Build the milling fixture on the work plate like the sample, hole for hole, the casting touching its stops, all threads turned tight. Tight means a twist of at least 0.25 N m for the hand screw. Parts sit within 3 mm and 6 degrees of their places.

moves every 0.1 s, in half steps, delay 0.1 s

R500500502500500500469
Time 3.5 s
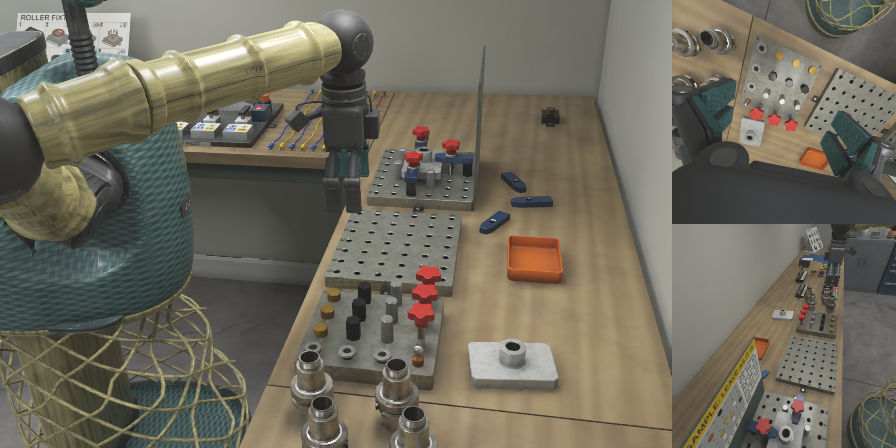C528 R497624501501600500513500599112e404569425

R495512511
R489532526500502500460
R483554541500506500460
R481570553500506500460e525498509
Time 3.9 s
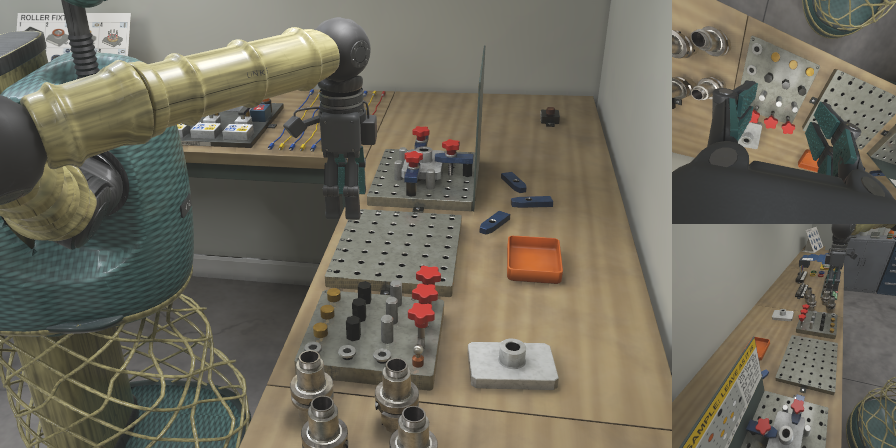C528 R495630506500600500515500599057e405569426

R480578557500506500477e532500510
R480582557500506500500e534498513
R479578549500506500500e534498515
R482572543500504500500e534498513
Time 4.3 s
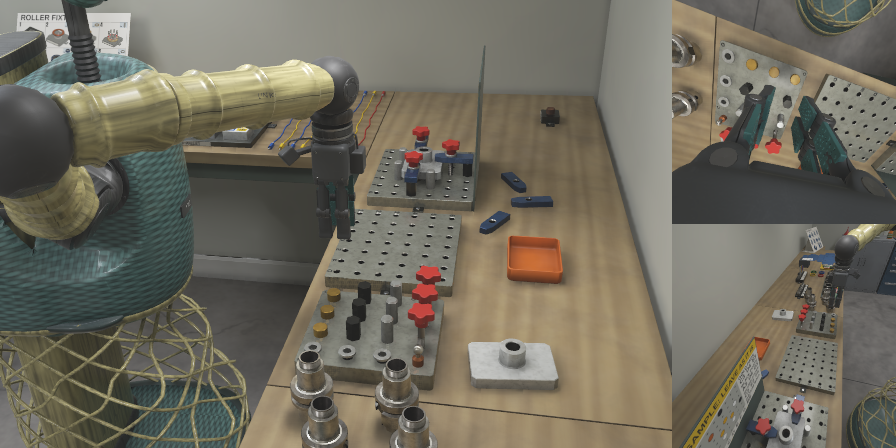C528 R491648517500600499519500598034e413568429

R488562528e529504508
R496548513502502500500e521510503
R498528502
R500510500
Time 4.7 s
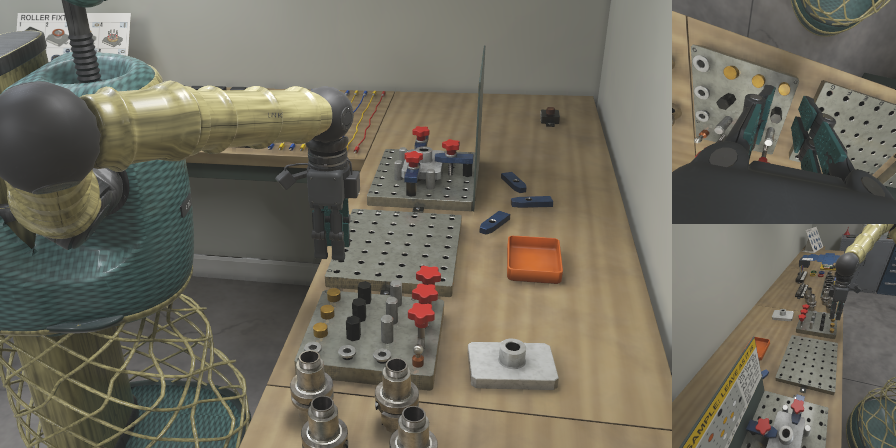C528 R489658521500600500521500598034e417569430

hold
hold
hold
R500504502
R500530502
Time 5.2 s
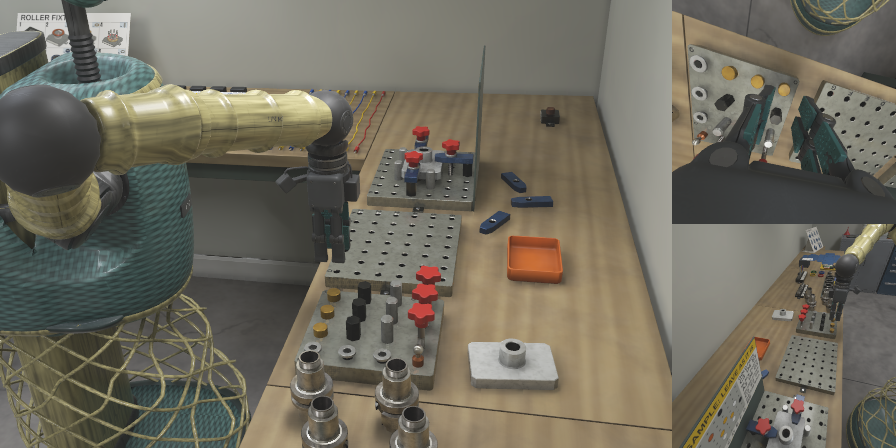C528 R489658521500600500521500598034e417569430

R498558500
R498578498e528524498
R498582500e534528497
R498570500500502500500e531522502
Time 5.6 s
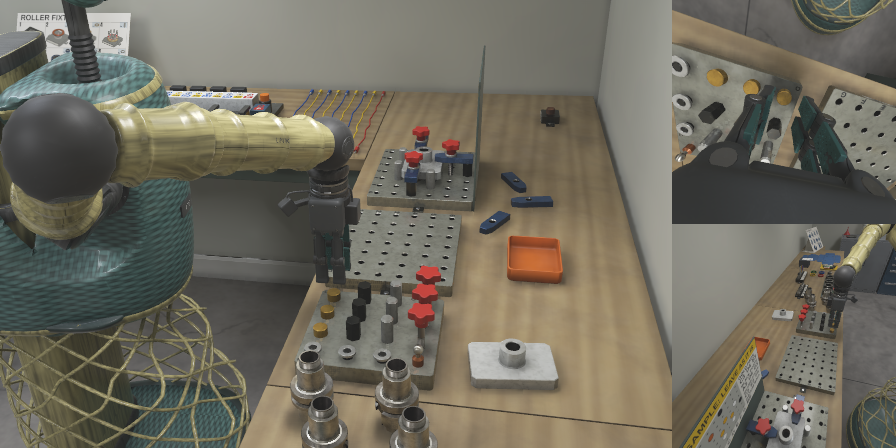C528 R489674521500600500521500598034e423573430

R498550502e523514503
R498524502500500500500e510508501
hold
hold
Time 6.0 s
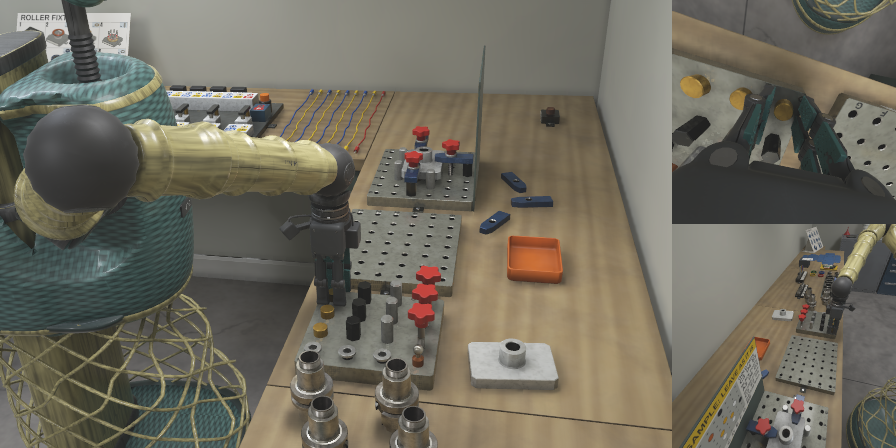C528 R488681521500600500521500598034e427575430

hold
hold
R500500500500500500475
hold
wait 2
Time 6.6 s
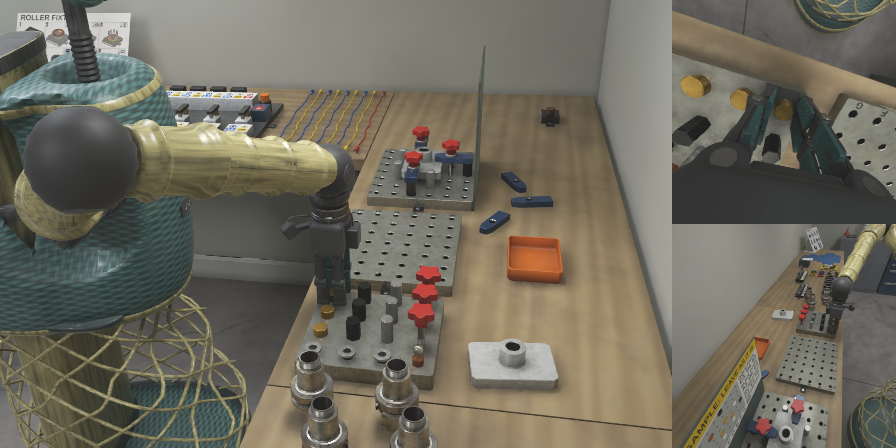C528 R488680521500600500521500598021e426575430

R500494502
R500472502
R503450508
R517448538e516470528
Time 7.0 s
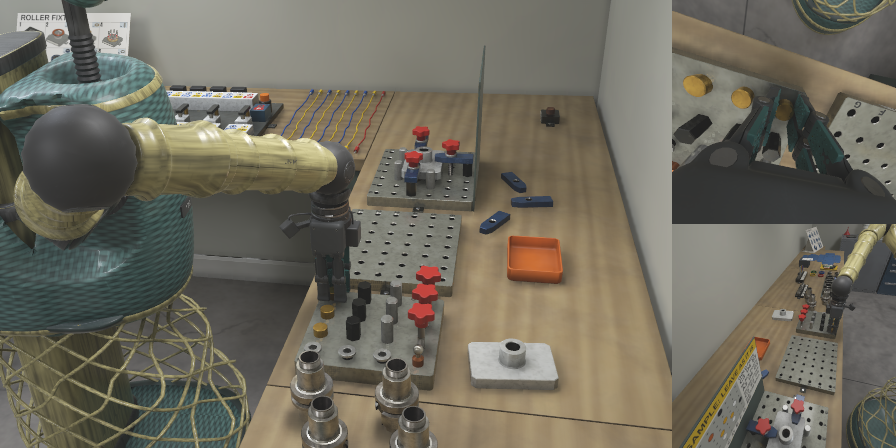C528 R489678521500600500521500598021e425574430

R534460572e554462555
R545476591e577460576
R546486597e580466580
R545494595e578476580
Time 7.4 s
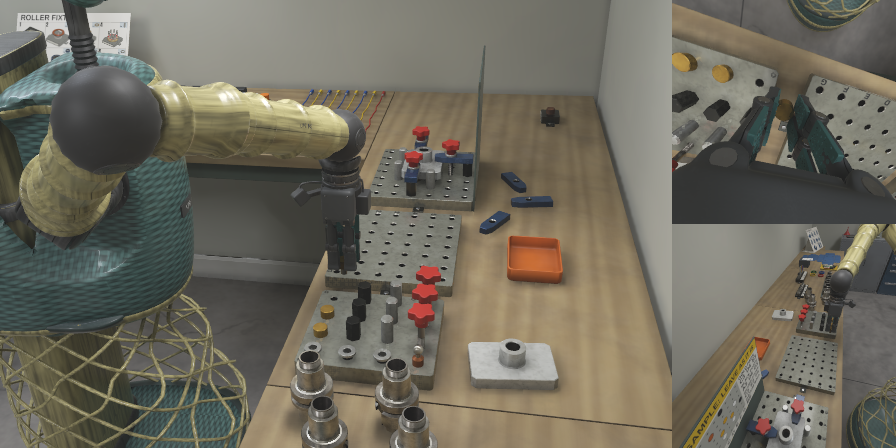C528 R495669534499600499521501598021e434566441

R547498594e576482582
R547502594e572488581
R546502597e570492583
R545504595e566496584
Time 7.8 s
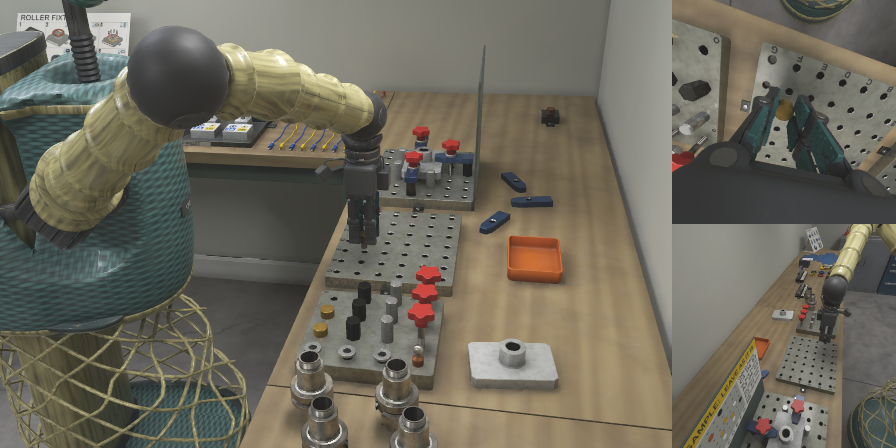C528 R506669556499600499521501598021e455561464

R545510593e564502582
R542514587e557506577
R536518574e550510568
R525522549
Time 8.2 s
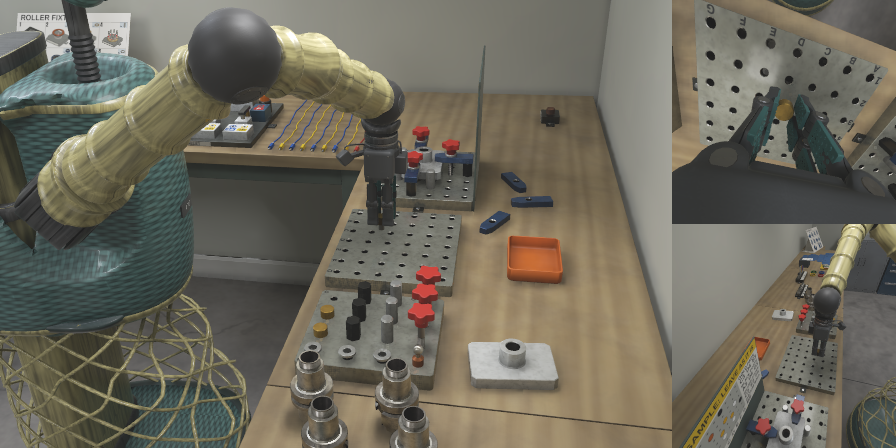C528 R515671575499600499522501598021e467562481

R514526526
R505518509
hold
hold
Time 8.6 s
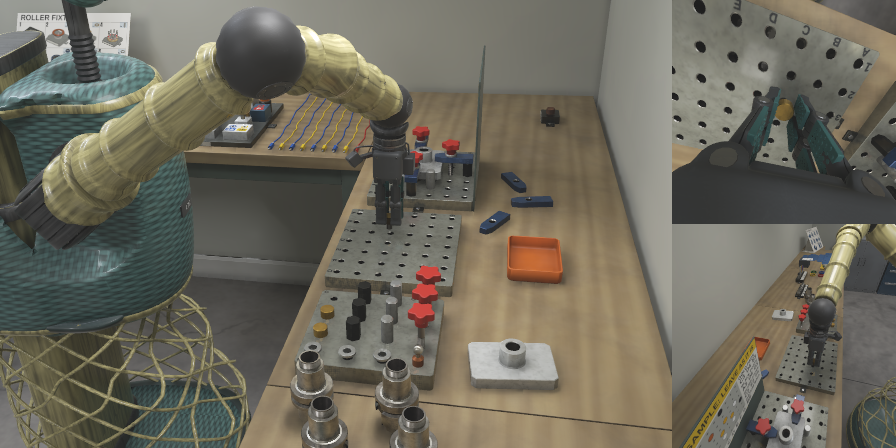C528 R518675580500600500521500598021e470564485

R500504498
R502512498
R502520500
R500524500500500498500
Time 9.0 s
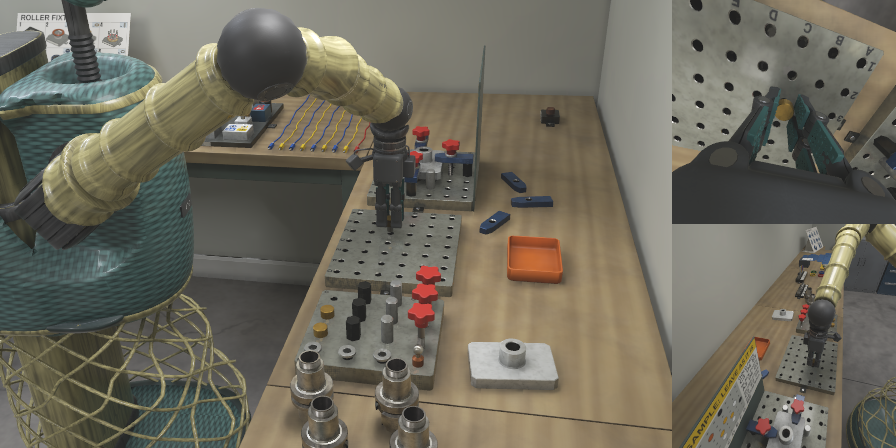C528 R518677580500600500521500598021e471564485

R500522500e508512501
R500520500
R500512500
hold
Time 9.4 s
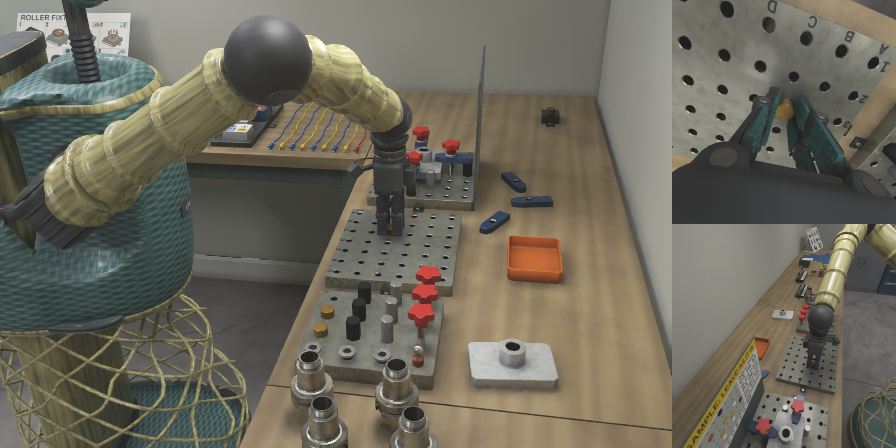C528 R518682580500600500522500598021e473566485

hold
R500500500500500500510
R500500500500500500509
hold
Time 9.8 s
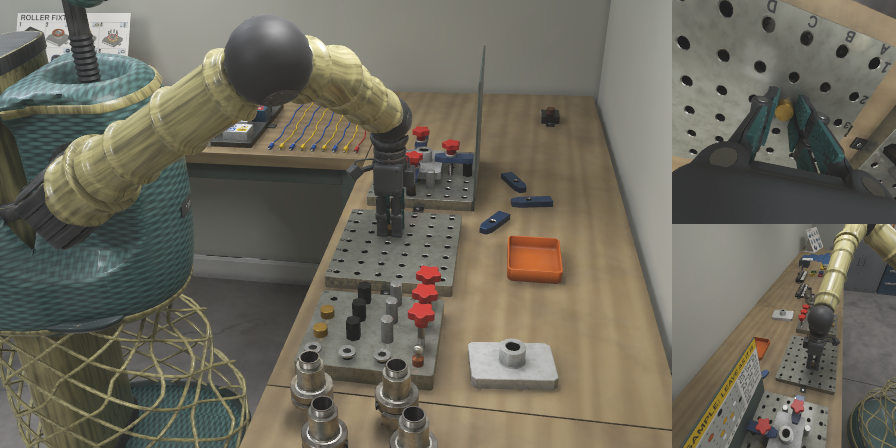C528 R518682580501600500522500598030e473566485

hold
R500486502
R500460500
R492444483e472478474
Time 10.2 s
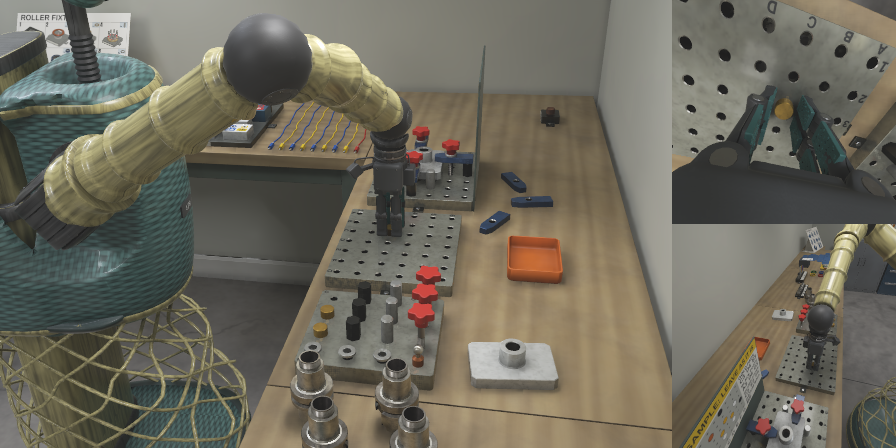C528 R518680580501600500522500598030e472566485

R475448451e456482445
R465462424e443486425
R461476410e438492416
R459484407500500502503e436498414
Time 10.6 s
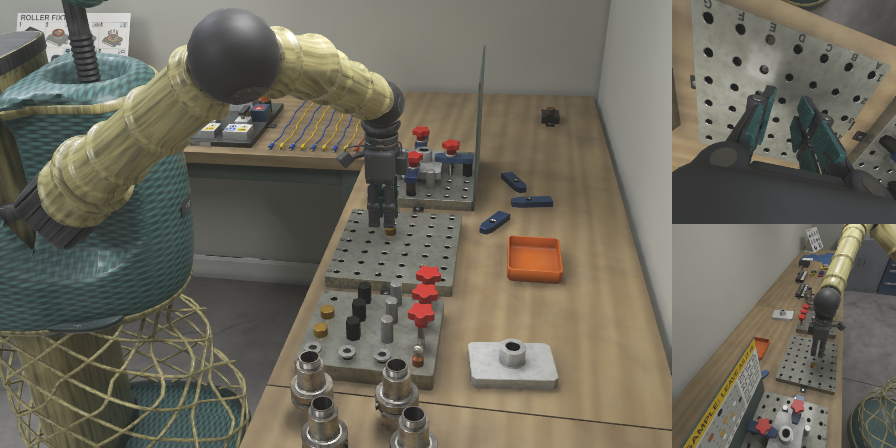C528 R513670569501600500522499598030e463561475

R459490405e434504414
R459492407e432510417
R457496405e430514419
R457498405e426518419
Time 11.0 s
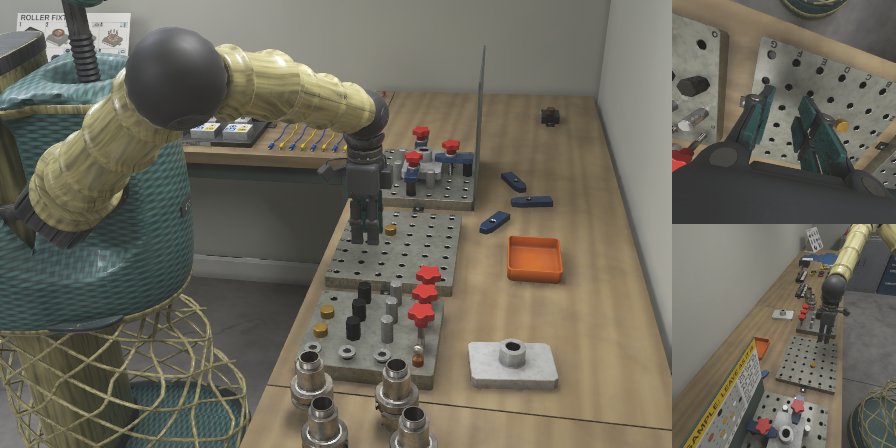C528 R504668549500600501521499598033e449562456

R457500405e422524420
R459500407e421530424
R459502407e417536425
R459506405e415542427
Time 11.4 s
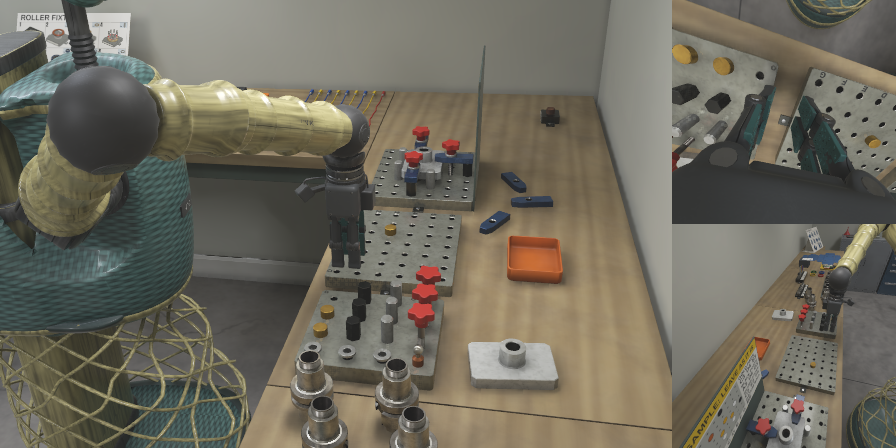C528 R495668529500600501521499598033e432567438

R459508405e414548429
R465522420e432550443
R476544447e463542463
R488554471e494528487
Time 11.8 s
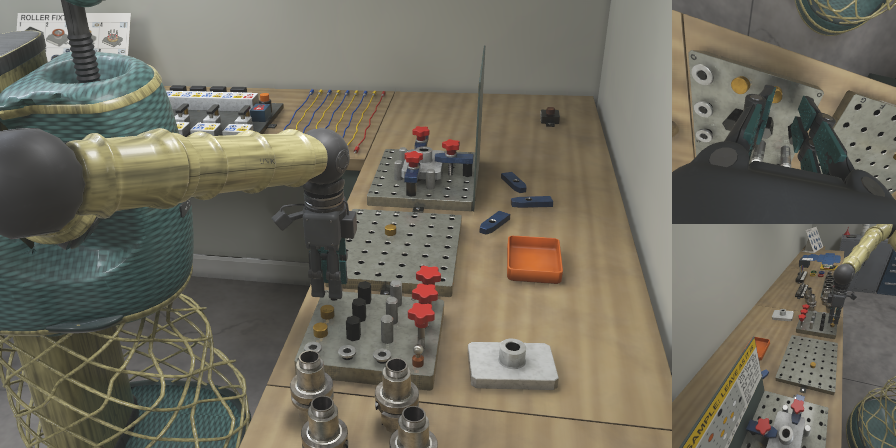C528 R486672511500600502521498598033e414578423

R497546490e510516497
R498530498e512512500
R500514502498500500500
hold
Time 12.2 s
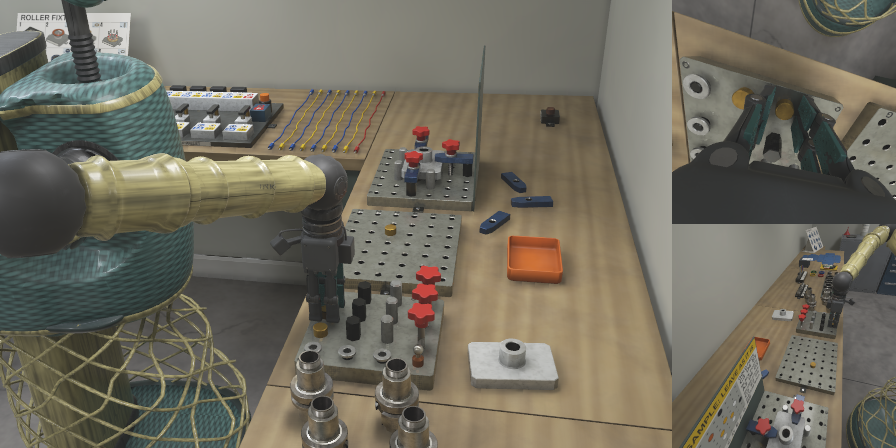C528 R485680508500600500521500598033e414582421

hold
hold
R500498500500500500475
hold
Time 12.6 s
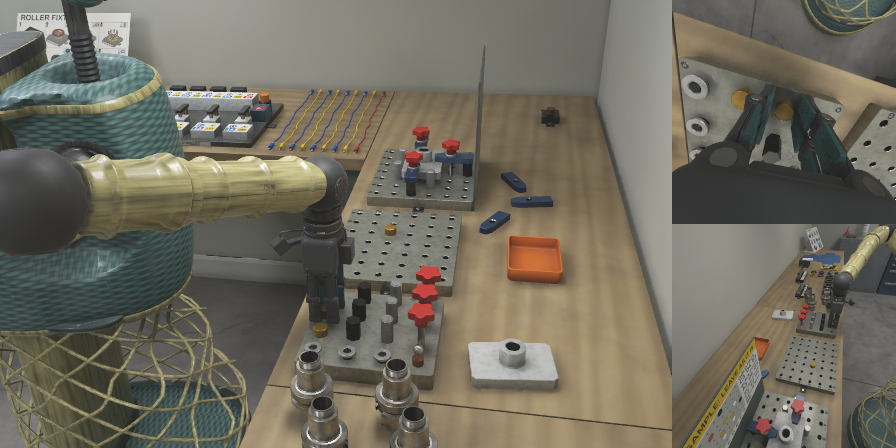C528 R485680508500600500521500598033e414582421

hold
hold
R500486500
R500458500
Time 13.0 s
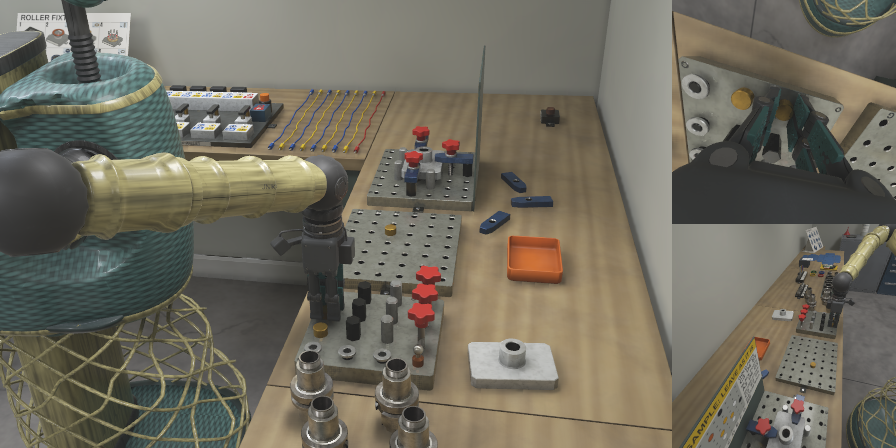C528 R486679508499600500521500598021e414582421

R505436509
R516430528e507466521
R533444552e540456539
R548468572e573450561
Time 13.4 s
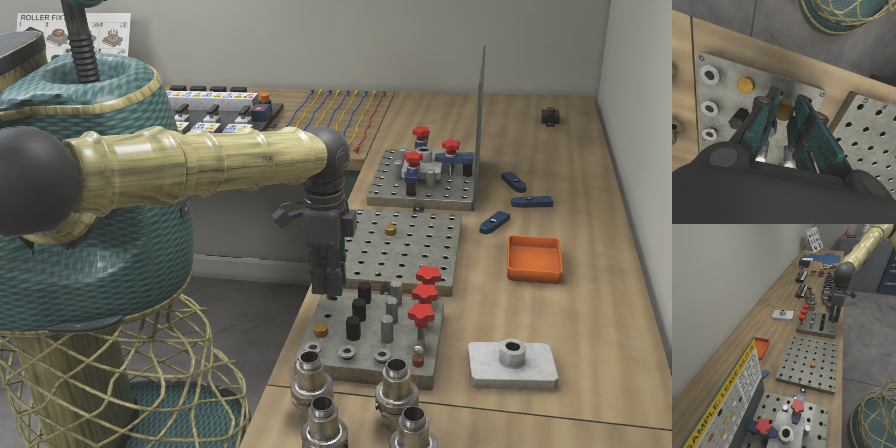C528 R488667512500600500521500598021e413577423

R556490585e588452571
R559500589e591464574
R559504589e589472575
R559506589e585478575
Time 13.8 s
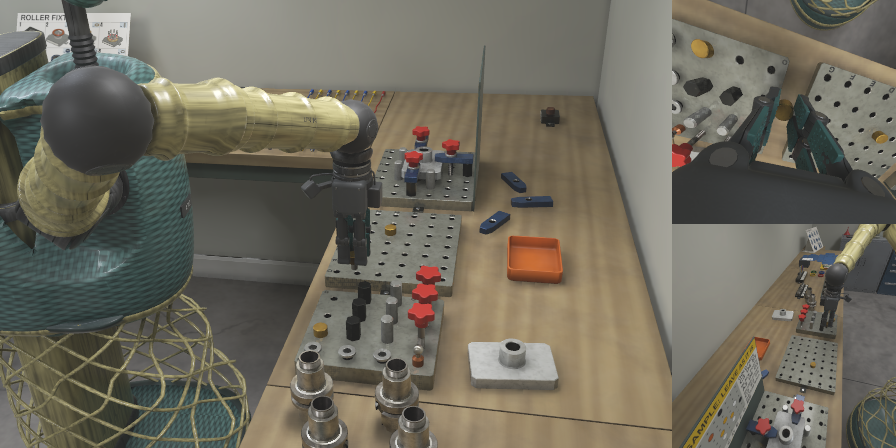C528 R500665530499600499521501598021e430567438

R557508589e581484578
R557510589502500498500e577490578
R558512587e575496578
R558516587e573500579
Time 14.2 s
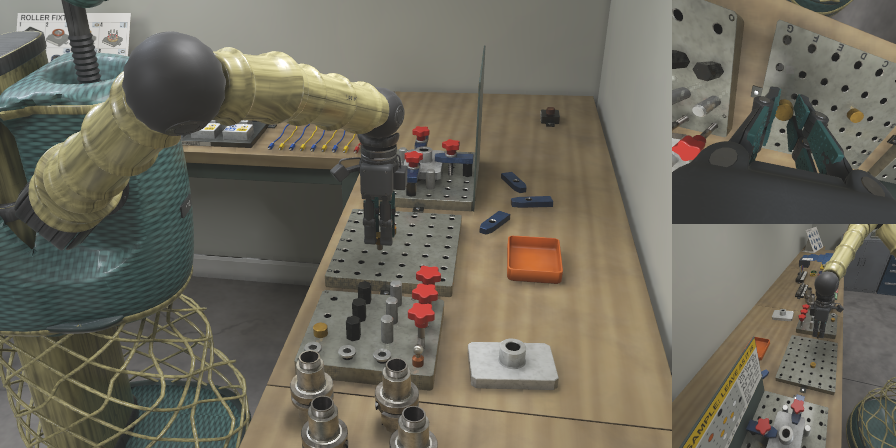C528 R512667548499600499521501598021e448563455

R554520583e567506576
R549522576e560510570
R538526557e548514552
R525528533
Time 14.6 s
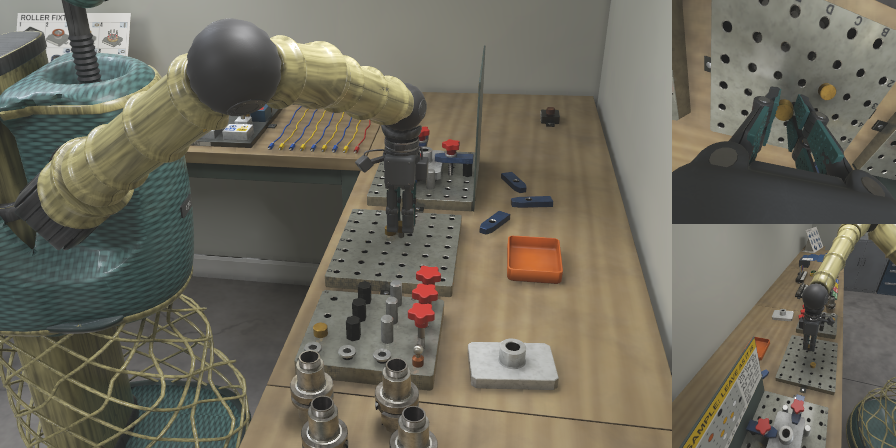C528 R523671565499600499521501598021e463564472

R512524513
R505510503
hold
hold
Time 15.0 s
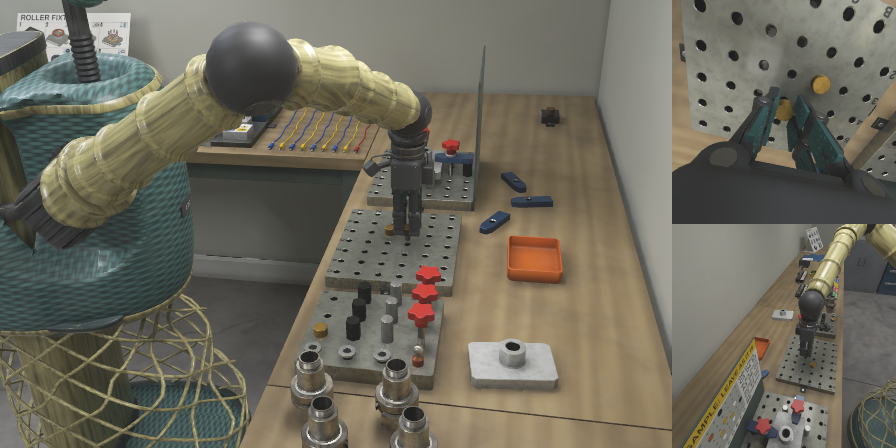C528 R526675568500600500521500598021e468566477

hold
R500506498
R498512498
R498520500
R500524500
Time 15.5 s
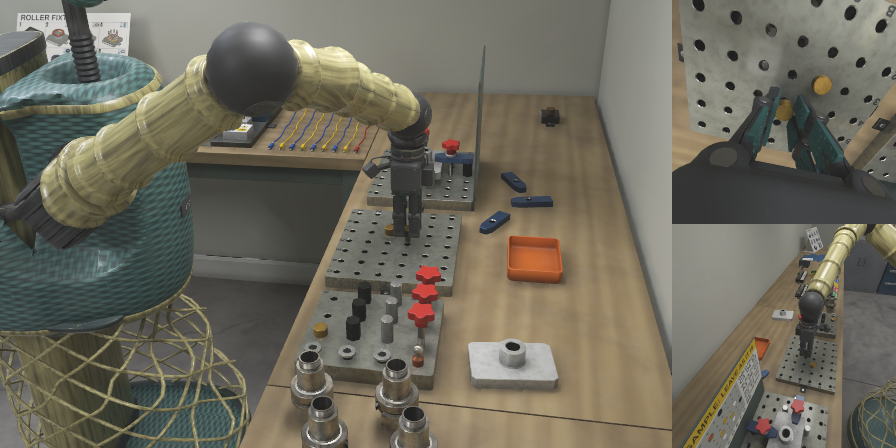C528 R526677568500600500521500598021e469567477

R500526500e510512501
R500522500e508512499
R500510500e504506499
hold
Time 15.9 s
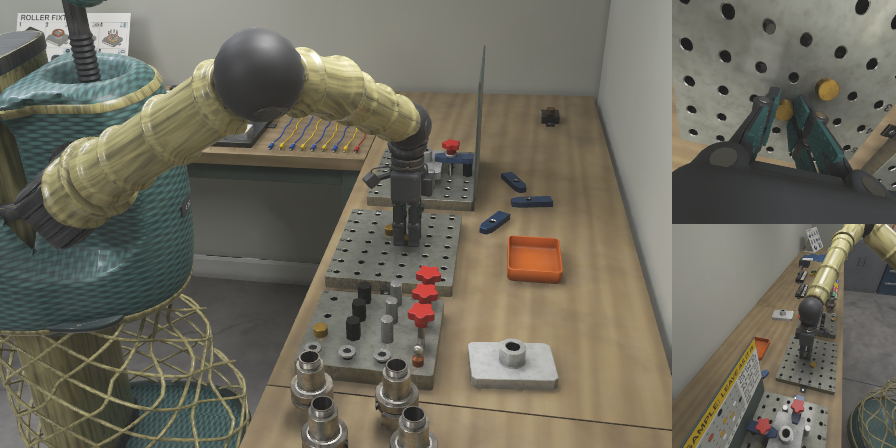C528 R526681568500600500522500598021e470569477

hold
R500502500500500500510
R500502500500500500509
hold
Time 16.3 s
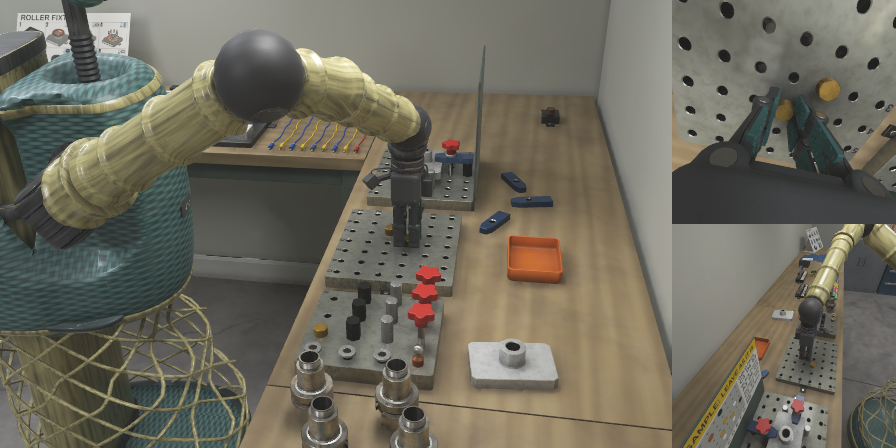C528 R526682568500600500522500598030e470569477

hold
R498484498
R495458495
R485446476e466478470
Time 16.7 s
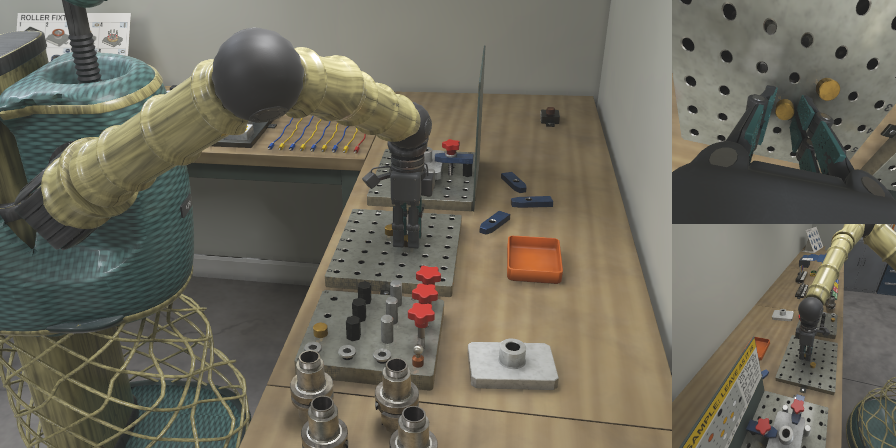C528 R525680568500600500522500598030e470568477

R466450444e445482439
R450466418500500500503e432488420
R447474408500500500503e426492415
R447480408e424500418
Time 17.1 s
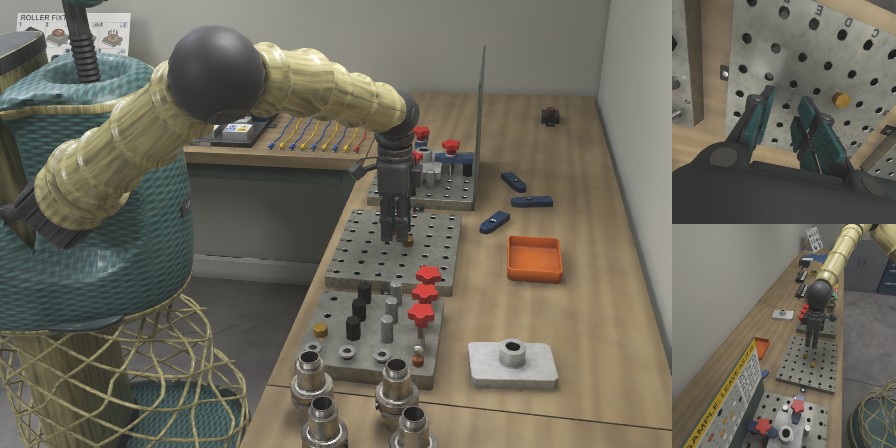C528 R516670552501600501522499598033e455564461

R445484409e422506416
R445486407e418512418
R445488407e416516421
R444492405e412524421
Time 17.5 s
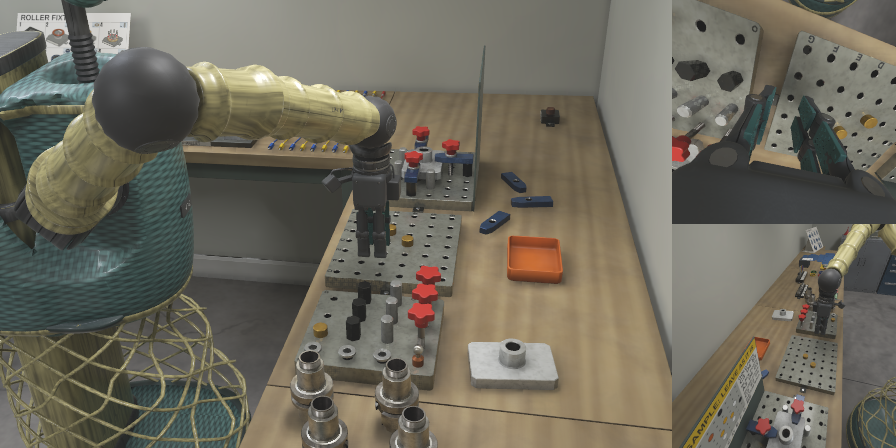C528 R506667535501600501522499598033e442565447

R444492405498500502500e409530424
R444496405e407538426
R445498407e405546428
R447504408e406554432
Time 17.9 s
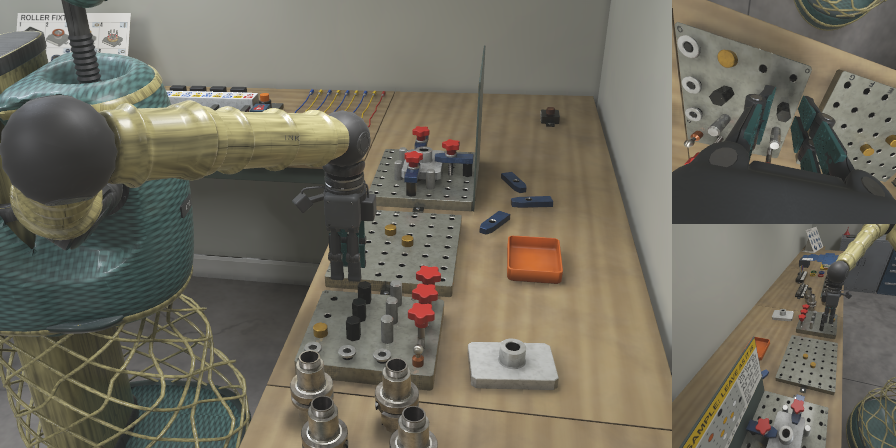C528 R493666513500600501521499598033e416575426

R447514408e404566434
R455532421e424566446
R469554448e459556463
R486562474e490534483
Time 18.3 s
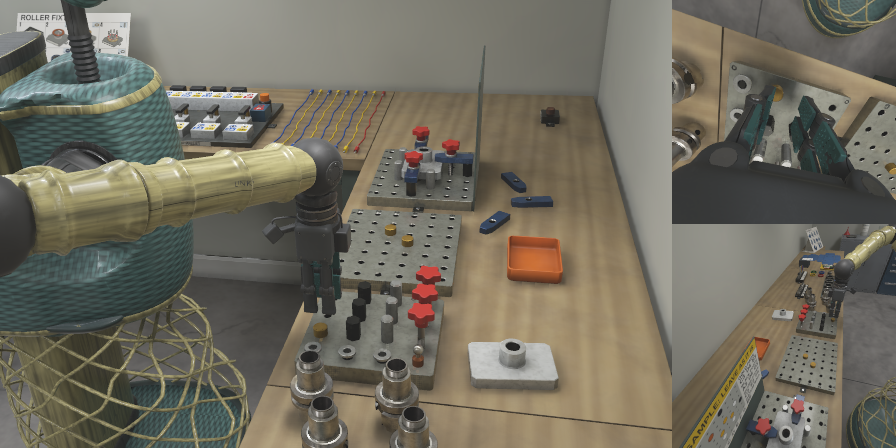C528 R483672497500600501521499598033e400589414

R495554491e508518497
R498534498e510508501
R500514502e506502499
R500502502
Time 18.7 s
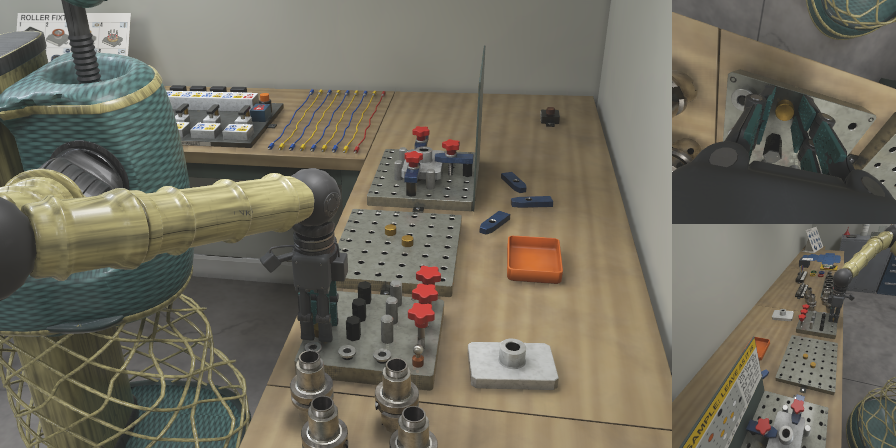C528 R482680496500600500521500598033e401591413

hold
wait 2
R500500502500500500476
hold
hold
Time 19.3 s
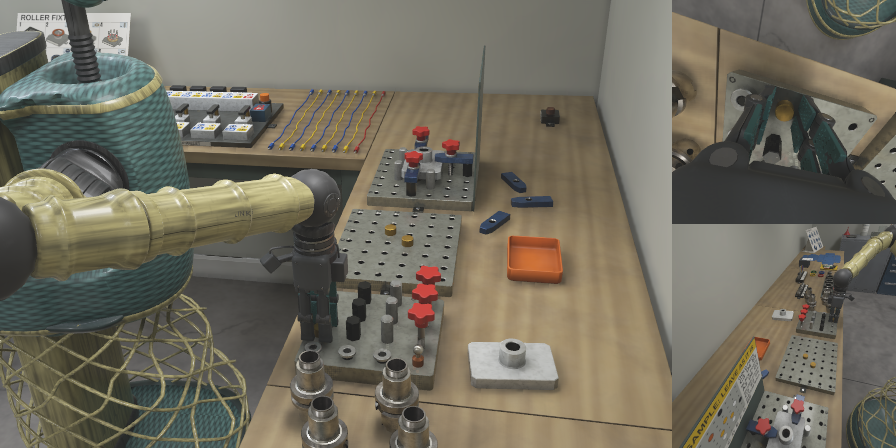C528 R482680496500600500521500598022e401591413

hold
R500494500
R500472500
R501446504
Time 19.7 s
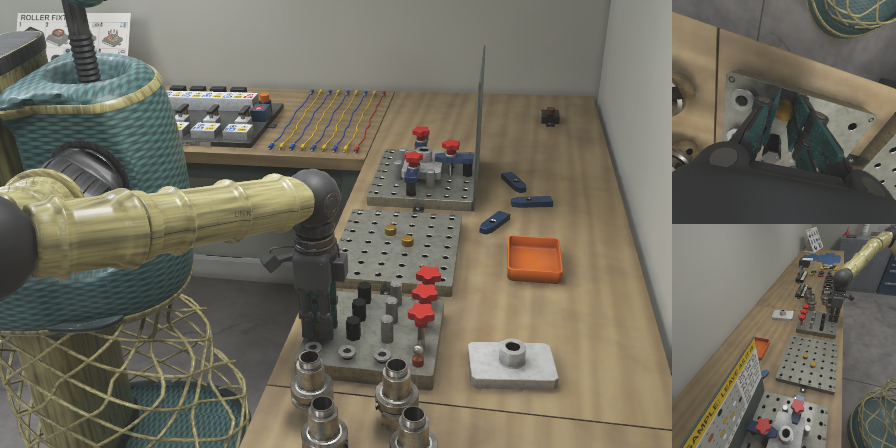C528 R483680496500600500521500598021e401591413

R507430519e502466516
R518432542e528450528
R534456568e561436546
R542480587e585432561
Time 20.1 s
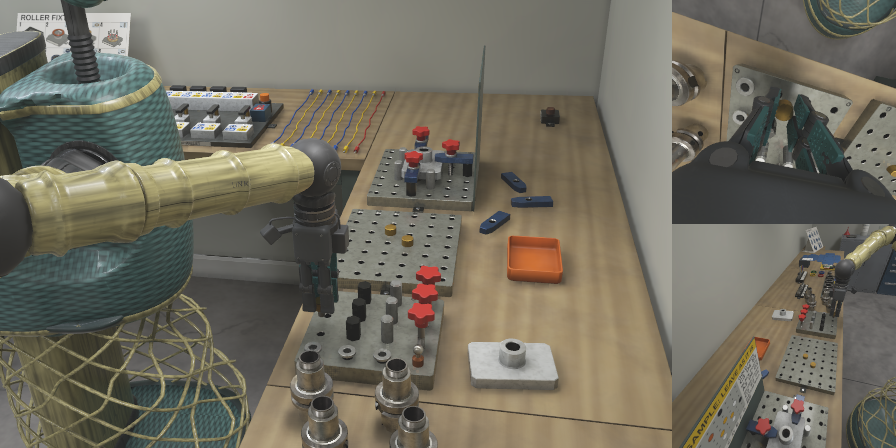C528 R484667500500600500521500598021e402584416

R546496597e596440568
R546502597e594448570
R544506597e593458572
R546508597e589466575
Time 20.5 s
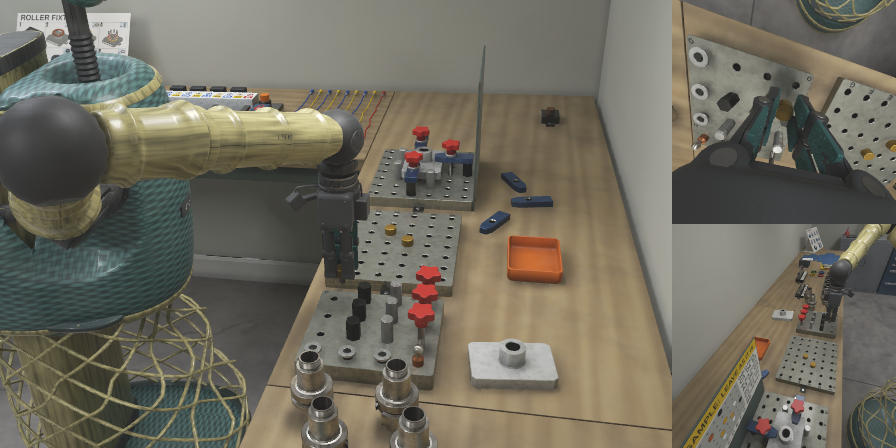C528 R494665519499600499521501598021e422570431

R546510597e587472577
R545512595e583478577
R543514595e582484580
R545516595e578490580
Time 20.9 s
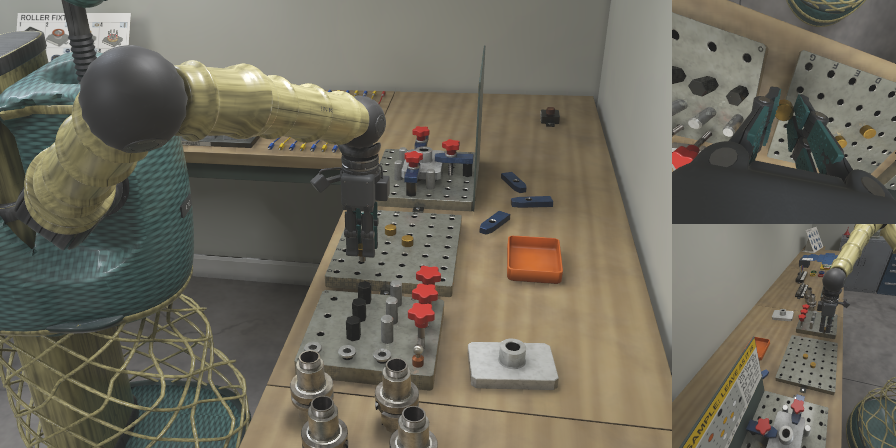C528 R504667541499600499522501598021e445563452

R542520587e571496575
R534524574e559502564
R523528549e544508544
R514528526e527510522
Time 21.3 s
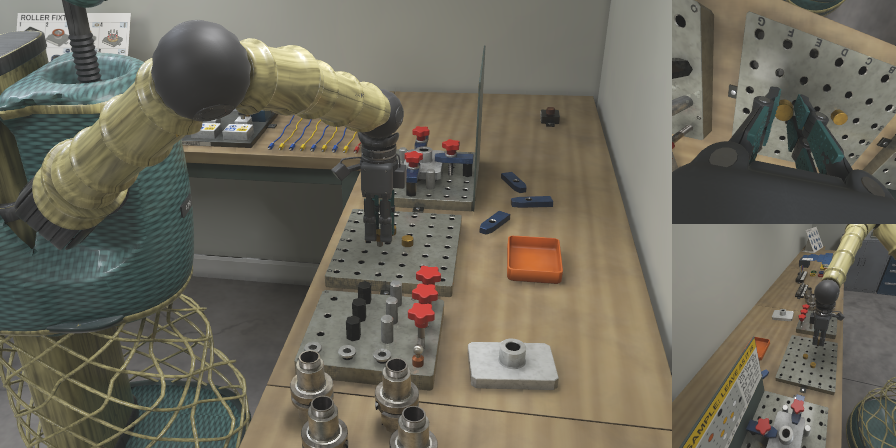C528 R512671557499600499521501598021e456562465

R505518509e513506506
Re502502500
hold
hold
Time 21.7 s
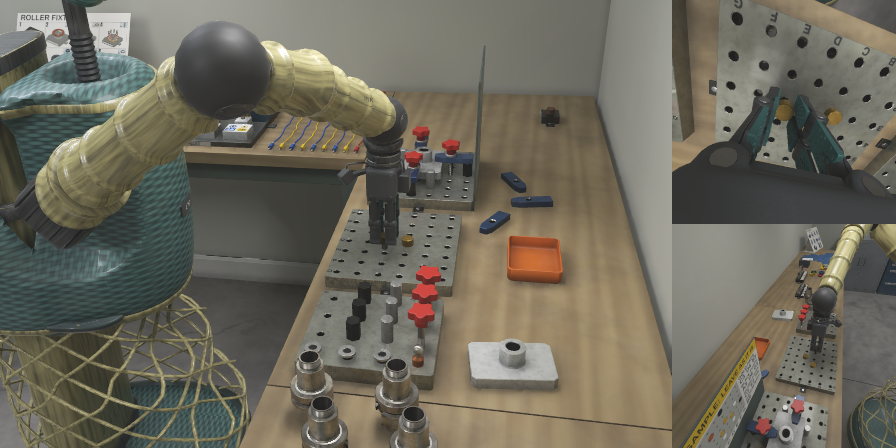C528 R514675561500600500521500598021e460564468

R502504500
R500512500
R500520500
R500524500
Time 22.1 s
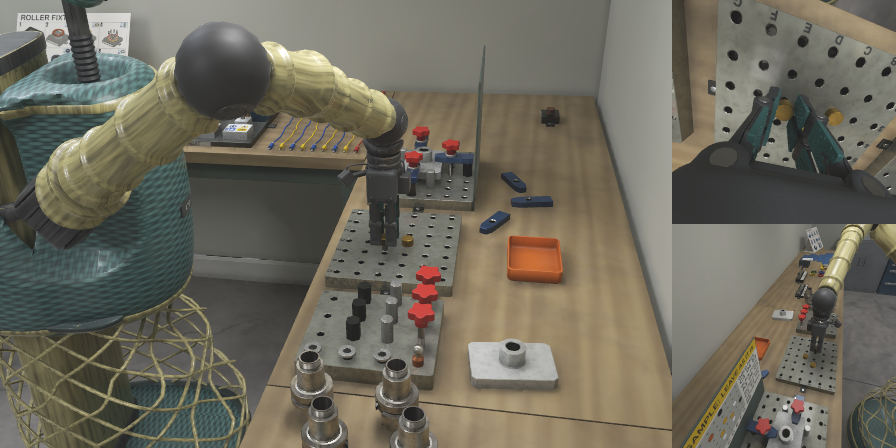C528 R514677561500600500521500598021e461564468

R500524500e510512501
R500520500e510512499
R500512500
hold
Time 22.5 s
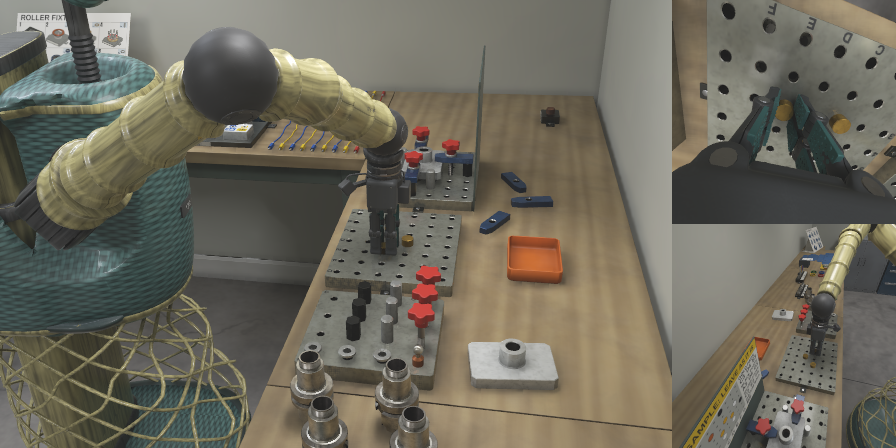C528 R514681561500600500522500598021e463566469

hold
R500500500500500500510
R500500500500500500509
hold
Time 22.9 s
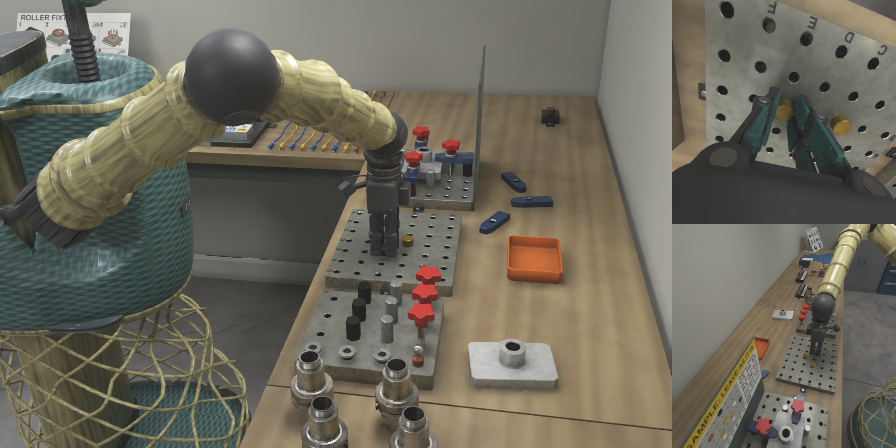C528 R514681560500600500521500598025e463566469

hold
R500494500
R497470496
R496444488e469480482
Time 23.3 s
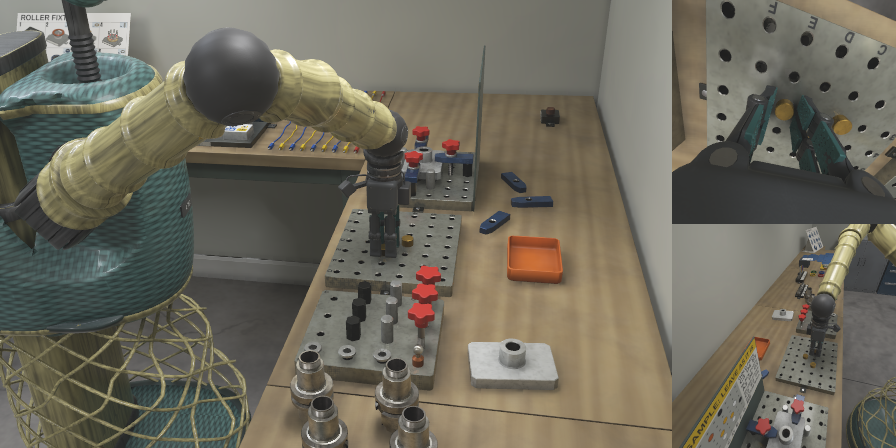C528 R514681560500600500521500598030e463566468

R488430459500500500503e447482455
R480434428500502500504e430488431
R475444409e420496418
R472452401e416506417
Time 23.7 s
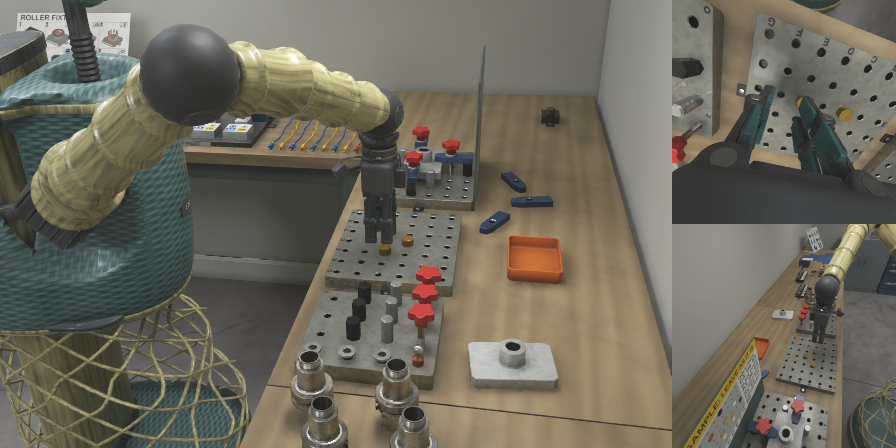C528 R511667549500600500522500598034e452562459

R472462399e416514419
R472472399e419520422
R474494401e427530427
R475522409e441538437
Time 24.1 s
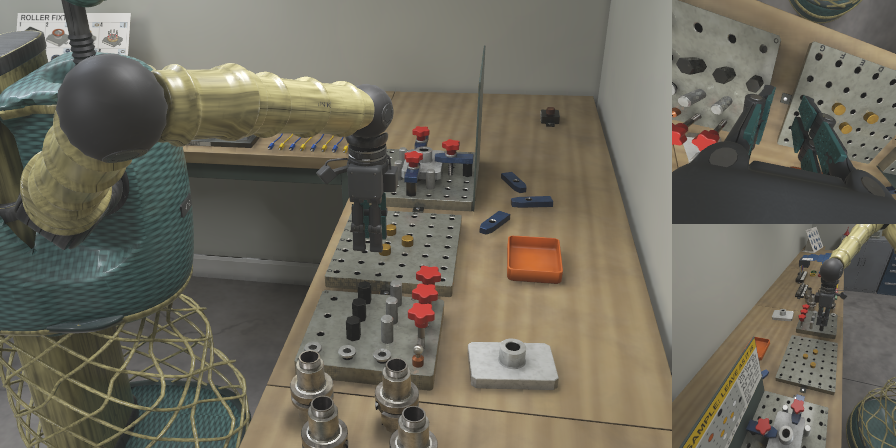C528 R505659528501600501522499598034e434565441

R486556443e477536463
R495578480e515530490
R500574500e529520502
R500552502e523514503
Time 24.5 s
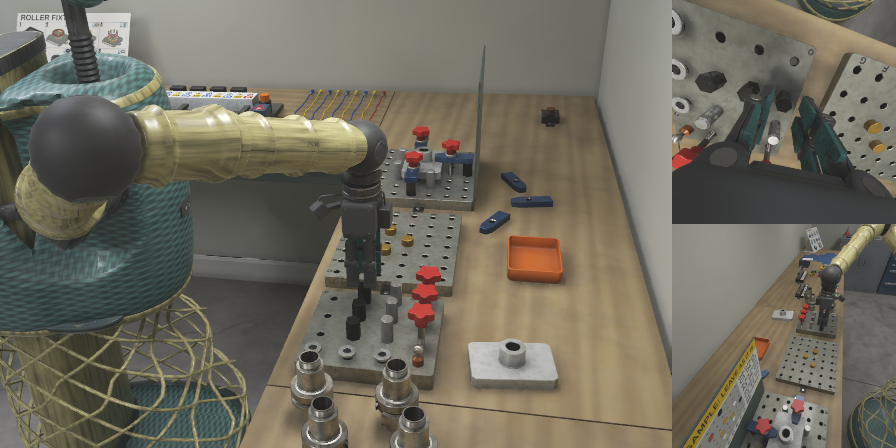C528 R502673518500600500522500598034e429574433

R498526500
hold
hold
R500498502
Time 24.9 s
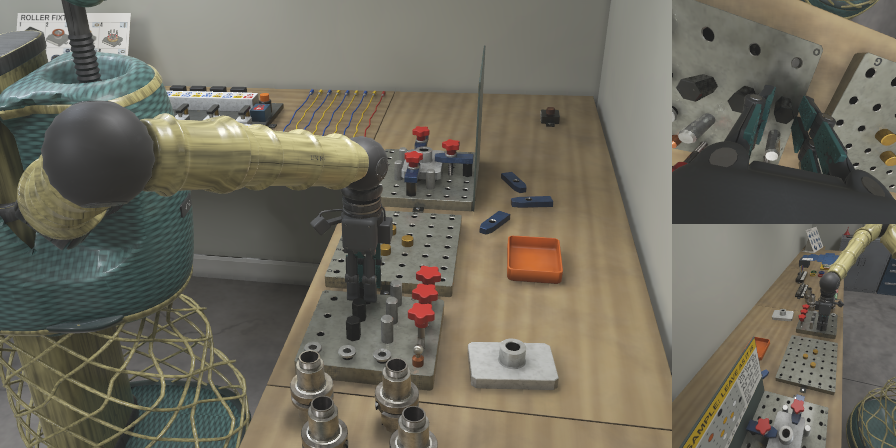C528 R502677518500600500522500597034e430575433

hold
hold
R500500500500500500474
hold
hold
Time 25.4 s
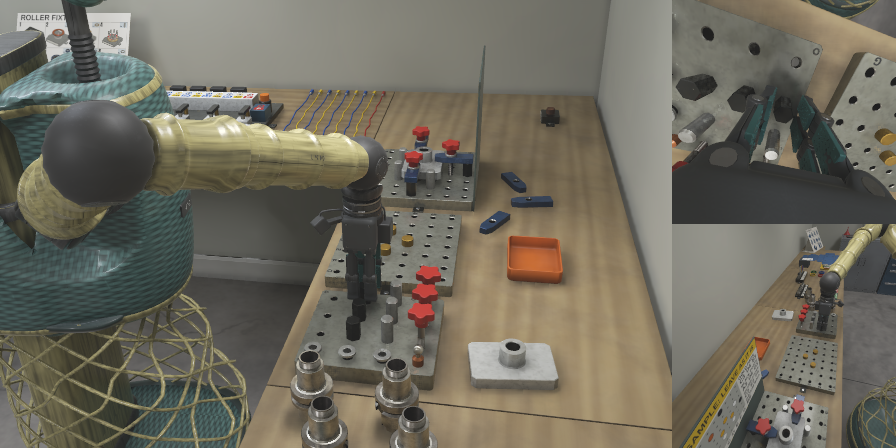C528 R502677518500600500522500598018e430575433

hold
R500484502
R500458502
R502436514e487478508
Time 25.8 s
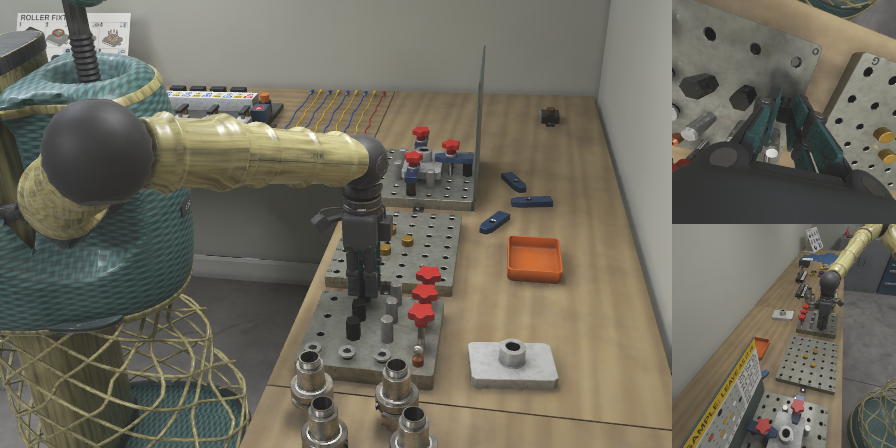C528 R502675518500600500522500598018e430574433

R507428533e499470520
R514442559e526462543
R522470584e553462561
R526490601e569466575
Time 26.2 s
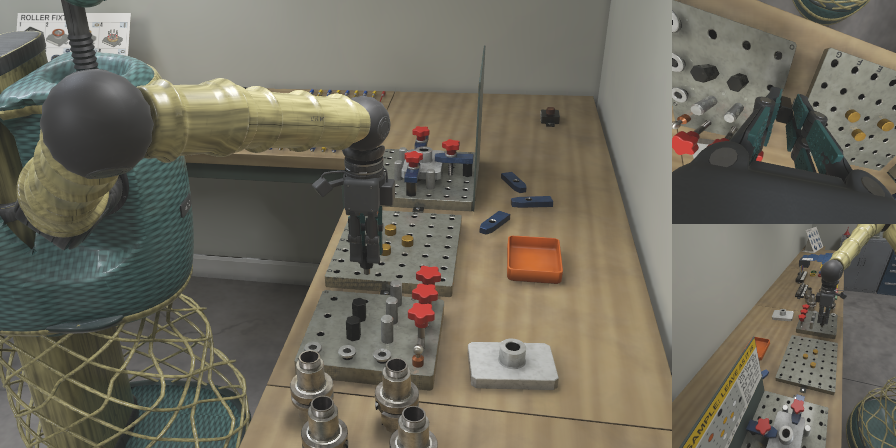C528 R504662527500600500522500598018e430568437

R526498603e571472579
R524500604e569476579
R524504604e567482580
R524508604e564486582
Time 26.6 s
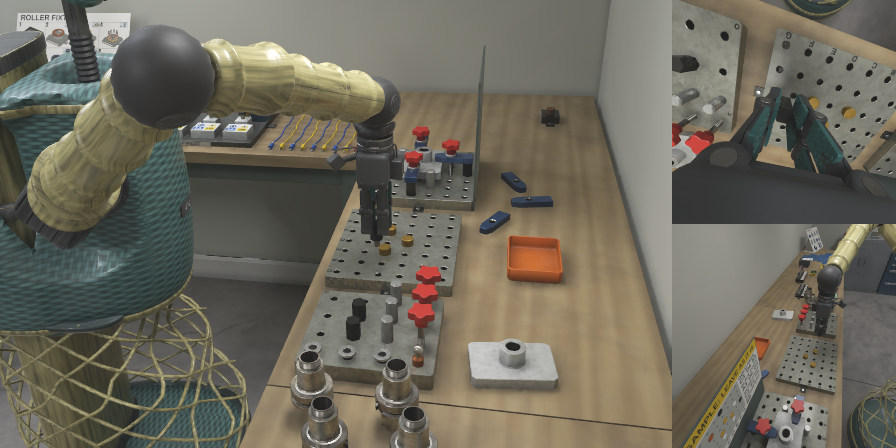C528 R510661549500600500522501597018e445561454

R524506604e562490584
R524508604e560494585
R524510604e557496589
R524514602e555500589
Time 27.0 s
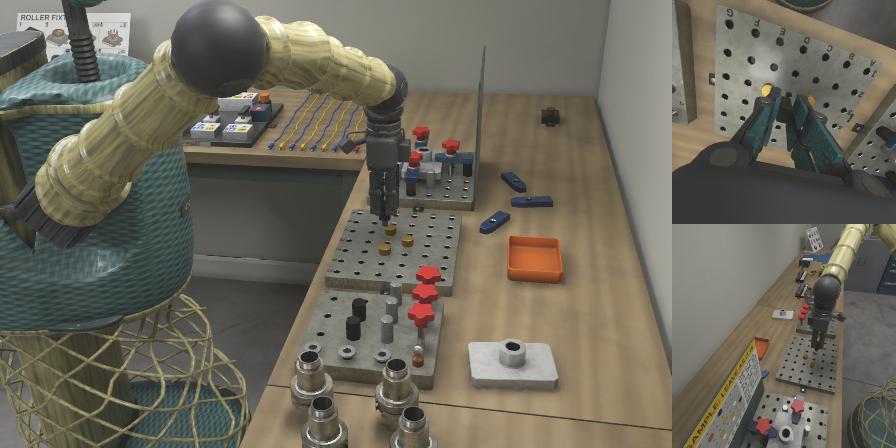C528 R515663571500600500522501597018e459558473

R526514601e553506590
R525516595e548510584
R522520588e541512577
R516522569e533514562
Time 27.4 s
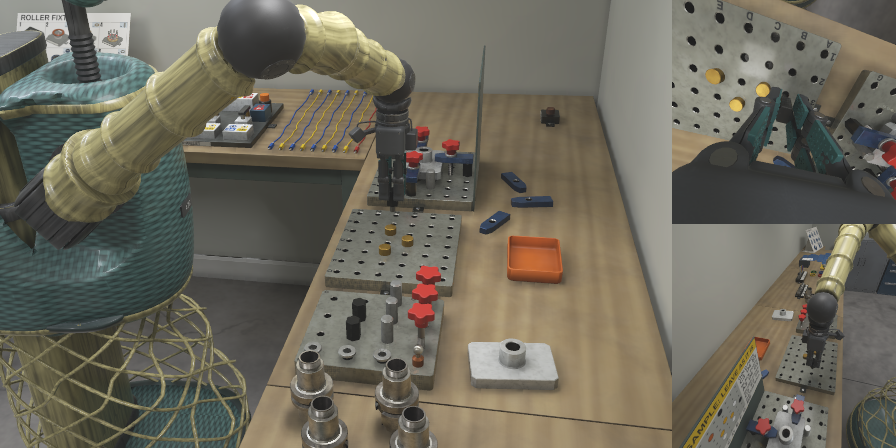C528 R521667594500600500522500598018e473560497

R510526541e523514537
R504522518e513510518
Re505506505
R500502500
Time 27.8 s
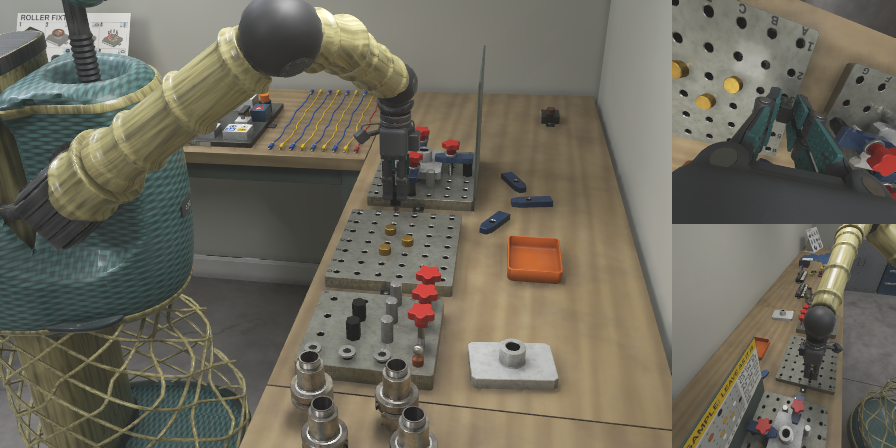C528 R522671600500600500522500597018e476562502

hold
hold
R500506500
R500512500498498498500
R500520500
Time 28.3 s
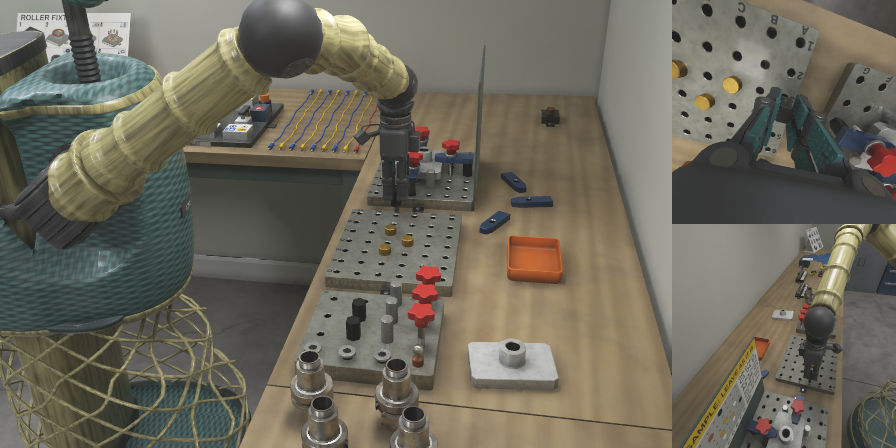C528 R523672600500600500522500597018e476562502

R500524500500500500500
R500524500
R500520500e510512499
R500510500
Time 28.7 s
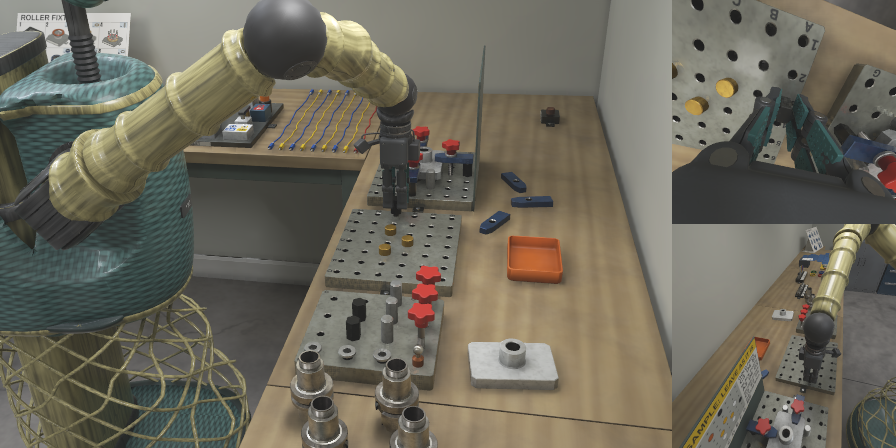C528 R523677599500600500522500598018e477564504

hold
hold
R500502500500500500510
hold
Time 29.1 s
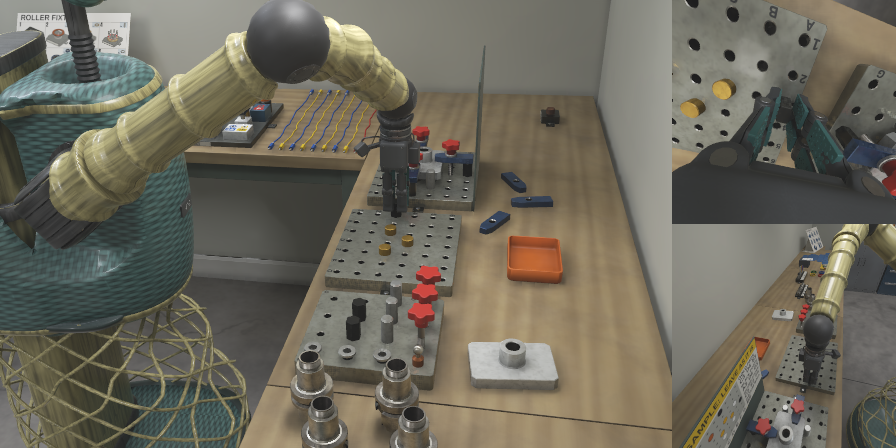C528 R523678599500600500522500598018e478565503

hold
hold
R500494500
R500472500
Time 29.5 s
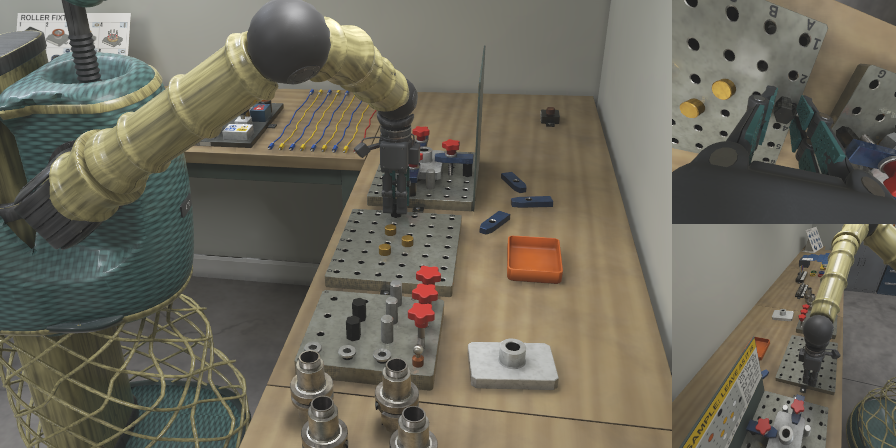C528 R523678599500600500522500598029e478565503

R497448494
R489444465e468476458
R482454430500500500503e460482427
R479468406e453486412
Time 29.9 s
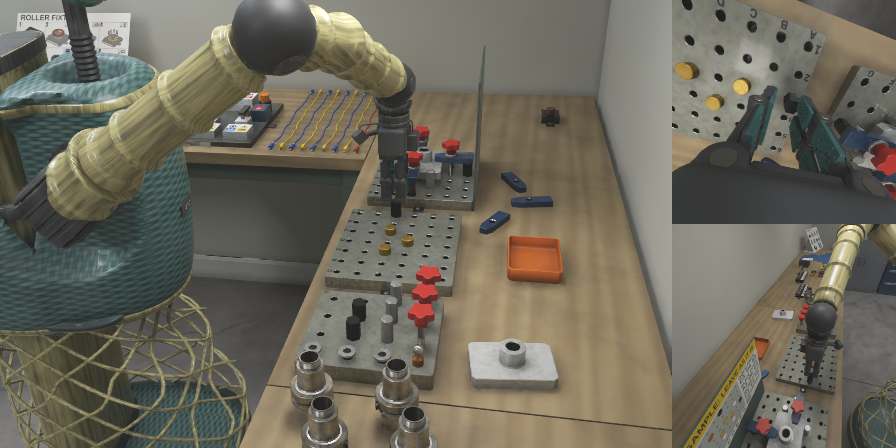C528 R521668592501600500522500598030e472560495

R476476400e451488410
R474484403e449494412
R476486400e446498413
R476488396e444504413
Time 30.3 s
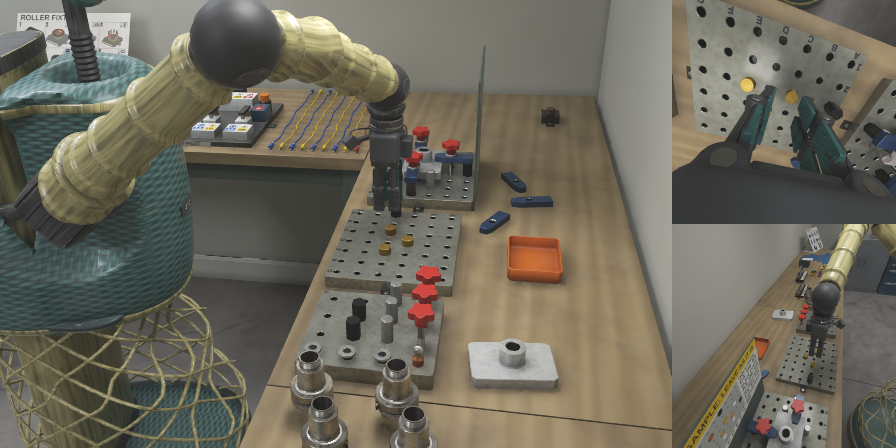C528 R515664571501600500522500598032e461558475

R476488398e442506413
R476490400498500500503e440510415
R476492400e436514418
R476492398e434518418
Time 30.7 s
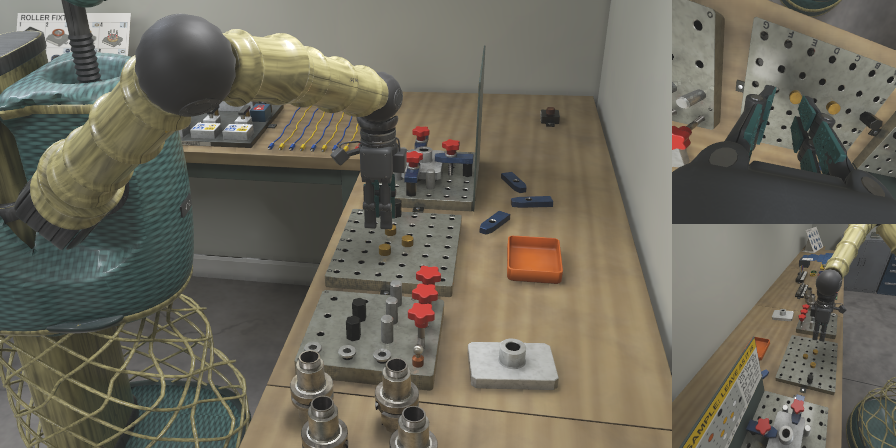C528 R510662549501600500522500598035e447561457

R476494398e433522420
R476494398e429524425
R476496400e427530427
R476498398498500502500e428534429
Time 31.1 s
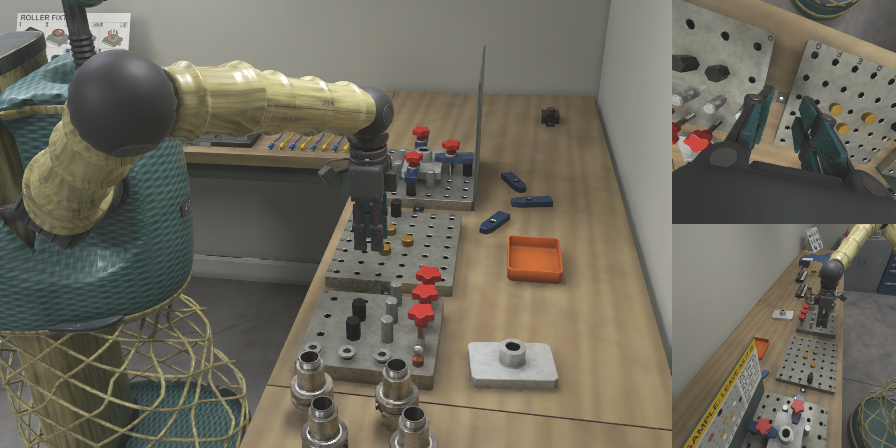C528 R505660528501600500522500598035e432566439

R476504400e428538433
R479514404e433542439
R481528418
R489550451
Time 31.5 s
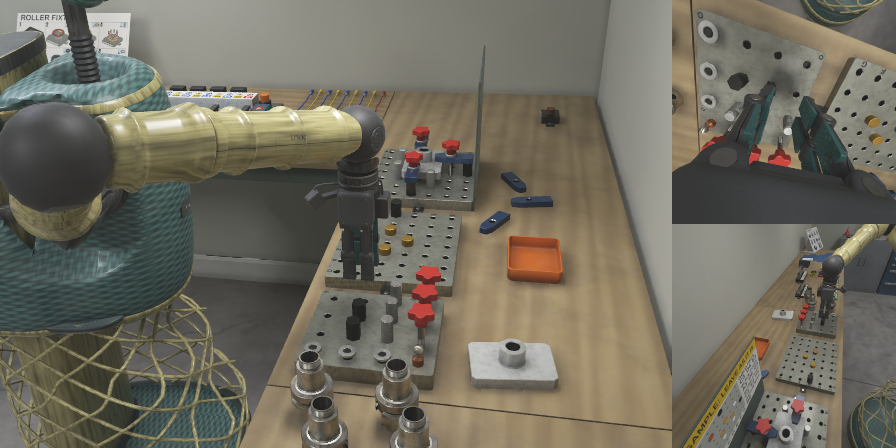C528 R500664508500600501522499598035e417576426

R498568482
R502562500e522520497
R500544502
R498522500
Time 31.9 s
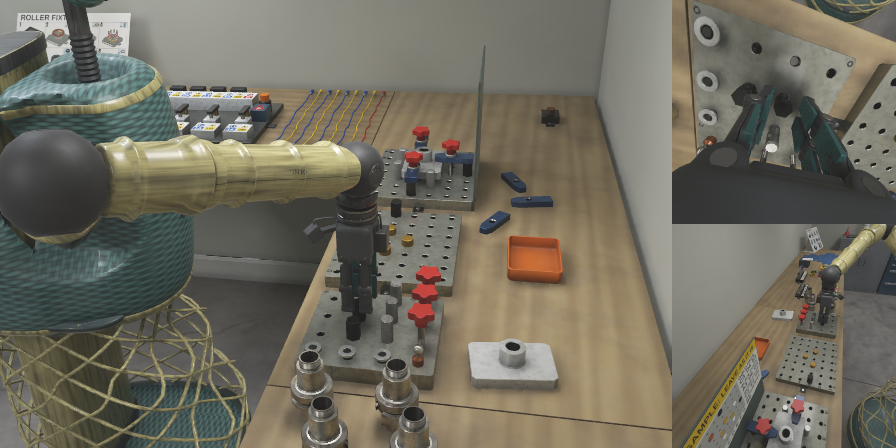C528 R500675506499600500522500598035e419579425

hold
hold
R500500502
hold
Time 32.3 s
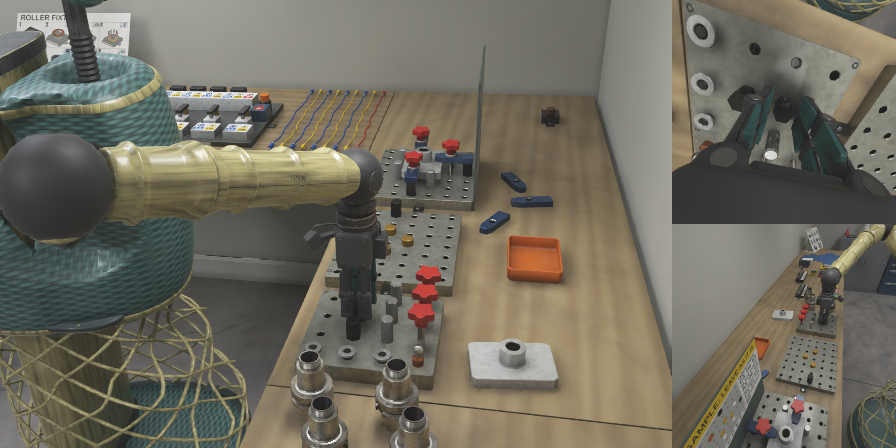C528 R499677506500600500522500598035e420580425

hold
R500498500500500500473
hold
hold
R500500502
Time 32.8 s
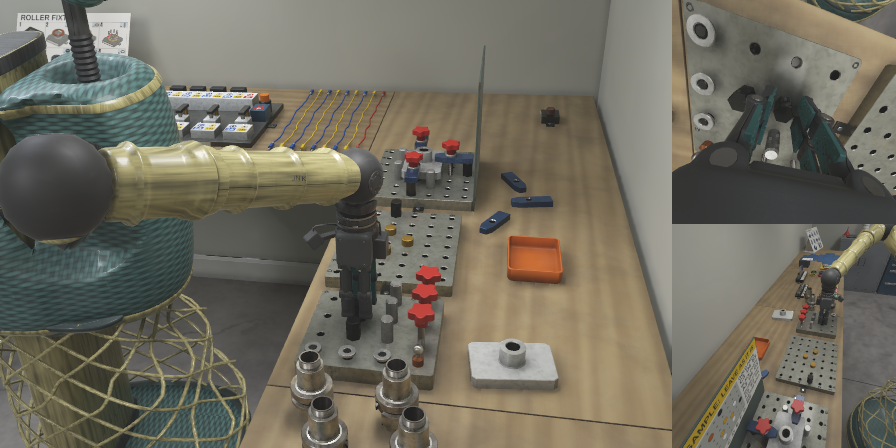C528 R499677505500600500522500598023e420580425

hold
hold
R500486502
R500458502
R510438517
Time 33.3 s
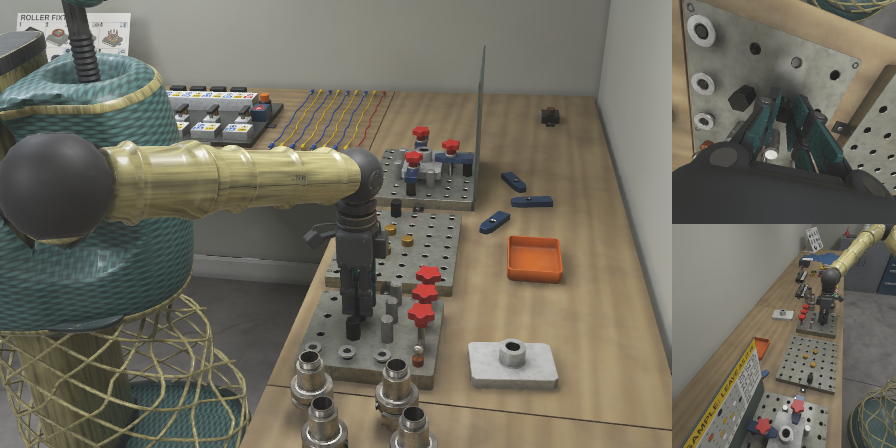C528 R499675505500600500522501598018e419579425

R530432542e524464531
R549444566e555460551
R559464579e571460563
R564478582e578464570
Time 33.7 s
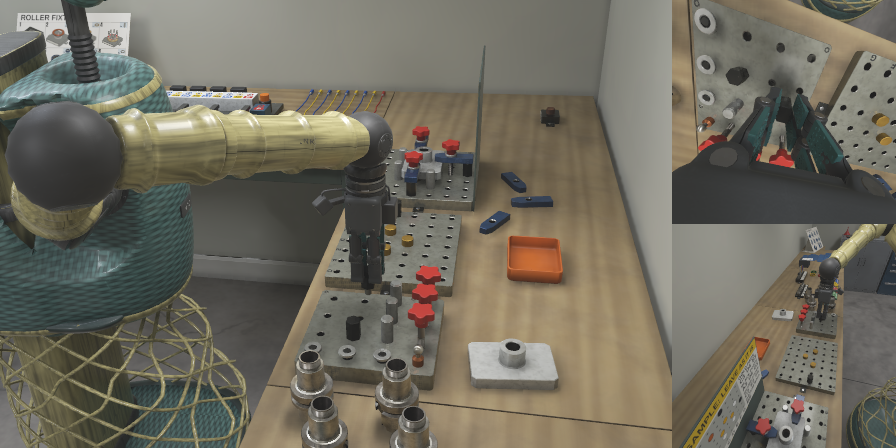C528 R505663513500600499522501598018e425572431

R564486582e578472570
R564492584502500498500e576480570
R566498586e577486574
R564502584e573492575
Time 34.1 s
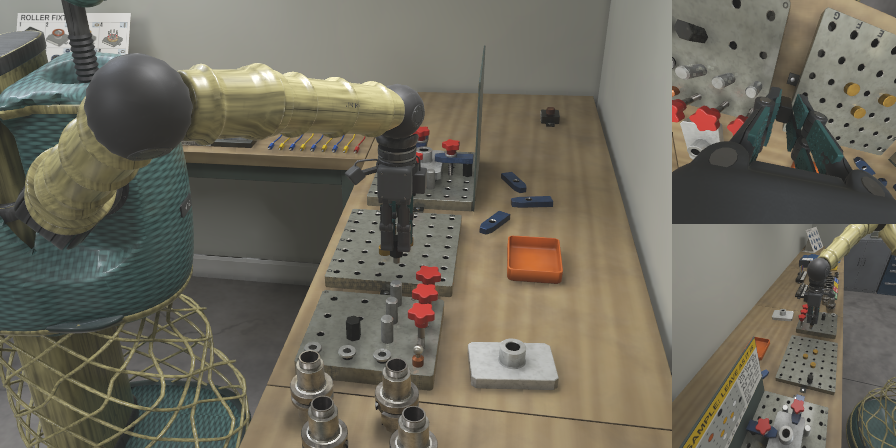C528 R519660531499600499522501598018e442566447

R564506584e571496575
R564512584e571502575
R566516584e569508577
R561524576e564514572
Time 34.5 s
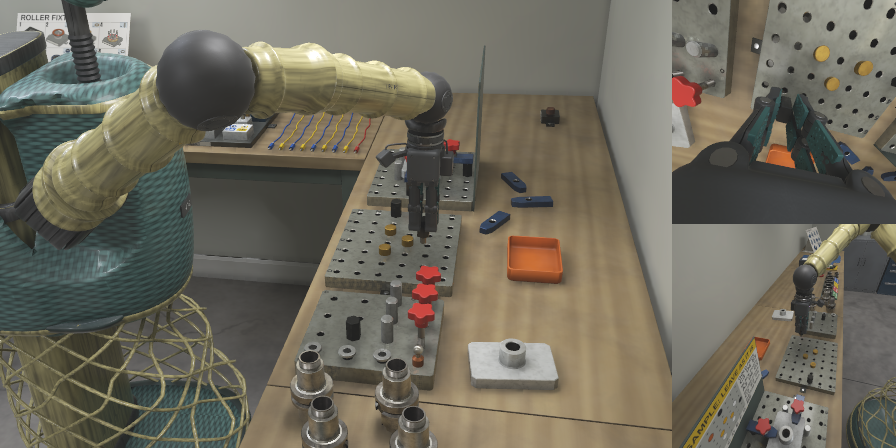C528 R533661548500600499522501598018e458565464

R554532567e557520563
R539536549
R522538527
R507528507502500498500
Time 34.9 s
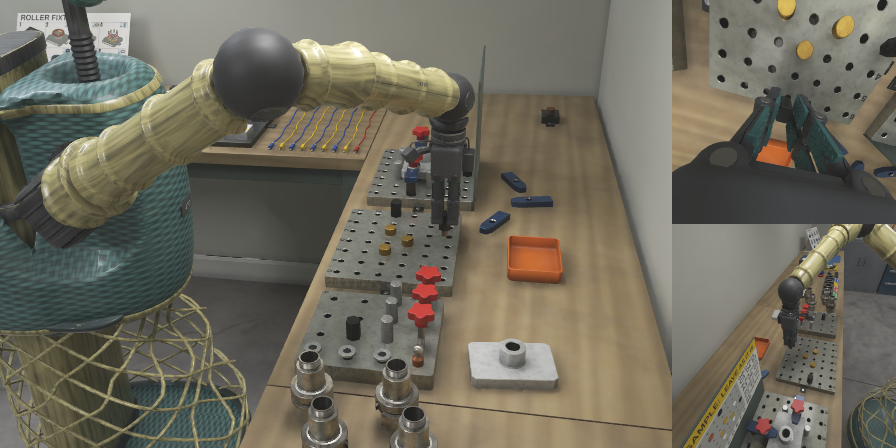C528 R544668563499600499522501598018e471569478

R500512500
hold
R500498500
hold
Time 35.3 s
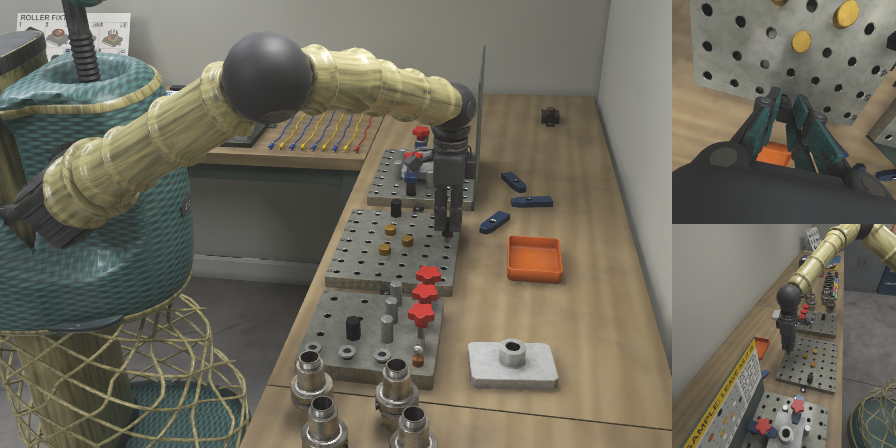C528 R545671564500600500522500598018e472570479

R500502498
R500508498
R500516500
R500524500
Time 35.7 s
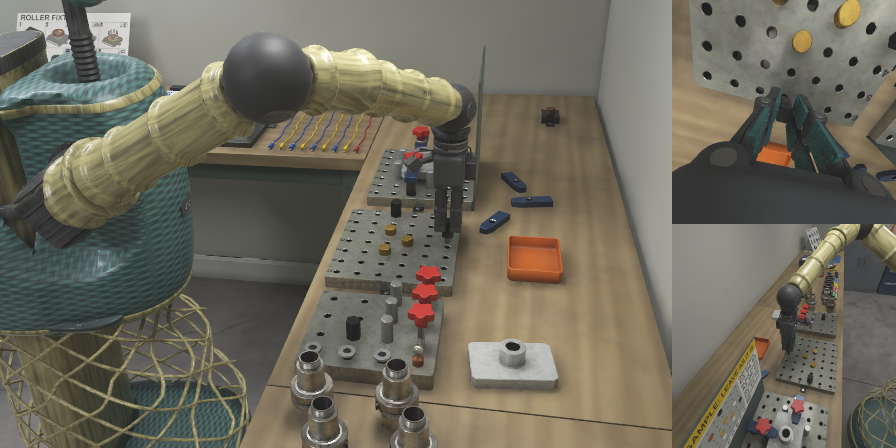C528 R545672564500600500522500598018e472570479

R500526500e508514499
R500522500e508516497
R500516500
hold
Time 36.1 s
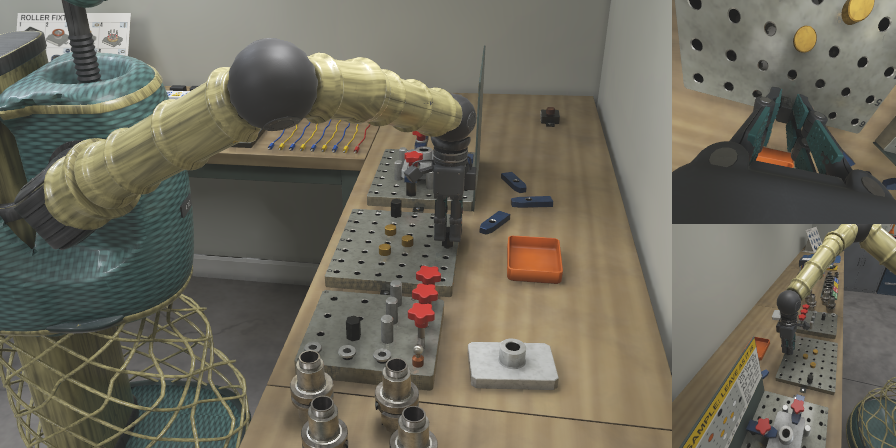C528 R545677564500600500522500598018e474573479

hold
R500502500500500500510
hold
hold
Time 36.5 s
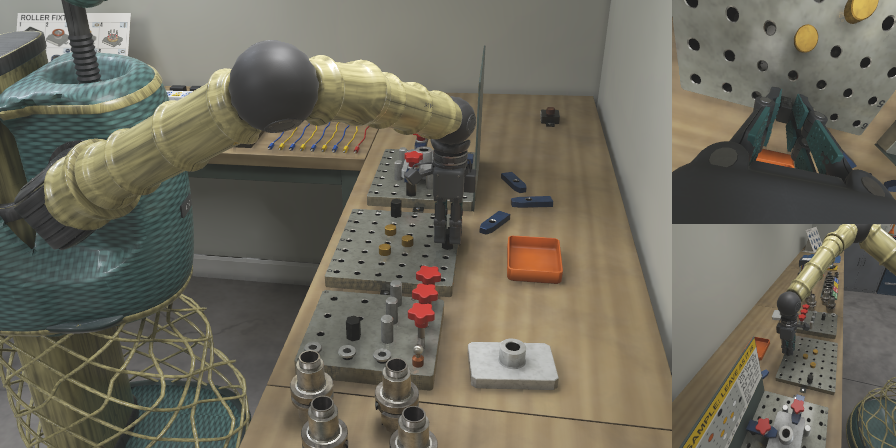C528 R545678564501600500522500598019e474573479

hold
R500494500
R500470500
R495446497
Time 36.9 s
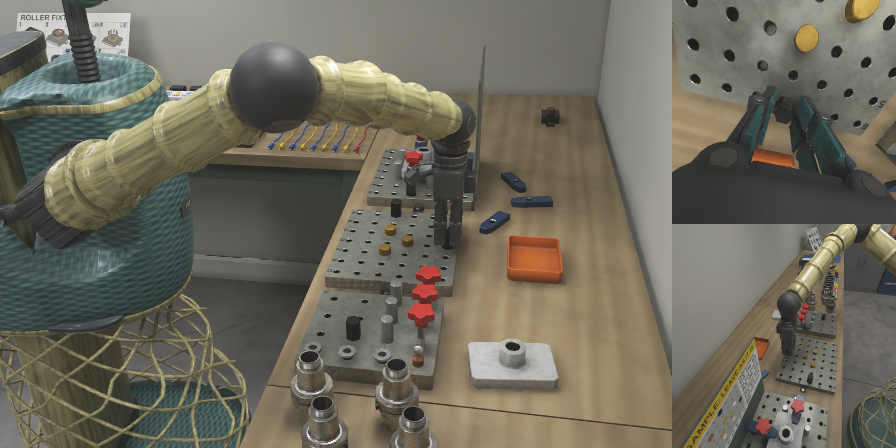C528 R545677563500600500522500598029e473572479

R480438474e466474472
R463446449500500500503e452478446
R451460426e442482429
R444474419e435486424
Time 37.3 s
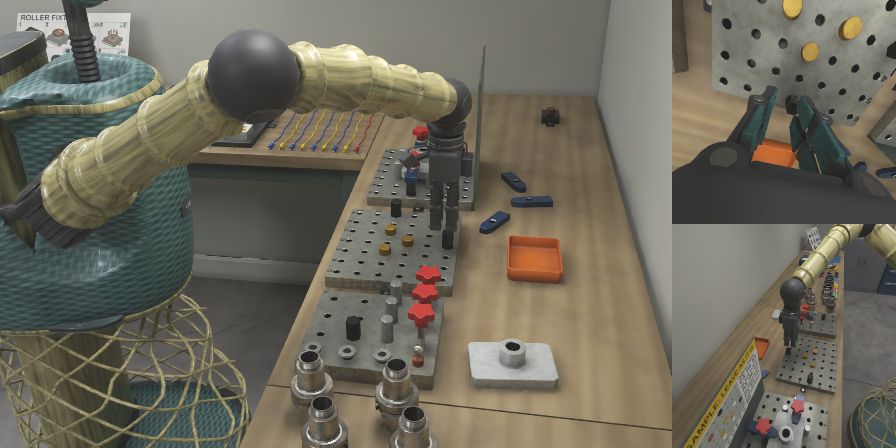C528 R540665556501600500522499598030e463567469

R440484415498500502500e433494422
R440488413e431500423
R442488413e427502423
R439490411e423508424
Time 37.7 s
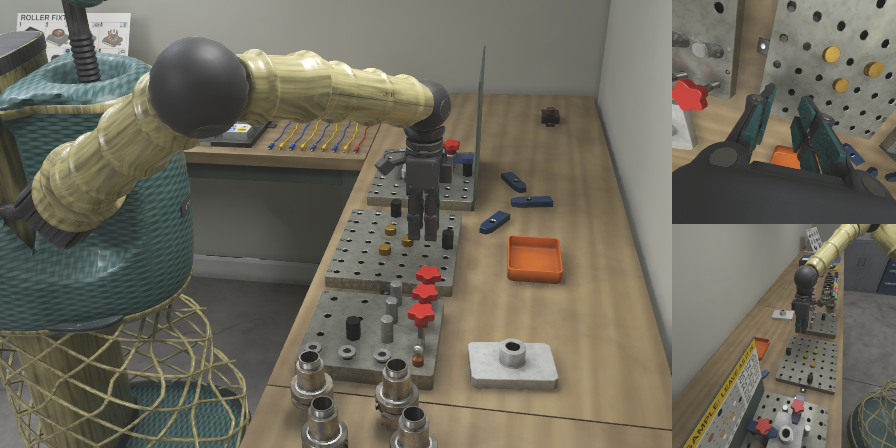C528 R529662540501600500522500598032e452566456

R439492411498500502503e421512426
R442494413498500502503e419516426
R442496413e417522429
R439498411e414528429
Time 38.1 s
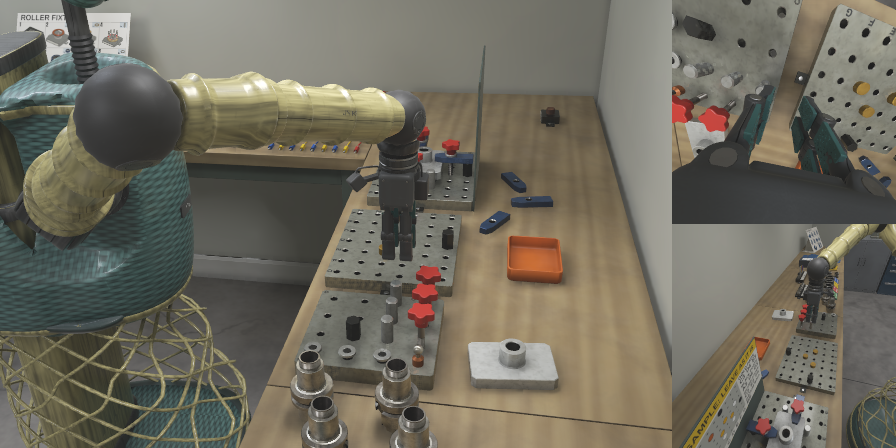C528 R516661522500600500522500598035e435569440

R439500411e412536431
R440504413e412542435
R442514417e415550439
R449526426
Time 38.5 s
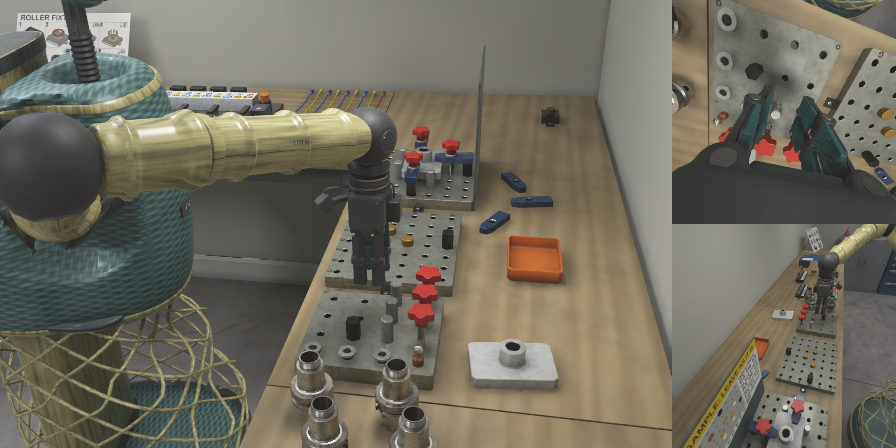C528 R503661503500600500522500598035e416576425

R470552456
R492570485
R500568500e518520496
R500546502
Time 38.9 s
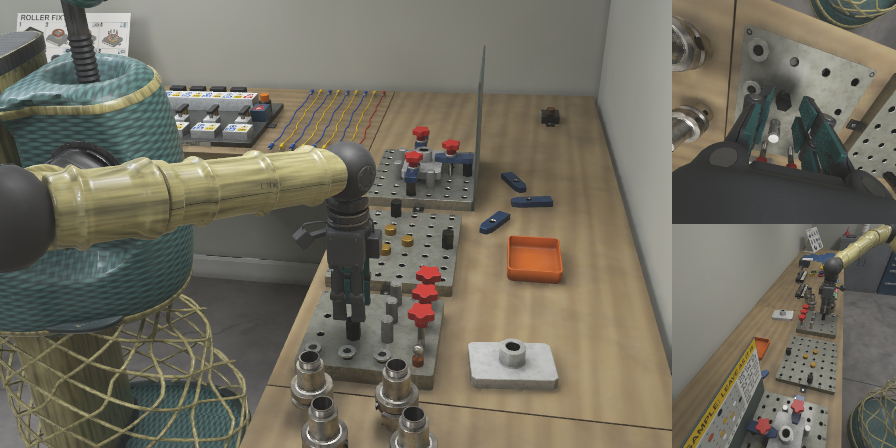C528 R496671493500600500522500598035e407585418

R498524500
hold
hold
hold
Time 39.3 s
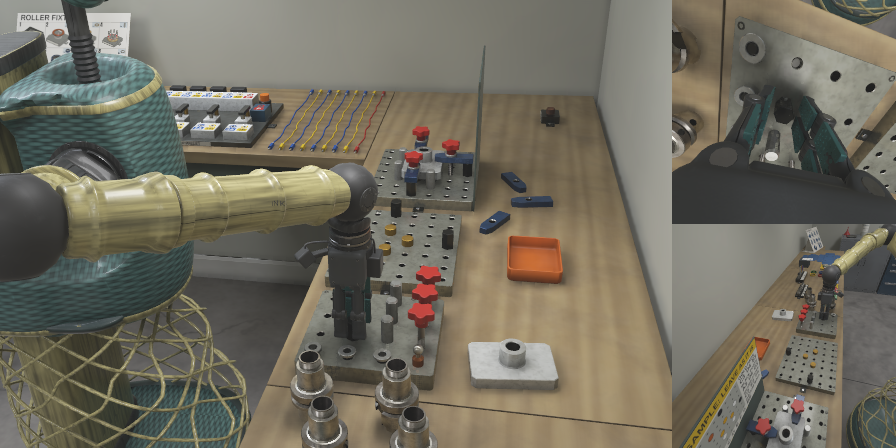C528 R496677493500600500522500598035e409587417

hold
hold
R500498502500500500473
hold
R500500500
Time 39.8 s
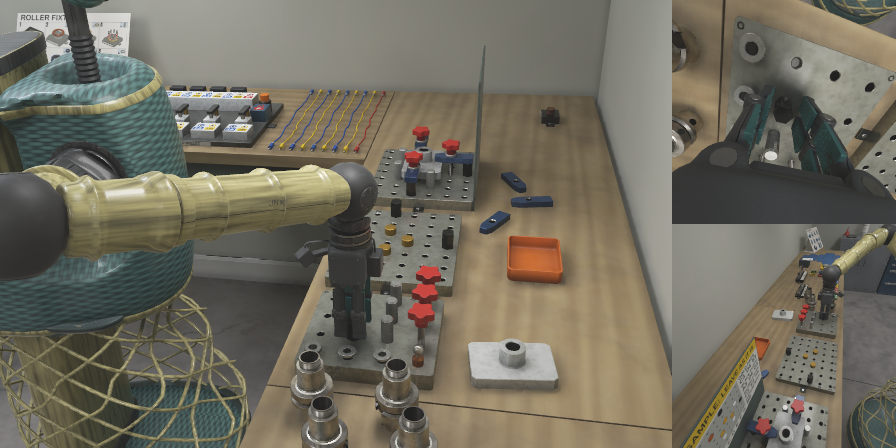C528 R496677493500600500522500598031e409587417

hold
R500486500
R500460500
R504440518
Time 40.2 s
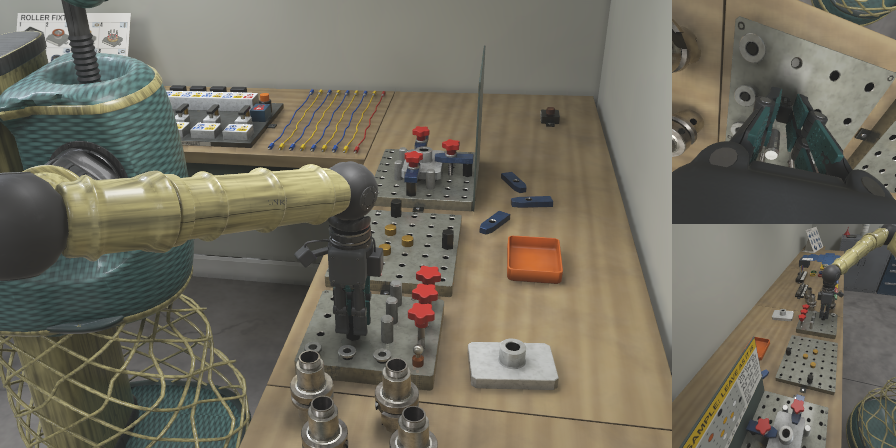C528 R496676493500600500522500598018e409587417

R511436547e522460525
R521448576e550450542
R525468593e566446552
R526482599e573448561
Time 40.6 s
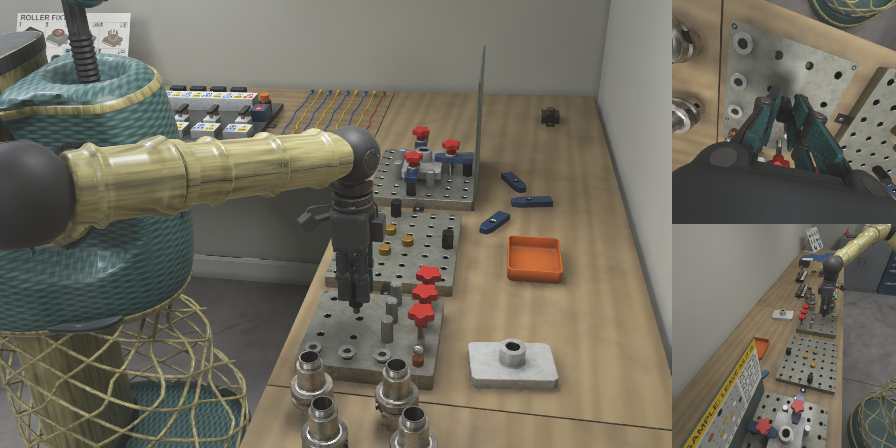C528 R499664501500600500522501598018e413579423

R526492601e575454564
R526500603e578462566
R526508603e578468568
R525518595e572478565
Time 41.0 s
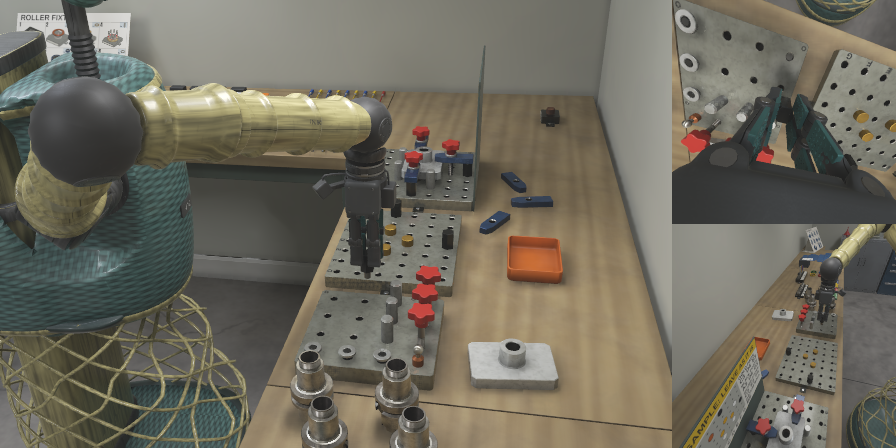C528 R504662523499600499522501598018e430568437

R521530582e567488559
R516538556
R508540529
R501530510
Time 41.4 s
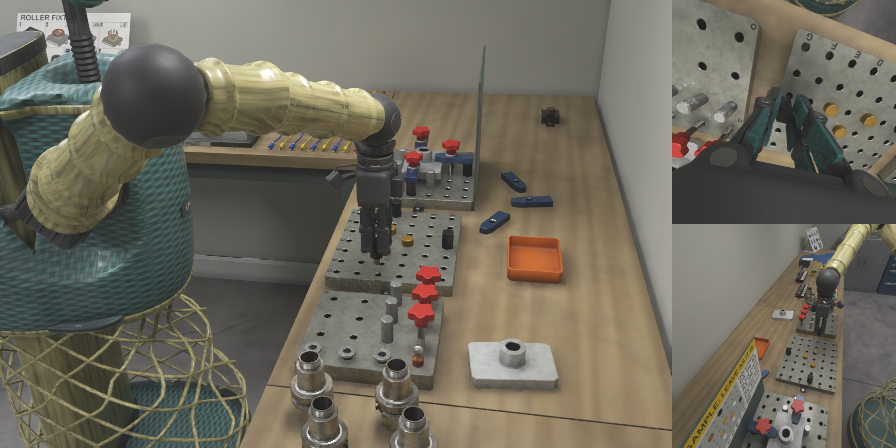C528 R509668540499600499522501598018e444565450

R498514502502500498500
hold
hold
hold
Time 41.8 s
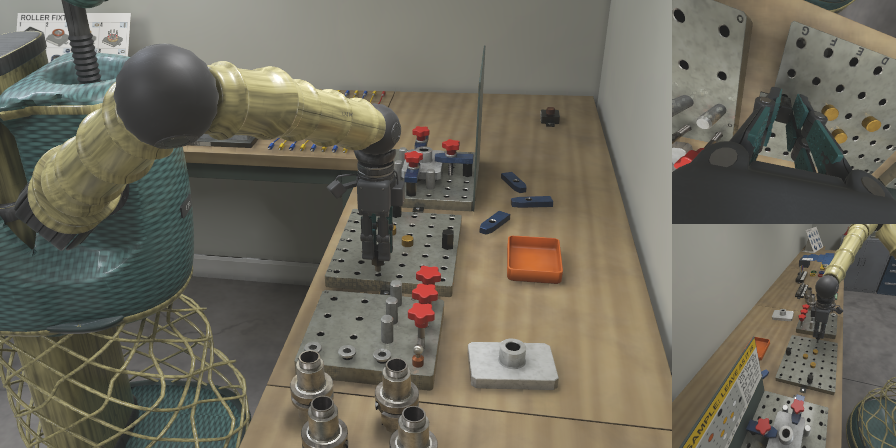C528 R509672541500600500522500598018e446566451

R502504500
R502510500500500502500
R500518500
R500524500e512512498
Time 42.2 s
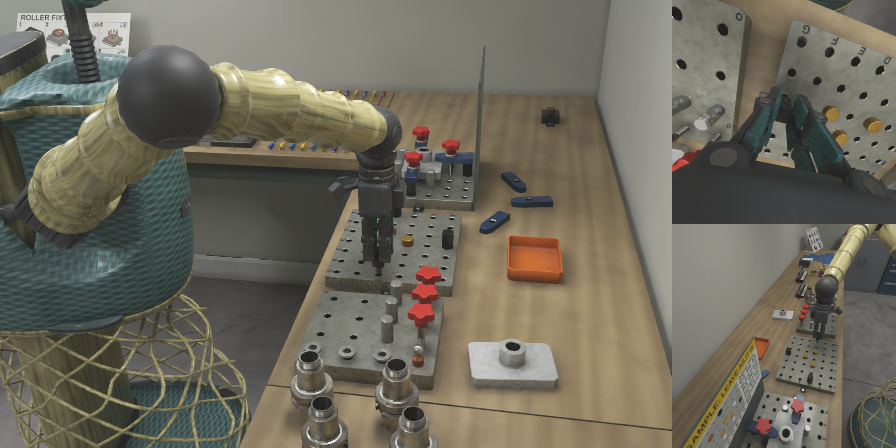C528 R510673541500600500522500598018e447566451

R498524500e512512498
R500522500e510510501
R500512500
hold
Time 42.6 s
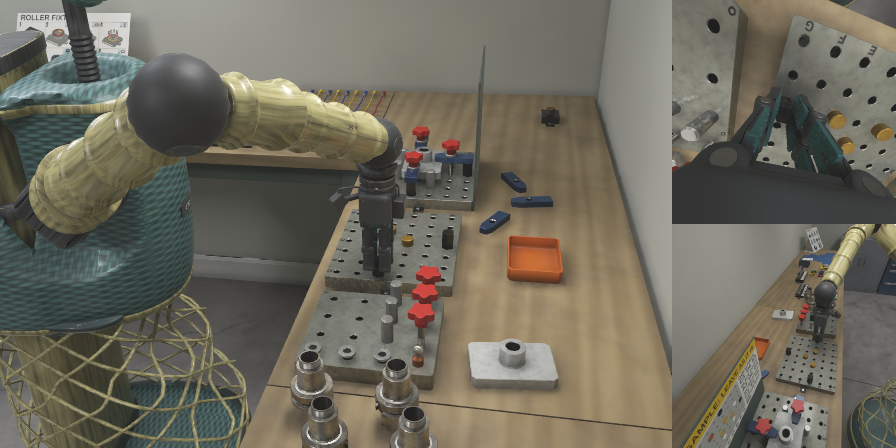C528 R509678541499600501522500598019e449568451

hold
R500502500500500500510
hold
hold
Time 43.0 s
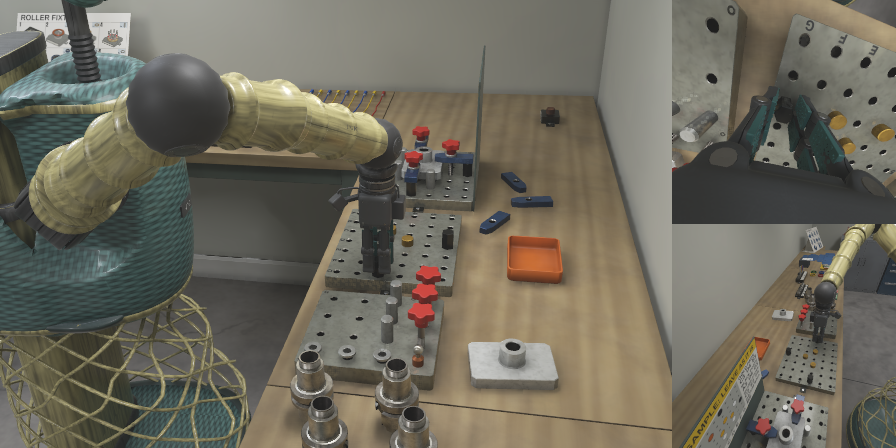C528 R509678541500600501522499598028e449568451

hold
R500484500
R500458498
R503438481e468486484
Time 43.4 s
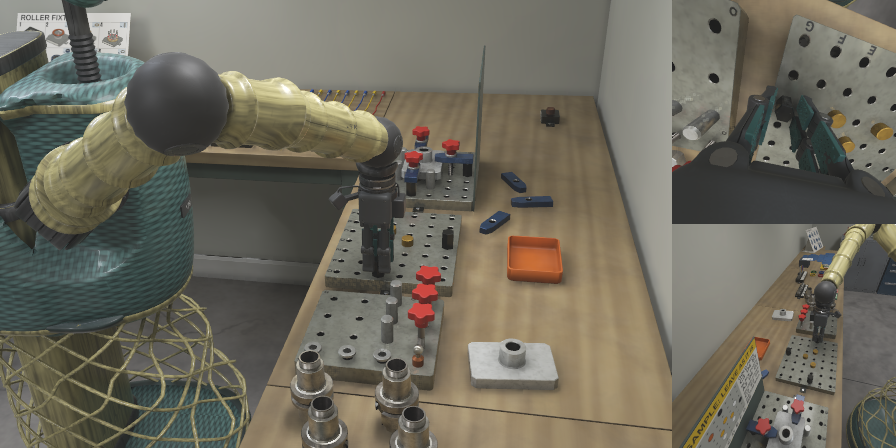C528 R510675541500600501522500598029e447567451

R512432454e455494466
R520438429e447504455
R521448416e447512453
R521470416e456518456
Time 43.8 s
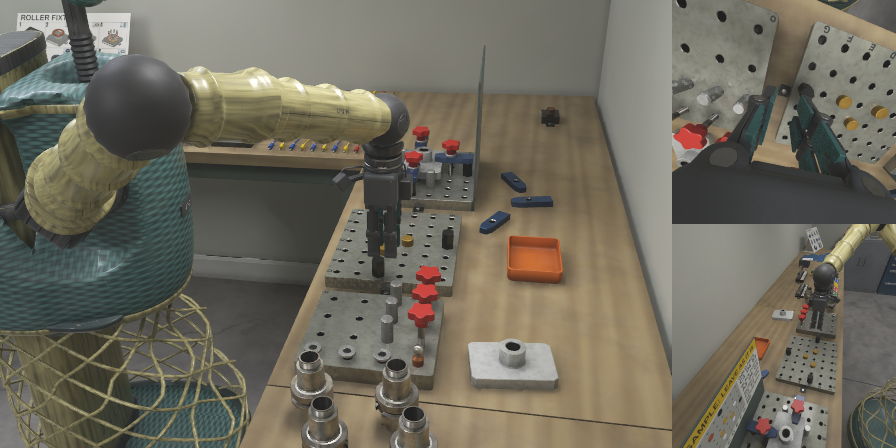C528 R512663530500600501522499598029e440566445

R520500423e470524462
R516534441e488528473
R508562473e509526489
R501568496e520522499
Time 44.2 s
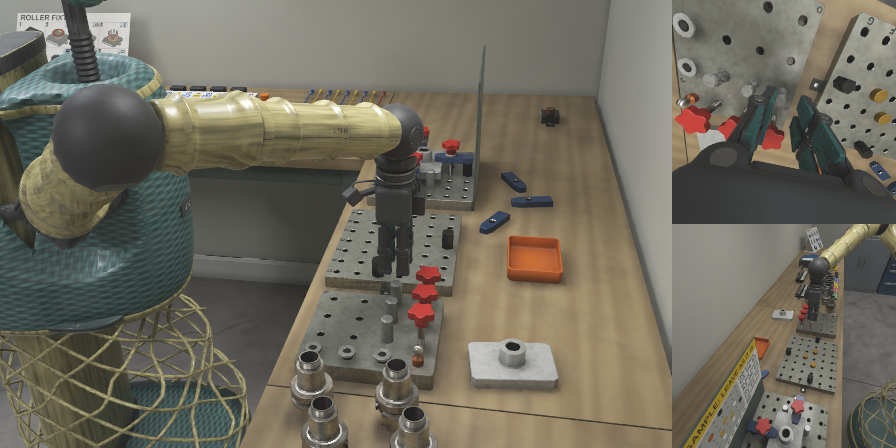C528 R516665515499600501522499598029e433572436

R500554502e518514502
R498534502e512510500
hold
hold
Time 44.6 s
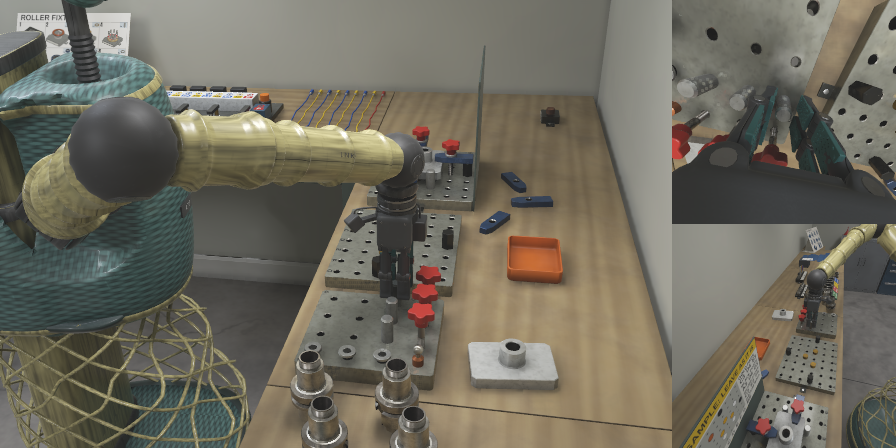C528 R516675515499600501522500598029e436575436

hold
hold
R500500500500500500477
hold
hold
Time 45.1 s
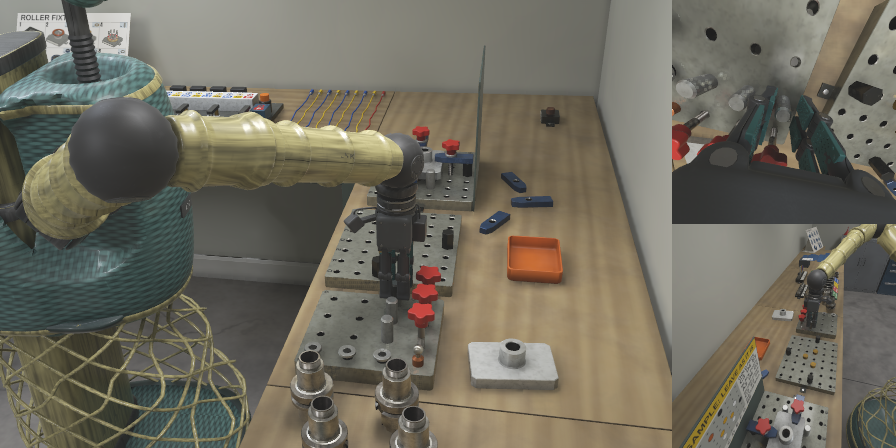C528 R516675515500600500522500598017e436575436

hold
R500494502
R500470502
R499444508
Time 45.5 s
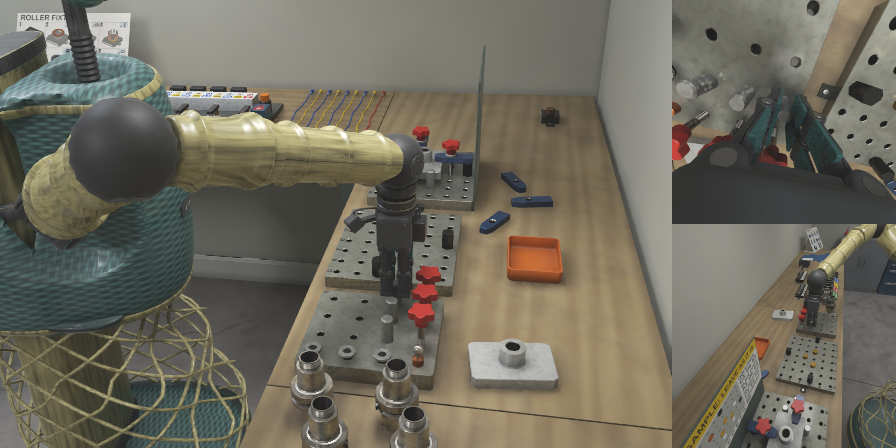C528 R516675515499600500522500598016e436575436

R495434539e498470518
R490442574e517464538
R489462596e534460554
R488478605e543462563
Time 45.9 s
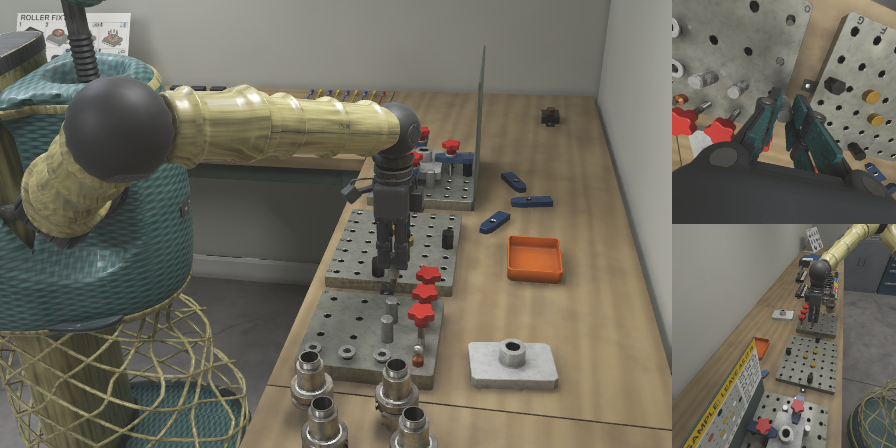C528 R515663523500600500522500598016e436569440

R489492609e549468566
R487500609500500500500e550472570
R487504609e551476574
R487508609e551478576
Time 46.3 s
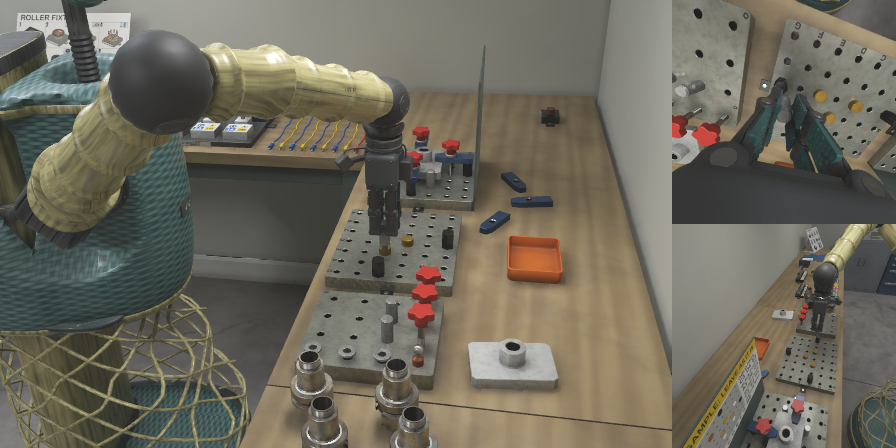C528 R512660548500600499522501598016e449560459

R487514609e551482580
R488518607e549486580
R489522598e547492578
R492524586502500498500e542496571
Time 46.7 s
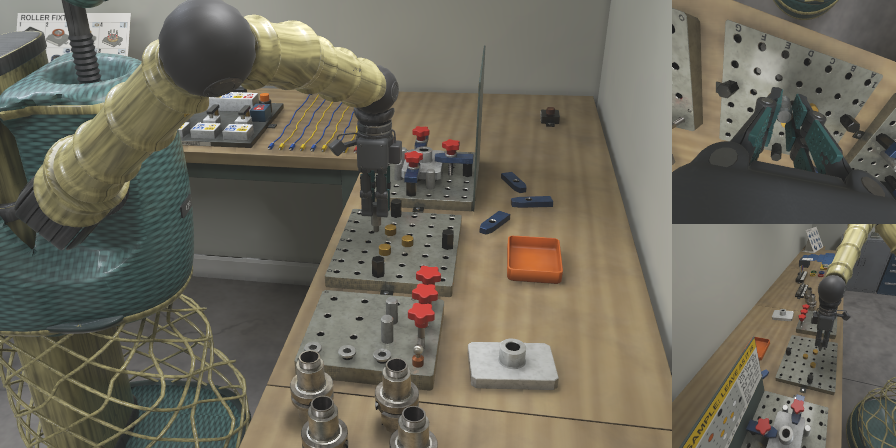C528 R510663569500600499522501598016e457557473

R494528557
R496530531
R497520510
hold
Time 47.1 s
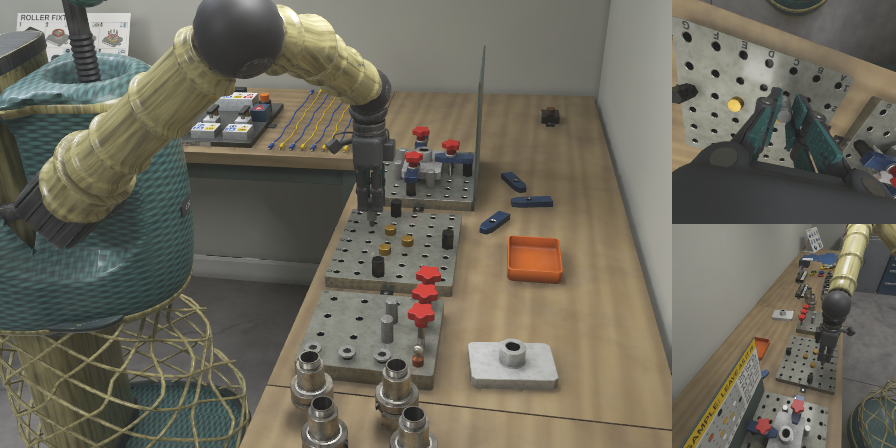C528 R508669582500600500522500598016e465557485

hold
hold
R500504500
R500512500
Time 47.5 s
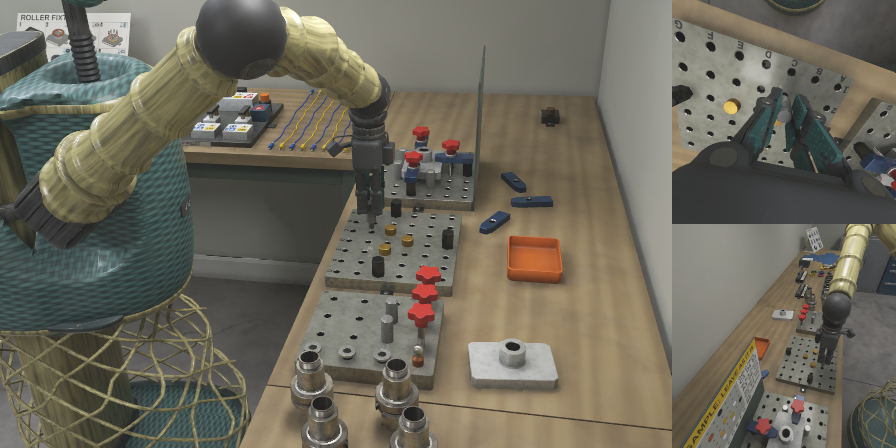C528 R508670582501600500522500598016e465557485

R500520500
R500524500e512512502
R500522500
R500520500
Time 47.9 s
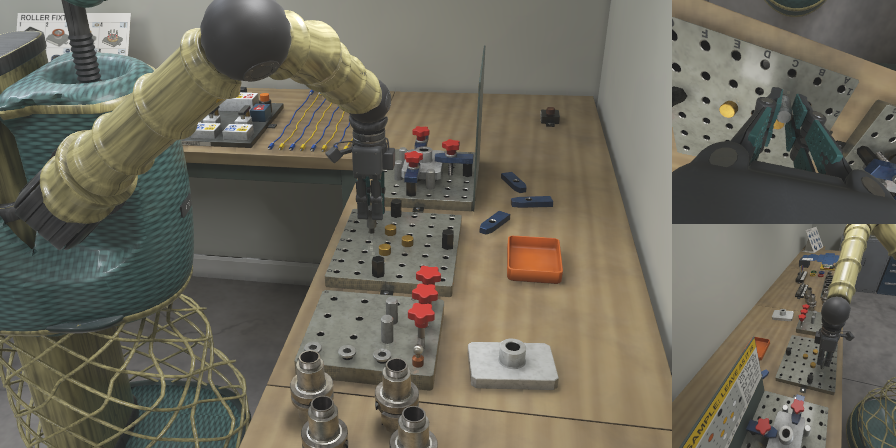C528 R508674582501600500521500598016e467559486

R500512500
hold
hold
R500500500500500500510
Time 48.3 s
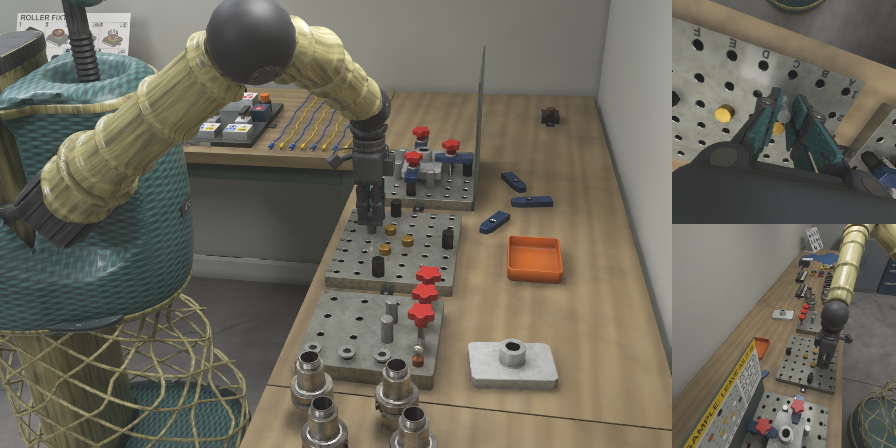C528 R508676582501600500522500598016e468559486

hold
hold
hold
R500484500
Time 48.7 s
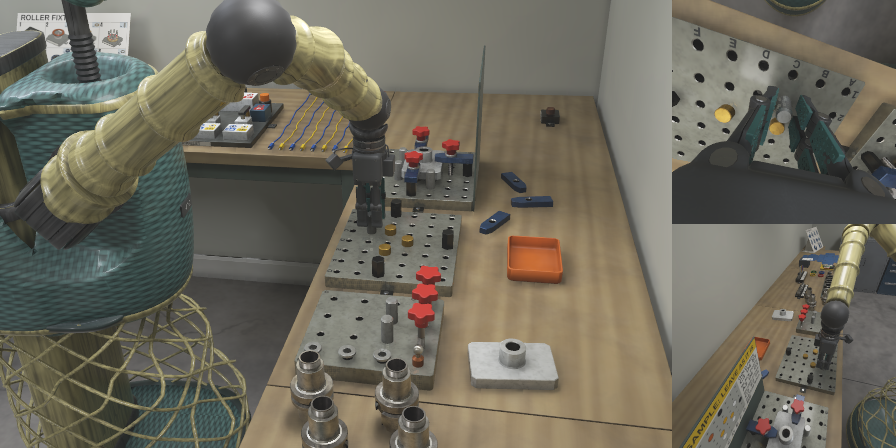C528 R508676582501600500522500598026e468559486

R500456500e483486490
R501440480e470486470
R502444441e457492439
R506456408e448500416
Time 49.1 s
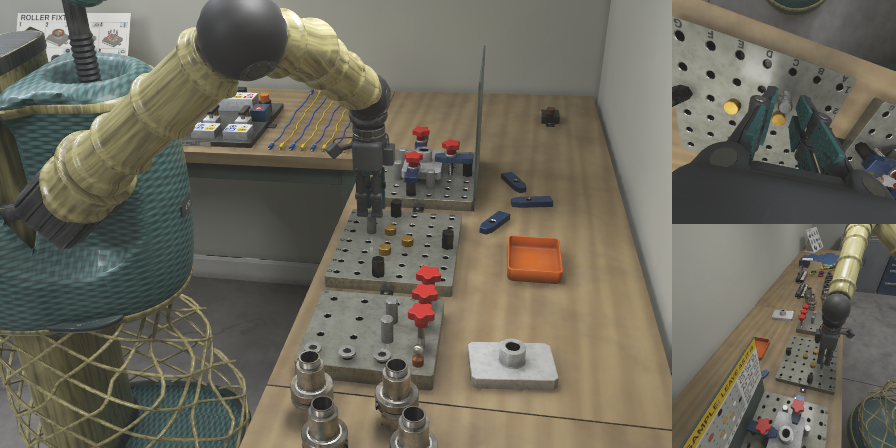C528 R509667579501600500522500598026e461556479

R506468394e445508411
R506480394498500502503e446514415
R507484392e444518415
R507486390e444522419
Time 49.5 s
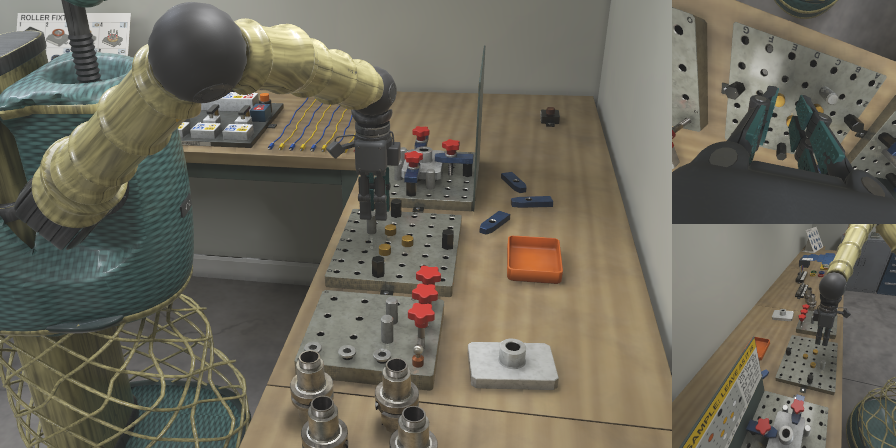C528 R510661557500600500522500598029e449559460

R507488390e443524421
R507490390e441526425
R507492392e440528430
R507496390e443530435
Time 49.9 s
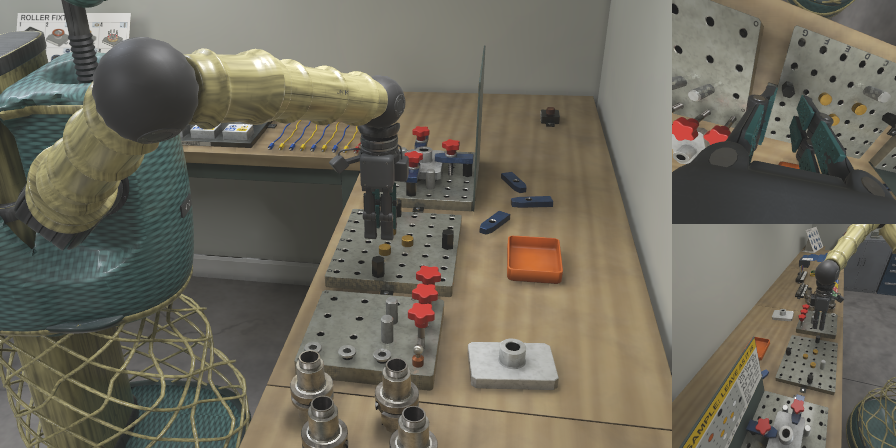C528 R511659536500600500522500598029e440564447

R507498390e443532437
R508504394500500500500e446536443
R506516396e452540448
R505538421e473538463
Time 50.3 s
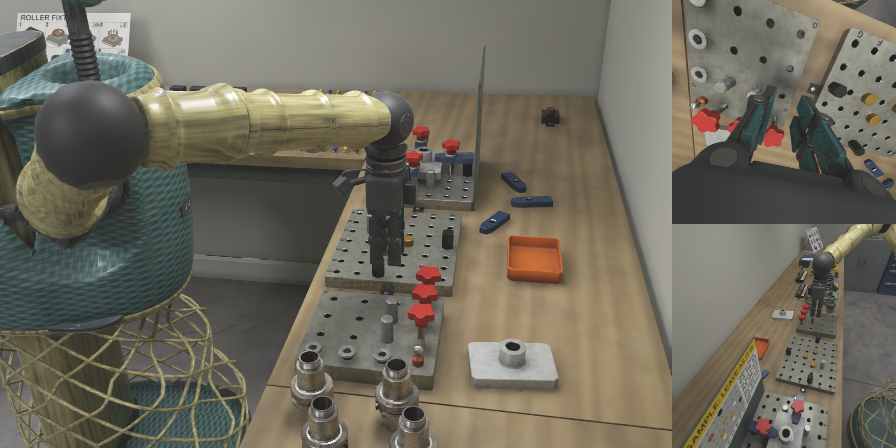C528 R512659510500600501521499598029e425574430

R503566461e502530484
R501576496e520522497
R501562504e520516501
R500536502e512510500
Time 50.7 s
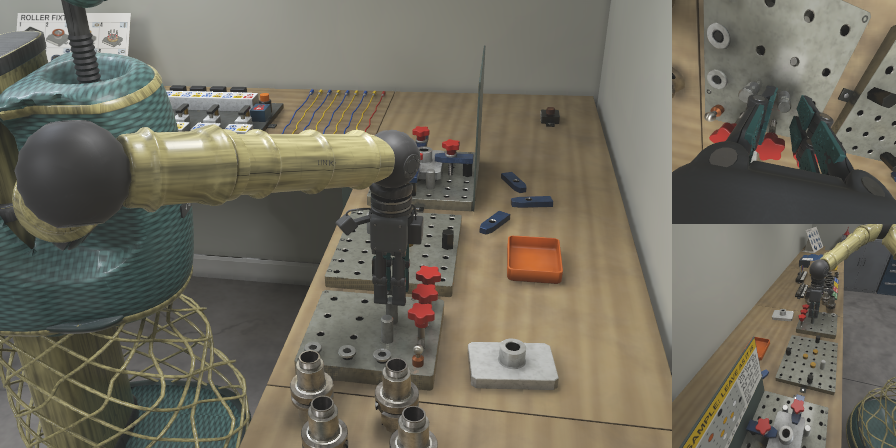C528 R513672502500600501521500598029e426579428

Re506504501
R500502502
hold
hold
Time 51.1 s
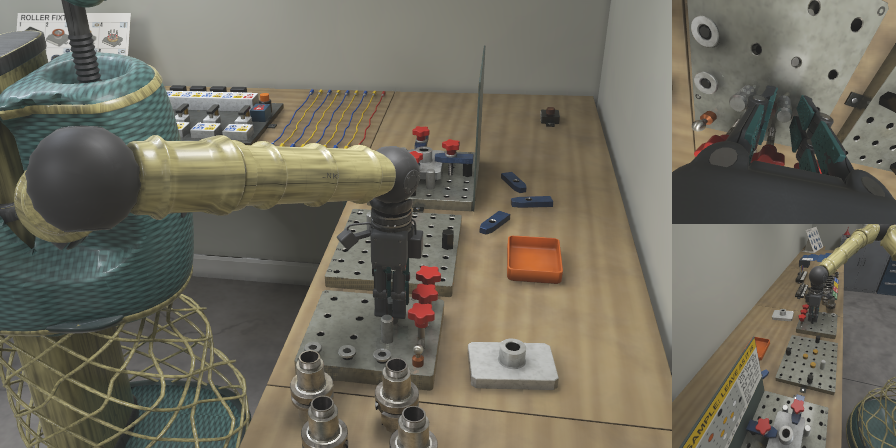C528 R513675502500600500522500598029e427580428

R500500500500500500477
hold
hold
hold
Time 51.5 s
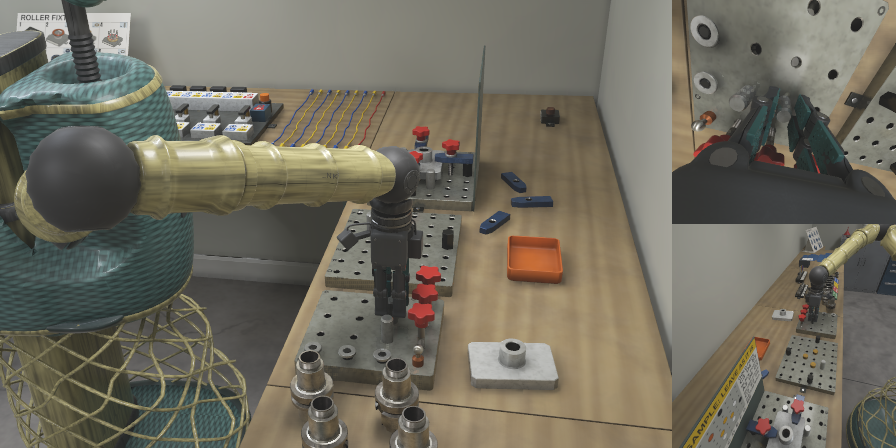C528 R513675502500600500522500598016e427580428

hold
hold
R500484502
R500458502
R497436519e491476511
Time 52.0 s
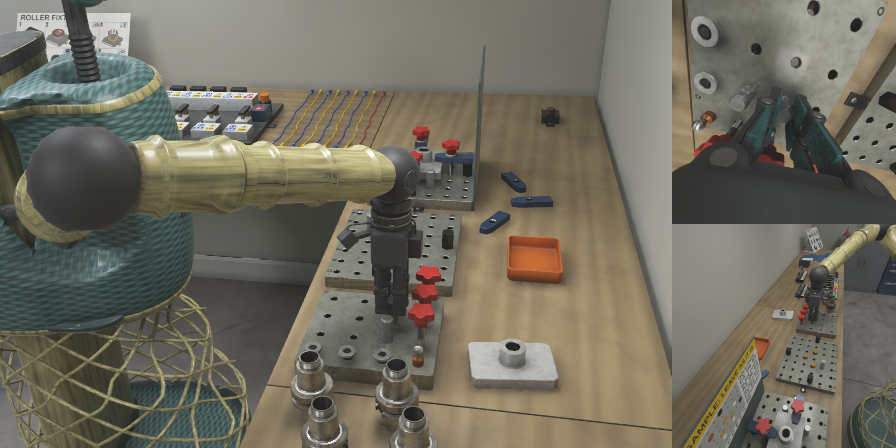C528 R513674502500600500522500598016e427579428

R492430547e503468522
R488442576e519460536
R487460593e533456546
R484478601e542458553
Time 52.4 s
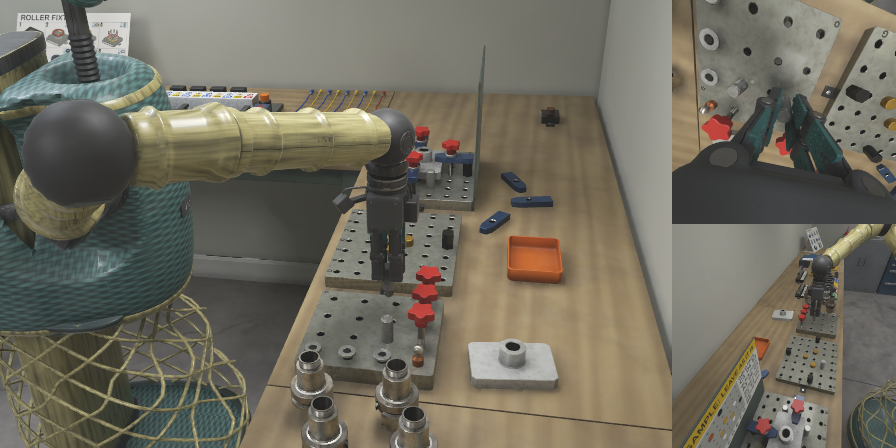C528 R511660514500600500522500598016e429570435

R484488603e546464556
R484498603e549468560
R484502605e551470564
R482510605e552472568
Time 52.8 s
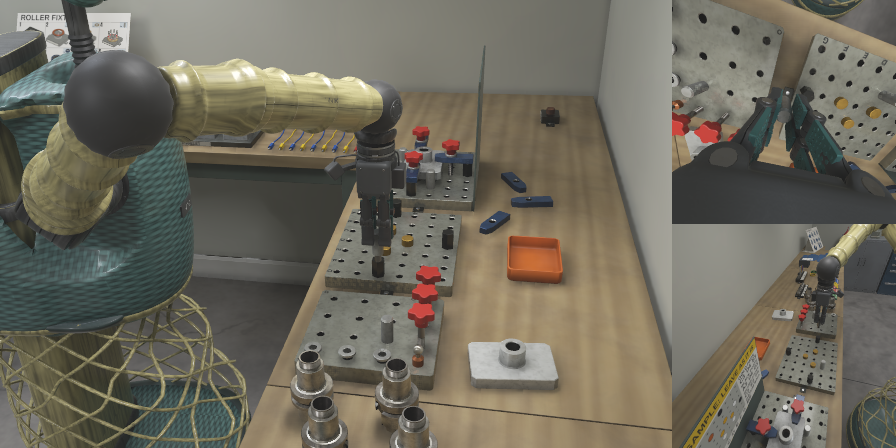C528 R508658533500600500522500598016e436564445

R484516603e554478569
R485526595e554484567
R489534580e551492562
R492540558e543500549
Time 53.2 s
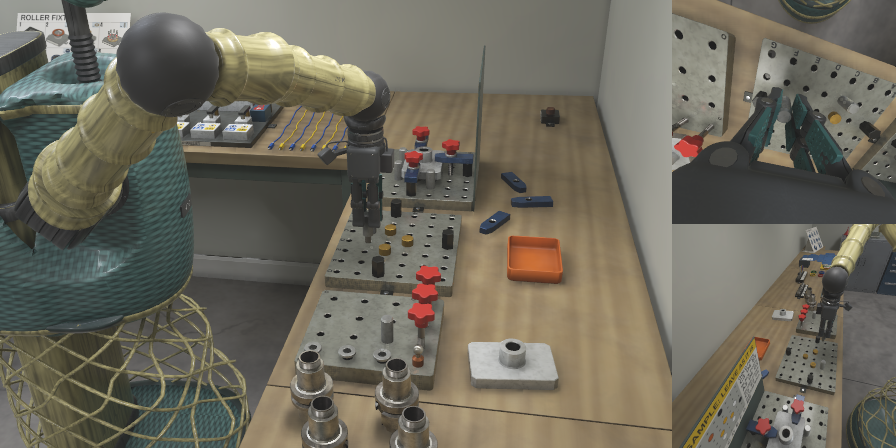C528 R505661554500600500522500598016e448558460

R494538533e530508528
R498530512e518510512
Re506506503
hold
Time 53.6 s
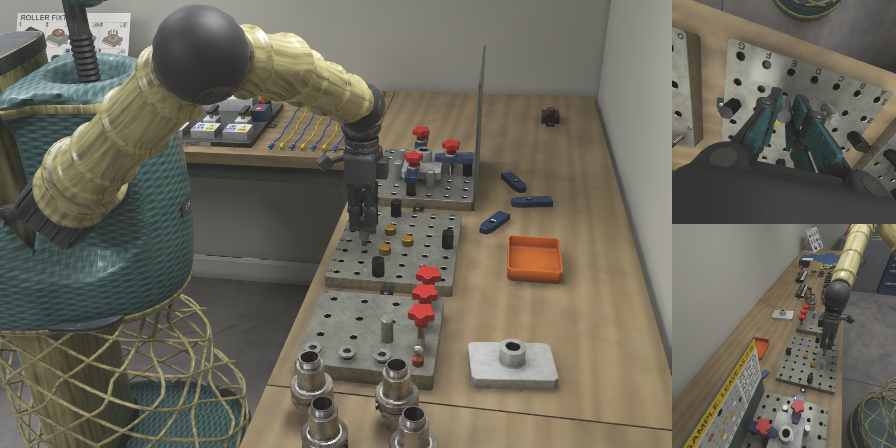C528 R504669563500600500522500598016e455559467

hold
hold
R500506500
R498512500
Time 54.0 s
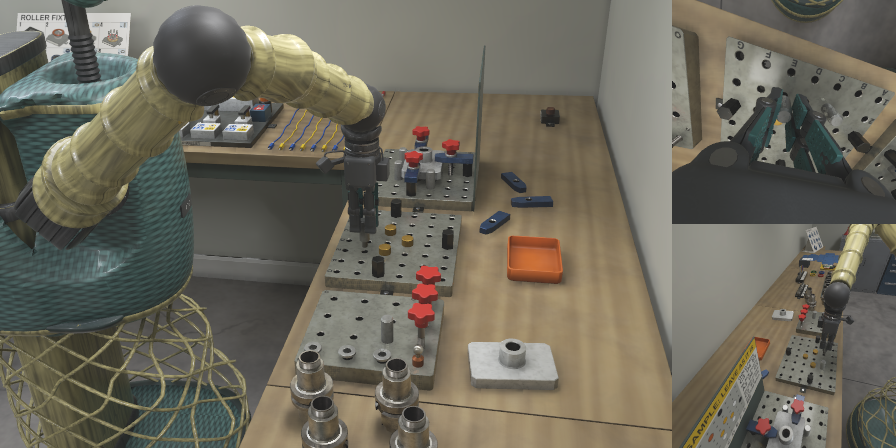C528 R504670563500600500522500598016e455559467

R498518502
R500524502e513510504
R500524500e513512504
R500520500e511508505
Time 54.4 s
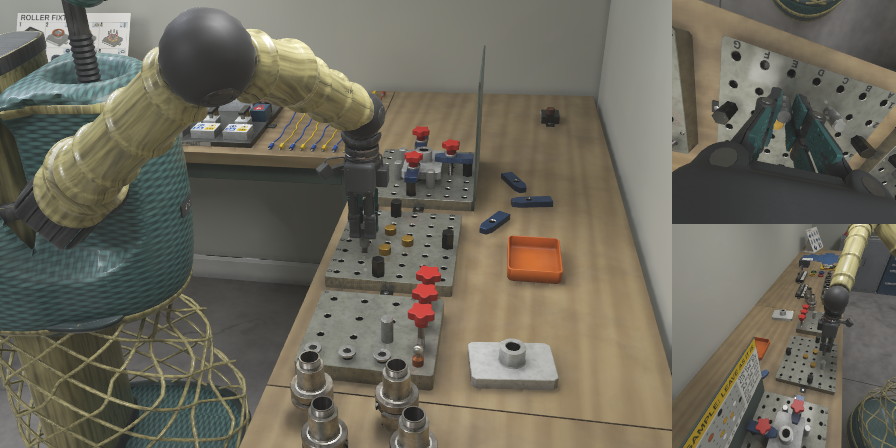C528 R504673563500600500522500598016e457560468

R498510500e506504503
Re503500504
R500500500498500500500
hold
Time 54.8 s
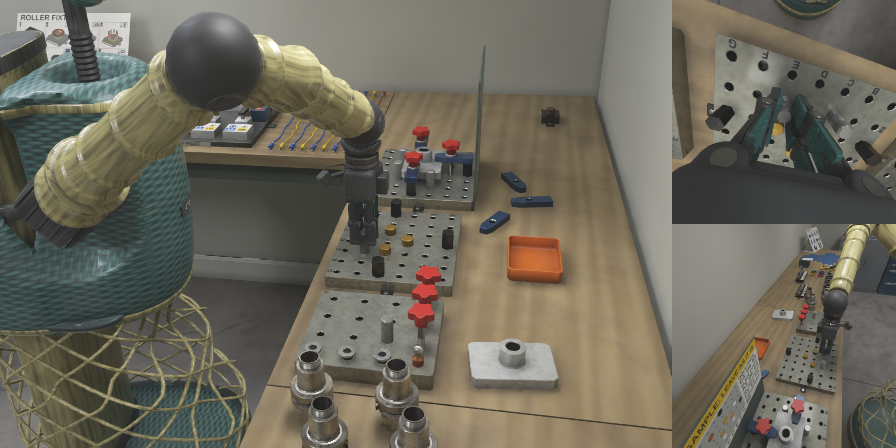C528 R504676563500600501522499598016e458561468

R500500500498500500510
hold
hold
hold
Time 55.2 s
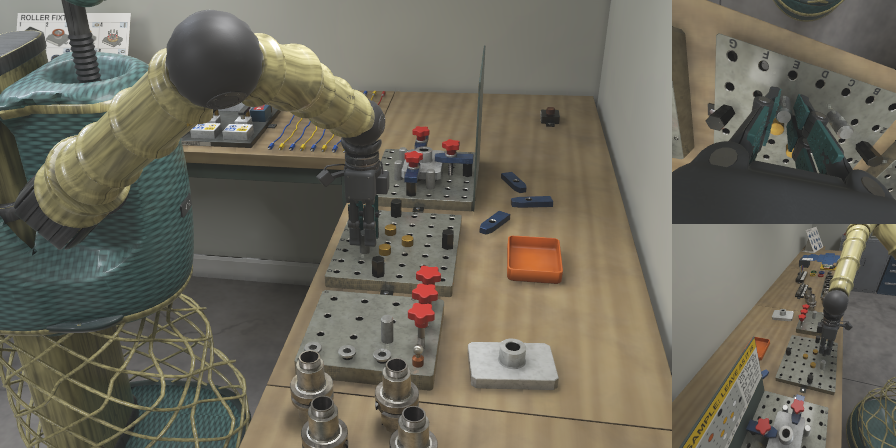C528 R504676563500600500522500598026e458560469

R500494502
R500472500
R499446496e473488481
R500434472e458492461
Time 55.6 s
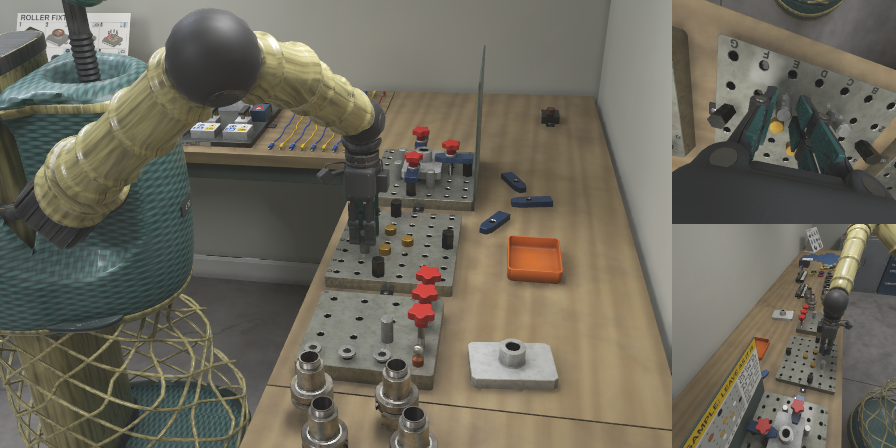C528 R504674563500600499522501598026e457559469

R504440443e448498443
R509456416e442508429
R509472404500500500503e441518423
R508482398e441524425
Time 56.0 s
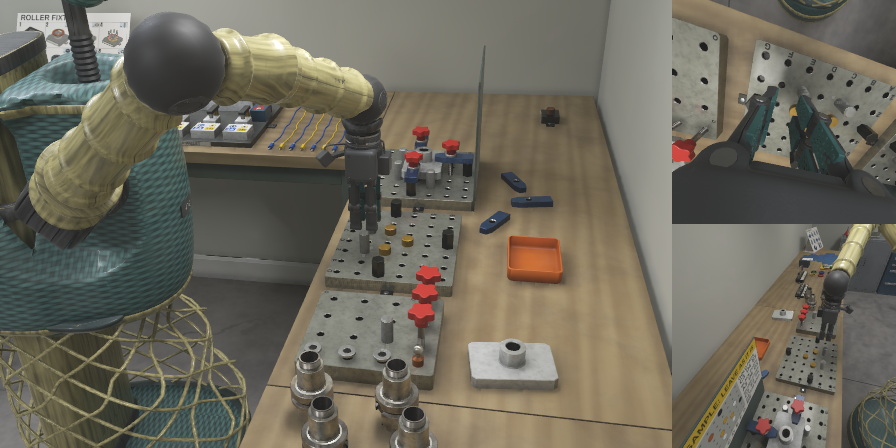C528 R505662552500600500522500598026e446559457

R508488396e442526429
R510490396e442530433
R510490396e443532439
R510494396e444534443
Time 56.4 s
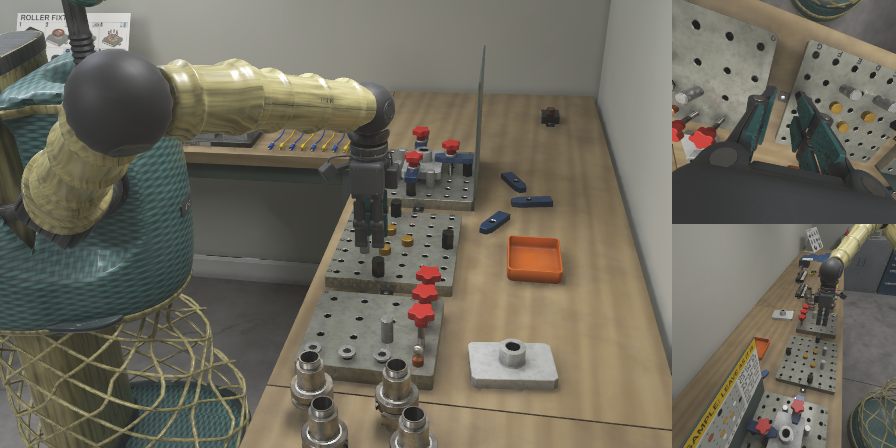C528 R507659529500600500521500598029e433565441

R510496396e446536447
R510498394e449538451
R510504398e451538454
R509516402e458540459
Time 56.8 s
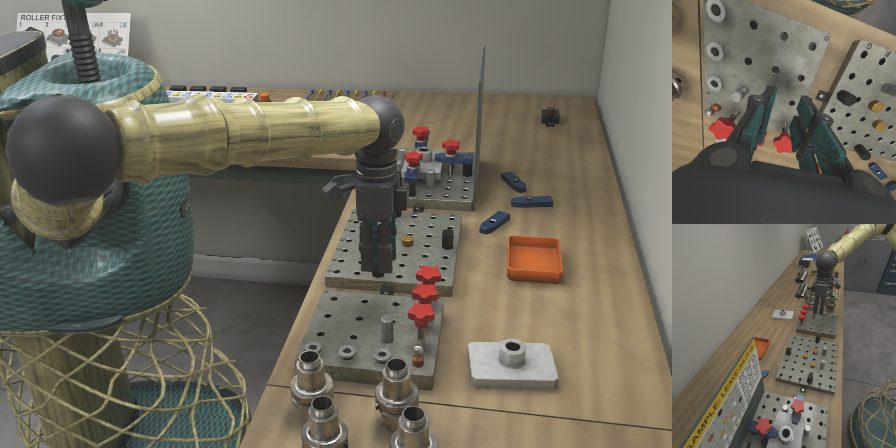C528 R509658504500600500522500598029e418576426

R507532418e471538468
R505556451498500500500e493532481
R504572483e511524492
R502566500e518518498
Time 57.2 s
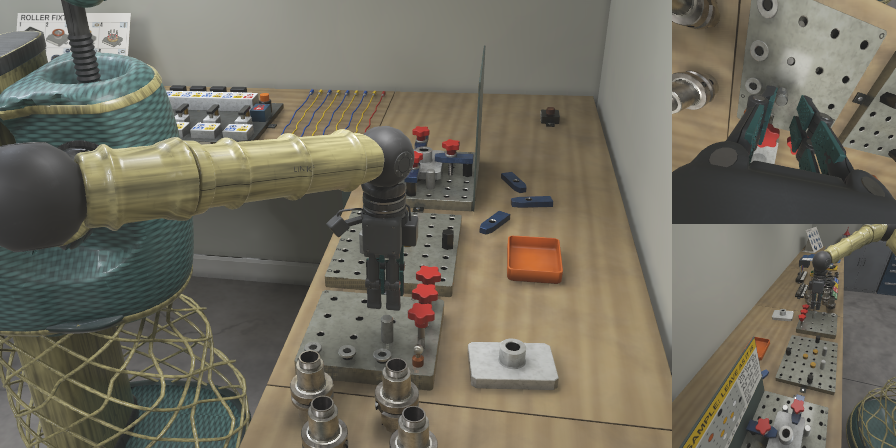C528 R510665490500600500522499598029e415582421

R501546504
R498524502500500500500
hold
hold
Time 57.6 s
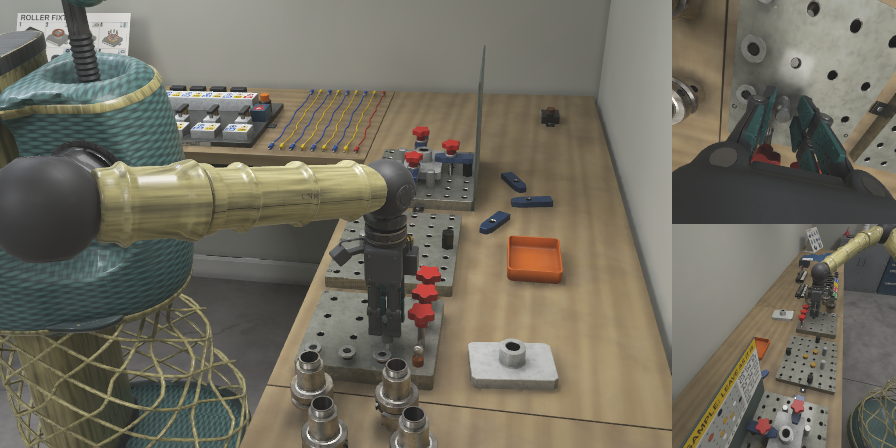C528 R510676490500600500521500598029e418585421

hold
hold
hold
R500498502
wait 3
R500500502500500500477
hold
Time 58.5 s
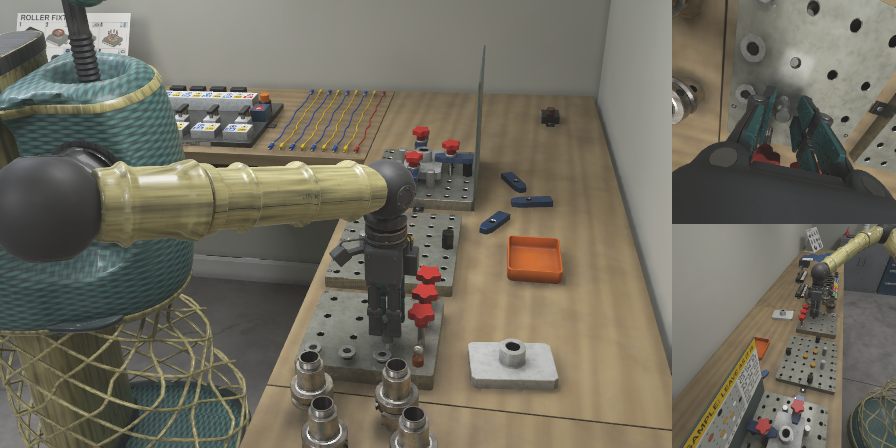C528 R510675490500600500521500598029e418584421

hold
hold
R500484500
R500456502
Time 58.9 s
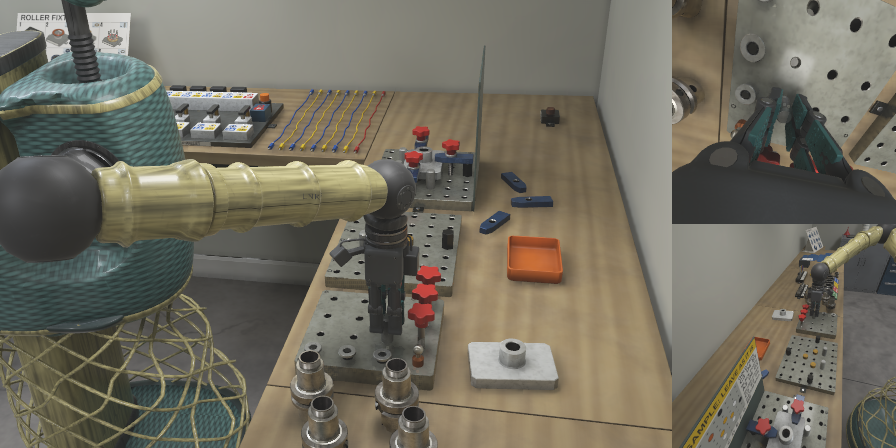C528 R510675490500600500521500598016e418584421

R502430514e491476509
R505418536e503466520
R510428561e523456533
R516450585e545452546
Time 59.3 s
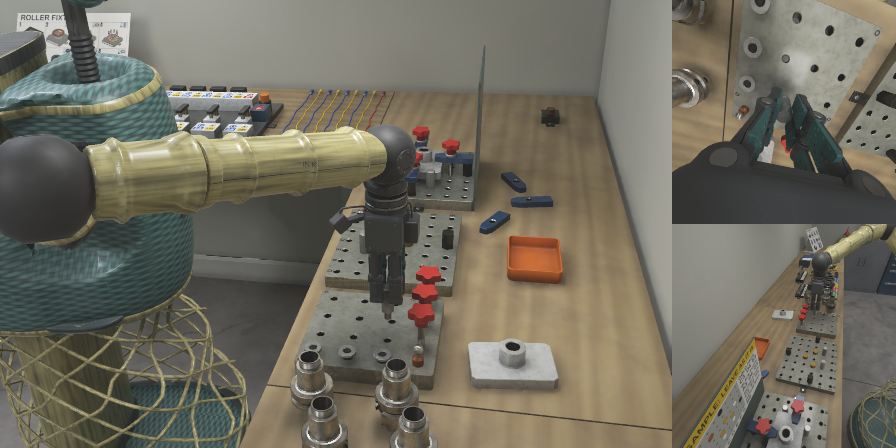C528 R511661495500600500521500598016e417580423

R518476599e560454554
R518494602e564462558
R520506604e567468561
R520514604e570474565
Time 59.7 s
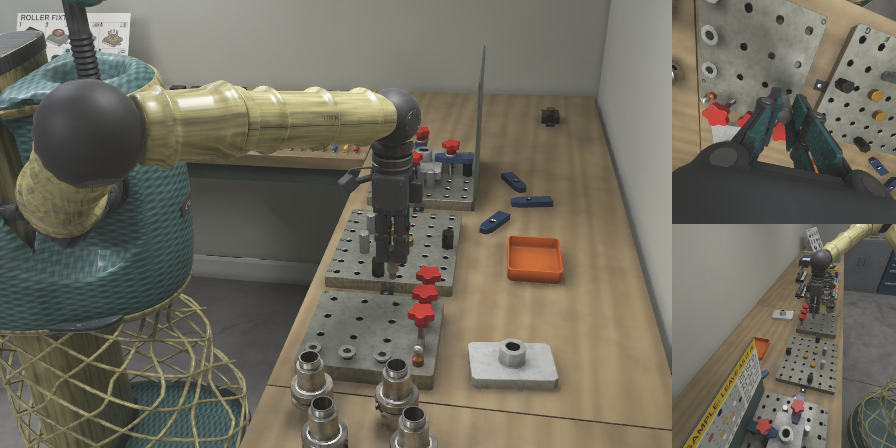C528 R515656515499600499521501598016e428570435

R520522604e572480565
R518526602e570484565
R517532597e568490565
R516536585e561496558
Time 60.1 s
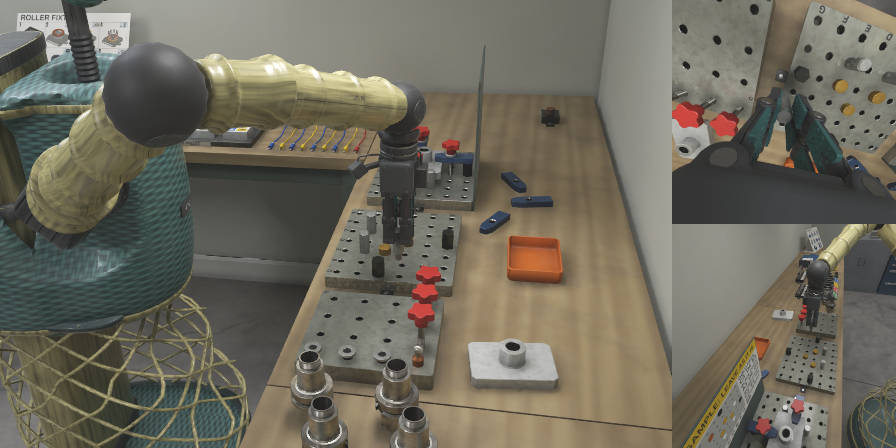C528 R519662539499600499522501598016e447564453

R511536563e549504546
R507536537
R504526516
R503512504
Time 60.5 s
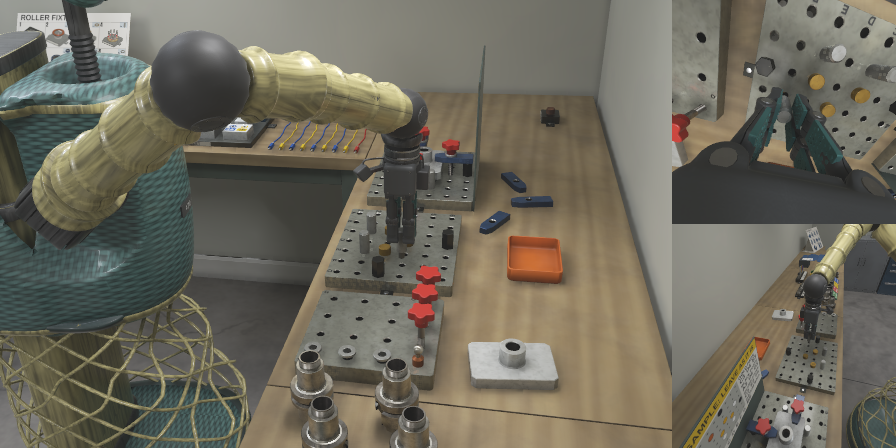C528 R521669549500600500521500598016e455565461

hold
hold
hold
R498504500
R498510500
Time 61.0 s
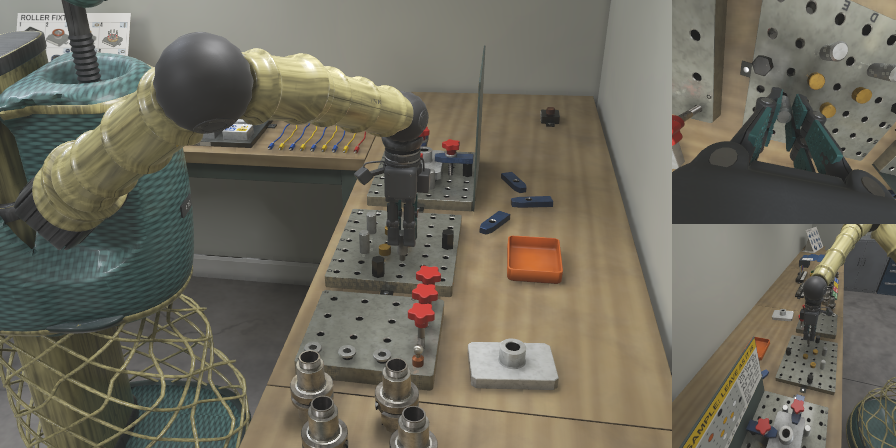C528 R521670549500600500521500598016e455565461

R500520500
R500524500
R500524500e510512499
R500520500e508512497
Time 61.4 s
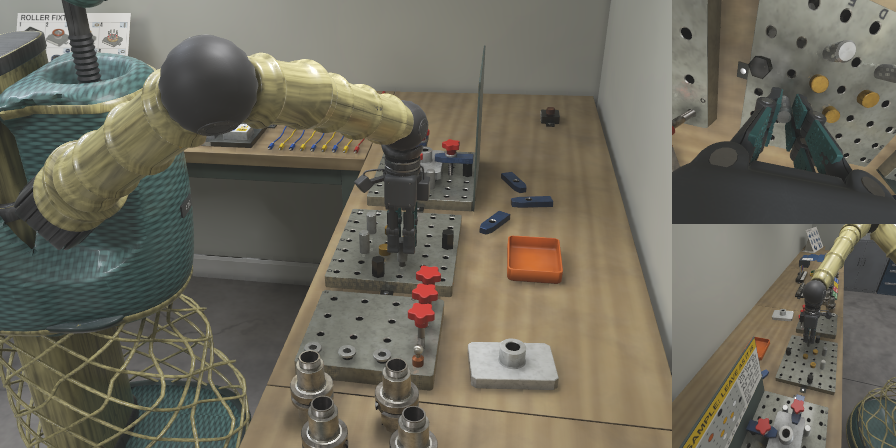C528 R521674549500600500521500598016e457566461

R500512500
hold
hold
R498500500500500500510
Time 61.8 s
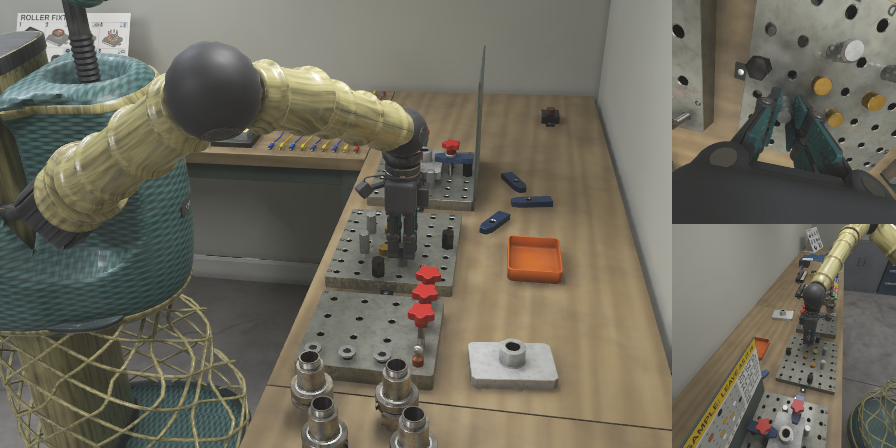C528 R521676549500600500521500598016e458568461

hold
hold
hold
R500494500
R502470498
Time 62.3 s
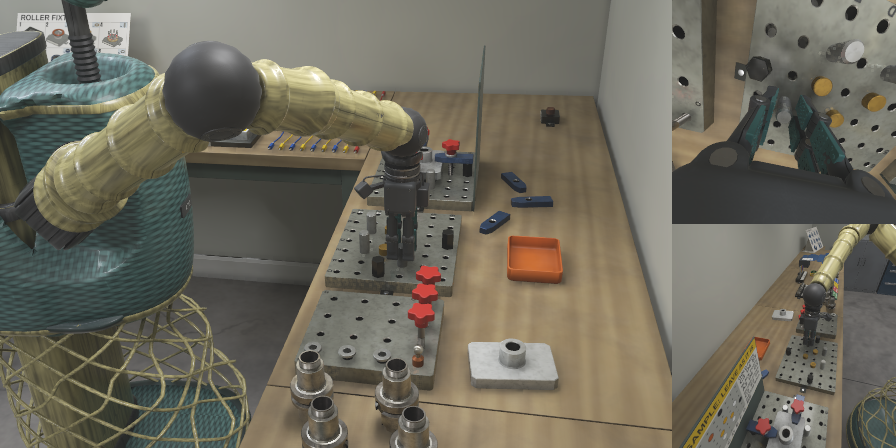C528 R521676549500600500521500598026e458568461

R505442493500500500506
R517432465e468488474
R533440435500498500516e466504458
R547456413500496500500e467514454
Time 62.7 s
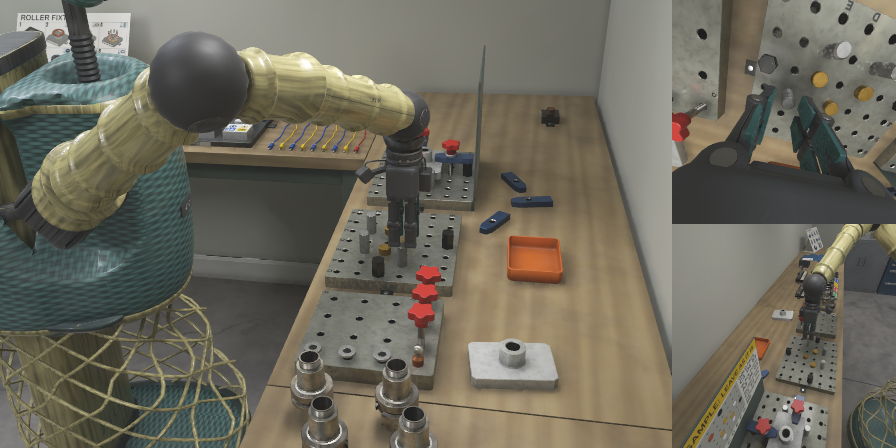C528 R523667546500600500521500598032e453565458

R550468406500496500514e472518457
R548478407498496500500e476522461
R549484404498496500510e481524464
R551490402500496498500e485524468
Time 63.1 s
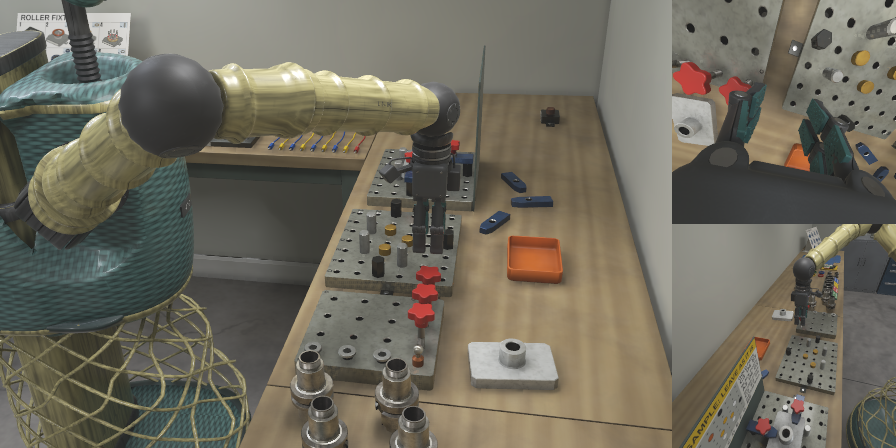C528 R533659526500600500518500598056e447569449

R551494404500496498500e488522473
R549498404498496500500e493524477
R551502404498494500500e499528480
R553508402e502528482
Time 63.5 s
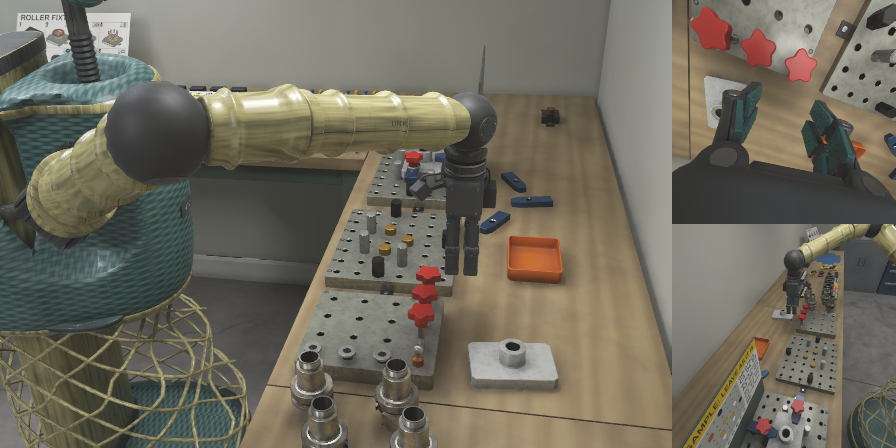C528 R543658505500600501515499599064e445574442

R550512406498496498500e504528485
R545520415498496498500
R540526426500496498500
R527532450
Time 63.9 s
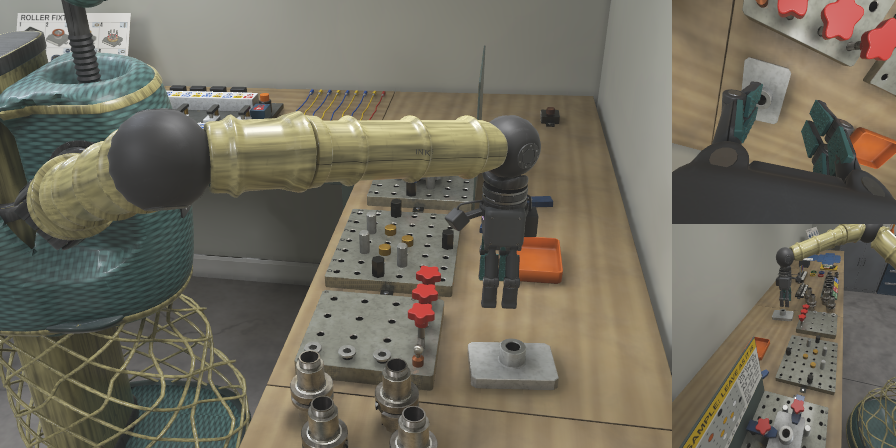C528 R554660485500600500512500599064e445581439

R514532472
R507520491498500500500
hold
hold
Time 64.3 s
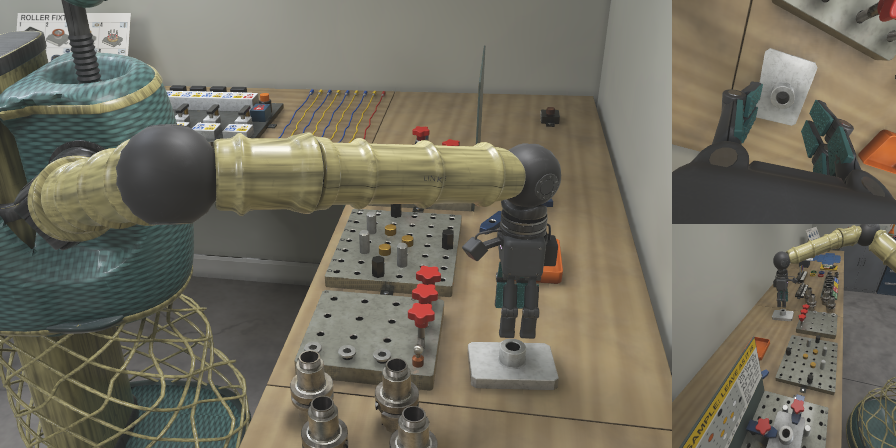C528 R558666477500600501511499599064e447584438

hold
R498520500500500498492e501512494
R500544498e505522491
R500560498e511526494
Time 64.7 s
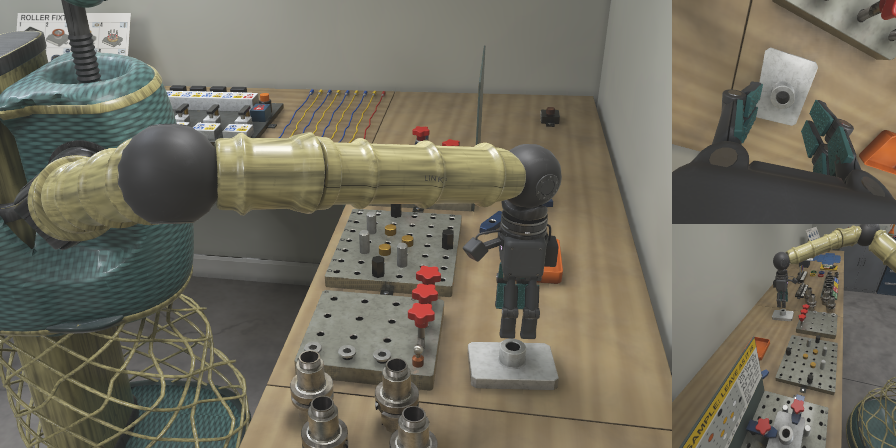C528 R558668477500600500511500599064e447585438

R502562498e512524496
R500550500e512520498
R500534500e508514499
R498518502
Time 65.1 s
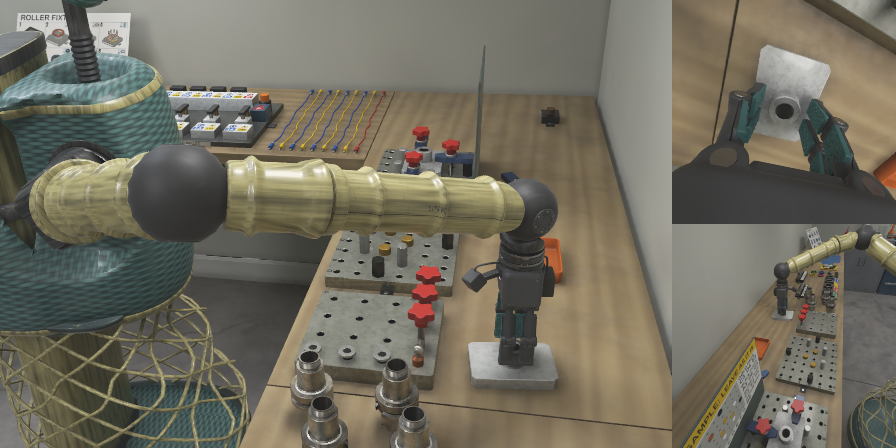C528 R558680476500600500511500599056e449590437

hold
hold
R500498500
R500498500500500500468
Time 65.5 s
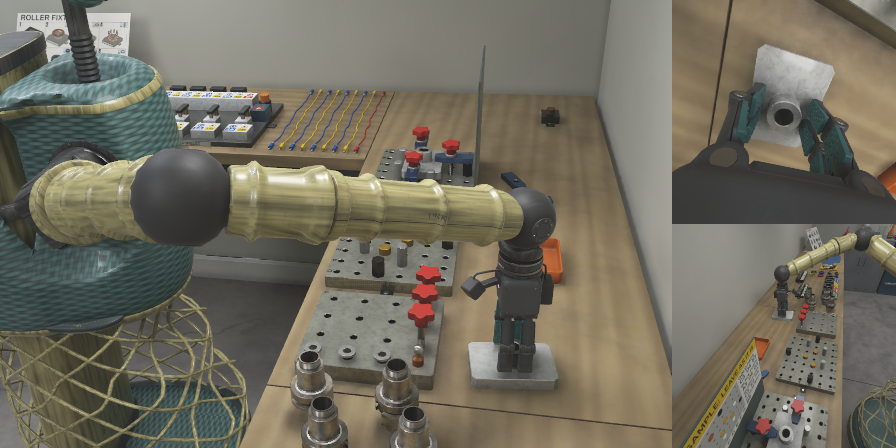C528 R558683476500600500511500599056e450591437

hold
hold
hold
R500494500
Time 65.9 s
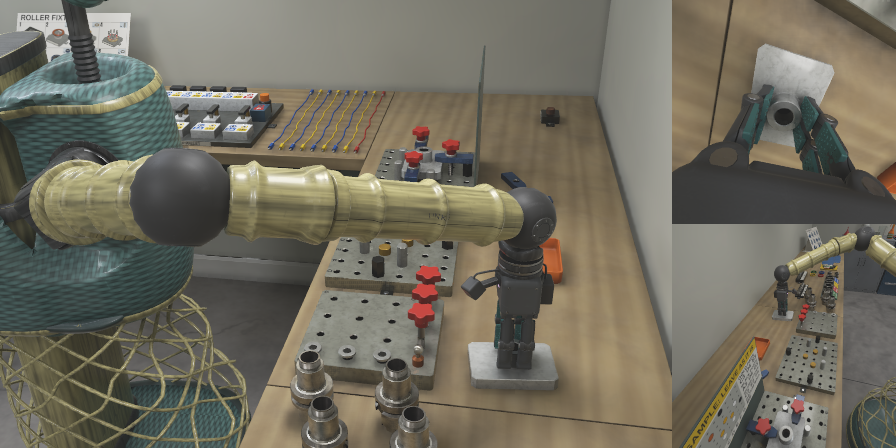C528 R558682476500600500511500599037e450591437

R500470500
R499440504
R494408515500498500500e485466506
R489392526498492500500e485464506
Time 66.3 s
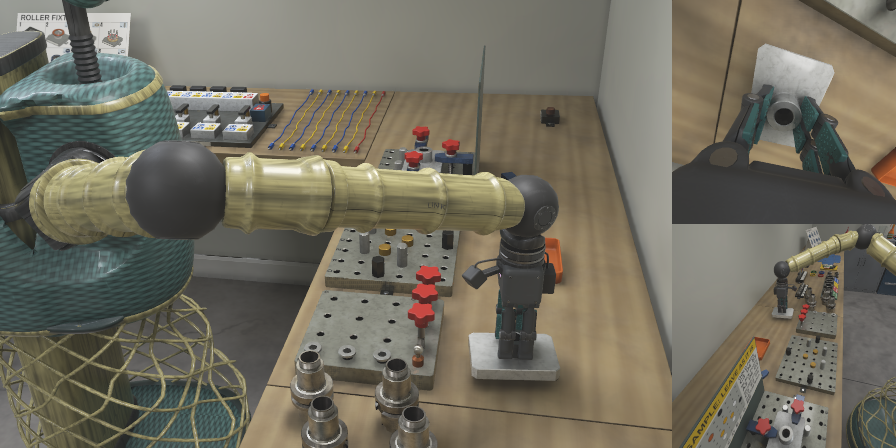C528 R557672477500600500510500599037e448586438

R482398545498480500500
R473416566500470500500
R465436586500460500500
R462446592500456500500e498478512
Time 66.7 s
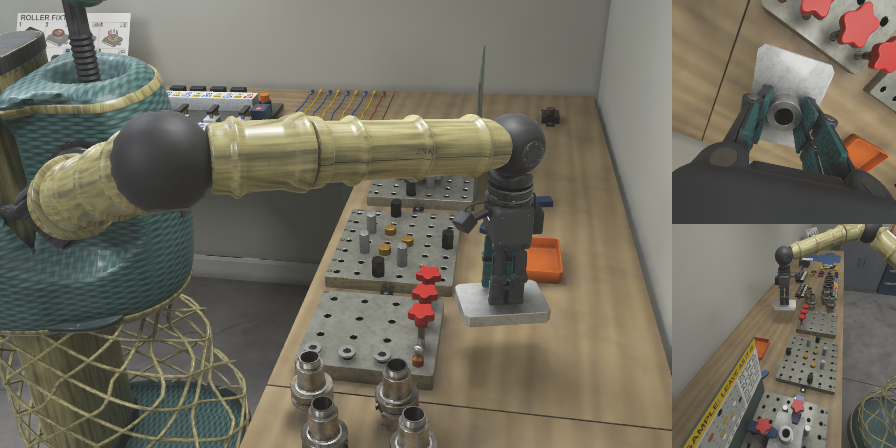C528 R553656487500600500494500600037e445580439

R460462594500454500500e502486512
R461470596500454500500e506486515
R459478600500452500500
R460484602500454500500
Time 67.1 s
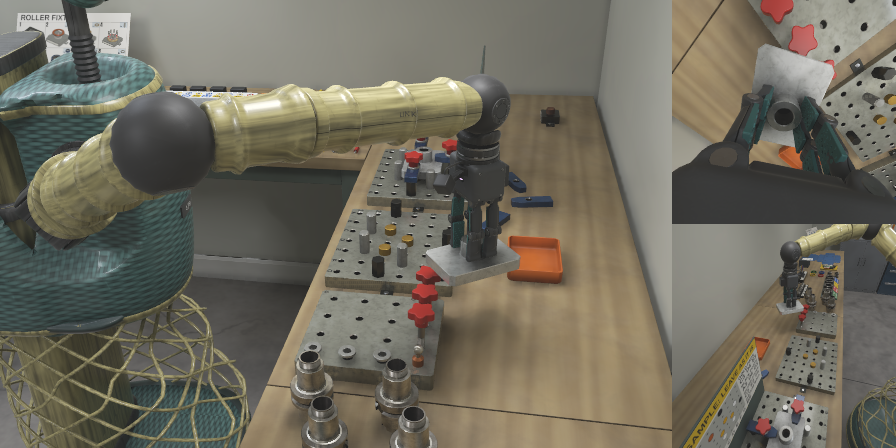C528 R544649510500600499456501590037e446575443

R457490601502454500500e517490522
R457494599502454502500e521494523
R457498599500454502500e526494529
R459502600500454500500e531494532
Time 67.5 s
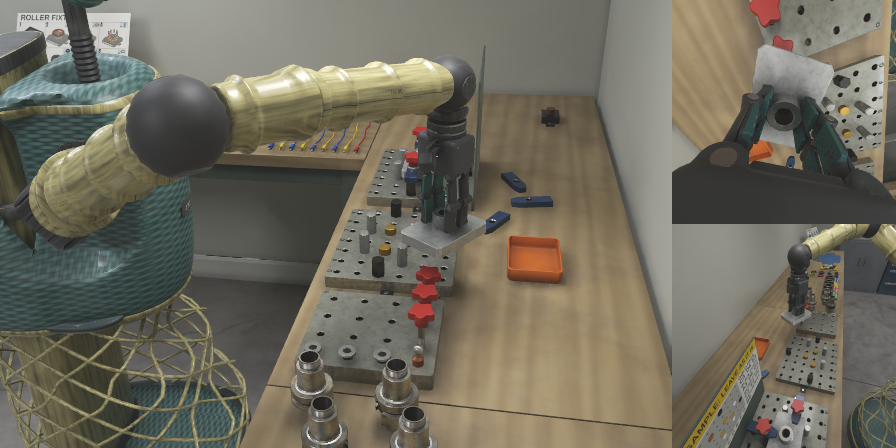C528 R536648529500600500432500573037e449573447

R460506602500452500500e533494536
R459510600502454500500e536496539
R459516599502456500500e538500541
R461522594500456500500e541502545
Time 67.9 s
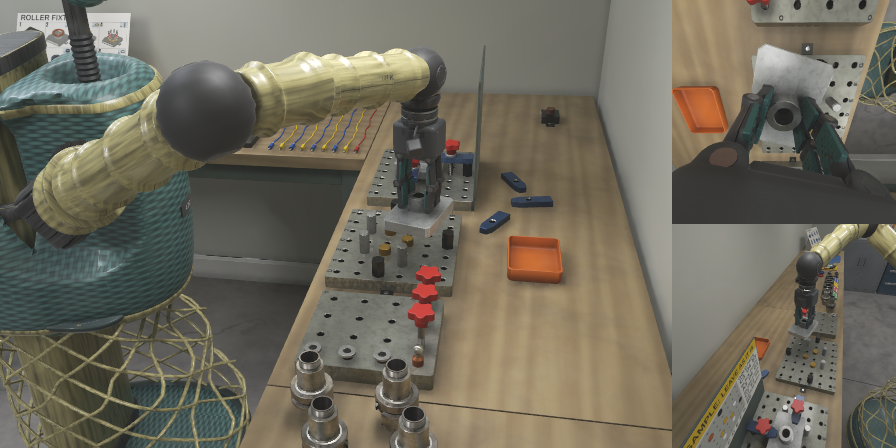C528 R527652553501600500409501542037e458572457

R464528588500464500500e539504545
R470532575500476500500e536506541
R480534545
R491530521502498500500
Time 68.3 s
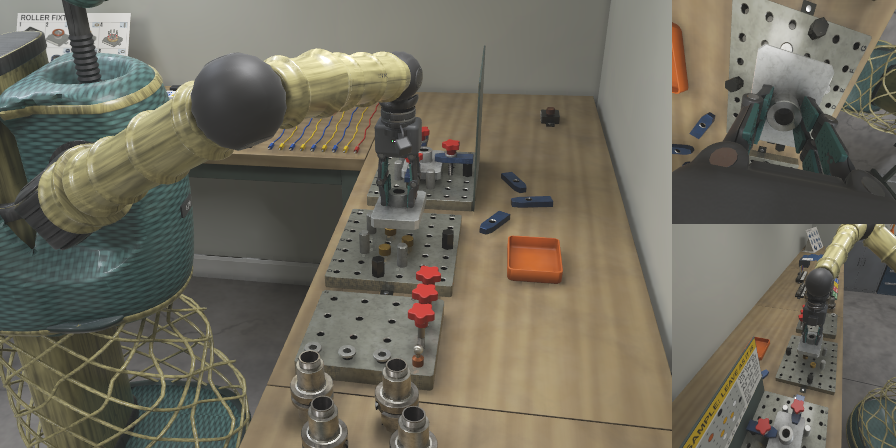C528 R521658568501600499403501524037e464573464

R497518506
hold
R500494500500500500500
hold
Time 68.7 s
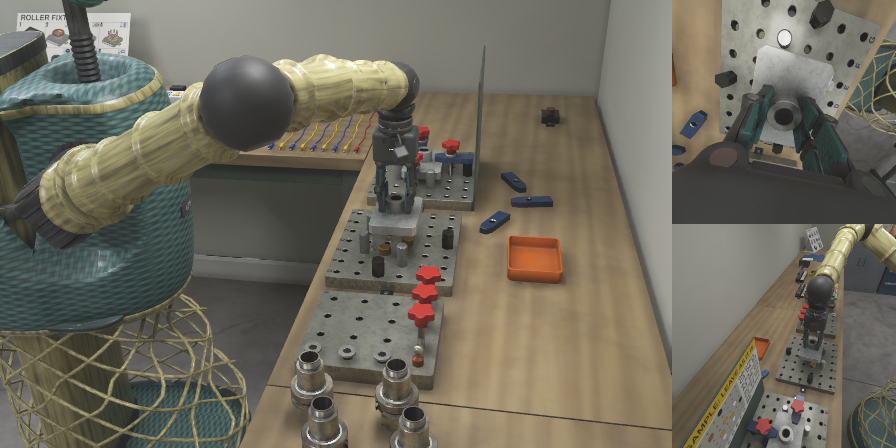C528 R520662569501600500403501524037e467574466

R500498500
R502514500
R502528500
R500534500
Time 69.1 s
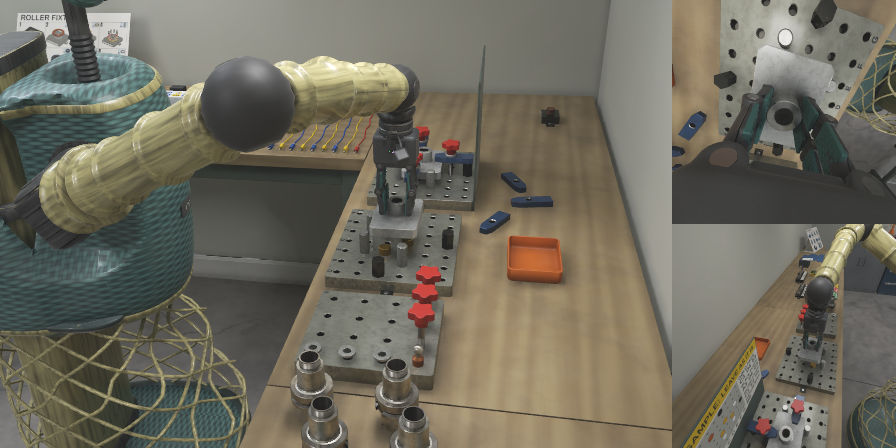C528 R521664569501600500403501524037e467574466

R498528498e510518499
R496520499
R496512499
R498504498
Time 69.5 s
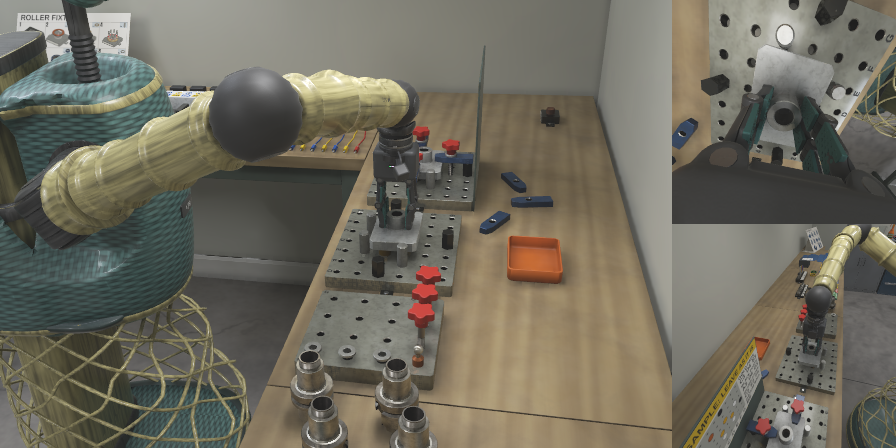C528 R520671569501600500403501524037e469578466

hold
hold
hold
R496494501
R492496501
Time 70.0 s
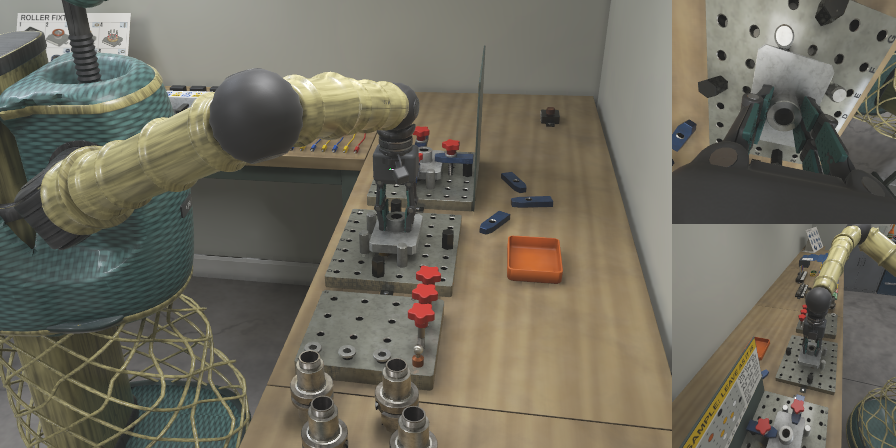C528 R520672568501600500403501524037e469578466

R494498501
R498500500
hold
hold
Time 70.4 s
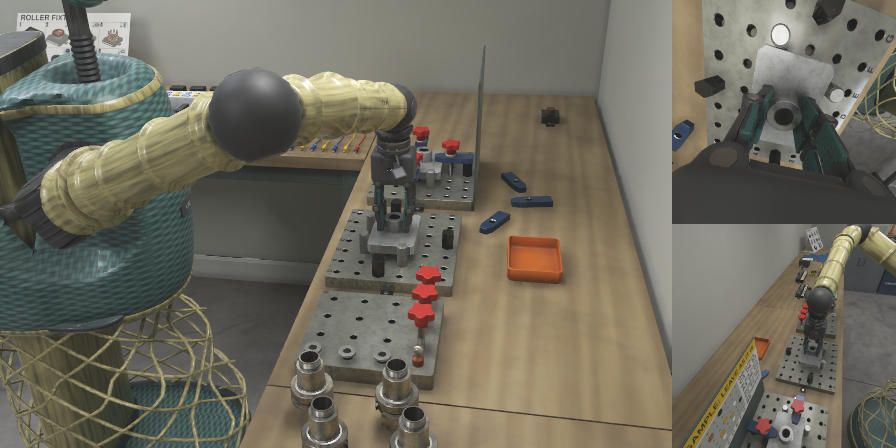C528 R519672568501600500403501523037e469578466

R500500500500500500512
hold
hold
hold
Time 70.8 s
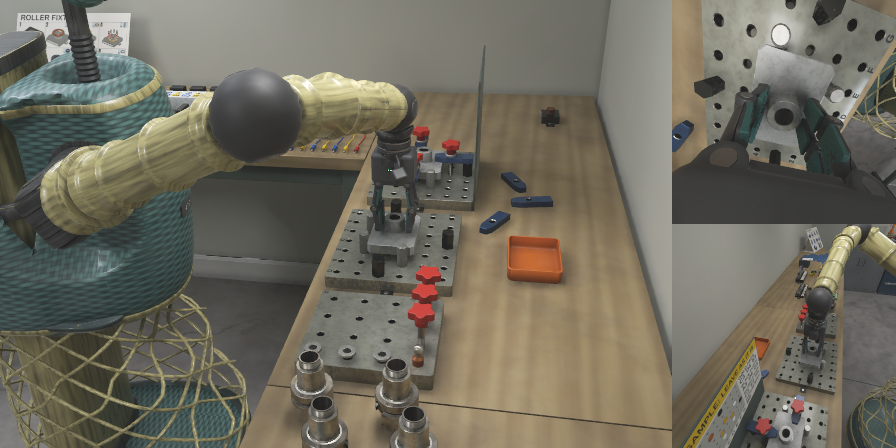C528 R519672568500600500403500524049e469578466

R498496500
R498474500
R503452504
R522442513500504500500e498482514
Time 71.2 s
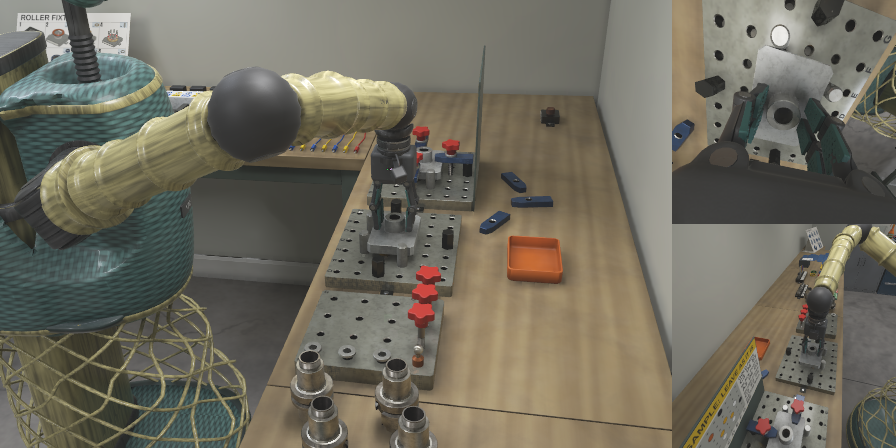C528 R519670568501600500403501524050e468577466

R548450524500506500500e514490530
R573476534500514502500e531498548
R586498541500520500500e543506563
R589510542500524500500e546512568
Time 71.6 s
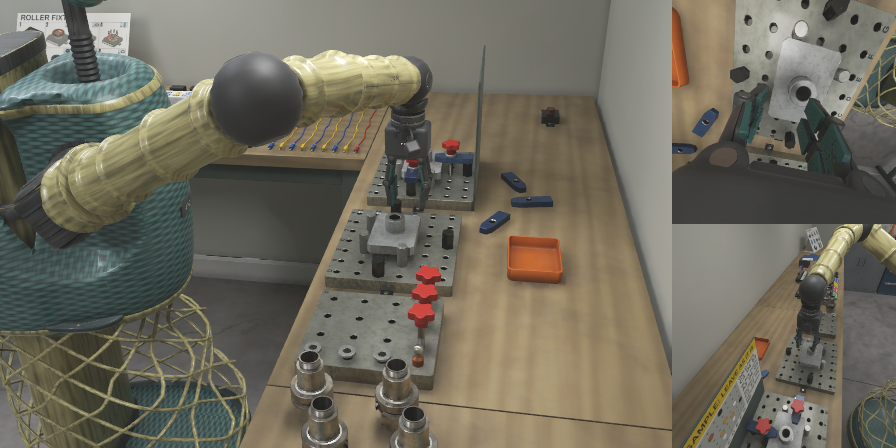C528 R529660573500600500404500529050e471574472

R591516542500526500500e546516570
R591520542500526498500e544520571
R589522544500526498500e544526573
R589524544500526498500e543528575
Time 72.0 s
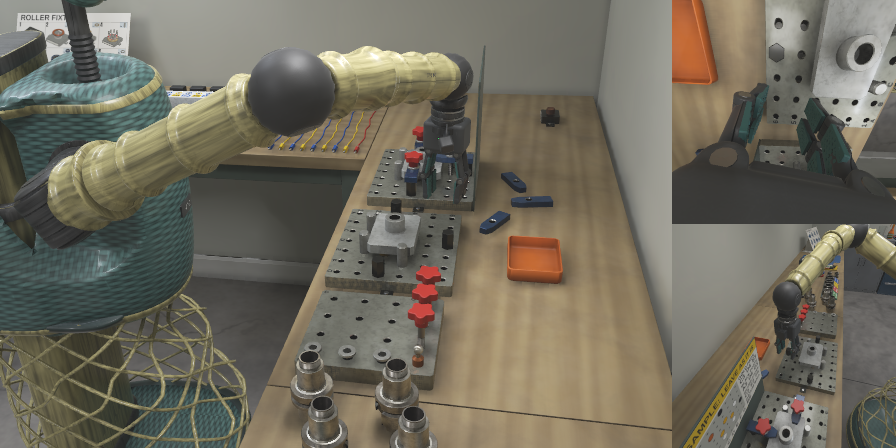C528 R548663581499600500411499546050e480577486

R586528541500526498500e540532573
R580530537500524498500e536534568
R567532531500522498500e530532558
R545530522500514498500e522526541
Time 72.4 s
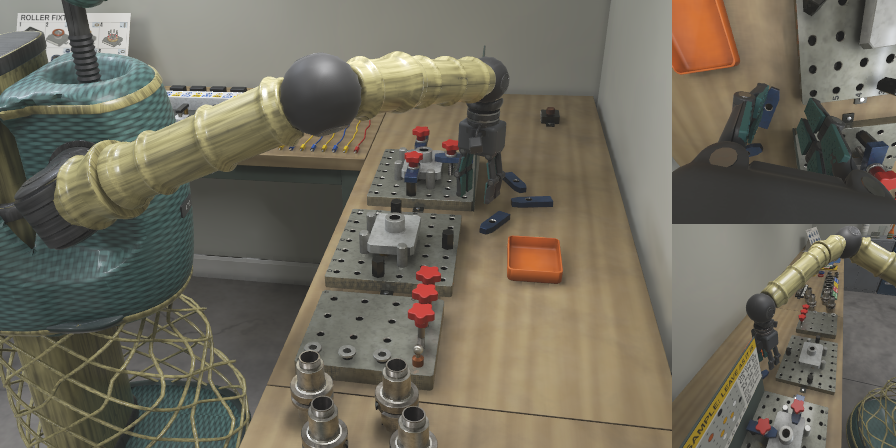C528 R566669590499600500421499562050e489585502

R526528515500508498500
R513518506
hold
hold
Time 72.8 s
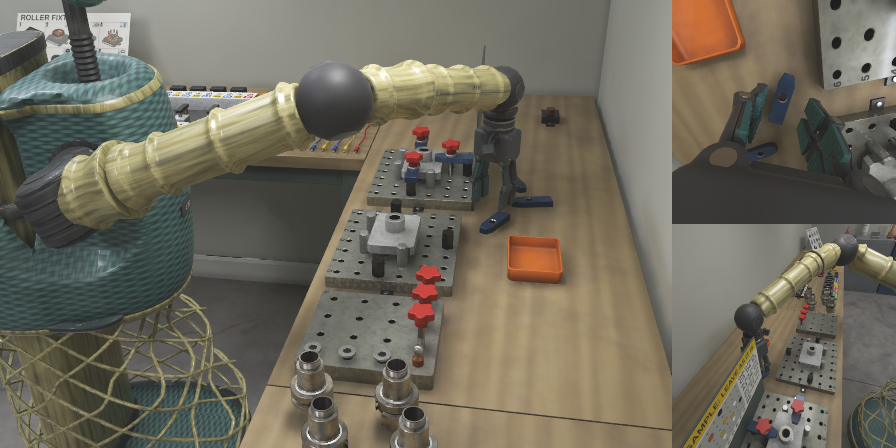C528 R573674593499600500426500567050e493589509

hold
hold
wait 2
R498500498
hold
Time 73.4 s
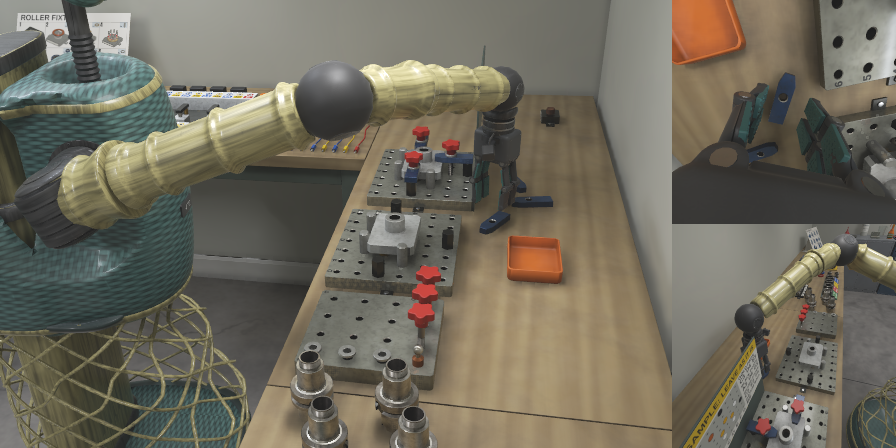C528 R573674593500600500426500567050e493589509

hold
hold
R502518500500500500493
R502538500
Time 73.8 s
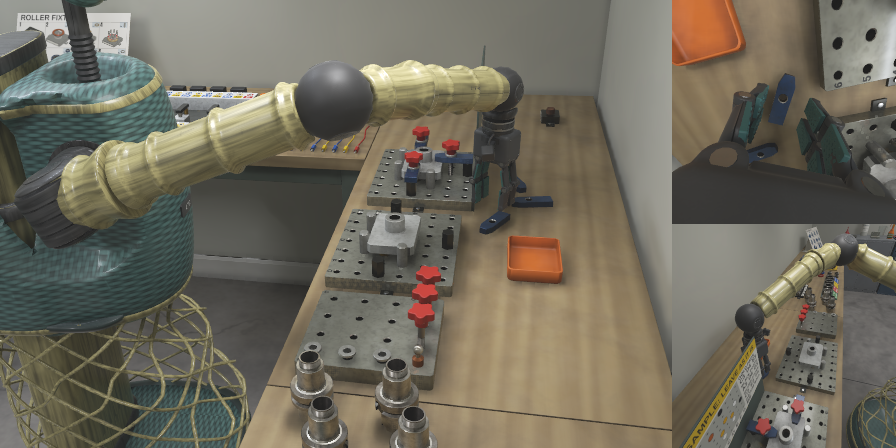C528 R573674593500600500426500567049e493589509

R502552502
R502550502e510528499
R500540500
R500530498
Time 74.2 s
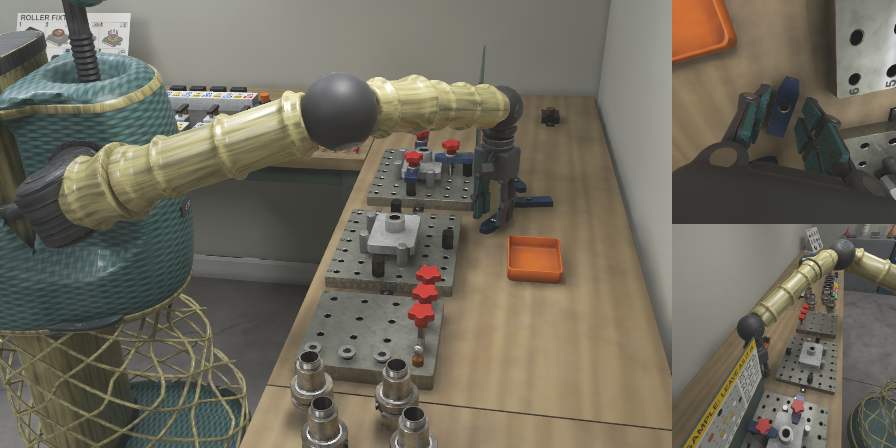C528 R574685593500600500426500567043e495593509

R500514500
hold
hold
R500500500500498500471
hold
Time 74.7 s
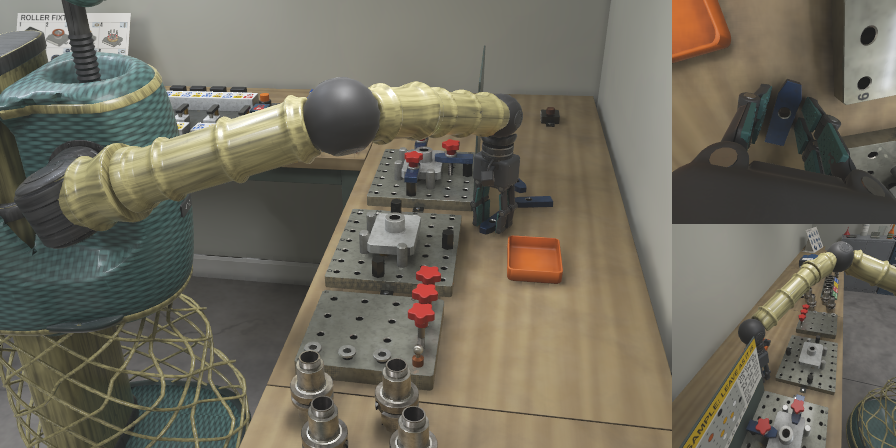C528 R574688593500600500426500567043e495595509

hold
R500498500
R500494500
R500472500
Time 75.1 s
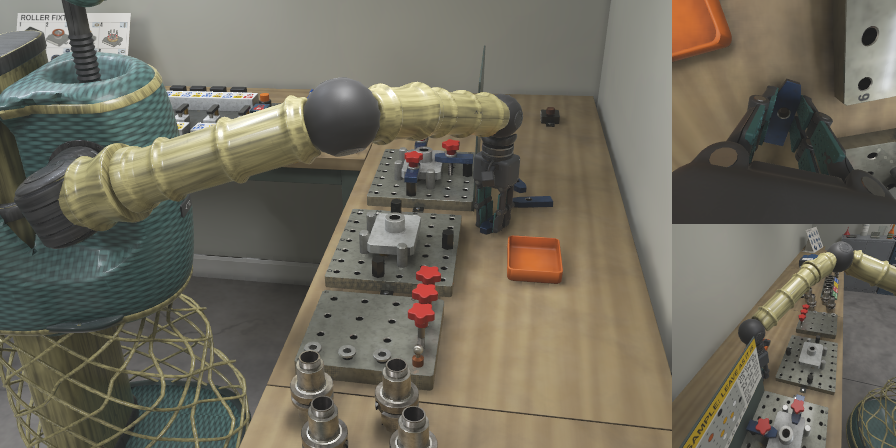C528 R574688593500600500425500566028e495595509

R494448497e486474488
R473432480502494498500e479462465
R452432462500488500500e467456440
R437438450500482500500
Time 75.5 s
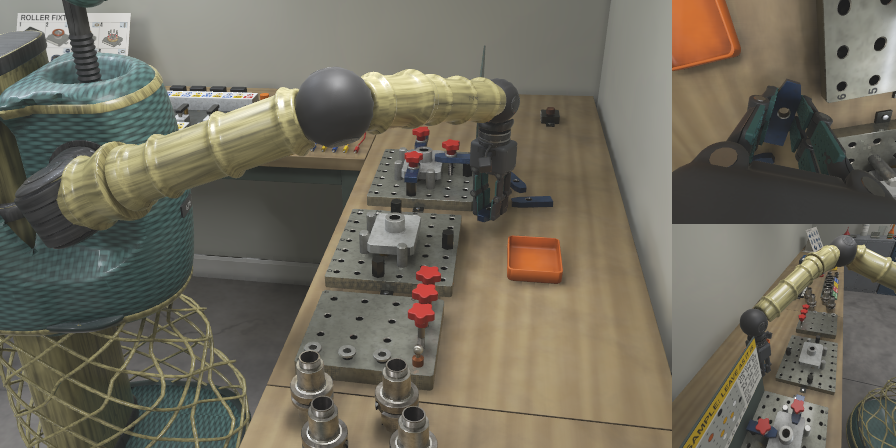C528 R570678590501600500423501564028e493590506

R424452450500476502500
R415462457500474502500
R409466466500474502500e458470431
R403472485500474500500e464476444
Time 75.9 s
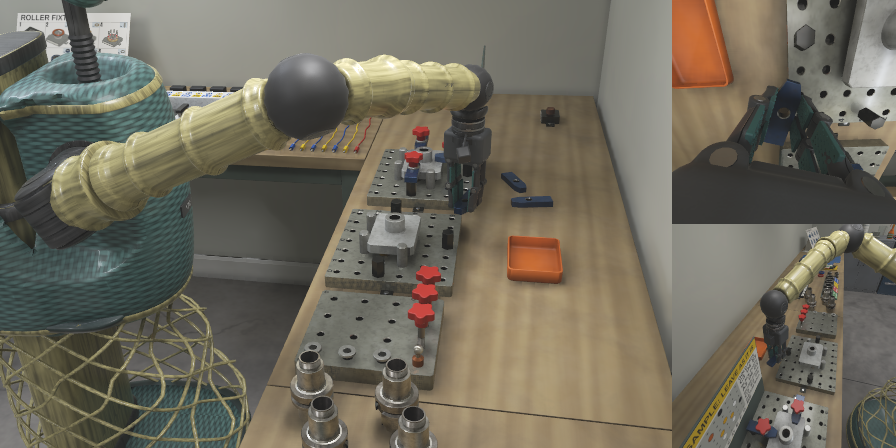C528 R551667580501600500413501549028e481579487

R402478503498474502500e469476462
R402484522498474502500e477478481
R406488535500474502500e485482494
R417496542500476502500e495484505
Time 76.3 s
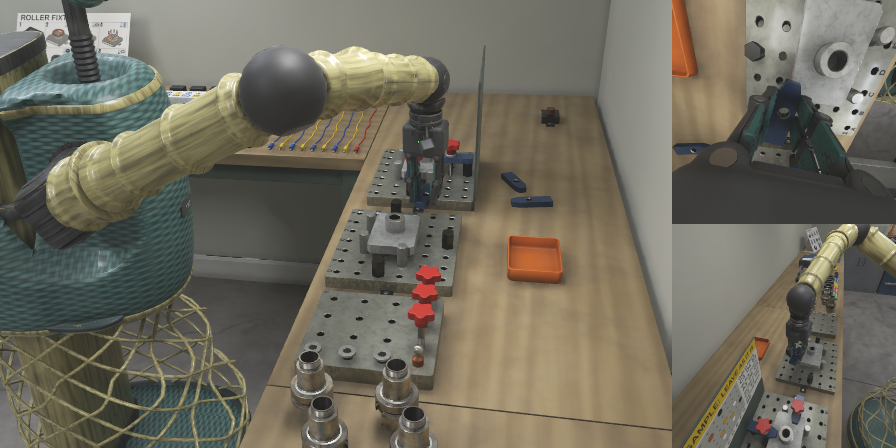C528 R531664583501600500405501531028e476574481

R429504540500480502500e500490512
R452514531500486502500e506500511
R474520518
R491514505
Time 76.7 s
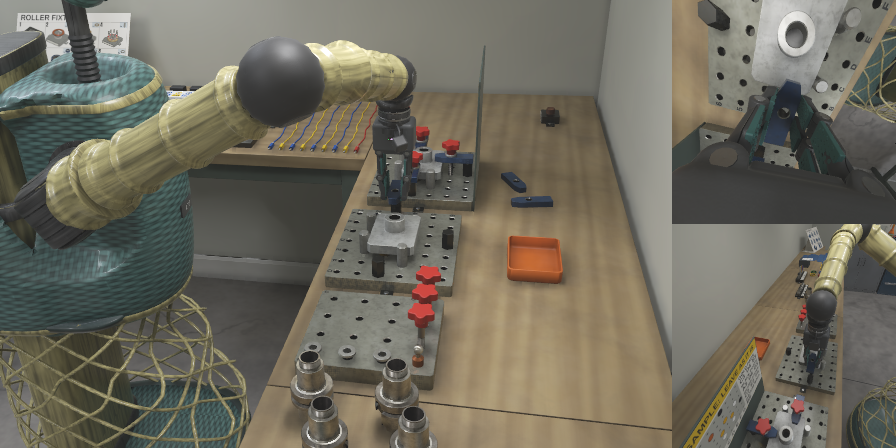C528 R521665589500600500402500521028e476573483

R498506500
hold
hold
R502508502
R502518502500500498500
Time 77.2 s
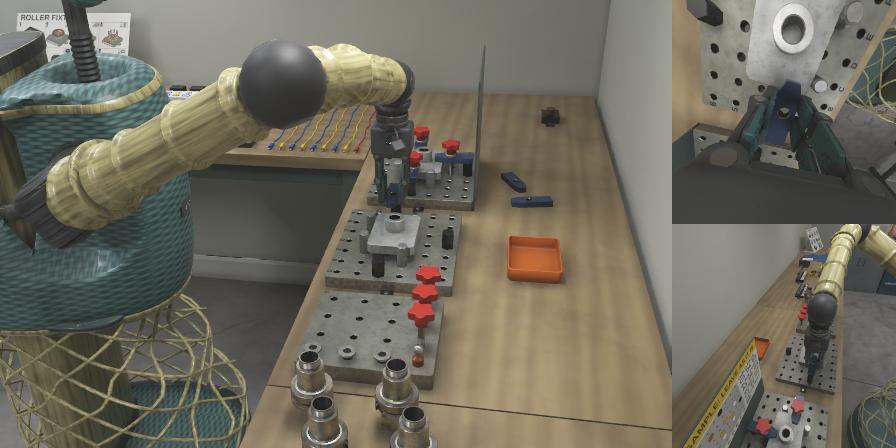C528 R520667589500600500402500521028e477574484

R502522500
R500518500
R498514500
R498510500
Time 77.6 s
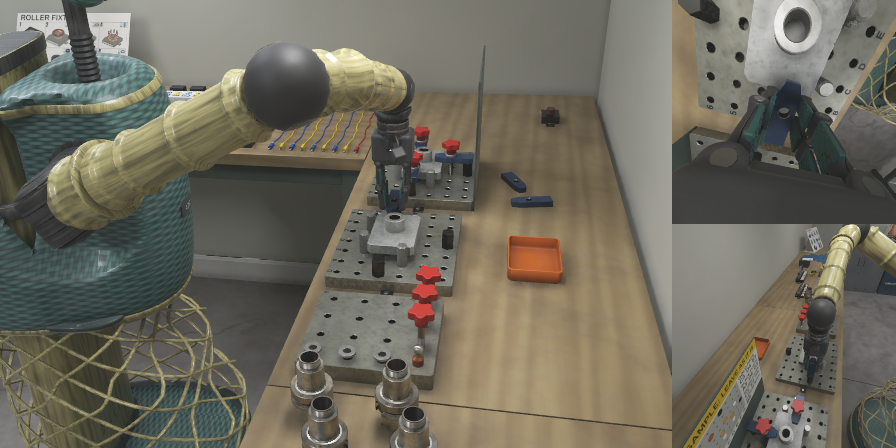C528 R521671589501600500402501521028e478575484

R500504500
hold
hold
hold
R498500502500500500510
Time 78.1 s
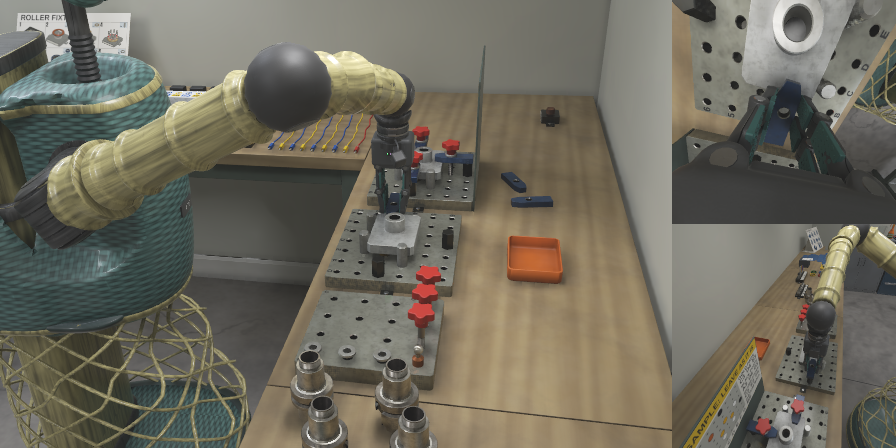C528 R521673589501600500402501521028e478575485

R498500502500500500507
R500500500
hold
R500486500e497500492
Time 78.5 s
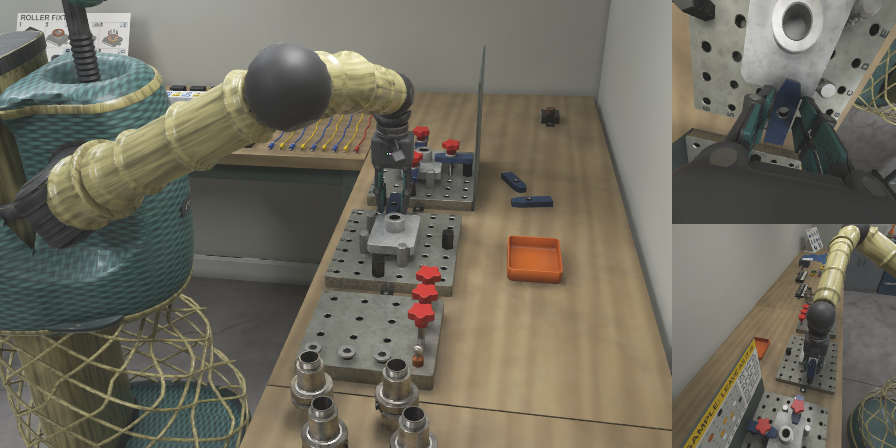C528 R520673590501600500402501521035e478575485

R500460500e491490493
R521448491502502500505e488490487
R556458478504504499500e493504481
R586476466510508499518e498522472
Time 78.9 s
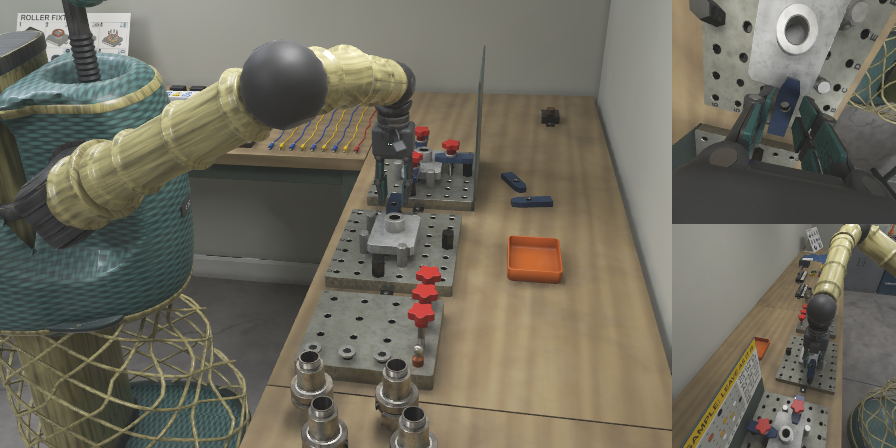C528 R522666589501600501402501522035e477574483

R598490464516514496500e501532465
R599494468521518493516e503538463
R599498474523520493500e506538469
R604500482523520491517e509538481
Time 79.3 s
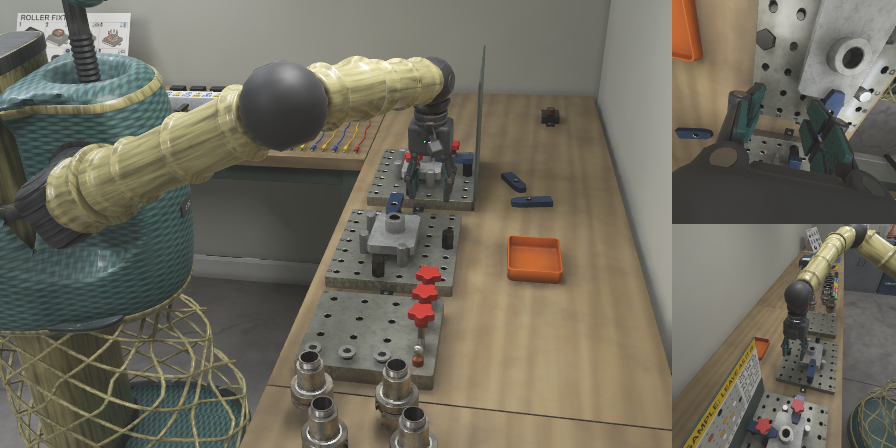C528 R541663582504599511405500531063e477580476

R604504492521520489500e515538492
R602504508521520489514e521538505
R602506524522522487500e527536519
R597508541520520487500e528532530
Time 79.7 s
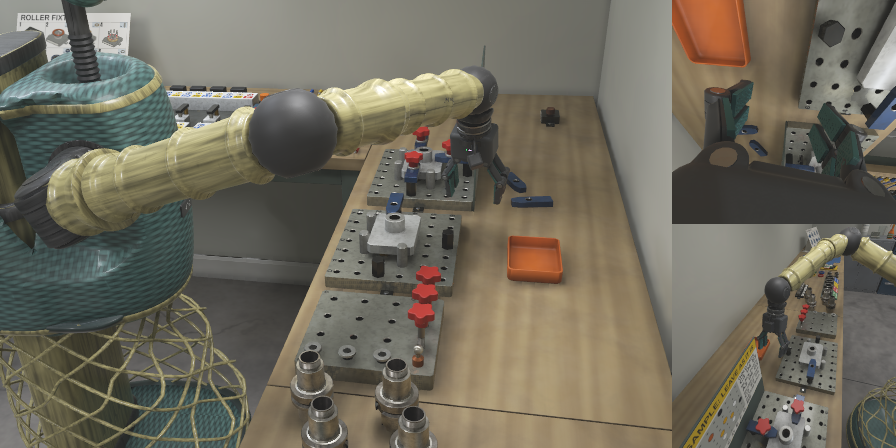C528 R567663580514595527411500546090e482590476

R589506556520520485500e532530540
R579508572520520485500
R572510581520522485500
R564512586520522483500e529512561
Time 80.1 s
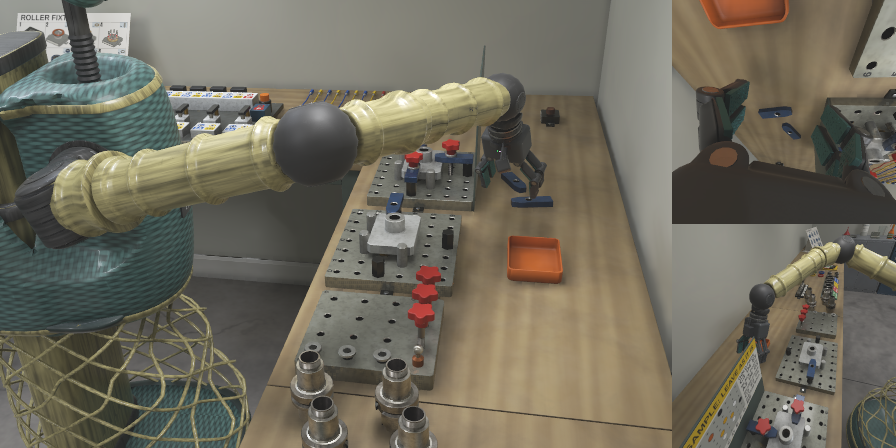C528 R585665592527589537419500559090e489596487

R559512591520520481500e527512563
R551514590518518483500e525510567
R544516585514516486500e521506568
R534518568511512488500e516504558
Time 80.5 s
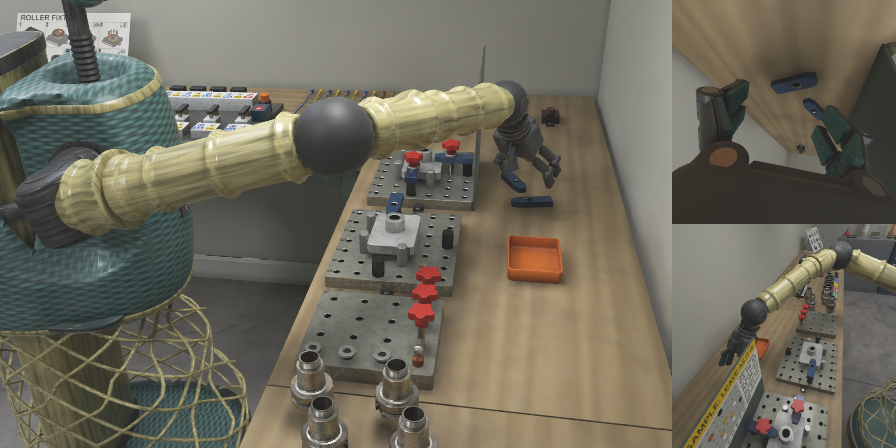C528 R598668610541580543428500569090e494598501

R521518548507508493500e512506543
R510516527e507508523
Re503504510
R501502504500500498500
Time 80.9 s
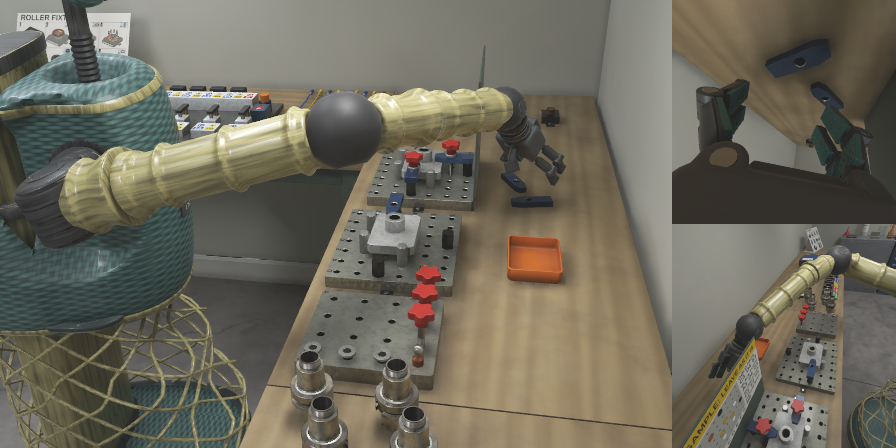C528 R602671618546577544431500573090e496600506

hold
hold
hold
R500520500500500500492
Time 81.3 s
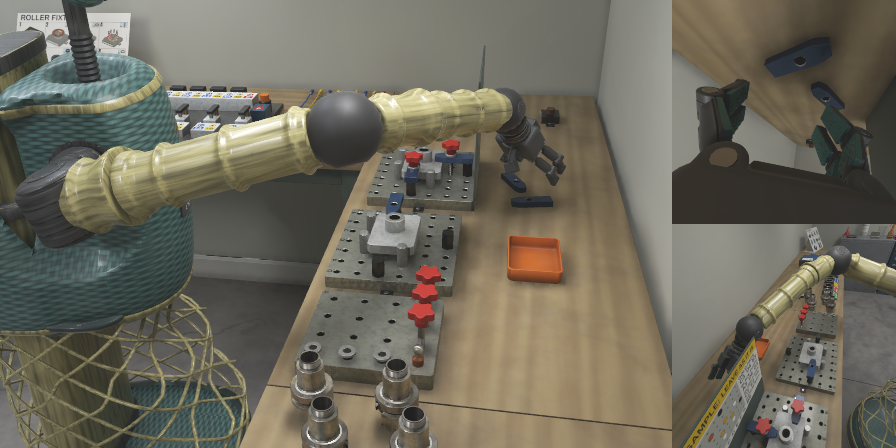C528 R602671619547576544431500573090e496600507

R500540498
R500554498e508526501
R502552500e508528503
R500544500e506522503
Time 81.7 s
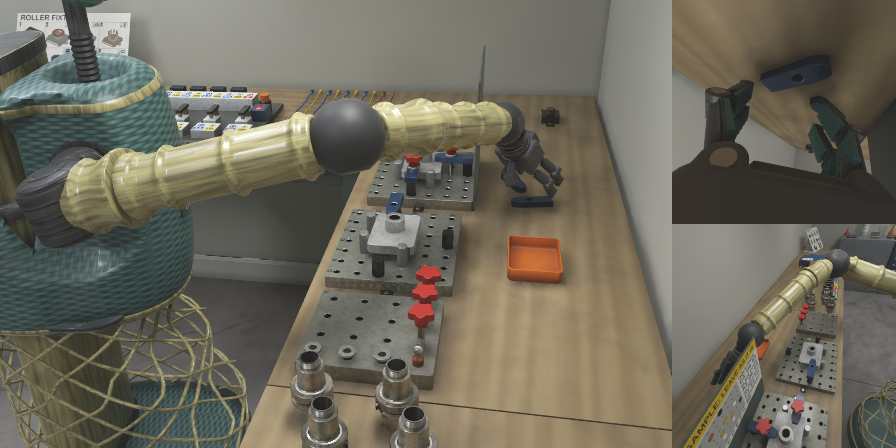C528 R602680618547577544431500573082e497603507

R500530500
R498516500
R500504500
hold
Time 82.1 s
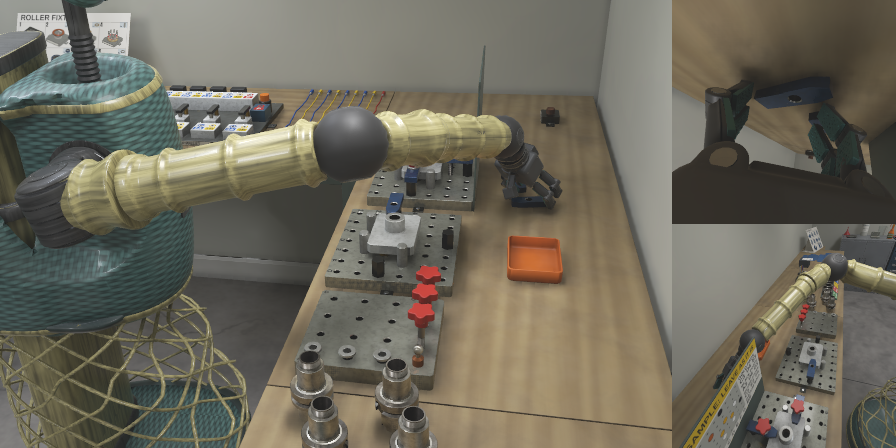C528 R602686618547576544431500573082e498606508

hold
R500498500500500500460
R500498500500500500460
R500500500500500500460
R498500500500500500460
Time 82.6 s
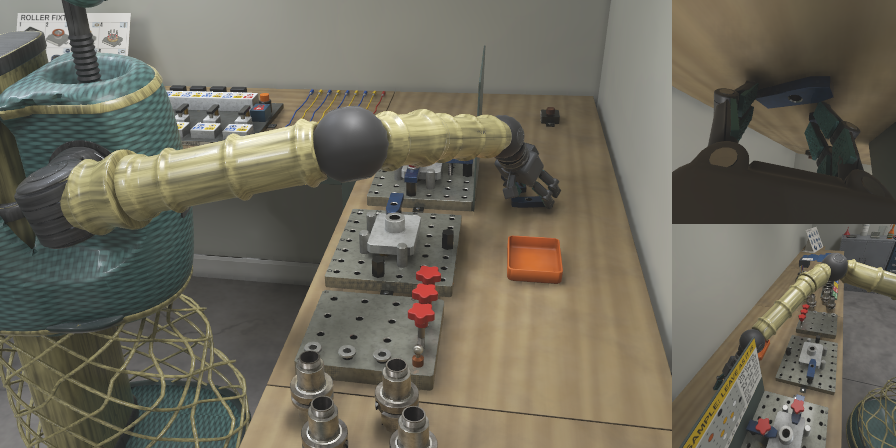C528 R602685618547576544431500573054e498606508

R498502500500500500467
R500484498
R497460492
R483440466500506500500e479454467
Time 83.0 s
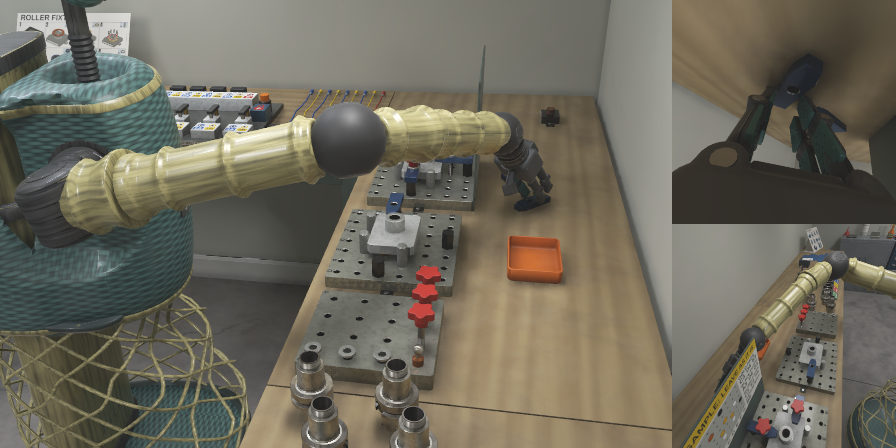C528 R602683618547576544432500573028e498604507

R467434436500514500500e465428448
R458446417500524500500e454410448
R454460414500532500500e448402459
R448470414498536500500e443402469
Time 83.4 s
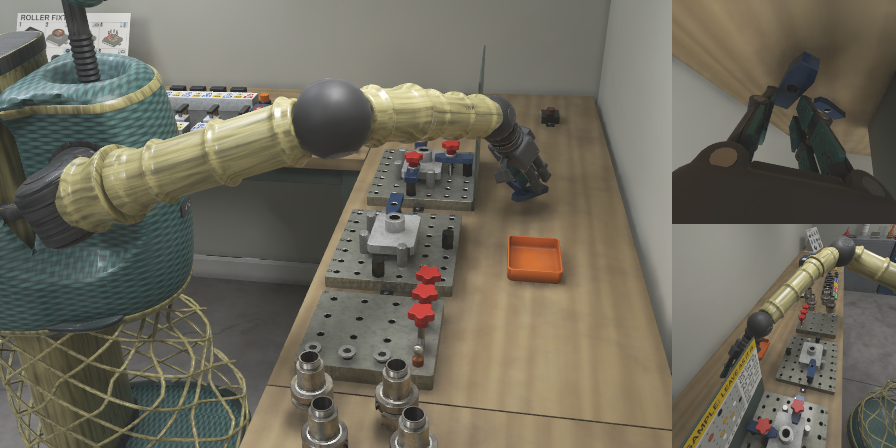C528 R596671606552576539439500579028e491590499

R444472415498538500500e442408476
R436476418498538502500e442416478
R431480421498538502500e444428475
R424482430500538500500e446438477
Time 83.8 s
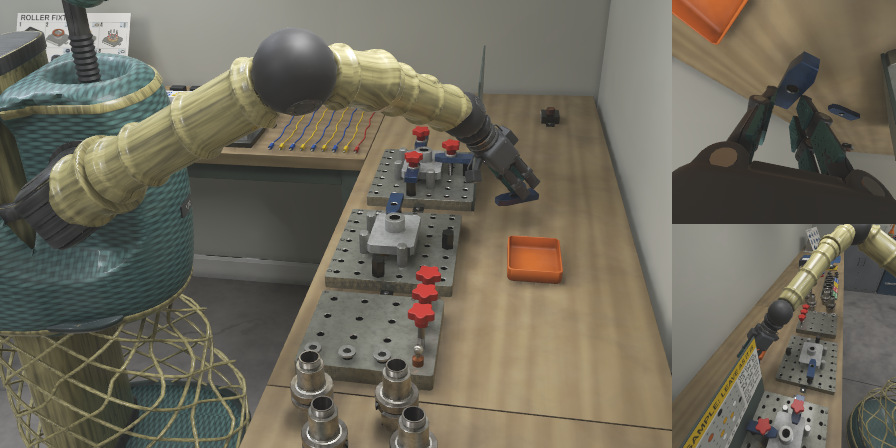C528 R582665586561576522466500594028e476567491

R417484437500538500500e449444479
R410486446498538502500e454448486
R407490452498538502500e456452492
R403494459500538500500e460456500
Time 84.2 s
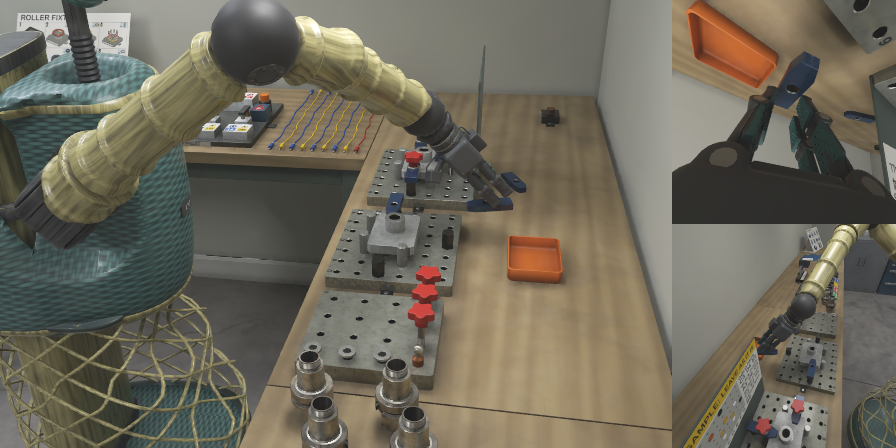C528 R567662575564576507489500599028e468558487

R402496465500536500500e462460505
R407500472498532502500e469466508
R418506479498526502500e477474509
R444514486500516500500e489486508
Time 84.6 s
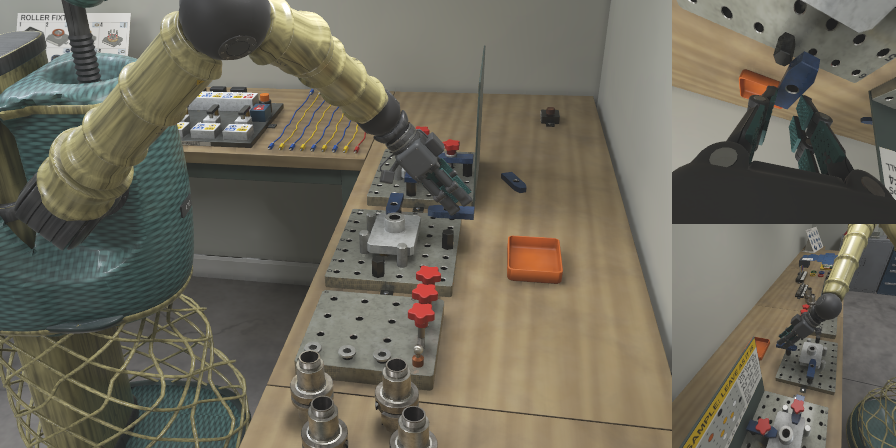C528 R547661567564576491514500599028e459550487

R466520491500508500500e501498504
R485516496
hold
hold
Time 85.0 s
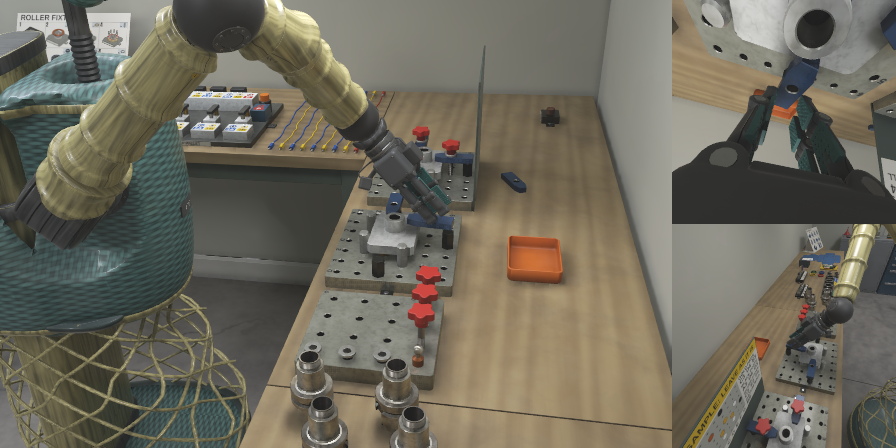C528 R538665565563576486522500598028e458549488

hold
hold
R502502502500486500500
R504508501500476500500
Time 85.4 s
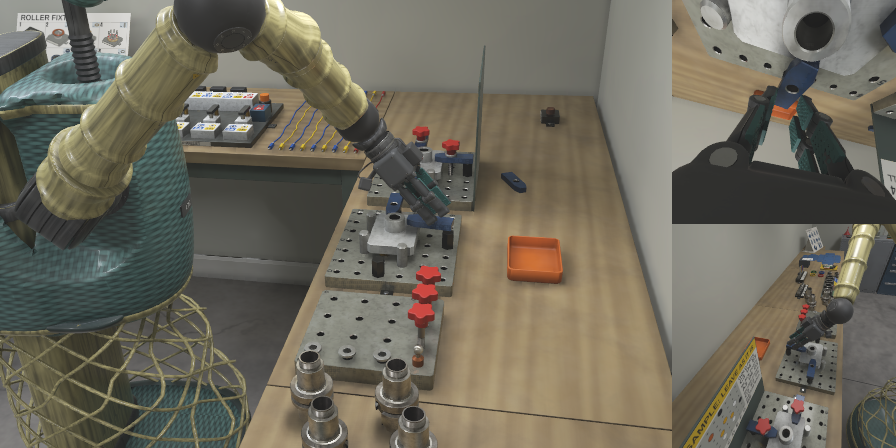C528 R538665565563576487521500598028e458549488

R504512499500480500500
R502510500
R500508502
R498508502
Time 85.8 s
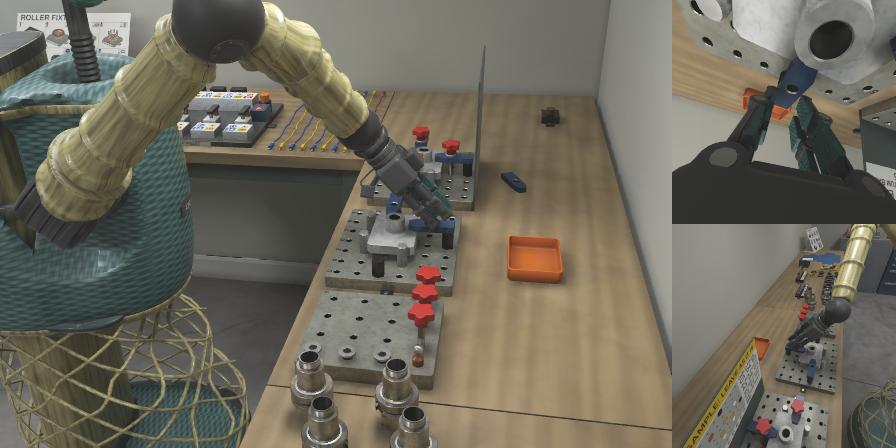C528 R539667565565576494509500600028e458551484

hold
hold
R500498500
hold
hold
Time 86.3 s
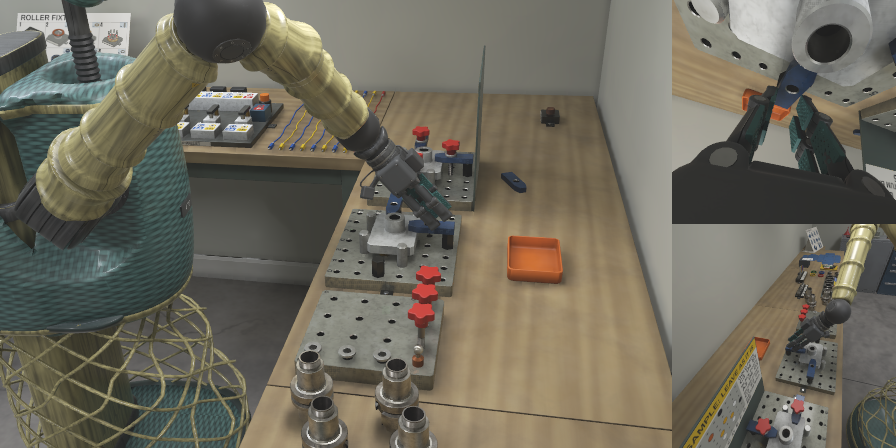C528 R539668565564576494509500600028e459551484

hold
R500500500500500500510
R500500500500500500507
hold
hold
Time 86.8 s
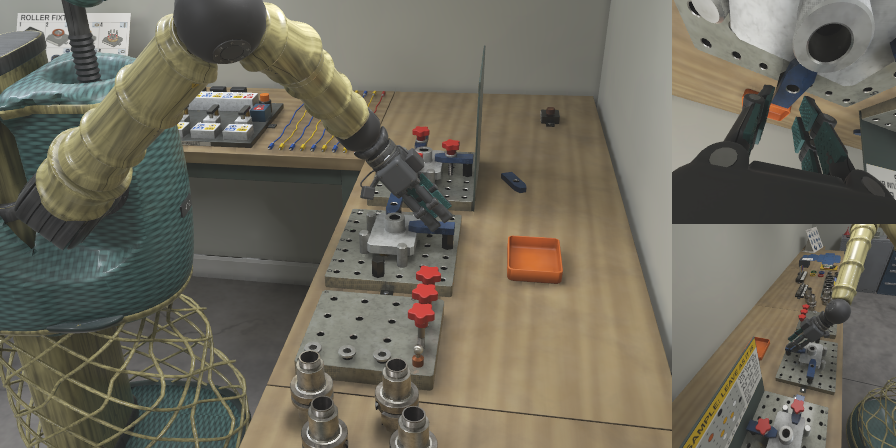C528 R539668565564576494509500600037e459551484

hold
R498482500
R500456500
R525450509501504504500
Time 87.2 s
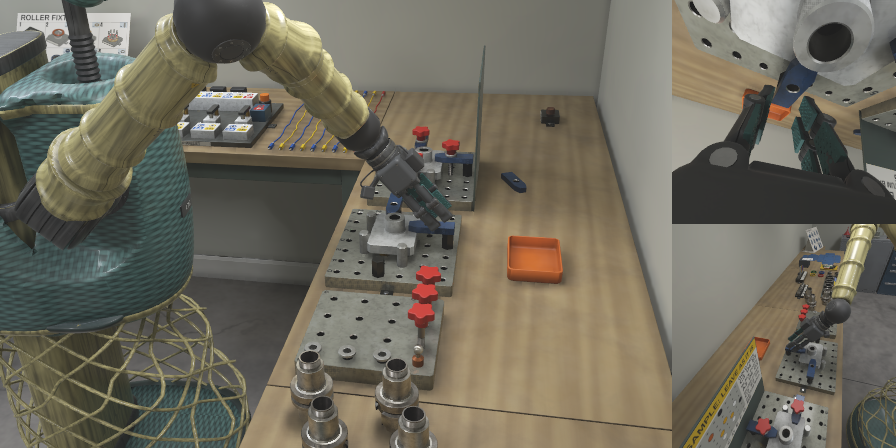C528 R539667565564576494509500600035e458550484

R563464518501508510504e514498528
R591484528503516520500e544520544
R601494530504526530508e564538554
R595500533509532535500e575554558
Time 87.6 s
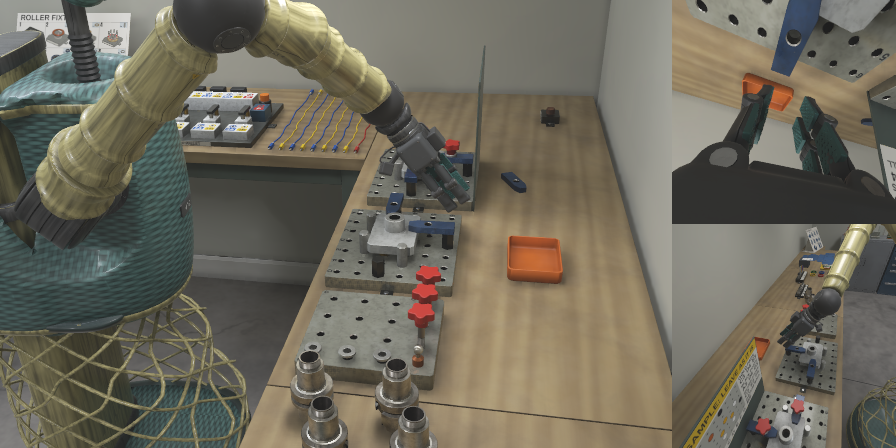C528 R554659569555583490518500598041e464552492

R594504540513536539504e581568560
R591508546515538538500e583580563
R588508554517538538504e583590571
R581508563521538535500e577594576
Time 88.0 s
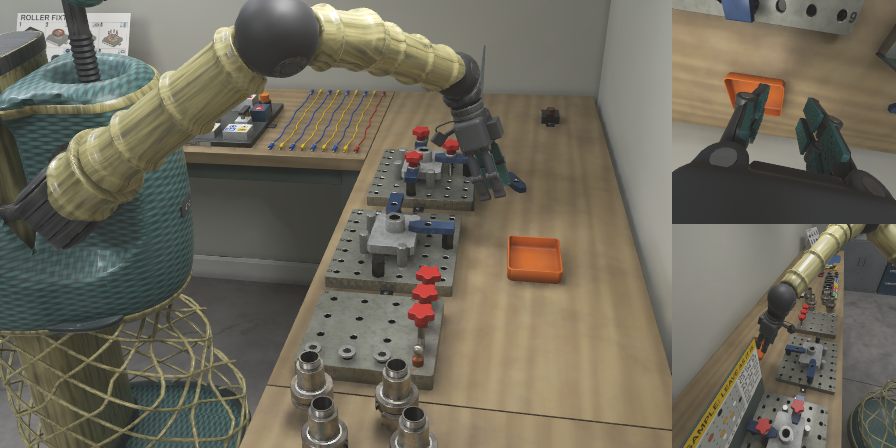C528 R571659576530595487541500591047e477564502

R574508571523538533500e570598583
R565510578527538533500
R557512589528538530500
R546512597530538528500
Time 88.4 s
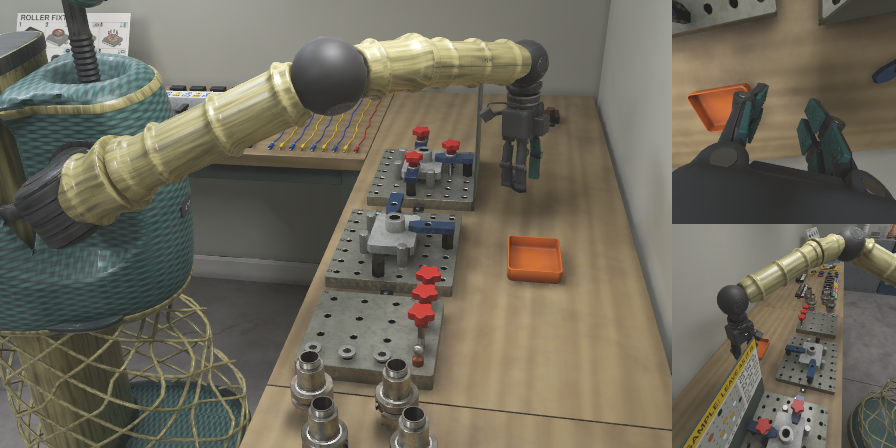C528 R587661591500600499565500576050e493585520

R534514600532538526500e532594584
R522514602533538522500e525586565
R516514605535538521500
R511514606537538519500
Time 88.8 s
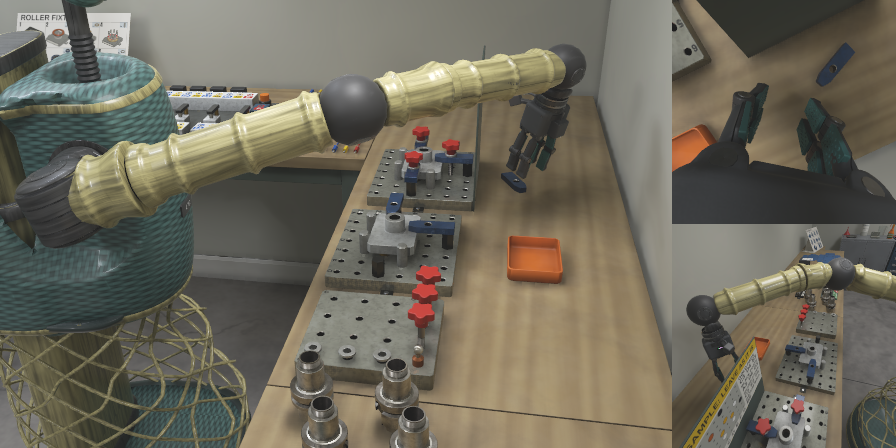C528 R595664612483595525583500556050e500605539

R505514606538540515500
R502514599536536511500
R500514587529528508500
R500518571519518505500e503530504
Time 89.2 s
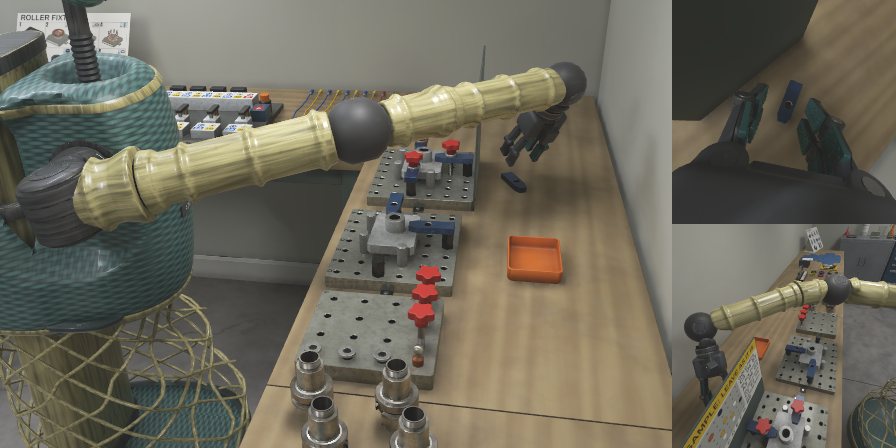C528 R596668637483581556596500529050e502617545

R500520546510510503500
R501514522
R501506506
hold
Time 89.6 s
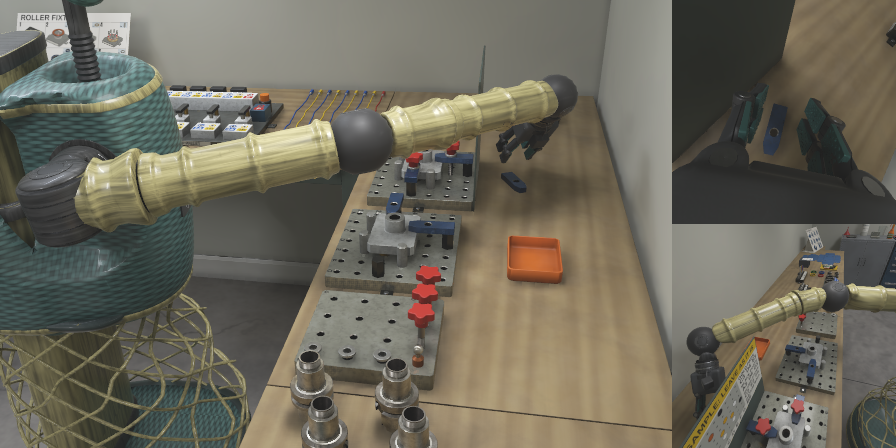C528 R596671646485576563597500523050e502621547

hold
R500518498500502498493
R500538498
R501552496500500500500
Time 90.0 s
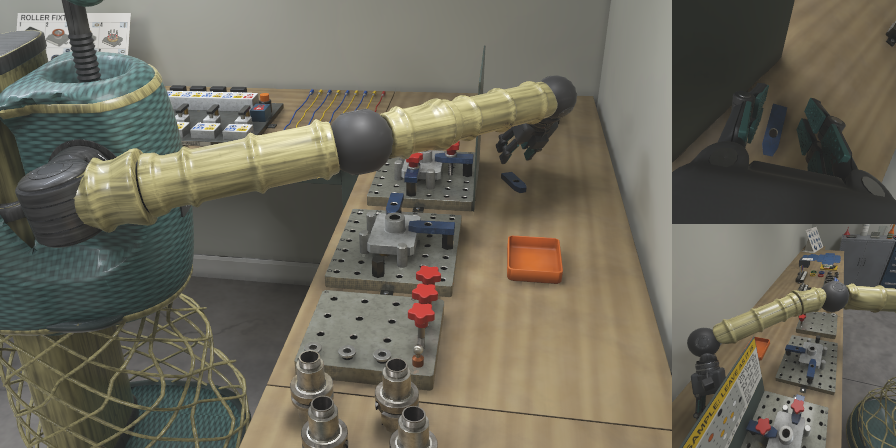C528 R596673646486577563597500523049e503621546

R502552498
R500544500
R498530500
R500514500
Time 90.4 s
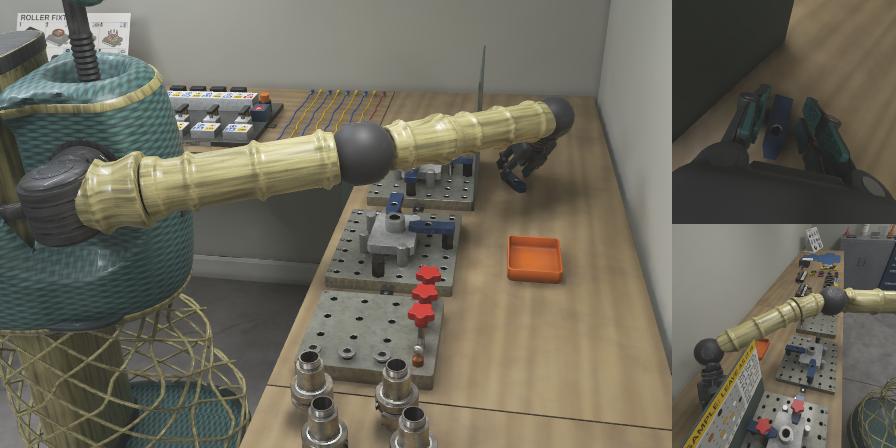C528 R597683645485577563597500523043e503627546

R500504500
hold
hold
R500500498500500500470
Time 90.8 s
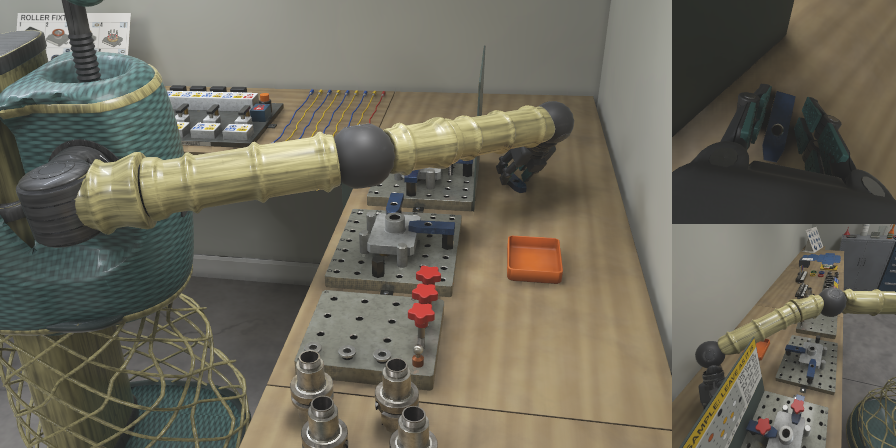C528 R597685645486577563597500523043e503627546

hold
hold
hold
R498494500
R498470498
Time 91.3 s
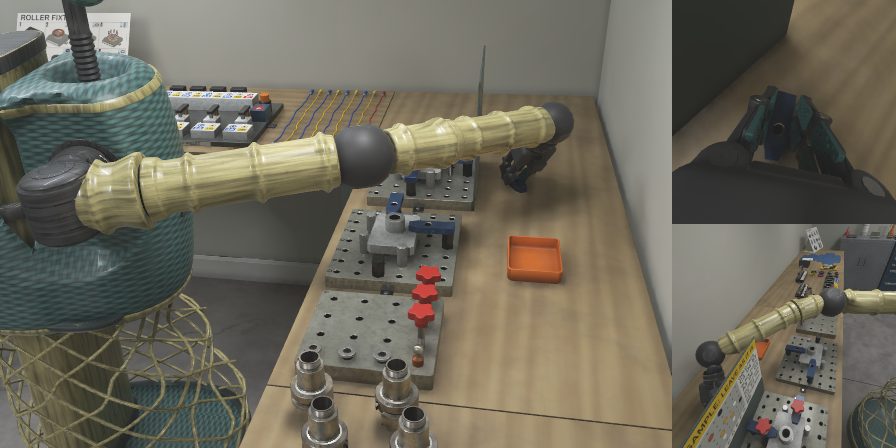C528 R597685645486577563597500523027e503627546

R499440490500498500500e496472488
R493424461500490500500e498466470
R486426429500480500500e500466454
R481440408500464500500
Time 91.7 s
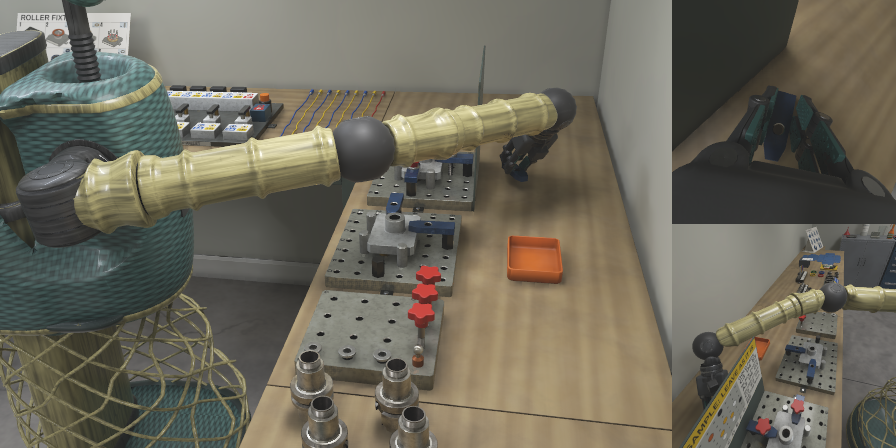C528 R596676642484577562597500525027e503622543

R478452398500448500500
R473464395500436500500
R469470393500430502500
R465474392500428502500
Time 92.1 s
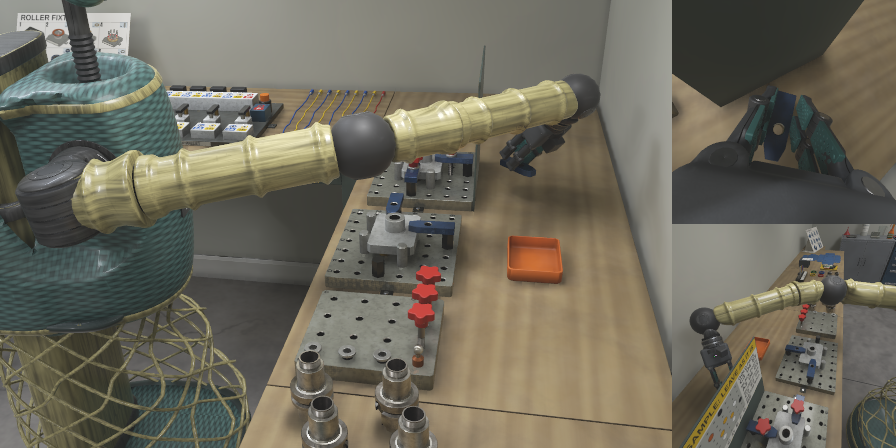C528 R591665621465577553583499556027e503619538

R462478398498430500500
R467486422498446500500
R475490447498462500500
R479494463500470500500e500478498
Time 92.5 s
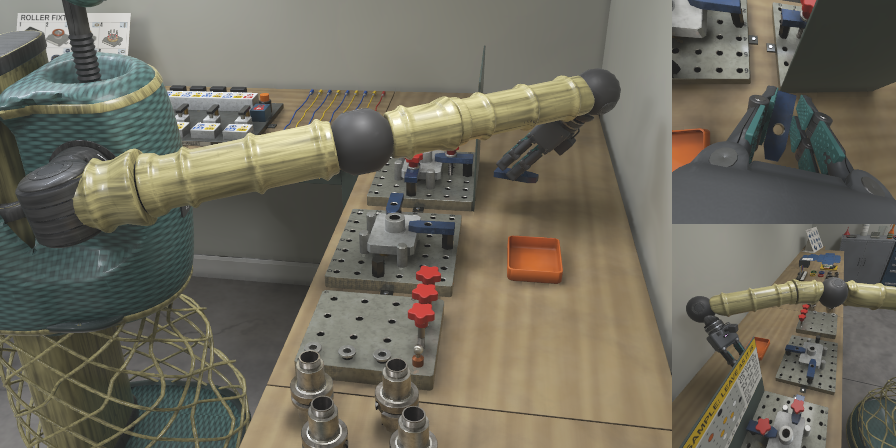C528 R584660599444577530546499589027e503618542

R479494467500472500500e492456503
R479492465500474500500e491444511
R471490450498466500500e484428504
R455488425500448500500e479412481
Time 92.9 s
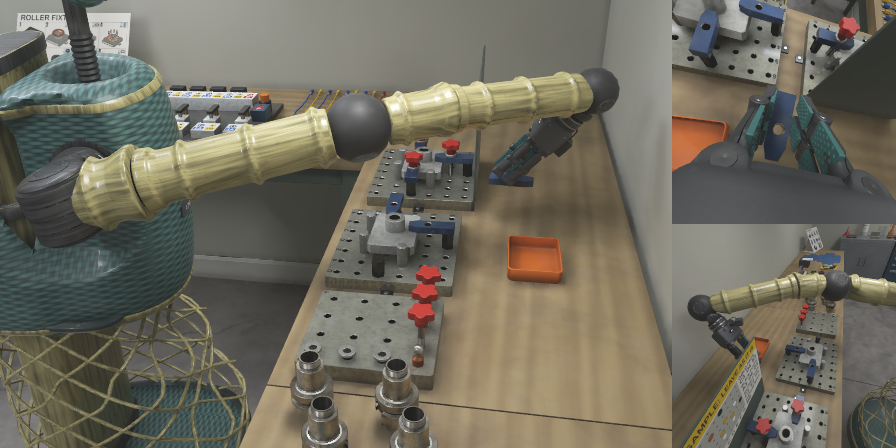C528 R580659593439577520530499595027e501611542

R437486412500434500500e471400453
R425486413500430498500
R418488420500430498500
R413490429498428500500
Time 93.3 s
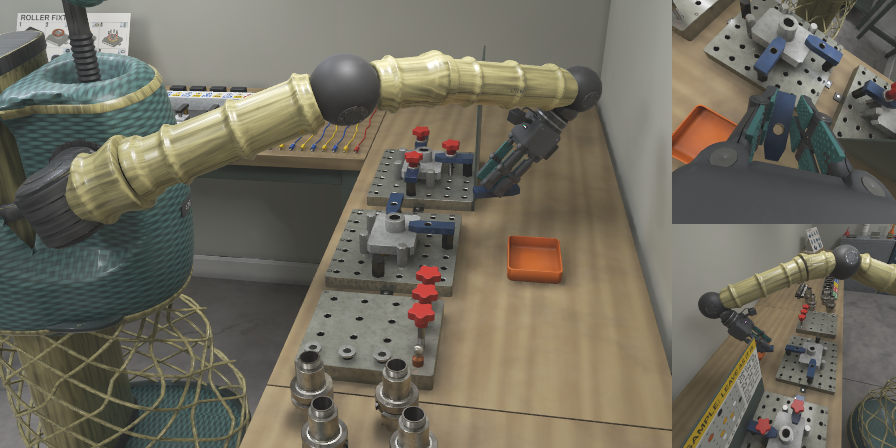C528 R565657573437577488480499598027e493584530

R410492436498430500500e448404445
R405494442500430500500e443408439
R402496449502428500500e439414440
R399498455500428500500e437422442
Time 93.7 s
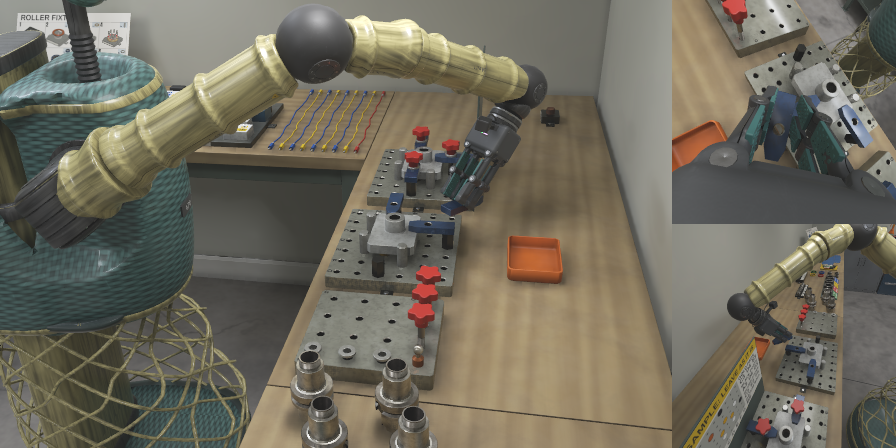C528 R545657559451577458435500576027e481564518

R398500462500432500500e437430442
R398504466500434500500e437436442
R401510469502444500500e442450447
R410516474502462500500e453464454
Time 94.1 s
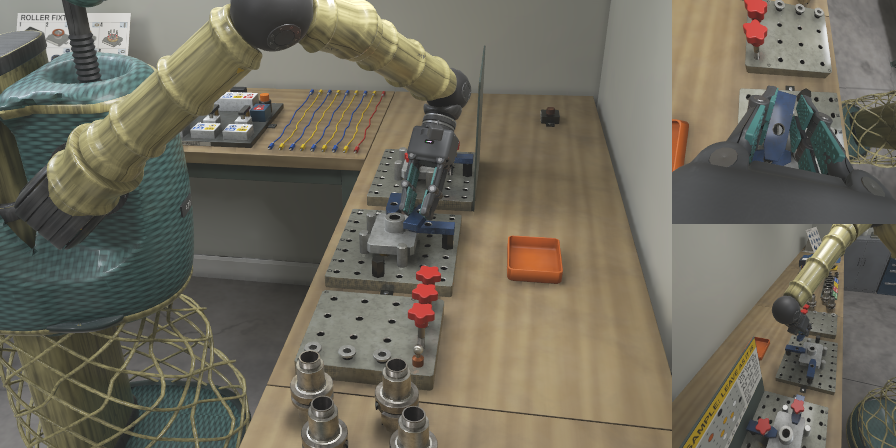C528 R524658550477576440406500535027e468551507

R429522482500478500500e473482467
R456528490500490500500
R482524498
hold
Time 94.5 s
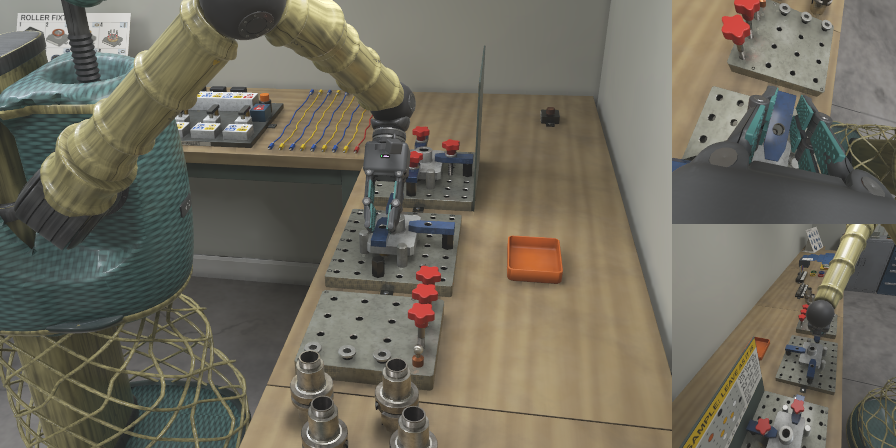C528 R511663547486577437402500521027e465548502

hold
R500498502
hold
hold
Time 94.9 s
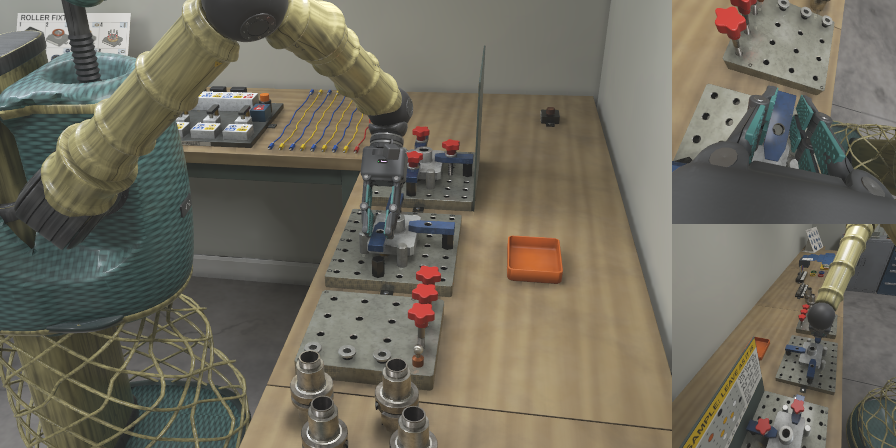C528 R510664547486577437402500522027e465549502

hold
R500498502
hold
R500498502
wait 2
R502508502
R504518501
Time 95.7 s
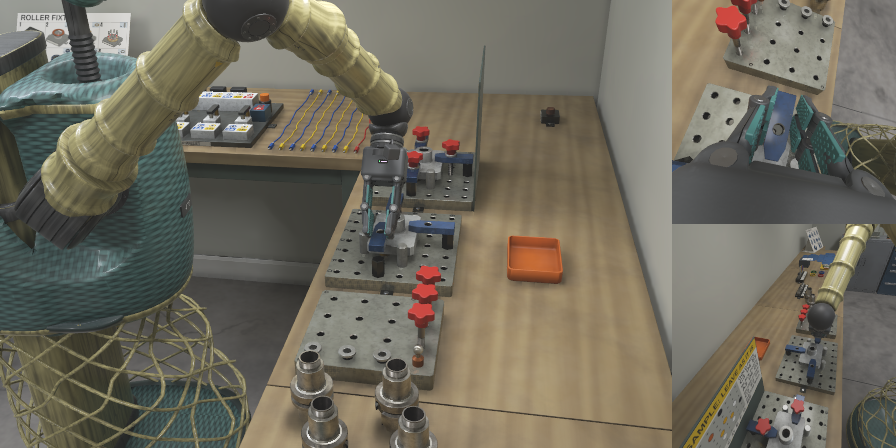C528 R511664547486577437402500522027e465549502

R502520502
R500516502
R498512500
R500510500
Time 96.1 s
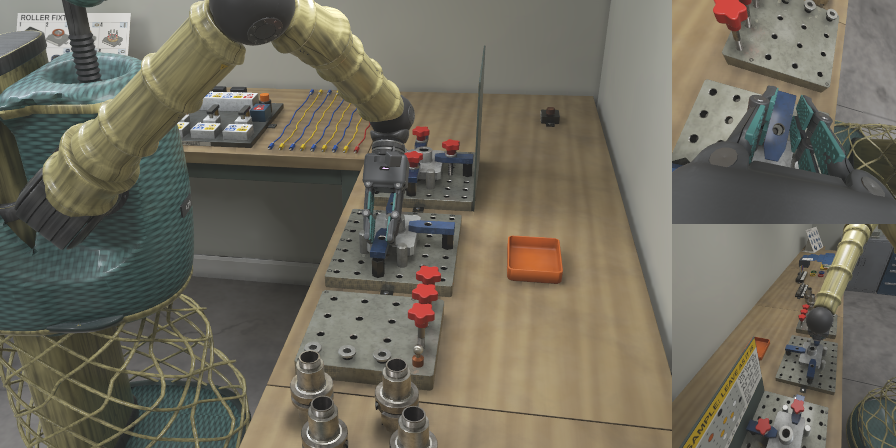C528 R511668547486577437402500522027e467551504

hold
hold
hold
hold
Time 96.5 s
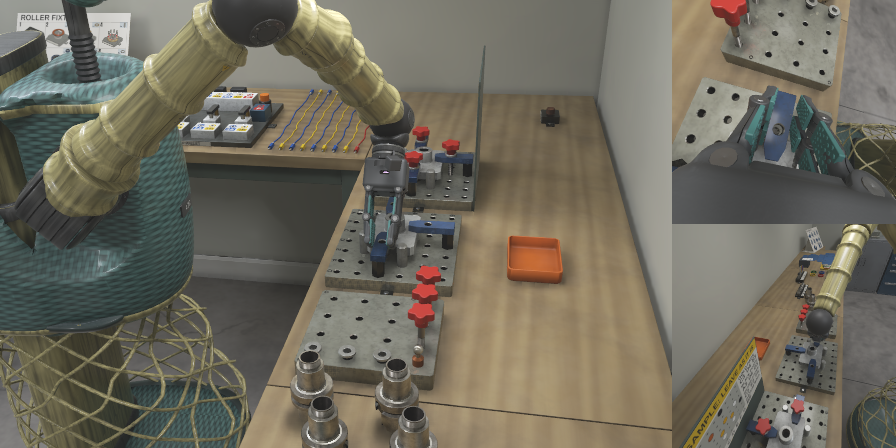C528 R511670547486577437402500522027e468551504

hold
R500500500500500500510
R500500500500500500507
hold
hold
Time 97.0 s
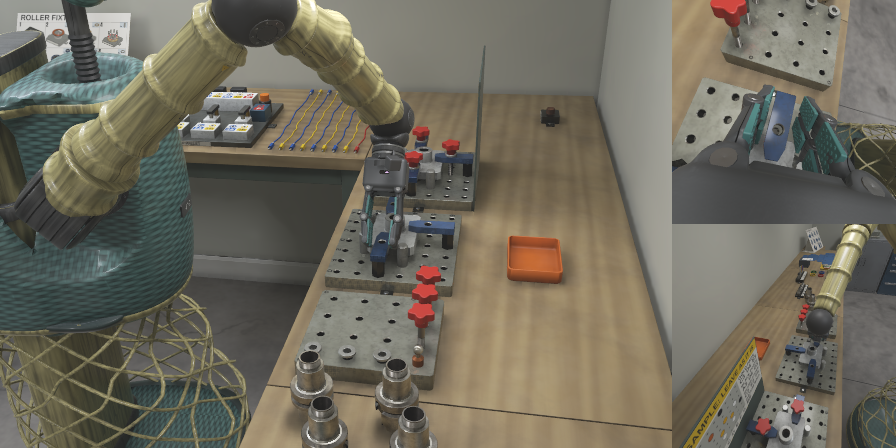C528 R511670547486577437402500522035e468551504

R498486500e495498493
R498462498e482486486
R492454475504500499500e467478462
R484468440510500499500e453482420
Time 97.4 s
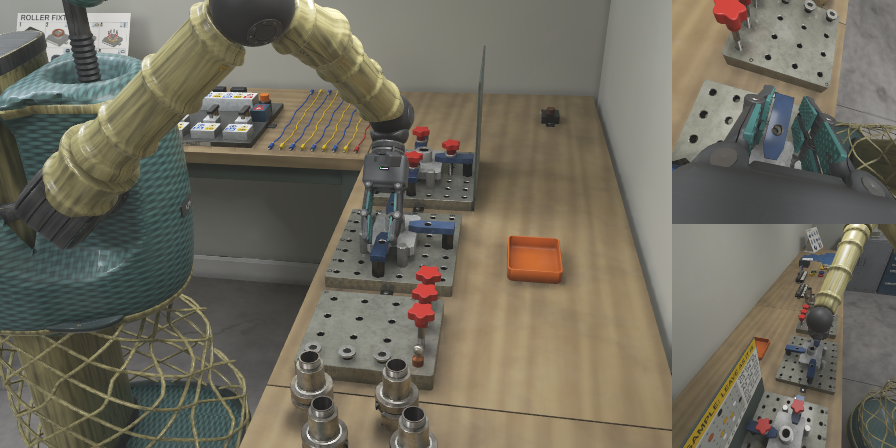C528 R511666547486577438402500522035e466550502

R478486410520500495500e439494379
R474500403527500494500e428508359
R475506407529500494503e421520351
R476510411529500494500e417534356
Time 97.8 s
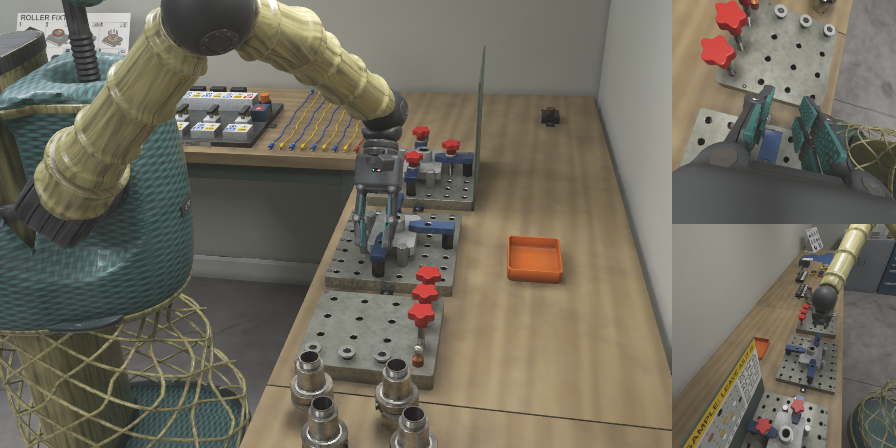C528 R507662530489585448402500521035e453548479

R477510408529500494500
R477512408529500494500e402538378
R476514412529502494500e397548381
R476516416529502494500e397566383
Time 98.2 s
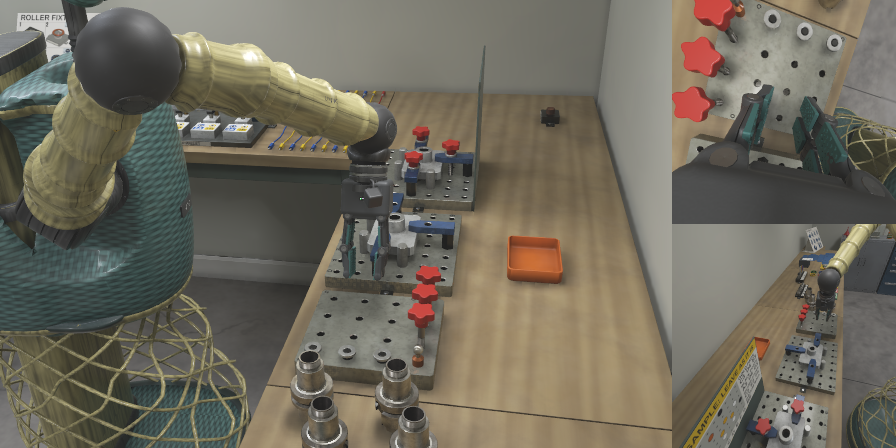C528 R501665508493596471402500521038e428559443

R478518416527500494500e398582387
R478520414527500494500e397592395
R479522418525500494500e398598405
R480528428520500495500
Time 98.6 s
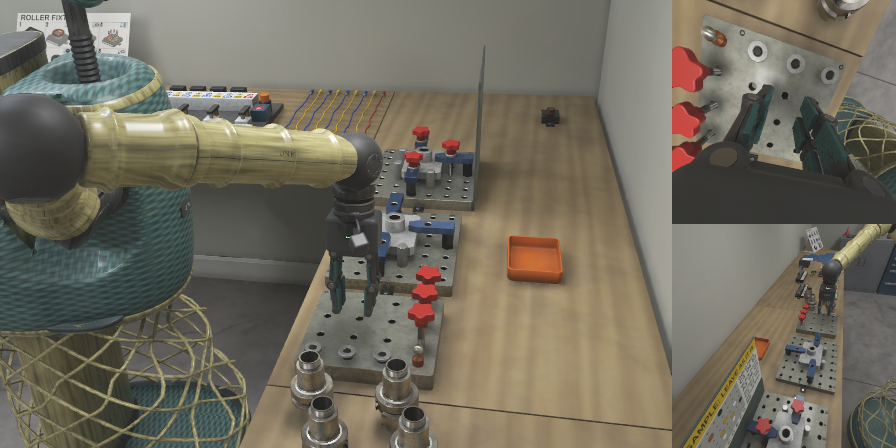C528 R497669493497599490402499522038e411573425

R484538440512500496500
R493540465
R498536488
R500520502
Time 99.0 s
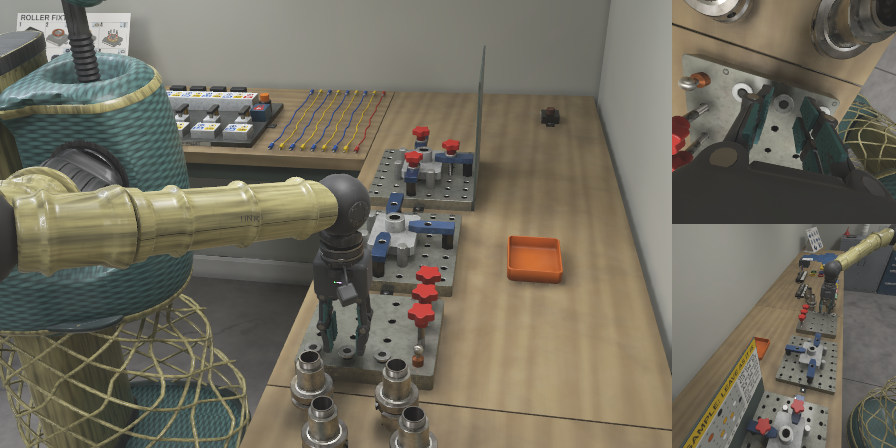C528 R493677480500600501402500521038e398589414

hold
hold
hold
R500500502500500500474
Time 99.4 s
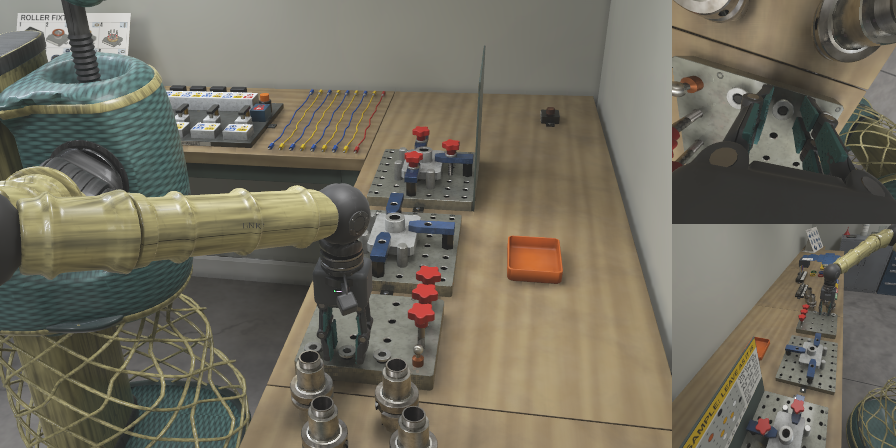C528 R493679480500600500402500522038e399589414

hold
hold
hold
R500496500
R500474502
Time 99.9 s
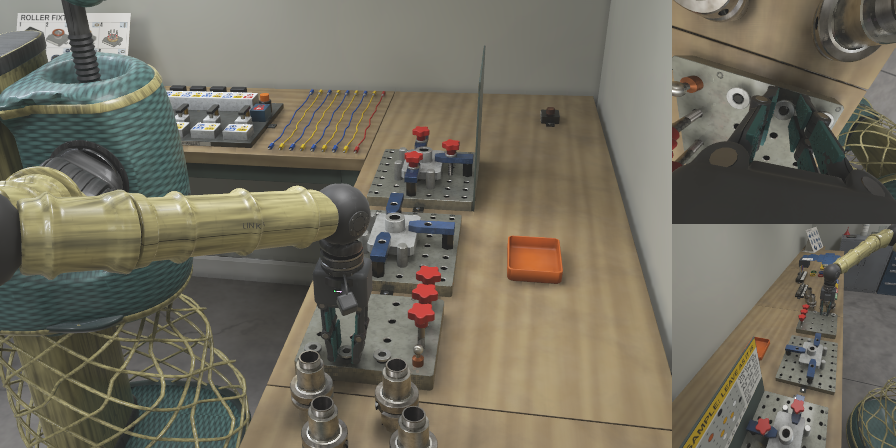C528 R493679480500600500402500521025e399589414

R501450508e493486505
R510446541e521468519
R519458576
R526472599
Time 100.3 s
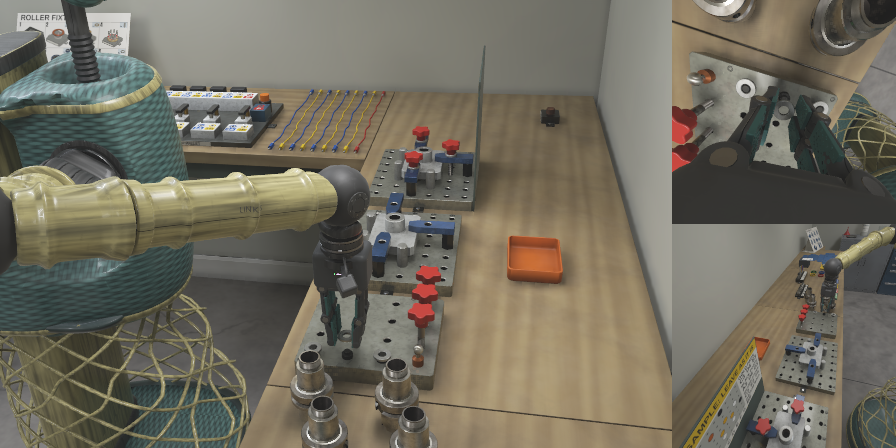C528 R495670485500600500402500522025e403581418

R525480606e577438558
R523484606e579448560
R524488604e575454560
R524490604e574456565
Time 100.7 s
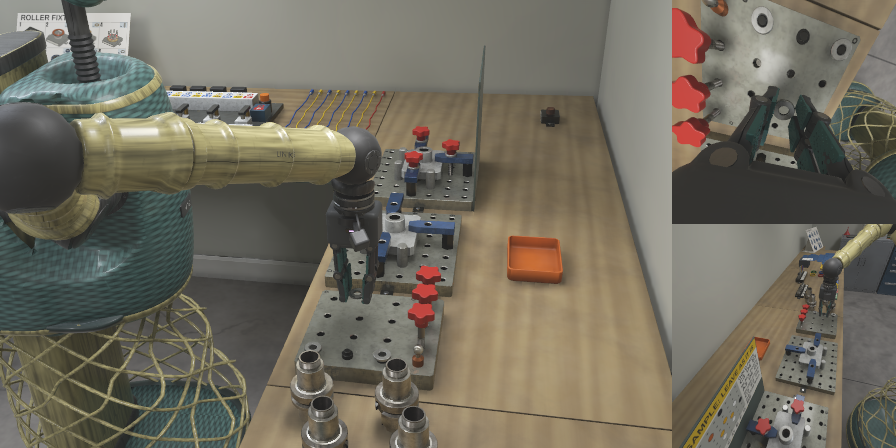C528 R500666507500600499402500522025e419569431

R525490606e574460569
R525492606e572464571
R525492606e571468575
R527494605e569472577
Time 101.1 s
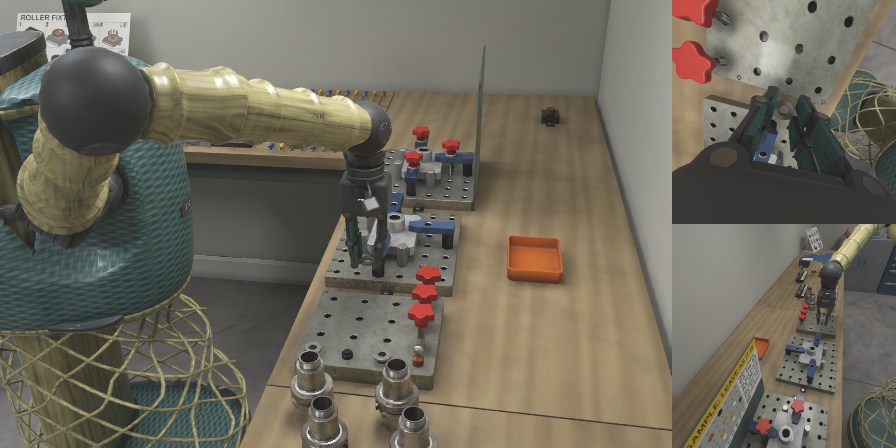C528 R505664529500600499402500522025e435560447

R525494606e567476580
R525496606e564478580
R524496604e562484580
R524498604e560488583
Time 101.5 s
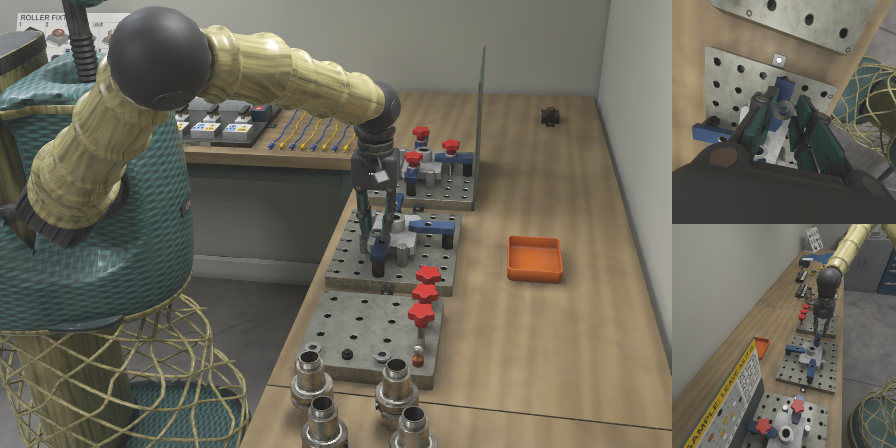C528 R511663551500600500402500522025e449555465

R526498603e556490583
R526500603e554494585
R524500604e550498586
R521504596e545502581
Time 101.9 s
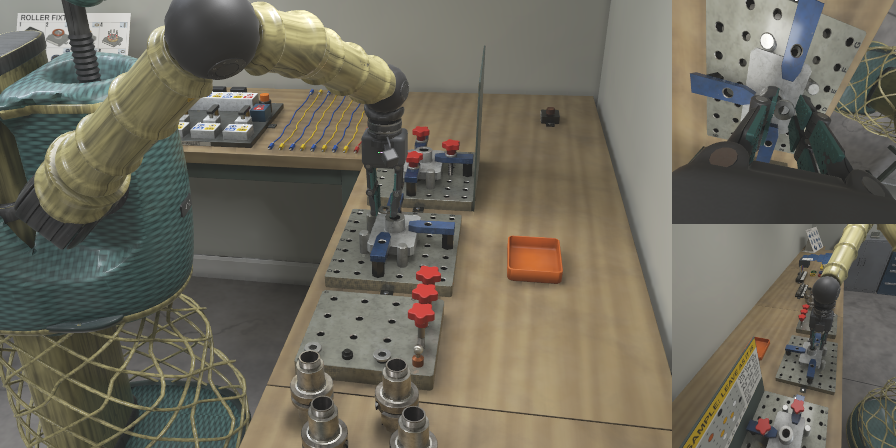C528 R516663573500600500402500522025e461553483

R520508586e540504573
R516516560e531508552
R509522533e522512531
R504516512
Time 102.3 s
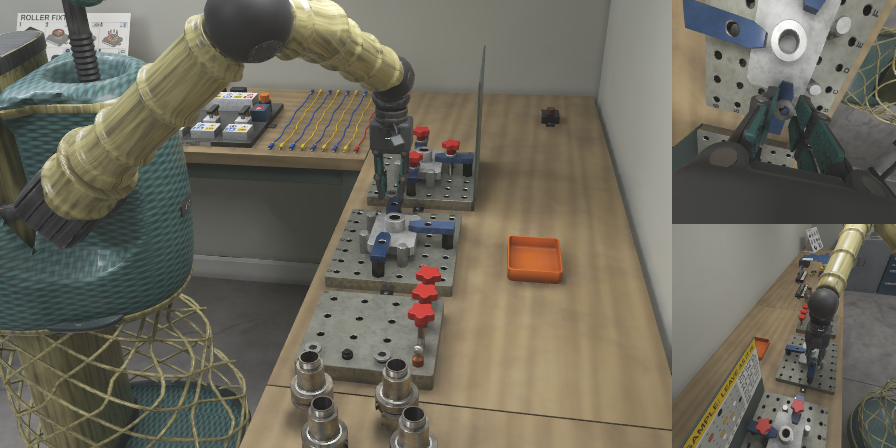C528 R520665588500600500402500522025e467554494

hold
hold
R500506500
R502512500
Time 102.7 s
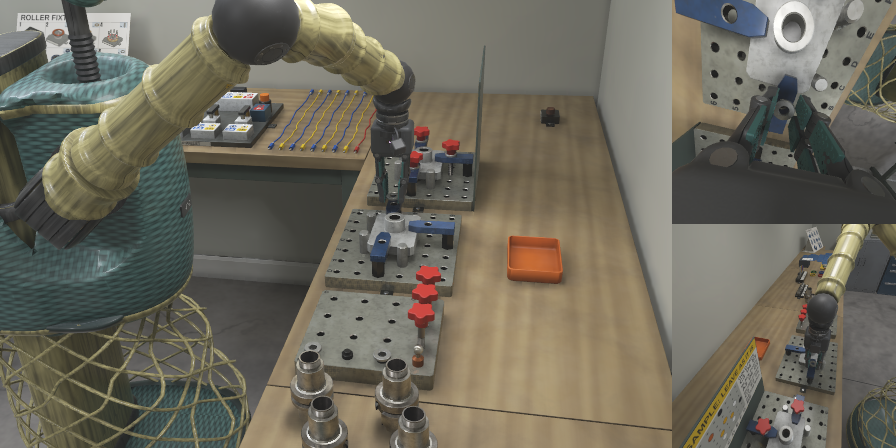C528 R520667590500600500402500522025e469555496

R502512500
R500510500
R500508500
R500506500
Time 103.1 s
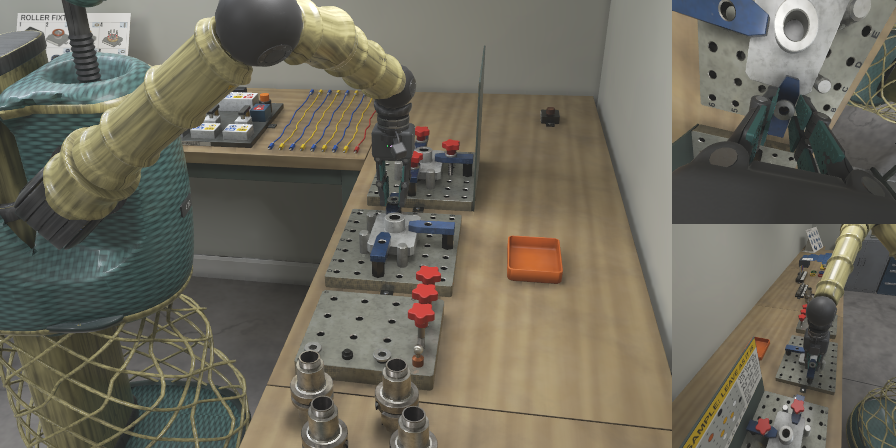C528 R521669590500600500402500522025e469556496

R500504500
hold
hold
R500500500500500500510
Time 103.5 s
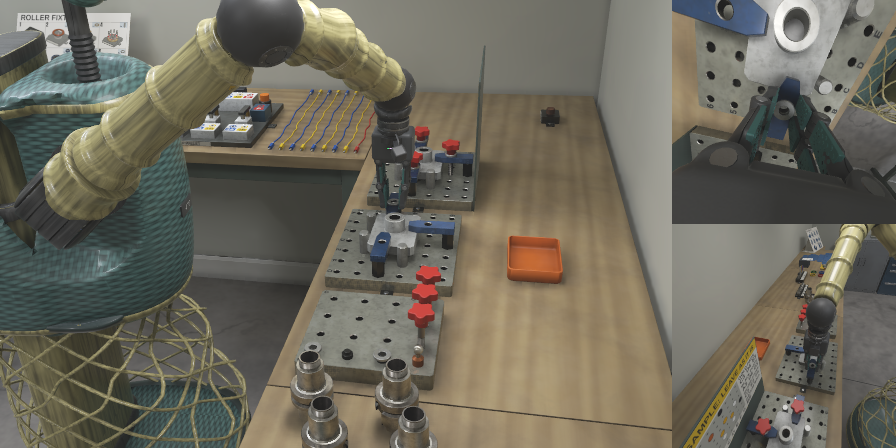C528 R521670590500600500402500522025e470556497

R500500500500500500509
hold
hold
R498496498
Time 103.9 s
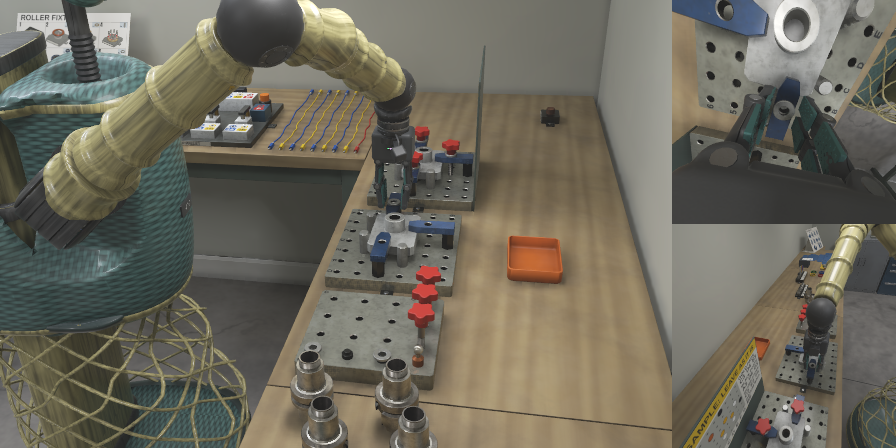C528 R521670590500600500402500522034e470556496

R494476489
R490458473
R478458442e460482443
R468470416e449488420
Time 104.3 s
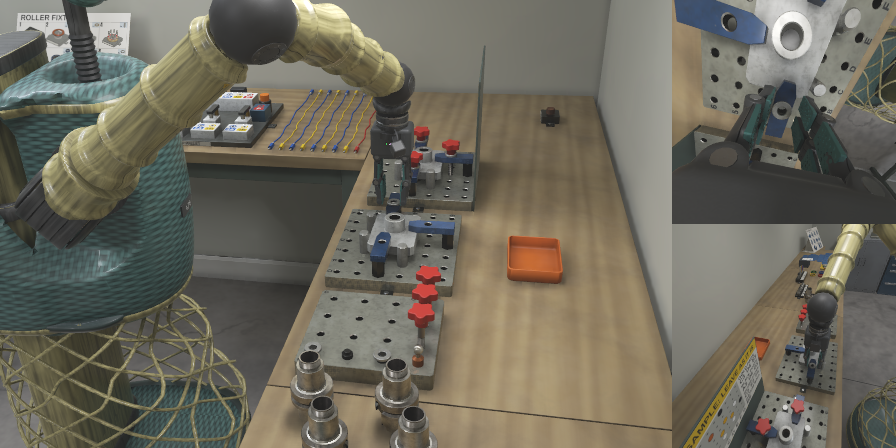C528 R520666587500600500402500522034e467554493

R464482402e443494411
R462488400498500500503e441500409
R462494400
R462500400
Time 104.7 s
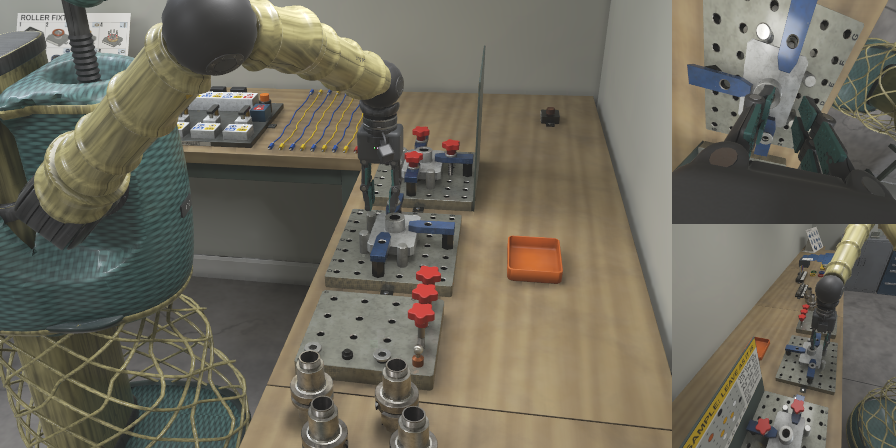C528 R511661565501600500402501522037e451553470

R462502400e437514412
R462504398
R464506398
R462506400e428528417
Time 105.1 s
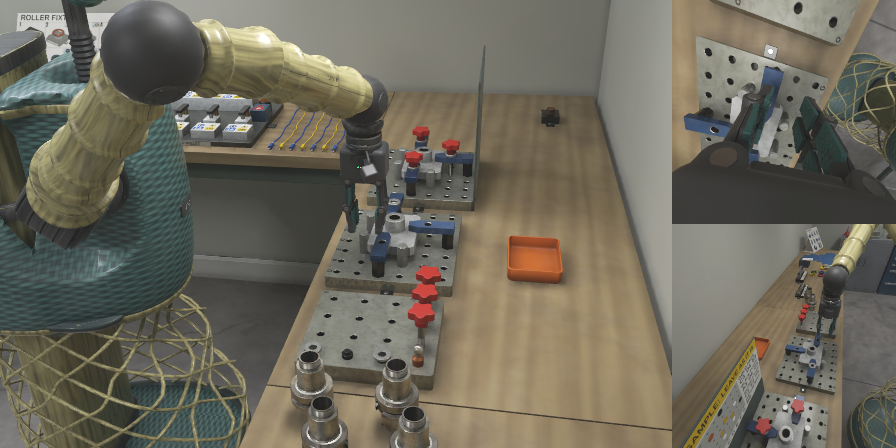C528 R504661546501600500402501522037e441555456

R462508402
R464512400
R464514400e421544424
R462514400e419554422
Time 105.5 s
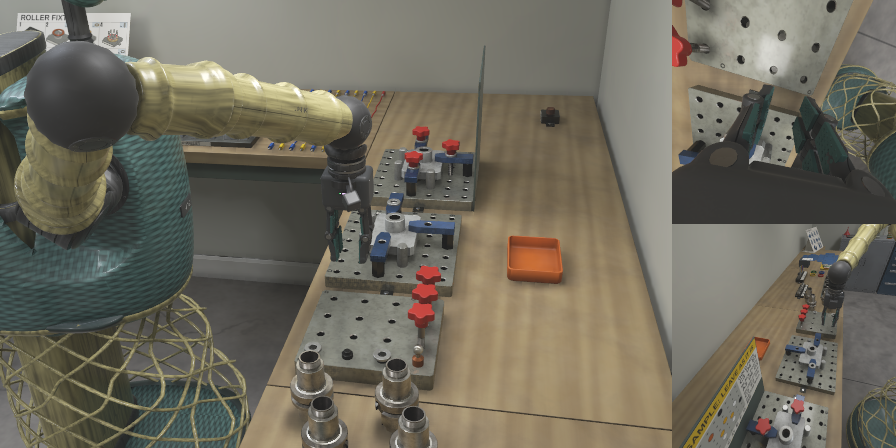C528 R496663525501600500402500522037e424562438

R462516400e417558429
R462520400498500502500e416564433
R464524402
R467526404
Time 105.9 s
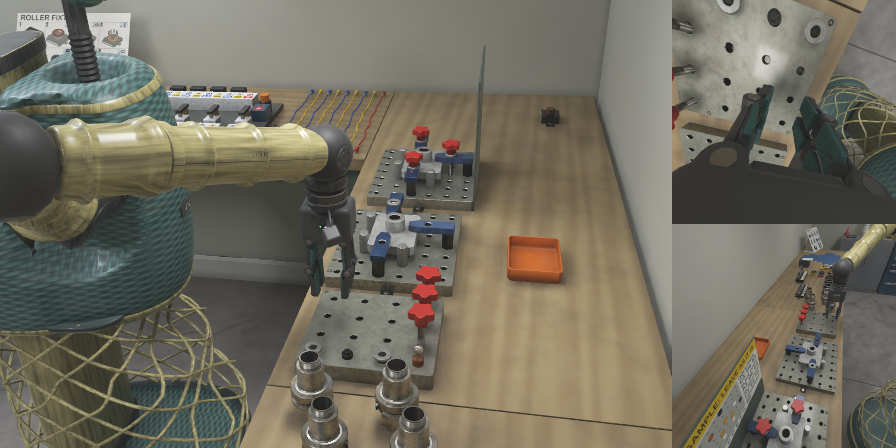C528 R487667504500600501402500521037e406575422

R468534414
R474538429e442576460
R484540458e468554474
R493538481
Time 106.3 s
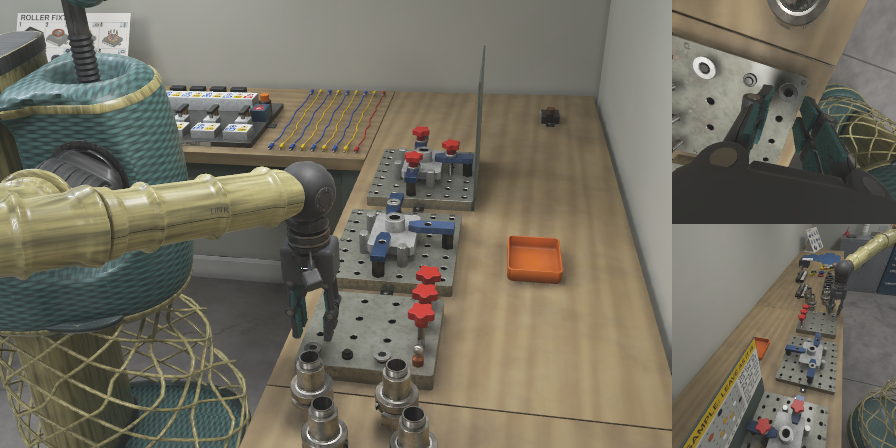C528 R481674486500600501402500521037e390592411

R499522496
hold
hold
hold
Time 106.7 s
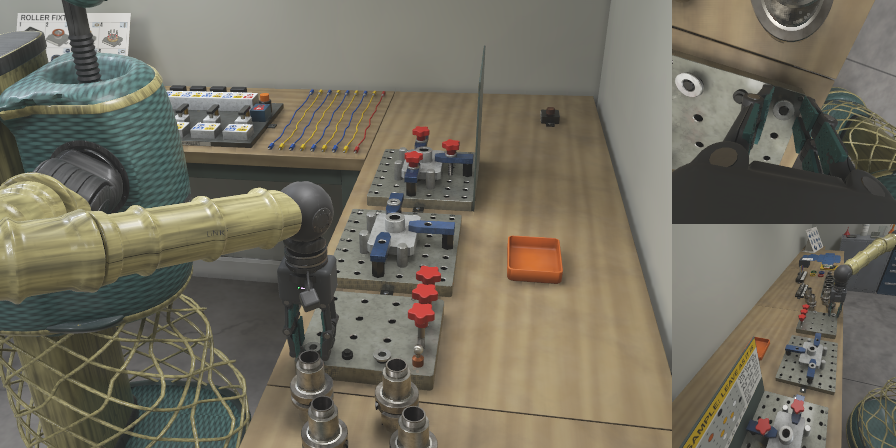C528 R480679483500600500402500521037e389595410

R502500500500500500475
hold
hold
hold
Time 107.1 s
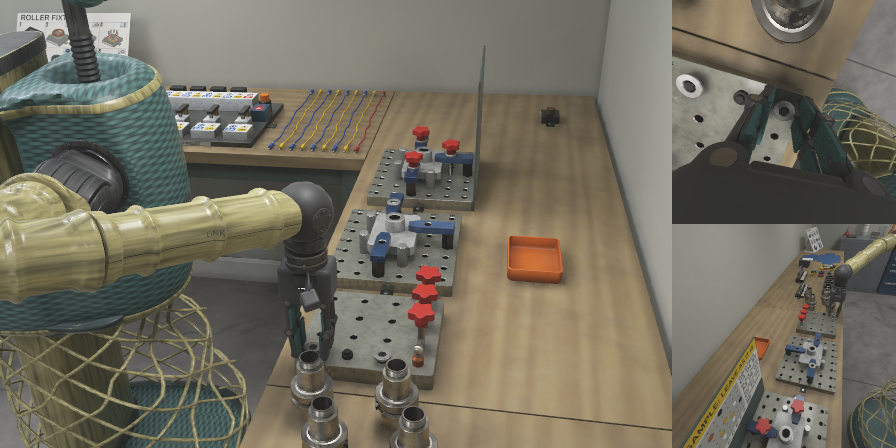C528 R480679483500600500402500521026e389595410

R500494502
R500472502
R503450508
R521448537
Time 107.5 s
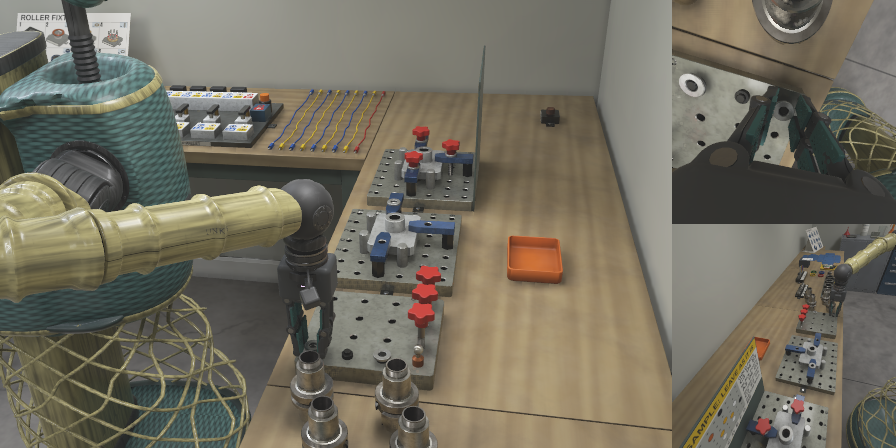C528 R480676483500600500402500521025e388593410

R542460569e573418544
R556472587e594416556
R559480589e595428560
R556484587e594436564
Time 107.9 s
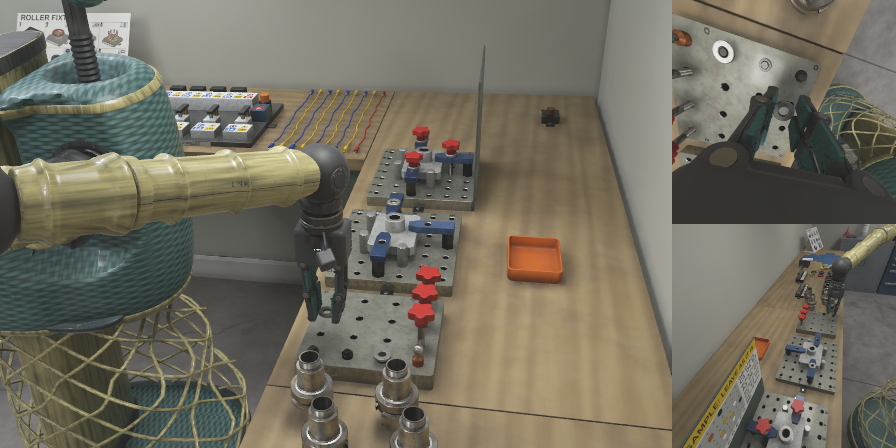C528 R488668495499600499402499522025e401580418

R558488587e587446563
R559488589e588456567
R557490589e584462567
R556492587e580468568
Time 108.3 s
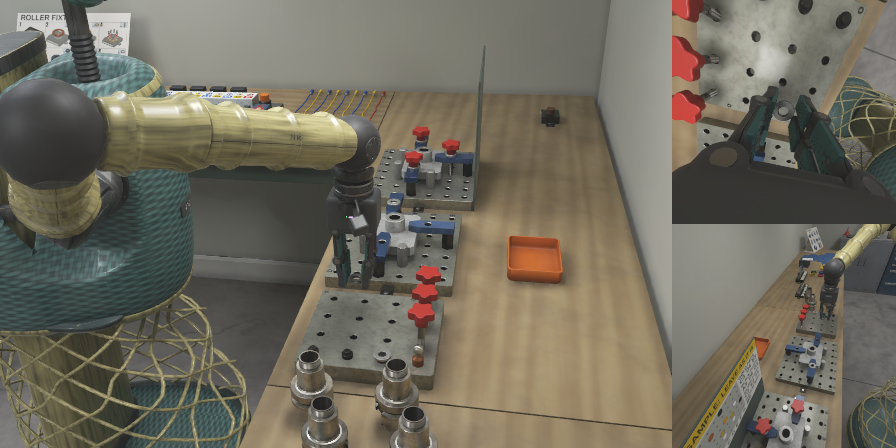C528 R500665513499600499402499522025e421567433

R559492589e581474572
R559494589e577480572
R556494587502500498500e573484573
R558496587e571488573
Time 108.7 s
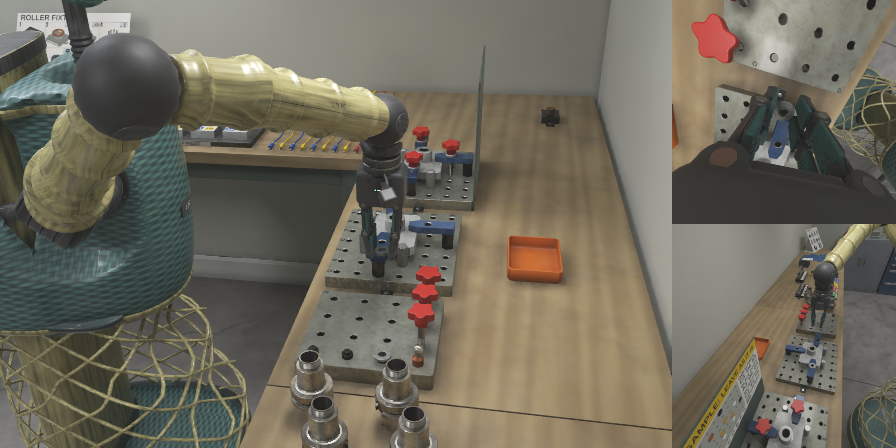C528 R514663534499600499402499522025e443560453

R561496589e569492575
R559500589e567498576
R558502587e563502576
R553504579e558506571
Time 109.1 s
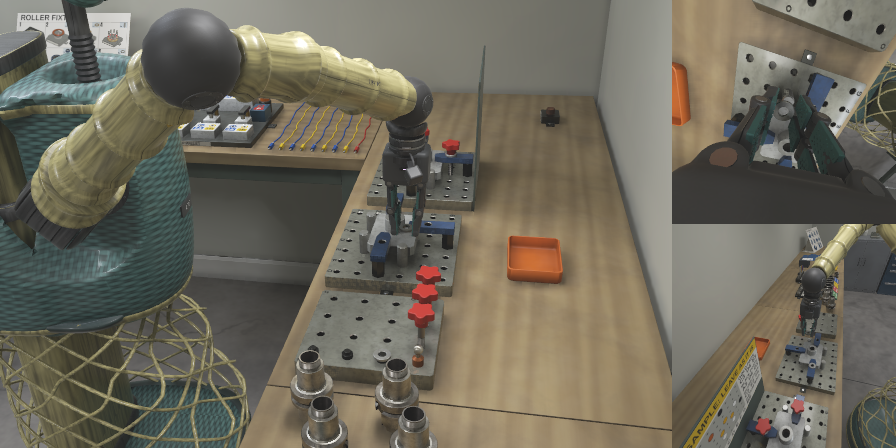C528 R525663550499600500402500522025e454559466

R546508568e549508560
R531516546
R517522524
R509514509
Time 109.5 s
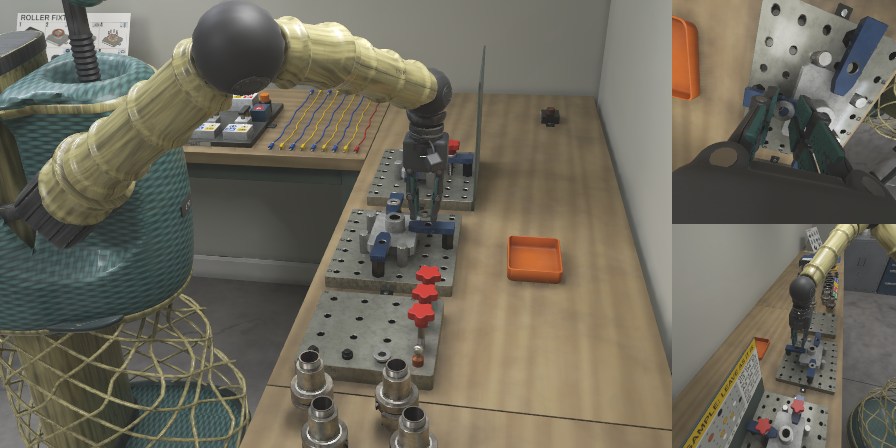C528 R534665565500600499402500521025e465560479

hold
hold
hold
hold
hold
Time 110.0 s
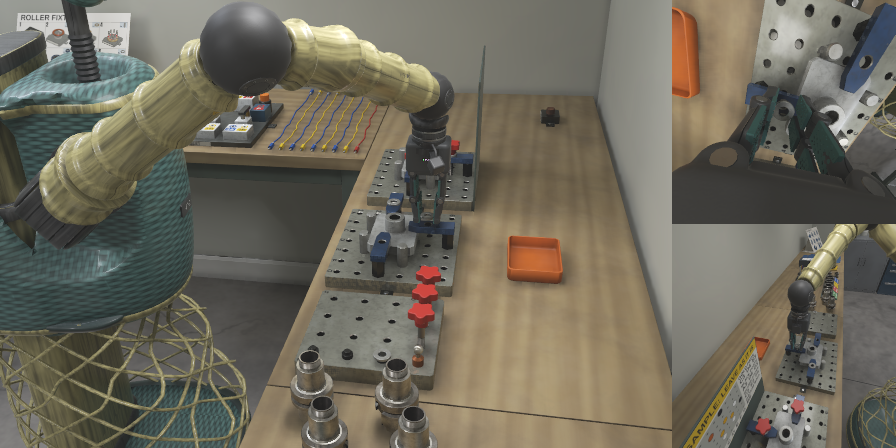C528 R535667566500600500402500522025e466561481

R498500498
hold
hold
hold
R502506500
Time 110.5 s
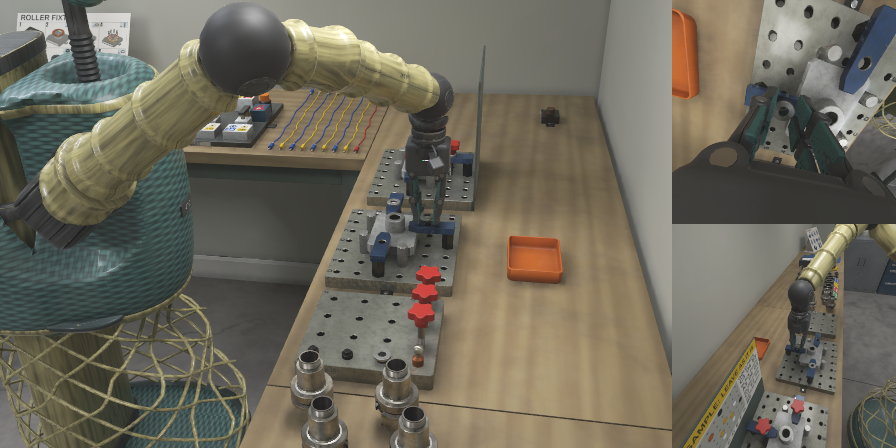C528 R535667566500600500402500522025e466561480

R504514499
R502516500
R500512500
R500506500
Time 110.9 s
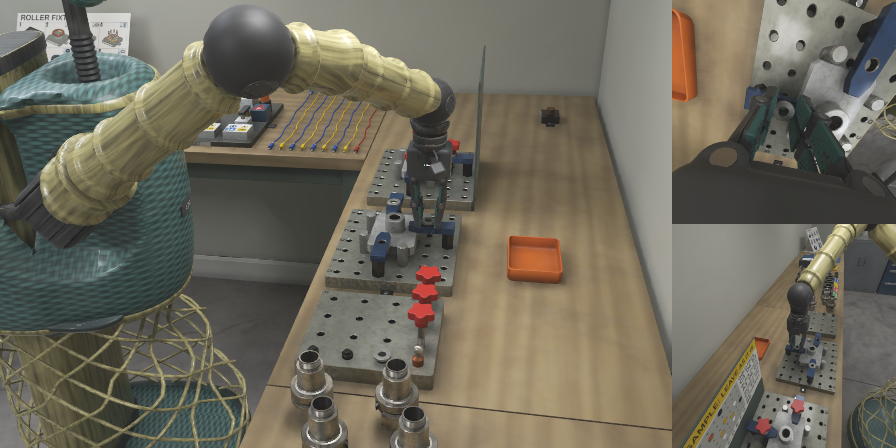C528 R536669565500600500402500522025e467562481

R500504502
R500504502
hold
hold
R500502500500500500510
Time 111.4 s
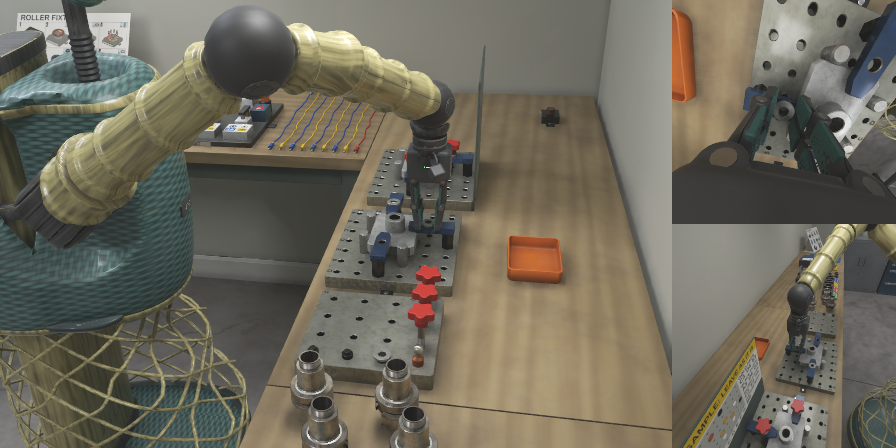C528 R536670565500600500402500522025e467562481

R500502500500500500508
hold
hold
R497488494500502500500
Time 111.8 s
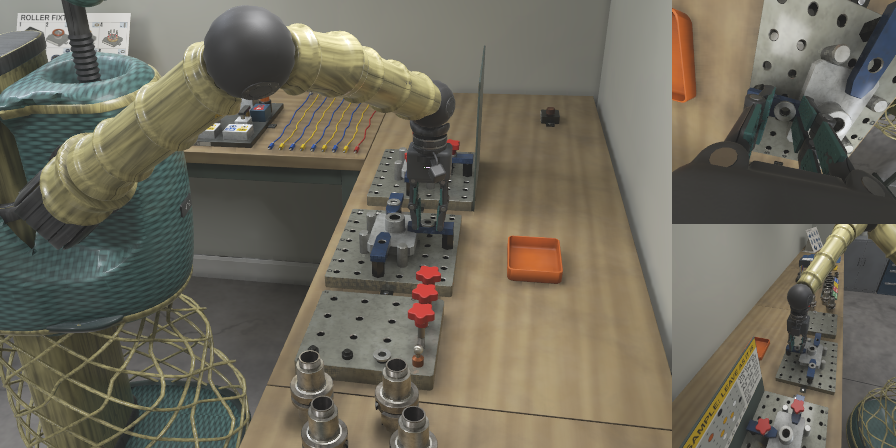C528 R536670565500600500402500522034e467562481

R494464483500504500500e479488481
R486446458500514500500e459478463
R476448427500530500500e440470448
R469460407500546500503e429470439
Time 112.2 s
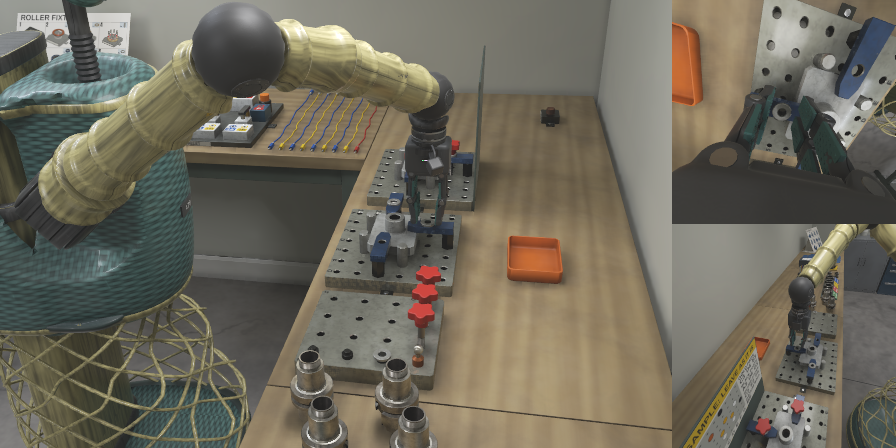C528 R534662559500600500404500529033e459558473

R468470397500556500500e425472440
R467478395498560500500e424476444
R467482395498562502500e424478448
R465488394498562502500e424482450
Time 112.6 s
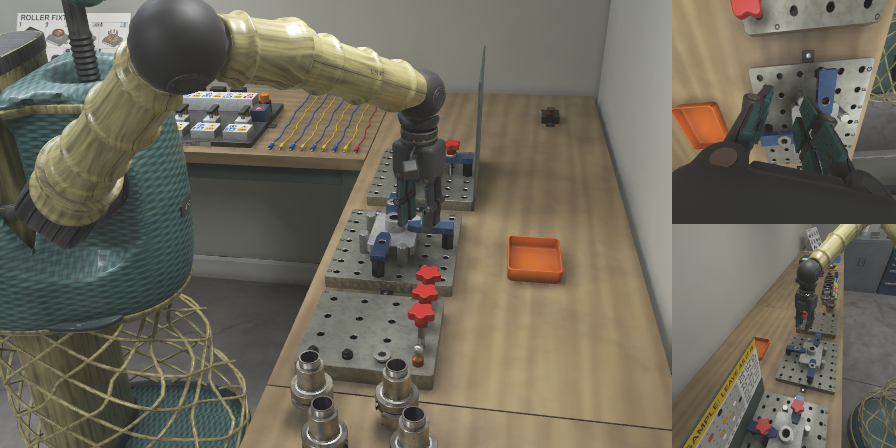C528 R528657540501600501420500560036e447554464

R467490393498562500500e425484452
R467494393498562500500
R467496393498562502500
R465500392498562502500e426494462
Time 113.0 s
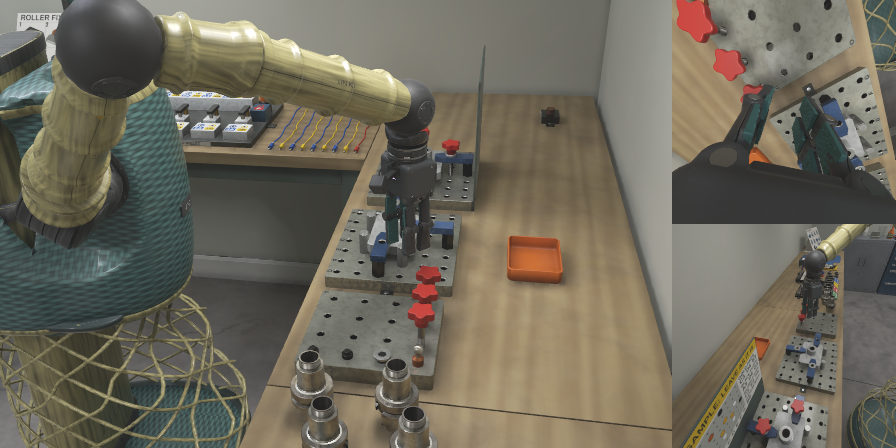C528 R520655517501600500455500589036e430551453

R465502392498562500500e428498461
R467506393498560500500e433500465
R467512395498556502500e439502470
R470528403498544502500e451510470
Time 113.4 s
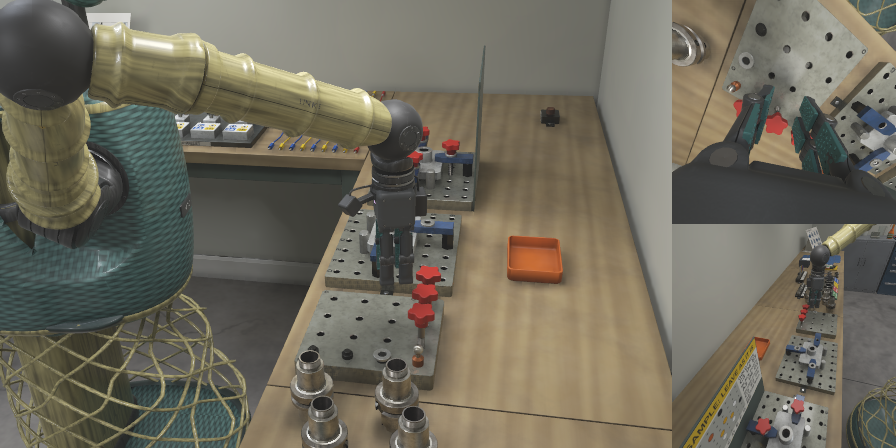C528 R513655495501600501499499600036e415550444

R475550419498526500500e470520470
R482572444498512500500e497524476
R492586475e525522491
R499580496e534518497
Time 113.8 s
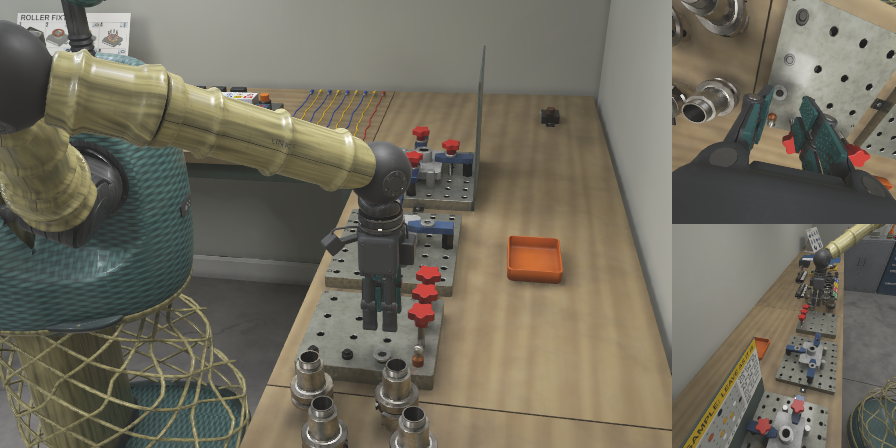C528 R507668477500600501522499598036e409556437

R502560502e530516500
R500536502e518508500
R498516500e508504501
hold
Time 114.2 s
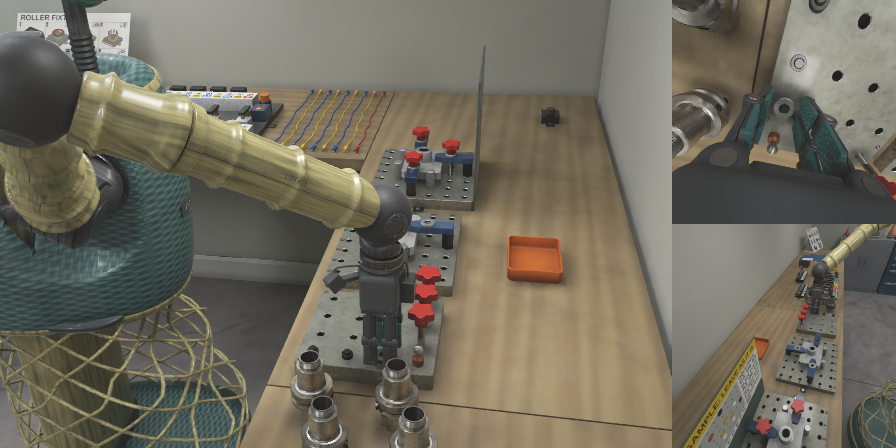C528 R507679477500600500521500598036e414558437

hold
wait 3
R500498502
hold
hold
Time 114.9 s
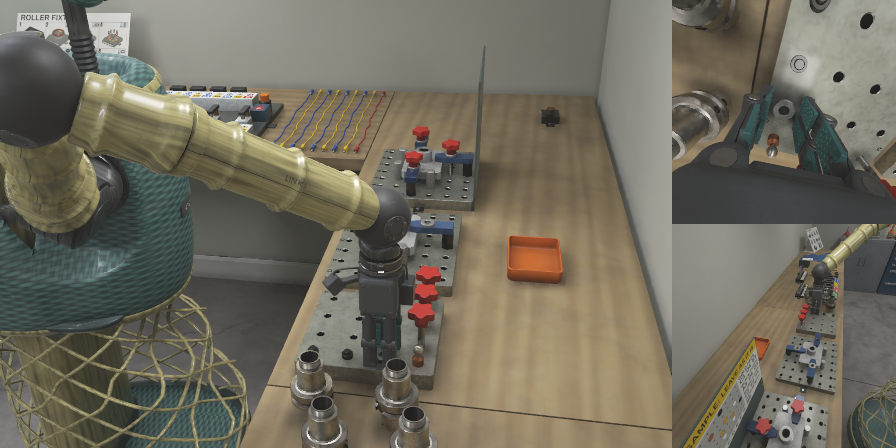C528 R507680477500600500521500598036e414558437

R500500502
hold
R500500502500500500475
hold
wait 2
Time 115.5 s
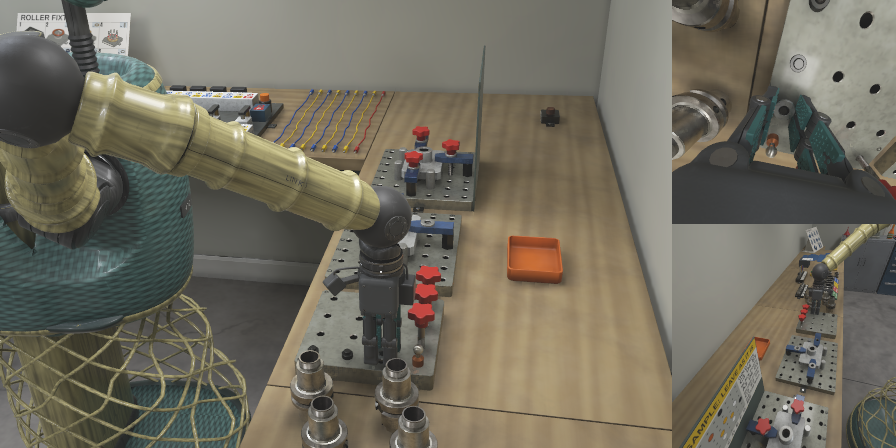C528 R507680477500600500521500598025e414558437

R500494500
R500472500
R501450508e480484505
R502446540e495476519
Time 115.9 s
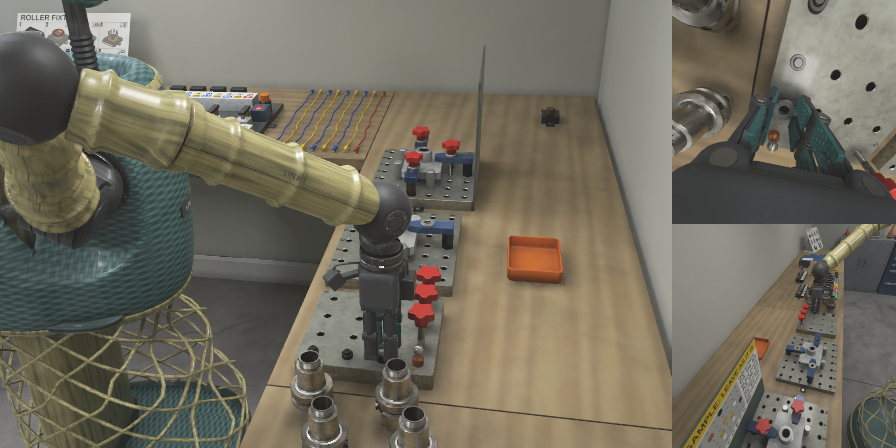C528 R507676477500600501521499598025e413557437

R502454574e515468534
R505466592e529464547
R506474600e537466551
R506484602e542470553
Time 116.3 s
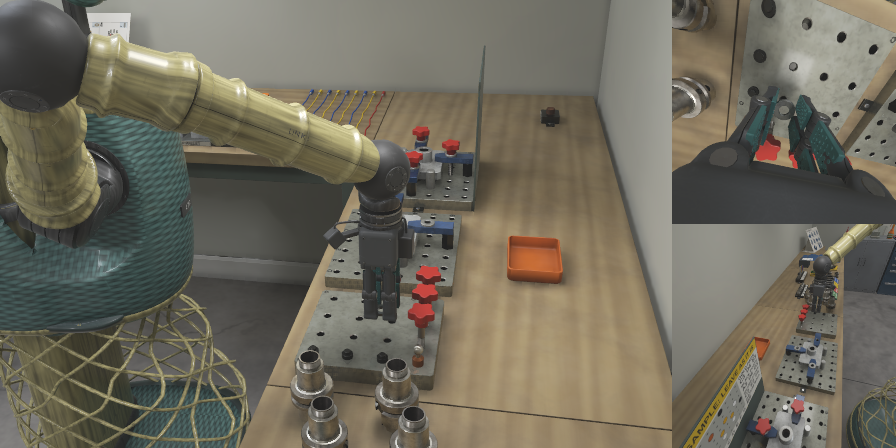C528 R508667492500600500521500598025e414550444

R506486602e542472555
R506488602e542474555
R504490602e542476557
R504492600e542478559
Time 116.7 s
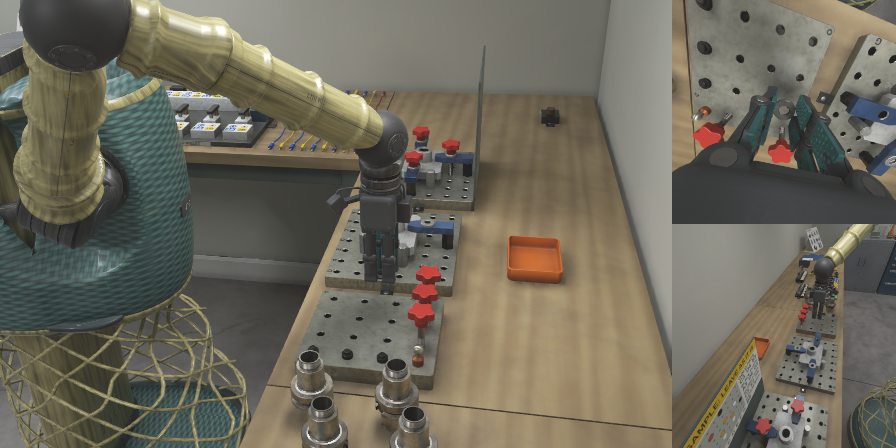C528 R510664517500600500521500598025e426542460

R506494602e543482563
R506498602e545484564
R506500602e546486566
R505504592e541490561
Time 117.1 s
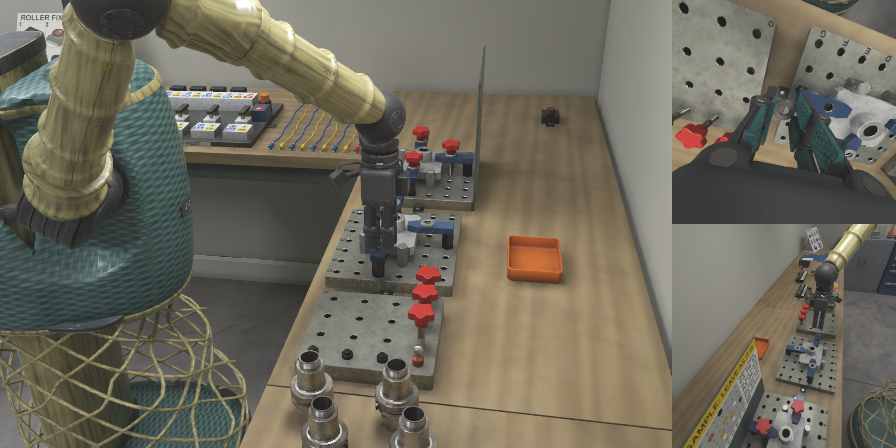C528 R511663536500600500521500598025e433539470

R505510578e538494555
R503516552e530500538
R502520530e523504523
R500516512e513506508
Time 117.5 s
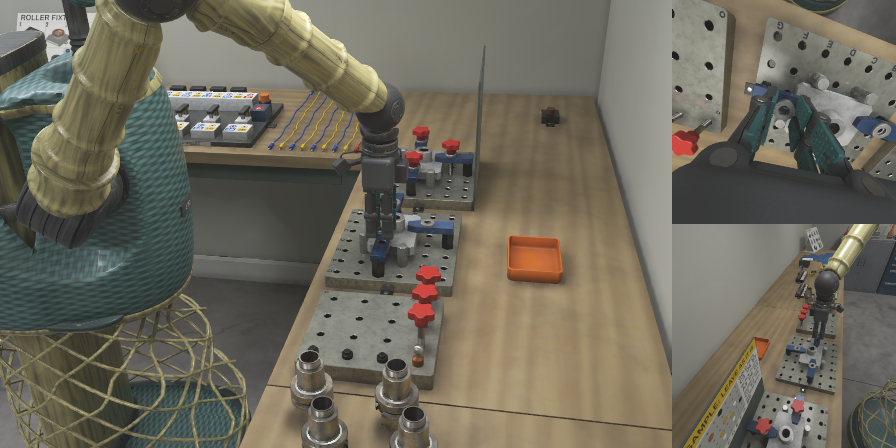C528 R512665550500600500521500598025e441537483

R500506502e504502501
Re500500498
hold
hold
R500506500
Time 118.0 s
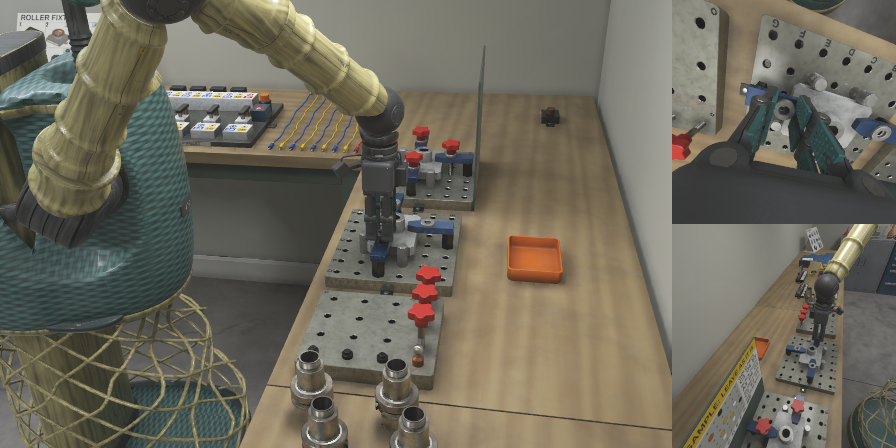C528 R512667551500600500521500598025e442538484

R500510500
R500512500
R500510500
R500508500
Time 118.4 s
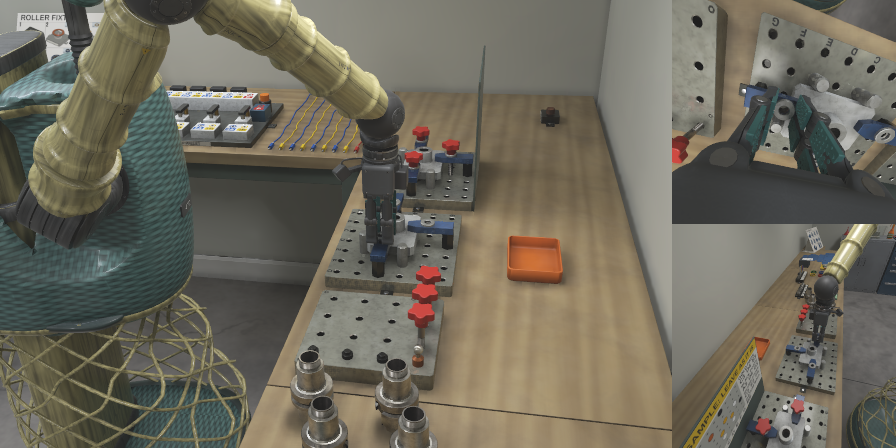C528 R512669551500600500521500598025e443538484

R500506500
hold
hold
hold
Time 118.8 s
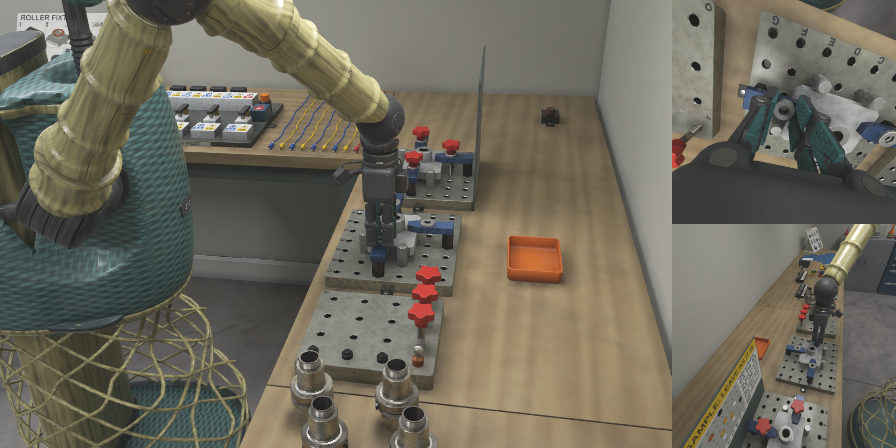C528 R512670551500600500521500598025e444538484

R500500500498500500510
R500500500498500500509
hold
hold
R502490498500498500500
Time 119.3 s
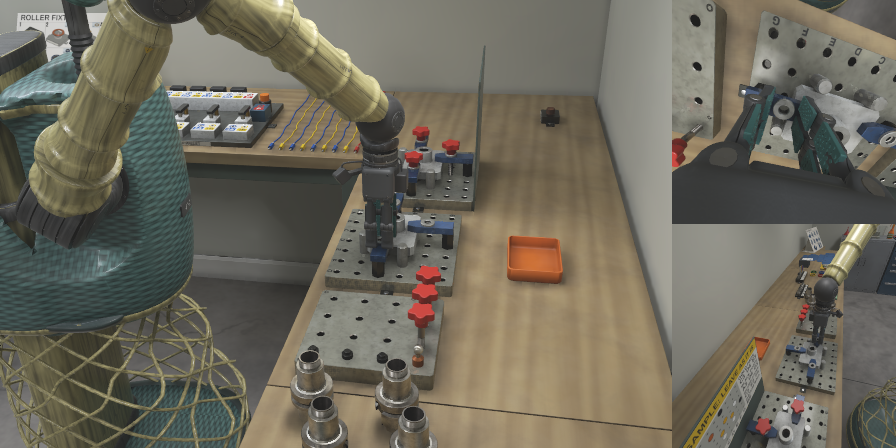C528 R512670551500600500521500598034e444538485

R503472494500494500500e485502476
R507460481500478500506
R515462466502452500500
R522470455502434500511
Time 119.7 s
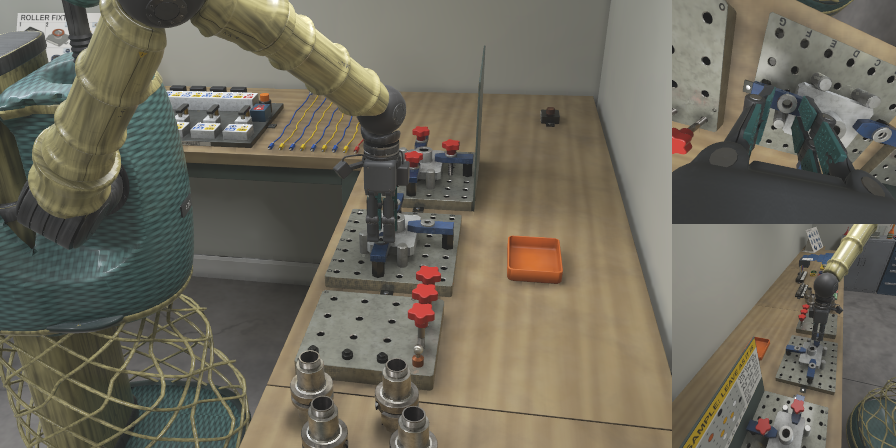C528 R512665549500600500514500599035e442539480

R525476450500424500500e497550418
R525480448498420500507e499554421
R525482446500418500500e496554428
R525484446500418500500e495552434
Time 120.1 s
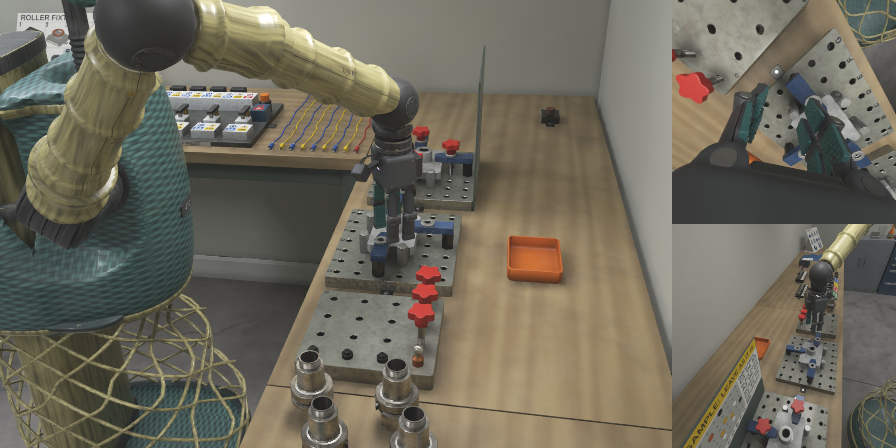C528 R517659538500600500461500592052e440549463

R525488446500418500500e496552440
R527492446500418500500e497550446
R527494446500418500500e497552450
R525498446500420500500e498550454
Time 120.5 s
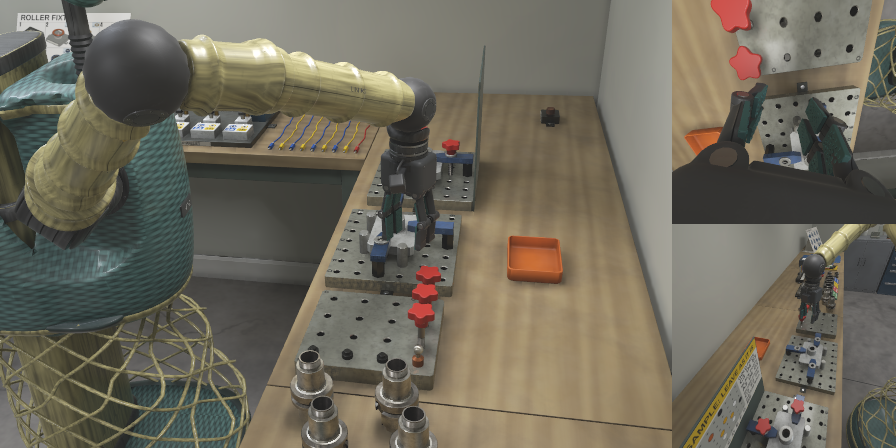C528 R523657526500600500415500553053e439560450

R523506446500420500500e499548460
R524518452500434500500e502542467
R517532463500458500500e505536477
R511540480500478498500e509526489
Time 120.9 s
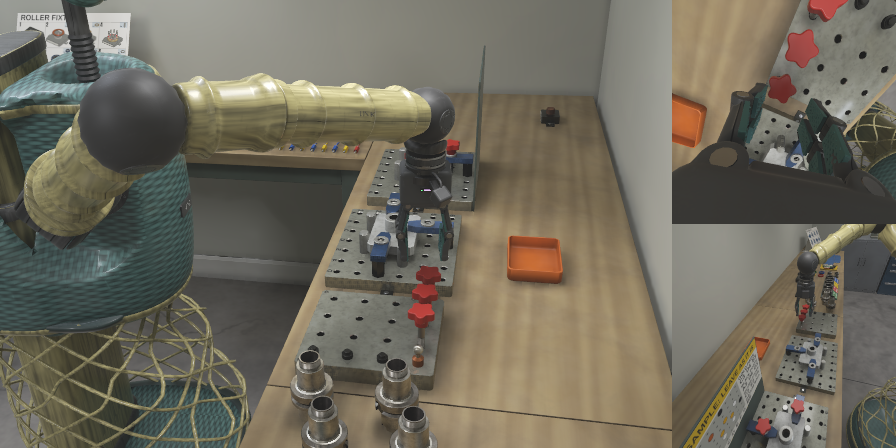C528 R528658515500600501400500500053e439570441

R505542493e509518495
R500532500e508510499
R500516500e504504501
Re502500502
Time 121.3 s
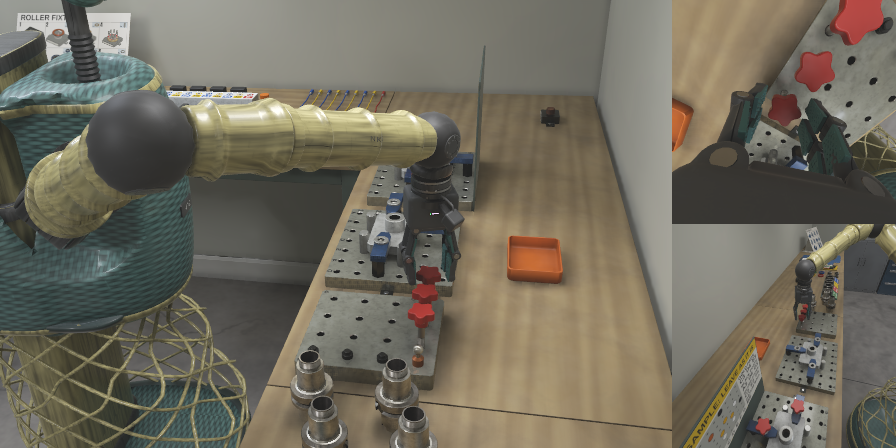C528 R530667512500600501400500490053e440575439

hold
R498498502
R498500502500500500472
hold
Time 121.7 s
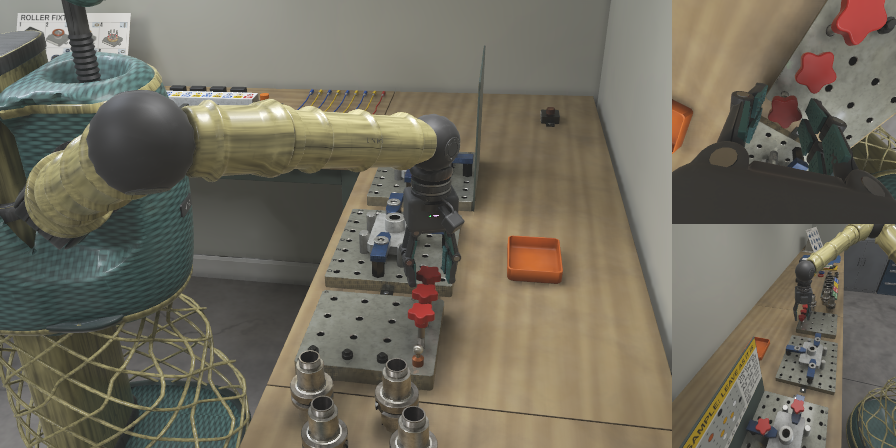C528 R530667512500600501400500491053e440575439

hold
hold
hold
hold
R500484500
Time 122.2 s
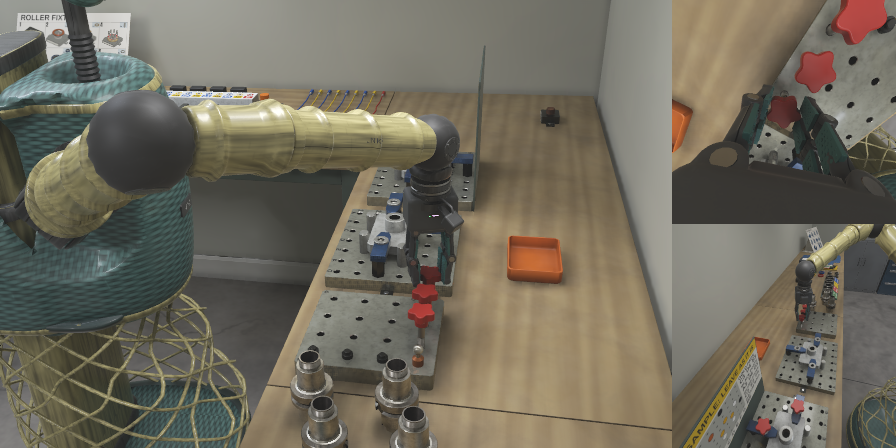C528 R529667512500600501400500491037e440575439

R500456500
R500426502e482478504
R499406506498498500500e481472509
R497406521498488500500e488472514
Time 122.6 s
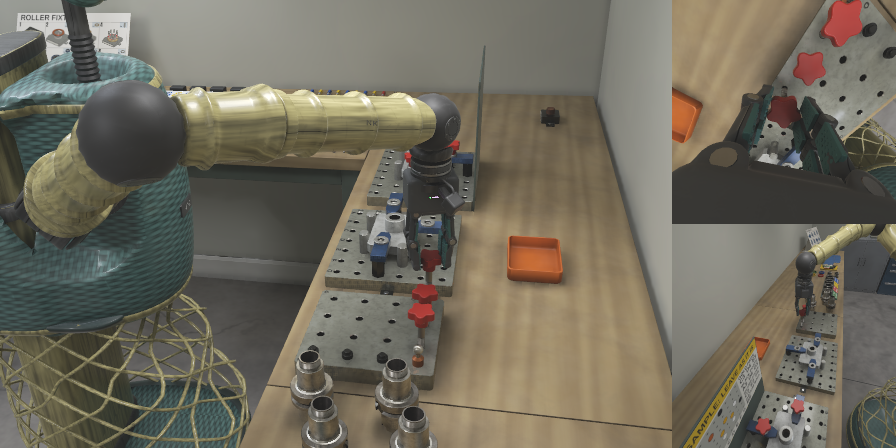C528 R530656512500600501400500490037e438572439

R494420541500472502500
R494438559500452500500
R492454572500434500500
R489466580500422500500e534498526
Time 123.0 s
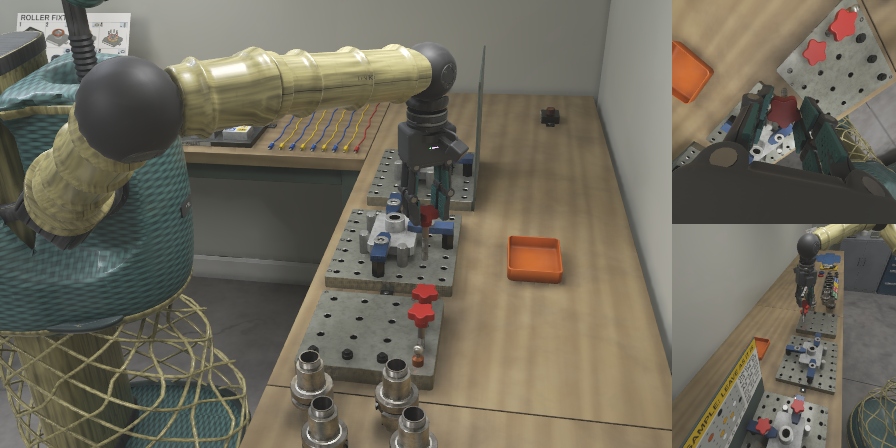C528 R529640521500600500406500465037e438566443

R489474584500418500500e540504527
R489482584500420500500e543504530
R490486586500420502500e543506532
R490488588502418502500e545508536
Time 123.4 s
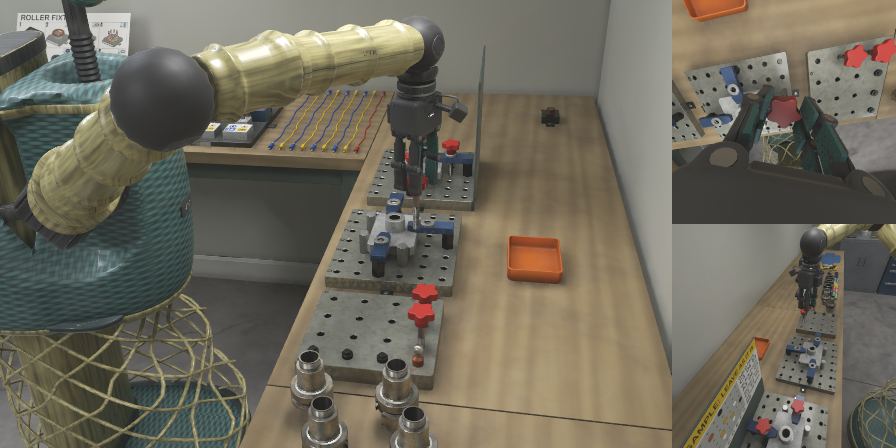C528 R526635539500600499443500418037e445566450

R490494588502418500500e546510538
R488498586502418500500e548510540
R488500586500420500500e548512542
R490502586500420500500e550516544
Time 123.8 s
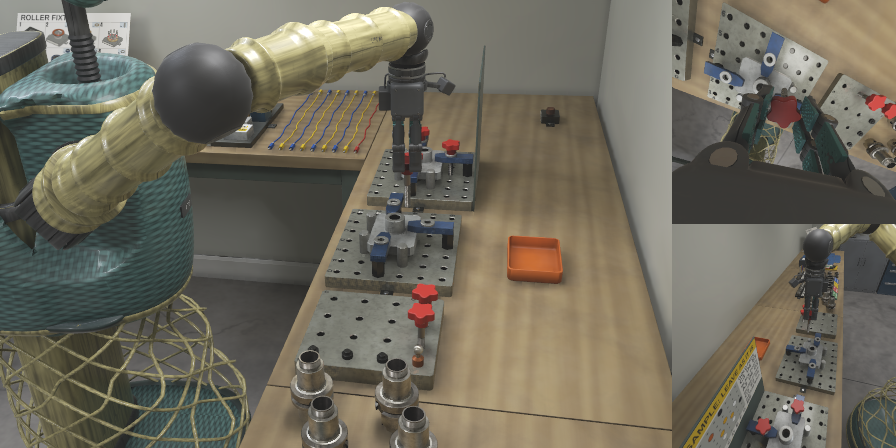C528 R524634558500600500500500400037e455567458

R490508586500418500500e551518547
R490512586502420502500e551520547
R489516584502420502500e551526549
R491522578500430500500e547526548
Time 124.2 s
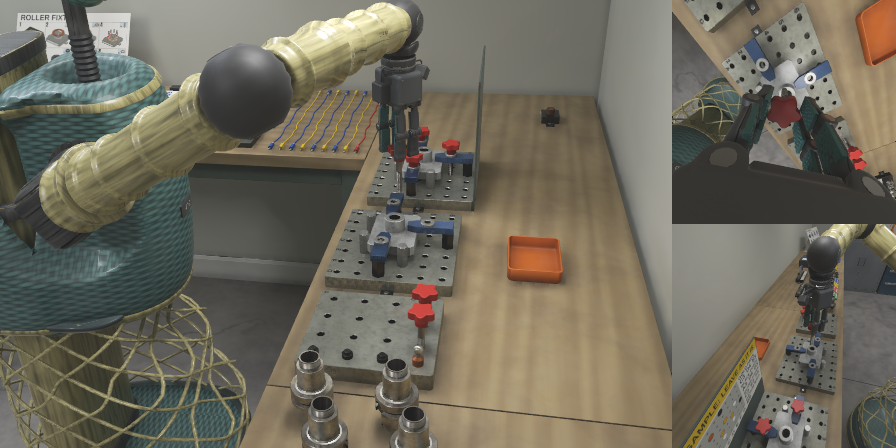C528 R522636576500600500556500417037e466571469

R491528566500446500500
R495532549502466500500
R498534527
R497528510
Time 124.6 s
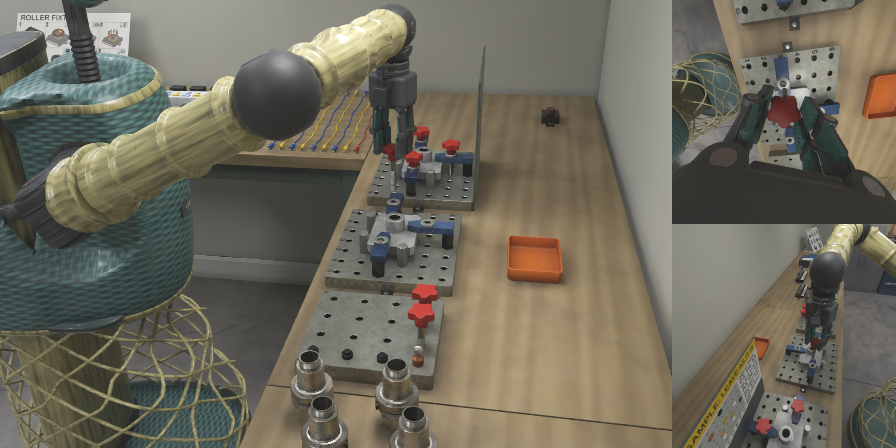C528 R520642589500600500582500442037e475576478

R499512504500500500500
hold
hold
hold
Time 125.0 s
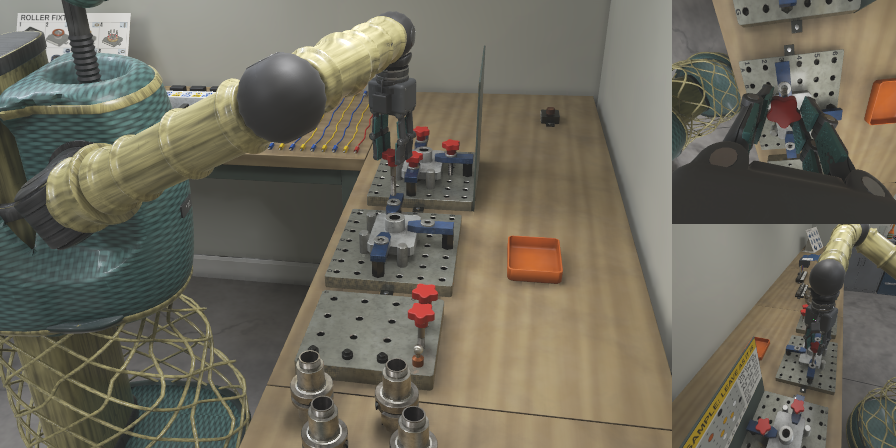C528 R520645590500600500582500442037e476577479

hold
R500506502
R503512504
R502518502
R500516502
R500510500
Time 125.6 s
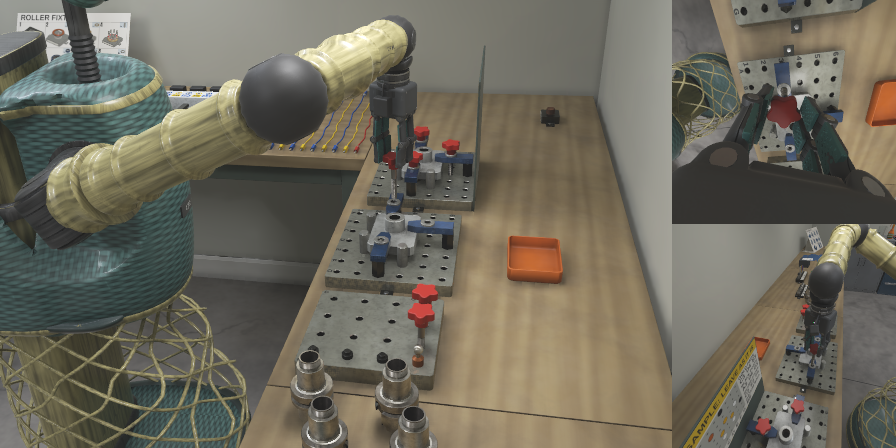C528 R521647590500600500582500442037e477578479

R500504502
R501500506e506506503
R502500512
hold
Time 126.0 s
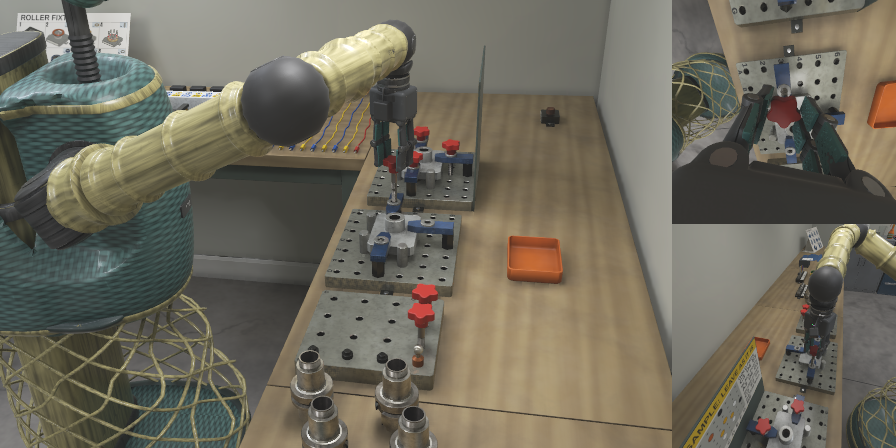C528 R521648591500600500582500442037e478579480

R501504504
R500510500
R500520498
R497530496
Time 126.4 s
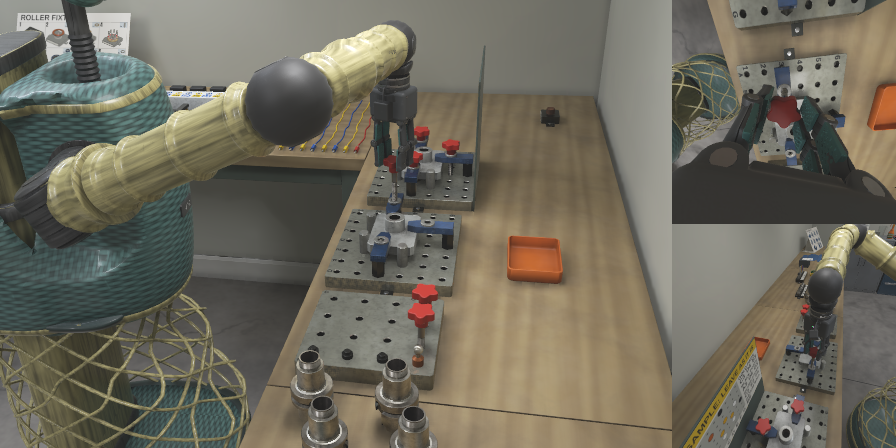C528 R521650592500600500582500442038e479579481

R497546492500500500500
R497564492e511530490
R495574495e515538494
R497566496e514530498
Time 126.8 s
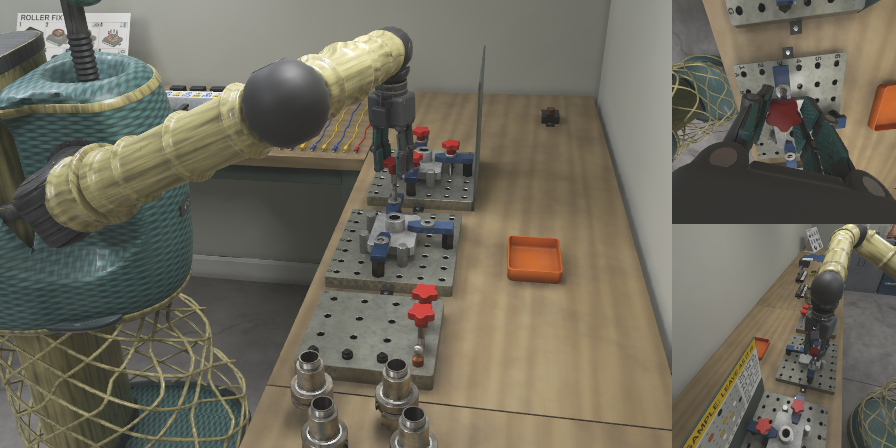C528 R521653591502600501582499442038e479580479

R496550499e512524500
R496546501
R500544500
R500534502
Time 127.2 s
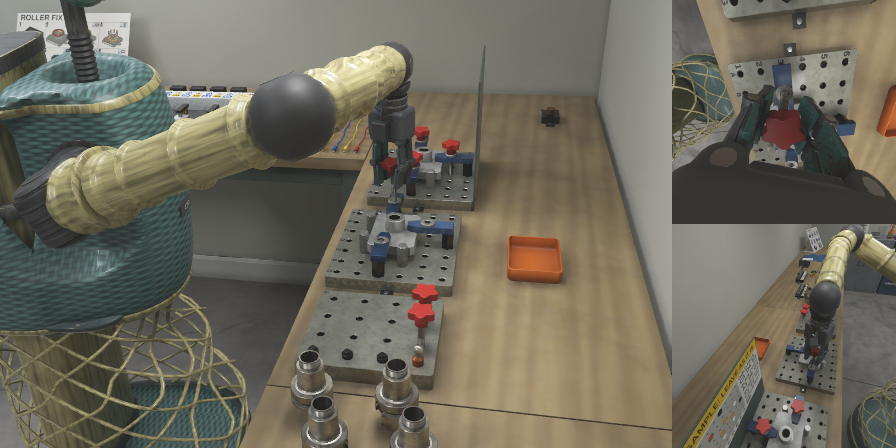C528 R521660590501600500581499442035e480584479

hold
hold
R500504500500500500495
hold
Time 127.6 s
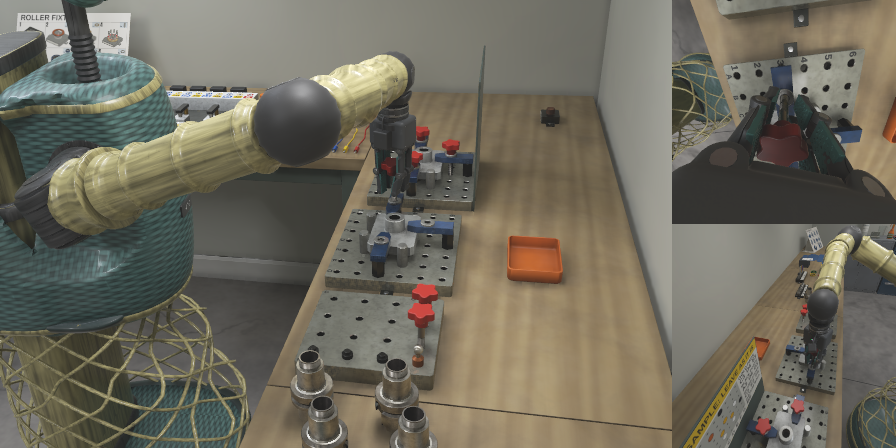C528 R520663590500600500582500442025e481585479

hold
R500500500
hold
hold
hold
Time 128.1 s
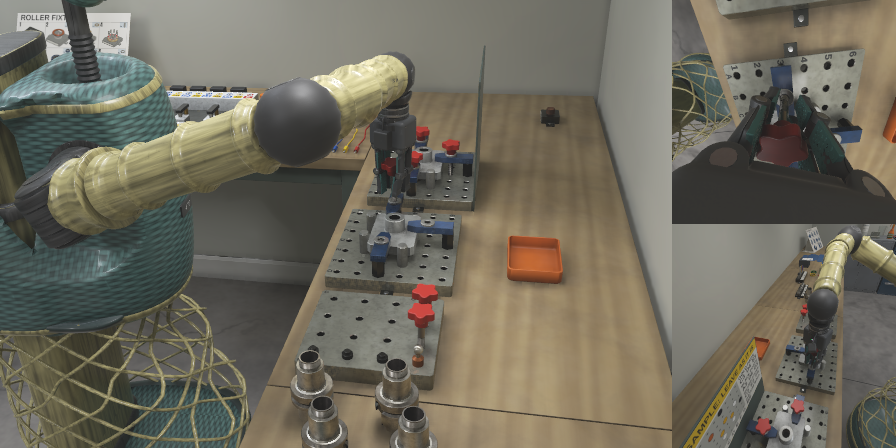C528 R521663590500600500582500442024e481585479

hold
R500498502
R500498502498500502500
R500498498494500503500
R499498496493500505500
R499498494491500505500
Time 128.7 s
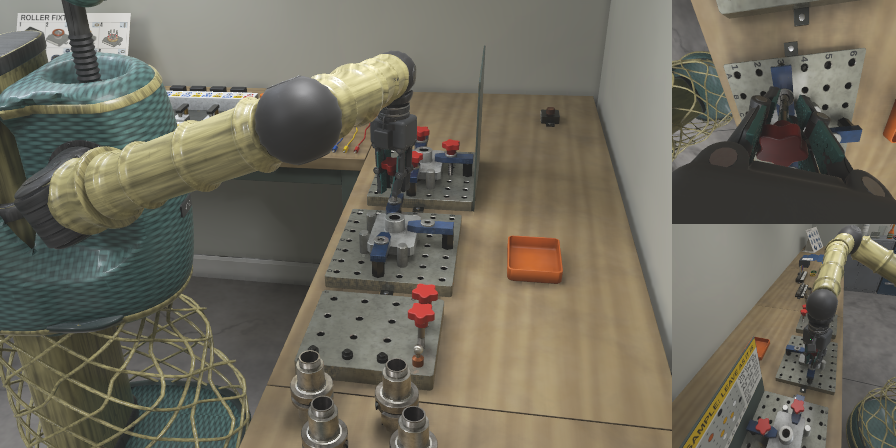C528 R521663590499600498582500442024e482584481

R501498494491500505500
hold
R500498500496500503500
hold
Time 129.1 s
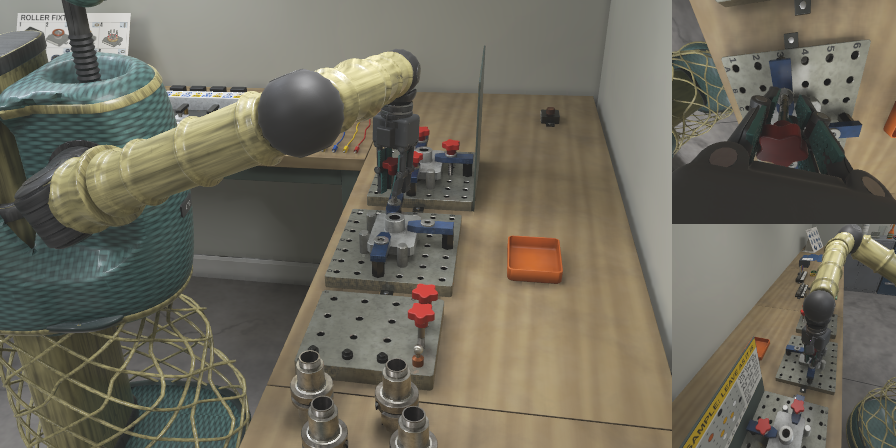C528 R521663589495600493582500442024e482584483

R500500500500500500500
hold
R498500500
R496500501
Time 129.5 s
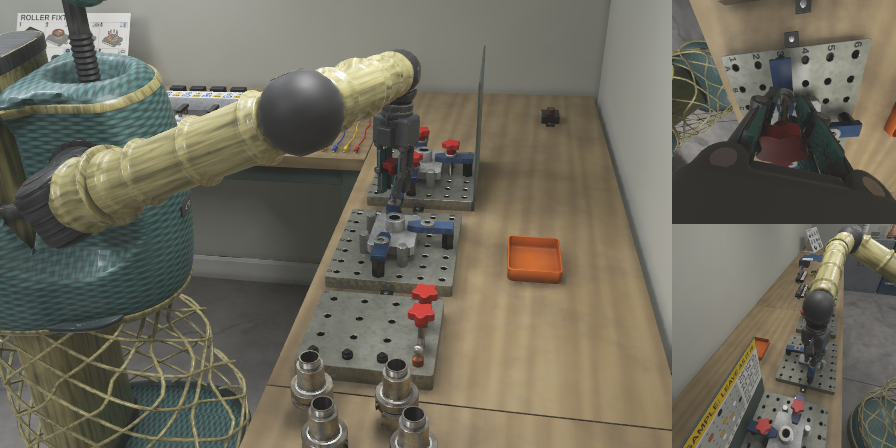C528 R521663589495600493582500442024e482584483

R498504500
R500508500
R498512500
R498514502
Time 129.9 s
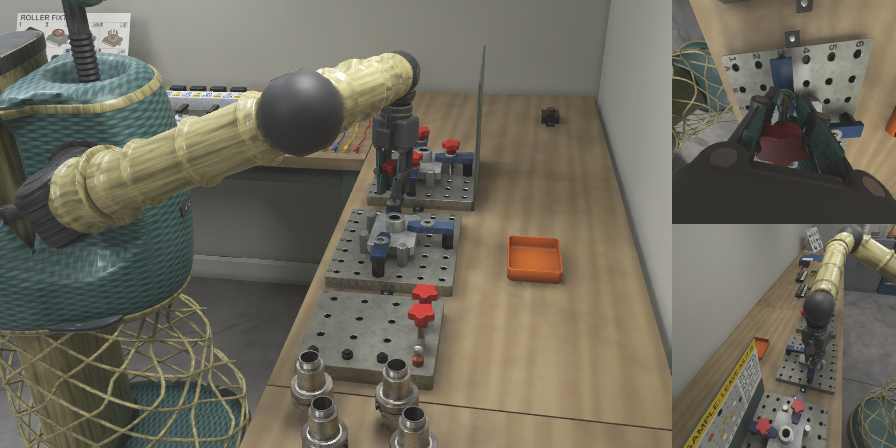C528 R520664589495600493582500442024e482584483

R498514502
R498512502
R498508502
hold
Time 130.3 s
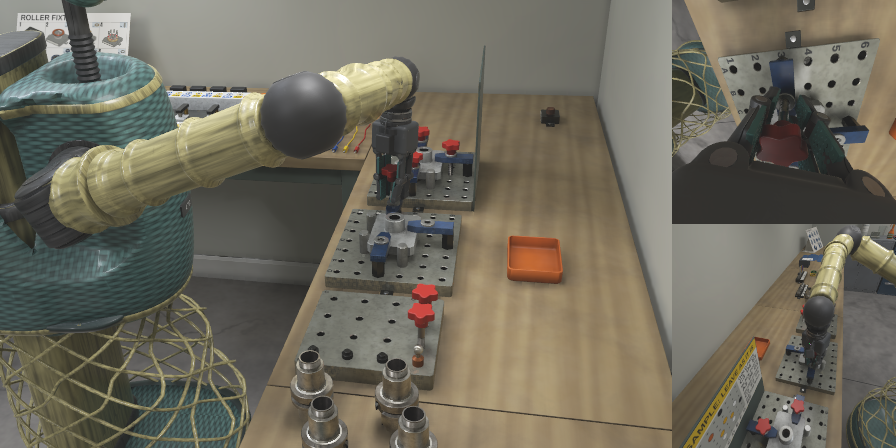C528 R520667589495600493582500442024e483585483

R498500500
hold
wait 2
R500500500500500500510
R500500500500500500504e502508498
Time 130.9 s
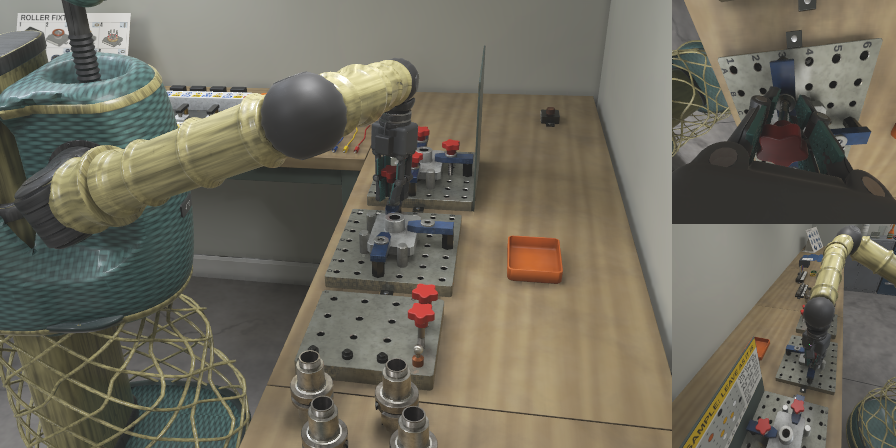C528 R520667589495600493582500442024e483585483

R500500500500500500506
hold
R500498502500500500506
hold
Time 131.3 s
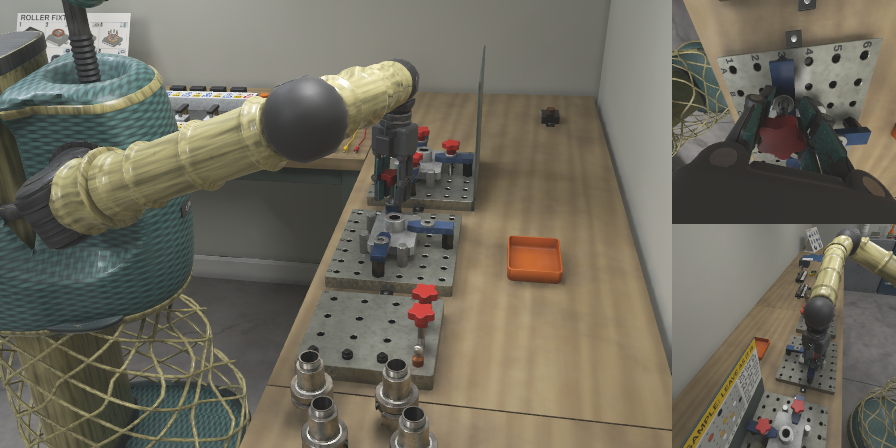C528 R520668589495600493582500442033e483586483

R498498500500500500504
hold
hold
R500498502
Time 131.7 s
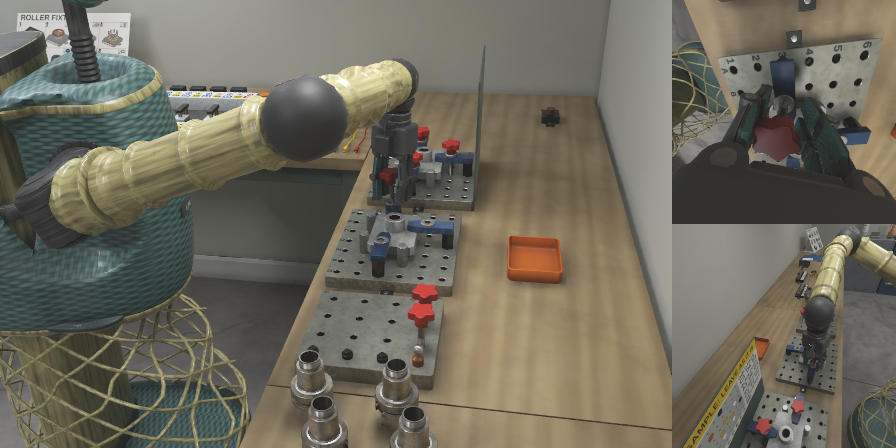C528 R520667589495600493582500442041e483586483

R502494502504500497505
R502488502507500495500
R500482502509500493500
R501482504509500493500
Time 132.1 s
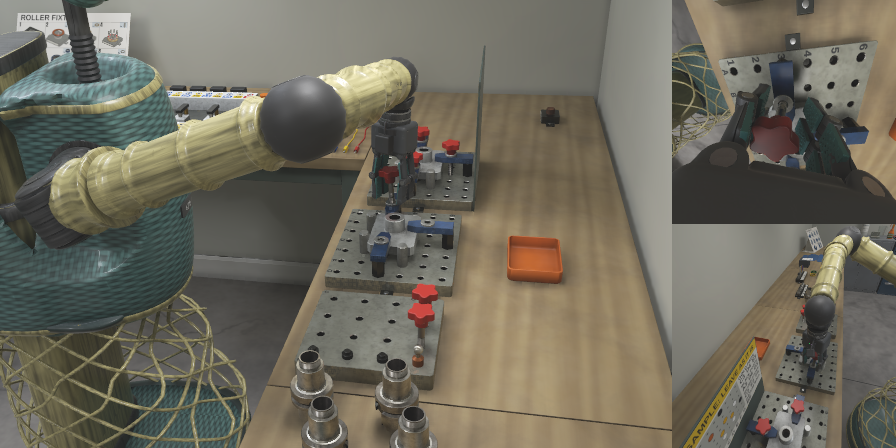C528 R520666589498600496582500442046e482585481

R503488504
R502494502
R500498500502500500500
hold
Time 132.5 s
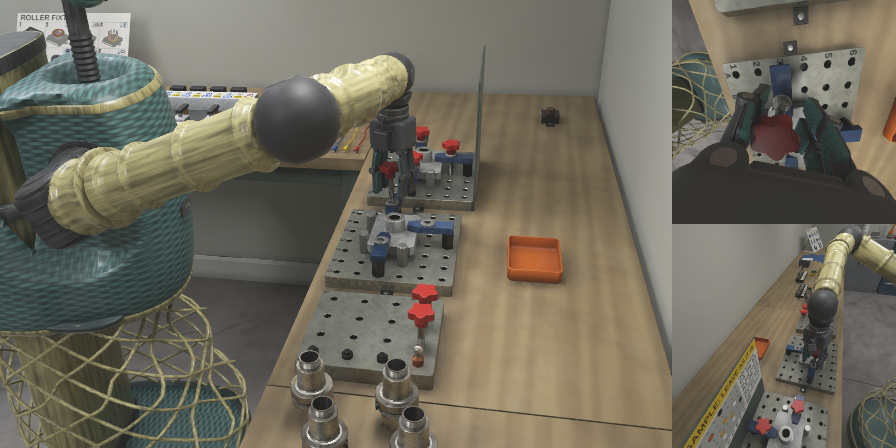C528 R521664590500600499582499442046e481585479

hold
hold
hold
hold
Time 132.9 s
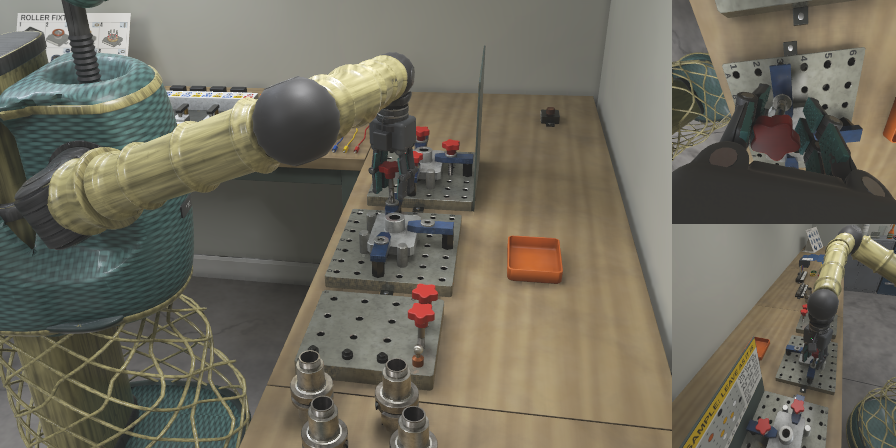C528 R520664590501600500582500442046e481585479

hold
R502502500500506500500
R504506499500516500500
R504510497500540500500e501496504
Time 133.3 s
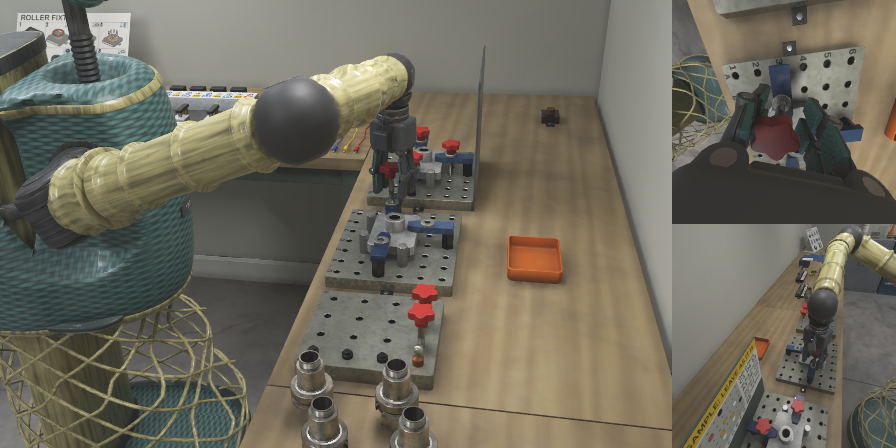C528 R521664590500600500578500438046e481585479

R502512498500564500500e497486506
R500510498500586500500e491474509
R498508498500600500500e487466512
R496508499500608500500e486462514
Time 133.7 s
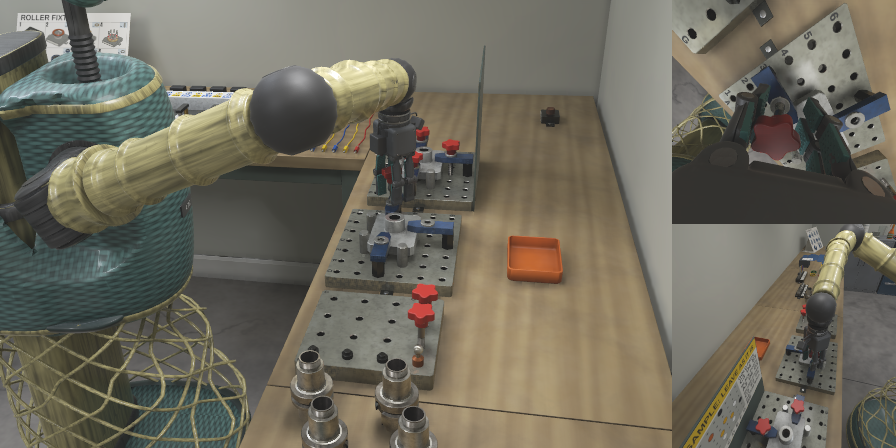C528 R521667589500600500539500408046e480582480

R496506499500610500500e484458516
R494504501500608500500
R494502501500608500500e481452525
R496500503500608498500e481454525
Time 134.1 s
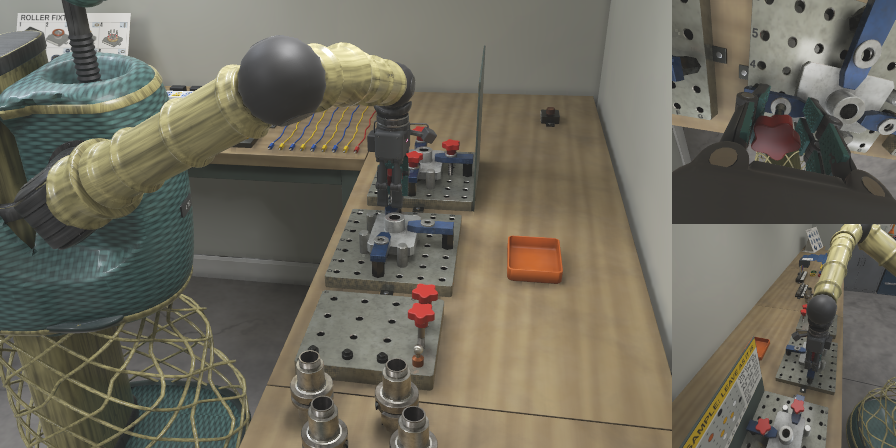C528 R520668589500600500451500413046e475570485

R496500503500608498500
R494500503500610500500e477448536
R497498505500610500500
R499498504500608500500e476448544
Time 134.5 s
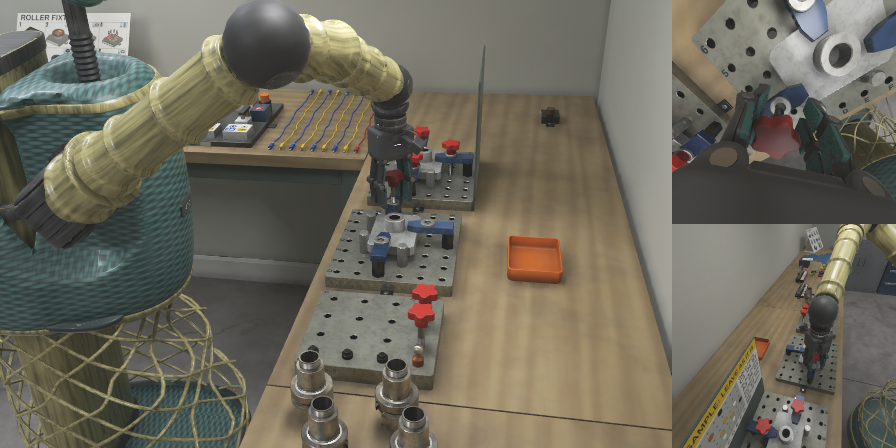C528 R519668589500600500406500465046e472562490

R499498504500590500500
R499500504500564500500
R500500500500532500500
hold
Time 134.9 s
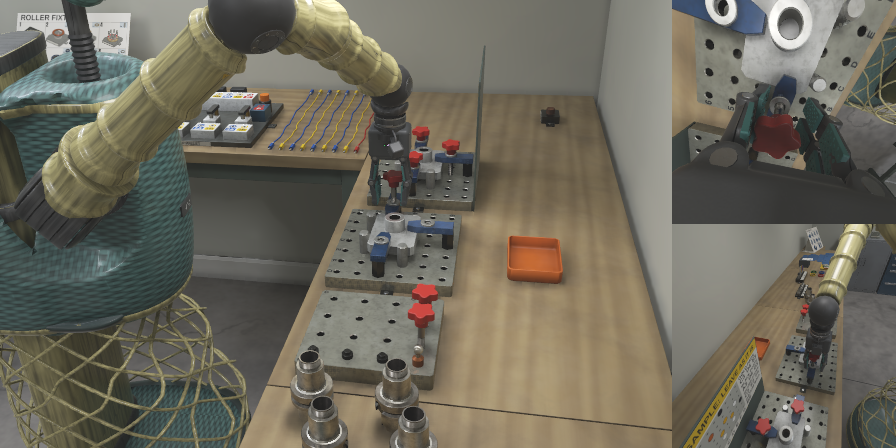C528 R519668590500600500403500523046e467552499

hold
hold
hold
R500500502508500497500e499510478
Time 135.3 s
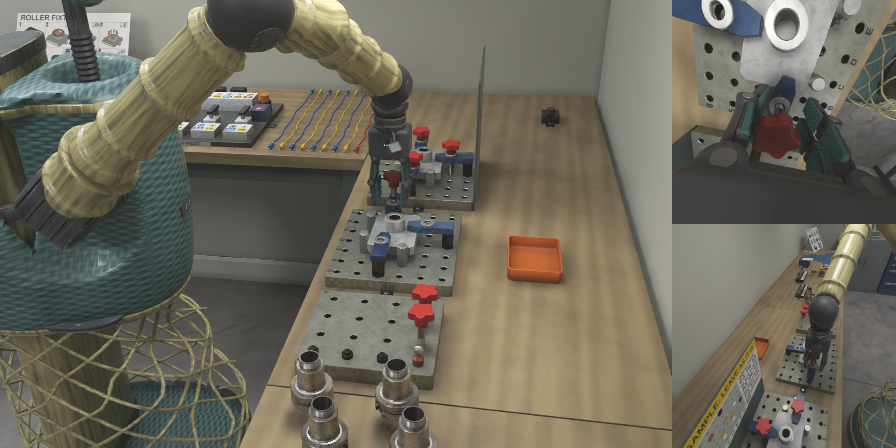C528 R519668590500600500403500524046e467552499

R501504504521500493500
R501508504531500492500
R501510504535500493500
R501510506531500494500
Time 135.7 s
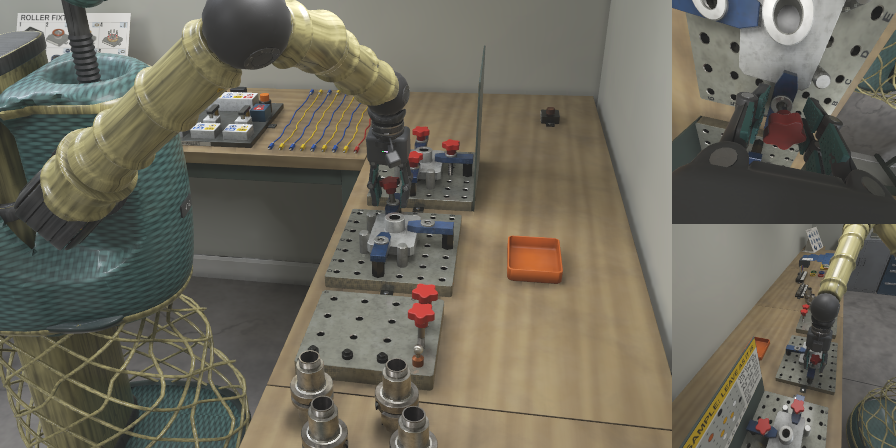C528 R519669591505599516403501524046e466555491

R503510506527500494500
R503508506525500492500
R501510504518500496500
R500510502e506516485
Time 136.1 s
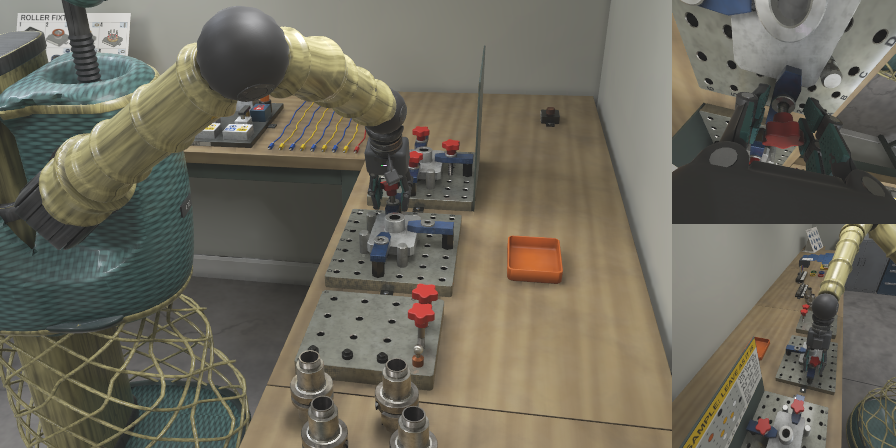C528 R520672592509593535403501524046e465562478

R500512502e508510497
R500512502e506506501
R498512500e505504503
R500512500e505504503
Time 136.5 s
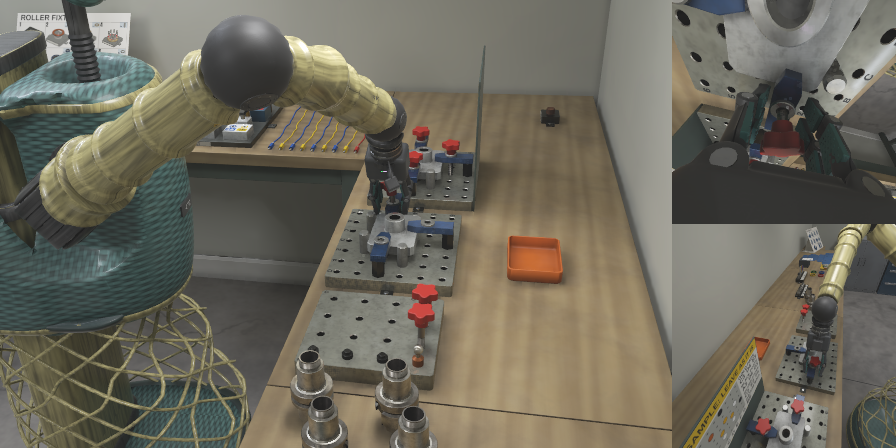C528 R520674592509593536403500524046e467564477

R500512500
R500508500
hold
hold
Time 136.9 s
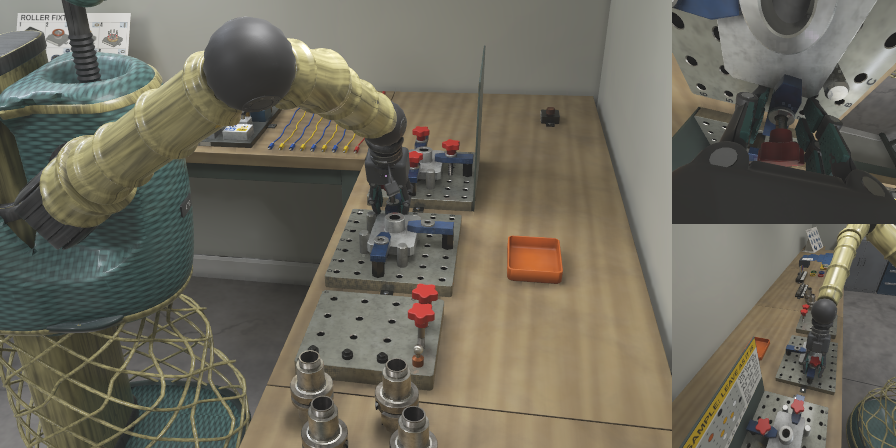C528 R520676592509593536403500524046e467565477

R500496500500500500508
R500490500
R500480500498500500500
R498470500494500501500
R498464498486500504500
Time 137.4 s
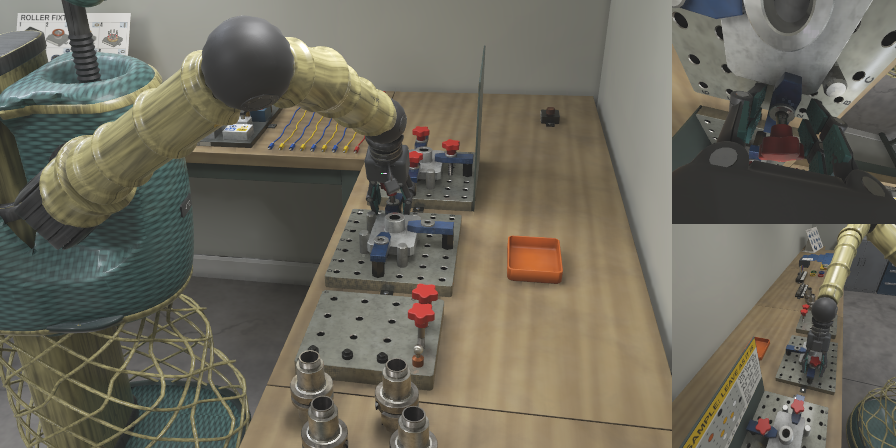C528 R520674592509593536403500524054e467564477

R497462496476500505500
R499464496469496506500e497462555
R497466496465492507500
R499472494465492509500
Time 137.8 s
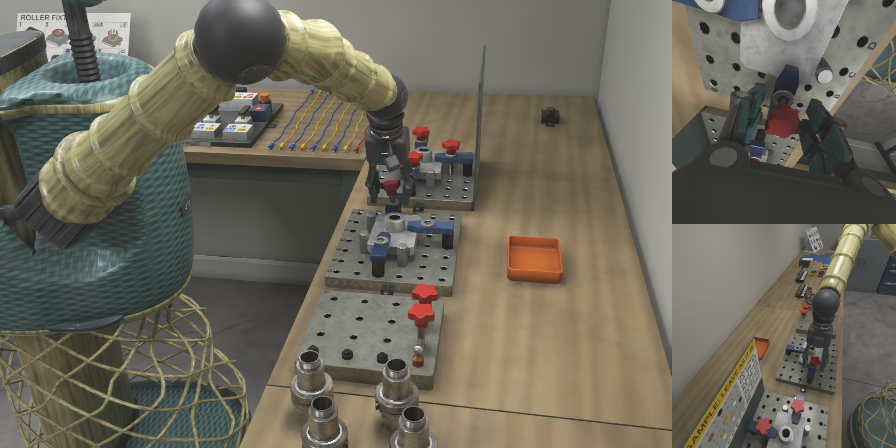C528 R519666591506597522403501523054e465557484

R499476496471492506500
R500486498480494505500
R500492498490498501500
R500498498496500501500
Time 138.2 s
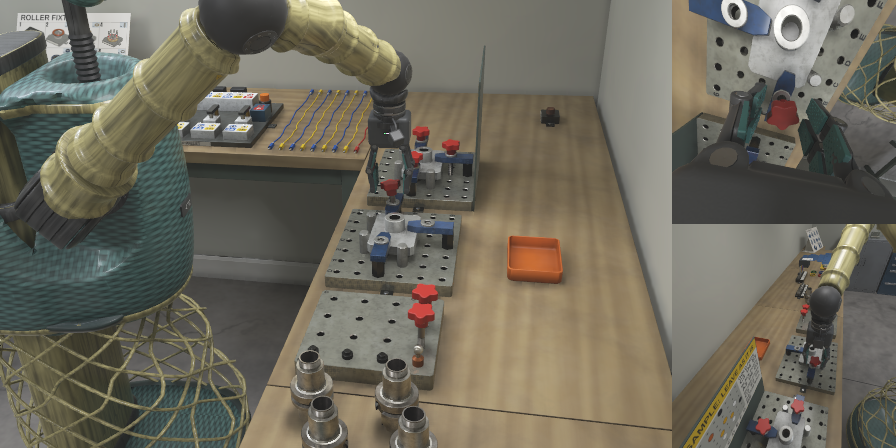C528 R519661590501600502402500518054e465551496

hold
hold
R500502502495510495496
R501502504492518487492
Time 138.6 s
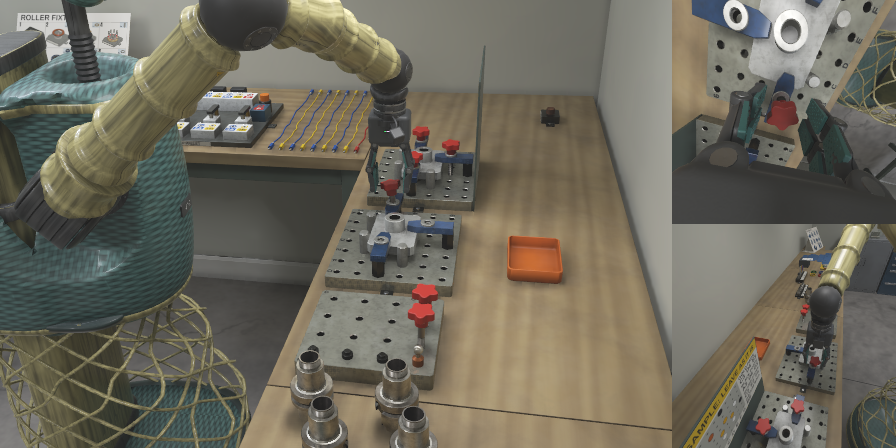C528 R519661590500600500402500518054e465551497

R499498506490520485500e479466541
R499498504492516489478
R502502500495510495500
hold
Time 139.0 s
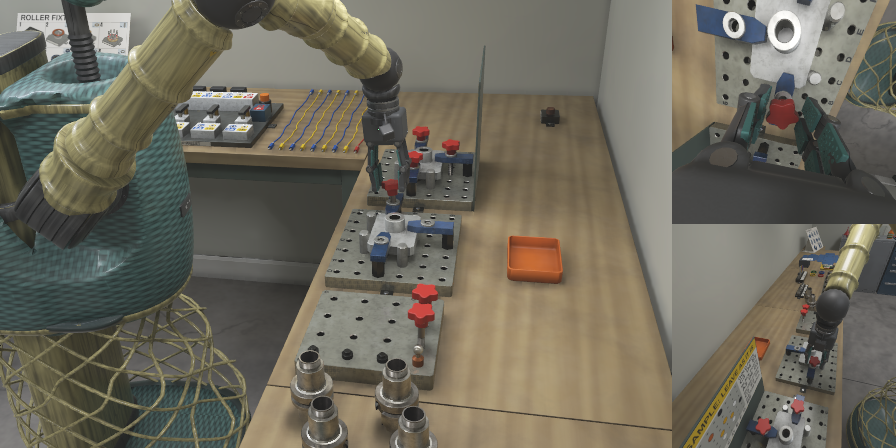C528 R519661591508599494405510530040e461545504

R502502500500500498500
hold
R500498500500500500500
R502496500502500502500
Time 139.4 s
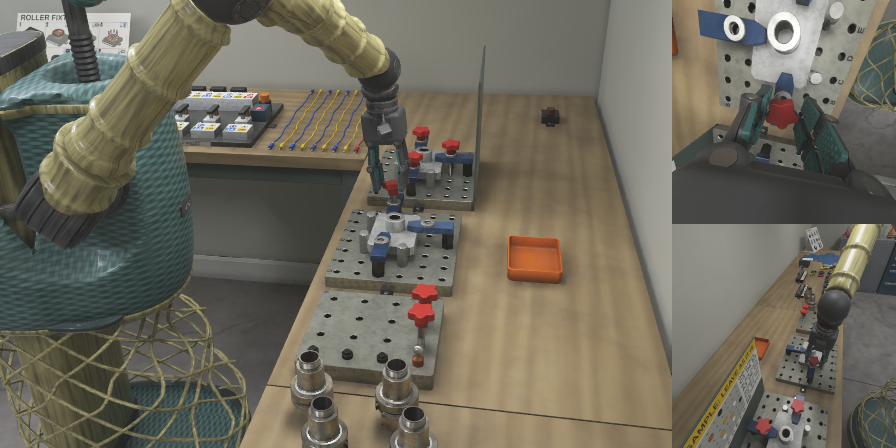C528 R519661591509599493406511531040e461544505

R504496497505500507500
R505496495508498511500
R505498495508490511500
R506498497507476509500
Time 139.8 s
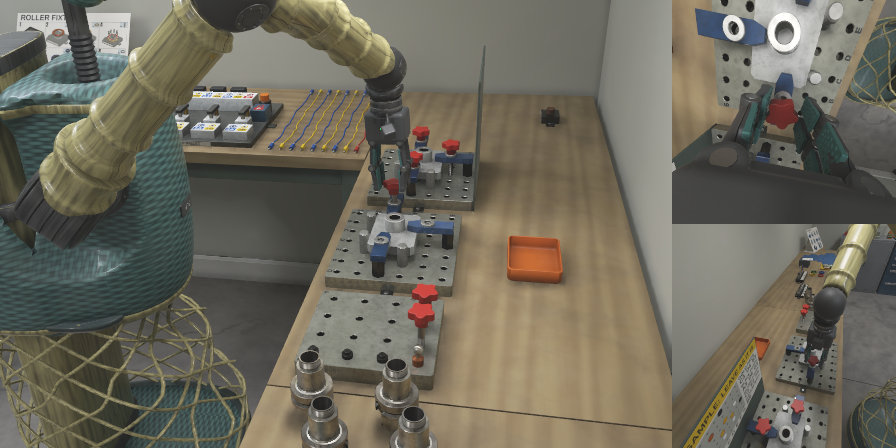C528 R520660590505600496405506531040e462546502

R502498500505448507500
R500500500501420504500e529548460
R500500500500400500500
R500500500500392500500e529554460
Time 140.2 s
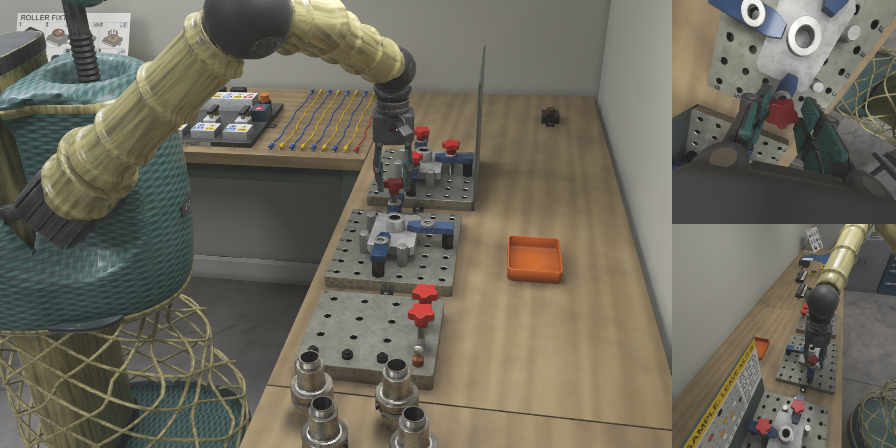C528 R521660590500600500400500495040e467555494

R500500500500390500500
R500500500500388500500e526554466
R500500500500388500500
R500500500500388502500e522552473
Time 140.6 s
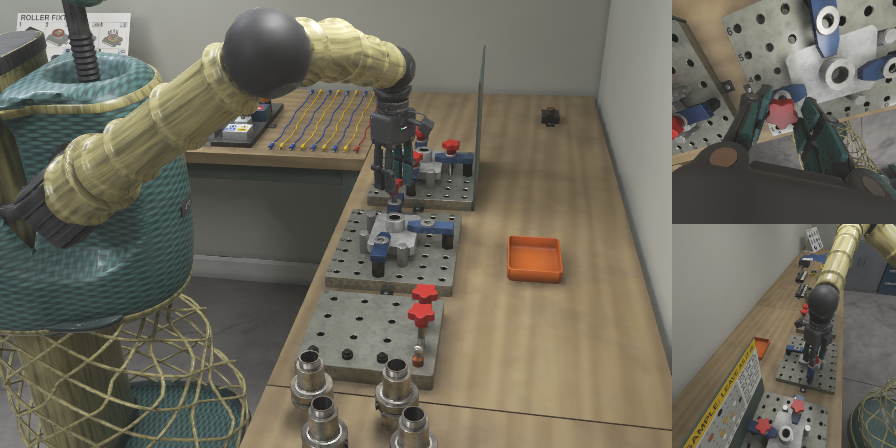C528 R521660590501600500435500424040e473566486

R500500500500390502500
R500500500500392500500e519548479
R500500500500394500500
R500498500500394500500e516544484
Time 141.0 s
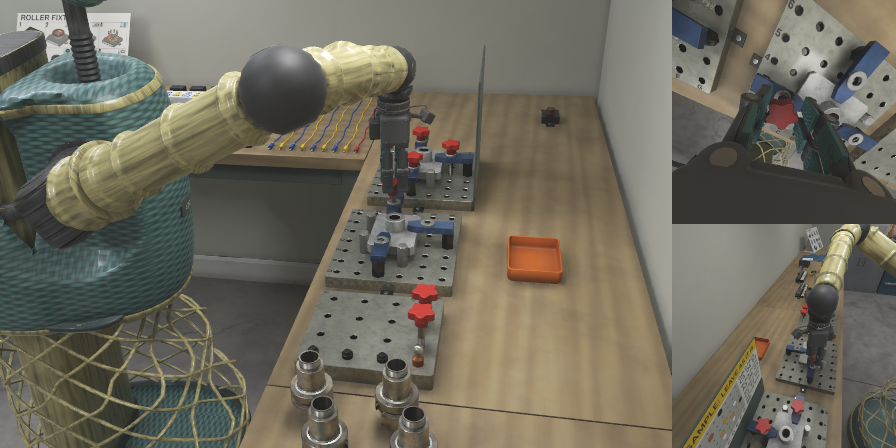C528 R521660589500600500511500401040e477576481

R500498502500402500500
R500500502500424500500e511530490
R500500500500450500500
R500500500500478500500
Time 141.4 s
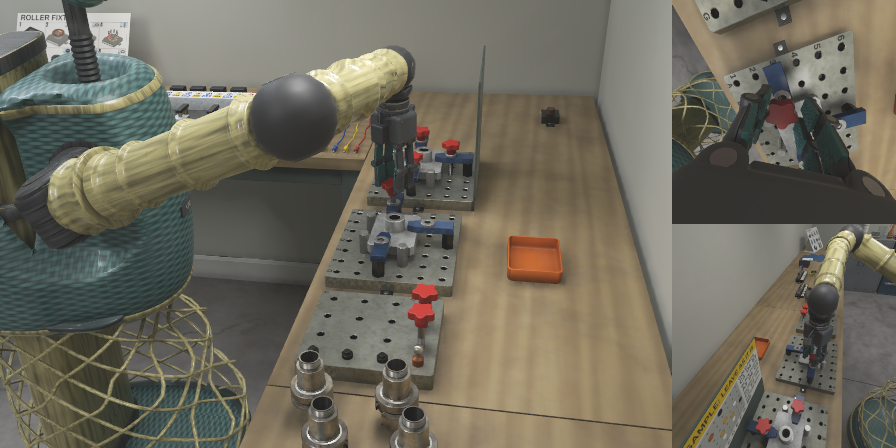C528 R521660590501600500575500434040e480585478

hold
hold
hold
R498500502498500500500
R497500505494500501500
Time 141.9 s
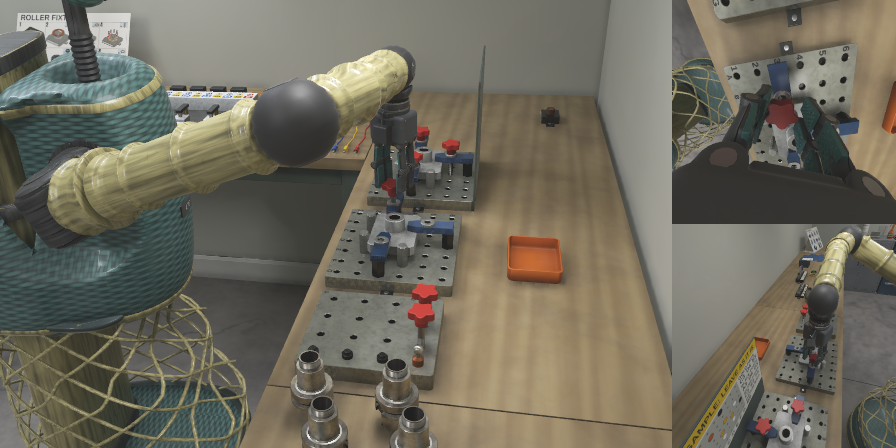C528 R521660589501600500578499438040e480585478

R497500505490500499500
R497500505492500497500
R497500505494500499500
R498504502
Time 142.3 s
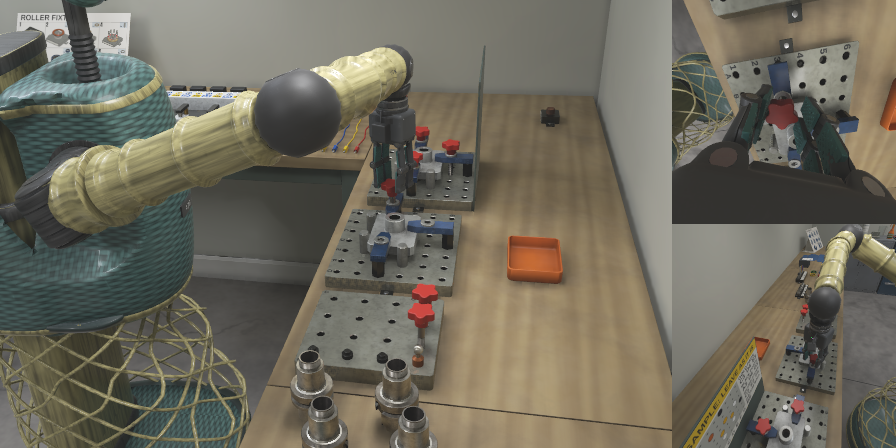C528 R520661590502600495578496438040e481583482

R498508502
R500510500
R500508500
R500510502
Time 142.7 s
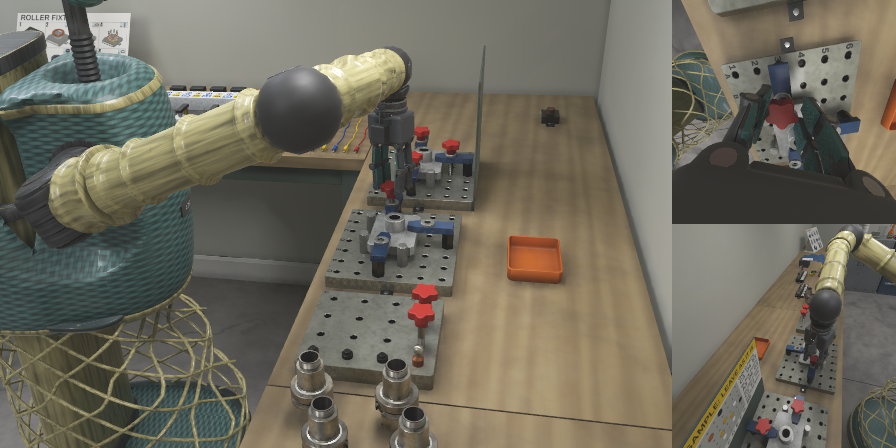C528 R520662590501600493578495438040e482583483

R500508502e504508497
R500504500e502506498
R500500500500500500500e498498500
hold
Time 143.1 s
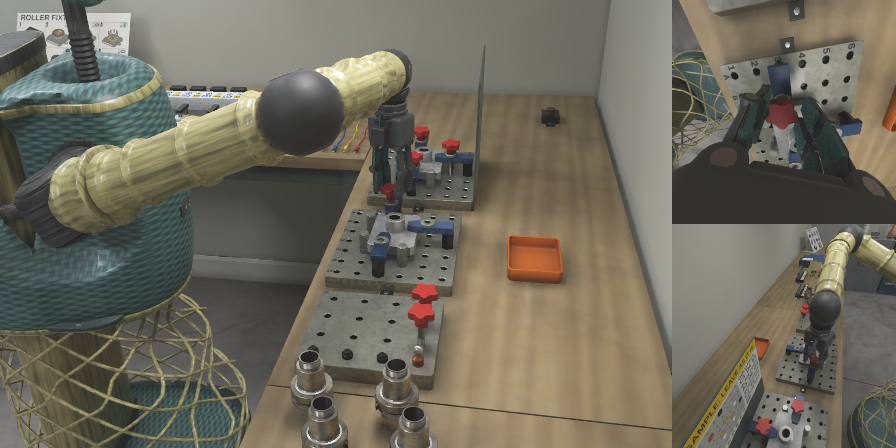C528 R520663591501600493578495438040e482583483

hold
hold
hold
hold
R500500500500500498510
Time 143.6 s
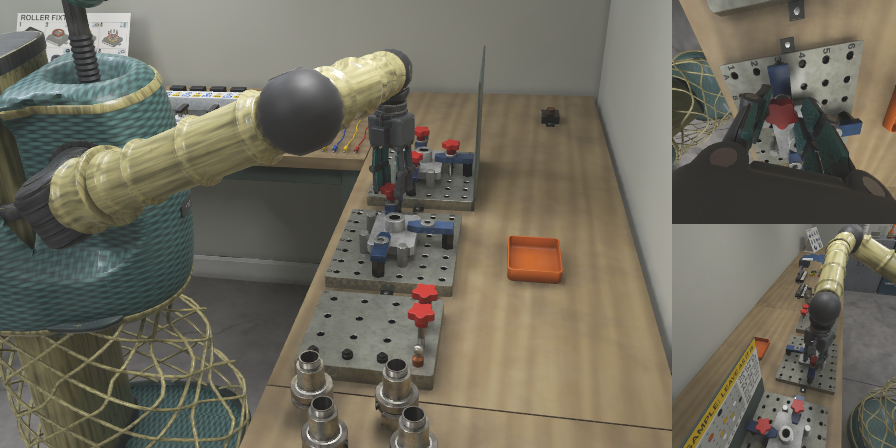C528 R520663591501600493578495438040e482583483

R500500500500500498506
hold
hold
R500500500500502500500
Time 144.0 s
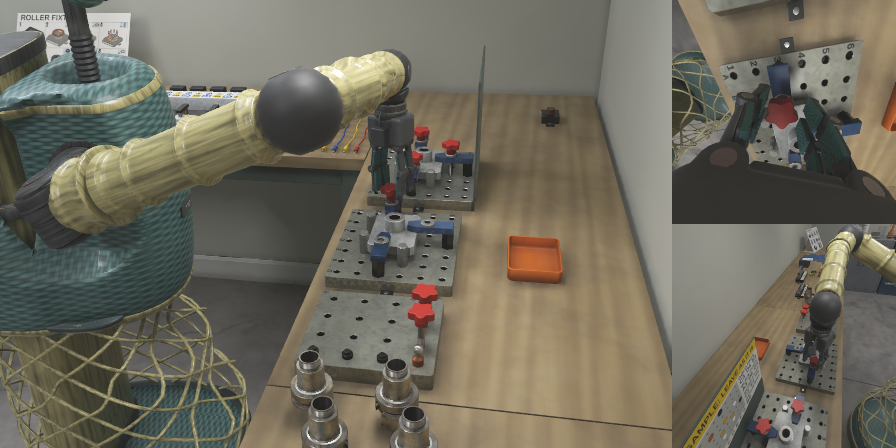C528 R520663591502600493578494438046e482583483

R500500500502512500500
R500500500506524499500
R500500500506530499500
R500502498506532499503
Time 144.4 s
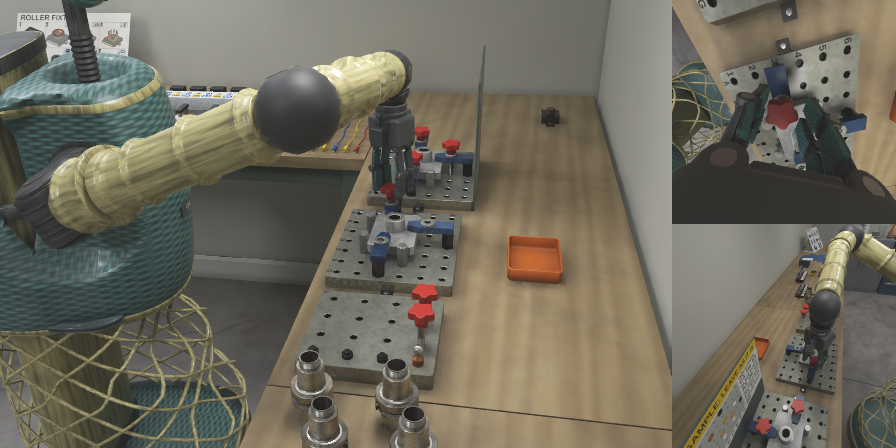C528 R520663590502600496570496429046e481582482

R500502500504528499500e497500490
R500500500504522499500
R500500500504520499500
R500500498504520499500
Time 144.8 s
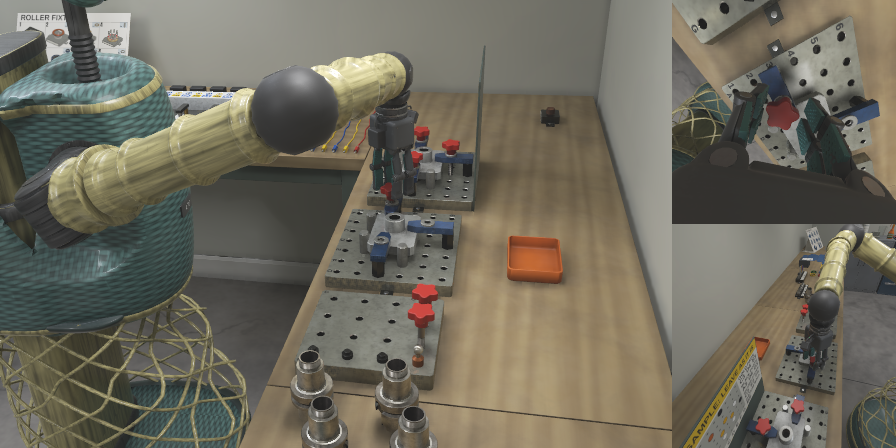C528 R520664590501600499555498417049e480582481

hold
hold
hold
R500500502500514500476
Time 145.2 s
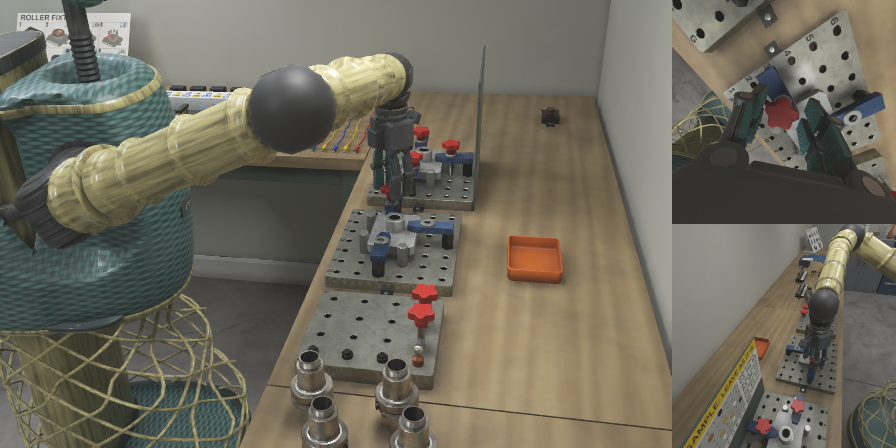C528 R520664590501600500549499413049e479581480

R500500500500534500500
R500500500500564500500e493478509
R498498500500592500500
R496500501500608500500e485458520
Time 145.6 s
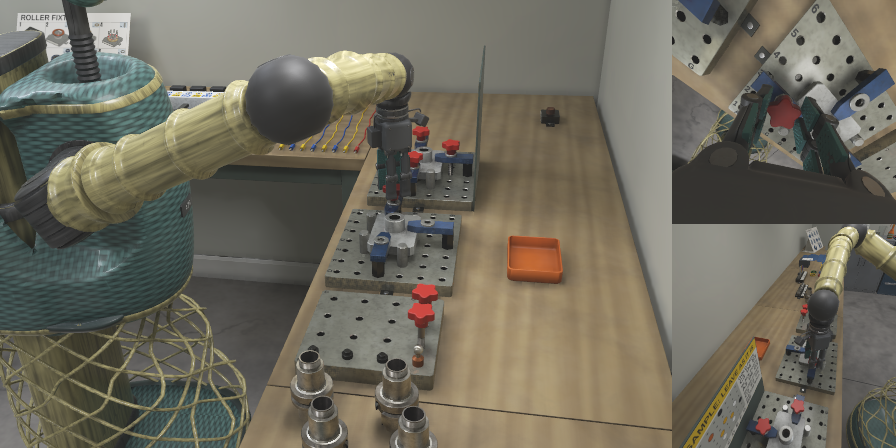C528 R521664590501600500517500401039e479578481

R496500503500612500500
R496500503500610500500e481456525
R496500503500608500500
R497500505500610500500e478450529
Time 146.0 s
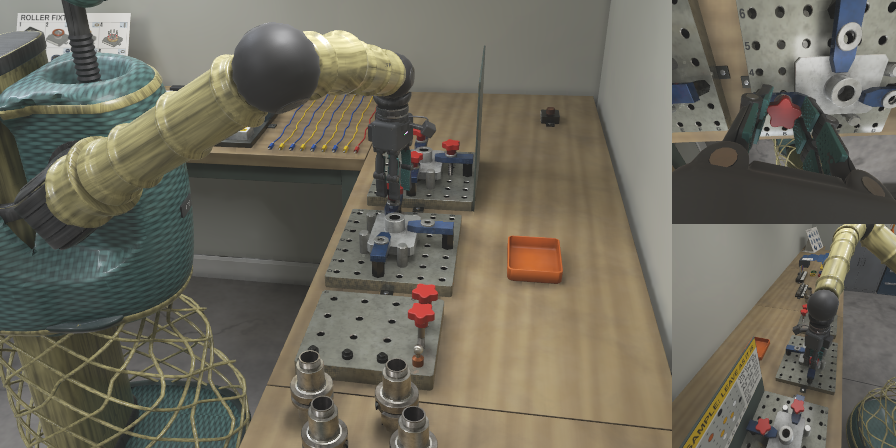C528 R521664590501600499440500420039e475569486

R497500505500614500500
R497500505502616500500e475448538
R499500506500616500500
R499500506500616500500e470444549
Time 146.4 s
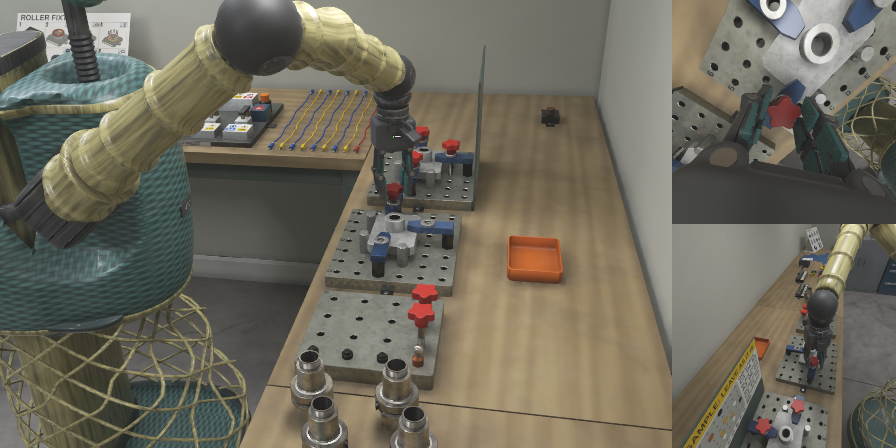C528 R520664589500600499400500492039e470558493

R499500506500618498500
R499502506500620498500e462442562
R501502506500620498500
R501502506500622498500e458444574
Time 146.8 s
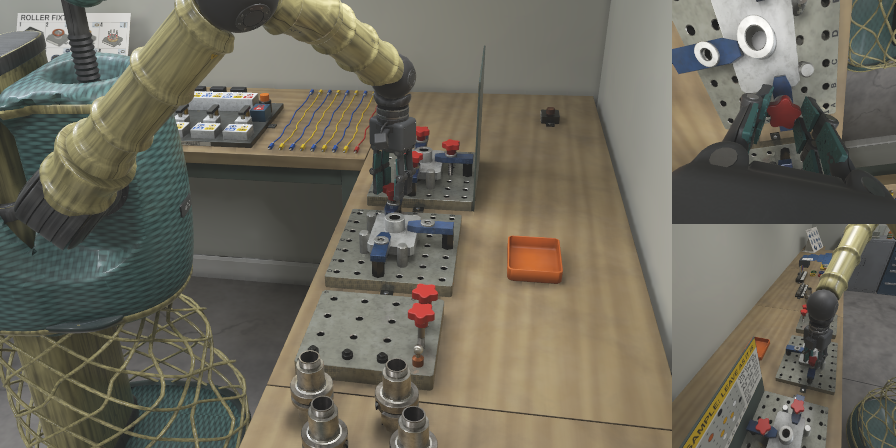C528 R520664589499600500430500571039e463546504

R501502506500620498500
R503502506500620498500
R503502504498622498500e455454595
R503504504498622498500
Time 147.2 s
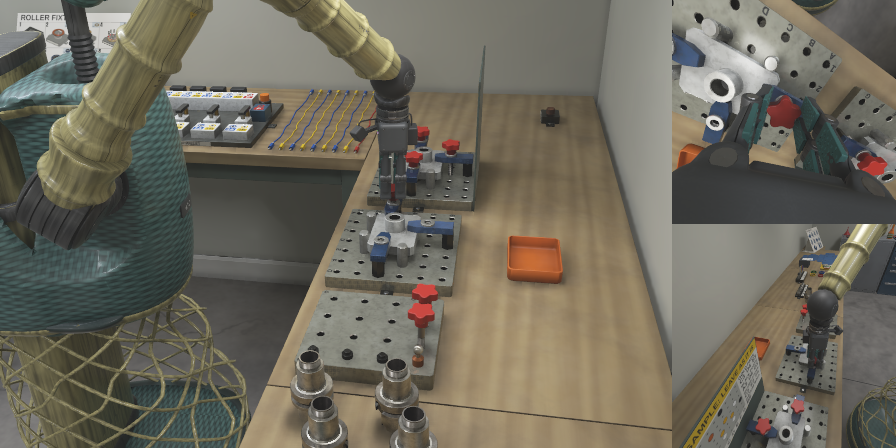C528 R520664590499600501523499597039e451533524

R503504504498620498500
R502504502498622500500
R502504502498622500500e454480607
R500504502498602498519
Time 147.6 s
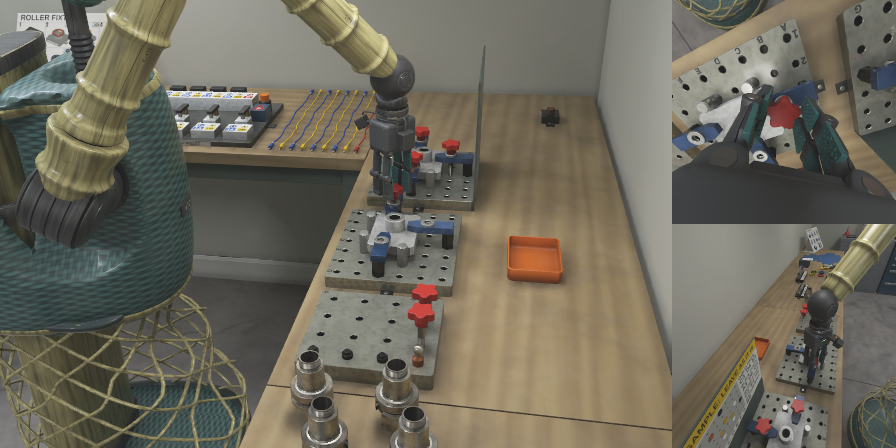C528 R520664590500600502585499553038e444528540

R500504500498546498500
R500502500498484500500
R502500498498428500500e530508439
R500500498500392500500
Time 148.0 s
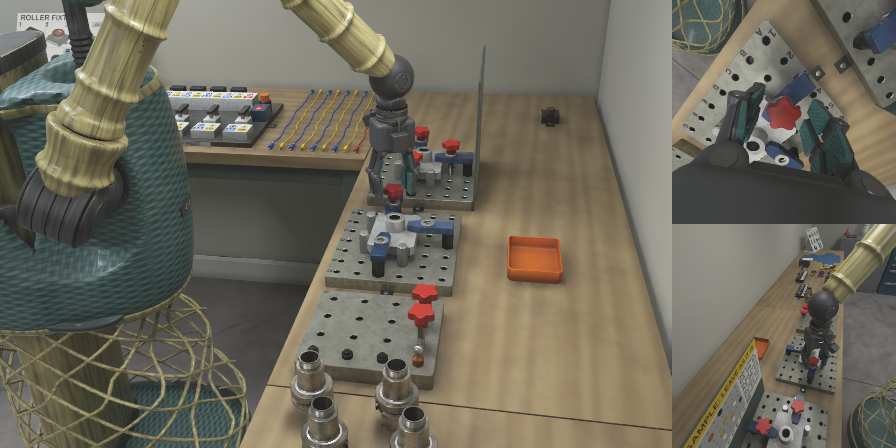C528 R520664590500600501593499536057e440526550

R500500500500380500500
R500500500500378500500e547532403
R500498500500380500500
R500498500500380500500e548544407
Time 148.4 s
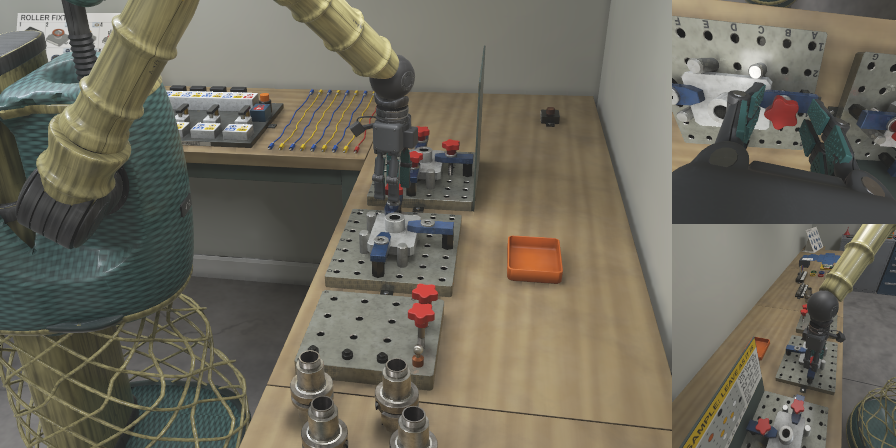C528 R520664590500600501530499595057e449531530

R500498500500380500500
R500500500500380500500
R500500500500380500500e544556423
R500500500500380502500
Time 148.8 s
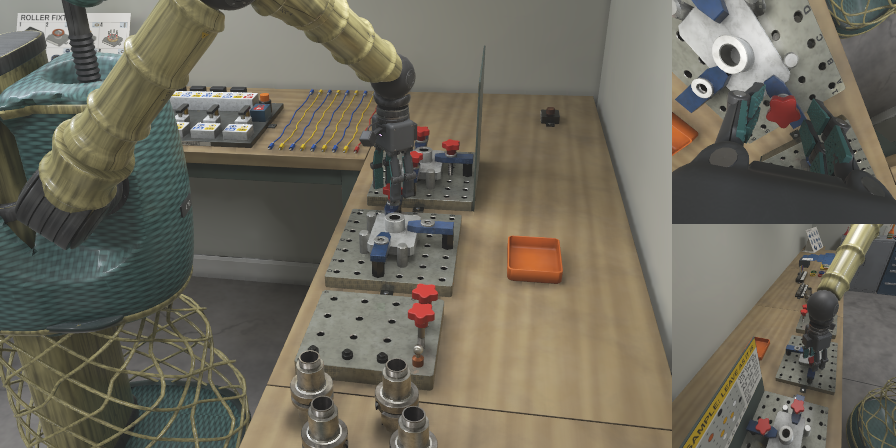C528 R520664590500600500446500584057e458540511

R500500500500378502500e541562434
R500500500500380500500
R498500502500384500500e533558449
R498500502500384500500
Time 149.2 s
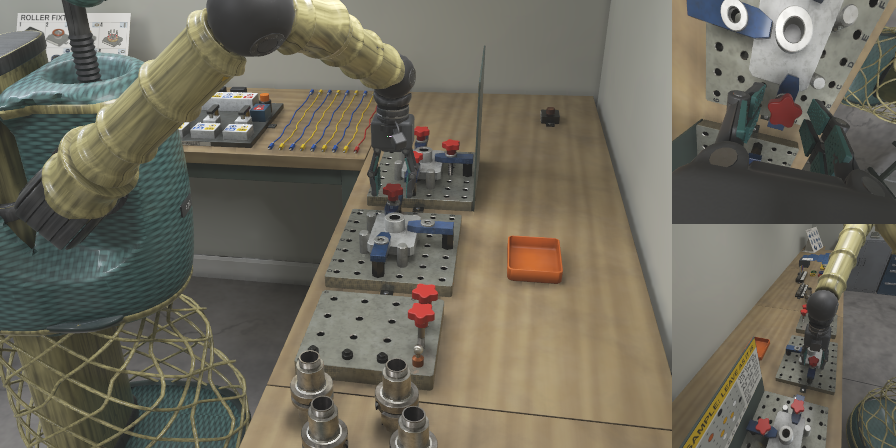C528 R520664590500600499400500509057e467553497

R502502500500386500500e529556460
R500500500500386500500
R500500500500388500500e524552468
R500500500500388500500
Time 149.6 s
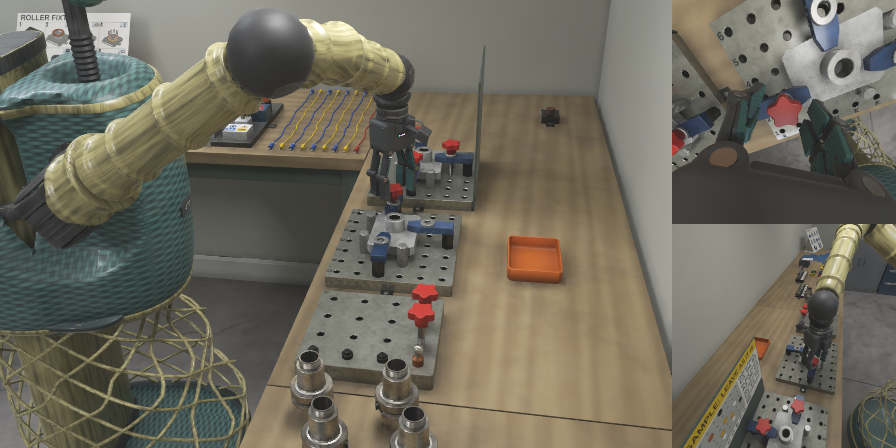C528 R520664590501600499435500424057e474567487

R500502500500390500500e520552473
R498500500500390500500
R500500500500392500500e517548479
R500498502498392500500
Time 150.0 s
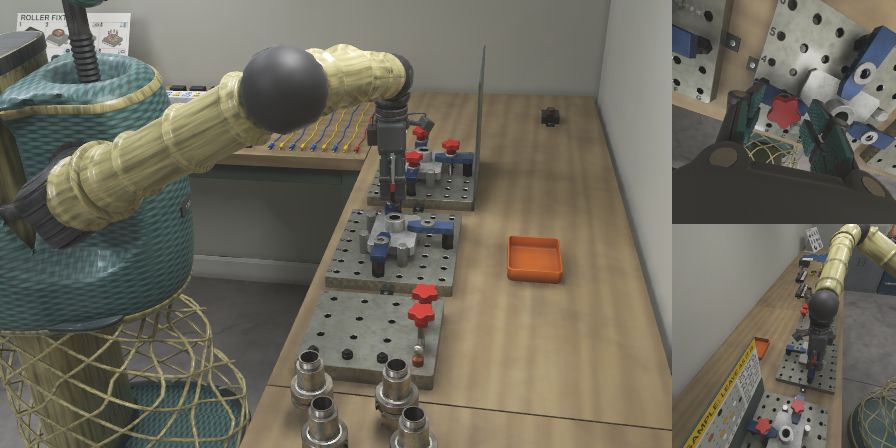C528 R520664590501600500500500400057e477575482

R500500502498410500500e514536486
R500500500500454500500
hold
hold
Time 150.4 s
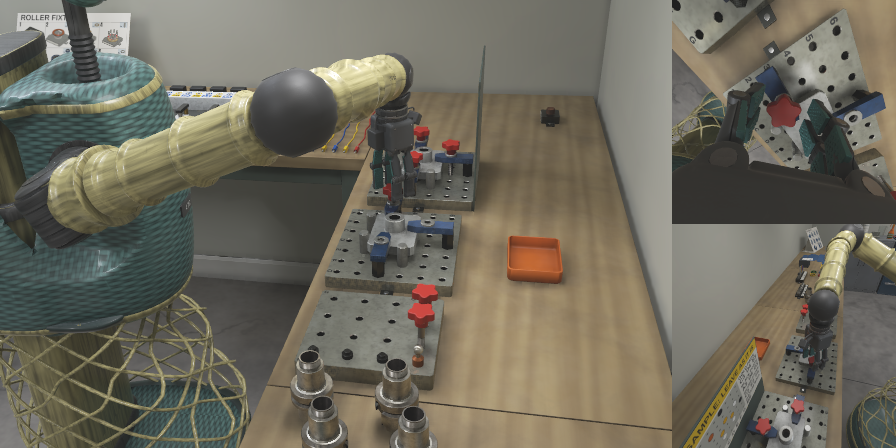C528 R520664590502600500549499413057e480582480

R498500502500500500500
R500500502500506500468
R500500500500518500500
R500500500500544500500
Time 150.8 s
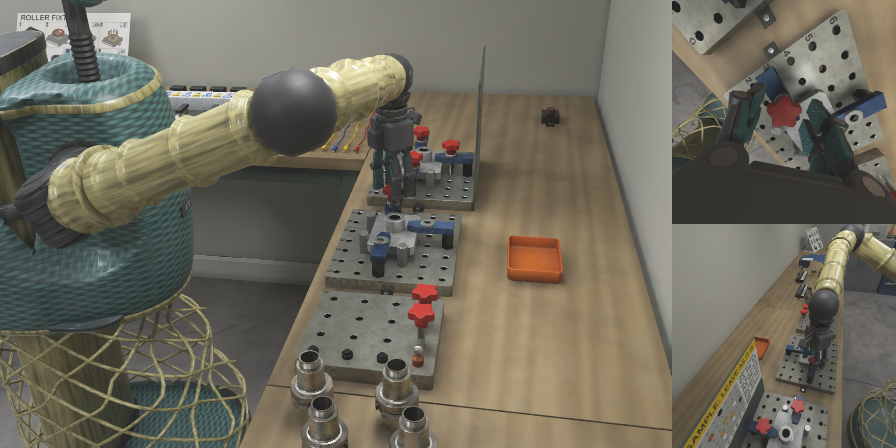C528 R520664590502600500546499411047e480582480

R500500500500578500500e489472512
R500500502500600500500
R500500502500608500500e485458520
R498500502500610500500
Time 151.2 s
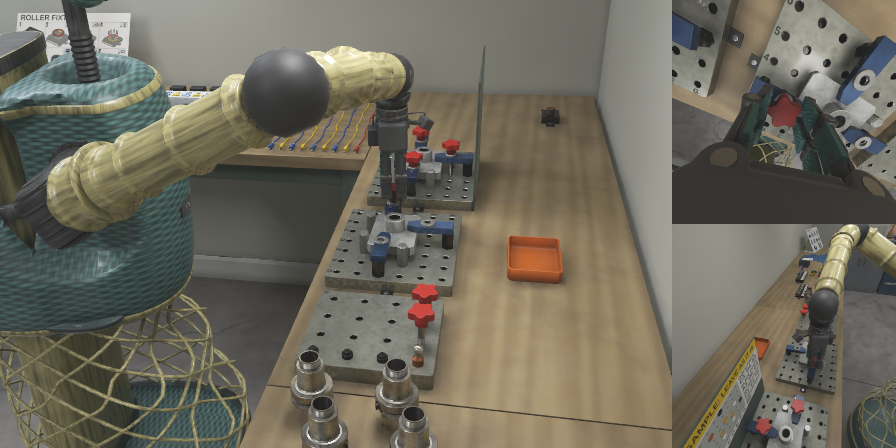C528 R520664590501600499489500401038e478576482

R498500502500612500500e481454525
R498500502500612500500
R498500502500612500500e480452529
R498500502500612500500
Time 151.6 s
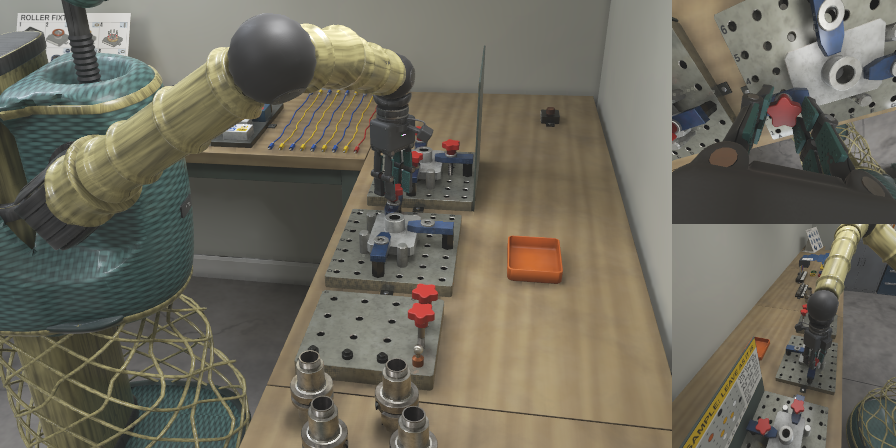C528 R520664590500600499414500450038e472564489

R498502502500614500500e473446538
R499502504500616500500
R499502504498616500500e471444550
R499502504498618500500
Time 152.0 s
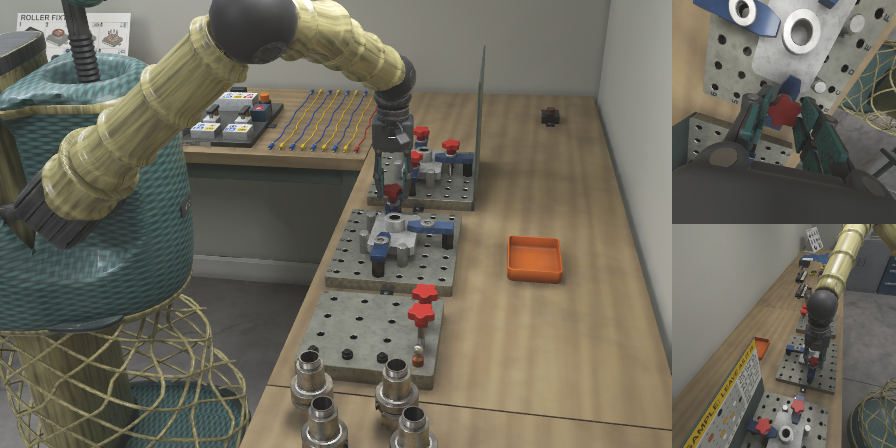C528 R520664590500600500405500532037e466552498

R499502504500620500500e464444561
R499502504500622500500
R499502504498620500500e460446574
R499502504498620500500
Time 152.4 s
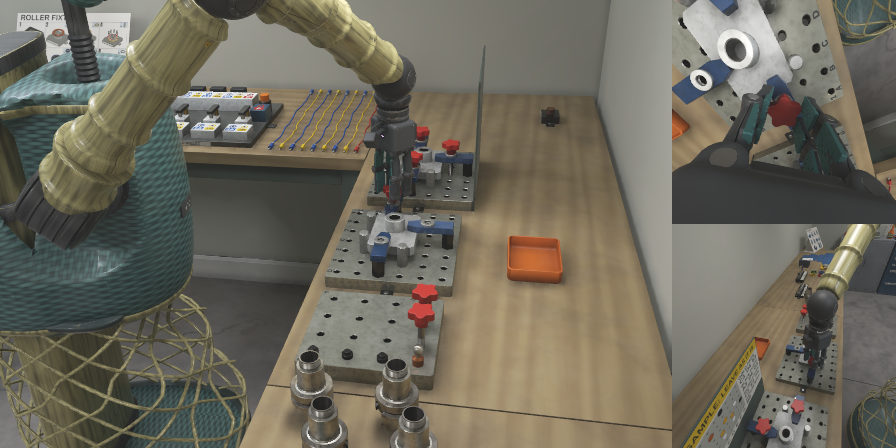C528 R520664590500600501455499589037e460543508

R499504504500622500500e457452587
R499504504498622500500
R499504504498622500500e455462597
R499504504498622500500
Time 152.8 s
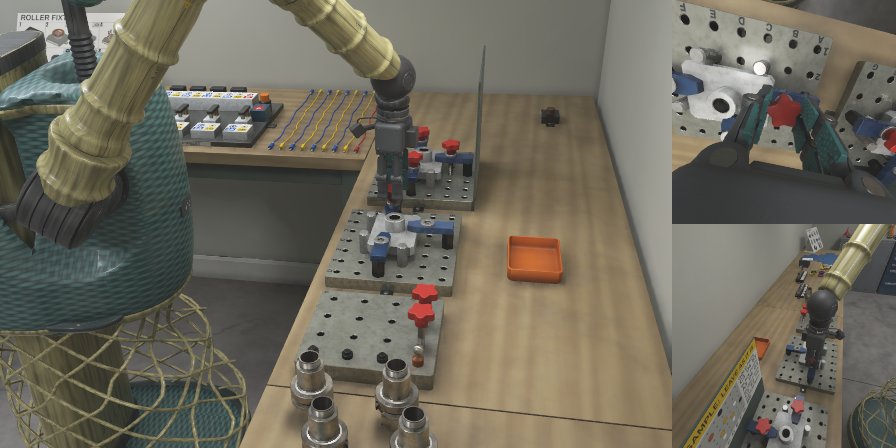C528 R520664590500600501542499591037e451532525

R499504504498622500500
R499506504498620500519e456482607
R499504504498582500500
R499504504498520500500
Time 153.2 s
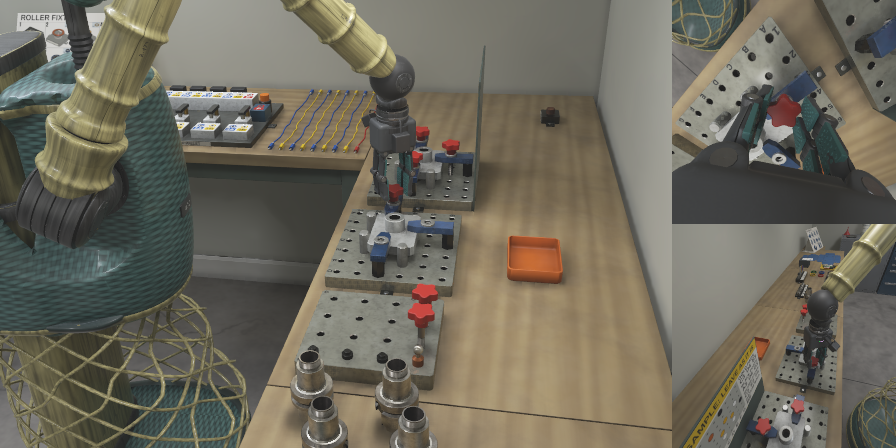C528 R520664590501600501596499527044e441527546

R500500500498458500500
R500500498500410500500e534512425
R500500498500384500500
R500500500500380500500e547528399
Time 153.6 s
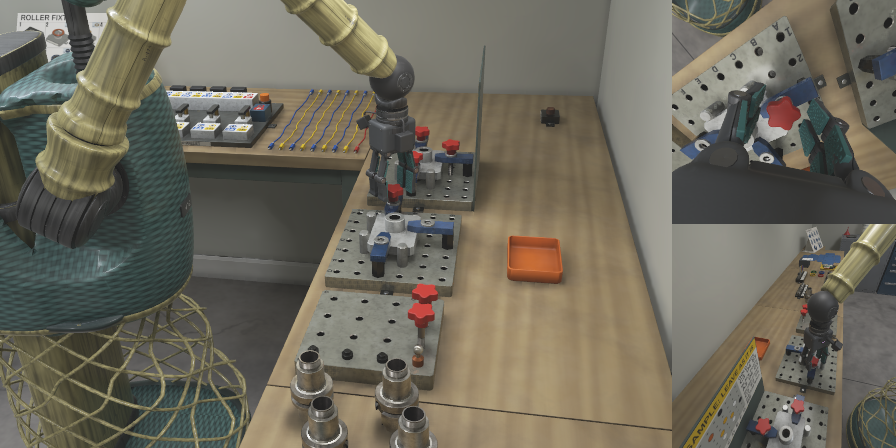C528 R520664590500600501571499570057e446529537

R500498502500380500500
R500500500500380500500
R500500498500380500500e548546409
R500500500500378502500
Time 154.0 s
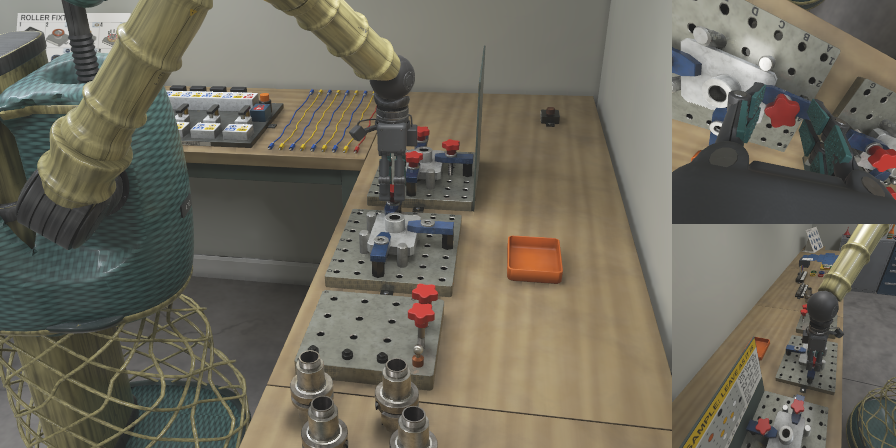C528 R520664590500600500489500599057e456537517

R500500500500380502500
R500500500500380500500e541558428
R498498502500380500500
R500500500500382500500e538560440
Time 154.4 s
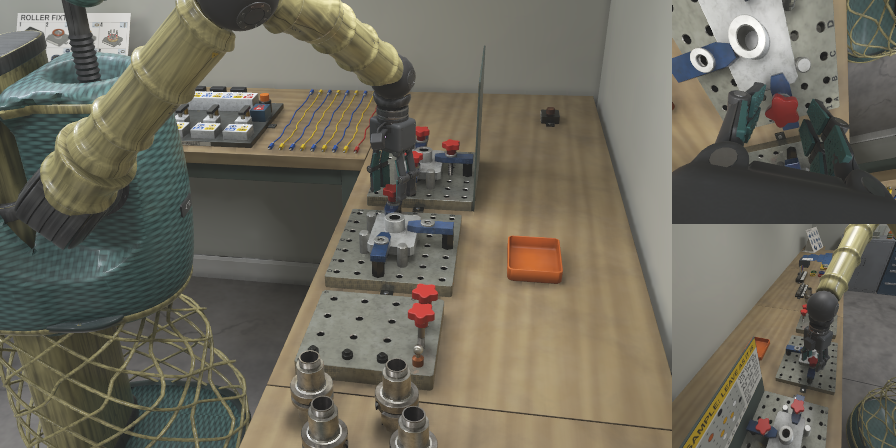C528 R520664590500600500416500554057e465549501

R500500500500380500500
R500502500500384502500e532558453
R500500500500384502500
R500500500500384500500e527556462
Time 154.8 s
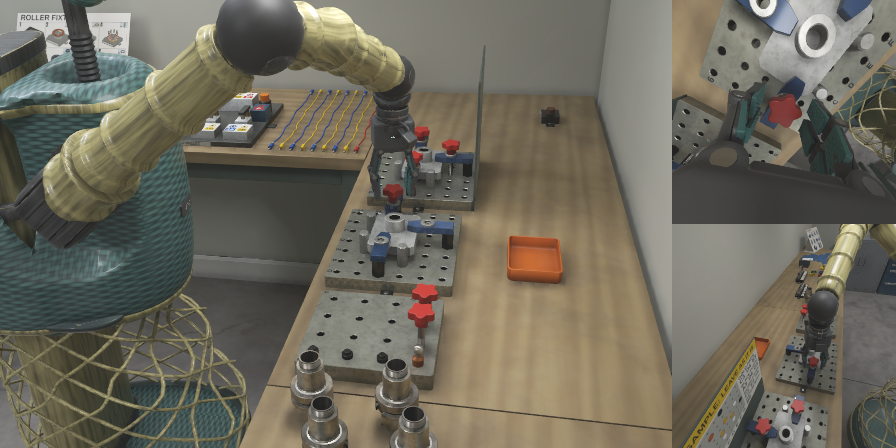C528 R520664590500600499402500480057e470558493

R500500500500386500500
R500500500500390500500e522552471
R500500502500390500500
R498500500500390500500e519550475
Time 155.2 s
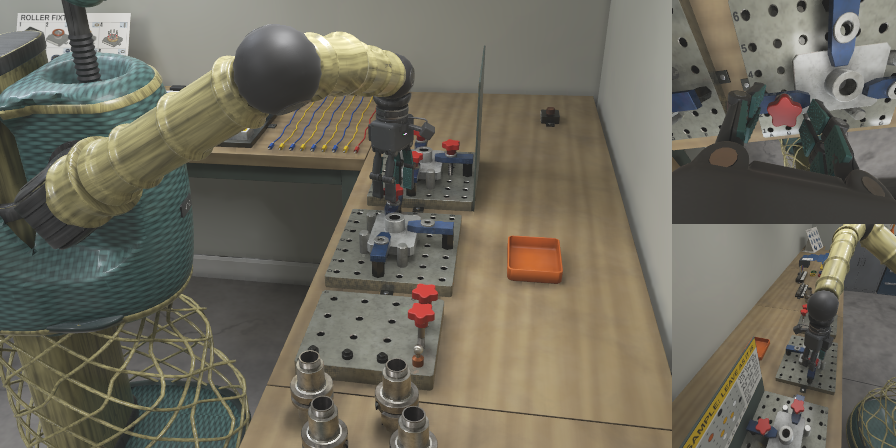C528 R520664590501600499449500414057e475570486

R498500500500390500500
R500500500500390500500e517546479
R500500502500392500500
R500500500500426500500
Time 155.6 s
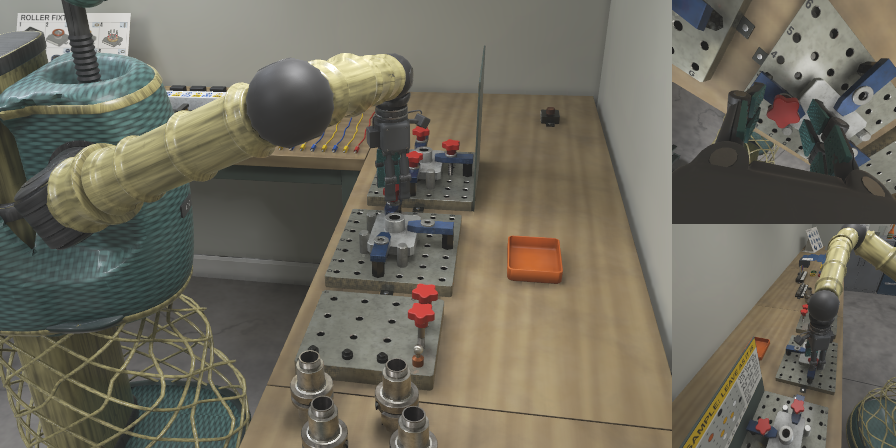C528 R520664590501600500528500404057e479579481

R500500500500472500500
hold
hold
R500500500500514500469e502502502
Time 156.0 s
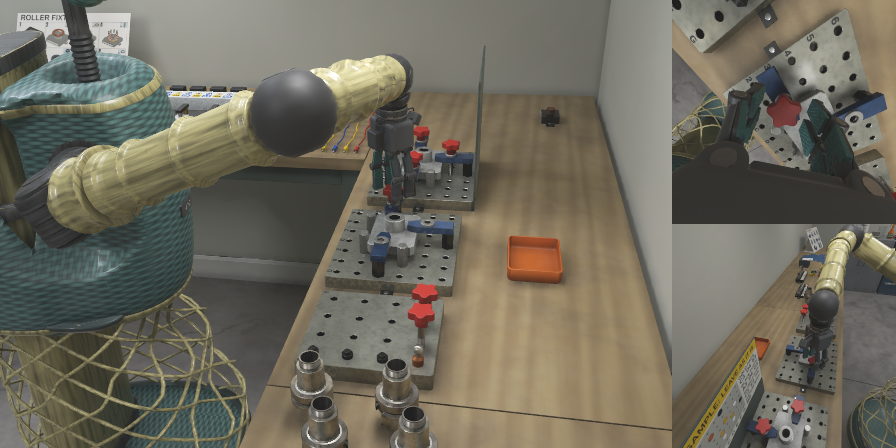C528 R520664590501600500549500413057e480582480

R500500500500532500500
R500500500500564500500
R500500500500594500500e488466518
R500500500500608500500
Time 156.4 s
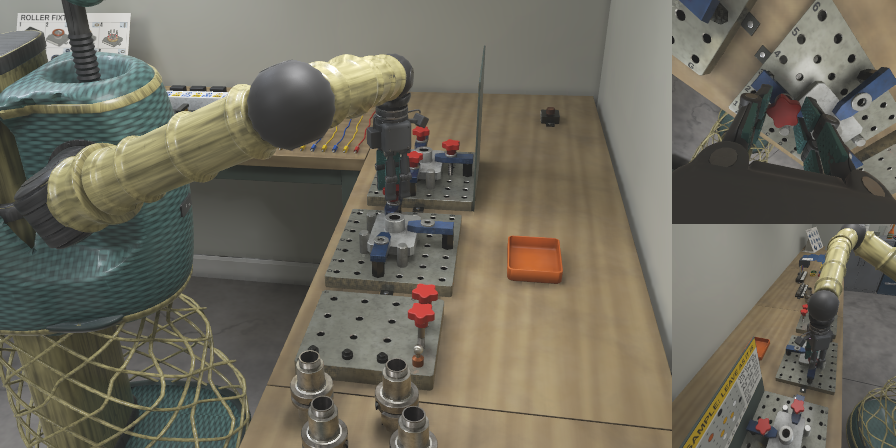C528 R520664590501600500517500401040e479580481

R500500500500610500500e483456523
R498502502500610500500
R498502502500610500500e481452527
R500502502500612500500e482454529
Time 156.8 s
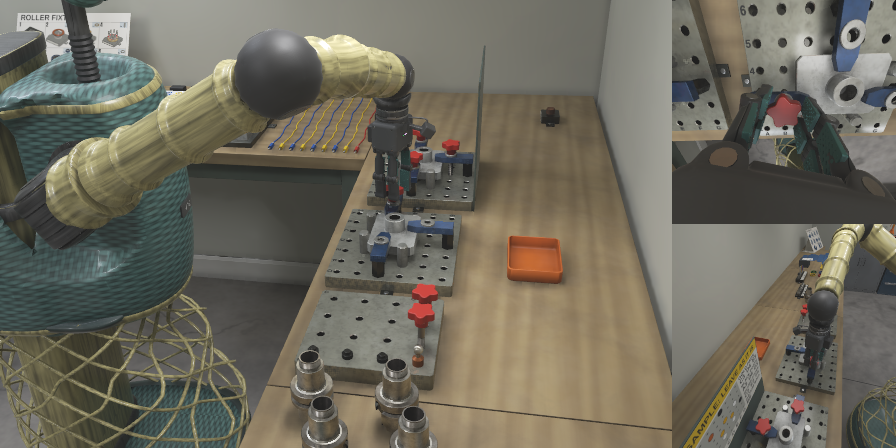C528 R520664590500600500432500426039e475568486

R500502502500614500500
R500502500498614500500e475448536
R500502500498614498500
R500502500498616498500e470444545
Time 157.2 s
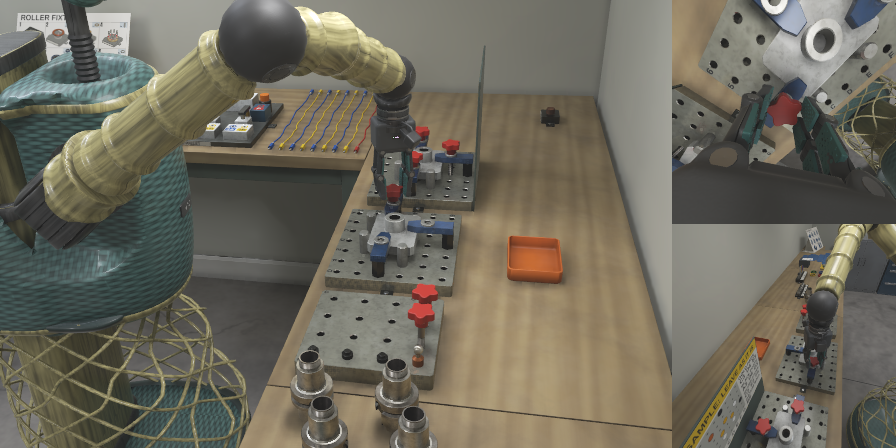C528 R520664590500600500400500502038e469557494

R500502500500618500500
R498502500500620500500e465442557
R498502500498622500500
R498502502498620500500e461444572
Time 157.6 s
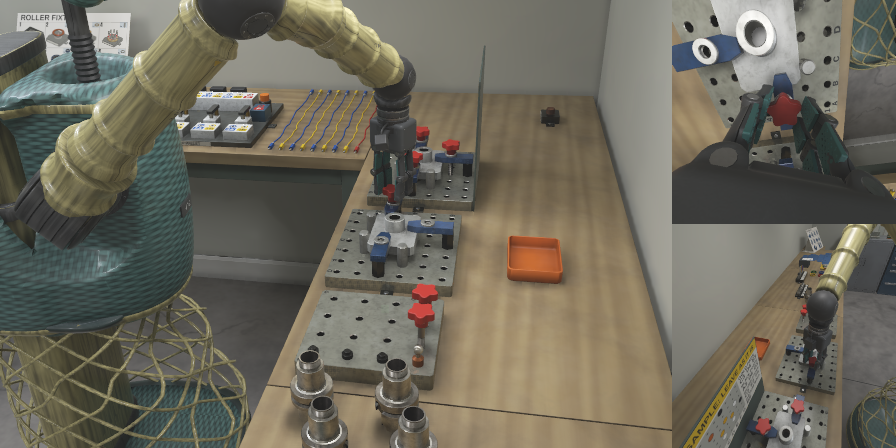C528 R521664590500600501430499571038e464548502

R496504503498622500500
R496504503498620500500e459450582
R496504503498620500500
R496504503500620502500
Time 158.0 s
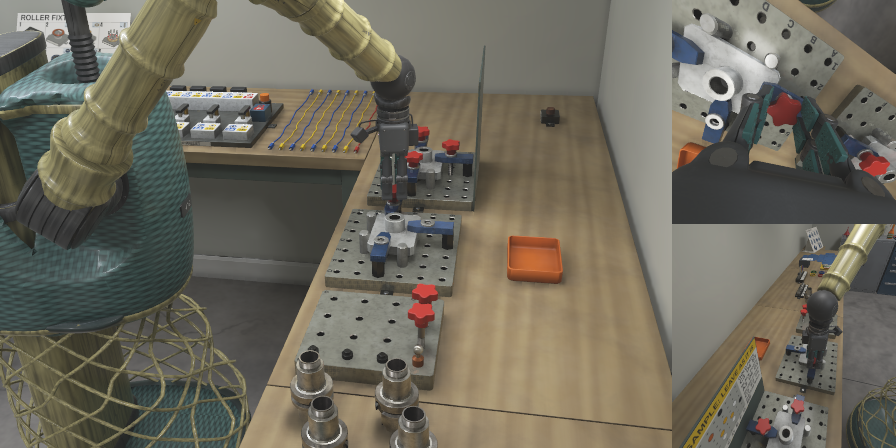C528 R521664590500600501512499599038e455537517

R497504505500622502500e455464599
R497504505498620500500
R497506505498620500500e456478605
R497506506498602500519
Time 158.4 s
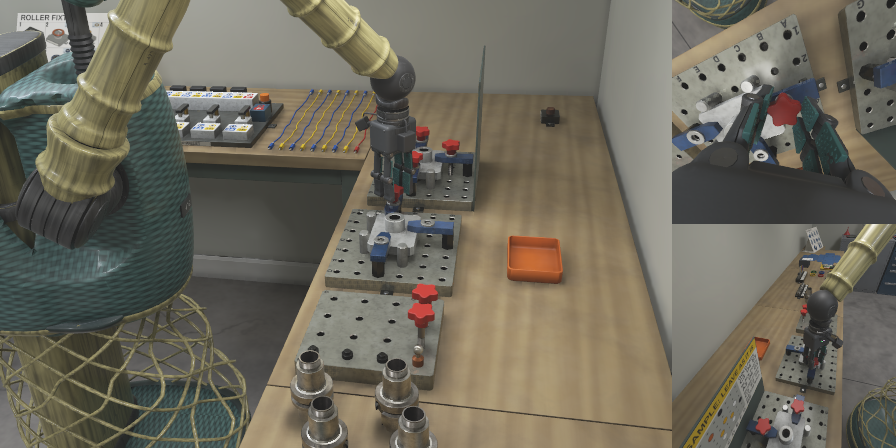C528 R521664589501600501585499553038e445528537

R499504506500546500500
R499504506500482500500
R500502500500426500500e530510437
R498500498500392500500
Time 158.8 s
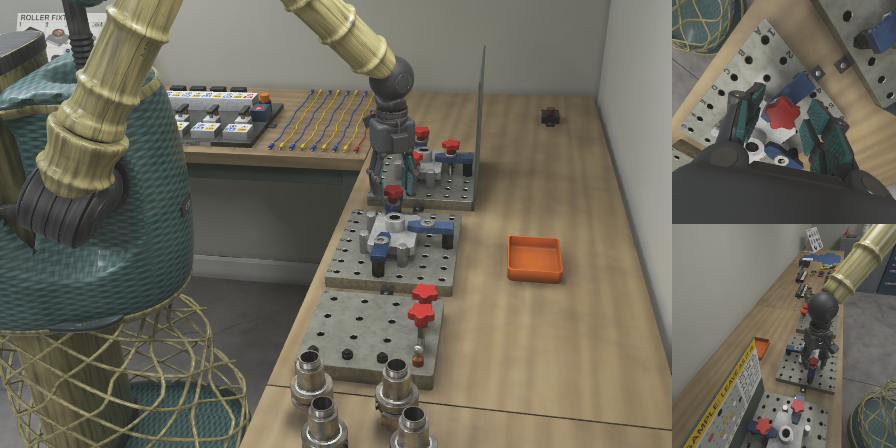C528 R520665590501600501589499546057e443528542

R500498498500382500500e547528401
R500500500500378500500
R500500500500380500500e549542404
R500500500500380500500
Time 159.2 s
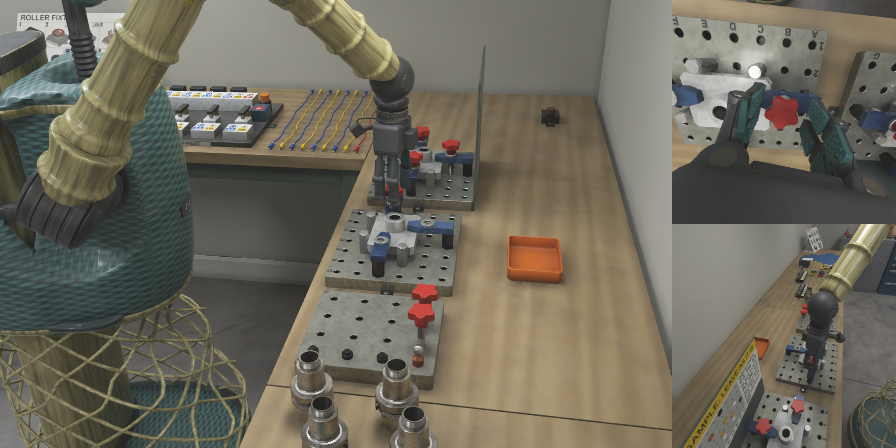C528 R520665590500600501520499598057e453534522

R500498502500380500500
R500500502500380502500e546556421
R500500500500382502500
R500500498500380500500e541560432
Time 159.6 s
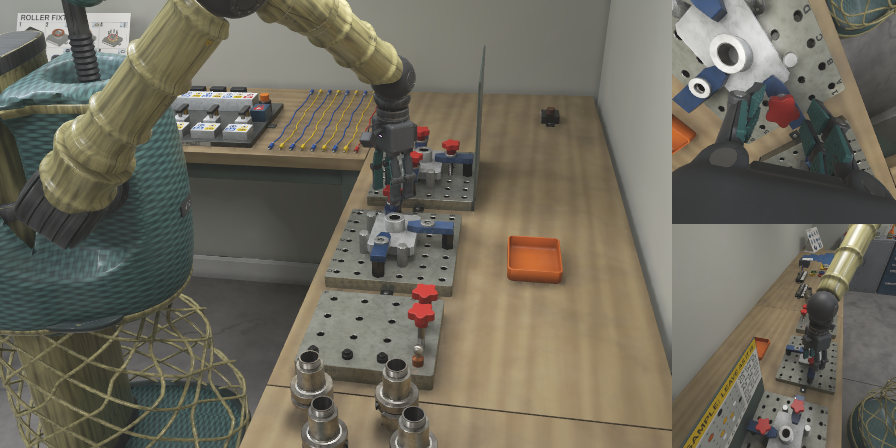C528 R520665590499600500436499577057e463546505

R498500500500380500500
R498500502500380500500e535560447
R500500500500382500500
R500500500500386500500e528558458
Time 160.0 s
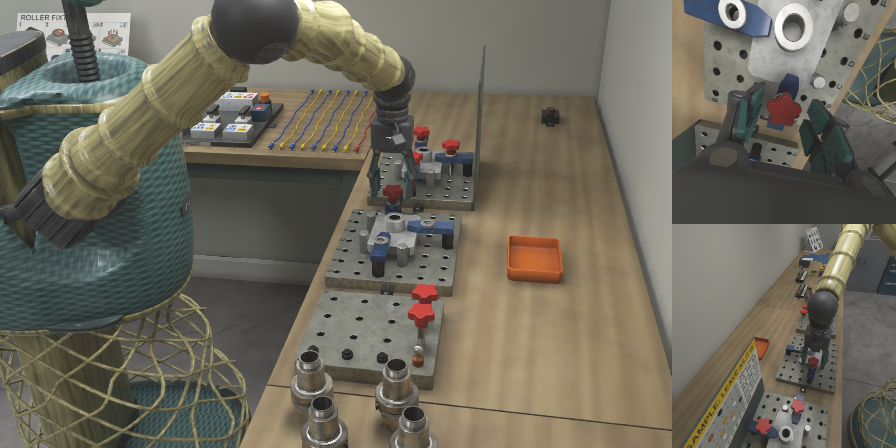C528 R520665590500600500400500499057e470558493

R500500500500388500500
R500502500500388500500e526554466
R500500500500390500500
R500500502500390500500e521548475
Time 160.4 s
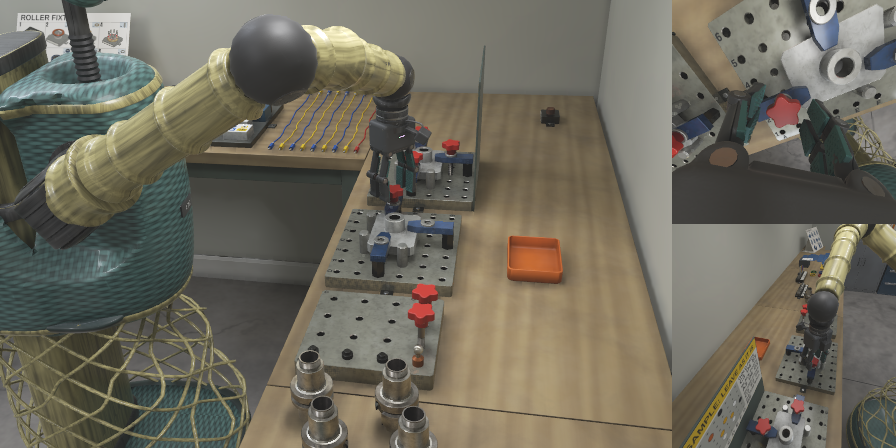C528 R520665590501600499426500433057e474567487

R500500502500392500500e521550477
R500500500500392500500
R500500500500390500500e515544480
R498500500498390500500
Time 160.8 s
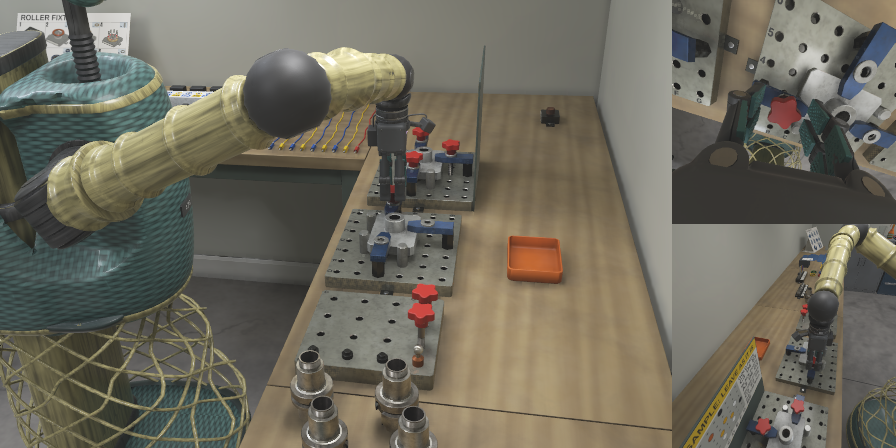C528 R520665590501600500508500400057e479579481

R500500500498406500500e514540486
R500500502500448500500
hold
hold
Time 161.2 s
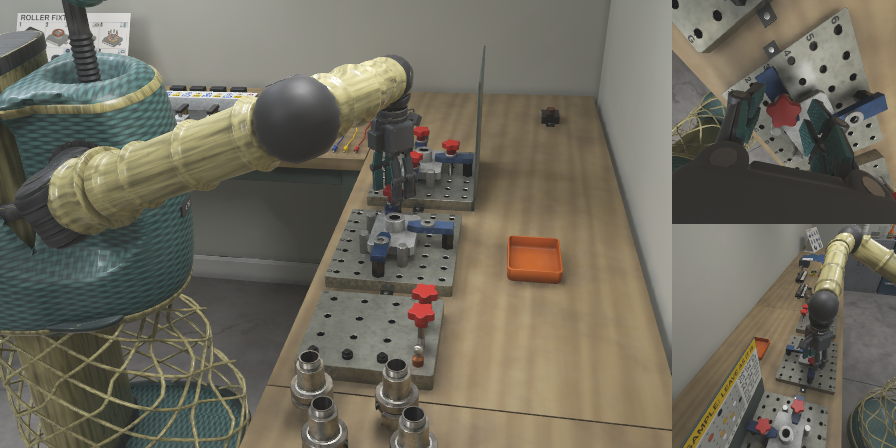C528 R520665590501600500549499413057e481584479

R500498500500514500468
R500500500500532500500
R500500500500564500500e491476509
R498500500500594500500
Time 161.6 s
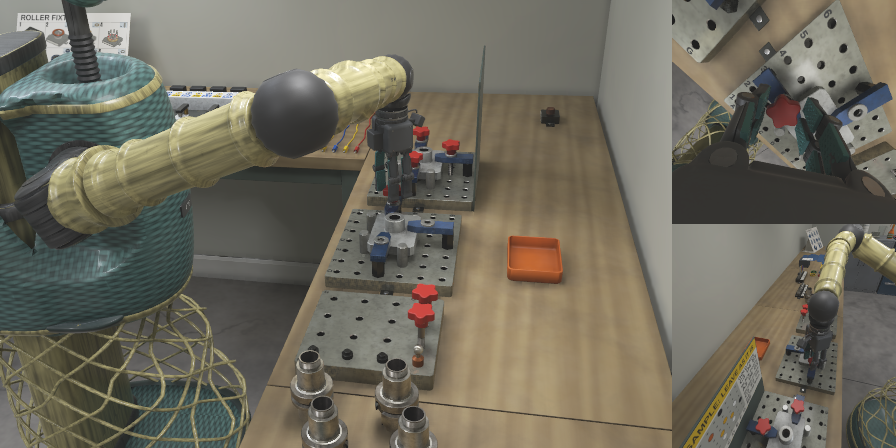C528 R520665590501600500534499406040e480583480

R500500500500608500500e486458518
R498500500500610500500
R498500502500610500500e483456523
R498500502500610500500
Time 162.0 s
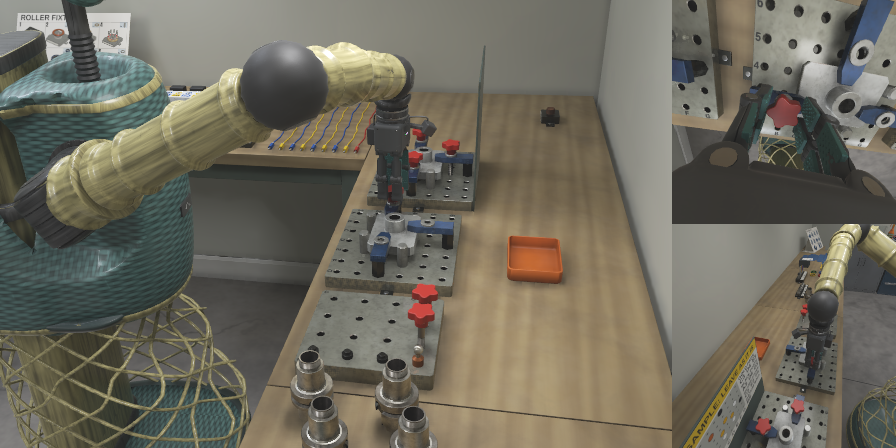C528 R520665590501600500458500409040e477574483

R500500500500612500500e480454527
R500500500500614500500
R500502500498614500500e477448536
R500502500498614498500e475448540
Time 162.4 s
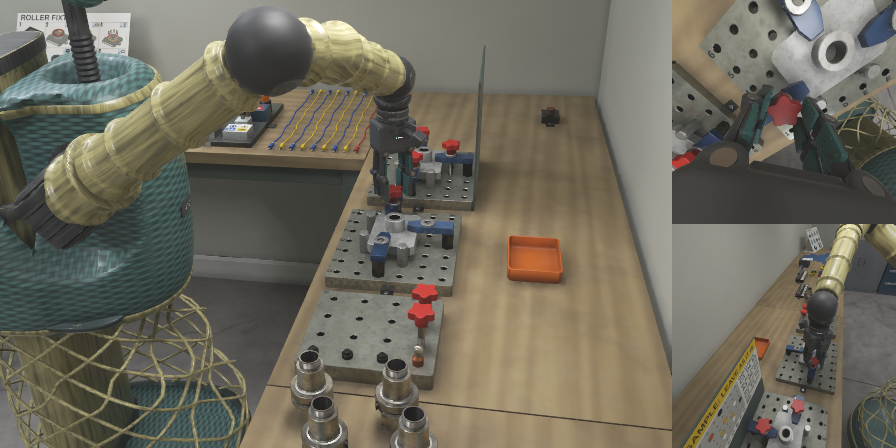C528 R520665590500600500404500471038e473564489

R500502500498616498500
R500502500500618500500e469442551
R498502500498618500500e467442555
R498502502498620500500
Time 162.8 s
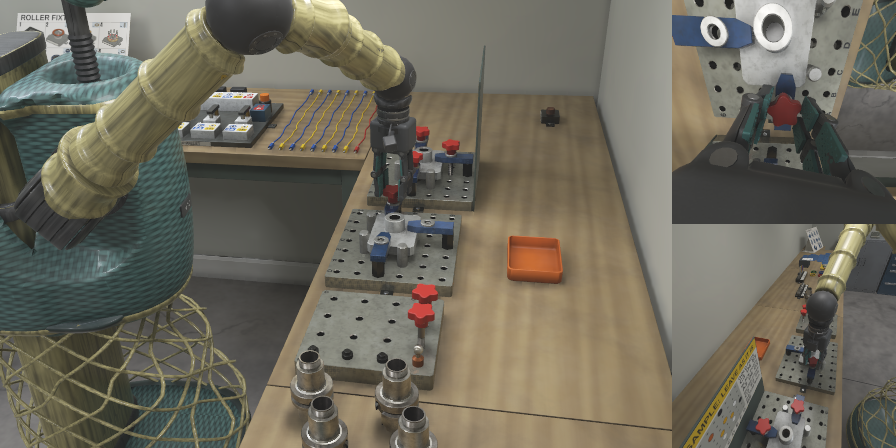C528 R521665590500600501416499554038e467552498

R498502502498622500500e461442570
R496502503498622500500
R496504503498620500500e457448583
R496504503498620500500
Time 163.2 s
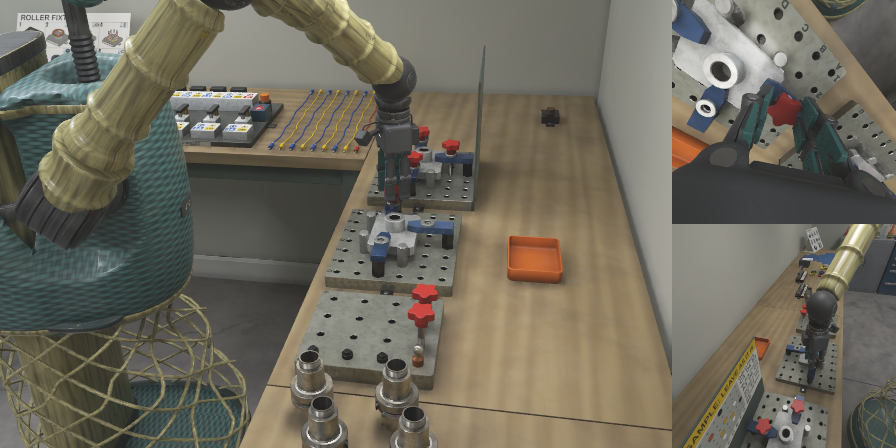C528 R521665590500600501490499599038e458540512

R497504505498620500500e457456595
R497504505498622500500
R497504505498620502500
R497504505498620502500e458476605
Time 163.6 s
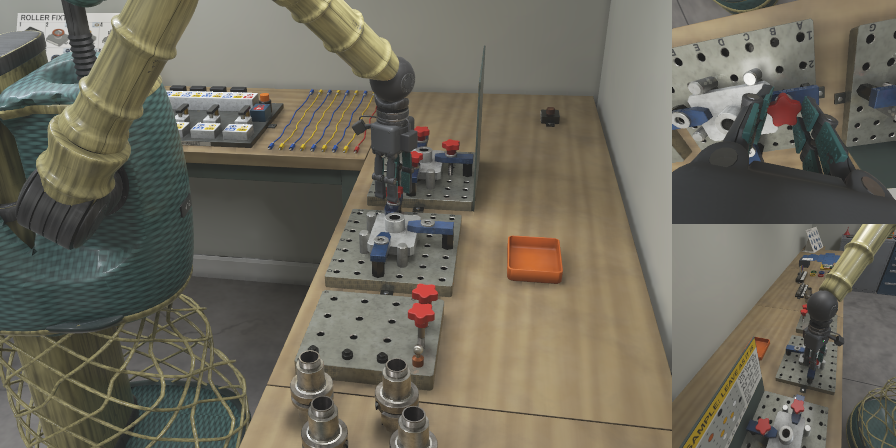C528 R521665589501600501572498570038e449531530

R497504505498602502519
R499504504498546500500
R499502504498480500500
R500500500500426500500e531514433
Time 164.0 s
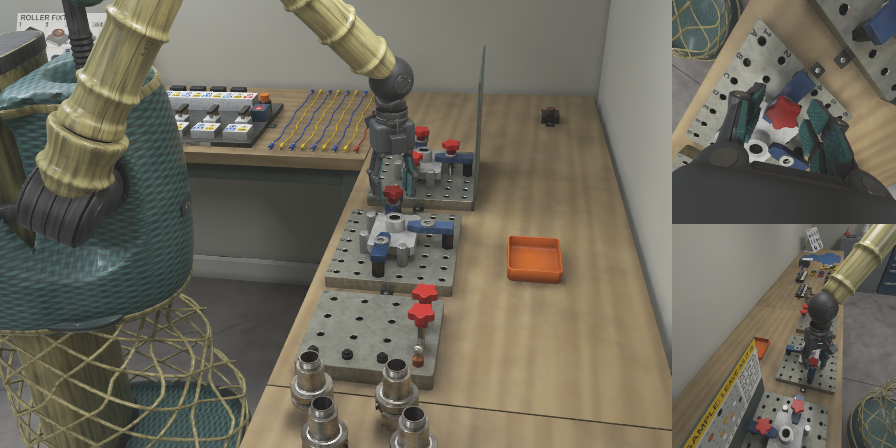C528 R520665590501600500597499525057e441527547

R500500498500394500500
R500500498500382502500
R500498502500378502500e549538400
R500498502500380500500
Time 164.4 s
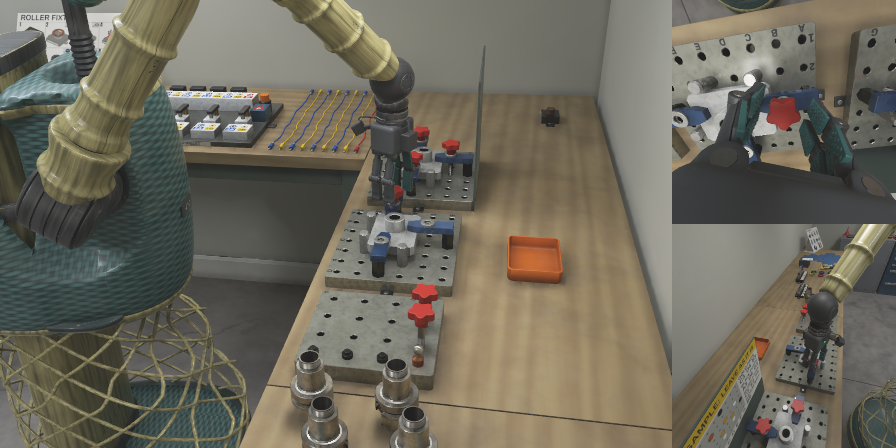C528 R520665590500600500552500586057e449531531

R500500498500380500500e546548409
R500500500500380500500
R502500500500380502500
R500500500500380502500e543558428
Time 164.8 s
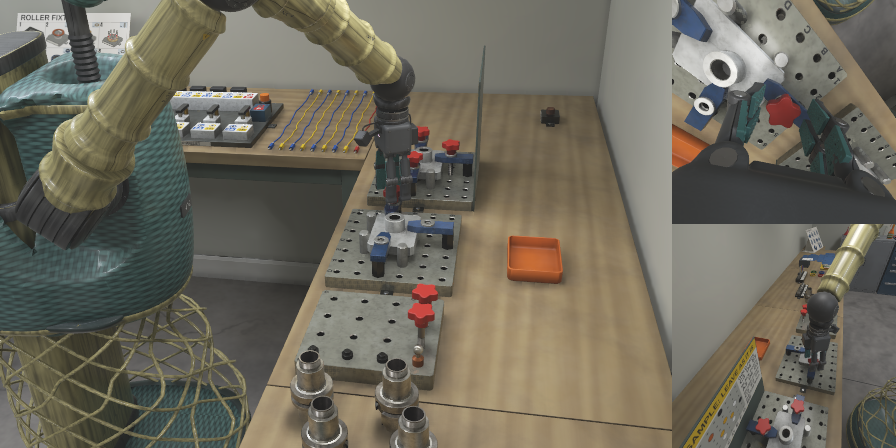C528 R520665590500600500465500594057e459541511

R498500502500380500500
R500500500500384500500e536558442
R500500500500384500500
R500500500500384500500e532560451
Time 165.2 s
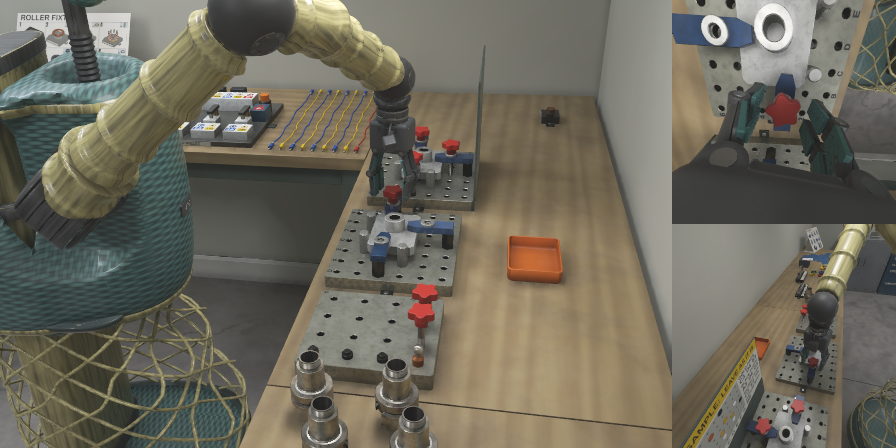C528 R520665590500600499405500532057e467553498

R498500500500388502500
R500500500500388502500
R500500500500390500500e522550467
R500500502500390500500
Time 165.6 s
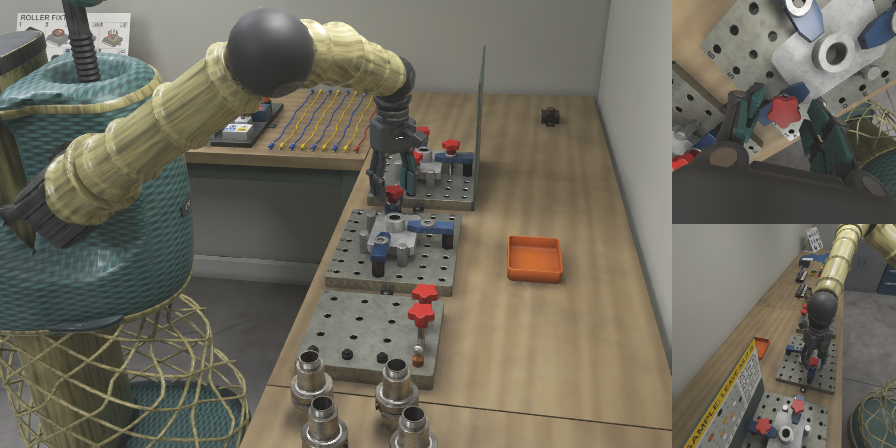C528 R520665590500600499413500452057e473565489

R500500500500390500500e520550473
R500500502500390500500
R498500500500390500500e517548477
R500500500500390500500
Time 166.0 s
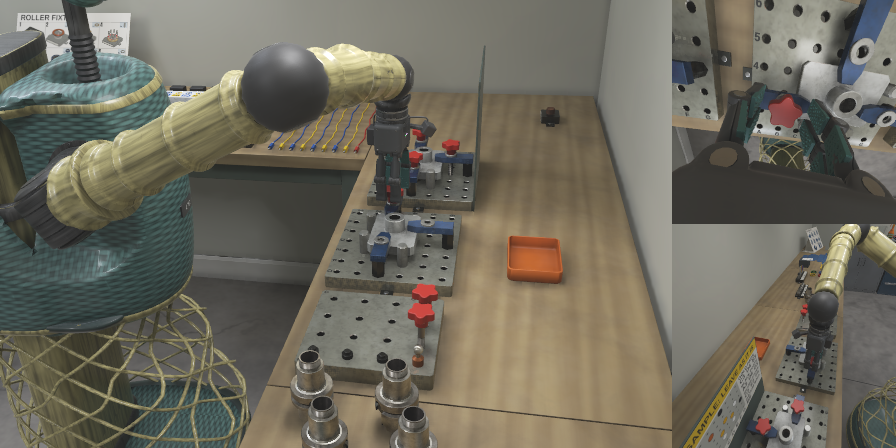C528 R520665590501600499476500403057e477575483

R500502500500394500500e516544484
R500500502500404500500
R500500500500444500500
R500500500500480500500
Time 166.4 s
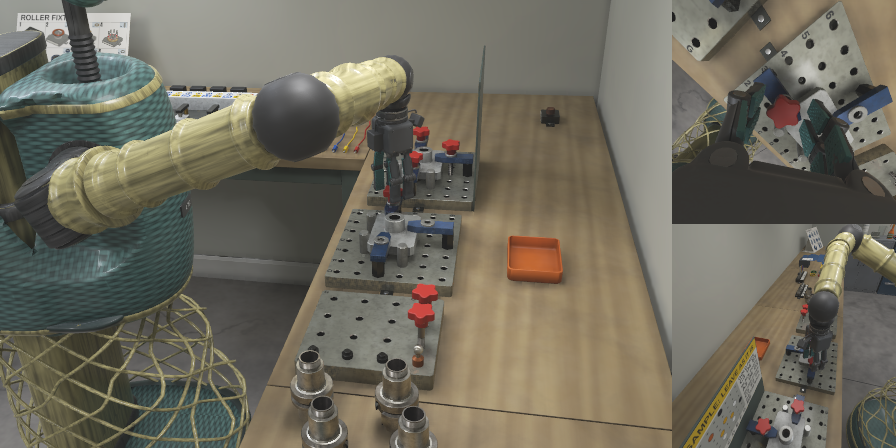C528 R520665590501600500546499411057e480584479

hold
hold
R500500500500514500468e500500502
R498500500500534500500
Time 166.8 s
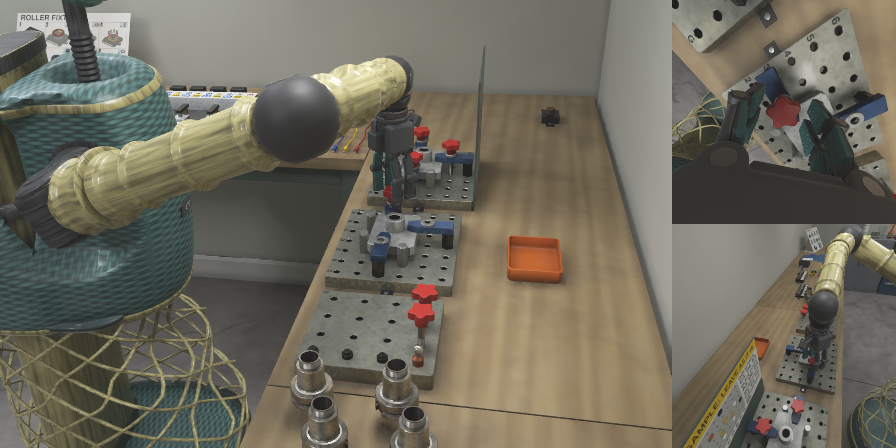C528 R520665590501600500548499412057e481584479

R498500500500564500500e493478509
R500500500500594500500
R500500500500606500500e486458518
R500500500500610500500
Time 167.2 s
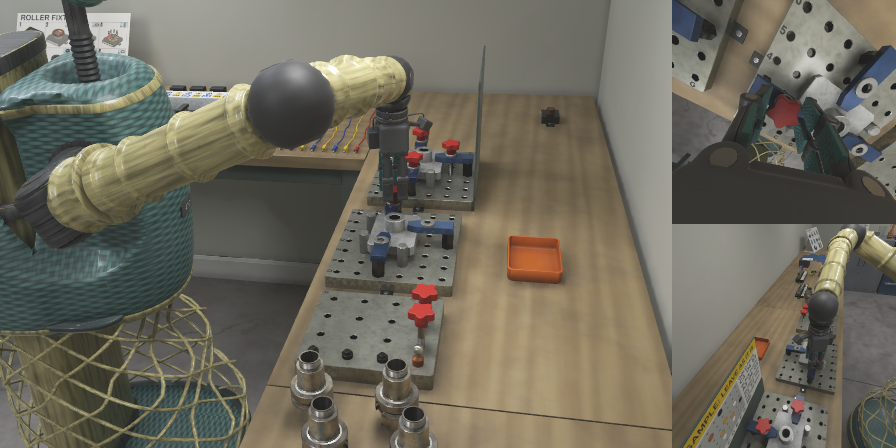C528 R520665590501600500497500400041e479580481

R498500502500612500500e483456523
R498500502500610500500
R498500502500608500500e481454527
R498500502500610500500
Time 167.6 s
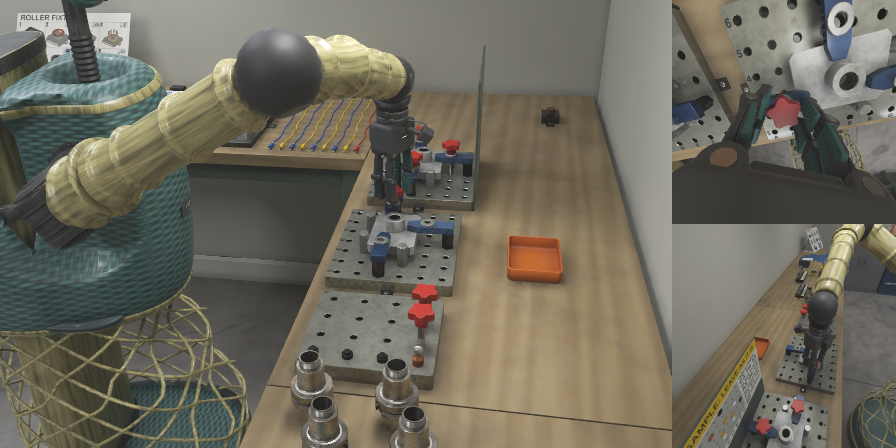C528 R521665590501600500418500442041e474568487

R498500502500610500500e478452533
R498500502500614500500
R498500502498614500500e475448542
R498500502498616500500
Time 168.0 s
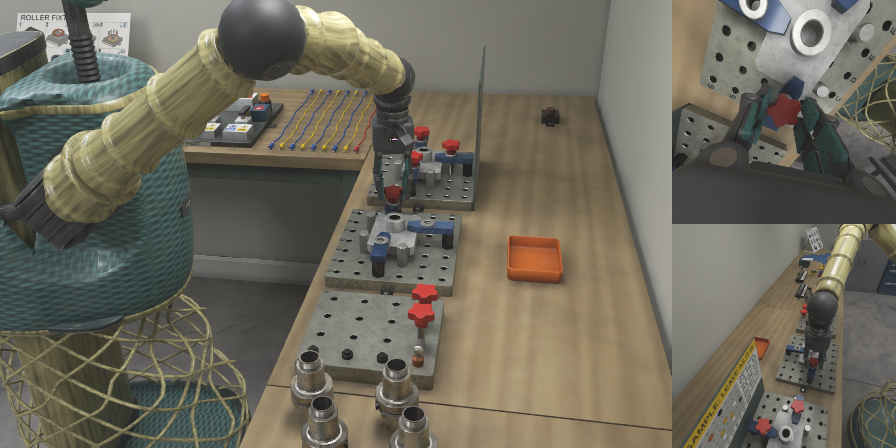C528 R520665590500600500401500511040e471560492

R498500502500614500500e469446551
R498502502500616500500
R498502502500618500500e462442564
R496502503498620500500e461442570
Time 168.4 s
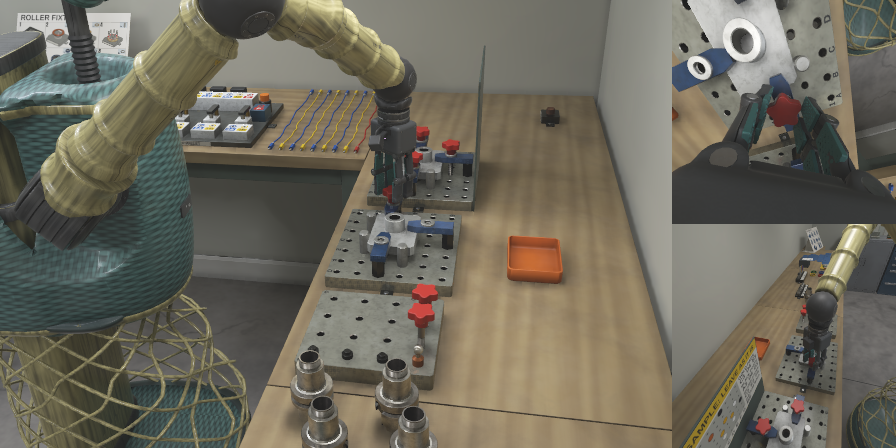C528 R521665590500600501453499588039e462545506

R496502503498620500500
R496502503498622500500e455448587
R497502505498622500500
R497502505498620500500e455460597
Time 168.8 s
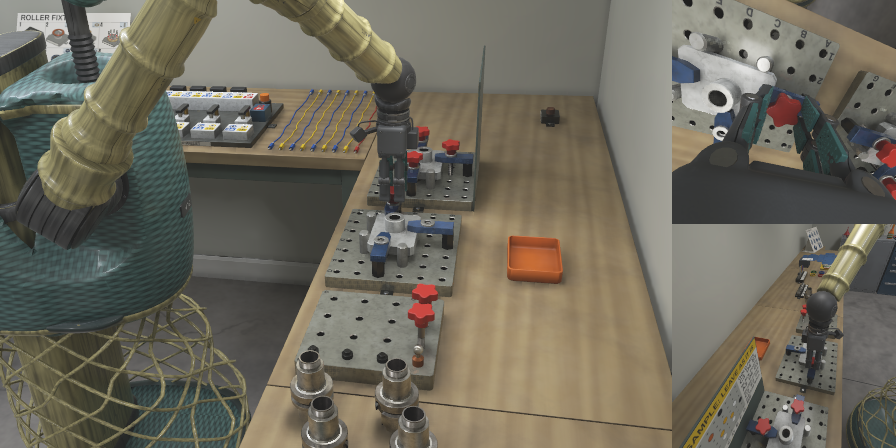C528 R521665590500600501530499595039e455536518

R497504505498616500500
R497504505498598500500
R497504506498578502500e473484568
R499504506500566502500
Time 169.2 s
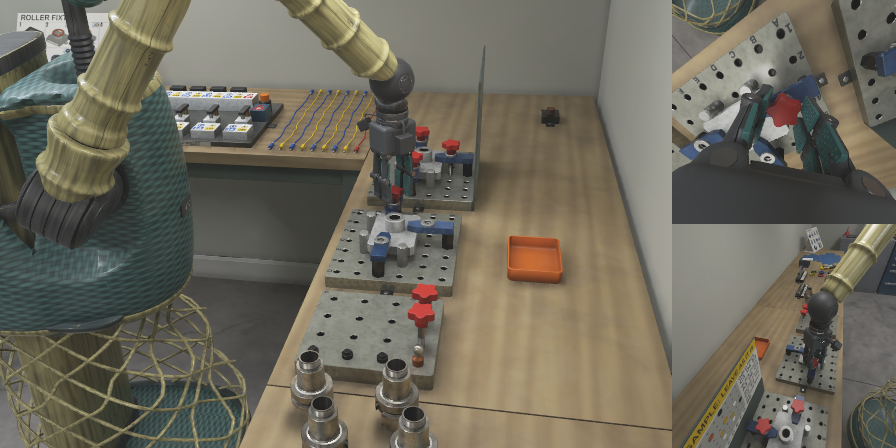C528 R521665589501600501591499541039e444528540

R499504506500564502500
R499504506500564500500
R499504506500566500500e481496551
R499504506500566500500e492500527
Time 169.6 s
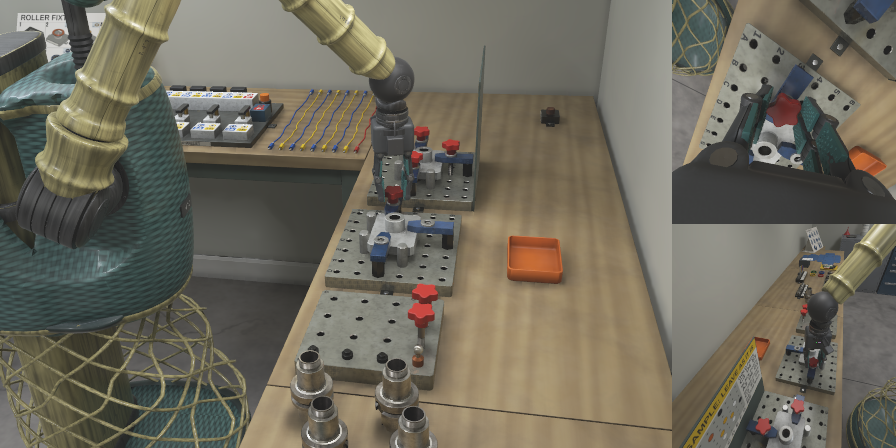C528 R520665589501600500600499500039e440527549

R499504506500566500500
R499504506500566500500e486500544
R499504506500562500500e489502536
R500500502500494500500e502500498
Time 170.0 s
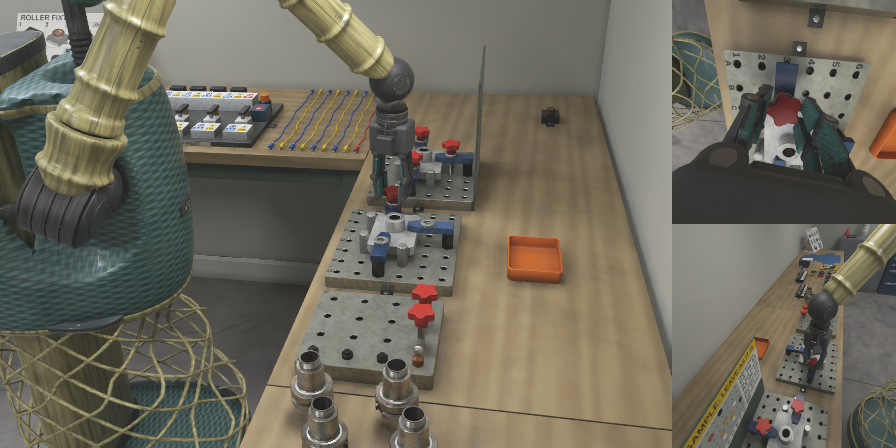C528 R520665589501600499586499450038e437526559

hold
hold
hold
hold
R503500506502510500500e505502489
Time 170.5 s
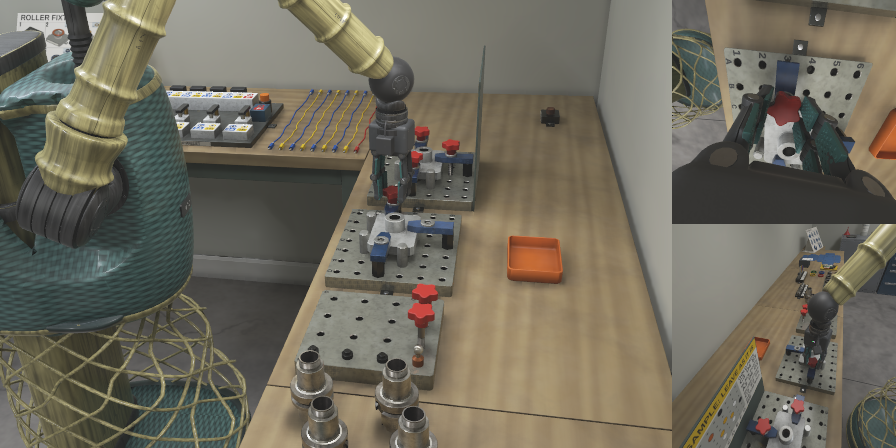C528 R520665589501600499591499460037e437526557

R503500506502522500500e506502487
R503500506502518500500
hold
hold
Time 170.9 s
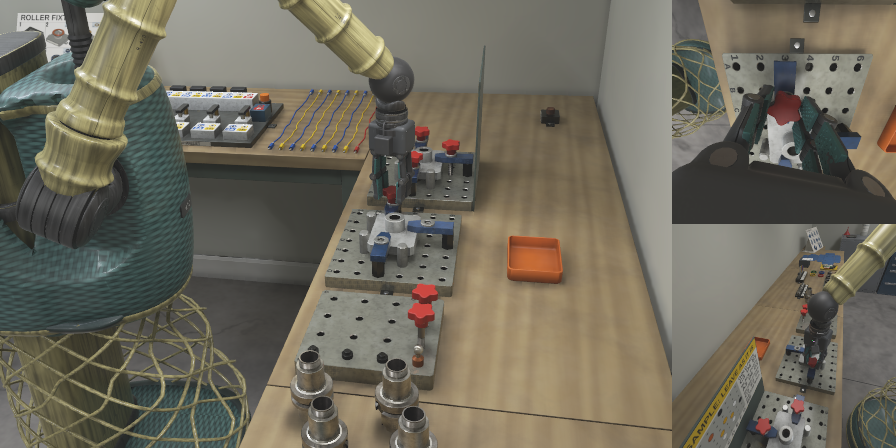C528 R520665589500600500587499451037e438526556

R500500502500500500500
hold
hold
hold
R500500500
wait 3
R500500500500500500517
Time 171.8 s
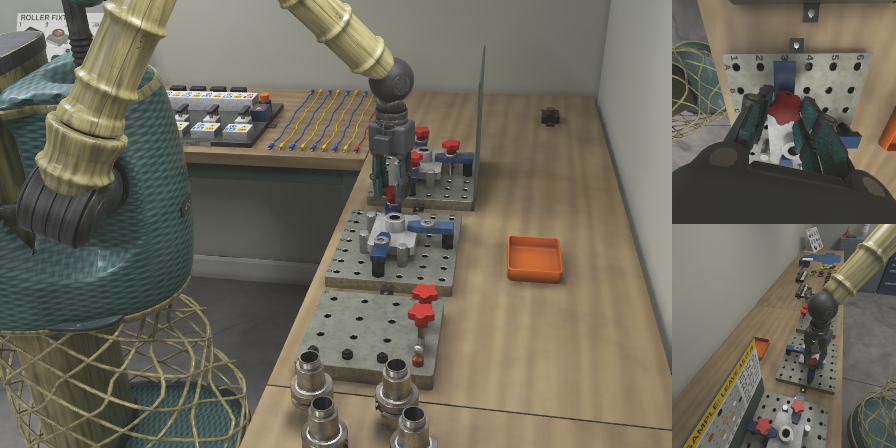C528 R520665589500600500587499451037e438526556

hold
hold
hold
hold
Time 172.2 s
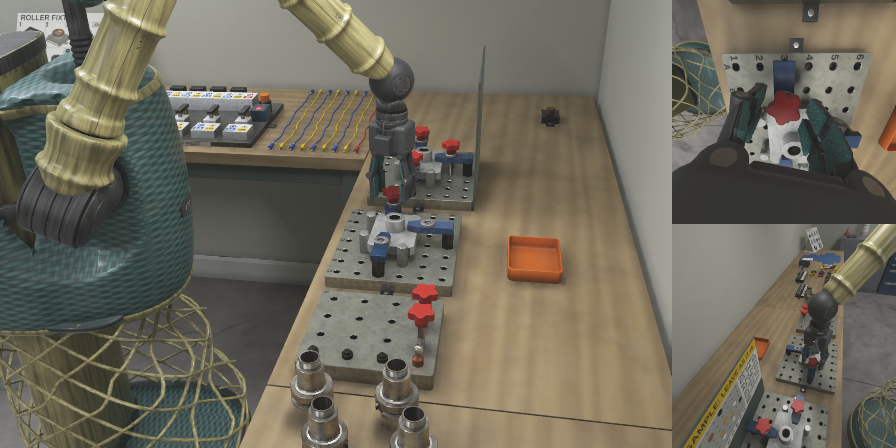C528 R520665588500600500587499451054e438526556

R500484500
R502460500
R504448485500492498500
R503450463500480500500
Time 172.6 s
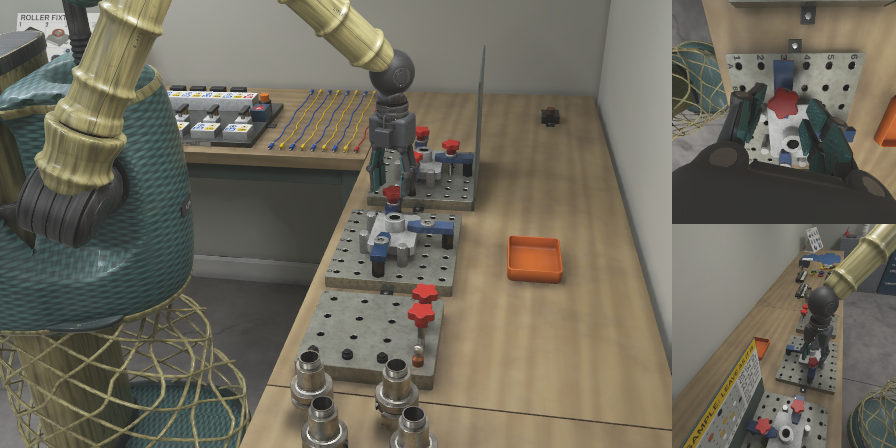C528 R520660588501600500587499451054e435525555

R504460443500464502500e494486416
R505470435500446500500e504492396
R505476433500430500500
R505478433500422502500
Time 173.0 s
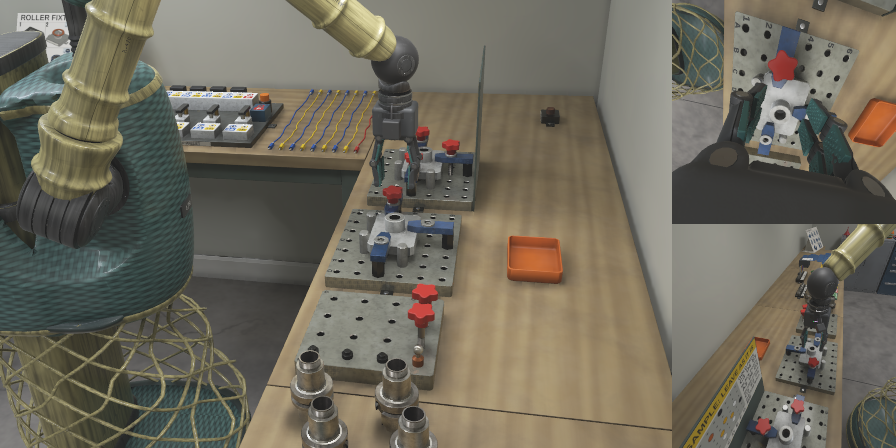C528 R521652576501600500598499481054e433522539

R505482431500420502500
R506486428500422500500e508518380
R504486429500422500500e507524378
R504488429498422502500e506528384
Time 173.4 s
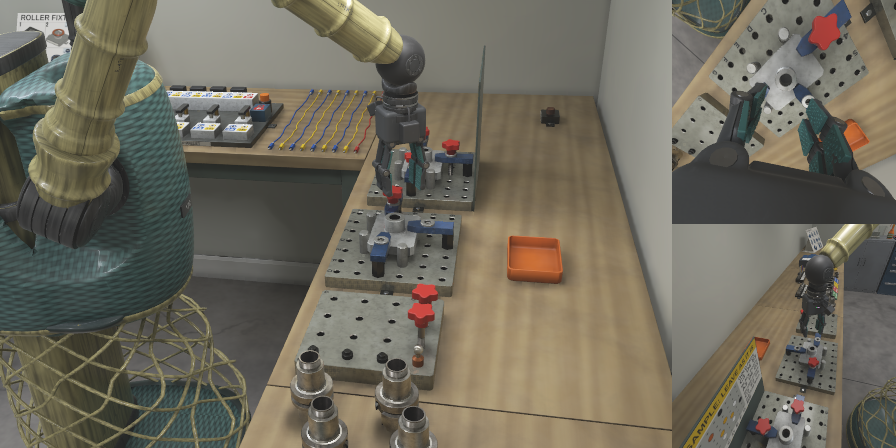C528 R522648561501600500592499539054e435524514

R504490429498422502500e505534388
R505494431500420500500e501540391
R504496429500420500500e498542395
R504496429500422500500e498546399
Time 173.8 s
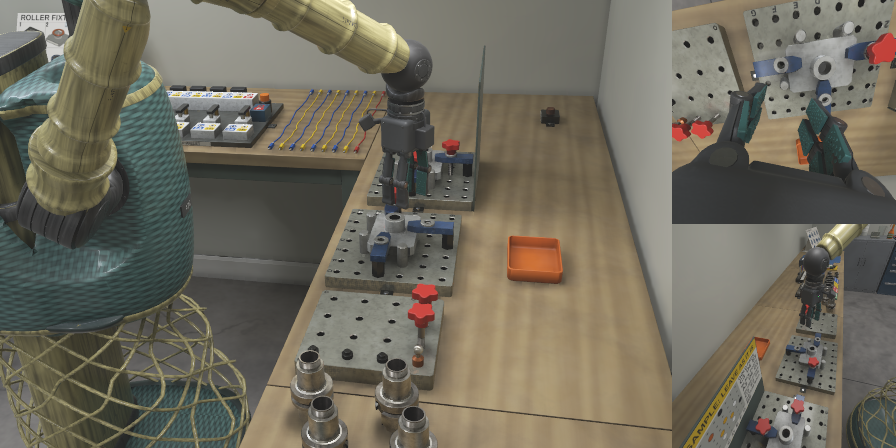C528 R523646544500600500548500588054e435533483

R506498428500422500500e497550404
R507500430500420500500e493554408
R504502429498422500500e492554416
R505502431498422502500e491554420
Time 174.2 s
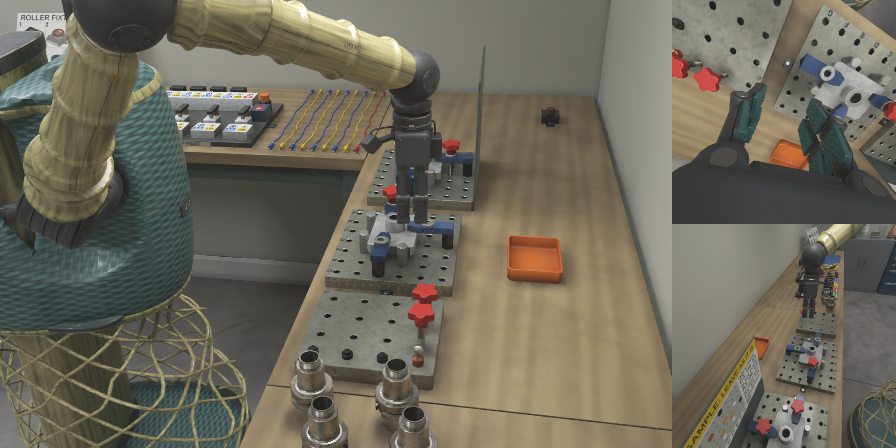C528 R524646530500600500499500600054e434542467

R504506429500420502500e489556423
R507510430500420500500e488556429
R505516431500424500500e487556433
R505518433500426500500e488556439
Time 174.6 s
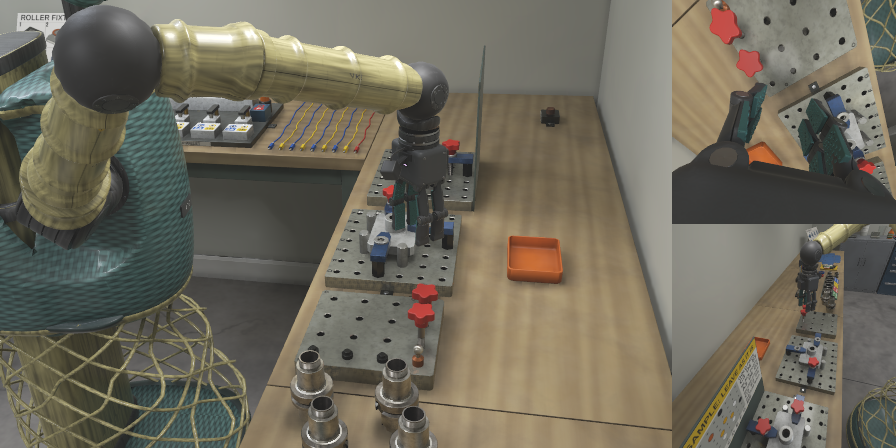C528 R525648515500600500443500582054e432554451

R505526435500436500500e489552447
R504534439500452500500e490546457
R504546453498472500500e498538470
R502558471498488500500
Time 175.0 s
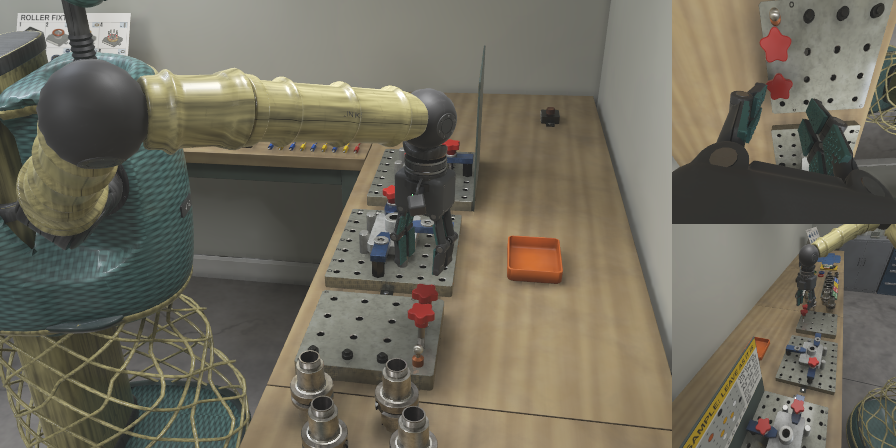C528 R526656500500600500414500551054e429567437

R500560488500496500500
R499550496
R500530500
R500512502
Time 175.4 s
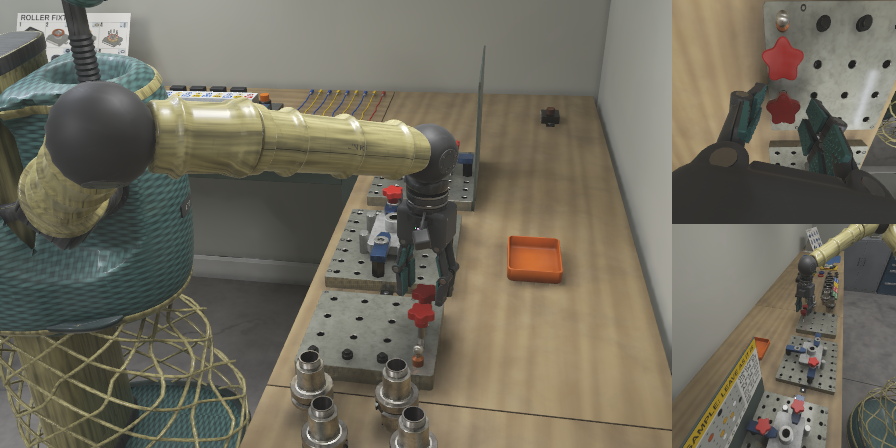C528 R526666498499600500413499549054e431571436

hold
hold
R500498500500500500471
hold
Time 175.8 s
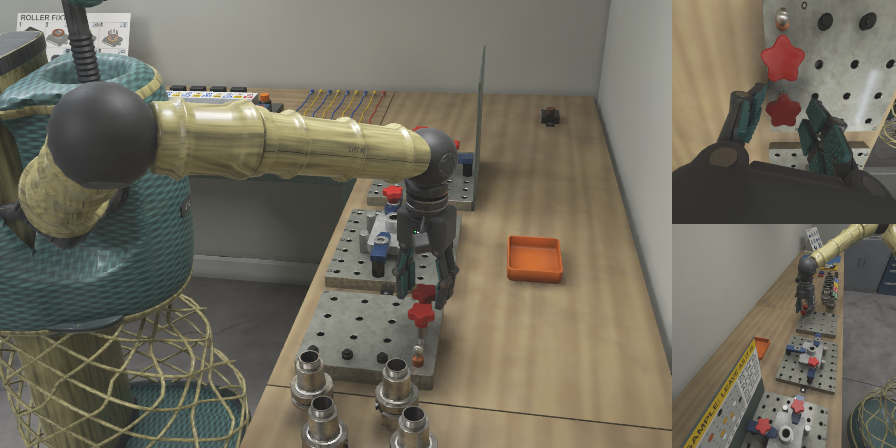C528 R526667498499600500413499549049e432571436

hold
hold
hold
R500480502
R500450502e488488502
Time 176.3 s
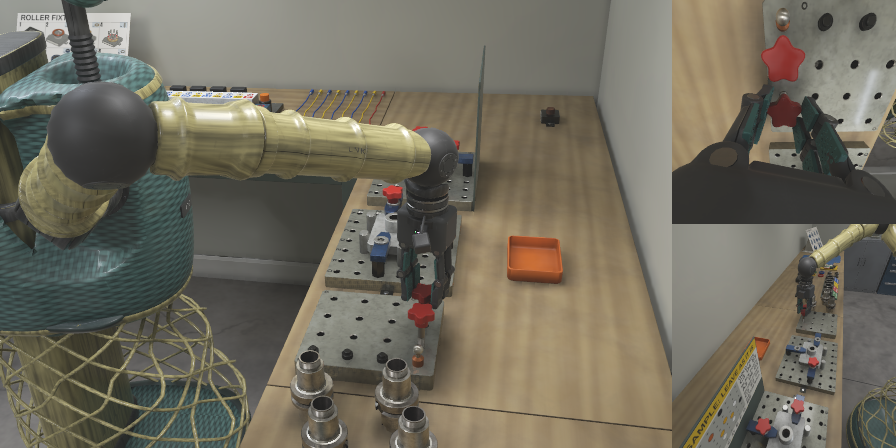C528 R526667498499600500413499549037e432571436

R499424506e482480502
R499412510498498500500e483474508
R503422522498486500500
R506444542500470500500
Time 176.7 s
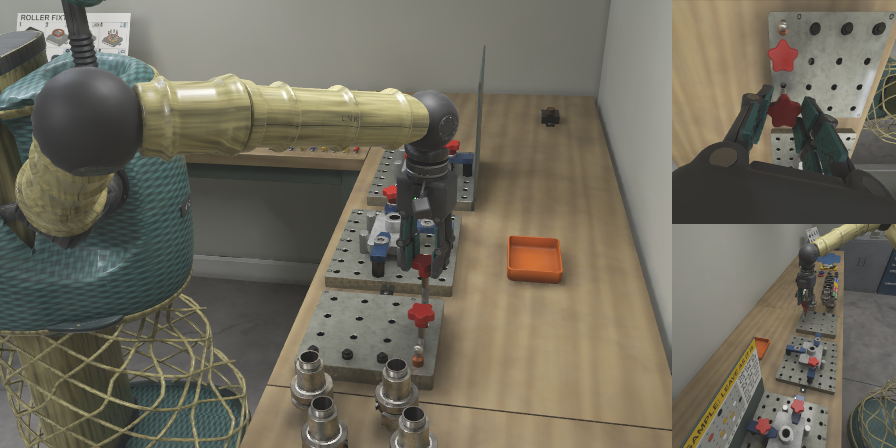C528 R526651499500600500412500548037e428567437

R507464553500450500500
R508474559500432500500e530502516
R509480563500420500500e534510513
R509486563502418500500e536512515
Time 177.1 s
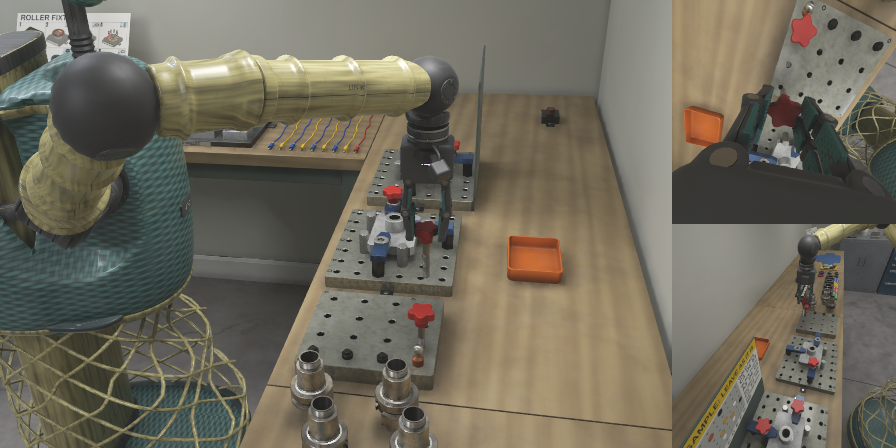C528 R528643511500600499400500509037e432564441

R507488564502418500500e537512517
R507488566502416500500e539512521
R507492566500416500500e541512523
R509492565500418500500e541512523
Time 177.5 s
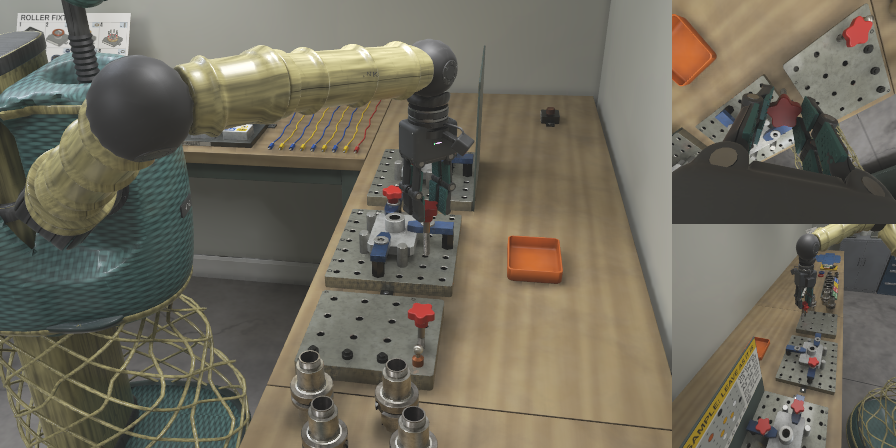C528 R530641526500600499418500443037e442567446

R509494565500418500500e544514524
R509496565502418500500e542516525
R507498566502418500500e542516527
R507498564500418500500e542516528
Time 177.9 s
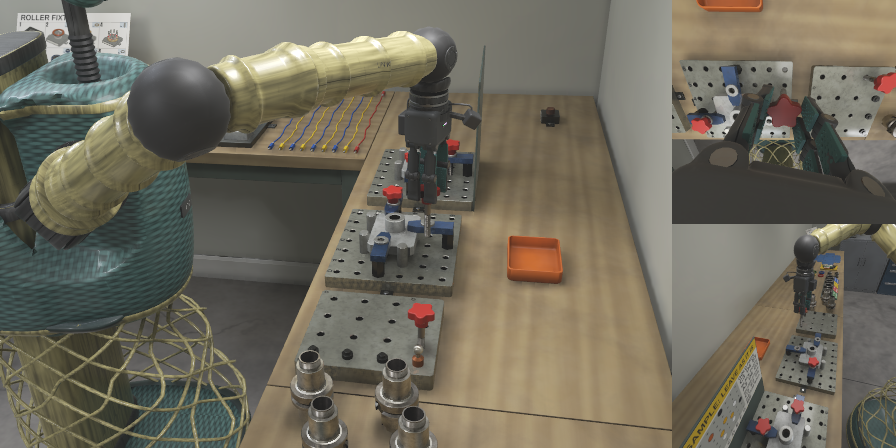C528 R532640538501600500459500409037e449569450

R507500566500416500500e545518530
R509502565500418500500e545520532
R509504565502418500500e545522532
R509504563502418500500e543522532
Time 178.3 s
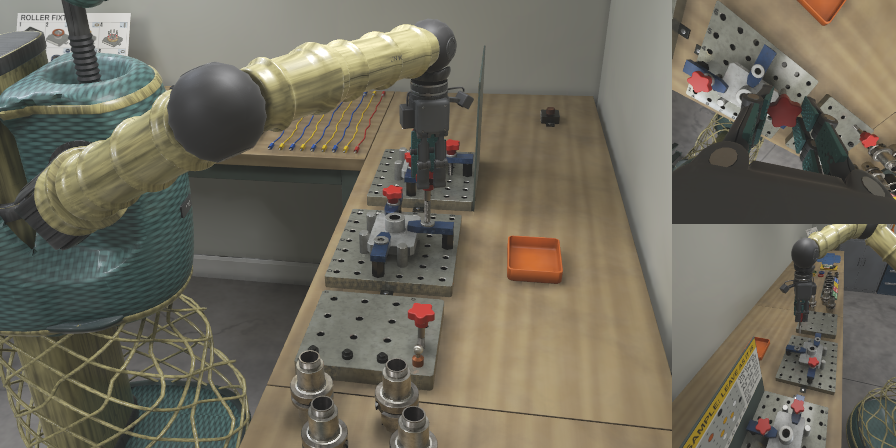C528 R534640554501600500526500404037e461574459

R506506556500430500500e538520529
R505510548500444500500
R505516536500464500500
R503522524500484500500
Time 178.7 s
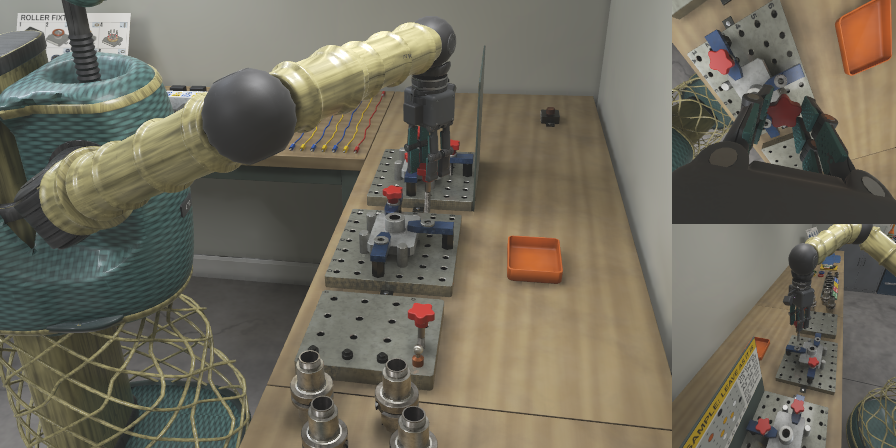C528 R535642563500600500562500421037e467577464

R500518514
hold
hold
hold
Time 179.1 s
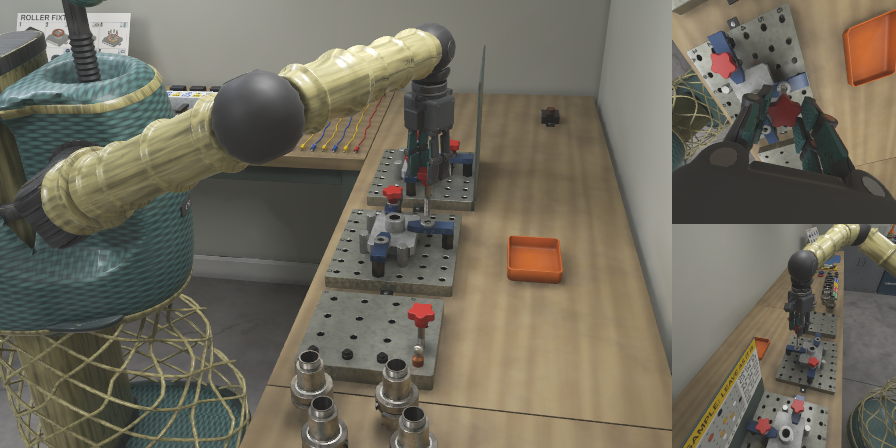C528 R535645566501600500565500424037e470578466

R502500500
R502506502
R503514504
R501524504
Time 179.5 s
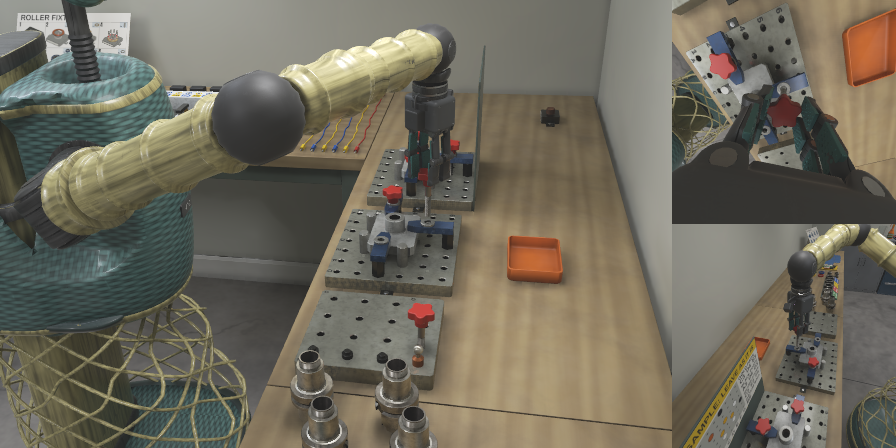C528 R536646566500600500565500424037e470579466

R500532502
R498540500e507522493
R500544500502500500500
R500544500
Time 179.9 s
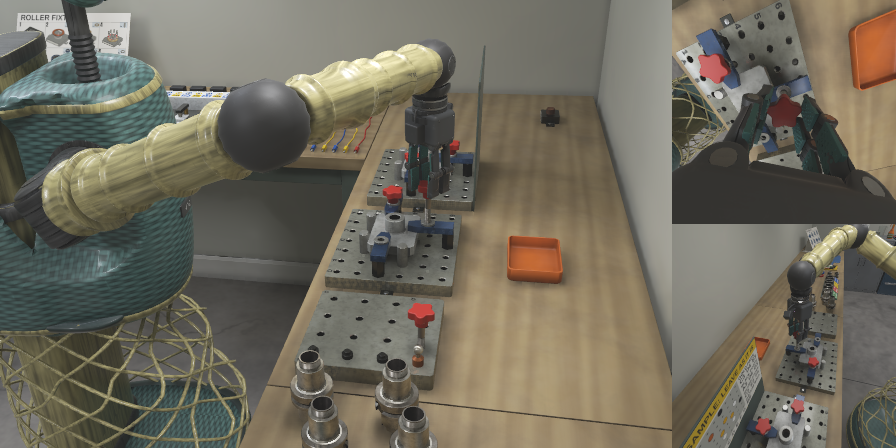C528 R536655566500600500565500424037e472583466

R500538500
R500530500
R500524500
R500520500
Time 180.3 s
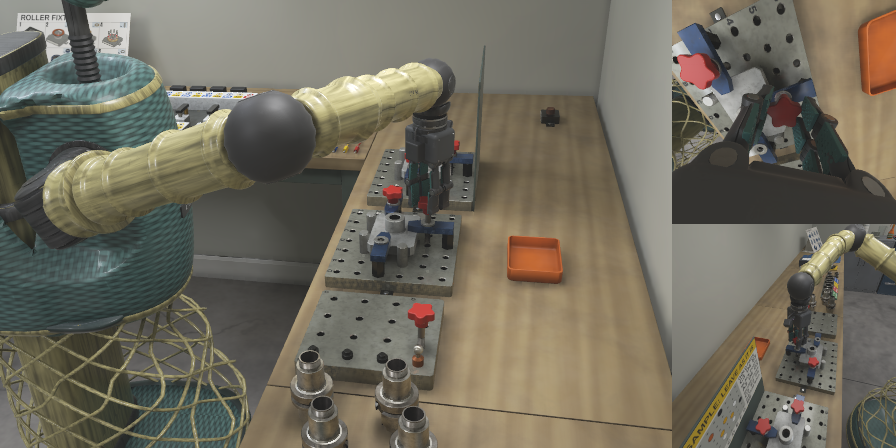C528 R536662566500600501565500424037e473585465

R500514500
hold
R502502502
hold
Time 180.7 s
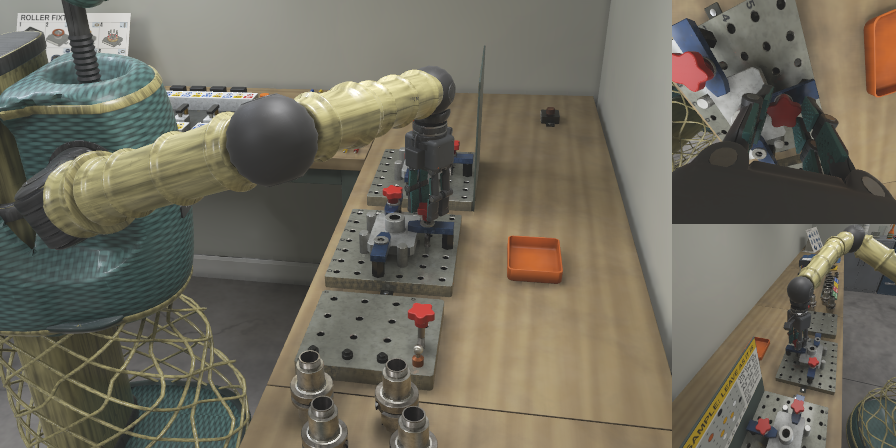C528 R536664566500600500565500424038e473586465

hold
R502498502500514500500e502502500
R502498502500532500500
R502498502500562500500
R502498502500590500500e492470513
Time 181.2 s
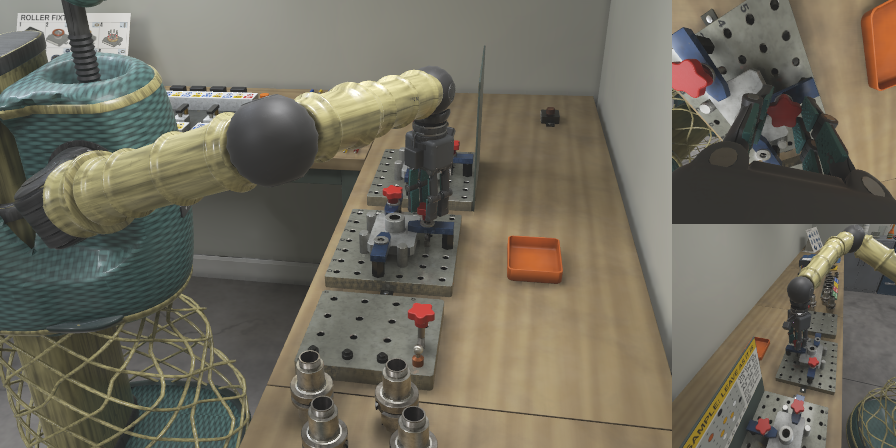C528 R536664566500600500556500417038e474586466

R502500502500606500500
R500500502500608500500e490464517
R500500502500610500500
R500500502500612500500e489460522
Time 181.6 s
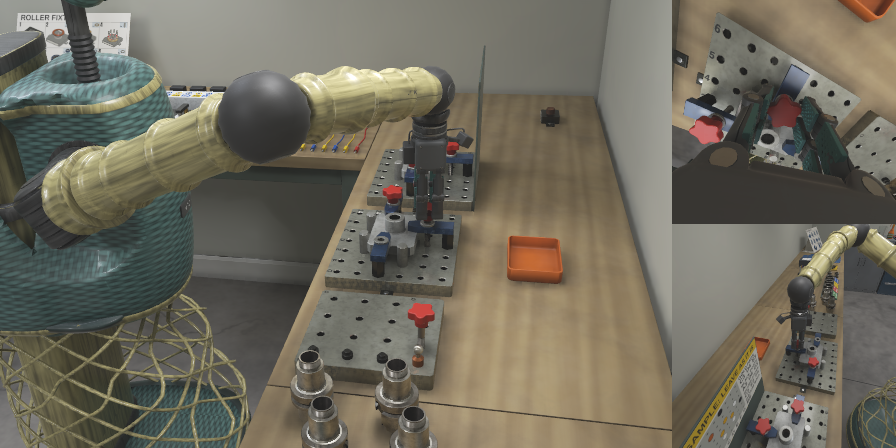C528 R536664566500600500488500401038e471579469

R501500504500614500500
R501500504500612500500e488458528
R501500504498612500500
R501500504498610500500e487454534
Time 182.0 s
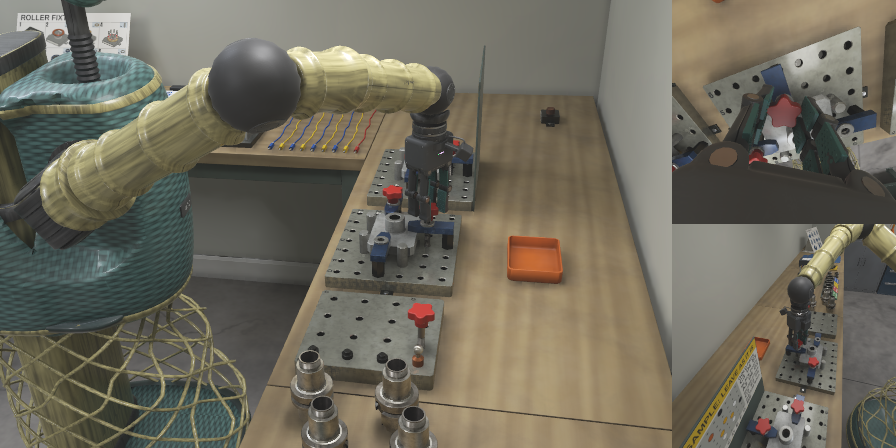C528 R536664566500600500419501441038e469570473

R501500504498612500500
R503500504500612500500e484452543
R503500504500614500500
R503500504500618500500e481448553
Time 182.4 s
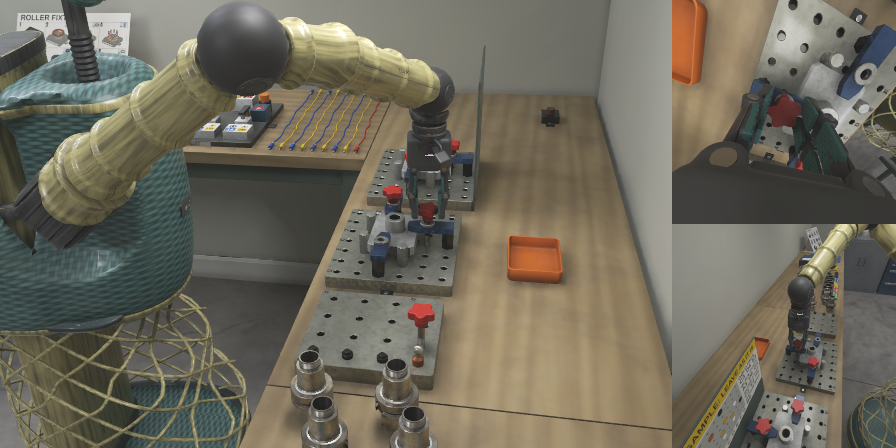C528 R535664566500600500402500519038e465559481

R503500504498620500500
R503502504498622500500e479446567
R503502504500624500500
R503502504500624500500e474450578
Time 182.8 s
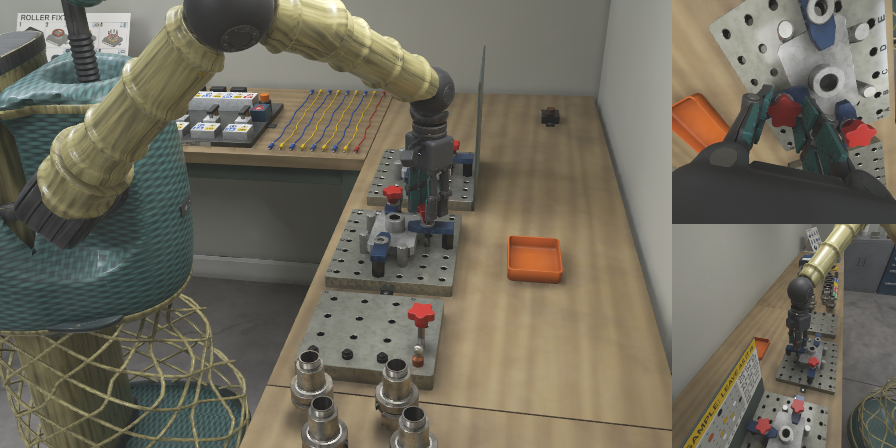C528 R535664566500600500451500587037e461548493

R503502504498624500500
R503502504498622500500e476456588
R501502504498622498500
R501502504498622498500e473462599
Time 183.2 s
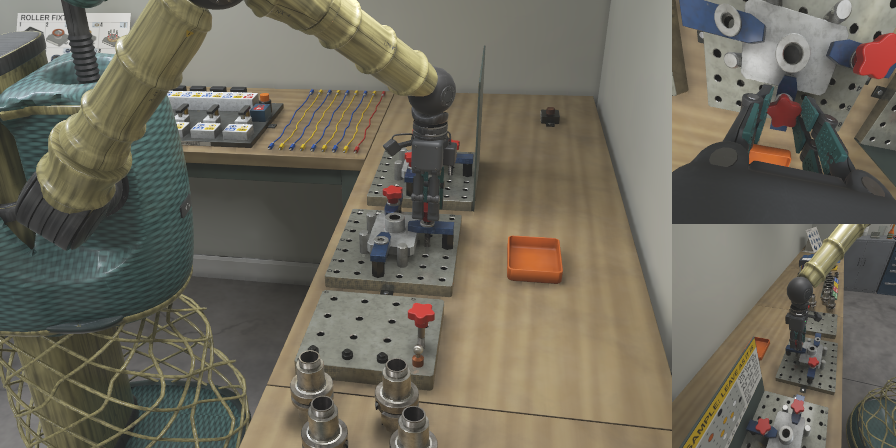C528 R535664566499600501538500592037e455538509

R501504504498620500519
R503504504498572500500
R501502504498510500500
R500500500500448500500
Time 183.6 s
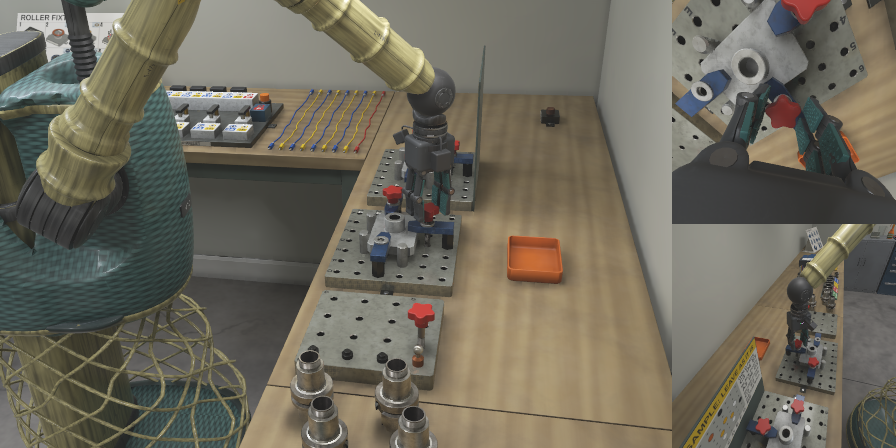C528 R536664566500600501591500541054e450532526

R500498498500404500500e522524422
R500500498500384500500
R500500500500380500500e528540407
R500498502500380500500
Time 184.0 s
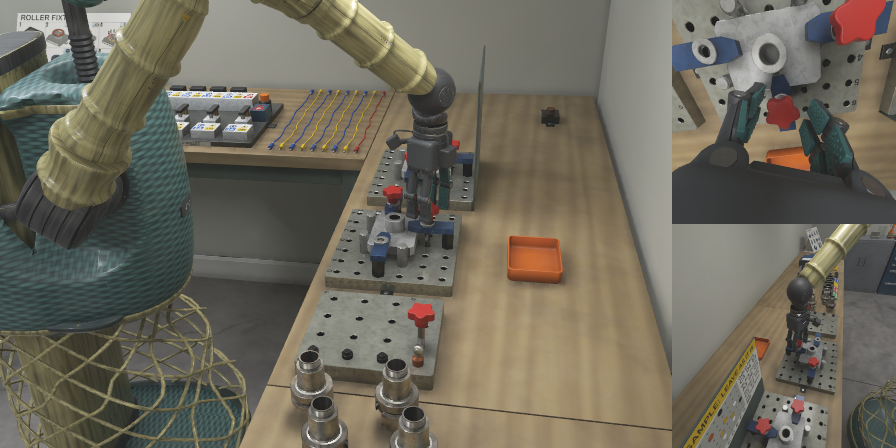C528 R536664566499600500552500585057e454536513

R500498500500380500500e527550416
R500500500502380500500
R500500500502378500500
R500500500500382500500e526554436
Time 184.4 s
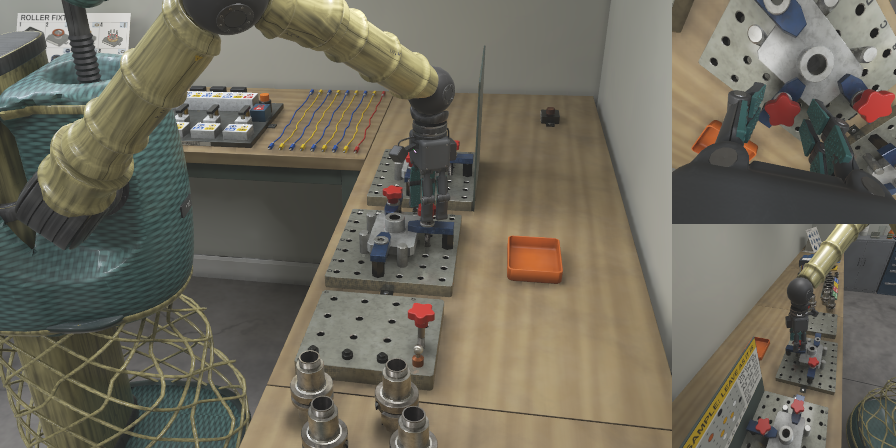C528 R536664566500600500456500590057e461549492

R500500500500386500500
R500500500500384500500
R500500500500384500500e522554453
R500500502500388500500
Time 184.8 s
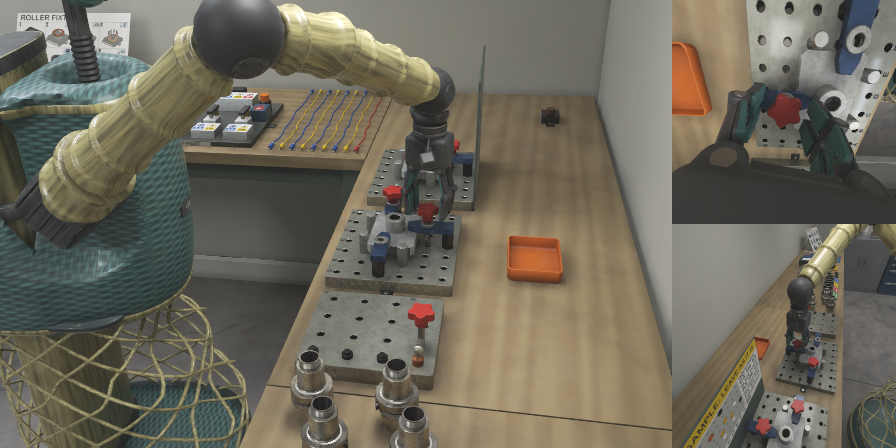C528 R536664566500600500406501534057e464557483

R500502500500390500500e519552461
R498500500500390500500
R498500500500390500500e514546470
R500500502500390500500
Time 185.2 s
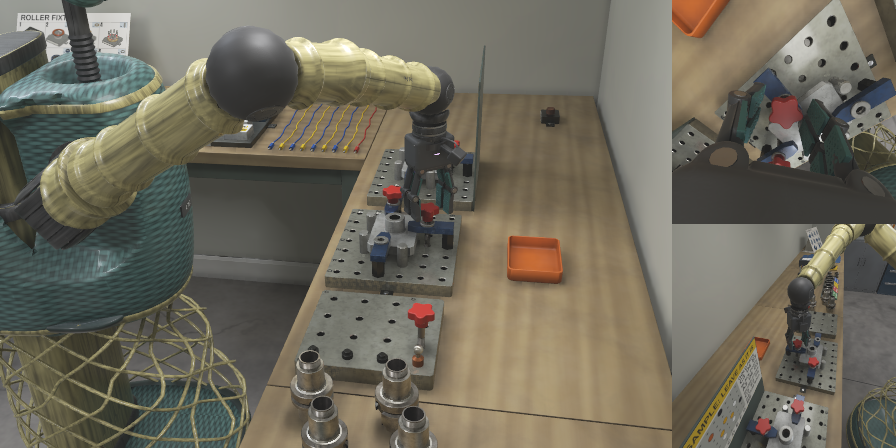C528 R536664566501600500411501454057e468568474

R500502500500390502500e515546476
R500500500500392502500
R500500500500392500500e513542480
R500500500500394500500
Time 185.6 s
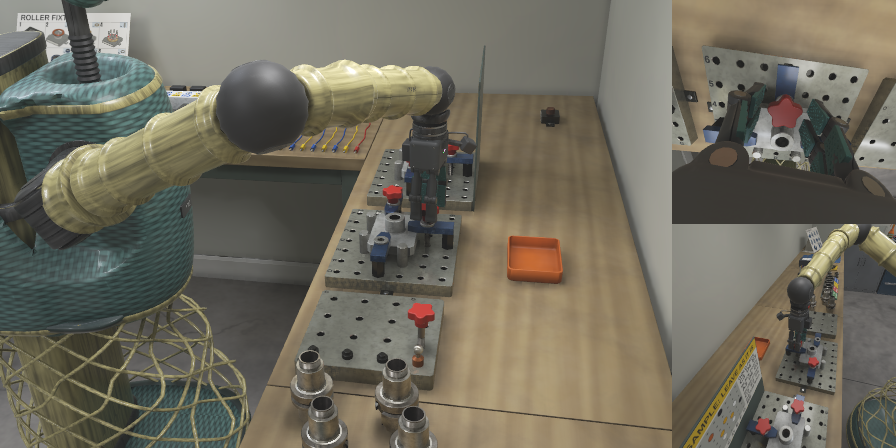C528 R536664566500600500482500402057e472580468

R500500500500396500500e510538483
R500500502500396500500
R498500502500414500500e509530489
R500498500500454500500
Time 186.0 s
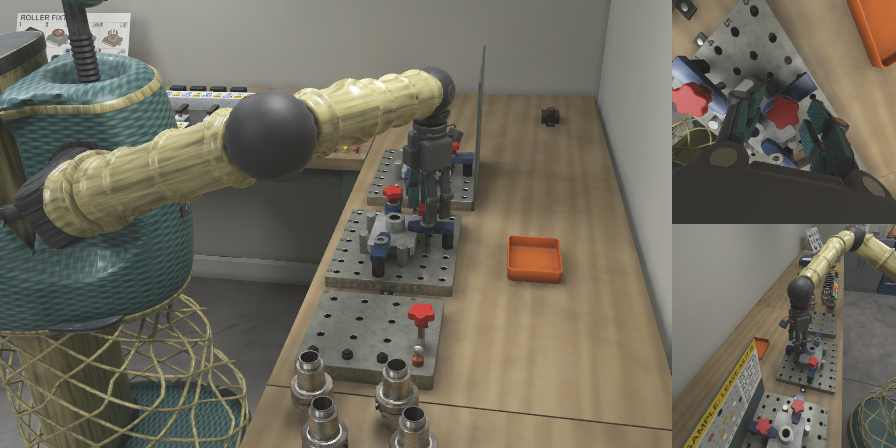C528 R536664566500600500555500417057e474587465

R500500500
hold
hold
R500500500500514500469
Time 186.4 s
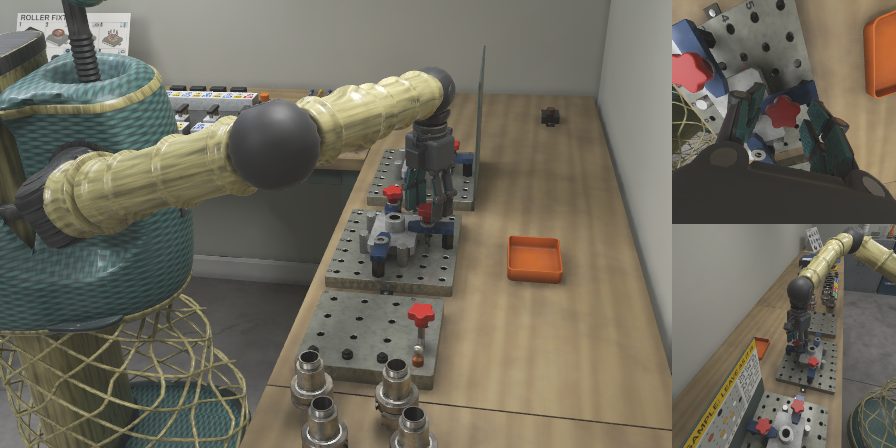C528 R536664566500600500565500424057e474588465

R500500500500532500500
R498498502500562500500e495480507
R500500500500590500500
R500500500500604500500e490464516
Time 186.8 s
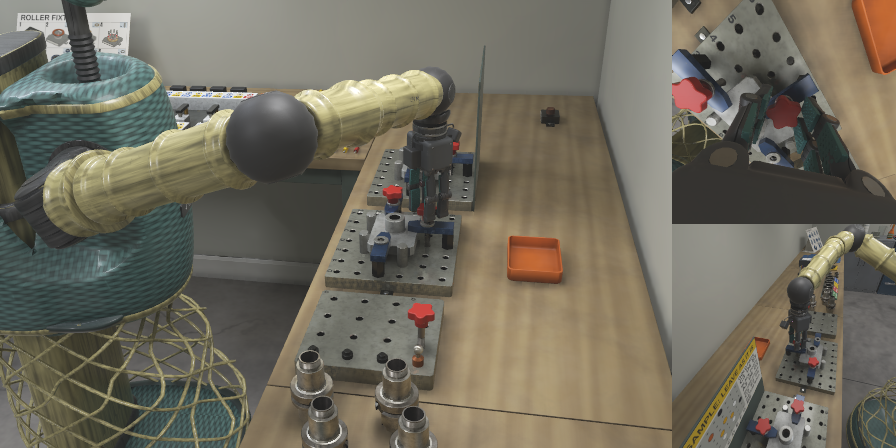C528 R536664566500600501527501404040e473583467

R500500500500608500500e490466517
R500500502500610500500
R500500502498610500500e489460522
R500500502498610500500
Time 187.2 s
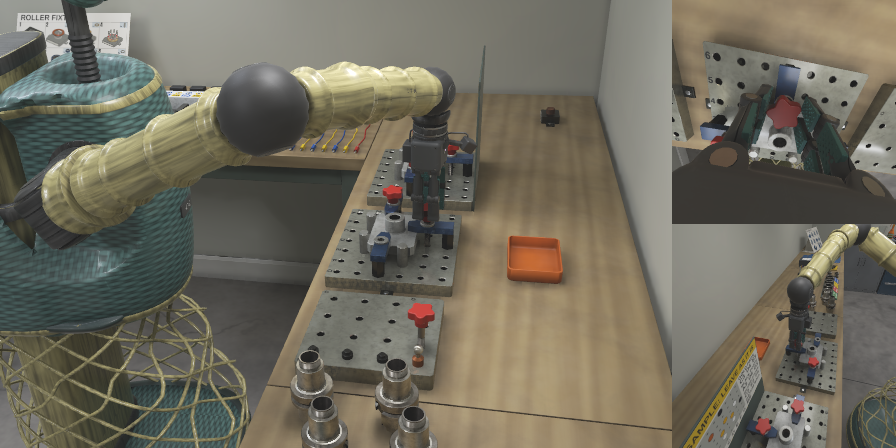C528 R536665566500600500449500414040e471575471

R500500502500610500500e487458526
R500500502500610498500
R500500502498610498500e486454532
R502500502498610500500
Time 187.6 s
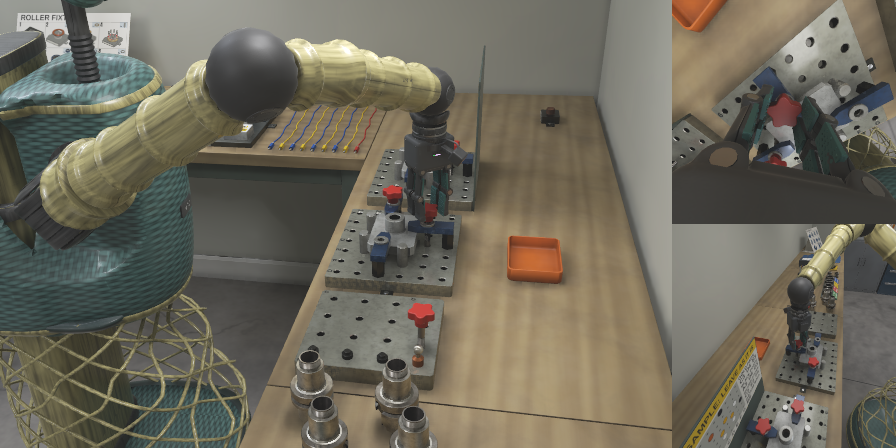C528 R535665566500600500405500468038e468568475

R502500502500612500500e483452539
R502500502500614498500e482450543
R500500502498616498500
R500500502498616500500e479448555
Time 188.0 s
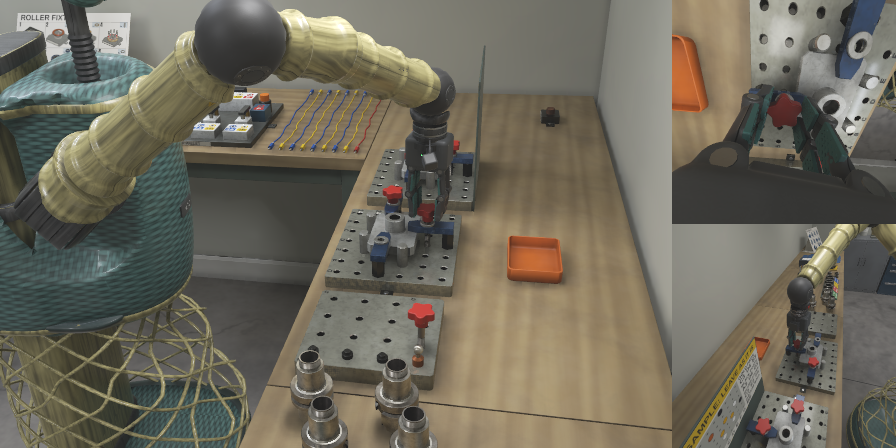C528 R536664566500600500419500558038e464555486

R501500504498616500500
R501502504498620500500e477448568
R501502504498620500500
R501502504498622500500e475448582
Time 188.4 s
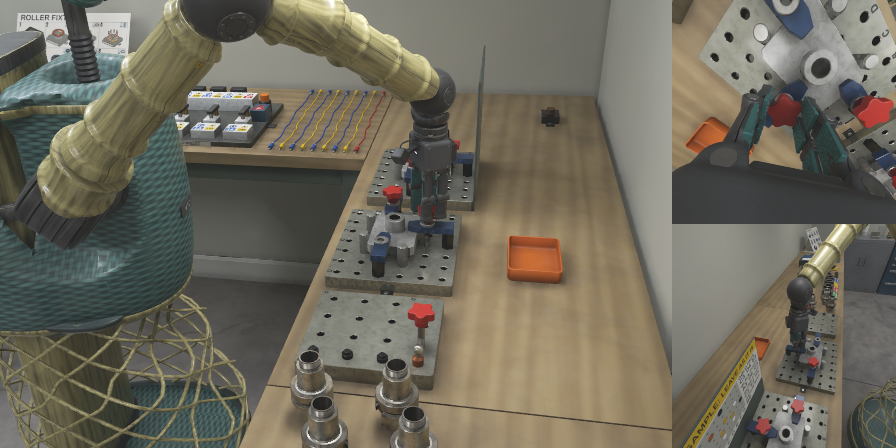C528 R536664566500600501482499598037e460547495

R501502504498620500500
R501502504498622500500e475456594
R501502506496620501500
R501504506496620501519e476468602
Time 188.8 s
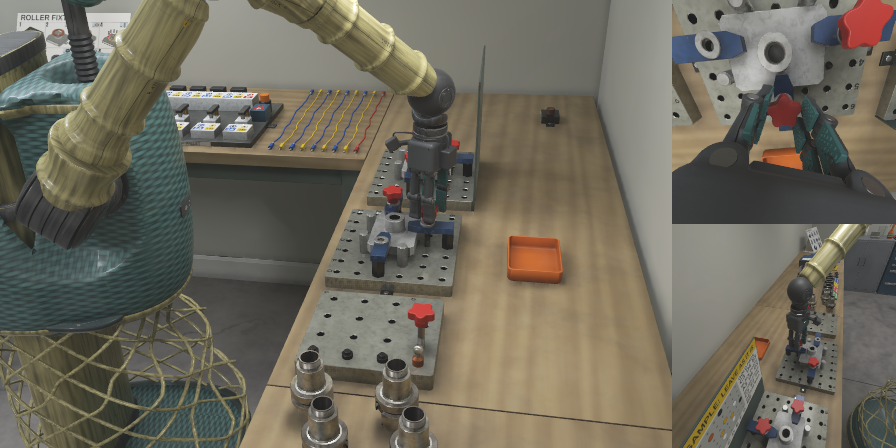C528 R536664566500600501566499575037e454537512

R501502506498576500500
R501502504500512500500
R500500498500450500500
R498500498500406502500
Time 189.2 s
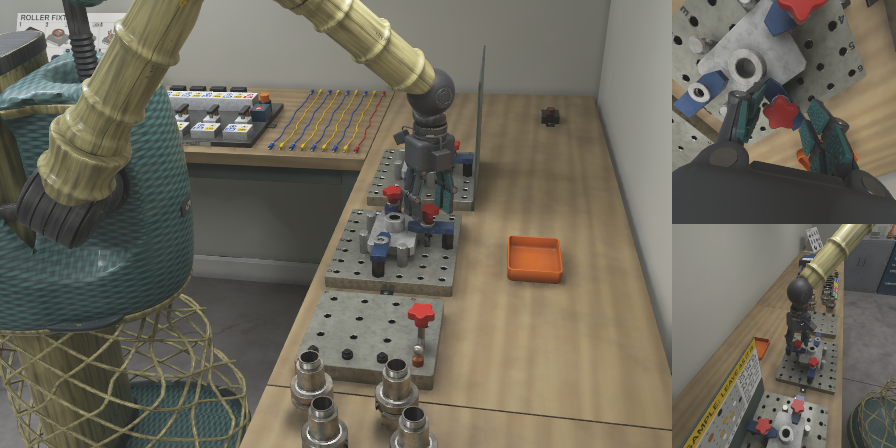C528 R536665566500600501588499547057e451533524

R500500500500386500500e528536411
R500500500500378500500
R500500500500378500500e528546413
R500498500500378500500
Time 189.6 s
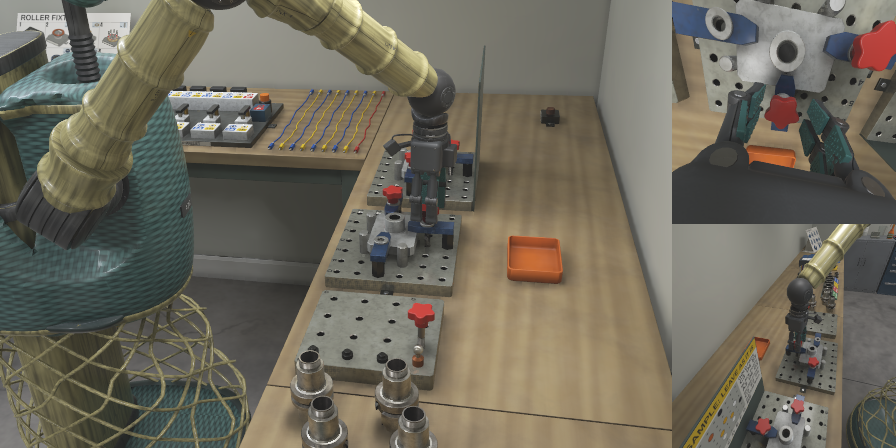C528 R536665566500600500524500597057e456539508

R500500500500380500500e528554422
R500500500500382500500
R500500500500382500500e525556436
R500500500500384500500
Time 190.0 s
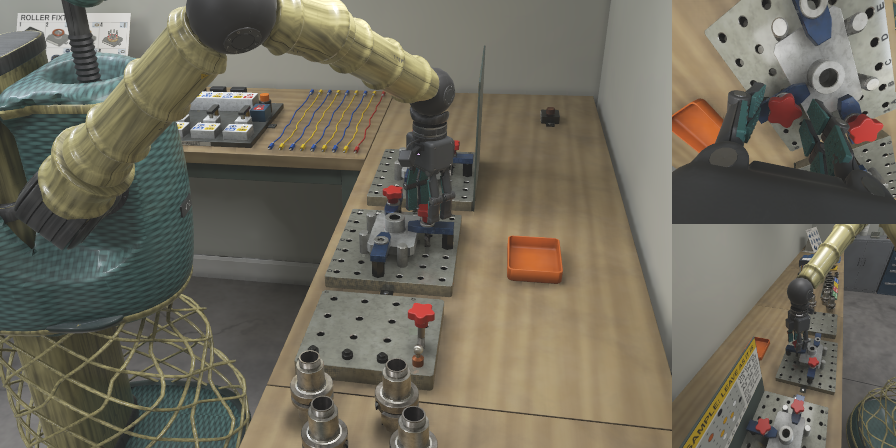C528 R536665566500600499439501579057e462550491

R500500500500384502500e521554449
R498500500500386502500
R500500500500388500500e518552457
R500500502500388500500
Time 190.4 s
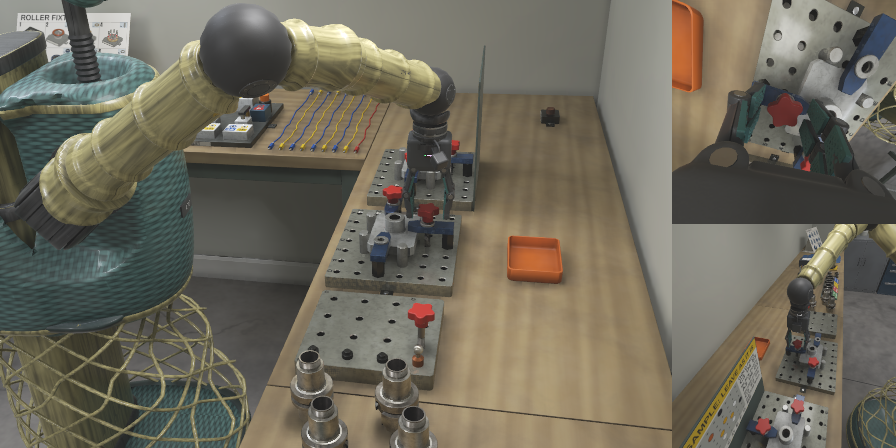C528 R536664566500600499400500495057e467564478

R500502502500390500500e516548468
R500500500500390500500
R498500500500392500500e512544472
R498498500500390502500
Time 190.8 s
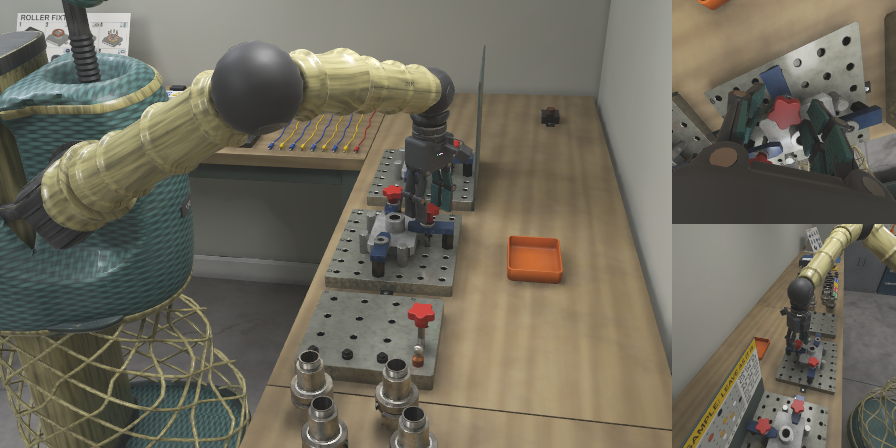C528 R536664566501600500435500424057e470574471

R500502500500390502500e513544476
R502500502500392500500
R500500500500394500500e511540480
R498500500500394500500
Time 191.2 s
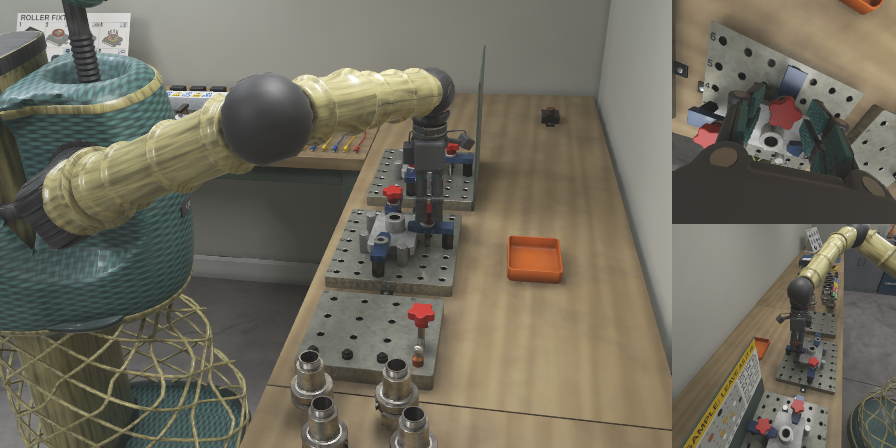C528 R536665566501600500500500400057e472580468

R500500500500396502500e510538484
R500500502500412500500
R500500502500452500500
R500498500500484500500
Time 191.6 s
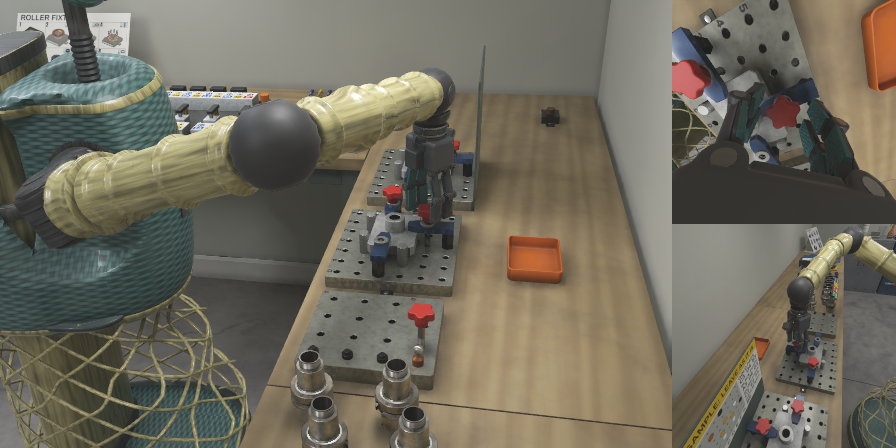C528 R536665566500600500563500422057e474588465

R500500500
hold
hold
R498498500500514500469
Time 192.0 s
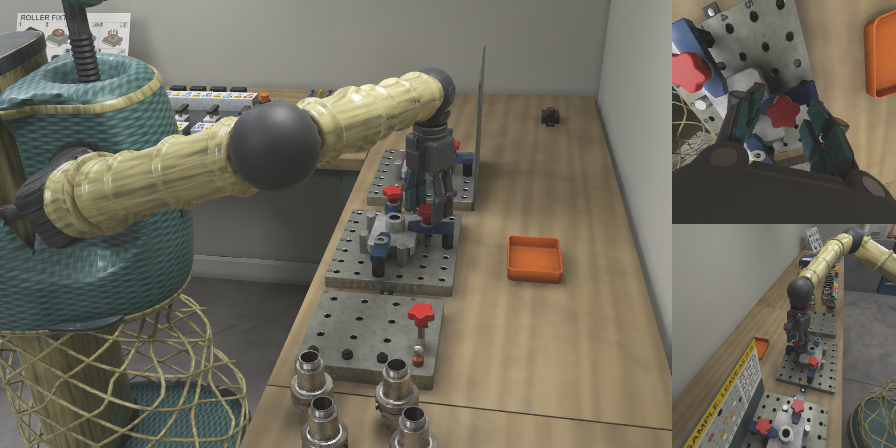C528 R536665566500600500565500424057e474588465

R498498500500532500500
R500500502500562500500e495484505
R502500500500590500500
R502500502500604500500e492468513
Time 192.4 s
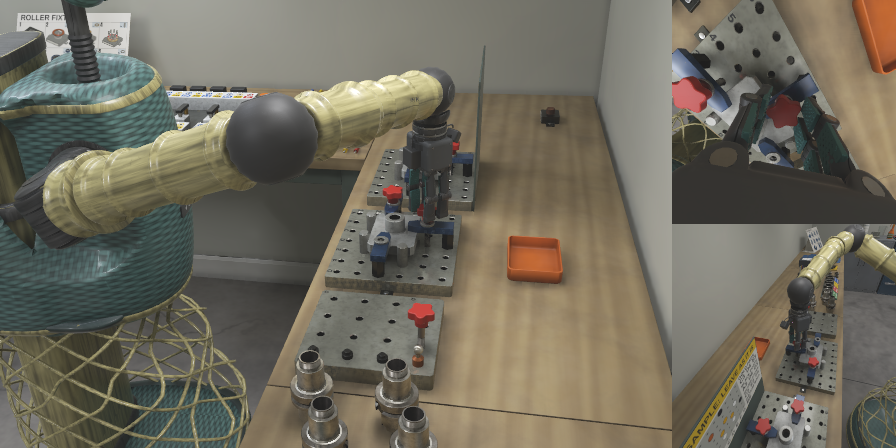C528 R536665566500600500537500407040e474586466

R500500502500606498500
R500500502500608498500e490464517
R500500502500610500500
R500502502500610500500e489460522
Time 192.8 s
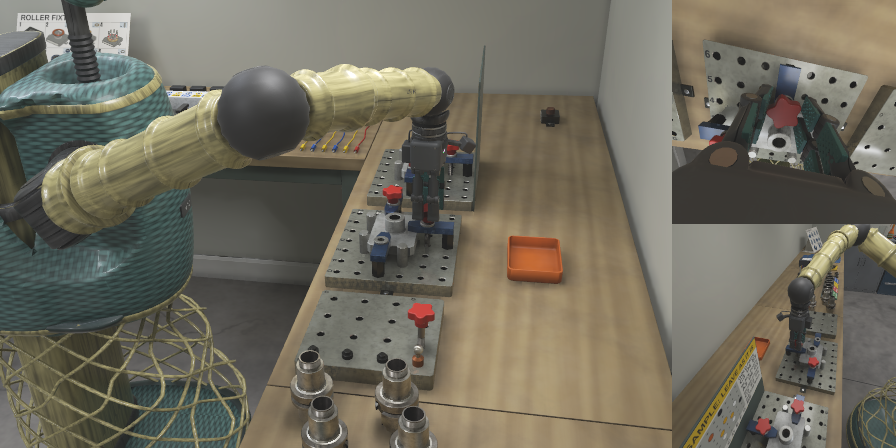C528 R536665566501600500451500413040e471576470

R500502502500610500500
R500502502500610500500e488458528
R500502502500610500500
R502502502498610500500e487456534
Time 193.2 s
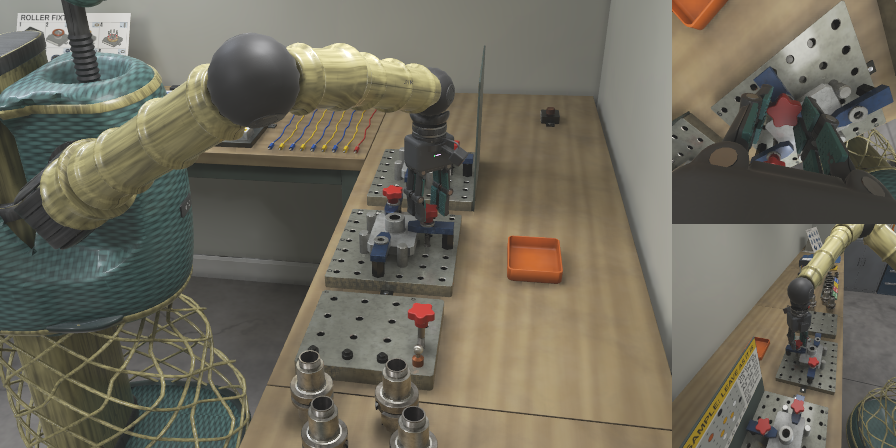C528 R536665566500600500406500466039e469569474

R502502502498612500500
R502502502498614498500e484450543
R502502502498616498500
R500502502498616500500
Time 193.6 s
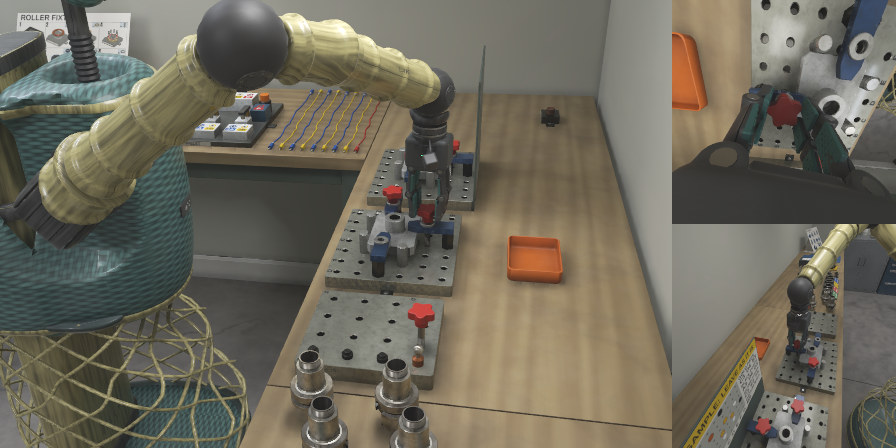C528 R536665566500600500412500548038e465559482

R500502502498616500500e478448558
R500502502498618500500
R500502502498620500500e476448572
R501504504498622500500
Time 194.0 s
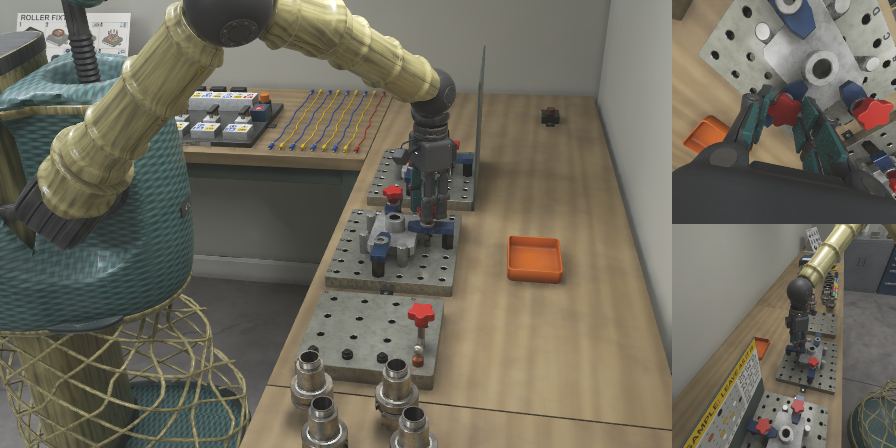C528 R536665566500600500480499598038e461548493

R499504504498620500500e475452584
R499504504498620500500
R499504504498620500500e475460594
R499504506498620500519
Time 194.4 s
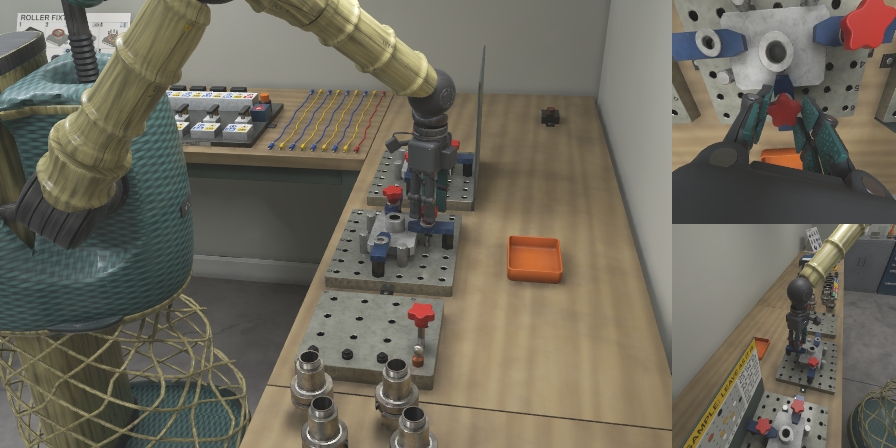C528 R536665566500600501564499577038e455538510

R501504506498580500500
R501502504498520500500
R500500498500458500500e511512460
R499500496500410500500
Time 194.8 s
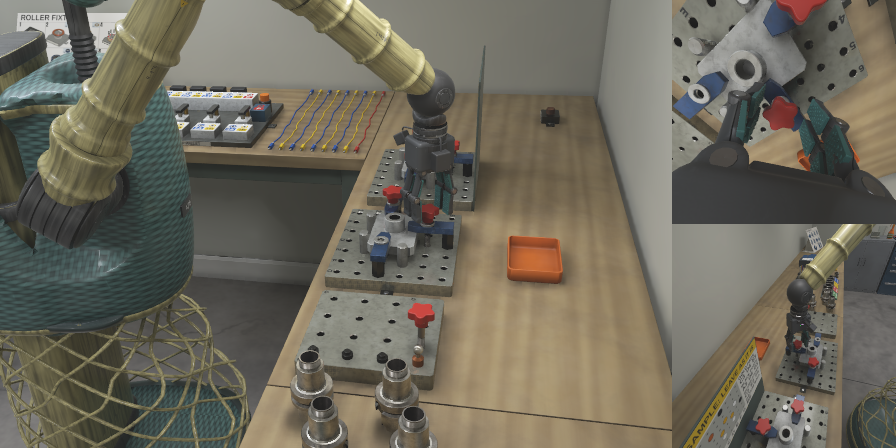C528 R536665566500600500585500552057e452534521

R500500498500386500500e528536407
R500498502500380500500
R500498500500378502500e530548411
R500500500500378502500
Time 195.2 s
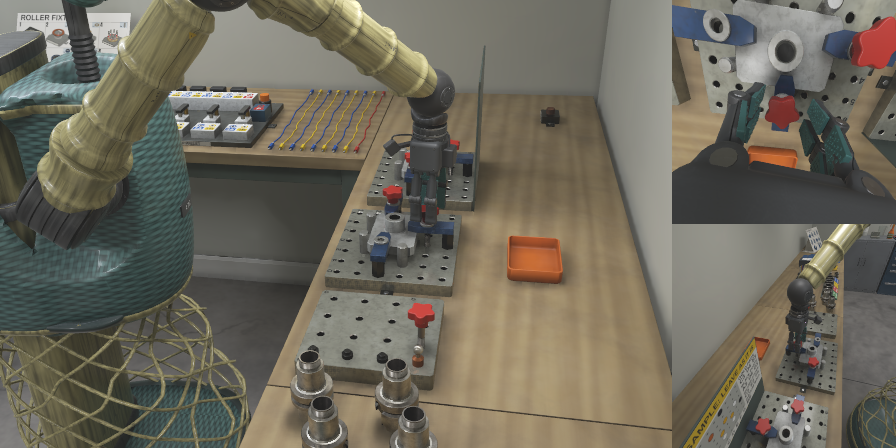C528 R536665566500600500526500596057e456540507

R500500500502378500500e526554422
R500500502502380500500
R500500500500382500500e524556436
R500500500500382500500
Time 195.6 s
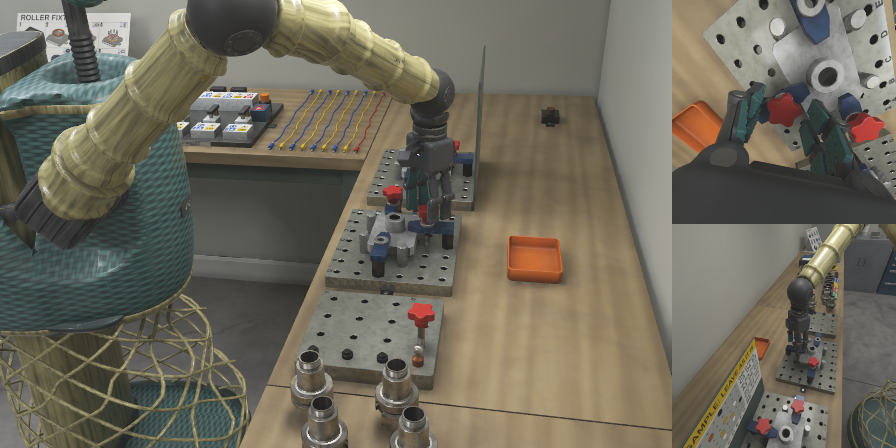C528 R536665566500600500441500580057e462551491

R500500500500386500500e521554449
R498500500500386500500
R500500500500386500500e519552459
R500500502500388502500
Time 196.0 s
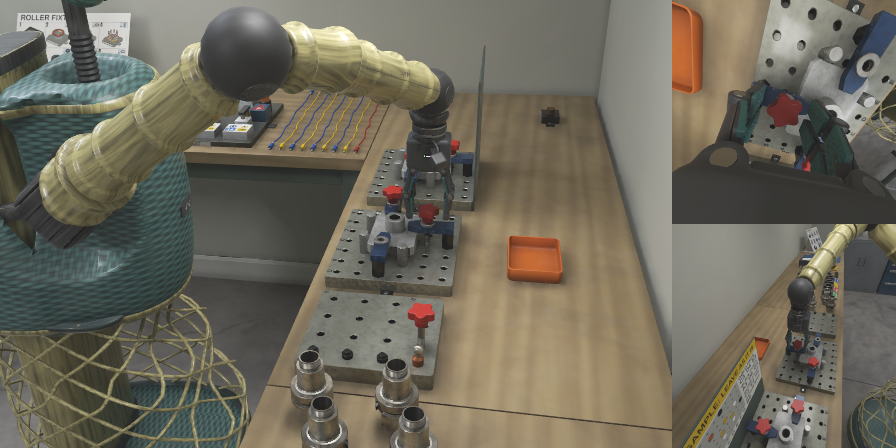C528 R536665566501600499400501497057e467565477

R500500502500390502500e516548468
R500500500500392500500
R500500500500392500500e512544472
R498500500500392500500
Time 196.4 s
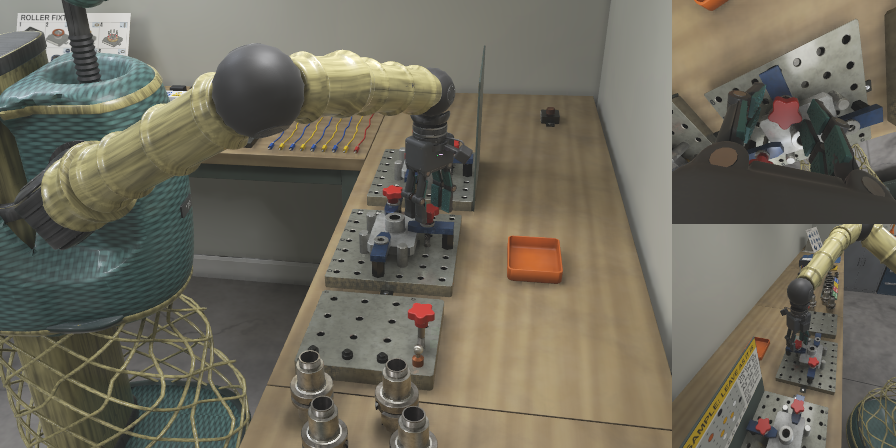C528 R536665566501600500426500432057e470572473

R500502502500390500500e513544476
R500500502500390500500
R500500500500394502500e510538483
R500500500500396500500
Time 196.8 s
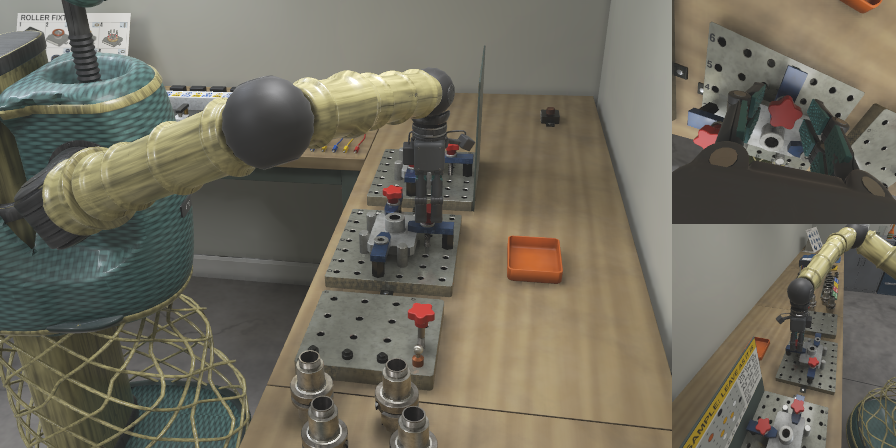C528 R536665566501600500498500400057e472581468

R498500500500396500500e510536484
R500498502500406500500
R500502500500446502500
hold
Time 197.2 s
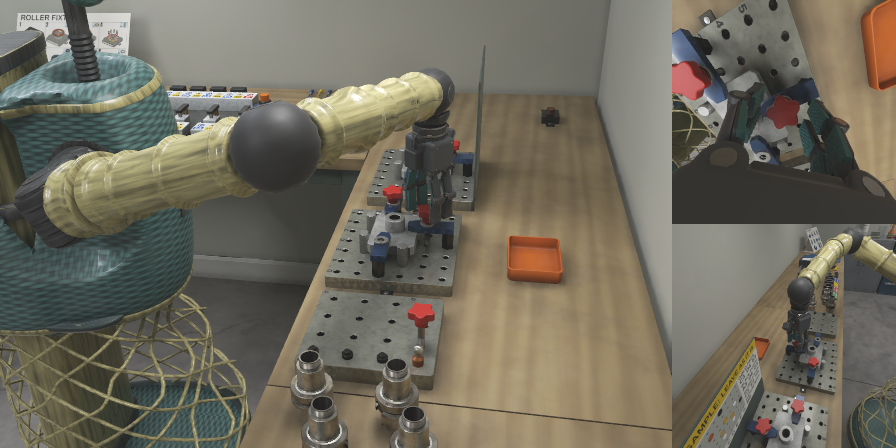C528 R536665566500600500563500422057e474588465

R498500500500498500500
hold
R500500500500504500468
R500500502500518500500
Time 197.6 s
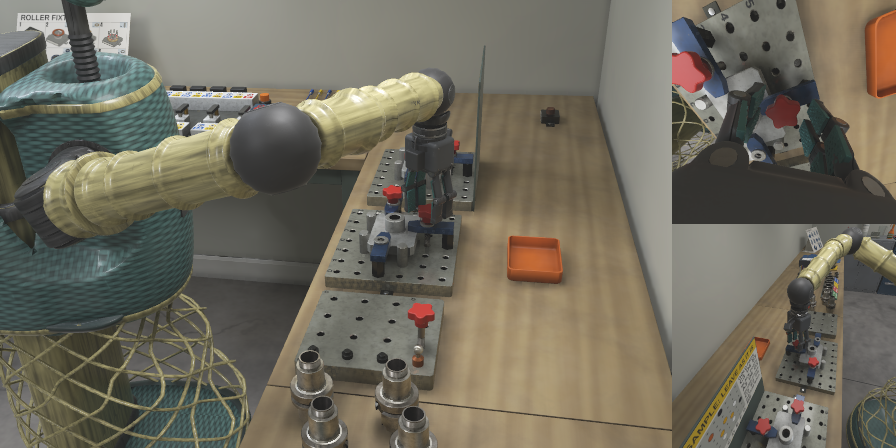C528 R536665566500600500565500424057e474588465

R500500502500538500500e496492503
R500500500500568500500
R500500500500592500500e491470511
R500500500500604498500e492468513
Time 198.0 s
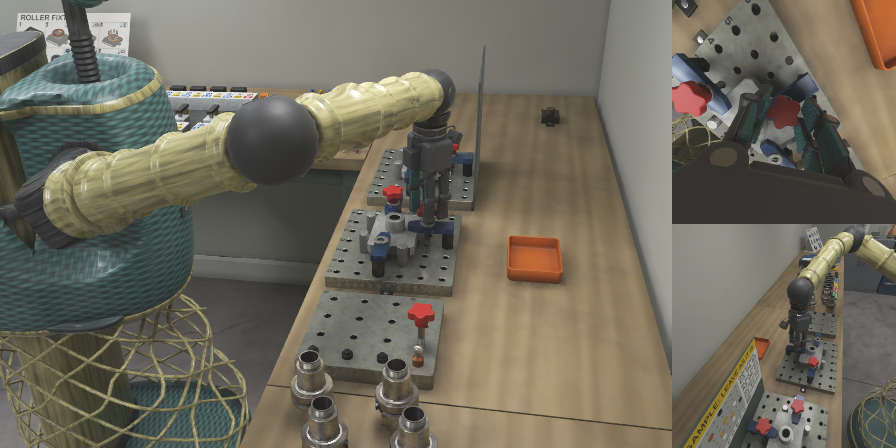C528 R536665566500600501533500406041e474586466

R500500502500606500500
R500500502500606500500e491462519
R500500502498608500500e491462521
R500500502498610500500
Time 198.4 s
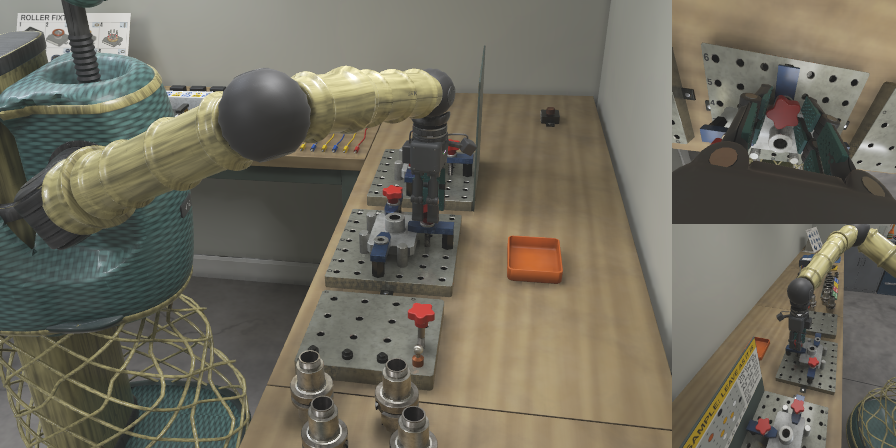C528 R536665566500600500447501415041e471577470

R500500502498610500500e487456526
R501500504498612500500
R501500504498610500500e488456532
R501500504500610500500
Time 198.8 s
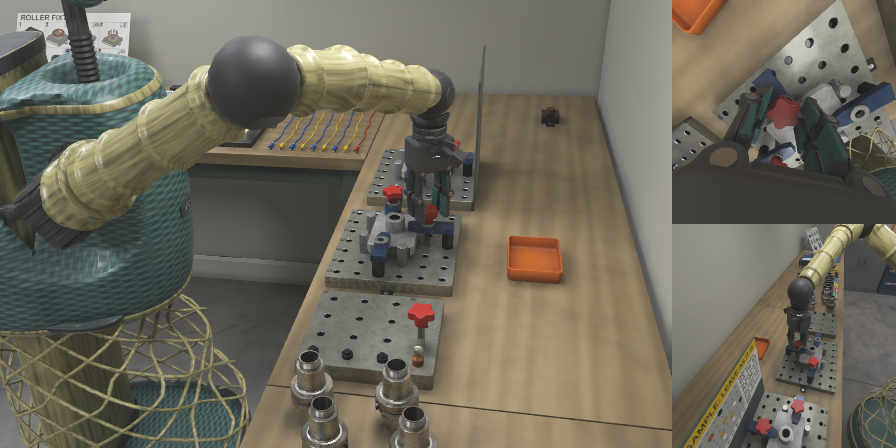C528 R536665566500600500402500480041e468567475

R501500504500614500500e485452538
R501500506500614500500
R501500506500614500500e484450549
R501500506500614500500
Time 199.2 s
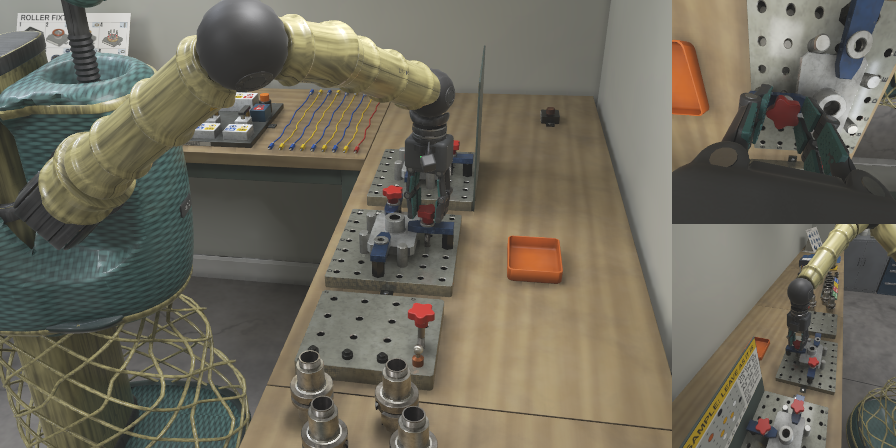C528 R535665565500600500420500560041e464557484

R503502506500618500500e480448557
R503502506498620500500e478450564
R503502506498622498500
R503502506498620498500e474448578
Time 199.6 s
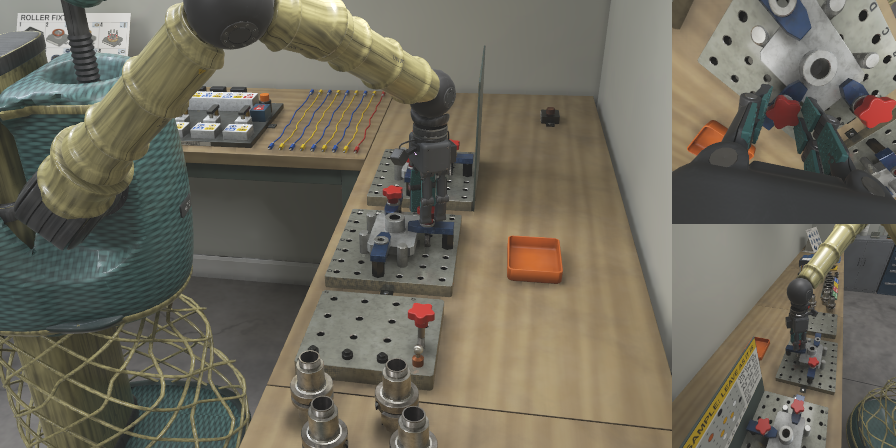C528 R535665566499600500484500599041e461549493

R503502506498620498500
R503502506498620500500e474454590
R503502506498620500500
R503502504498618500516e475462598
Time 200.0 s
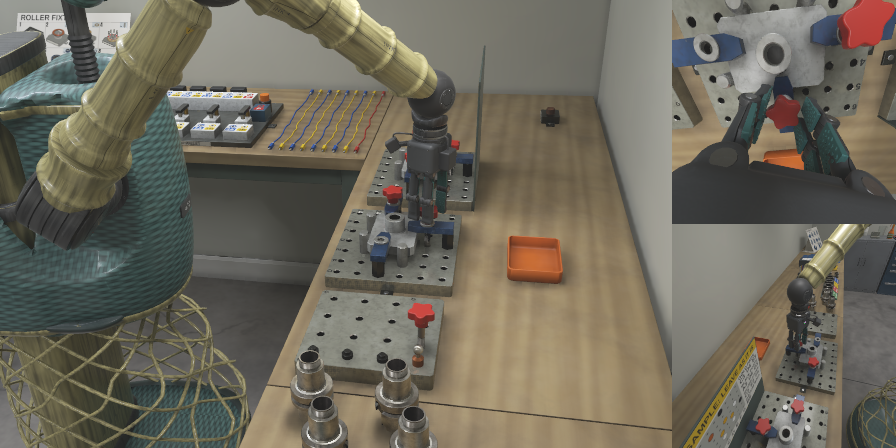C528 R535665566499600501567500574041e456539509

R503502504498570498500
R503502504498508498500
R500500500498446500500e513516460
R498500498498402500500
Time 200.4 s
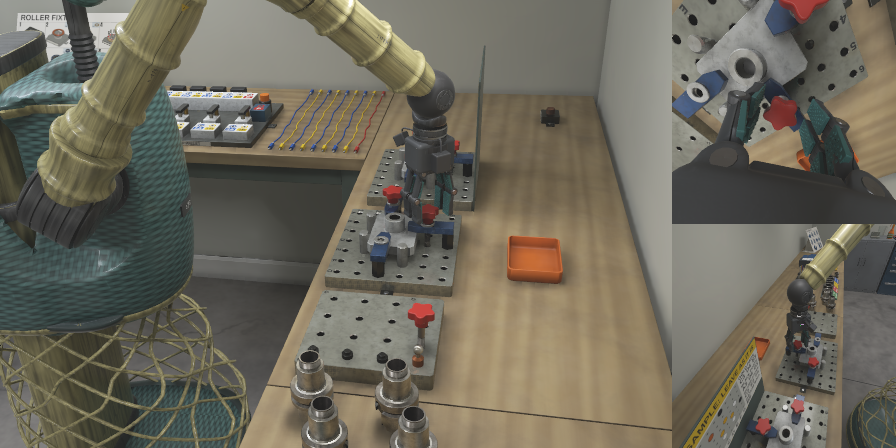C528 R536665566500600500583500555057e453535518

R500500498500382500500e528540409
R500500502500380500500
R500498500500380500500e529550415
R500500500500380502500
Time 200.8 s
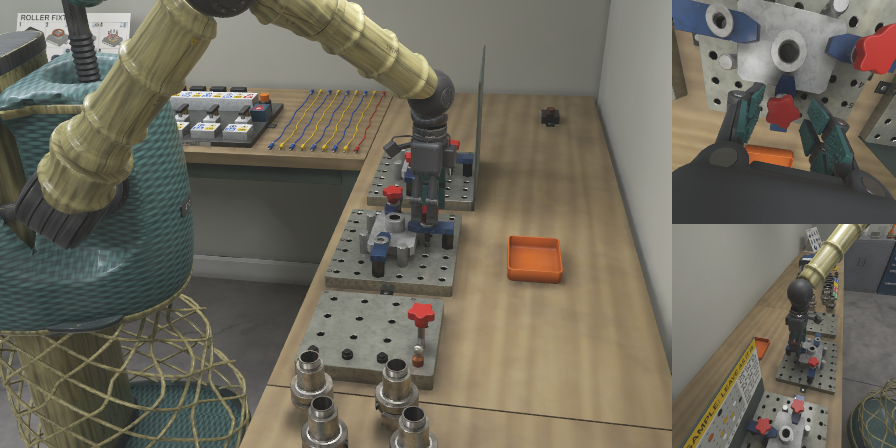C528 R536665566500600500510500599057e459544500

R500500500500380502500e526556426
R500500500500380500500
R500500500500382500500e522554440
R500500502500382500500
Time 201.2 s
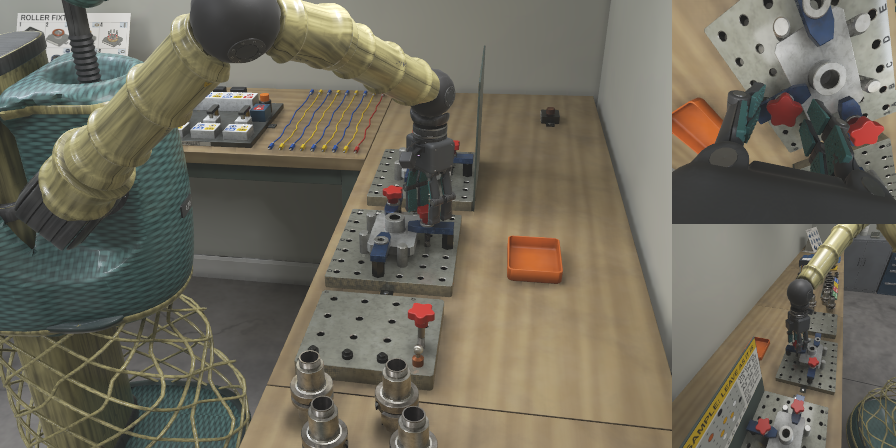C528 R536665566500600499429501571057e464555486

R500500500500384502500e521554451
R500500500500386502500
R500500500502386500500e517552459
R500500502502388500500
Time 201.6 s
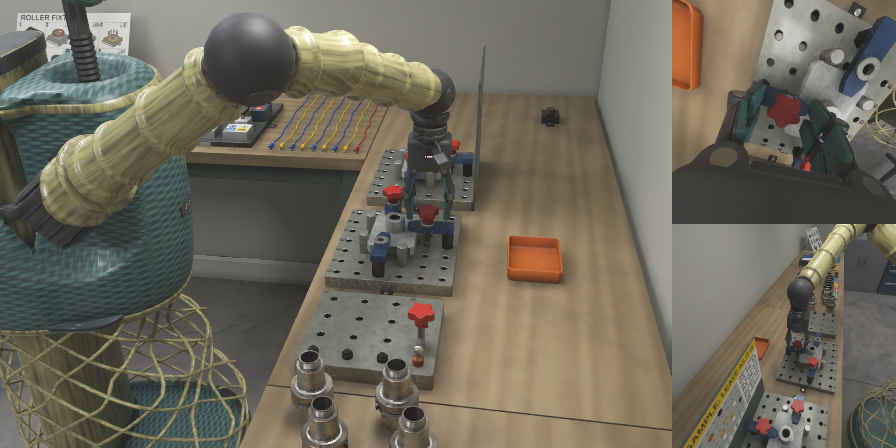C528 R536665566500600499400500503057e467564479

R500500500500390500500e514546470
R500500500500390500500
R498502500500390500500e515546476
R498500500500390500500
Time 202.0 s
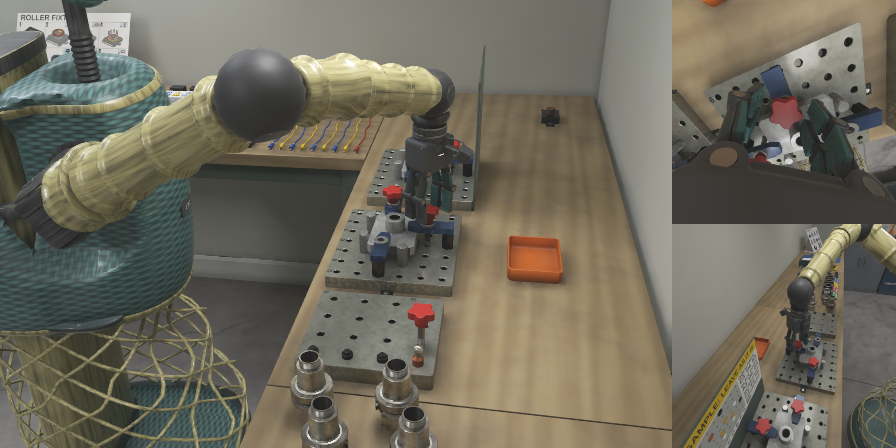C528 R536665566501600500429500429057e470573472

R500500502500392500500e514542482
R500500502500392500500
R500502500500394500500e510538483
R500500500500394500500
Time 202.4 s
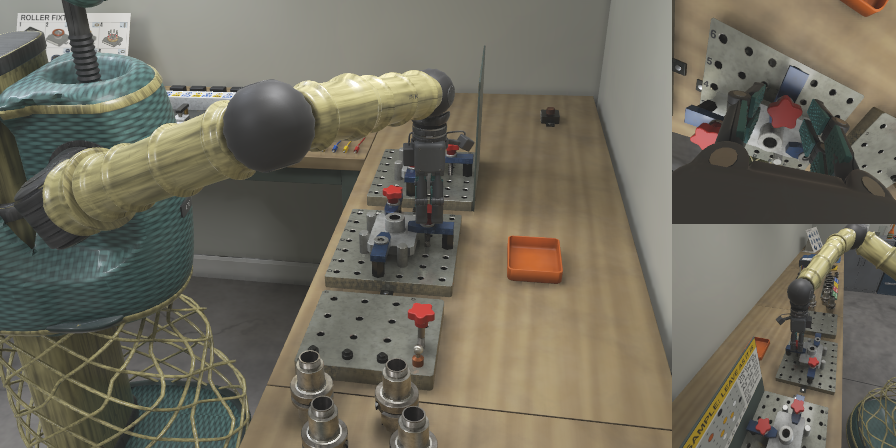C528 R536665566501600500502500400057e473582467

R500500500500396500500e510536486
R500498502500414500500
R500500500500456500500
hold
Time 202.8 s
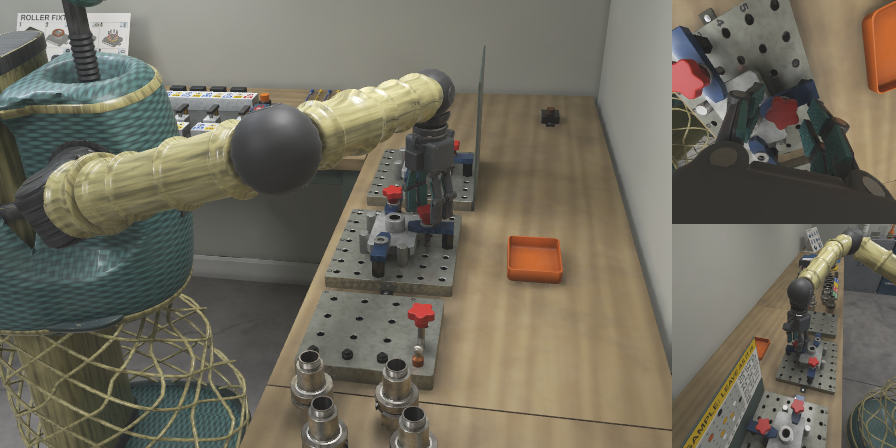C528 R536665566501600500564500423057e475589465

hold
hold
R500500500500514500468
R498500500500532500500e498494502
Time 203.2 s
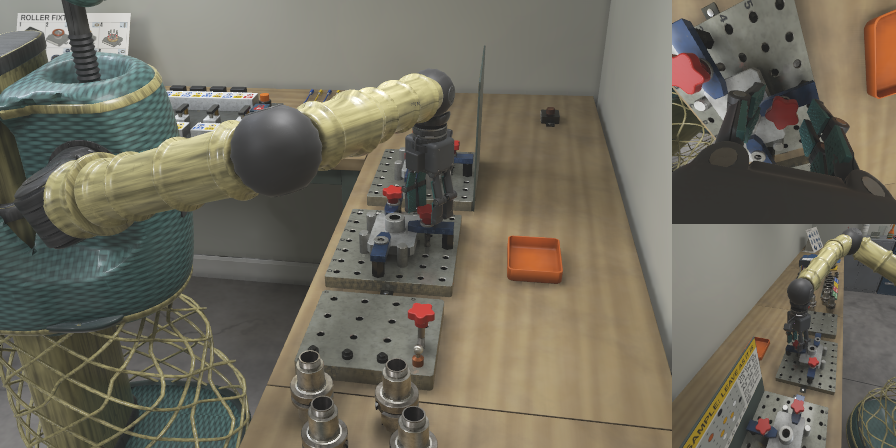C528 R536665566501600500564500423057e475589465

R498500500500562500500
R500500502500590500500e493474511
R501500504500604500500
R501500504500604500500e492468515
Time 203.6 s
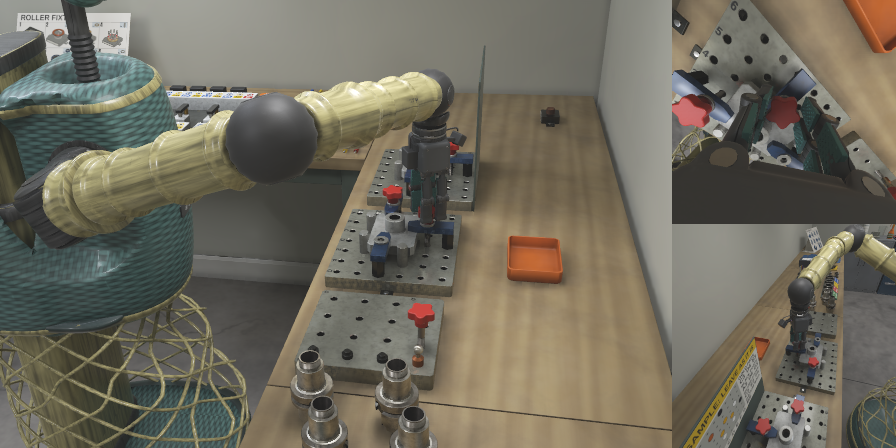C528 R536665566501600500517500402040e474586466

R501500504500606500500
R501500504500610500500e491462519
R503502504500612500500
R503502504500610500500e489458526
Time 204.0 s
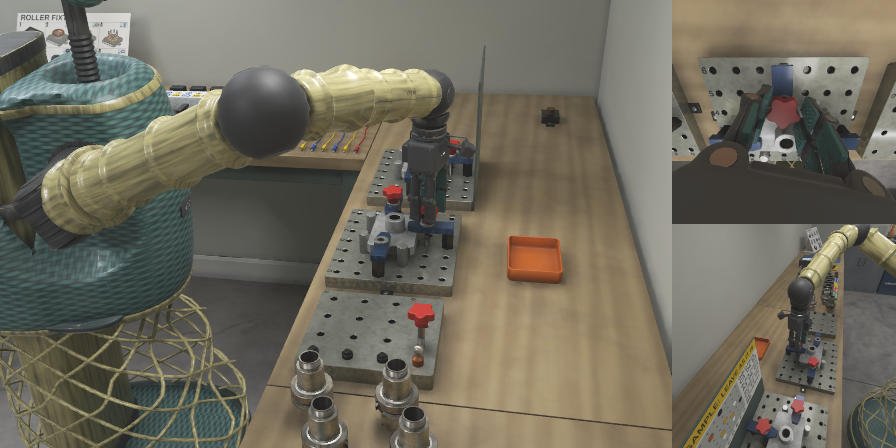C528 R535665566500600500442500418039e471578469

R503502504498610500500e490458528
R503502504498610500500
R503502504498612500500e487454534
R503502504498612500500
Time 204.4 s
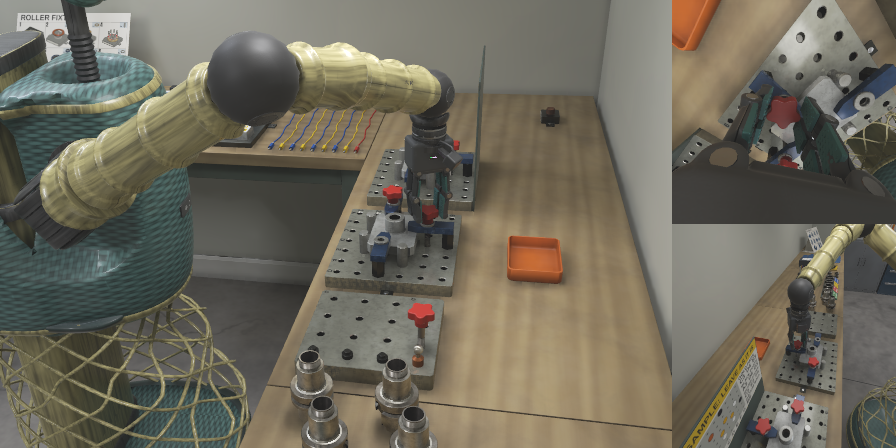C528 R535665566500600500401500486039e469569474

R502502502500614500500e485452540
R502502502500616500500e484452543
R502502502498616500500e483450549
R500502502498616500500
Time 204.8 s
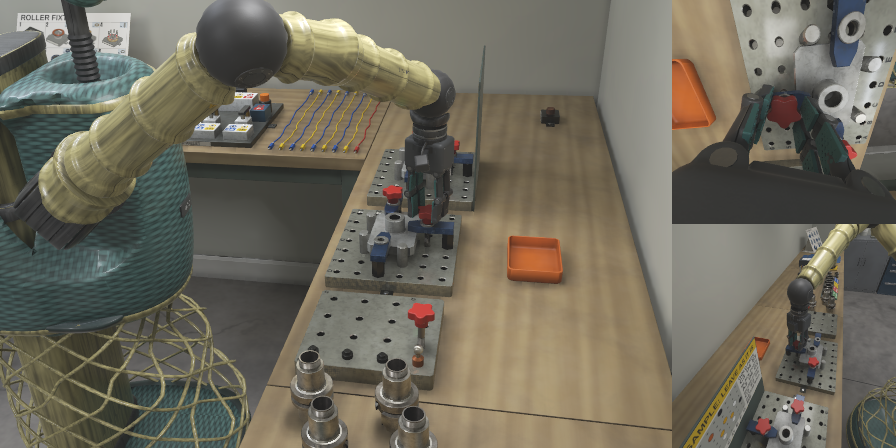C528 R536665566500600500431500572038e464556485

R501502504498620500500e478446564
R501502504498622500500
R501504504498622500500e476446576
R501504504498622500500
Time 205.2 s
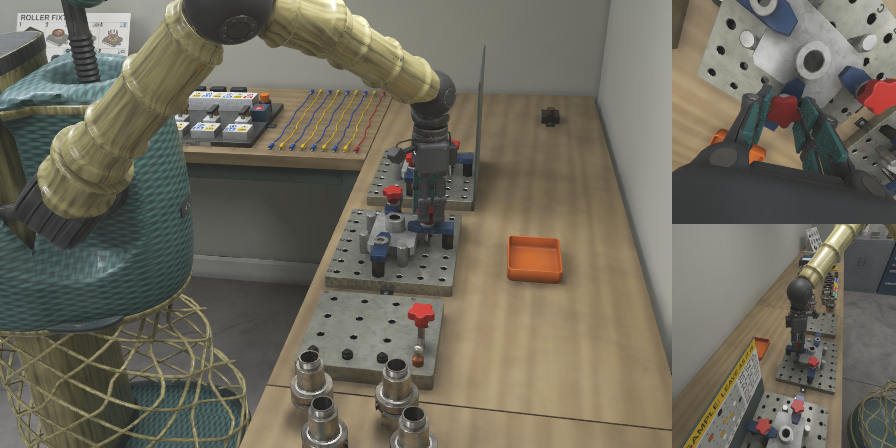C528 R536665566499600501512499599038e459545498

R501504504498622500500e474450588
R501504504498610500500
R501504504496588501500e482470573
R501504506496570501500
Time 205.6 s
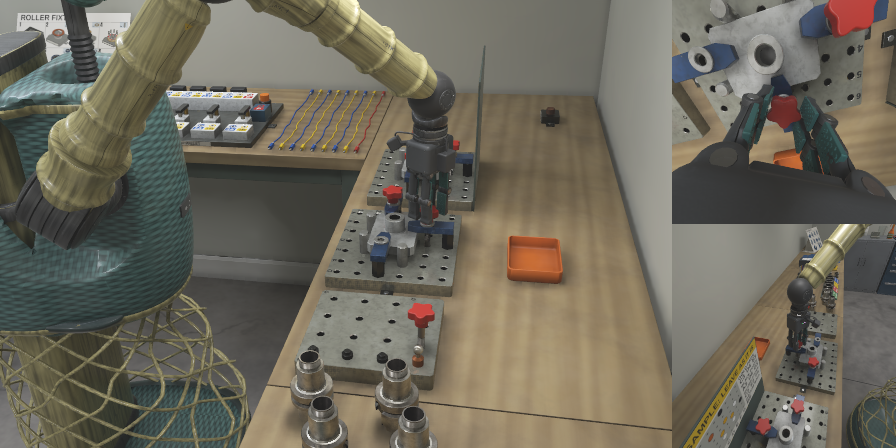C528 R536665566500600501575499567038e455538511

R501504506498566500500
R501504506498566500500
R501504506498566502500e490488556
R501504506500566502500
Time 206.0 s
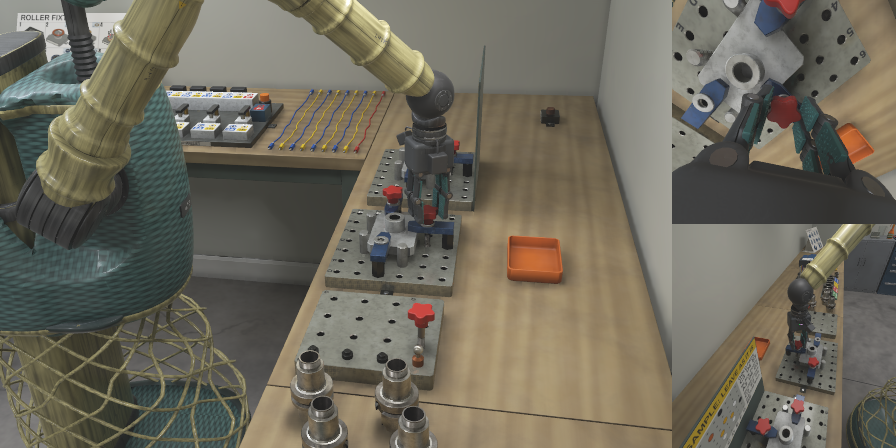C528 R536665565500600500599500517037e451532526

R501504506500566502500
R501504506500566500500
R501504506498566500500e490494558
R501504506500556500500
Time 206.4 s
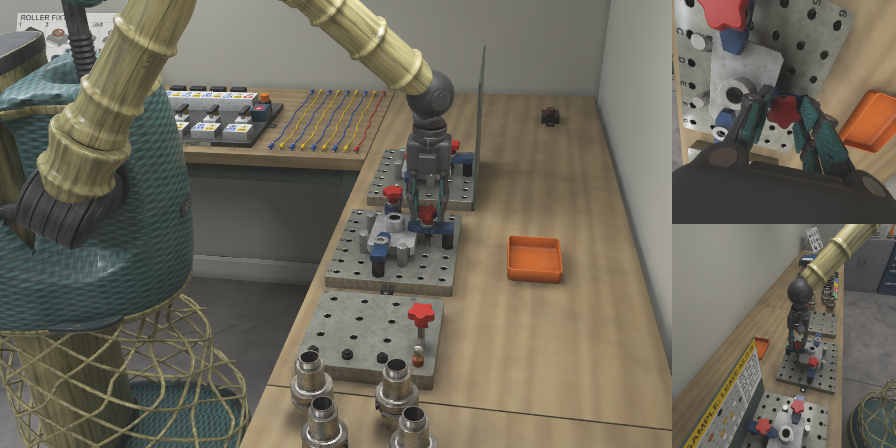C528 R536665566500600500597500476038e448531535

R500500500500488500500
R499500496500466500500
hold
hold
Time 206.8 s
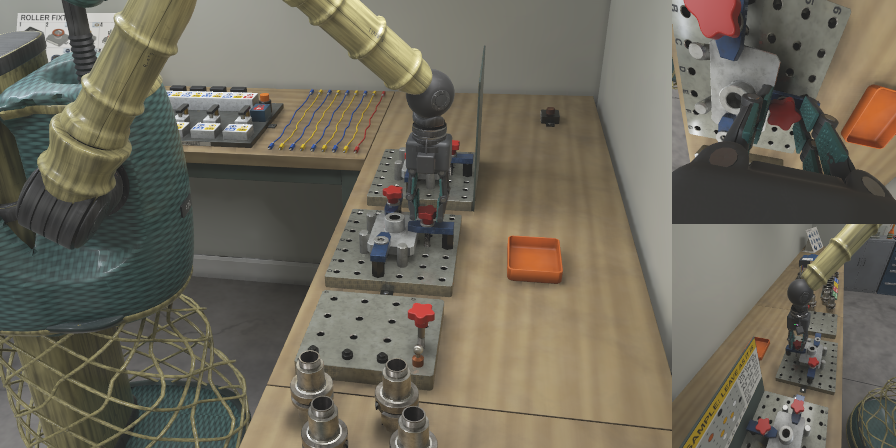C528 R536665566500600500597500475038e448530537

hold
R500500498500512500500
R500500498500524500500
R500500498500520500500
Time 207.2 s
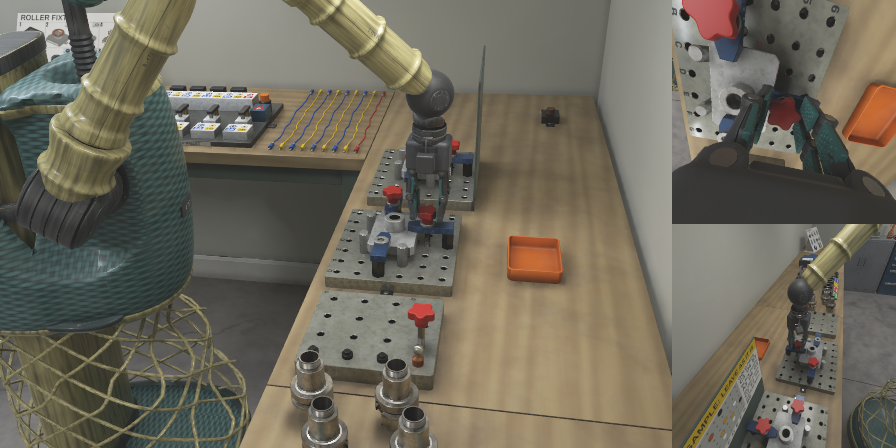C528 R536665566501600501596500470038e448530537

hold
hold
R500500500500500500500
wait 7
R500500500500500500516
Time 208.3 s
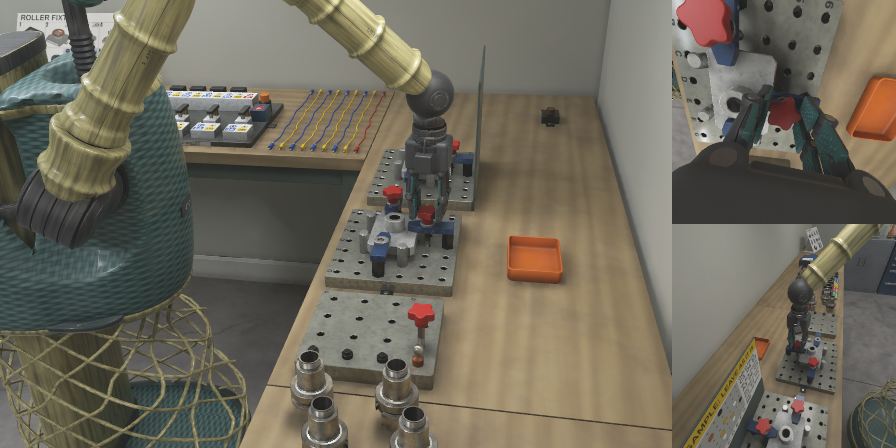C528 R536665566501600501594500466038e448530539

hold
hold
hold
hold
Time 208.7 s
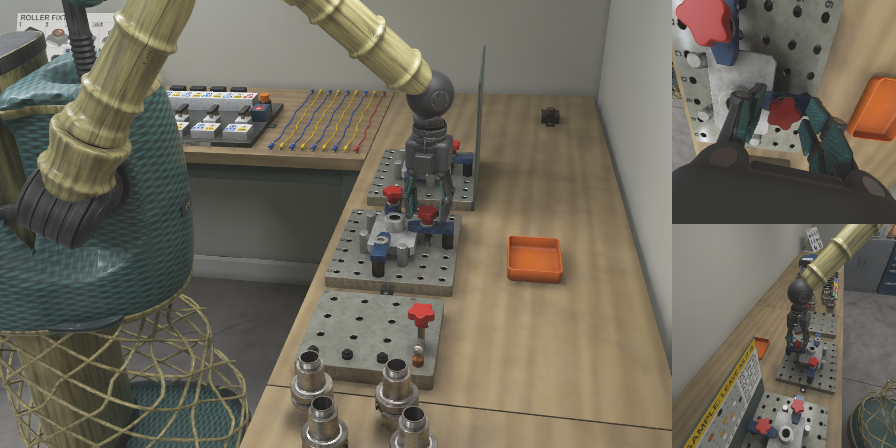C528 R536665566501600501594500466054e448530539

R499486496500502500500
R499464490
R494454475498492500500
R492462455498478500500
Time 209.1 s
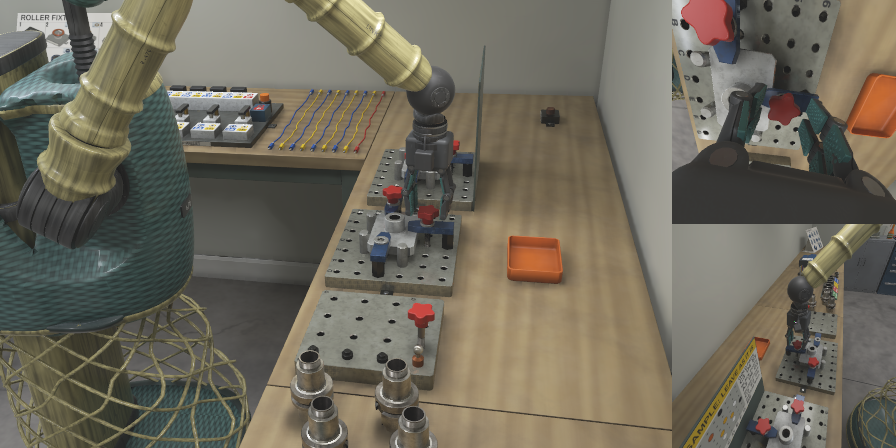C528 R536662565501600501594500465054e446529538

R492474439500458500500e487492417
R491478433500440502500e489498394
R491482433500428500500e491504390
R491484435500422500500e489510389
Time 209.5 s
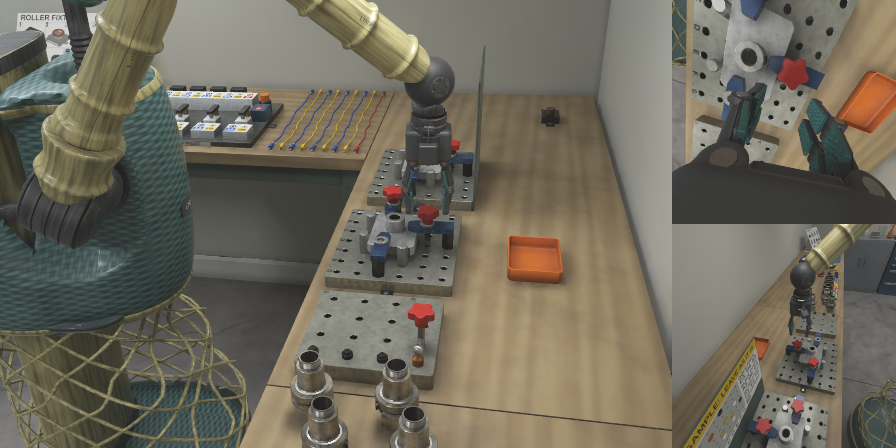C528 R534655553500600500600500494054e442526522

R491486435500420500500e488516387
R491488433500422500500e487522389
R491488433498420500500e485526391
R489490433498420500500e484530395
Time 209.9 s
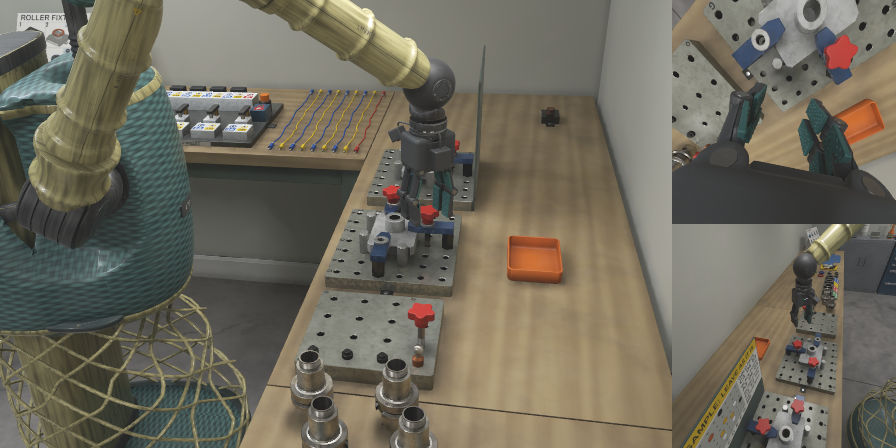C528 R532652539501600501587499550054e439530498

R491492433500422500500e482534398
R491492433500422500500e480540400
R489494433498420500500e480544402
R489496433498420500500
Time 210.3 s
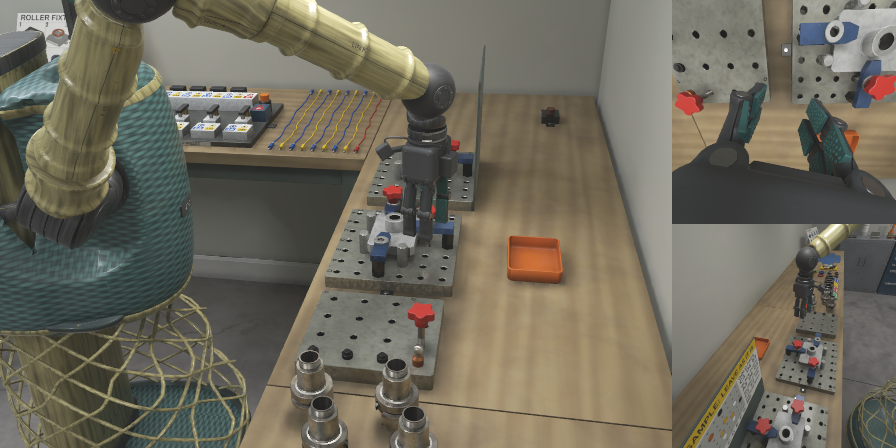C528 R529651525501600501544499590054e435537475

R491498435500422502500
R491500433500420502500e476552416
R491502433500420500500e475556419
R491504433500420500500e475554425
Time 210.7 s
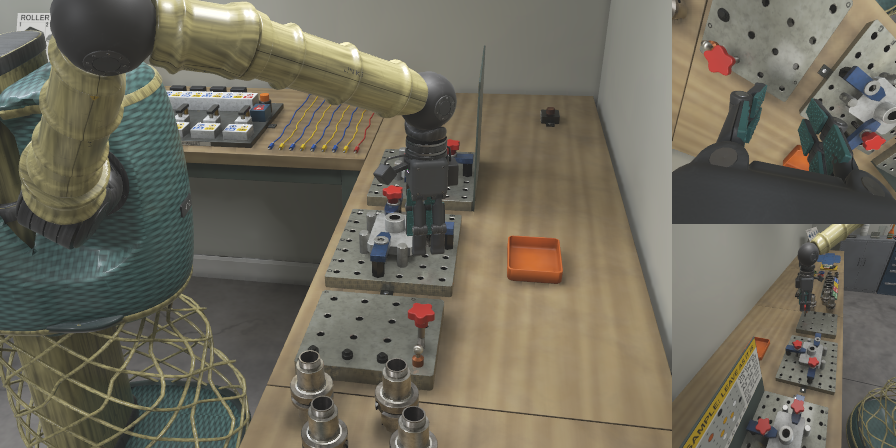C528 R527650510500600500486500599054e430547456

R491508435498422500500e476554431
R491512435498422500500
R489520437500430500500
R490526441500442500500
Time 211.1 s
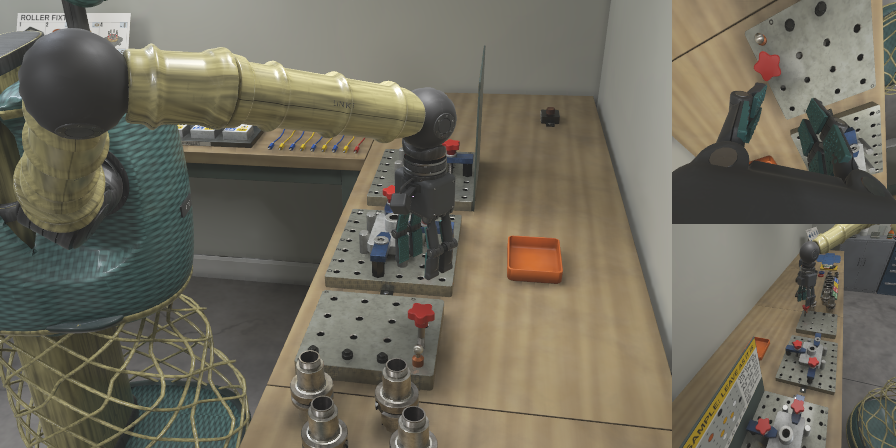C528 R525653494500600500429500570054e423562438

R491538453500460500500
R496548468498480500500e496536472
R498552482498492500500e506528483
R499548492
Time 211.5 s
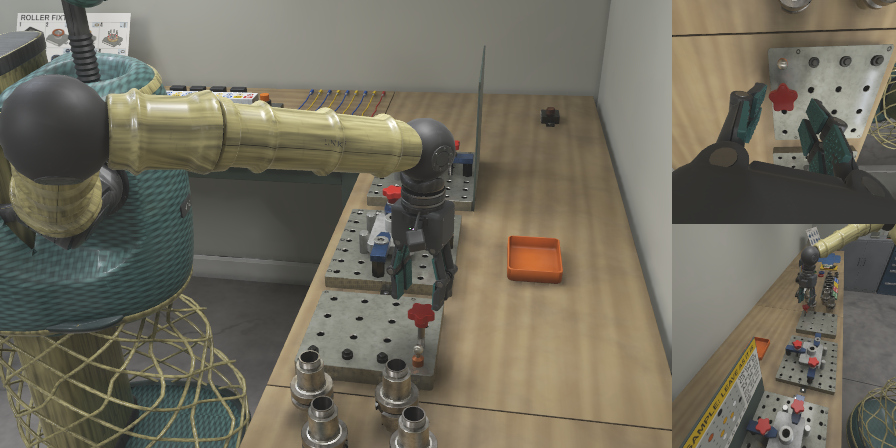C528 R523660485500600500414500551054e421568432

R500530500
hold
hold
hold
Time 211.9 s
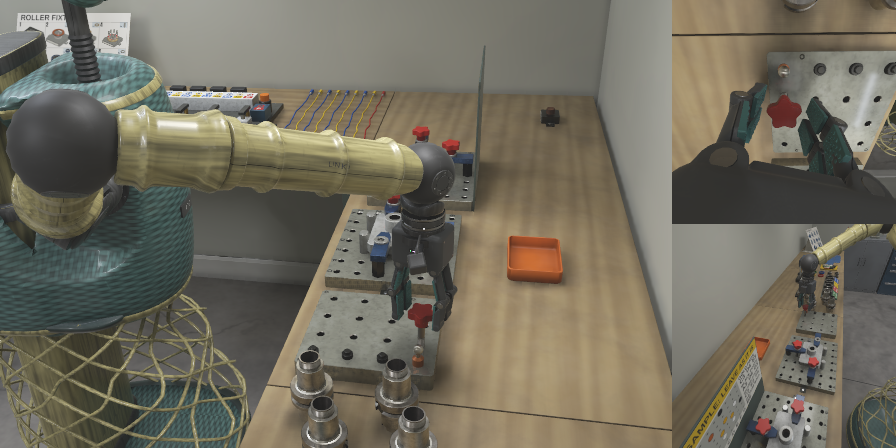C528 R523667484500600500413500550054e423571431

R500500500500500500470
hold
hold
hold
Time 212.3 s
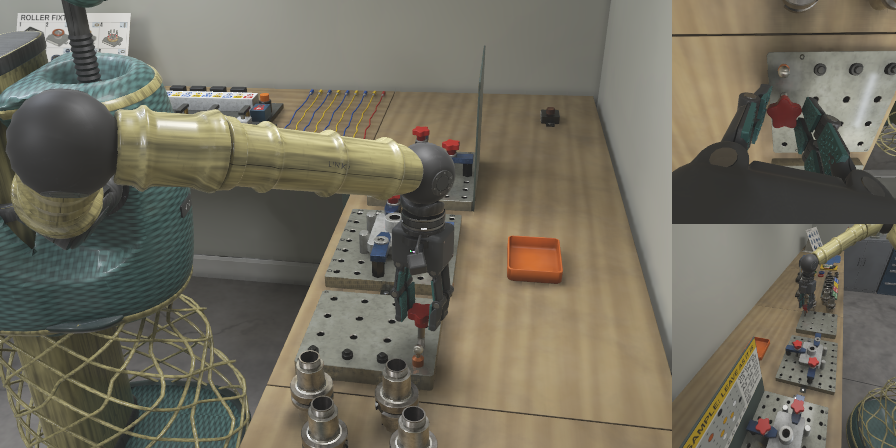C528 R523667484500600500413500550039e423571431

hold
R500480502
R500450502
R499426506500498500500e480480505
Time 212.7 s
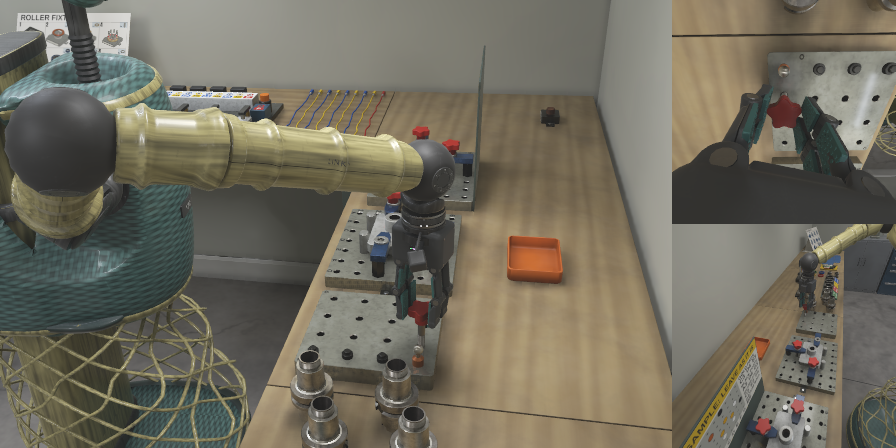C528 R523664484500600500413500550039e422570431

R495418511500494500500e480480505
R495426523500480500500e489482508
R495440535500460500500e497486508
R492454547500440500500e507496507
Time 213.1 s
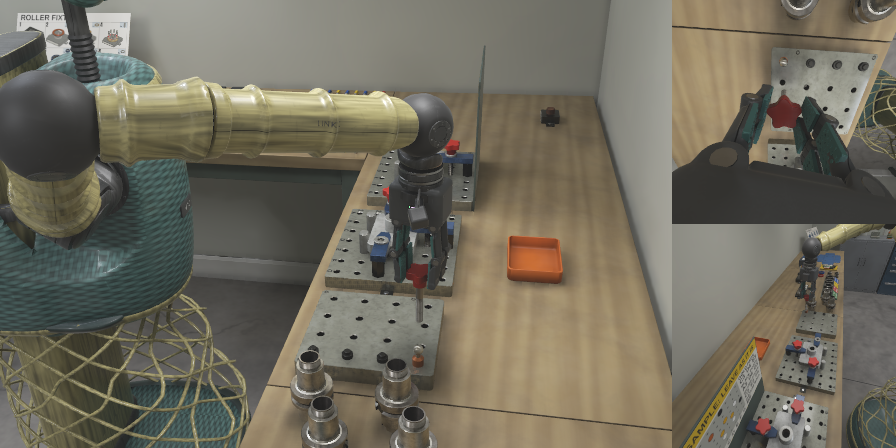C528 R523648487500600500408500540039e419566433

R491464554500426500500e513502504
R488472558500420500500e517504504
R488478562500418502500e521506505
R489482564500416502500
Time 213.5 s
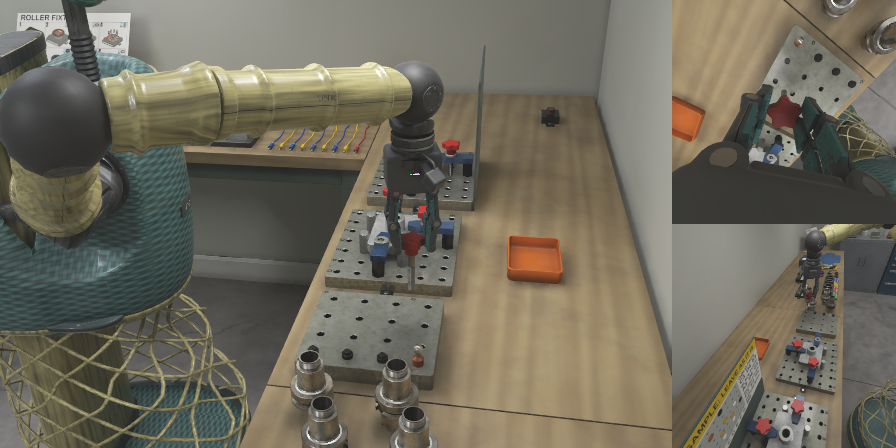C528 R521641499500600500401500486039e421566434

R489488564502418500500
R489490566502416500500
R487492566502416500500e532510510
R489494566500416502500e534512509
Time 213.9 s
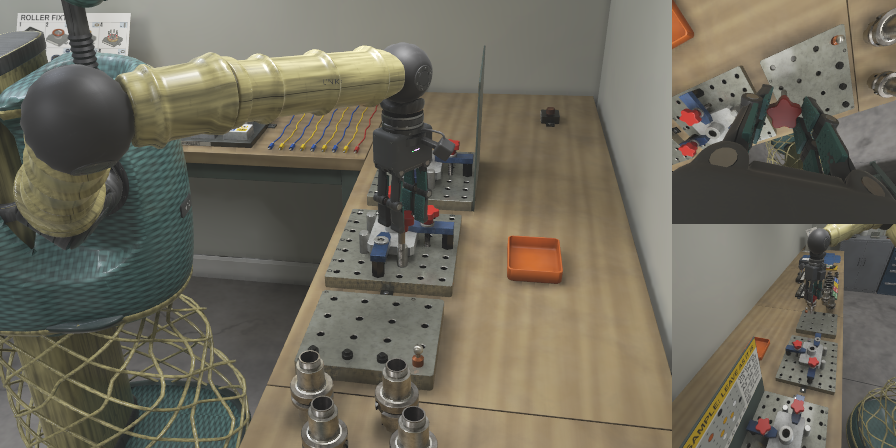C528 R518638514500600500433500425039e428567437

R489498564500418502500e534510513
R489500566502418500500e534508515
R487500566502418500500e536510515
R487502564500416500500e539512517
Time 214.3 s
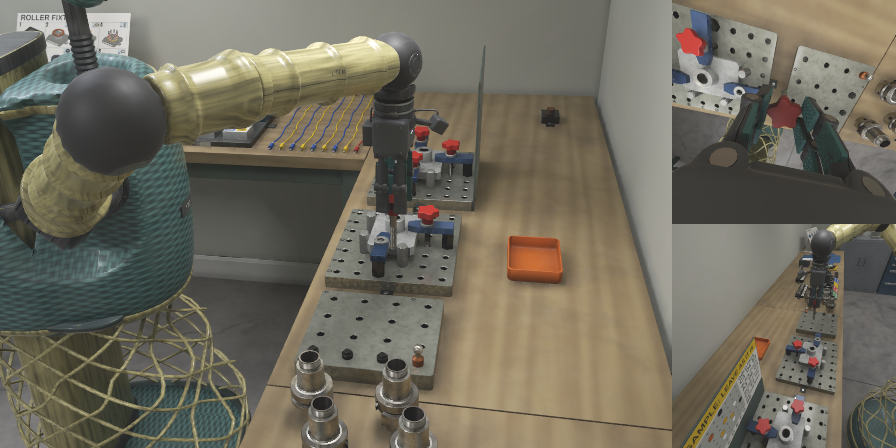C528 R516638527500600500481500402039e433568439

R489506566500416500500
R489508566502418502500
R488508562502420502500
R489512554500428500500e539516519
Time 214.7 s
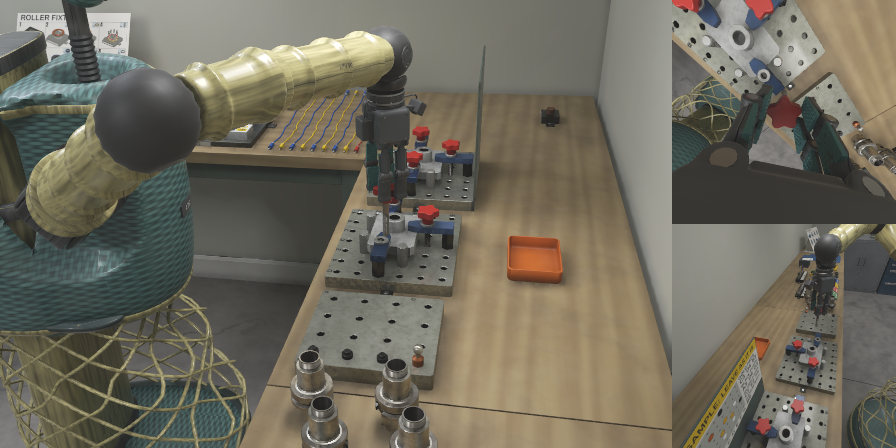C528 R513639540500600500541500409039e442570444

R492514547500446500500
R493518537502466500500
R495522523502484500500
R497518510
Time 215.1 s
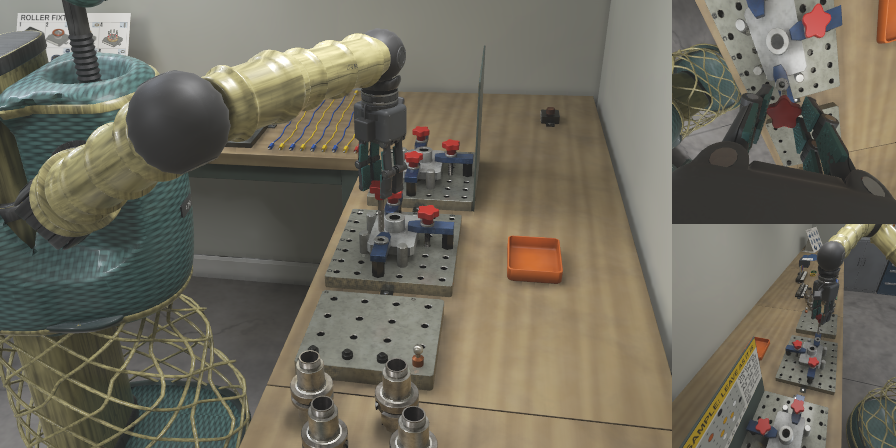C528 R512643550500600500570500429039e449572448

R499510504
hold
hold
hold
R502506502
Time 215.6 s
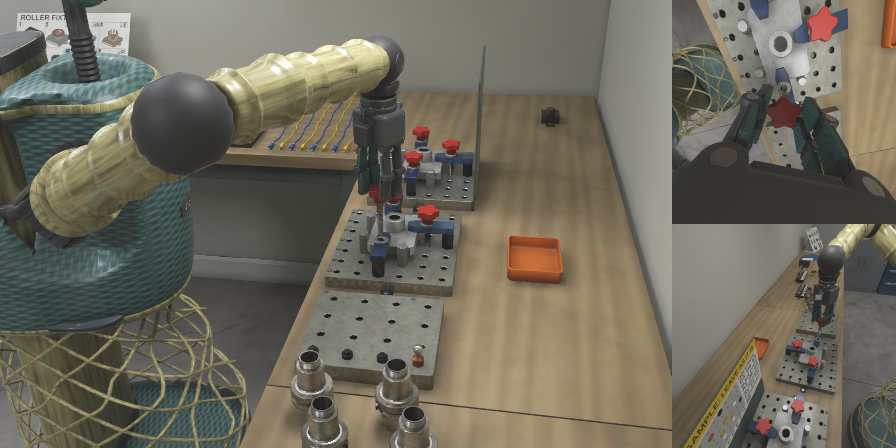C528 R511645550500600500571500429039e450573448

R503514504
R503524504
R501530504
R500538502e514520498
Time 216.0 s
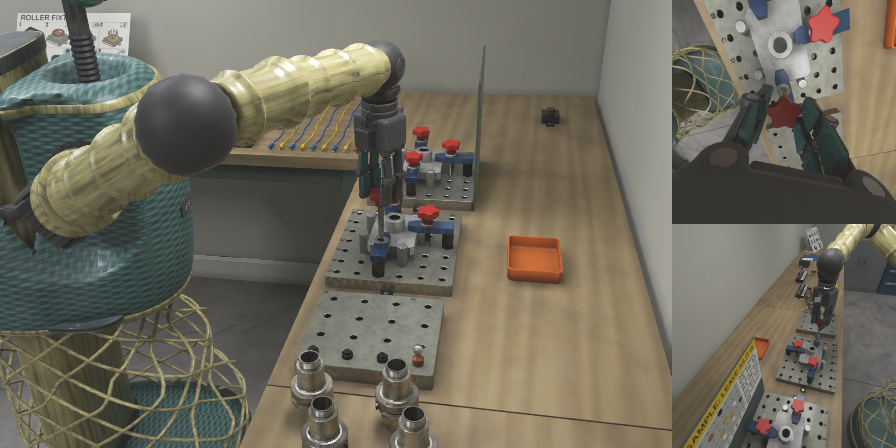C528 R512648551500600500571500429039e451574449

R500544500
R498546500
R498540500
R498530502
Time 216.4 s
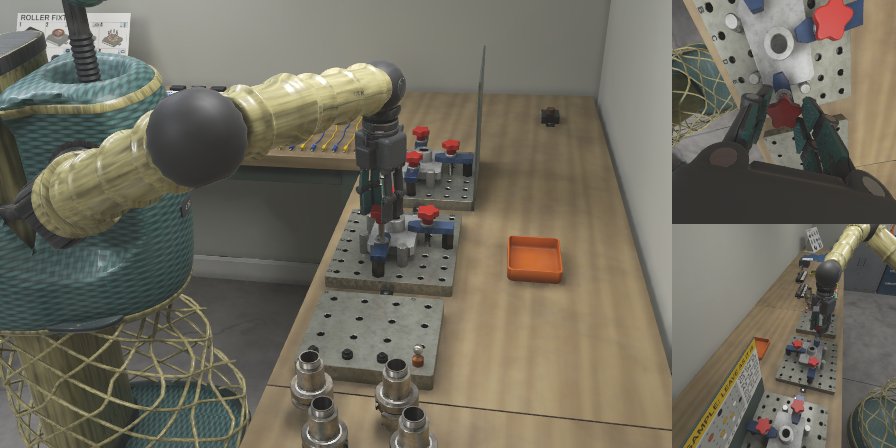C528 R512657551500600500571500429039e454578448

R500524500
R500518500
R498514500
hold
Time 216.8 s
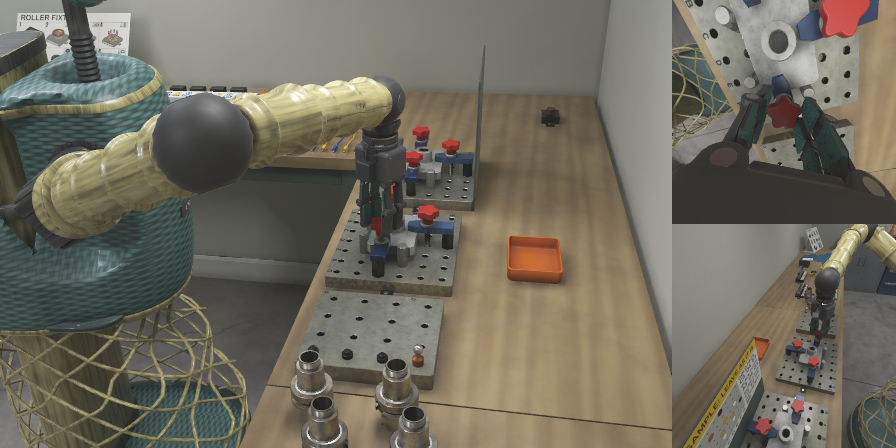C528 R512663551500600500571500429039e456580448

R500502500
hold
hold
R500498500500514500500
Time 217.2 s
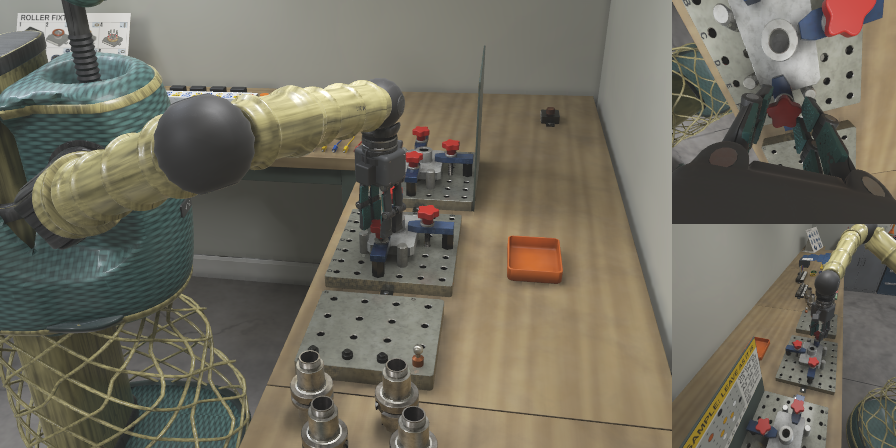C528 R512664551500600500571500429039e456580449

R500498500500532500500e499494504
R500500500500564500500
R500500500500594500500e492470513
R500500500500608500500
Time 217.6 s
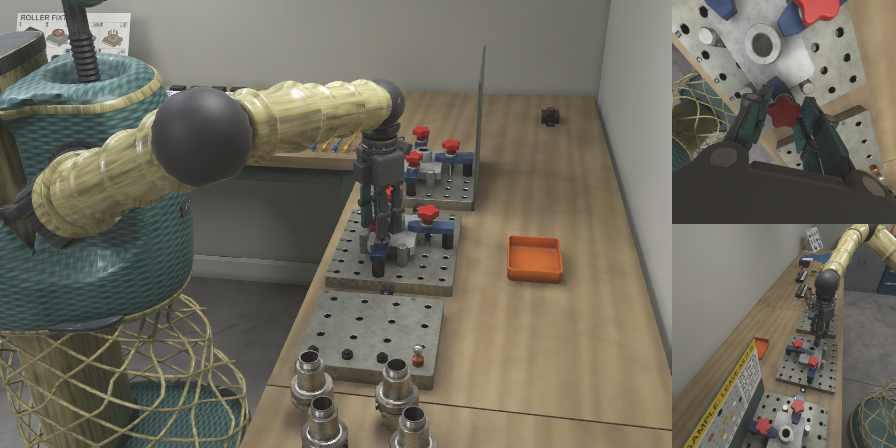C528 R512664551500600500543500410039e455578449

R500500500500610500500e487460520
R500500500500610500500
R498500502500610500500e487458524
R498500502500610500500
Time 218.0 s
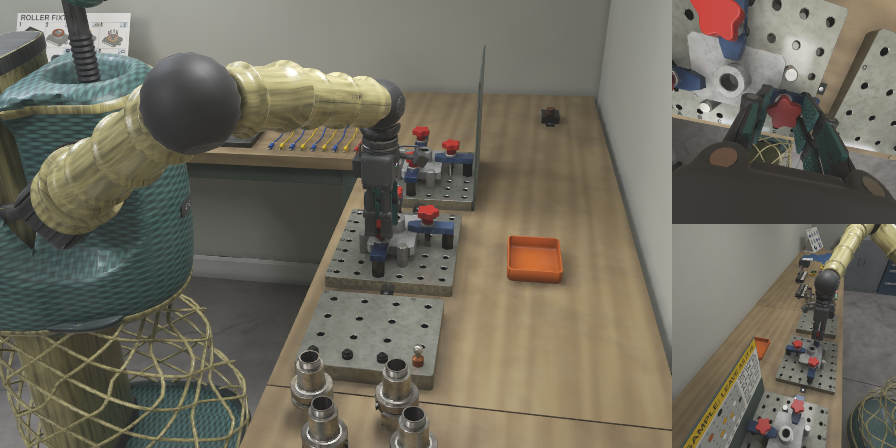C528 R512664551500600501464501407039e452569454

R498500502500610500500e486456530
R499500504500610500500
R499500504500612500500e485450540
R499500504500614500500
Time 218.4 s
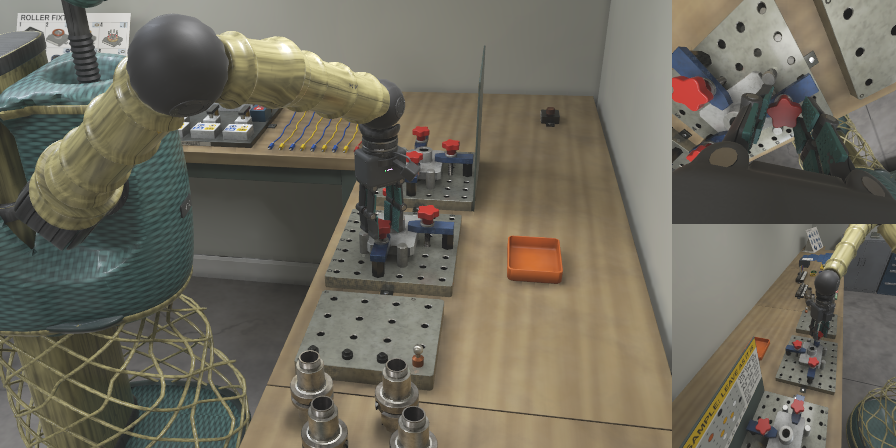C528 R512664551500600501404500473039e448556462

R499500504500614500500e483444553
R499500506498616500500
R501500506498618500500e481442567
R501500504498620500500
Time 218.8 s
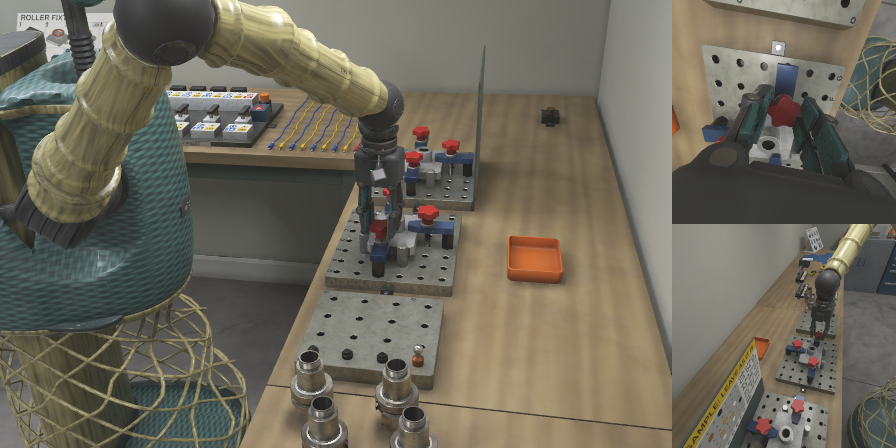C528 R511664551500600500411500546038e445547470

R501500504500620500500
R501502504500620500500e476442588
R501502504500622500500
R501502504498622500500e478448602
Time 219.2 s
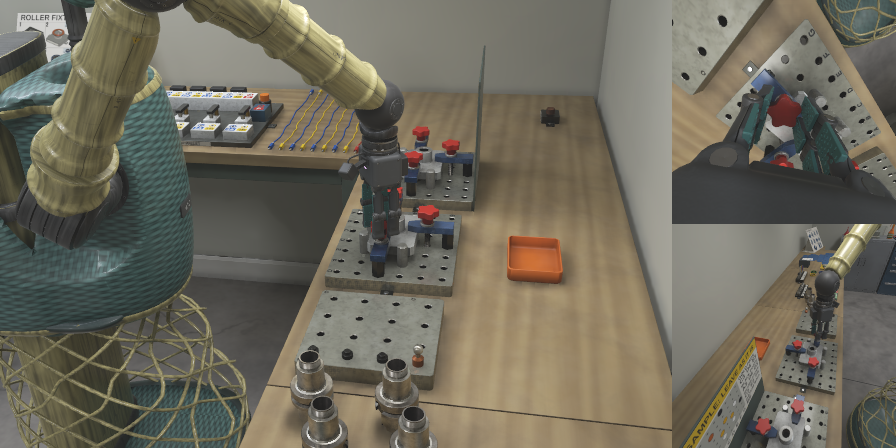C528 R511664551500600501491499600037e438532492

R501502504498620500500
R501502504498620500500e479460610
R501502504498622500500
R501504504498610500519e481474610
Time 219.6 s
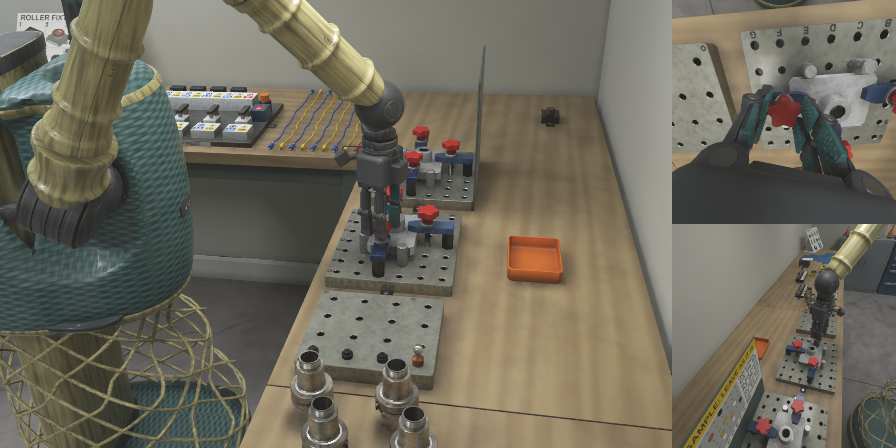C528 R512664551500600501564500577037e435525508

hold
R501502504498494500500
R500500500498436500500e512512444
R500500498500398500500
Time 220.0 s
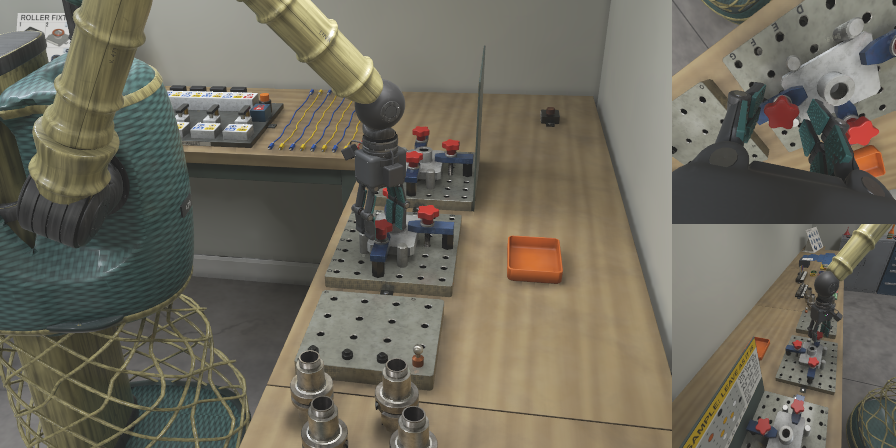C528 R512664551500600500581500558057e432522520

R500500500500382500500
R500500500500378500500e523542392
R500498500500380500500
R500498498502380500500e526554395
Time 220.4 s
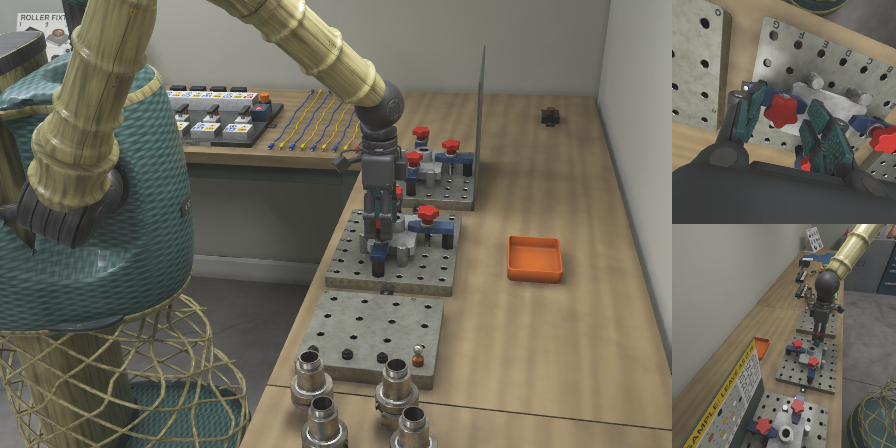C528 R512664551500600500509500600057e437528500

R500500500502380500500
R500500502500380500500e528562411
R500500502500378500500
R500500500500380502500
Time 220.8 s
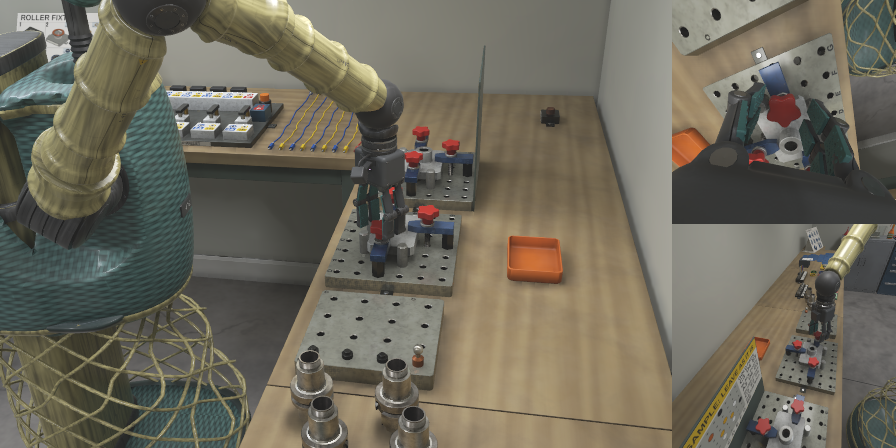C528 R512664551501600500428500569057e442540479

R500500500500382500500e524562436
R500500502500384500500
R500500500500386500500e521558449
R500500500500390500500
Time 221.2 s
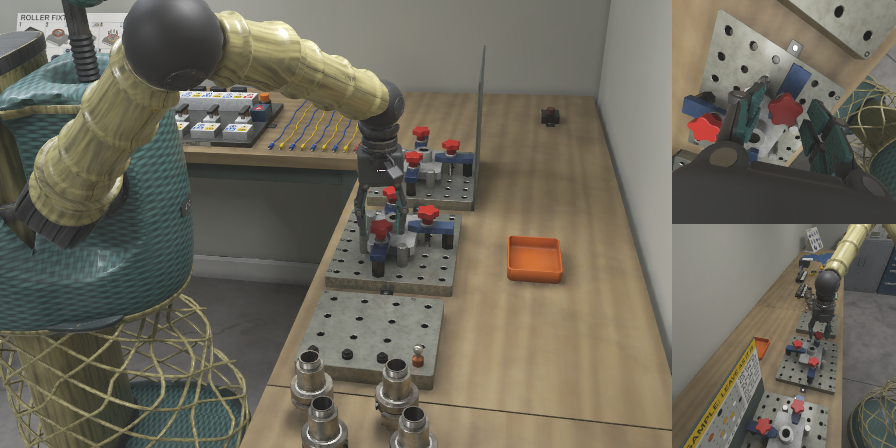C528 R512664551500600500401500489057e447553465

R500500500500390502500e517554461
R498500502500390502500
R500502500500390500500
R500500500500392500500e514546472
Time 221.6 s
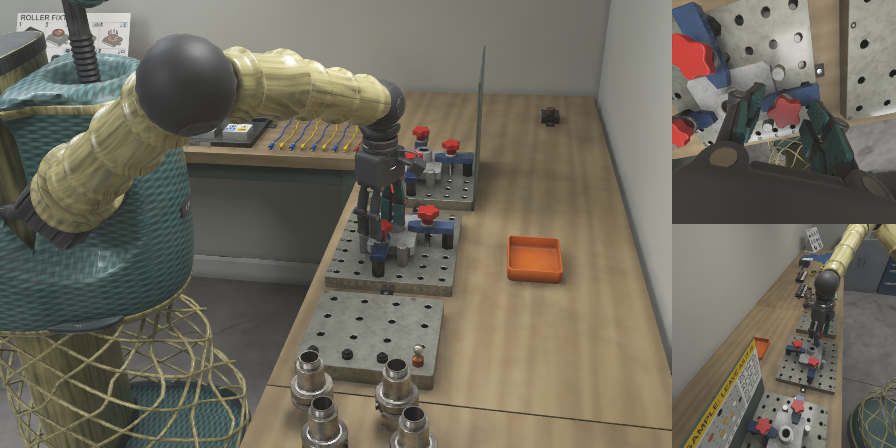C528 R512664551500600500449500414057e452566456

R500500502500390500500
R500502500500390502500e515544476
R498500500500390502500
R498500500500394500500e511540480
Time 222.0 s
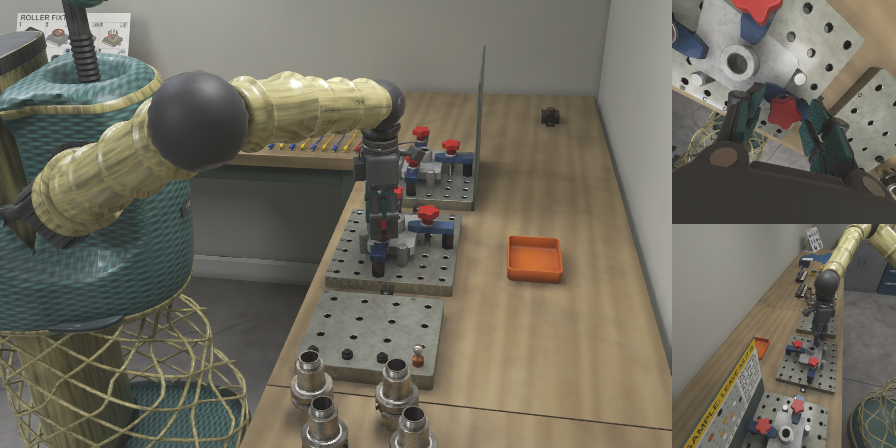C528 R512664551500600500517500401057e454574452

R500500502500396500500
R500500500500430500500
R500500502502472500500
hold
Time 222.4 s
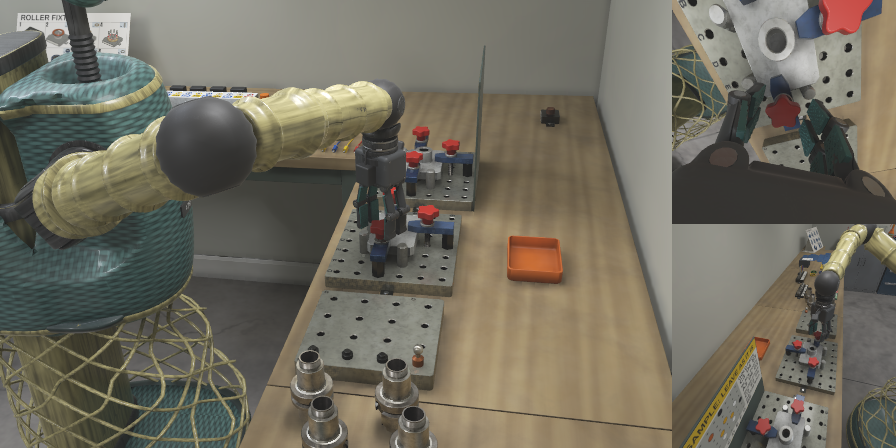C528 R512664551500600500570500429057e456580448

hold
R502500500498514500469
R500498500498532500500
R498498502500564500500e495482507
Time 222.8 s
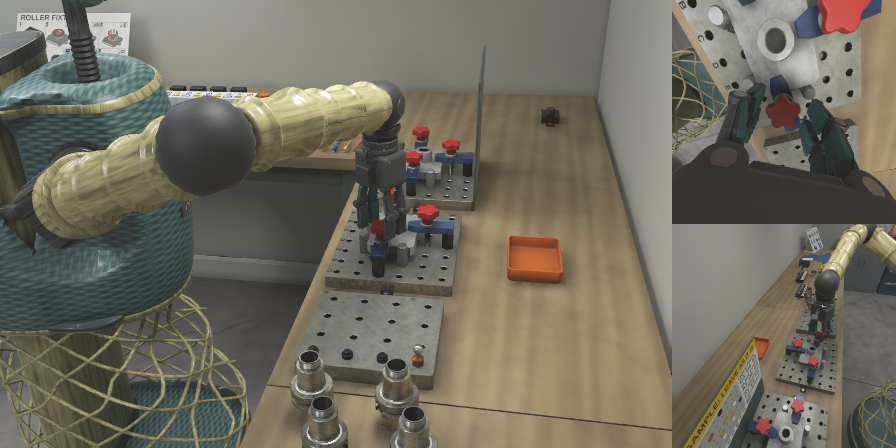C528 R512664551500600500563500422041e456579449

R500500500500594500500
R500500500500610500500e488466516
R500500500500612500500
R500500502500610500500e489460522
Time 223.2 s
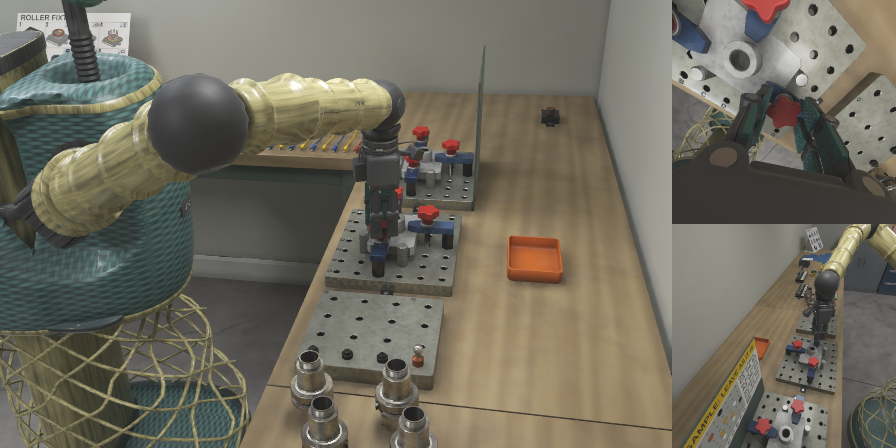C528 R512664551500600500494500400040e453572452

R500500502500610500500
R498500502500610500500e487456526
R498500502498610500500
R500500502498610500500e485452534
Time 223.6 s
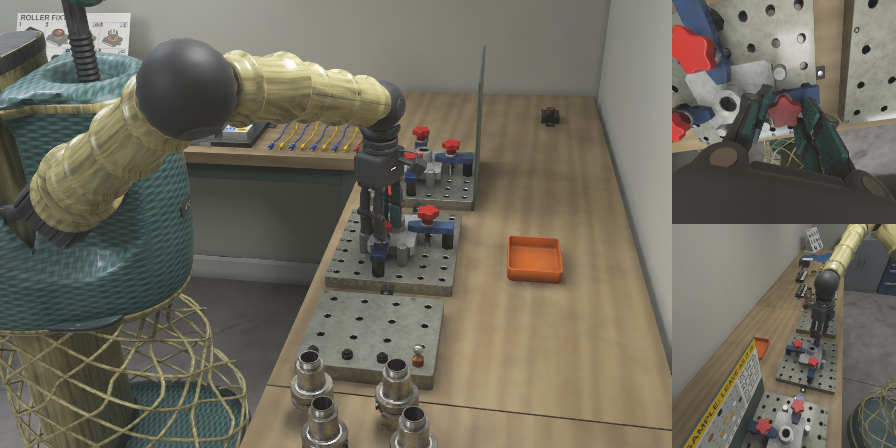C528 R512664551500600501430500429039e451565456

R502500502500614498500
R502500502500616498500e484448543
R502500502498614500500
R500502502498614500500e481444555
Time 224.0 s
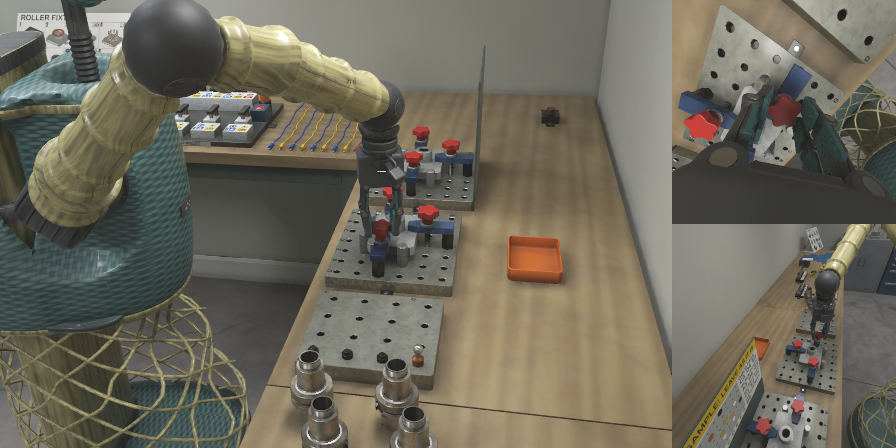C528 R512664551500600501400500505038e448555464

R501502504498618500500
R501502504498620500500e480440571
R501502504498620500500
R501502504498622500500e476438588
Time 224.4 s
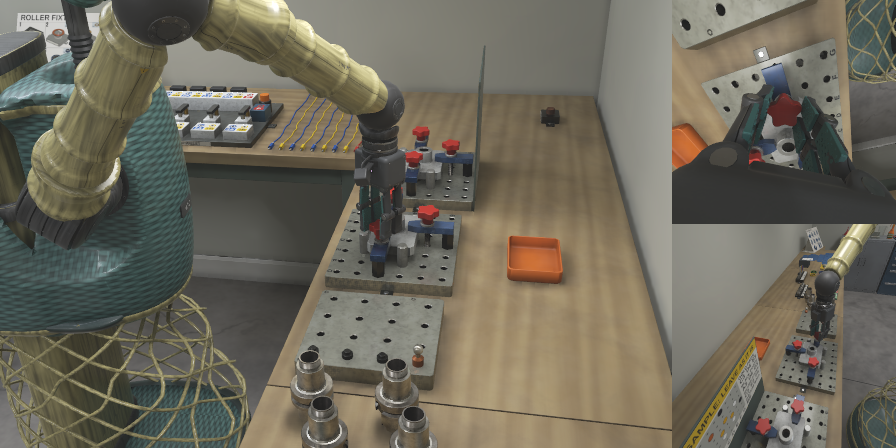C528 R512664551500600501440499580037e443542476

R501502504498622500500
R501502504498620500500e476446602
R501502504498620500500
R501504504498622500500e479456612
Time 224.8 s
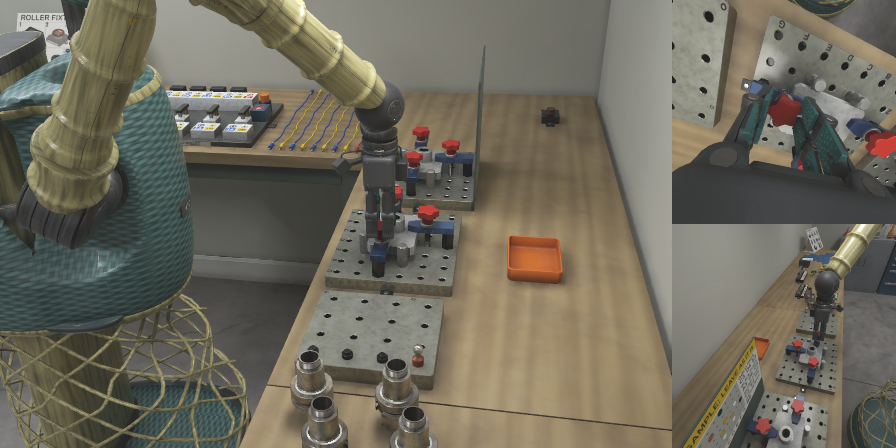C528 R512664551500600501525499597037e438530495

R501504504498620500500
R501504506498610500519
hold
R501502504498494500500e504504499
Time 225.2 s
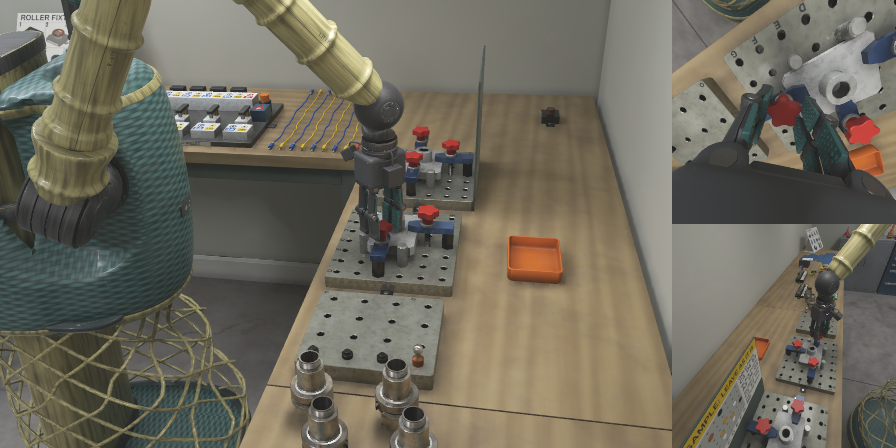C528 R512664551501600500588499548054e433522520

R500502498498436502500e514516438
R497500496500398502500
R500500500500382500500
R500500502500378500500e526542393
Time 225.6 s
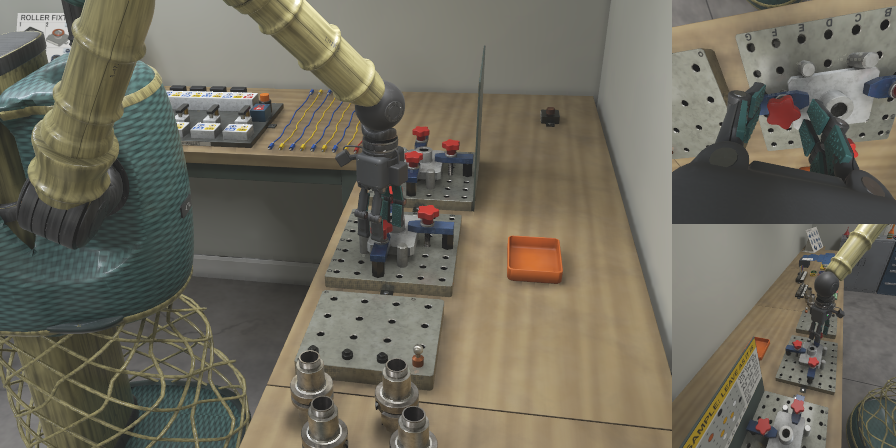C528 R512665551500600500541500591057e436527503

R500500500500380500500
R500500498502380500500e526556397
R500498500502380500500
R500498502500378500500e526562414
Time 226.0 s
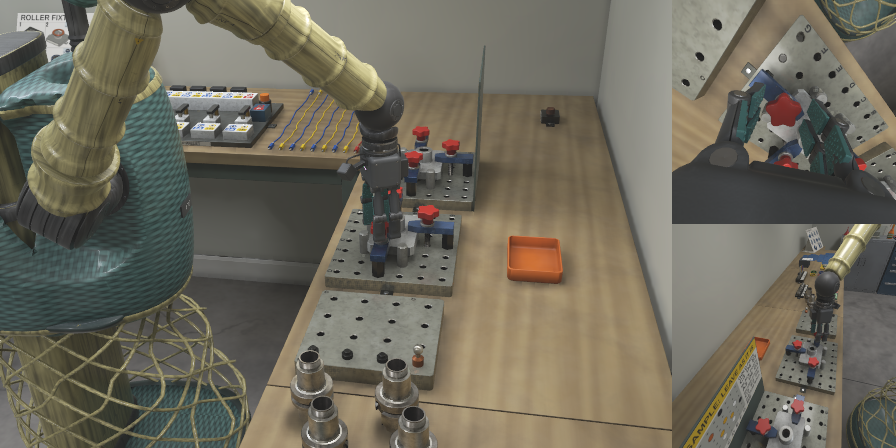C528 R512664551501600500454500589057e442538482

R500500502500380500500
R500502500500382502500e525564430
R500500500500382502500
R500500500500384500500e521560445
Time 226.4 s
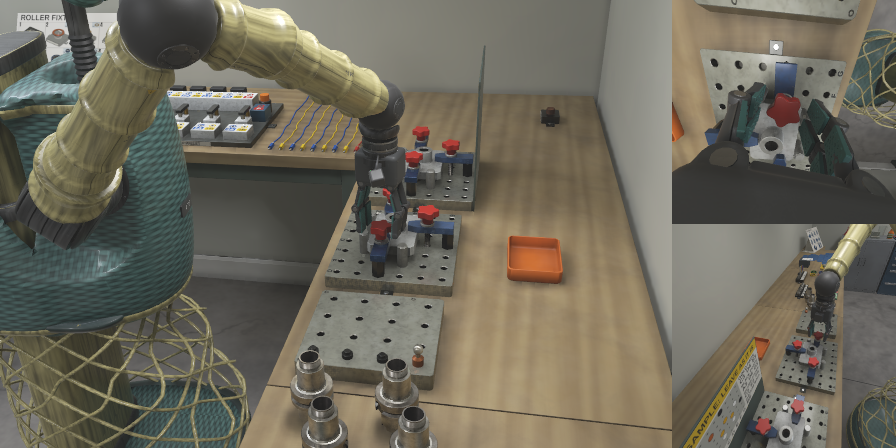C528 R512664551500600500405500532057e446548470

R500500502500386500500
R498500500500390500500e519554459
R500500502500390500500
R500500500502390502500
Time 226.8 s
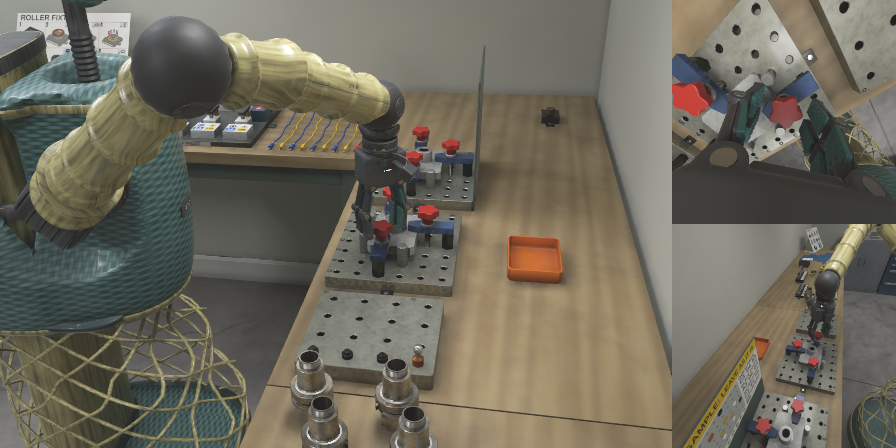C528 R512664551500600500419500442057e451563458

R500500500500390502500e516548470
R498500500500392500500
R498502502500390500500e515546476
R500500502500390500500
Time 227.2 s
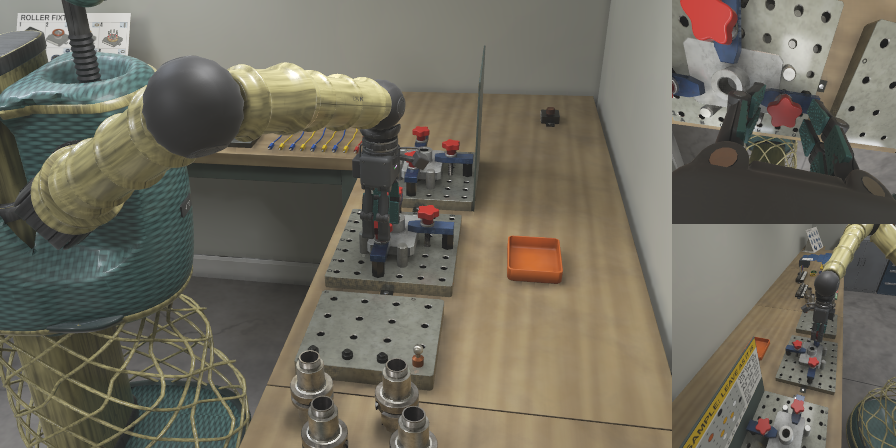C528 R512664551500600500476500403057e453570453

R500500500500390500500e511542480
R500500500500392500500
R500500502500396502500
R500500502500430502500e507524489
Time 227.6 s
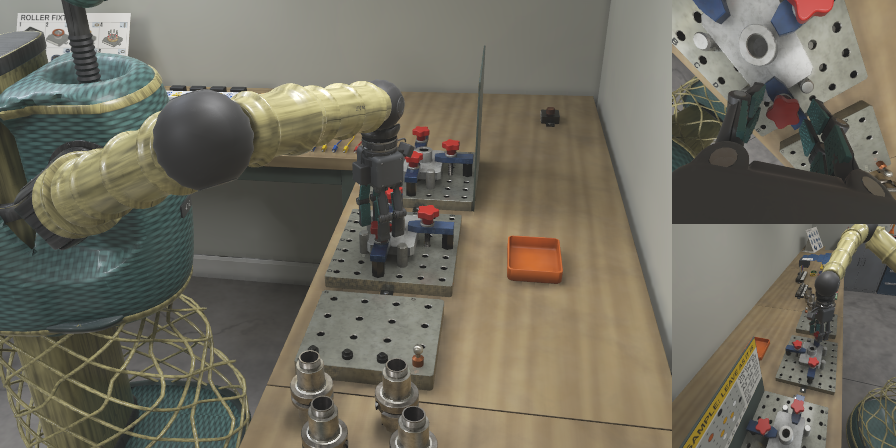C528 R512664551500600500561500421057e456580449

hold
R500500498500496500500
R500498500
R500500502500500500469
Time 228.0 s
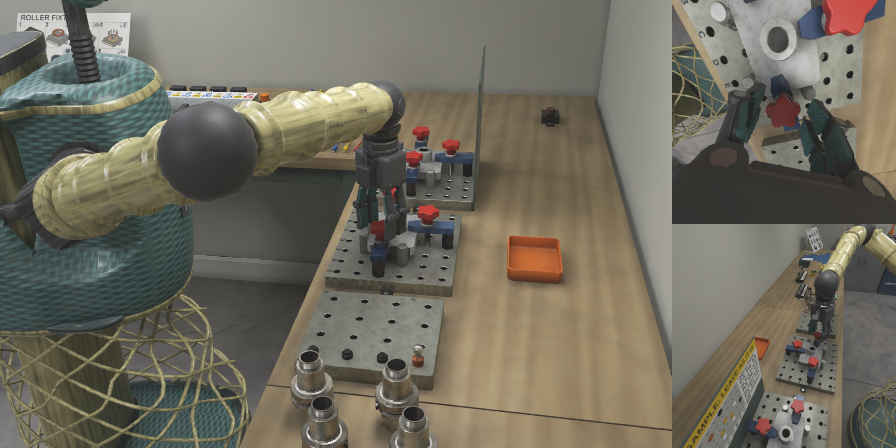C528 R512664551500600500571500429057e456582448

R500500502500510500500
R500500500500526500500
R498500500500556500500e495482505
R500500500500586500500
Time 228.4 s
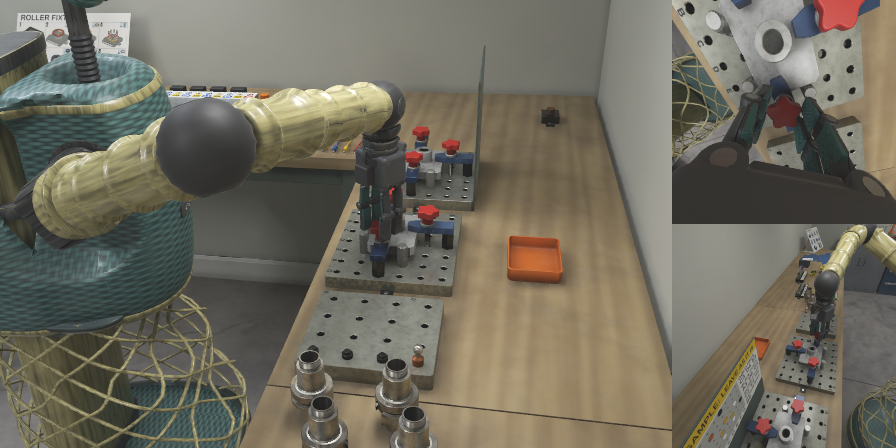C528 R512665551500600500561500420040e456581449

R500500500500604500500e490466516
R500500500498610500500
R498500500498610500500e489462520
R498500502498608498500
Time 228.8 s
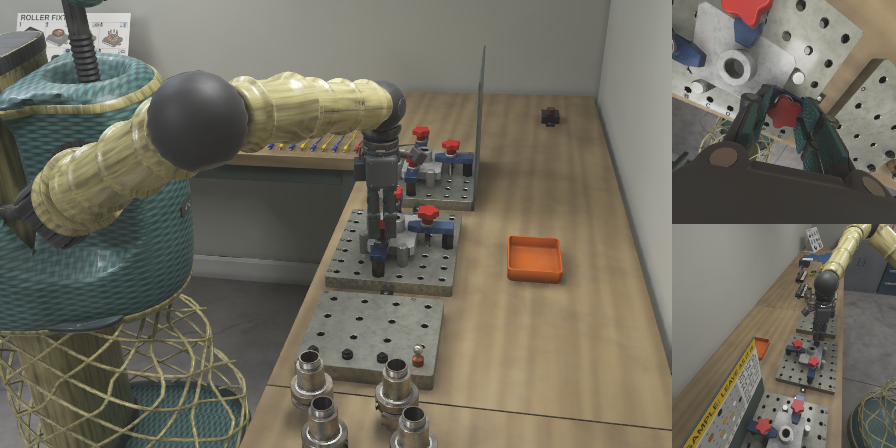C528 R512665551500600501479501402039e453572452

R498500502498610500500e487456526
R500500502500610500500
R500500502500610500500e486454528
R498500502500610500500
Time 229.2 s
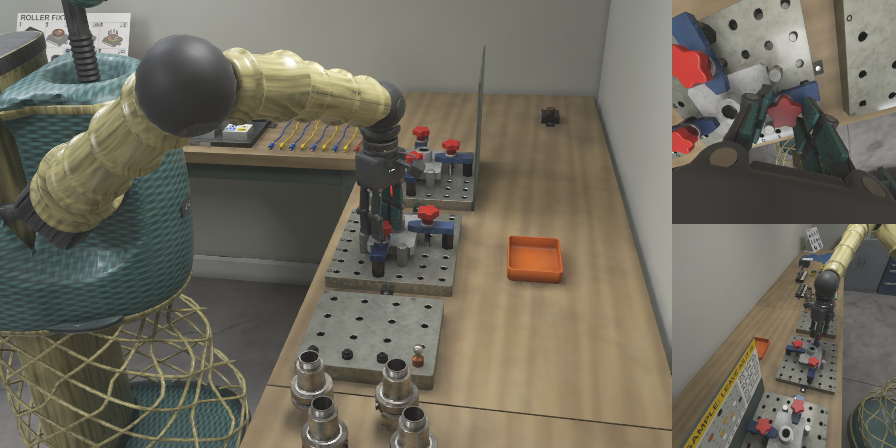C528 R512665551500600501420500440039e451564457

R499500504500610500500e485450538
R501500504498612500500e484450545
R501500504498614500500
R501500504498616498500e480442557
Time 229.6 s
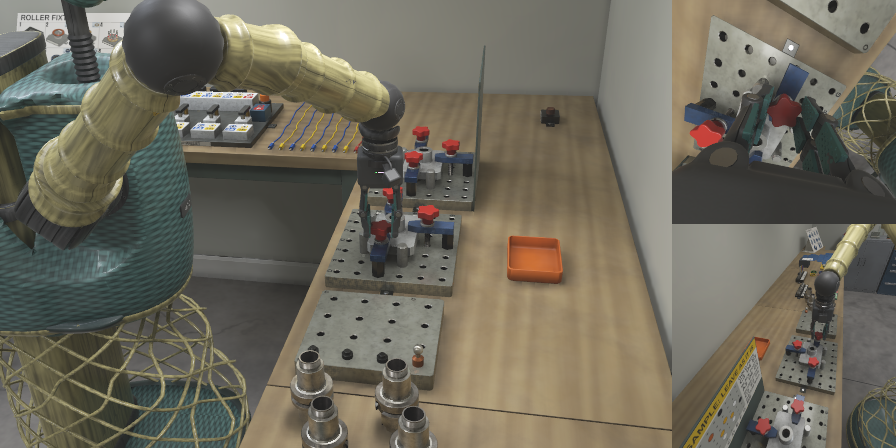C528 R512665551500600500402500518038e448554464

R501500504498618498500
R501502504500620500500
R501502504500622498500e477436582
R501502504498620500500
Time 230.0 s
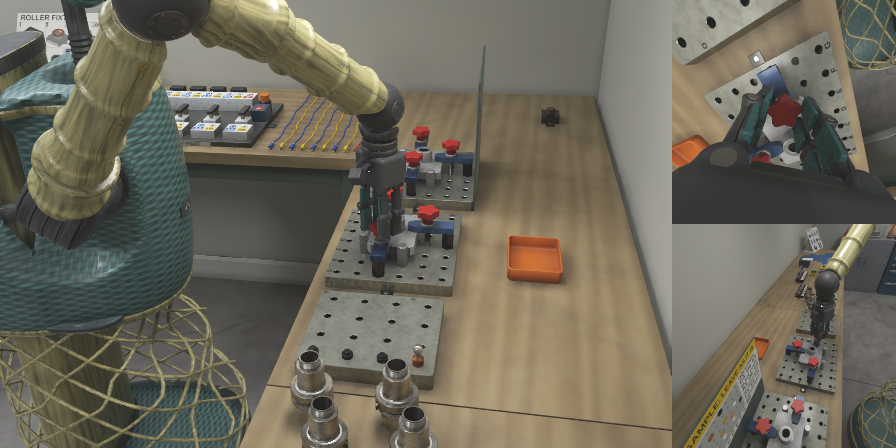C528 R512665551500600501452500587037e443541478

R501502504498620500500e477444596
R501502504498620500500
R501502504498620500500e477454608
R501502504498620500500
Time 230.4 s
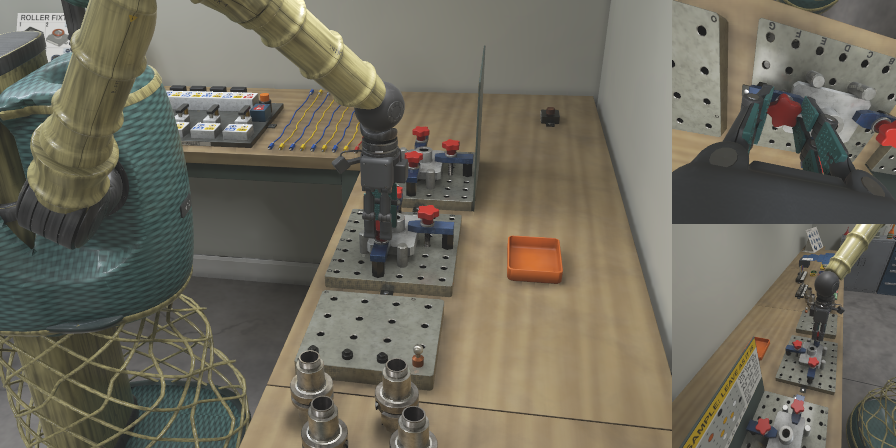C528 R512665551500600501547499588037e436527501

R501502504498622500519e480464618
R501502504498580500500
R501502504498520500500
R500500502498458500500
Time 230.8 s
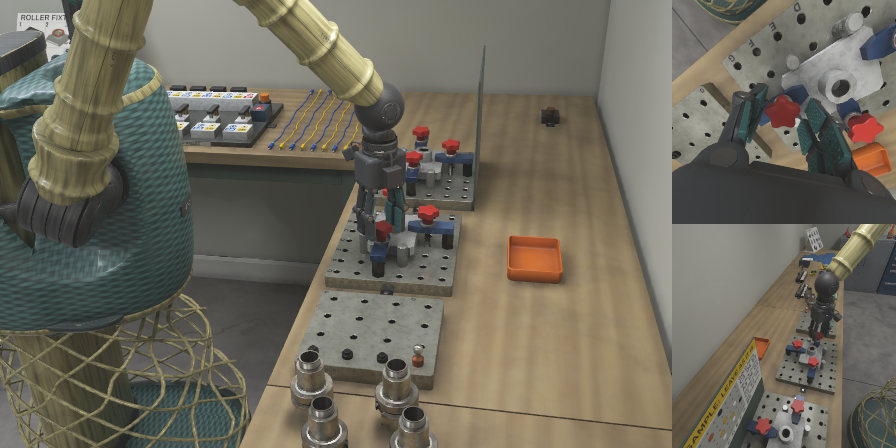C528 R512665551500600501588500548056e433522516

R500500498500410500500e517524421
R500500500500386500500e524536394
R500500500500378500500
R500500500500378500500e526550395
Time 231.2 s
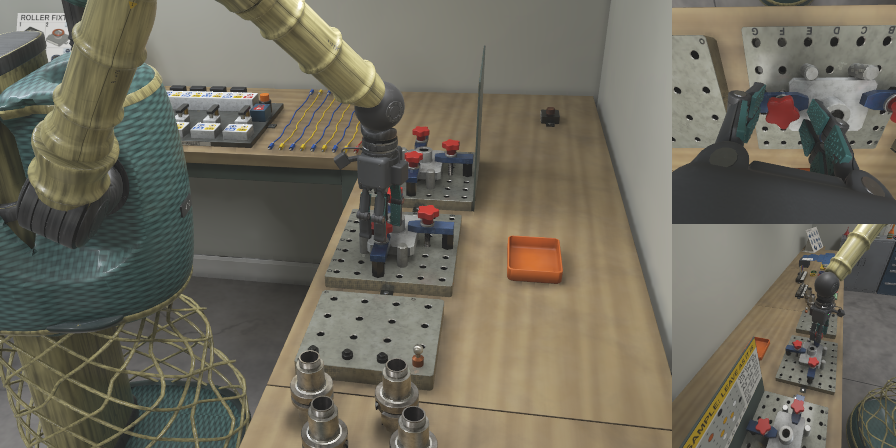C528 R512665551500600500540500592057e436527503

R500500500500378500500
R500500498500382500500e525560406
R500500500500380500500
R500500500500380502500
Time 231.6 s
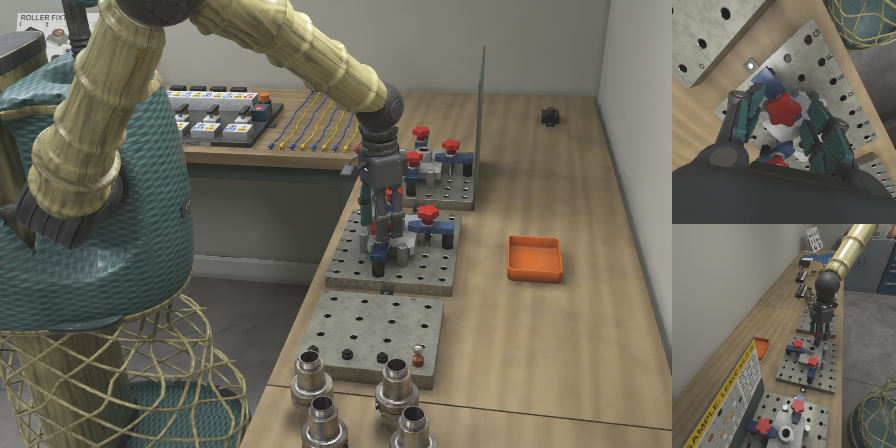C528 R512665551501600500443501582057e443541478

R500500502500384502500e525562430
R500500502500384500500
R500500500502386500500e521560445
R498500502500386502500
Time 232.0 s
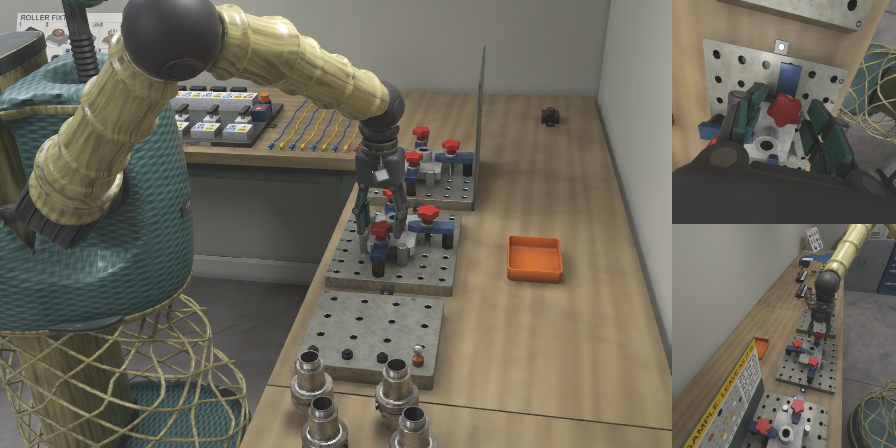C528 R512665551500600500400500510057e448554464

R500500500500388500500e518554457
R500500502500388500500
R500500500500392502500e515550466
R500500500500390502500
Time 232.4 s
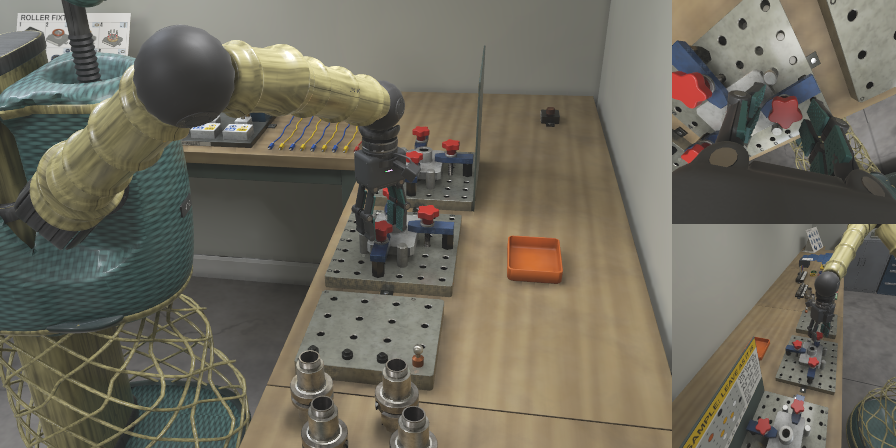C528 R512665551500600500419500442057e451562458

R500502500502390500500e514550470
R498500502502392500500
R498500502500390500500e513542478
R500500502500390500500
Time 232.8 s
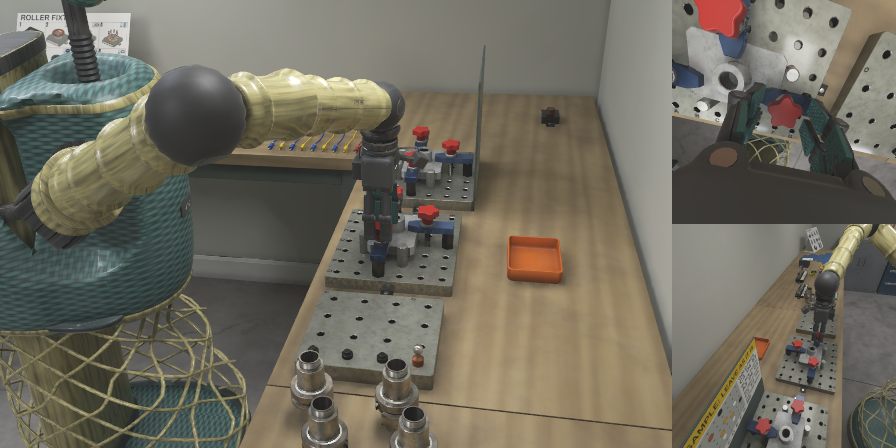C528 R512665551500600500486500401057e454572452

R500500500500390500500e512540482
R500500500500392500500
R500500500500410500500
R500500502500452500500
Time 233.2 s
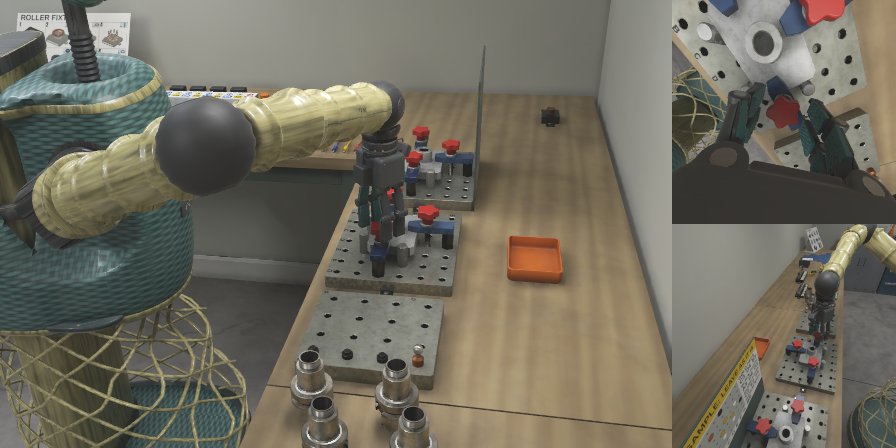C528 R512665551500600500561500421057e456580448

R500500500500486500500e504510497
hold
R500500500
R498500502500506500469
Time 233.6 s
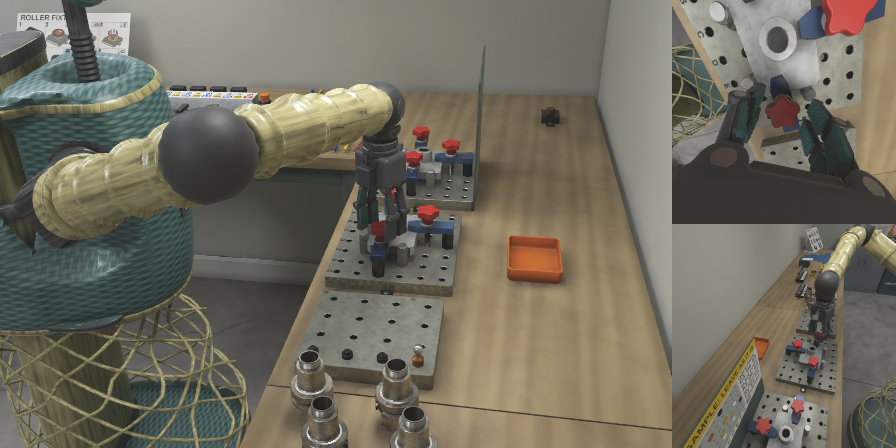C528 R512665551500600500571500429057e457582447

R498498502500518500500
R500500502500538500500
R500500500500570500500e493478509
R500500500500596500500
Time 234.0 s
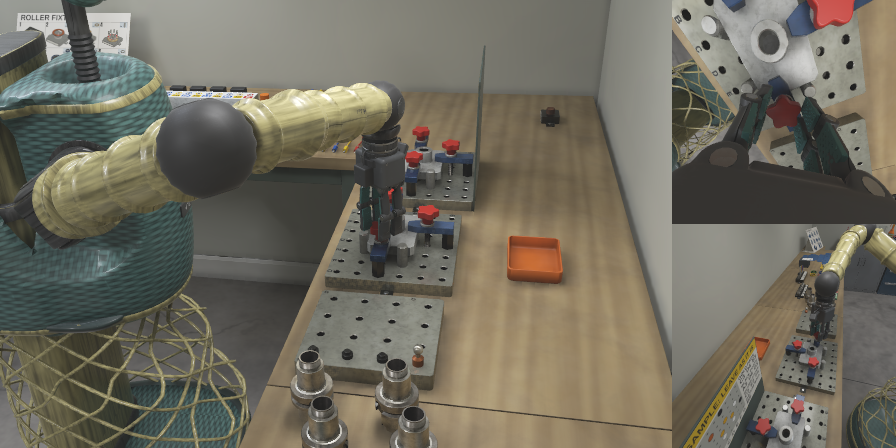C528 R512665551500600500555500416040e456581448

R500500500500606500500e490466516
R500500500500610500500
R500500502500610500500e489462520
R498500502500610500500
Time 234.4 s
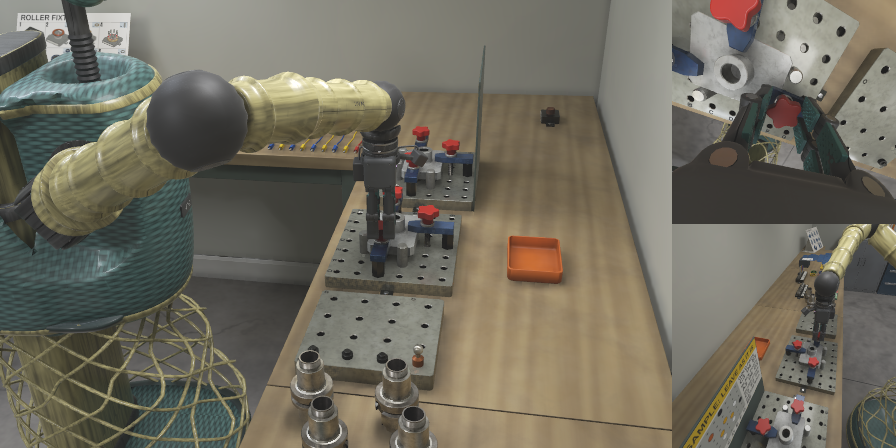C528 R512665551500600500469500405040e453571453

R500500502500610500500e487458524
R500500502500610500500
R500500502498610500500e488454532
R500500502498610500500
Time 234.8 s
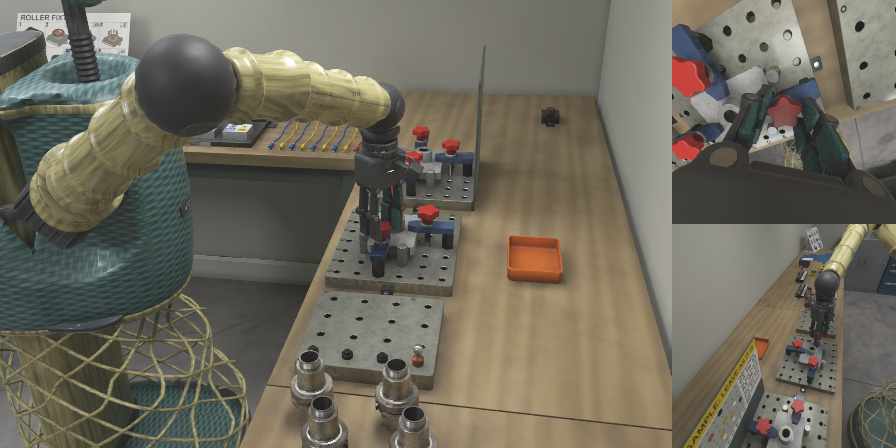C528 R512665551500600501415500448039e451564457

R500500502498610500500e485450540
R500500502500612498500
R500500502500614498500e481444551
R500500502498616500500
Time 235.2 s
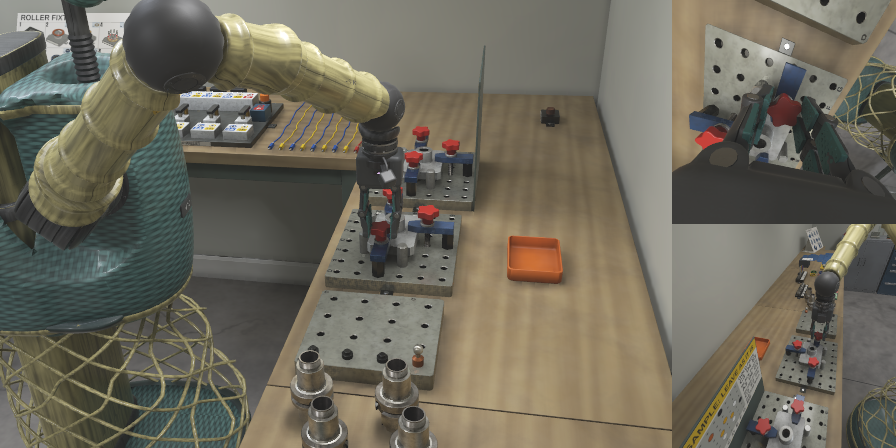C528 R512665551500600501407500537038e447551467

R500502502498616500500e481440565
R501502504498618500500
R501502504498620500500e477440582
R501502504498622500500
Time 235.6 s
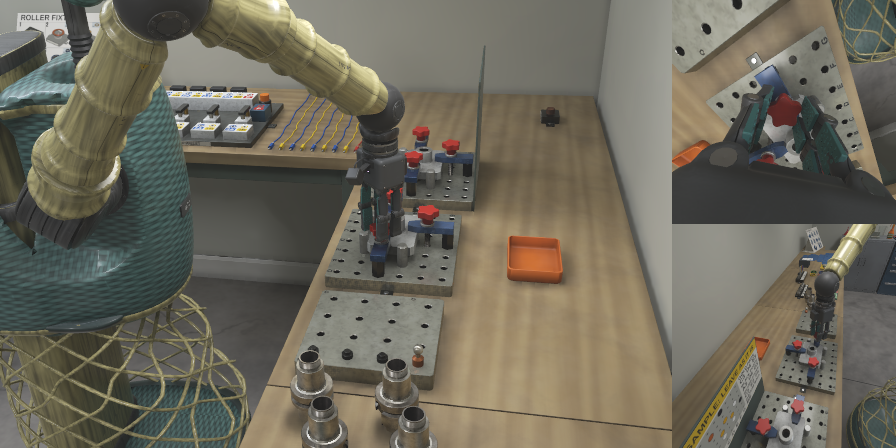C528 R512665551500600501459499591037e443541477

R501502504498620500500e477444598
R501502504496620501500e478446604
R501502504496620501500
R501502504496622501500e478458618
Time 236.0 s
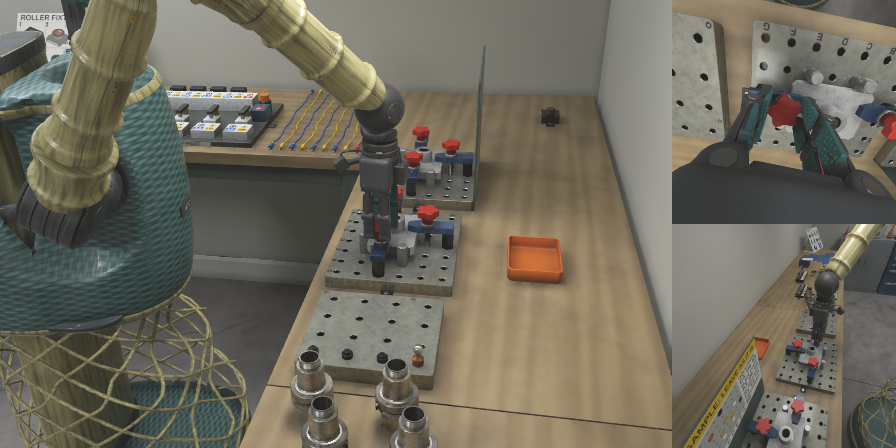C528 R512665551500600501546499589037e438530496

R501502506496610501519
R501502504498558500500
R501502504498494502500
R500502500500436502500
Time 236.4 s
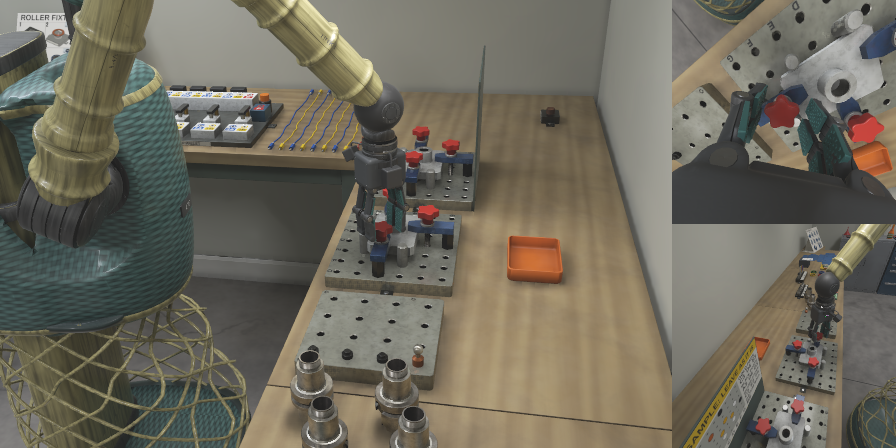C528 R512665551501600500587500549056e434523515

R500500498500398500500e521530406
R498500500500382500500
R500500500500378500500e526548393
R500500500500378500500
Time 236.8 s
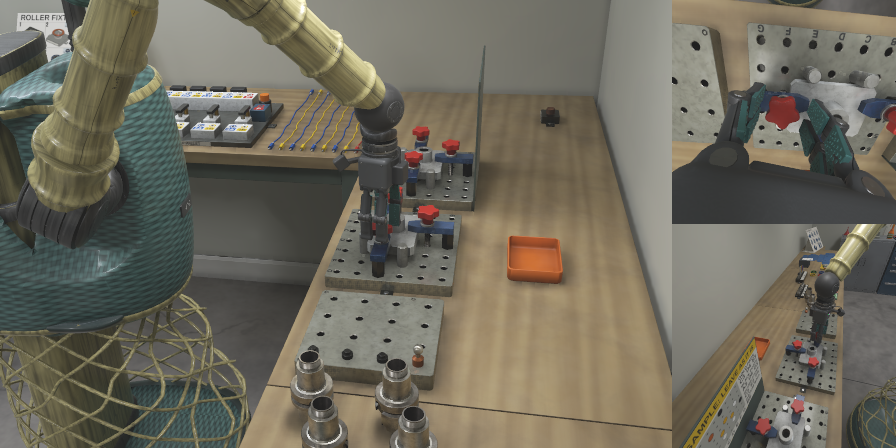C528 R512665551500600500531500595057e438528499

R500500500500380500500e525558404
R500498502500382500500
R500500500500380502500e527564418
R500500500500382502500
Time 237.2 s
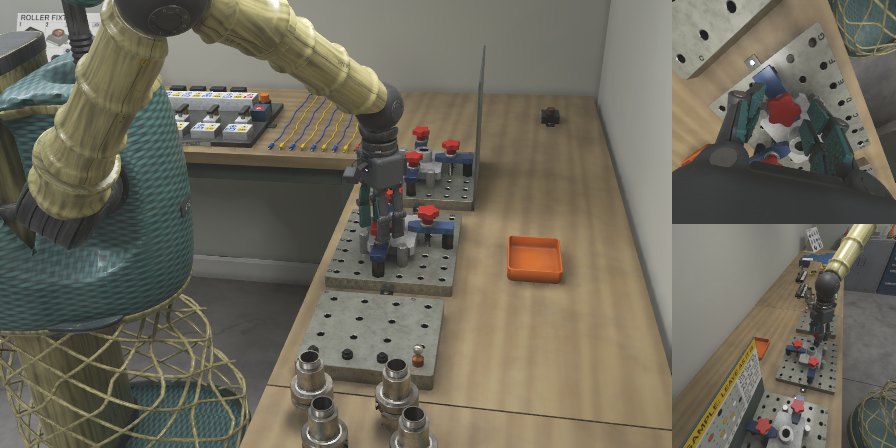C528 R512665551501600500445501584057e443540479

R500500500502382500500e522562436
R500500502502384500500
R500500500500386500500e521558451
R500500500500388500500
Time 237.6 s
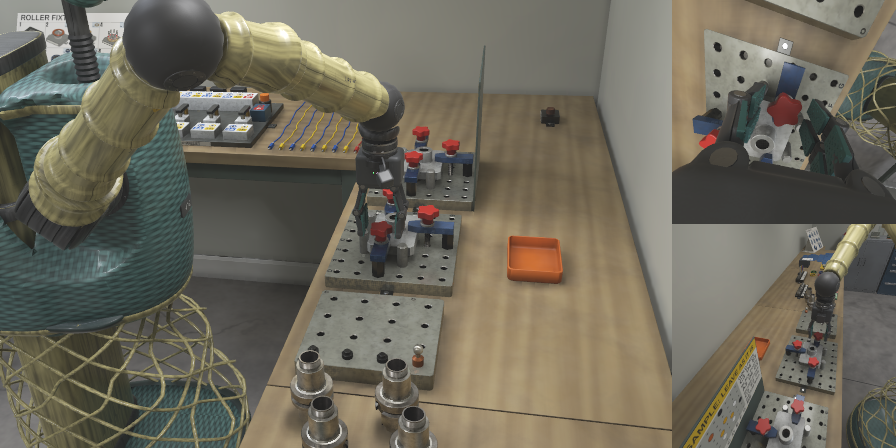C528 R512665551500600500401500512057e448553465

R500500500500390500500e517554461
R498500502500390500500
R500500502500390500500e516550470
R500500500500390502500
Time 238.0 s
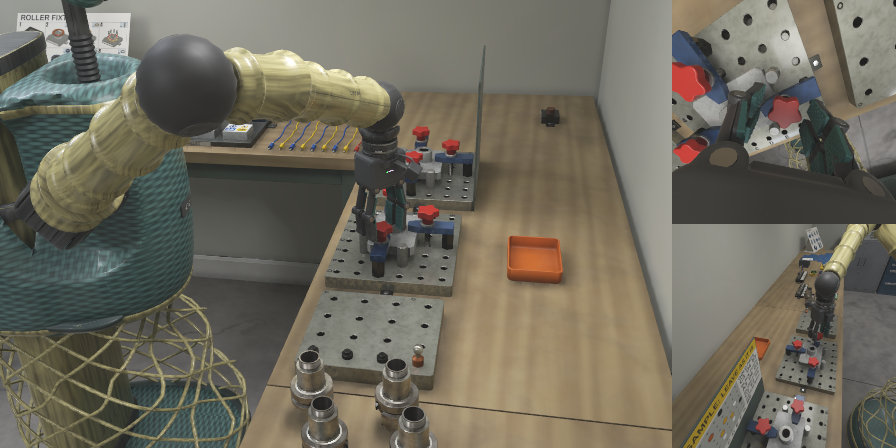C528 R512665551500600500431500428057e452567455

R500502500500390502500e515544476
R498500500500390500500
R498500500500390500500e511542478
R500500502500392500500
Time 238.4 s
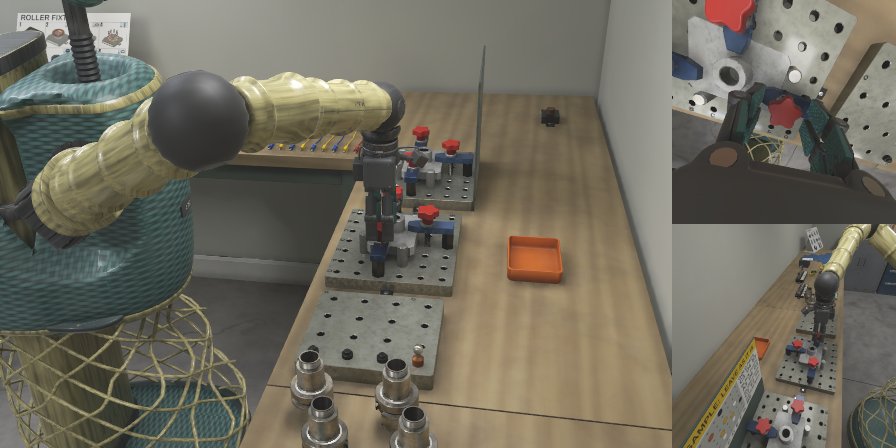C528 R512665551500600500495500400057e454574452

R502502502500394500500e512538484
R500500502500394500500
R498500500500424500500
R500500500500468500500
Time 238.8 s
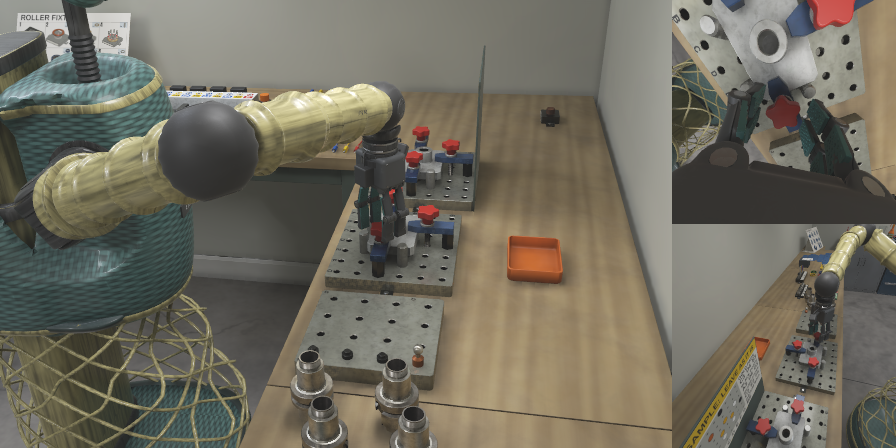C528 R512665551500600500566500425057e457582448

hold
hold
R498498500500514500469e500502498
R498498500500532500500
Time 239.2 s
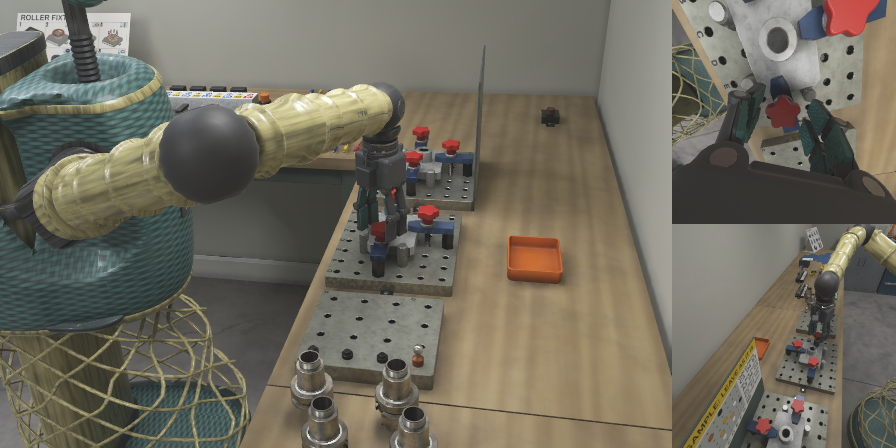C528 R512665551500600500570500429056e457582448

R500500502500564500500
R502500500500590500500e492472513
R500502500500604500500
R500502500500608500500e490464516
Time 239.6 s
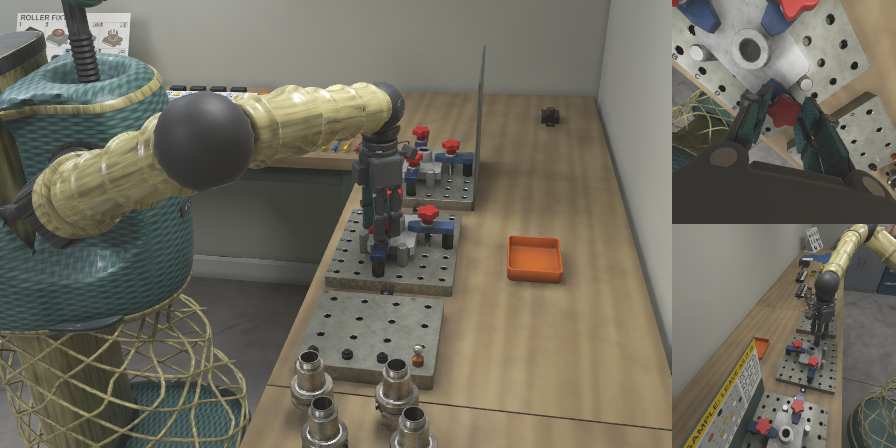C528 R512665551500600500516500401040e455577450

R500502502500610500500
R500502502500610500500e489460522
R500502502500610500500e489462522
R500502502500610500500
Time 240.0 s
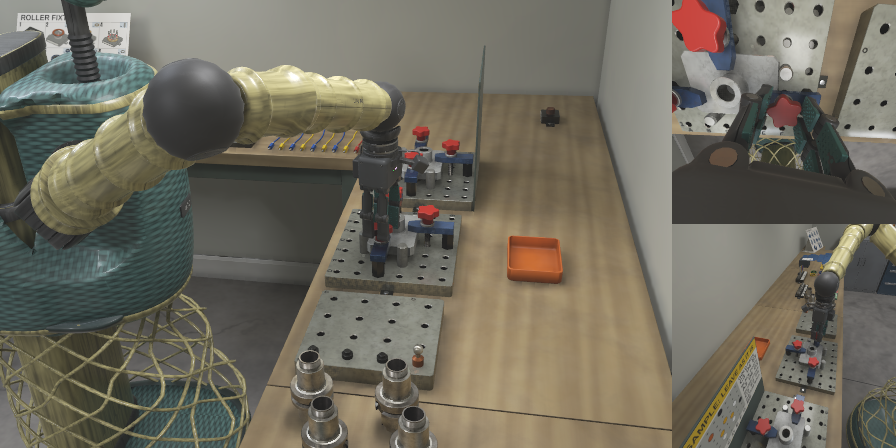C528 R512665551500600501448500415039e453571453

R500502502498612500500e488454530
R500502502498610500500
R500502502500610500500e485452536
R502502502498612498500e483448541
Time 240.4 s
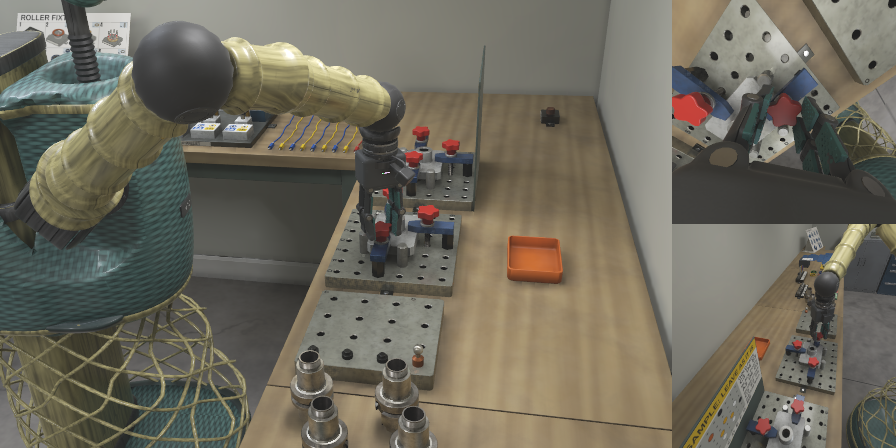C528 R512665551499600501402500480038e450561459

R500502502498614498500
R500502502498616498500e481442553
R500502502498616498500
R500502502498618498500
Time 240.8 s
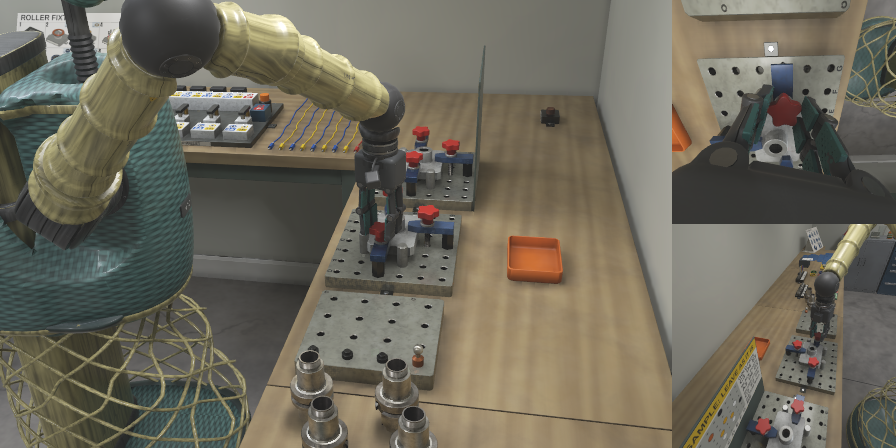C528 R512665551500600501420499560038e447550468

R501502504498618500500e478438578
R501502504498620500500
R501502504498620500500e476442592
R501504504498620500500
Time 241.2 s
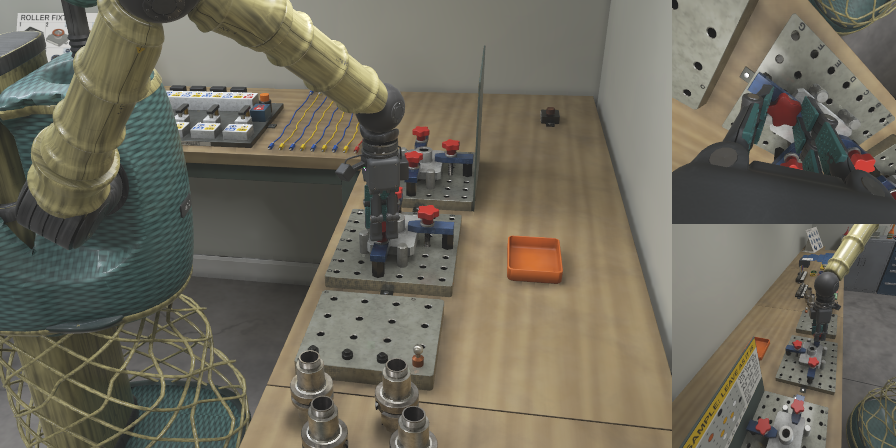C528 R512665551500600501495499600037e442537484

R501504504496622501500e479448608
R501504504496604501500
R501504504498584500500
R501504504498570500500
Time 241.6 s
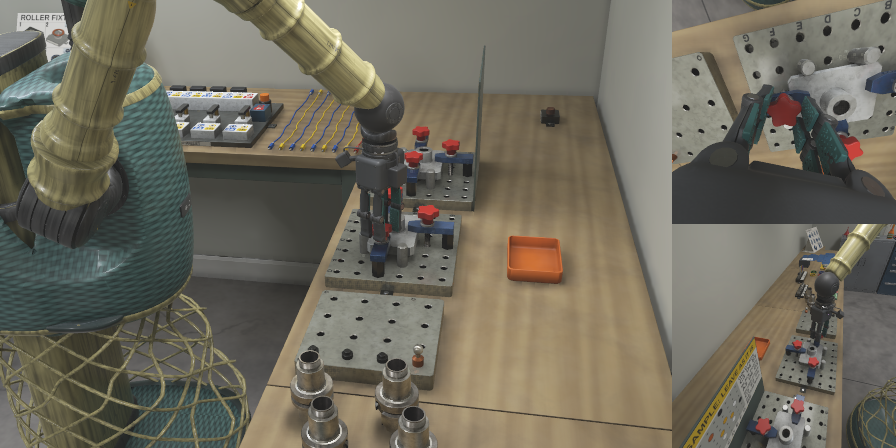C528 R512665551500600500570500572037e437527503

R501504504498566500500e491484564
R501504506498566500500
R501504506500566500500
R500500500500486500500e502504486
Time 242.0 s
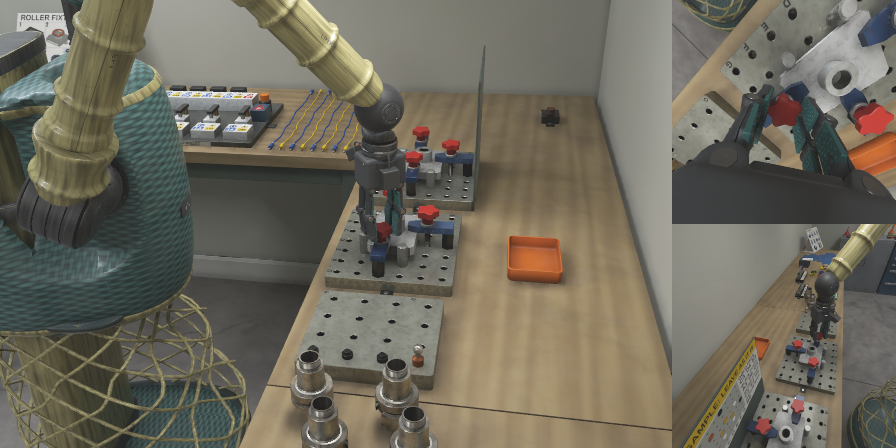C528 R512665550500600500595500532038e434523517

hold
hold
hold
hold
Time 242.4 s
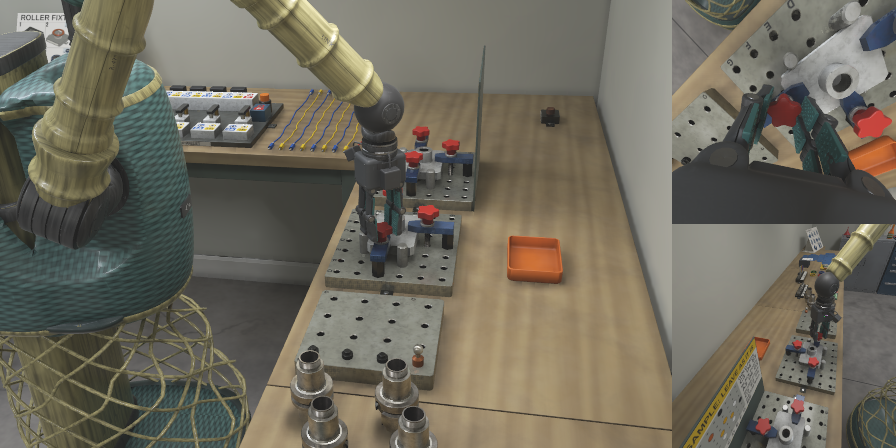C528 R512665551500600500591500541037e434523515

R502500500500510500500
R502500500500522500500
R500500502500520500500
R500500502
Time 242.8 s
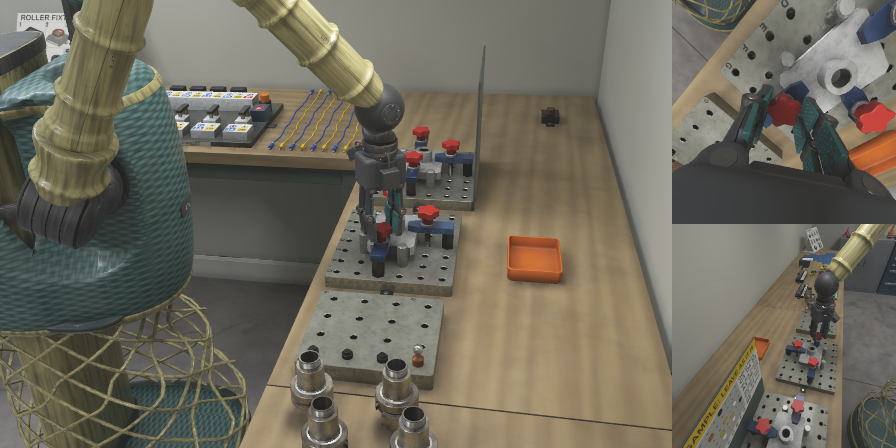C528 R512665550500600500594500533038e434523517

hold
hold
R500500502500504500516
hold
hold
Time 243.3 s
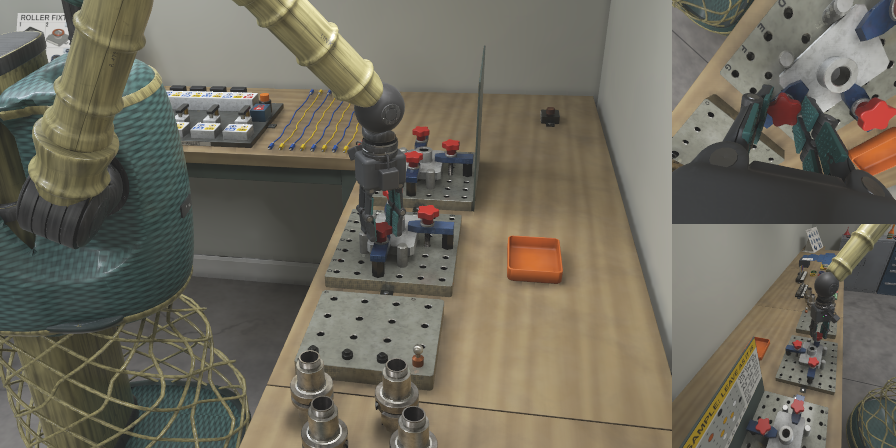C528 R512665550500600500595500532038e433522518

hold
R499486494500500500500
R500462486500498500500
R505450461500484500493e469492448
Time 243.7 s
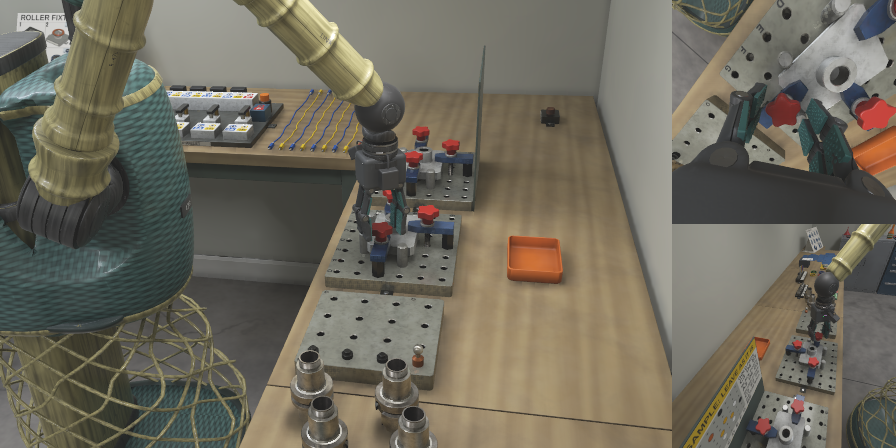C528 R512664550500600500595500531054e433522518

R508456428500462500500e475504405
R513470401500440500489e481520373
R514478393500426500500e483534361
R514484395500420500490e483544361
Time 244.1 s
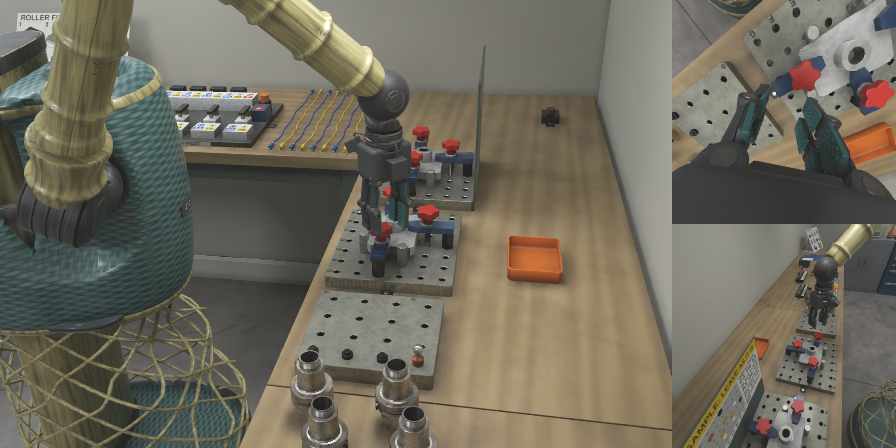C528 R513655536500600500584500555039e427523499

R514488395500418500500e481552365
R514494393498418500496e480558371
R513496391498418500500e479566378
R514500395498418500500e479568388
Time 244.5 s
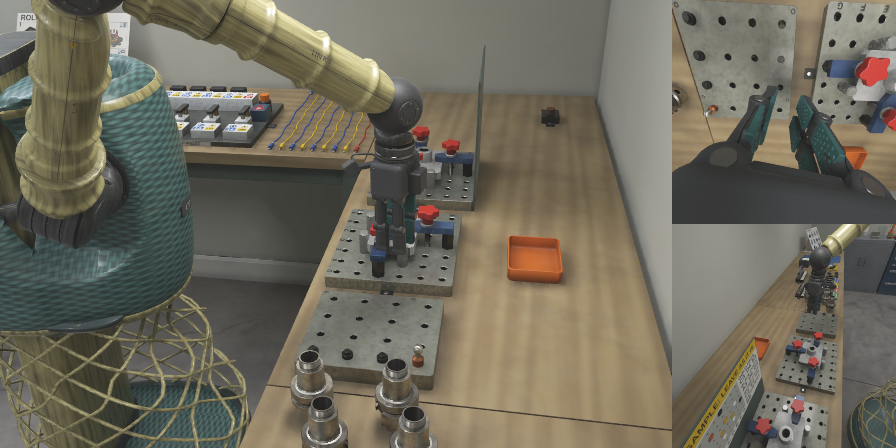C528 R517653511500600501531499595027e421537463

R514506395500418500500e480572396
R514516395500418500500e481574406
R512524397498420500500e484576415
R511542408498432500500
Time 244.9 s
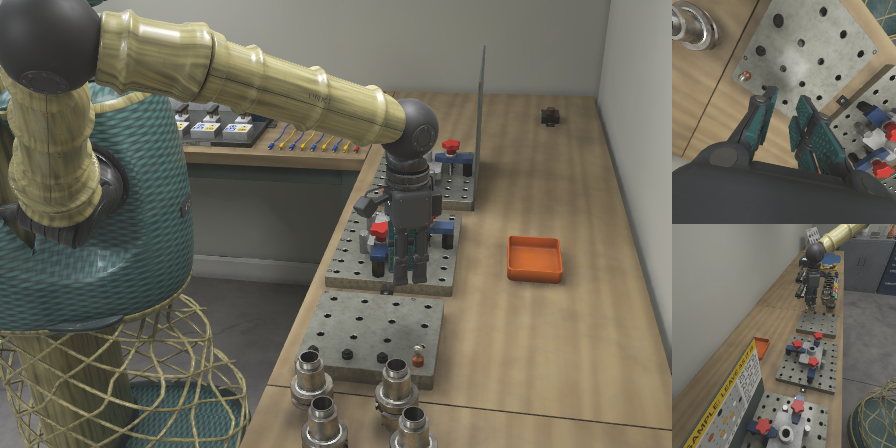C528 R519654491500600501479499598027e417549446

R510562426498456500500
R507580451498478500500
R505586481500492498500e524536485
R500578498e527528492
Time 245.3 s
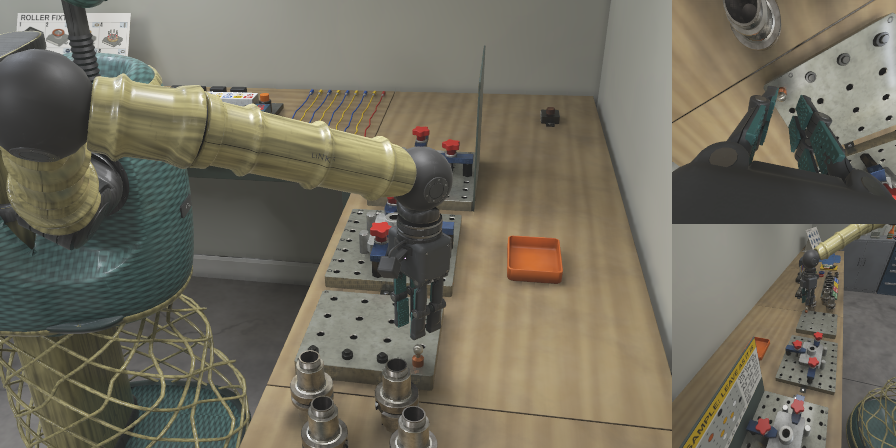C528 R521669473499600501445499584027e419564434

R498562502e524520497
R500536502e516510500
Re508506499
hold
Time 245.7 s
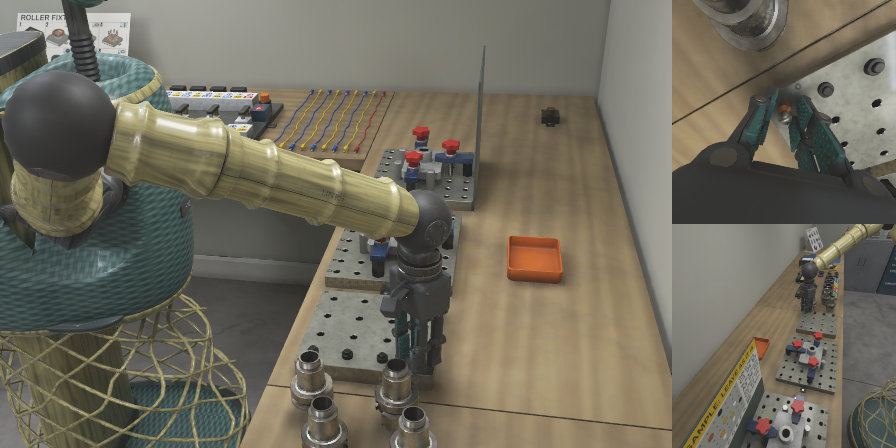C528 R521681473500600501445499583027e422567434

R498498502
hold
hold
R500500502498500500473
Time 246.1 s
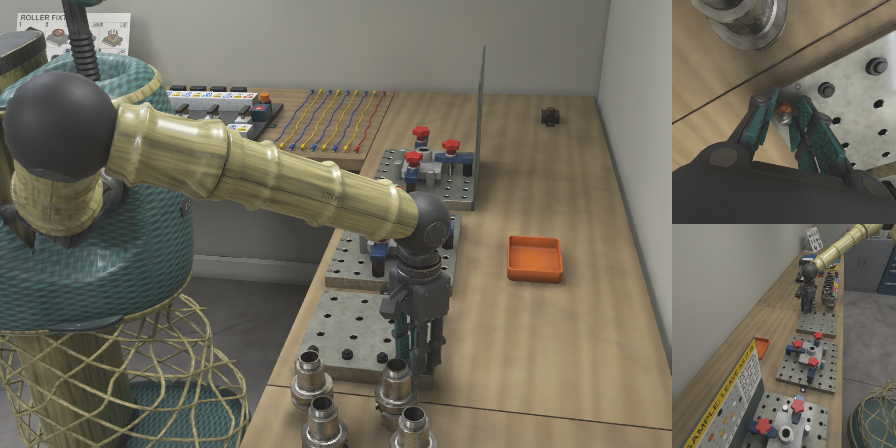C528 R521681474500600501445499584027e422567433

hold
hold
hold
R500494500
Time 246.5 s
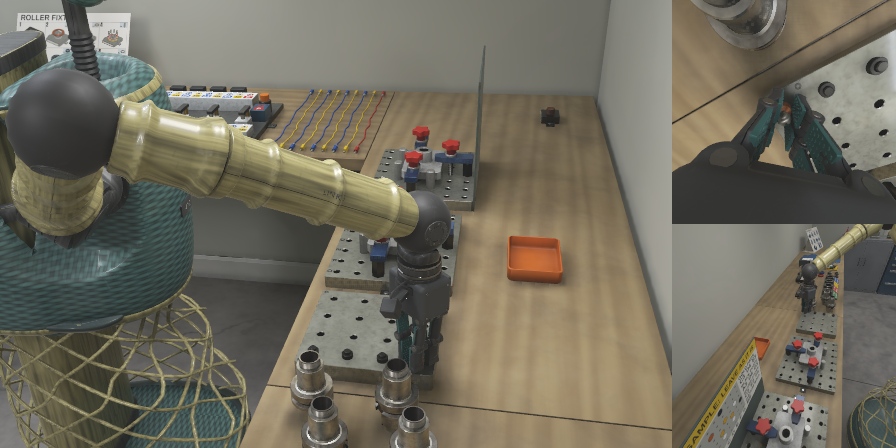C528 R521681474500600500445500584014e423566434

R500470500
R501444504
R503424524500500500500e484476512
R507418550e495470523
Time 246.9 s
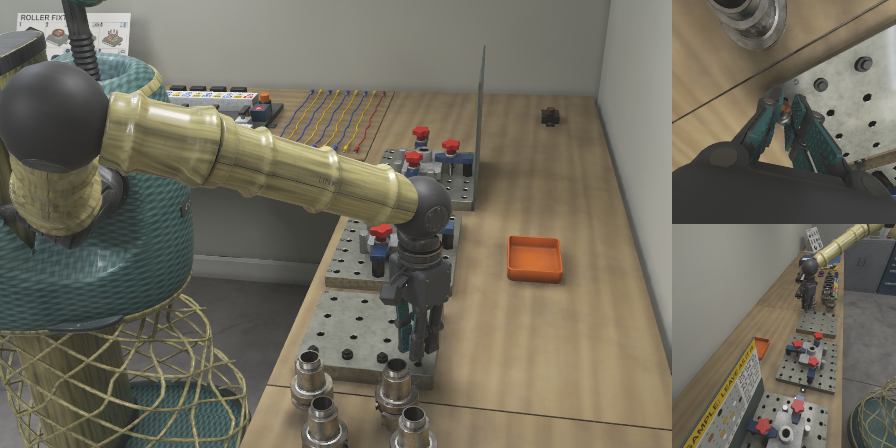C528 R521673474500600500445500584013e420564434

R512424571e509462537
R514438585e522460545
R515452593e531462550
R515460597e535466552
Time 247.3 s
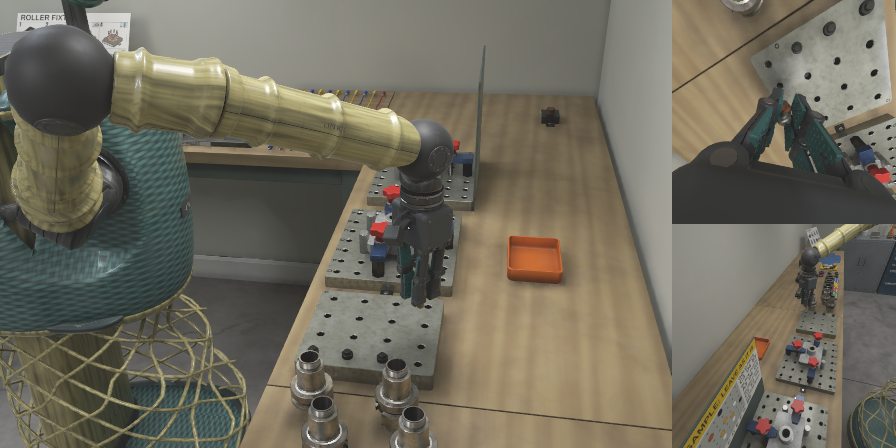C528 R524658490500600500445500584013e422557442

R516466601e538470553
R516470603e540472557
R516474603e540474559
R516478603e541476561
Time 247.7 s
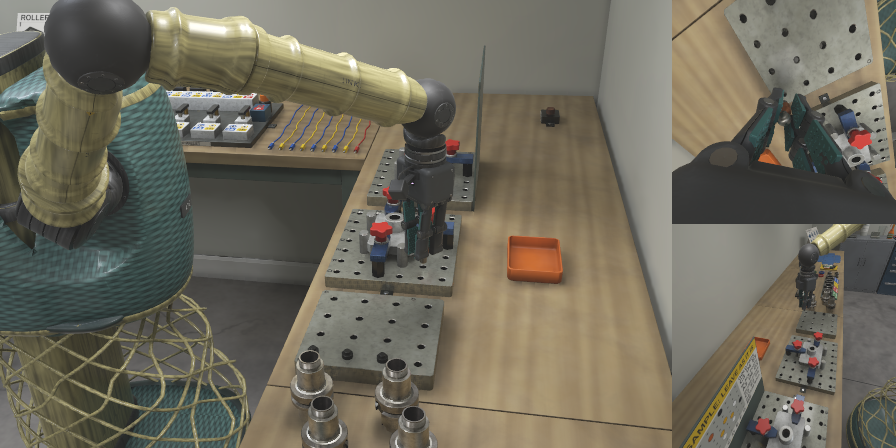C528 R527651511500600500445500584013e430549454

R516484605e543478563
R516488605e543482565
R516492605e544486567
R518494602e544488569
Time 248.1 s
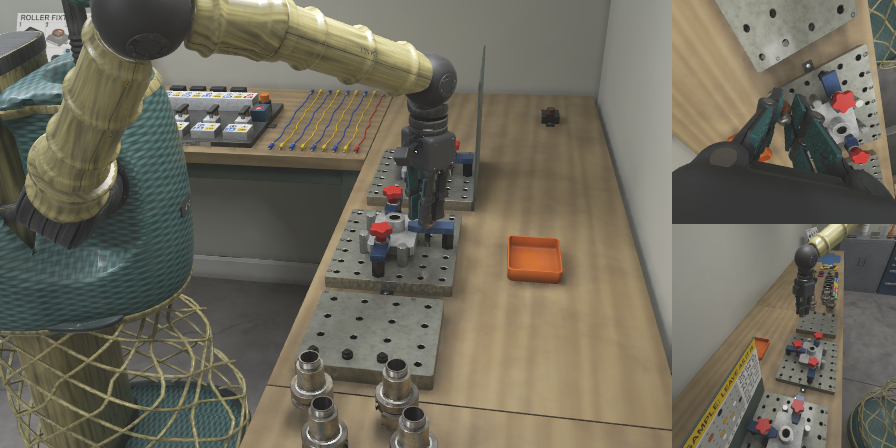C528 R531648533500600500445500584013e439544468

R516498605e544490571
R516504605e544494573
R516510605e544500573
R516516603e547504574
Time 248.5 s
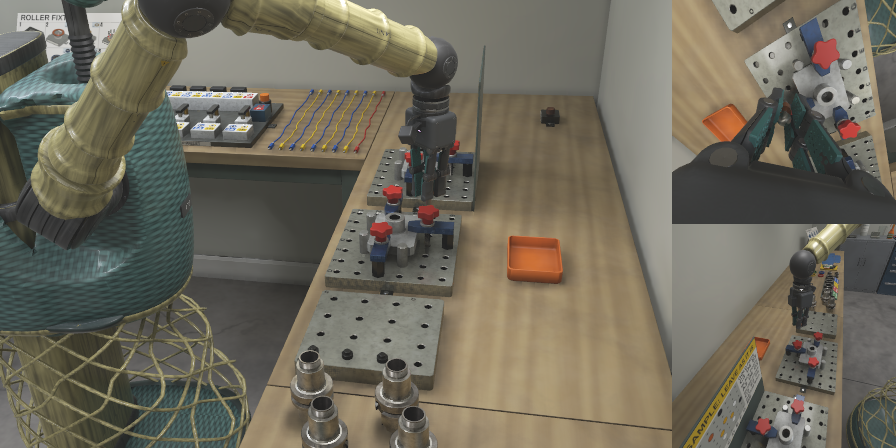C528 R535648555500600500445500584013e449542484

R516526601e549508574
R517536595e546514572
R514554585e548522568
R512568573e547528562
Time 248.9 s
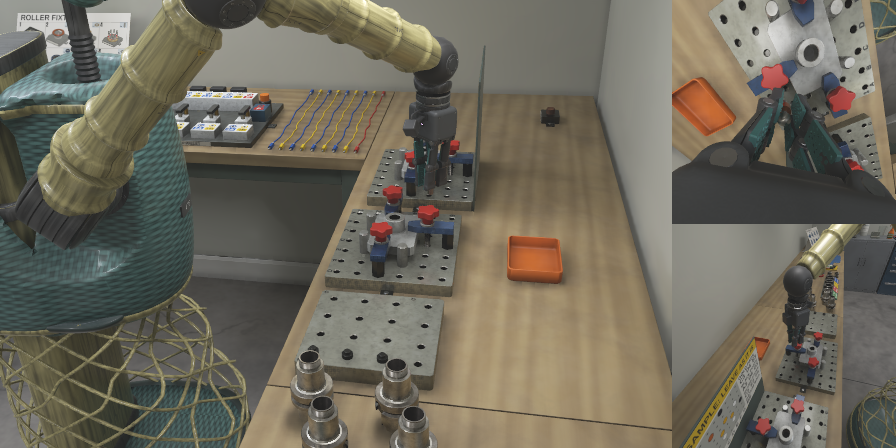C528 R538654576500600500445500584013e459544500

R509578549e543530547
R503578524e536528529
R501564506e526522513
R500544500e517516506
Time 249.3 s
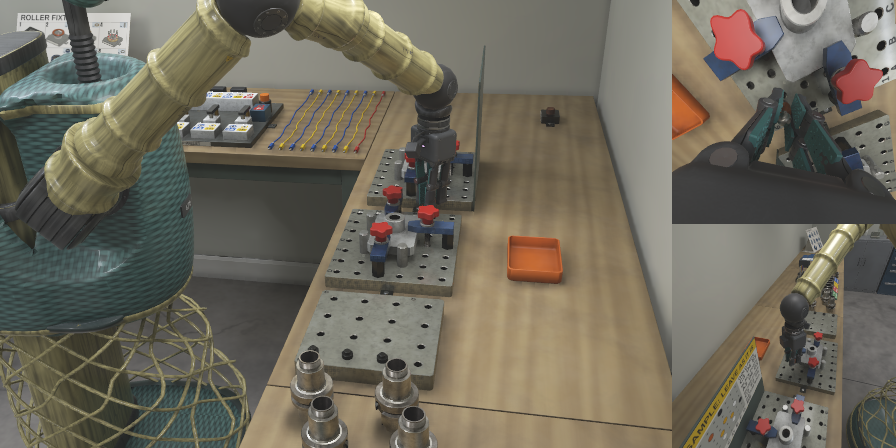C528 R540672586500600500445500584013e470551512

R500522500e506510503
R500506498e502502500
hold
hold
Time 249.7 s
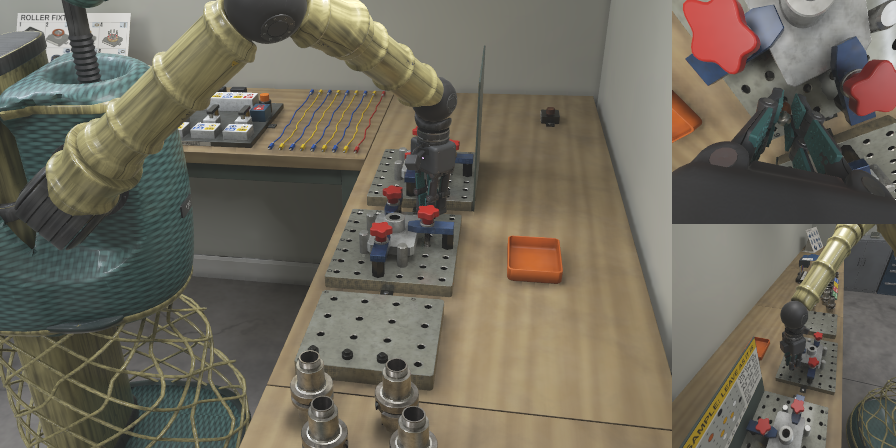C528 R540675586500600500445500584013e471552512

hold
hold
R500504500
R502512498
R502520498
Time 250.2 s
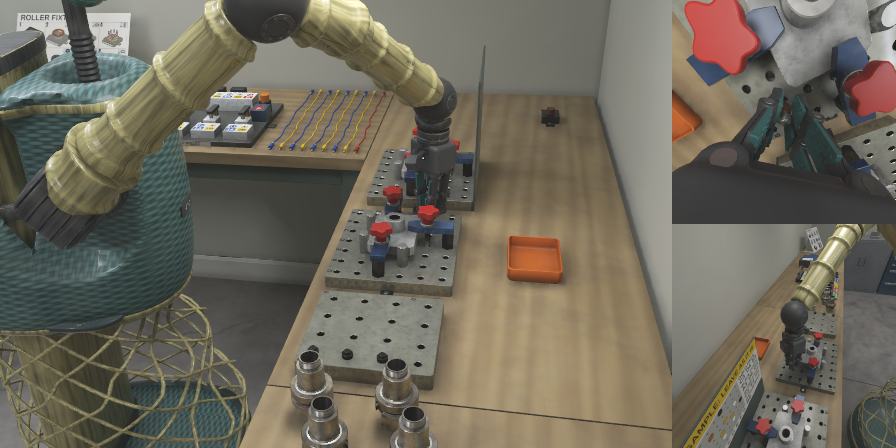C528 R540675585500600500445500584013e471552512

R500524498
R498522500
R500520500
R500512500
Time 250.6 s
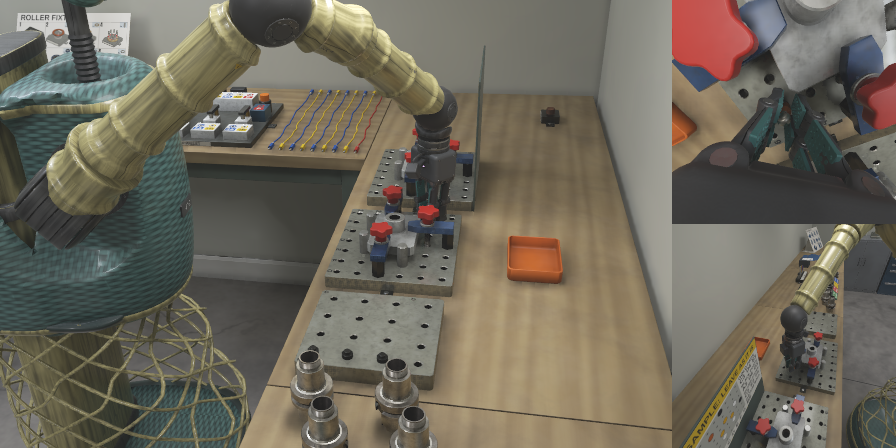C528 R540680585500600500445500584013e472554513

hold
hold
R500500500500500500510
hold
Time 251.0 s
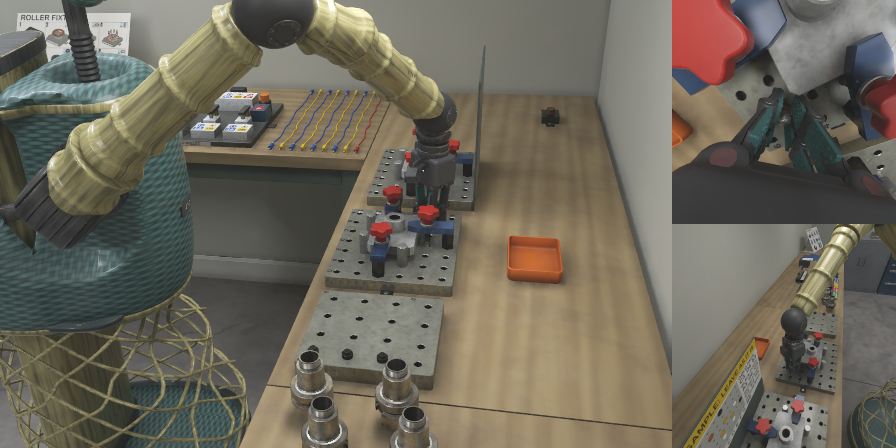C528 R540681585500600500445500584013e473555513

hold
hold
R500494500
R500474500e491492495
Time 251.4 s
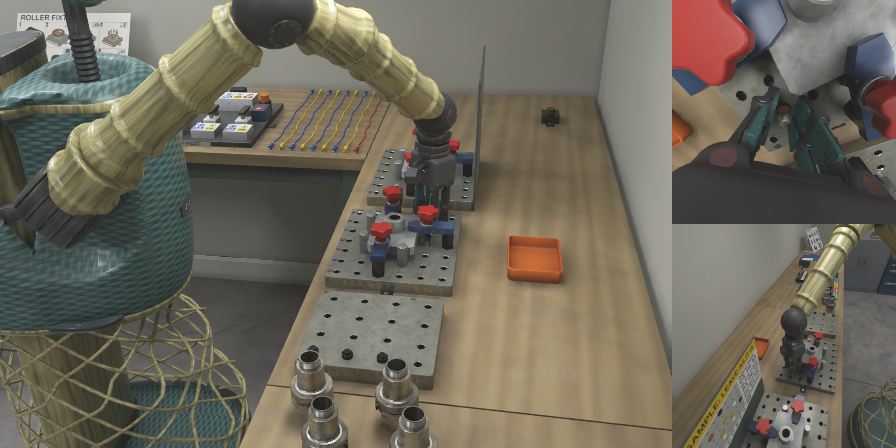C528 R540681585500600500445500584024e473555513

R498448500e480482489
R496424499500500498503e470470484
R489412495498500500523e463464481
R477408493e454460476
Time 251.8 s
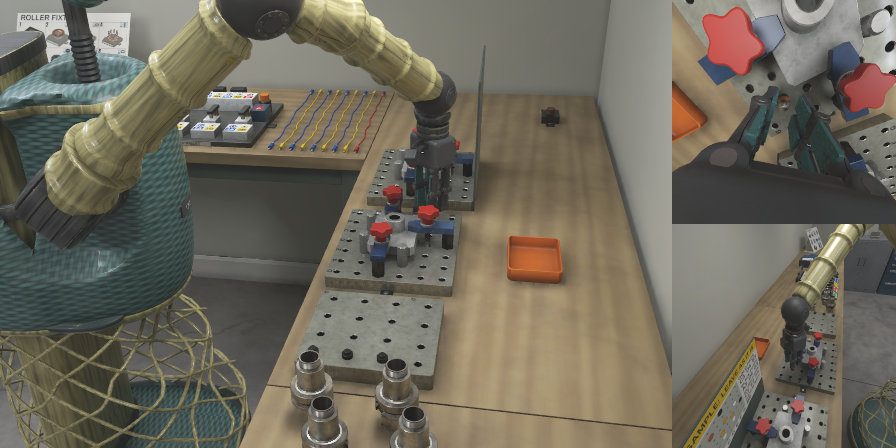C528 R540669585501600500445500584030e469551511

R464412489500500500520e448458473
R457414484e443456467
R453418482e443458467
R455428484e448466471
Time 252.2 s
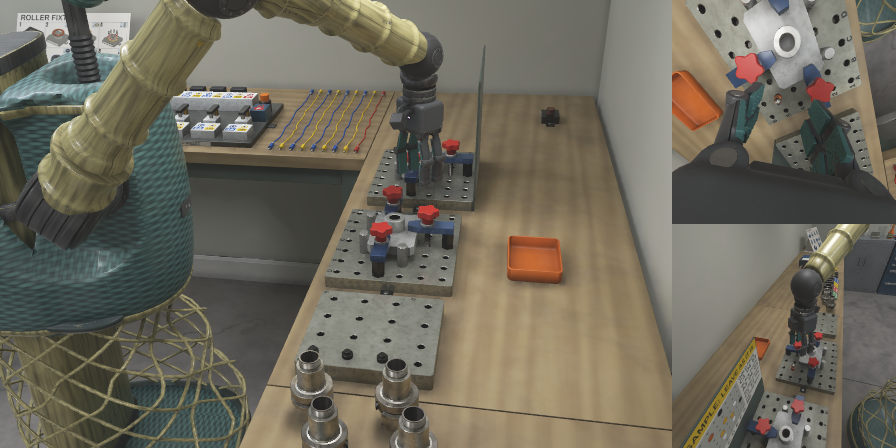C528 R532650582501600500445500584060e458542505

R460440485e454472474
R468462488
R477482493
R490496497
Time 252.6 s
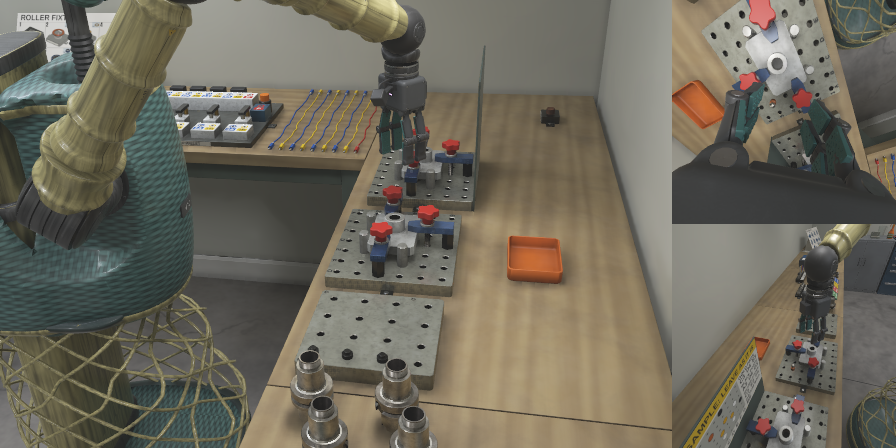C528 R523639579501600500445500584060e447535499

hold
hold
hold
hold
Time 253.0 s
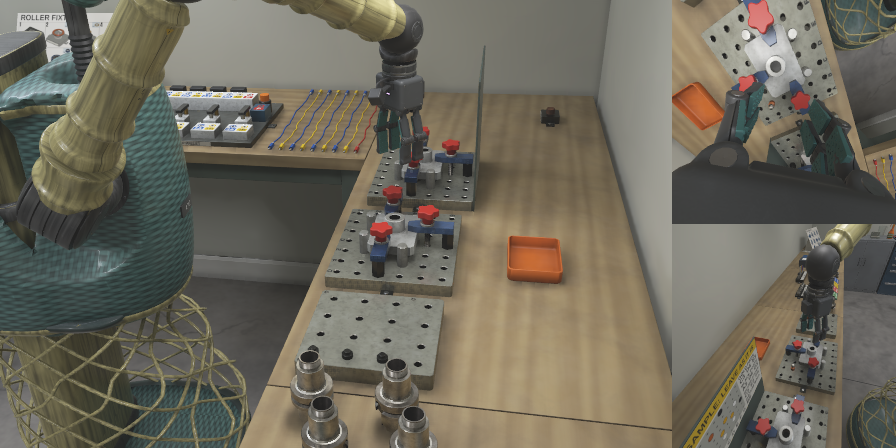C528 R523639579501600500445500584060e447535499

hold
hold
hold
hold
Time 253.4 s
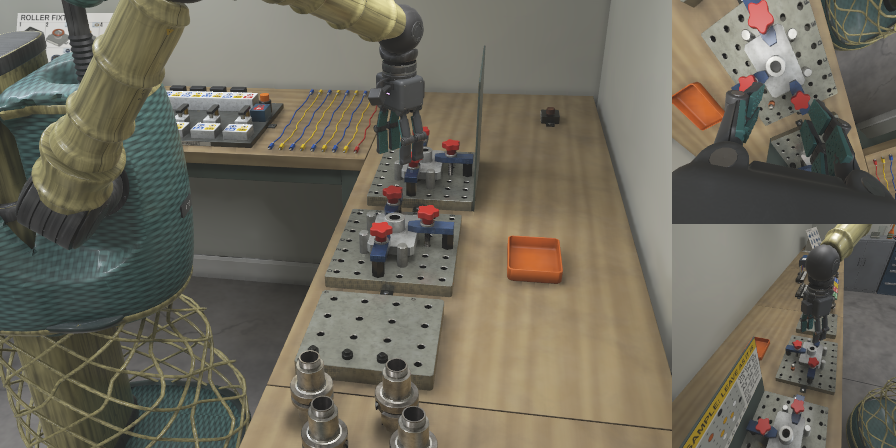C528 R523639579501600500445500584060e447535499

hold
hold
hold
hold
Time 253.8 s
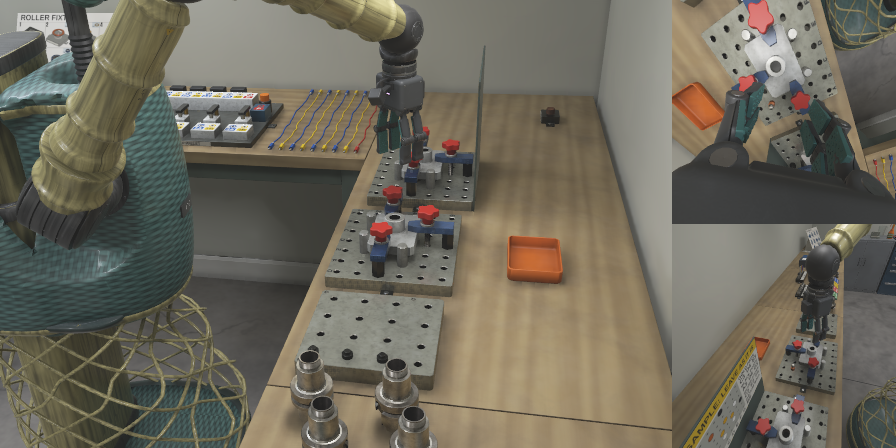C528 R523639579501600500445500584060e447535499

done
